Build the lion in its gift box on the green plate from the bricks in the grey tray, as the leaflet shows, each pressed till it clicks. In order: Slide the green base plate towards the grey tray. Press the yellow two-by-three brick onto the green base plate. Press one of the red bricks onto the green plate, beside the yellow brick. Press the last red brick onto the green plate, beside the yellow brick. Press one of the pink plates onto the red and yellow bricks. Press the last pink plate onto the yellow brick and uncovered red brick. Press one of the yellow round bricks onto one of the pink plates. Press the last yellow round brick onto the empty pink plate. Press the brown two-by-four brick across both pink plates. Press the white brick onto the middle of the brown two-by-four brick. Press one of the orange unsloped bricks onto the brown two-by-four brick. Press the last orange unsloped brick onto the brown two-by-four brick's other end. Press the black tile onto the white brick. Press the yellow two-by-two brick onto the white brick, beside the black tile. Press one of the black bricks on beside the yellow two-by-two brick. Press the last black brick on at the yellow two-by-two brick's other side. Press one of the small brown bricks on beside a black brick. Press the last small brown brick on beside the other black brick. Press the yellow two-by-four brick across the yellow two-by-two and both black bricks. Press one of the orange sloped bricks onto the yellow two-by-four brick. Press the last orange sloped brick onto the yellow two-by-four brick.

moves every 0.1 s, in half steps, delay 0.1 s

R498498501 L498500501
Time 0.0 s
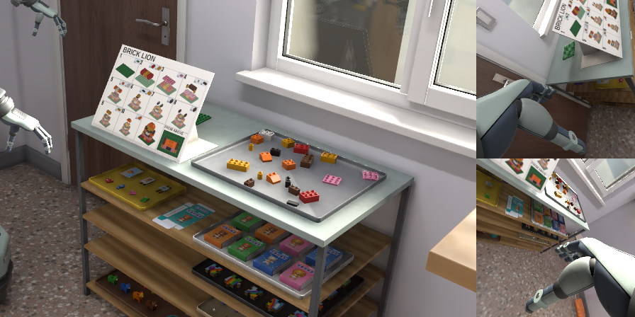C525 R375674614500600501599500516081t513490603i518589604m503590605r489590602e295614648 L342645792500600499401500484081t513510603i518411604m503411605r489410602e265603829

R498494501 L498496501
R498486501e502490501 L498488501e502490499
R498476501e502478501 L497476503e502476501
R498464501e502466501 L497466503e502466501
R497456503e502462501 L498458501e502460499
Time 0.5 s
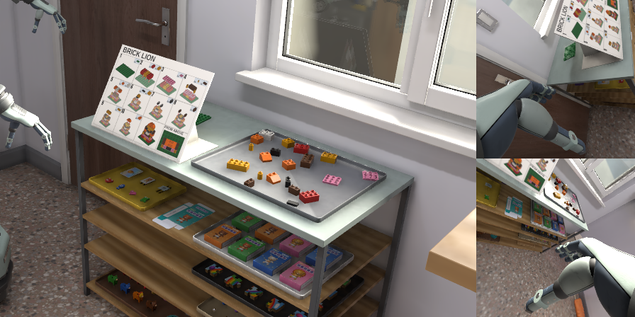C525 R375668614499600501599500516081t513490603i518589604m503590605r489590602e295609648 L342640792500600499401500484081t513510603i518411604m503411605r489410602e265598829

R498448501e500458500 L498450501e501456496
R498446501e500458500 L498446501e499454496
R498450501e500458500 L498452501e501456496
R498456501e502460501 L498458501e502460499
R498458501e502462501 L498460501e502460501
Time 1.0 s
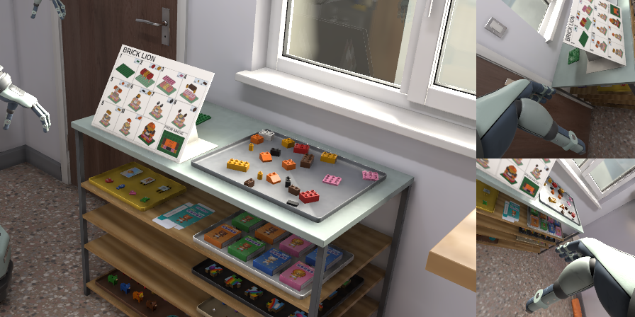C525 R375656614499600501599500516081t513490603i518589604m503590605r489590602e295598648 L342627792500600499401500484081t513510603i518411604m503411605r489410602e264586828

R498460501e502462501 L498462501e502460501
R498458501e502460501 L498460501e502460501
R498454501e502460501 L498456501e502458501
R498454501e502460501 L497456503e502458499
R497456503e502460501 L497456503e502458499
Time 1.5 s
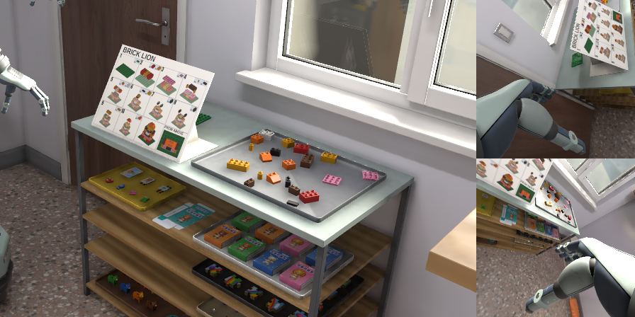C525 R375644614499600501599500516081t513490603i518589604m503590605r489590602e295586648 L342615792500600499401500484081t513510603i518411604m503411605r489410602e264575828

R497456503e502460501 L498456501e502458499
R498456501e502460499 L498458501e502458499
R498460501e502462499 L498462501e502460501
R498458501e502462499 L498460501e502460501
R498460501e502462501 L498460501e502462501
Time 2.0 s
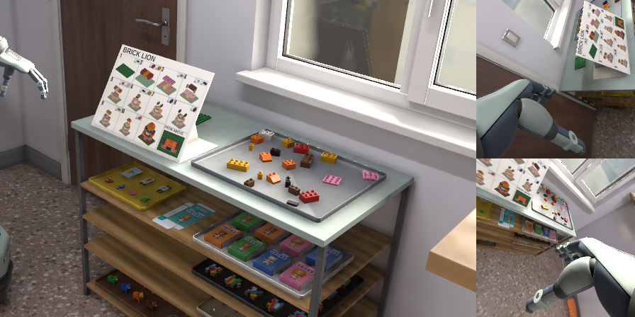C525 R375634614499600501599500516081t513490603i518589604m503590605r489590602e295575648 L342605792500600499401500484081t513510603i518411604m503411605r489410602e264564828

R498458501e502462501 L495458503e502460501
R497458503e502460501 L495460503e502460501
R497462503e504462499 L498466501e503462503
R498474501e506468500 L498476501e505468503
R498488501e504484499 L498488501e503482503
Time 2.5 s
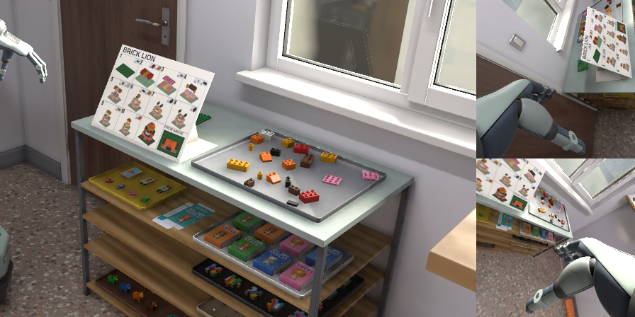C525 R375625614500600501599500516081t513490603i518589604m503590605r489590602e295565648 L342596792500600499401500484081t513510603i518411604m503411605r489410602e265554829

hold
hold
hold
hold
hold
B502499499
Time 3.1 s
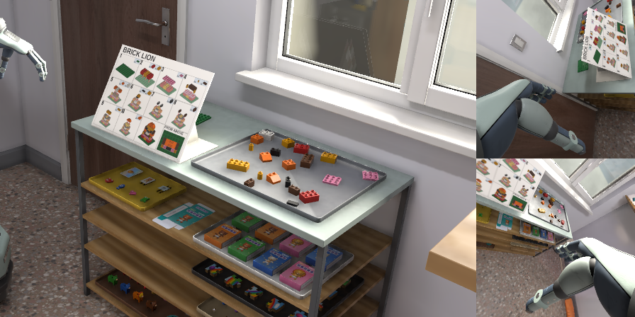C525 R375625614499600501599500516081t513490603i518589604m503590605r489590602e295564648 L342596792500600499401500484081t513510603i518411604m503411605r489410602e265553829

B507495497
B514489494
B521484491
B528479489
B534474486
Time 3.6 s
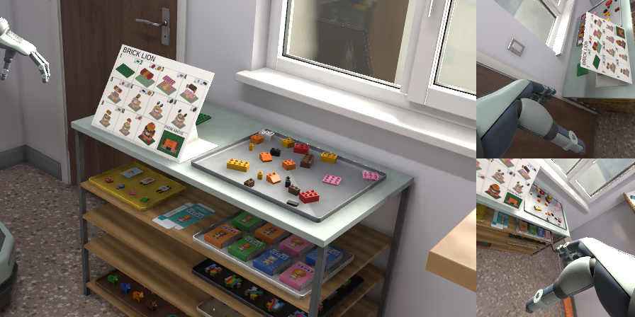C525 R381624606500600501599500513081t513490603i518589604m503590605r489590602e303564641 L352596785500600499401500487081t513510603i518411604m503411605r489410602e277553823

B539469484
B543466482
B548463480
B551461478
B553458477
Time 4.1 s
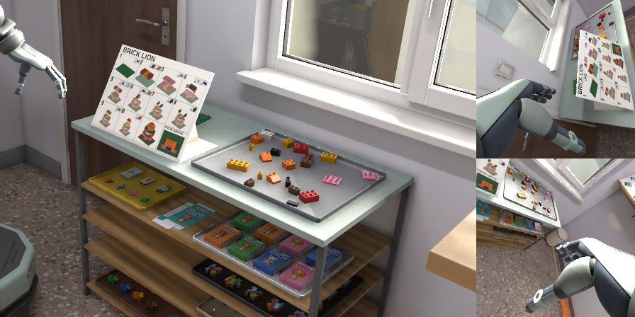C525 R398624580500600501600500506081t513490603i518589604m503590605r489590602e322564622 L382596761500600499400500494081t513510603i518411604m503411605r489410602e309553805

B554457477
B556457477
B555457477
B553458477
B552459478
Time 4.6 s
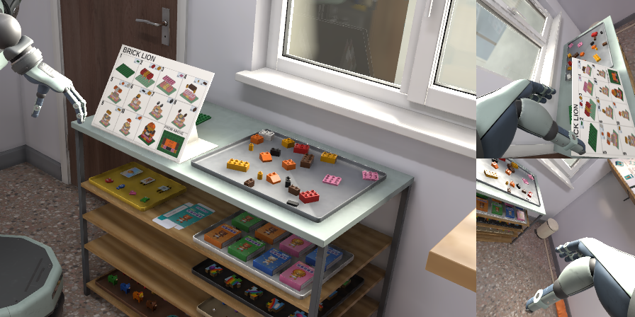C525 R418625544500600501600500497081t513490603i518589604m503590605r489590602e344564596 L419596726500600500400500503081t513510603i518411604m503411605r489410602e347553779

B549462479
B545466481
B541469483
B535473486
B529477488
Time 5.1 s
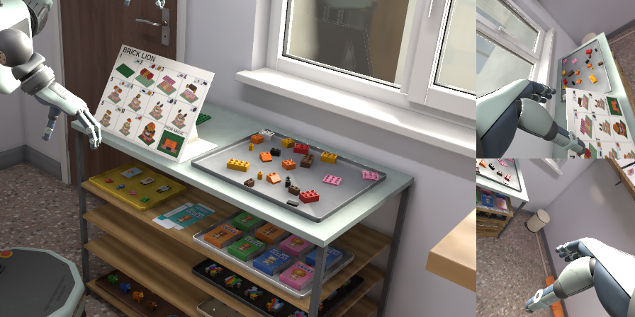C525 R429625521500600501600501491081t513490603i518589604m503590605r489590602e360564575 L441596702499600500400499509081t513510603i518411604m503411605r489410602e375553757

B523482490
B517487493
B509493496
B504498498
B505499498
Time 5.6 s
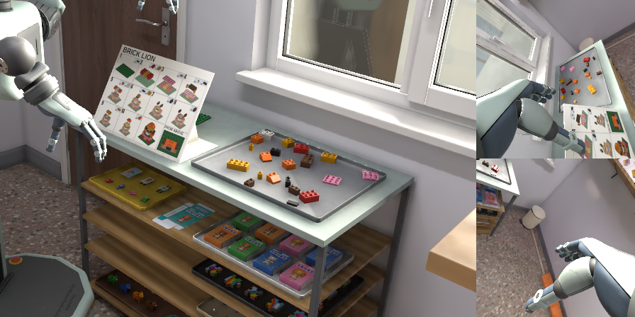C525 R433625512500600501599501488081t513490603i518589604m503590605r489590602e365563567 L449596693499600500401500512081t513510603i518411604m503411605r489410602e384553750

B511496496
B518493494
B524491492
B530488489
B537486487
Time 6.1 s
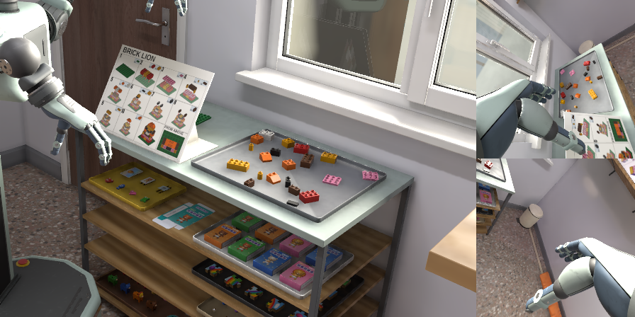C525 R439625503500600501599500485081t513490603i518589604m503590605r489590602e372564561 L462596683499600500401500515081t513510603i518411604m503411605r489410602e397553742

B542484485
B545483484
B548481483
B552480481
B556478480
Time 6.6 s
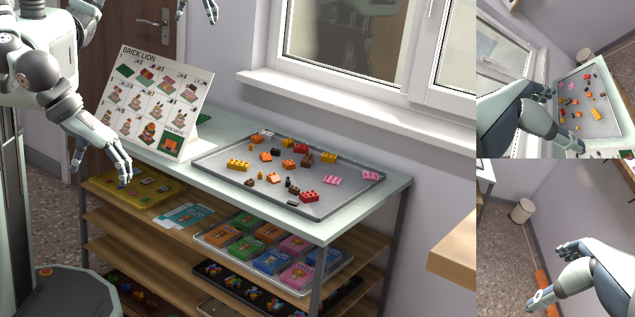C525 R451624486500600501598500479081t513490603i518589604m503590605r489590602e389564545 L484596664500600499402500520081t513510603i518411604m503411605r489410602e425553725

B557478480
B559477479
B558477479
B558477479
B557478480
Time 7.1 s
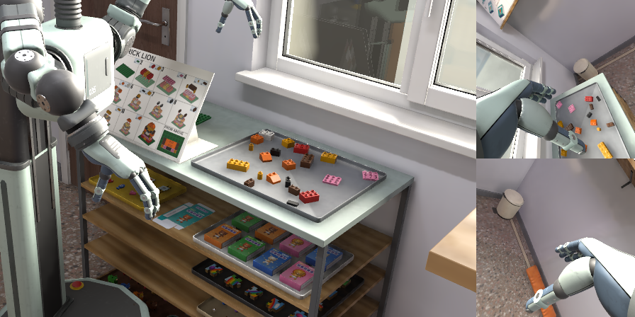C525 R466625460500600501596500472081t513490603i518589604m503590605r489590602e408564525 L512596636499600500404500528081t513510603i518411604m503411605r489410602e458553702

B555479481
B552480482
B549481482
B544483484
B540484486
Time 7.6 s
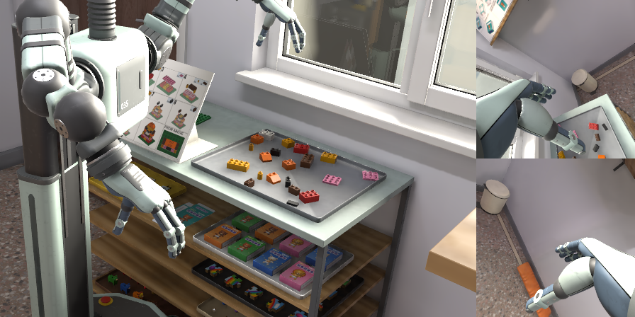C525 R478625437500600501594501465081t513490603i518589604m503590605r489590602e424564506 L536596609499600500406499535081t513510603i518411604m503411605r489410602e486553679

B535486487
B529489489
B524491491
B517493494
B511496497
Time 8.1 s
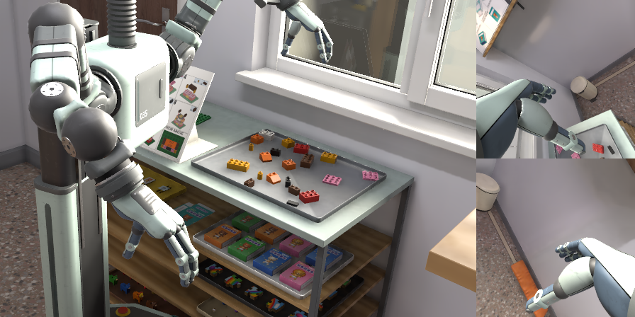C525 R483625424500600501592501462081t513490603i518589604m503590605r489590602e432564496 L548596594499600500408499538081t513510603i518411604m503411605r489410602e500553666

hold
hold
hold
hold
hold
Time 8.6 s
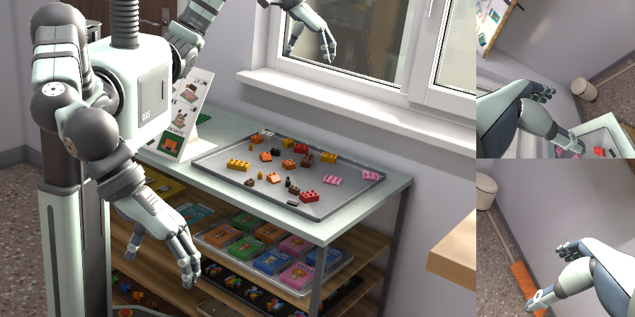C525 R483624424500600501592500462081t513490603i518589604m503590605r489590602e433564495 L548595594500600499408500538081t513510603i518411604m503411605r489410602e501553665

hold
hold
hold
hold
hold
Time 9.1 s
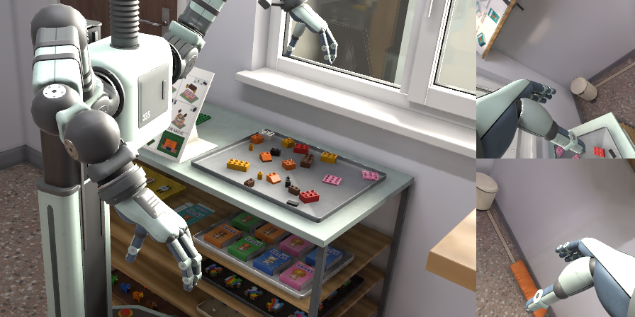C525 R483625424500600501592500462081t513490603i518589604m503590605r489590602e433564495 L548596593499600500408500538081t513510603i518411604m503411605r489410602e502553665

E502500
E515503
E540508
E572514
E604520
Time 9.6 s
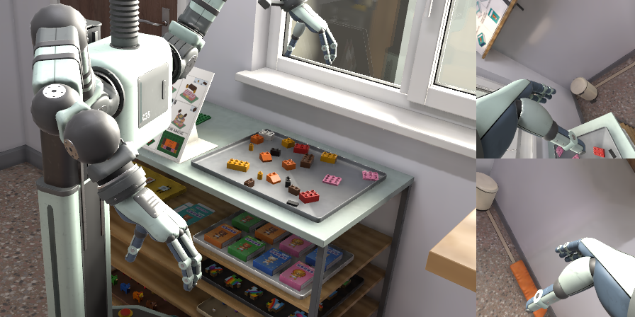C525 R483625424500600501592500462081t513490603i518589604m503590605r489590602e433564495 L548596593499600500408500538081t513510603i518411604m503411605r489410602e502553665

E629524
E646528
E654529
E652529
E638526
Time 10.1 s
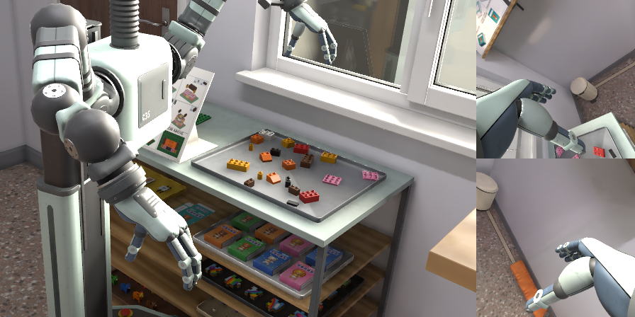C525 R483625424500600501592500462081t513490603i518589604m503590605r489590602e433564495 L548596593499600500408500538081t513510603i518411604m503411605r489410602e502553665

E615522
E585516
E551510
hold
hold
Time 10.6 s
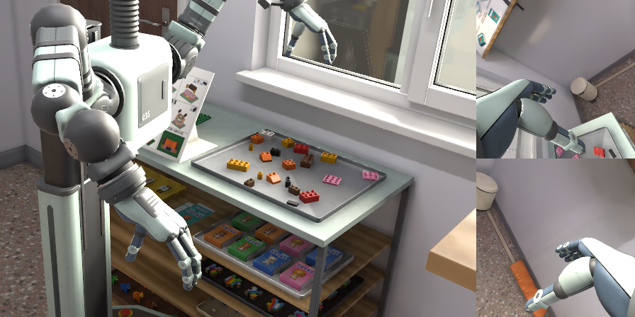C525 R483625424500600501592500462081t513490603i518589604m503590605r489590602e433564495 L548596593499600500408500538081t513510603i518411604m503411605r489410602e502553665

hold
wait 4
Lr500501500
Li501500500m501500500r500517501
Li502500500r501544490
Lm502500500r502553464
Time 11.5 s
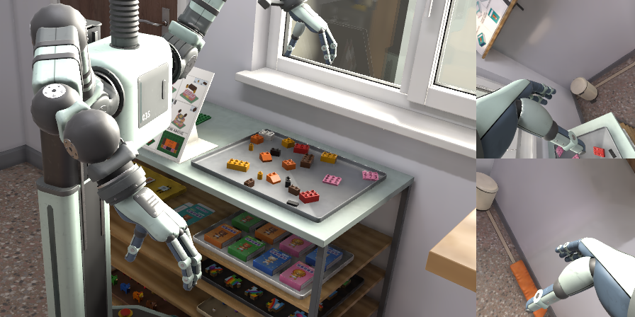C525 R483625424500600501592500462081t513490603i518589604m503590605r489590602e433564495 L548596593499600500408500538081t513510603i519411604m504411605r490430602e502553665

Lr502537456
hold
hold
Lr500500495
L498500505t500499500i500504501m500502500r500499496
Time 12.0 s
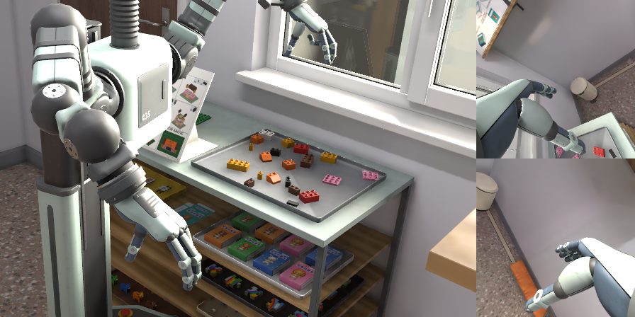C525 R483625424500600501592500462081t513490603i518589604m503590605r489590602e433564495 L548596593499600500408500538081t513511603i520411604m505411605r492467558e502553665

L499508514500494500500t500495501i500508501m500505500
L500518525500486500500t500492501i500510501m500508500
L503532542500478500500t500492501i500505500m500510500e492500518
L501542556500472500500t500494500i500504500m500505500e489502525
L500550566500466500500t500495500i500503500m500505500
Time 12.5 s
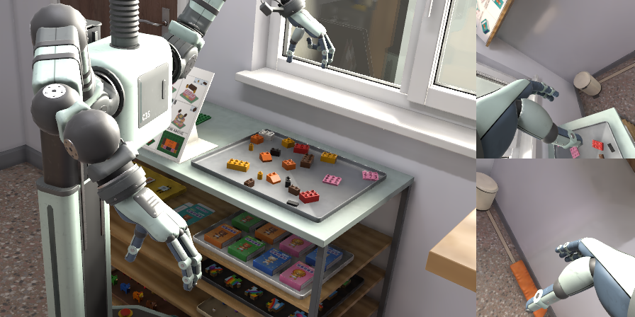C525 R483625424500600501592500462081t513490603i518589604m503590605r489590602e433564495 L549602601499600500403500524068t513501605i520421605m505421605r492466555e500554669

L503556571500462500500t500499500i501500500m500501500e496508525
L504560573500462500500t500489501i500505500m500507500r500500499e490504524
L503560576500462500500t500498500i500501500m500501500r500500501e494506522
L501560577500462500500t500493500i500503500m500503500r500501500e492504518
L502560579500462500500t500503499i500499500m500499500r500500501e497506515
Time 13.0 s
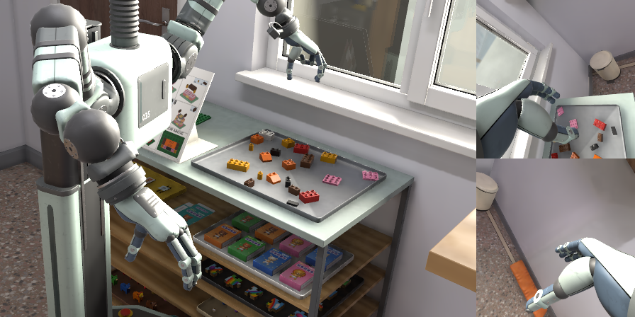C525 R483625424500600501592500462081t513490603i518589604m503590605r489590602e433564495 L550618621499600499401499488057t513494605i520425606m505425605r492466555e498555676

L502562581500462500500e498506513
L502564581502462499500e501506511
L501566584502462499500e503506505
L499566585503462501500e507506505
L500566587503464501500e509506504
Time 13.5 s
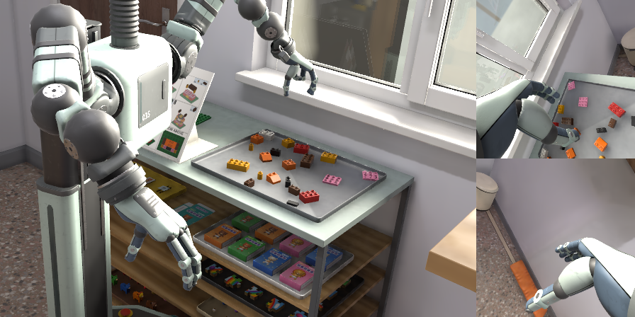C525 R483625424500600501592500462081t513490603i518589604m503590605r489590602e433564494 L551638645499600501413500451060t513497604i520424606m505424605r492466556e498557679

L498566588501464502500e514510504
L498566588501464502500e517512502
L498566588503466501500e522514502
L497566589504466503500
L492566589502468503500e526528513
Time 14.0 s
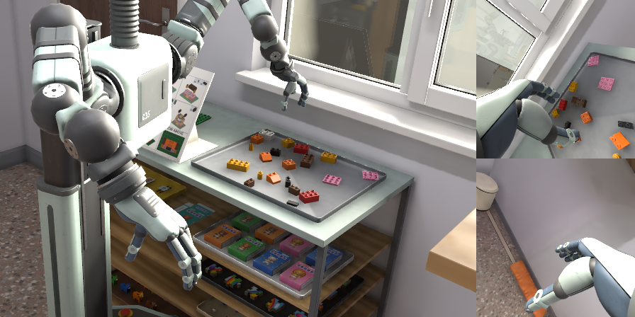C525 R483625424500600501592500462081t513490603i518589604m503590605r489590602e433564494 L551654667497600502431500427060t513497604i520424606m505424605r492466556e503562681

L490566590501470502500e522526511
L491562592503470501500e522532520
L488560589504470503500e520542532
L485560588502472503500
L481560590501474502500
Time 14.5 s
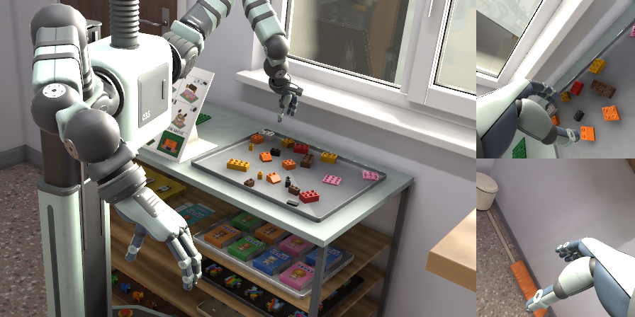C525 R483625424500600501592500462081t513490603i518589604m503590605r489590602e433564495 L548672691494600502454499411060t513497604i520424606m505424605r492466556e508572689

L477556591501474502500e507534526
L468556591502474503500e514518504
L465550590502476503500e521508488
L458544590501476502500e522508486
L451540589501478502500e514514497
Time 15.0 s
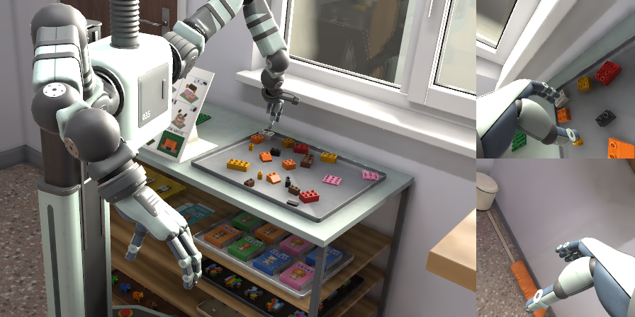C525 R483624424500600501592500462081t513490603i518589604m503590605r489590602e433564494 L540686716491600502477500403060t513497604i520424606m505424605r492466556e511577691

L443538587501480502500e508520507
L437534585501480502500e505522513
L434528582501480502500
L426524580501482502500e494522522
L420518574500484500500e495518516
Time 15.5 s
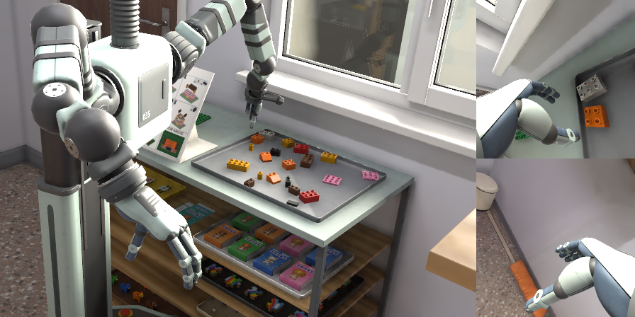C525 R483624424500600501592500462081t513490603i518589604m503590605r489590602e433564494 L523695739489599501495500400060t513497604i520424606m505424605r492466556e511583695

L418514571500484500500
L415512570501486502500
L413510566501486502500
L408506565500486500500e494524517
L407504563500488500500
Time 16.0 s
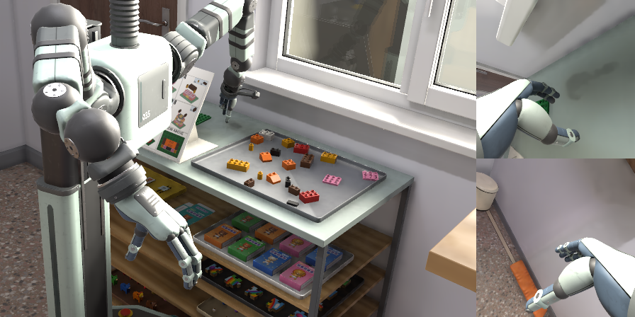C525 R483624424500600501592500462081t513490603i518589604m503590605r489590602e433564494 L498698760488599499509500400060t513497604i520424606m505424605r492466556e508589701

L409504562500490500500
L409504559500492500500
L409502555500492500500
L414500552500492500500
L430500543
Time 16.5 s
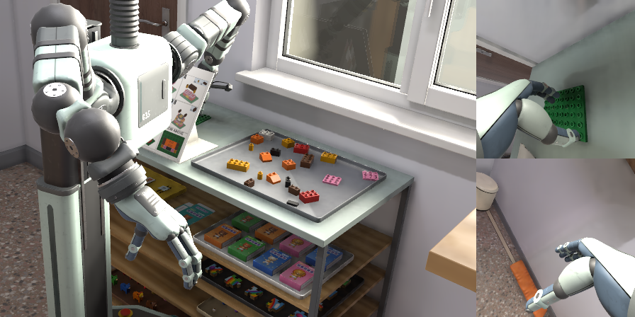C525 R483624424500600501592500462081t513490603i518589604m503590605r489590602e433564494 L476699774488599498516500401060t513497604i520424606m505424605r492466556e503598708

L447500532502498499500
L465500519502498499500
L479500512
hold
L496498500
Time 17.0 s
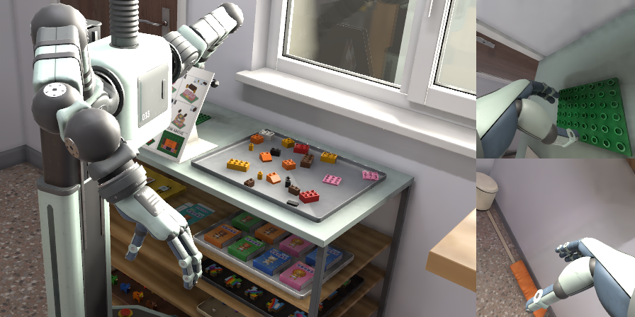C525 R483624424500600501592500462081t513490603i518589604m503590605r489590602e433564494 L468699779488599498517500402060t513497604i520424606m505424605r492466556e500603711

L497498499
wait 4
L497500502
hold
hold
hold
L500502500
L500506500
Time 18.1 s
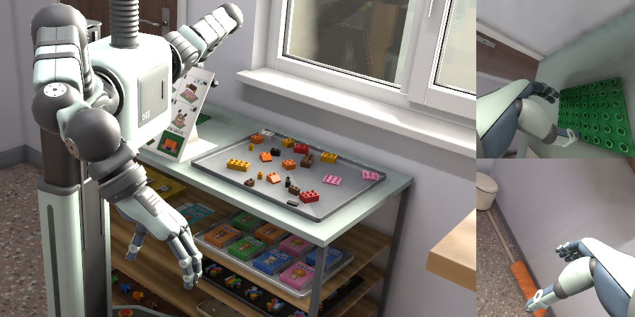C525 R483624424500600501592500462081t513490603i518589604m503590605r489590602e433564494 L468699779488599498517500402060t513497604i520424606m505424605r492466556e500603711

L501508502
L500510504
L500510504
L501510502
L501510502
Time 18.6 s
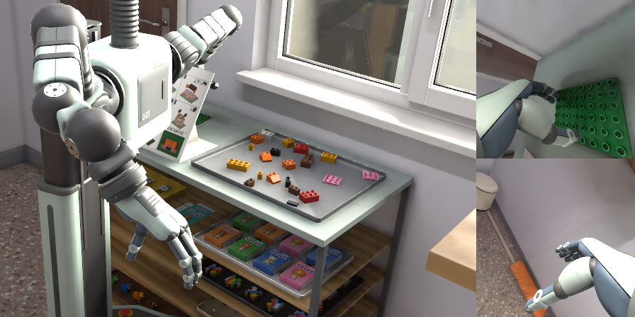C525 R483624424500600501592500462081t513490603i518589604m503590605r489590602e433564494 L468701780488599498517500402060t513497604i520424606m505424605r492466556e499605712

L501510502500502500500
L502510503
L500510504
L498512501
L497512499
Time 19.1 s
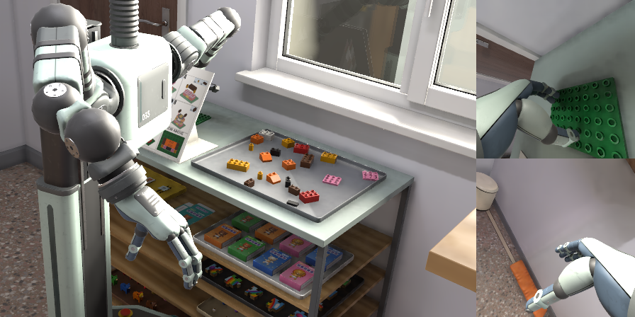C525 R483624424500600501592500462081t513490603i518589604m503590605r489590602e433564494 L469704781488599498517500401060t513497604i520424606m505424605r492466556e498607713

L500510500
L499512498
L497498499
hold
hold
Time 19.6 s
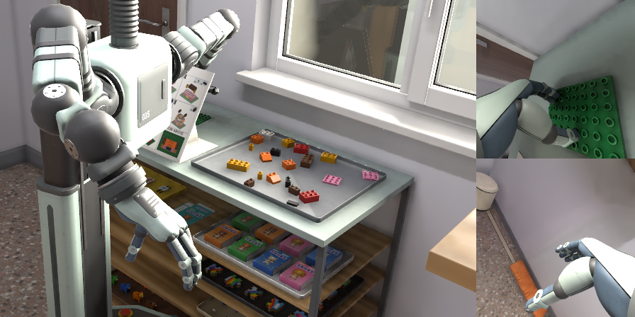C525 R483625424500600501592500462081t513490603i518589604m503590605r489590602e433564494 L469705781488599498517500401060t513497604i520424606m505424605r492466556e498608713

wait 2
L500500500
L500502500
L500504500
L503506496499498498500
L507504492501490497500
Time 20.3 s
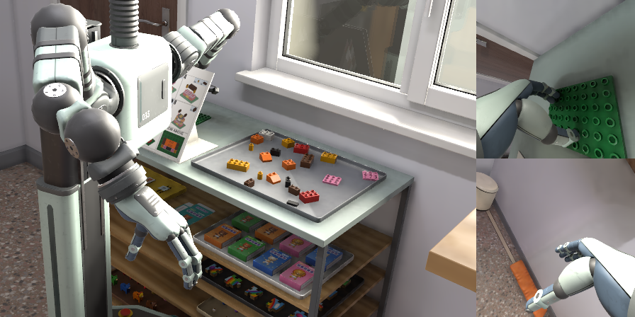C525 R483624424500600501592500462081t513490603i518589604m503590605r489590602e433564494 L469705781488599499517501401060t513497604i520424606m505424605r492466556e498608713

L514504483500484496500
L518504479500480496500
L519504476499476494500
L520504475501474493500m500502501
L521504472502472495500
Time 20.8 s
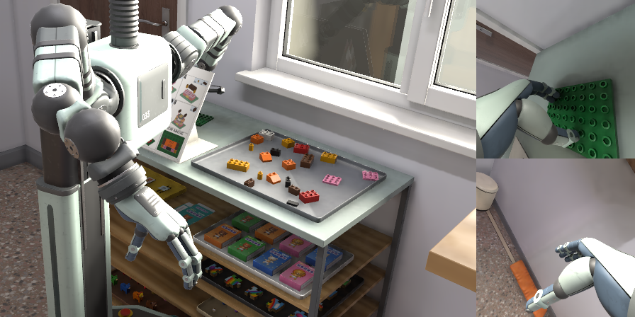C525 R483625424500600501592500462081t513490603i518589604m503590605r489590602e433564494 L474706775493600498536501407062t513498604i520424605m505424605r492466556e500604711

L525502470502470495500m500501500
L526502469503470494500t500499501i500501500e515488490
L526500469503470494500e515490490
L528502468503468494500i500502500
L530502467503468494500
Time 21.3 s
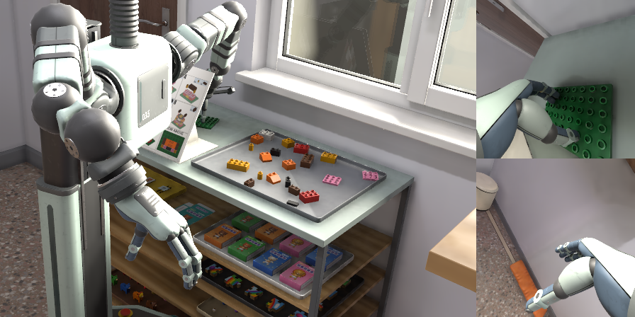C525 R483625424500600501592500462081t513490603i518589604m503590605r489590602e433564494 L481706768499600500558501419060t512497605i520423605m505425605r492466556e503600709

L530500467506470494500
L530500467506470494500t501502500e513494490
L530502467506470494500t501496500i500503500m500502500r500500499e515496490
L530502467507472496500t501491500i500505500m500505499r500500497e515498490
L530500467507472496500t501488499i500506500m500506499e510502494
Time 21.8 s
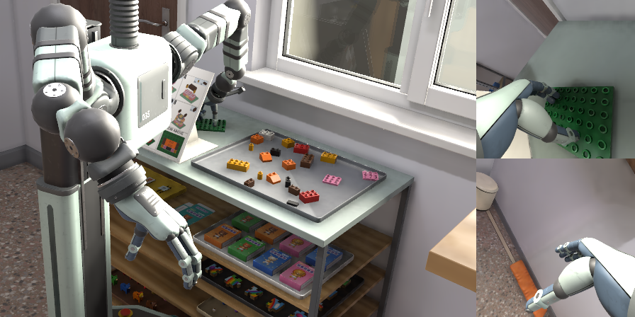C525 R483624424500600501592500462081t513490603i518589604m503590605r489590602e433564494 L489706760504600506579500438058t512496605i520425605m505426605r492466555e506598706

L529502470505474497500t500492500i500504501m500503500e503502498
L528502473504476495500t500497500i500502500m500505500r500500498
L527502474504478495500t499500500m500504500r500500498
L526502472505480497500t500502500i500499500r500500498
L523502476506482499500t500502500m500503500r500499498
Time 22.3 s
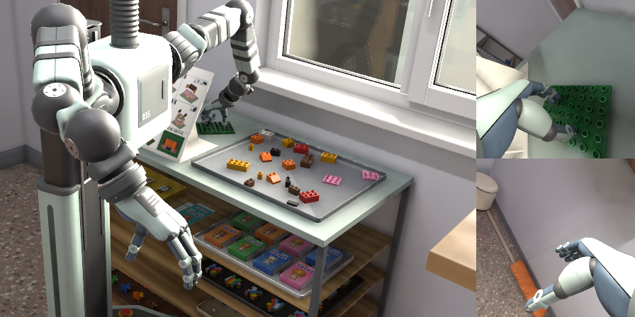C525 R483624424500600501592500462081t513490603i518589604m503590605r489590602e433564494 L497706752506599512591500458050t513491605i520430605m505427605r492466552e507599706

L521502479505482497500t500502500m500502500r500499500
L518502483503486498500t500502500i500499500m500501500r500500501
L513502486503490498500t500502500r500500502
L503500494502494499500
L499498498t500501500i500501500m500501500r500500502
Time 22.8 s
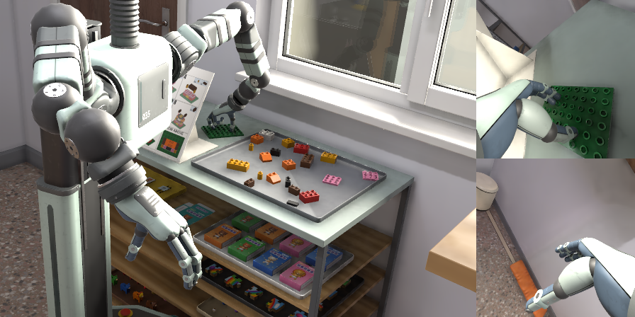C525 R483624424500600501592500462081t513490603i518589604m503590605r489590602e433564494 L502706747505598517595500470052t513493605i520428606m506428605r492465552e508600705

L500490500t500503500i500497500m500496500
L498478501
L498464501r500501502
L498460501t500502499i500498499
L497476499
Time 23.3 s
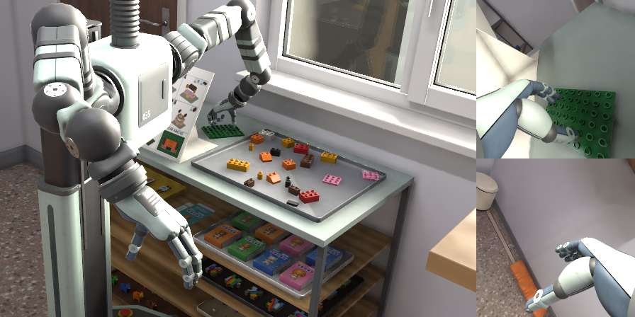C525 R483624424500600501592500462081t513490603i518589604m503590605r489590602e433564494 L502700747505598517596500470058t513496605i520425606m506425605r492466554e508594703

Lt500501500i500499500
hold
hold
L497502504497516502500t500496500i500504500m500503500
L497506504496530505500m500504500
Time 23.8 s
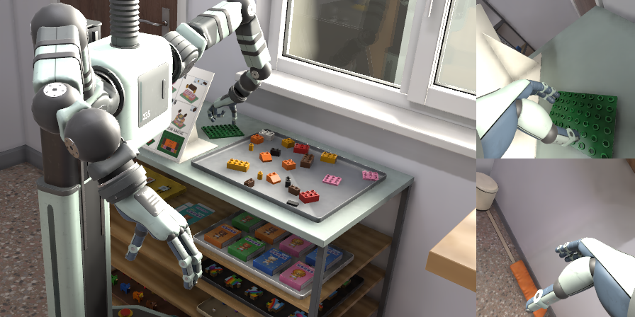C525 R483624424500600501592500462081t513490603i518589604m503590605r489590602e433564494 L502699747505598517595500469060t513497605i520424605m506425605r492467555e508593703

L497508504494536506500t500496500i500504500
L497508502493536504500t500491500i500504500m500505500
L497506504493534504500t500499500i500501500m500501500
L497506504493534504500t500494500i500504500m500504500
L497508504494536506500t500503500i500499500m500499500
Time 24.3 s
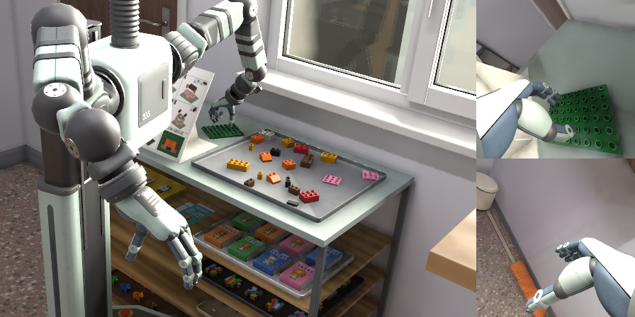C525 R483624424500600501592500462081t513490603i518589604m503590605r489590602e433564494 L502701748505599509580502440048t513490605i520430605m506430605r492467555e510592702

L497508504494536506500i500499500
L497508504493534504500
L497508504493534504500
L497508504493536504500
L497508502495534503500
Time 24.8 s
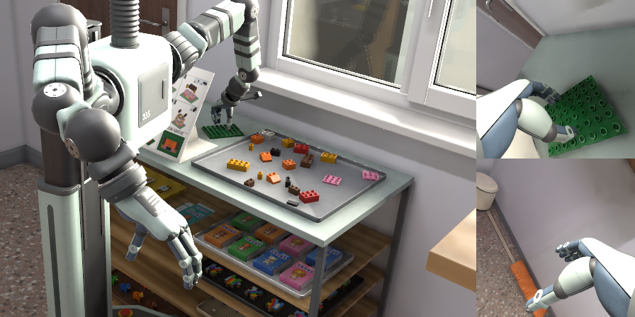C525 R483624424500600501592500462081t513490603i518589604m503590605r489590602e433564494 L502703748501600502556501417050t513492605i520429605m506429605r492467555e510593701

L498510501497520502500
L498512501
L498514501
L498514501
hold
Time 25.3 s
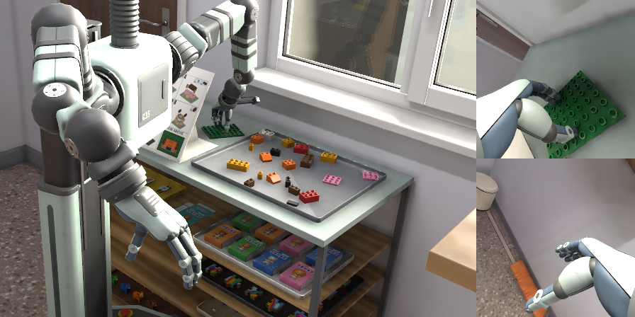C525 R483624424500600501592500462081t513490603i518589604m503590605r489590602e433564494 L502707749500600500545500411050t513492605i520430605m505430605r492467555e510595702

hold
L503506498499496498500
L509506495499492498500e494504506
L515506494499488498500m500499501
L518506492498486501500
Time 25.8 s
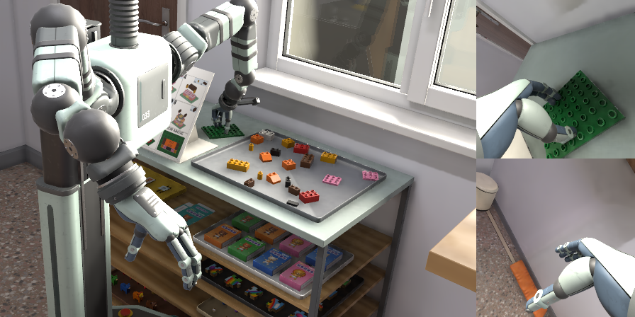C525 R483625424500600501592500462081t513490603i518589604m503590605r489590602e433564494 L502707748500600501548501412050t511492604i520429605m505429605r492467555e510595703

L518504492498484501500
L516504491499484498500t502501500
L510504494t502502500
Lm500501500
L500496500
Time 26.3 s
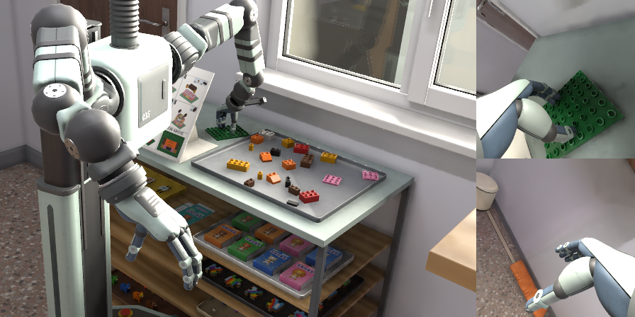C525 R483625424500600501592500462081t513490603i518589604m503590605r489590602e433564494 L506707747500600501557501418050t512491604i520429605m505428605r492467555e510596703

L500484500
L500466500
L497456499t499500500
L497468499
hold
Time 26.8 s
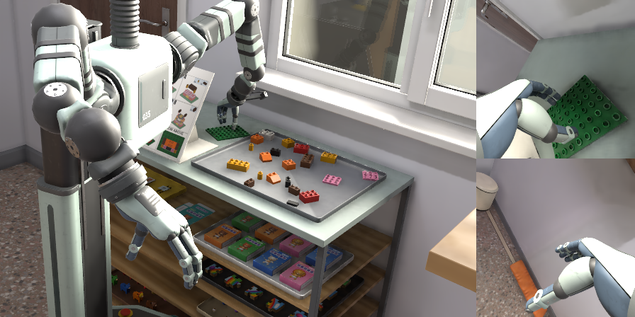C525 R483624424500600501592500462081t513490603i518589604m503590605r489590602e433564495 L506700747500600500557500418051t513493605i520429605m505429605r492467555e510589699

hold
hold
hold
hold
L499484498t500503500i500496500m500496500
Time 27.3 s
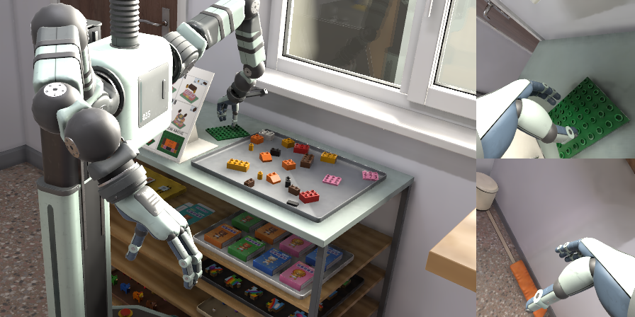C525 R483624424500600501592500462081t513490603i518589604m503590605r489590602e433564495 L506699747500600500557500418051t513493604i520429605m505429605r492467555e510589699

L503472496500504500500t500507500i500493500m500493500
L515476490500516500500t500509500i500491500m500491500
L527486483500526500500
L536492478500532500500
L538494477500536500500
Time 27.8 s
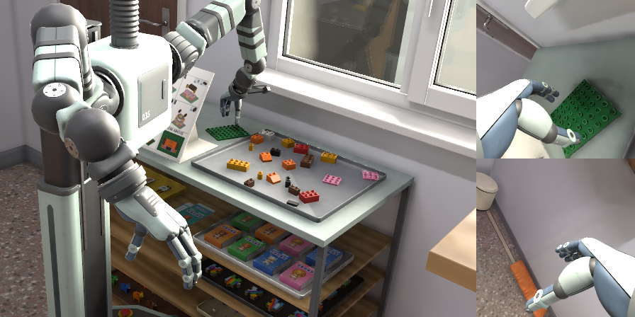C525 R483624424500600501592500462081t513490603i518589604m503590605r489590602e433564495 L511695744500600500546500411069t512502605i520420605m506420605r492467555e512584695

L539498476500538500500
L539498476499538498500e502492492
L538500474499536498500
L537500475500536500500
L538500477500536500500
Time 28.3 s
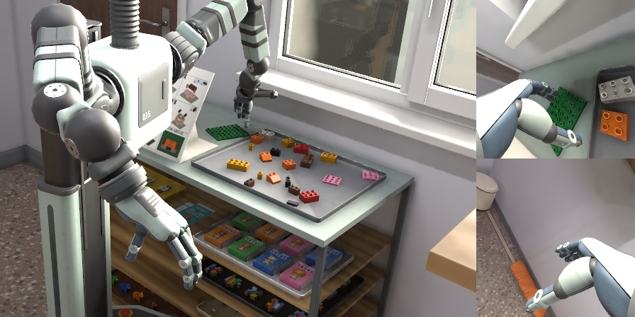C525 R483624424500600501592500462081t513490603i518589604m503590605r489590602e433564495 L523694736500600500509500400070t512502604i520419605m506420605r492467555e513582692

L539498476499538498500
L538498474499536498500
L539498476500536500500
L539500476500538500500
L538500477499536498500
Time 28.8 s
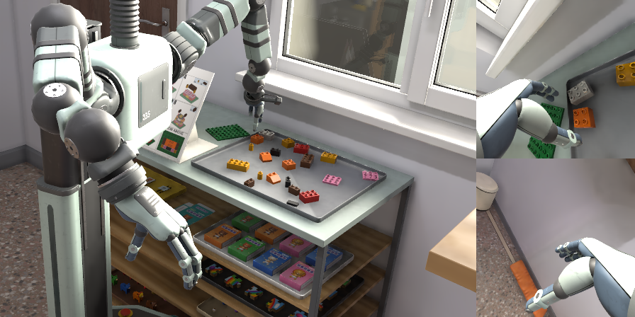C525 R483624424500600501592500462081t513490603i518589604m503590605r489590602e433564495 L534694729500600501474501403070t512502604i520419605m506420605r492467555e515580689

L538500477499536498500
L539498476500536500500
L538498474500536500500
L538498474499538498500
L538498477499538498500
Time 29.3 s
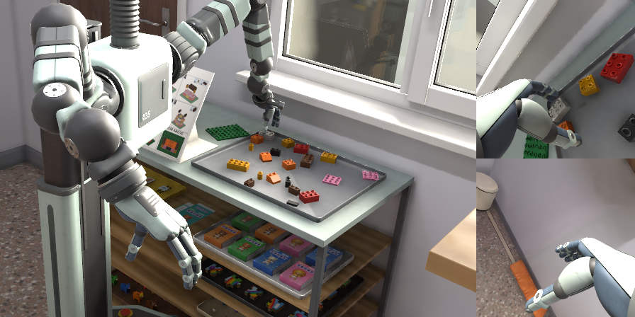C525 R483624424500600501592500462081t513490603i518589604m503590605r489590602e433564495 L544694723500600501446500416070t512502604i520419605m506420605r492467555e515579688

L538498477498536501500
L539498476498536501500
L539498476499536498500
L539496476499536498500e497504506
L538496477499536498500
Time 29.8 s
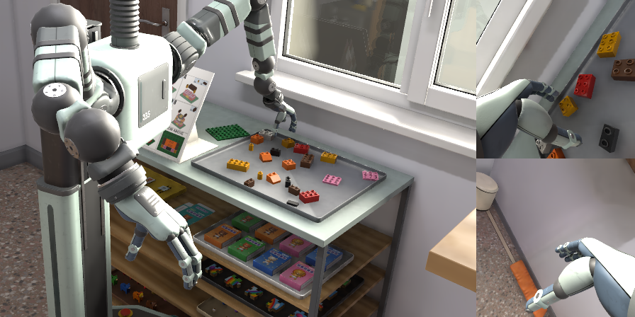C525 R483625424500600501592500462081t513490603i518589604m503590605r489590602e433564495 L556694715500600500419500442070t512502604i520419605m506420605r492467555e515580689

L539496476499538498500
L538498474500538500500
L539498476500536500500
L539496476499536498500
L538496477499536498500
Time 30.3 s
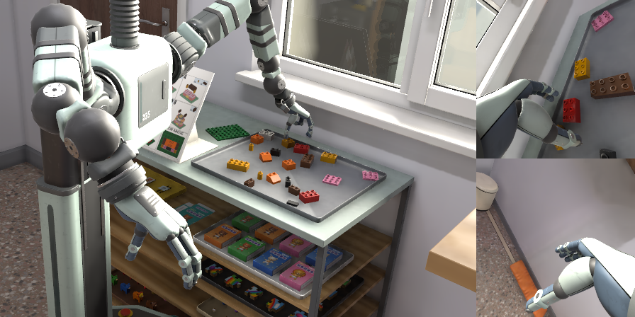C525 R483624424500600501592500462081t513490603i518589604m503590605r489590602e433564495 L566693709500600501405500470070t512502604i520419605m506420605r492467555e517582689

L538496477500536500500
L538498474500536500500
L538498474499536498500
L539498476497536499500
L538498479498536501500
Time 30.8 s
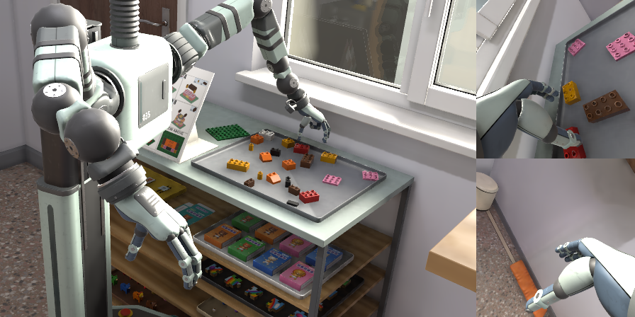C525 R483625424500600501592500462081t513490603i518589604m503590605r489590602e433564495 L577693702500600500400500504070t512502604i520419605m506420605r492467555e519587689

L536500478500534500500
L534502479499532498500
L529506482499526498500
L521512488500520500500
L510514494
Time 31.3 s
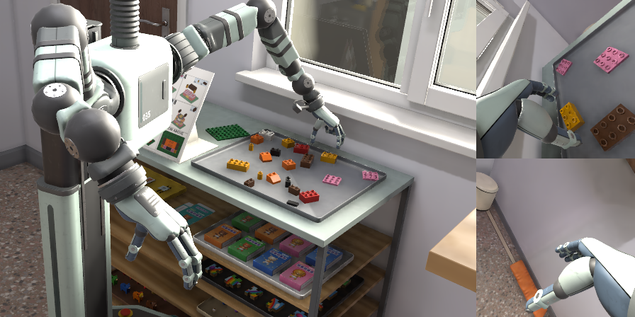C525 R483624424500600501592500462081t513490603i518589604m503590605r489590602e433564495 L586694696500600500405500533070t512502604i520419605m506420605r492467555e523594689

L502512499500504500500
L497506499
hold
hold
L498498501
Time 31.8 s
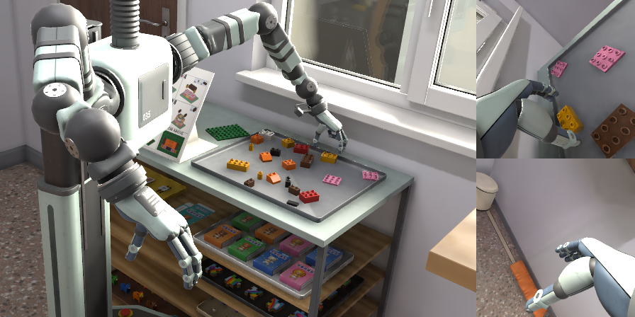C525 R483624424500600501592500462081t513490603i518589604m503590605r489590602e433564495 L587697696499600500407500536070t512502604i520419605m506420605r492467555e524596689

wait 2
L507512512500502500500t500496500i500503500m500503500
L515524524500504500500t500495500i500504500m500505500
L512528521t500495500i500504500
L503524510t500495500i500504500m500505500
L498520501501500497500t500495500i500504500m500505500
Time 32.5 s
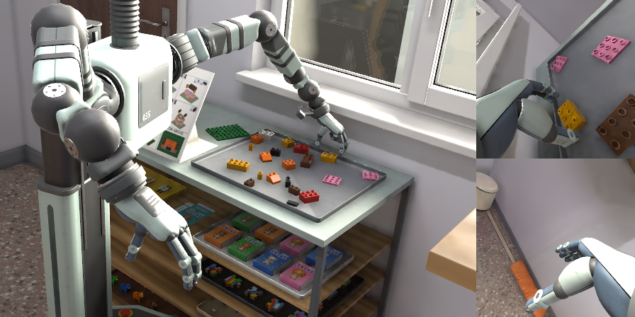C525 R483624424500600501592500462081t513490603i518589604m503590605r489590602e433564495 L589702699499600500407499537061t513497605i520423605m505424605r492467555e524604691

L497518499t500495500i500504500m500505500
L497514499t500496500i500505500m500505500
L497510499t500496500i500505500m500505500
Lt500496500i500505500m500505500
L498500501t500496500i500505500m500505500
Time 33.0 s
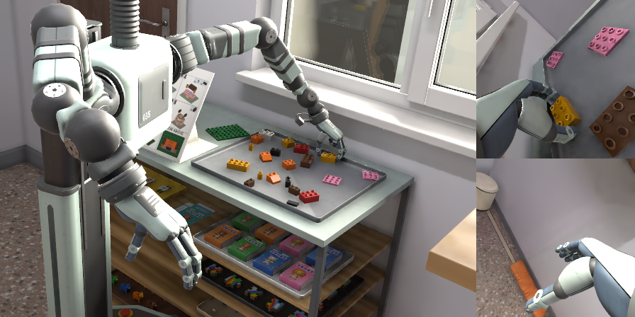C525 R483624424500600501592500462081t513490603i518589604m503590605r489590602e433564495 L589706699500600500407500537047t513491605i520431605m505432605r492467555e525608691

Lt500501500i500505500m500500499
Li500502500m500499500
Lt501485498i499505499m500507498r500500499
Lt502470494i499512498m499514497r500500498
Lt503460488i498518496m499519494r500500497
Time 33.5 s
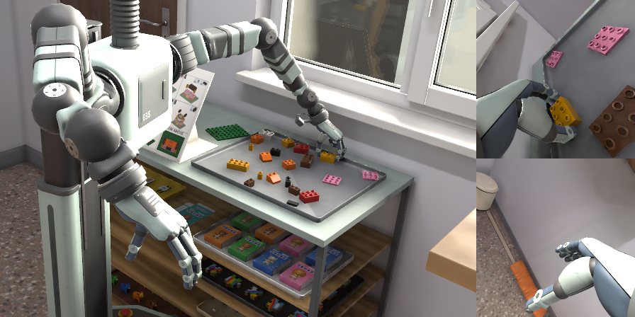C525 R483624424500600501592500462081t513490603i518589604m503590605r489590602e433564495 L589706699500600500407500537043t513490604i520434605m505434605r492466555e525608691

Lt503463488
Lt503462487i498521495m500521493r500500498
Lr500500498e487498514
L497500499i499521495r500500498e478500526
L496500497e477504529
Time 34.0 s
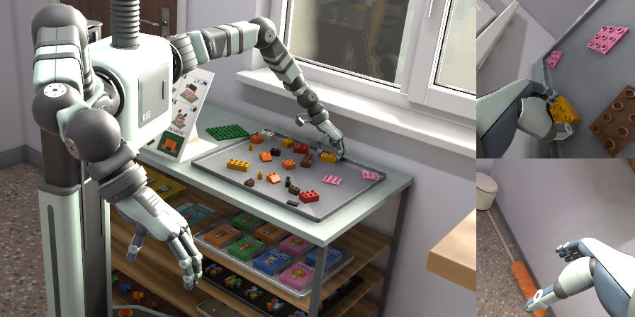C525 R483625424500600501592500462081t513490603i518589604m503590605r489590602e433564495 L589706699500600500407500537041t513488605i519434605m506434605r492466551e522608694

Lr500500498e477508529
L499500498500502500500e476512527
L499500498e479514523
Lt504462487r500499499e476514523
L499500498e479520523
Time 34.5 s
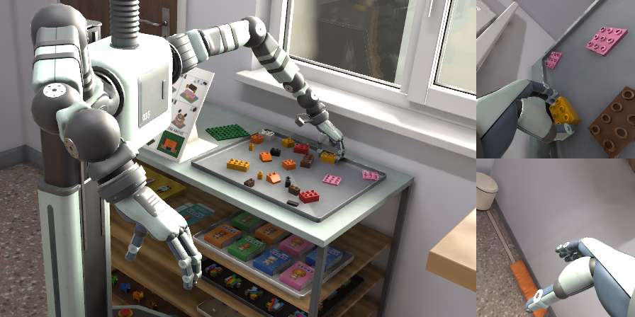C525 R483625424500600501592500462081t513490603i518589604m503590605r489590602e433564495 L589706699500600500407500538041t512488605i520435605m506434605r492466549e515610701

Le478518519
Le484518516
L497498499i498520496r500499499e486518512
Re500502500 Le487518510
Le489518509
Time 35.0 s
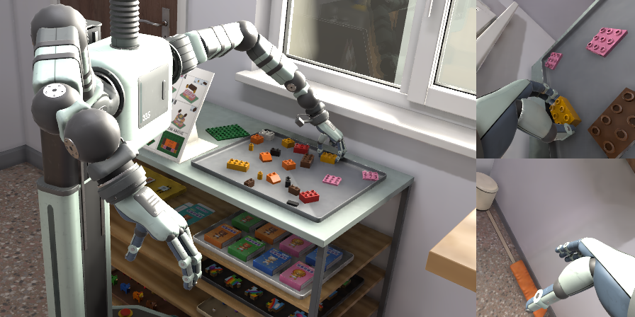C525 R483624424500600501592500462081t513490603i518589604m503590605r489590602e433565495 L589706699500600500407500537041t512488605i520435605m506434605r492465547e510615706

Re500502500 L498498501e492516507
Le495516503
hold
Le497512499
L500496500
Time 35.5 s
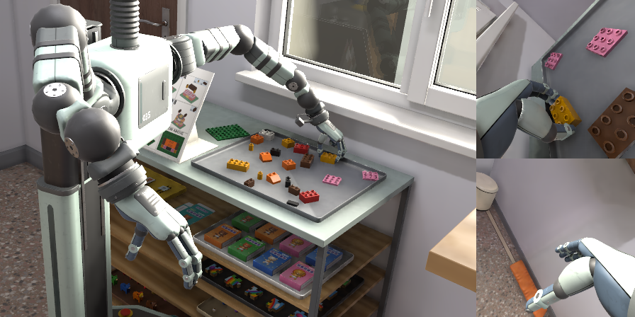C525 R483624424500600501592500462081t513490603i518589604m503590605r489590602e433564495 L589706699500600500407500537041t512488605i520435606m506434605r492465547e508618707

Lt505461486r500499499e496512500
hold
Le497510499
L500496500
L498498501e499510498
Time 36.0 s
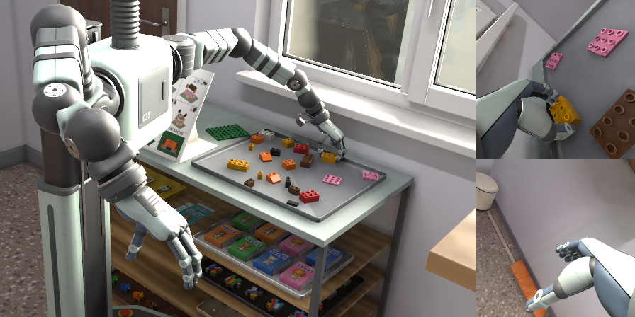C525 R483624424500600501592500462081t513490603i518589604m503590605r489590602e433564495 L589706699500600500407500537041t513488605i520434606m506434605r492464546e507621708

Le497514499
L498498501500502500500
L498492501
L499476498
L489462501
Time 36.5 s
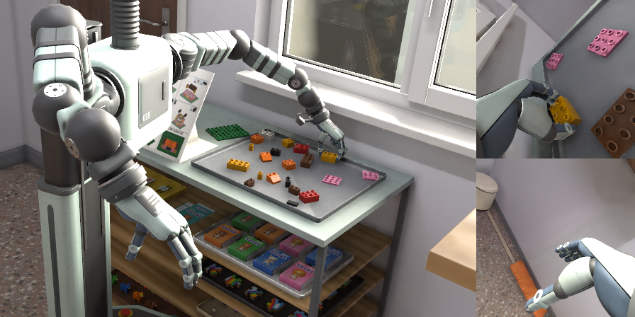C525 R483624424500600501592500462081t513490603i518589604m503590605r489590602e433564495 L589704699500600500407500538041t513488605i520434606m506434605r492464546e506621709

L463458507500506500500
L435464515500514500500e442472532
Re503498498 L411478524500520500500e433462532
L397492529500522500500e430456530
L393500534500524500500e434458521
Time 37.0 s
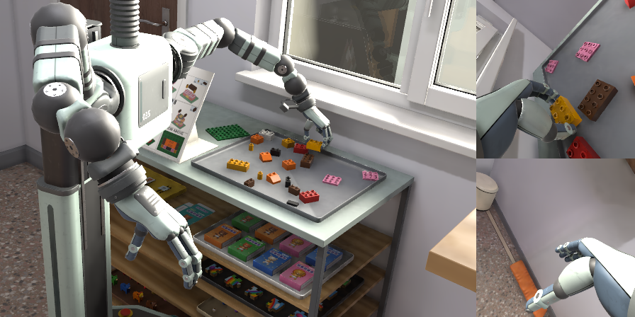C525 R483624424500600501592500462081t513490603i518589604m503590605r489590602e433564495 L571697704500600501413500550041t513488605i520434606m506434605r492464546e490613716

L397498537497524499500
L397500541498524501500
L400500546498524501500
L400500551498522501500
L403500556500522500500
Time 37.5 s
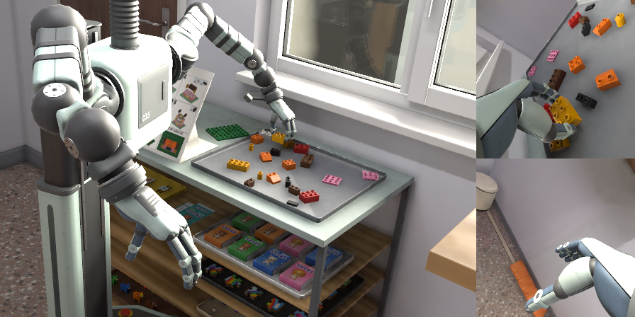C525 R483624424500600501592500462081t513490603i518589604m503590605r489590602e433565495 L544697716500600500426500568041t513488605i520434606m506434605r492464546e475604719

L408500558500524500500
L409500562500524500500
L411500566498524501500
L415500570498522501500
L421504569500520500500
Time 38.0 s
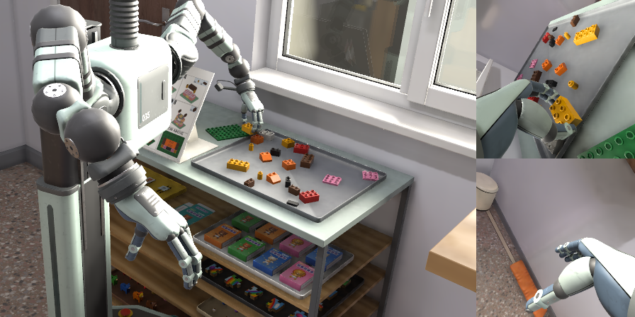C525 R483624424500600501592500462081t513490603i518589604m503590605r489590602e433565494 L518697735500600500445500583041t513488605i520434606m506434605r492464546e470601719

L434508562500518500500
L449516549500516500500
L466522533500510500500
L482520517
L496514505
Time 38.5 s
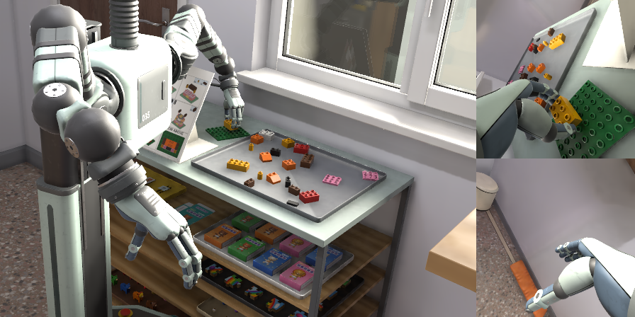C525 R483624424500600501592500462081t513490603i518589604m503590605r489590602e433565494 L508701745500600500453500588041t513488605i520434606m506434605r492464546e471608720

hold
hold
hold
L497500499501500502500
L493500499502500503500
L491500500
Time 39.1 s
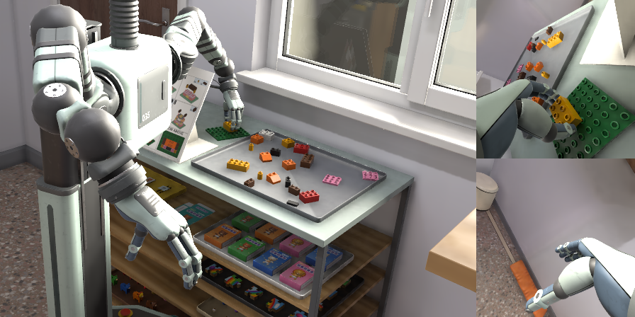C525 R483624424500600501592500462081t513490603i518589604m503590605r489590602e433565494 L508702745499600500453499588041t513488605i520434606m506434605r492464546e472609720

L494502501501500502500
L496506500
L497508499
hold
L500502500
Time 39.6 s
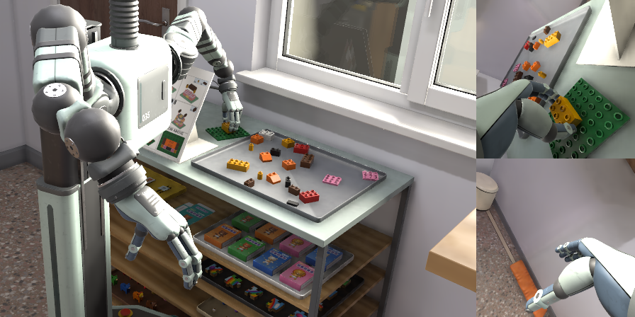C525 R483624424500600501592500462081t513490603i518589604m503590605r489590602e433565494 L507704745498600501453498588041t513488605i520434606m506434605r492464546e472610720

L497502499
L497504499
L497504499
L500506500
L500510500
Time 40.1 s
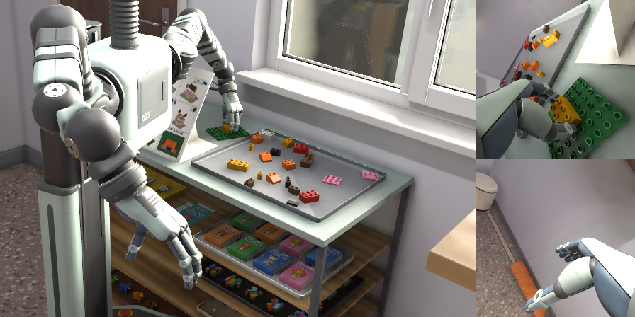C525 R483624424500600501592500462081t513490603i518589604m503590605r489590602e433565494 L507704745498600501453498588041t513488605i520434606m506434605r492464546e472610720

L500512500i498520495m498520494
L500516500
L500520500
L500522500
L501526502
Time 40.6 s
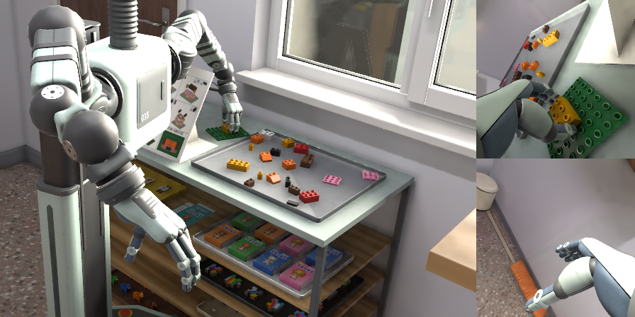C525 R483625423500600501592500462081t513490603i518589604m503590605r489590602e433565494 L507705745499600501453498588041t513489604i520436605m505436604r492464546e473612720

L500504504
hold
Lt503461487m500519494
hold
hold
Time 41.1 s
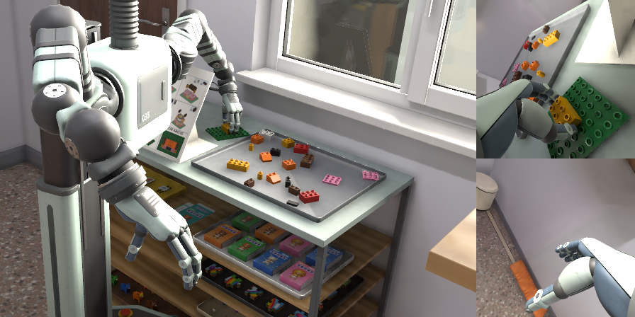C525 R483625424500600501592500462081t513490603i518589604m503590605r489590602e433565494 L507705745498600501453498588041t514489604i520435605m505435605r492464546e473611720

hold
L500504500
L500500500
hold
L499500503499500503500
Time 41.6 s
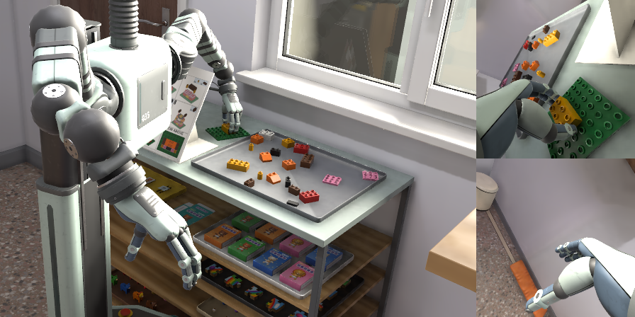C525 R483624424500600501592500462081t513490603i518589604m503590605r489590602e433565494 L507705745498600501453498588041t513489604i520435605m505435605r492464546e473611720

hold
L498498501
hold
L497500499
L497502499
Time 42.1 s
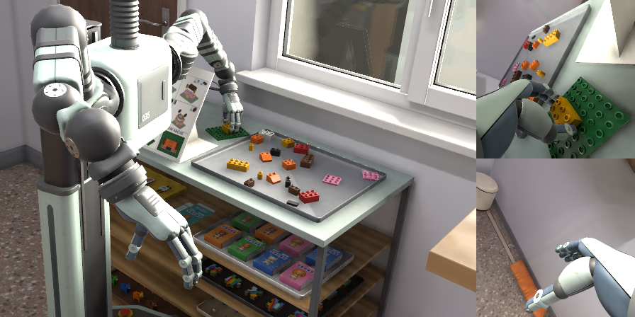C525 R483624424500600501592500462081t513490603i518589604m503590605r489590602e433565494 L507705745497600501453498588041t513489604i520435605m505435605r492464546e473611720

L499506498
L499510498
L500512500
L500516500
L499518498
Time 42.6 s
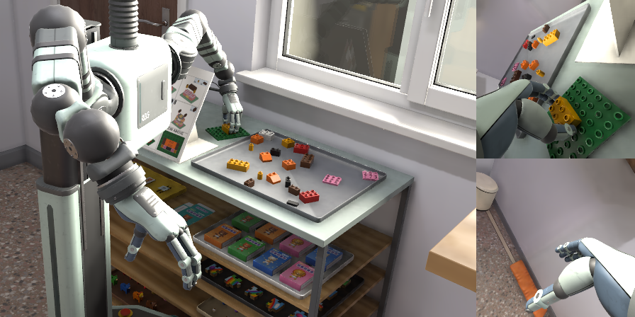C525 R483625424500600501592500462081t513490603i518589604m503590605r489590602e433565494 L507705745497600501453498588041t513489604i520435605m505435605r492464546e473612720

L500520500
L500520500
L500524500
L500528500
L499504503
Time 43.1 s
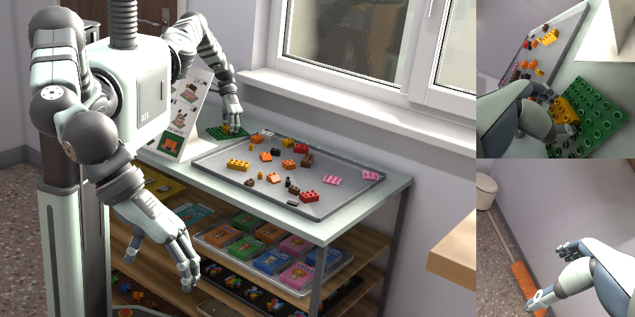C525 R483625423500600501592500462081t513490603i518589604m503590605r489590602e433565494 L507706745498600501453498588041t513490604i520436605m505436604r492464546e474614720

hold
hold
hold
hold
hold
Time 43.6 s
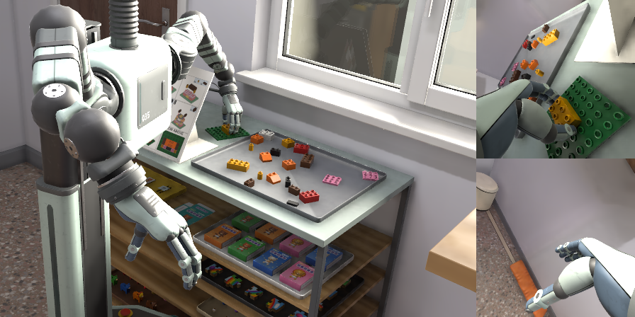C525 R483625424500600501592500462081t513490603i518589604m503590605r489590602e433565494 L507706745497600501453498588041t513490604i520436605m505436604r492464546e473612720

L499504498t501477496i499510499m500511498
L499502498t500498500i500501500m500501500
Lt500501500i500499500m500499500
hold
Lt500499500i500499500m500499500
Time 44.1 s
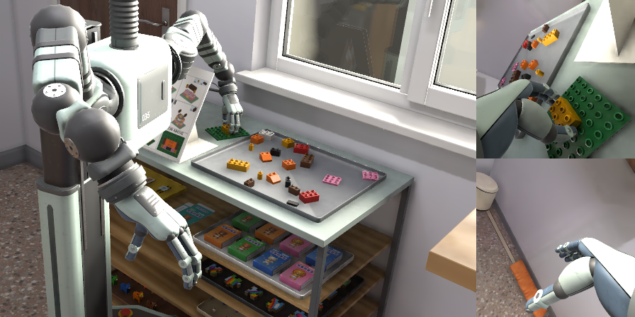C525 R483624424500600501592500462081t513490603i518589604m503590605r489590602e433565494 L507706745497600500453498588045t513492604i520434605m505435605r492464546e473612720

L500498500t500500499i500499500m500499500
L498482501t500503499i500495500m500495500
L502466499t500506500i500492500m500491500r500501504
L524458486500492500500t500507500i500490500m500489500r500503505
L552460471500480500500t500507500i500489500m500489500r500502506
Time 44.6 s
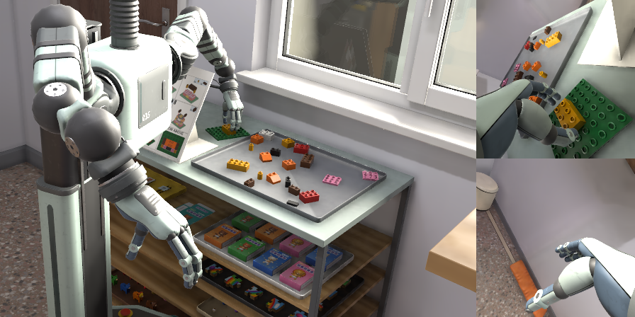C525 R483624424500600501592500462081t513490603i518589604m503590605r489590602e433565495 L511699743497600500449498586062t513498604i520425605m505424605r492466550e473607719

L574470461500472500500t500505500r500501505
L585480455500468500500i500497500r500500504
L591486454501466497500t500501501m500499501
L591488454501466497500
L590488452501466497500
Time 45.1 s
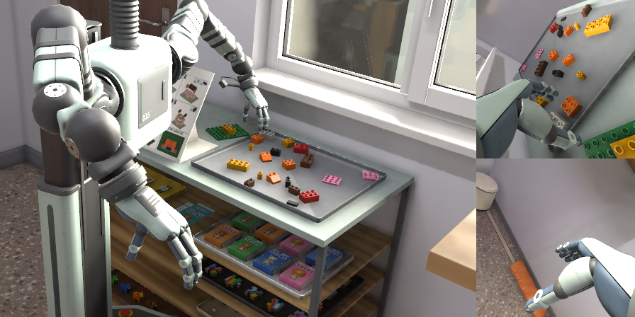C525 R483624424500600501592500462081t513490603i518589604m503590605r489590602e433565495 L532695732497600500428498569071t512502604i520420605m505419605r492466555e474601718

L589490451501466497500m500501500
L590492452501466497500e513520502
L590496452501466497500e522526502
L587500454501468497500
L580504458501470497500
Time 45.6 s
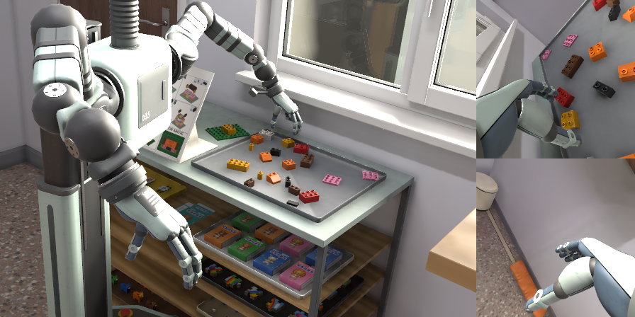C525 R483624424500600501592500462081t513490603i518589604m503590605r489590602e433564494 L557694719499600500410500543070t512502605i520420605m505419605r492466555e479606718

L564512467502476499500
L544518476502482499500
L523518487
L505514497
hold
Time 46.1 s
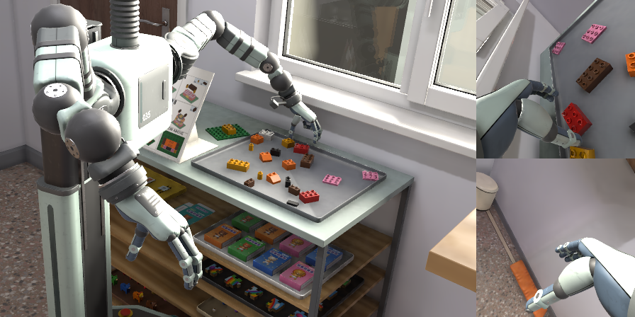C525 R483624424500600501592500462081t513490603i518589604m503590605r489590602e433564495 L568698714500600500405500530070t512502605i520420605m505419605r492466555e486611717

hold
L497500499
hold
hold
L498498501e505492497
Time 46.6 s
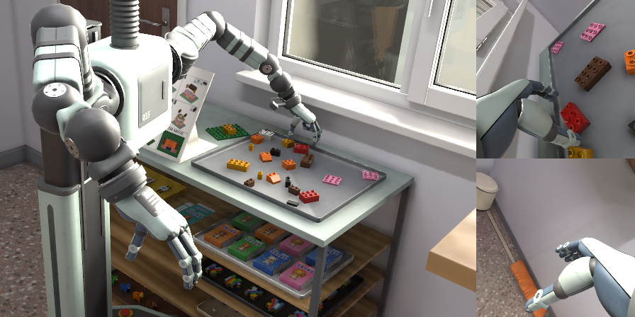C525 R483624424500600501592500462081t513490603i518589604m503590605r489590602e433564495 L568699714500600500405500530070t512502605i520420605m505419605r492466555e486611717

Le513488495
Le513486495
Le513488495
L500498500e510484494
Le512484493
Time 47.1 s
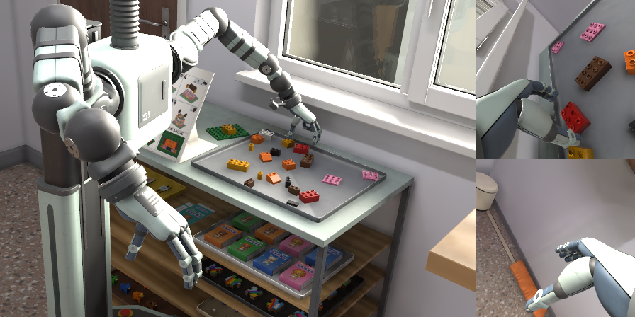C525 R483624424500600501592500462081t513490603i518589604m503590605r489590602e433564495 L568699714500600500405500530070t512502605i520420605m505419605r492466555e489607716

Le514482492
hold
Le514486492
Le519482489
Le519484489
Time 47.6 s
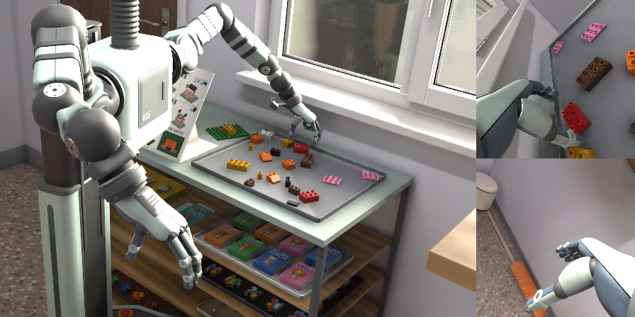C525 R483624424500600501592500462081t513490603i518589604m503590605r489590602e433564495 L568699714500600500405500530070t512502605i520420605m505419605r492466555e493603714

Le517488490
Le520484487
Le522484486
Le524486485
Le524488485
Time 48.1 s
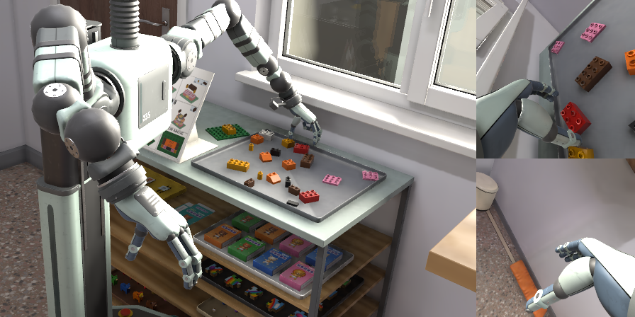C525 R483624424500600501592500462081t513490603i518589604m503590605r489590602e433565495 L568699714500600500405500530070t512502605i520420605m505419605r492466555e499599710

L498498501e524486482
Le526488481
Le528490480
Le529490477
Le524496482
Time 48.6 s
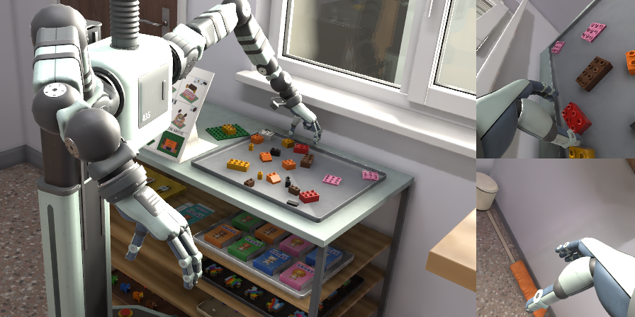C525 R483624424500600501592500462081t513490603i518589604m503590605r489590602e433564495 L568699714500600500405500530070t512502605i520420605m505419605r492466555e506596705

hold
hold
hold
L497500499
hold
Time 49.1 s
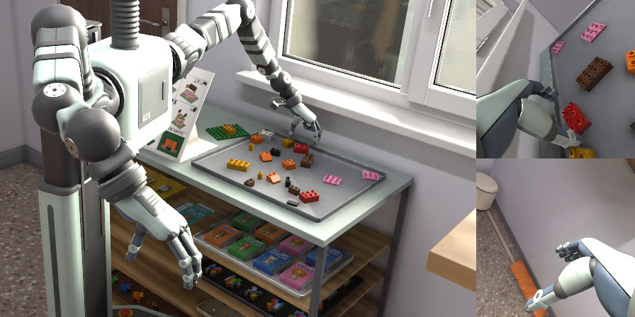C525 R483624424500600501592500462081t513490603i518589604m503590605r489590602e433565495 L568699714500600500405500530070t512502605i520420605m505419605r492466555e507596704

L497504502500498500500t500498500i500504500m500503500
L493512504500494500500t500496500i500505500m500505500
L493518504i500505500
L497520502t500497500i500505500m500505500
L498518501t500497500i500505500m500505500
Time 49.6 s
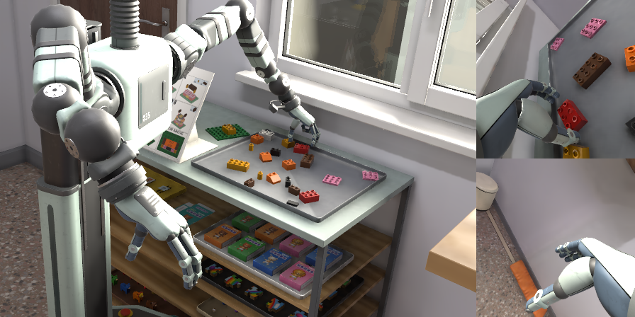C525 R483624424500600501592500462081t513490603i518589604m503590605r489590602e433565495 L567702714500600500404500528061t513498605i520426605m505425605r492466555e507598705

L498520501t500497500i500505500m500505500
L497518499t500497500i500505500m500505500
L499512498t500497500i500505500m500505500
L498506501t500497500i500505500m500505500
L498502501t500497500i500505500m500505500
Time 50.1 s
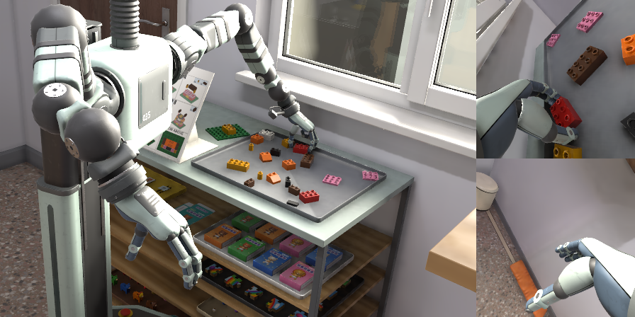C525 R483624424500600501592500462081t513490603i518589604m503590605r489590602e433565495 L567707715500600500404500527049t513494605i520433605m505432606r492466555e506602707

Lt500497500i500505500m500505500
Lt500500499i500505500m500505500
Lt500494500i499503500m500503499
Lt501478497i499509498m500509497r500500498
Lt503463492i498514496m500514495
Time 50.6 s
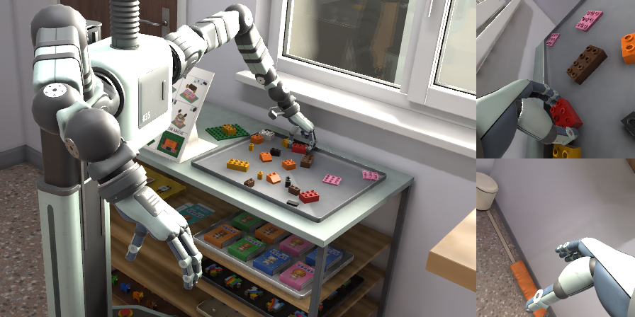C525 R483624424500600501592500462081t513490603i518589604m503590605r489590602e433565495 L567707715500600500404500527043t513493605i520437605m505437605r492466555e506602707

Lt503461489i498517495m500517494r500500497
Lt503460488i498520495m499519493
L497488499m499520493r500500498
L498472501r500500498
L496464500500494500500r500500498
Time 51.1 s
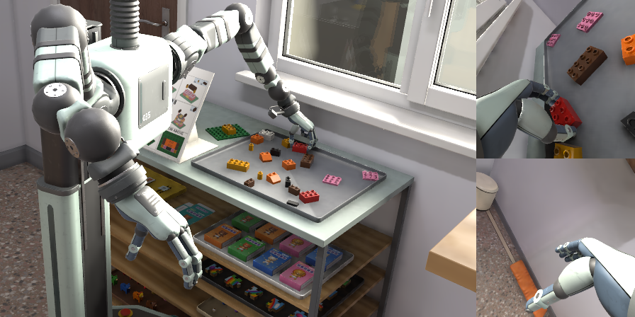C525 R483624424500600501592500462081t513490603i518589604m503590605r489590602e433565495 L567704715500600500404500528041t512491605i519437605m505437605r492466551e507600706

L486466499500484500500e506458483
L479472500500474500500i498521494r500500498
L476484502500466500500
L476492502500464500500
L473494501500464500500t504461488r500499499
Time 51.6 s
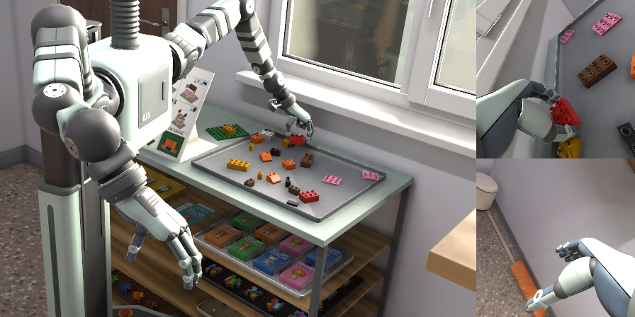C525 R483625424500600501592500462081t513490603i518589604m503590605r489590602e433564495 L563698715500600500400500503041t512491605i519437605m505437605r492466549e506590703

L474496503500462500500
L473498501500462500500e501482490
L471498502500464500500
L472498504500464500500r500499499
L472498504500462500500
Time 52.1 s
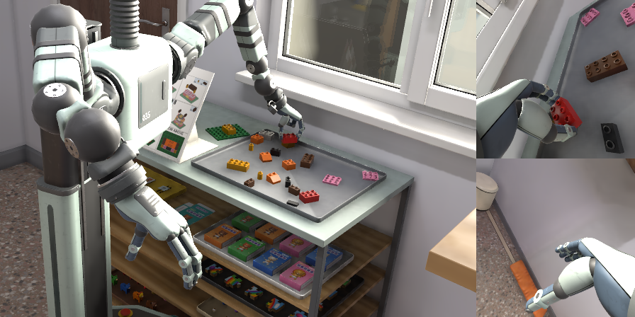C525 R483625424500600501592500462081t513490603i518589604m503590605r489590602e433564495 L556698715500600500405500468041t513491605i519437605m505437605r492465548e505585701

L472498504501464502500
L471498505501464502500e504490491
L471498505500464500500e504492491
L471500505500462500500e503496494
L471500505500462500500e503498496
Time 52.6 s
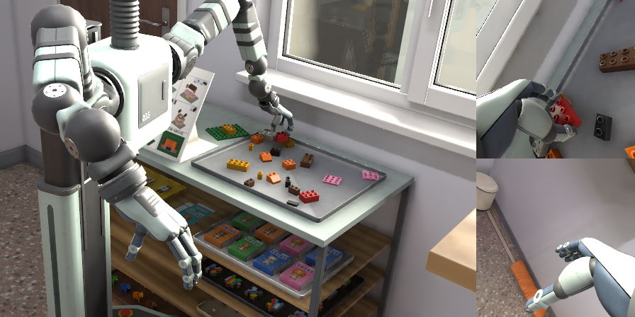C525 R483625424500600501592500462081t513490603i518589604m503590605r489590602e433565495 L548698716500600500422500438041t513491605i519437605m505437605r492464547e506583699

L469498506500464500500e503500498
L470498508500464500500e503500498
L470500508500462500500e506504499
L468500509501462502500
L466498509501462502500
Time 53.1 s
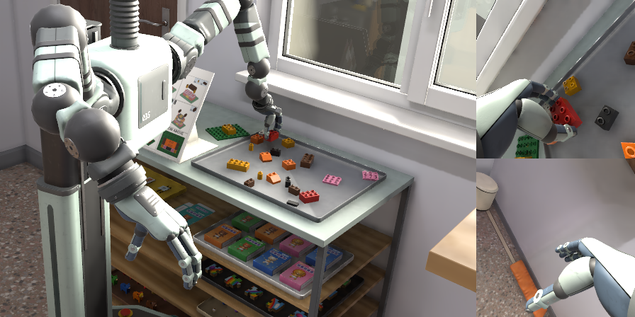C525 R483624424500600501592500462081t513490603i518589604m503590605r489590602e433564495 L540698718500600500451500413041t513491605i519437605m505437605r492464547e506583699

L465500510500464500500
L464498513502464499500
L464498513502462499500e508506498
L462498514500462500500e507504496
L460496515500462500500e502502499
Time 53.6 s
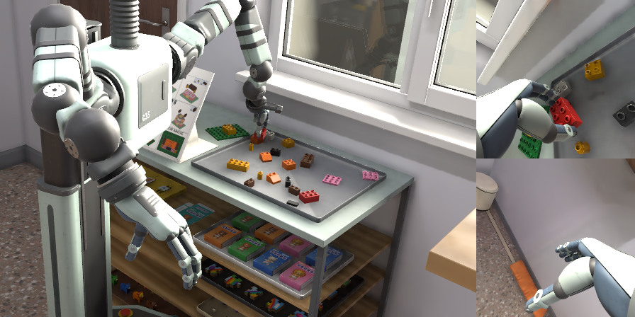C525 R483625424500600501592500462081t513490603i518589604m503590605r489590602e433564495 L531698721500600500481500402041t513491605i519437605m505437605r492464547e507585699

L460494518500462500500e498500501
L456494520500462500500e497498502
L454492523500464500500e495496503
L451490527501464502500e494492501
L447490532500462500500e490492503
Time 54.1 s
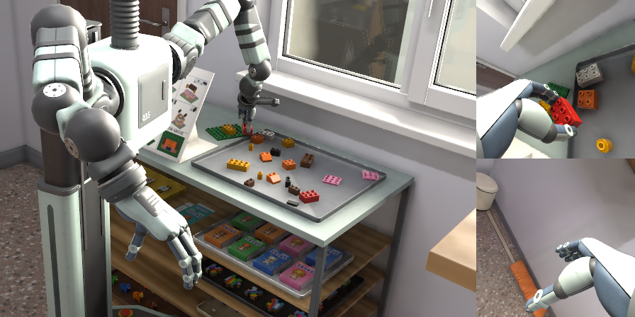C525 R483624424500600501592500462081t513490603i518589604m503590605r489590602e433564495 L519696727500600500516500401041t513491605i519437605m505437605r492464547e506584700

L441490537500462500500e484490504
L434490546500464500500e482490505
L429494553500468500500e482492508
L436500549500478500500e485498510
L448510542498486501500t502461487i499520494e489508513
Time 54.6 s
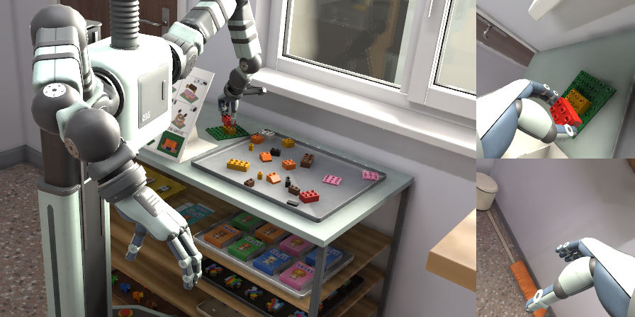C525 R483624424500600501592500462081t513490603i518589604m503590605r489590602e433564495 L502694739500600500544500410041t513491605i519437605m505437605r492464547e501581702

L467516527e495516512
L486516512500498500500
L497512502
hold
L498500501
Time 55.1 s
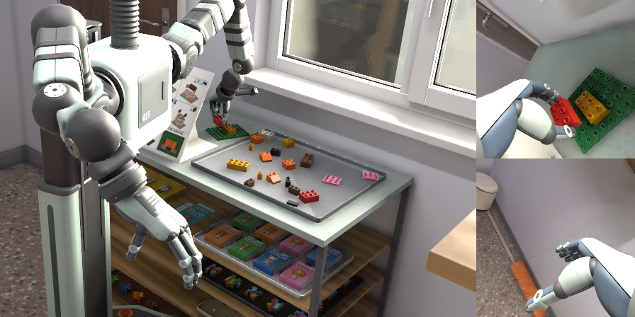C525 R483625424500600501592500462081t513490603i518589604m503590605r489590602e433564494 L499698743500600500547500412041t511491604i521438605m506437605r492464547e501584704

Lt505461488i498519495
hold
L500502500500498500500
L501506497502494499500
L501508497502492499500
L501510497501492497500t506460488
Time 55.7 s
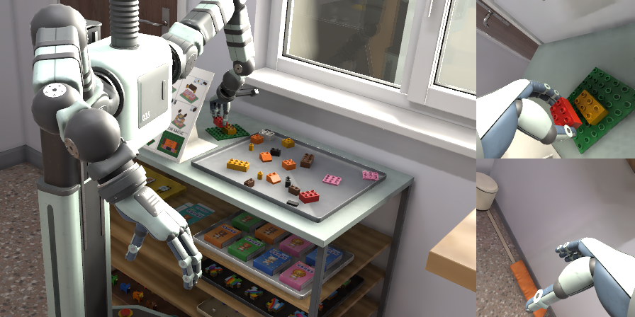C525 R483624424500600501592500462081t513490603i518589604m503590605r489590602e433564495 L499699743500600501550501413041t511491604i521438605m506437605r492464547e501586704

L501510497499492498500
L500510500
L498512501
L498512501
L500510500
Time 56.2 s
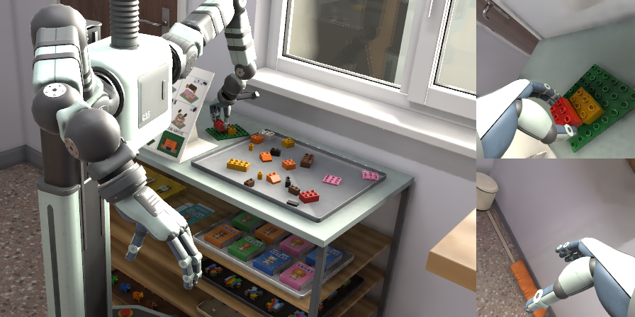C525 R483624424500600501592500462081t513490603i518589604m503590605r489590602e433564495 L499702742501600500553500415041t513491604i521438605m506437605r492464547e501589706

L500510500
L500510500
L501508502
L498506501
hold
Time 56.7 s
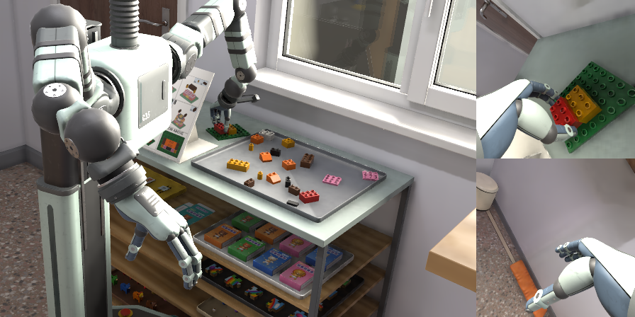C525 R483624424500600501592500462081t513490603i518589604m503590605r489590602e433564495 L500705742501600500553500415041t513491604i521438605m506437605r492464547e501592707

hold
hold
L500500500500502500500
L501500502
L501500502502502499500
hold
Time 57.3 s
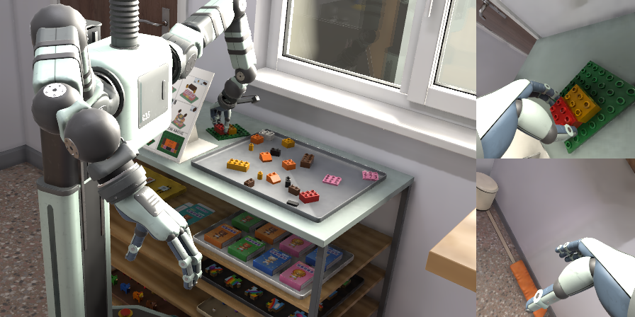C525 R483624424500600501592500462081t513490603i518589604m503590605r489590602e433564495 L500705743501600501552500415041t513491604i521438605m506437605r492464547e501592707

L498502501
hold
L498502501
L498502501
L499504498
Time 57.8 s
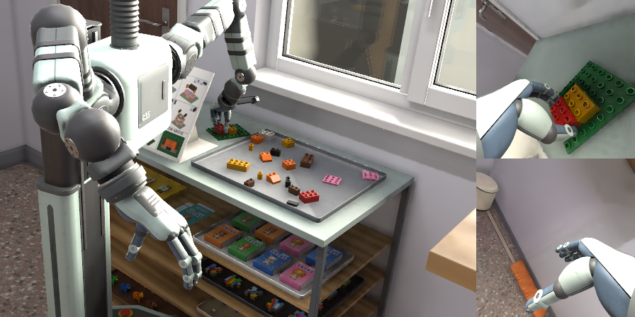C525 R483624424500600501592500462081t513490603i518589604m503590605r489590602e433564495 L500705743501600501552500415041t513491604i521438605m506437605r492464547e501593707

L499506498
L499510498
L499512498t505460488i497520494
L498516497
L500520496e505514502
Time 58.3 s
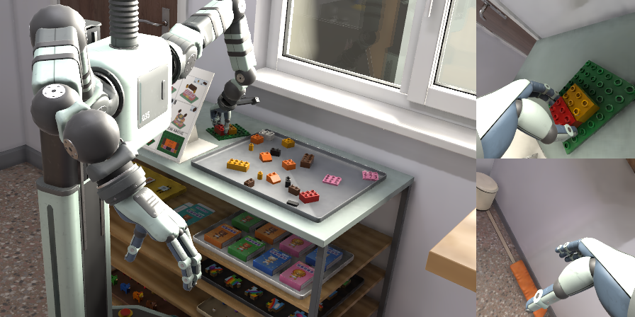C525 R483625424500600501592500462081t513490603i518589604m503590605r489590602e433564495 L500706743501600502552501415041t513491604i521438605m506437605r492464547e501594708

L500522496
L499522494
L501524493t503460488
L500528491
L500530491
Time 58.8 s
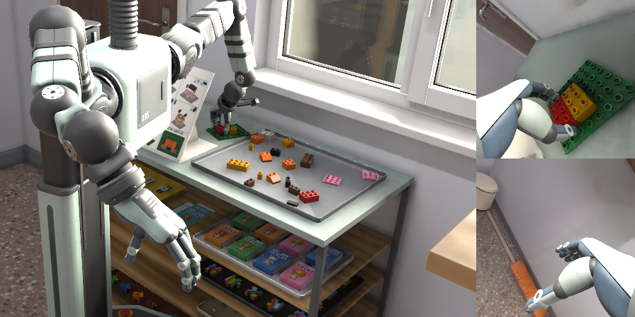C525 R483625423500600501592500462081t513490603i518589604m503590605r489590602e433564494 L500707743501600503552502414041t513491604i521438605m506437605r492464547e502595708

L499502503498500501500
hold
hold
hold
hold
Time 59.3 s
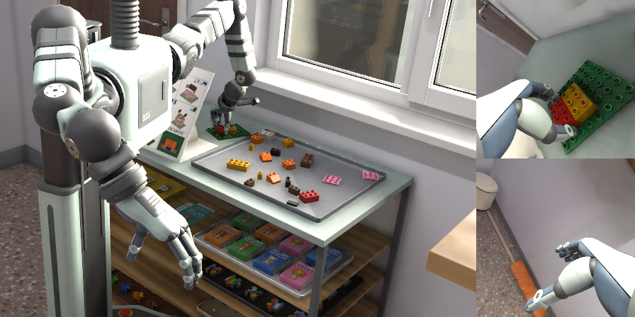C525 R483625424500600501592500462081t513490603i518589604m503590605r489590602e433565495 L500707743501600502552501414041t513491604i520438605m506437605r492464547e501594707

hold
L499504498497500499500
Le485504510
Le473508517
Le469512519
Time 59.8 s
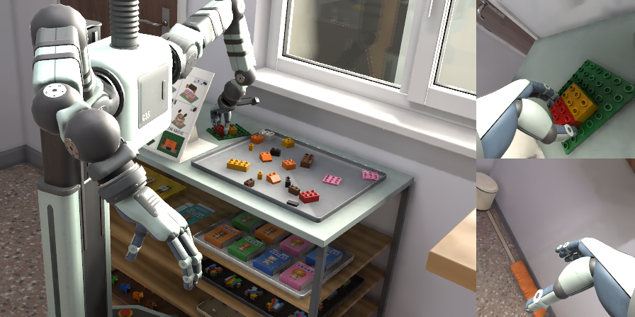C525 R483625424500600501592500462081t513490603i518589604m503590605r489590602e433564495 L500707743502600501552500414041t513491604i520438605m506437605r492464547e498594709

Le471514518
L497504499e475514516
Le476512514
Le476516514
Le476516514
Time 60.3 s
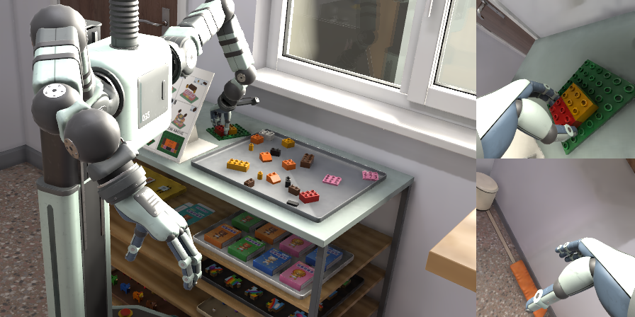C525 R483625424500600501592501462081t513490603i518589604m503590605r489590602e433565495 L500706743502600501552500414041t513491604i520438605m506437605r492464547e491597713

Le477516513
L497506499e479518512
Le481518511
Lt503461489i498519495m499518493e483520510
Lt501481498i499509499m499509498
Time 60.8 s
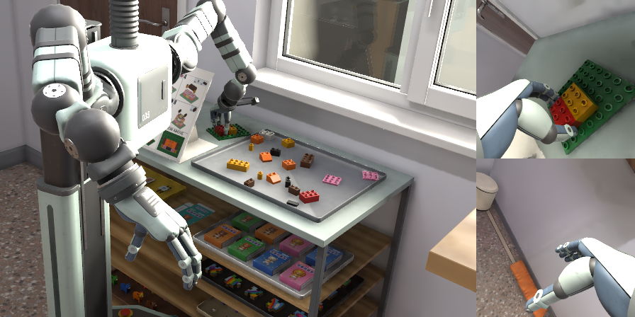C525 R483625424500600501592500462081t513490603i518589604m503590605r489590602e433564494 L500706743502600501552500414041t513491604i521438605m506437605r492464547e485600716

L496506500498500501500t500501500i499500500m500501500
Li500499500m500499500
hold
Lt500499500i500499500m500499500
Lt500500499i500498500m500498500
L497492499t500503499i500494500m500494500r500500501
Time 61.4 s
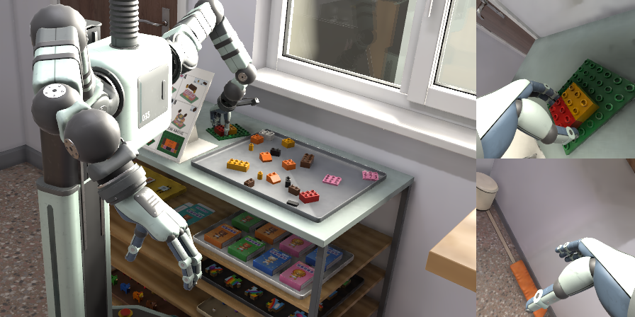C525 R483625424500600501592500462081t513490603i518589604m503590605r489590602e433564494 L500707743501600501552500414046t513494604i520436605m506436605r492464547e485601716

L499476498t499504500i500489500m500489500r500501504
L516464496500506500500t499505500i500488500m500488500
L539460492500518500500t499506501i499489500m500489500r500501505
L559466488500530500500r500501504
L571476484500536500500r500501504
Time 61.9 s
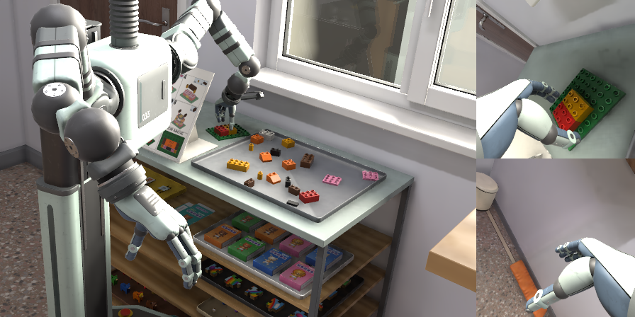C525 R483624424500600501592500462081t513490603i518589604m503590605r489590602e433564494 L507698741501600501541500409069t512502604i520421605m506421605r492466553e483597716

L576486481500538500500i500499500
L577488478499538498500
L574488477499538498500
L572490474500538500500
L572490469502538499500
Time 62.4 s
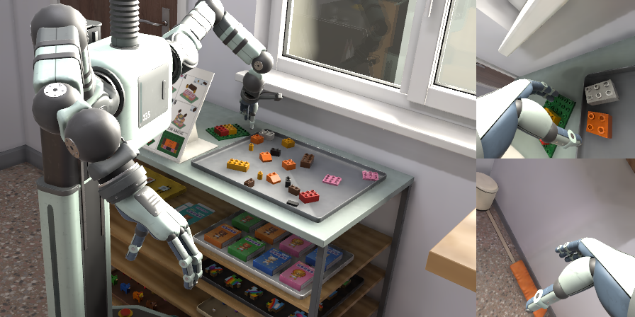C525 R483624424500600501592500462081t513490603i518589604m503590605r489590602e433564495 L528695735501600500506500400070t512503605i520420605m506420605r492466555e486601716

L571490467502538499500
L570490466500538500500
L570490461500538500500
L565490457499538498500
L562492452499538498500
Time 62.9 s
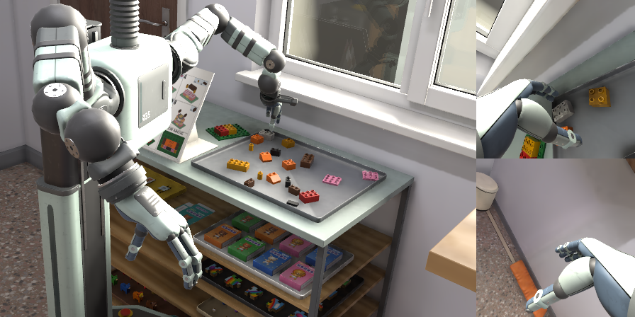C525 R483624424500600501592500462081t513490603i518589604m503590605r489590602e433564495 L547693724501600500471500404070t512503605i520420605m506420605r492466555e490606716

L561492445500538500500
L559492442500538500500
L557492434500538500500
L553492427500538500500
L547494417500536500500
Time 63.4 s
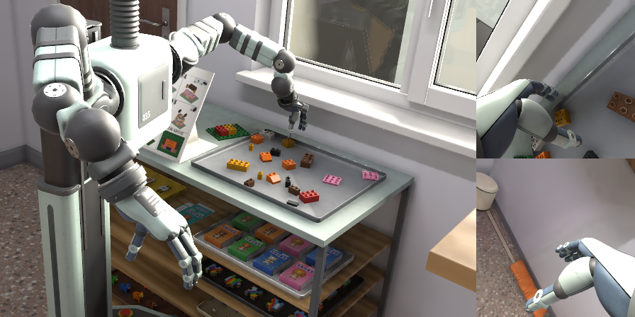C525 R483624424500600501592500462081t513490603i518589604m503590605r489590602e433564495 L564691707500600500439500421070t512503605i520420605m506420605r492466555e496613714

L543496408500536500500
L536498400499534498500
L525500397502530499500
L516502393500528500500
L509502392500524500500e554524461
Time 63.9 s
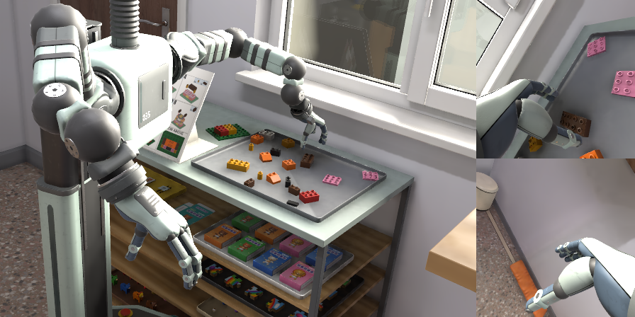C525 R483624424500600501592500462081t513490603i518589604m503590605r489590602e433564495 L573691677500600500417499444070t512503605i520420605m506420605r492466555e507623707

L499504400500518500500e555514456
L494504412499514498500e549504457
L489508419500512500500e551488456
L487506418500510500500e558470443
L482506414500508500500e563460433
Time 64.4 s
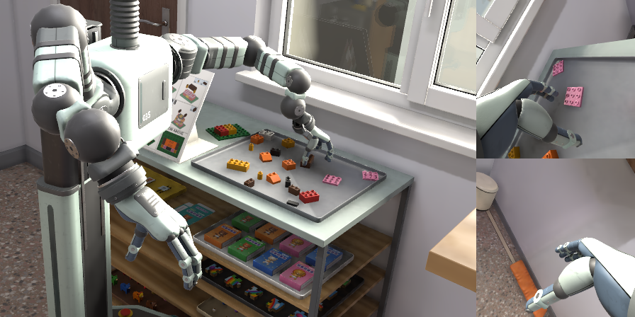C525 R483624424500600501592500462081t513490603i518589604m503590605r489590602e433564495 L571693652500600500411500455070t512503605i520420605m506420605r492466555e522621695

L479510413500506500500e562458418
L475512413500506500500e559460408
L476514424e548470409
L479518441e534484422
L485520465e522494444
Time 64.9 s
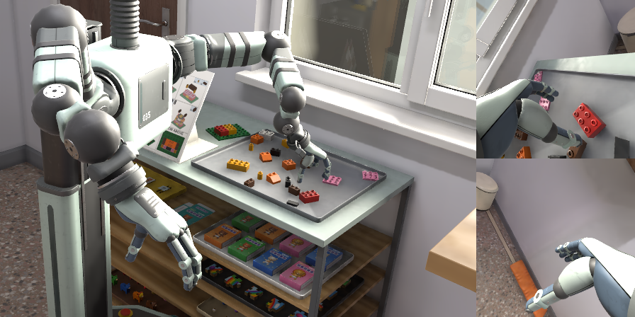C525 R483625424500600501592500462081t513490603i518589604m503590605r489590602e433564495 L565697632500600500409500459070t512503605i520420605m506420605r492466555e535613672

L492518486e510496469
L497512499e505500488
Le501500497
L499502503500502500500
hold
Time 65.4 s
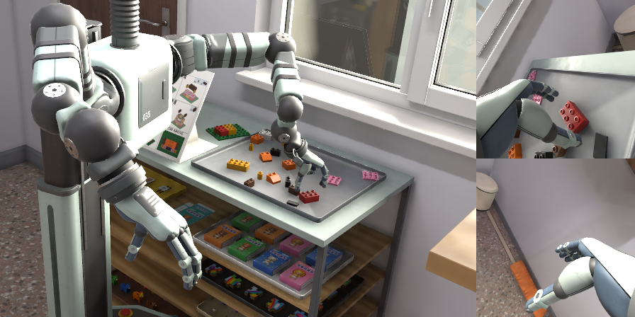C525 R483625424500600501592500462081t513490603i518589604m503590605r489590602e433564495 L565699631500600500409500459070t512503605i520420605m506420605r492466555e537612668

hold
Le501486493
Le503466480
Le504452466
Le503450460
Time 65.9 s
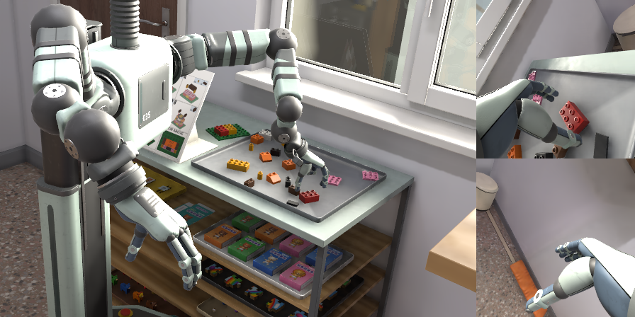C525 R483625424500600501592500462081t513490603i518589604m503590605r489590602e433564495 L565699631500600500409500459070t512503605i520420605m506420605r492466555e537606664

L497498502e501450456
Le499450448
L499498503501498502500e496452443
L499500503e494456439
L499498503e489458435
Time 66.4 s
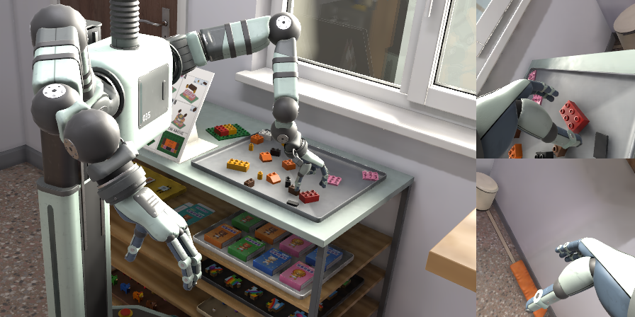C525 R483625424500600501592500462081t513490603i518589604m503590605r489590602e433564495 L565699631500600500409500459070t512503605i520420605m506420605r492466555e536593650

Le486462430
L497498504e484468429
L500498504e481474428
Le484484442
hold
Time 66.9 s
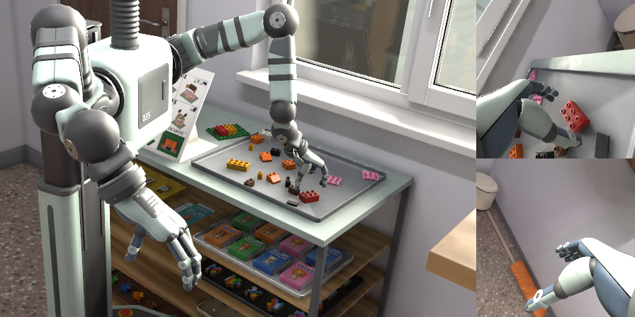C525 R483625424500600501592500462081t513490603i518589604m503590605r489590602e433564495 L565699631500600501409500459070t512503605i520420605m506420605r492466555e532585632

hold
hold
hold
L498506501499496498500i500501500m500501500
L498514501499492498500t500496500i500505500m500505500
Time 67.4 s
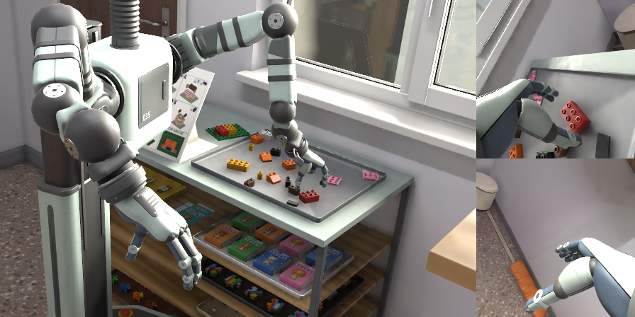C525 R483625424500600501592500462081t513490603i518589604m503590605r489590602e433564495 L565700631500600500409500458070t512503605i520420605m506420605r492466555e532585631

L498518501i500505500
L499518503t500496500i500505500m500505500
L499520503t500496500i500505500m500505500
L499520503t500496500i500505500m500505500
L499516503t500496500i500505500m500505500
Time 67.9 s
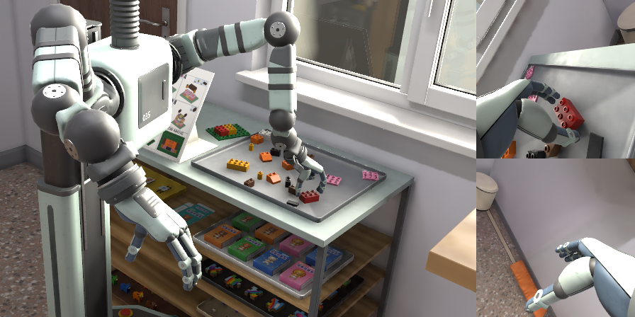C525 R483625424500600501592500462081t513490603i518589604m503590605r489590602e433564495 L565705631500600500410500456056t512496605i520428605m506428605r492466555e534590630

L499510503t500496500i500505500m500505500
Lt500496500i500505500m500505500
Lt500496500i500505500m500505500
L499500503t500496500i500505500m500505500
Lt500501500i500505500m500502500
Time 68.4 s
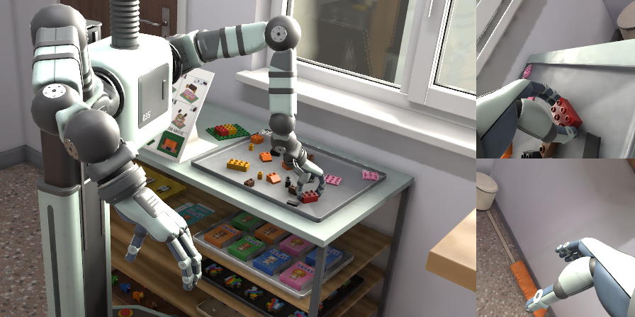C525 R483625424500600501592500462081t513490603i518589604m503590605r489590602e433564495 L565707631500600500410500456045t512493605i520435605m506435605r492466555e534592629

Lt501487499i500505500m499505499r500500499
Lt502471495i499511498m499511497r500500498
Lt504460488i498517495m499517494
Lt503462489r500500498
Lt503461487i498521494m500520493r500500498
Lr500500498
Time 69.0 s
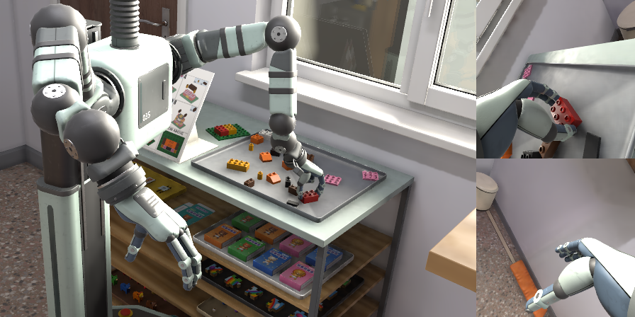C525 R483625424500600501592500462081t513490603i518589604m503590605r489590602e433564495 L565707631500600500410500456041t513489605i519435605m505435605r492466552e534592629

Lr500500498
hold
Lr500500498
L499500503
Lr500500498
hold
L499490503
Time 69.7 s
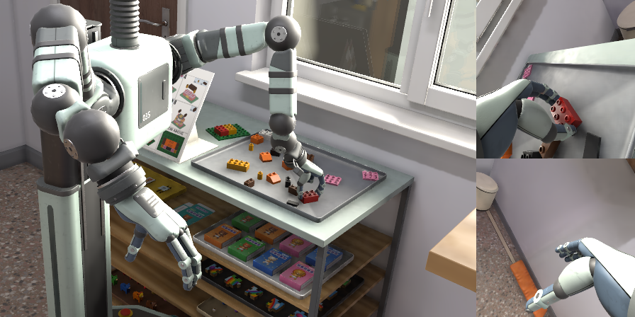C525 R483625424500600501592500462081t513490603i518589604m503590605r489590602e433564495 L565707631500600500410500456041t512489605i519436605m506435605r492466549e534592629

L499476503r500499499
L493462516500494500500
L482458537500486500500
L472466561500478500500
L465484581498468501500r500499499
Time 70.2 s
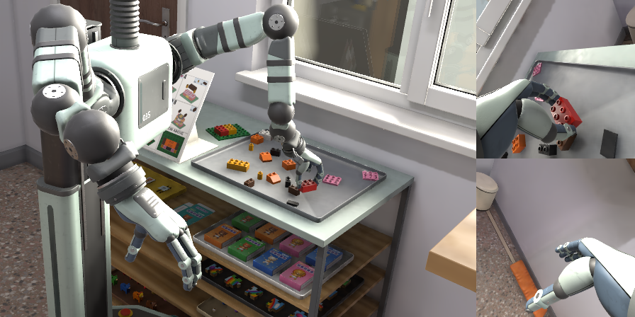C525 R483625424500600501592500462081t513490603i518589604m503590605r489590602e433564495 L562698638500600500415500448041t512489605i519436605m506435605r492465548e532584634

L460496593498464501500
L460500593500464500500
L457500592500464500500
L459500591500464500500
L459500591500464500500
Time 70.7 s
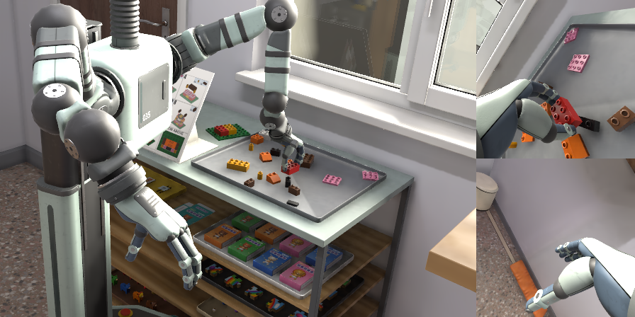C525 R483625424500600501592500462081t513490603i518589604m503590605r489590602e433564495 L552698663500600500437500422041t512489605i519436605m506435605r492464547e533583647

L459500591501464502500
L457500592501464502500
L457500592500464500500
L459498591500464500500
L461498590500464500500
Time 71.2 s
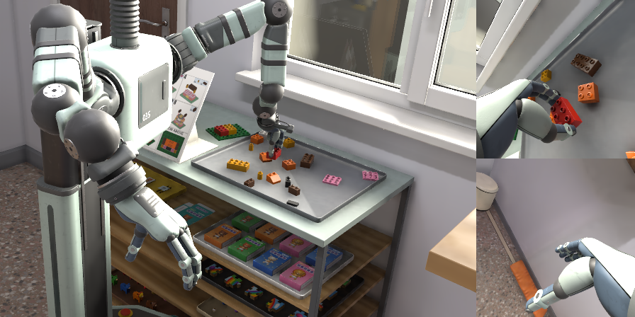C525 R483625424500600501592500462081t513490603i518589604m503590605r489590602e433564495 L540697690500600500470500405041t512489605i519436605m506435605r492464547e530583664

L459496591500464500500
L459496591500464500500
L459494591500462500500
L459494591500464500500
L459494591501464502500
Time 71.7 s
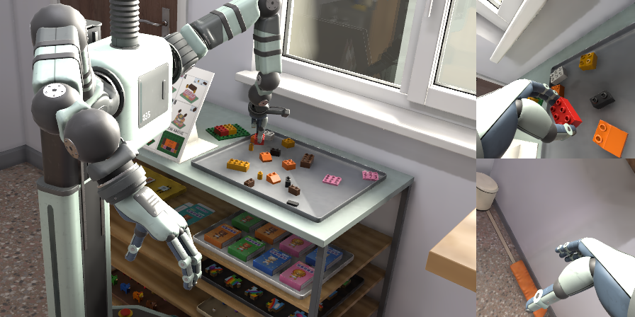C525 R483625424500600501592500462081t513490603i518589604m503590605r489590602e433564495 L530696713500600500501500400041t512489605i519436605m506435605r492464547e523581680

L459496591501464502500
L461496590500464500500
L459496591500464500500e473510542
L460496589500466500500e474514540
L461498583502466499500
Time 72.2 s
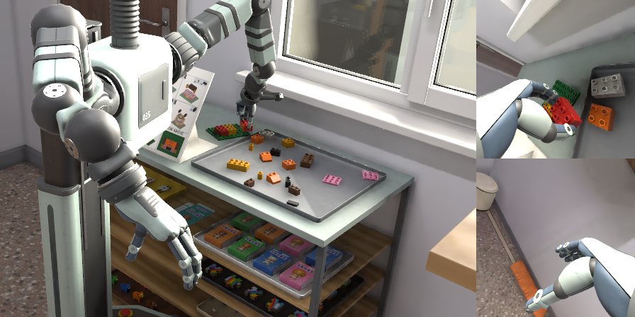C525 R483625424500600501592500462081t513490603i518589604m503590605r489590602e433564495 L519695740500600500537500407041t512489605i519436605m506435605r492464547e516584691

L467504573502470499500
L474512556500478500500
L483516535501486502500
L493516516
L499510503
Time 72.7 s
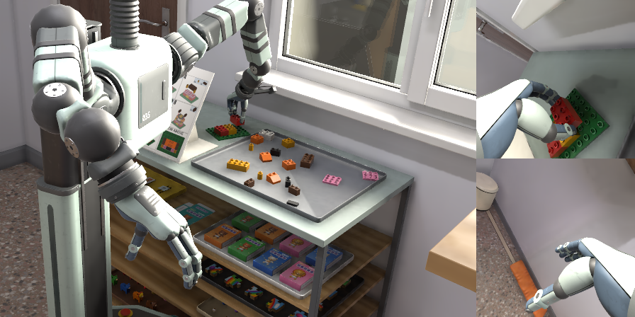C525 R483624424500600501592500462081t513490603i518589604m503590605r489590602e433565495 L515698751500600500550500414041t512489605i519436605m506435605r492464547e514590697

L497504499
hold
hold
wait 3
L499500498
hold
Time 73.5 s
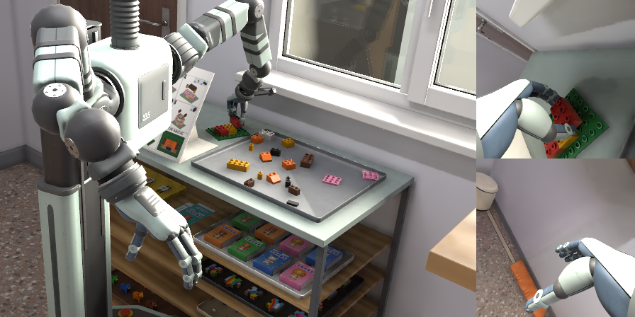C525 R483624424500600501592500462081t513490603i518589604m503590605r489590602e433565495 L514699751500600500550500414041t512489605i519436605m506435605r492464547e514591697

L499498498
hold
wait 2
L501500502
L505500502500498500500
L504504503
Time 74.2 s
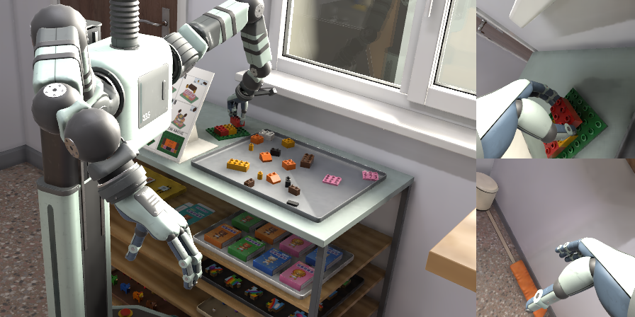C525 R483624424500600501592500462081t513490603i518589604m503590605r489590602e433565495 L515699751500600500550500414041t512489605i519436605m506435605r492464547e514591697

L501508502
L497510499
L497510499
L496510500
L496510500
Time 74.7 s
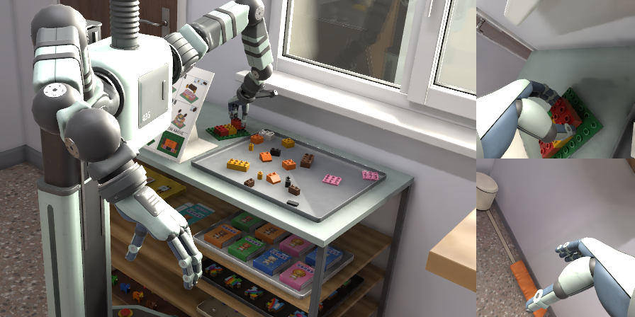C525 R483624424500600501592500462081t513490603i518589604m503590605r489590602e433565495 L515701751499600500551501414041t512489605i519436605m506435605r492464547e514594698

L497508499
L500506500
L500504500
hold
hold
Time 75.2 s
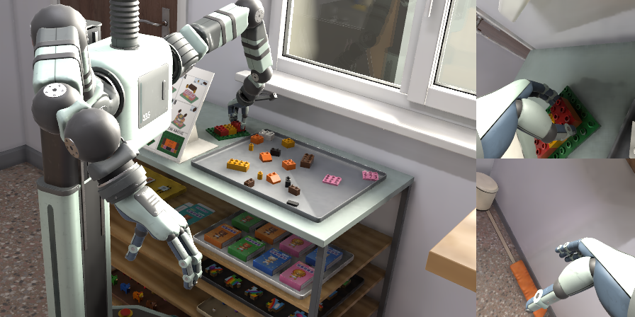C525 R483624424500600501592500462081t513490603i518589604m503590605r489590602e433565495 L515703751500600500551501414041t512489605i519436605m506435605r492464547e514595699

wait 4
L496500500
hold
hold
L497502499
hold
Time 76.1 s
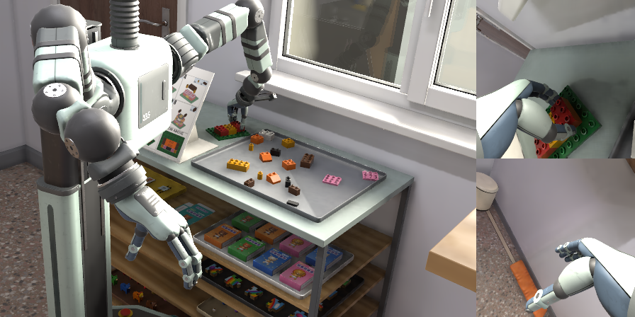C525 R483624424500600501592500462081t513490603i518589604m503590605r489590602e433565495 L515703750500600500551501414041t512489605i519436605m506435605r492464547e514595699

L498502501
L498502501
L497504499
L499506498
L498510497
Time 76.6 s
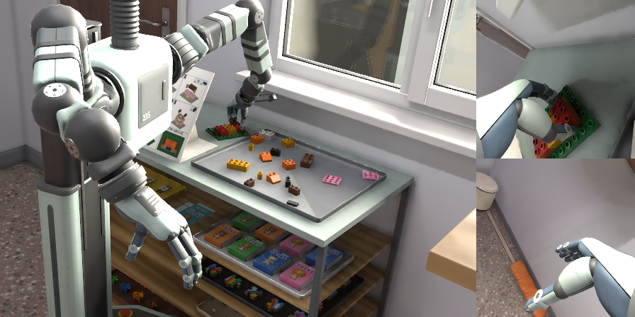C525 R483624424500600501592500462081t513490603i518589604m503590605r489590602e433564495 L515704751499600501551501414041t512489605i519436605m506435605r492464547e514596699

L498512497
L498516497
L498520497
L497520495
L497520495
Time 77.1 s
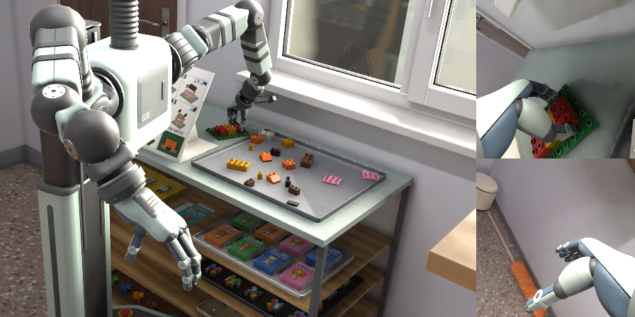C525 R483625424500600501592500462081t513490603i518589604m503590605r489590602e433564495 L515705751500600501551501414041t512489604i520436605m506436605r492464547e514597699

L498524492
L498526492
L498528492
L499502503497500499500
hold
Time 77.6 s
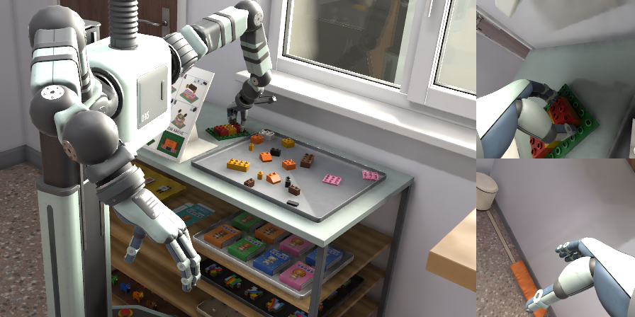C525 R483625423500600501592500462081t513490603i518589604m503590605r489590602e433565495 L515705750500600502551502414041t513489604i520436605m506435605r492464547e514597699

hold
hold
hold
hold
L497504499498500501500t502475495i499512498m499512497
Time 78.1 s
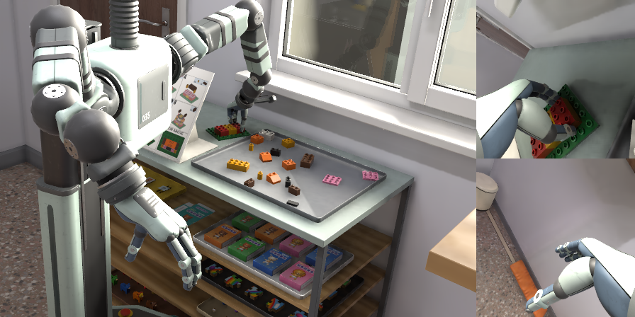C525 R483625424500600501592500462081t513490603i518589604m503590605r489590602e433565495 L515705751500600501551501414041t512490604i519436605m506436605r492464547e514597699

Lt500496500i500502500m500502500
Lt500501500i500499500m500499500
hold
Lt500500499i500499500m500499500
L498500501
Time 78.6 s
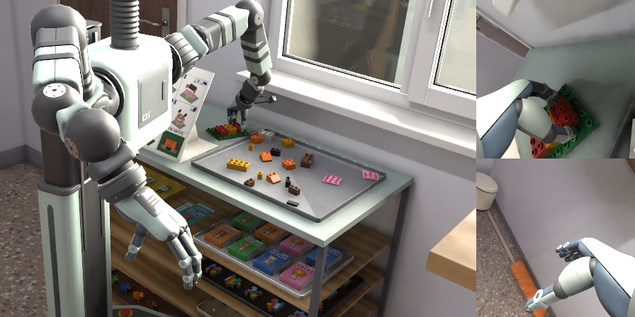C525 R483624424500600501592500462081t513490603i518589604m503590605r489590602e433565495 L515706750500600500551501414046t512492604i520434605m506434605r492464547e514597699

L497492499t500503500i500496500m500496500
L499480498t500506500i500492500m500492500r500501503
L499470498t500508500i500490500m500490500r500502505
L497466499i500490500m499490500r500502506
L498476501t500503500i500494500m499494500r500501505
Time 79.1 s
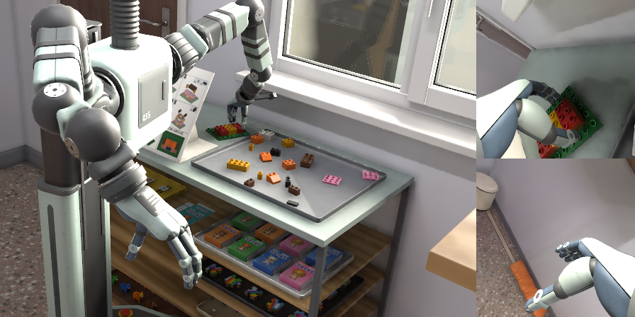C525 R483624424500600501592500462081t513490603i518589604m503590605r489590602e433565495 L515700750500600501551501414064t512500604i520424605m506424605r492466551e514592697

Li500498500m499498500r500500504
Lt500500501
hold
hold
Lt500501500i499498500m500505499
Lt501504500i497495500m499522493
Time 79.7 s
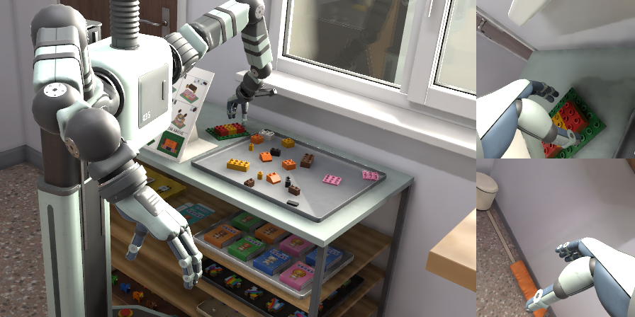C525 R483624424500600501592500462081t513490603i518589604m503590605r489590602e433565495 L515699750500600500551501414067t512501605i520421605m505422605r492466555e514591697

Lt501507499i495492499m499534478
Lt500508499i494492499m500534467
Lt500506499m502520466
Lt500504499m501508479
hold
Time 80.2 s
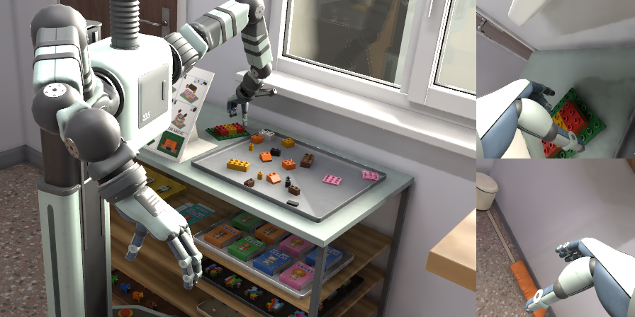C525 R483624424500600501592500462081t513490603i518589604m503590605r489590602e433565495 L515699750499600500551501414061t512510603i513411604m505462568r492466555e514591697

Lm500501497
hold
Lm500500499
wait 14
L506490490500504500500t500494501i500506501
L517482477500508500500t500491500i500509499
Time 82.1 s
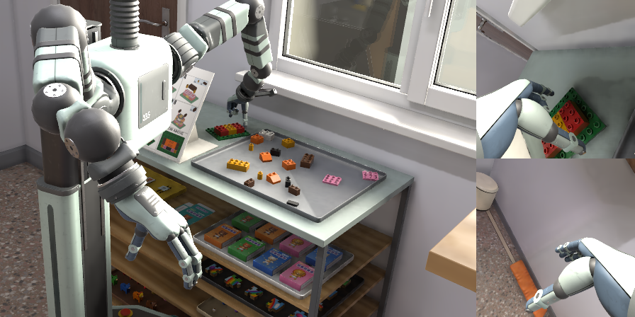C525 R483624424500600501592500462081t513490603i518589604m503590605r489590602e433565495 L516698749499600500549501413056t513508604i513415605m505464562r492466555e514591696

L535482456499514498500t500489496i500511495
L552486437499520498500t500492494
L561490425500524500500t500495494i500504494
L566494420500526500500t500496494i500503495
L566496420500526500500t500492499i500508499m500500499r500500499
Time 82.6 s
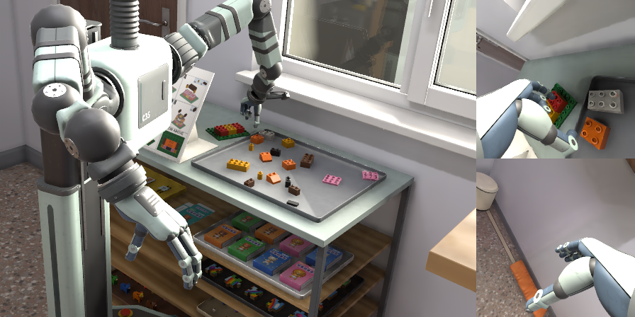C525 R483625424500600501592500462081t513490603i518589604m503590605r489590602e433565495 L530696732500600500533500406039t513496597i513426597m505464562r492466555e520585687

L567498419500526500500t500498498i500501499m501500500r499500500
L567498419500526500500i500499499m500500501r500500501
L569498418500526500500t500502498m500500501r500500501
L567500419500526500500
L567502419499526498500
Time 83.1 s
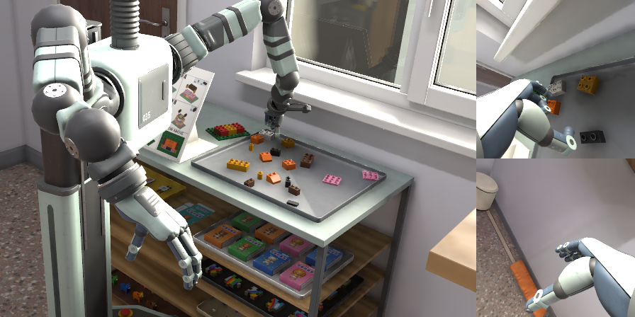C525 R483625424500600501592500462081t513490603i518589604m503590605r489590602e433564495 L548696709499600501509501400037t513494595i513427596m505464563r492466556e528585672

L567502419499526498500
L570502420500526500500
L568502421500526500500
L569502418499526498500
L569504418499526498500
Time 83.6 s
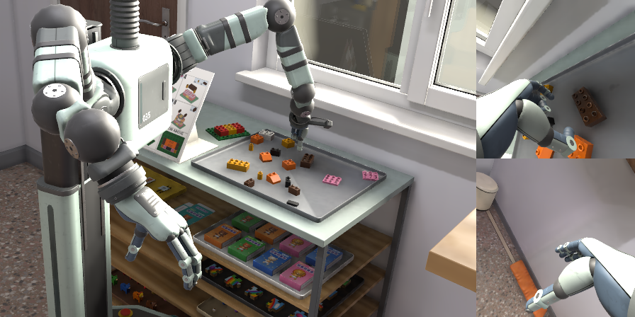C525 R483625424500600501592500462081t513490603i518589604m503590605r489590602e433564495 L567697687500600501484500401037t513494595i513427596m505463563r492466556e534587656

L569506418500526500500
L566506425500524500500
L560508430499522498500
L547512444499518498500
L533516461500514500500
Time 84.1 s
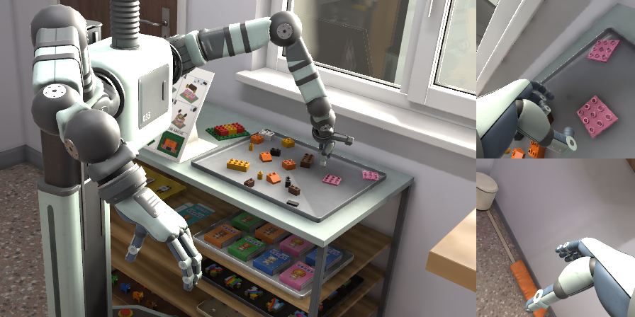C525 R483625424500600501592500462081t513490603i518589604m503590605r489590602e433564495 L584699666500600500464500407037t513494595i513427596m505463563r492466556e537593642

L517518481
L505516497
L499508503
L499502503
hold
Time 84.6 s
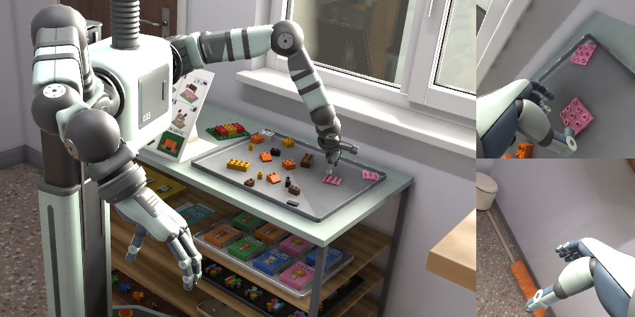C525 R483625424500600501592500462081t513490603i518589604m503590605r489590602e433564495 L586703663500600500461500408037t513494595i513427596m505463563r492466556e537597640

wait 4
L497500504
hold
hold
hold
L500500500
L501504497500502500500
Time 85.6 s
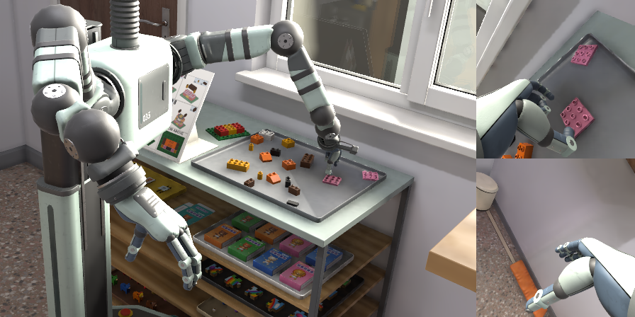C525 R483625424500600501592500462081t513490603i518589604m503590605r489590602e433564495 L586703664500600500461500408037t513494595i513427596m505463563r492466556e537597640

L500506496
L499508494
L499508494
L499510498
L498510501
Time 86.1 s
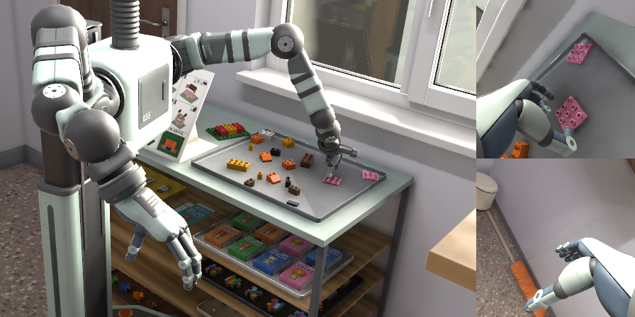C525 R483625424500600501592500462081t513490603i518589604m503590605r489590602e433564495 L586706662500600501460500408037t513494595i513427596m505463563r492466556e538599639

L499510503
L499510503
L498512501
L498512501
L498510501
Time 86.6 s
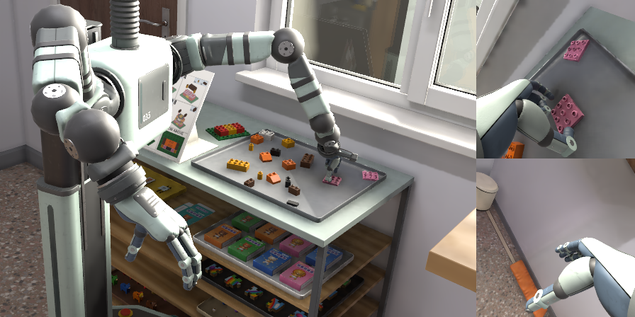C525 R483625424500600501592500462081t513490603i518589604m503590605r489590602e433564495 L586708662500600500460500408037t513494595i513427596m505463563r492466556e538602639

L499510503
L499510503
L499510503
L498510501
L498512501
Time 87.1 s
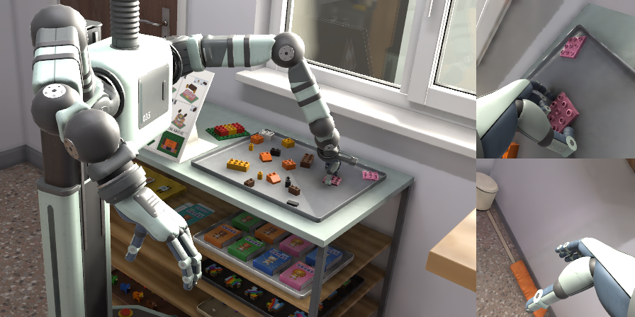C525 R483625424500600501592500462081t513490603i518589604m503590605r489590602e433564495 L586711662500600500460500408037t513494594i513426595m505463563r492466556e539605638

L499498503
L499498503i500501500
hold
hold
hold
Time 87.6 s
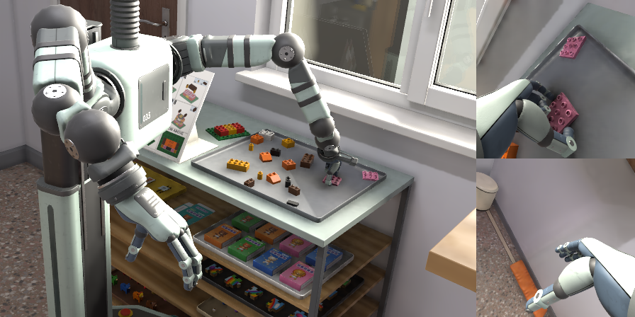C525 R483625424500600501592500462081t513490603i518589604m503590605r489590602e433564495 L587711662500600500460500408037t513494595i513427595m505463563r492466556e539605639

hold
L497500502t500498498i500502498
Lt500495496i500505496
L498500501
Lt500495498i500504498
L499500503t500496499i500503499
L499500503t501495500i501505500
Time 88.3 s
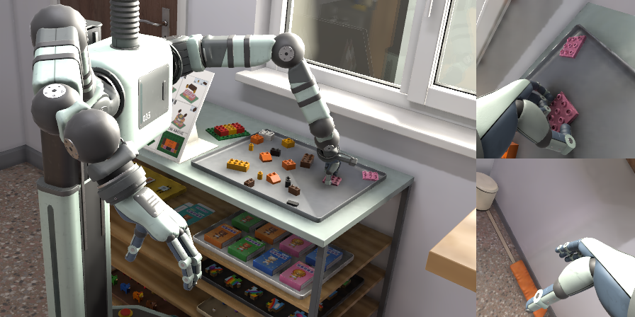C525 R483625424500600501592500462081t513490603i518589604m503590605r489590602e433564495 L586711662500600500460500408028t513488591i513433591m505463563r492466556e539605638

Li501505500
Lt500498500i500502500m500500499r500500499
Lt500496499i500504499m500500498r500500498
Lm500500497r500500497
Lt500495499i501505499m500500497
L498502501t500494499m500500497r500500498
Li501506499m500500497r500500498
L499504503t500493499i501507498r500500498
Li501508498m500500497r500500498
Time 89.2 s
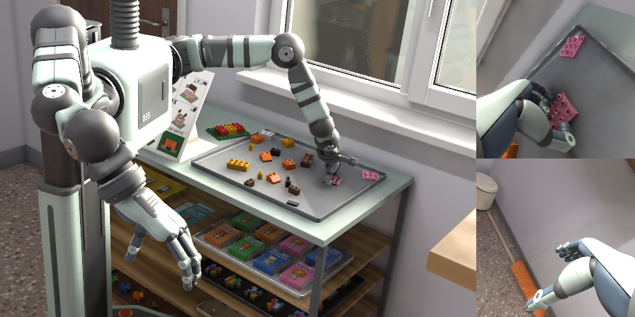C525 R483625424500600501592500462081t513490603i518589604m503590605r489590602e433564495 L586711662500600501460500408027t513488591i513434592m505463557r492466551e539605638

L499506503
Lm500500498r500500498
Lm500500498r500499498
L498508501
hold
Lm500499499r500499499
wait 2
L499500503t500491499i501509498r500499499
L498492501t500490498i501510497
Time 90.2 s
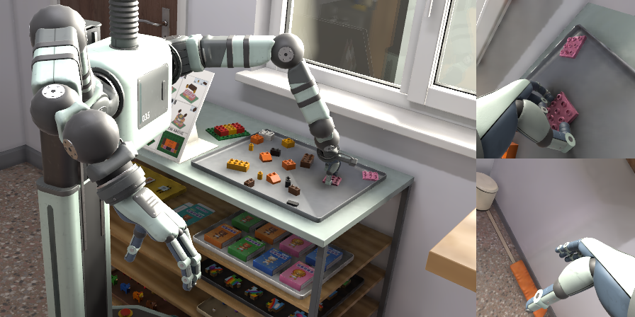C525 R483625424500600501592500462081t513490603i518589604m503590605r489590602e433564495 L586711662500600500460500408027t513488591i513434591m505462553r492464548e539605638

L499484503
L496474505t501490498
L480458518499496498500
L462448535499490498500
L443460554500482500500
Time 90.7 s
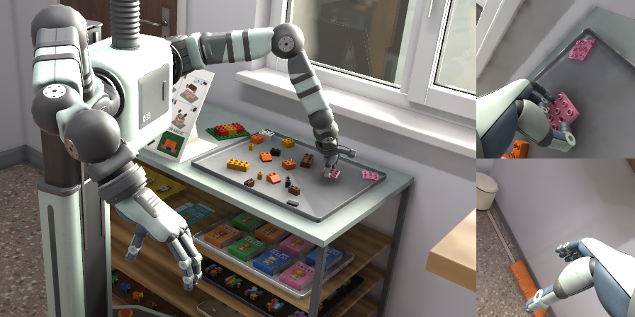C525 R483625424500600501592500462081t513490603i518589604m503590605r489590602e433564495 L581701667501600500465500406027t514488591i513434591m505462553r492464547e537595642

L429480569498476501500
L423490575498476501500
L419492577500476500500
L419494577500474500500
L420494574501474502500
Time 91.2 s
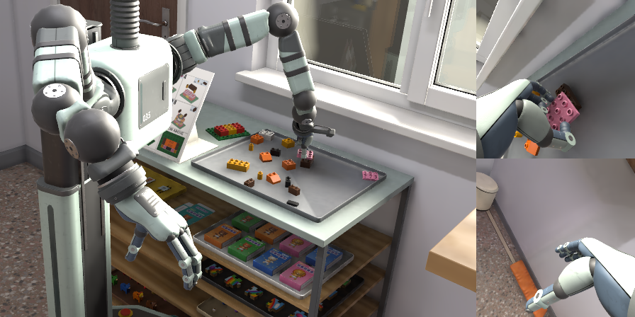C525 R483625424500600501592500462081t513490603i518589604m503590605r489590602e433564495 L563699685501600500485500401027t514488591i513434591m505462553r492464547e534588657

L418492575501474502500
L420492574500476500500
L419494577498476501500
L421496576498474501500
L420498574500474500500
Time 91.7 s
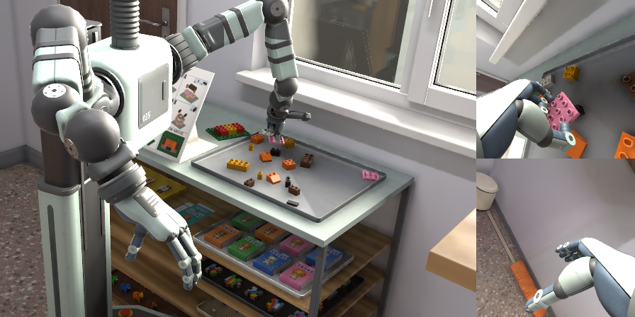C525 R483625424500600501592500462081t513490603i518589604m503590605r489590602e433564495 L541697706500600500509500400027t514488591i513434591m505462553r492464547e527584673

L420498574501476502500
L420498574501476502500
L422498573500474500500t499490497
L420500574500474500500
L423500575500476500500
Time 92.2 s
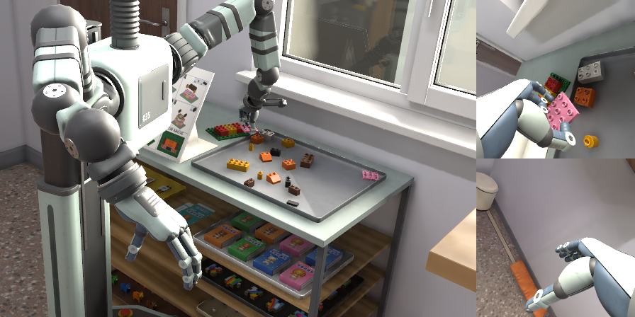C525 R483624424500600501592500462081t513490603i518589604m503590605r489590602e433564495 L520696727500600500532500405027t513487591i513433591m505462553r492464547e519583687

L425502571500476500500
L431506566500478500500
L444512552500482500500
L457518538500488500500
L478518519502494499500
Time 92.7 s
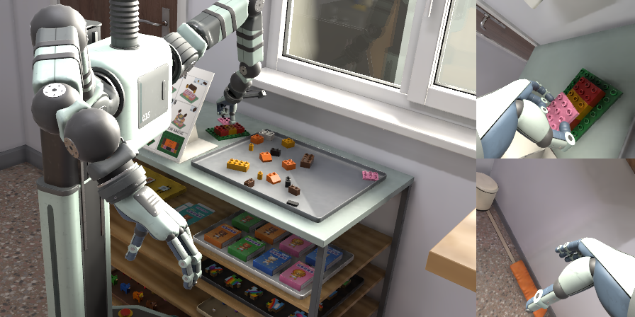C525 R483624424500600501592500462081t513490603i518589604m503590605r489590602e433565495 L504699742500600500548500413027t513487591i513433591m505462553r492464547e513587696

L492514507
L498508501
hold
hold
hold
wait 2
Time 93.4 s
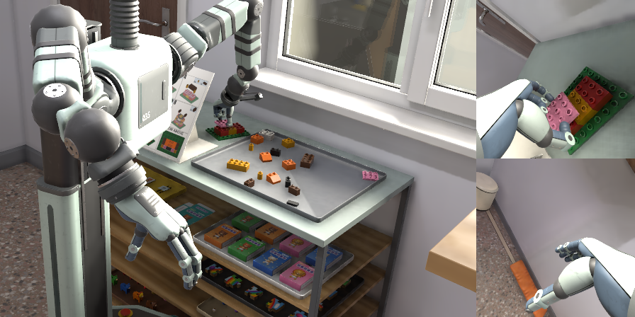C525 R483624424500600501592500462081t513490603i518589604m503590605r489590602e433565495 L503701743500600500549500413027t513487591i513433591m505462553r492464547e513589697

L499500498
hold
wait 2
L497500499501500497500
L496504497506500490500e492498507
L496506497508500489500
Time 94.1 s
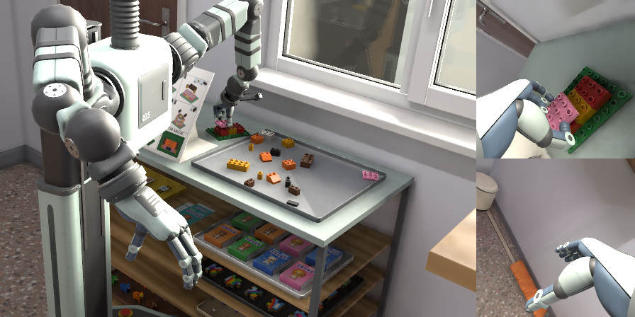C525 R483624424500600501592500462081t513490603i518589604m503590605r489590602e433565495 L503702743503600502549500413027t513487591i513433591m505462553r492464547e512589697

L496506497
L500504500
L500504500
hold
L498502501
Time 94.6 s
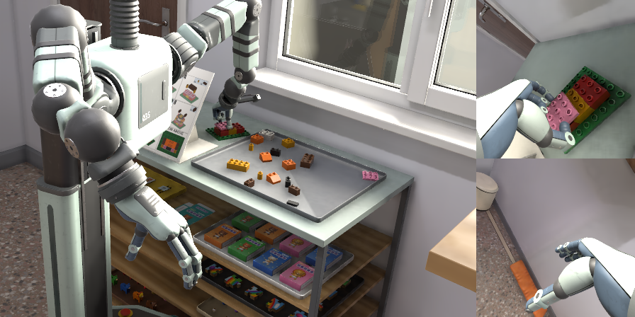C525 R483624424500600501592500462081t513490603i518589604m503590605r489590602e433565495 L503703743506600504549501413027t513487591i513433591m505462553r492464547e512590698

hold
hold
L498502501
L497506499
L497510499
L496512497
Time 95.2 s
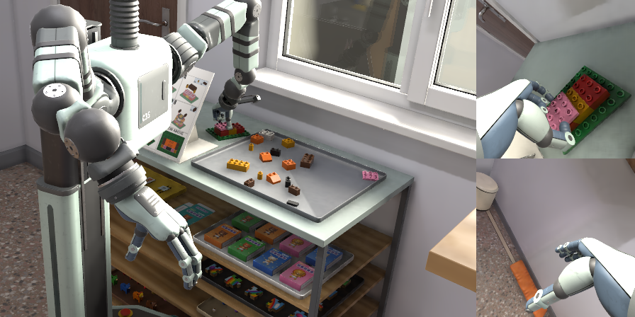C525 R483625424500600501592500462081t513490603i518589604m503590605r489590602e433565495 L503704743506600504549501413027t513487591i513433591m505462553r492464547e512591699

L496514497
L496518497
L499500503
hold
hold
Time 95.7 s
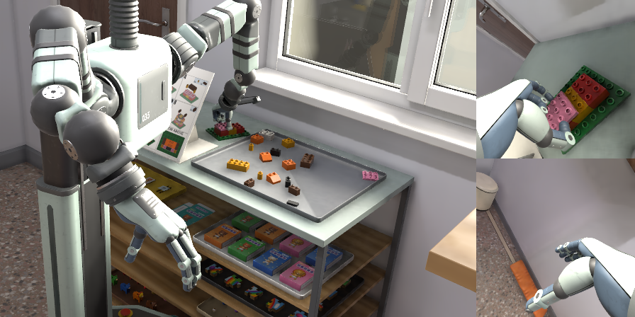C525 R483625424500600501592500462081t513490603i518589604m503590605r489590602e433565495 L503704743506600504549501413027t513487591i513432591m505462553r492464547e512591699

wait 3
L496502500t499495499i501507499
Lt500499500i500501500
Lt500501500i500499500
Lt499501500
Li500498500
Lt499502501i500498501
L498492501t501505503i499495505
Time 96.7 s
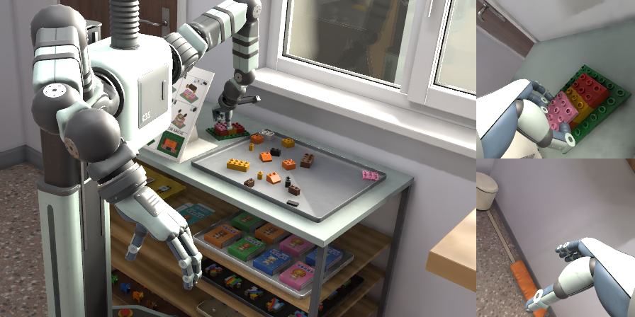C525 R483624424500600501592500462081t513490603i518589604m503590605r489590602e433565495 L503704743506600504549501413029t512488591i513431591m505462553r492464547e512591699

L498482501t501507505i500495506m500501504r500501503
L500482500i500497503m500500505r500502505
L500486500t499503502m500500505r500502506
Lt499501500m500500505r500501505
Lm500501504
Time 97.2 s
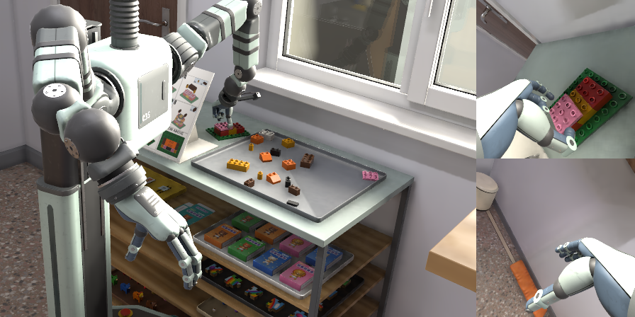C525 R483624424500600501592500462081t513490603i518589604m503590605r489590602e433565495 L503701743506600504549501413038t512495595i513426596m505463560r492466554e512588697

Lr500500502
Lm500500502
Lt500498498i500502498
Lt500495496i500506496
Lt501492496i501509496
Lt501490497i501510498
Lt502489498
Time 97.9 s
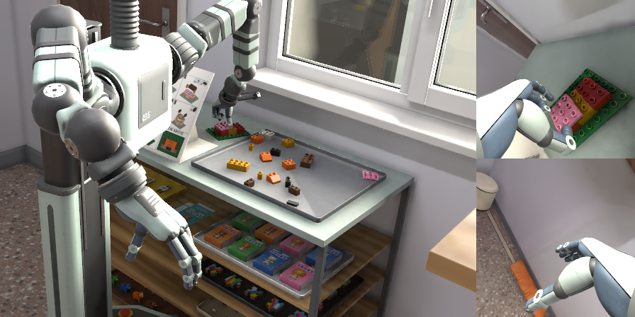C525 R483624424500600501592500462081t513490603i518589604m503590605r489590602e433565495 L503701743506600504549501413028t513489592i513434592m505463562r492466555e512589697

Lt501495499i501505500
Li500505500
hold
Li500502500
Lt500497500
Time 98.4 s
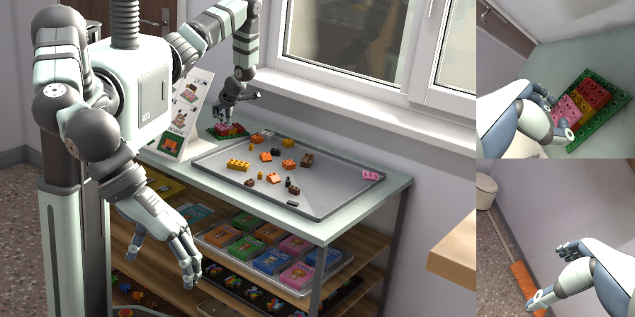C525 R483624424500600501592500462081t513490603i518589604m503590605r489590602e433565495 L503701743506600504549501413017t514482590i514442592m505463562r492466555e512589697

Lt500499500i501502499
Lt500497499i501505498m500500498r500500499
Lt500499500i500499500m500501500r500500501
L498502501496500505500i499498501m500500501
L498504501492500511500t500500501m500500501
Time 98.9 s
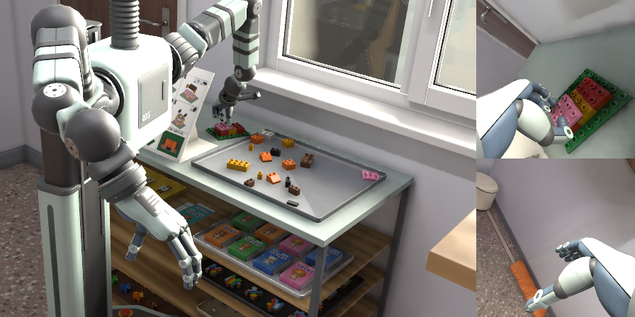C525 R483624424500600501592500462081t513490603i518589604m503590605r489590602e433565495 L503701743504600503549500413014t514479590i514443591m505464562r492466555e512589697

L498506501494500510500
L498506501
L498508501
L497508499
L499510498
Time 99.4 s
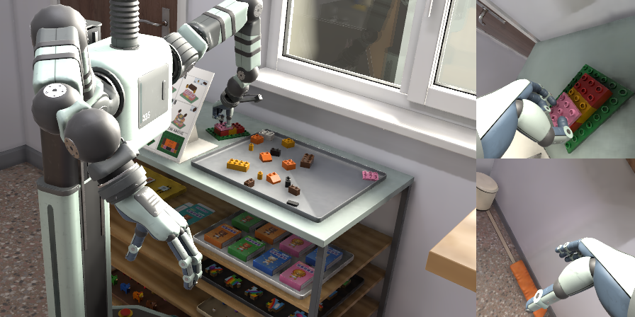C525 R483625424500600501592500462081t513490603i518589604m503590605r489590602e433565495 L503702743500600501549501413014t514479591i514443591m505464563r492466556e513590698

L498514497
L500518496
L500522496
L498524497t500500501
L497526495i500499502
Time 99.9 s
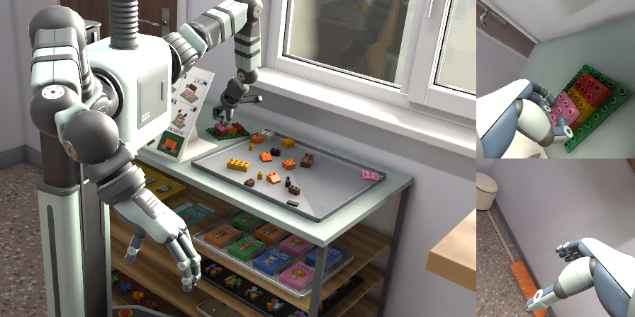C525 R483625423500600501592500462081t513490603i518589604m503590605r489590602e433565495 L503703743500600502549502413013t514479589i514442590m505464563r492466556e513592698

L499528494t500498500i500501501m500500499r500500499
L498530492t500495500i500504500m500500497r500500497
L500502504498500501500t500495500i500505500
L498500505497500499500m500500497
Lt500497500i500503500m500500497r500500498
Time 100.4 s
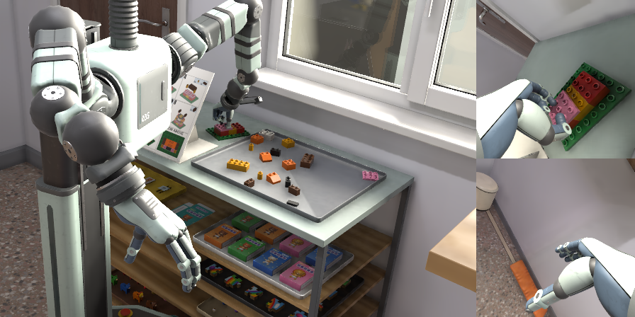C525 R483625424500600501592500462081t513490603i518589604m503590605r489590602e433565495 L503704743500600502549501413006t514473588i515446589m505463559r492466553e513592698

L497502499i500502500r500500498
Lm500500497r500500498
Lr500500498
L497500499498500501500m500500498r500500498
L497494499t500503501i500498501m500500501r500500499
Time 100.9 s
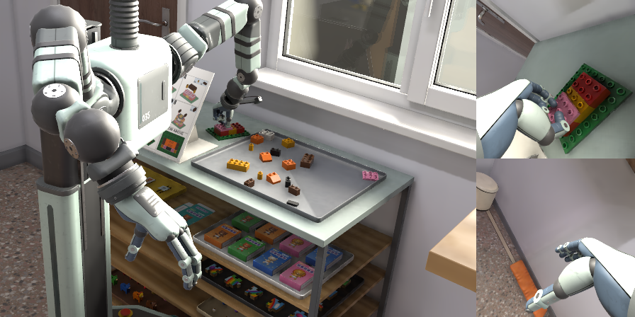C525 R483624424500600501592500462081t513490603i518589604m503590605r489590602e433565495 L503704743500600501549501413003t515471588i515448589m505463556r492466550e513592698

L497484499t500506503i499494502m500500504r500500503
L498472501t499509502i498492502m500500505r500501505
L500464500t499508502i499493502m500500505r500500505
L500474500r500500503
L498490501t500503500m500500502
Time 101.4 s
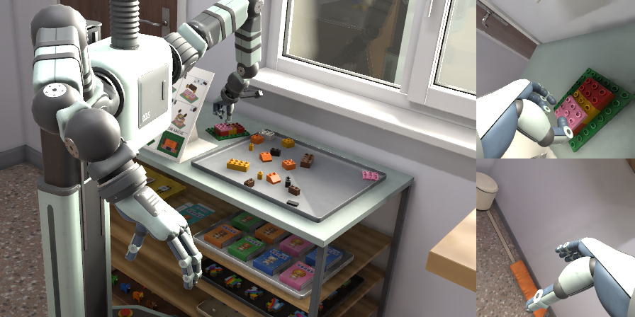C525 R483625424500600501592500462081t513490603i518589604m503590605r489590602e433565495 L503697743500600501549501413017t514481591i514440592m505464562r492466555e513586695

hold
hold
hold
Lt500501503i499497504
Lt500508510i498489511
Lt501519513i498479512
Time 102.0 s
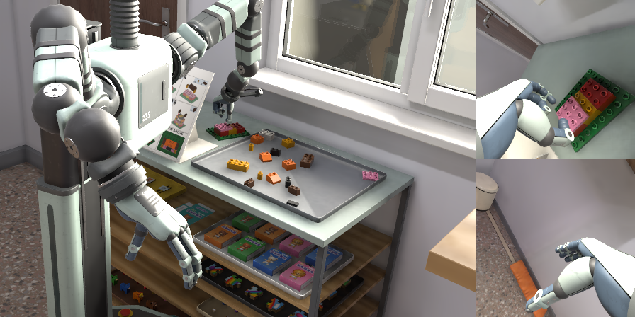C525 R483624424500600501592500462081t513490603i518589604m503590605r489590602e433565495 L503697743500600501549501413020t514483592i513437595m505464562r492466555e513586695

Lt500525509i500478507
Lt500520503i501487502
Lt498511500i501493499
hold
hold
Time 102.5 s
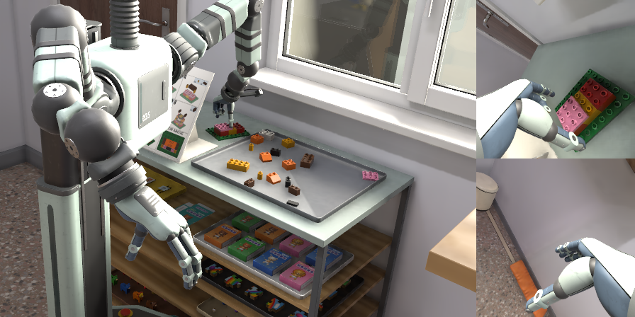C525 R483624424500600501592500462081t513490603i518589604m503590605r489590602e433565495 L503697743500600501549501413060t513510603i513412604m505464562r492466555e513586695

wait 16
L499498498t500498501i500502501
L508492493499504498500t500492501i500509501
L520486487499510498500t500491501i500510501
L539486476500520500500t500495501i500507501
L559490465500528500500i500505500
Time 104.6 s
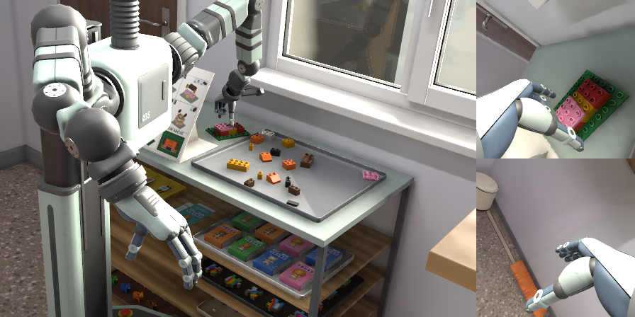C525 R483624424500600501592500462081t513490603i518589604m503590605r489590602e433565495 L506696741500600500544500410049t513504604i513420605m505464562r492466555e514583692

L571496459500534500500t500501500i500506500
L574498457500538500500t500501499
L576498456500538500500t500499499i500505500
L575500454500538500500t500496499i500506500
L577500453499538498500t500495500i500506500e515498478
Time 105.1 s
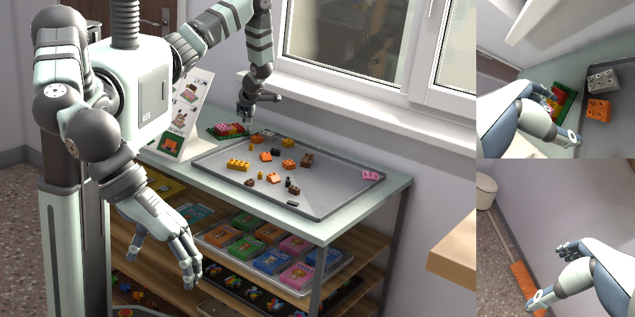C525 R483625424500600501592500462081t513490603i518589604m503590605r489590602e433565495 L528695727500600500509500400043t513501604i513429605m505464562r492466555e520582684

L578498455499536498500t500495500i500505500
L578498455500536500500t500494500i500505500
L578500455500538500500i500505500
L578500455499538498500t500495500i500505500
L578498455499538498500t500495500i500505500
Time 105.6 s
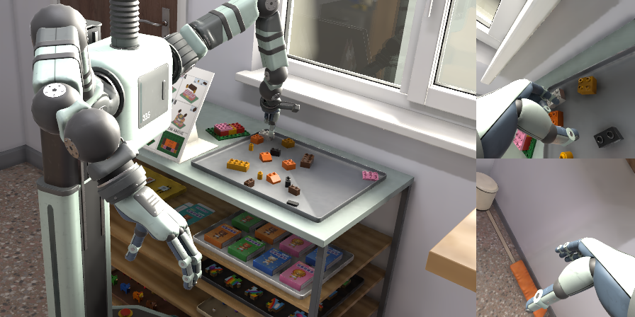C525 R483625424500600501592500462081t513490603i518589604m503590605r489590602e433564495 L548695715500600500477500403032t513494604i513436605m505464562r492466555e524582677

L576498456500536500500t500495500i500504500
L576498456500536500500t500495500i500504500
L576498456499538498500t500495500i500504500
L576498456499538498500t500495500i500504500
L576496456499538498500t500495500i500504500
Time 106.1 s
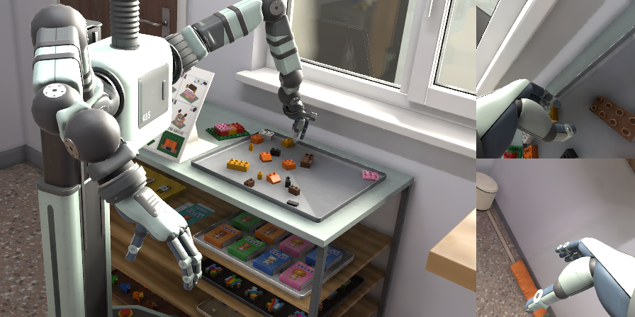C525 R483625424500600501592500462081t513490603i518589604m503590605r489590602e433564495 L569695702500600500445500416022t513487604i513442605m505464562r492466555e528584670

L578496455500538500500t500495500i500504500
L578498455500536500500t500495500i500505500
L578498455499536498500t500495500i500505500
L578498455497538499500t499496500i500505500
L578496455500538500500t500495500i501505500
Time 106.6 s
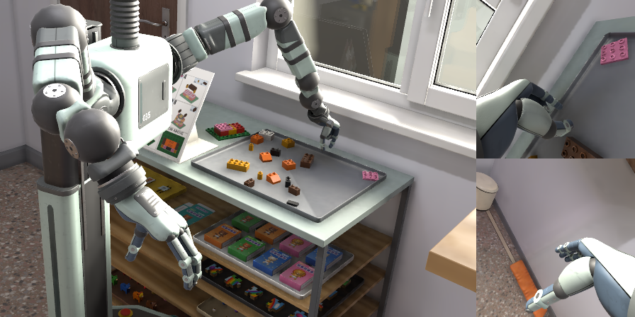C525 R483625424500600501592500462081t513490603i518589604m503590605r489590602e433564495 L590695689500600500420500440011t513480604i513449605m505464562r492466555e532588664

L578496455500538500500t500495500
L576498456499538498500t500495500i500502500
L573500458499536498500t500495500
L567502460499532498500t500495500
L554506470499526498500t500495500
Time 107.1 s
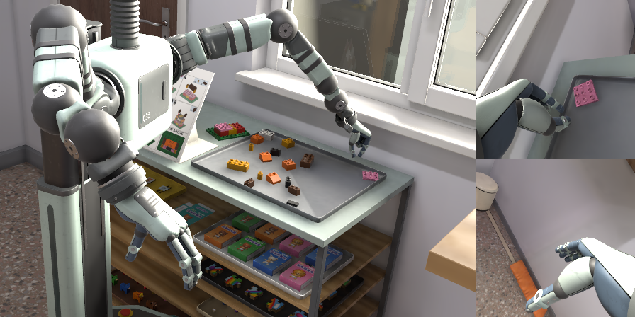C525 R483625424500600501592500462081t513490603i518589604m503590605r489590602e433564495 L611695677500600500404500472002t513473604i513453606m505464562r492466555e537598660

L540512478500518500500t500499500i500502500
L521514488500510500500t500494498i501507498m500500499r500500499
L504514495t500499500i500500499m500499500r500500501
L497508502t500498500i500498500m500500501r500500501
Lt500500501m500500501r500500501
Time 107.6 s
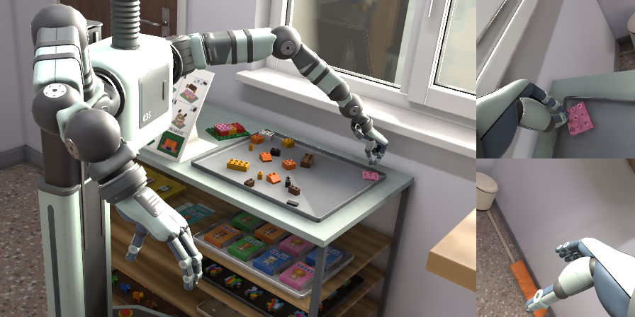C525 R483625424500600501592500462081t513490603i518589604m503590605r489590602e433564495 L618698672499600500401499483000t513468604i514456604m505463562r492466556e538606660

L498498501
Lr500500499
hold
Lt500504501i499494502
Lt499517503i498480503
Lt500532501i499467500
Lt500536498i500466497
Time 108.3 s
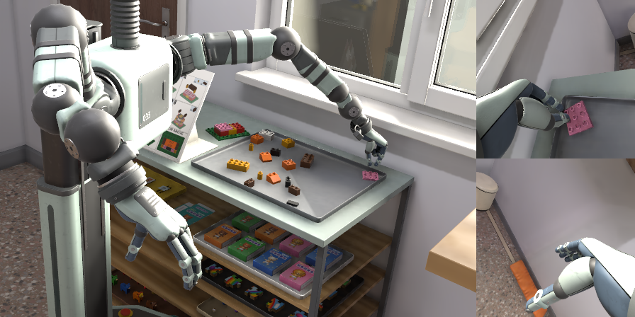C525 R483625424500600501592500462081t513490603i518589604m503590605r489590602e433564495 L618698672500600500401500483022t512484608i512434608m505463563r492466555e538606660

Lt501527496i501477496
hold
hold
Lt500502499
L498500501500502500500t500499500i500501500
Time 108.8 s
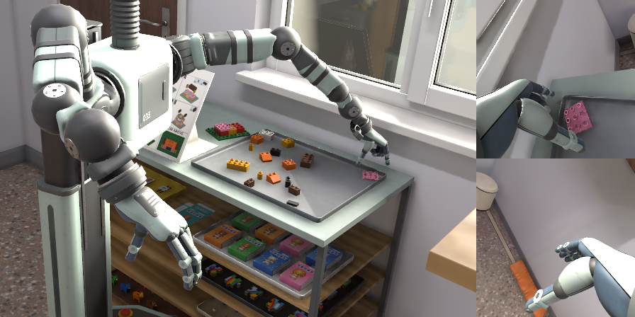C525 R483625424500600501592500462081t513490603i518589604m503590605r489590602e433564495 L618698672500600500401500483060t513510603i513412604m505463563r492466555e538606659

L498504501500512500500t500495501i500504501
L497508502500522500500t500492500i500507500
L497510504499526498500t500491497i500509496
L497512502499528498500t499492494
L498512501500528500500i499505494
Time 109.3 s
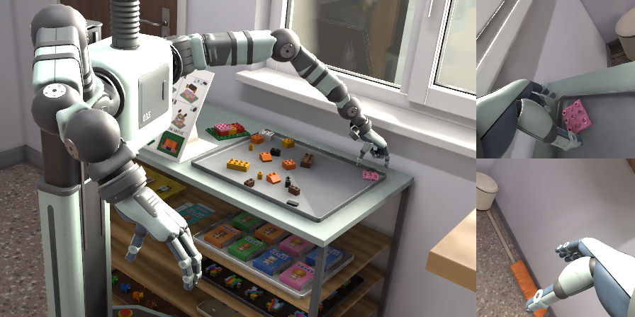C525 R483625424500600501592500462081t513490603i518589604m503590605r489590602e433564495 L618700673500600500400500499046t513500603i513422603m505463563r492466555e538609663

L497510502500526500500t500496494i500504494
R498500501 L497504499498516501500t500496500i500504500m500500499
Lt500486498i501513498m500500498r500500498
L497500499500502500500t500498499i500502499m500500499r500500501
Lt501492498i501507498m500500499r500500499
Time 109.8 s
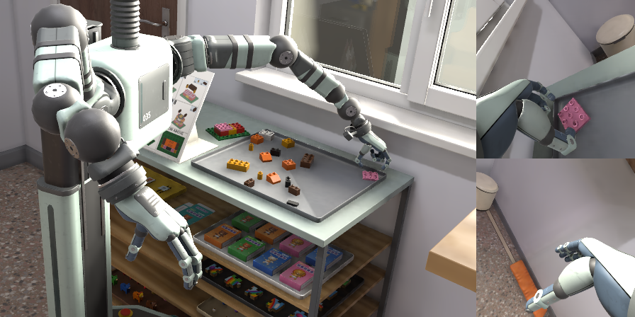C525 R483625424500600501592500462081t513490603i518589604m503590605r489590602e433564495 L618702673500600500401500515028t513489597i513434597m505463561r492466554e538613665

Lt501489497i501510497m500500497r500500498
hold
L498502501t499508501i499492500m500500502r500500501
L498506501t499514500i498486501r500500503
L498510501i499487500
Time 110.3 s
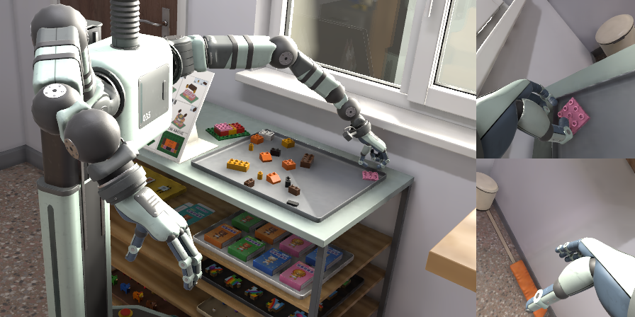C525 R483625424500600501592500462081t513490603i518589604m503590605r489590602e433564495 L618703673500600500401500515023t513485596i513436596m505464561r492466554e538614665

L498510501r500500501
L497510502
L498508501
L498510501
L498510501
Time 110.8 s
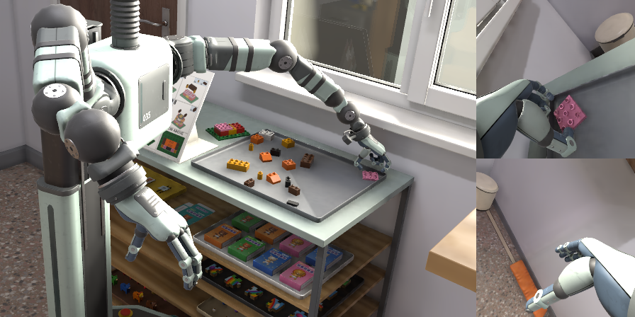C525 R483625424500600501592500462081t513490603i518589604m503590605r489590602e433564495 L618706673500600500401500515037t513494595i513427595m505463562r492466556e537618666

L498510501
L498510501
L496510500
L497508499
L497510499
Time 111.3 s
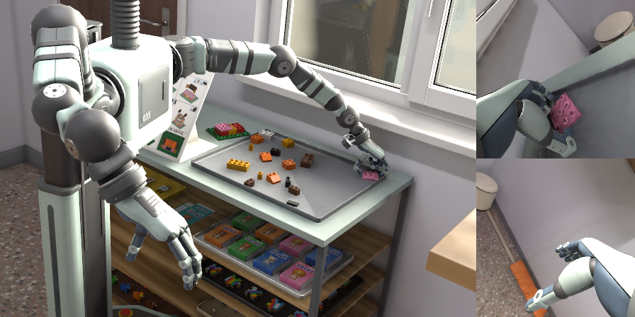C525 R483625424500600501592500462081t513490603i518589604m503590605r489590602e433564495 L618709673500600500401500515037t513494595i513427595m505463562r492466556e537621666

L497498499
hold
hold
hold
hold
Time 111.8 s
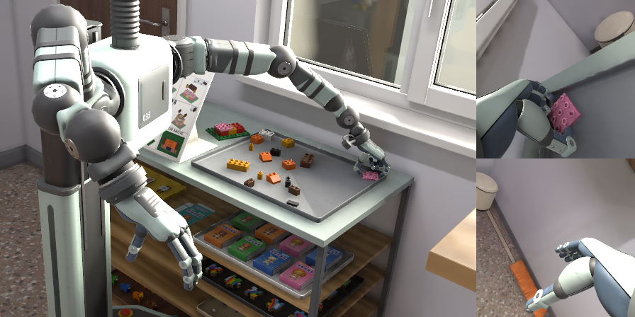C525 R483625424500600501592500462081t513490603i518589604m503590605r489590602e433564495 L618709673500600500401500515037t513494595i513427595m505463562r492466556e537620666

Li500499501
L498498501
L498488501
L498474501
L498466501
L496466500
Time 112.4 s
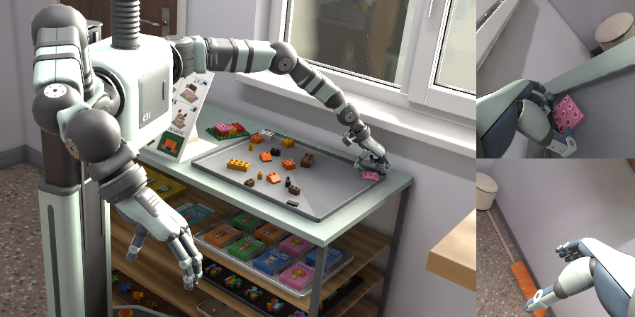C525 R483625424500600501592500462081t513490603i518589604m503590605r489590602e433564495 L618704673500600500401500515037t513494595i513427596m505463562r492466556e538616666

L496478500
hold
hold
hold
hold
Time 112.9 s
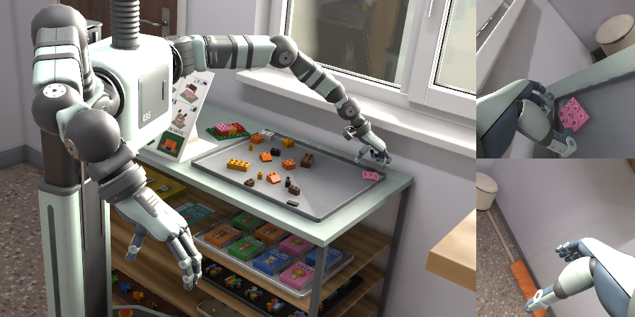C525 R483625424500600501592500462081t513490603i518589604m503590605r489590602e433564495 L618702673500600500401500515037t513494595i513427596m505463562r492466556e537613666

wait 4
L497502499
L497508499
L498510501
L498510501
L498510501
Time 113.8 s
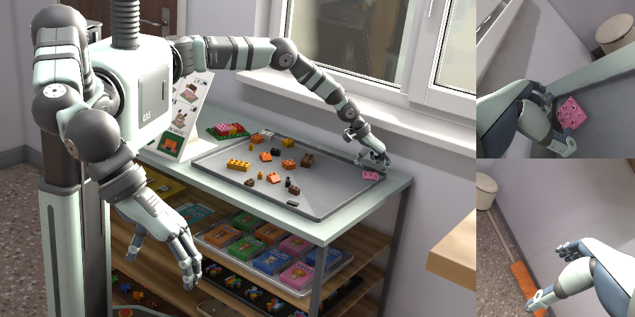C525 R483625424500600501592500462081t513490603i518589604m503590605r489590602e433564495 L618705673500600500401500515037t513494595i513427596m505463562r492466556e538615666

L498510501
L498508501
L496510500
L497510499
L498508501
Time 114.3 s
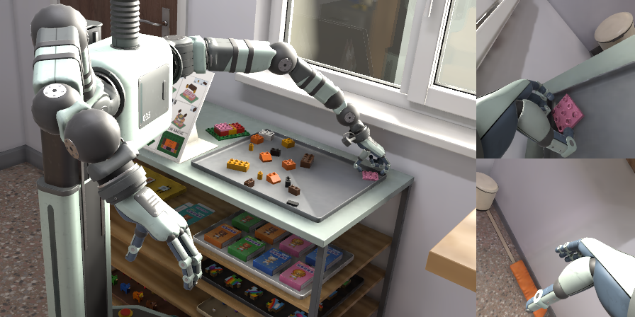C525 R483625424500600501592500462081t513490603i518589604m503590605r489590602e433564495 L618708673500600500401500515037t513494595i513427596m505463562r492466556e537619666

L498510501
L498510501
L498510501
L497498499i500499500
L497494499
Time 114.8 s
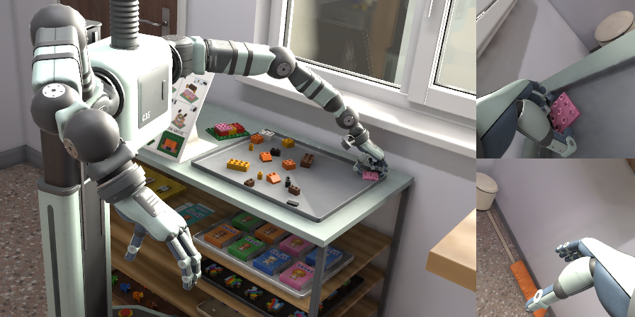C525 R483625424500600501592500462081t513490603i518589604m503590605r489590602e433564495 L618709673500600500401500515037t513494595i512427596m505463562r492466556e537621666

hold
hold
hold
hold
L497486499
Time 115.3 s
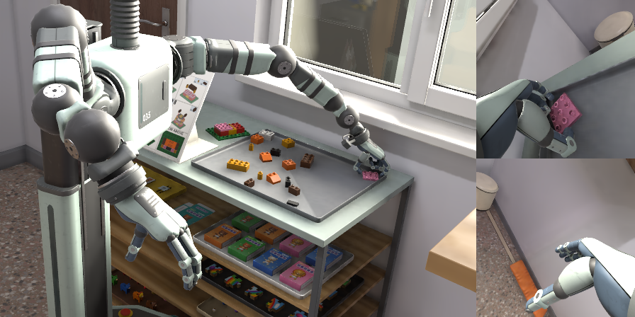C525 R483625424500600501592500462081t513490603i518589604m503590605r489590602e433564495 L618709673500600500401500515037t513494595i512427596m505463562r492466556e537620666

L497472499
L497466499
L496470500
L498480501
hold
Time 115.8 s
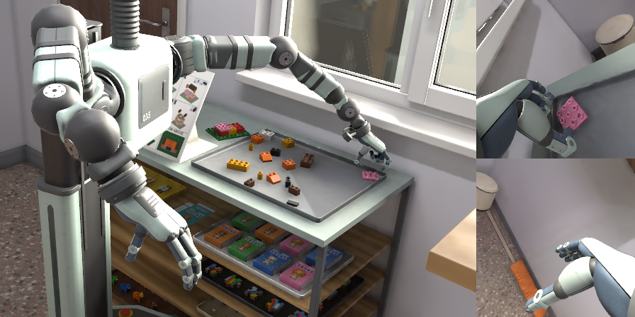C525 R483625424500600501592500462081t513490603i518589604m503590605r489590602e433564495 L618702673500600500401500515037t513494595i512427596m505463562r492466556e537613665

hold
hold
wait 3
L498502501
L498506501
L498510501
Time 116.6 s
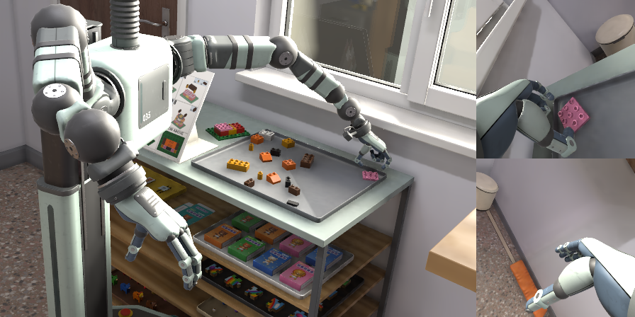C525 R483625424500600501592500462081t513490603i518589604m503590605r489590602e433564495 L618703673500600500401500515037t513494595i512427596m505463562r492466556e537614666

L498510501
L497510502
L496508500
L497508499
L497510499
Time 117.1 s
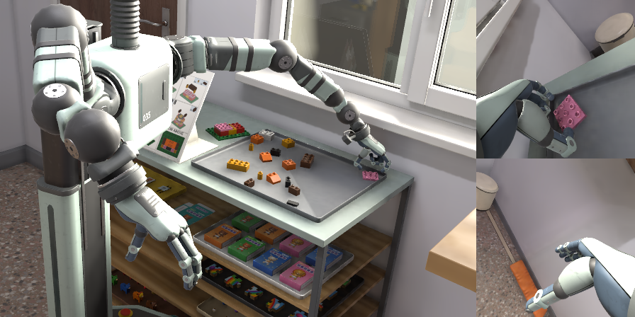C525 R483625424500600501592500462081t513490603i518589604m503590605r489590602e433564495 L618706673500600500401500515037t513494595i512427596m505463562r492466556e537617666

L498510501
L498510501
L498510501
L498510501
L498510501
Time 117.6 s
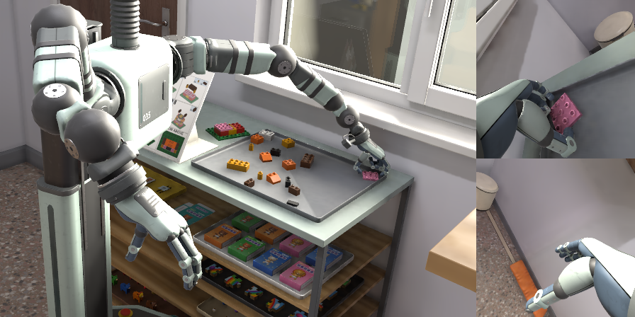C525 R483625424500600501592500462081t513490603i518589604m503590605r489590602e433564495 L618709673500600500401500515037t513494595i512427596m505463562r492466556e537621666

L497498499
L497496499
hold
hold
hold
hold
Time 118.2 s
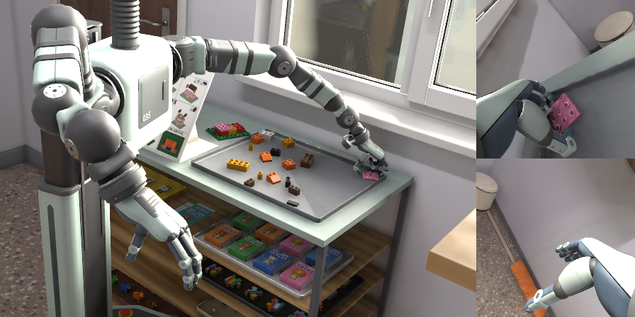C525 R483625424500600501592500462081t513490603i518589604m503590605r489590602e433564495 L618709673500600500401500515037t513494595i512427596m505463562r492466556e537620666

L497486499
L497472499i500500499
L498464501
L497468502
L496480500
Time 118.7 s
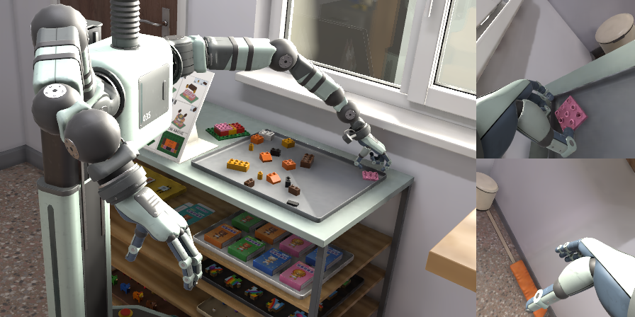C525 R483625424500600501592500462081t513490603i518589604m503590605r489590602e433564495 L618703673500600500401500515037t513494595i512427595m505463562r492466556e537614666

L497492499i500500501
hold
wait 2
Lt500501502i500498503
Lt501506507i500493507
Lt501511509i500488508
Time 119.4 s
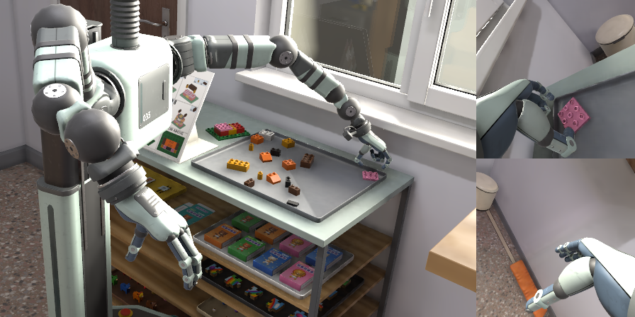C525 R483625424500600501592500462081t513490603i518589604m503590605r489590602e433564495 L618702673500600500401500515041t513496597i512424599m505463562r492466556e537613665

Lt502514506i500488505
Lt500510502i501495502
Lt499505500i501497500
hold
hold
L498490501500496500500t500495501i500501500
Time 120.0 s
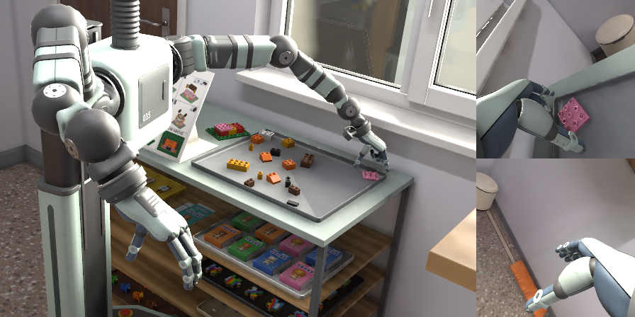C525 R483625424500600501592500462081t513490603i518589604m503590605r489590602e433564495 L618702673500600500401500515061t513510603i513411604m505463562r492466556e537613665

L498482501500490500500t500491501i500505501
L497482499500482500500i500505501
L496484500500476500500t500494500i500505500
L498476501500472500500t500495500i500501499
L498470501500470500500t500494500i500499499
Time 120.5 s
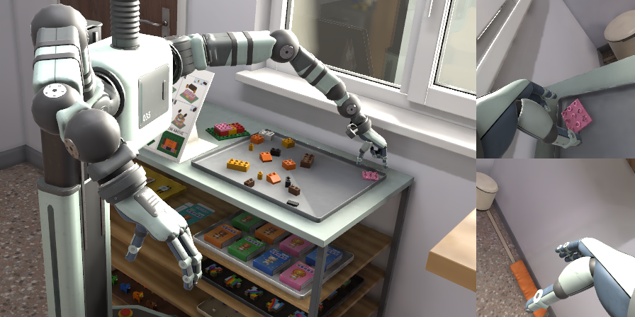C525 R483625424500600501592500462081t513490603i518589604m503590605r489590602e433564495 L618698673500600500400500500046t513501604i513421607m505463562r492466556e538606662

L498482501500474500500t500494500i500497498
L498500501502482499500t500494500i500497498
L498512501t500495500i500497498
L498512501500498500500t500496500i500492498
L498508501t499496500
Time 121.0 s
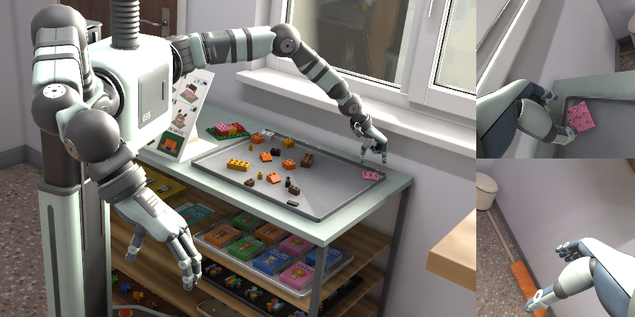C525 R483625424500600501592500462081t513490603i518589604m503590605r489590602e433564495 L618697673500600500401500483037t513492604i513423607m505463562r492466556e538605660

L498502501t500496500
Lt500496500
Lt500496500
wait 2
Lt500499500
Lt500499500
hold
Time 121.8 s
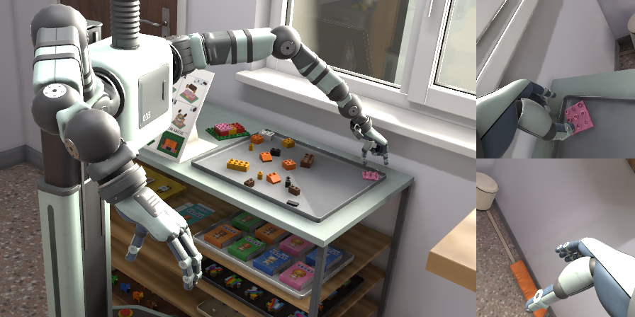C525 R483625424500600501592500462081t513490603i518589604m503590605r489590602e433564495 L618698673500600500401500483032t513484604i513416606m505463562r492466556e538605660

Lt500499500
Lt500499500
Lt500499500
Lt500499500
Lt500499500
Lt500499500
Lt500503500i500499500
Lt501493499i500510502m500500499r500500499
Lt500502500i499500500m499500500r499500500
Lt500498500i500502499m499500500r500500501
Lt500499501m500500501r500500501
Lt500499500i500501499
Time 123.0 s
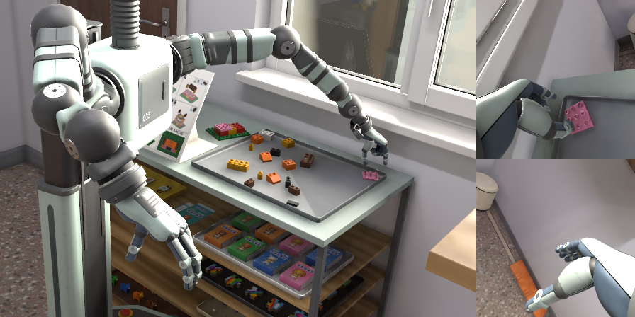C525 R483625424500600501592500462081t513490603i518589604m503590605r489590602e433564495 L618698673500600500401500483028t513483604i513420606m505463562r491466556e538605660

Lt500498500i500504500
Lt500497500i500505500
Li500505500
Li500505500
Lt500497500i500505500
Li500505500
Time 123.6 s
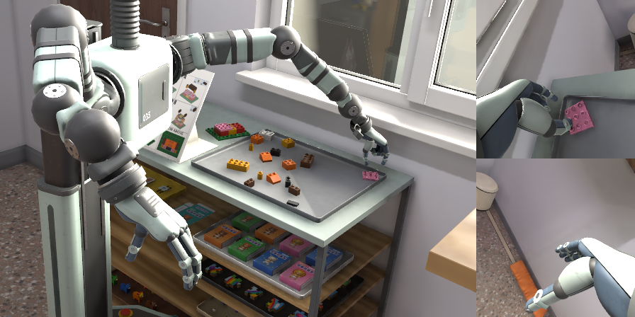C525 R483625424500600501592500462081t513490603i518589604m503590605r489590602e433564495 L618698673500600500401500483021t513479605i513428605m505463563r492466556e538605660

Lt500497500i500505500
Lt500497500i500505500
Lt500497500i500505500
Lt500497500i500505500
Lt500496500i500505500
Li500505500
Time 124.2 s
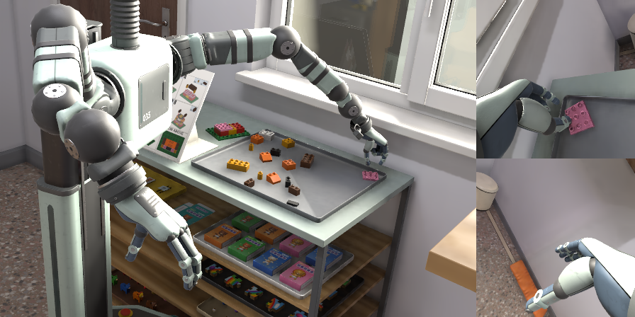C525 R483625424500600501592500462081t513490603i518589604m503590605r489590602e433564495 L618698673500600500401500483012t513474605i513436605m505463563r492466556e538605660

Lt499496500i499505500
Lt499496500i499505500
Li500505500
Li500506500
Li500506500
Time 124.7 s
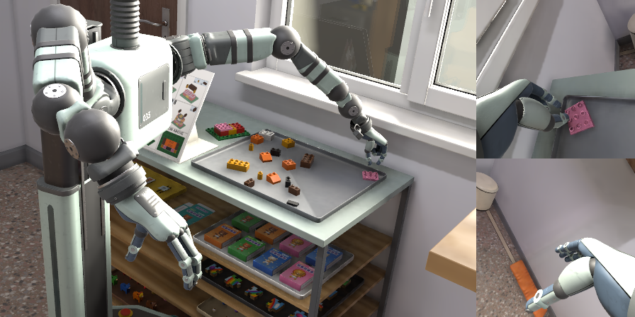C525 R483625424500600501592500462081t513490603i518589604m503590605r489590602e433564495 L618698673500600500401500483003t512469605i513444606m505463563r492466556e538605660

Li500506500
Li501506500
Lt501493498i501507498m500500499r500500499
Lt502481492i503518492m500500497r500500498
Lt500498499i500503499m500500499r500500499
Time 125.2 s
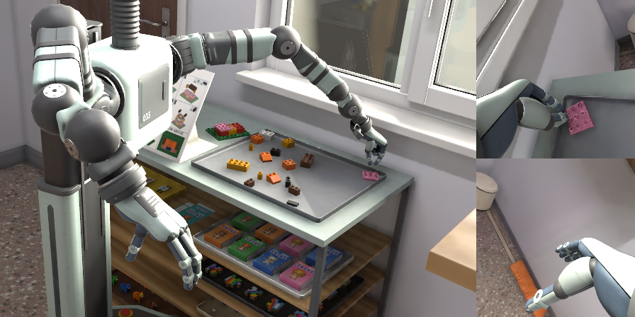C525 R483625424500600501592500462081t513490603i518589604m503590605r489590602e433564495 L618698673500600500401500483000t513463603i514455604m505463562r492466555e538605660

Lt500505501i500498501m500500501
Lr500500501
Li500499501
hold
L498502501
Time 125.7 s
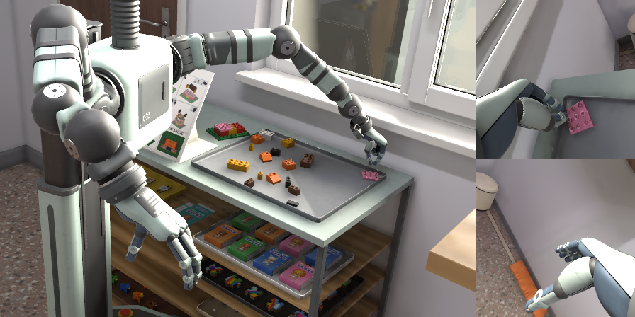C525 R483625424500600501592500462081t513490603i518589604m503590605r489590602e433564495 L618698673500600500401500483000t513468604i514453605m505463563r492466555e538605660

L498506501
L498508501
L498510501
L498510501
L498510501
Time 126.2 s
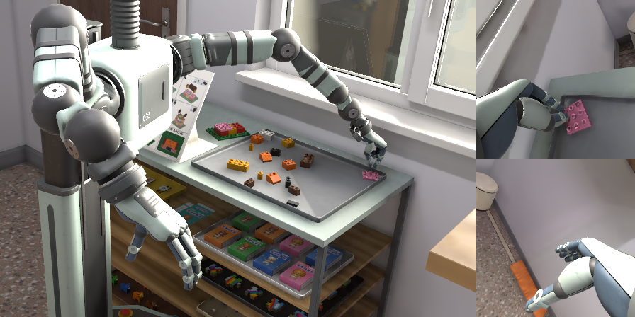C525 R483625424500600501592500462081t513490603i518589604m503590605r489590602e433564495 L618700673500600500401500483000t513468604i514453606m505463563r492466555e538607660

L498510501
L498510501
L497510499
L497510499
L498510501
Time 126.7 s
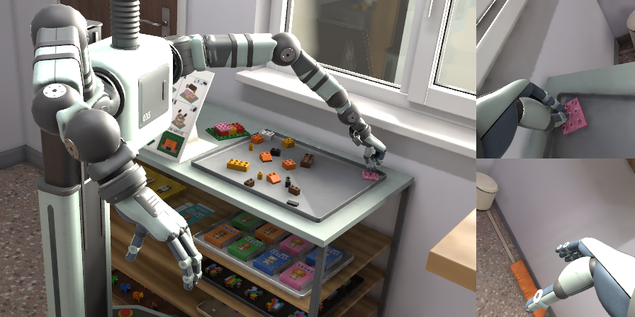C525 R483625424500600501592500462081t513490603i518589604m503590605r489590602e433564495 L618704672500600500401500483000t513468604i514453606m505463563r492466555e539610659

L498510501
L498510501
L498508501
L498510501
L497510502
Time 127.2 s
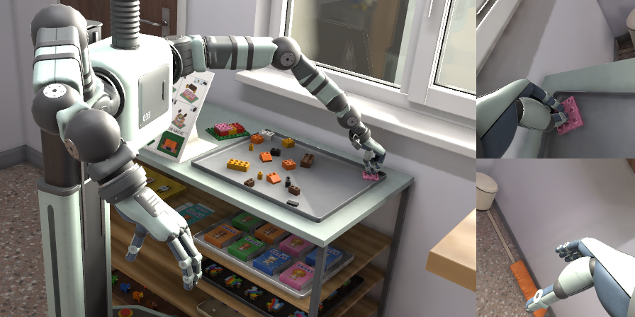C525 R483625424500600501592500462081t513490603i518589604m503590605r489590602e433564495 L618706672500600500401500483000t513468604i514454605m505463563r492466555e539613659

L498498501
hold
hold
hold
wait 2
L497502502i499499500
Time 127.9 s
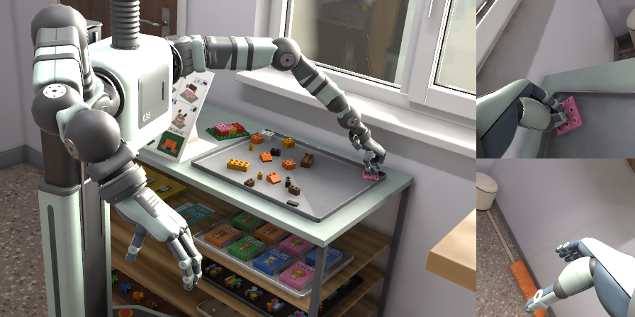C525 R483625424500600501592500462081t513490603i518589604m503590605r489590602e433564495 L618706672500600500401500483000t513468604i514454605m505463563r492466555e539613659

L495502503
L489502504
L480502504
L465502508t500498499i500503499
L454502512t500494498i501507498m500500498r500500498
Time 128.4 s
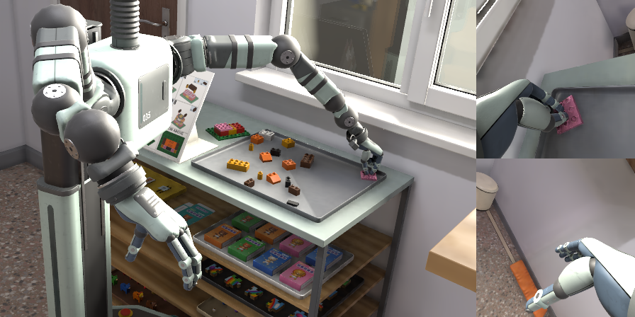C525 R483625424500600501592500462081t513490603i518589604m503590605r489590602e433564495 L614706673500600500401500483000t513468604i514453605m505463563r492466555e539610660

L448502513m500500497
L445502512r500500497
L445502512t500495499i501506498m500500497
L449502512t501494498i502507497r500500498
L462504510t501493498i502508497m500500497r500500498
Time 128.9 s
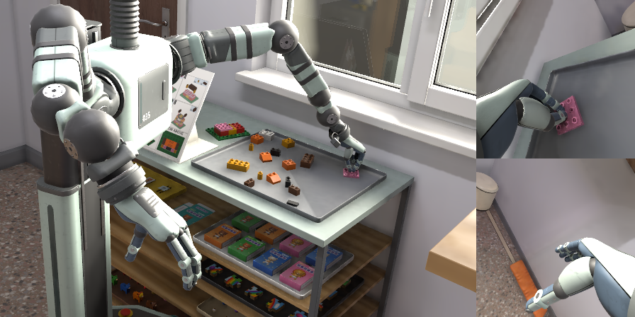C525 R483625424500600501592500462081t513490603i518589604m503590605r489590602e433564495 L601706676500600500401500483000t513465603i514456605m505463558r492466552e537601663

L474502507t501494498i501507497r500500498
L485498506t500496499i500506498m500500497r500500498
L493488504t500497499i500505498r500500498
L497464502t500498499i500503499m500500498r500499498
L498446501t500503501i500497501m500500504r500501505
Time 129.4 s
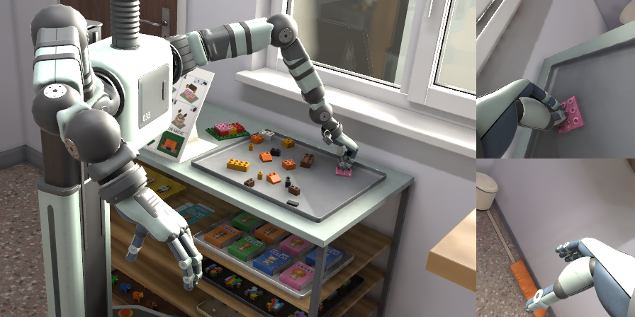C525 R483625424500600501592500462081t513490603i518589604m503590605r489590602e433564495 L598703677500600500401500483000t513465604i514456605m505463555r492466549e535596664

L498460501r500501505
L497484499i500498501r500501505
Lm500500504r500499503
hold
hold
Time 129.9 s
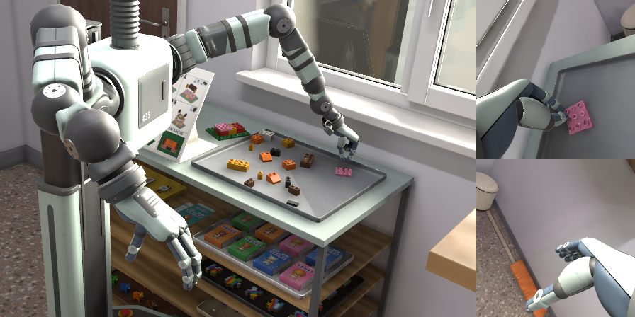C525 R483625424500600501592500462081t513490603i518589604m503590605r489590602e433564495 L598698677500600500401500483000t513468605i514453606m505463562r492466556e534592664

Lt500505501i499494501m500500501
Lt499517502i498480502
Lt500532501i499466500
Lt500536498i499465497
Lt501528497i501476496
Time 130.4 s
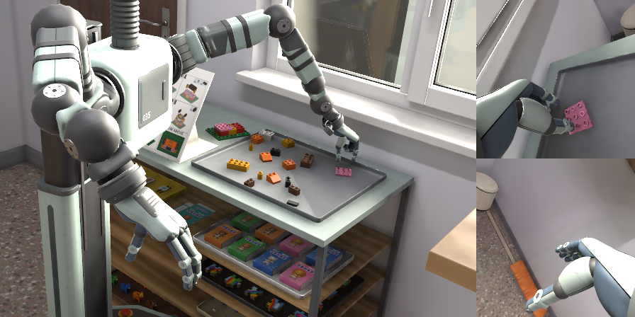C525 R483625424500600501592500462081t513490603i518589604m503590605r489590602e433564495 L598698677500600500401500483040t512496606i512422607m505463562r492466556e534592664

hold
hold
hold
L498500501500486500500t500499500i500502500
L499502503500472500500t500495501i500505501
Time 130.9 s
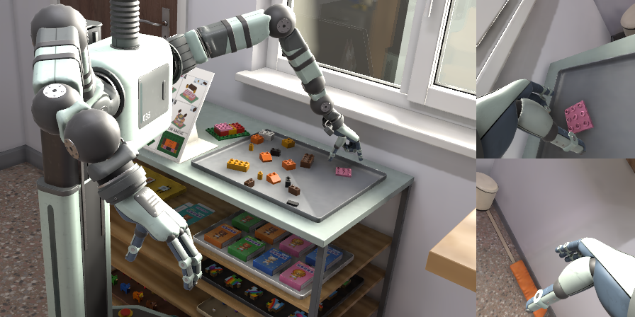C525 R483625424500600501592500462081t513490603i518589604m503590605r489590602e433564495 L598698677500600500402500479060t513510603i513412604m505463562r492466556e534592663

L498504501500468500500t499492501i499508500
L498504501500468500500t499491497i499508496
L498502501500468500500t500490493i500507495
L498500501500468500500t500495494i500505494
L498502501502468499500t500497495i500504494
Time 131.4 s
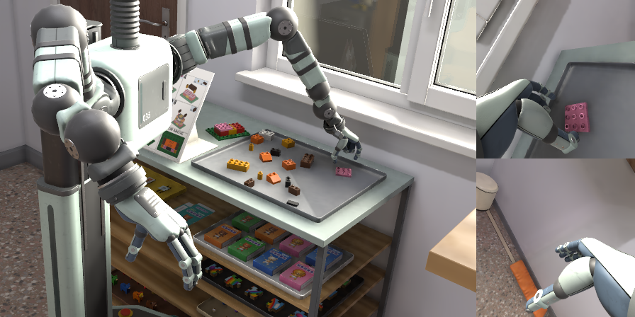C525 R483625424500600501592500462081t513490603i518589604m503590605r489590602e433564495 L598699677500600500413499451041t513497599i513424600m505463562r492466556e535593659

L499504503502468499500t500497499i500503500
L500502500500468500500t501488498i501510500m500500498r500500498
L498502501500468500500t500498499i500502500m499500500r500500499
L499502503500468500500t500493499i500508498m500500499r500500499
L498504501500468500500t500489498i501512496m500500497r500500498
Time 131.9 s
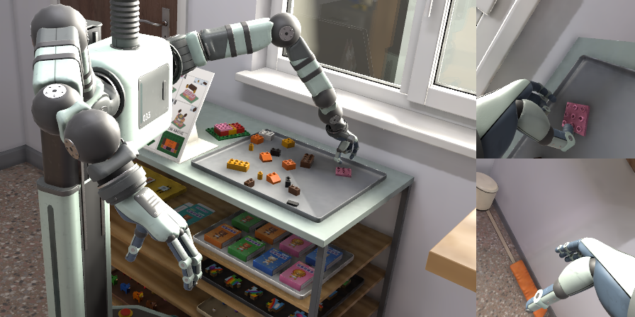C525 R483625424500600501592500462081t513490603i518589604m503590605r489590602e433564495 L598700677500600500432500427030t513490597i513432597m505463561r492466555e537596654

L498504501502468499500t501485498i502514496
L498502501502468499500t501491498i501507497r500500498
L500502500500468500500t500513499i499485501m500500503r500500502
L499502503500468500500m500500504r500500503
L499502503500468500500t499514500
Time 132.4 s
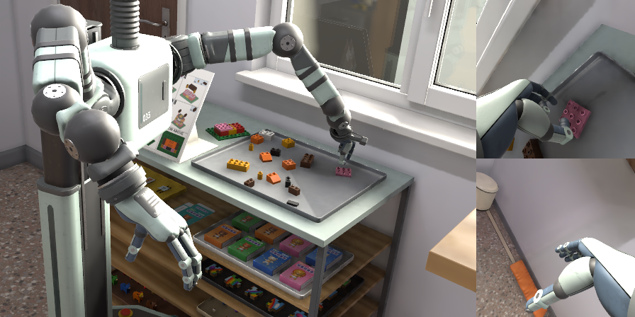C525 R483625424500600501592500462081t513490603i518589604m503590605r489590602e433564495 L598701677500600500457500410029t513489595i513432596m505464561r492466554e539602649

L498504501500468500500
L498504501500470500500
L499502503500472500500
L499500503500482500500
L498500501
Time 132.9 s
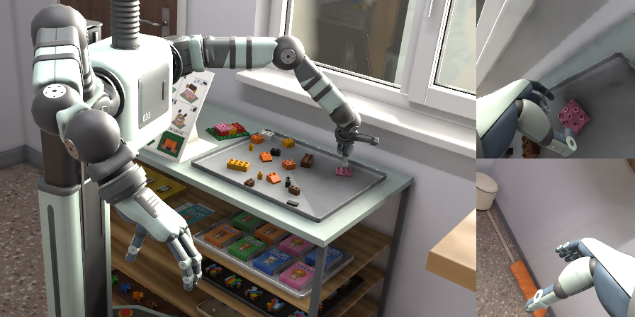C525 R483625424500600501592500462081t513490603i518589604m503590605r489590602e433564495 L598702677500600500481500402037t513494595i513427596m505463562r492466556e540609646

hold
L498500501500500500500
hold
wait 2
L496502500
L496508500500498500500
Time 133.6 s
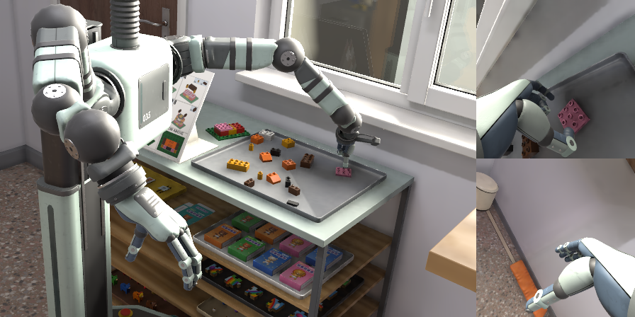C525 R483625424500600501592500462081t513490603i518589604m503590605r489590602e433564495 L598702677500600500481500402037t513494595i513427596m505463562r492466556e540610646

L496510500
L496510500
L498510501
L499510503
L498510501
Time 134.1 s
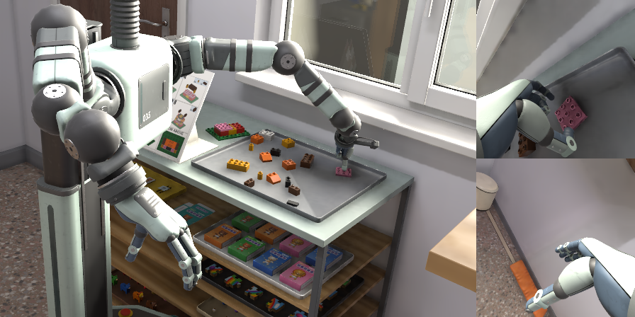C525 R483625424500600501592500462081t513490603i518589604m503590605r489590602e433564495 L598705677500600500482500402037t513494595i513427596m505463562r492466556e540613645

L498510501
L498510501
L497512502
L499510503
L499510503
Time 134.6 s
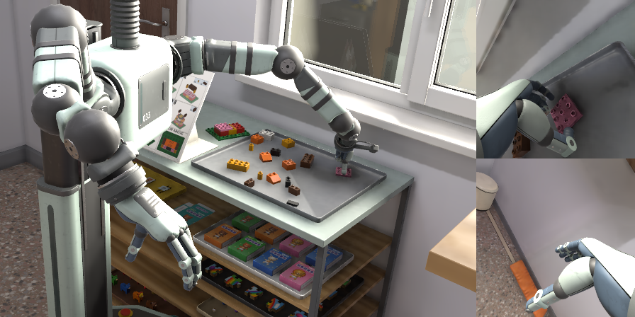C525 R483625424500600501592500462081t513490603i518589604m503590605r489590602e433564495 L598709677500600500482500402037t513494595i513427596m505463562r492466556e540616645

L498510501
L498510501
L498510501
L497510502
L497498502
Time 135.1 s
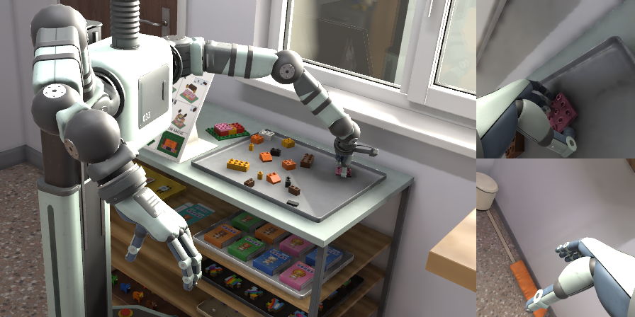C525 R483625424500600501592500462081t513490603i518589604m503590605r489590602e433564495 L598711677500600500482500402037t512494595i513427596m505463562r492466556e540618645

hold
hold
hold
hold
hold
Lt500498498i500502498
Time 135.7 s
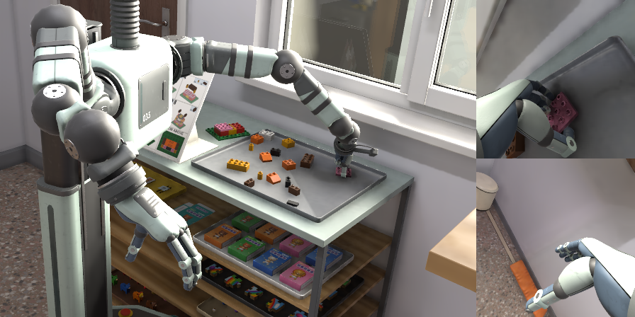C525 R483625424500600501592500462081t513490603i518589604m503590605r489590602e433564495 L598711677500600500482500402036t513494594i513428595m505463562r492466556e540617645

L498500501t500495496i500505496
L498502501
Lt500496498i500504498
Lt500496499i500503499
Lt501496500i501505500
Li500501500
Lt500497499i500503499m500500499r500500499
Lt500496499i500504499m500500497r500500498
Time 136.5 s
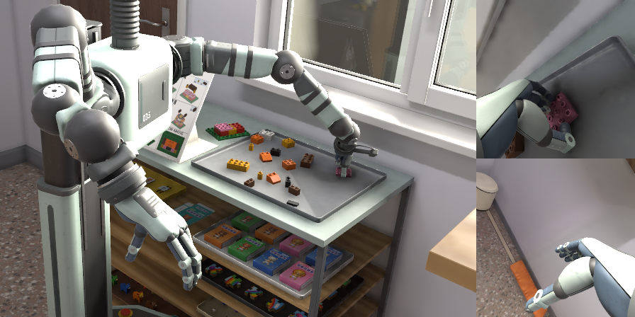C525 R483625424500600501592500462081t513490603i518589604m503590605r489590602e433564495 L598711677500600500482500402027t513488591i513433592m505463562r492466555e540618645

hold
L497502504t500495499i501505499m500500497r500500498
Lt500494499i501506499m500500497r500500498
Li501507498r500500498
L499504503t500493499m500500497r500500498
L499506503
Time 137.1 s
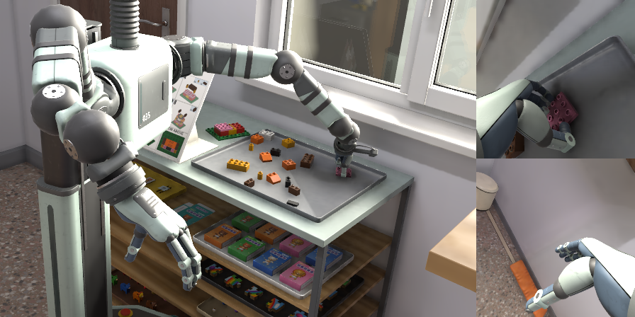C525 R483625424500600501592500462081t513490603i518589604m503590605r489590602e433564495 L598711677500600500482500402027t513488591i513433591m505463557r492466552e540618645

Lm500500498r500500498
Lm500500498r500500498
L497506502500500500500
Lm500499498r500499498
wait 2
L497498504t500492499i501509498r500499499
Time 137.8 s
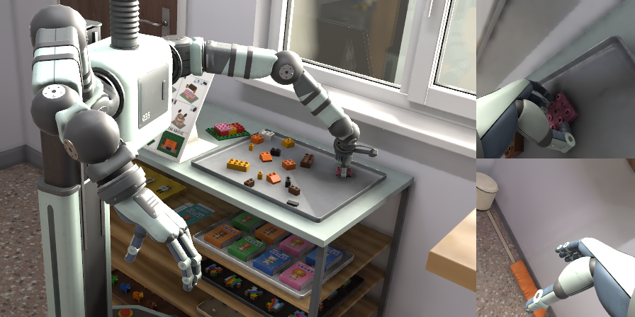C525 R483625424500600501592500462081t513490603i518589604m503590605r489590602e433564495 L598711677500600500482500402027t513488591i513433591m505462553r492465548e540618645

L497490502t501491499i502510498r500499499
L498484501t501490498
L496476505
L481462515500496500500i501510497
L464452529500492500500
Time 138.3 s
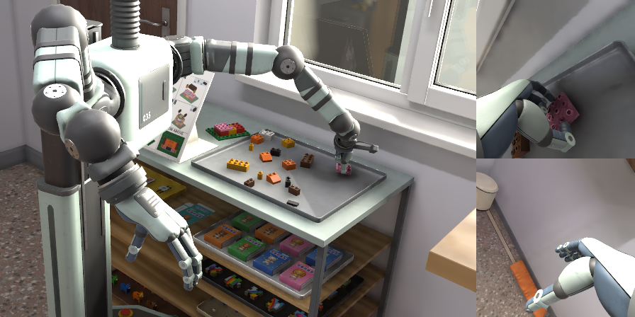C525 R483625424500600501592500462081t513490603i518589604m503590605r489590602e433564495 L595705679500600500484500401027t513487591i514433592m505462553r492464547e540612646

L444464547500488500500
L427486561500482500500
L420498567498480501500
L419500568498482501500
L419500568500482500500
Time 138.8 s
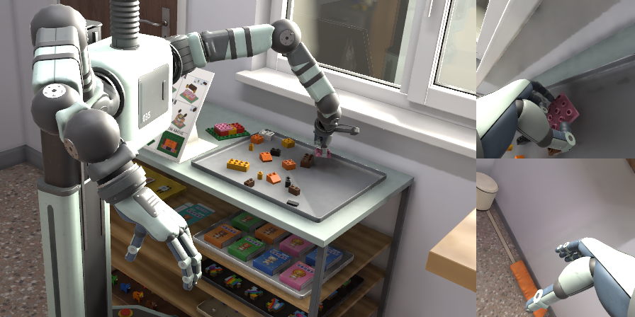C525 R483625424500600501592500462081t513490603i518589604m503590605r489590602e433564495 L578701694500600500499500400027t513487591i514433592m505462553r492464547e537599661

L419500568500480500500
L419500568500480500500
L420498565500482500500
L420496565499482503500
L420492565499482503500
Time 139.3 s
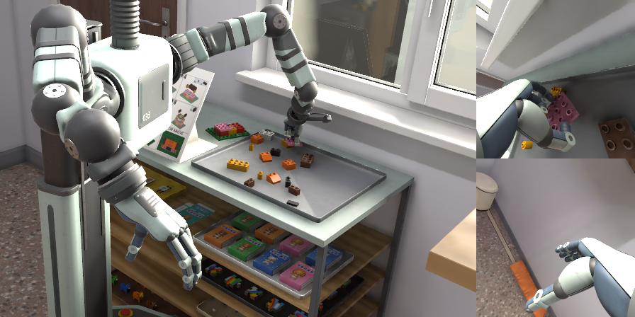C525 R483625424500600501592500462081t513490603i518589604m503590605r489590602e433564495 L557701712500600500516500401027t513487591i514433592m505462553r492464547e529594677

L420488567500482500500
L421488564500482500500
L421486564500482500500
L420486567500480500500
L420488567500480500500
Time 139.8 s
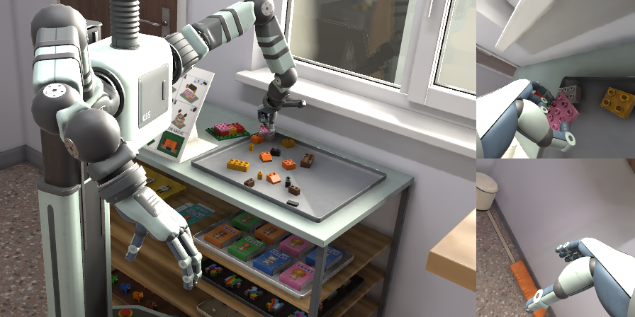C525 R483625424500600501592500462081t513490603i518589604m503590605r489590602e433564495 L535697731500600500533500406027t514487591i514433592m505462553r492464547e518589691

L421490564500482500500
L423492563501482502500
L427498559501484502500
L444506547500486500500
L461514533500490500500
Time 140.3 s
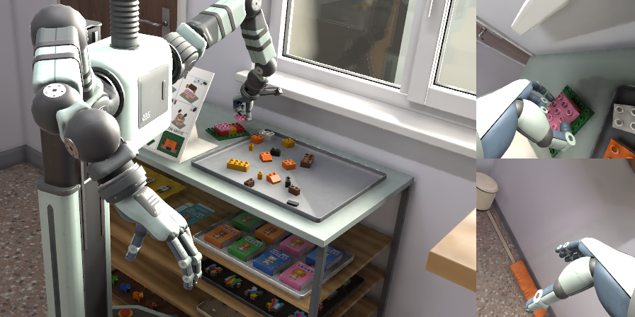C525 R483625424500600501592500462081t513490603i518589604m503590605r489590602e433564495 L516697748500600500549500413027t514487591i514433592m505462553r492464547e511588698

L478516519
L490514508
hold
L499502498
hold
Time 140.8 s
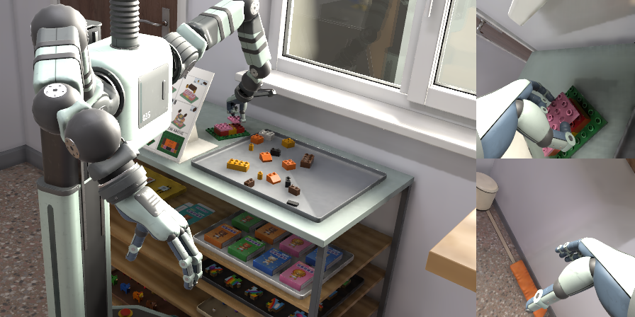C525 R483625424500600501592500462081t513490603i518589604m503590605r489590602e433564495 L514699749500600500549500413027t514487591i514433592m505462553r492464547e510591700

hold
L497498499501500497500
L496498497504500491500
L496500497508500486500
L495502498
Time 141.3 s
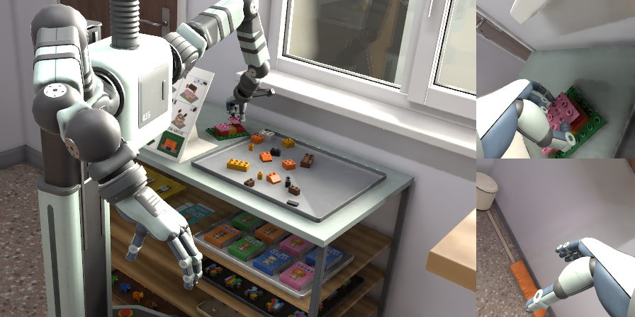C525 R483625424500600501592500462081t513490603i518589604m503590605r489590602e433564495 L514699749505600503549500413027t514487591i514433592m505462553r492464547e509590700

L497504499503502496500
L498508501
L497510499
L497510499
L497510499
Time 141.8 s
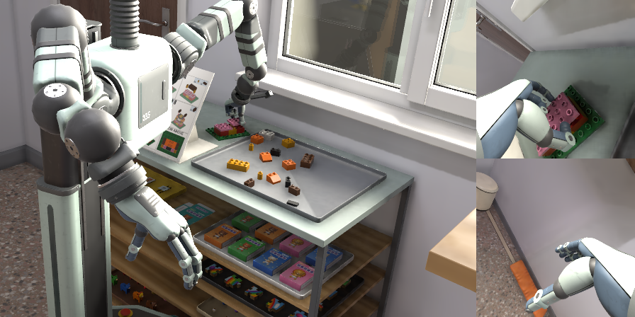C525 R483625424500600501592500462081t513490603i518589604m503590605r489590602e433564495 L514701749507600504549501413027t514487591i514433592m505462553r492464547e509591701

L498508501
L498502501
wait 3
L498500501
L498502501
L497502499
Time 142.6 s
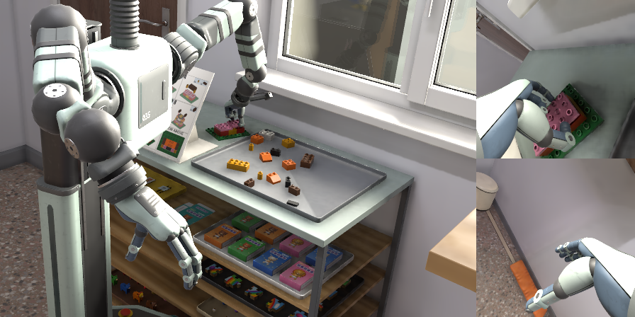C525 R483625424500600501592500462081t513490603i518589604m503590605r489590602e433564495 L514703749507600504549501413027t514487591i514433592m505462553r492464547e509593702

L497502499
L497502499
L497504499
L497506499
L497510499
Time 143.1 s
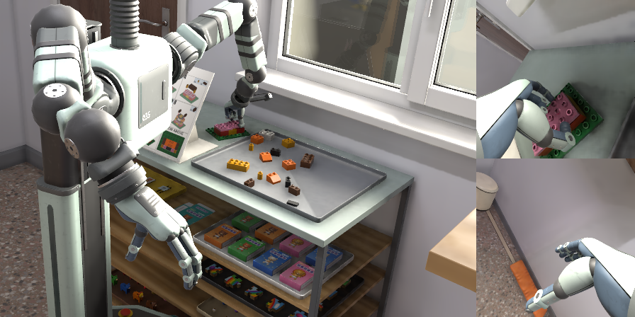C525 R483625424500600501592500462081t513490603i518589604m503590605r489590602e433564495 L513703749507600505549501413027t514487591i514433591m505462553r492464547e509593702

L497512499497498499500
L496516497
L496520497t499491498i501510498
L499500503
L497498504498500501500
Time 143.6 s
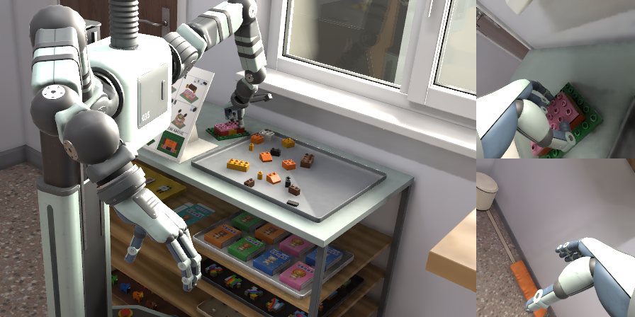C525 R483625424500600501592500462081t513490603i518589604m503590605r489590602e433564494 L513704749507600504549500413027t513487591i514433591m505462553r492464547e509594702

Lt501491498
hold
hold
hold
hold
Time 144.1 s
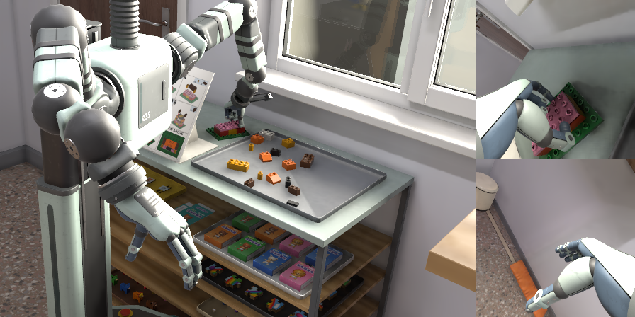C525 R483625424500600501592500462081t513490603i518589604m503590605r489590602e433564495 L513704749507600504549500413028t513488591i514433591m505462553r492464547e509593702

L498502501t500495499i500505499
Lt499500500i500501500
Lt500501500i500499500
Lt500501500
Lt500501500i500498500
Lt499502500i500498500
L497492499t501506504i500494505
L498482501t500507504m500501504r500501504
L500482500t500505504i500497504m500502506
L500488500i499500501m500501506r500501504
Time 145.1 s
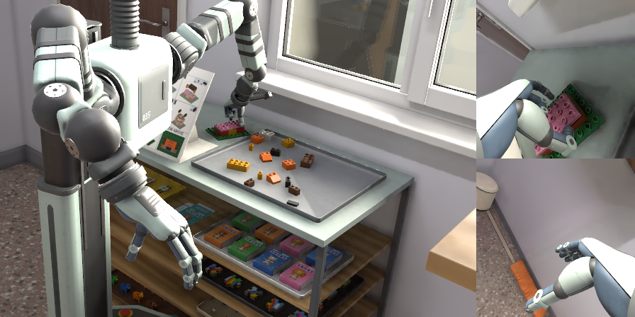C525 R483625424500600501592500462081t513490603i518589604m503590605r489590602e433564495 L513701749507600504549500413038t513495595i513426596m505463556r492465550e509591701

Lm500500505r500501504
Lm500499504r500501504
hold
hold
Lt500497496i500503496r500500501
L497498499t500493495i500506495
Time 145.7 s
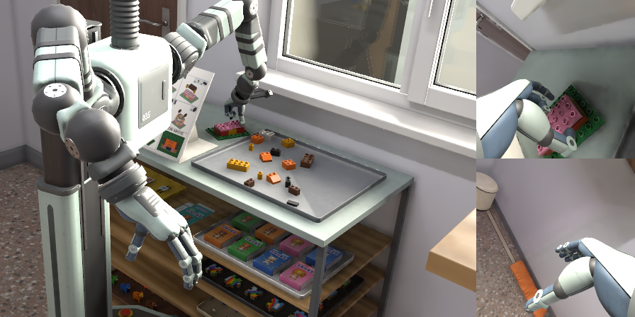C525 R483625424500600501592500462081t513490603i518589604m503590605r489590602e433564495 L513701749507600504549500413038t513495596i512427596m505463562r492466555e509591701

Lt500491496i501509496
Lt501489498i501510499
Lt501494499i501505500
Li501505500
Li501504500
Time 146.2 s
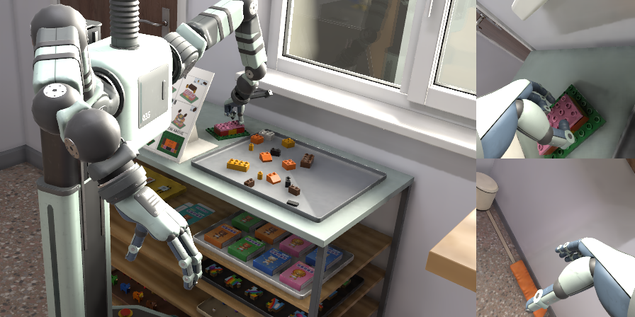C525 R483625424500600501592500462081t513490603i518589604m503590605r489590602e433564495 L513701749507600504549500413020t514483591i514438592m505463562r492466555e509591701

hold
Lt500498500
hold
Lt500498500i500503499m500500499r500500499
Li499500500m500501500r500501500
L498500501497500504500i500501500r500500501
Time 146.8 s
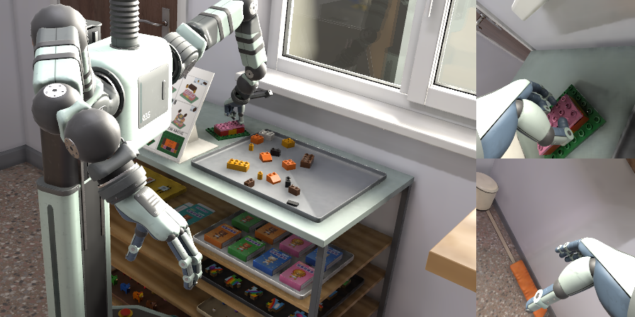C525 R483625424500600501592500462081t513490603i518589604m503590605r489590602e433564495 L513701749507600504549500413015t514480591i514443591m505463562r492466555e509591701

L496502500492500511500t500499500i500499500m500500501r500500501
L497506499492500511500t500499500
L498508501497500506500
L498508501
L497506499
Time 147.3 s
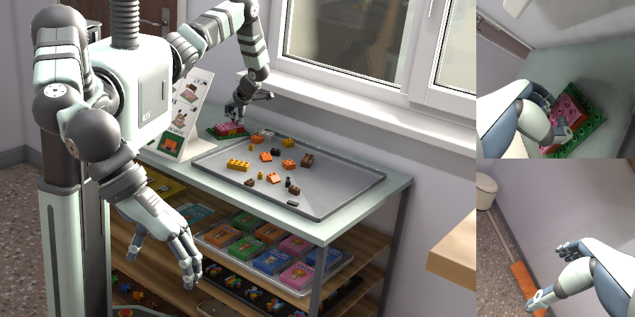C525 R483625424500600501592500462081t513490603i518589604m503590605r489590602e433564495 L513702749500600500549500413014t514479590i514443591m505463563r492466556e510593701

L499510498
L498512497
L498516497
L498520497t500500501i499499502
L497522495
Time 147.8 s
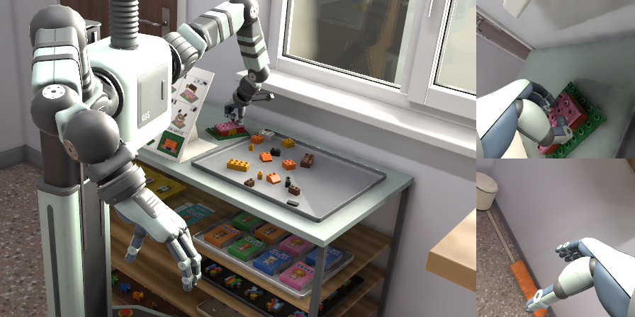C525 R483625423500600501592500462081t513490603i518589604m503590605r489590602e433564495 L513703749500600502549501413013t514479589i514442590m505463563r492466556e510594701

L497526495t500499501i500500501r500500499
L497530495t500497500i500503500m500500498r500500498
L494530494t500495500i500505500m500500497r500500497
L500502504498500501500
Lt500496501i500504501m500500497r500500498
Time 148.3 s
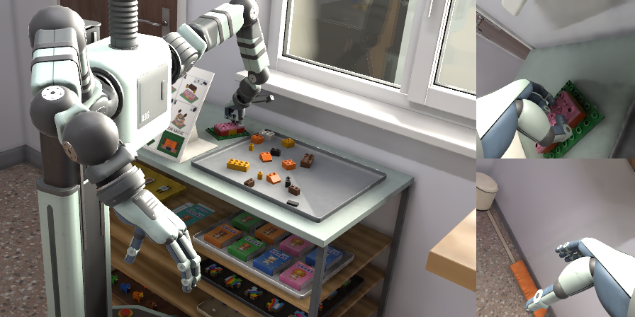C525 R483625423500600501592500462081t513490603i518589604m503590605r489590602e433565494 L513703748500600501549501413008t515475588i515446589m505463560r492466553e511595701

Li500503500m500500497r500500498
Lt500499500r500500498
L496502497499500498500m500500497r500500498
Lr500500498
L497500499
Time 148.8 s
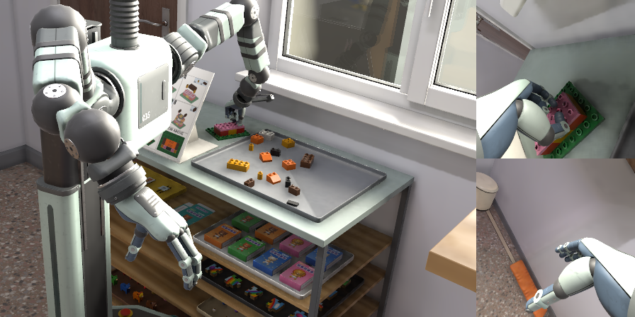C525 R483625424500600501592500462081t513490603i518589604m503590605r489590602e433564495 L513703749500600501549501413004t514472588i515449589m505463556r492466550e510594701

L497492499497500499500t500503501i499497501m500500501r500500501
R498500501 L497482499t500506503i499493502m500500505r500500504
L498470501500500500500t500509502i499492502r500500505
L498466501i499494501m500500505r500500504
L498478501
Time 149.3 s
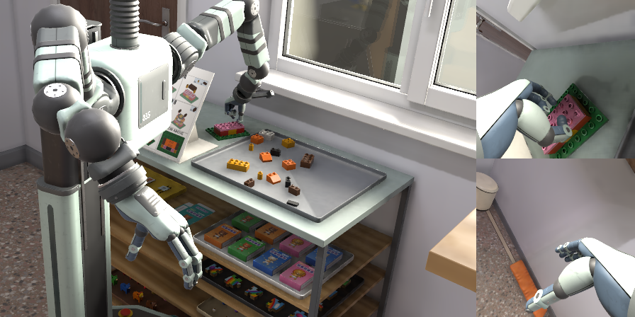C525 R483625424500600501592500462081t513490603i518589604m503590605r489590602e433564495 L513698749500600500549500413016t514481591i514441591m505463561r492466555e510589699

L497492499
hold
hold
Li500499501
Lt500502504i499496506
Lt500510511i498487512
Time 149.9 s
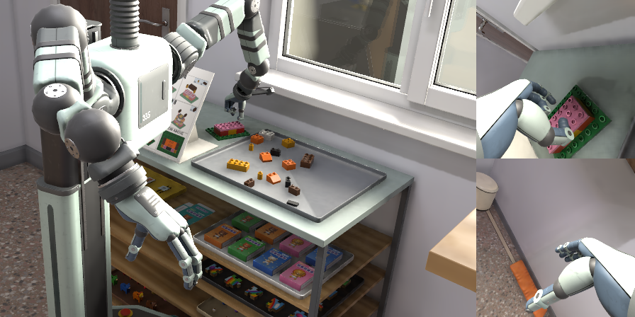C525 R483625424500600501592500462081t513490603i518589604m503590605r489590602e433565494 L513697749500600500549500413018t514482591i514439592m505463562r492466555e510589699

Lt501521513i499478512
Lt501524509i500478506
Lt499518502i501488501
Lt498509499i501494499
Lt498504499
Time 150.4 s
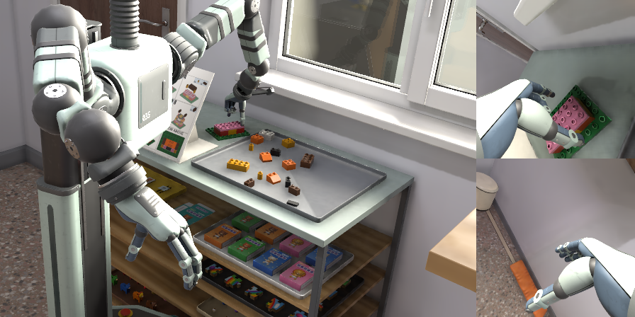C525 R483625424500600501592500462081t513490603i518589604m503590605r489590602e433565494 L513697749500600500549500413057t515507604i513413604m505463562r492466555e510589699

hold
hold
L503490489500502500500t500494501i500502501
L507480476t500490501i500505501
L514478451500506500500t500488501i500508502
L521482427500508500500t500488500i500510501
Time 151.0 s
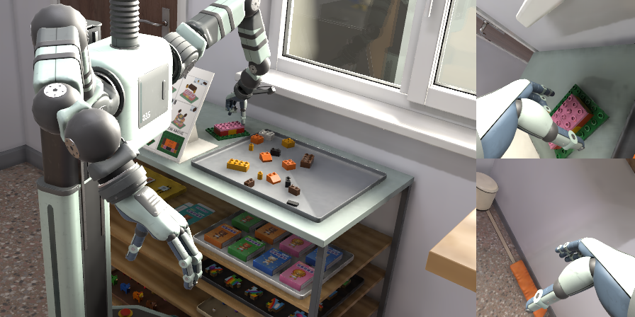C525 R483625424500600501592500462081t513490603i518589604m503590605r489590602e433564495 L514695745500600500548500412051t513503605i513415605m505463562r492466555e511585696

L526490410500508500500t500489500i500510500
L527498405500506500500t500489500i500511500
L528506407500506500500t500494500i500510500
L526512415t500498500i499500500
L519520432t500490499i500508500m500500499r500500499e527522483
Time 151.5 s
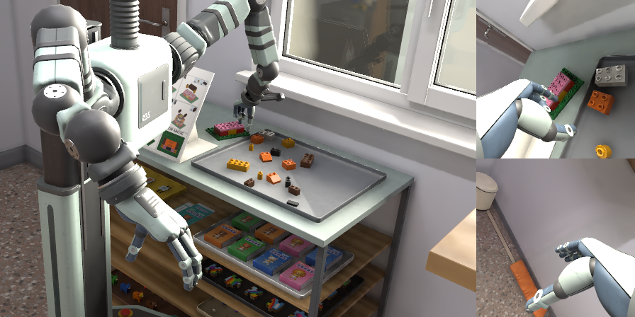C525 R483625424500600501592500462081t513490603i518589604m503590605r489590602e433564495 L522694720500600500542500409029t513488605i513431606m505463562r492466555e518583688

L512524455t500501500i500501500m500500501r500500501
L504522479t500499500i500503500
L502516495t500498500i500505499m500500501r500500501
Lt499500500i500502500
L498502501t500501500i500501500
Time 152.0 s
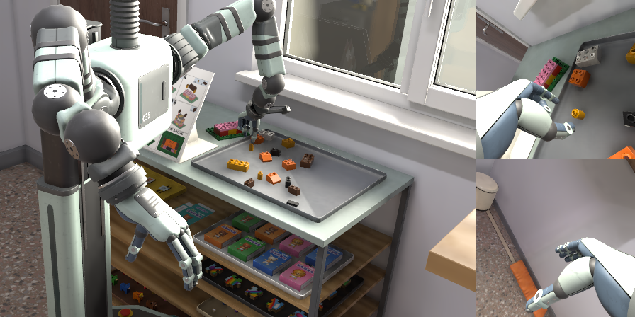C525 R483625424500600501592500462081t513490603i518589604m503590605r489590602e433565495 L524700712500600500542500409023t513484604i513436605m505463563r492466556e521588687

hold
Lt500501500
Lt500498500i500502500
L508500502t500495500i500505500
L517502502i500505500
L512510500t500495500i500506500
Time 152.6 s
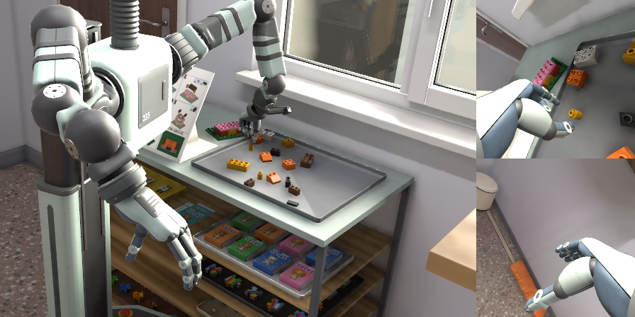C525 R483625424500600501592500462081t513490603i518589604m503590605r489590602e433565495 L526700712500600500542500409019t513482605i513439606m505463563r492466556e522588686

L503518501t500496500i500506500
L499522503t500496500i500506500
L498520501t500496500i500506500
L498516501t499496500i500506500
L498510501t500496500i501506500
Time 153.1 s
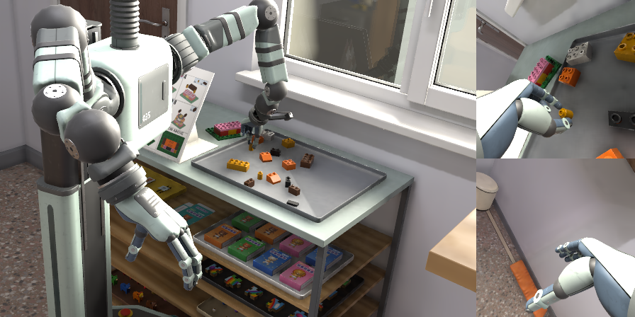C525 R483625424500600501592500462081t513490603i518589604m503590605r489590602e433565495 L527705712500600500542500409009t513477605i513448606m505463563r492466556e524593686

L498504501t500496500i501506500
Li500503500
Lt501494498i501508497m500500499r500500499
Lt501488496i502514494m500500497r500500497
Lt501483494i503518492
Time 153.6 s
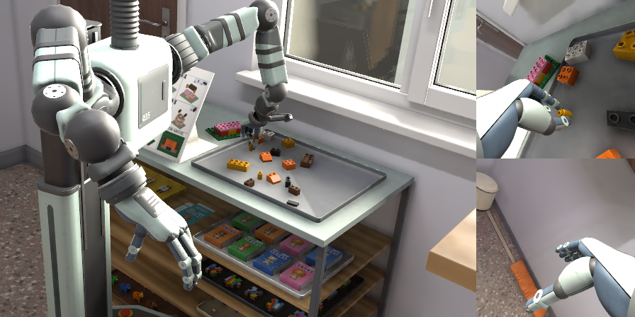C525 R483625424500600501592500462081t513490603i518589604m503590605r489590602e433565495 L527706712500600500542500409005t513475605i513452605m505463562r492466555e524593686

Li503516493m500500497
Lt502482494m500500497r500500498
Lr500500498
L498498501m500500497r500500498
L498486501
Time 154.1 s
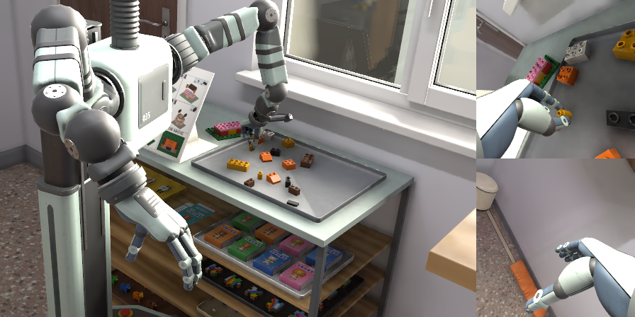C525 R483625424500600501592500462081t513490603i518589604m503590605r489590602e433565495 L527706712500600500542500409004t512474604i514452605m505463557r492466551e524593686

L497472502m500500497r500500498
L484460513
L470458528500498500500
L453472547500496500500m500499498r500499498
L441488558500496500500
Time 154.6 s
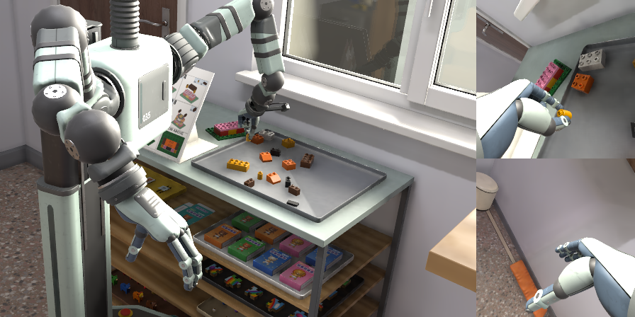C525 R483625424500600501592500462081t513490603i518589604m503590605r489590602e433565495 L521697718500600500544500410005t512474604i514452605m505463554r492466549e518585689

L436490563500496500500
L436486563500494500500
L439482559500494500500r500499499
L444484556500494500500e488484502
L456496545e498498501
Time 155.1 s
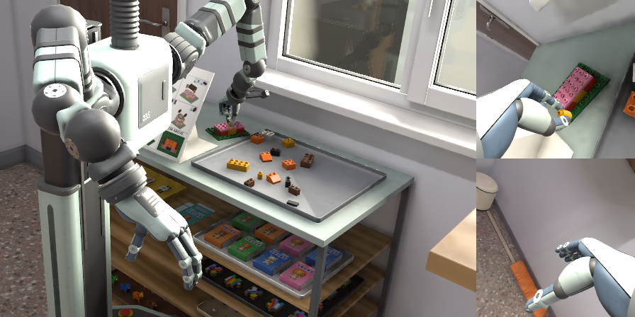C525 R483625424500600501592500462081t513490603i518589604m503590605r489590602e433565495 L505693734500600500548500412005t512474604i514452605m505462553r492465547e511581694

L469508531
L484514516500498500500
L492514507
hold
hold
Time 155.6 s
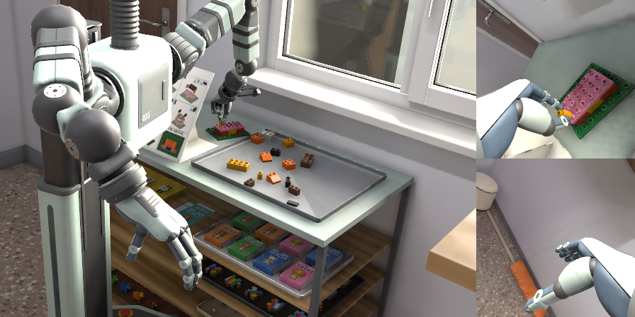C525 R483625424500600501592500462081t513490603i518589604m503590605r489590602e433565494 L501696739500600500549500413005t512474604i514452605m505462553r492464547e511583696

hold
hold
L499500498501500497500
L499500498500500496500
L500502500500500496500
Lt504482494r500499500
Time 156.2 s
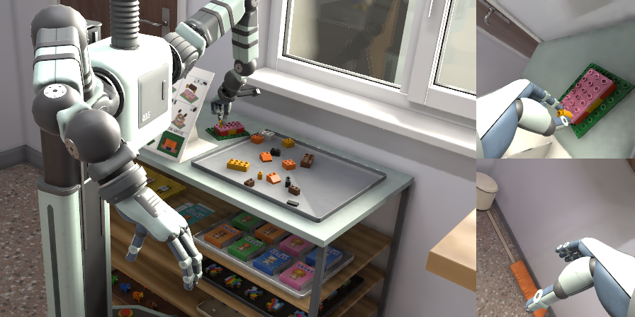C525 R483625424500600501592500462081t513490603i518589604m503590605r489590602e433565494 L501696738502600500549499413005t512474604i514452605m505462553r492464547e510583696

L498504501
L498504501
L498504501
L500504500
L499506498
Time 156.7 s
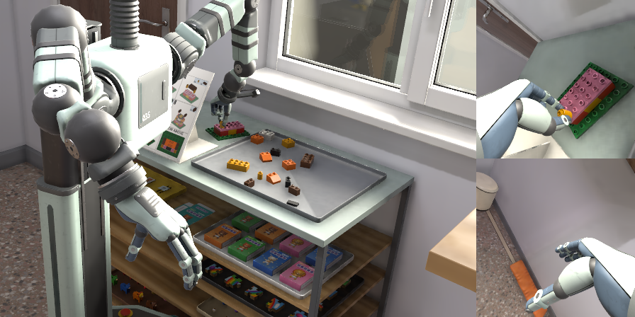C525 R483625424500600501592500462081t513490603i518589604m503590605r489590602e433565495 L501697738502600500549499413005t514474604i514452605m505462553r492463547e510584696

L497508499
L496510497
L498514497t501483494
L499500503500500500500
hold
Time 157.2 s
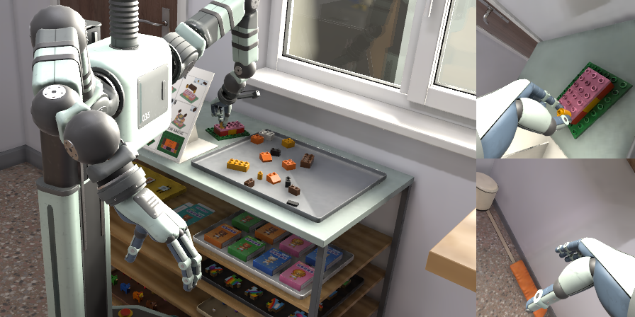C525 R483625424500600501592500462081t513490603i518589604m503590605r489590602e433565494 L501697738502600501549500413005t514474604i514452605m505462553r492463547e510584696

hold
hold
hold
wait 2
L496500500498500501500
L496498500
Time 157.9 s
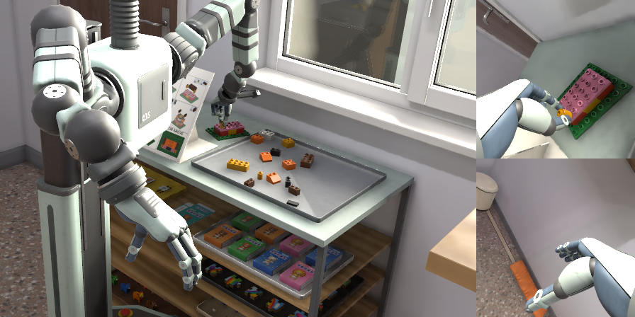C525 R483625424500600501592500462081t513490603i518589604m503590605r489590602e433565495 L501697738502600500549499413005t514474604i514452605m505462553r492463547e510584696

L496496500498500497500
L496498500499500494500e502494495
L497498499499500494500e509498491
L498500501e511502491
L498500501e507504496
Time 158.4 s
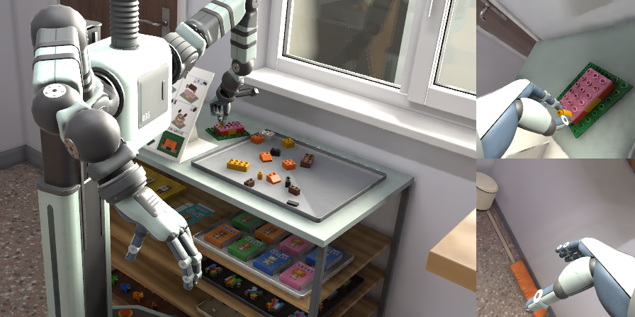C525 R483625424500600501592500462081t513490603i518589604m503590605r489590602e433565495 L501697738506600499549497413005t514474604i514452605m505462553r492463547e511584695

L498502501
L498504501
L497508499
L497510499
L496512497
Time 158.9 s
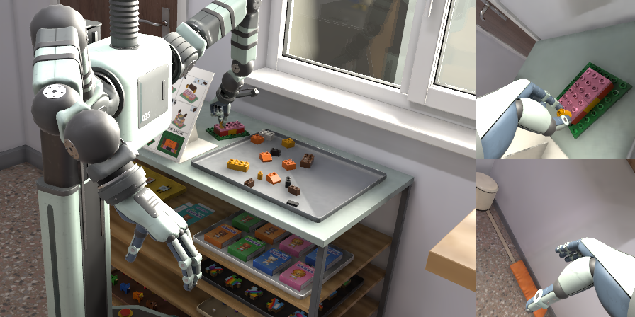C525 R483625424500600501592500462081t513490603i518589604m503590605r489590602e433564494 L501698738506600500549497413005t514474604i514452605m505462553r492463547e512584695

L496516497
L499500503
hold
L498502501500500500500t500482494i502515494
hold
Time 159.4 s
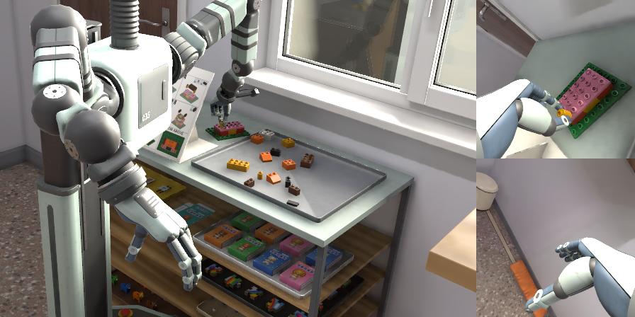C525 R483625424500600501592500462081t513490603i518589604m503590605r489590602e433565494 L501698738506600499549497413005t514475604i513452605m505462553r492463547e512584695

hold
L497502502
hold
L496498500
L497496499499500503500
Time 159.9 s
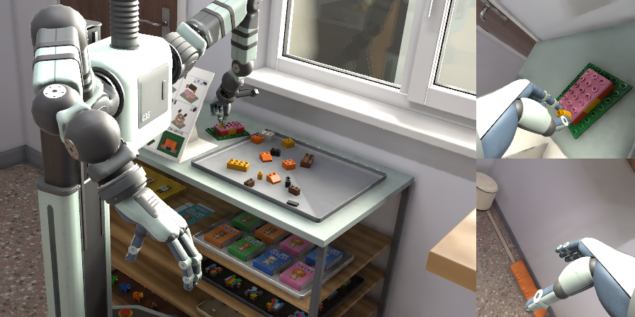C525 R483625424500600501592500462081t513490603i518589604m503590605r489590602e433565494 L501698738506600500549497413005t512474604i513452605m505462553r492463547e512584695

L500496500498500505500
L501498502499500507500
hold
hold
hold
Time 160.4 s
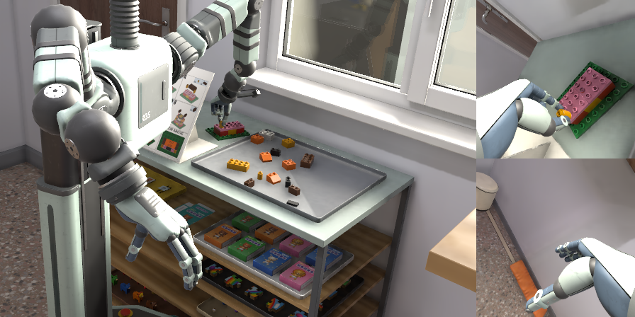C525 R483625424500600501592500462081t513490603i518589604m503590605r489590602e433565494 L501697738502600499549498413005t512474604i513452605m505462553r492463547e513584694

hold
L497496499
L497494499
L498496501498500497500
L498498501498500492500
L498502501
L498504501
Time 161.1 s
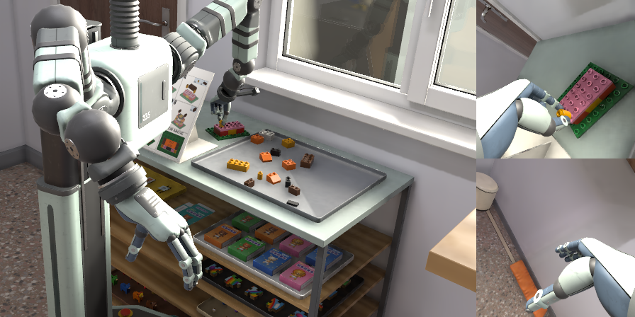C525 R483625424500600501592500462081t513490603i518589604m503590605r489590602e433564494 L501696738505600498549496413005t512474604i513452605m505462553r492463547e512583694

hold
L500504500
L497506499
L497508499
L497510499
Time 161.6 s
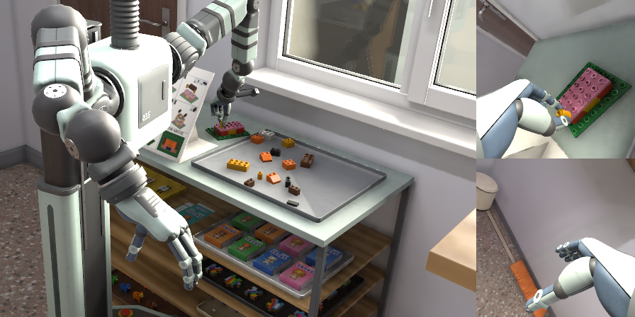C525 R483625424500600501592500462081t513490603i518589604m503590605r489590602e433564494 L501698738505600498549496413005t512474604i513452605m505462553r492463547e512584695

L497512499
L499500503t503483494
L497500504
hold
hold
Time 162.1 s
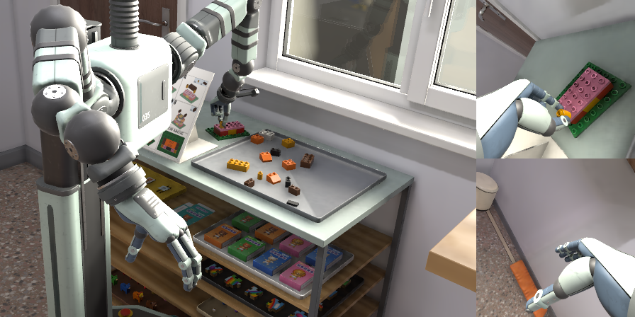C525 R483625424500600501592500462081t513490603i518589604m503590605r489590602e433565494 L501698738505600498549496413005t513474604i513452605m505462553r492463547e512584695

hold
hold
L498500501
L498498501
L498496501504500503500
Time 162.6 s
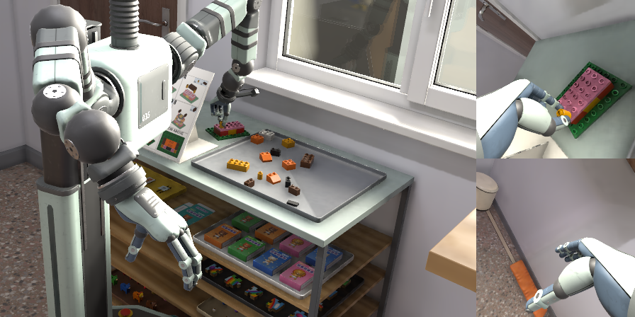C525 R483625424500600501592500462081t513490603i518589604m503590605r489590602e433565494 L501698738505600498549496413005t513474604i513452605m505462553r492463547e512584695

L499496498508500502500
L499498498
hold
hold
hold
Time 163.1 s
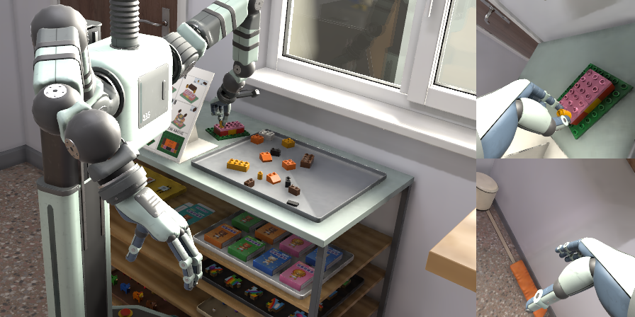C525 R483625424500600501592500462081t513490603i518589604m503590605r489590602e433565495 L501697738504600502549500413005t513474604i513452605m505462553r492463547e513584694

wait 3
L497500502
hold
L498502501
hold
L498502501
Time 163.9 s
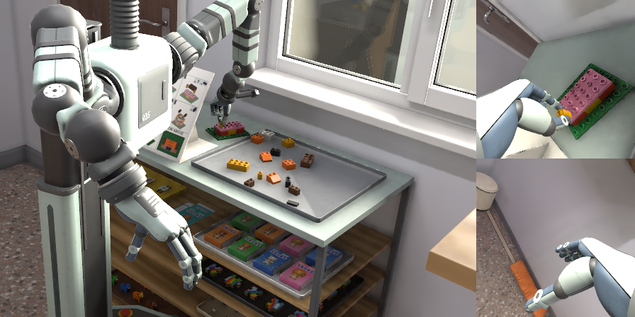C525 R483625424500600501592500462081t513490603i518589604m503590605r489590602e433565494 L501698738504600502549500413005t513474604i513452605m505462553r492463547e513585694

L497504499
L499508498
L499510498
L499512498
L499512498
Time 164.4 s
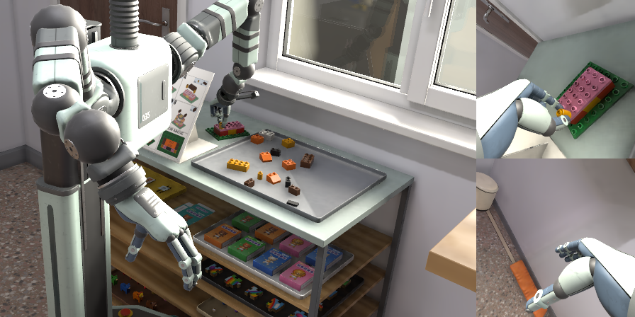C525 R483625424500600501592500462081t513490603i518589604m503590605r489590602e433564494 L501699738504600502549500413005t513474604i513451605m505462553r492463547e513586695

L498514497498500501500
L498500501
hold
hold
hold
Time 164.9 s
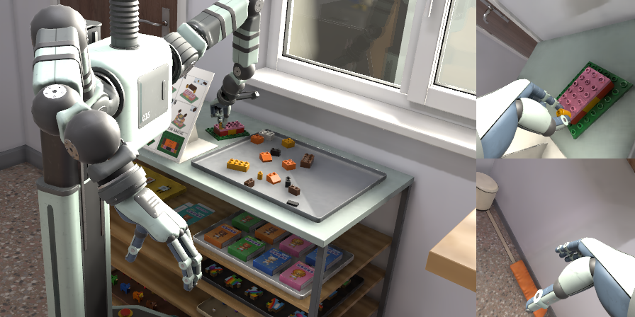C525 R483625424500600501592500462081t513490603i518589604m503590605r489590602e433565494 L501699738503600502549500413005t513474604i513451605m505462553r492463547e513586695

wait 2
Lt501491498i502509497
Lt500499500i500501500
L497502504t500501500i500499500
hold
Lt500500499i500499500
L498498501t500500499i499499500
L499482498t500504500i499495500
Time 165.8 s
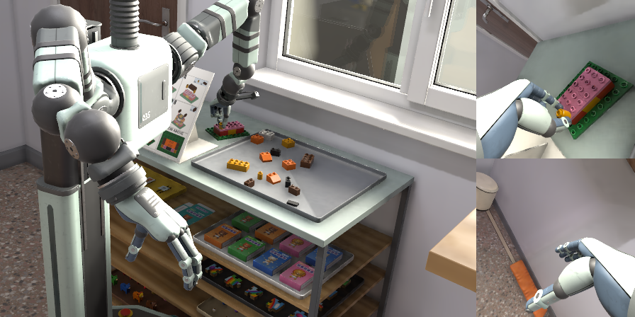C525 R483625424500600501592500462081t513490603i518589604m503590605r489590602e433565494 L501699739503600502549500413008t513476604i513449606m505462553r492463547e513586695

L503466494t500509500i499488499m500502503r500502504
L523466471500502500500t500511501i500487500m500501503r500501504
L542474447i500490500m500501506r500501504
L555488426500504500500t500503500m500500505r500501504
L561498416500506500500m500500505r500501504
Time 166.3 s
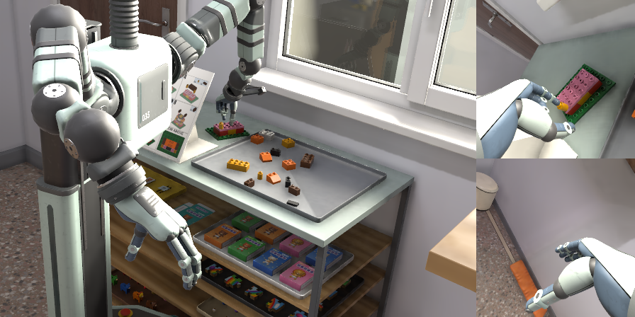C525 R483625424500600501592500462081t513490603i518589604m503590605r489590602e433565495 L509692728504600501547500412025t513487604i513436605m505464559r492465552e516579686

L558506411501506502500t500499500m500500503
L554508408499508503500m500500502
L550508404499510503500r500500501
L546506401498512501500
L539504401498512501500
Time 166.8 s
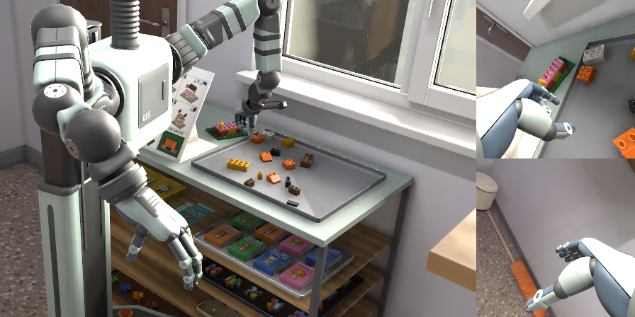C525 R483625424500600501592500462081t513490603i518589604m503590605r489590602e433564495 L524695701502600501540500408024t513486604i513435605m505464562r492466555e526581672

L535500398499514503500
L530498397499516503500
L524498395498518501500
L518500401500518500500
L513502408500518500500
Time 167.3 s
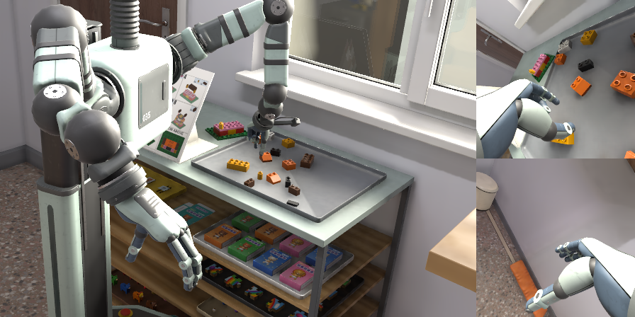C525 R483625424500600501592500462081t513490603i518589604m503590605r489590602e433564495 L531695673500600501525501403024t513486604i513435605m505464562r492466555e531581650

L509508426500514500500
L505514447497510499500
L502518471497506499500
L501516493
L499510503
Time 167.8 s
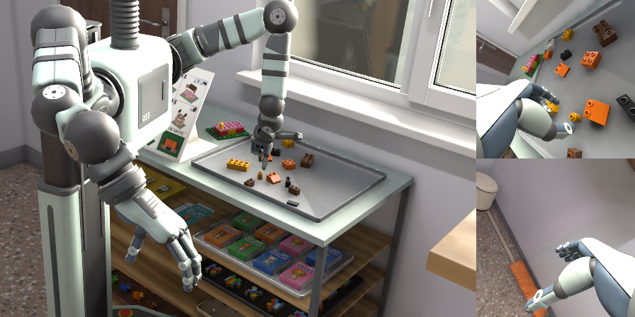C525 R483625424500600501592500462081t513490603i518589604m503590605r489590602e433564495 L532699660500600500517500401024t513486604i513435605m505464562r492466555e533585639

hold
hold
hold
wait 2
L500500504
hold
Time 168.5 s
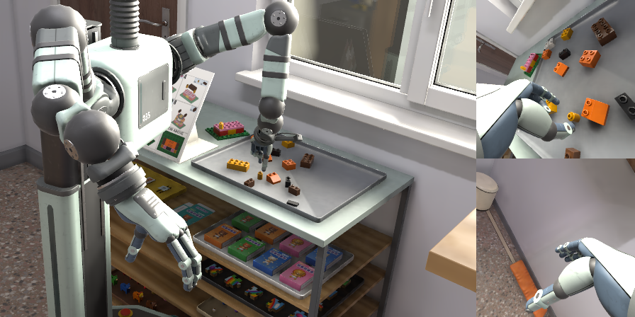C525 R483625424500600501592500462081t513490603i518589604m503590605r489590602e433564495 L532699660500600500517500401024t513486604i513435605m505464562r492466555e533585639

hold
hold
L497510502t500497500i500504500
L494518501t500495500i500505500
L496520500i500505500
L498518501t500496500i500506500
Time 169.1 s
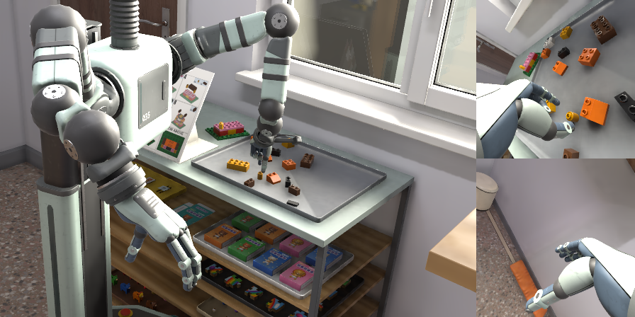C525 R483625424500600501592500462081t513490603i518589604m503590605r489590602e433564495 L532702660500600500517500401018t513482604i513439605m505464562r492466555e534588638

L498520501t500496500i500506500
L499522503t500496500i500506500
L499518503t499496500i500506500
L499510503t500496500i501506500
Lt500496500i501506500
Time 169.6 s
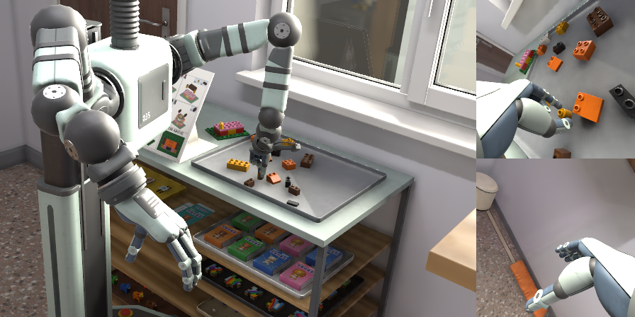C525 R483625424500600501592500462081t513490603i518589604m503590605r489590602e433564495 L532706660500600500517500401010t513477605i513447606m506464562r492466555e536592637

Lt500496500i501506500
L498500501t500499500i500502500
Lt501493498i501508497r500500499
Lt501486495i502514494m500500497r500500497
Lt502482494i503517493
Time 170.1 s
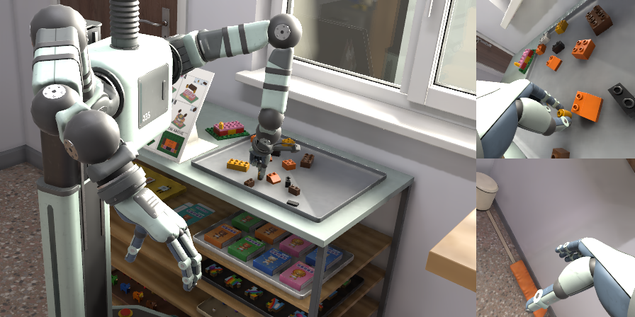C525 R483625424500600501592500462081t513490603i518589604m503590605r489590602e433564495 L532707660500600500517500401005t513475604i513452605m506464561r492466554e536593637

hold
L499500503m500500497r500500498
L499498503i502517493r500500498
L499484503m500500497r500500498
L498468505
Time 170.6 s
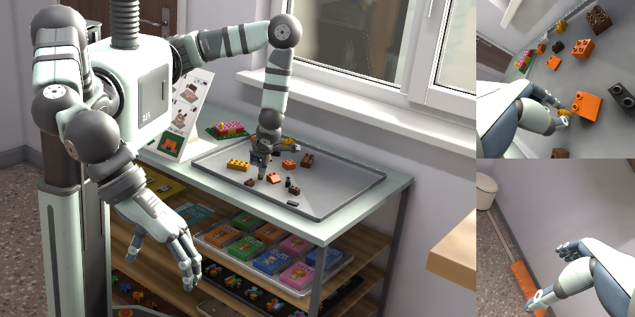C525 R483625424500600501592500462081t513490603i518589604m503590605r489590602e433564495 L532706660500600500517500401004t512474604i515452606m506463557r492466551e535591638

L494458526500504500500t502483494m500500497r500500498
L489454554500506500500e485458547
L485464579500508500500e487466567
L483478597500510500500t503483495m500499499r500499498
L484484603498510501500
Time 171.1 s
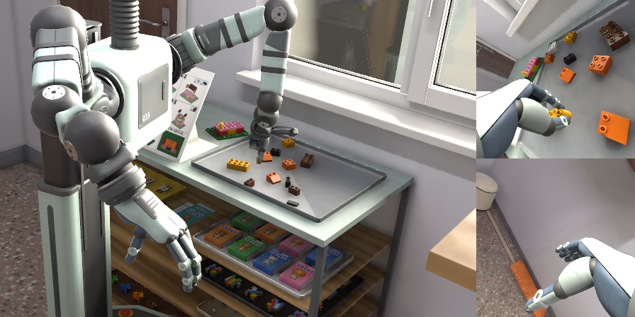C525 R483625424500600501592500462081t513490603i518589604m503590605r489590602e433564495 L530696672500600500512500401004t512474604i515452606m506463554r492466549e532582651

L484482603498508501500
L481480602500508500500
L481480602500508500500
L482482599500506500500t504483494m500500499r500499499
L483482601500506500500
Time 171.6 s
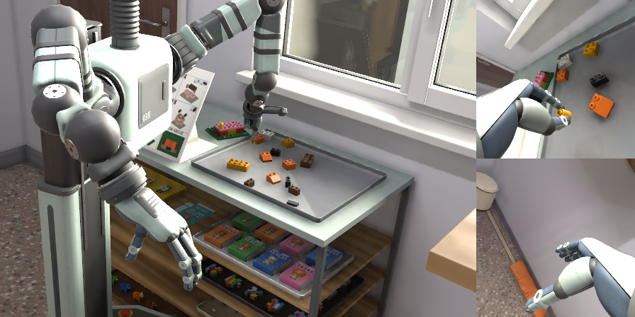C525 R483625424500600501592500462081t513490603i518589604m503590605r489590602e433565495 L526691700500600499504499400004t512474604i515452606m506463553r492465547e522576673

L484484603500506500500
L483486601500506500500
L481488602
L481492602500502500500e484504525
L485496600500502500500e496512521
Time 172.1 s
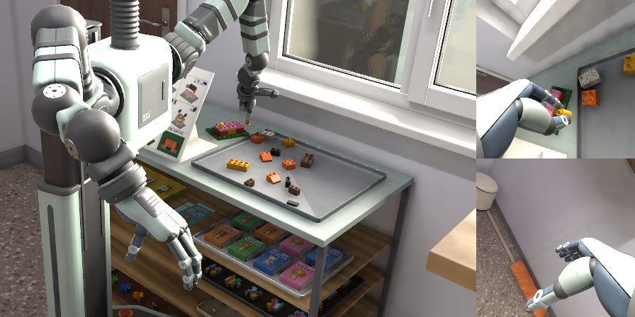C525 R483625424500600501592500462081t513490603i518589604m503590605r489590602e433565494 L522687728500600499500499400004t513474604i515452606m506463552r492464546e512573686

L486500590
L487510571502502499500
L490518551
L495518528
L498514508t504483494
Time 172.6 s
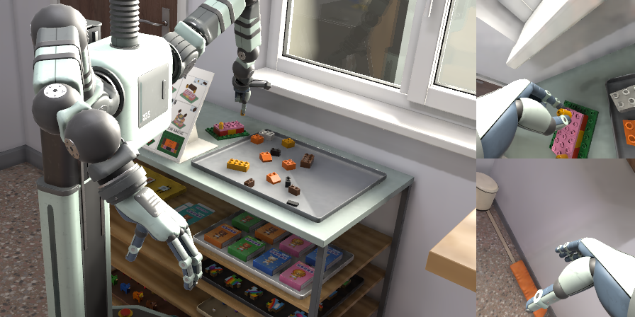C525 R483625424500600501592500462081t513490603i518589604m503590605r489590602e433564494 L519689748500600500498500400004t513474604i515452606m506463552r492464546e510579693

hold
L499502498
hold
hold
hold
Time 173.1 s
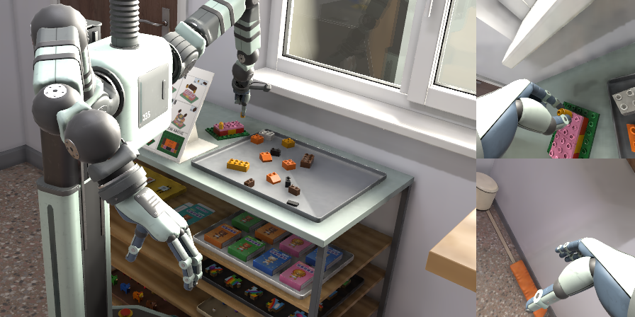C525 R483625424500600501592500462081t513490603i518589604m503590605r489590602e433564494 L519690748500600500498500400004t515474604i515452606m506463552r492464546e511580694

hold
L497498499
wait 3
L497502499
L496506497501500497500
L495508498503502496500
L495510498503502496500
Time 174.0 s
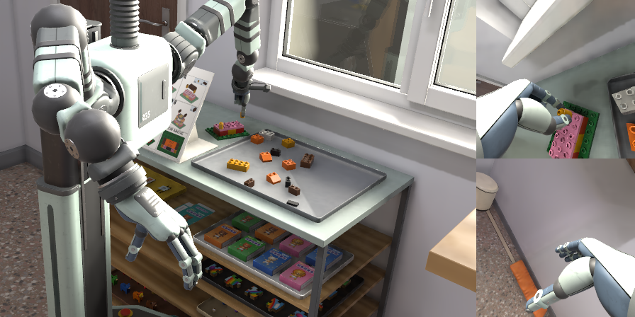C525 R483625424500600501592500462081t513490603i518589604m503590605r489590602e433564494 L519691748501600501498501400004t515474604i515452606m506463552r492464546e510581694

L496510500
L498512501502500499500
L498512501
L498510501
L498510501
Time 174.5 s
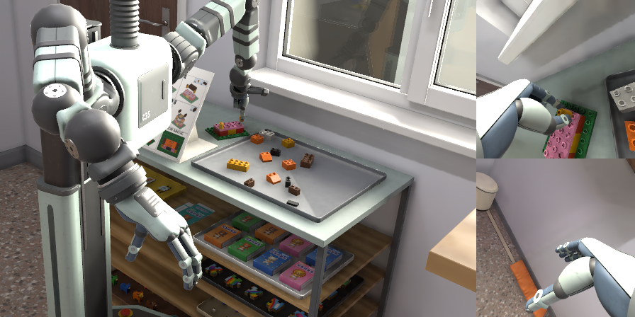C525 R483625424500600501592500462081t513490603i518589604m503590605r489590602e433564494 L518695748502600502497502400004t515474604i515452606m506463552r492464546e511583696

L497510499
L497508499
hold
hold
hold
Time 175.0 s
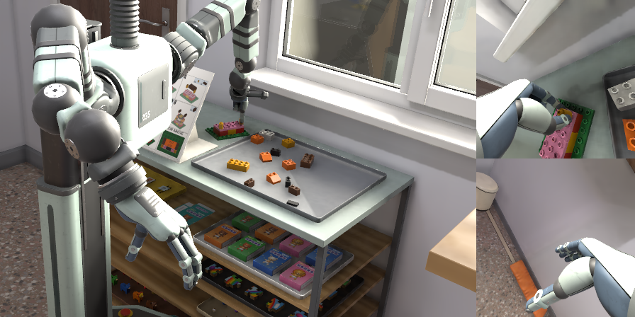C525 R483625424500600501592500462081t513490603i518589604m503590605r489590602e433564494 L518696748502600502498502400004t515474604i515452606m506463552r492464546e511585697

L501498502
L501500502499500503500
hold
L498502501
L498502501
hold
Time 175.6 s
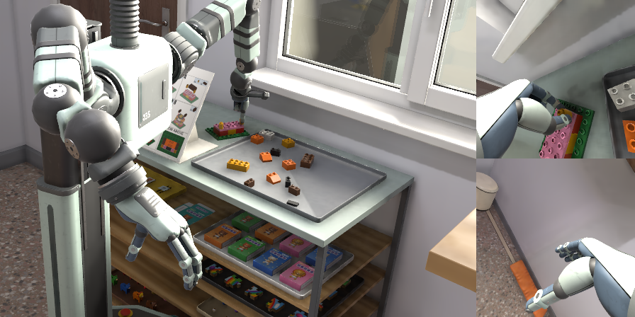C525 R483625424500600501592500462081t513490603i518589604m503590605r489590602e433564494 L518697748501600502498502400004t515474604i515452606m506463552r492464546e511585697

L498502501
hold
L497504499
L497506499
L497510499
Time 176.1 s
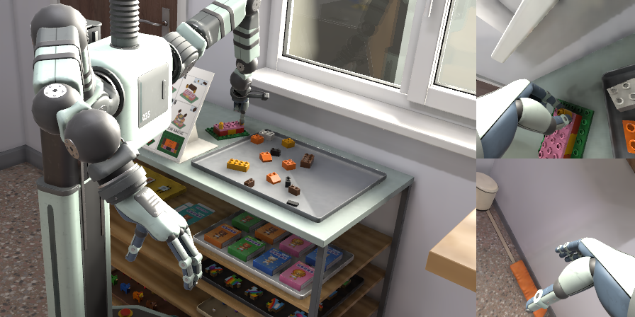C525 R483625424500600501592500462081t513490603i518589604m503590605r489590602e433564494 L519697748501600502497502400004t515474604i515452606m506463552r492464546e511586697

L496512497
L494514497
L495516498
L498508501t498491497i500509496
Lt498490496i501510495
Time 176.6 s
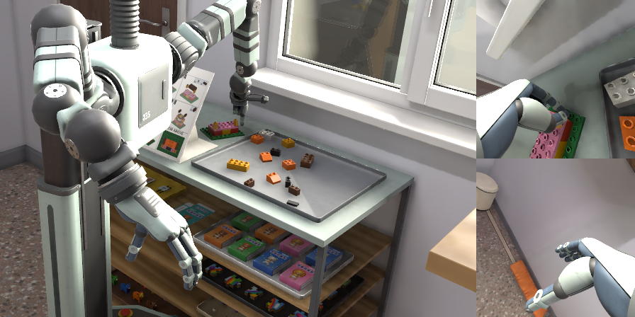C525 R483625424500600501592500462081t513490603i518589604m503590605r489590602e433564494 L518700748501600502498502400000t516467603i514459603m506463552r492464546e511588698

Lt497503502i499497502m500501510r500502509
Lt498500502i500498502
Li500500501
Lt499503500i499493500
Lt500507500i499489500
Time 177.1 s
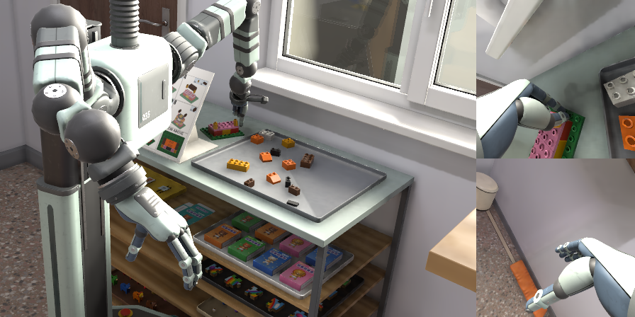C525 R483625424500600501592500462081t513490603i518589604m503590605r489590602e433564494 L518700748501600502498502400000t513468605i514456605m506464562r492466555e511588698

L499500503t500511500i499486500
hold
Lt500505500
hold
L497496499
L497488499
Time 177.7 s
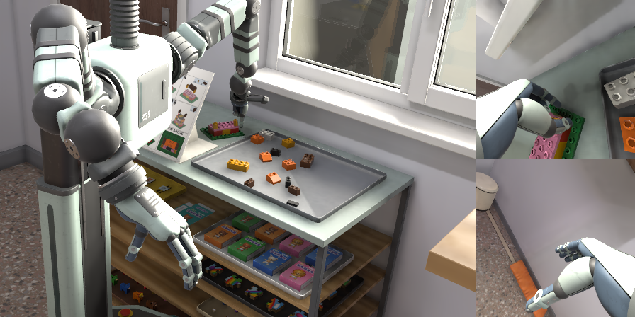C525 R483625424500600501592500462081t513490603i518589604m503590605r489590602e433564494 L518700748501600502498502400013t513479605i513442605m506464562r492466555e511588698

L497474499
L497460499
L497458499
L497474499
hold
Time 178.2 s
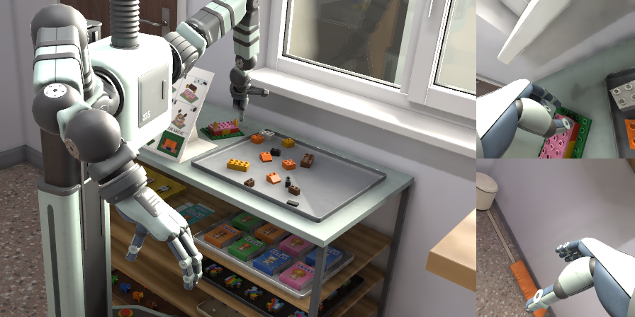C525 R483625424500600501592500462081t513490603i518589604m503590605r489590602e433564494 L518692748501600502497502400014t513479605i513442605m506464562r492466555e511581694

hold
L499500503
hold
Lt500498500
Lt500495500i500504500
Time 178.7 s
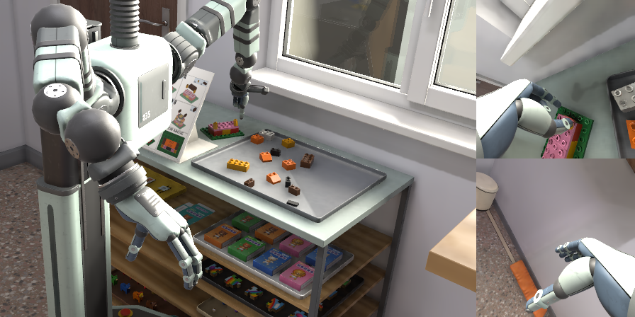C525 R483625424500600501592500462081t513490603i518589604m503590605r489590602e433564494 L518692748501600502497502400013t513479605i513442605m506464562r492466555e511581694

Lt500494500
Lt500495500i500504500
Lt500495500i500505500
Lt500495500
Lt500495500i500505500
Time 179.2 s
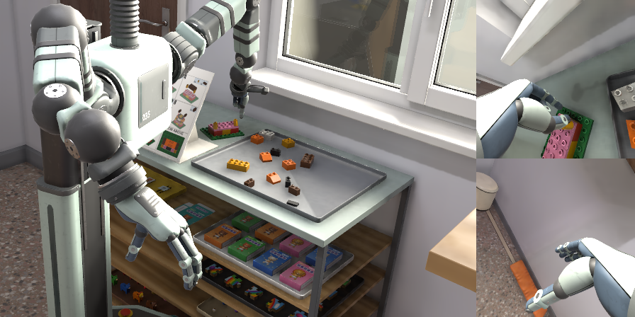C525 R483625424500600501592500462081t513490603i518589604m503590605r489590602e433564494 L518692748501600502497502400001t513470605i513449605m506464562r492466555e511581694

Lt500495500i501505500
Lt500495500i501505500
Lt500495500i501505500
Li500505500
L500502500498500501500t500496499i500504499
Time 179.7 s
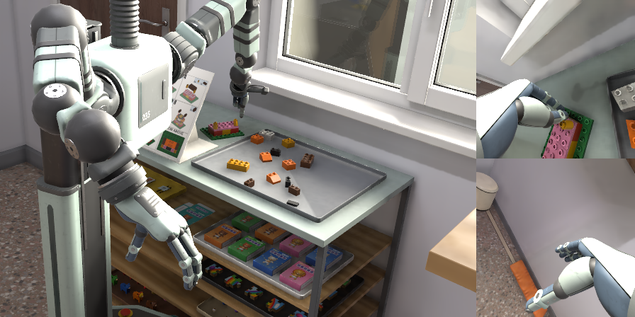C525 R483625424500600501592500462081t513490603i518589604m503590605r489590602e433564494 L518692748501600502497502400000t513465605i514454606m506464562r492466555e511581694

L502504499497500502500t500492497i501508497m500500498r500500498
L502506499497500502500t500496499i501504499
L500508500
L498508501
L497508499
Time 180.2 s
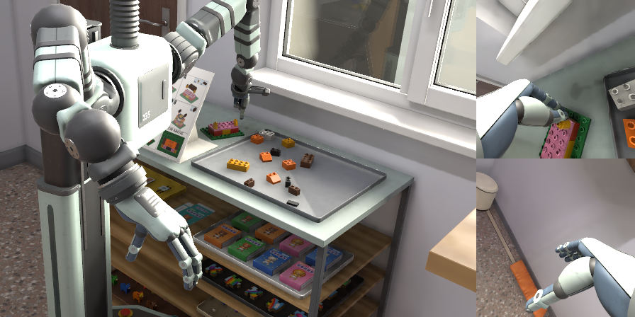C525 R483625424500600501592500462081t513490603i518589604m503590605r489590602e433564494 L518694747500600500497500400000t512465605i514456606m506464561r492466553e511583695

L499508498r500500501
L499508498
L497508499
L496508497i500503499
L496508497t500496498
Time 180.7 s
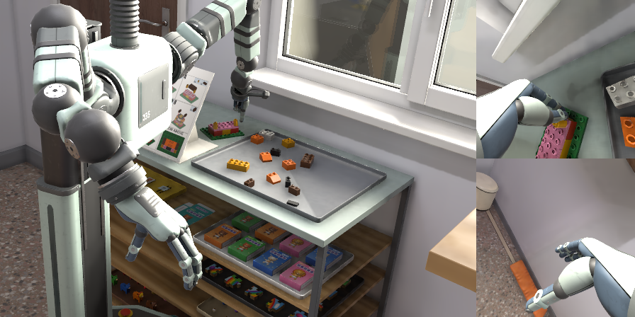C525 R483625424500600501592500462081t513490603i518589604m503590605r489590602e433564494 L518697747500600500497500400000t513465605i514456606m506464560r492466554e512585696

L496508497
L497506499
Lt501495498i501503499r500500499
Lt501494498i501504499m500500499
L497498499m500500498r500500498
hold
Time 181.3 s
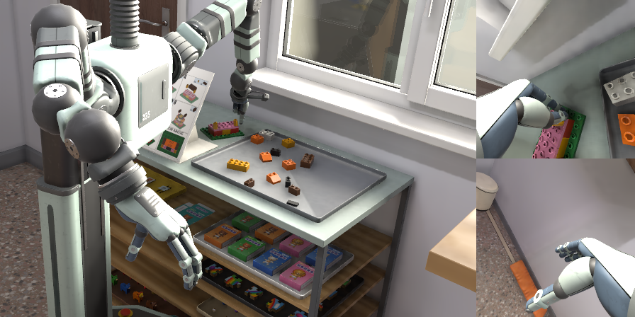C525 R483625424500600501592500462081t513490603i518589604m503590605r489590602e433564494 L518698747500600500497500400000t512466605i514457605m506463560r492466554e512586696

Lt500494498r500500498
L498492501t500497498i500501499r500500499
L498484501t500503499i499495500m500500502r500500502
L498476501t500508500i499488501m500500504r500500504
L498472501t500508500i499489500
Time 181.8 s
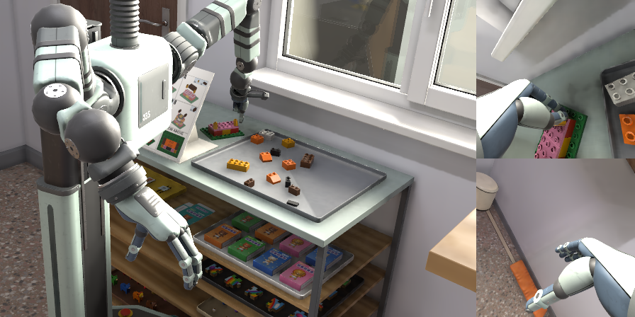C525 R483625424500600501592500462081t513490603i518589604m503590605r489590602e433564494 L518696746500600500497500400000t512468604i514457606m506464560r492466553e512583695

L498480501
L499492498t500502500i499497499
hold
hold
Li500502499
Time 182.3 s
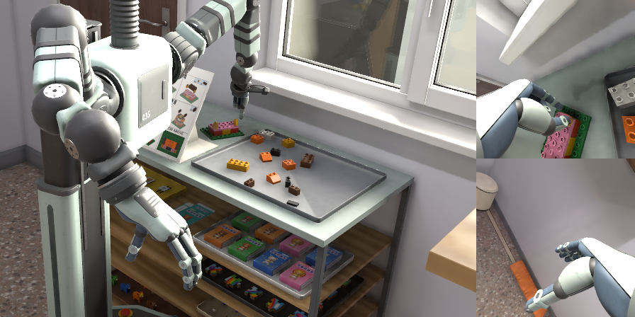C525 R483625424500600501592500462081t513490603i518589604m503590605r489590602e433564494 L518692746500600500497500400006t512474604i513447606m506464563r492466556e511581694

Lt500496500i501506499
Li501506500
Lt500496500
Lt500496500i500504500
Lt500496500i500505499
Lt500496500
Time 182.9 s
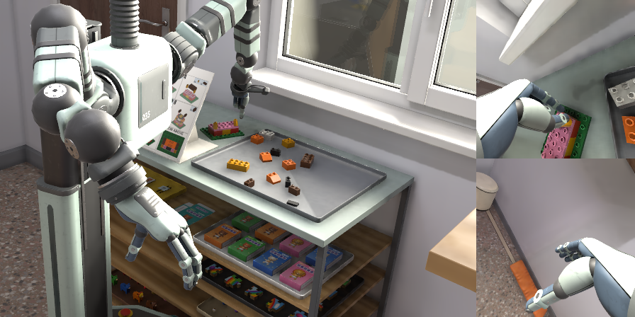C525 R483625424500600501592500462081t513490603i518589604m503590605r489590602e433564494 L518692746500600500497500400000t512469604i514454606m506464563r492466556e511581694

L499500503t500496500
L501502506i500501500
L501506506t501495498i501505498m500500499r500500499
L499508503t501494498i501507498m500500497r500500497
L498508501t501496498i501506498
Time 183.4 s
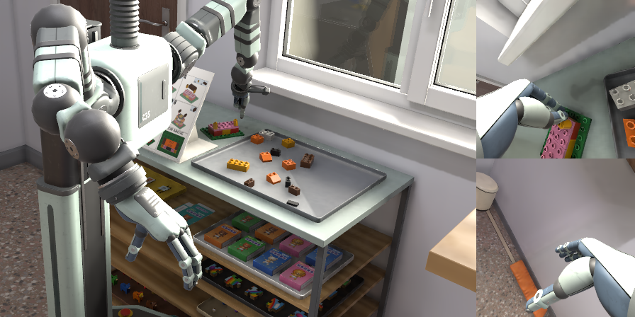C525 R483625424500600501592500462081t513490603i518589604m503590605r489590602e433564494 L518693747500600500497500400000t513466604i514457605m506463562r492466555e512582694

L497508499m500500497
L497508499m500500497r500500498
L497508499
L497508499
L496508497t500496499i500504499
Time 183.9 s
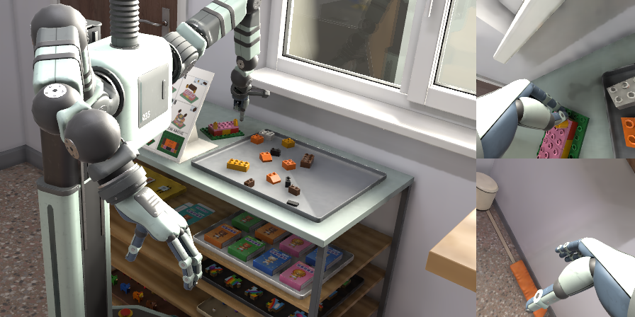C525 R483625424500600501592500462081t513490603i518589604m503590605r489590602e433564494 L518696747500600500497500400000t513466604i514458605m506463557r492466551e512584695

L496508497
L498508497i501504499
L499506498
hold
hold
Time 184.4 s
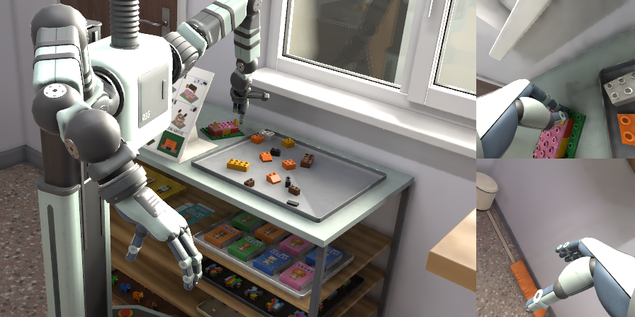C525 R483625424500600501592500462081t513490603i518589604m503590605r489590602e433564494 L518698746500600500497500400000t512467604i514458605m506463557r492466551e512586696

L498486501
L496476500
L496472500i500503499
L491476500
L479486500
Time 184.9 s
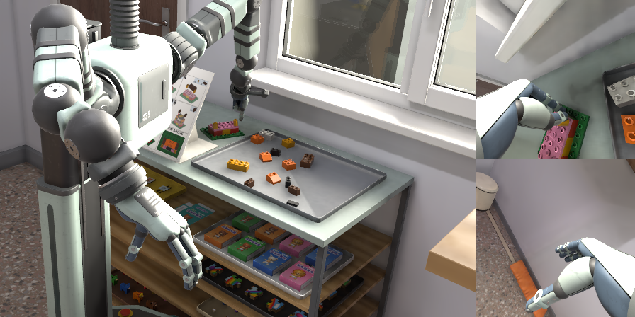C525 R483625424500600501592500462081t513490603i518589604m503590605r489590602e433564494 L518693747500600500497500400000t512467604i514458605m506463557r492466551e512581694

L471494502t501496499
L480498502
L492500502e492498507
L498502501
Lt500497498
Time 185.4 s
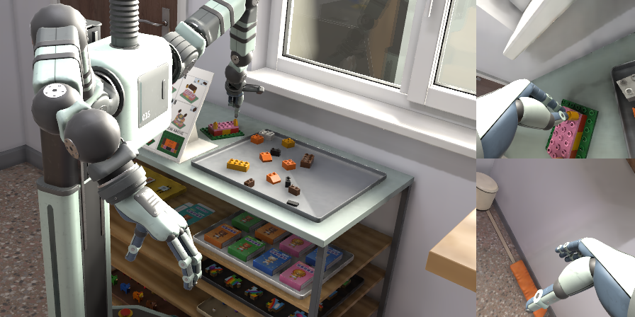C525 R483625424500600501592500462081t513490603i518589604m503590605r489590602e433564494 L513692747500600500497500400000t512467604i514458605m506463557r492466551e510581695

hold
hold
Li501502499
L496502500
L494506501
L495508503i500501499
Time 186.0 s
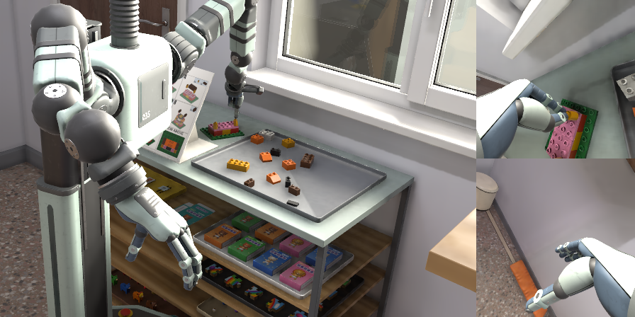C525 R483625424500600501592500462081t513490603i518589604m503590605r489590602e433564494 L513693747500600500497500400000t512468604i515459605m506463557r492466551e510581695

L497508502
L500506500
L500504500
L500504500
L502504499
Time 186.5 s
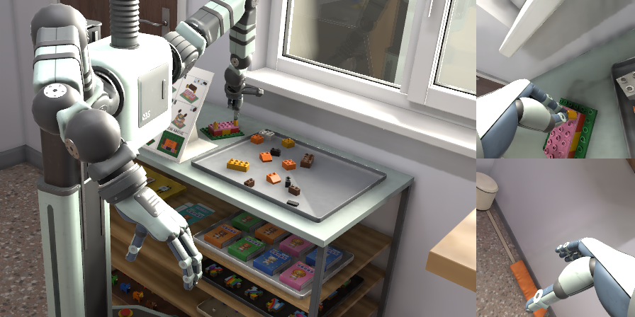C525 R483625424500600501592500462081t513490603i518589604m503590605r489590602e433564494 L513695747500600500497500400000t512468604i515460605m506463557r492466551e510583696

L502504499t501493498i501502499r500499499
L499506498m500500499
L497508499i501503499
L497508499i500503499r500500499
L496510497t501492499
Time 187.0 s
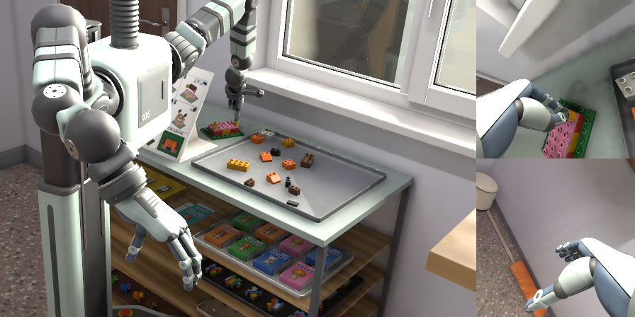C525 R483625424500600501592500462081t513490603i518589604m503590605r489590602e433564494 L514695747500600501497501400000t512468604i515460605m506463556r492465550e510583696

L496512497
L499500503500500500500
L498500501t501492498i500505498
Lt501494499i500503499
Lt501491498i501506498m500500501r500500501
hold
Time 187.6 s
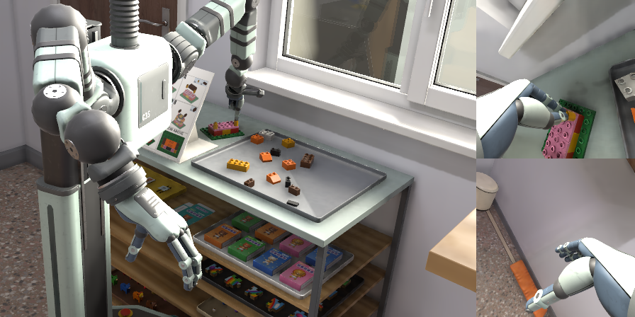C525 R483625424500600501592500462081t513490603i518589604m503590605r489590602e433564494 L514695747500600501497501400000t512467605i514459605m506463556r492465550e510583696

Lt501494498i500502499
L496500500497500499500t501496499i500501500m500500501r500501501
L496492500t501498499i499499500m500500502r500501502
L497484502t501503500i499494501m500500504r500501504
L498472501t501506499i499490500m500500504r500500504
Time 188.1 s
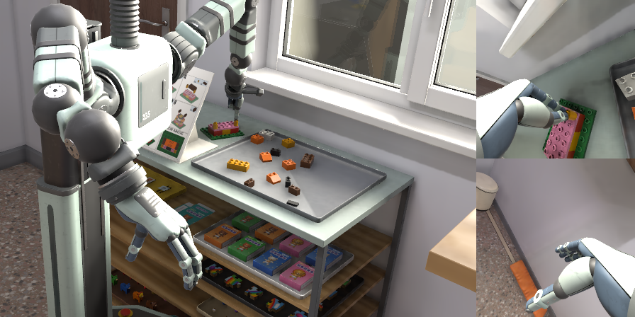C525 R483625424500600501592500462081t513490603i518589604m503590605r489590602e433564494 L514693747500600500497500400000t512468605i514457606m506464560r492466553e510581695

L500466500i499489501r500500503e505476477
L500474500i499494499e507484480
L497490499500498500500t500502500
hold
hold
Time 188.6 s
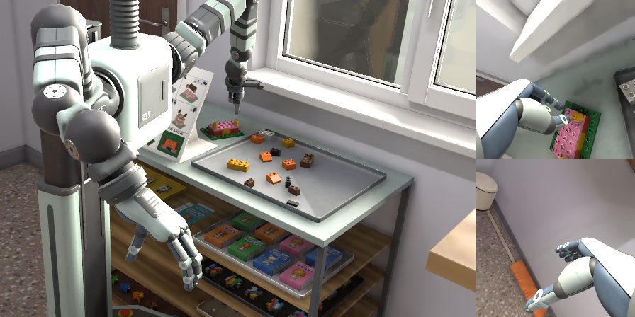C525 R483625424500600501592500462081t513490603i518589604m503590605r489590602e433564494 L514688747500600500498500400004t513473604i513449605m506463562r492466555e511578692

hold
L498500501
Lt500501500i500497501m499500501
Lt500509502i500488502m499499510
Lt500522502i502476502m498489528
Lt500531500i505470500m498465540
Lt500529497i504474497m500454532
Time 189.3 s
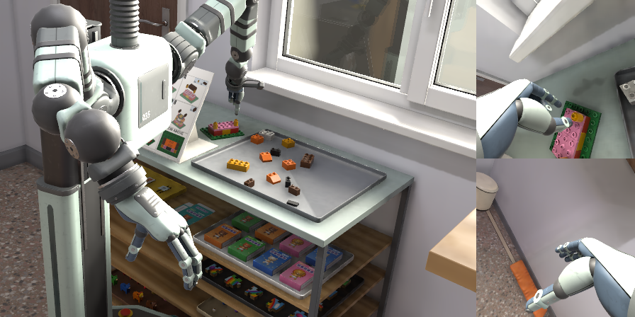C525 R483625424500600501592500462081t513490603i518589604m503590605r489590602e433564494 L514689747500600500498500400029t513487607i514432608m504460582r492466555e511578692

Li505485497m502459515
Li503493498m502476502
hold
hold
L504492495500506500500t500497501i500504501m500503500
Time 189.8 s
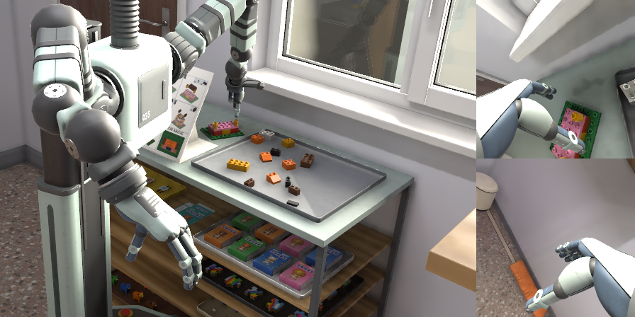C525 R483625424500600501592500462081t513490603i518589604m503590605r489590602e433564494 L514689747500600500498500400081t512510603i520411604m505411606r492466555e511578692

L510486490500512500500t500493501i500507501m500508500
L519488480500520500500t500490501i500510501m500511500
L527492471500528500500t500489501i500510500m500511500
L533498465500532500500t500494500i500504500m500501500
L538504465499534498500t500490500i500504500m500504499r500500499
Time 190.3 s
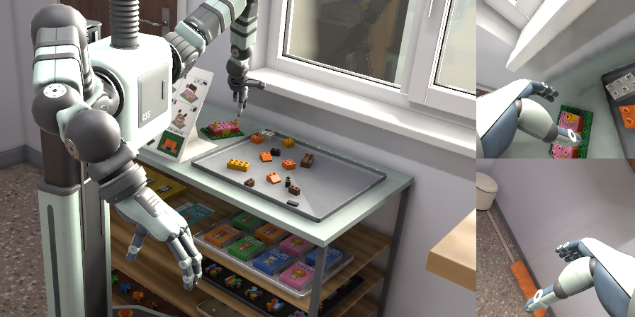C525 R483625424500600501592500462081t513490603i518589604m503590605r489590602e433564494 L519686742500600500480500402064t513499605i519423606m505423606r492466555e511575688

L538510465499536498500t500501500i501500500m500501500r499500500
L538512465500538500500t500499500i501504500m500505500r500500501
L537514464500536500500t500494500i500502500m500503500r500500501
L537516464499536498500t501477498i499510500m500510499r500500498
L537516464499536498500t500501500i500501500m500501500r500500499
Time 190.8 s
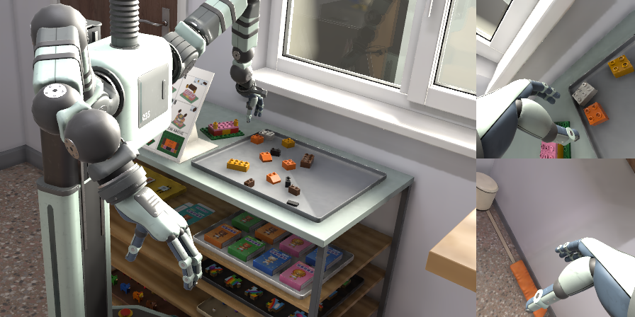C525 R483625424500600501592500462081t513490603i518589604m503590605r489590602e433564494 L531690731500600500446500416048t513488605i520428606m505429605r492466555e512576689

L537516464499536498500t500506500
L537516464500536500500r500500501
L538514465500536500500
L540512464499536498500
L539510463499536498500
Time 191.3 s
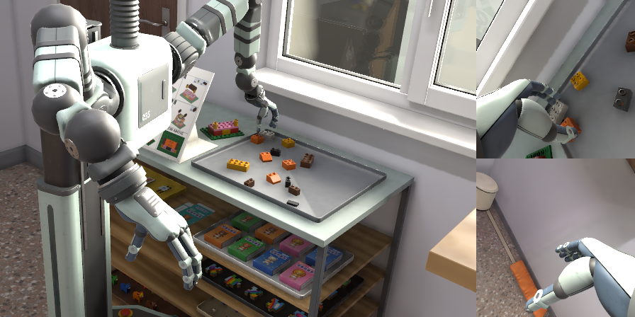C525 R483625424500600501592500462081t513490603i518589604m503590605r489590602e433564494 L541694720500600500421500439054t513494605i520427606m505428605r491466555e514580690

L537508464498536501500
L537504464498536501500
L535500464499536498500
L537500464499538498500
L538500465500536500500
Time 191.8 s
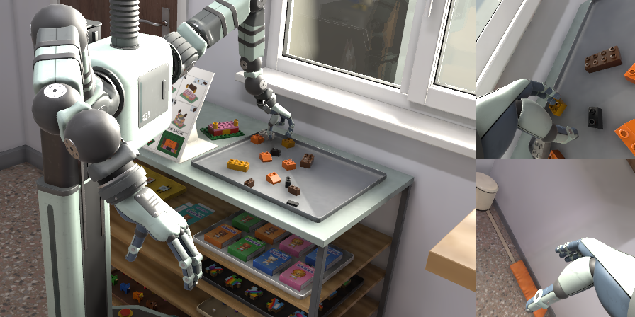C525 R483625424500600501592500462081t513490603i518589604m503590605r489590602e433564494 L552696710500600500405500470054t513494605i520427606m505428605r491466555e515582690

L538498465500536500500e504506500
L537498464499536498500
L537498464499536498500
L538498465500536500500
L538498465500536500500
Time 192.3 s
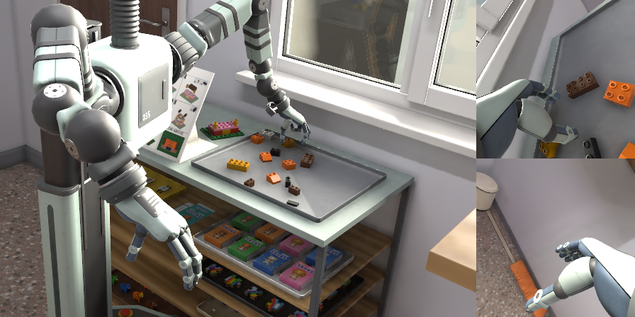C525 R483625424500600501592500462081t513490603i518589604m503590605r489590602e433564494 L561696701500600500400500500054t513494605i520427606m505428605r491466555e517584689

L536502466500534500500
L533504468499532498500
L525508475499526498500
L518512483500518500500
L509514491500510500500
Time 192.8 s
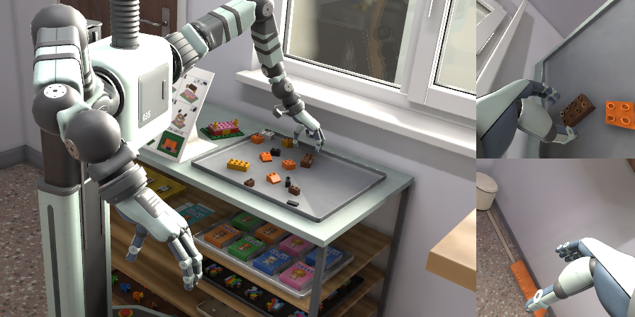C525 R483625424500600501592500462081t513490603i518589604m503590605r489590602e433564495 L571698692500600500405500530054t513494605i520427606m505428605r491466555e521589688

L501512497
L498508501
hold
hold
hold
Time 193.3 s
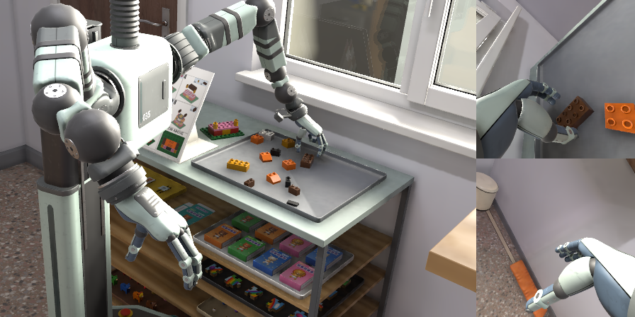C525 R483625424500600501592500462081t513490603i518589604m503590605r489590602e433564495 L571700692500600500405500531054t513494605i520427606m505428605r491466555e521591689

L497500499t500498500i500503500m500504500
L495504498500502500500t500497500i500504500m500505500
L495512498i500504500m500505500
L496516500t500497500i500505500m500505500
L498518501t500497500i500505500m500505500
L498520501i500505500m500505500
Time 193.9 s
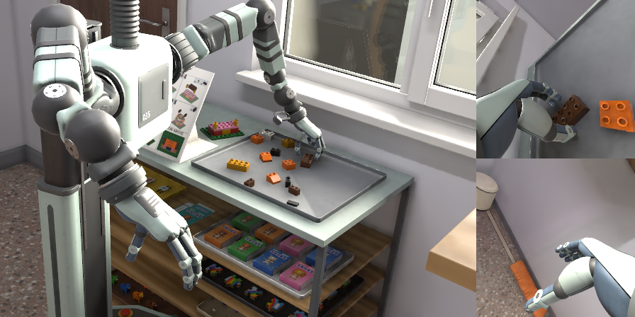C525 R483625424500600501592500462081t513490603i518589604m503590605r489590602e433564495 L571703692500600500405500532044t513490605i520434606m505435605r491466555e522594690

L498516501t500496500i500505500m500505500
L498510501t500496500i500506500m500505500
Lt500496500i500506500m500505500
Lt500495500i500506500m500505500
Lt500495500i500506500m500505500
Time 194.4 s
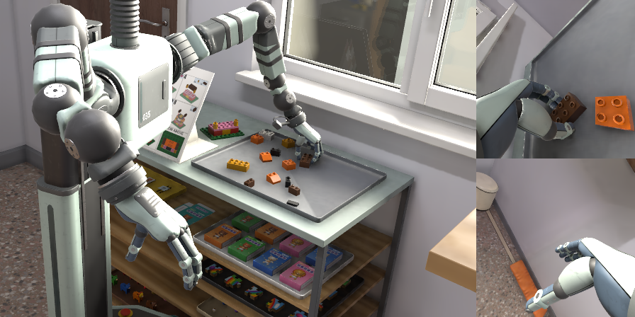C525 R483625424500600501592500462081t513490603i518589604m503590605r489590602e433564495 L571706692500600500405500532030t513485605i520443606m505443606r491466555e522596690

Lt500499500i500506500m500505500
Lt500491498i499504498m500503498
Lt502476493i498510496m500509495r500500498
Lt504463486i498515494m500514493
Lt504462484i498518493m499517492r500500497
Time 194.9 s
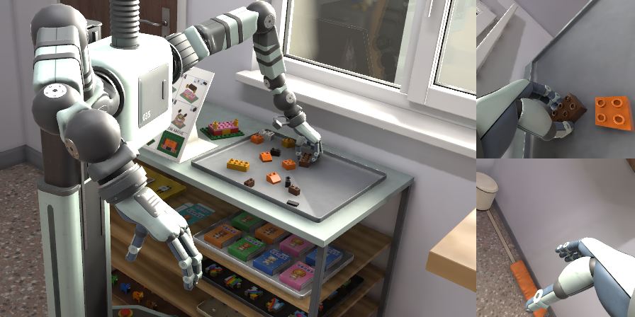C525 R483625424500600501592500462081t513490603i518589604m503590605r489590602e433564495 L571706692500600500405500532026t513483604i520444605m506444605r491466554e522596690

L498496501i497520493m499518492
L498482501r500500498
L496468500500498500500r500500498
L486462508500490500500r500500498
L477462517500480500500
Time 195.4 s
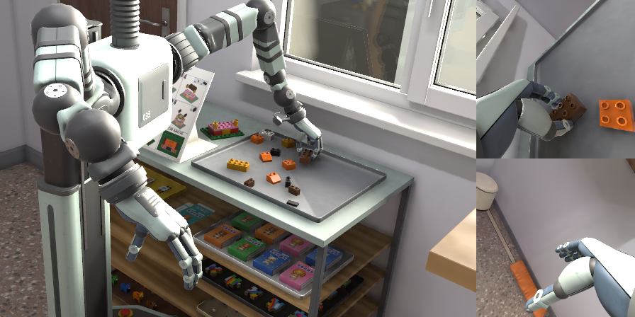C525 R483625424500600501592500462081t513490603i518589604m503590605r489590602e433564495 L569699693500600500404500527025t513482604i519444606m507444605r491466550e521591689

L468474525500470500500r500499498
L463488528500466500500
L462496530500464500500
L462498530500462500500r500499498
L461500529500464500500e486488508
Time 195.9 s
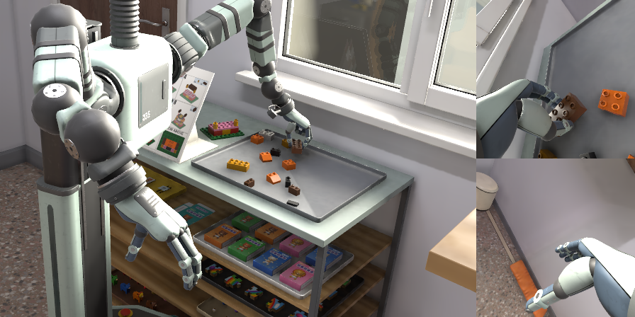C525 R483625424500600501592500462081t513490603i518589604m503590605r489590602e433564495 L561697700500600500400500498025t513482604i519444606m507444605r491465548e518584689

L460500531500464500500
L460500531500464500500
L460498531500462500500
L462498530500462500500
L462500530501464502500
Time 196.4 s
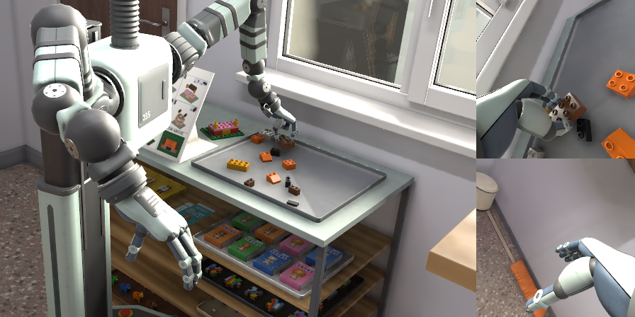C525 R483625424500600501592500462081t513490603i518589604m503590605r489590602e433564494 L550697708500600500407500464025t513482604i519444606m507444605r491464547e515582690

L461500529501464502500
L462498530500464500500
L462498530500464500500
L460498531500462500500
L461496529501462502500e496494500
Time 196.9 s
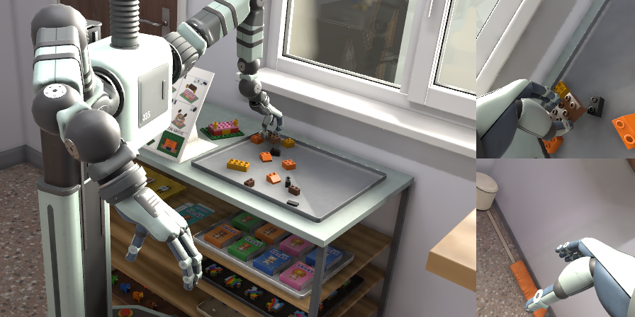C525 R483625424500600501592500462081t513490603i518589604m503590605r489590602e433564494 L540697716500600500425500434025t513482604i519444606m507444605r491464547e515580690

L462492530501462502500e496492500
L462490530500464500500e500492496
L460488531500464500500t505464484m498519491e501492493
L460486531501464502500e498492492
L460484531503462501500
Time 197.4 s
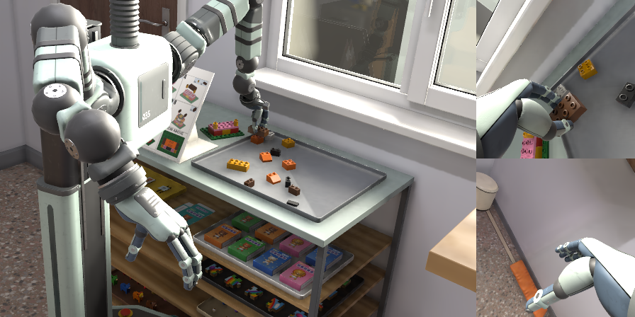C525 R483625424500600501592500462081t513490603i518589604m503590605r489590602e433564494 L530694725500600500452500412025t513482604i519444606m507444605r491464547e513578689

L462486530500462500500
L462486530500464500500
L462484530500464500500
L460484531501462502500
L460484531501462502500
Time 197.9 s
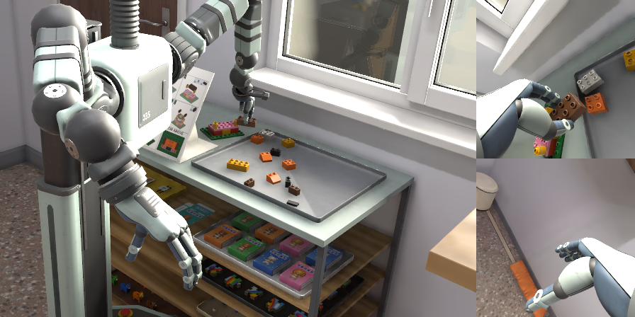C525 R483625424500600501592500462081t513490603i518589604m503590605r489590602e433564494 L520690733500600500485500401025t513482604i519444606m507444605r491464547e513576688

L460486531500464500500
L462488530500464500500
L462490530500464500500
L462492530501464502500
L462494530501462502500
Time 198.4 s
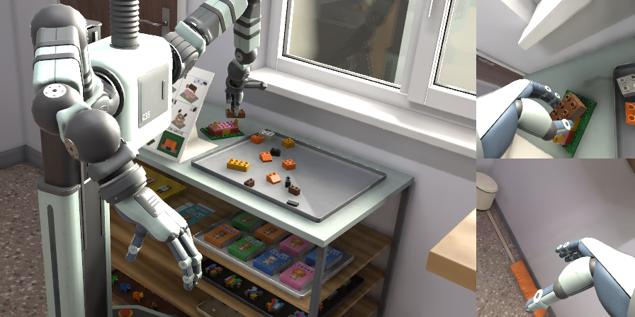C525 R483625424500600501592500462081t513490603i518589604m503590605r489590602e433564494 L510687741500600500519500402025t513482604i519444606m507444605r491464547e512576688

L462498530500464500500
L464504527500468500500
L472510520500474500500e493514520
L479512516500482500500
L489514509500490500500
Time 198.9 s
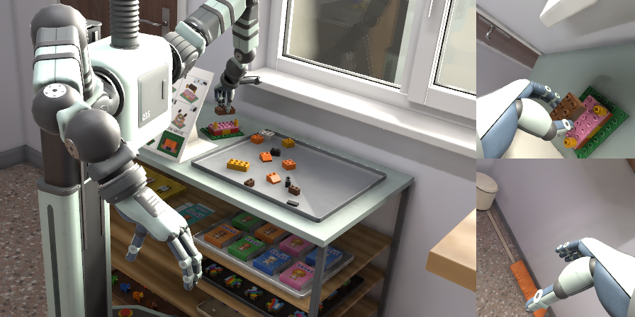C525 R483625424500600501592500462081t513490603i518589604m503590605r489590602e433564494 L502688748500600500545500411025t513482604i519444606m507444605r491464547e510579693

L495514503
hold
hold
hold
L498500501
L498504501501502497500
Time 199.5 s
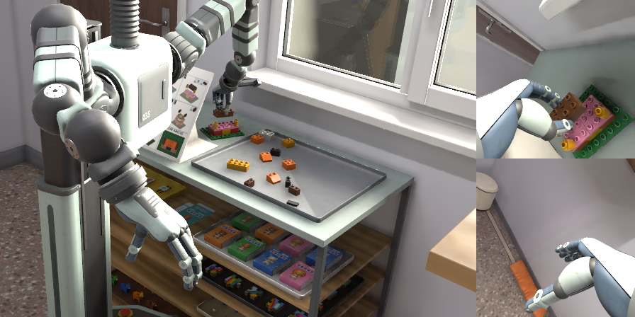C525 R483625424500600501592500462081t513490603i518589604m503590605r489590602e433564494 L502690748500600500546500411025t513482604i519444606m507444605r491464547e511581694

L497510499504502495500
L496512497504502495500
L496510497503502496500
L497510499
L498512501
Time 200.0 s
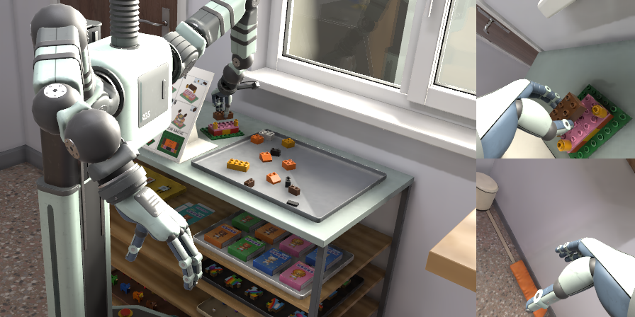C525 R483625424500600501592500462081t513490603i518589604m503590605r489590602e433564494 L501693748503600502545501411025t513482604i519444606m507444605r491464547e511583696

L498510501
L498510501
L498512501
L500510500
L500506500
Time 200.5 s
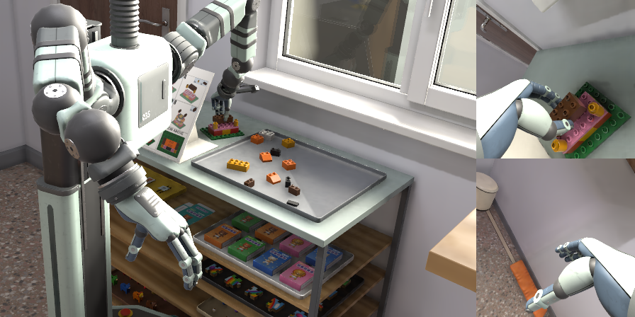C525 R483625424500600501592500462081t513490603i518589604m503590605r489590602e433564494 L502696748503600503545501411025t513482604i519444606m507444605r491464547e511585697

L497504499
L497502499
Lt504464485i499519493m497520491
hold
hold
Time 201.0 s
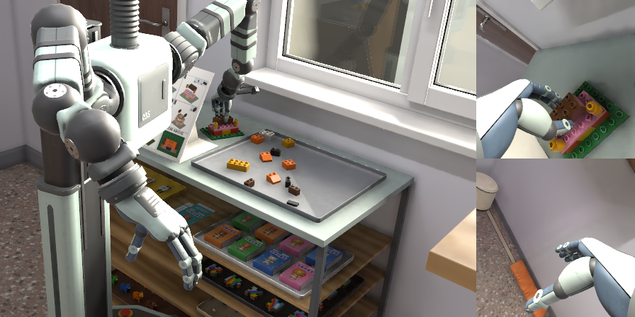C525 R483625424500600501592500462081t513490603i518589604m503590605r489590602e433564494 L501697748503600503545501411025t514482604i521444606m502445605r491464547e511586697

L498500501i497518493m502515493
L497502502t503463484i496517494m503514494
L497502502500502500500
Lm501515493
L497502499
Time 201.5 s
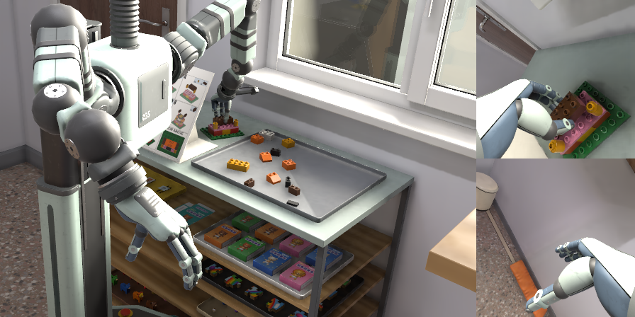C525 R483625424500600501592500462081t513490603i518589604m503590605r489590602e433564494 L501697748503600503544501410025t515482604i521444606m504445605r491464547e511586698

Lt502464485i497519493m500517492
L499504498
L499506498
L499510498i496517494
L499512498
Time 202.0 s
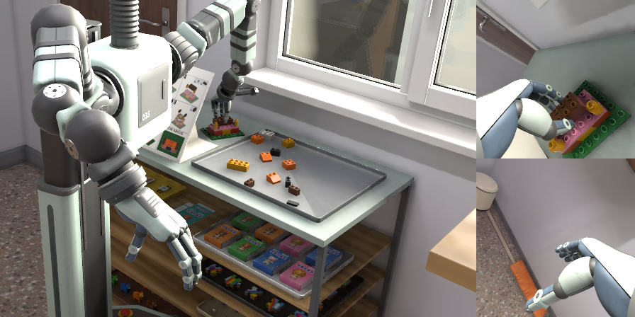C525 R483625424500600501592500462081t513490603i518589604m503590605r489590602e433564494 L501698748503600503544501410025t514482604i523444606m503445605r491464547e511587698

L498516497
L498518497
L498522497
L499524494
L499526494t503463484i495519493
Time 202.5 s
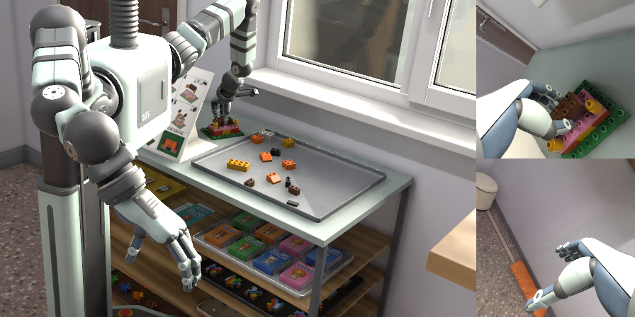C525 R483625423500600501592500462081t513490603i518589604m503590605r489590602e433564494 L501699748503600504544502410025t515482604i523444606m503445605r491464547e511588698

L498528492
L498530492
L497534490
L497536490
L500504504498500501500
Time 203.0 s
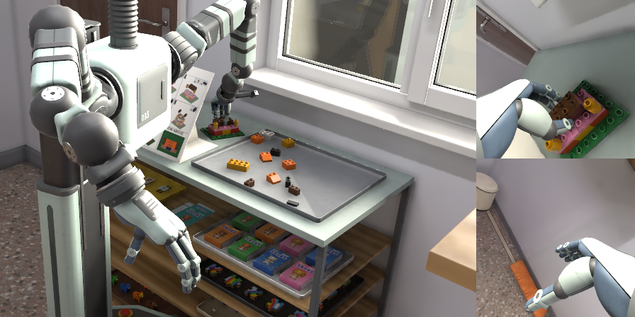C525 R483625423500600501592500462081t513490603i518589604m503590605r489590602e433564494 L501699747503600505544503410025t515481604i522444606m503444604r491464547e511589699

L499502503496498500500
hold
R498498501
L497506499500500500500
hold
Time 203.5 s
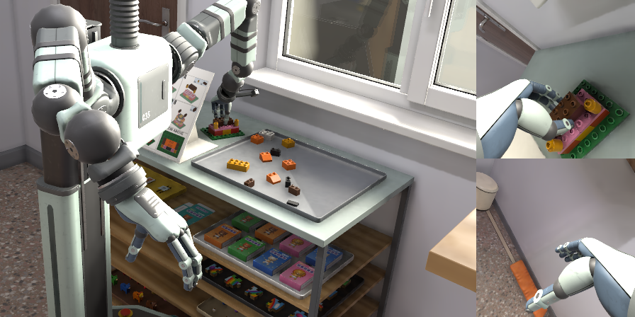C525 R483625424500600501592500462081t513490603i518589604m503590605r489590602e433564494 L501699748503600504544502410025t515482604i522444606m503444605r491464547e511588698

Lt502470489i497516495m501515494
L496506500497498499500t500488497i499506498m501506498
Lt500501500i500499500m500500501
Lm500499500
Li500499500
Lt500499500i500499500m500499499
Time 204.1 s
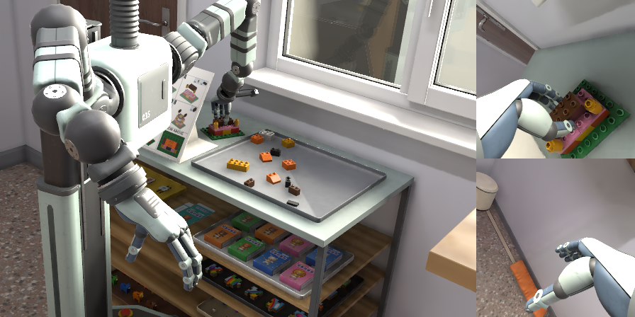C525 R483625424500600501592500462081t513490603i518589604m503590605r489590602e433564494 L501699748503600503545501410030t515485604i522442606m503443605r491464547e511588698

L498500501t500501500i500497500m499497500
L498486501t499504500i499493500m500493500r500501502
L500470500500502500500t498507500i499491500m501490500r500501504
L505462497500512500500t498508500i499490500m502489500r500501504
L511462496500524500500t499508500i499490500m502489500r500501505
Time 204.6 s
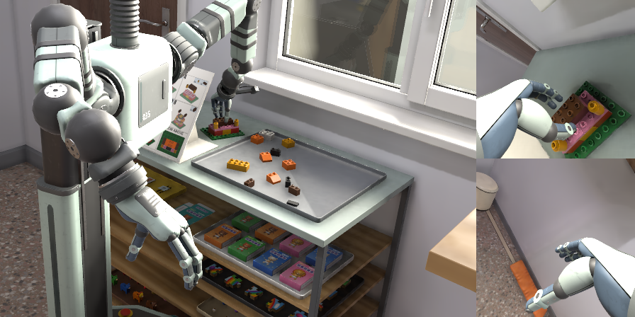C525 R483625424500600501592500462081t513490603i518589604m503590605r489590602e433564494 L502694747503600503541501409045t513490604i521433606m504433605r491465551e511584696

L514466497500532500500t499508500i499491499m501490500r500501504
L519470497499536498500m501494500r500500503
L521474497499538498500i500497500r500500502
L519478497500538500500t500501500e507484480
L519480497500538500500e508490482
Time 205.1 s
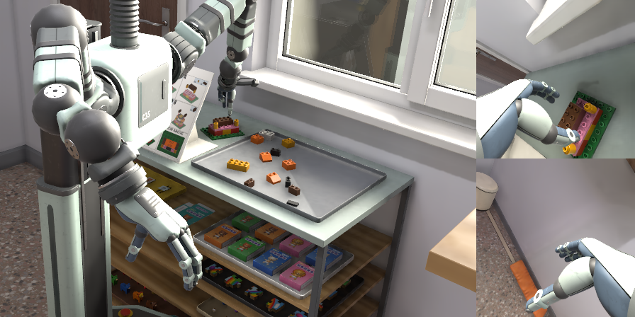C525 R483625424500600501592500462081t513490603i518589604m503590605r489590602e433564494 L508686746503600501505501400062t512498604i520423605m505424605r492466555e511577690

L520482496499538498500e500490491
L520486496499538498500
L519488497500538500500
L519490497500538500500
L519490497500538500500e497500504
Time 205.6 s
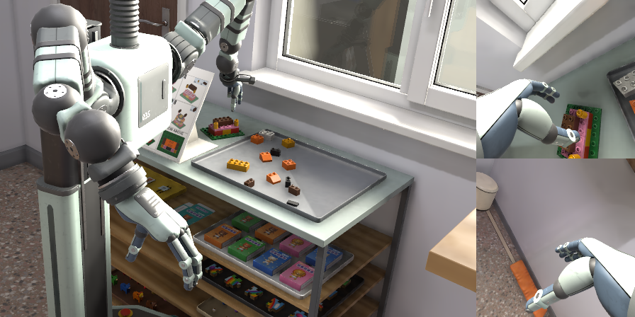C525 R483625424500600501592500462081t513490603i518589604m503590605r489590602e433564494 L513683745503600500473501404062t513498604i520424606m505424605r492466555e510574690

L520492498500538500500e507508501
L520494498498538501500e505510504
L520496496498538501500
L520496496500540500500
L519498497500538500500
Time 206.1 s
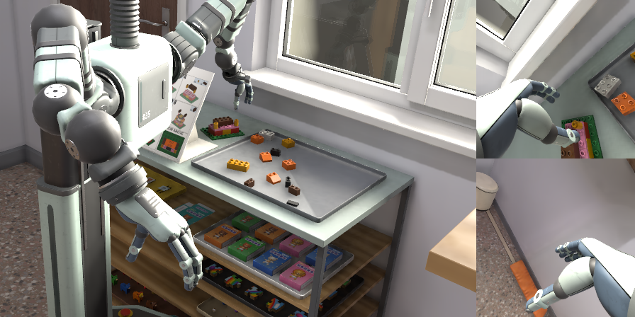C525 R483625424500600501592500462081t513490603i518589604m503590605r489590602e433564494 L519681744502600499441500420062t513498604i520424606m505424605r492466555e510576691

L519500497500538500500
L520502496500538500500
L520504496500538500500
L520504496500538500500
L519506497500538500500
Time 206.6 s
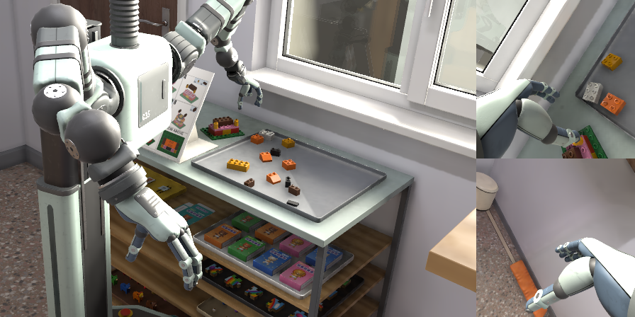C525 R483625424500600501592500462081t513490603i518589604m503590605r489590602e433564494 L524682742501600499416500446062t513498604i520424606m505424605r492466555e508580696

L519508497500538500500
L519510497500538500500
L520510496500538500500
L520512496502538499500
L519514494502538499500
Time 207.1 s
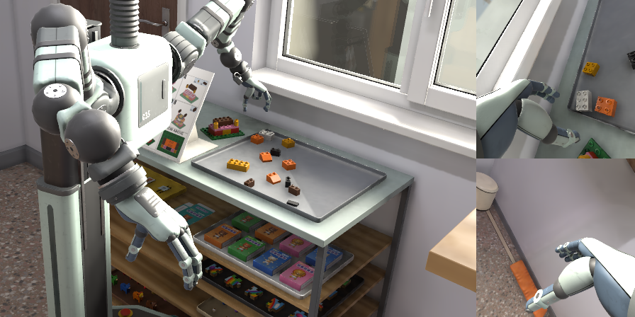C525 R483625424500600501592500462081t513490603i518589604m503590605r489590602e433564494 L530685741500600500402500479062t513498604i520424606m505424605r492466555e506586701

L519514494499538498500
L519516497499538498500
L519520497500538500500
L520520496500538500500
L520522496500538500500
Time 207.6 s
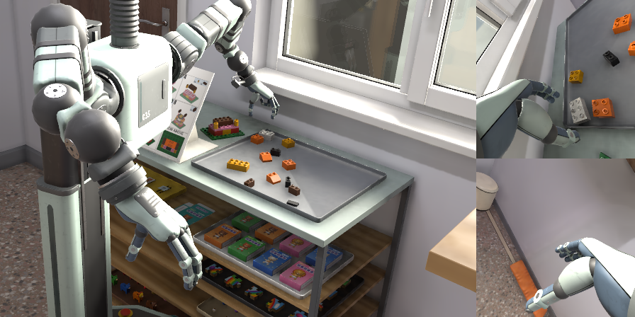C525 R483625424500600501592500462081t513490603i518589604m503590605r489590602e433564494 L536690740500600500401500515062t513498604i520424606m505424605r492466555e504594706

L518524495499536498500
L518524495499532498500
L514524497500528500500
L510522497500522500500
L505520497500512500500
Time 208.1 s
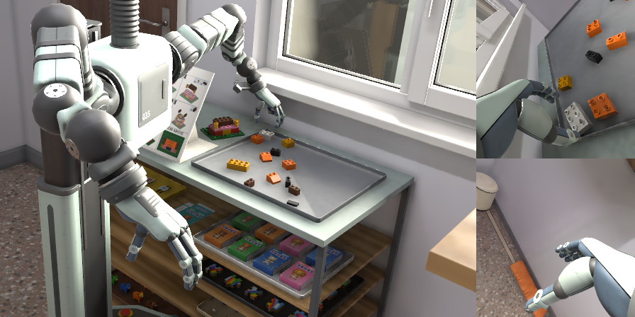C525 R483625424500600501592500462081t513490603i518589604m503590605r489590602e433564494 L540696739500600500409500542062t513498604i520424606m505424605r492466555e501605711

L502516499
L497508499
hold
hold
hold
L498502501
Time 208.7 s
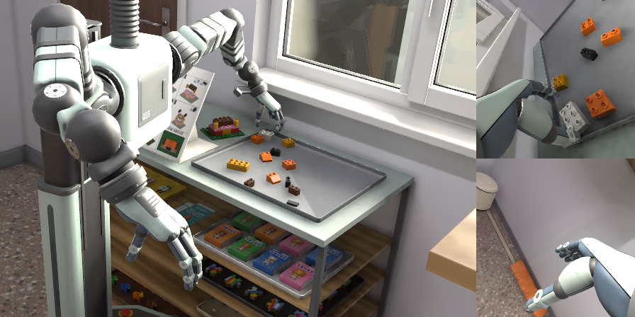C525 R483625424500600501592500462081t513490603i518589604m503590605r489590602e433564494 L541699738499600500410500544062t513498604i520424606m505424605r492466555e501607711

L498506501500502500500
L497508502
L497510502500502500500
L498510501
L498510501
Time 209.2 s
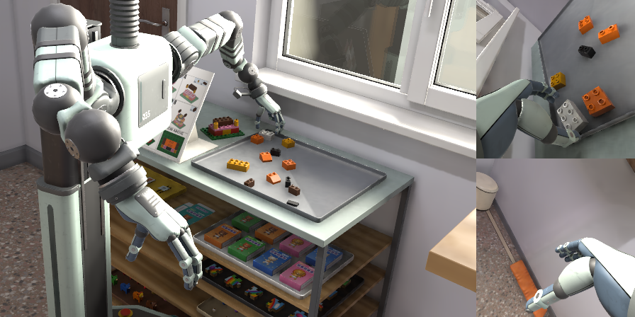C525 R483625424500600501592500462081t513490603i518589604m503590605r489590602e433564494 L541702739499600500411499545062t513498604i520424606m505424605r492466555e499609712

L497510499
L497510499
L499508498
L502502499
L504500495
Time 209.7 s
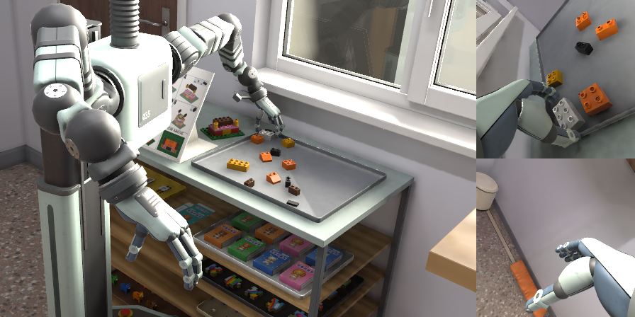C525 R483625424500600501592500462081t513490603i518589604m503590605r489590602e433564494 L541704739499600500411499545062t513498604i520424606m505424605r492466555e499611712

L506498494
L509498495
L510498494
L508498493
L504498495
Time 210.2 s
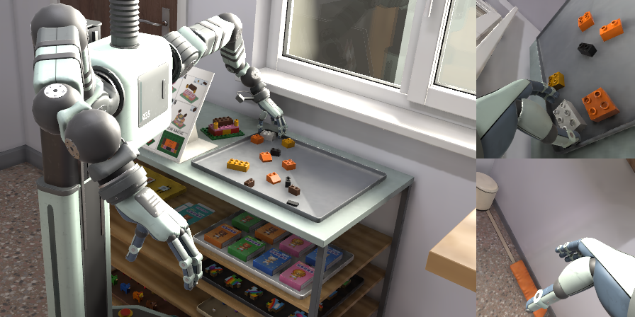C525 R483625424500600501592500462081t513490603i518589604m503590605r489590602e433564494 L543704737499600500411499545062t512498604i520424606m505424605r492466555e500610712

L502500499
L498504501
L498508501
L498508501
hold
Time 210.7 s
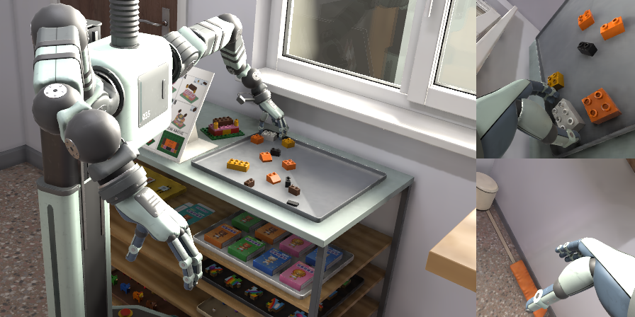C525 R483625424500600501592500462081t513490603i518589604m503590605r489590602e433564494 L544705737499600500411500545062t512498604i520424606m505424605r492466555e499612712

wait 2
Lt500496500i500502500m500503500
L497500499t500494500i500504500m500505500
Lt500494500i500504500m500505500
Lt500495500i500504500m500505500
Lt500495500i500504500m500505500
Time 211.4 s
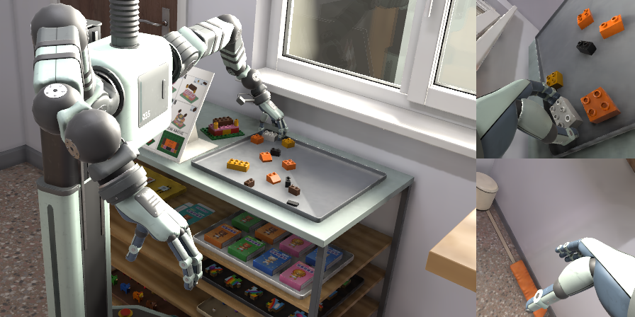C525 R483625424500600501592500462081t513490603i518589604m503590605r489590602e433564494 L544706737499600500411500545053t513493604i520427605m505428605r492466555e499612712

Lt500495500i500504500m500505500
Lt500495500i500505500m500505500
Lt500501500i500505500m500499500
Lt500501500i499500500m500501500
Lt501485498i499506499m500507498r500500499
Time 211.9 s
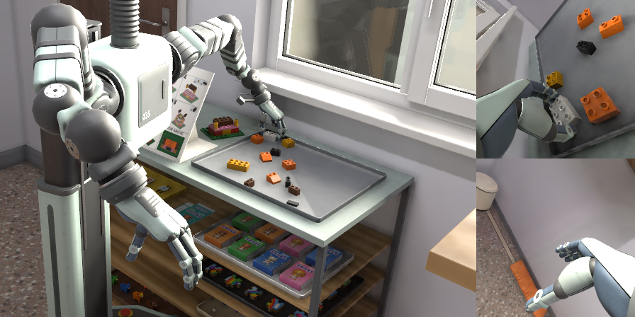C525 R483625424500600501592500462081t513490603i518589604m503590605r489590602e433564494 L544706737499600500411500545046t513491604i520433606m505432605r492466555e499612712

Lt502470493i499512498m500514496r500500497
Lt503461487i499518496m500518494
L499496498t503463488
L498482501t504462487i498520496m499520494r500500498
L497466502r500500498
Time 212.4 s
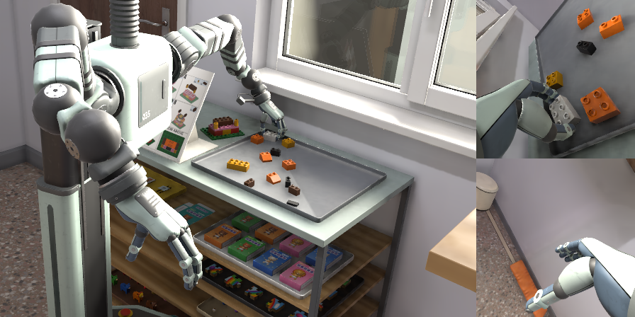C525 R483625424500600501592500462081t513490603i518589604m503590605r489590602e433564494 L544705737499600500411500545042t512487604i520433605m506433605r492466552e500611712

L492458502500490500500r500500498
L487460501500478500500
L481468503500470500500r500499498
L477476504500466500500e508458486
L477480504500464500500e506458485
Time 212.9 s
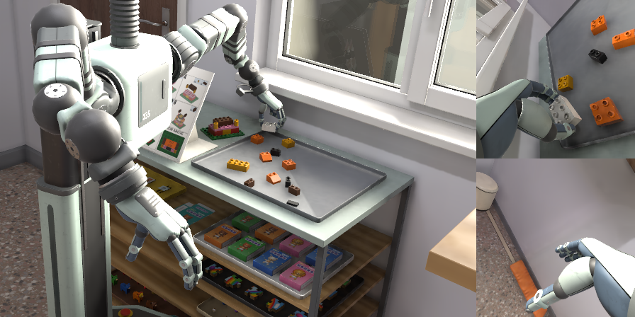C525 R483625424500600501592500462081t513490603i518589604m503590605r489590602e433564494 L541696738499600500404500529042t513488604i519434605m505434605r492466549e503600708

L477482504502462499500r500499498
L475484505500462500500
L477484504500464500500
L480486504500464500500
L477486504501464502500
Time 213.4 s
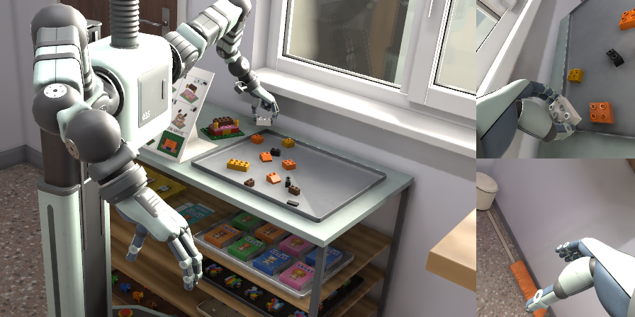C525 R483625424500600501592500462081t513490603i518589604m503590605r489590602e433564494 L535692739500600500400500494041t513488604i519434605m505434605r491464547e505591704

L477488504501464502500
L477488504500464500500
L477488504500462500500
L477488504500464500500
L477488504500464500500
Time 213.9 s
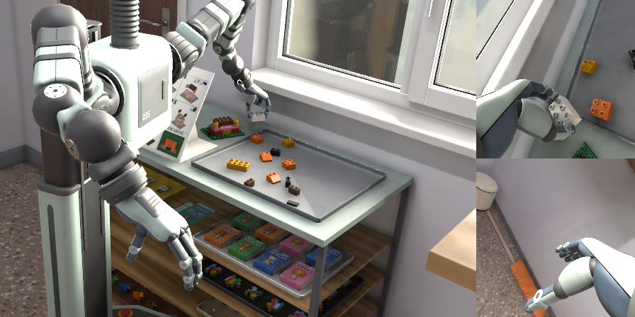C525 R483625424500600501592500462081t513490603i518589604m503590605r489590602e433564494 L530689740500600500408500460041t513488604i519434605m505434605r491464547e507584699

L478490505500464500500
L480490504501464502500e502476483
L479492503501462502500
L479490503500462500500
L477492504500464500500
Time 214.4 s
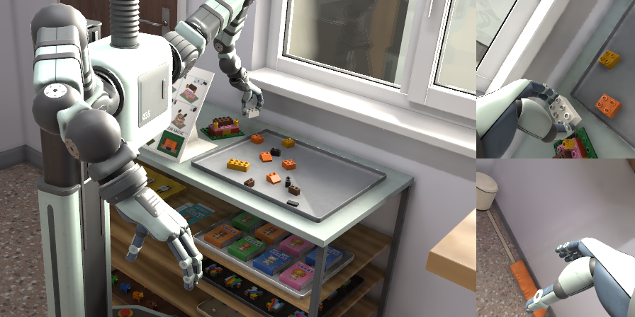C525 R483625424500600501592500462081t513490603i518589604m503590605r489590602e433564494 L524686741500600500427500431041t513488604i519434605m505434605r491464547e508578694

L476492506500464500500
L478494505501464502500
L478494505501462502500
L478494505500462500500
L477496504500462500500
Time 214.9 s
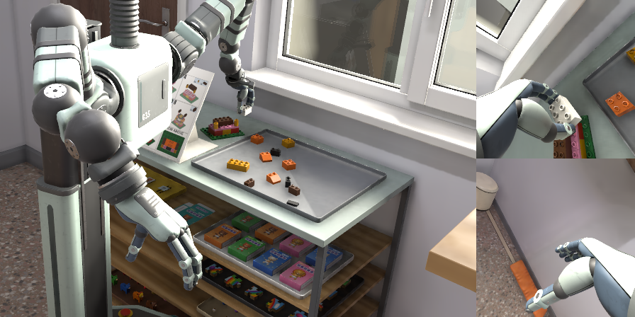C525 R483625424500600501592500462081t513490603i518589604m503590605r489590602e433564494 L518684743500600500455500411041t513488604i519434605m505434605r491464547e511575690

L477498504500464500500
L477498504501464502500
L478500505501464502500
L480500504500464500500
L480502504500462500500
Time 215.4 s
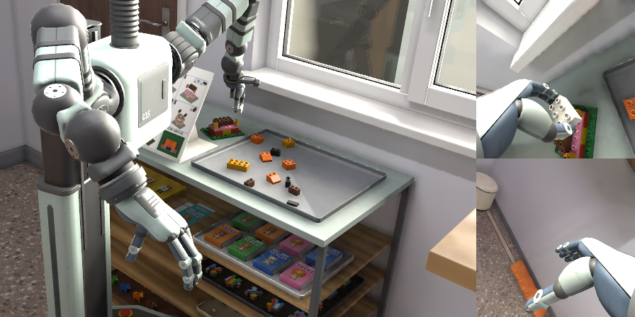C525 R483625424500600501592500462081t513490603i518589604m503590605r489590602e433564494 L512684744500600500491500400041t513488604i519434605m505434605r491464547e514575686

L478504505500462500500
L478506505500464500500
L477508504501464502500
L477508504501464502500
L480510504500464500500e499510510
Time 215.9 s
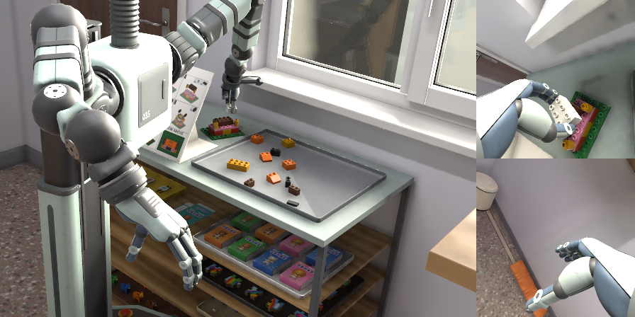C525 R483625424500600501592500462081t513490603i518589604m503590605r489590602e433564494 L507686744500600500523500403041t513488604i519434605m505434605r491464547e516578686

L481512503500468500500
L481516503500474500500t503462486i499519496m499519495r500499500
L486516503500480500500
L492516502500488500500
L498514501
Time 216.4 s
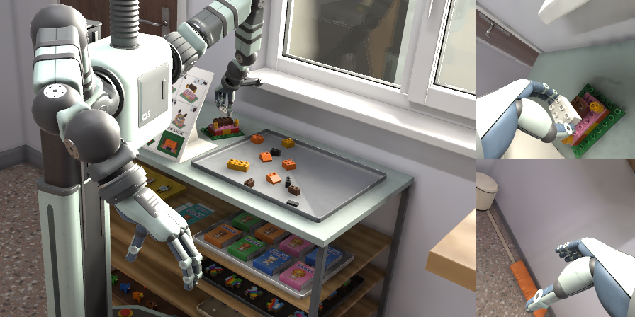C525 R483625424500600501592500462081t513490603i518589604m503590605r489590602e433564494 L503690745500600500547500412041t512487604i520433605m504434605r491464547e516581689

hold
hold
hold
L498500501
L497502502501502497500
L496504500
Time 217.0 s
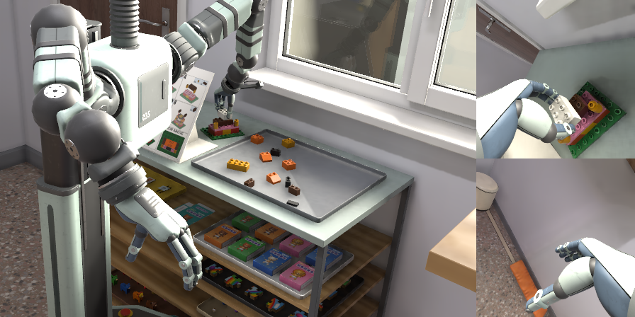C525 R483625424500600501592500462081t513490603i518589604m503590605r489590602e433564494 L503692746501600501546500411041t512487604i520433605m504434605r491463547e516583690

L497504499501502497500
L500504500
L498504501
hold
L498502501
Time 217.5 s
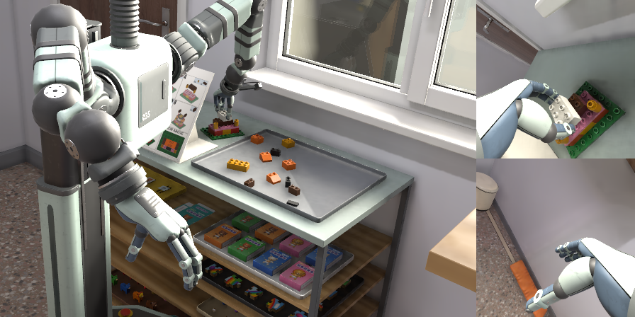C525 R483625424500600501592500462081t513490603i518589604m503590605r489590602e433564494 L503693745502600501546500411041t512487604i520433605m504434605r491463547e516583691

L498506501
L497508499
L497508499
L498510497
L498514497
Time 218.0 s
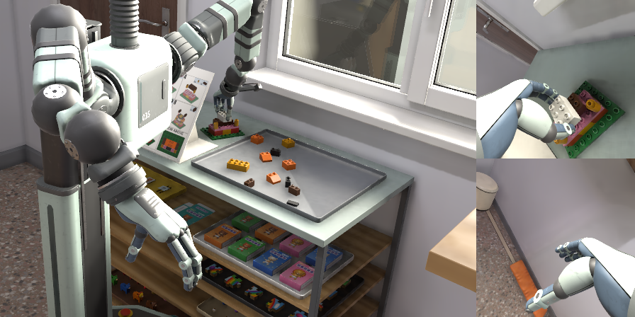C525 R483625424500600501592500462081t513490603i518589604m503590605r489590602e433564494 L503694745502600502546501411041t512487604i520433605m504434605r491463547e516584691

L498518497
L498518497
L497518495
L497520495
L499500503498500501500
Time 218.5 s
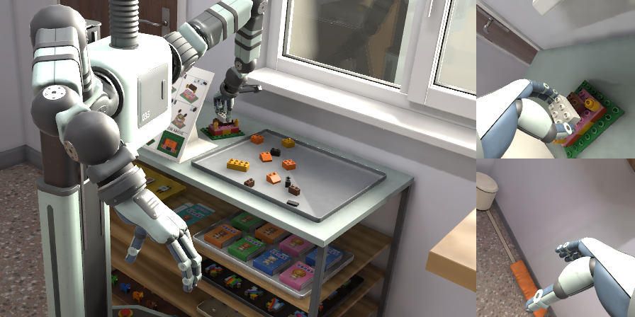C525 R483625423500600501592500462081t513490603i518589604m503590605r489590602e433564494 L503695745502600503545501411041t512487604i520433605m504433605r491463547e516585692

hold
L499504503
L497502499
hold
hold
L497502499497498499500t502474494i499513498m500513497
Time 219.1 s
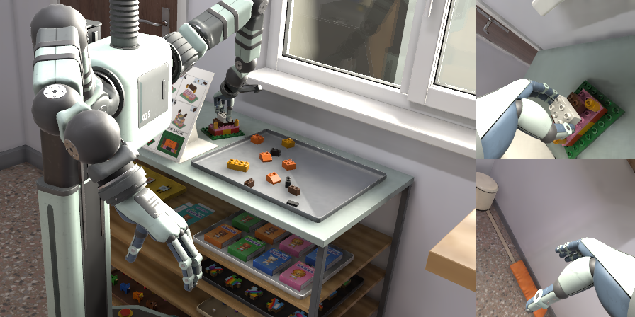C525 R483625424500600501592500462081t513490603i518589604m503590605r489590602e433564494 L503694746501600502545501411041t512487604i520433605m504433605r491463547e516585691

Lt500494500i500503500m500503500
Lt500501500i500499500m500499500
L497502499
Li500499500m500499500
L498498501t500500499i500499500m500499500
L498484501t500503500i500496500m500497500
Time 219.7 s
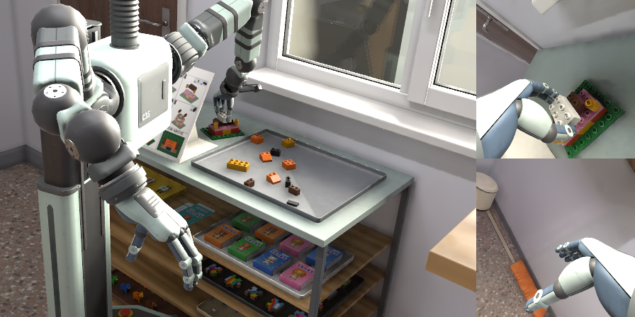C525 R483625424500600501592500462081t513490603i518589604m503590605r489590602e433564494 L503695746501600501546500411046t512490604i520431605m505431606r491463547e516585692

L502468495t500508500i500492500m500493500r500501503
L520458475t500509500i500492500m500492500r500501504
L540458453t500505500i500496500m500495500r500501504
L555466435500502500500t500501500m501499500r500501504
L564478426i500502500m501502500r500501504
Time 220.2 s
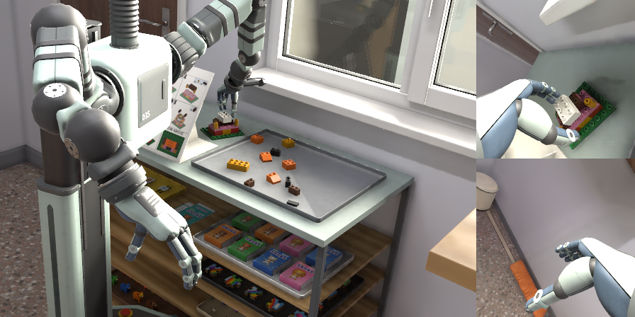C525 R483625424500600501592500462081t513490603i518589604m503590605r489590602e433564494 L509686738502600501546500411062t512498604i520423605m505424606r492465551e518576682

L567488422t500498501r500501503
L567496422r500501502
L568502421501502502500t500499500
L567508424
L569512423498500501500
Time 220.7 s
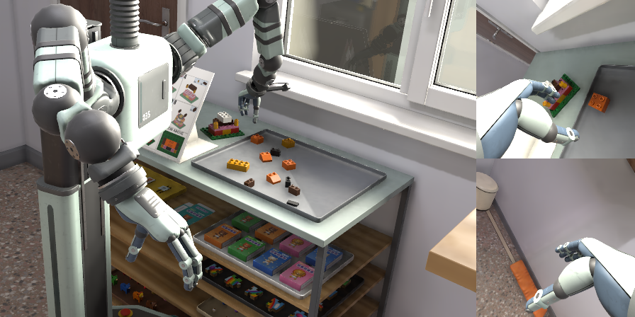C525 R483625424500600501592500462081t513490603i518589604m503590605r489590602e433564494 L527685716501600501545501410058t512496605i520425605m506425606r492466555e524574666

L569516423
L567520424
L567524424
L563526428500502500500
L558528436
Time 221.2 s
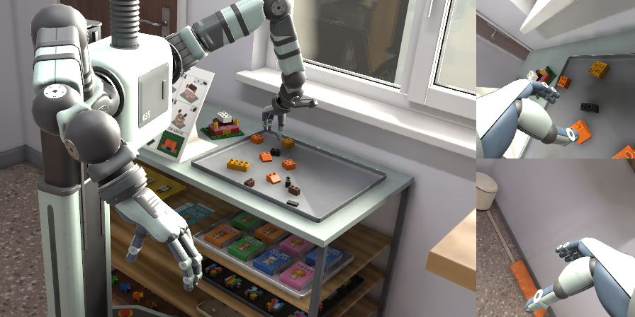C525 R483625424500600501592500462081t513490603i518589604m503590605r489590602e433564495 L546690695500600500545500411059t512496604i520425605m506425606r492466555e531581653

L545528450
L531528465
L515524485
L505518497
hold
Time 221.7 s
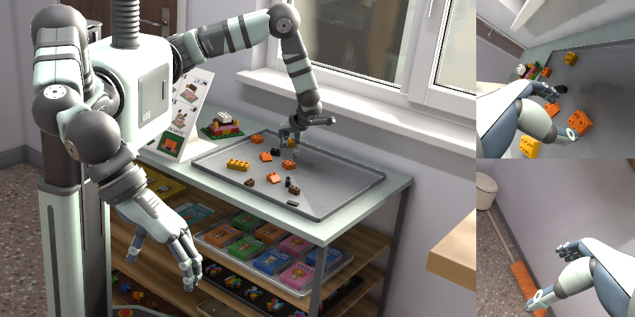C525 R483625424500600501592500462081t513490603i518589604m503590605r489590602e433564495 L555697684500600500544500410059t512496604i520425605m506425606r492466555e535589647

hold
hold
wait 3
L497500504
hold
hold
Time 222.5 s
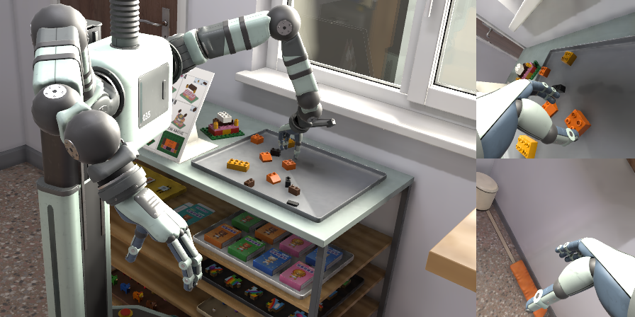C525 R483625424500600501592500462081t513490603i518589604m503590605r489590602e433564495 L555698684500600500544500410059t512496604i520425605m506425606r492466555e535589647

hold
L502510492t500496500i500503500m500503500
L505520484t500495500i500505500m500505500
L504524486t500495500
L502522495t500495500i500505500m500505500
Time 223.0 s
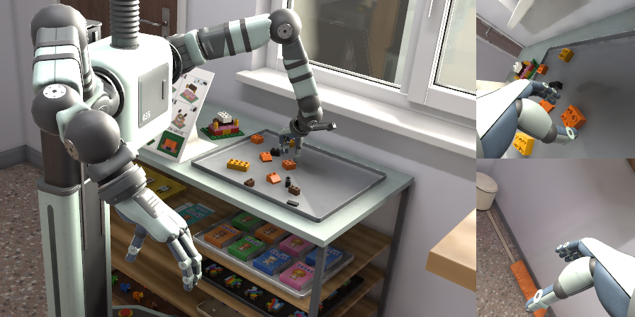C525 R483625424500600501592500462081t513490603i518589604m503590605r489590602e433564495 L556702682500600500544500410050t512492604i520429605m506430606r492466555e536592646

L498522501t500495500i500505500m500505500
L499522503t500495500i500505500m500506500
L499518503t500496500i500505500m500506500
L498510501t500496500i500505500m500506500
L498504501t500496500i500505500m500506500
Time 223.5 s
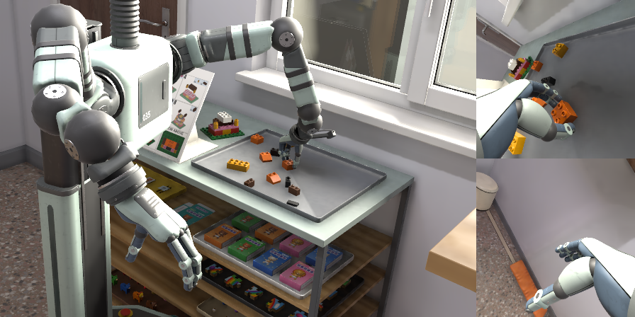C525 R483625424500600501592500462081t513490603i518589604m503590605r489590602e433564495 L556707682500600500544500410036t512486604i520436605m506438606r492466555e538597646

Lt500496500i500505500m500506500
Lt500496500i500506500m500506500
Lt500501500i500505500m500501499
Li500506500
Lt501486497i499506498m499508497r500500499
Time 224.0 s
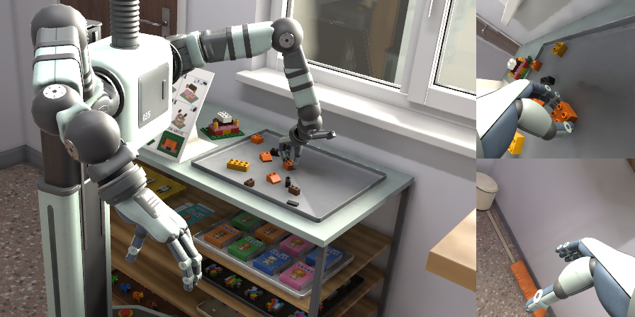C525 R483625424500600501592500462081t513490603i518589604m503590605r489590602e433564495 L556707682500600500544500410030t512485605i520443606m506442605r492466555e538597646

Lt503470491i498511496m499515495r500500498
Lt505460484i497516494m499518492
L498498501t504462484r500500498
L498484501i498518493m499519491r500500498
L496468505r500500498
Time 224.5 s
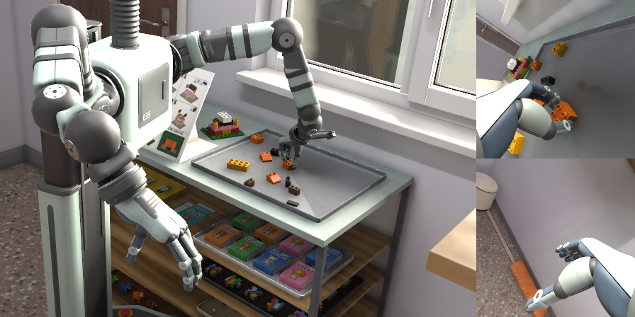C525 R483625424500600501592500462081t513490603i518589604m503590605r489590602e433564495 L556705682500600500544500410025t513482604i519443605m504444605r492466552e537595646

L479456521500498500500r500500498
L461454537
L443464554r500500498
L432474567
L430478571498498501500t503463484r500499498
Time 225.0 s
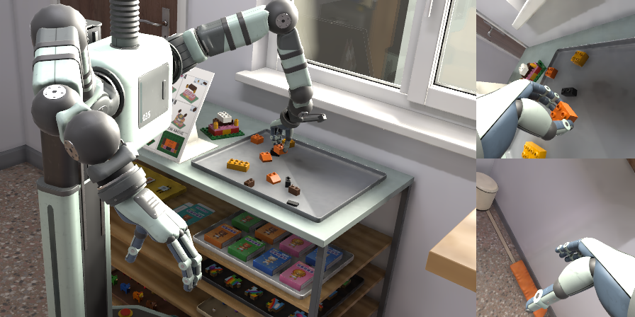C525 R483625424500600501592500462081t513490603i518589604m503590605r489590602e433564495 L545695693500600500545500411025t513482604i519443605m503444605r492466550e533584654

L428476572
L428476572
L428476572t502463484r500499499
L427474570
L429476569500498500500
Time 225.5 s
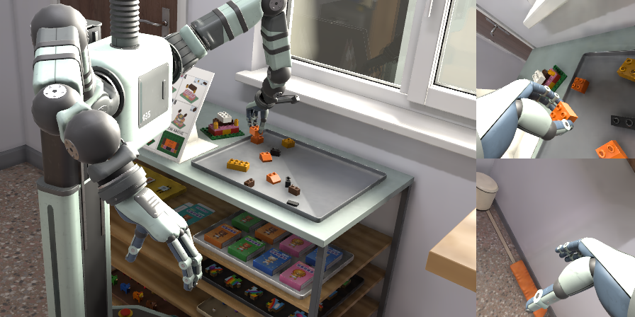C525 R483625424500600501592500462081t513490603i518589604m503590605r489590602e433564494 L524688714500600500546500411025t512482604i519443605m503444605r492465548e525576668

L430478571
L428480572
L428482572
L428486572
L430492571
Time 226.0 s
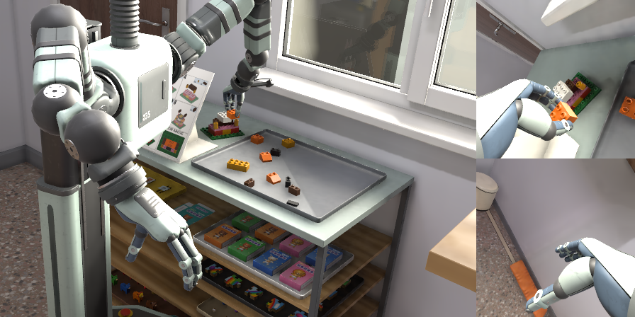C525 R483625424500600501592500462081t513490603i518589604m503590605r489590602e433564494 L507683732500600500546500411025t512482604i519444605m503444605r492465548e516573680

L435500564
L450508550
L463516536
L481518520
L492516507
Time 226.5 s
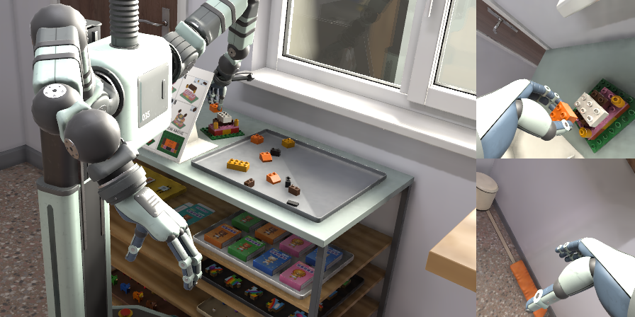C525 R483625424500600501592500462081t513490603i518589604m503590605r489590602e433564494 L495686745500600500546500411025t512482604i519444605m503444605r492465548e512577689

Lt502464484i499518494r500499499
hold
hold
hold
hold
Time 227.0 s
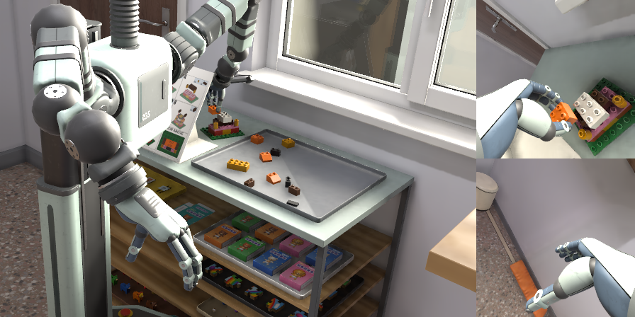C525 R483625424500600501592500462081t513490603i518589604m503590605r489590602e433564494 L495686745500600501546501411025t510482604i520444605m503444605r492464547e512578690

L499500498
hold
hold
hold
L498502501500498500500
L499506503501494502500
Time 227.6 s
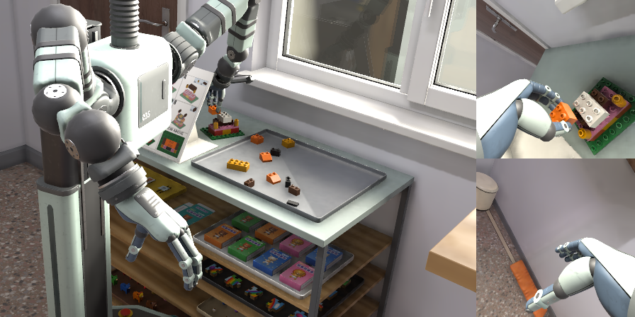C525 R483625424500600501592500462081t513490603i518589604m503590605r489590602e433564494 L495687744500600501547501412025t509482604i520445605m503444605r492464547e513578690

L502510503501494502500
L501510502501496502500
L498510501
L497510502t506463484m502520490
L498512501
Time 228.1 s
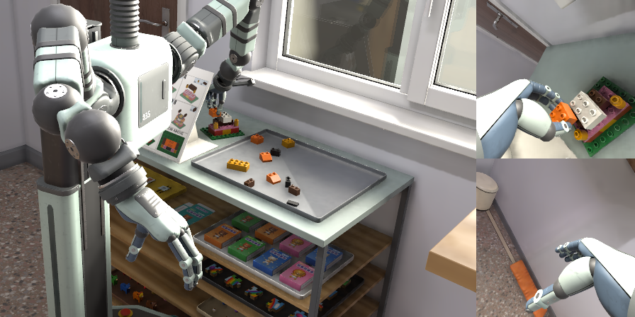C525 R483625424500600501592500462081t513490603i518589604m503590605r489590602e433564494 L496690745499600501549502413025t509482604i520445605m505444605r492464547e514581691

L500512500
L500510500i497515494m495518492
L498508501
L498506501t510463485
hold
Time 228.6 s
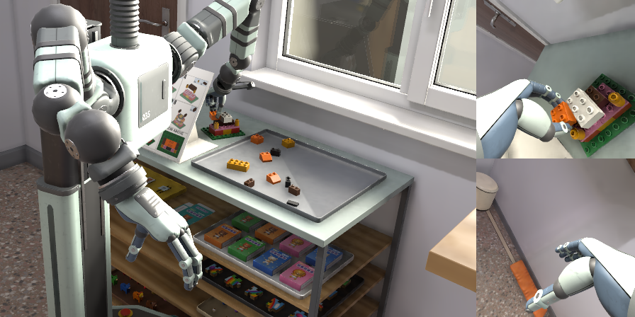C525 R483625424500600501592500462081t513490603i518589604m503590605r489590602e433564494 L496692745499600501550502413025t507482604i521446605m509444605r492464547e514583692

Lt511463484m495520491
hold
hold
L498500501500498500500
L498500501498488501500
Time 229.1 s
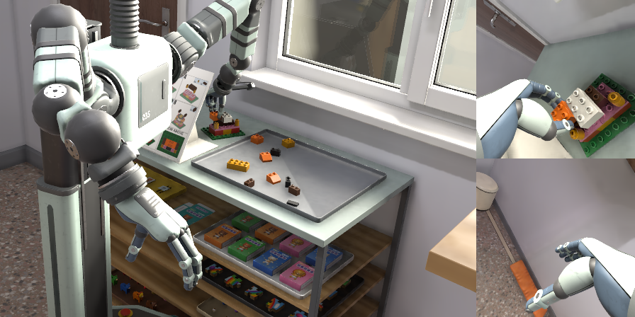C525 R483625424500600501592500462081t513490603i518589604m503590605r489590602e433564494 L496692745499600501550502413025t513482604i520444605m508444605r492464547e514583692

L499500503498482501500
L499498503500488500500
L498498501
hold
hold
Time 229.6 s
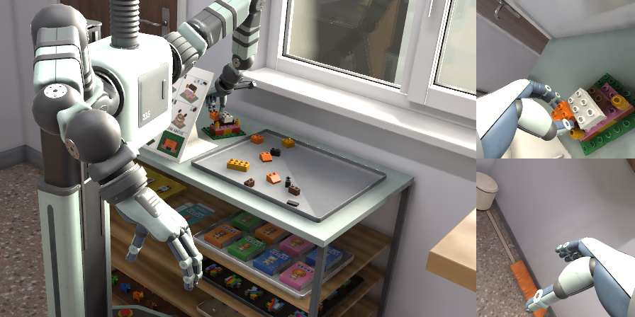C525 R483625424500600501592500462081t513490603i518589604m503590605r489590602e433564494 L496692745498600501557501418025t514482604i520444605m508445605r492464547e514583693

L500500500500502500500
L501500502500510500500
L502500503499516498500
L501502502
hold
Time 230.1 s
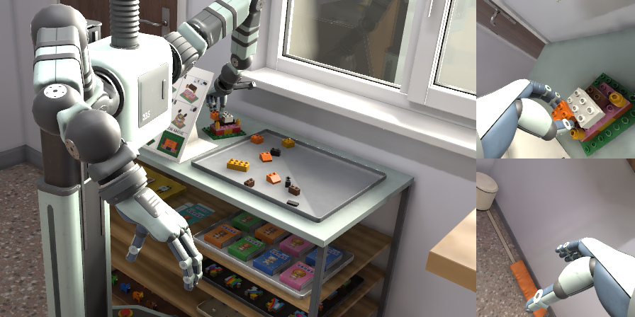C525 R483625424500600501592500462081t513490603i518589604m503590605r489590602e433564494 L496693745499600500551501414025t514482604i520444605m508445605r492464547e514583693

L498504501
hold
L498504501
L500504500
L500506500
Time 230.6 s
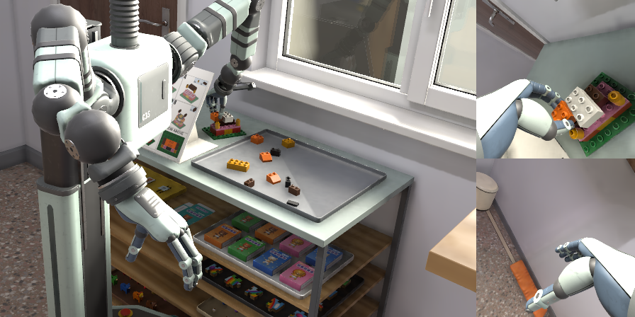C525 R483625424500600501592500462081t513490603i518589604m503590605r489590602e433564494 L496693745499600500551501414025t514482604i520444605m508445605r492464547e514584693

L500508500
L500508500
L500508500
L500510500
L500512500
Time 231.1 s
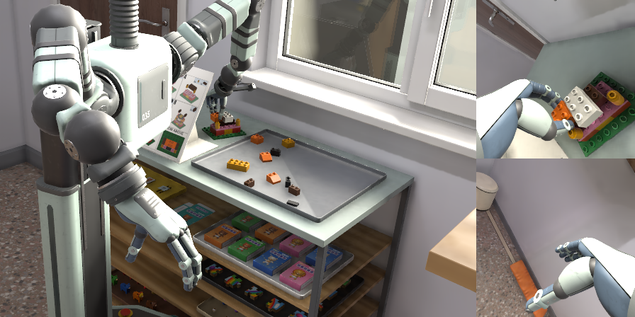C525 R483625424500600501592500462081t513490603i518589604m503590605r489590602e433564494 L497694745499600501551501414025t513482604i520444605m508444605r492464547e514584693

L499510498
L499512498
L499514498i497516495m497520490
L498514497
L499502503500500500500
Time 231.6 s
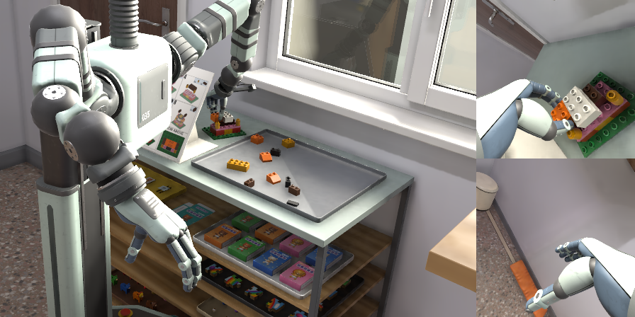C525 R483625424500600501592500462081t513490603i518589604m503590605r489590602e433564494 L496694745499600501551502414025t514482604i520444605m510445605r492464547e514585694

hold
hold
hold
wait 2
L497502499498500501500t505465487i498514495
L496502500t502484496i499507498m497509497
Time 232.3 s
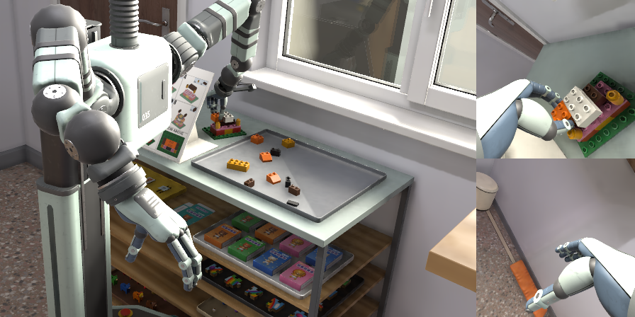C525 R483625424500600501592500462081t513490603i518589604m503590605r489590602e433564494 L497694746499600501550502414025t514482604i520444605m509445605r492464547e514584693

Lt499500500i499500500m500501500
Lt499500500i500499500m501499500
Lt500500499i500499500m501499500
L498500501i500499500m501499500
L498484501t500501500i500498500m500498500
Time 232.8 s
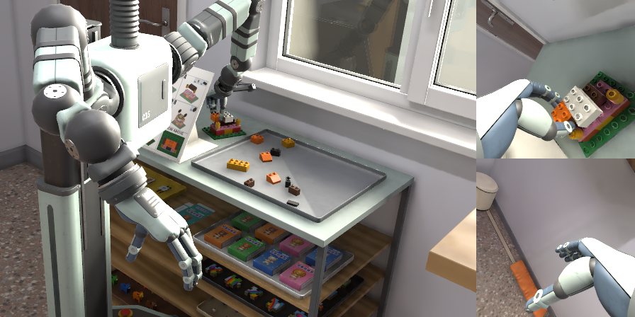C525 R483625424500600501592500462081t513490603i518589604m503590605r489590602e433564494 L496694746498600500550501414030t514485604i520443605m509443605r492464547e514584693

L503468501499502498500t500504500i500494500m500494500r500501501
L517462506499512498500t499506500i500492500m500491499r500501504
L531464515500522500500t499507500i500490500m498490500
L543472520500532500500t499507500i500490500m499490500r500501505
L547480519500536500500m497493501r500501504
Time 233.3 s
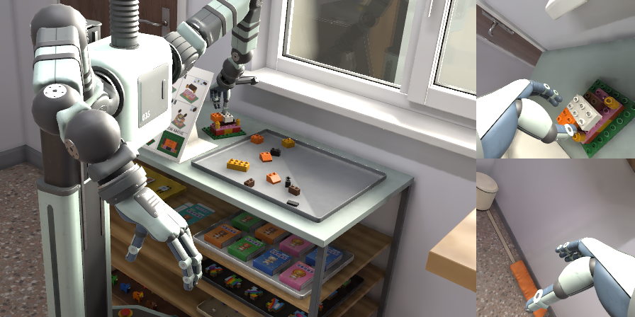C525 R483625424500600501592500462081t513490603i518589604m503590605r489590602e433564494 L502686748499600500540501408046t513491604i520433606m508433605r492465550e514578689

L547488515500538500500t500502500m498496500r500501504
L544494510499536498500m498499500
L540500505499536498500
L538502499499538498500
L536506494499536498500r500500501
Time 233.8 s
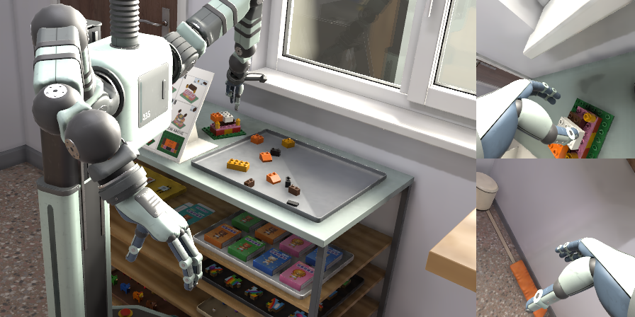C525 R483625424500600501592500462081t513490603i518589604m503590605r489590602e433564494 L514684750499600500506500400055t513494604i520428605m506427605r492466555e514577688

L535510490501536497500
L532512484499536498500
L530514479499536498500
L527516474499536498500
L525520468499538498500
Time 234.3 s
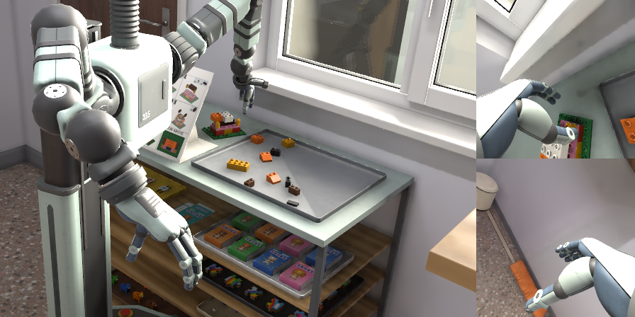C525 R483625424500600501592500462081t513490603i518589604m503590605r489590602e433564494 L524687746500600500472500404055t513494604i520428605m506427605r492466556e514579689

L523522462500538500500
L521522459500536500500
L519524455499534498500
L513526454499532498500
L510526460500526500500
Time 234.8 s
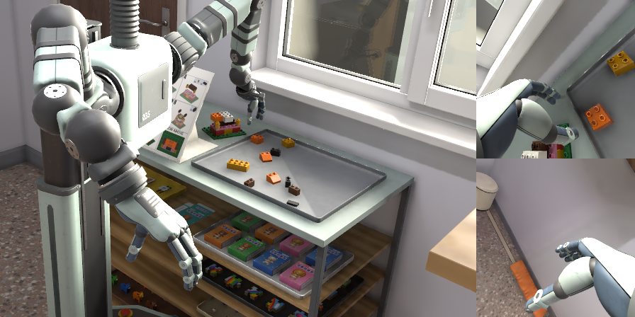C525 R483625424500600501592500462081t513490603i518589604m503590605r489590602e433564494 L530694735500600501442500419055t513494604i520428605m506427605r492466556e515582691

L507526471498520501500
L503522485497512499500
L500516496499504498500
hold
L497502499
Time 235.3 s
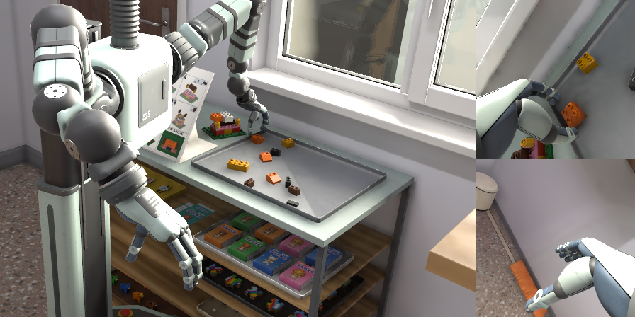C525 R483625424500600501592500462081t513490603i518589604m503590605r489590602e433564494 L531700729500600500432500427055t513494604i520428605m506427605r492466556e515586693

hold
hold
L499500503t500497500i500501500m500502500
L502504503t500494500i500505500m500505500
L501510502m500505500
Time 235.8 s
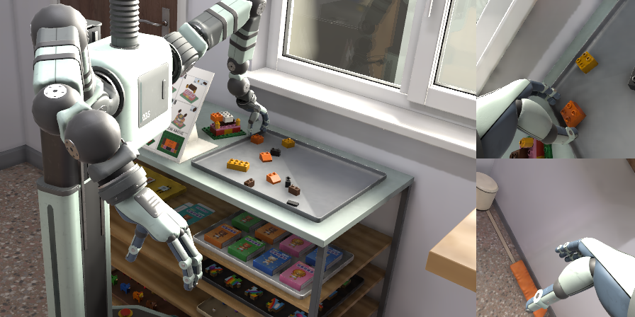C525 R483625424500600501592500462081t513490603i518589604m503590605r489590602e433564494 L531700730500600500432500427051t513492604i520429606m506429605r492466556e515586694

L498516501t500494500i500505500m500505500
L498520501i500505500m500505500
L498520501t499496500i500505500m500505500
L498516501t499496500i500505500m500505500
L498510501t500496500i500506500m500505500
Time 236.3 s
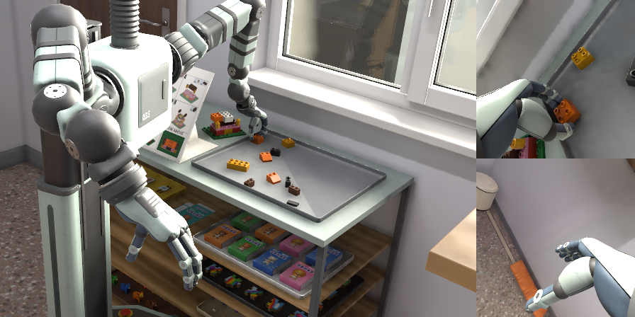C525 R483625424500600501592500462081t513490603i518589604m503590605r489590602e433564494 L531705730500600500432500427036t513485604i520437606m505437605r492466556e514590696

L500504500t500496500i500506500m500505500
Lt500496500i500506500m500505500
Lt500501500m500505500
Lt501494499i499504499m500503499
Lt502478494i498510497m499509496r500500498
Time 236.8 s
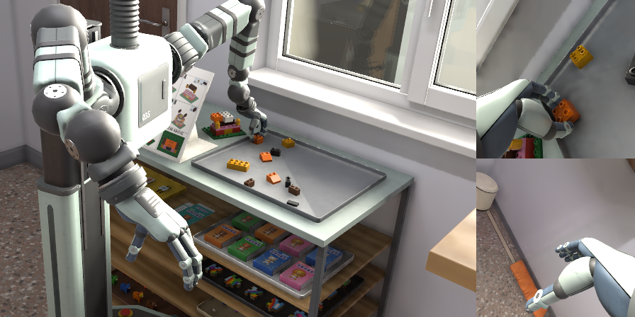C525 R483625424500600501592500462081t513490603i518589604m503590605r489590602e433564494 L532706730500600500432500427029t512484604i520443606m506443606r492466556e514591697

Lt504465487i498515494m499514493
Lt504463485i498518494m499516493r500500497
Li498519493m499517492
L497496499t504464485r500500498
L498482501r500500498
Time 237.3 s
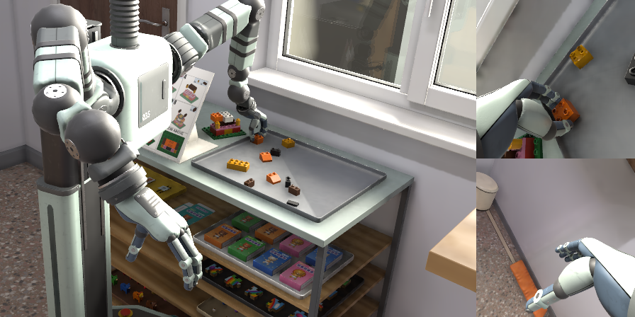C525 R483625424500600501592500462081t513490603i518589604m503590605r489590602e433564494 L531706730500600500432500427026t513481604i521443605m504443605r492466552e514591696

L497468502500498500500r500500498e499472487
L492460507500490500500e497464483
L487460514500480500500t504464484m501517493r500500498
L481464520500472500500
L478472522500466500500
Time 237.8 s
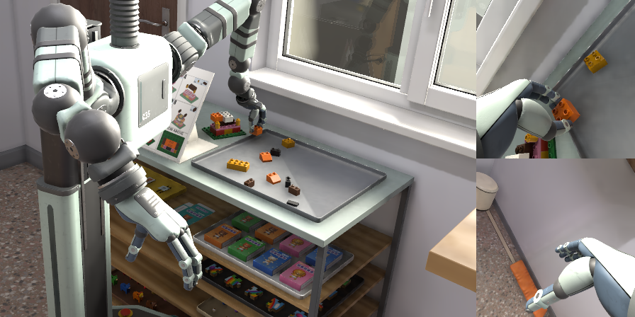C525 R483625424500600501592500462081t513490603i518589604m503590605r489590602e433564494 L529695733500600500445500416025t512481604i521443605m506443605r492466549e514583692

L477476524500464500500r500499498
L477478524501464502500
L477478524501464502500
L477476524500464500500
L477476524500462500500r500499499
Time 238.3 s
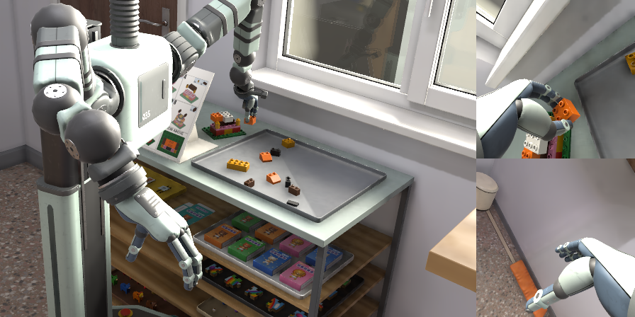C525 R483625424500600501592500462081t513490603i518589604m503590605r489590602e433564494 L523690738500600500473500404025t512481604i521443605m507443605r492465548e515578688

L477478524501464502500
L479480523501464502500
L477480524500464500500
L477480524500464500500
L477484524500464500500
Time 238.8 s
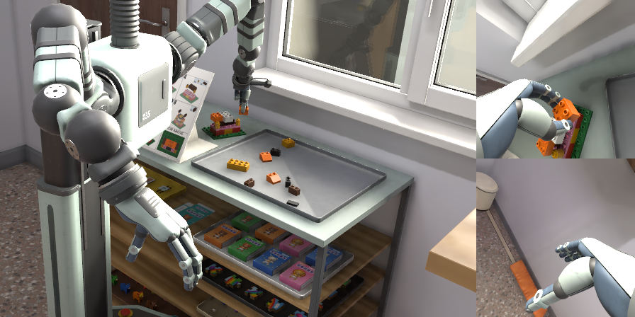C525 R483625424500600501592500462081t513490603i518589604m503590605r489590602e433564494 L518684745500600500507500400025t512481604i521443605m507443605r492464547e515576686

L478488522500464500500
L479492523501466502500
L479498523501466502500
L479504521500468500500
L482508517500474500500
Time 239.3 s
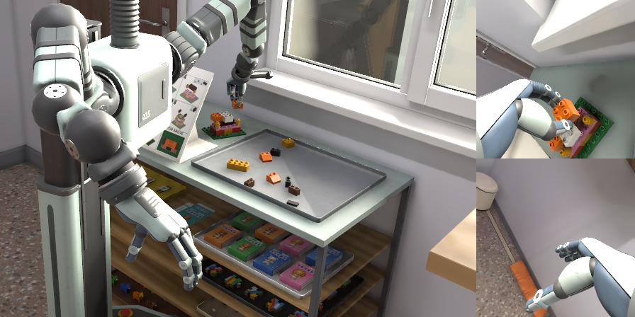C525 R483625424500600501592500462081t513490603i518589604m503590605r489590602e433564494 L512683751500600500539500408025t512481604i521443605m507443605r492464547e515578688

L487512514500482500500t506464484m498518492
L492516507500490500500
L497514502
L498508501
hold
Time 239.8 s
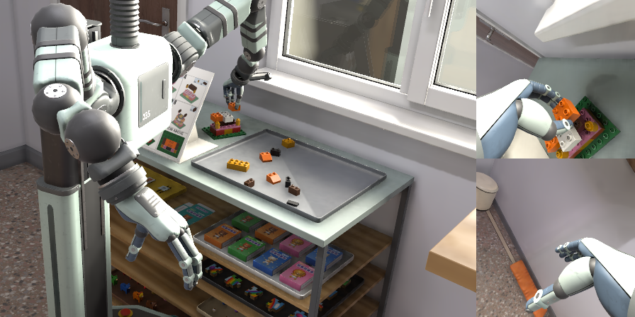C525 R483625424500600501592500462081t513490603i518589604m503590605r489590602e433564494 L511687753500600500547500412025t513481604i521443605m506443605r492464547e515582690

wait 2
L497500499
L497506499501496497500
L496510500
L496510500502498499500
L496510500
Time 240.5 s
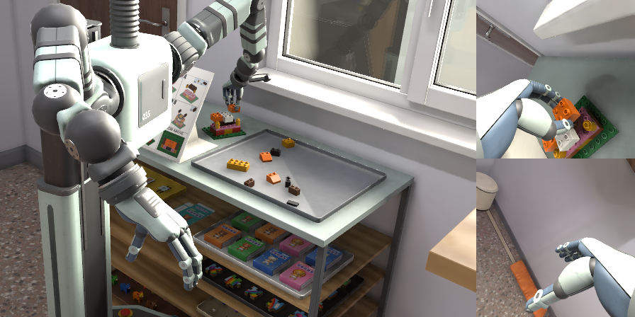C525 R483625424500600501592500462081t513490603i518589604m503590605r489590602e433564494 L510688753501600500549500413025t513481604i521443605m506443605r492464547e515583691

L497512499
L497510499
L497510499
L498510501
L498508501
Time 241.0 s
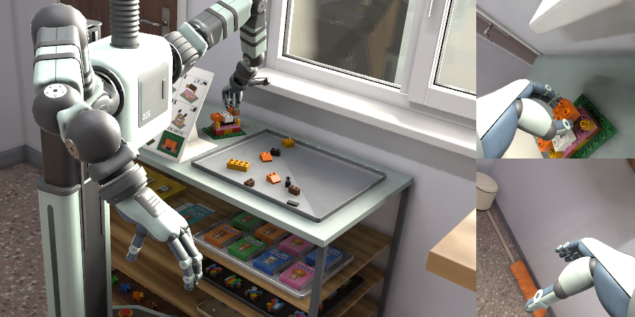C525 R483625424500600501592500462081t513490603i518589604m503590605r489590602e433564494 L510691752501600501549500413025t513481604i521443605m506443605r492464547e515585692

L498506501
hold
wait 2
L497500499
L496500500
hold
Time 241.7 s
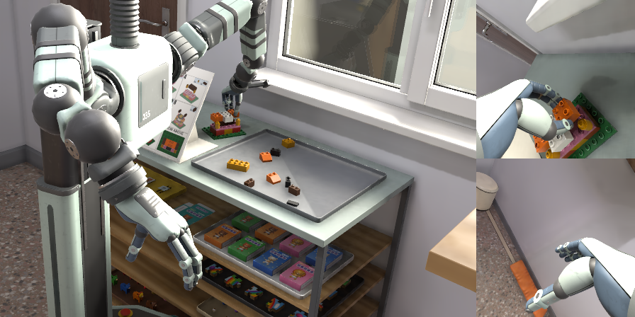C525 R483625424500600501592500462081t513490603i518589604m503590605r489590602e433564494 L510693753501600501549500413025t513481604i521443605m506443605r492464547e515586693

L497502499
hold
L498502501
L498502501
L497504499
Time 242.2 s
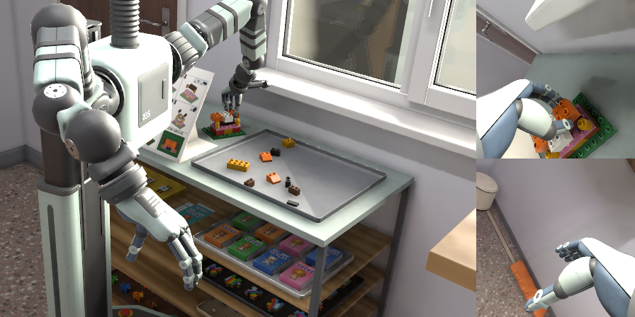C525 R483625424500600501592500462081t513490603i518589604m503590605r489590602e433564494 L510693752501600501549500413025t513481604i521443605m506443605r492464547e516586693

L497504499
L497506499499500498500
L496508497
L496508497
L496508497500500500500
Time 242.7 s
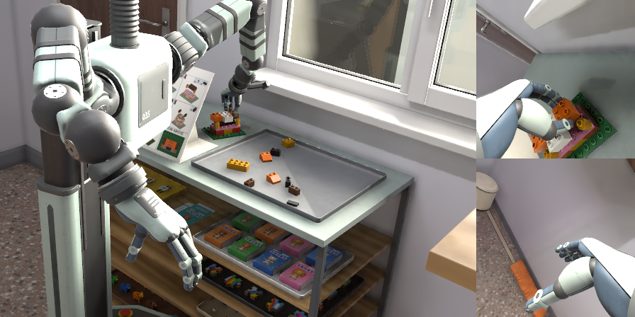C525 R483625424500600501592500462081t513490603i518589604m503590605r489590602e433564494 L509694752502600501549500413025t513481604i521443605m506443605r492464547e515587694

hold
L496508497
L496510497
L496512497
L495514496e494508510
L495516496
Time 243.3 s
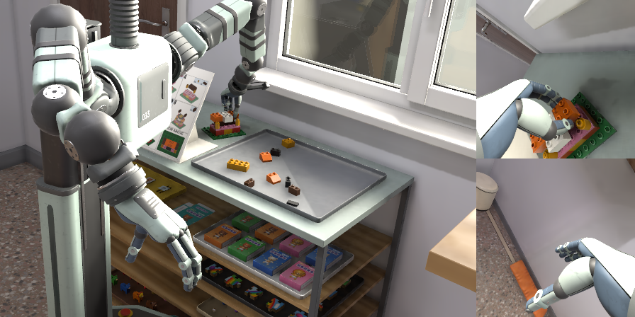C525 R483625424500600501592500462081t513490603i518589604m503590605r489590602e433564494 L509694752502600502548501413025t514481604i521443605m506443605r492464547e515587694

L499502503500500500500
L499500503498500501500
hold
L498502501
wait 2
Lt504465486m499517493
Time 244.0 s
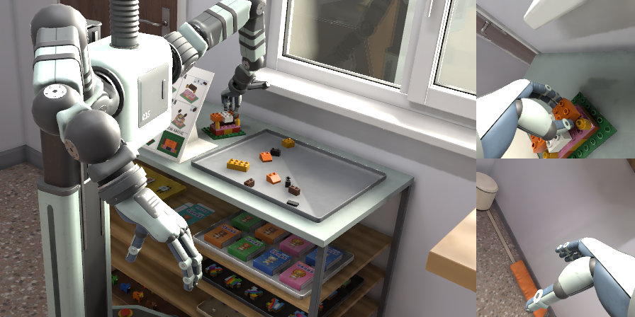C525 R483625424500600501592500462081t513490603i518589604m503590605r489590602e433564494 L509694752501600501548500412026t514482604i521443605m506443605r492464547e515587694

L497502502t502482495i498509497m499508497
Lt500500499i500500501m499500500
Lt500501500i500499500m499499500
Lm500499500
Li500499499
L498500501t501500500i500498500m500498500
L498492501t500504500i500494500m500495500r500500501
L497482499t500507500i500492500m500492500r500501504
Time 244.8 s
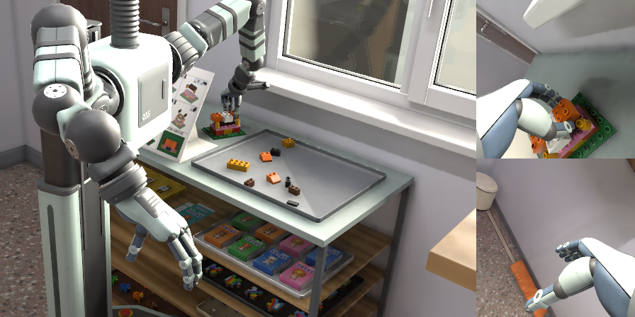C525 R483625424500600501592500462081t513490603i518589604m503590605r489590602e433564494 L509694752501600501548500413031t514484604i521440605m506440605r492464547e515586694

L499470498t499508500i499490500m500490500
L500466500r500501504
L498476501r500501504
Lt500501500r500501504
Lr500501503
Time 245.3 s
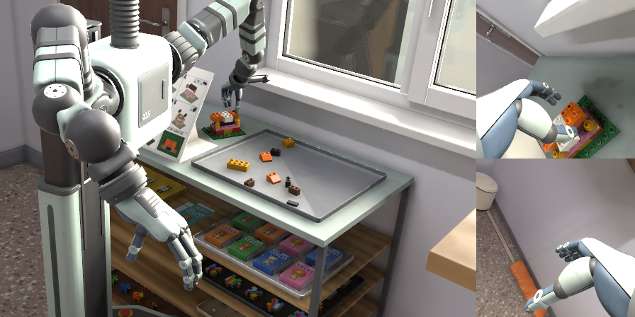C525 R483625424500600501592500462081t513490603i518589604m503590605r489590602e433564494 L509688752501600501548501412050t513492604i520430605m506430605r492466553e514582691

hold
Lr500500501
Lt500501501i499497501m499504499
Lt500507501i497491501m498515491
Lt500513500i495486499m499531474
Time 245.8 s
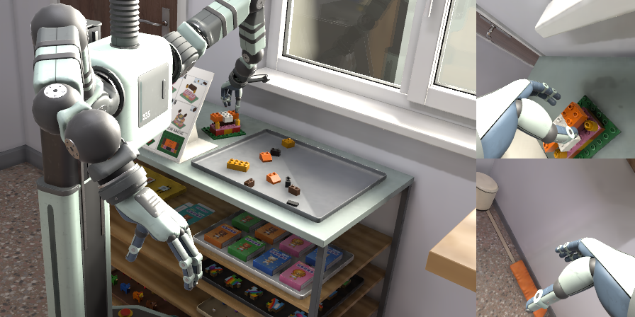C525 R483625424500600501592500462081t513490603i518589604m503590605r489590602e433564494 L509688752501600501548501412052t513495605i519426606m505436603r492466555e514582691

Lt500515499i495486498m500528466
Lt500511498i496490498m501516468
Li497495499
hold
hold
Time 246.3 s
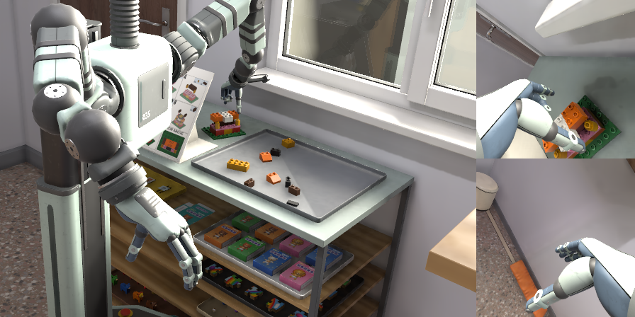C525 R483625424500600501592500462081t513490603i518589604m503590605r489590602e433564494 L509688752501600501548501412061t513510603i513411604m505463563r492466555e514582691

Lm500500499
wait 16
L499498498t500498501i500502501
L505492493499504498500t500492501i500509501
L515486485499510498500t500489497i500512496
L526484472500520500500t500489494i500513491
L535488460500528500500t500492494i500510487
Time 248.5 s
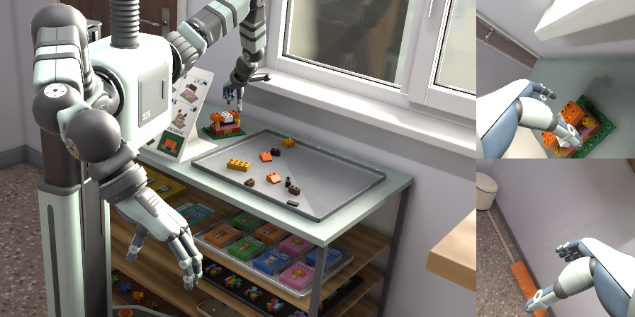C525 R483625424500600501592500462081t513490603i518589604m503590605r489590602e433564494 L513686749502600501541500409043t512500602i513425601m505463563r492466555e515579689

L539492451500532500500i500509491
L543498446500536500500i500503495
L542500447500536500500t499504491i500503499
L541500445499536498500t499501488
L541500445499538498500t500495491
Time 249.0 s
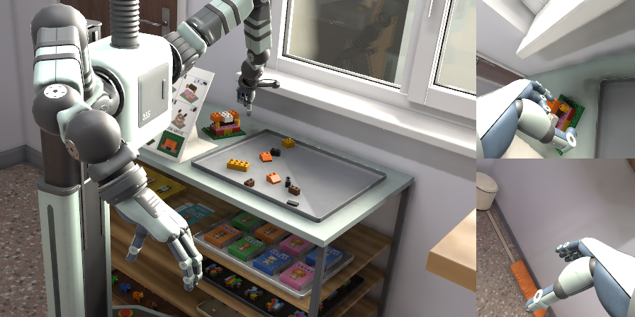C525 R483625424500600501592500462081t513490603i518589604m503590605r489590602e433564494 L524685734502600500510500400034t513494597i513433592m505463563r492466555e518575680

L539502446500538500500t500496494
L536504446500536500500t500496497
L533504445500536500500t500499500i500502499
L532504443500536500500t500495500i501506498m500500498r500500499
L532504443498536501500t500498500i500499500m500501500r500500501
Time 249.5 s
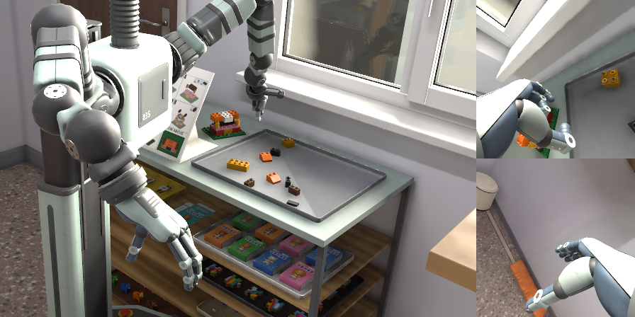C525 R483625424500600501592500462081t513490603i518589604m503590605r489590602e433564494 L535686717501600500472501404025t513488591i514437590m505463562r492466555e520573673

L532504441497536499500t500499499i499498500
L530506442499536498500i499497501m500500501r500500501
L527508442500536500500i500499500
L526508440500538500500
L524508441500536500500
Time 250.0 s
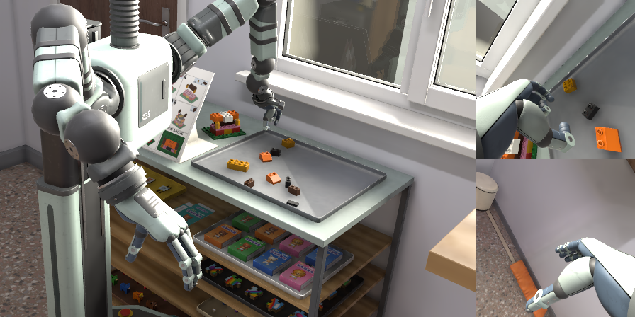C525 R483625424500600501592500462081t513490603i518589604m503590605r489590602e433564494 L543688702501600500444500417027t513488590i513434591m505463563r492466556e522572669

L524506441500536500500
L522508440500536500500
L521508438500536500500
L519508439498538501500
L518508437498538501500
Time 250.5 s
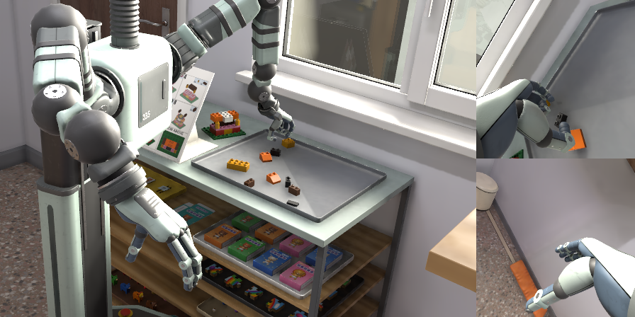C525 R483625424500600501592500462081t513490603i518589604m503590605r489590602e433564494 L549691685500600500419500442027t513488590i513434591m505463563r492466556e524573665

L516508438499536498500
L515508437499536498500
L512508436500536500500
L512508436500536500500
L510508435500536500500
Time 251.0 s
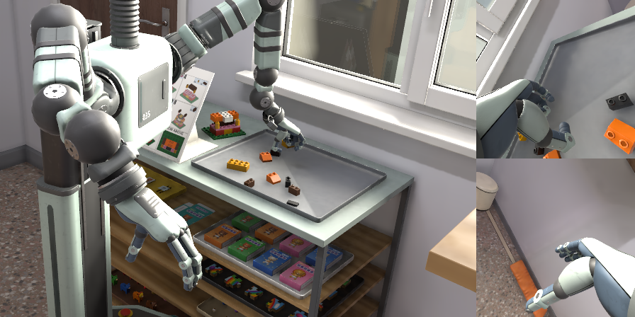C525 R483625424500600501592500462081t513490603i518589604m503590605r489590602e433564494 L553693667500600500404500472027t513488590i513434591m505463563r492466556e526575662

L507508434500538500500
L507508434500538500500
L507508434497536499500
L504506434497536499500
L502506433500536500500
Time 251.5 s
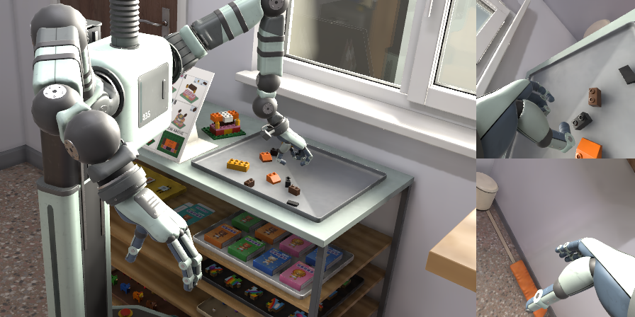C525 R483625424500600501592500462081t513490603i518589604m503590605r489590602e433564494 L555696647500600500400500510027t513488590i513434591m505463563r492466556e528578660

L502506433500536500500
L499506432500536500500
L498506435500536500500
L498508439498532501500
L496512452498526501500
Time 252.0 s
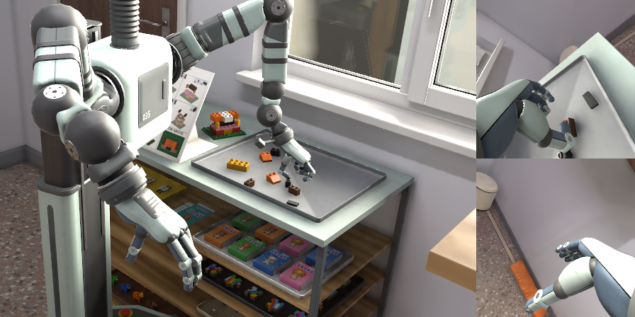C525 R483625424500600501592500462081t513490603i518589604m503590605r489590602e433564494 L555698630500600500408500538027t513488590i513434591m505463563r492466556e531580653

L497516465499520498500
L497516481
L500514496
L499508503
hold
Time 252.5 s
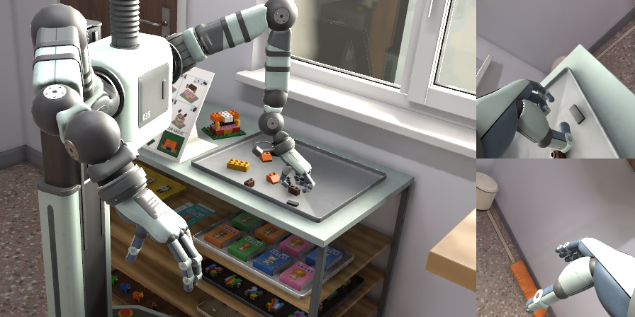C525 R483625424500600501592500462081t513490603i518589604m503590605r489590602e433564495 L554701625500600500411500546027t513488590i513434591m505463563r492466556e533584651

hold
hold
L499500503
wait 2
L499500503500502500500
L498502501
L496506497
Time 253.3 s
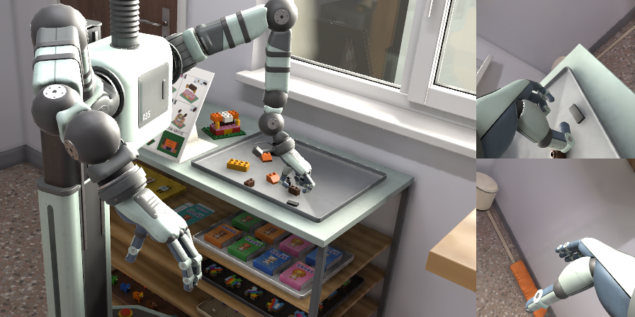C525 R483625424500600501592500462081t513490603i518589604m503590605r489590602e433564494 L554702625500600500412500547027t513488590i513434591m505463563r492466556e533585651

L495508496
L495508496500502500500
L497508495
L499510498
L498512501
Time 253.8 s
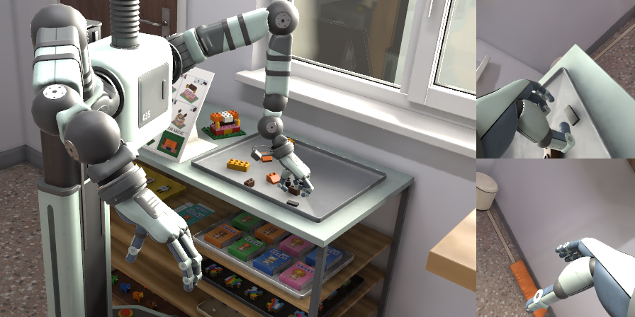C525 R483625424500600501592500462081t513490603i518589604m503590605r489590602e433564494 L554704624500600500412500548027t513488590i513434591m505463563r492466556e535587650

L497510504
L497510504
L499512503
L498510501
L499510503
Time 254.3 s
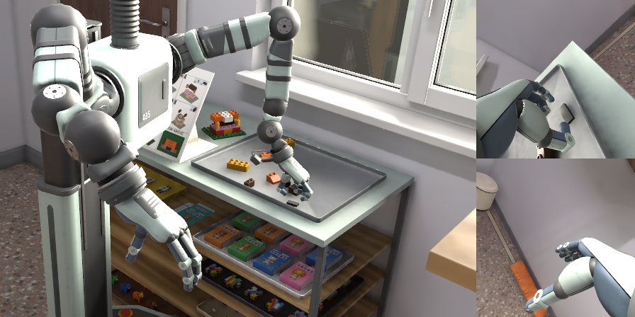C525 R483625424500600501592500462081t513490603i518589604m503590605r489590602e433564494 L553708624500600500412500548027t513488590i513434591m505463563r492466556e536590649

L499510503
L499510503
L498510501
L498512501
L501512502
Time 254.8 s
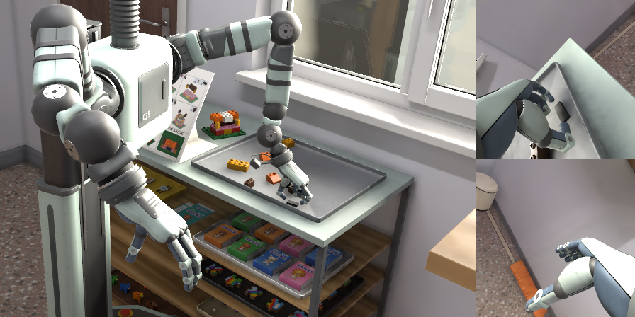C525 R483625424500600501592500462081t513490603i518589604m503590605r489590602e433564494 L553711624500600500412500548027t513488590i513434591m505463563r492466556e537594649

L501510502
L498510501
L498510501
L499498503
L499498503t501500500i500500501
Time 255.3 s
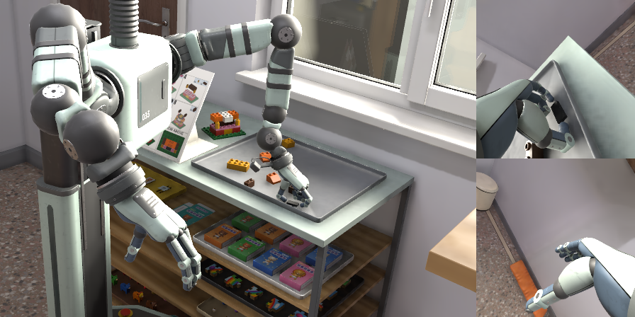C525 R483625424500600501592500462081t513490603i518589604m503590605r489590602e433564494 L554712624500600500412500548026t513487590i513434591m505463563r492466556e537595649

hold
hold
hold
hold
Lt500498500i500503500
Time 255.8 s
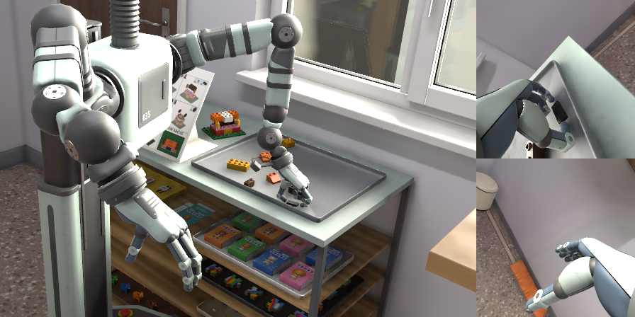C525 R483625424500600501592500462081t513490603i518589604m503590605r489590602e433564494 L554712624500600500412500548026t513487590i513434591m505463563r492466556e537595649

L497502504t500496500i500505500
Li501505500
Lt501497500i501505500
Li501505500
Lt500498500i500505500
Lt500500501i500500501
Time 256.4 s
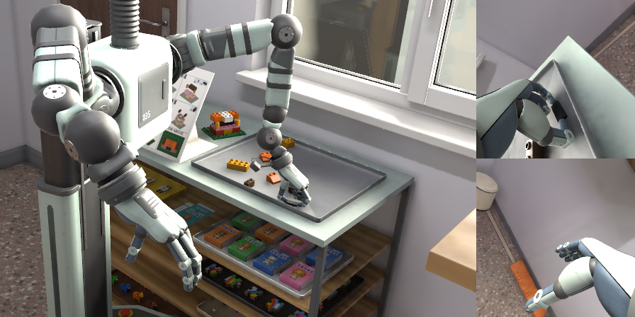C525 R483625424500600501592500462081t513490603i518589604m503590605r489590602e433564494 L554712624500600500412500548019t514483590i514441591m505463563r492466556e537595649

Lt500499500i500501500m500500499r500500499
Lt500497499i500503499m500500497r500500497
Lt500495498i501505498
Lm500500497
L500502500t500494498i501507498m500500497r500500498
Lr500500498
L498504501t500495499m500500497r500500498
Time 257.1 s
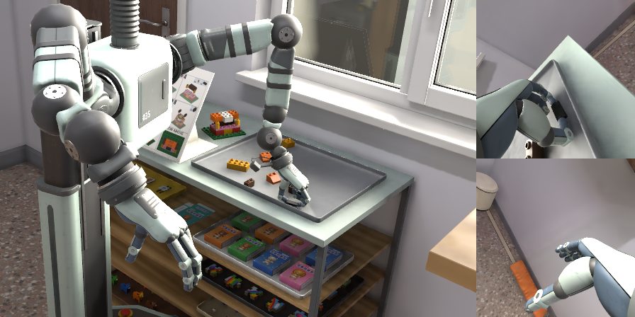C525 R483625424500600501592500462081t513490603i518589604m503590605r489590602e433564494 L554712624500600500412500548017t514482590i514442591m505463558r492466552e537595649

Lr500500498
L499506503
Lm501500498r500500498
L499508503
Lm500500498r500499498
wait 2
L499500503m500499499r500499499
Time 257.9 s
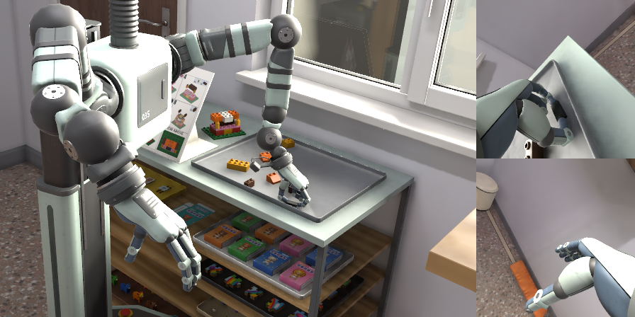C525 R483625424500600501592500462081t513490603i518589604m503590605r489590602e433564494 L554712624500600500412500548017t514481590i514442591m505463553r492465548e537595649

L499492503
L499484503
L497476504500498500500
L495462512500490500500
L494454522500482500500
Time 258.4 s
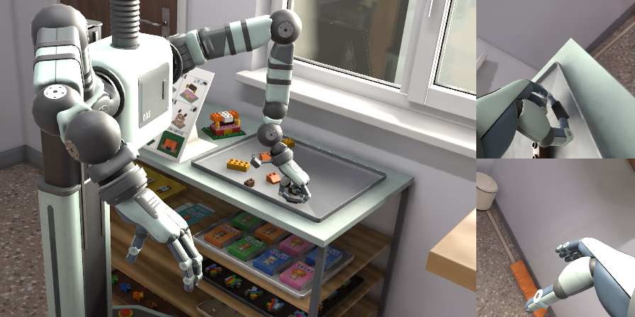C525 R483625424500600501592500462081t513490603i518589604m503590605r489590602e433564495 L553707625500600500411500545017t514482591i514442591m505462553r492464547e535590650

L495464532500472500500
L495480540500464500500
L494492542499462498500
L491498542500464500500
L489498543500464500500
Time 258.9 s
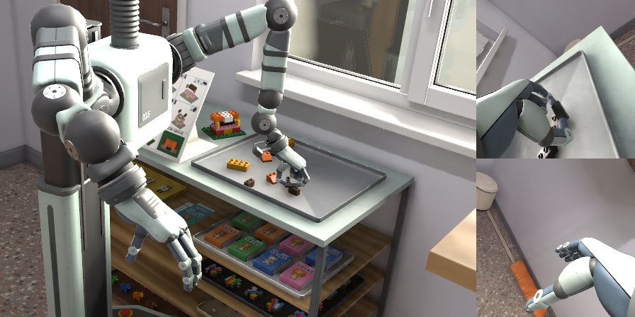C525 R483625424500600501592500462081t513490603i518589604m503590605r489590602e433564494 L551702636500600500401500512017t514482591i514442591m505462553r492464547e533584649

L490498544500462500500
L492498543502462499500
L491500542502460499500
L491500542500460500500e504510477
L489500543500462500500
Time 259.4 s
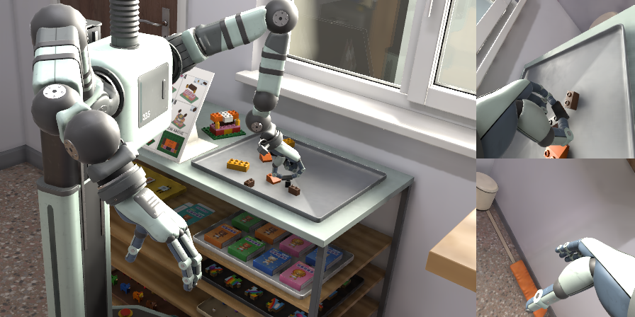C525 R483625424500600501592500462081t513490603i518589604m503590605r489590602e433564494 L550701645500600500402500480017t514482591i514442591m505462553r492464547e533584643

L488500545500462500500
L489500543500462500500
L488500541500462500500
L488498541502462499500
L488498541502462499500
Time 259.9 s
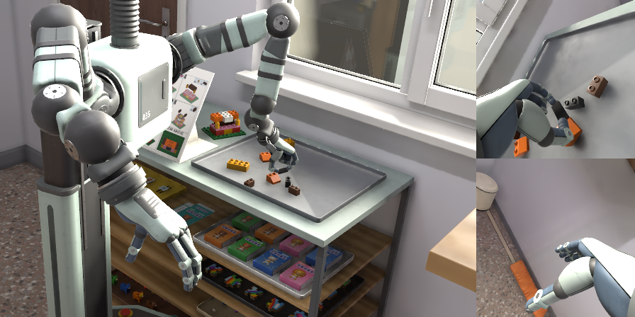C525 R483625424500600501592500462081t513490603i518589604m503590605r489590602e433564494 L547701656500600500415500447017t514482591i514442591m505462553r492464547e534586640

L488500541500462500500
L488500541500462500500
L487500542500462500500
L486500540500462500500t500494497i501507498
L486500540500462500500
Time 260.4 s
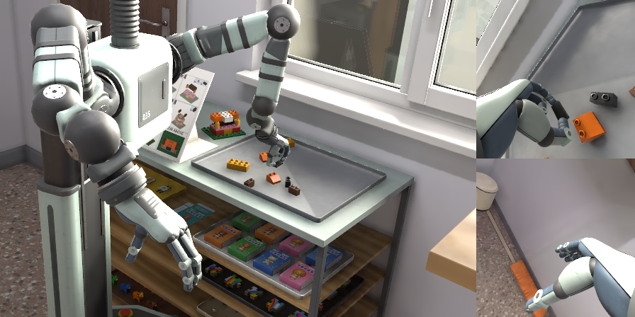C525 R483625424500600501592500462081t513490603i518589604m503590605r489590602e433564494 L544701667500600500439500421017t514482591i514442591m505462553r492464547e534587642

L486500540500462500500
L486500540500462500500
L486500540500462500500
L486498540500462500500
L486496540500464500500
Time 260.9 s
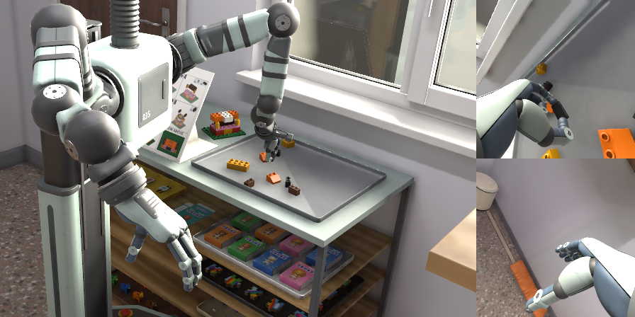C525 R483625424500600501592500462081t513490603i518589604m503590605r489590602e433564494 L540701677500600500471500404017t514481591i514442592m505462553r492464547e534587648

L485496538500464500500
L483496539500462500500e495498537
L483494539500462500500
L485492538500464500500
L485492538500462500500
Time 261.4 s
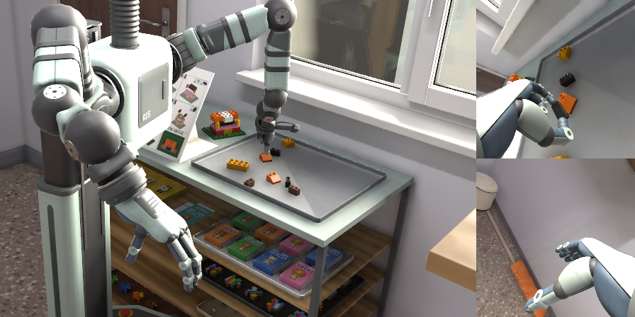C525 R483625424500600501592500462081t513490603i518589604m503590605r489590602e433564494 L536700688500600500506500400017t514481591i514442592m505462553r492464547e533585657

L482490537500462500500
L482490537500464500500
L480490538500462500500
L482490537500462500500
L482488537500464500500
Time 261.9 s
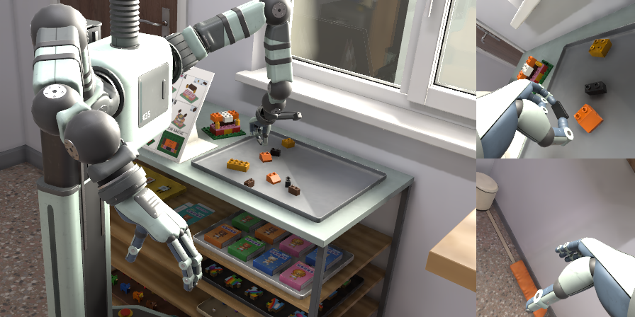C525 R483625424500600501592500462081t513490603i518589604m503590605r489590602e433564494 L532697698500600500541500409017t514481591i514442592m505462553r492464547e530583667

L482488537501462502500
L481486536500462500500
L481486536500462500500
L479488537500462500500
L479488537500464500500
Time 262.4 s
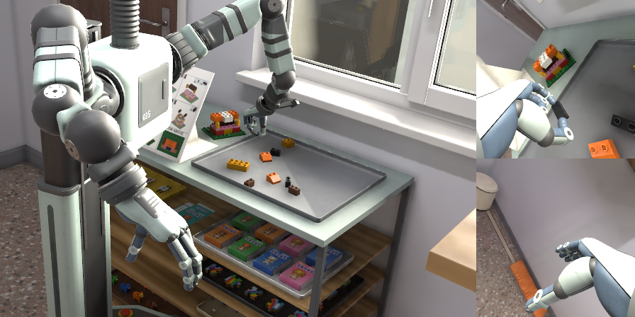C525 R483625424500600501592500462081t513490603i518589604m503590605r489590602e433564494 L527693708500600500570500429017t514481591i514442592m505462553r492464547e525582676

L479488537500464500500
L481488536500462500500
L479488537500462500500
L479488537500462500500
L478490535500462500500
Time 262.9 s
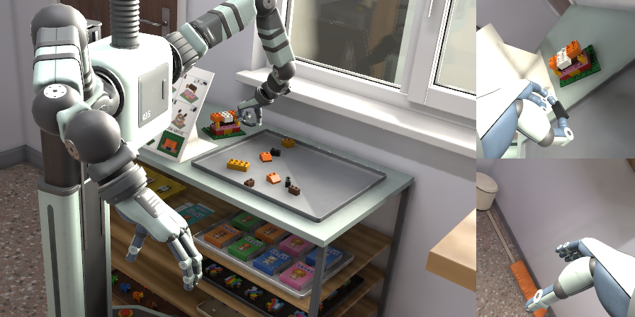C525 R483625424500600501592500462081t513490603i518589604m503590605r489590602e433564494 L522690718500600500591500458017t514481591i514442592m505462553r492464547e520583684

L478490535501464502500
L478490535500462500500
L478492535500462500500
L476492536500462500500
L476492536500464500500
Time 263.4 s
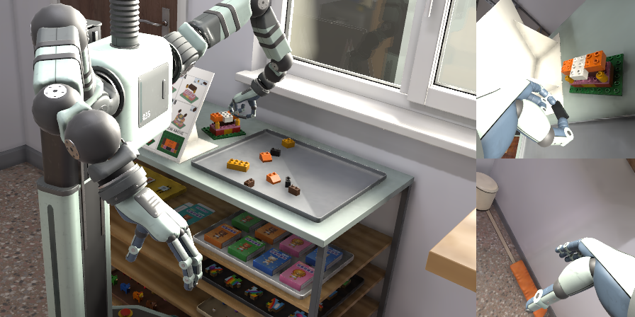C525 R483625424500600501592500462081t513490603i518589604m503590605r489590602e433564494 L516688728500600500600500492017t514481591i514442592m505462553r492464547e516586692

L475494534500464500500
L475496534500462500500
L477498533500462500500
L477500533500464500500
L477502533500464500500
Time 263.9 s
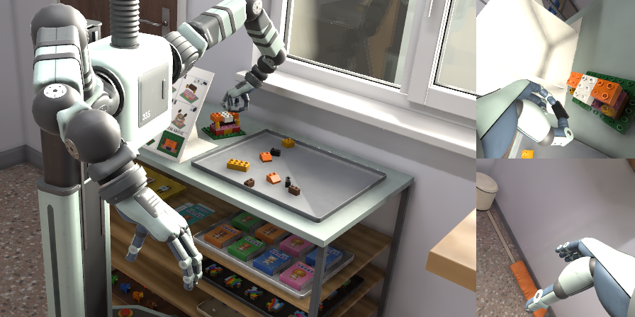C525 R483625424500600501592500462081t513490603i518589604m503590605r489590602e433564494 L510687737500600500596500527017t514481591i514442592m505462553r492464547e511592700

L478504530500468500500
L481510524500474500500
L485512518501480502500
L491514509
L495514503502496499500
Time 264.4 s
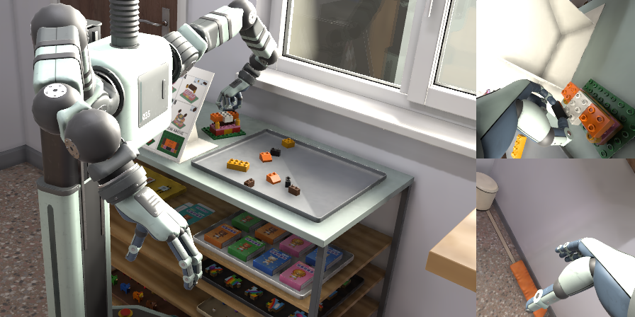C525 R483625424500600501592500462081t513490603i518589604m503590605r489590602e433564494 L506689743499600500588501547017t514481591i514442592m505462553r492464547e509599704

L498508501
hold
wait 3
L499498498
L498498497
hold
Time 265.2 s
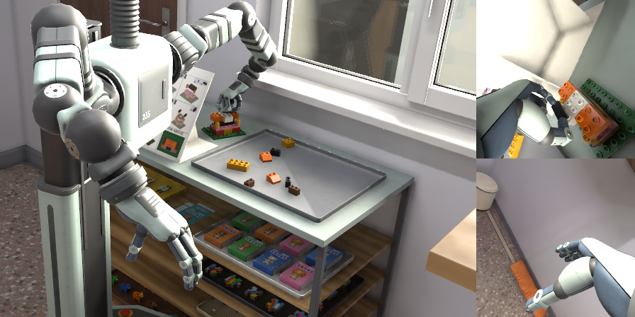C525 R483625424500600501592500462081t513490603i518589604m503590605r489590602e433564494 L506691743500600501588500548017t514481591i514442592m505462553r492464547e508600705

hold
hold
L497500499503500501500
L497502499511500503500
L499502498518500504500
L499502498521500504500
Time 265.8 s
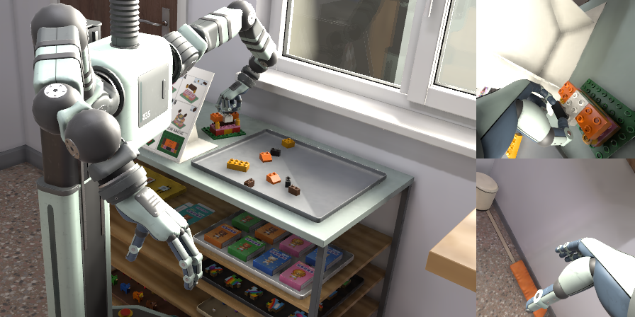C525 R483625424500600501592500462081t513490603i518589604m503590605r489590602e433564494 L506691743498600506588499548017t514481591i514442592m505462553r492464547e508598705

L499504498517500502500
L497504499
L496504500
hold
L498502501
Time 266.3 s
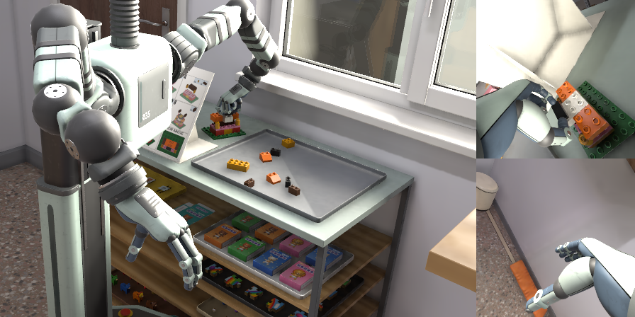C525 R483625424500600501592500462081t513490603i518589604m503590605r489590602e433564494 L506692743497599515588495548017t514481591i514442592m505462553r492464547e508597705

hold
L497502499
hold
L497502499
L498502501
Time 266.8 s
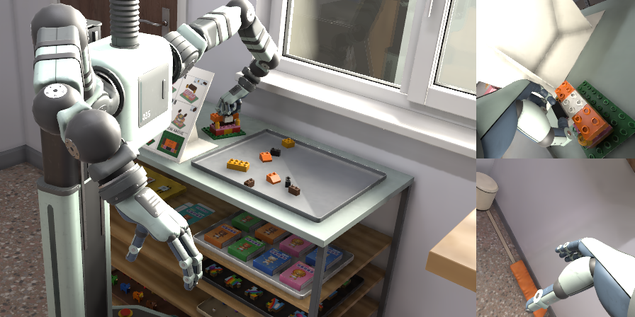C525 R483625424500600501592500462081t513490603i518589604m503590605r489590602e433564494 L506693743497599515588495548017t514481591i514442592m505462553r492464547e508598705

L498504501
L498504501
L497506502
L497506502
L497508502
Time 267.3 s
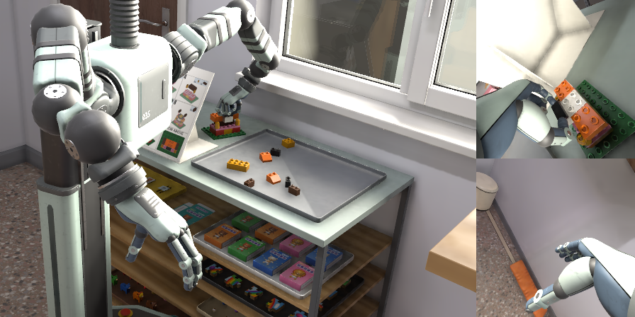C525 R483625424500600501592500462081t513490603i518589604m503590605r489590602e433564494 L506693743497599515588495548017t514481591i514442592m505462553r492464547e508599705

L498500501
hold
hold
hold
hold
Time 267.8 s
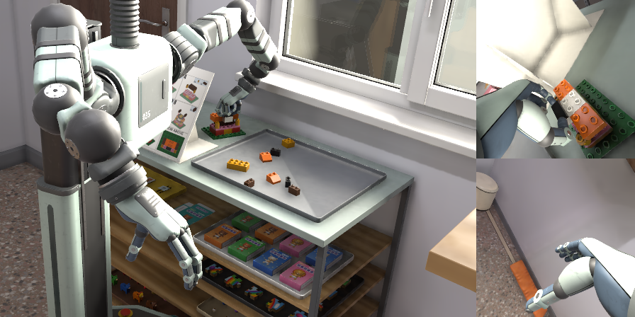C525 R483625424500600501592500462081t513490603i518589604m503590605r489590602e433564494 L506694743497599515588495548017t514481591i514441592m505462553r492464547e508599705

hold
Lt500497499i501505499
Lt500499500i500501500
L497500499t500501500i500499500
hold
Lt500502500i500499500
L499498498i500498500
L499490498t499506501i499495500
L498482501t499505500i499494500m500501504r500501504
L498482501i499496499m500500505r500502505
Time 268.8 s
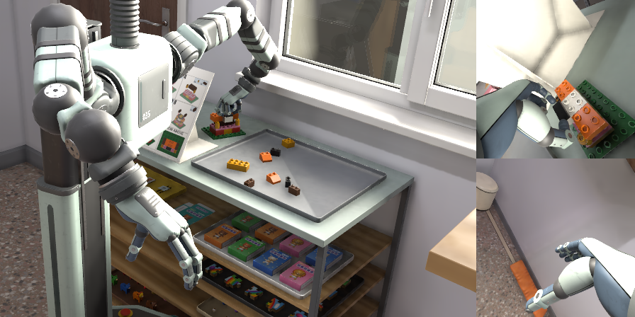C525 R483625424500600501592500462081t513490603i518589604m503590605r489590602e433564494 L506692743497599515588495548025t513487591i513436592m505463553r492465548e508597705

L497488499t500501499m500500505r500502505
L497494499m500500505r500501504
Lm500501504r500500503
Lm500501504
hold
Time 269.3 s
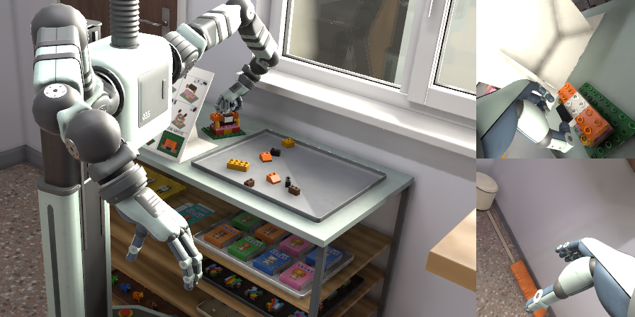C525 R483625424500600501592500462081t513490603i518589604m503590605r489590602e433564494 L506691743497599515588495548026t513487590i513434591m505464562r492466555e507596705

Lt500499500i500502500r500500501
Lt501496500i501505500
hold
Lt501496500i501505500
Lt500498500i500505500
Li500505500
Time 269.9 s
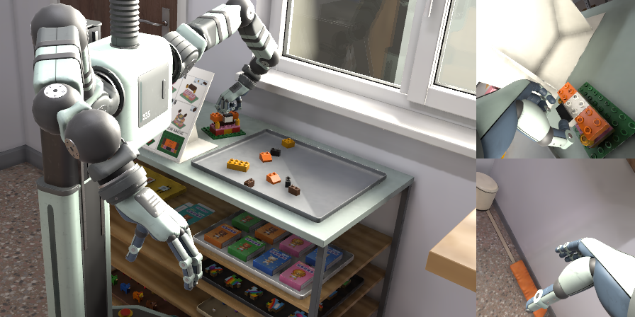C525 R483625424500600501592500462081t513490603i518589604m503590605r489590602e433564494 L506691743497599515588495548019t514483590i514440591m505464562r492466555e507596705

Lt500498500i500505500
Lt500496500i500505500
Li501505500
Lt501496500i501505500
Lt501496500i501505500
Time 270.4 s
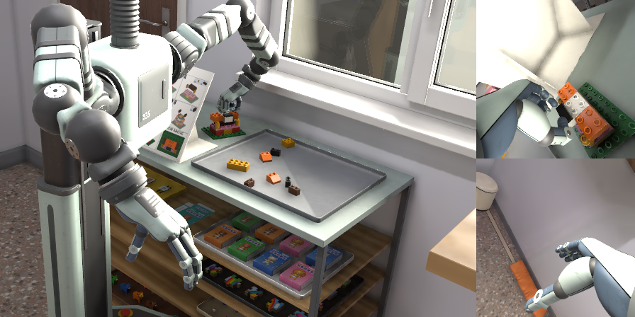C525 R483625424500600501592500462081t513490603i518589604m503590605r489590602e433564494 L506691743497599515588495548011t514479590i515447591m505464562r492466555e507596705

Lt500496500i500505500
Lt500496500i500505500
Lt500496500i500505500
Lt500496500i500505500
Lt500496500i501504500
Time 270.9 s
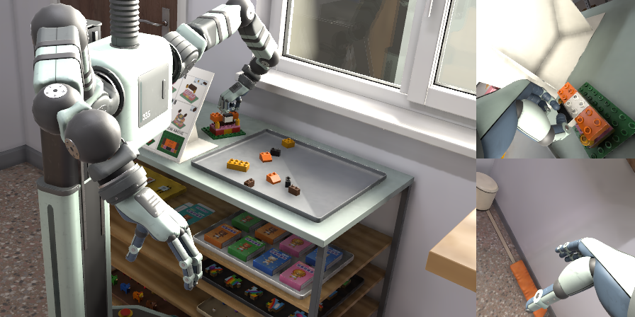C525 R483625424500600501592500462081t513490603i518589604m503590605r489590602e433564494 L506691743497599515588495548002t515473591i516455592m505464562r492466555e507596705

Lt500496500
Lt500496500
L498498501498500501500t500495500
L498500501493500499500t500495500
L499502503485500497500t500495500
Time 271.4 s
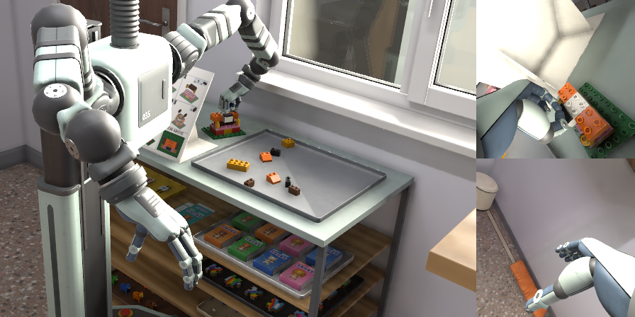C525 R483625424500600501592500462081t513490603i518589604m503590605r489590602e433564494 L506691743497599513588496548000t514467591i516457592m505464562r492466555e508597704

L499502503479500496500t500499499i500502499
L499502503481500495500t500498498i500503498m500500498r500500498
L499504503489500497500m500500497
L498504501r500500497
L497504499m500500497
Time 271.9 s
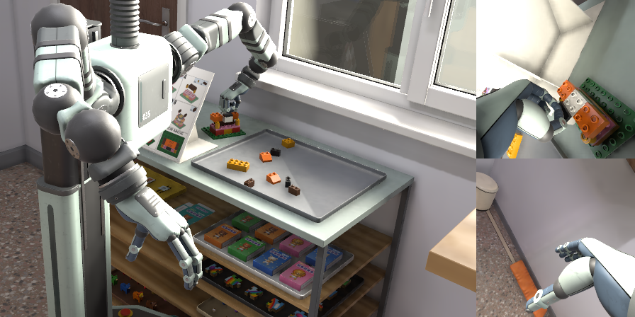C525 R483625424500600501592500462081t513490603i518589604m503590605r489590602e433564494 L506692744500600500588500548000t514467590i516458592m505464560r492466554e509601705

L498504501499500498500t501498499r500499498
L498504501
L497504502
L496504500r500500499
L498506501
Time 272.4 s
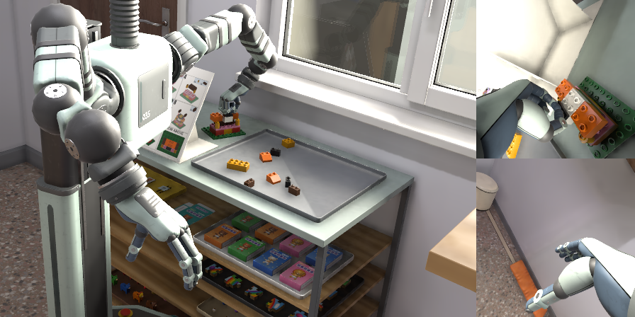C525 R483625424500600501592500462081t513490603i518589604m503590605r489590602e433564494 L506693744500600500588500548000t514467590i516458591m505464558r492465551e509602705

L498506501t501495498i501504498
L497508502t501493497i501506497m500500498r500499498
L497510502
L498500501m500500497r500500498
Lt501494497r500499498
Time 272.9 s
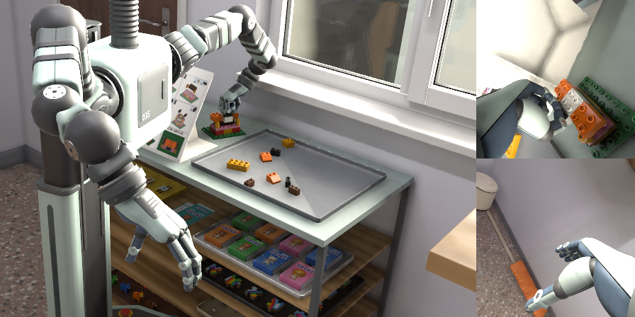C525 R483625424500600501592500462081t513490603i518589604m503590605r489590602e433564494 L506693744500600500588500548000t514466590i517459591m505464556r492465549e509603705

Lm500500498
Lm500499498
hold
Lr500500499
L497500499
L497492499t501497498i499502498m500500502r500501501
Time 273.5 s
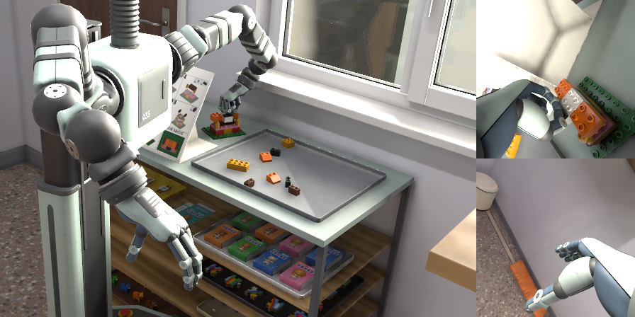C525 R483625424500600501592500462081t513490603i518589604m503590605r489590602e433564494 L506693744500600500588500548000t514466590i517459591m505463553r492464547e509602705

L497482499t501503500i499496500m500500505r500501504
L497470499t500506501i498491501m500499506r500503506
L497466499t500506501i498491501m500501507r500502506
L497476499m500500504r500501505
Lt500502500m500501503
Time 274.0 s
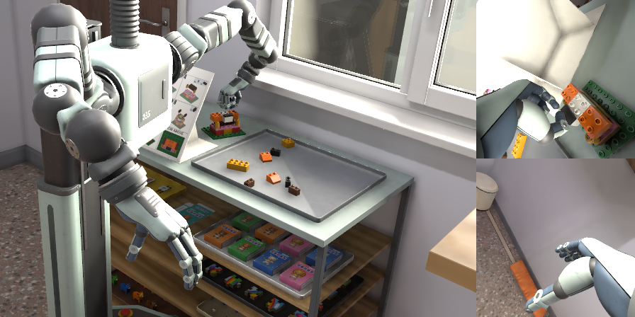C525 R483625424500600501592500462081t513490603i518589604m503590605r489590602e433564494 L506687744500600500588500548003t514472591i515449592m506463561r492467554e508598704

Li500499500
hold
hold
Lt500503504i499496505m499500504
Lt500513511i498485512m499497518
Lt500525514i502472513m498477536
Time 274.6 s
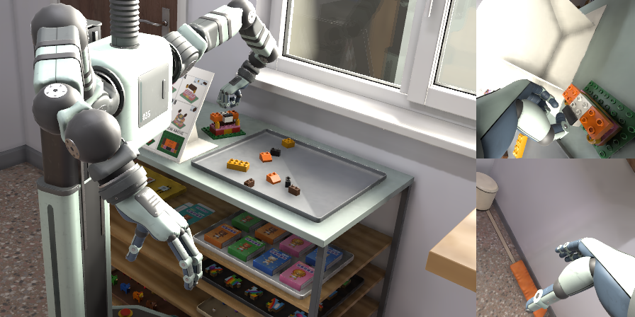C525 R483625424500600501592500462081t513490603i518589604m503590605r489590602e433564494 L506687744500600500588500548007t514474593i514446595m505464565r492466555e508598704

Lt499531509i504472507m499456537
Lt499525502i505479500m499455523
Lt499514498i504489498m502467507
Lt499506498i503495499m502484500
hold
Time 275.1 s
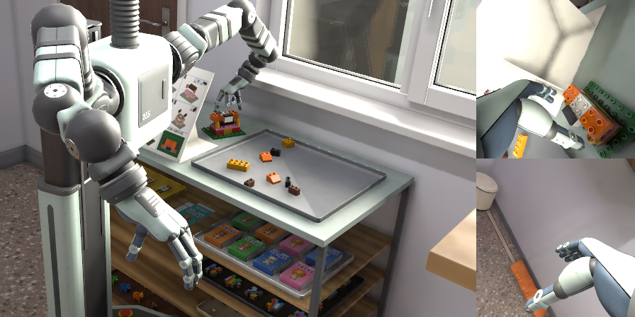C525 R483625424500600501592500462081t513490603i518589604m503590605r489590602e433564494 L506687744500600500588500548081t513509604i519411604m504415605r492466555e508598704

hold
Lm500499500
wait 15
L499498498500502500500t500498501m500501500
L501494493500506500500t500491501i500504501m500504500
L500488484500512500500t500488501i500507501m500508500
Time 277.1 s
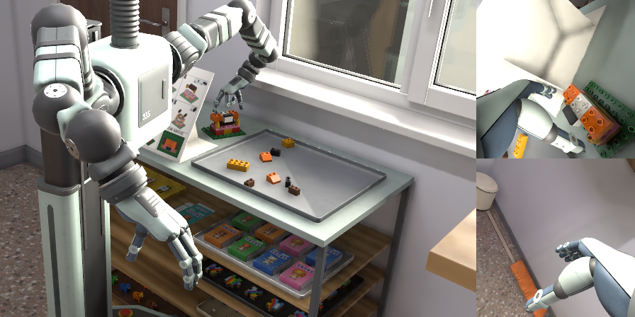C525 R483625424500600501592500462081t513490603i518589604m503590605r489590602e433564494 L506686743500600500589500546081t512508604i520412605m505412605r492466555e509597704

L501488472500520500500t500486501i500509501m500510501
L502490462500528500500t500488500i500510500m500511500
L505494456500534500500t500495500i500510500m500511500
L505498456500536500500t500496500i500510500m500510500
L506500458500536500500t500497500i500504500m500505500
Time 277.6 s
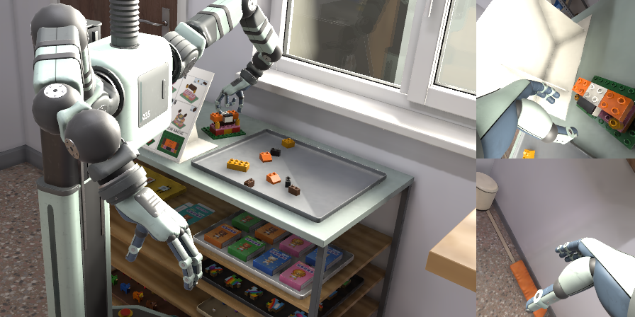C525 R483625424500600501592500462081t513490603i518589604m503590605r489590602e433564494 L508685733500600500598500521053t512493604i520428606m505428605r492466555e509587700

L508502461500536500500t500499500i500500499m500501500
L509504463499538498500t501491499i500503499m500503499r500500499
L509506463499538498500t500499500i500501500m500502500r500500501
L508508466500536500500t500495500i500504501m500503500r500499500
L510510469500536500500t500503500i500501500m500500501r500500501
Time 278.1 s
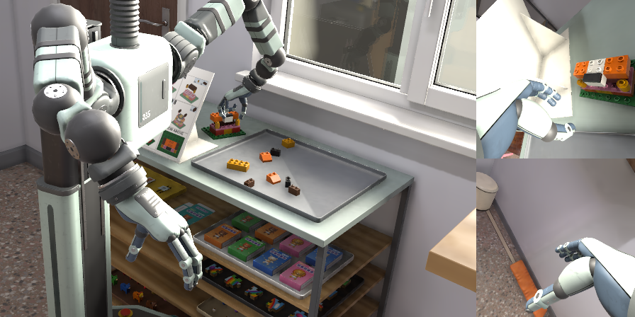C525 R483625424500600501592500462081t513490603i518589604m503590605r489590602e433564494 L511686723500600500599500486044t513488604i520431605m505432605r492466556e511581694

L512510473500536500500i500501500m500499500
L512512473500538500500m500499500
L513512474500538500500
L514510476499536498500
L513512479499536498500
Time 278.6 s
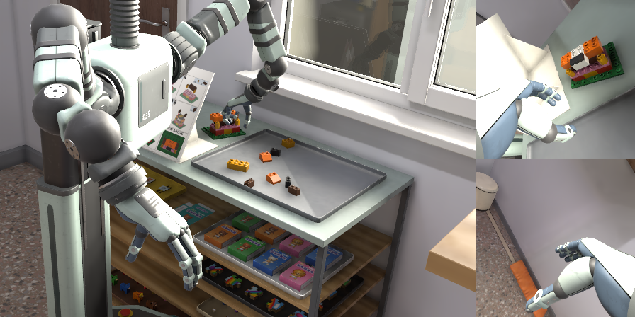C525 R483625424500600501592500462081t513490603i518589604m503590605r489590602e433564494 L515690715500600500588500453046t513490604i520432605m505431605r492466556e516580688

L514512481500538500500
L515512482500538500500
L519510485500538500500
L518510488500536500500
L517510490499536498500
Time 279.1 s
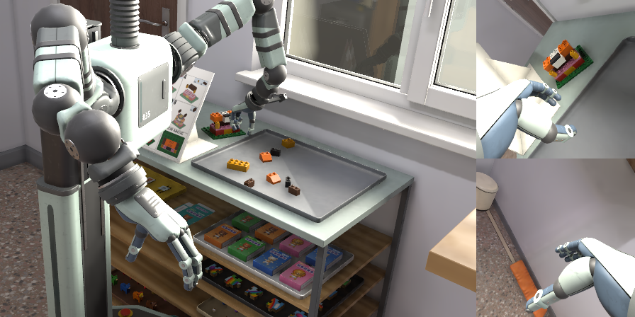C525 R483625424500600501592500462081t513490603i518589604m503590605r489590602e433564494 L520693710500600500566501425046t513490604i520432605m505431605r492466556e521581683

L518508492499538498500
L518508492500538500500
L519506494500536500500
L521504497500536500500
L522502499500538500500
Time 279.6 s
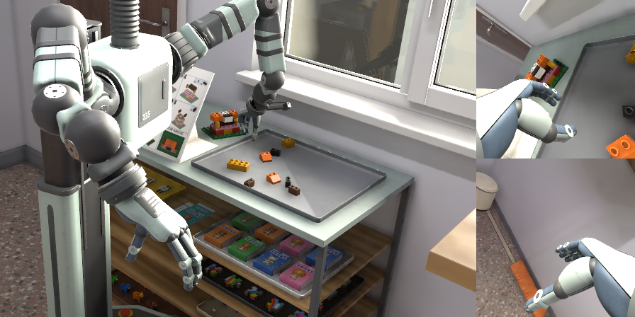C525 R483625424500600501592500462081t513490603i518589604m503590605r489590602e433564494 L525695708500600500536500407046t513490604i520432605m505431605r492466556e524582678

L523502501499538498500
L523500504499536498500
L523500505500536500500
L526500506500538500500
L525500509500538500500
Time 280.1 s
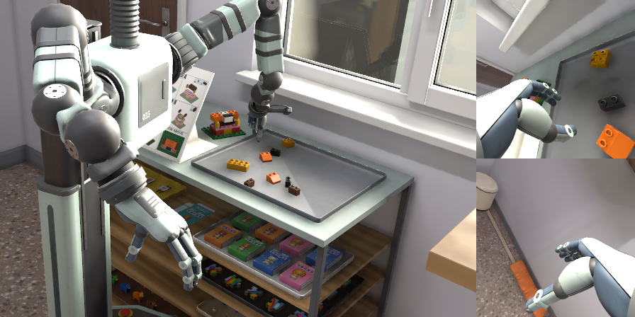C525 R483625424500600501592500462081t513490603i518589604m503590605r489590602e433564494 L532696709500600500501500400046t513490604i520432605m505431605r492466556e524581677

L525500511499536498500
L526500513499536498500
L528500514500536500500
L529500516500536500500
L529500518499538498500
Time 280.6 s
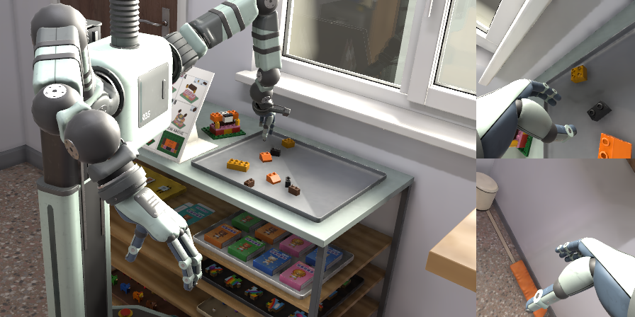C525 R483625424500600501592500462081t513490603i518589604m503590605r489590602e433564494 L540696712500600501467500406046t513490604i520432605m505431605r492466556e522580680

L529500518497538499500
L529500523498538501500
L531500524500538500500
L532502525499536498500
L533504527499536498500
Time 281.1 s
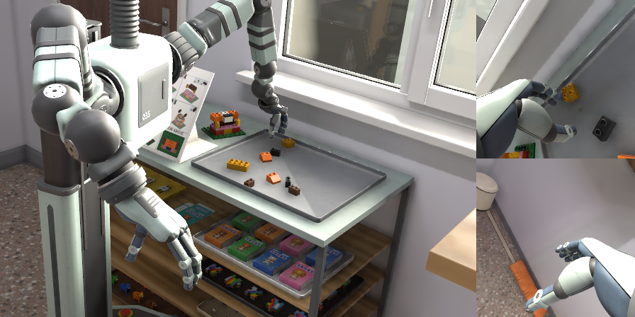C525 R483625424500600501592500462081t513490603i518589604m503590605r489590602e433564494 L549696718500600500437500423046t513490604i520432605m505431605r492466556e518581686

L532504528500536500500
L528504530500534500500
L523508526499528498500
L517510518499520498500
L508512510500510500500
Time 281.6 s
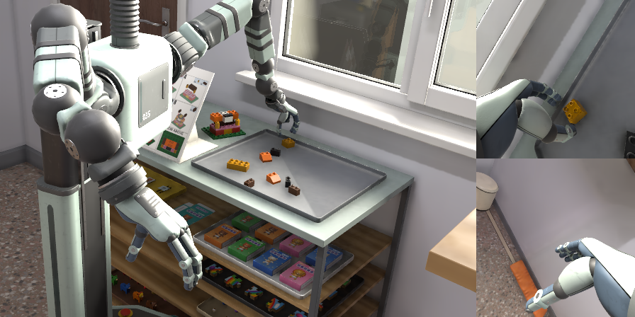C525 R483625424500600501592500462081t513490603i518589604m503590605r489590602e433564494 L556698725500600500418500443046t513490604i520432605m505431605r492466556e517586691

L502512503
hold
L497502499
hold
hold
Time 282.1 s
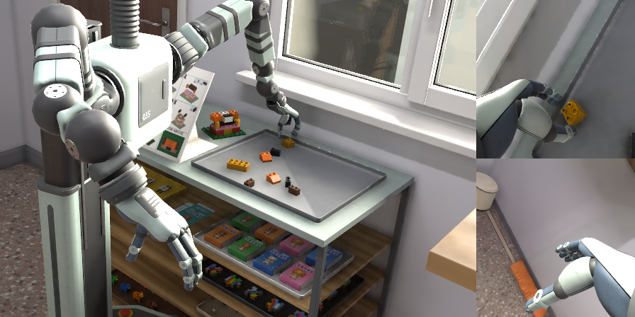C525 R483625424500600501592500462081t513490603i518589604m503590605r489590602e433564494 L557700725500600500417500444046t513490604i520432605m505431605r492466556e517588692

hold
L499502498
L500506496
L501508493
L501508493500502500500
L498508497
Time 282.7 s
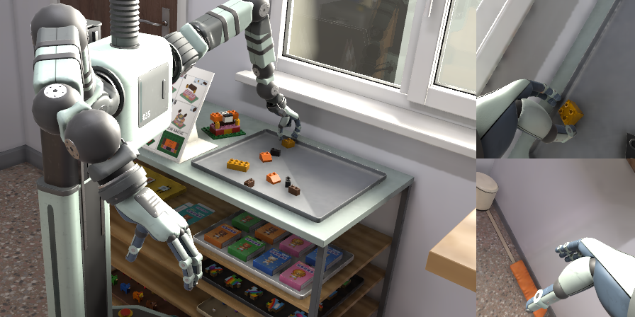C525 R483625424500600501592500462081t513490603i518589604m503590605r489590602e433564494 L557702724500600500417500445046t513490604i520432605m505431605r492466556e517589693

L498510501
L498510501
L498510501
L498510501
L500510500
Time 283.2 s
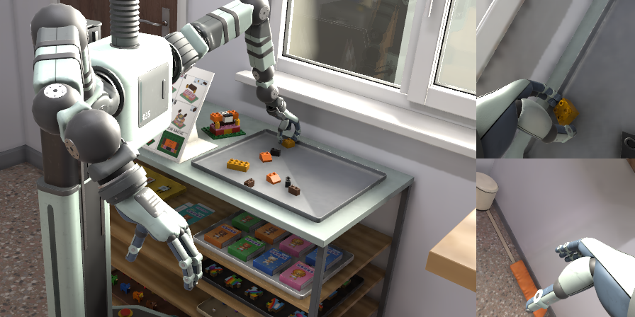C525 R483625424500600501592500462081t513490603i518589604m503590605r489590602e433564494 L557704724500600500417500445046t513490604i520432605m505431605r492466556e518592694

L499508498
hold
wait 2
Lt500496500i500504500m500504500
L498500501t500494500i500505500m500505500
Li500505500m500505500
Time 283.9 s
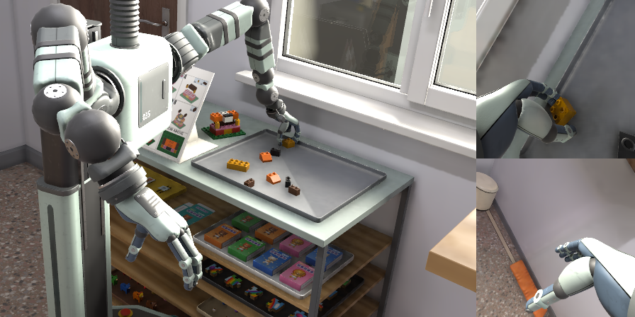C525 R483625424500600501592500462081t513490603i518589604m503590605r489590602e433564494 L557706724500600500417500445043t513488604i520433605m505433605r492466556e518593694

Lt500496500i500505500m500505500
Lt500496500i500505500m500505500
Li500505500m500505500
Lt500496500i500505500m500505500
Lt500501500i500505500m500505500
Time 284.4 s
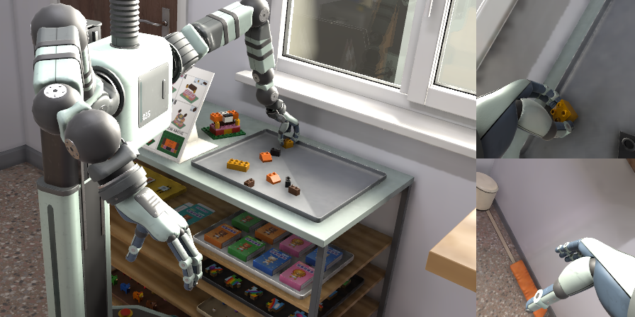C525 R483625424500600501592500462081t513490603i518589604m503590605r489590602e433564494 L557706724500600500417500445030t513483604i520441605m505441606r492466556e518593694

Lt500493499i499503499m500503499r500500499
Lt502478494i499509497m500509496r500500498
Lt504464486i498514495m499514493r500500497
Lt504464484i498517494m499516492
Lt504464485i498518494m499518493r500500498
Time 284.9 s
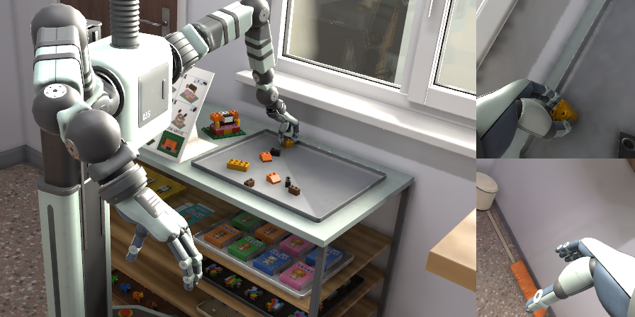C525 R483625424500600501592500462081t513490603i518589604m503590605r489590602e433564494 L557706724500600500417500445026t513481604i520442605m505443605r492466554e518593694

Li498519494r500500498
Lr500500498
Lt503464484m500518492r500500498
hold
Lr500500498
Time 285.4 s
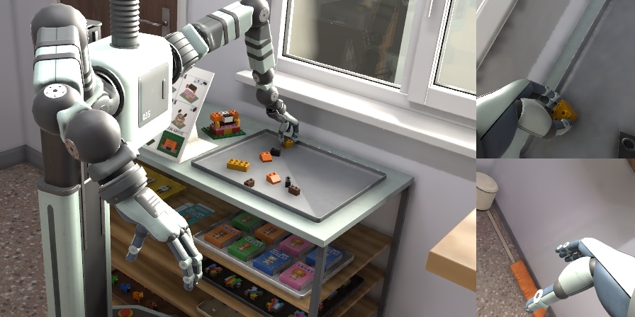C525 R483625424500600501592500462081t513490603i518589604m503590605r489590602e433564494 L557706724500600500417500445026t513481604i520443605m504443605r492466551e518593694

hold
hold
L498484501r500499498
L496466500500498500500
L482456496500490500500e492458486
L464458493500480500500
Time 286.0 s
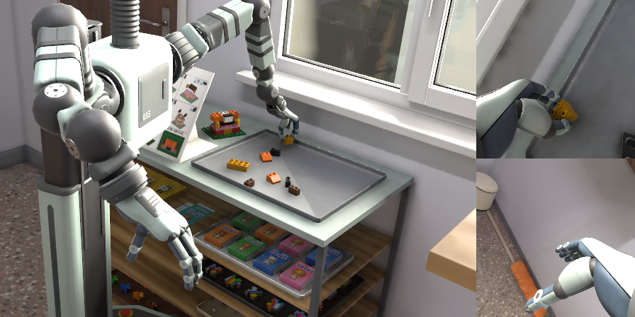C525 R484625424500600501592500462081t513490603i518589604m503590605r489590602e433564494 L556700724500600500418500442025t513481604i520443605m504443605r492465548e517587692

L450466491500472500500r500499499
L443476493500466500500
L443480495500464500500
L443482500500466500500
L445482503500466500500
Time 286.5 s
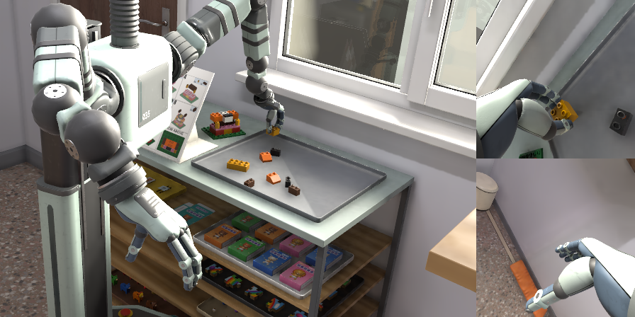C525 R483625424500600501592500462081t513490603i518589604m503590605r489590602e433564494 L542693722500600500439500421025t513481604i520443605m504443605r492464547e515578688

L444482506500464500500
L446478509501464502500
L449478512501464502500
L451480515500464500500
L453480519500464500500
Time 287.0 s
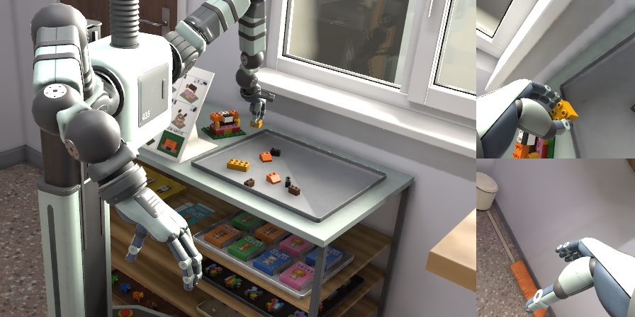C525 R483625424500600501592500462081t513490603i518589604m503590605r489590602e433564494 L528688725500600500469500405025t513481604i520443605m504443605r492464547e514573684

L453480522500464500500e489486497
L455482525500464500500
L455482530501464502500
L458482532501466502500
L462486535500466500500
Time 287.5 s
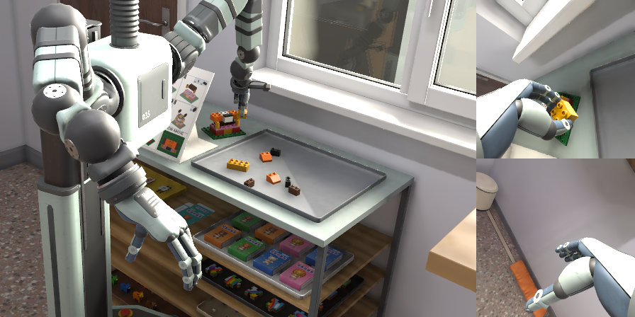C525 R483625424500600501592500462081t513490603i518589604m503590605r489590602e433564494 L516683732500600500502500400025t513481604i520443605m504443605r492464547e512570683

L462488539500464500500
L461492542498464501500e503506505
L465494544500466500500e512514500
L466498546501466502500e509518509
L470502544501468502500e502520520
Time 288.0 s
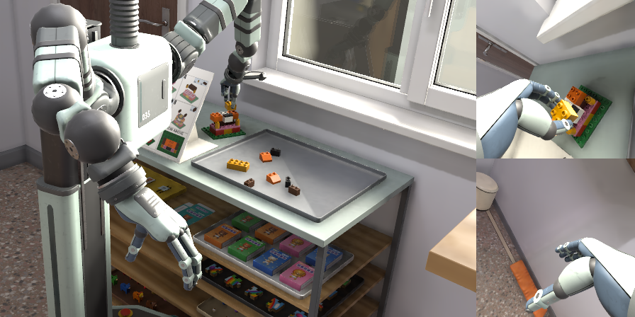C525 R483625424500600501592500462081t513490603i518589604m503590605r489590602e433564494 L506681743500600500535500406025t513481604i520443605m504443605r492464547e512573685

L477510538500474500500e499522523
L482516530500482500500
L491516517500490500500
L496514505
hold
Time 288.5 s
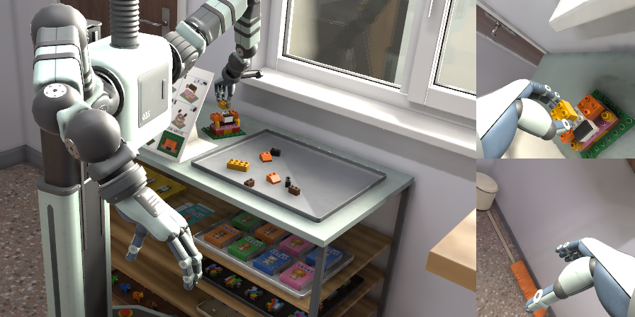C525 R483625424500600501592500462081t513490603i518589604m503590605r489590602e433564494 L503685750500600500549500413025t513481604i520443605m504443605r492464547e512578690

hold
hold
hold
L500500500501500497500
hold
L499504498
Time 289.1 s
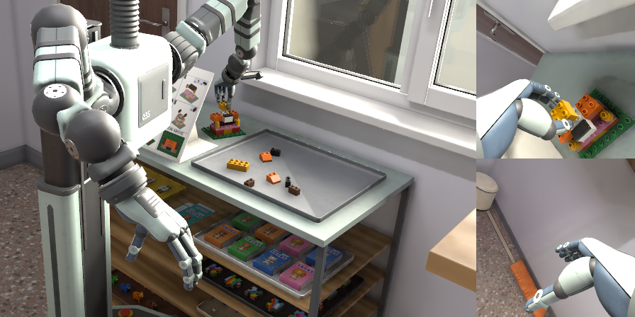C525 R483625424500600501592500462081t513490603i518589604m503590605r489590602e433564494 L503685750501600500548500413025t513481604i520443605m504443605r492464547e512578690

L499508498
L499510498
L500508500
L498506501
hold
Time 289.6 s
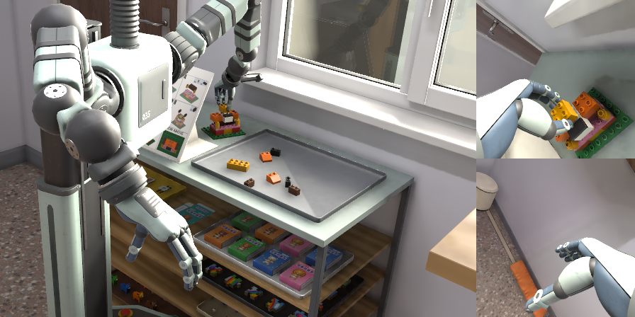C525 R483625424500600501592500462081t513490603i518589604m503590605r489590602e433564494 L503687749501600501548500412025t513481604i520443605m504443605r492464547e513579691

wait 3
L500502500
hold
L497502499
L497502499
hold
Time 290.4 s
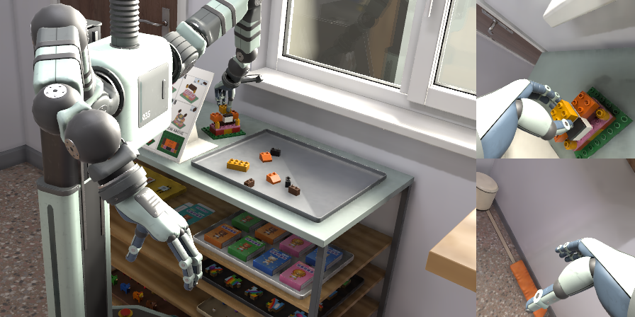C525 R483625424500600501592500462081t513490603i518589604m503590605r489590602e433564494 L503688749501600500548500412025t513481604i520443605m504443605r492464547e513580691

L500502500
L500506500t502464484r500499500
L497508499
L497510499
L496512497
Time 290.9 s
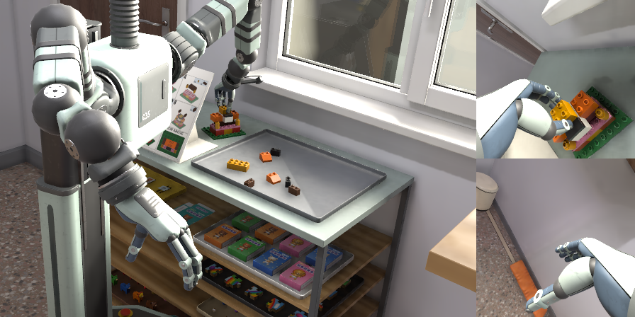C525 R483625424500600501592500462081t513490603i518589604m503590605r489590602e433564494 L503689749501600501548500413025t512481604i520443605m504443605r492464547e513581692

L498516497
L497520495
L497520495
L499502503500500500500t505464484
L499500503498500501500
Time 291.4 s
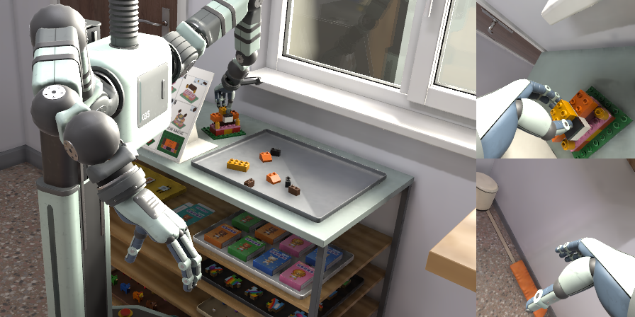C525 R483625424500600501592500462081t513490603i518589604m503590605r489590602e433564494 L503689749501600502548501413025t512480604i520443605m504442605r492463547e513581692

L499502503
hold
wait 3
L497504499
L497506499499500498500
L497508499
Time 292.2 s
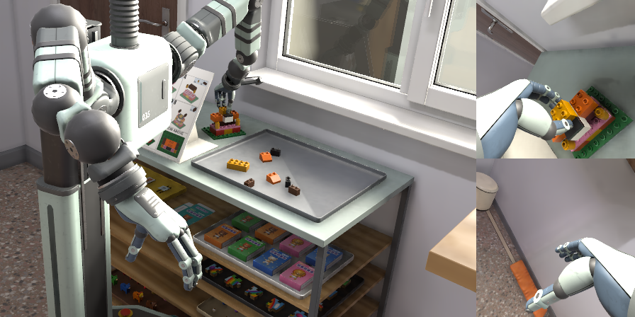C525 R483625424500600501592500462081t513490603i518589604m503590605r489590602e433564494 L504689749501600501548501412025t512480604i520443605m504443605r492463547e513581692

L496512497
L498516497
L497520495
L497524495
L497528495
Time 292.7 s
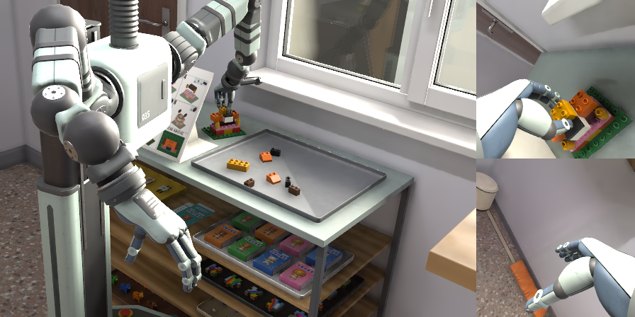C525 R483625423500600501592500462081t513490603i518589604m503590605r489590602e433564494 L503689749502600502548501412025t513480604i520443605m504442605r492463547e513581692

L500502504500500500500
L499502503498500501500
hold
hold
hold
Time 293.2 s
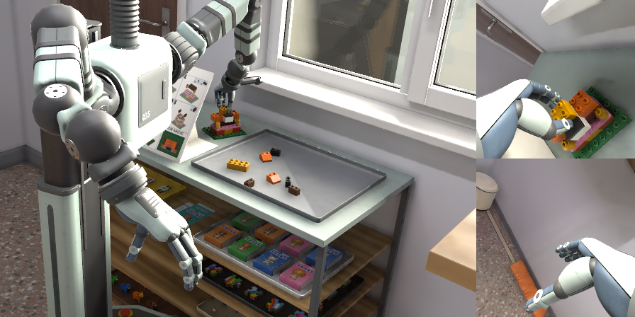C525 R483625424500600501592500462081t513490603i518589604m503590605r489590602e433564494 L504689749502600502548500412025t513480604i520442605m504443605r492463547e513581692

hold
L496502500498500501500t503469488i498516495m500515494
L497502502t501486497i499507499m500507498
Lt500501500i500499500m500500501
Lm500499500
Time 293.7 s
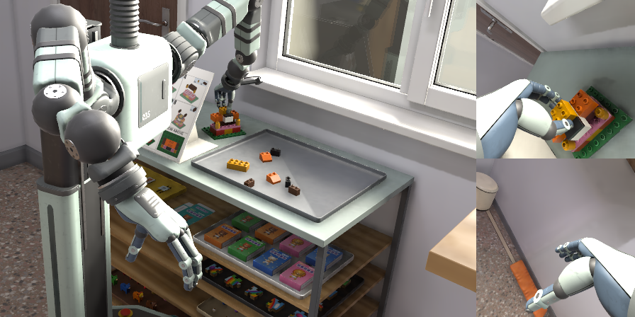C525 R483625424500600501592500462081t513490603i518589604m503590605r489590602e433564494 L503689749502600501548500412029t513483604i520441606m504442606r492463547e513581692

Li500499500
Lt500500499i500499500m500499499
L497494499t500501500i500498500m500498500
L499484498t500505500i500494500m500494500r500501502
L500470500t500507501i500493500m501492500r500502505
L498464501t500504501i500496500m501495500r500502505
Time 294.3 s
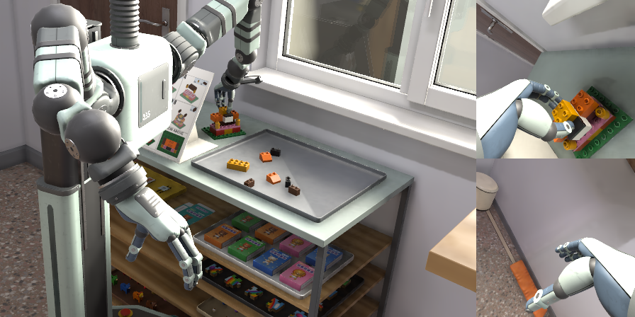C525 R483625424500600501592500462081t513490603i518589604m503590605r489590602e433564494 L504687749502600501548500412036t513486604i520437606m504437606r492464548e513578690

L497474499t500501500m501499500r500502505
Lr500501504
Lt500499500
Lr500500502
hold
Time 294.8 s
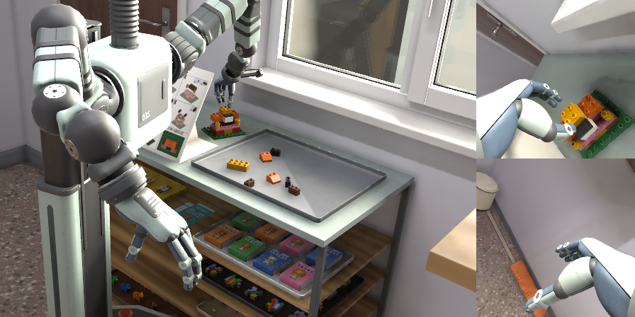C525 R483625424500600501592500462081t513490603i518589604m503590605r489590602e433564494 L503683749502600501548500412041t513488604i520434606m505435606r492466554e512576689

Lt500499500
Lt500496500i500504500m500504500
Lt500495500i500506500m500506500
Lt500495500i500506500
Lt499495500i500506500m500506500
Lt499495500i500506500m500506500
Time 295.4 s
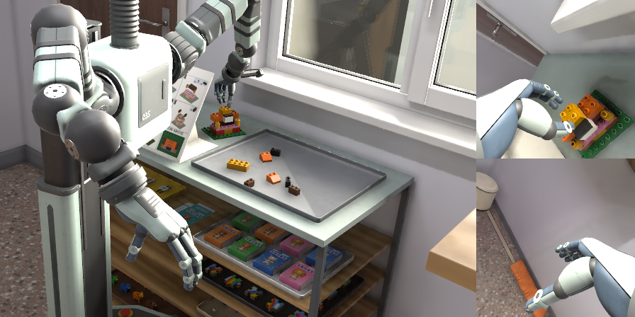C525 R483625424500600501592500462081t513490603i518589604m503590605r489590602e433564494 L503683749502600501548500412030t513483605i520440606m505440606r492466555e512576689

Lt500495500i500506500m500506500
Lt500495500i500507500m500506500
Lt500495500i500507500m500506500
Lt500495500i500507500m500506500
Lt500495500i500507500m500506500
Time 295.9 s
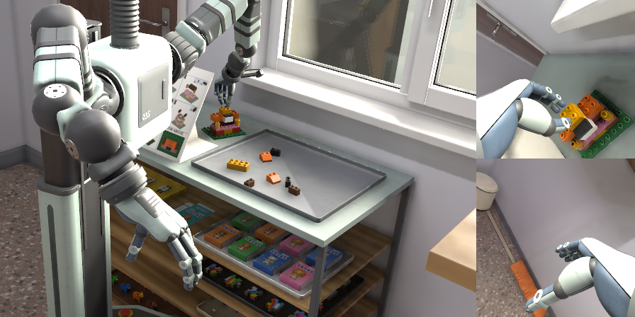C525 R483625424500600501592500462081t513490603i518589604m503590605r489590602e433564494 L503683749502600501548500412014t513476605i520450606m505449606r492466555e512576689

Lt500494500i500507500m500506500
Lt500494499m500506499
Lt500494499
Lt500495500
L500500500498500501500m500501500
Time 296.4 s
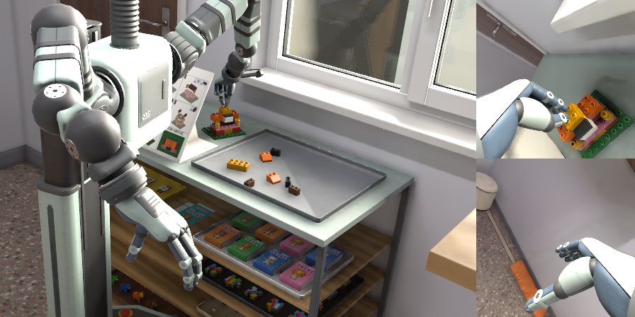C525 R483625424500600501592500462081t513490603i518589604m503590605r489590602e433564494 L503683749502600501548500412000t513468604i520458606m505458605r492466555e512576689

L502502499t500496500
L501506497499500503500t500496499i499503499m500502499
L499508498t500494498i499504499m500504499r500500498
L498508501t500497499i499503499m500503499
L498508501t500497499m500502499r500500497
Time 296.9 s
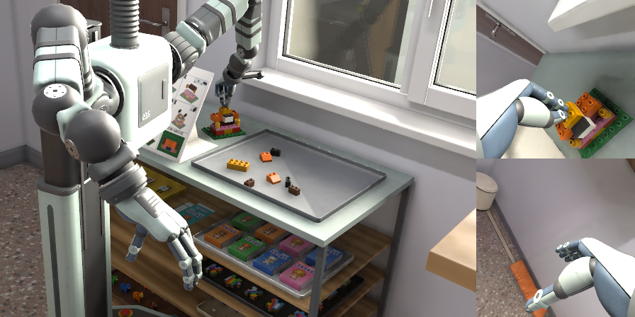C525 R483625424500600501592500462081t513490603i518589604m503590605r489590602e433564494 L504684748500600500548500412000t513465605i520459605m505459605r492466554e513578689

L497508499r500499498
L497508499r500499499
L496512497t501495498
L496516497
L496520497m499502499
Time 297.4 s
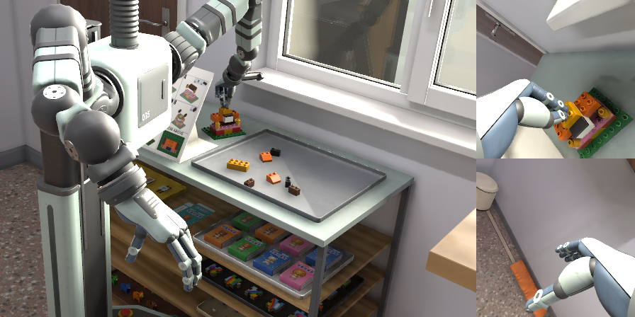C525 R483625423500600501592500462081t513490603i518589604m503590605r489590602e433564494 L504685748500600501548501412000t513465604i520459605m506458605r492465552e513578690

L496522497t501495499i499502499m499503499r500500499
L498502505r500500498
Li499505498m500504498
Li500502500m500502499
Lt502495498
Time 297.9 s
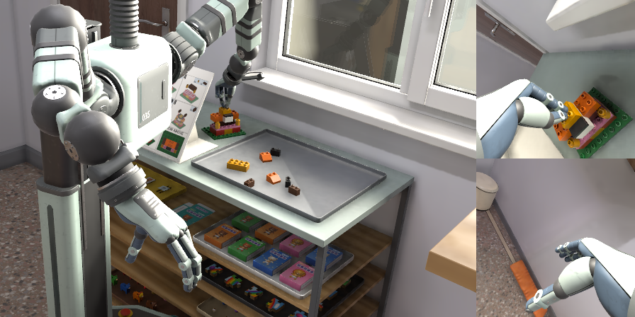C525 R483625424500600501592500462081t513490603i518589604m503590605r489590602e433564494 L504685749500600500548500412000t511466605i519461604m505459605r492465550e513578689

Li500499500r500500501
Lt501495498i499501499
Lt501494498i499502499m500502499
L497500502t501495499
L496492500t501499499i500498500m500498499r500500501
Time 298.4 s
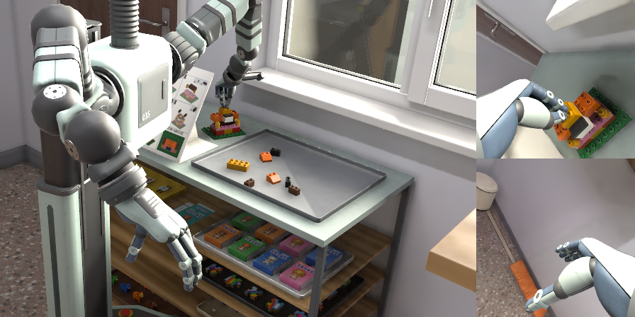C525 R483625424500600501592500462081t513490603i518589604m503590605r489590602e433564494 L504685748500600500548500412000t512465604i519459605m505459605r492465551e513578689

L496486500t501505500i501491501m500492500r500501503
L498488501t500508500i500491500m500490500r500501504
L498492501i500492500
Li500496500
hold
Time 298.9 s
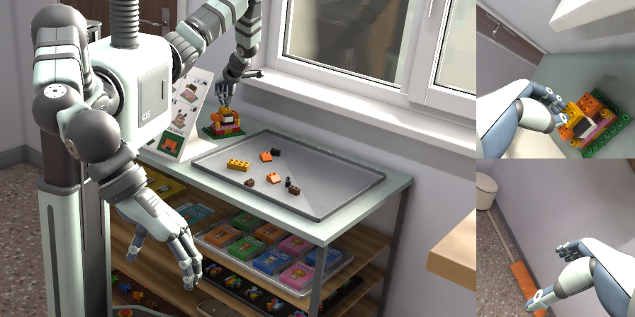C525 R483625424500600501592500462081t513490603i518589604m503590605r489590602e433564494 L504683749500600500548500412010t512472604i520449605m505449605r492467555e513576688

hold
Lt500499500i500501500m500501500
Lt500495500i500505500m500504500
Lm500505500
Li500505500m500505500
Lt500496500i500506500m500505500
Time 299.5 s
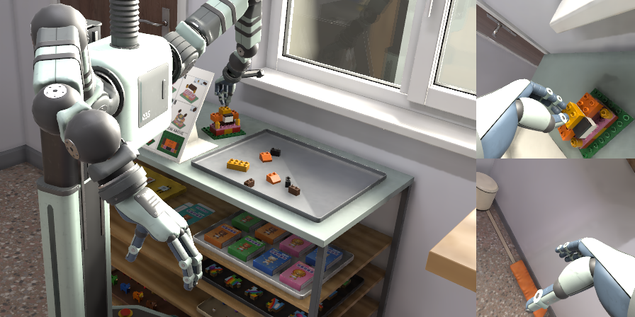C525 R483625424500600501592500462081t513490603i518589604m503590605r489590602e433564494 L504683749500600500548500412003t512468604i520453606m505453605r492466555e513576688

Lt500496500i500505500m500505500
Lt500496500m500504500
L498502501t500499499i499503499m500501499
L498504501t501495498i499504498m500503498r500499498
L498506501t501494498r500500497
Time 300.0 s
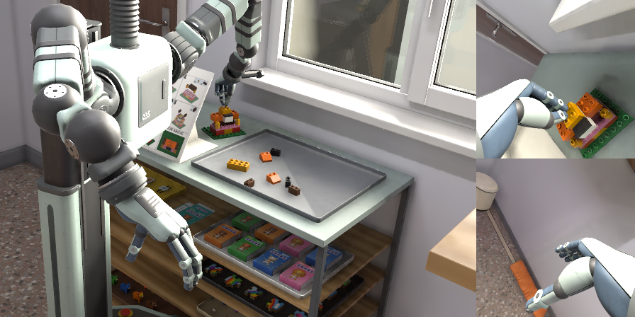C525 R483625424500600501592500462081t513490603i518589604m503590605r489590602e433564494 L504683749500600500548500412000t512465604i520458605m505457605r492466555e513577689

L500506500t501496499i500502499m500502499
L500508500m500502500r500500498
L498508501r500499498
L497508499
L498510497
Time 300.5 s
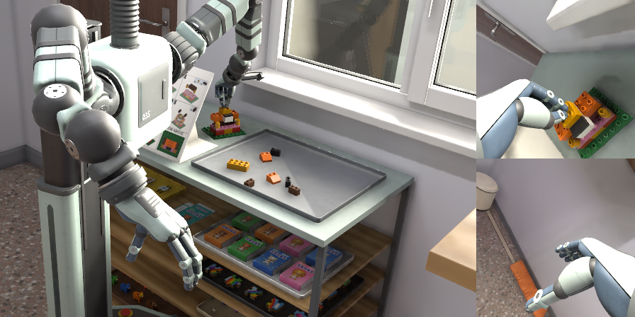C525 R483625424500600501592500462081t513490603i518589604m503590605r489590602e433564494 L504685749500600501548501412000t513465604i520458605m505458605r492465551e513578689

L498512497t501495498i499503499
L498516497t500496499r500500499
L496520497
L496524497i499504499
L495528496
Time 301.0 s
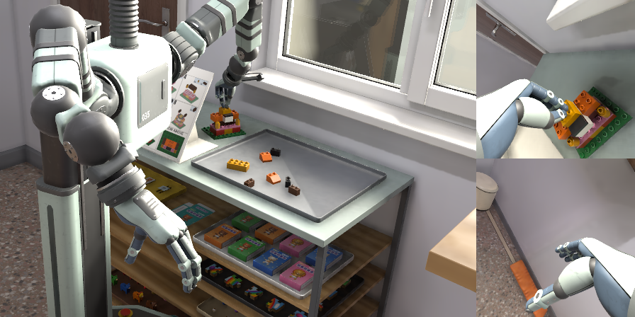C525 R483625423500600501592500462081t513490603i518589604m503590605r489590602e433564494 L504685748500600502548502412000t513462603i521458606m505457606r492465550e514579690

L498502505
hold
L498504505500500500500i498503499
Lt501495499
Lm500503498
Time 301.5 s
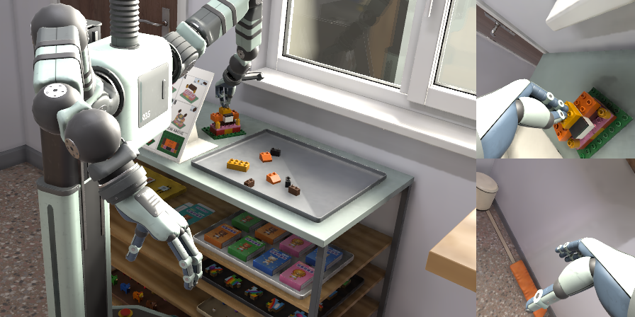C525 R483625424500600501592500462081t513490603i518589604m503590605r489590602e433564494 L504685749500600501548501412000t512464604i520459605m505457605r492465550e513578689

hold
Lt501497499m500503499
Li500502499r500500501
Lm499503499
L497504499t500497499
L497496499t500500499i500499500m499500499r500500501
L497486499t500505500i500494500m500495499r500501503
L498474501t500508500i500491500m500491500r500501504
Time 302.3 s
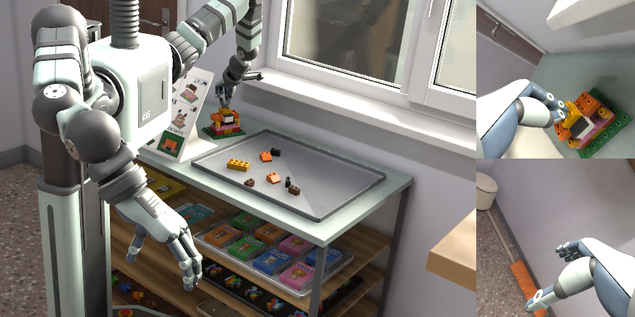C525 R483625424500600501592500462081t513490603i518589604m503590605r489590602e433564494 L504685749500600501548501412000t512465604i520459605m505457605r492465551e513577689

L497466499i501490500
L497474499i500493500r500500502
Lm500498500
hold
hold
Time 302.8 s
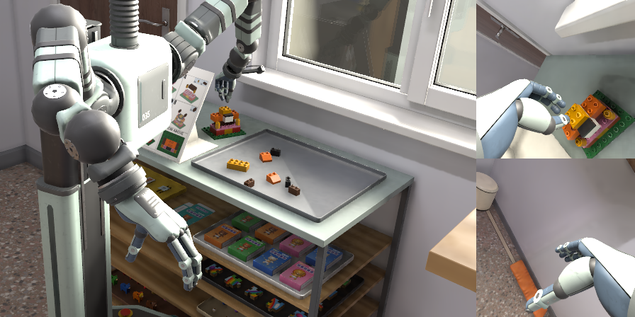C525 R483625424500600501592500462081t513490603i518589604m503590605r489590602e433564494 L504679748500600501548501412011t512472604i520449605m505449605r492466555e512574686

hold
hold
Lt500501501i500498501
Lt500508502i500490503m500504497
Lt500521502i498477502m499515481
Lt500531500i496470499m500514468
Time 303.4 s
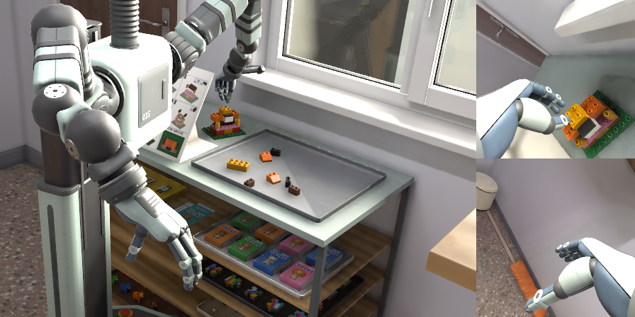C525 R483625424500600501592500462081t513490603i518589604m503590605r489590602e433564494 L504679748500600501548501412018t512477606i520442607m505451603r492466555e512574686

Lt500530497i496473496m500508465
Lt501520496i495484496m501501479
Lm501501491
Li497498499m500500495
Lt500501500
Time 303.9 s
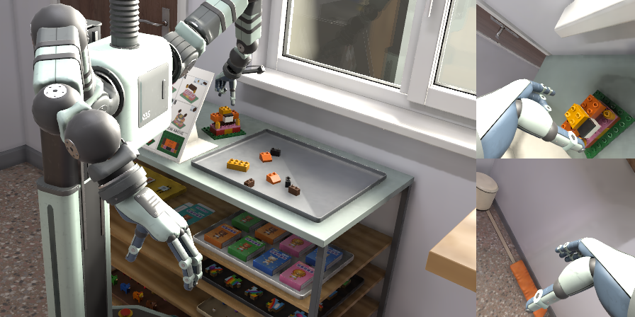C525 R483625424500600501592500462081t513490603i518589604m503590605r489590602e433564494 L504679748500600501548501412060t513510603i513412604m505464564r492466555e512574686

hold
hold
hold
L503490489497502499500t500498501i500507502
L511482475497508499500t500495501i500511501
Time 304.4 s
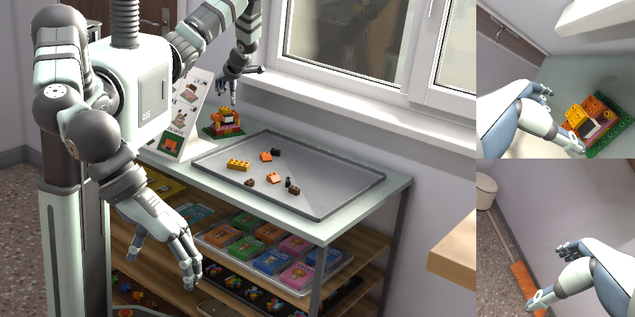C525 R483625424500600501592500462081t513490603i518589604m503590605r489590602e433564494 L504679747500600500548500412060t513510603i513413604m505463562r492466555e512573686

L524484452500516500500t500492501i500513501
L535492430502522499500t500490501i500505500
L542500415502524499500t500489500i500504500
L544506410500526500500t500497501i500505501
L545512409500526500500t500486500i501519499m500500498r500500498
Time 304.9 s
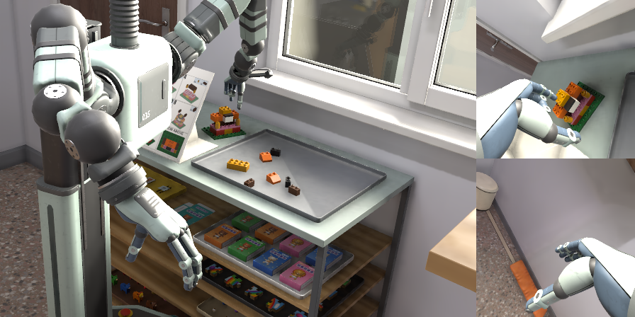C525 R483625424500600501592500462081t513490603i518589604m503590605r489590602e433564494 L514677728500600500529500404040t513497605i513426605m505463562r492466555e516568673

L545516411500524500500t500499500i500502500m501500500r499500500
L546518413500520500500m500500501
L546520413500520500500t500503499i500494500r500500501
L546522410500518500500i500497500
L546524410499516498500i500498500
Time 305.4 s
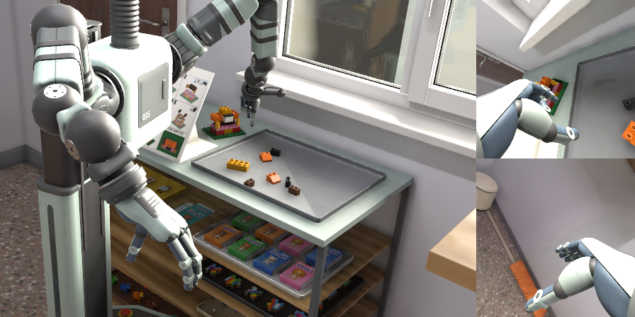C525 R483625424500600501592500462081t513490603i518589604m503590605r489590602e433564494 L527683703500600501510501400036t513495605i513429605m505463563r491466555e524570657

L546524413497514499500
L547524415498514501500
L547524415500512500500
L547524412500510500500
L547522412499510498500
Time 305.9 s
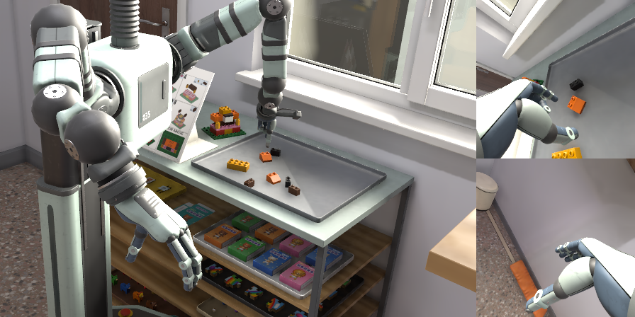C525 R483625424500600501592500462081t513490603i518589604m503590605r489590602e433564495 L539690678499600500498500400037t513494604i513427605m505463563r492466555e528576638

L547520412499508498500
L545518416500506500500
L541518422500504500500
L533518440
L523520460499502498500
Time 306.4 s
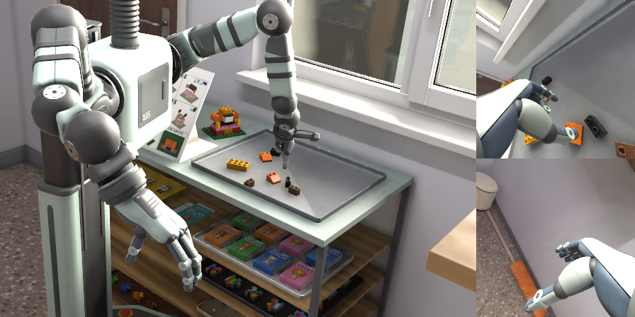C525 R483625424500600501592500462081t513490603i518589604m503590605r489590602e433564495 L551696655500600500493500400037t513494604i513427605m505463563r492466555e528582623

L512520480
L504516495
L499508503
hold
hold
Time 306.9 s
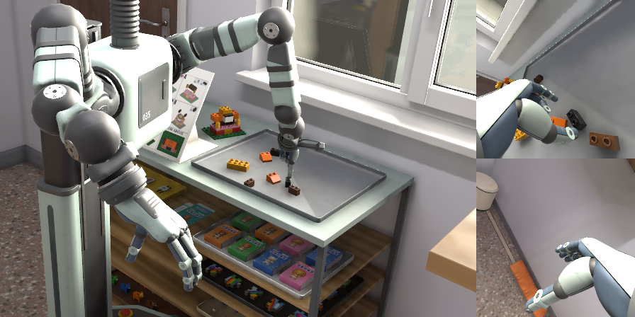C525 R483625424500600501592500462081t513490603i518589604m503590605r489590602e433564495 L552699653500600500492500400037t513494604i513427605m505463563r492466555e529585622

hold
hold
L500500504
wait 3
Lt500496500i500503500
Lt500495500i500504500
Lt501483499i501516499m500500498r500500498
Lt500498500i500501500m501500500r500500501
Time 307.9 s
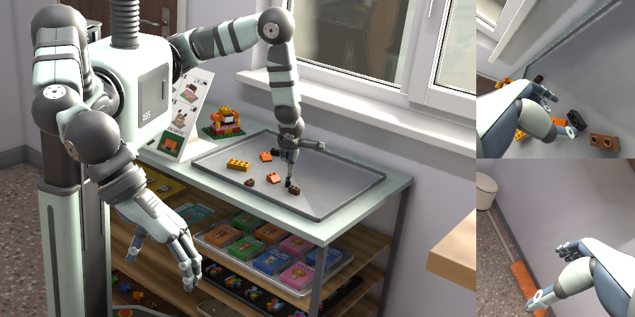C525 R483625424500600501592500462081t513490603i518589604m503590605r489590602e433564495 L552699653500600500492500400031t513490604i513431605m505463563r492466555e529585622

L498502501i500498500r500500501
L498506501m500500501r500500501
L499510498500502500500
L499510498
L499510498t500501500
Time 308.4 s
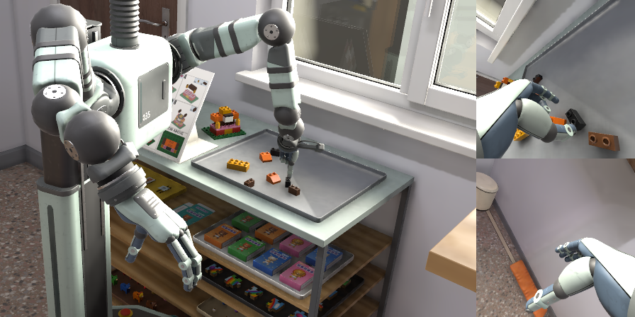C525 R483625424500600501592500462081t513490603i518589604m503590605r489590602e433564495 L552701653500600500491500400029t513489604i513432605m505463562r492466556e530587621

L497510499
L498510501
L498510501
L499510503
L499512503
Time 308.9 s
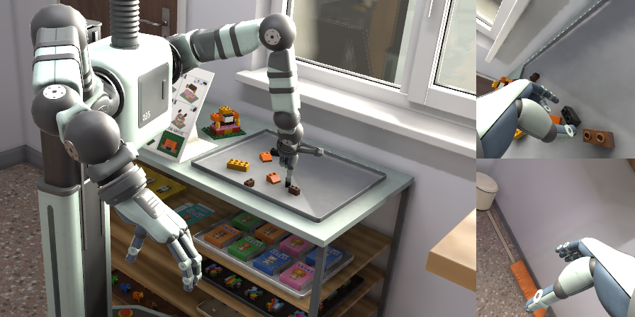C525 R483625424500600501592500462081t513490603i518589604m503590605r489590602e433564495 L552704652500600500491500400030t513490604i513432605m505463562r492466556e531590621

L499512503
L499512503
L499510503
L498508501
L498504501
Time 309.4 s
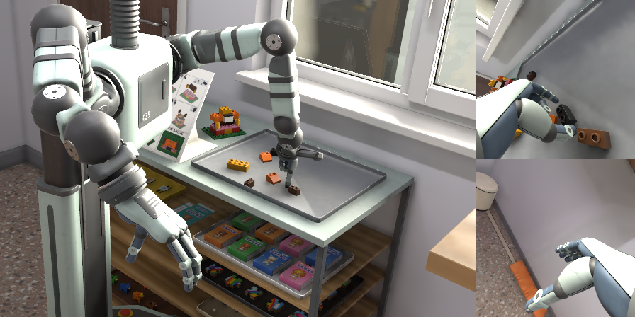C525 R483625424500600501592500462081t513490603i518589604m503590605r489590602e433564495 L552707652500600500491500400030t513490604i513432605m505463562r492466556e532592620

hold
L499500503
hold
Lt500498500i500501500
Lt500495500i500505500
L499502503t500495500
Lt500495500i500505500
Lt500496500i500505500
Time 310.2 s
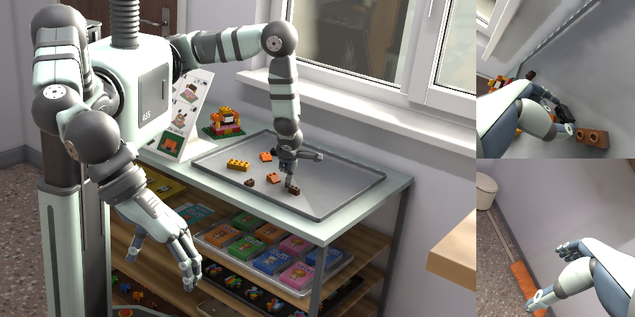C525 R483625424500600501592500462081t513490603i518589604m503590605r489590602e433564495 L552707652500600500491500400023t513485604i513436605m505463562r492466556e532593620

Lt500496500i500505500
Lt500496500i500505500
Lt500496500i500505500
Lt500498499i500503499
Lt501492498i501509497m500500498r500500498
Lt501485496i502515495m500500497
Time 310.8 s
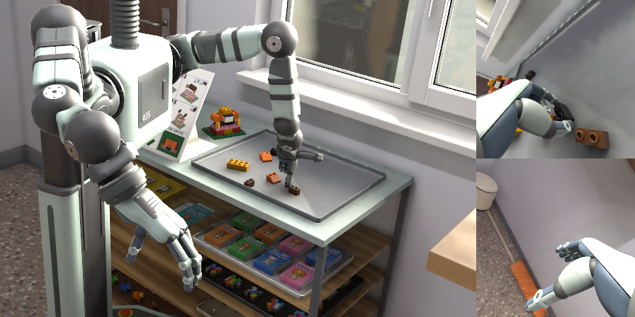C525 R483625424500600501592500462081t513490603i518589604m503590605r489590602e433564495 L552707652500600500491500400017t513482604i513442605m505463562r492466555e532593620

Lt501483496i502516496r500500497
Lm500500497
Lr500500498
Lm500500497r500500498
Lr500500498
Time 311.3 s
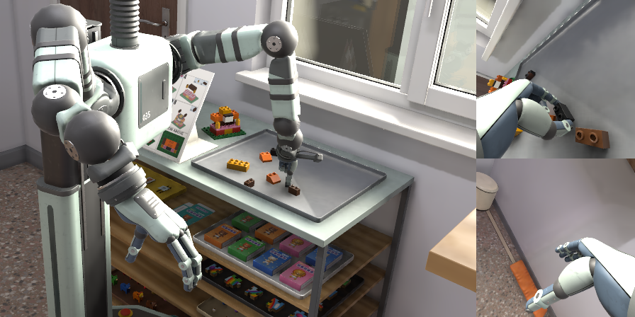C525 R483625424500600501592500462081t513490603i518589604m503590605r489590602e433564495 L552707652500600500491500400016t513481604i513442605m505463557r492466551e532593620

hold
Lm500500498r500500498
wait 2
L498484501m500500498r500499498
L496466505
L486456524500494500500
L472456545500484500500
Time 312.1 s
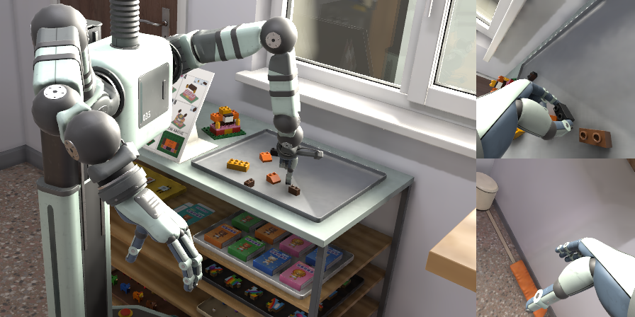C525 R483625424500600501592500462081t513490603i518589604m503590605r489590602e433564495 L552703653500600500492500400016t513481604i513442605m505463554r492465548e530587622

L460466568498478501500m500499499r500499499
L450476583498474501500
L446480589500474500500
L446478589500476500500
L447476586501478502500
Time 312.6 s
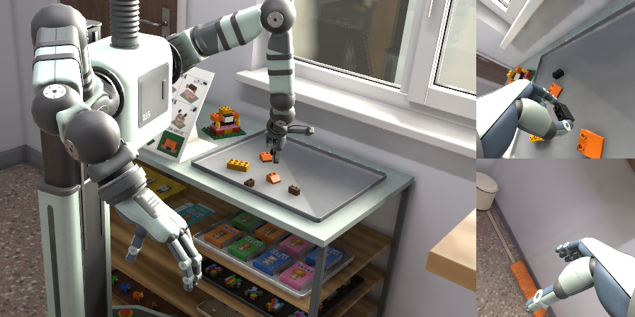C525 R483625424500600501592500462081t513490603i518589604m503590605r489590602e433564495 L540694673500600500513500401017t513481604i513442605m505462553r492464547e530579638

L448476584501478502500
L448474584500480500500
L447474586500482500500
L447474586500482500500
L449474585500484500500
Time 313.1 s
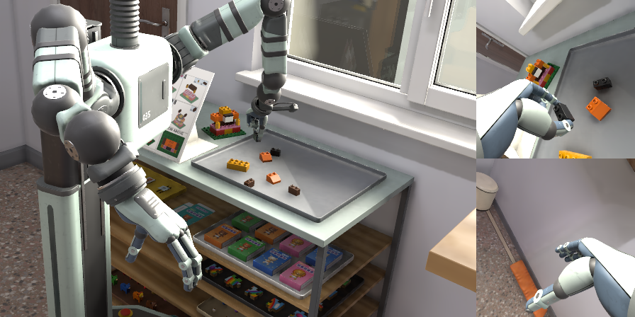C525 R483625424500600501592500462081t513490603i518589604m503590605r489590602e433564494 L527687696500600500531500405017t513481604i513442605m505462552r492464547e526573656

L449474585500486500500
L447476586500486500500
L449478585500488500500
L448480588500490500500
L450484587500492500500
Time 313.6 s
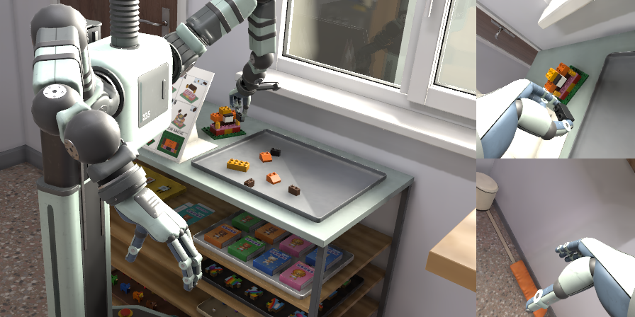C525 R483625424500600501592500462081t513490603i518589604m503590605r489590602e433564494 L513680720500600500543500410017t513481604i513442605m505462552r492464547e518569671

L449488585500492500500
L452494582500494500500
L453500576500496500500
L463510562
L474516544
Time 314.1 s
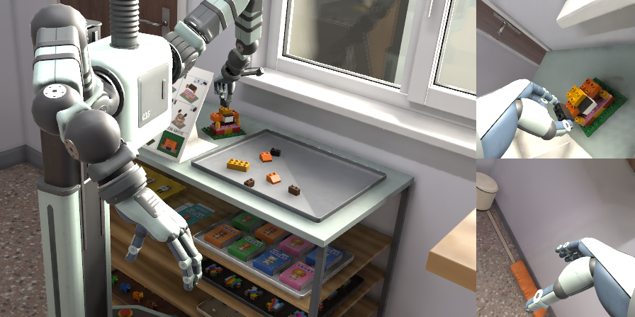C525 R483625424500600501592500462081t513490603i518589604m503590605r489590602e433564494 L500679743500600500548500412016t513481604i513442605m505462552r492464547e512572684

L485518522
L494514506
L498508501
hold
Lt503484496
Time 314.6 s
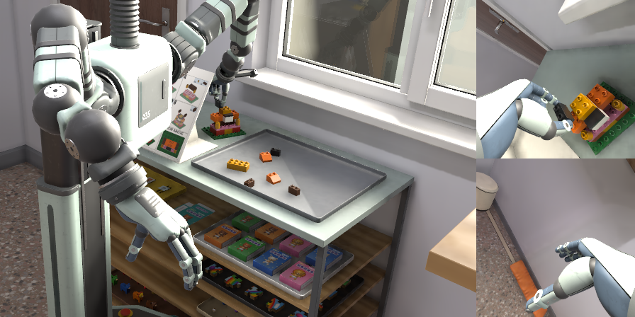C525 R483625424500600501592500462081t513490603i518589604m503590605r489590602e433564494 L498682746500600500548500412016t513481604i513442605m505462552r492464547e512575688

hold
hold
hold
L499498498
hold
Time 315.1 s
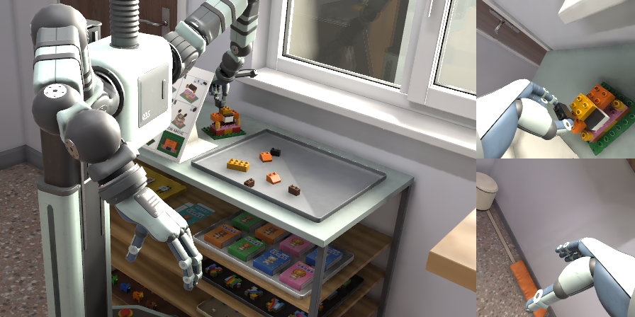C525 R483625424500600501592500462081t513490603i518589604m503590605r489590602e433564494 L498682746500600500548500412016t514481604i513442605m505462552r492464547e512575687

hold
hold
L498502501501500502500t500484496
L498506501500502504500
L498510501500502504500
L498510501
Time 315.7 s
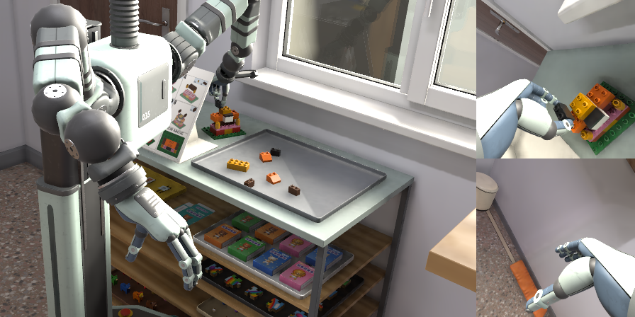C525 R483625424500600501592500462081t513490603i518589604m503590605r489590602e433564494 L498683746498600500548501412016t513481604i513442605m505462552r492464547e513576688

L496510500
L497512499
L498512501
L499510503
L498510501
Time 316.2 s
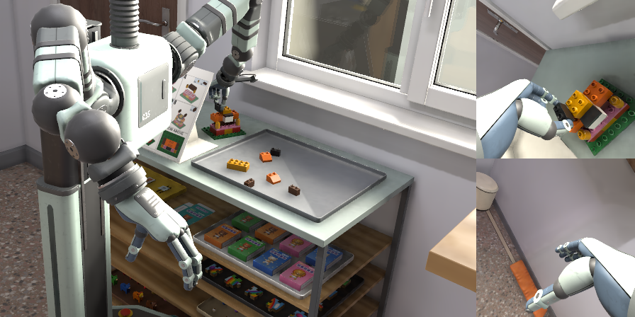C525 R483625424500600501592500462081t513490603i518589604m503590605r489590602e433564494 L498686746498600501547502412016t513481604i513442605m505462552r492464547e514578689

L500508500
L500504500
hold
L498500501
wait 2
L498500501501500497500
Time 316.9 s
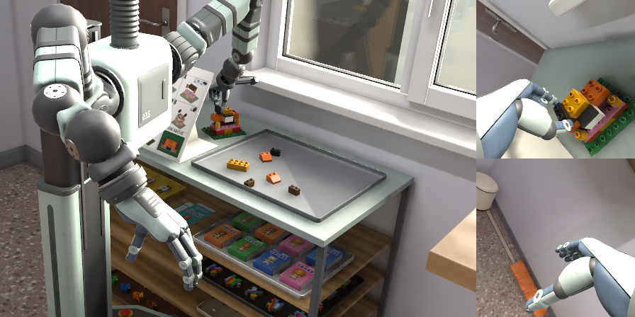C525 R483625424500600501592500462081t513490603i518589604m503590605r489590602e433564494 L498688746498600501548502412016t513481604i513442605m505462552r492464547e514579690

L498502501502498495500
L498504501
hold
L498502501
L498502501
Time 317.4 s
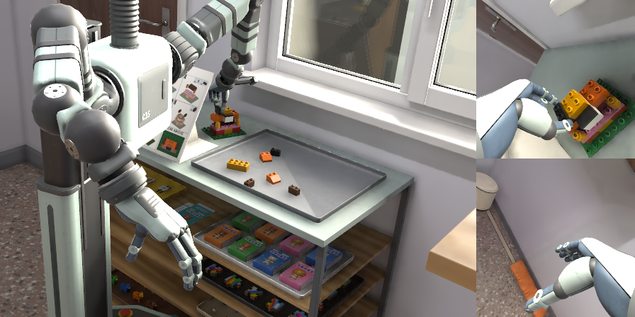C525 R483625424500600501592500462081t513490603i518589604m503590605r489590602e433564494 L498688746500600501548501412016t513481604i513442605m505462552r492464547e514580690

L498504501
L497506499
L497510499
L497512499
L499514498
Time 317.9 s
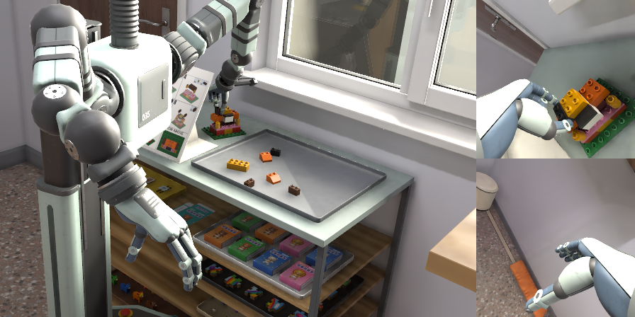C525 R483625424500600501592500462081t513490603i518589604m503590605r489590602e433564494 L498690746500600502548501412016t513481604i513442605m505462552r492464547e514581691

L498514497
hold
L498500501
hold
hold
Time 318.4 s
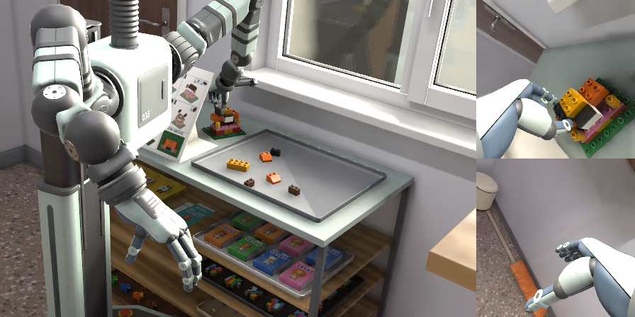C525 R483625424500600501592500462081t513490603i518589604m503590605r489590602e433564494 L498690746500600501548501412016t513481604i513442605m505462552r492464547e514581691

L498502501
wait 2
L497502502t501492498i501508498
Lt500499500i500501500
Lt500501500i500499500
Li500499500
Lt500501500i500499500
L498498501i500499500
L498484501t500504500i500495500
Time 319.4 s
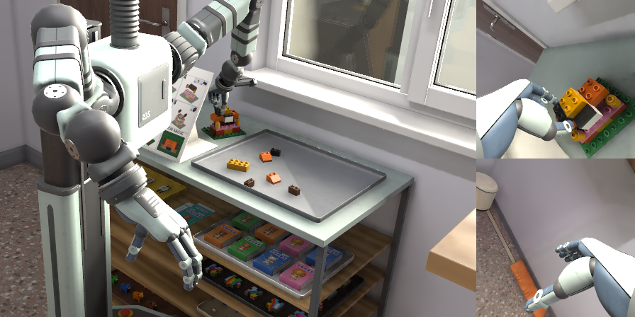C525 R483625424500600501592500462081t513490603i518589604m503590605r489590602e433564494 L498690746500600501548501412020t513484604i513440605m505462552r492464547e514581691

L503468496499498498500t500509500i500491500m500501504r500501504
L522458481499490498500t500511500i500489500m500500505r500501505
L540458464500482500500t500507500m500500505r500500506
L558470447501474502500i500495500m500500505r500501505
L569486439501470502500m500500504r500501504
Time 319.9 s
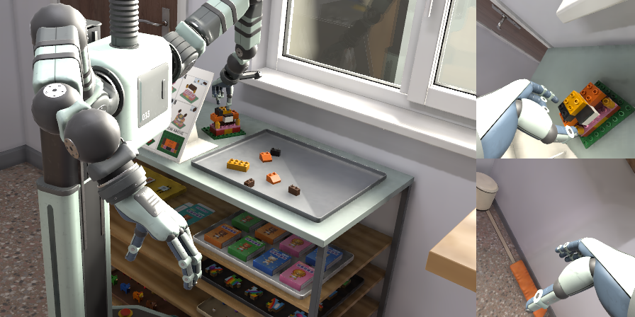C525 R483625424500600501592500462081t513490603i518589604m503590605r489590602e433564494 L504681741500600501556501417035t513494604i513429605m505463558r492465552e516573682

L573504439500468500500m500501504
L575516438500468500500
L571524438498468501500
L571528438497468499500
L570534441499470498500
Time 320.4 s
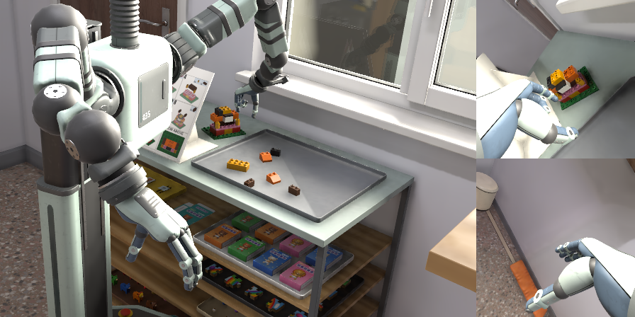C525 R483625424500600501592500462081t513490603i518589604m503590605r489590602e433564494 L524685723500600501578501438036t513494604i513427606m505464562r492466555e524579675

L568536442500472500500
L565538444500472500500
L560538448500474500500
L547536460499480498500
L531532474499486498500
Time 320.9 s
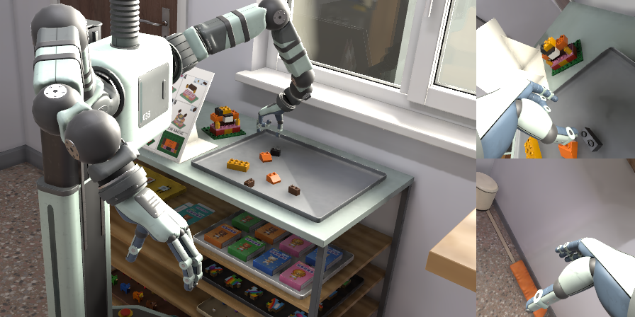C525 R484625424500600501592500462081t513490603i518589604m503590605r489590602e433564494 L543696706500600500592500462036t513494604i513427606m505464562r492466555e532592671

L514524488
L503516496
hold
hold
hold
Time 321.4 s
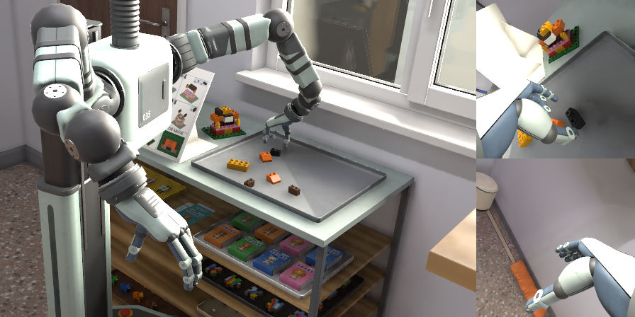C525 R483625424500600501592500462081t513490603i518589604m503590605r489590602e433564495 L545700704500600500593500464036t513494604i513427606m505464562r492466555e533596670

L504504500t500496500i500503500
L508510498t500494500i500504500
L504514500i500504500
L501516502t500495500i500505500
L498520501i500505500
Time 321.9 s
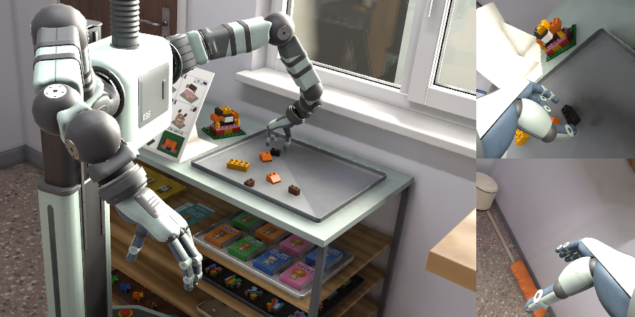C525 R483625424500600501592500462081t513490603i518589604m503590605r489590602e433564494 L546703704500600500593500464028t513488604i513432606m505464562r492466555e534599670

L497520502t500496500i500505500
L498516501i500505500
L498510501t499496500i499505500
L498504501i499505500
Lt500496500i500506500
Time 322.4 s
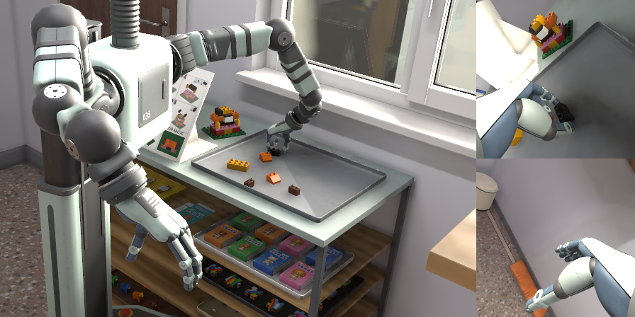C525 R483625424500600501592500462081t513490603i518589604m503590605r489590602e433564494 L546707704500600500593500464019t513483604i512440606m505464562r492466555e535603670

Lt500496500i500506500
Lt500499500i500503499
Lt500493499i501508498m500500499r500500499
Lt501487497i502514496m500500497r500500497
Lt502482496i503517495
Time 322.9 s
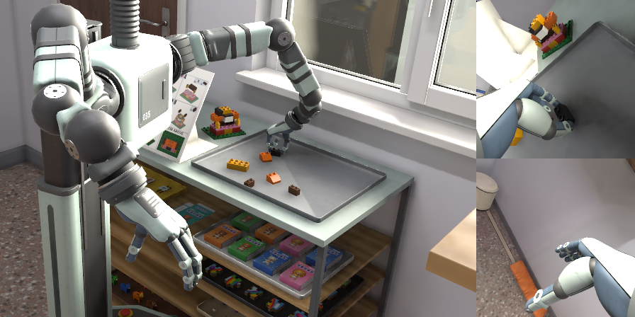C525 R483625424500600501592500462081t513490603i518589604m503590605r489590602e433564494 L546707704500600500593500464017t512482604i512443605m505464561r492466554e535603670

Lm500500497
L498498501t502482496i503517495m500500497r500500498
L498484501r500500498
L495468503500502500500m500500497r500500498
L484454516500508500500
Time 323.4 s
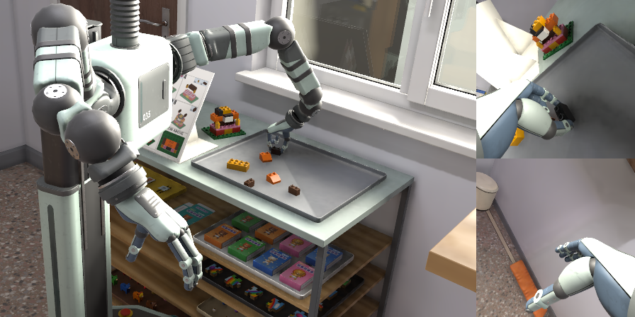C525 R483625424500600501592500462081t513490603i518589604m503590605r489590602e433564495 L546702705500600500593500463016t513481605i514443605m505464556r492466550e534600670

L469448535500514500500m500500497r500500498
L453452556498522501500
L443460570498528501500
L442462573500530500500m500499499r500499498
L441458571500530500500
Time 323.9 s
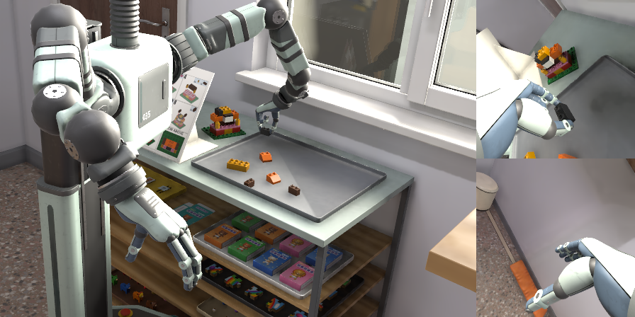C525 R483625424500600501592500462081t513490603i518589604m503590605r489590602e433564494 L534691720500600500583500445016t513481605i514443605m505463554r492466548e528586675

L443456570500530500500e472458511
L441456571500530500500
L441460571500530500500r500499500
L440466572500530500500
L440476574500530500500
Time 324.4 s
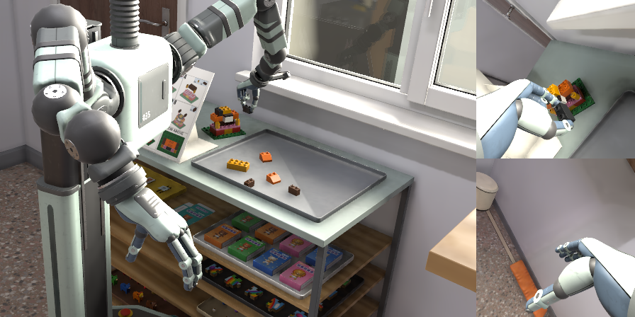C525 R483625424500600501592500462081t513490603i518589604m503590605r489590602e433564494 L519680739500600500564500423016t513481605i514443605m505463553r492464547e519576680

L445488569500528500500
L457502554500522500500
L468514538500516500500
L484518520t503482495
L495514507
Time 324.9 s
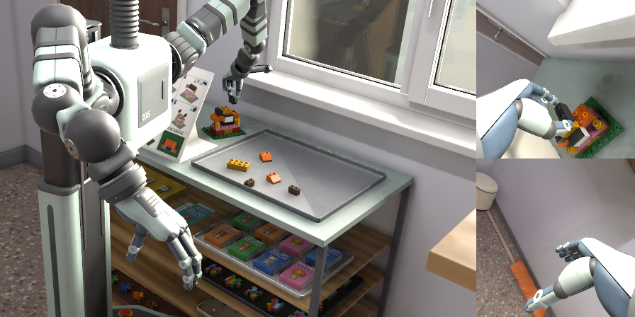C525 R483625424500600501592500462081t513490603i518589604m503590605r489590602e433564494 L509680752499600500549500413016t513481605i514443605m505463553r492464547e515577687

L498508501
hold
hold
hold
L499502498
L499506498499500503500
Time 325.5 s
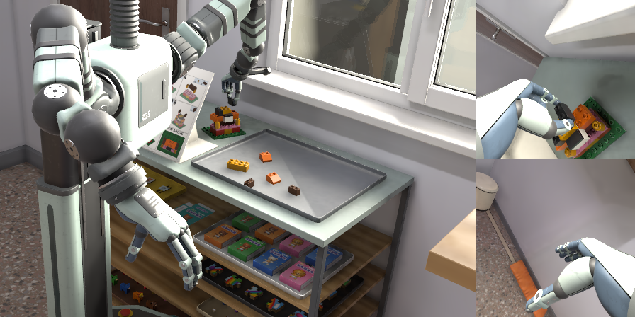C525 R483625424500600501592500462081t513490603i518589604m503590605r489590602e433564494 L509682752499600500550500413016t514481604i514443606m505463553r492464547e515578688

L497510499498500505500
L497510499
L497510499
L497510499
L497510499
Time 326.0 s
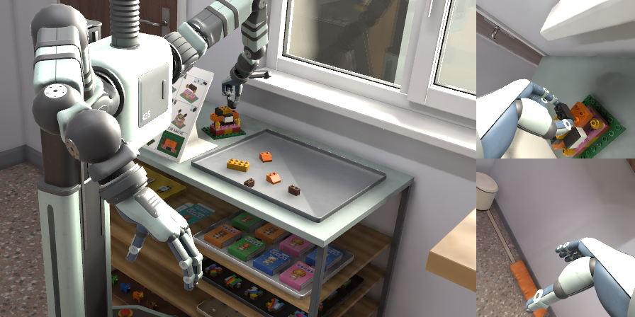C525 R483625424500600501592500462081t513490603i518589604m503590605r489590602e433564494 L509685752497600499550501413016t514481604i514443606m505463553r492464547e516581689

L498510501
L498510501
L497508499
L497506499
hold
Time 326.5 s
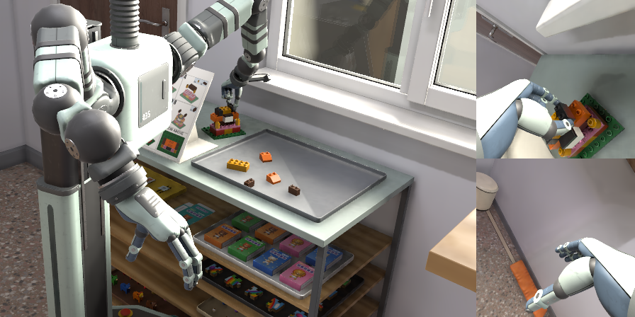C525 R483625424500600501592500462081t513490603i518589604m503590605r489590602e433564494 L509687752497600499550501413016t514481604i514443606m505463553r492464547e516583690

L498500501
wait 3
L497500499
L496502500
hold
L498502501
hold
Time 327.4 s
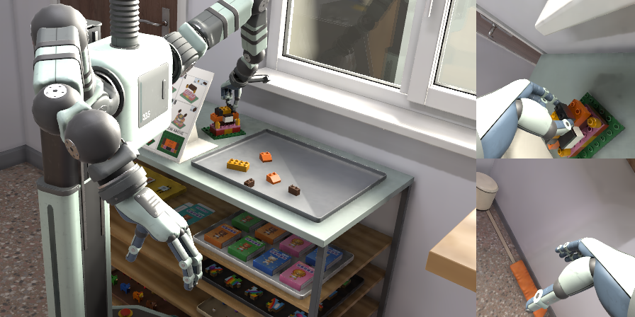C525 R483625424500600501592500462081t513490603i518589604m503590605r489590602e433564494 L508688752497600499550501413016t514481604i514443606m505463553r492464547e516583690

L498504501
L497506499
L497508499
L497510499
L499512498
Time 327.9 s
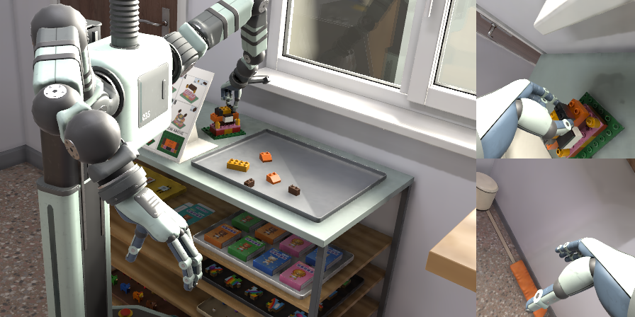C525 R483625424500600501592500462081t513490603i518589604m503590605r489590602e433564494 L508689752497600500550501413016t514481604i514443606m505463553r492464547e516584690

L498514497
L498514497497500499500
L498500501500500500500
L498500501498500501500
hold
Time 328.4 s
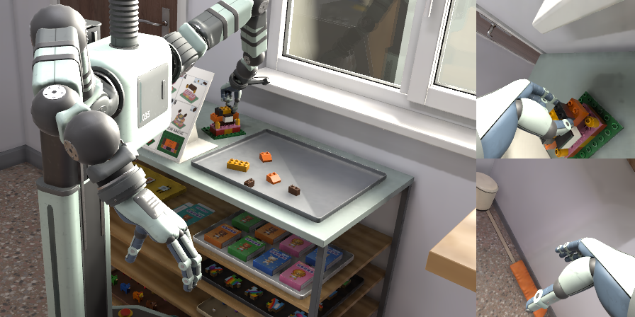C525 R483625424500600501592500462081t513490603i518589604m503590605r489590602e433564494 L508689752497600500549501413016t514481604i514442606m505463553r492464547e517584690

hold
hold
hold
L498502501499498498500t501485496i501516495
Lt501493499i500507499
L497502502t501500500i501500500
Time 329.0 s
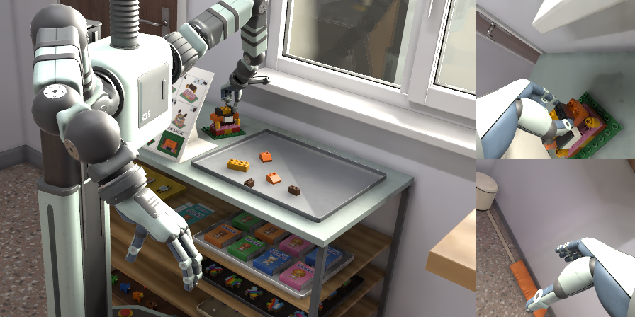C525 R483625424500600501592500462081t513490603i518589604m503590605r489590602e433564494 L508689752497600499550501413016t514481604i513442605m505463553r492464547e516584691

Lt501500500i501499500
Lt501500500
L498498501t500500499i500499500
L500484500t500501500i500498500
L502470495t500505500i500493500m500500501r500501501
L511460471500498500500t499509500i499490500m500501505r500501504
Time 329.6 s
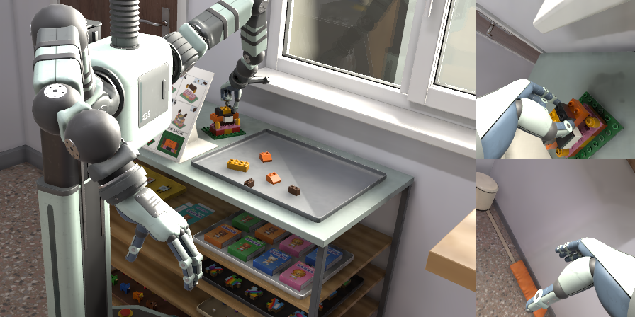C525 R483625424500600501592500462081t513490603i518589604m503590605r489590602e433564494 L508687752497600499550500414020t514484604i514439606m505463553r492464547e516582689

L522460444500494500500t499511500i499489500m500501506r500501504
L531472423500490500500t499507500m500501506r500501505
L537482411500490500500t499503500m500500504r500501504
L540490407500490500500m500500503r500501504
L539496410500490500500r500500502
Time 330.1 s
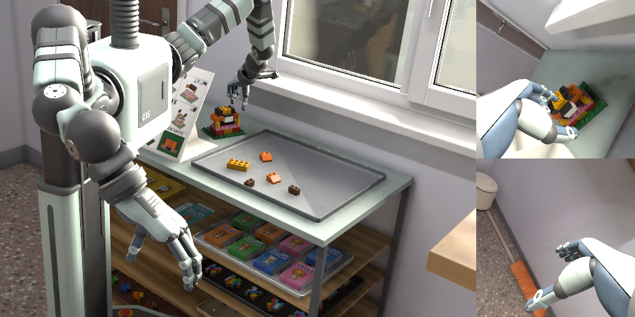C525 R483625424500600501592500462081t513490603i518589604m503590605r489590602e433564494 L516680733498600499556500417036t513494604i513428606m505464561r492466554e519573676

L539500410500490500500
L538502408500490500500
L538504408500492500500
L540508407500492500500
L541512409501492497500
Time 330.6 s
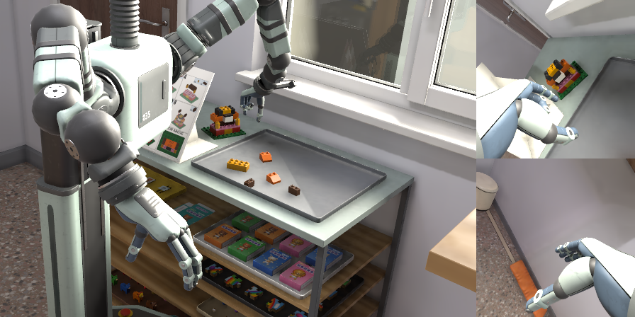C525 R483625424500600501592500462081t513490603i518589604m503590605r489590602e433564494 L528681705498600499563501423036t513494604i513427606m505464562r492466555e523571663

L539514410501494497500
L539516410500494500500
L539516410500494500500
L541518409501496497500
L540520411499496498500
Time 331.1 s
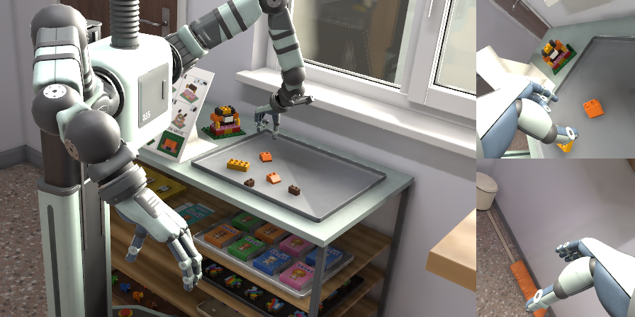C525 R483625424500600501592500462081t513490603i518589604m503590605r489590602e433564495 L538685682499600500567501426036t513494604i513427606m505464562r492466555e528575650

L540520411499496498500
L538520412500496500500
L539522410500498500500
L540522411499498498500
L539522414499498498500
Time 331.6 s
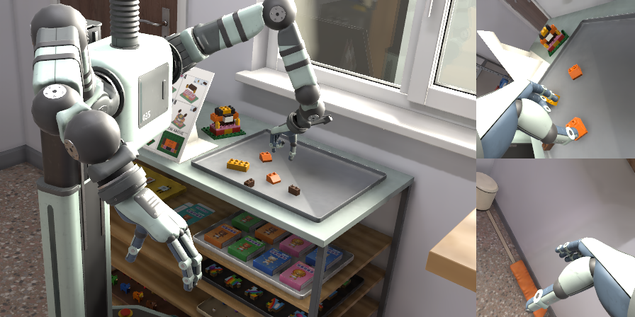C525 R483625424500600501592500462081t513490603i518589604m503590605r489590602e433564495 L549691657500600500570501428036t513494604i513427606m505464562r492466555e532584636

L536522421
L526524440
L517524461
L510522481
L503516496
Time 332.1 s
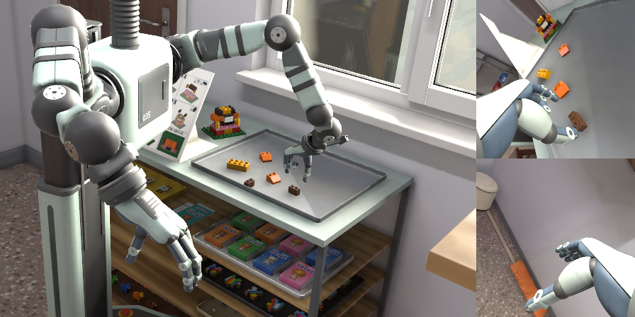C525 R483625424500600501592500462081t513490603i518589604m503590605r489590602e433564495 L556698639500600500570500429036t513494604i513427606m505464562r492466555e534593627

L499508503
hold
hold
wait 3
L498500505
hold
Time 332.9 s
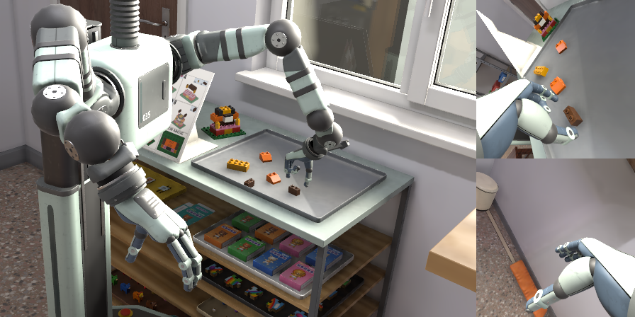C525 R483625424500600501592500462081t513490603i518589604m503590605r489590602e433564495 L556699639500600500570500429036t513494604i513427606m505464562r492466555e534594627

hold
hold
L496508500t500496500i500502499
L493516499500502500500t500494500i500503499
L494520501i500504500
L497518502t500495500i500506500
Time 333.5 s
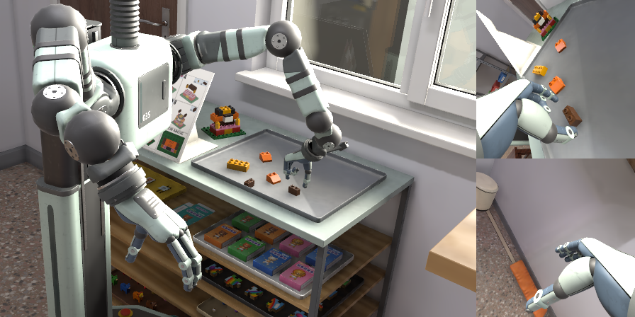C525 R483625424500600501592500462081t513490603i518589604m503590605r489590602e433564495 L556702639500600500570500428031t513490604i513430605m505464562r492466555e535596627

L499520503t500496500
L499520503t500496500i500505500
L499516503t500497500i500505500
L499510503t499496500i499504500
Li499504500
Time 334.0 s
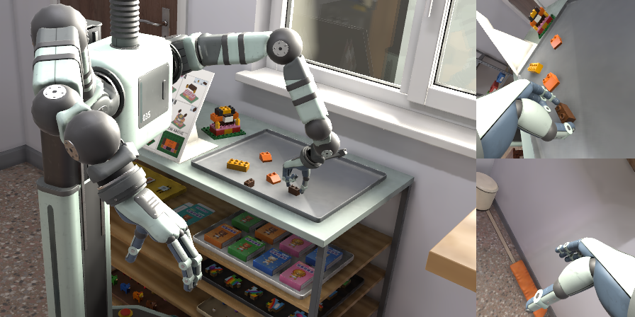C525 R483625424500600501592500462081t513490603i518589604m503590605r489590602e433564495 L556707639500600500570500428022t513485604i513438605m505464562r492466555e536600627

L498502501t500496500i500504500
L498500501t500496500i500504500
Lt500501500i501500500
Lt501495499i501506499
Lt501488497i501513497m500500498r500500498
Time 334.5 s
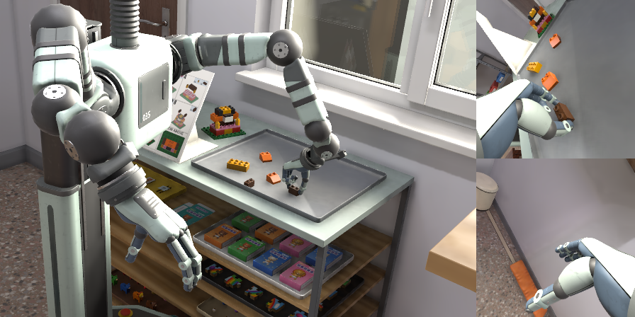C525 R483625424500600501592500462081t513490603i518589604m503590605r489590602e433564495 L555707639500600500570500428018t512482604i513440605m505464562r492466555e536600627

Lt502483496i502517496m500500497
Lr500500497
L499496503t501483496i502516496m500500497
L499484503i502516495r500500498
L497468506m500500497r500500498
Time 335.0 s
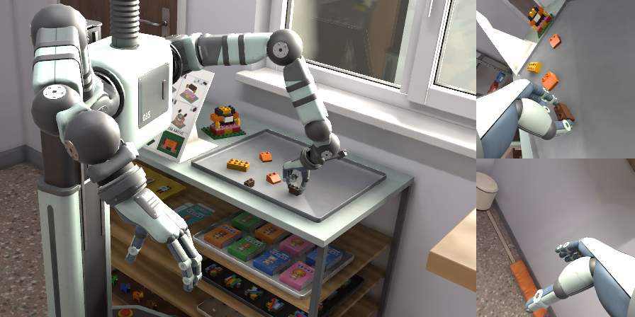C525 R483625424500600501592500462081t513490603i518589604m503590605r489590602e433564495 L556706639500600500570500428016t513481604i513442605m505464558r492466552e536599627

L489458526500502500500r500500498
L481456552
L472466577500504500500m500500498r500500498
L467478594500506500500
L461482599500506500500
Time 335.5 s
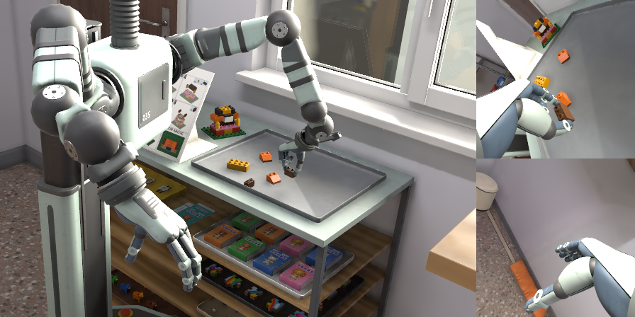C525 R483625424500600501592500462081t513490603i518589604m503590605r489590602e433564495 L551696654500600500567500426016t512481604i513442605m505464555r492466549e534587636

L459480598498506501500t502482495m500499498r500499499e490468544
L457478595499506503500
L457478592501506502500
L455476591500506500500
L452476591500506500500t502483496m500499500r500499499
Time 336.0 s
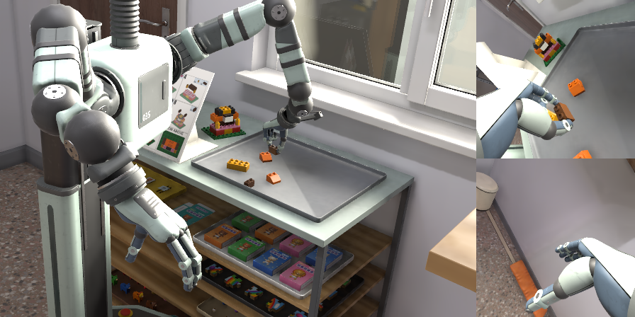C525 R483625424500600501592500462081t513490603i518589604m503590605r489590602e433564495 L540690680500600500563500422016t512481604i513442605m505463553r492465548e530579649

L449476590500506500500
L448476588500506500500
L447476586500506500500
L445476586500506500500
L443478587500506500500
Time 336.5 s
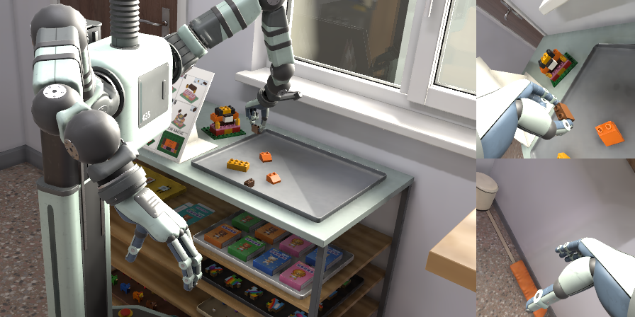C525 R483625424500600501592500462081t513490603i518589604m503590605r489590602e433564494 L526684704500600500558500419016t513481604i513442605m505462553r492464547e524572662

L441480583500506500500
L438482582500506500500
L435484582500506500500
L434488580500506500500
L433490581502508499500
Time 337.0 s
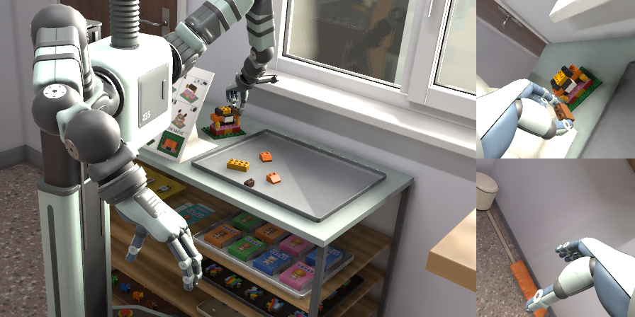C525 R483625424500600501592500462081t513490603i518589604m503590605r489590602e433564494 L510679727500600499553500416016t513481604i513442605m505462553r492464547e516569675

L434496575502506499500
L438502569500506500500
L451510552
L464516538500502500500
L481518520
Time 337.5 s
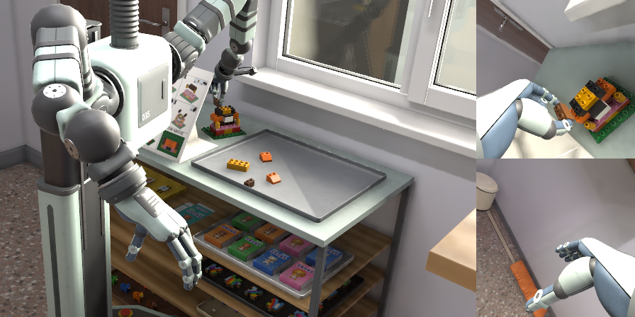C525 R483625424500600501592500462081t513490603i518589604m503590605r489590602e433564494 L495681744500600500549500413016t513481604i513442605m505462553r492464547e511572687

L492514507
L497508499
hold
hold
hold
Lt503483495
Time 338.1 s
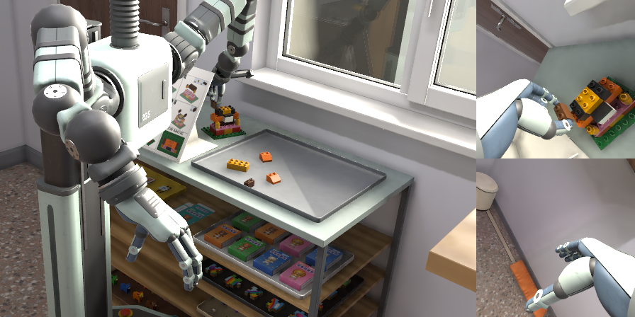C525 R483625424500600501592500462081t513490603i518589604m503590605r489590602e433564494 L494682744500600500549500413016t513481604i513442605m505462553r492464547e511574688

hold
hold
hold
L497500499
hold
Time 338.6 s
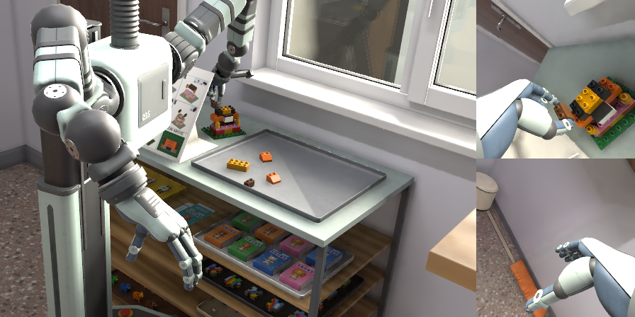C525 R483625424500600501592500462081t513490603i518589604m503590605r489590602e433564494 L495682744500600500549500413016t514481604i513442605m505462553r492464547e511574688

hold
hold
L498500501501502502500
L498504501502504503500
L497508499502502503500
L498510501
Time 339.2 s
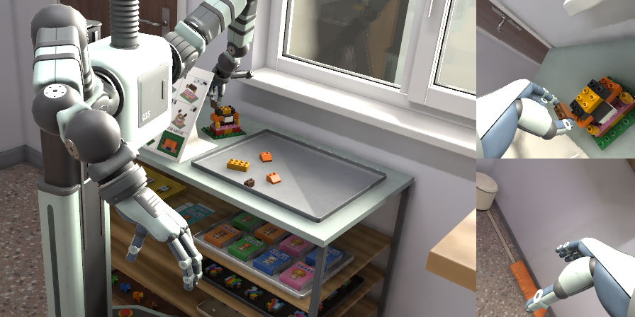C525 R483625424500600501592500462081t513490603i518589604m503590605r489590602e433564494 L494683744498600501548502412016t514481604i513442605m505462553r492464547e512575688

L498510501
L498512501
L500512500
L501510502
L499508503
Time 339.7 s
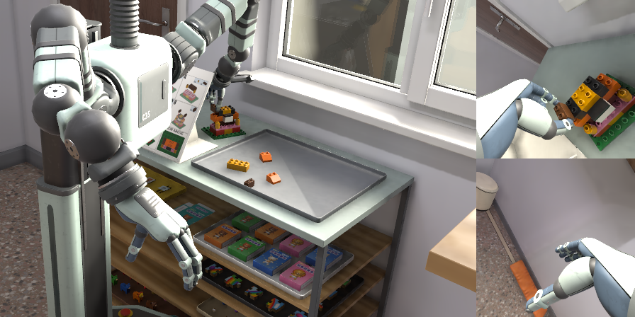C525 R483625424500600501592500462081t513490603i518589604m503590605r489590602e433564494 L495686744498600501548502412016t514481604i513442605m505462553r492464547e512577690

L498508501
Lt500483496
L498502501
hold
hold
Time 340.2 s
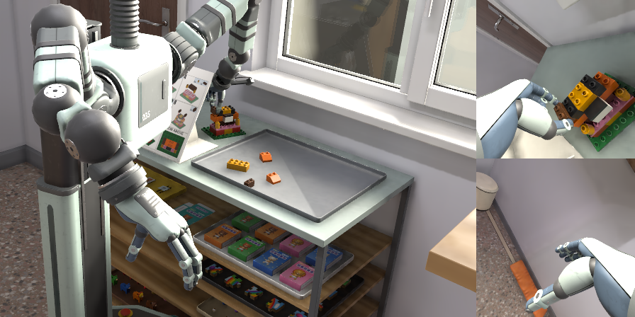C525 R483625424500600501592500462081t513490603i518589604m503590605r489590602e433564494 L495688744498600501548502412016t513481604i513442605m505462553r492464547e513579690

hold
L497500499501500497500
L497502499502498495500
L498502501
hold
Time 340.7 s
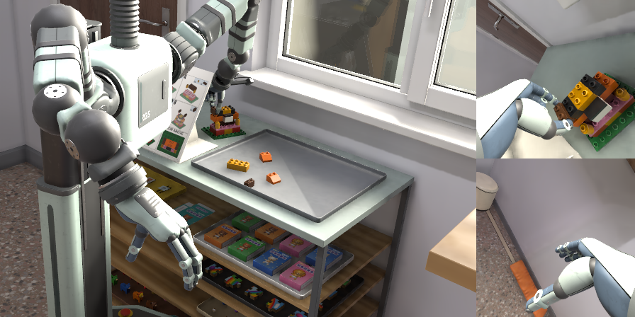C525 R483625424500600501592500462081t513490603i518589604m503590605r489590602e433564494 L495688744500600502549502413016t513481604i513442605m505462553r492464547e512579691

L498502501
hold
L498502501
L498504501
L500504500
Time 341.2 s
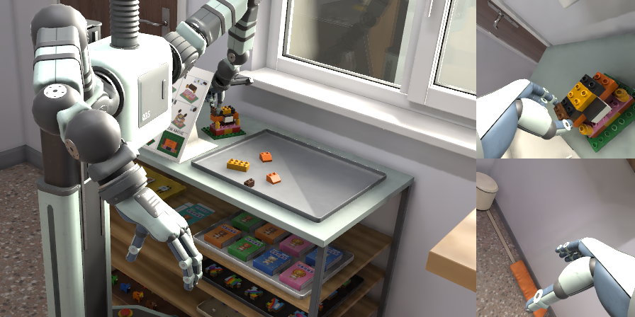C525 R483625424500600501592500462081t513490603i518589604m503590605r489590602e433564494 L495688744500600502549502413016t513481604i513442605m505462553r492464547e512579691

L500506500499500498500
L500508500
L500508500
L500508500
L502508499
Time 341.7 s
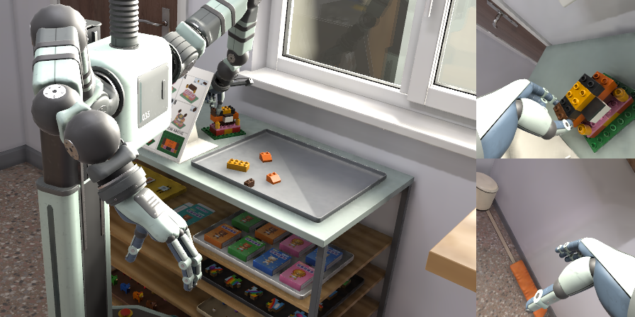C525 R483625424500600501592500462081t513490603i518589604m503590605r489590602e433564494 L495689744501600502549501413016t513481604i513442605m505462553r492464547e512580692

L502508499
L502510499
L502512499t503483496
L499500503500500500500
hold
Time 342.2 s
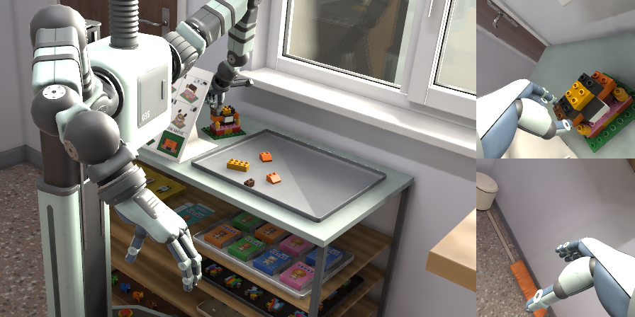C525 R483625424500600501592500462081t513490603i518589604m503590605r489590602e433564494 L495690744500600502549502413016t513480604i513442605m505462553r492464547e512580692

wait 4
Lt502488497i501512497
Lt500496499i500503499
Lt500501500i500499500
hold
Lt500501500i500499500
L498500501
L498492501t500503500i500497500
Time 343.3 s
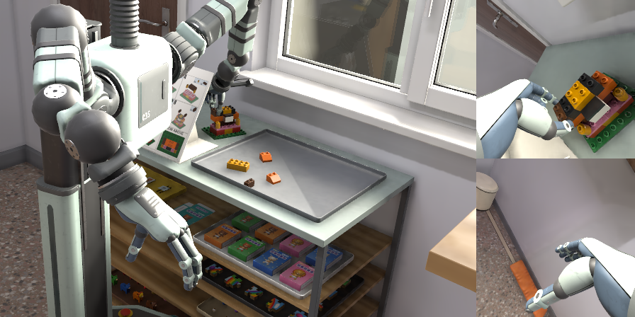C525 R483625424500600501592500462081t513490603i518589604m503590605r489590602e433564494 L495690744500600502549502413020t513483604i513440605m505462553r492464547e512580692

L497484499t500507500i500493500m500501503r500501503
L499488498t500510500i500490500m500500505r500502505
Lt500507500i500493500m500500505r500502505
L498498501m500500505r500501505
Lm500501504
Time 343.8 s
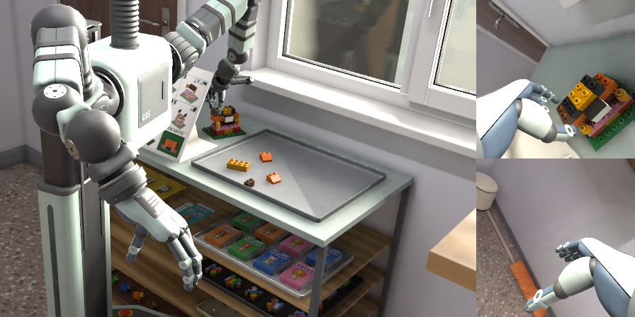C525 R483625424500600501592500462081t513490603i518589604m503590605r489590602e433564494 L495688744500600502549502413033t513492604i513430605m505462558r492466552e512578690

R498498501 Lm500501504r500500503
R498490501e502492499 L498490501e498490501
R498476501e502476499 L498476501e498476501
R497460499e500462500 L498460501e500462500
R497450502e500456500 L498450501e500452496
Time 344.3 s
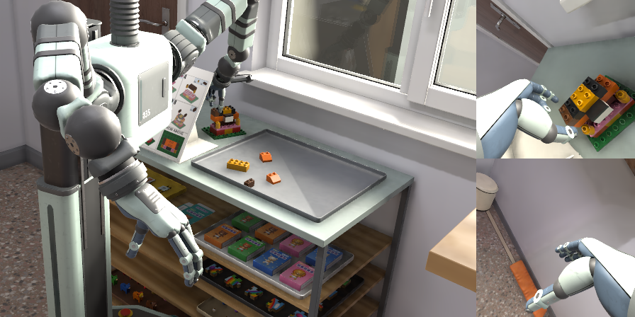C525 R483621424500600501592500462081t513490603i518589604m503590605r489590602e433560494 L495684744500600502549502413033t513492604i513430605m505463562r492466555e512573690

R497446502e500456500 L498448501e499450494
R498452501e500460500 L498454501e501456497
R498458501e500460500 L498458501e500458500
R498460501e502460499 L498460501e500460500
R497460499e502460499 L498462501e500460500
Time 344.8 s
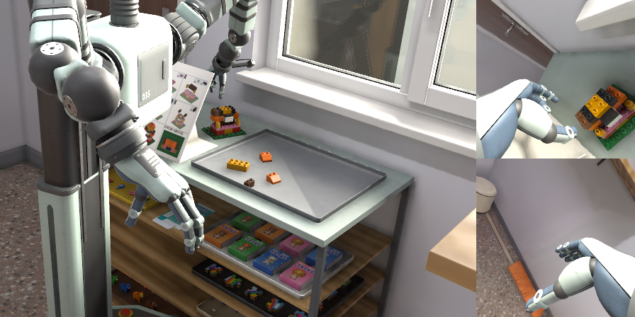C525 R483608424500600501592500462081t513490603i518589604m503590605r489590602e433548495 L495671744500600502549502413033t513492604i513430605m505463562r492466556e512561690

R497464499e502460499 L498466501e502464503
R498478501e503468498 L497478499e503476505
hold
L498500501
hold
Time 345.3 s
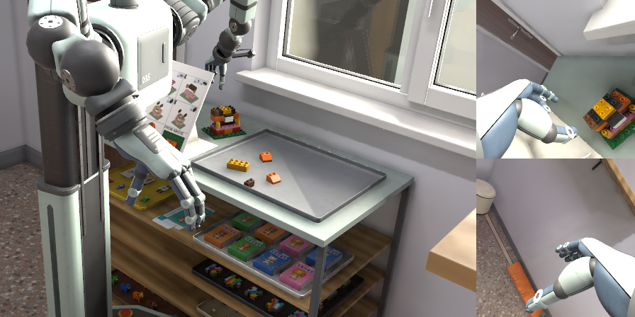C525 R483603424500600501592500462081t513490603i518589604m503590605r489590602e433542494 L495665744500600502549502413033t513492604i513430605m505463562r492466556e512556691

hold
hold
L507490492499504498500t500498500i500502500
L521484479499510498500t500493500i500507500m500500499r500500499
L539486458500518500500t500498500i500501500m499500500r499500500
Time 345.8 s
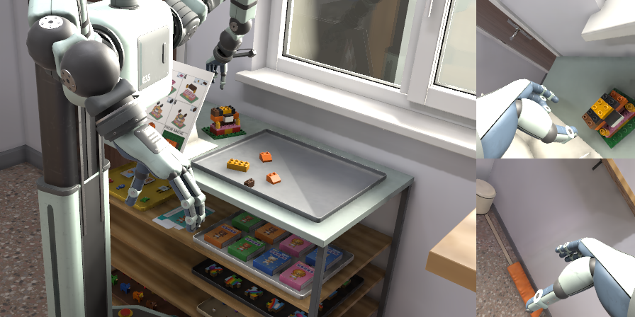C525 R483602424500600501592500462081t513490603i518589604m503590605r489590602e433542494 L497664742501600502546501411030t513490604i513432605m505463562r492466555e512554689

L556496439500524500500r499500500
L564508426500530500500r500500501
L565516418500534500500
L558526415500534500500m501500500
L552532416500532500500
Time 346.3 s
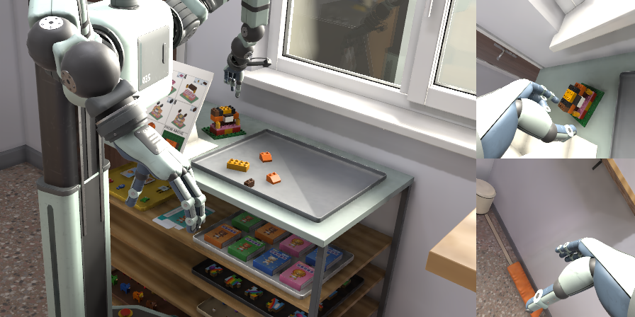C525 R484603424500600501592500462081t513490603i518589604m503590605r489590602e433542494 L514667722501600502520501402030t513490604i513432605m505463562r492466556e520553678

L547538415500534500500
L543540412498534501500
L536544409498534501500
L532546409499534498500
L526546406499534498500
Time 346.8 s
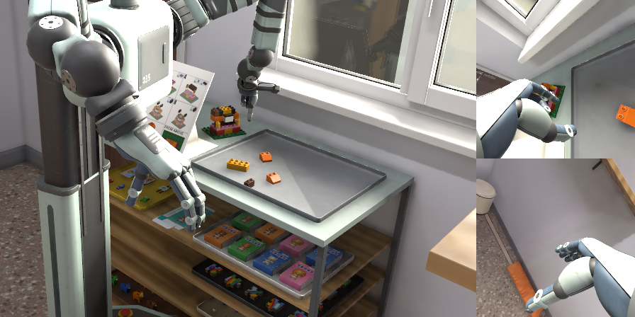C525 R484602424500600501592500462081t513490603i518589604m503590605r489590602e433542494 L525680694501600501485501401030t513490604i513432605m505463562r492466556e533566663

L518544405500532500500
L513544404500532500500
L508542404500534500500
L502538401500534500500
L497534399498532501500
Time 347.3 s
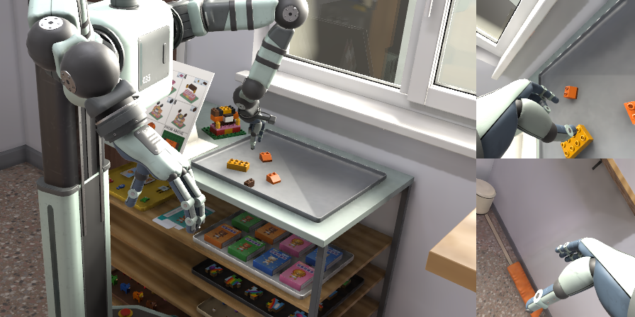C525 R483603424500600501592500462081t513490603i518589604m503590605r489590602e433542495 L527691669500600501459501409030t513490604i513432605m505463562r492466556e538583634

L490528403498532501500
L487524411499530498500
L488522429499522498500
L491522450500516500500
L495520475
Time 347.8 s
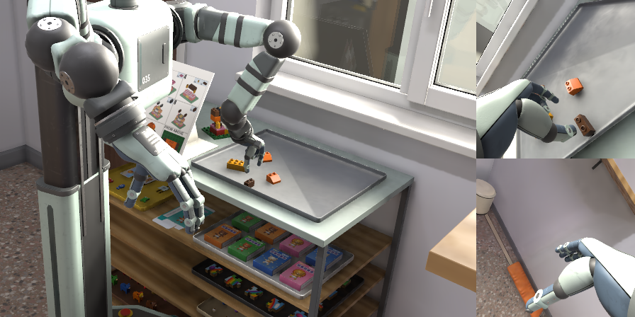C525 R483603423500600501592500462081t513490603i518589604m503590605r489590602e433542495 L524698646500600500438500422030t513490604i513432605m505463562r492466556e532593613

L497516495
L499508503
hold
hold
hold
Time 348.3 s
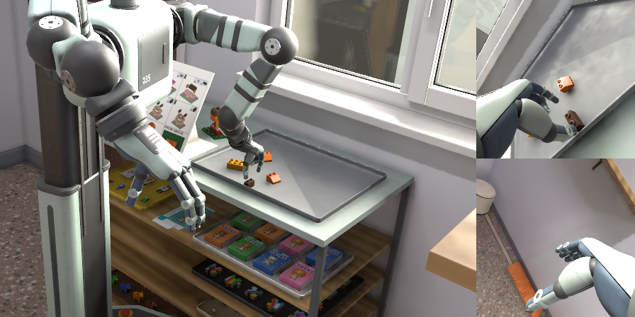C525 R483602424500600501592500462081t513490603i518589604m503590605r489590602e433542495 L524700646500600500438500422030t513490604i513432605m505463562r492466556e531595611

L497502504
L497508504
L495510503
L495510503500498500500
L495510503
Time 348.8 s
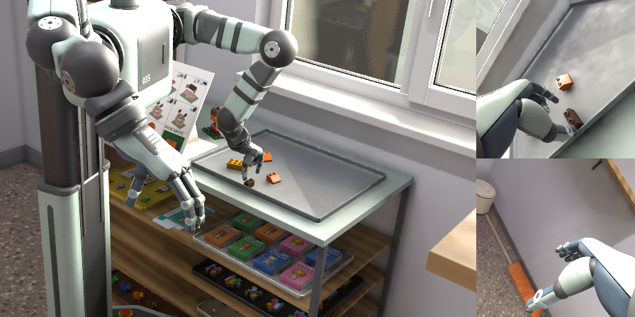C525 R483603424500600501592500462081t513490603i518589604m503590605r489590602e433542495 L523702646500600500438500421030t513490604i513432605m505463562r492466556e531597611

L497510502
L498510501
L498512501
L499512503
L499510503
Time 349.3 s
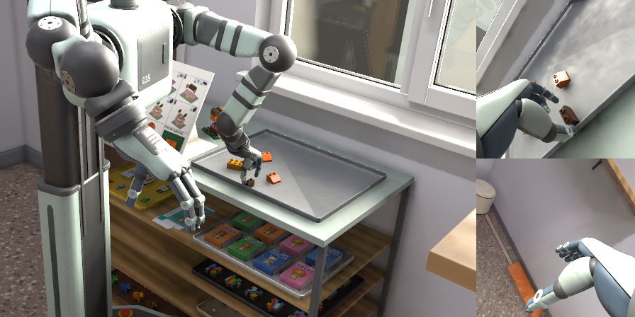C525 R483603424500600501592500462081t513490603i518589604m503590605r489590602e433542495 L523705646500600500438500421030t513490604i513432605m505463562r492466556e531600611

L500506504
L501502506
L505500509
L506500510
L507500512
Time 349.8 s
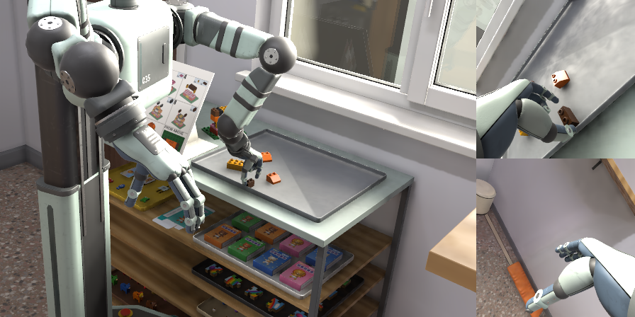C525 R483603424500600501592500462081t513490603i518589604m503590605r489590602e433542495 L523706647499600500438500421031t513491604i513432605m505463562r492466556e532601612

L507498512
L507498512
L504500511t500498500
L503502510
hold
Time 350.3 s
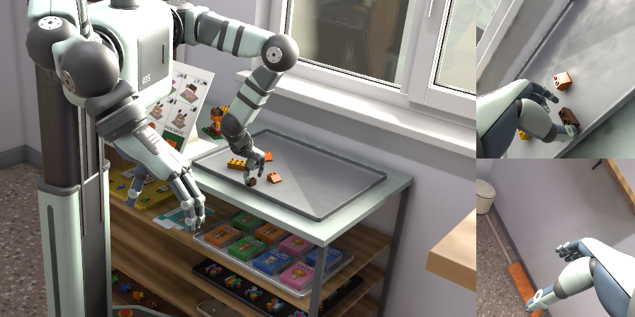C525 R483602424500600501592500462081t513490603i518589604m503590605r489590602e433542495 L525706650500600500439500421030t513490604i513432605m505463562r492466556e533600615

L499504503
L499508503
L499508503
hold
L498502501
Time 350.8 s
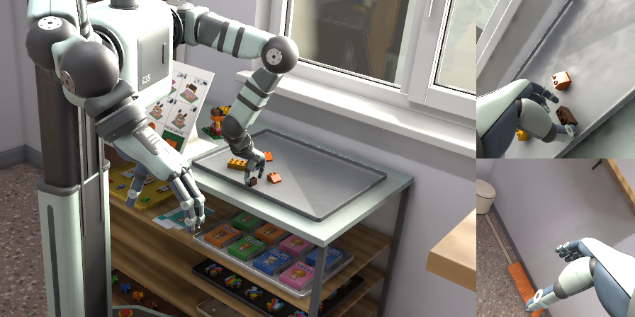C525 R483603424500600501592500462081t513490603i518589604m503590605r489590602e433542495 L525707650500600500439500421030t513490604i513432605m505463562r492466556e533601615

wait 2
Lt500498500i500502500
L499500503t500495500i500505500
L499502503
Lt500495500i500505500
Lt500496500i500504500
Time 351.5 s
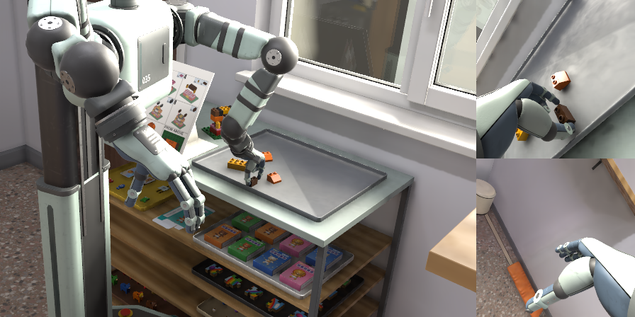C525 R483603424500600501592500462081t513490603i518589604m503590605r489590602e433542495 L525708650500600500438500421023t513485604i513437605m505463562r492466556e533602615

Lt500496500i500504500
Lt500496500i500504500
Lt500496500i500504500
Lt499500500i499500500
Lt500494499i500506499m500500499r500500499
Lt501487497i502513497m500500497r500500497
Lt501483495i502517495
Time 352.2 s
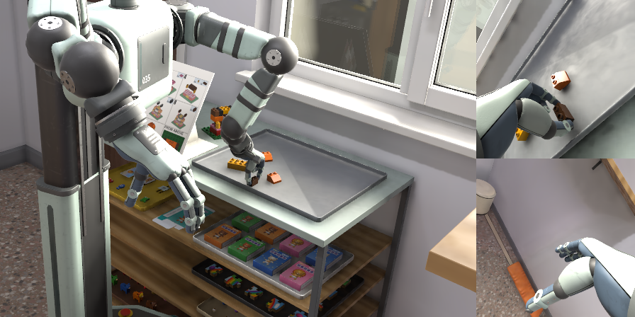C525 R483603424500600501592500462081t513490603i518589604m503590605r489590602e433542495 L525708650500600500438500421016t513481604i513441605m506463561r492466555e533602615

Lm500500497
Lt501483495i502517495m500500497r500500498
Lr500500498
Lm500500497r500500498
Lr500500498
hold
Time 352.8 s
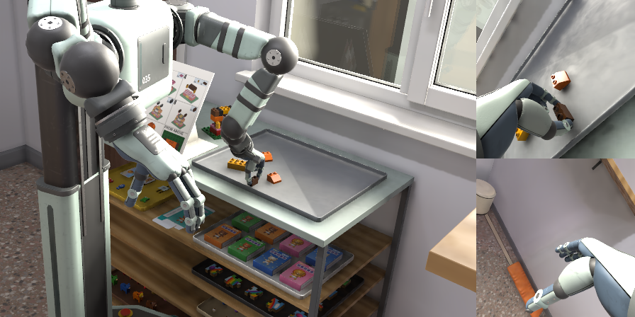C525 R483603424500600501592500462081t513490603i518589604m503590605r489590602e433542495 L525708650500600500438500421015t513480604i513442605m506463555r492466550e533602615

Lm500500498r500500498
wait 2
L499482503m500499499r500499498
L499464507499498498500
L496456530499490498500
L489456559500482500500
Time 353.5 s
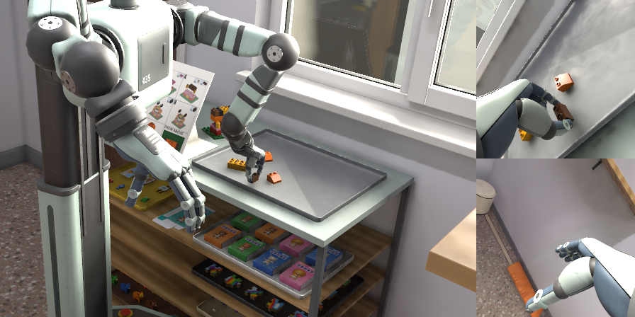C525 R483603424500600501592500462081t513490603i518589604m503590605r489590602e433542495 L525703651500600500439500420016t513480604i513442605m506462553r492465548e534596616

L486464586500472500500m500500499r500499500
R498496505 L484474603498466501500e529466598
L482476608498466501500e524464613
L481474606500466500500
L482472604500466500500
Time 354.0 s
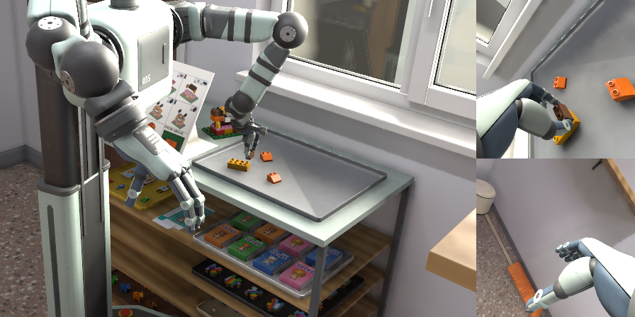C525 R483602424500600501592500462081t513490603i518589604m503590605r489590602e433542495 L522694676500600500464500407016t513480604i513442605m506462552r492465547e540587642

L484470603501466502500
L484470603501466502500
L482470604500466500500
L483472605498464501500
L483472605498464501500
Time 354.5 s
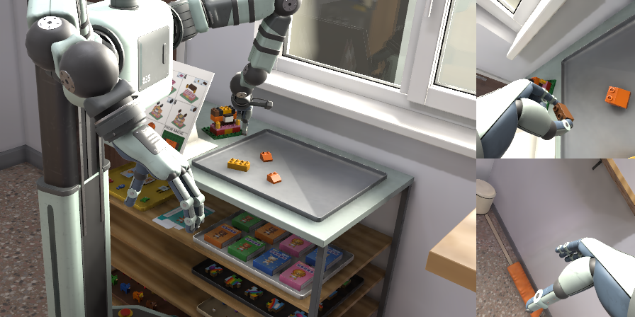C525 R483602424500600501592500462081t513490603i518589604m503590605r489590602e433542494 L518685707500600500499500400016t513480604i513442605m506462552r492465547e533572670

L484474603500466500500
L484476603500466500500
L486478606500466500500
L484482607500466500500
L485490604502466499500
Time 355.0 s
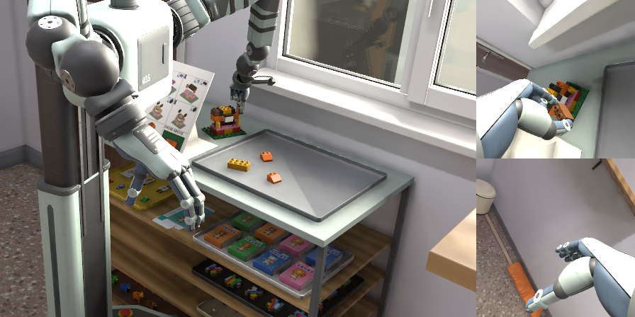C525 R483602424500600501592500462081t513490603i518589604m503590605r489590602e433542494 L515678736500600500531500405016t513480604i513442605m506462552r492465547e524567684

L487498596502468499500
L488506577500474500500
L491514553500482500500
L493516529
L497514511
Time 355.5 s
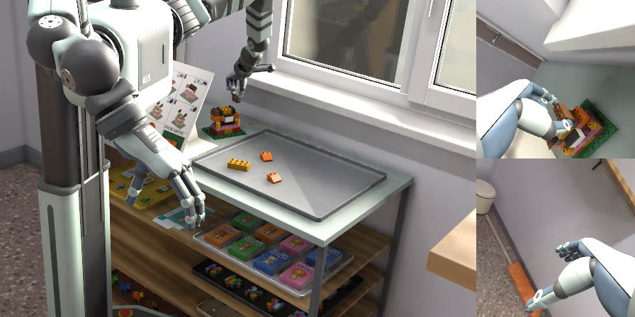C525 R483602424500600501592500462081t513490603i518589604m503590605r489590602e433542494 L512680754500600500549500413016t513480604i513442605m506462552r492465547e520574693

L500508500
L499502498
hold
hold
hold
hold
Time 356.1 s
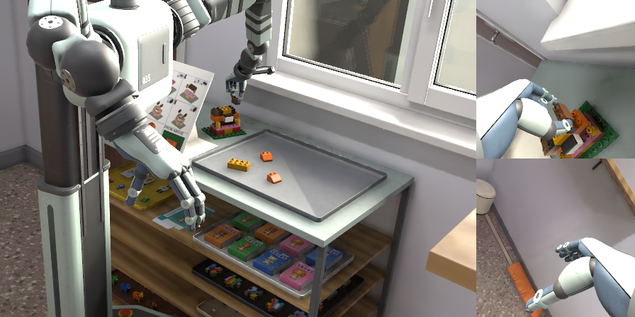C525 R483602424500600501592500462081t513490603i518589604m503590605r489590602e433542494 L512682754500600500549500413016t513480604i513442605m506462552r492465547e520575694

L500504500501500502500
L500508500
L500510500502500503500
L500510500
L498512501
L498510501
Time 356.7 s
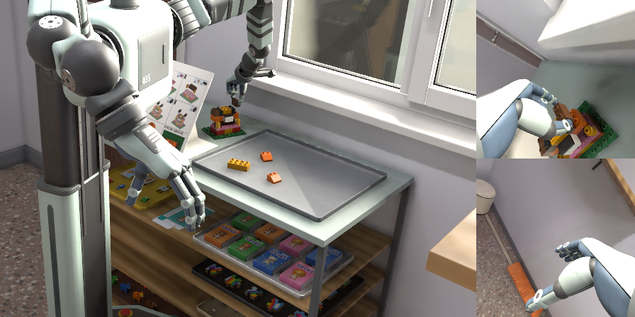C525 R483602424500600501592500462081t513490603i518589604m503590605r489590602e433542494 L513684754498600501549502413016t513480604i513442605m506462552r492465547e520578694

L497510499
L497510499
L497510499
L497508499
L498506501
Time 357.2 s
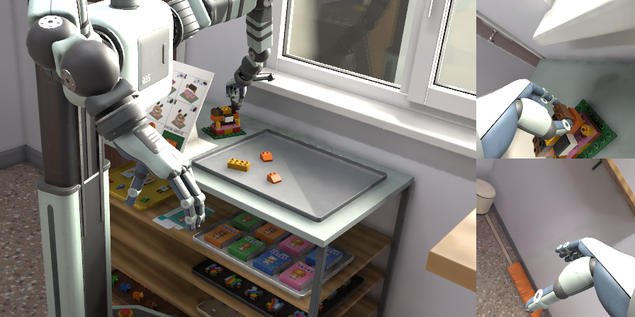C525 R483602424500600501592500462081t513490603i518589604m503590605r489590602e433542494 L513687754498600501549502413016t513480604i513442605m506462552r492465547e520581695

hold
hold
hold
L497500499
L496502497
hold
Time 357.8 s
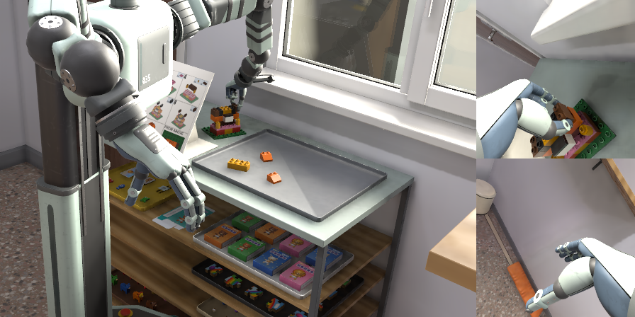C525 R483602424500600501592500462081t513490603i518589604m503590605r489590602e433542494 L512688754498600501549502413016t513480604i513442605m506462552r492465547e520581695

L497502499
L498502501
L498502501
L498502501
L497504499
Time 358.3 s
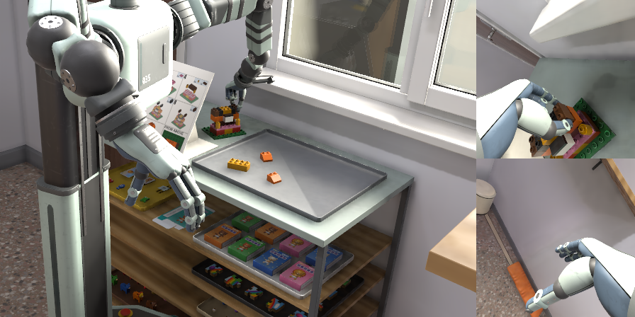C525 R483602424500600501592500462081t513490603i518589604m503590605r489590602e433542494 L512689754498600501549502413016t513480604i513442605m506462552r492465547e520582695

hold
L496504497499500498500
L496506497
L495508498
L495510498
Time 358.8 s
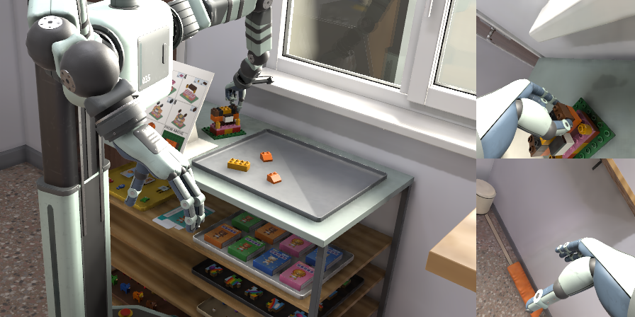C525 R483602424500600501592500462081t513490603i518589604m503590605r489590602e433542494 L512690754499600501549502413016t513480604i513442605m506462552r492465547e520582696

L496508497
L496508497
L495510496
L498500501500500500500
hold
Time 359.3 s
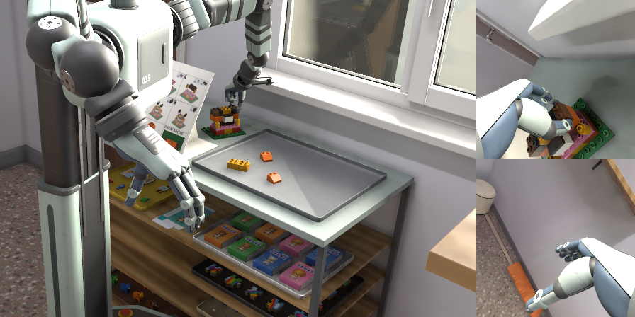C525 R483602424500600501592500462081t513490603i518589604m503590605r489590602e433542494 L512690754499600502549502413016t513480604i513442605m506462552r492465547e520583696

hold
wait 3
L497500502t501487498i502513497
Lt500496499i500504499
Lt500500499i500499500
Lt500500499
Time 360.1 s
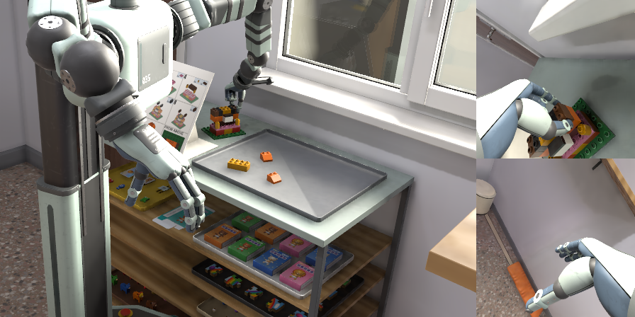C525 R483602424500600501592500462081t513490603i518589604m503590605r489590602e433542494 L512690754498600501549502413018t512482604i512440605m506462552r492465547e520583696

Lt500501500i500499500
Li500499500
L498492501t500502500i500497500
L497482499t500506500i500493500m500501503r500501502
L499470498t500509500i500491500m500501505r500501504
L499466498r500502505
L497476499i500496500m500500505r500501505
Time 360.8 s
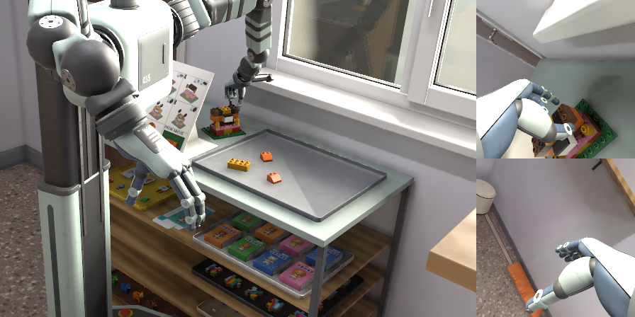C525 R483602424500600501592500462081t513490603i518589604m503590605r489590602e433542494 L512686754499600501549502413029t512489604i512432605m506463556r492466550e520578694

Lm500500505r500500504
hold
Lm500500503
Lr500500501
Lt500502501i501497501m499500504
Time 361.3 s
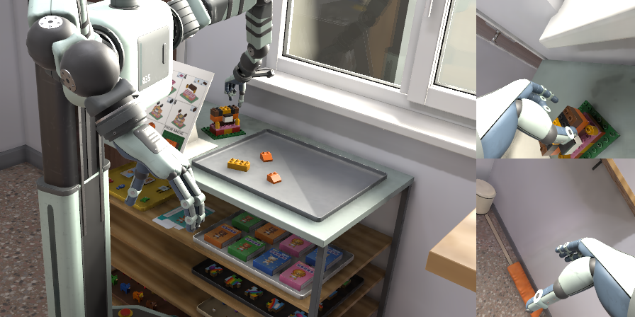C525 R483602424500600501592500462081t513490603i518589604m503590605r489590602e433542494 L512684754498600501549502413033t512492604i512430605m506464562r492466555e520577694

Lt500507501i503490501m499496519
Lt500513500i504488500m499476537
Lt500515499i505485498m499456537
Lt500511498i505490498m500456522
Lm502468507
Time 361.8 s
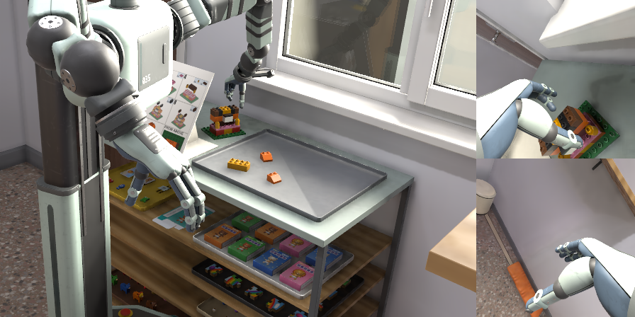C525 R483602424500600501592500462081t513490603i518589604m503590605r489590602e433542494 L512684754498600501549502413080t512509604i519412604m504421605r492466555e520577694

Lm501484501
Lm501493500
hold
hold
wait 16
L499490489498502501500t500491502i500507501m500503500
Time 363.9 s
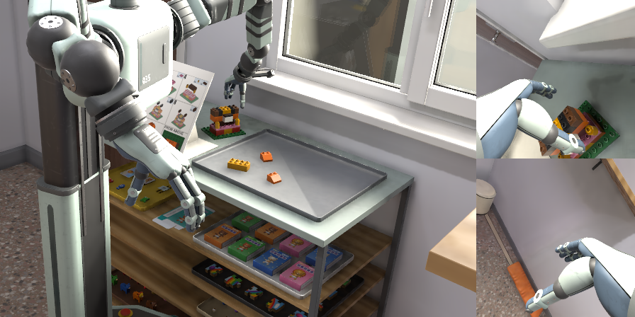C525 R483602424500600501592500462081t513490603i518589604m503590605r489590602e433542494 L512684754498600501549502413081t512510603i520411604m505411605r492466555e520577694

L500480475498508501500t500487502i500511501m500507500
L501474452500516500500t500490501i500512501m500510500
L499478428499522498500t500495500i500505500m500511500
L501486410499528498500t500496500i500505500m500510500
L500496404500532500500t500495500i500504500m500505500
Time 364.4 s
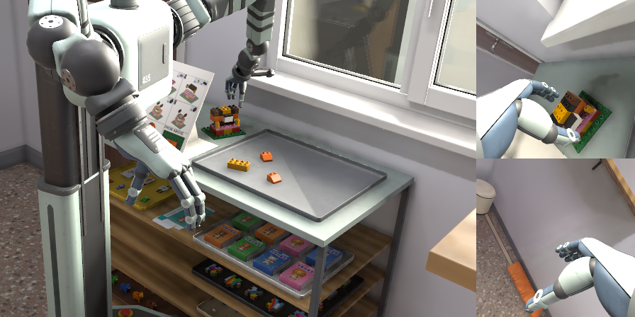C525 R483602424500600501592500462081t513490603i518589604m503590605r489590602e433542494 L512679739499600501534501406062t512498604i520424605m505424605r492466555e524568686

L500506402500532500500t500498500i500501500m500500499
L501514403499532498500t501489500i500505500m500504499r500500499
L502520405499532498500t500499500i500501500m500502500r500501500
L501524408499532498500t500494500i500504500m500504500r500500499
L501528408499532498500t500504500i500499500m500500501r500500501
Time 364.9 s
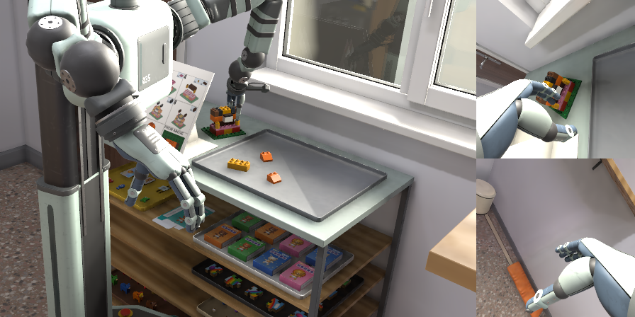C525 R483602424500600501592500462081t513490603i518589604m503590605r489590602e433542494 L513683712500600501504501400050t513491605i520428605m505428605r492467555e531571674

L502532409500530500500t500503500
L505532410500530500500m500499500
L503532411499530498500
L502534412497528499500
L502534421500526500500
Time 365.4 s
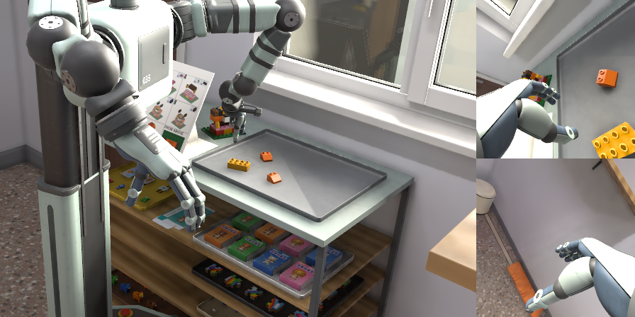C525 R483602424500600501592500462081t513490603i518589604m503590605r489590602e433542495 L514693684500600500474500403054t513494605i520428605m505428605r492466556e540589651

L501532440500520500500
L500530459500514500500
L501524481
L501518497
hold
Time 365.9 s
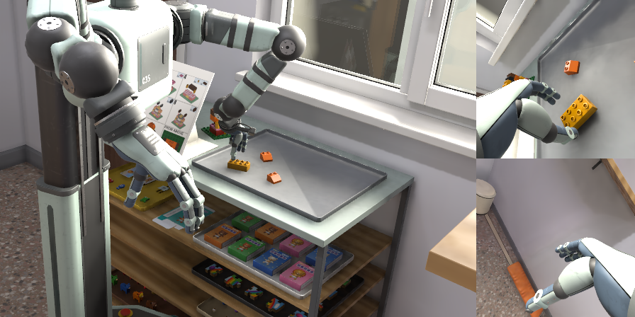C525 R483603424500600501592500462081t513490603i518589604m503590605r489590602e433542495 L514700676500600500466500406054t513494605i520428605m505428605r492466556e539600637

hold
L498500501
hold
Lt500499500i500502500m500502500
L504504500t500495500i500505500m500505500
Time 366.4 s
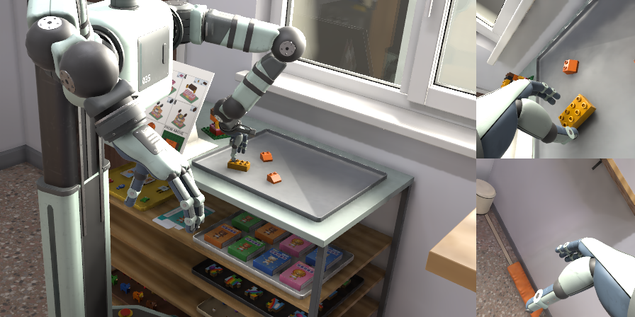C525 R483602424500600501592500462081t513490603i518589604m503590605r489590602e433542495 L514700676500600500466500406053t513494605i520428605m505428605r492466556e539600637

L509510500
L506516499i500505500m500505500
L503520501t500496500i500505500m500505500
L501522502t500496500i500505500m500505500
L499522503t500496500i500505500m500505500
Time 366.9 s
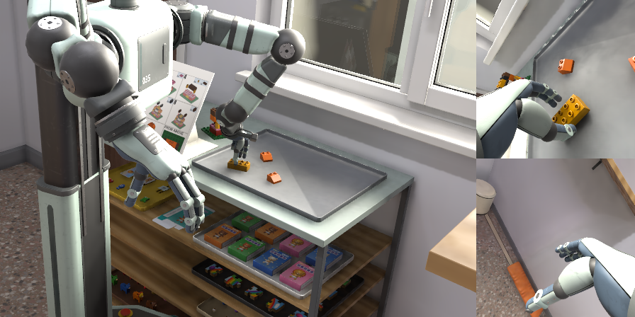C525 R483602424500600501592500462081t513490603i518589604m503590605r489590602e433542495 L515705676500600500466500406038t513487605i520437605m505437605r492466556e539603637

L498516501t500496500i500505500m500505500
L498510501t500496500i500505500m500505500
L499506503t500495500i500505500m500505500
Lt500495500i500505500m500505500
Lt500494499i500503499m500502499r500500499
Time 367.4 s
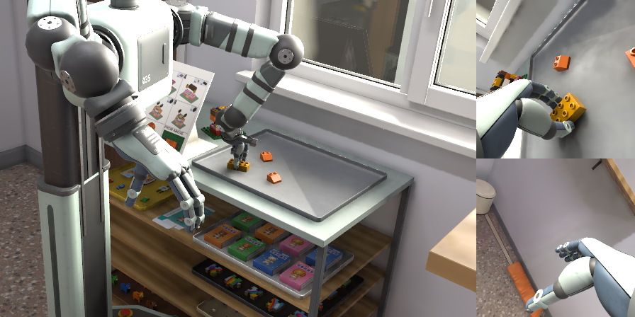C525 R483602424500600501592500462081t513490603i518589604m503590605r489590602e433542495 L515707676500600500466500406027t513482605i520442605m505442605r492466555e539605637

Lt502479494i499509497m500508496r500500498
Lt503466487i498516495m499514494r500500497
Lt504464484i498518494m499517493
Lt504464484i498520493m499518492r500500498
Lr500500498
Li497520493r500500498
Lr500500498
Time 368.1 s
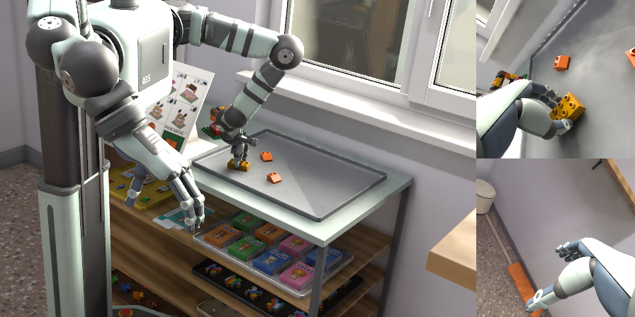C525 R483602424500600501592500462081t513490603i518589604m503590605r489590602e433542495 L515707676500600500466500406025t513480604i521442605m504442605r492466552e539605637

hold
L499500503r500500498
hold
hold
L499484503r500499498
L499466507499498498500
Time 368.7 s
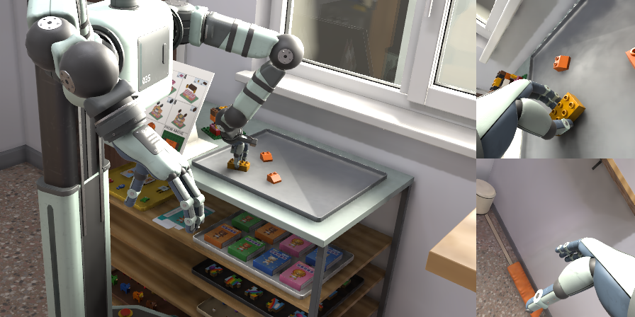C525 R483602424500600501592500462081t513490603i518589604m503590605r489590602e433542495 L515707676500600500466500406025t513480604i519442605m504442605r492466549e539604637

L503456526500490500500
L506452552500482500500
L507458578498474501500r500499499
L506468593498470501500
L501470598498468501500
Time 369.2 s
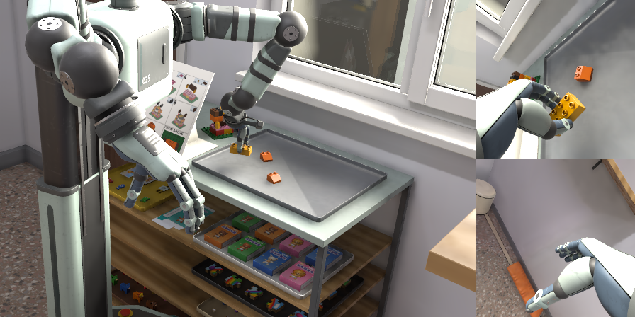C525 R483603424500600501592500462081t513490603i518589604m503590605r489590602e433542495 L517695689500600500481500402025t513480604i519442605m504442605r492465547e539587656

L496466600500468500500
L492464596500468500500
L486462595500466500500
L481462593500466500500
L477464595500468500500
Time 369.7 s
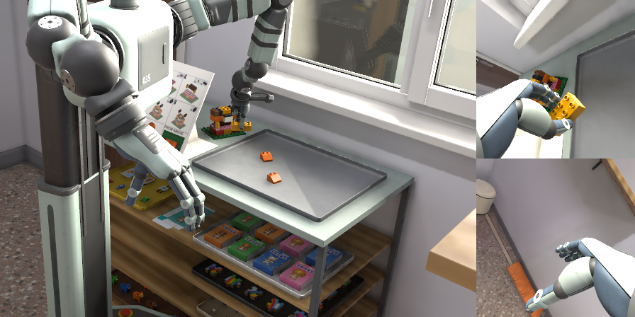C525 R483602424500600501592500462081t513490603i518589604m503590605r489590602e433542494 L516685715500600500511500401025t513480604i519442605m504442605r492464547e529571677

L471468596500468500500
L466474595500468500500
L461484590500468500500
L460492581500470500500t503465485
L465504565500476500500
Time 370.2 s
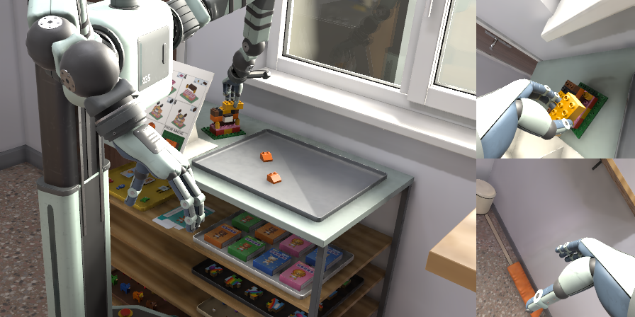C525 R483602424500600501592500462081t513490603i518589604m503590605r489590602e433542494 L508679741500600500540500409025t513480604i519442605m504442605r492464547e521569689

L473514547502484499500
L486518524503492501500
L494514506
L499508498500500500500
hold
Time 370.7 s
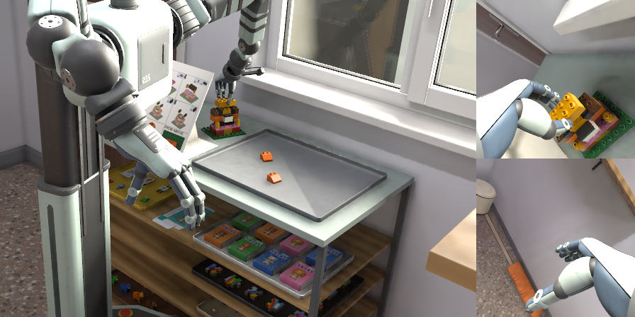C525 R483602424500600501592500462081t513490603i518589604m503590605r489590602e433542494 L503682749500600500550500413025t513480604i519442605m504442605r492464547e520573693

hold
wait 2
L498498501
hold
L497498499503502498500
L497500499
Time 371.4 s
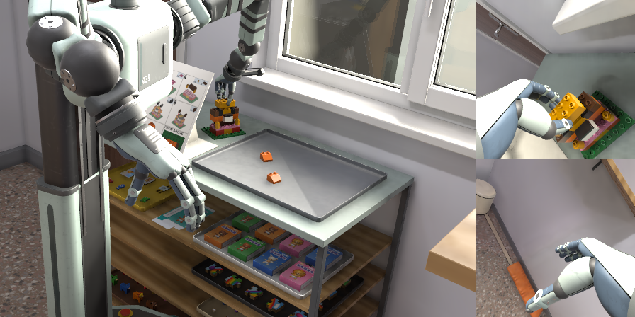C525 R483602424500600501592500462081t513490603i518589604m503590605r489590602e433542494 L503682749500600501549501413025t513480604i519442605m504442605r492464547e520573693

L497504502
L497506502
L498504501
L500502500
L499504498
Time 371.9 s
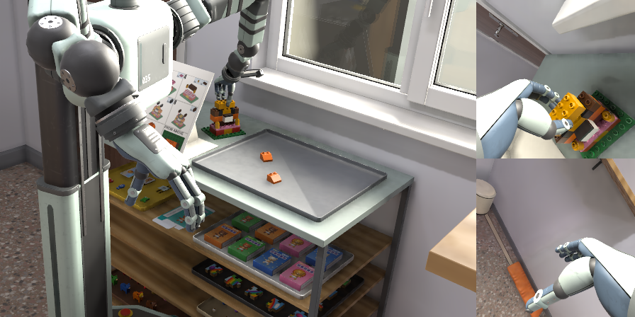C525 R483602424500600501592500462081t513490603i518589604m503590605r489590602e433542494 L503683749500600502549501413025t513480604i519442605m504442605r492464547e520574694

L497506499
L497506499
L497510499
L499512498499500498500
L498516497
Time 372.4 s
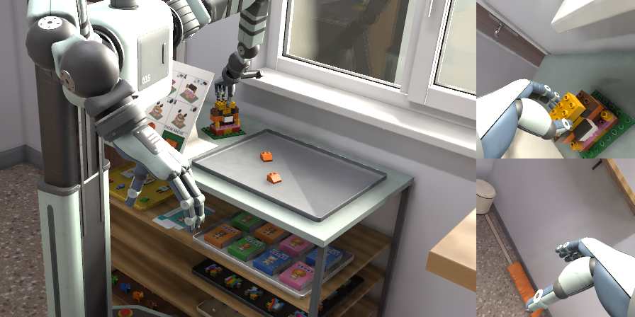C525 R483602424500600501592500462081t513490603i518589604m503590605r489590602e433542494 L503684749501600502549502413025t512480604i519442605m504443604r492464547e519575694

L498520497t502465484m501518493
L498522497
L497526495t504464484
L499528494
L500530496
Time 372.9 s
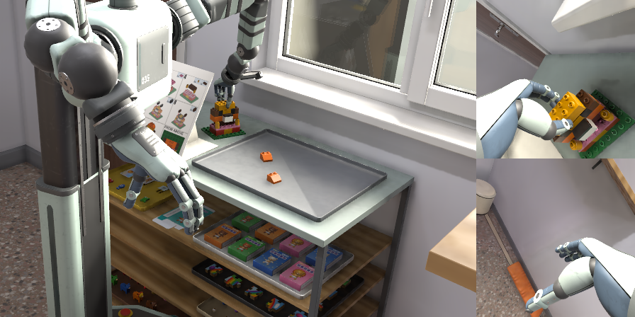C525 R483603423500600501592500462081t513490603i518589604m503590605r489590602e433542494 L503685749501600503549502413025t514480604i520442605m507443604r492464547e519576695

L499530494
L500534491
L501536493
R500494509 L501504506497500499500
L502502503
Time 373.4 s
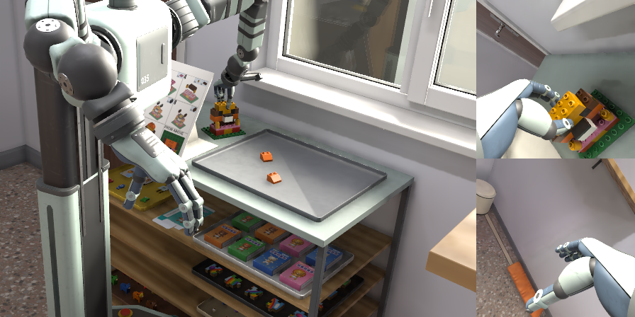C525 R483603423500600501592500462081t513490603i518589604m503590605r489590602e433542495 L503685749501600504549503413025t514480604i520443605m507443604r492464547e519576695

hold
hold
hold
hold
L497506499496500500500t502473491i498513496m498512496
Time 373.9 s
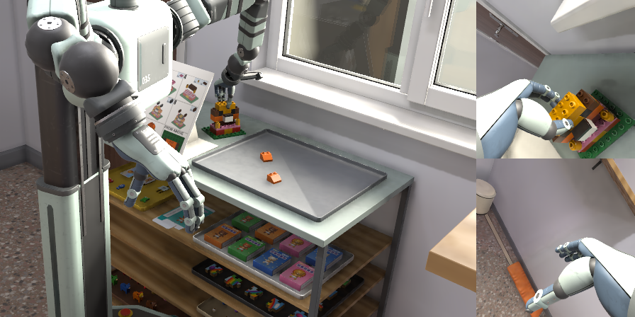C525 R483603424500600501592500462081t513490603i518589604m503590605r489590602e433542494 L503685749501600504549503413025t513481604i520443605m507443604r492464547e519576695

Lt501492498i500504499m499504499
Lt500501500i500499500m501500500
Lm501499500
Li500499500
L500500500t499500500i500499500m500499500
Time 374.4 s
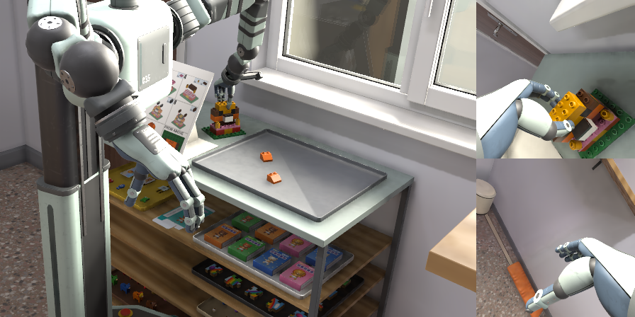C525 R483602424500600501592500462081t513490603i518589604m503590605r489590602e433542494 L503685749501600502549501413030t514483604i520441605m508441605r492464547e519576695

L499484498t500502500i500497500m500497500
L500466496500502500500t500506500i500493500m499493500r500501503
L506446485500512500500t500508500i500490500m498490500r500502505
L515436473499524498500t499509500i500489500m498489500r500502507
L520438466499532498500i500493500
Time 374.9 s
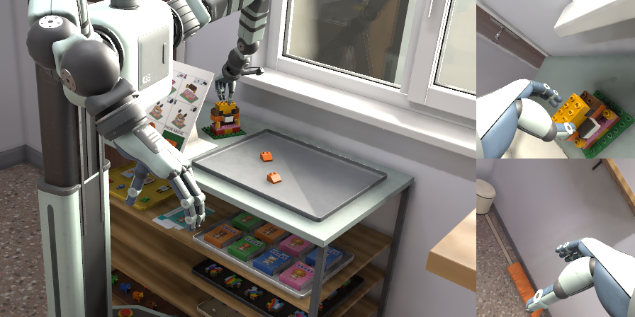C525 R483602424500600501592500462081t513490603i518589604m503590605r489590602e433542494 L505675746501600501540501408047t513491605i520431605m506431605r492466551e521567689

L522448461500536500500r500500504
L523458460500536500500
L524468461500536500500
L524476461500538500500
L524482461500538500500
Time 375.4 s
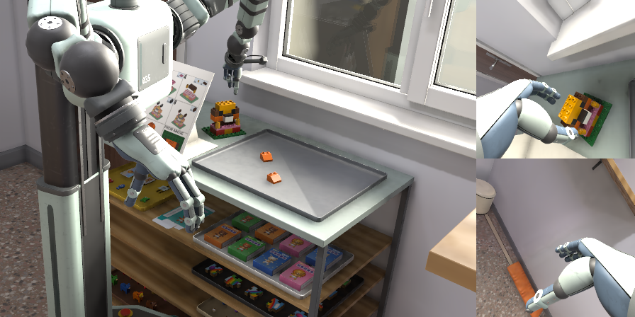C525 R483602424500600501592500462081t513490603i518589604m503590605r489590602e433542494 L511665736501600502510501401054t512494604i520428605m506427605r492466555e522556678

L526490460497538499500
L525496459497538499500
L524502461500538500500
L524510461500536500500
L523516460498536501500
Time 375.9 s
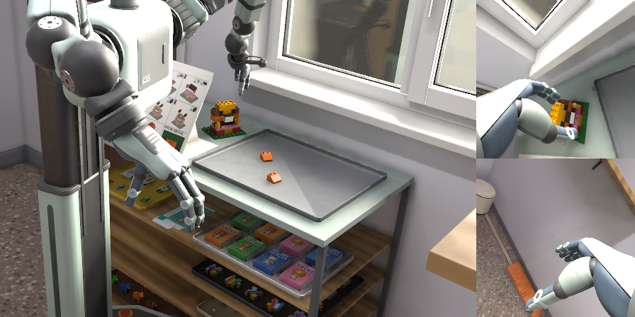C525 R483602424500600501592500462081t513490603i518589604m503590605r489590602e433542494 L518664725501600501475501403054t512494604i520428605m506427605r492466555e521553675

L524522461498538501500
L524526461498538501500
L524530461500538500500
L525536459500538500500
L525542459500538500500
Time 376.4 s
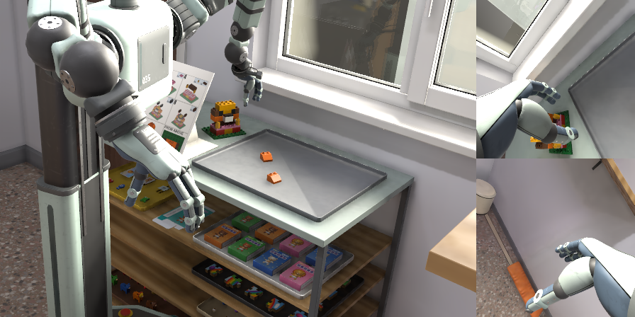C525 R483602424500600501592500462081t513490603i518589604m503590605r489590602e433542494 L525670714500600501443501418054t512494604i520428605m506427605r492466555e521557680

L524546461500538500500
L524548461497538499500
L524552461497536499500
L523556460500536500500
L524558461500536500500
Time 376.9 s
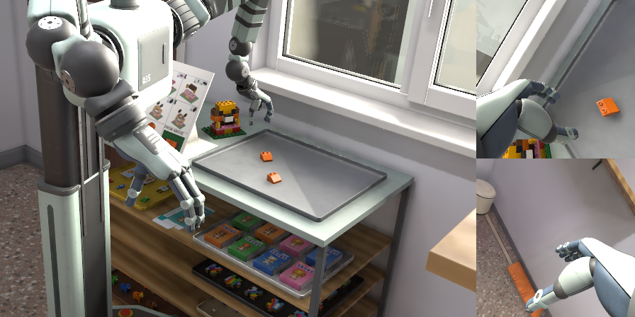C525 R483602424500600501592500462081t513490603i518589604m503590605r489590602e433542494 L532684702500600500418500442054t512494604i520428605m506427605r492466555e522570689

L524558464499534498500
L518554470499528498500
L510546481500520500500
L504532491
L501518497
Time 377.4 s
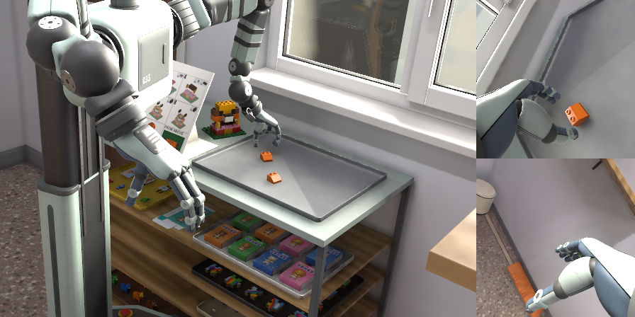C525 R483602424500600501592500462081t513490603i518589604m503590605r489590602e433542494 L537699695500600500406500465054t512494604i520428605m506427605r492466555e521583695

L498508501
hold
hold
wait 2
L497498499
L497498499500502500500
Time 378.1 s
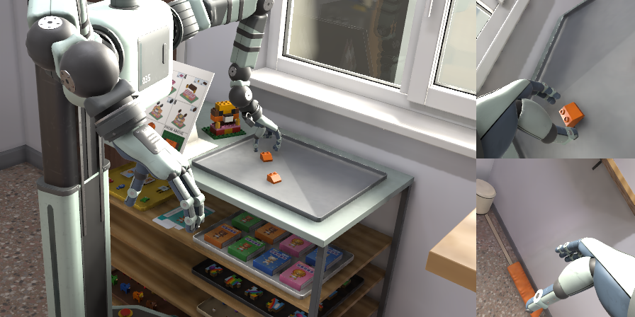C525 R483602424500600501592500462081t513490603i518589604m503590605r489590602e433542494 L537700695500600500406500465054t512494604i520428605m506427605r492466555e520584696

L499498498
hold
hold
hold
L499504507t500496500i500504500m500503500
L502510512500502500500t500494500i500505500m500505501
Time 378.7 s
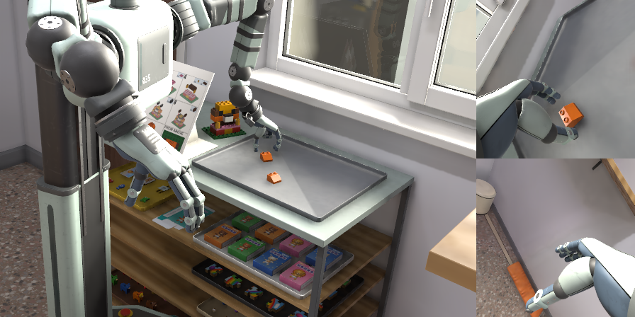C525 R483602424500600501592500462081t513490603i518589604m503590605r489590602e433542494 L537700695500600500406500465053t512494604i520428605m506428605r492466555e520585696

L503516510i500505500
L499520503t500495500i500505500m500505500
L498522501t500496500i500505500m500505500
L500520500t500496500i500505500m500505500e489522513
L498514501t500496500i500505500m500505500
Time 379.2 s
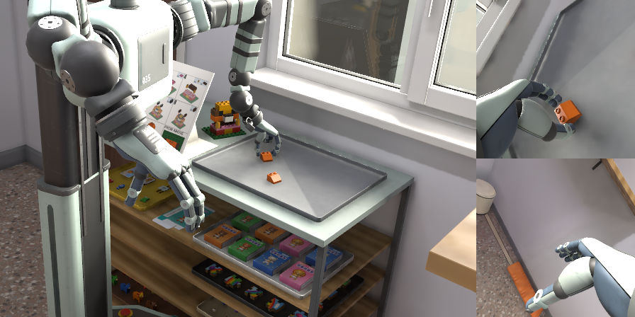C525 R483602424500600501592500462081t513490603i518589604m503590605r489590602e433542494 L538706696500600500406500466038t513486605i520436605m506436605r492466555e518590698

L497510502t500496500i500505500m500505500
Lt500496500i500505500m500505500
Lt500496500i500505500m500505500
Lt500501500i500501500m500506500
Lt501493499i499503499m500503499
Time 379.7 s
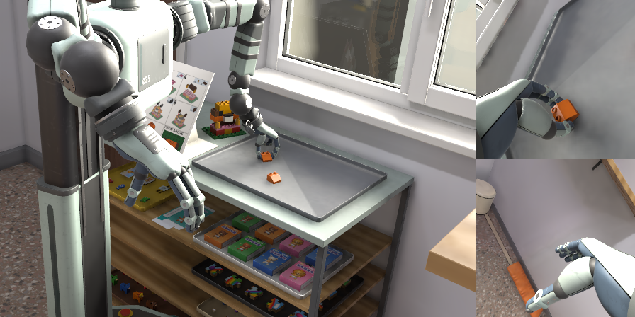C525 R483602424500600501592500462081t513490603i518589604m503590605r489590602e433542494 L538707696500600500406500466029t512484605i520442606m506442606r492466555e518591699

Lt502477494i499510497m499509496r500500498
Lt504464486i498516495m499514493
Lt504463484i498518494m499516492r500500497
Lt504463484i497520493m499518492
Lr500500498
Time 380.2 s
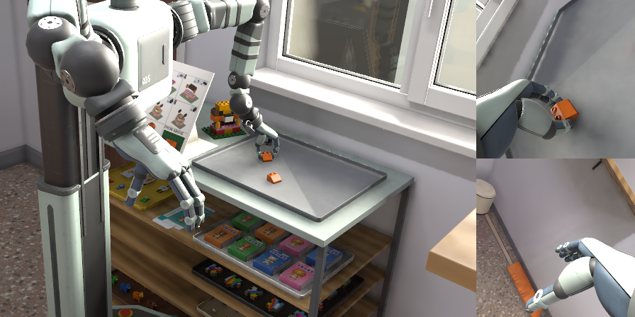C525 R483602424500600501592500462081t513490603i518589604m503590605r489590602e433542494 L538707696500600500406500466026t513480604i520442605m505443605r492466552e518591699

Li498520493r500500498e516502484
Lr500500498e535504464
L499498503e541504454
Lr500500498e538506454
R498500501 L498492501e532502459
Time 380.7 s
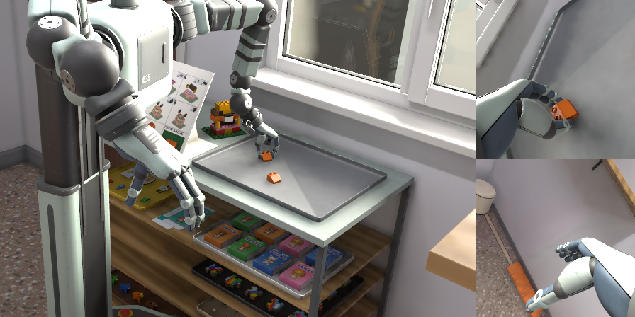C525 R483603424500600501592500462081t513490603i518589604m503590605r489590602e433542494 L538707696499600500406500466025t513481605i520443605m504443605r492466550e525592690

L498478501e521488472
L502464508499502498500t503464483r500499498e509472483
L510454522499512498500e502468495
L515454540500522500500
L522460552500530500500
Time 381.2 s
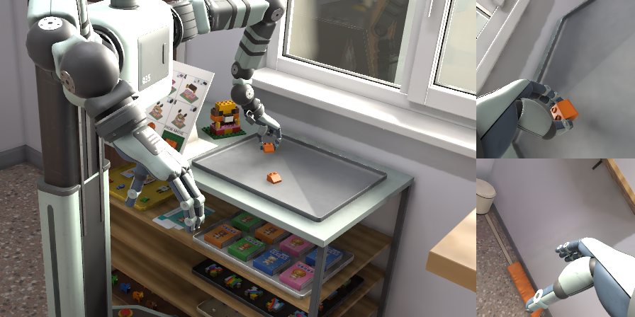C525 R483603424500600501592500462081t513490603i518589604m503590605r489590602e433542494 L540698700500600500403500475025t512480604i520443605m504443605r492465547e528586686

L526464559500536500500t503464484r500499500
L522468561500538500500
L520468560499536498500
L517468559499536498500
L513470557499536498500
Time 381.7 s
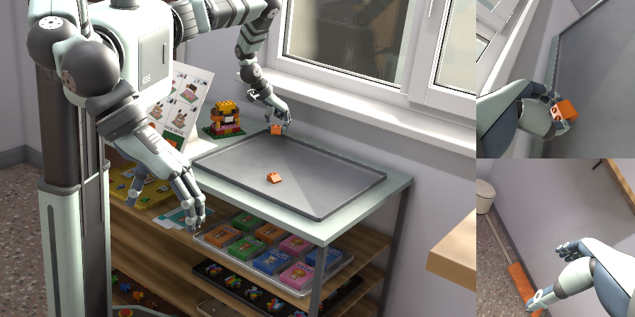C525 R483602424500600501592500462081t513490603i518589604m503590605r489590602e433542494 L547688717500600500401500512025t511481604i520443605m504442605r492464547e524586691

L510468556500536500500
L507466558500536500500
L503466555499536498500
L498466554499536498500
L494466551499536498500
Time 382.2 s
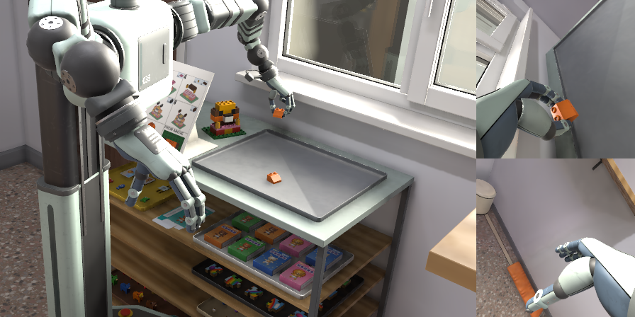C525 R483602424500600501592500462081t513490603i518589604m503590605r489590602e433542494 L548680731500600500409500542025t511481604i520443605m504442605r492464547e514590702

L488468545499536498500
L484474537500530500500
L481476531502526499500
L475476532501526497500t506464484
L459472534499530498500
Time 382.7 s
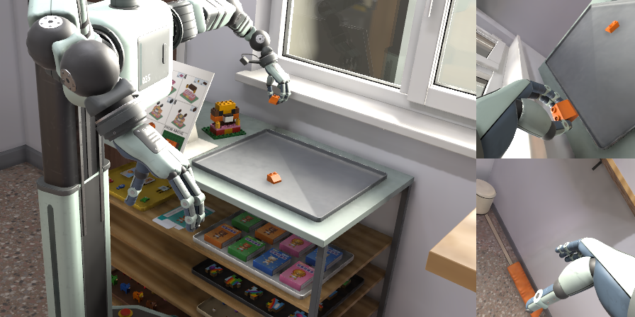C525 R483602424500600501592500462081t513490603i518589604m503590605r489590602e433542494 L544672742500600500425500566025t511481604i520443605m504442605r492464547e494600714

L441474533498534501500
L421482526498534501500
L403490519500530500500e452520508
L394500511500524500500e449506510
L394510502500518500500e449498510
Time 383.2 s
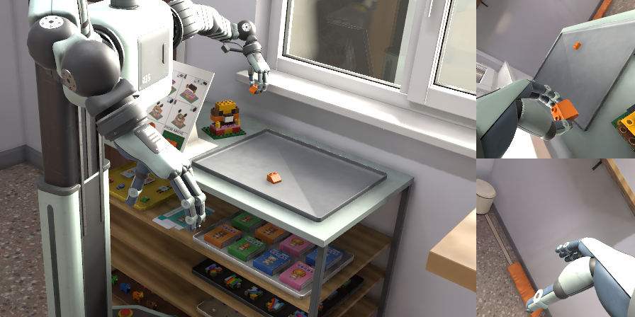C525 R484602424500600501592500462081t513490603i518589604m503590605r489590602e433542494 L522669749501600500445500584025t512481604i520443605m504443605r492464547e479607718

L401520495500512500500e452492508
L415526490500508500500e463484507
L433528491e475484505
L453526494e486484503
L477520495499500503500
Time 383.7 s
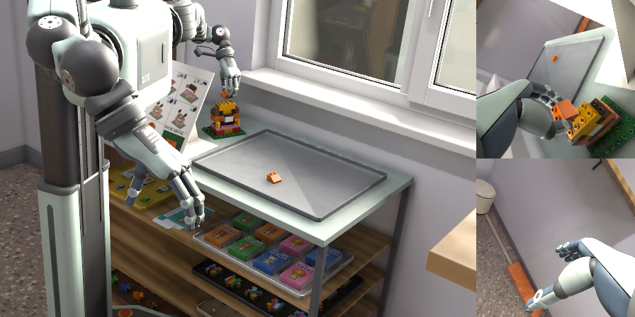C525 R483602424500600501592500462081t513490603i518589604m503590605r489590602e433542494 L501676747500600500451500587025t512481604i520443605m504443605r492464547e470604719

L492514498
hold
hold
hold
L497500499
L494500501502498499500
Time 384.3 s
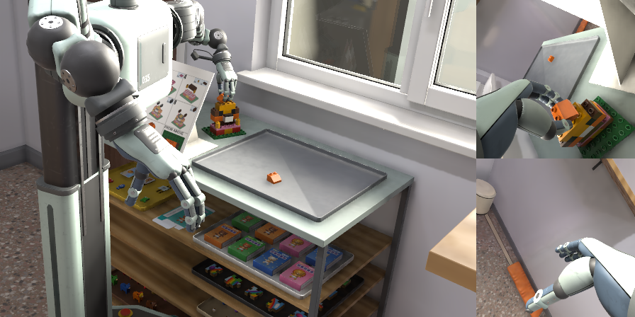C525 R483602424500600501592500462081t513490603i518589604m503590605r489590602e433542494 L501677747500600500451500587025t512481604i520443605m504443605r492464547e470604719

L492500502504498500500e507486501
L493500499e508482502
L497502499e504488503
L498504501e502494499
L498504501e502496499
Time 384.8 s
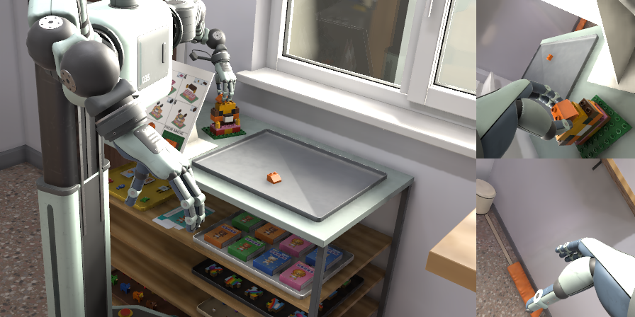C525 R483603424500600501592500462081t513490603i518589604m503590605r489590602e433542494 L500678748500600502450498587025t512481604i520443605m504443605r492464547e471601720

L497502499e499496503
L497502499e502498499
L497502499e499496503
L500504500e499496503
L500506500e499496503
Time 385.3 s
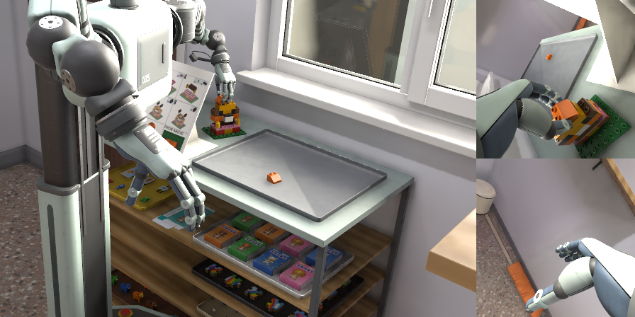C525 R483602424500600501592500462081t513490603i518589604m503590605r489590602e433542494 L500679747500600502450498587025t512481604i520443605m504443605r492464547e472600720

L497508499
L497510499
L497514499
L498516501
L498516501
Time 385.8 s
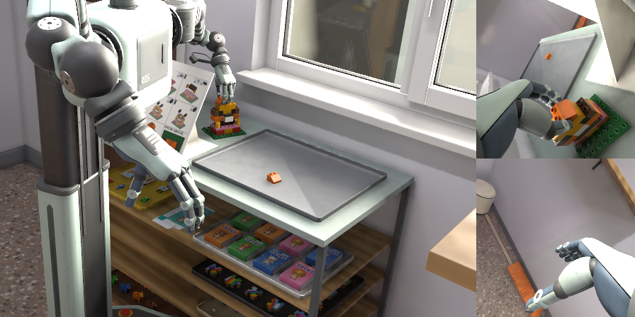C525 R483603424500600501592500462081t513490603i518589604m503590605r489590602e433542494 L500681747500600502450498587025t512481604i520443605m504443605r492464547e472600720

L499500503
L498500501
hold
hold
hold
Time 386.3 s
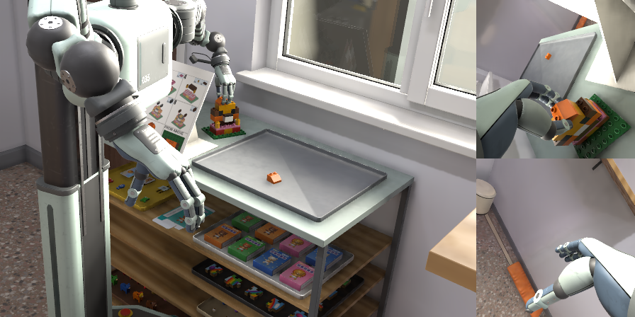C525 R483603424500600501592500462081t513490603i518589604m503590605r489590602e433542494 L500680747500600502450498587025t512481604i520443605m504443605r492464547e472600720

hold
hold
Le499492503
L498502501e499484503
Le501476502
Le499474503
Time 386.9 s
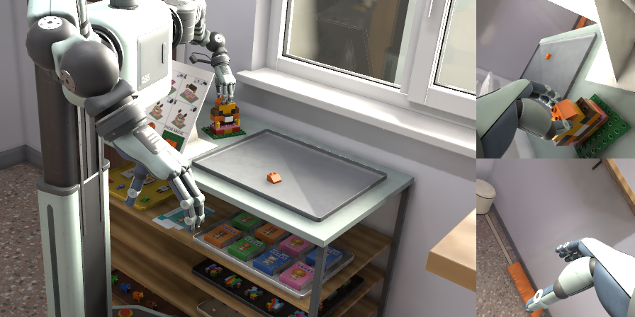C525 R483602424500600501592500462081t513490603i518589604m503590605r489590602e433542494 L500681747500600502450498587025t512481604i520443605m504443605r492464547e472597720

Le499472503
hold
Re498500501 Le496478500
Le491472500
hold
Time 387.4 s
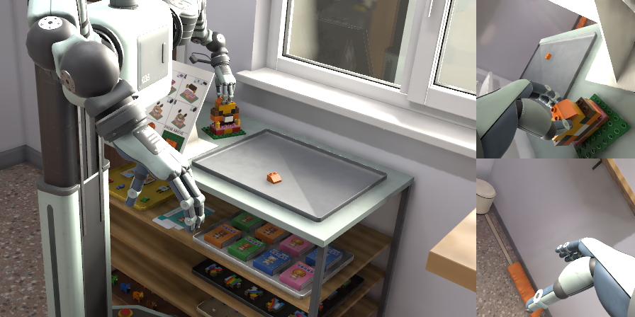C525 R483603424500600501592500462081t513490603i518589604m503590605r489590602e433542494 L500681747500600502450498587025t512481604i520443605m504443605r492464547e471590720

L500500500e494486501
Le491484500
hold
Le489492501
hold
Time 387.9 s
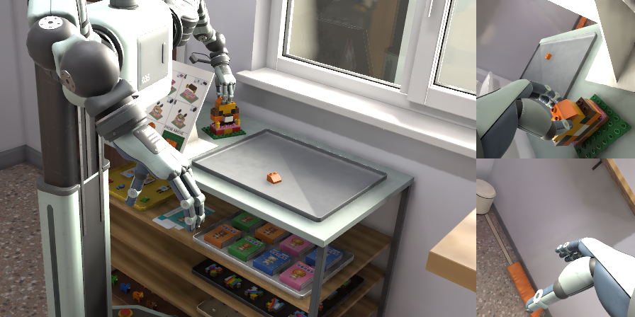C525 R483602424500600501592500462081t513490603i518589604m503590605r489590602e433542494 L500681748499600502450498587025t512481604i520443605m504443605r492464547e469587720

Le490496499
hold
L499502498t502478493i498511497m500510496
Lt500498500i500501500m500501500e494506501
L499500498t500501500i500499500m500499500
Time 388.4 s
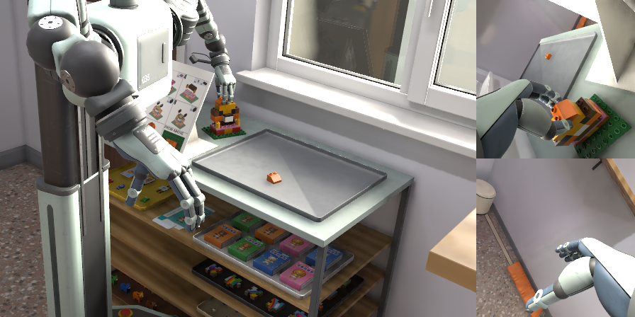C525 R483602424500600501592500462081t513490603i518589604m503590605r489590602e433542494 L500681748500600502450498587026t512481604i520443605m504443605r492464547e467587720

hold
Lt500499500i500499500m500499500
Lt500500499i500499500m500499500
L499492498t500503500i500495500m500495500
L498476501t501507500i500492500m500492500r500501504
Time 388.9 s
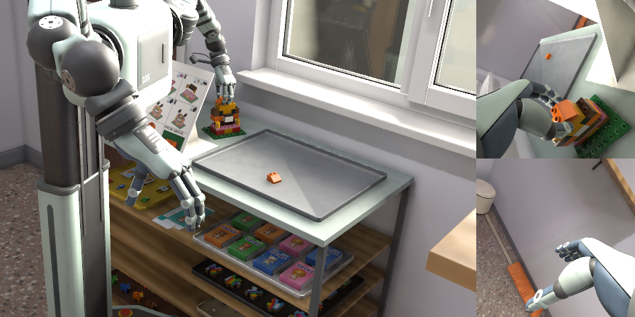C525 R483602424500600501592500462081t513490603i518589604m503590605r489590602e433542494 L500681747499600502450498586031t512484604i520441605m504441605r492464547e466586720

L510460501500496500500t501508500i500489500m500490500r500502505
L538450495500488500500t501508500i500490500m501490500r500502505
L567446488500480500500t500505500m501494500r500501504
L586448482500474500500r500500503
L595454477500470500500
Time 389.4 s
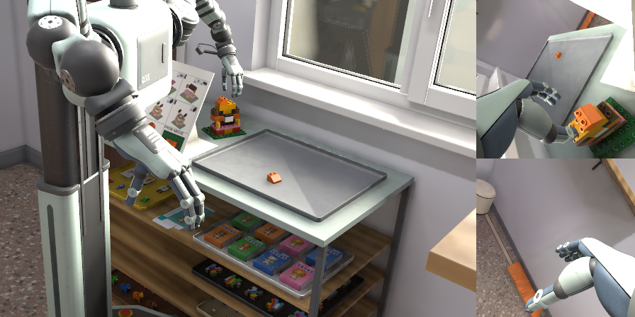C525 R483602424500600501592500462081t513490603i518589604m503590605r489590602e433542494 L510669746499600502441498580053t513494604i520428605m505428605r492467553e466578719

L597462473500466500500
L594466468500464500500r500500501
L589474462500464500500
L582480459499462498500
L575488454501462497500
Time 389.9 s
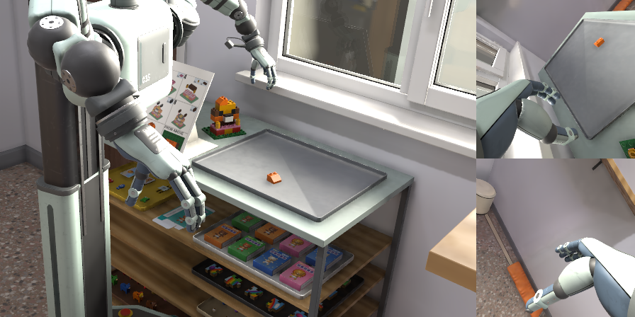C525 R483602424500600501592500462081t513490603i518589604m503590605r489590602e433542494 L536661737498600501418498557055t512495604i520427605m505428605r492466555e468577718

L564494451502462499500
L557502446500462500500e500522504
L549508443499462498500e505524504
L541514438501464497500
L532520434501464497500
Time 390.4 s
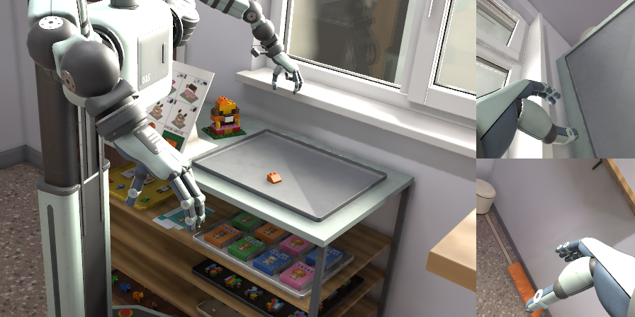C525 R483602424500600501592500462081t513490603i518589604m503590605r489590602e433542494 L553661723499600500403499524055t512495604i520427605m505428605r492466555e469581719

L525526429499462498500
L514532426500462500500
L505538422500462500500
L498542419502462499500
L489546415502462499500
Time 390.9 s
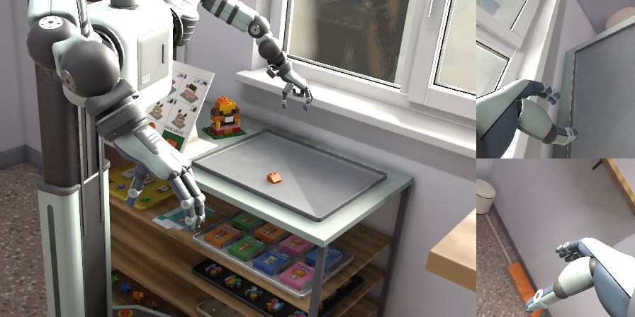C525 R483602424500600501592500462081t513490603i518589604m503590605r489590602e433542494 L558670702499600500401499489055t512495604i520427605m505428605r492466555e477586719

L482548414500462500500
L474550412500462500500
L469550414502466499500
L466548418502468499500
L465546424500470500500
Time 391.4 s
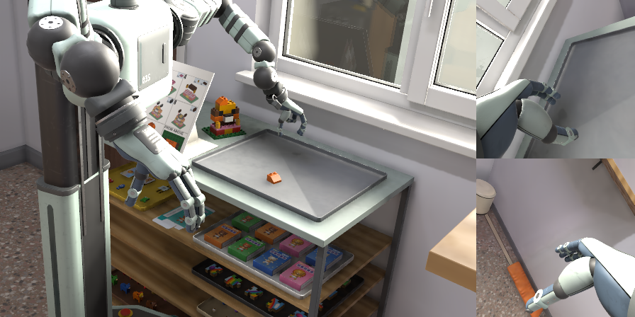C525 R483602424500600501592500462081t513490603i518589604m503590605r489590602e433542494 L552684678499600500410500456055t512495604i520427605m505428605r492466555e499597712

L466544430500474500500
L466544434500478500500
L469538448500482500500e595532399
L477530467500486500500e580498405
L490522485502490499500e558486427
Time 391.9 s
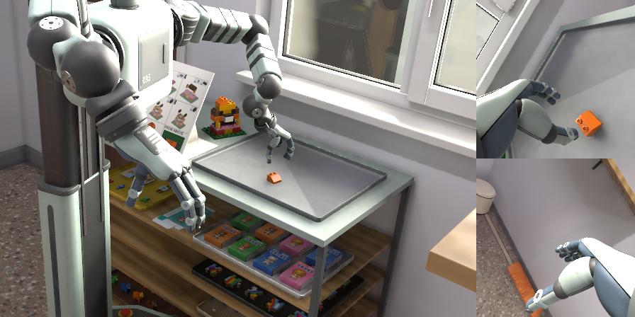C525 R483603424500600501592500462081t513490603i518589604m503590605r489590602e433542494 L543696660500600499421499439055t512495604i520427605m505428605r492466555e525606689

L495518498e526494460
L497512502
L497506504500498500500
hold
hold
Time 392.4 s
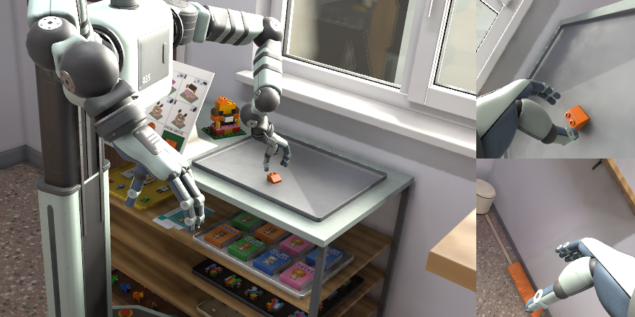C525 R483602424500600501592500462081t513490603i518589604m503590605r489590602e433542494 L542699659500600500423500437055t512495604i520427605m505428605r492466555e528606684

hold
Le507492492
L498500501e517480477
Le524470464
Le525466459
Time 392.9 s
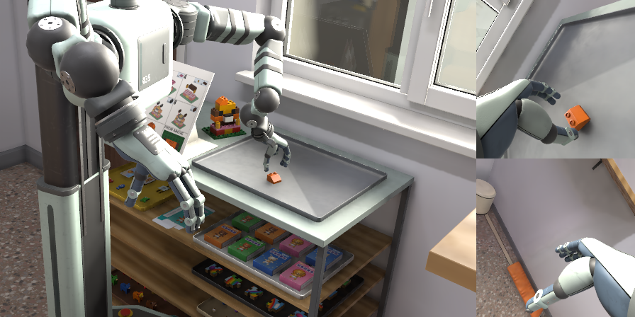C525 R483603424500600501592500462081t513490603i518589604m503590605r489590602e433542494 L542699659500600500423500437055t512495604i520427605m505428605r492466555e531602680

Le525466454
Le526466447
Le524466441
L497498504e519468439
Le519470430
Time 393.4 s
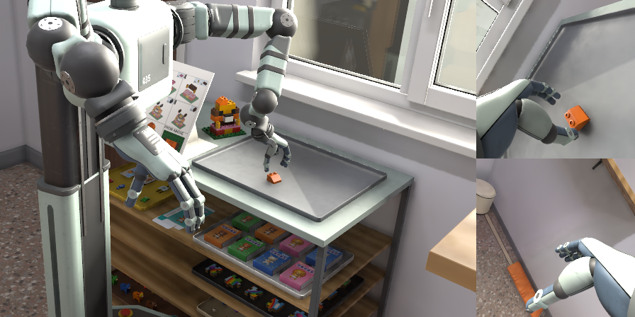C525 R483602424500600501592500462081t513490603i518589604m503590605r489590602e433542494 L542699659500600500422500437055t512495604i520427605m505428605r492466555e538593665

Le513474429
L499498503e510480428
Le505488451
hold
L499500503501498502500
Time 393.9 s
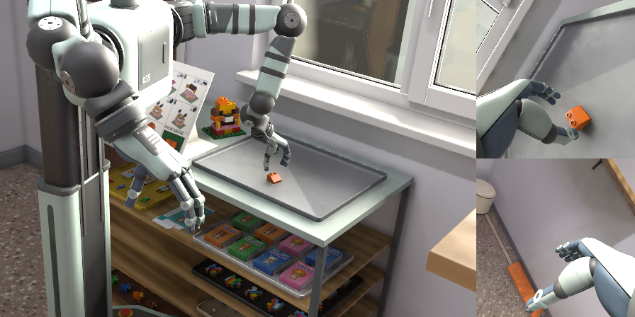C525 R483603424500600501592500462081t513490603i518589604m503590605r489590602e433542495 L542699659500600500422500437055t512495604i520427605m505428605r492466555e540589651

L499500503
hold
L497504499t500497500i500503500m500502500
L495514496500502500500t500494500i500505500m500505500
L494524494i500505500
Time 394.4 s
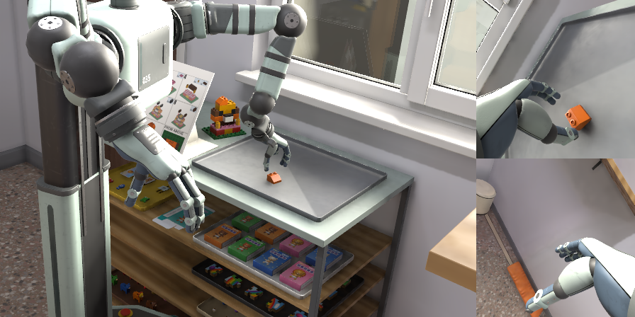C525 R483603424500600501592500462081t513490603i518589604m503590605r489590602e433542494 L542700659500600500423500437052t512493604i520429605m505429605r492466555e540590650

L496524497t500495500i500505500m500505500
L498520501t500496500i500505500m500505500
L498520501t500496500i500505500m500505500
L498520501t500496500i500505500m500505500
L499516503t500496500i500505500m500505500
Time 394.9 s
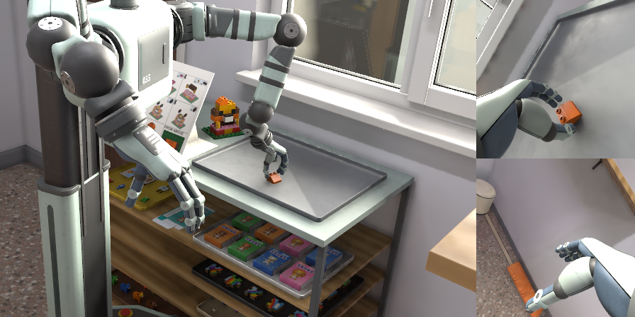C525 R483603424500600501592500462081t513490603i518589604m503590605r489590602e433542494 L541706658500600500422500437037t513486604i520437605m505437605r492466555e540596649

L499510503t500496500i500505500m500505500
Lt500496500i500505500m500505500
Lt500501500i500505500m500505500
Lt501491498i499504499m500504498
Lt502476493i498510497m499510496r500500498
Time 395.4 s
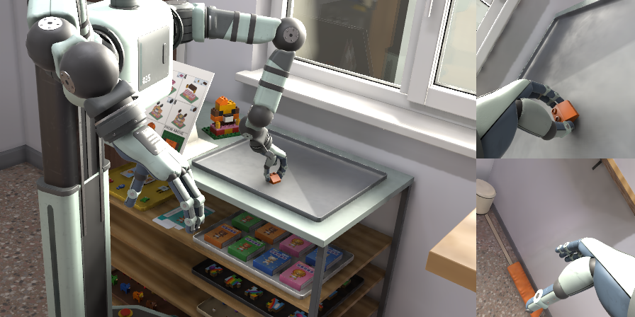C525 R483603424500600501592500462081t513490603i518589604m503590605r489590602e433542494 L541708658500600500422500437029t512485605i520443606m505443606r492466555e540597648

Lt504463485i498515494m499514493
Lt504464485i498517494m499516493r500500497
Lt504464485i498519494m500517493
Lm500518492r500500498
Lr500500498
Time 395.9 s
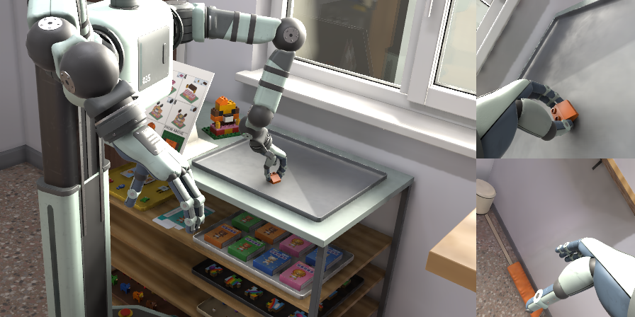C525 R483603424500600501592500462081t513490603i518589604m503590605r489590602e433542494 L541708658499600500422500437026t513481604i521443605m506443605r492466552e540597648

Lr500500498
L498488501
L498472501r500500498
L492458518499494498500
L482454542499484498500
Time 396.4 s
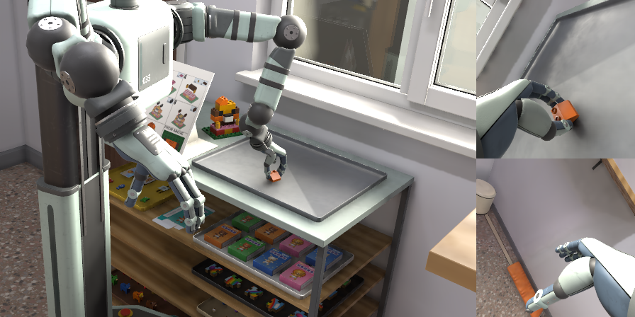C525 R483603424500600501592500462081t513490603i518589604m503590605r489590602e433542495 L541702659500600500423500436026t512481604i521444605m506443605r492466549e540592650

L473460563500472500500r500499498
L467470577500466500500
L465472586500464500500
L464470588500462500500
L464466588500462500500t506464484r500499500e467456589
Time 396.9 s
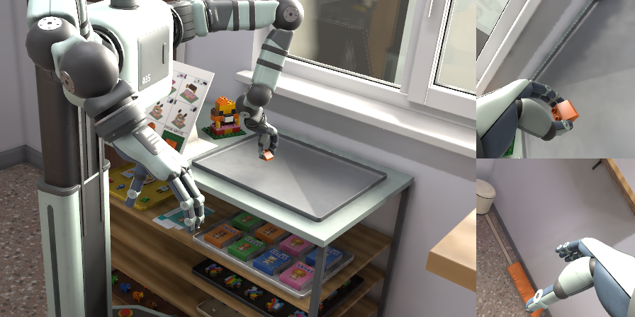C525 R483603424500600501592500462081t513490603i518589604m503590605r489590602e433542494 L534694677500600500443500418025t512481604i521444605m506443605r492465547e537583667

L465464586500464500500
L462462585500464500500
L464460584500462500500
L464460584499462503500
L464460584499464503500
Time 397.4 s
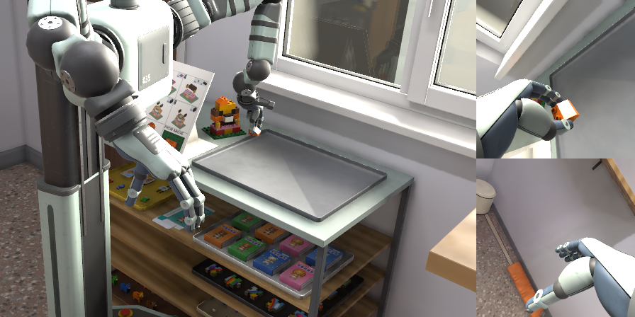C525 R483602424500600501592500462081t513490603i518589604m503590605r489590602e433542494 L525683701500600500475500403025t513481604i521443605m506443605r492464547e523569688

L463460587500464500500
L463462587502462499500
L465464586502462499500
L465468586500462500500
L464472588501462502500e490480494
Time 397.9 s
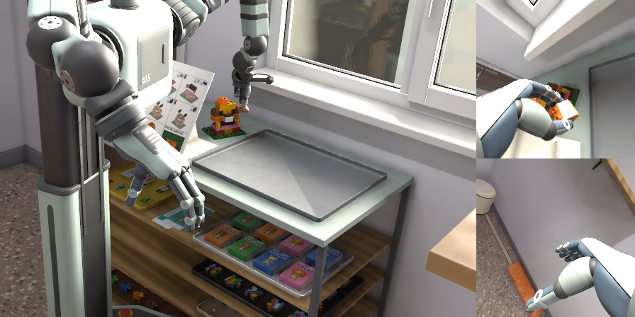C525 R483603424500600501592500462081t513490603i518589604m503590605r489590602e433542494 L516673724500600500510500400025t513481604i521443605m506443605r492464547e512558693

L465476586501464502500e498492497
L465482586501464502500
L468492579500466500500
L471504567500472500500e506524510
L478512551500478500500e512530509
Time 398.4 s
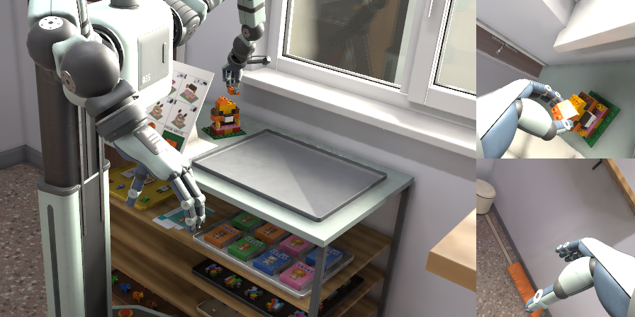C525 R483603424500600501592500462081t513490603i518589604m503590605r489590602e433542494 L507669748500600500543500410025t513481604i521443605m506443605r492464547e511559695

L487516530500486500500
L495516512
L497510502502500499500
hold
hold
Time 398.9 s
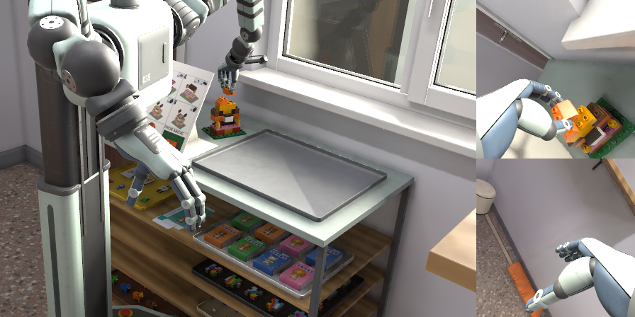C525 R483602424500600501592500462081t513490603i518589604m503590605r489590602e433542494 L505672752500600500549500413025t513481604i521443605m506443605r492464547e511563697

L499500498
L503500498503498498500
L507500496504496495500
L505504497
L500508500
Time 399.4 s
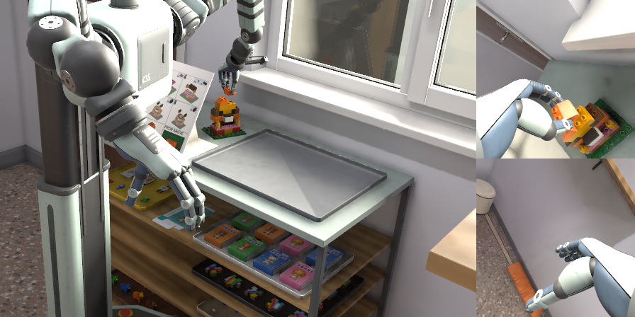C525 R483602424500600501592500462081t513490603i518589604m503590605r489590602e433542494 L507672751502600502550501413025t513481604i521443605m506443605r492464547e512564697

L496510500502500499500
L497512499
L497512499
L498510501
L498510501
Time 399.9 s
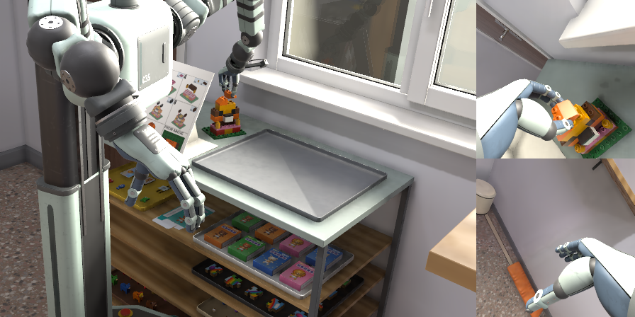C525 R483602424500600501592500462081t513490603i518589604m503590605r489590602e433542494 L506676751503600503550501413025t513481604i521443605m506443605r492464547e512566698

L497510499
L497510499
L497508499
L498506501
L498504501
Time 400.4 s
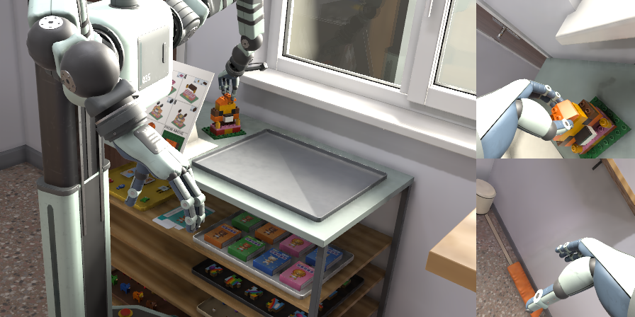C525 R483602424500600501592500462081t513490603i518589604m503590605r489590602e433542494 L506678751503600503550501413025t513481604i521443605m506443605r492464547e512568699

hold
hold
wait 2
L496498500
L496500500498500501500
L497502502
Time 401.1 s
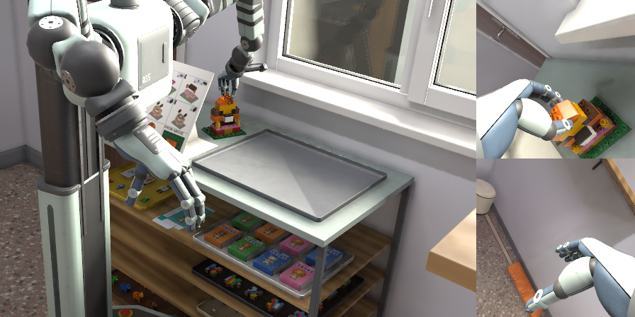C525 R483602424500600501592500462081t513490603i518589604m503590605r489590602e433542494 L506679751502600502550501413025t513481604i521443605m506443605r492464547e512569699

L498504501
hold
L497504499
L497506499
L497508499
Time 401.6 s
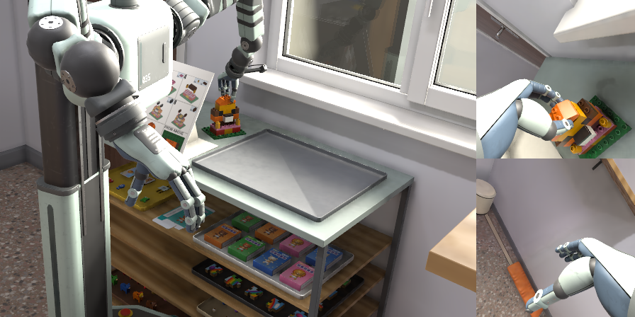C525 R483603424500600501592500462081t513490603i518589604m503590605r489590602e433542494 L506679751502600502550501413025t513481604i521443605m506443605r492464547e512569700

L496512497
L498514497
L497518495
L497520495
L496520493
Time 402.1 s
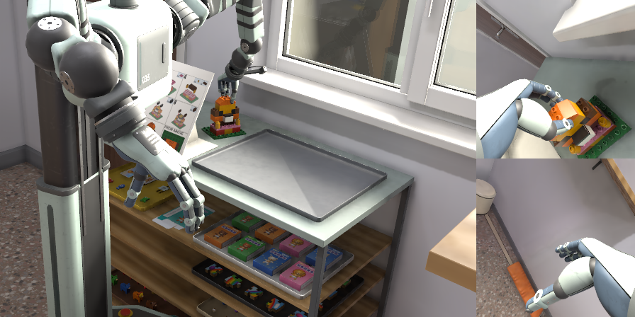C525 R483603424500600501592500462081t513490603i518589604m503590605r489590602e433542494 L506680751502600503550502413025t514481604i521443605m507443605r492464547e512571700

L498500501500500500500
L498500501497500499500
hold
hold
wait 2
L497502502t501477493i498511497m499511496
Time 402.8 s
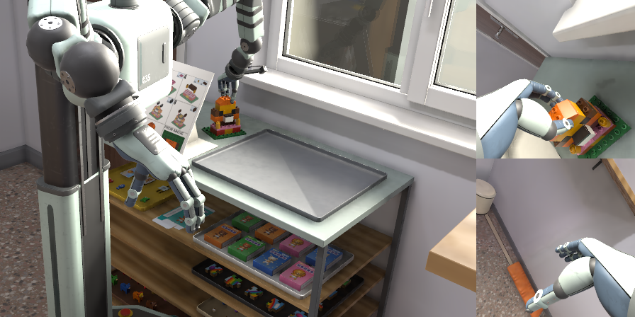C525 R483603424500600501592500462081t513490603i518589604m503590605r489590602e433542494 L506680751502600503550501413027t514482604i521443606m507443605r492464547e512570700

Lt500496500i500502500m500502500
Lt500501500i500499500m500499500
L497502502
Li500499500m500499500
Lt500500499i500499500m500499500
L497490499t500503500i500495500m500496500
L497478499t500506500i499493500m500492500r500501503
L499464498t499508500i499491499m499490500r500502505
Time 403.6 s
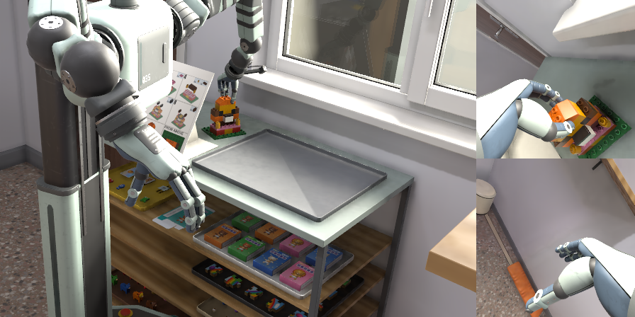C525 R483602424500600501592500462081t513490603i518589604m503590605r489590602e433542494 L506679751502600502550501413034t514485604i521439606m507439605r492464547e512568699

L499454498500498500500t499508500i499490499m499489500r500502505
L506456490t499509500i500490500m499489500r500501505
L514466481t500509500i500489500m499489500
L525474466t500510500i500489500m500489500
L535476451t500510500i500490500m500489500
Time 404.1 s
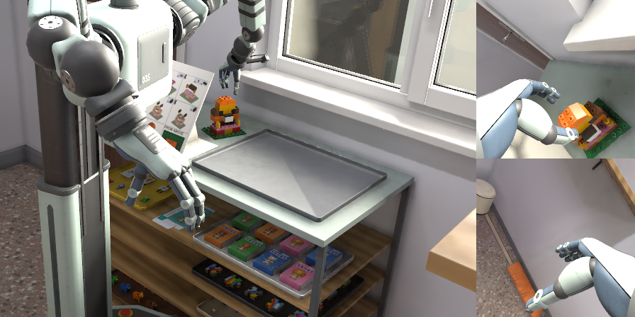C525 R483602424500600501592500462081t513490603i518589604m503590605r489590602e433542494 L508669748502600503551501414063t513498604i520423605m505422605r492467555e513560693

L540476441m500494500
L543478437r500500501
L542484440
L536488446
L528492459
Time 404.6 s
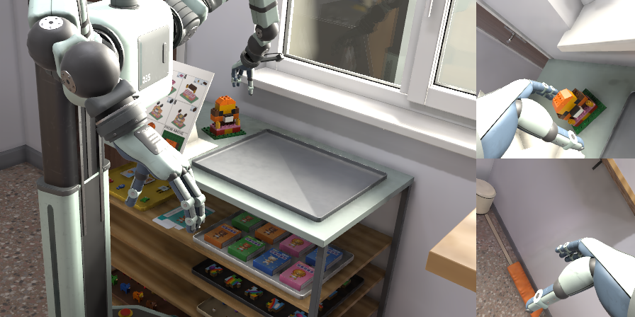C525 R483603424500600501592500462081t513490603i518589604m503590605r489590602e433542494 L520664731502600502551501414080t513507604i520415605m505415605r492467556e517554683

L518494474
L508496489
hold
L498500501
hold
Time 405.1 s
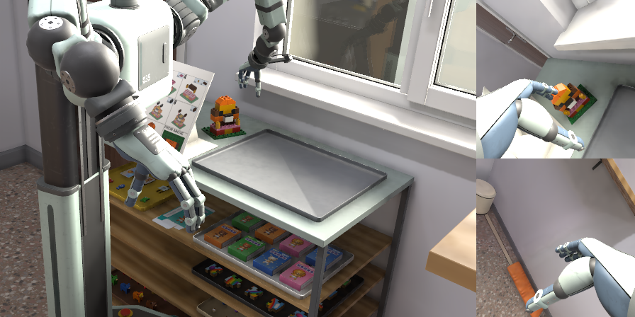C525 R483602424500600501592500462081t513490603i518589604m503590605r489590602e433542494 L523663726502600502551501414080t512507604i520415605m505415605r492467556e518553681

hold
hold
hold
hold
hold
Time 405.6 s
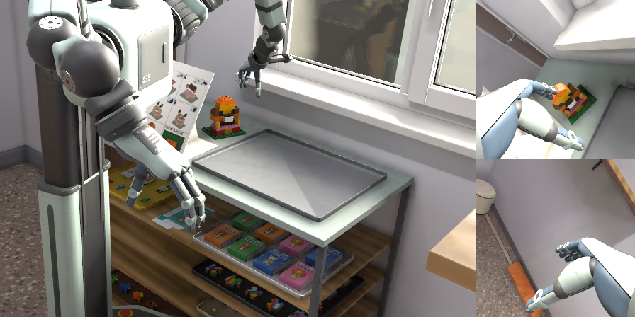C525 R483603424500600501592500462081t513490603i518589604m503590605r489590602e433542494 L523663726502600502551501414080t512507604i520415605m505415605r492467556e518553681

hold
hold
hold
hold
hold
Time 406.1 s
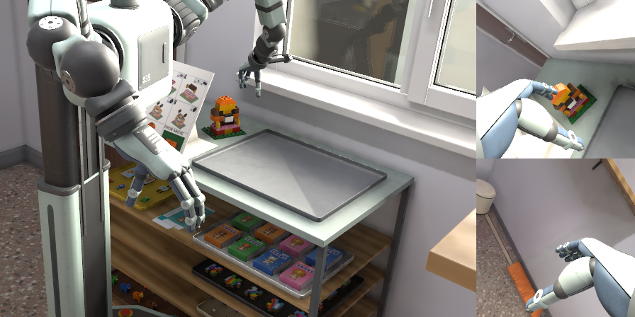C525 R483603424500600501592500462081t513490603i518589604m503590605r489590602e433542494 L523663726502600502551501414080t512507604i520415605m505415605r492467556e518553681

done
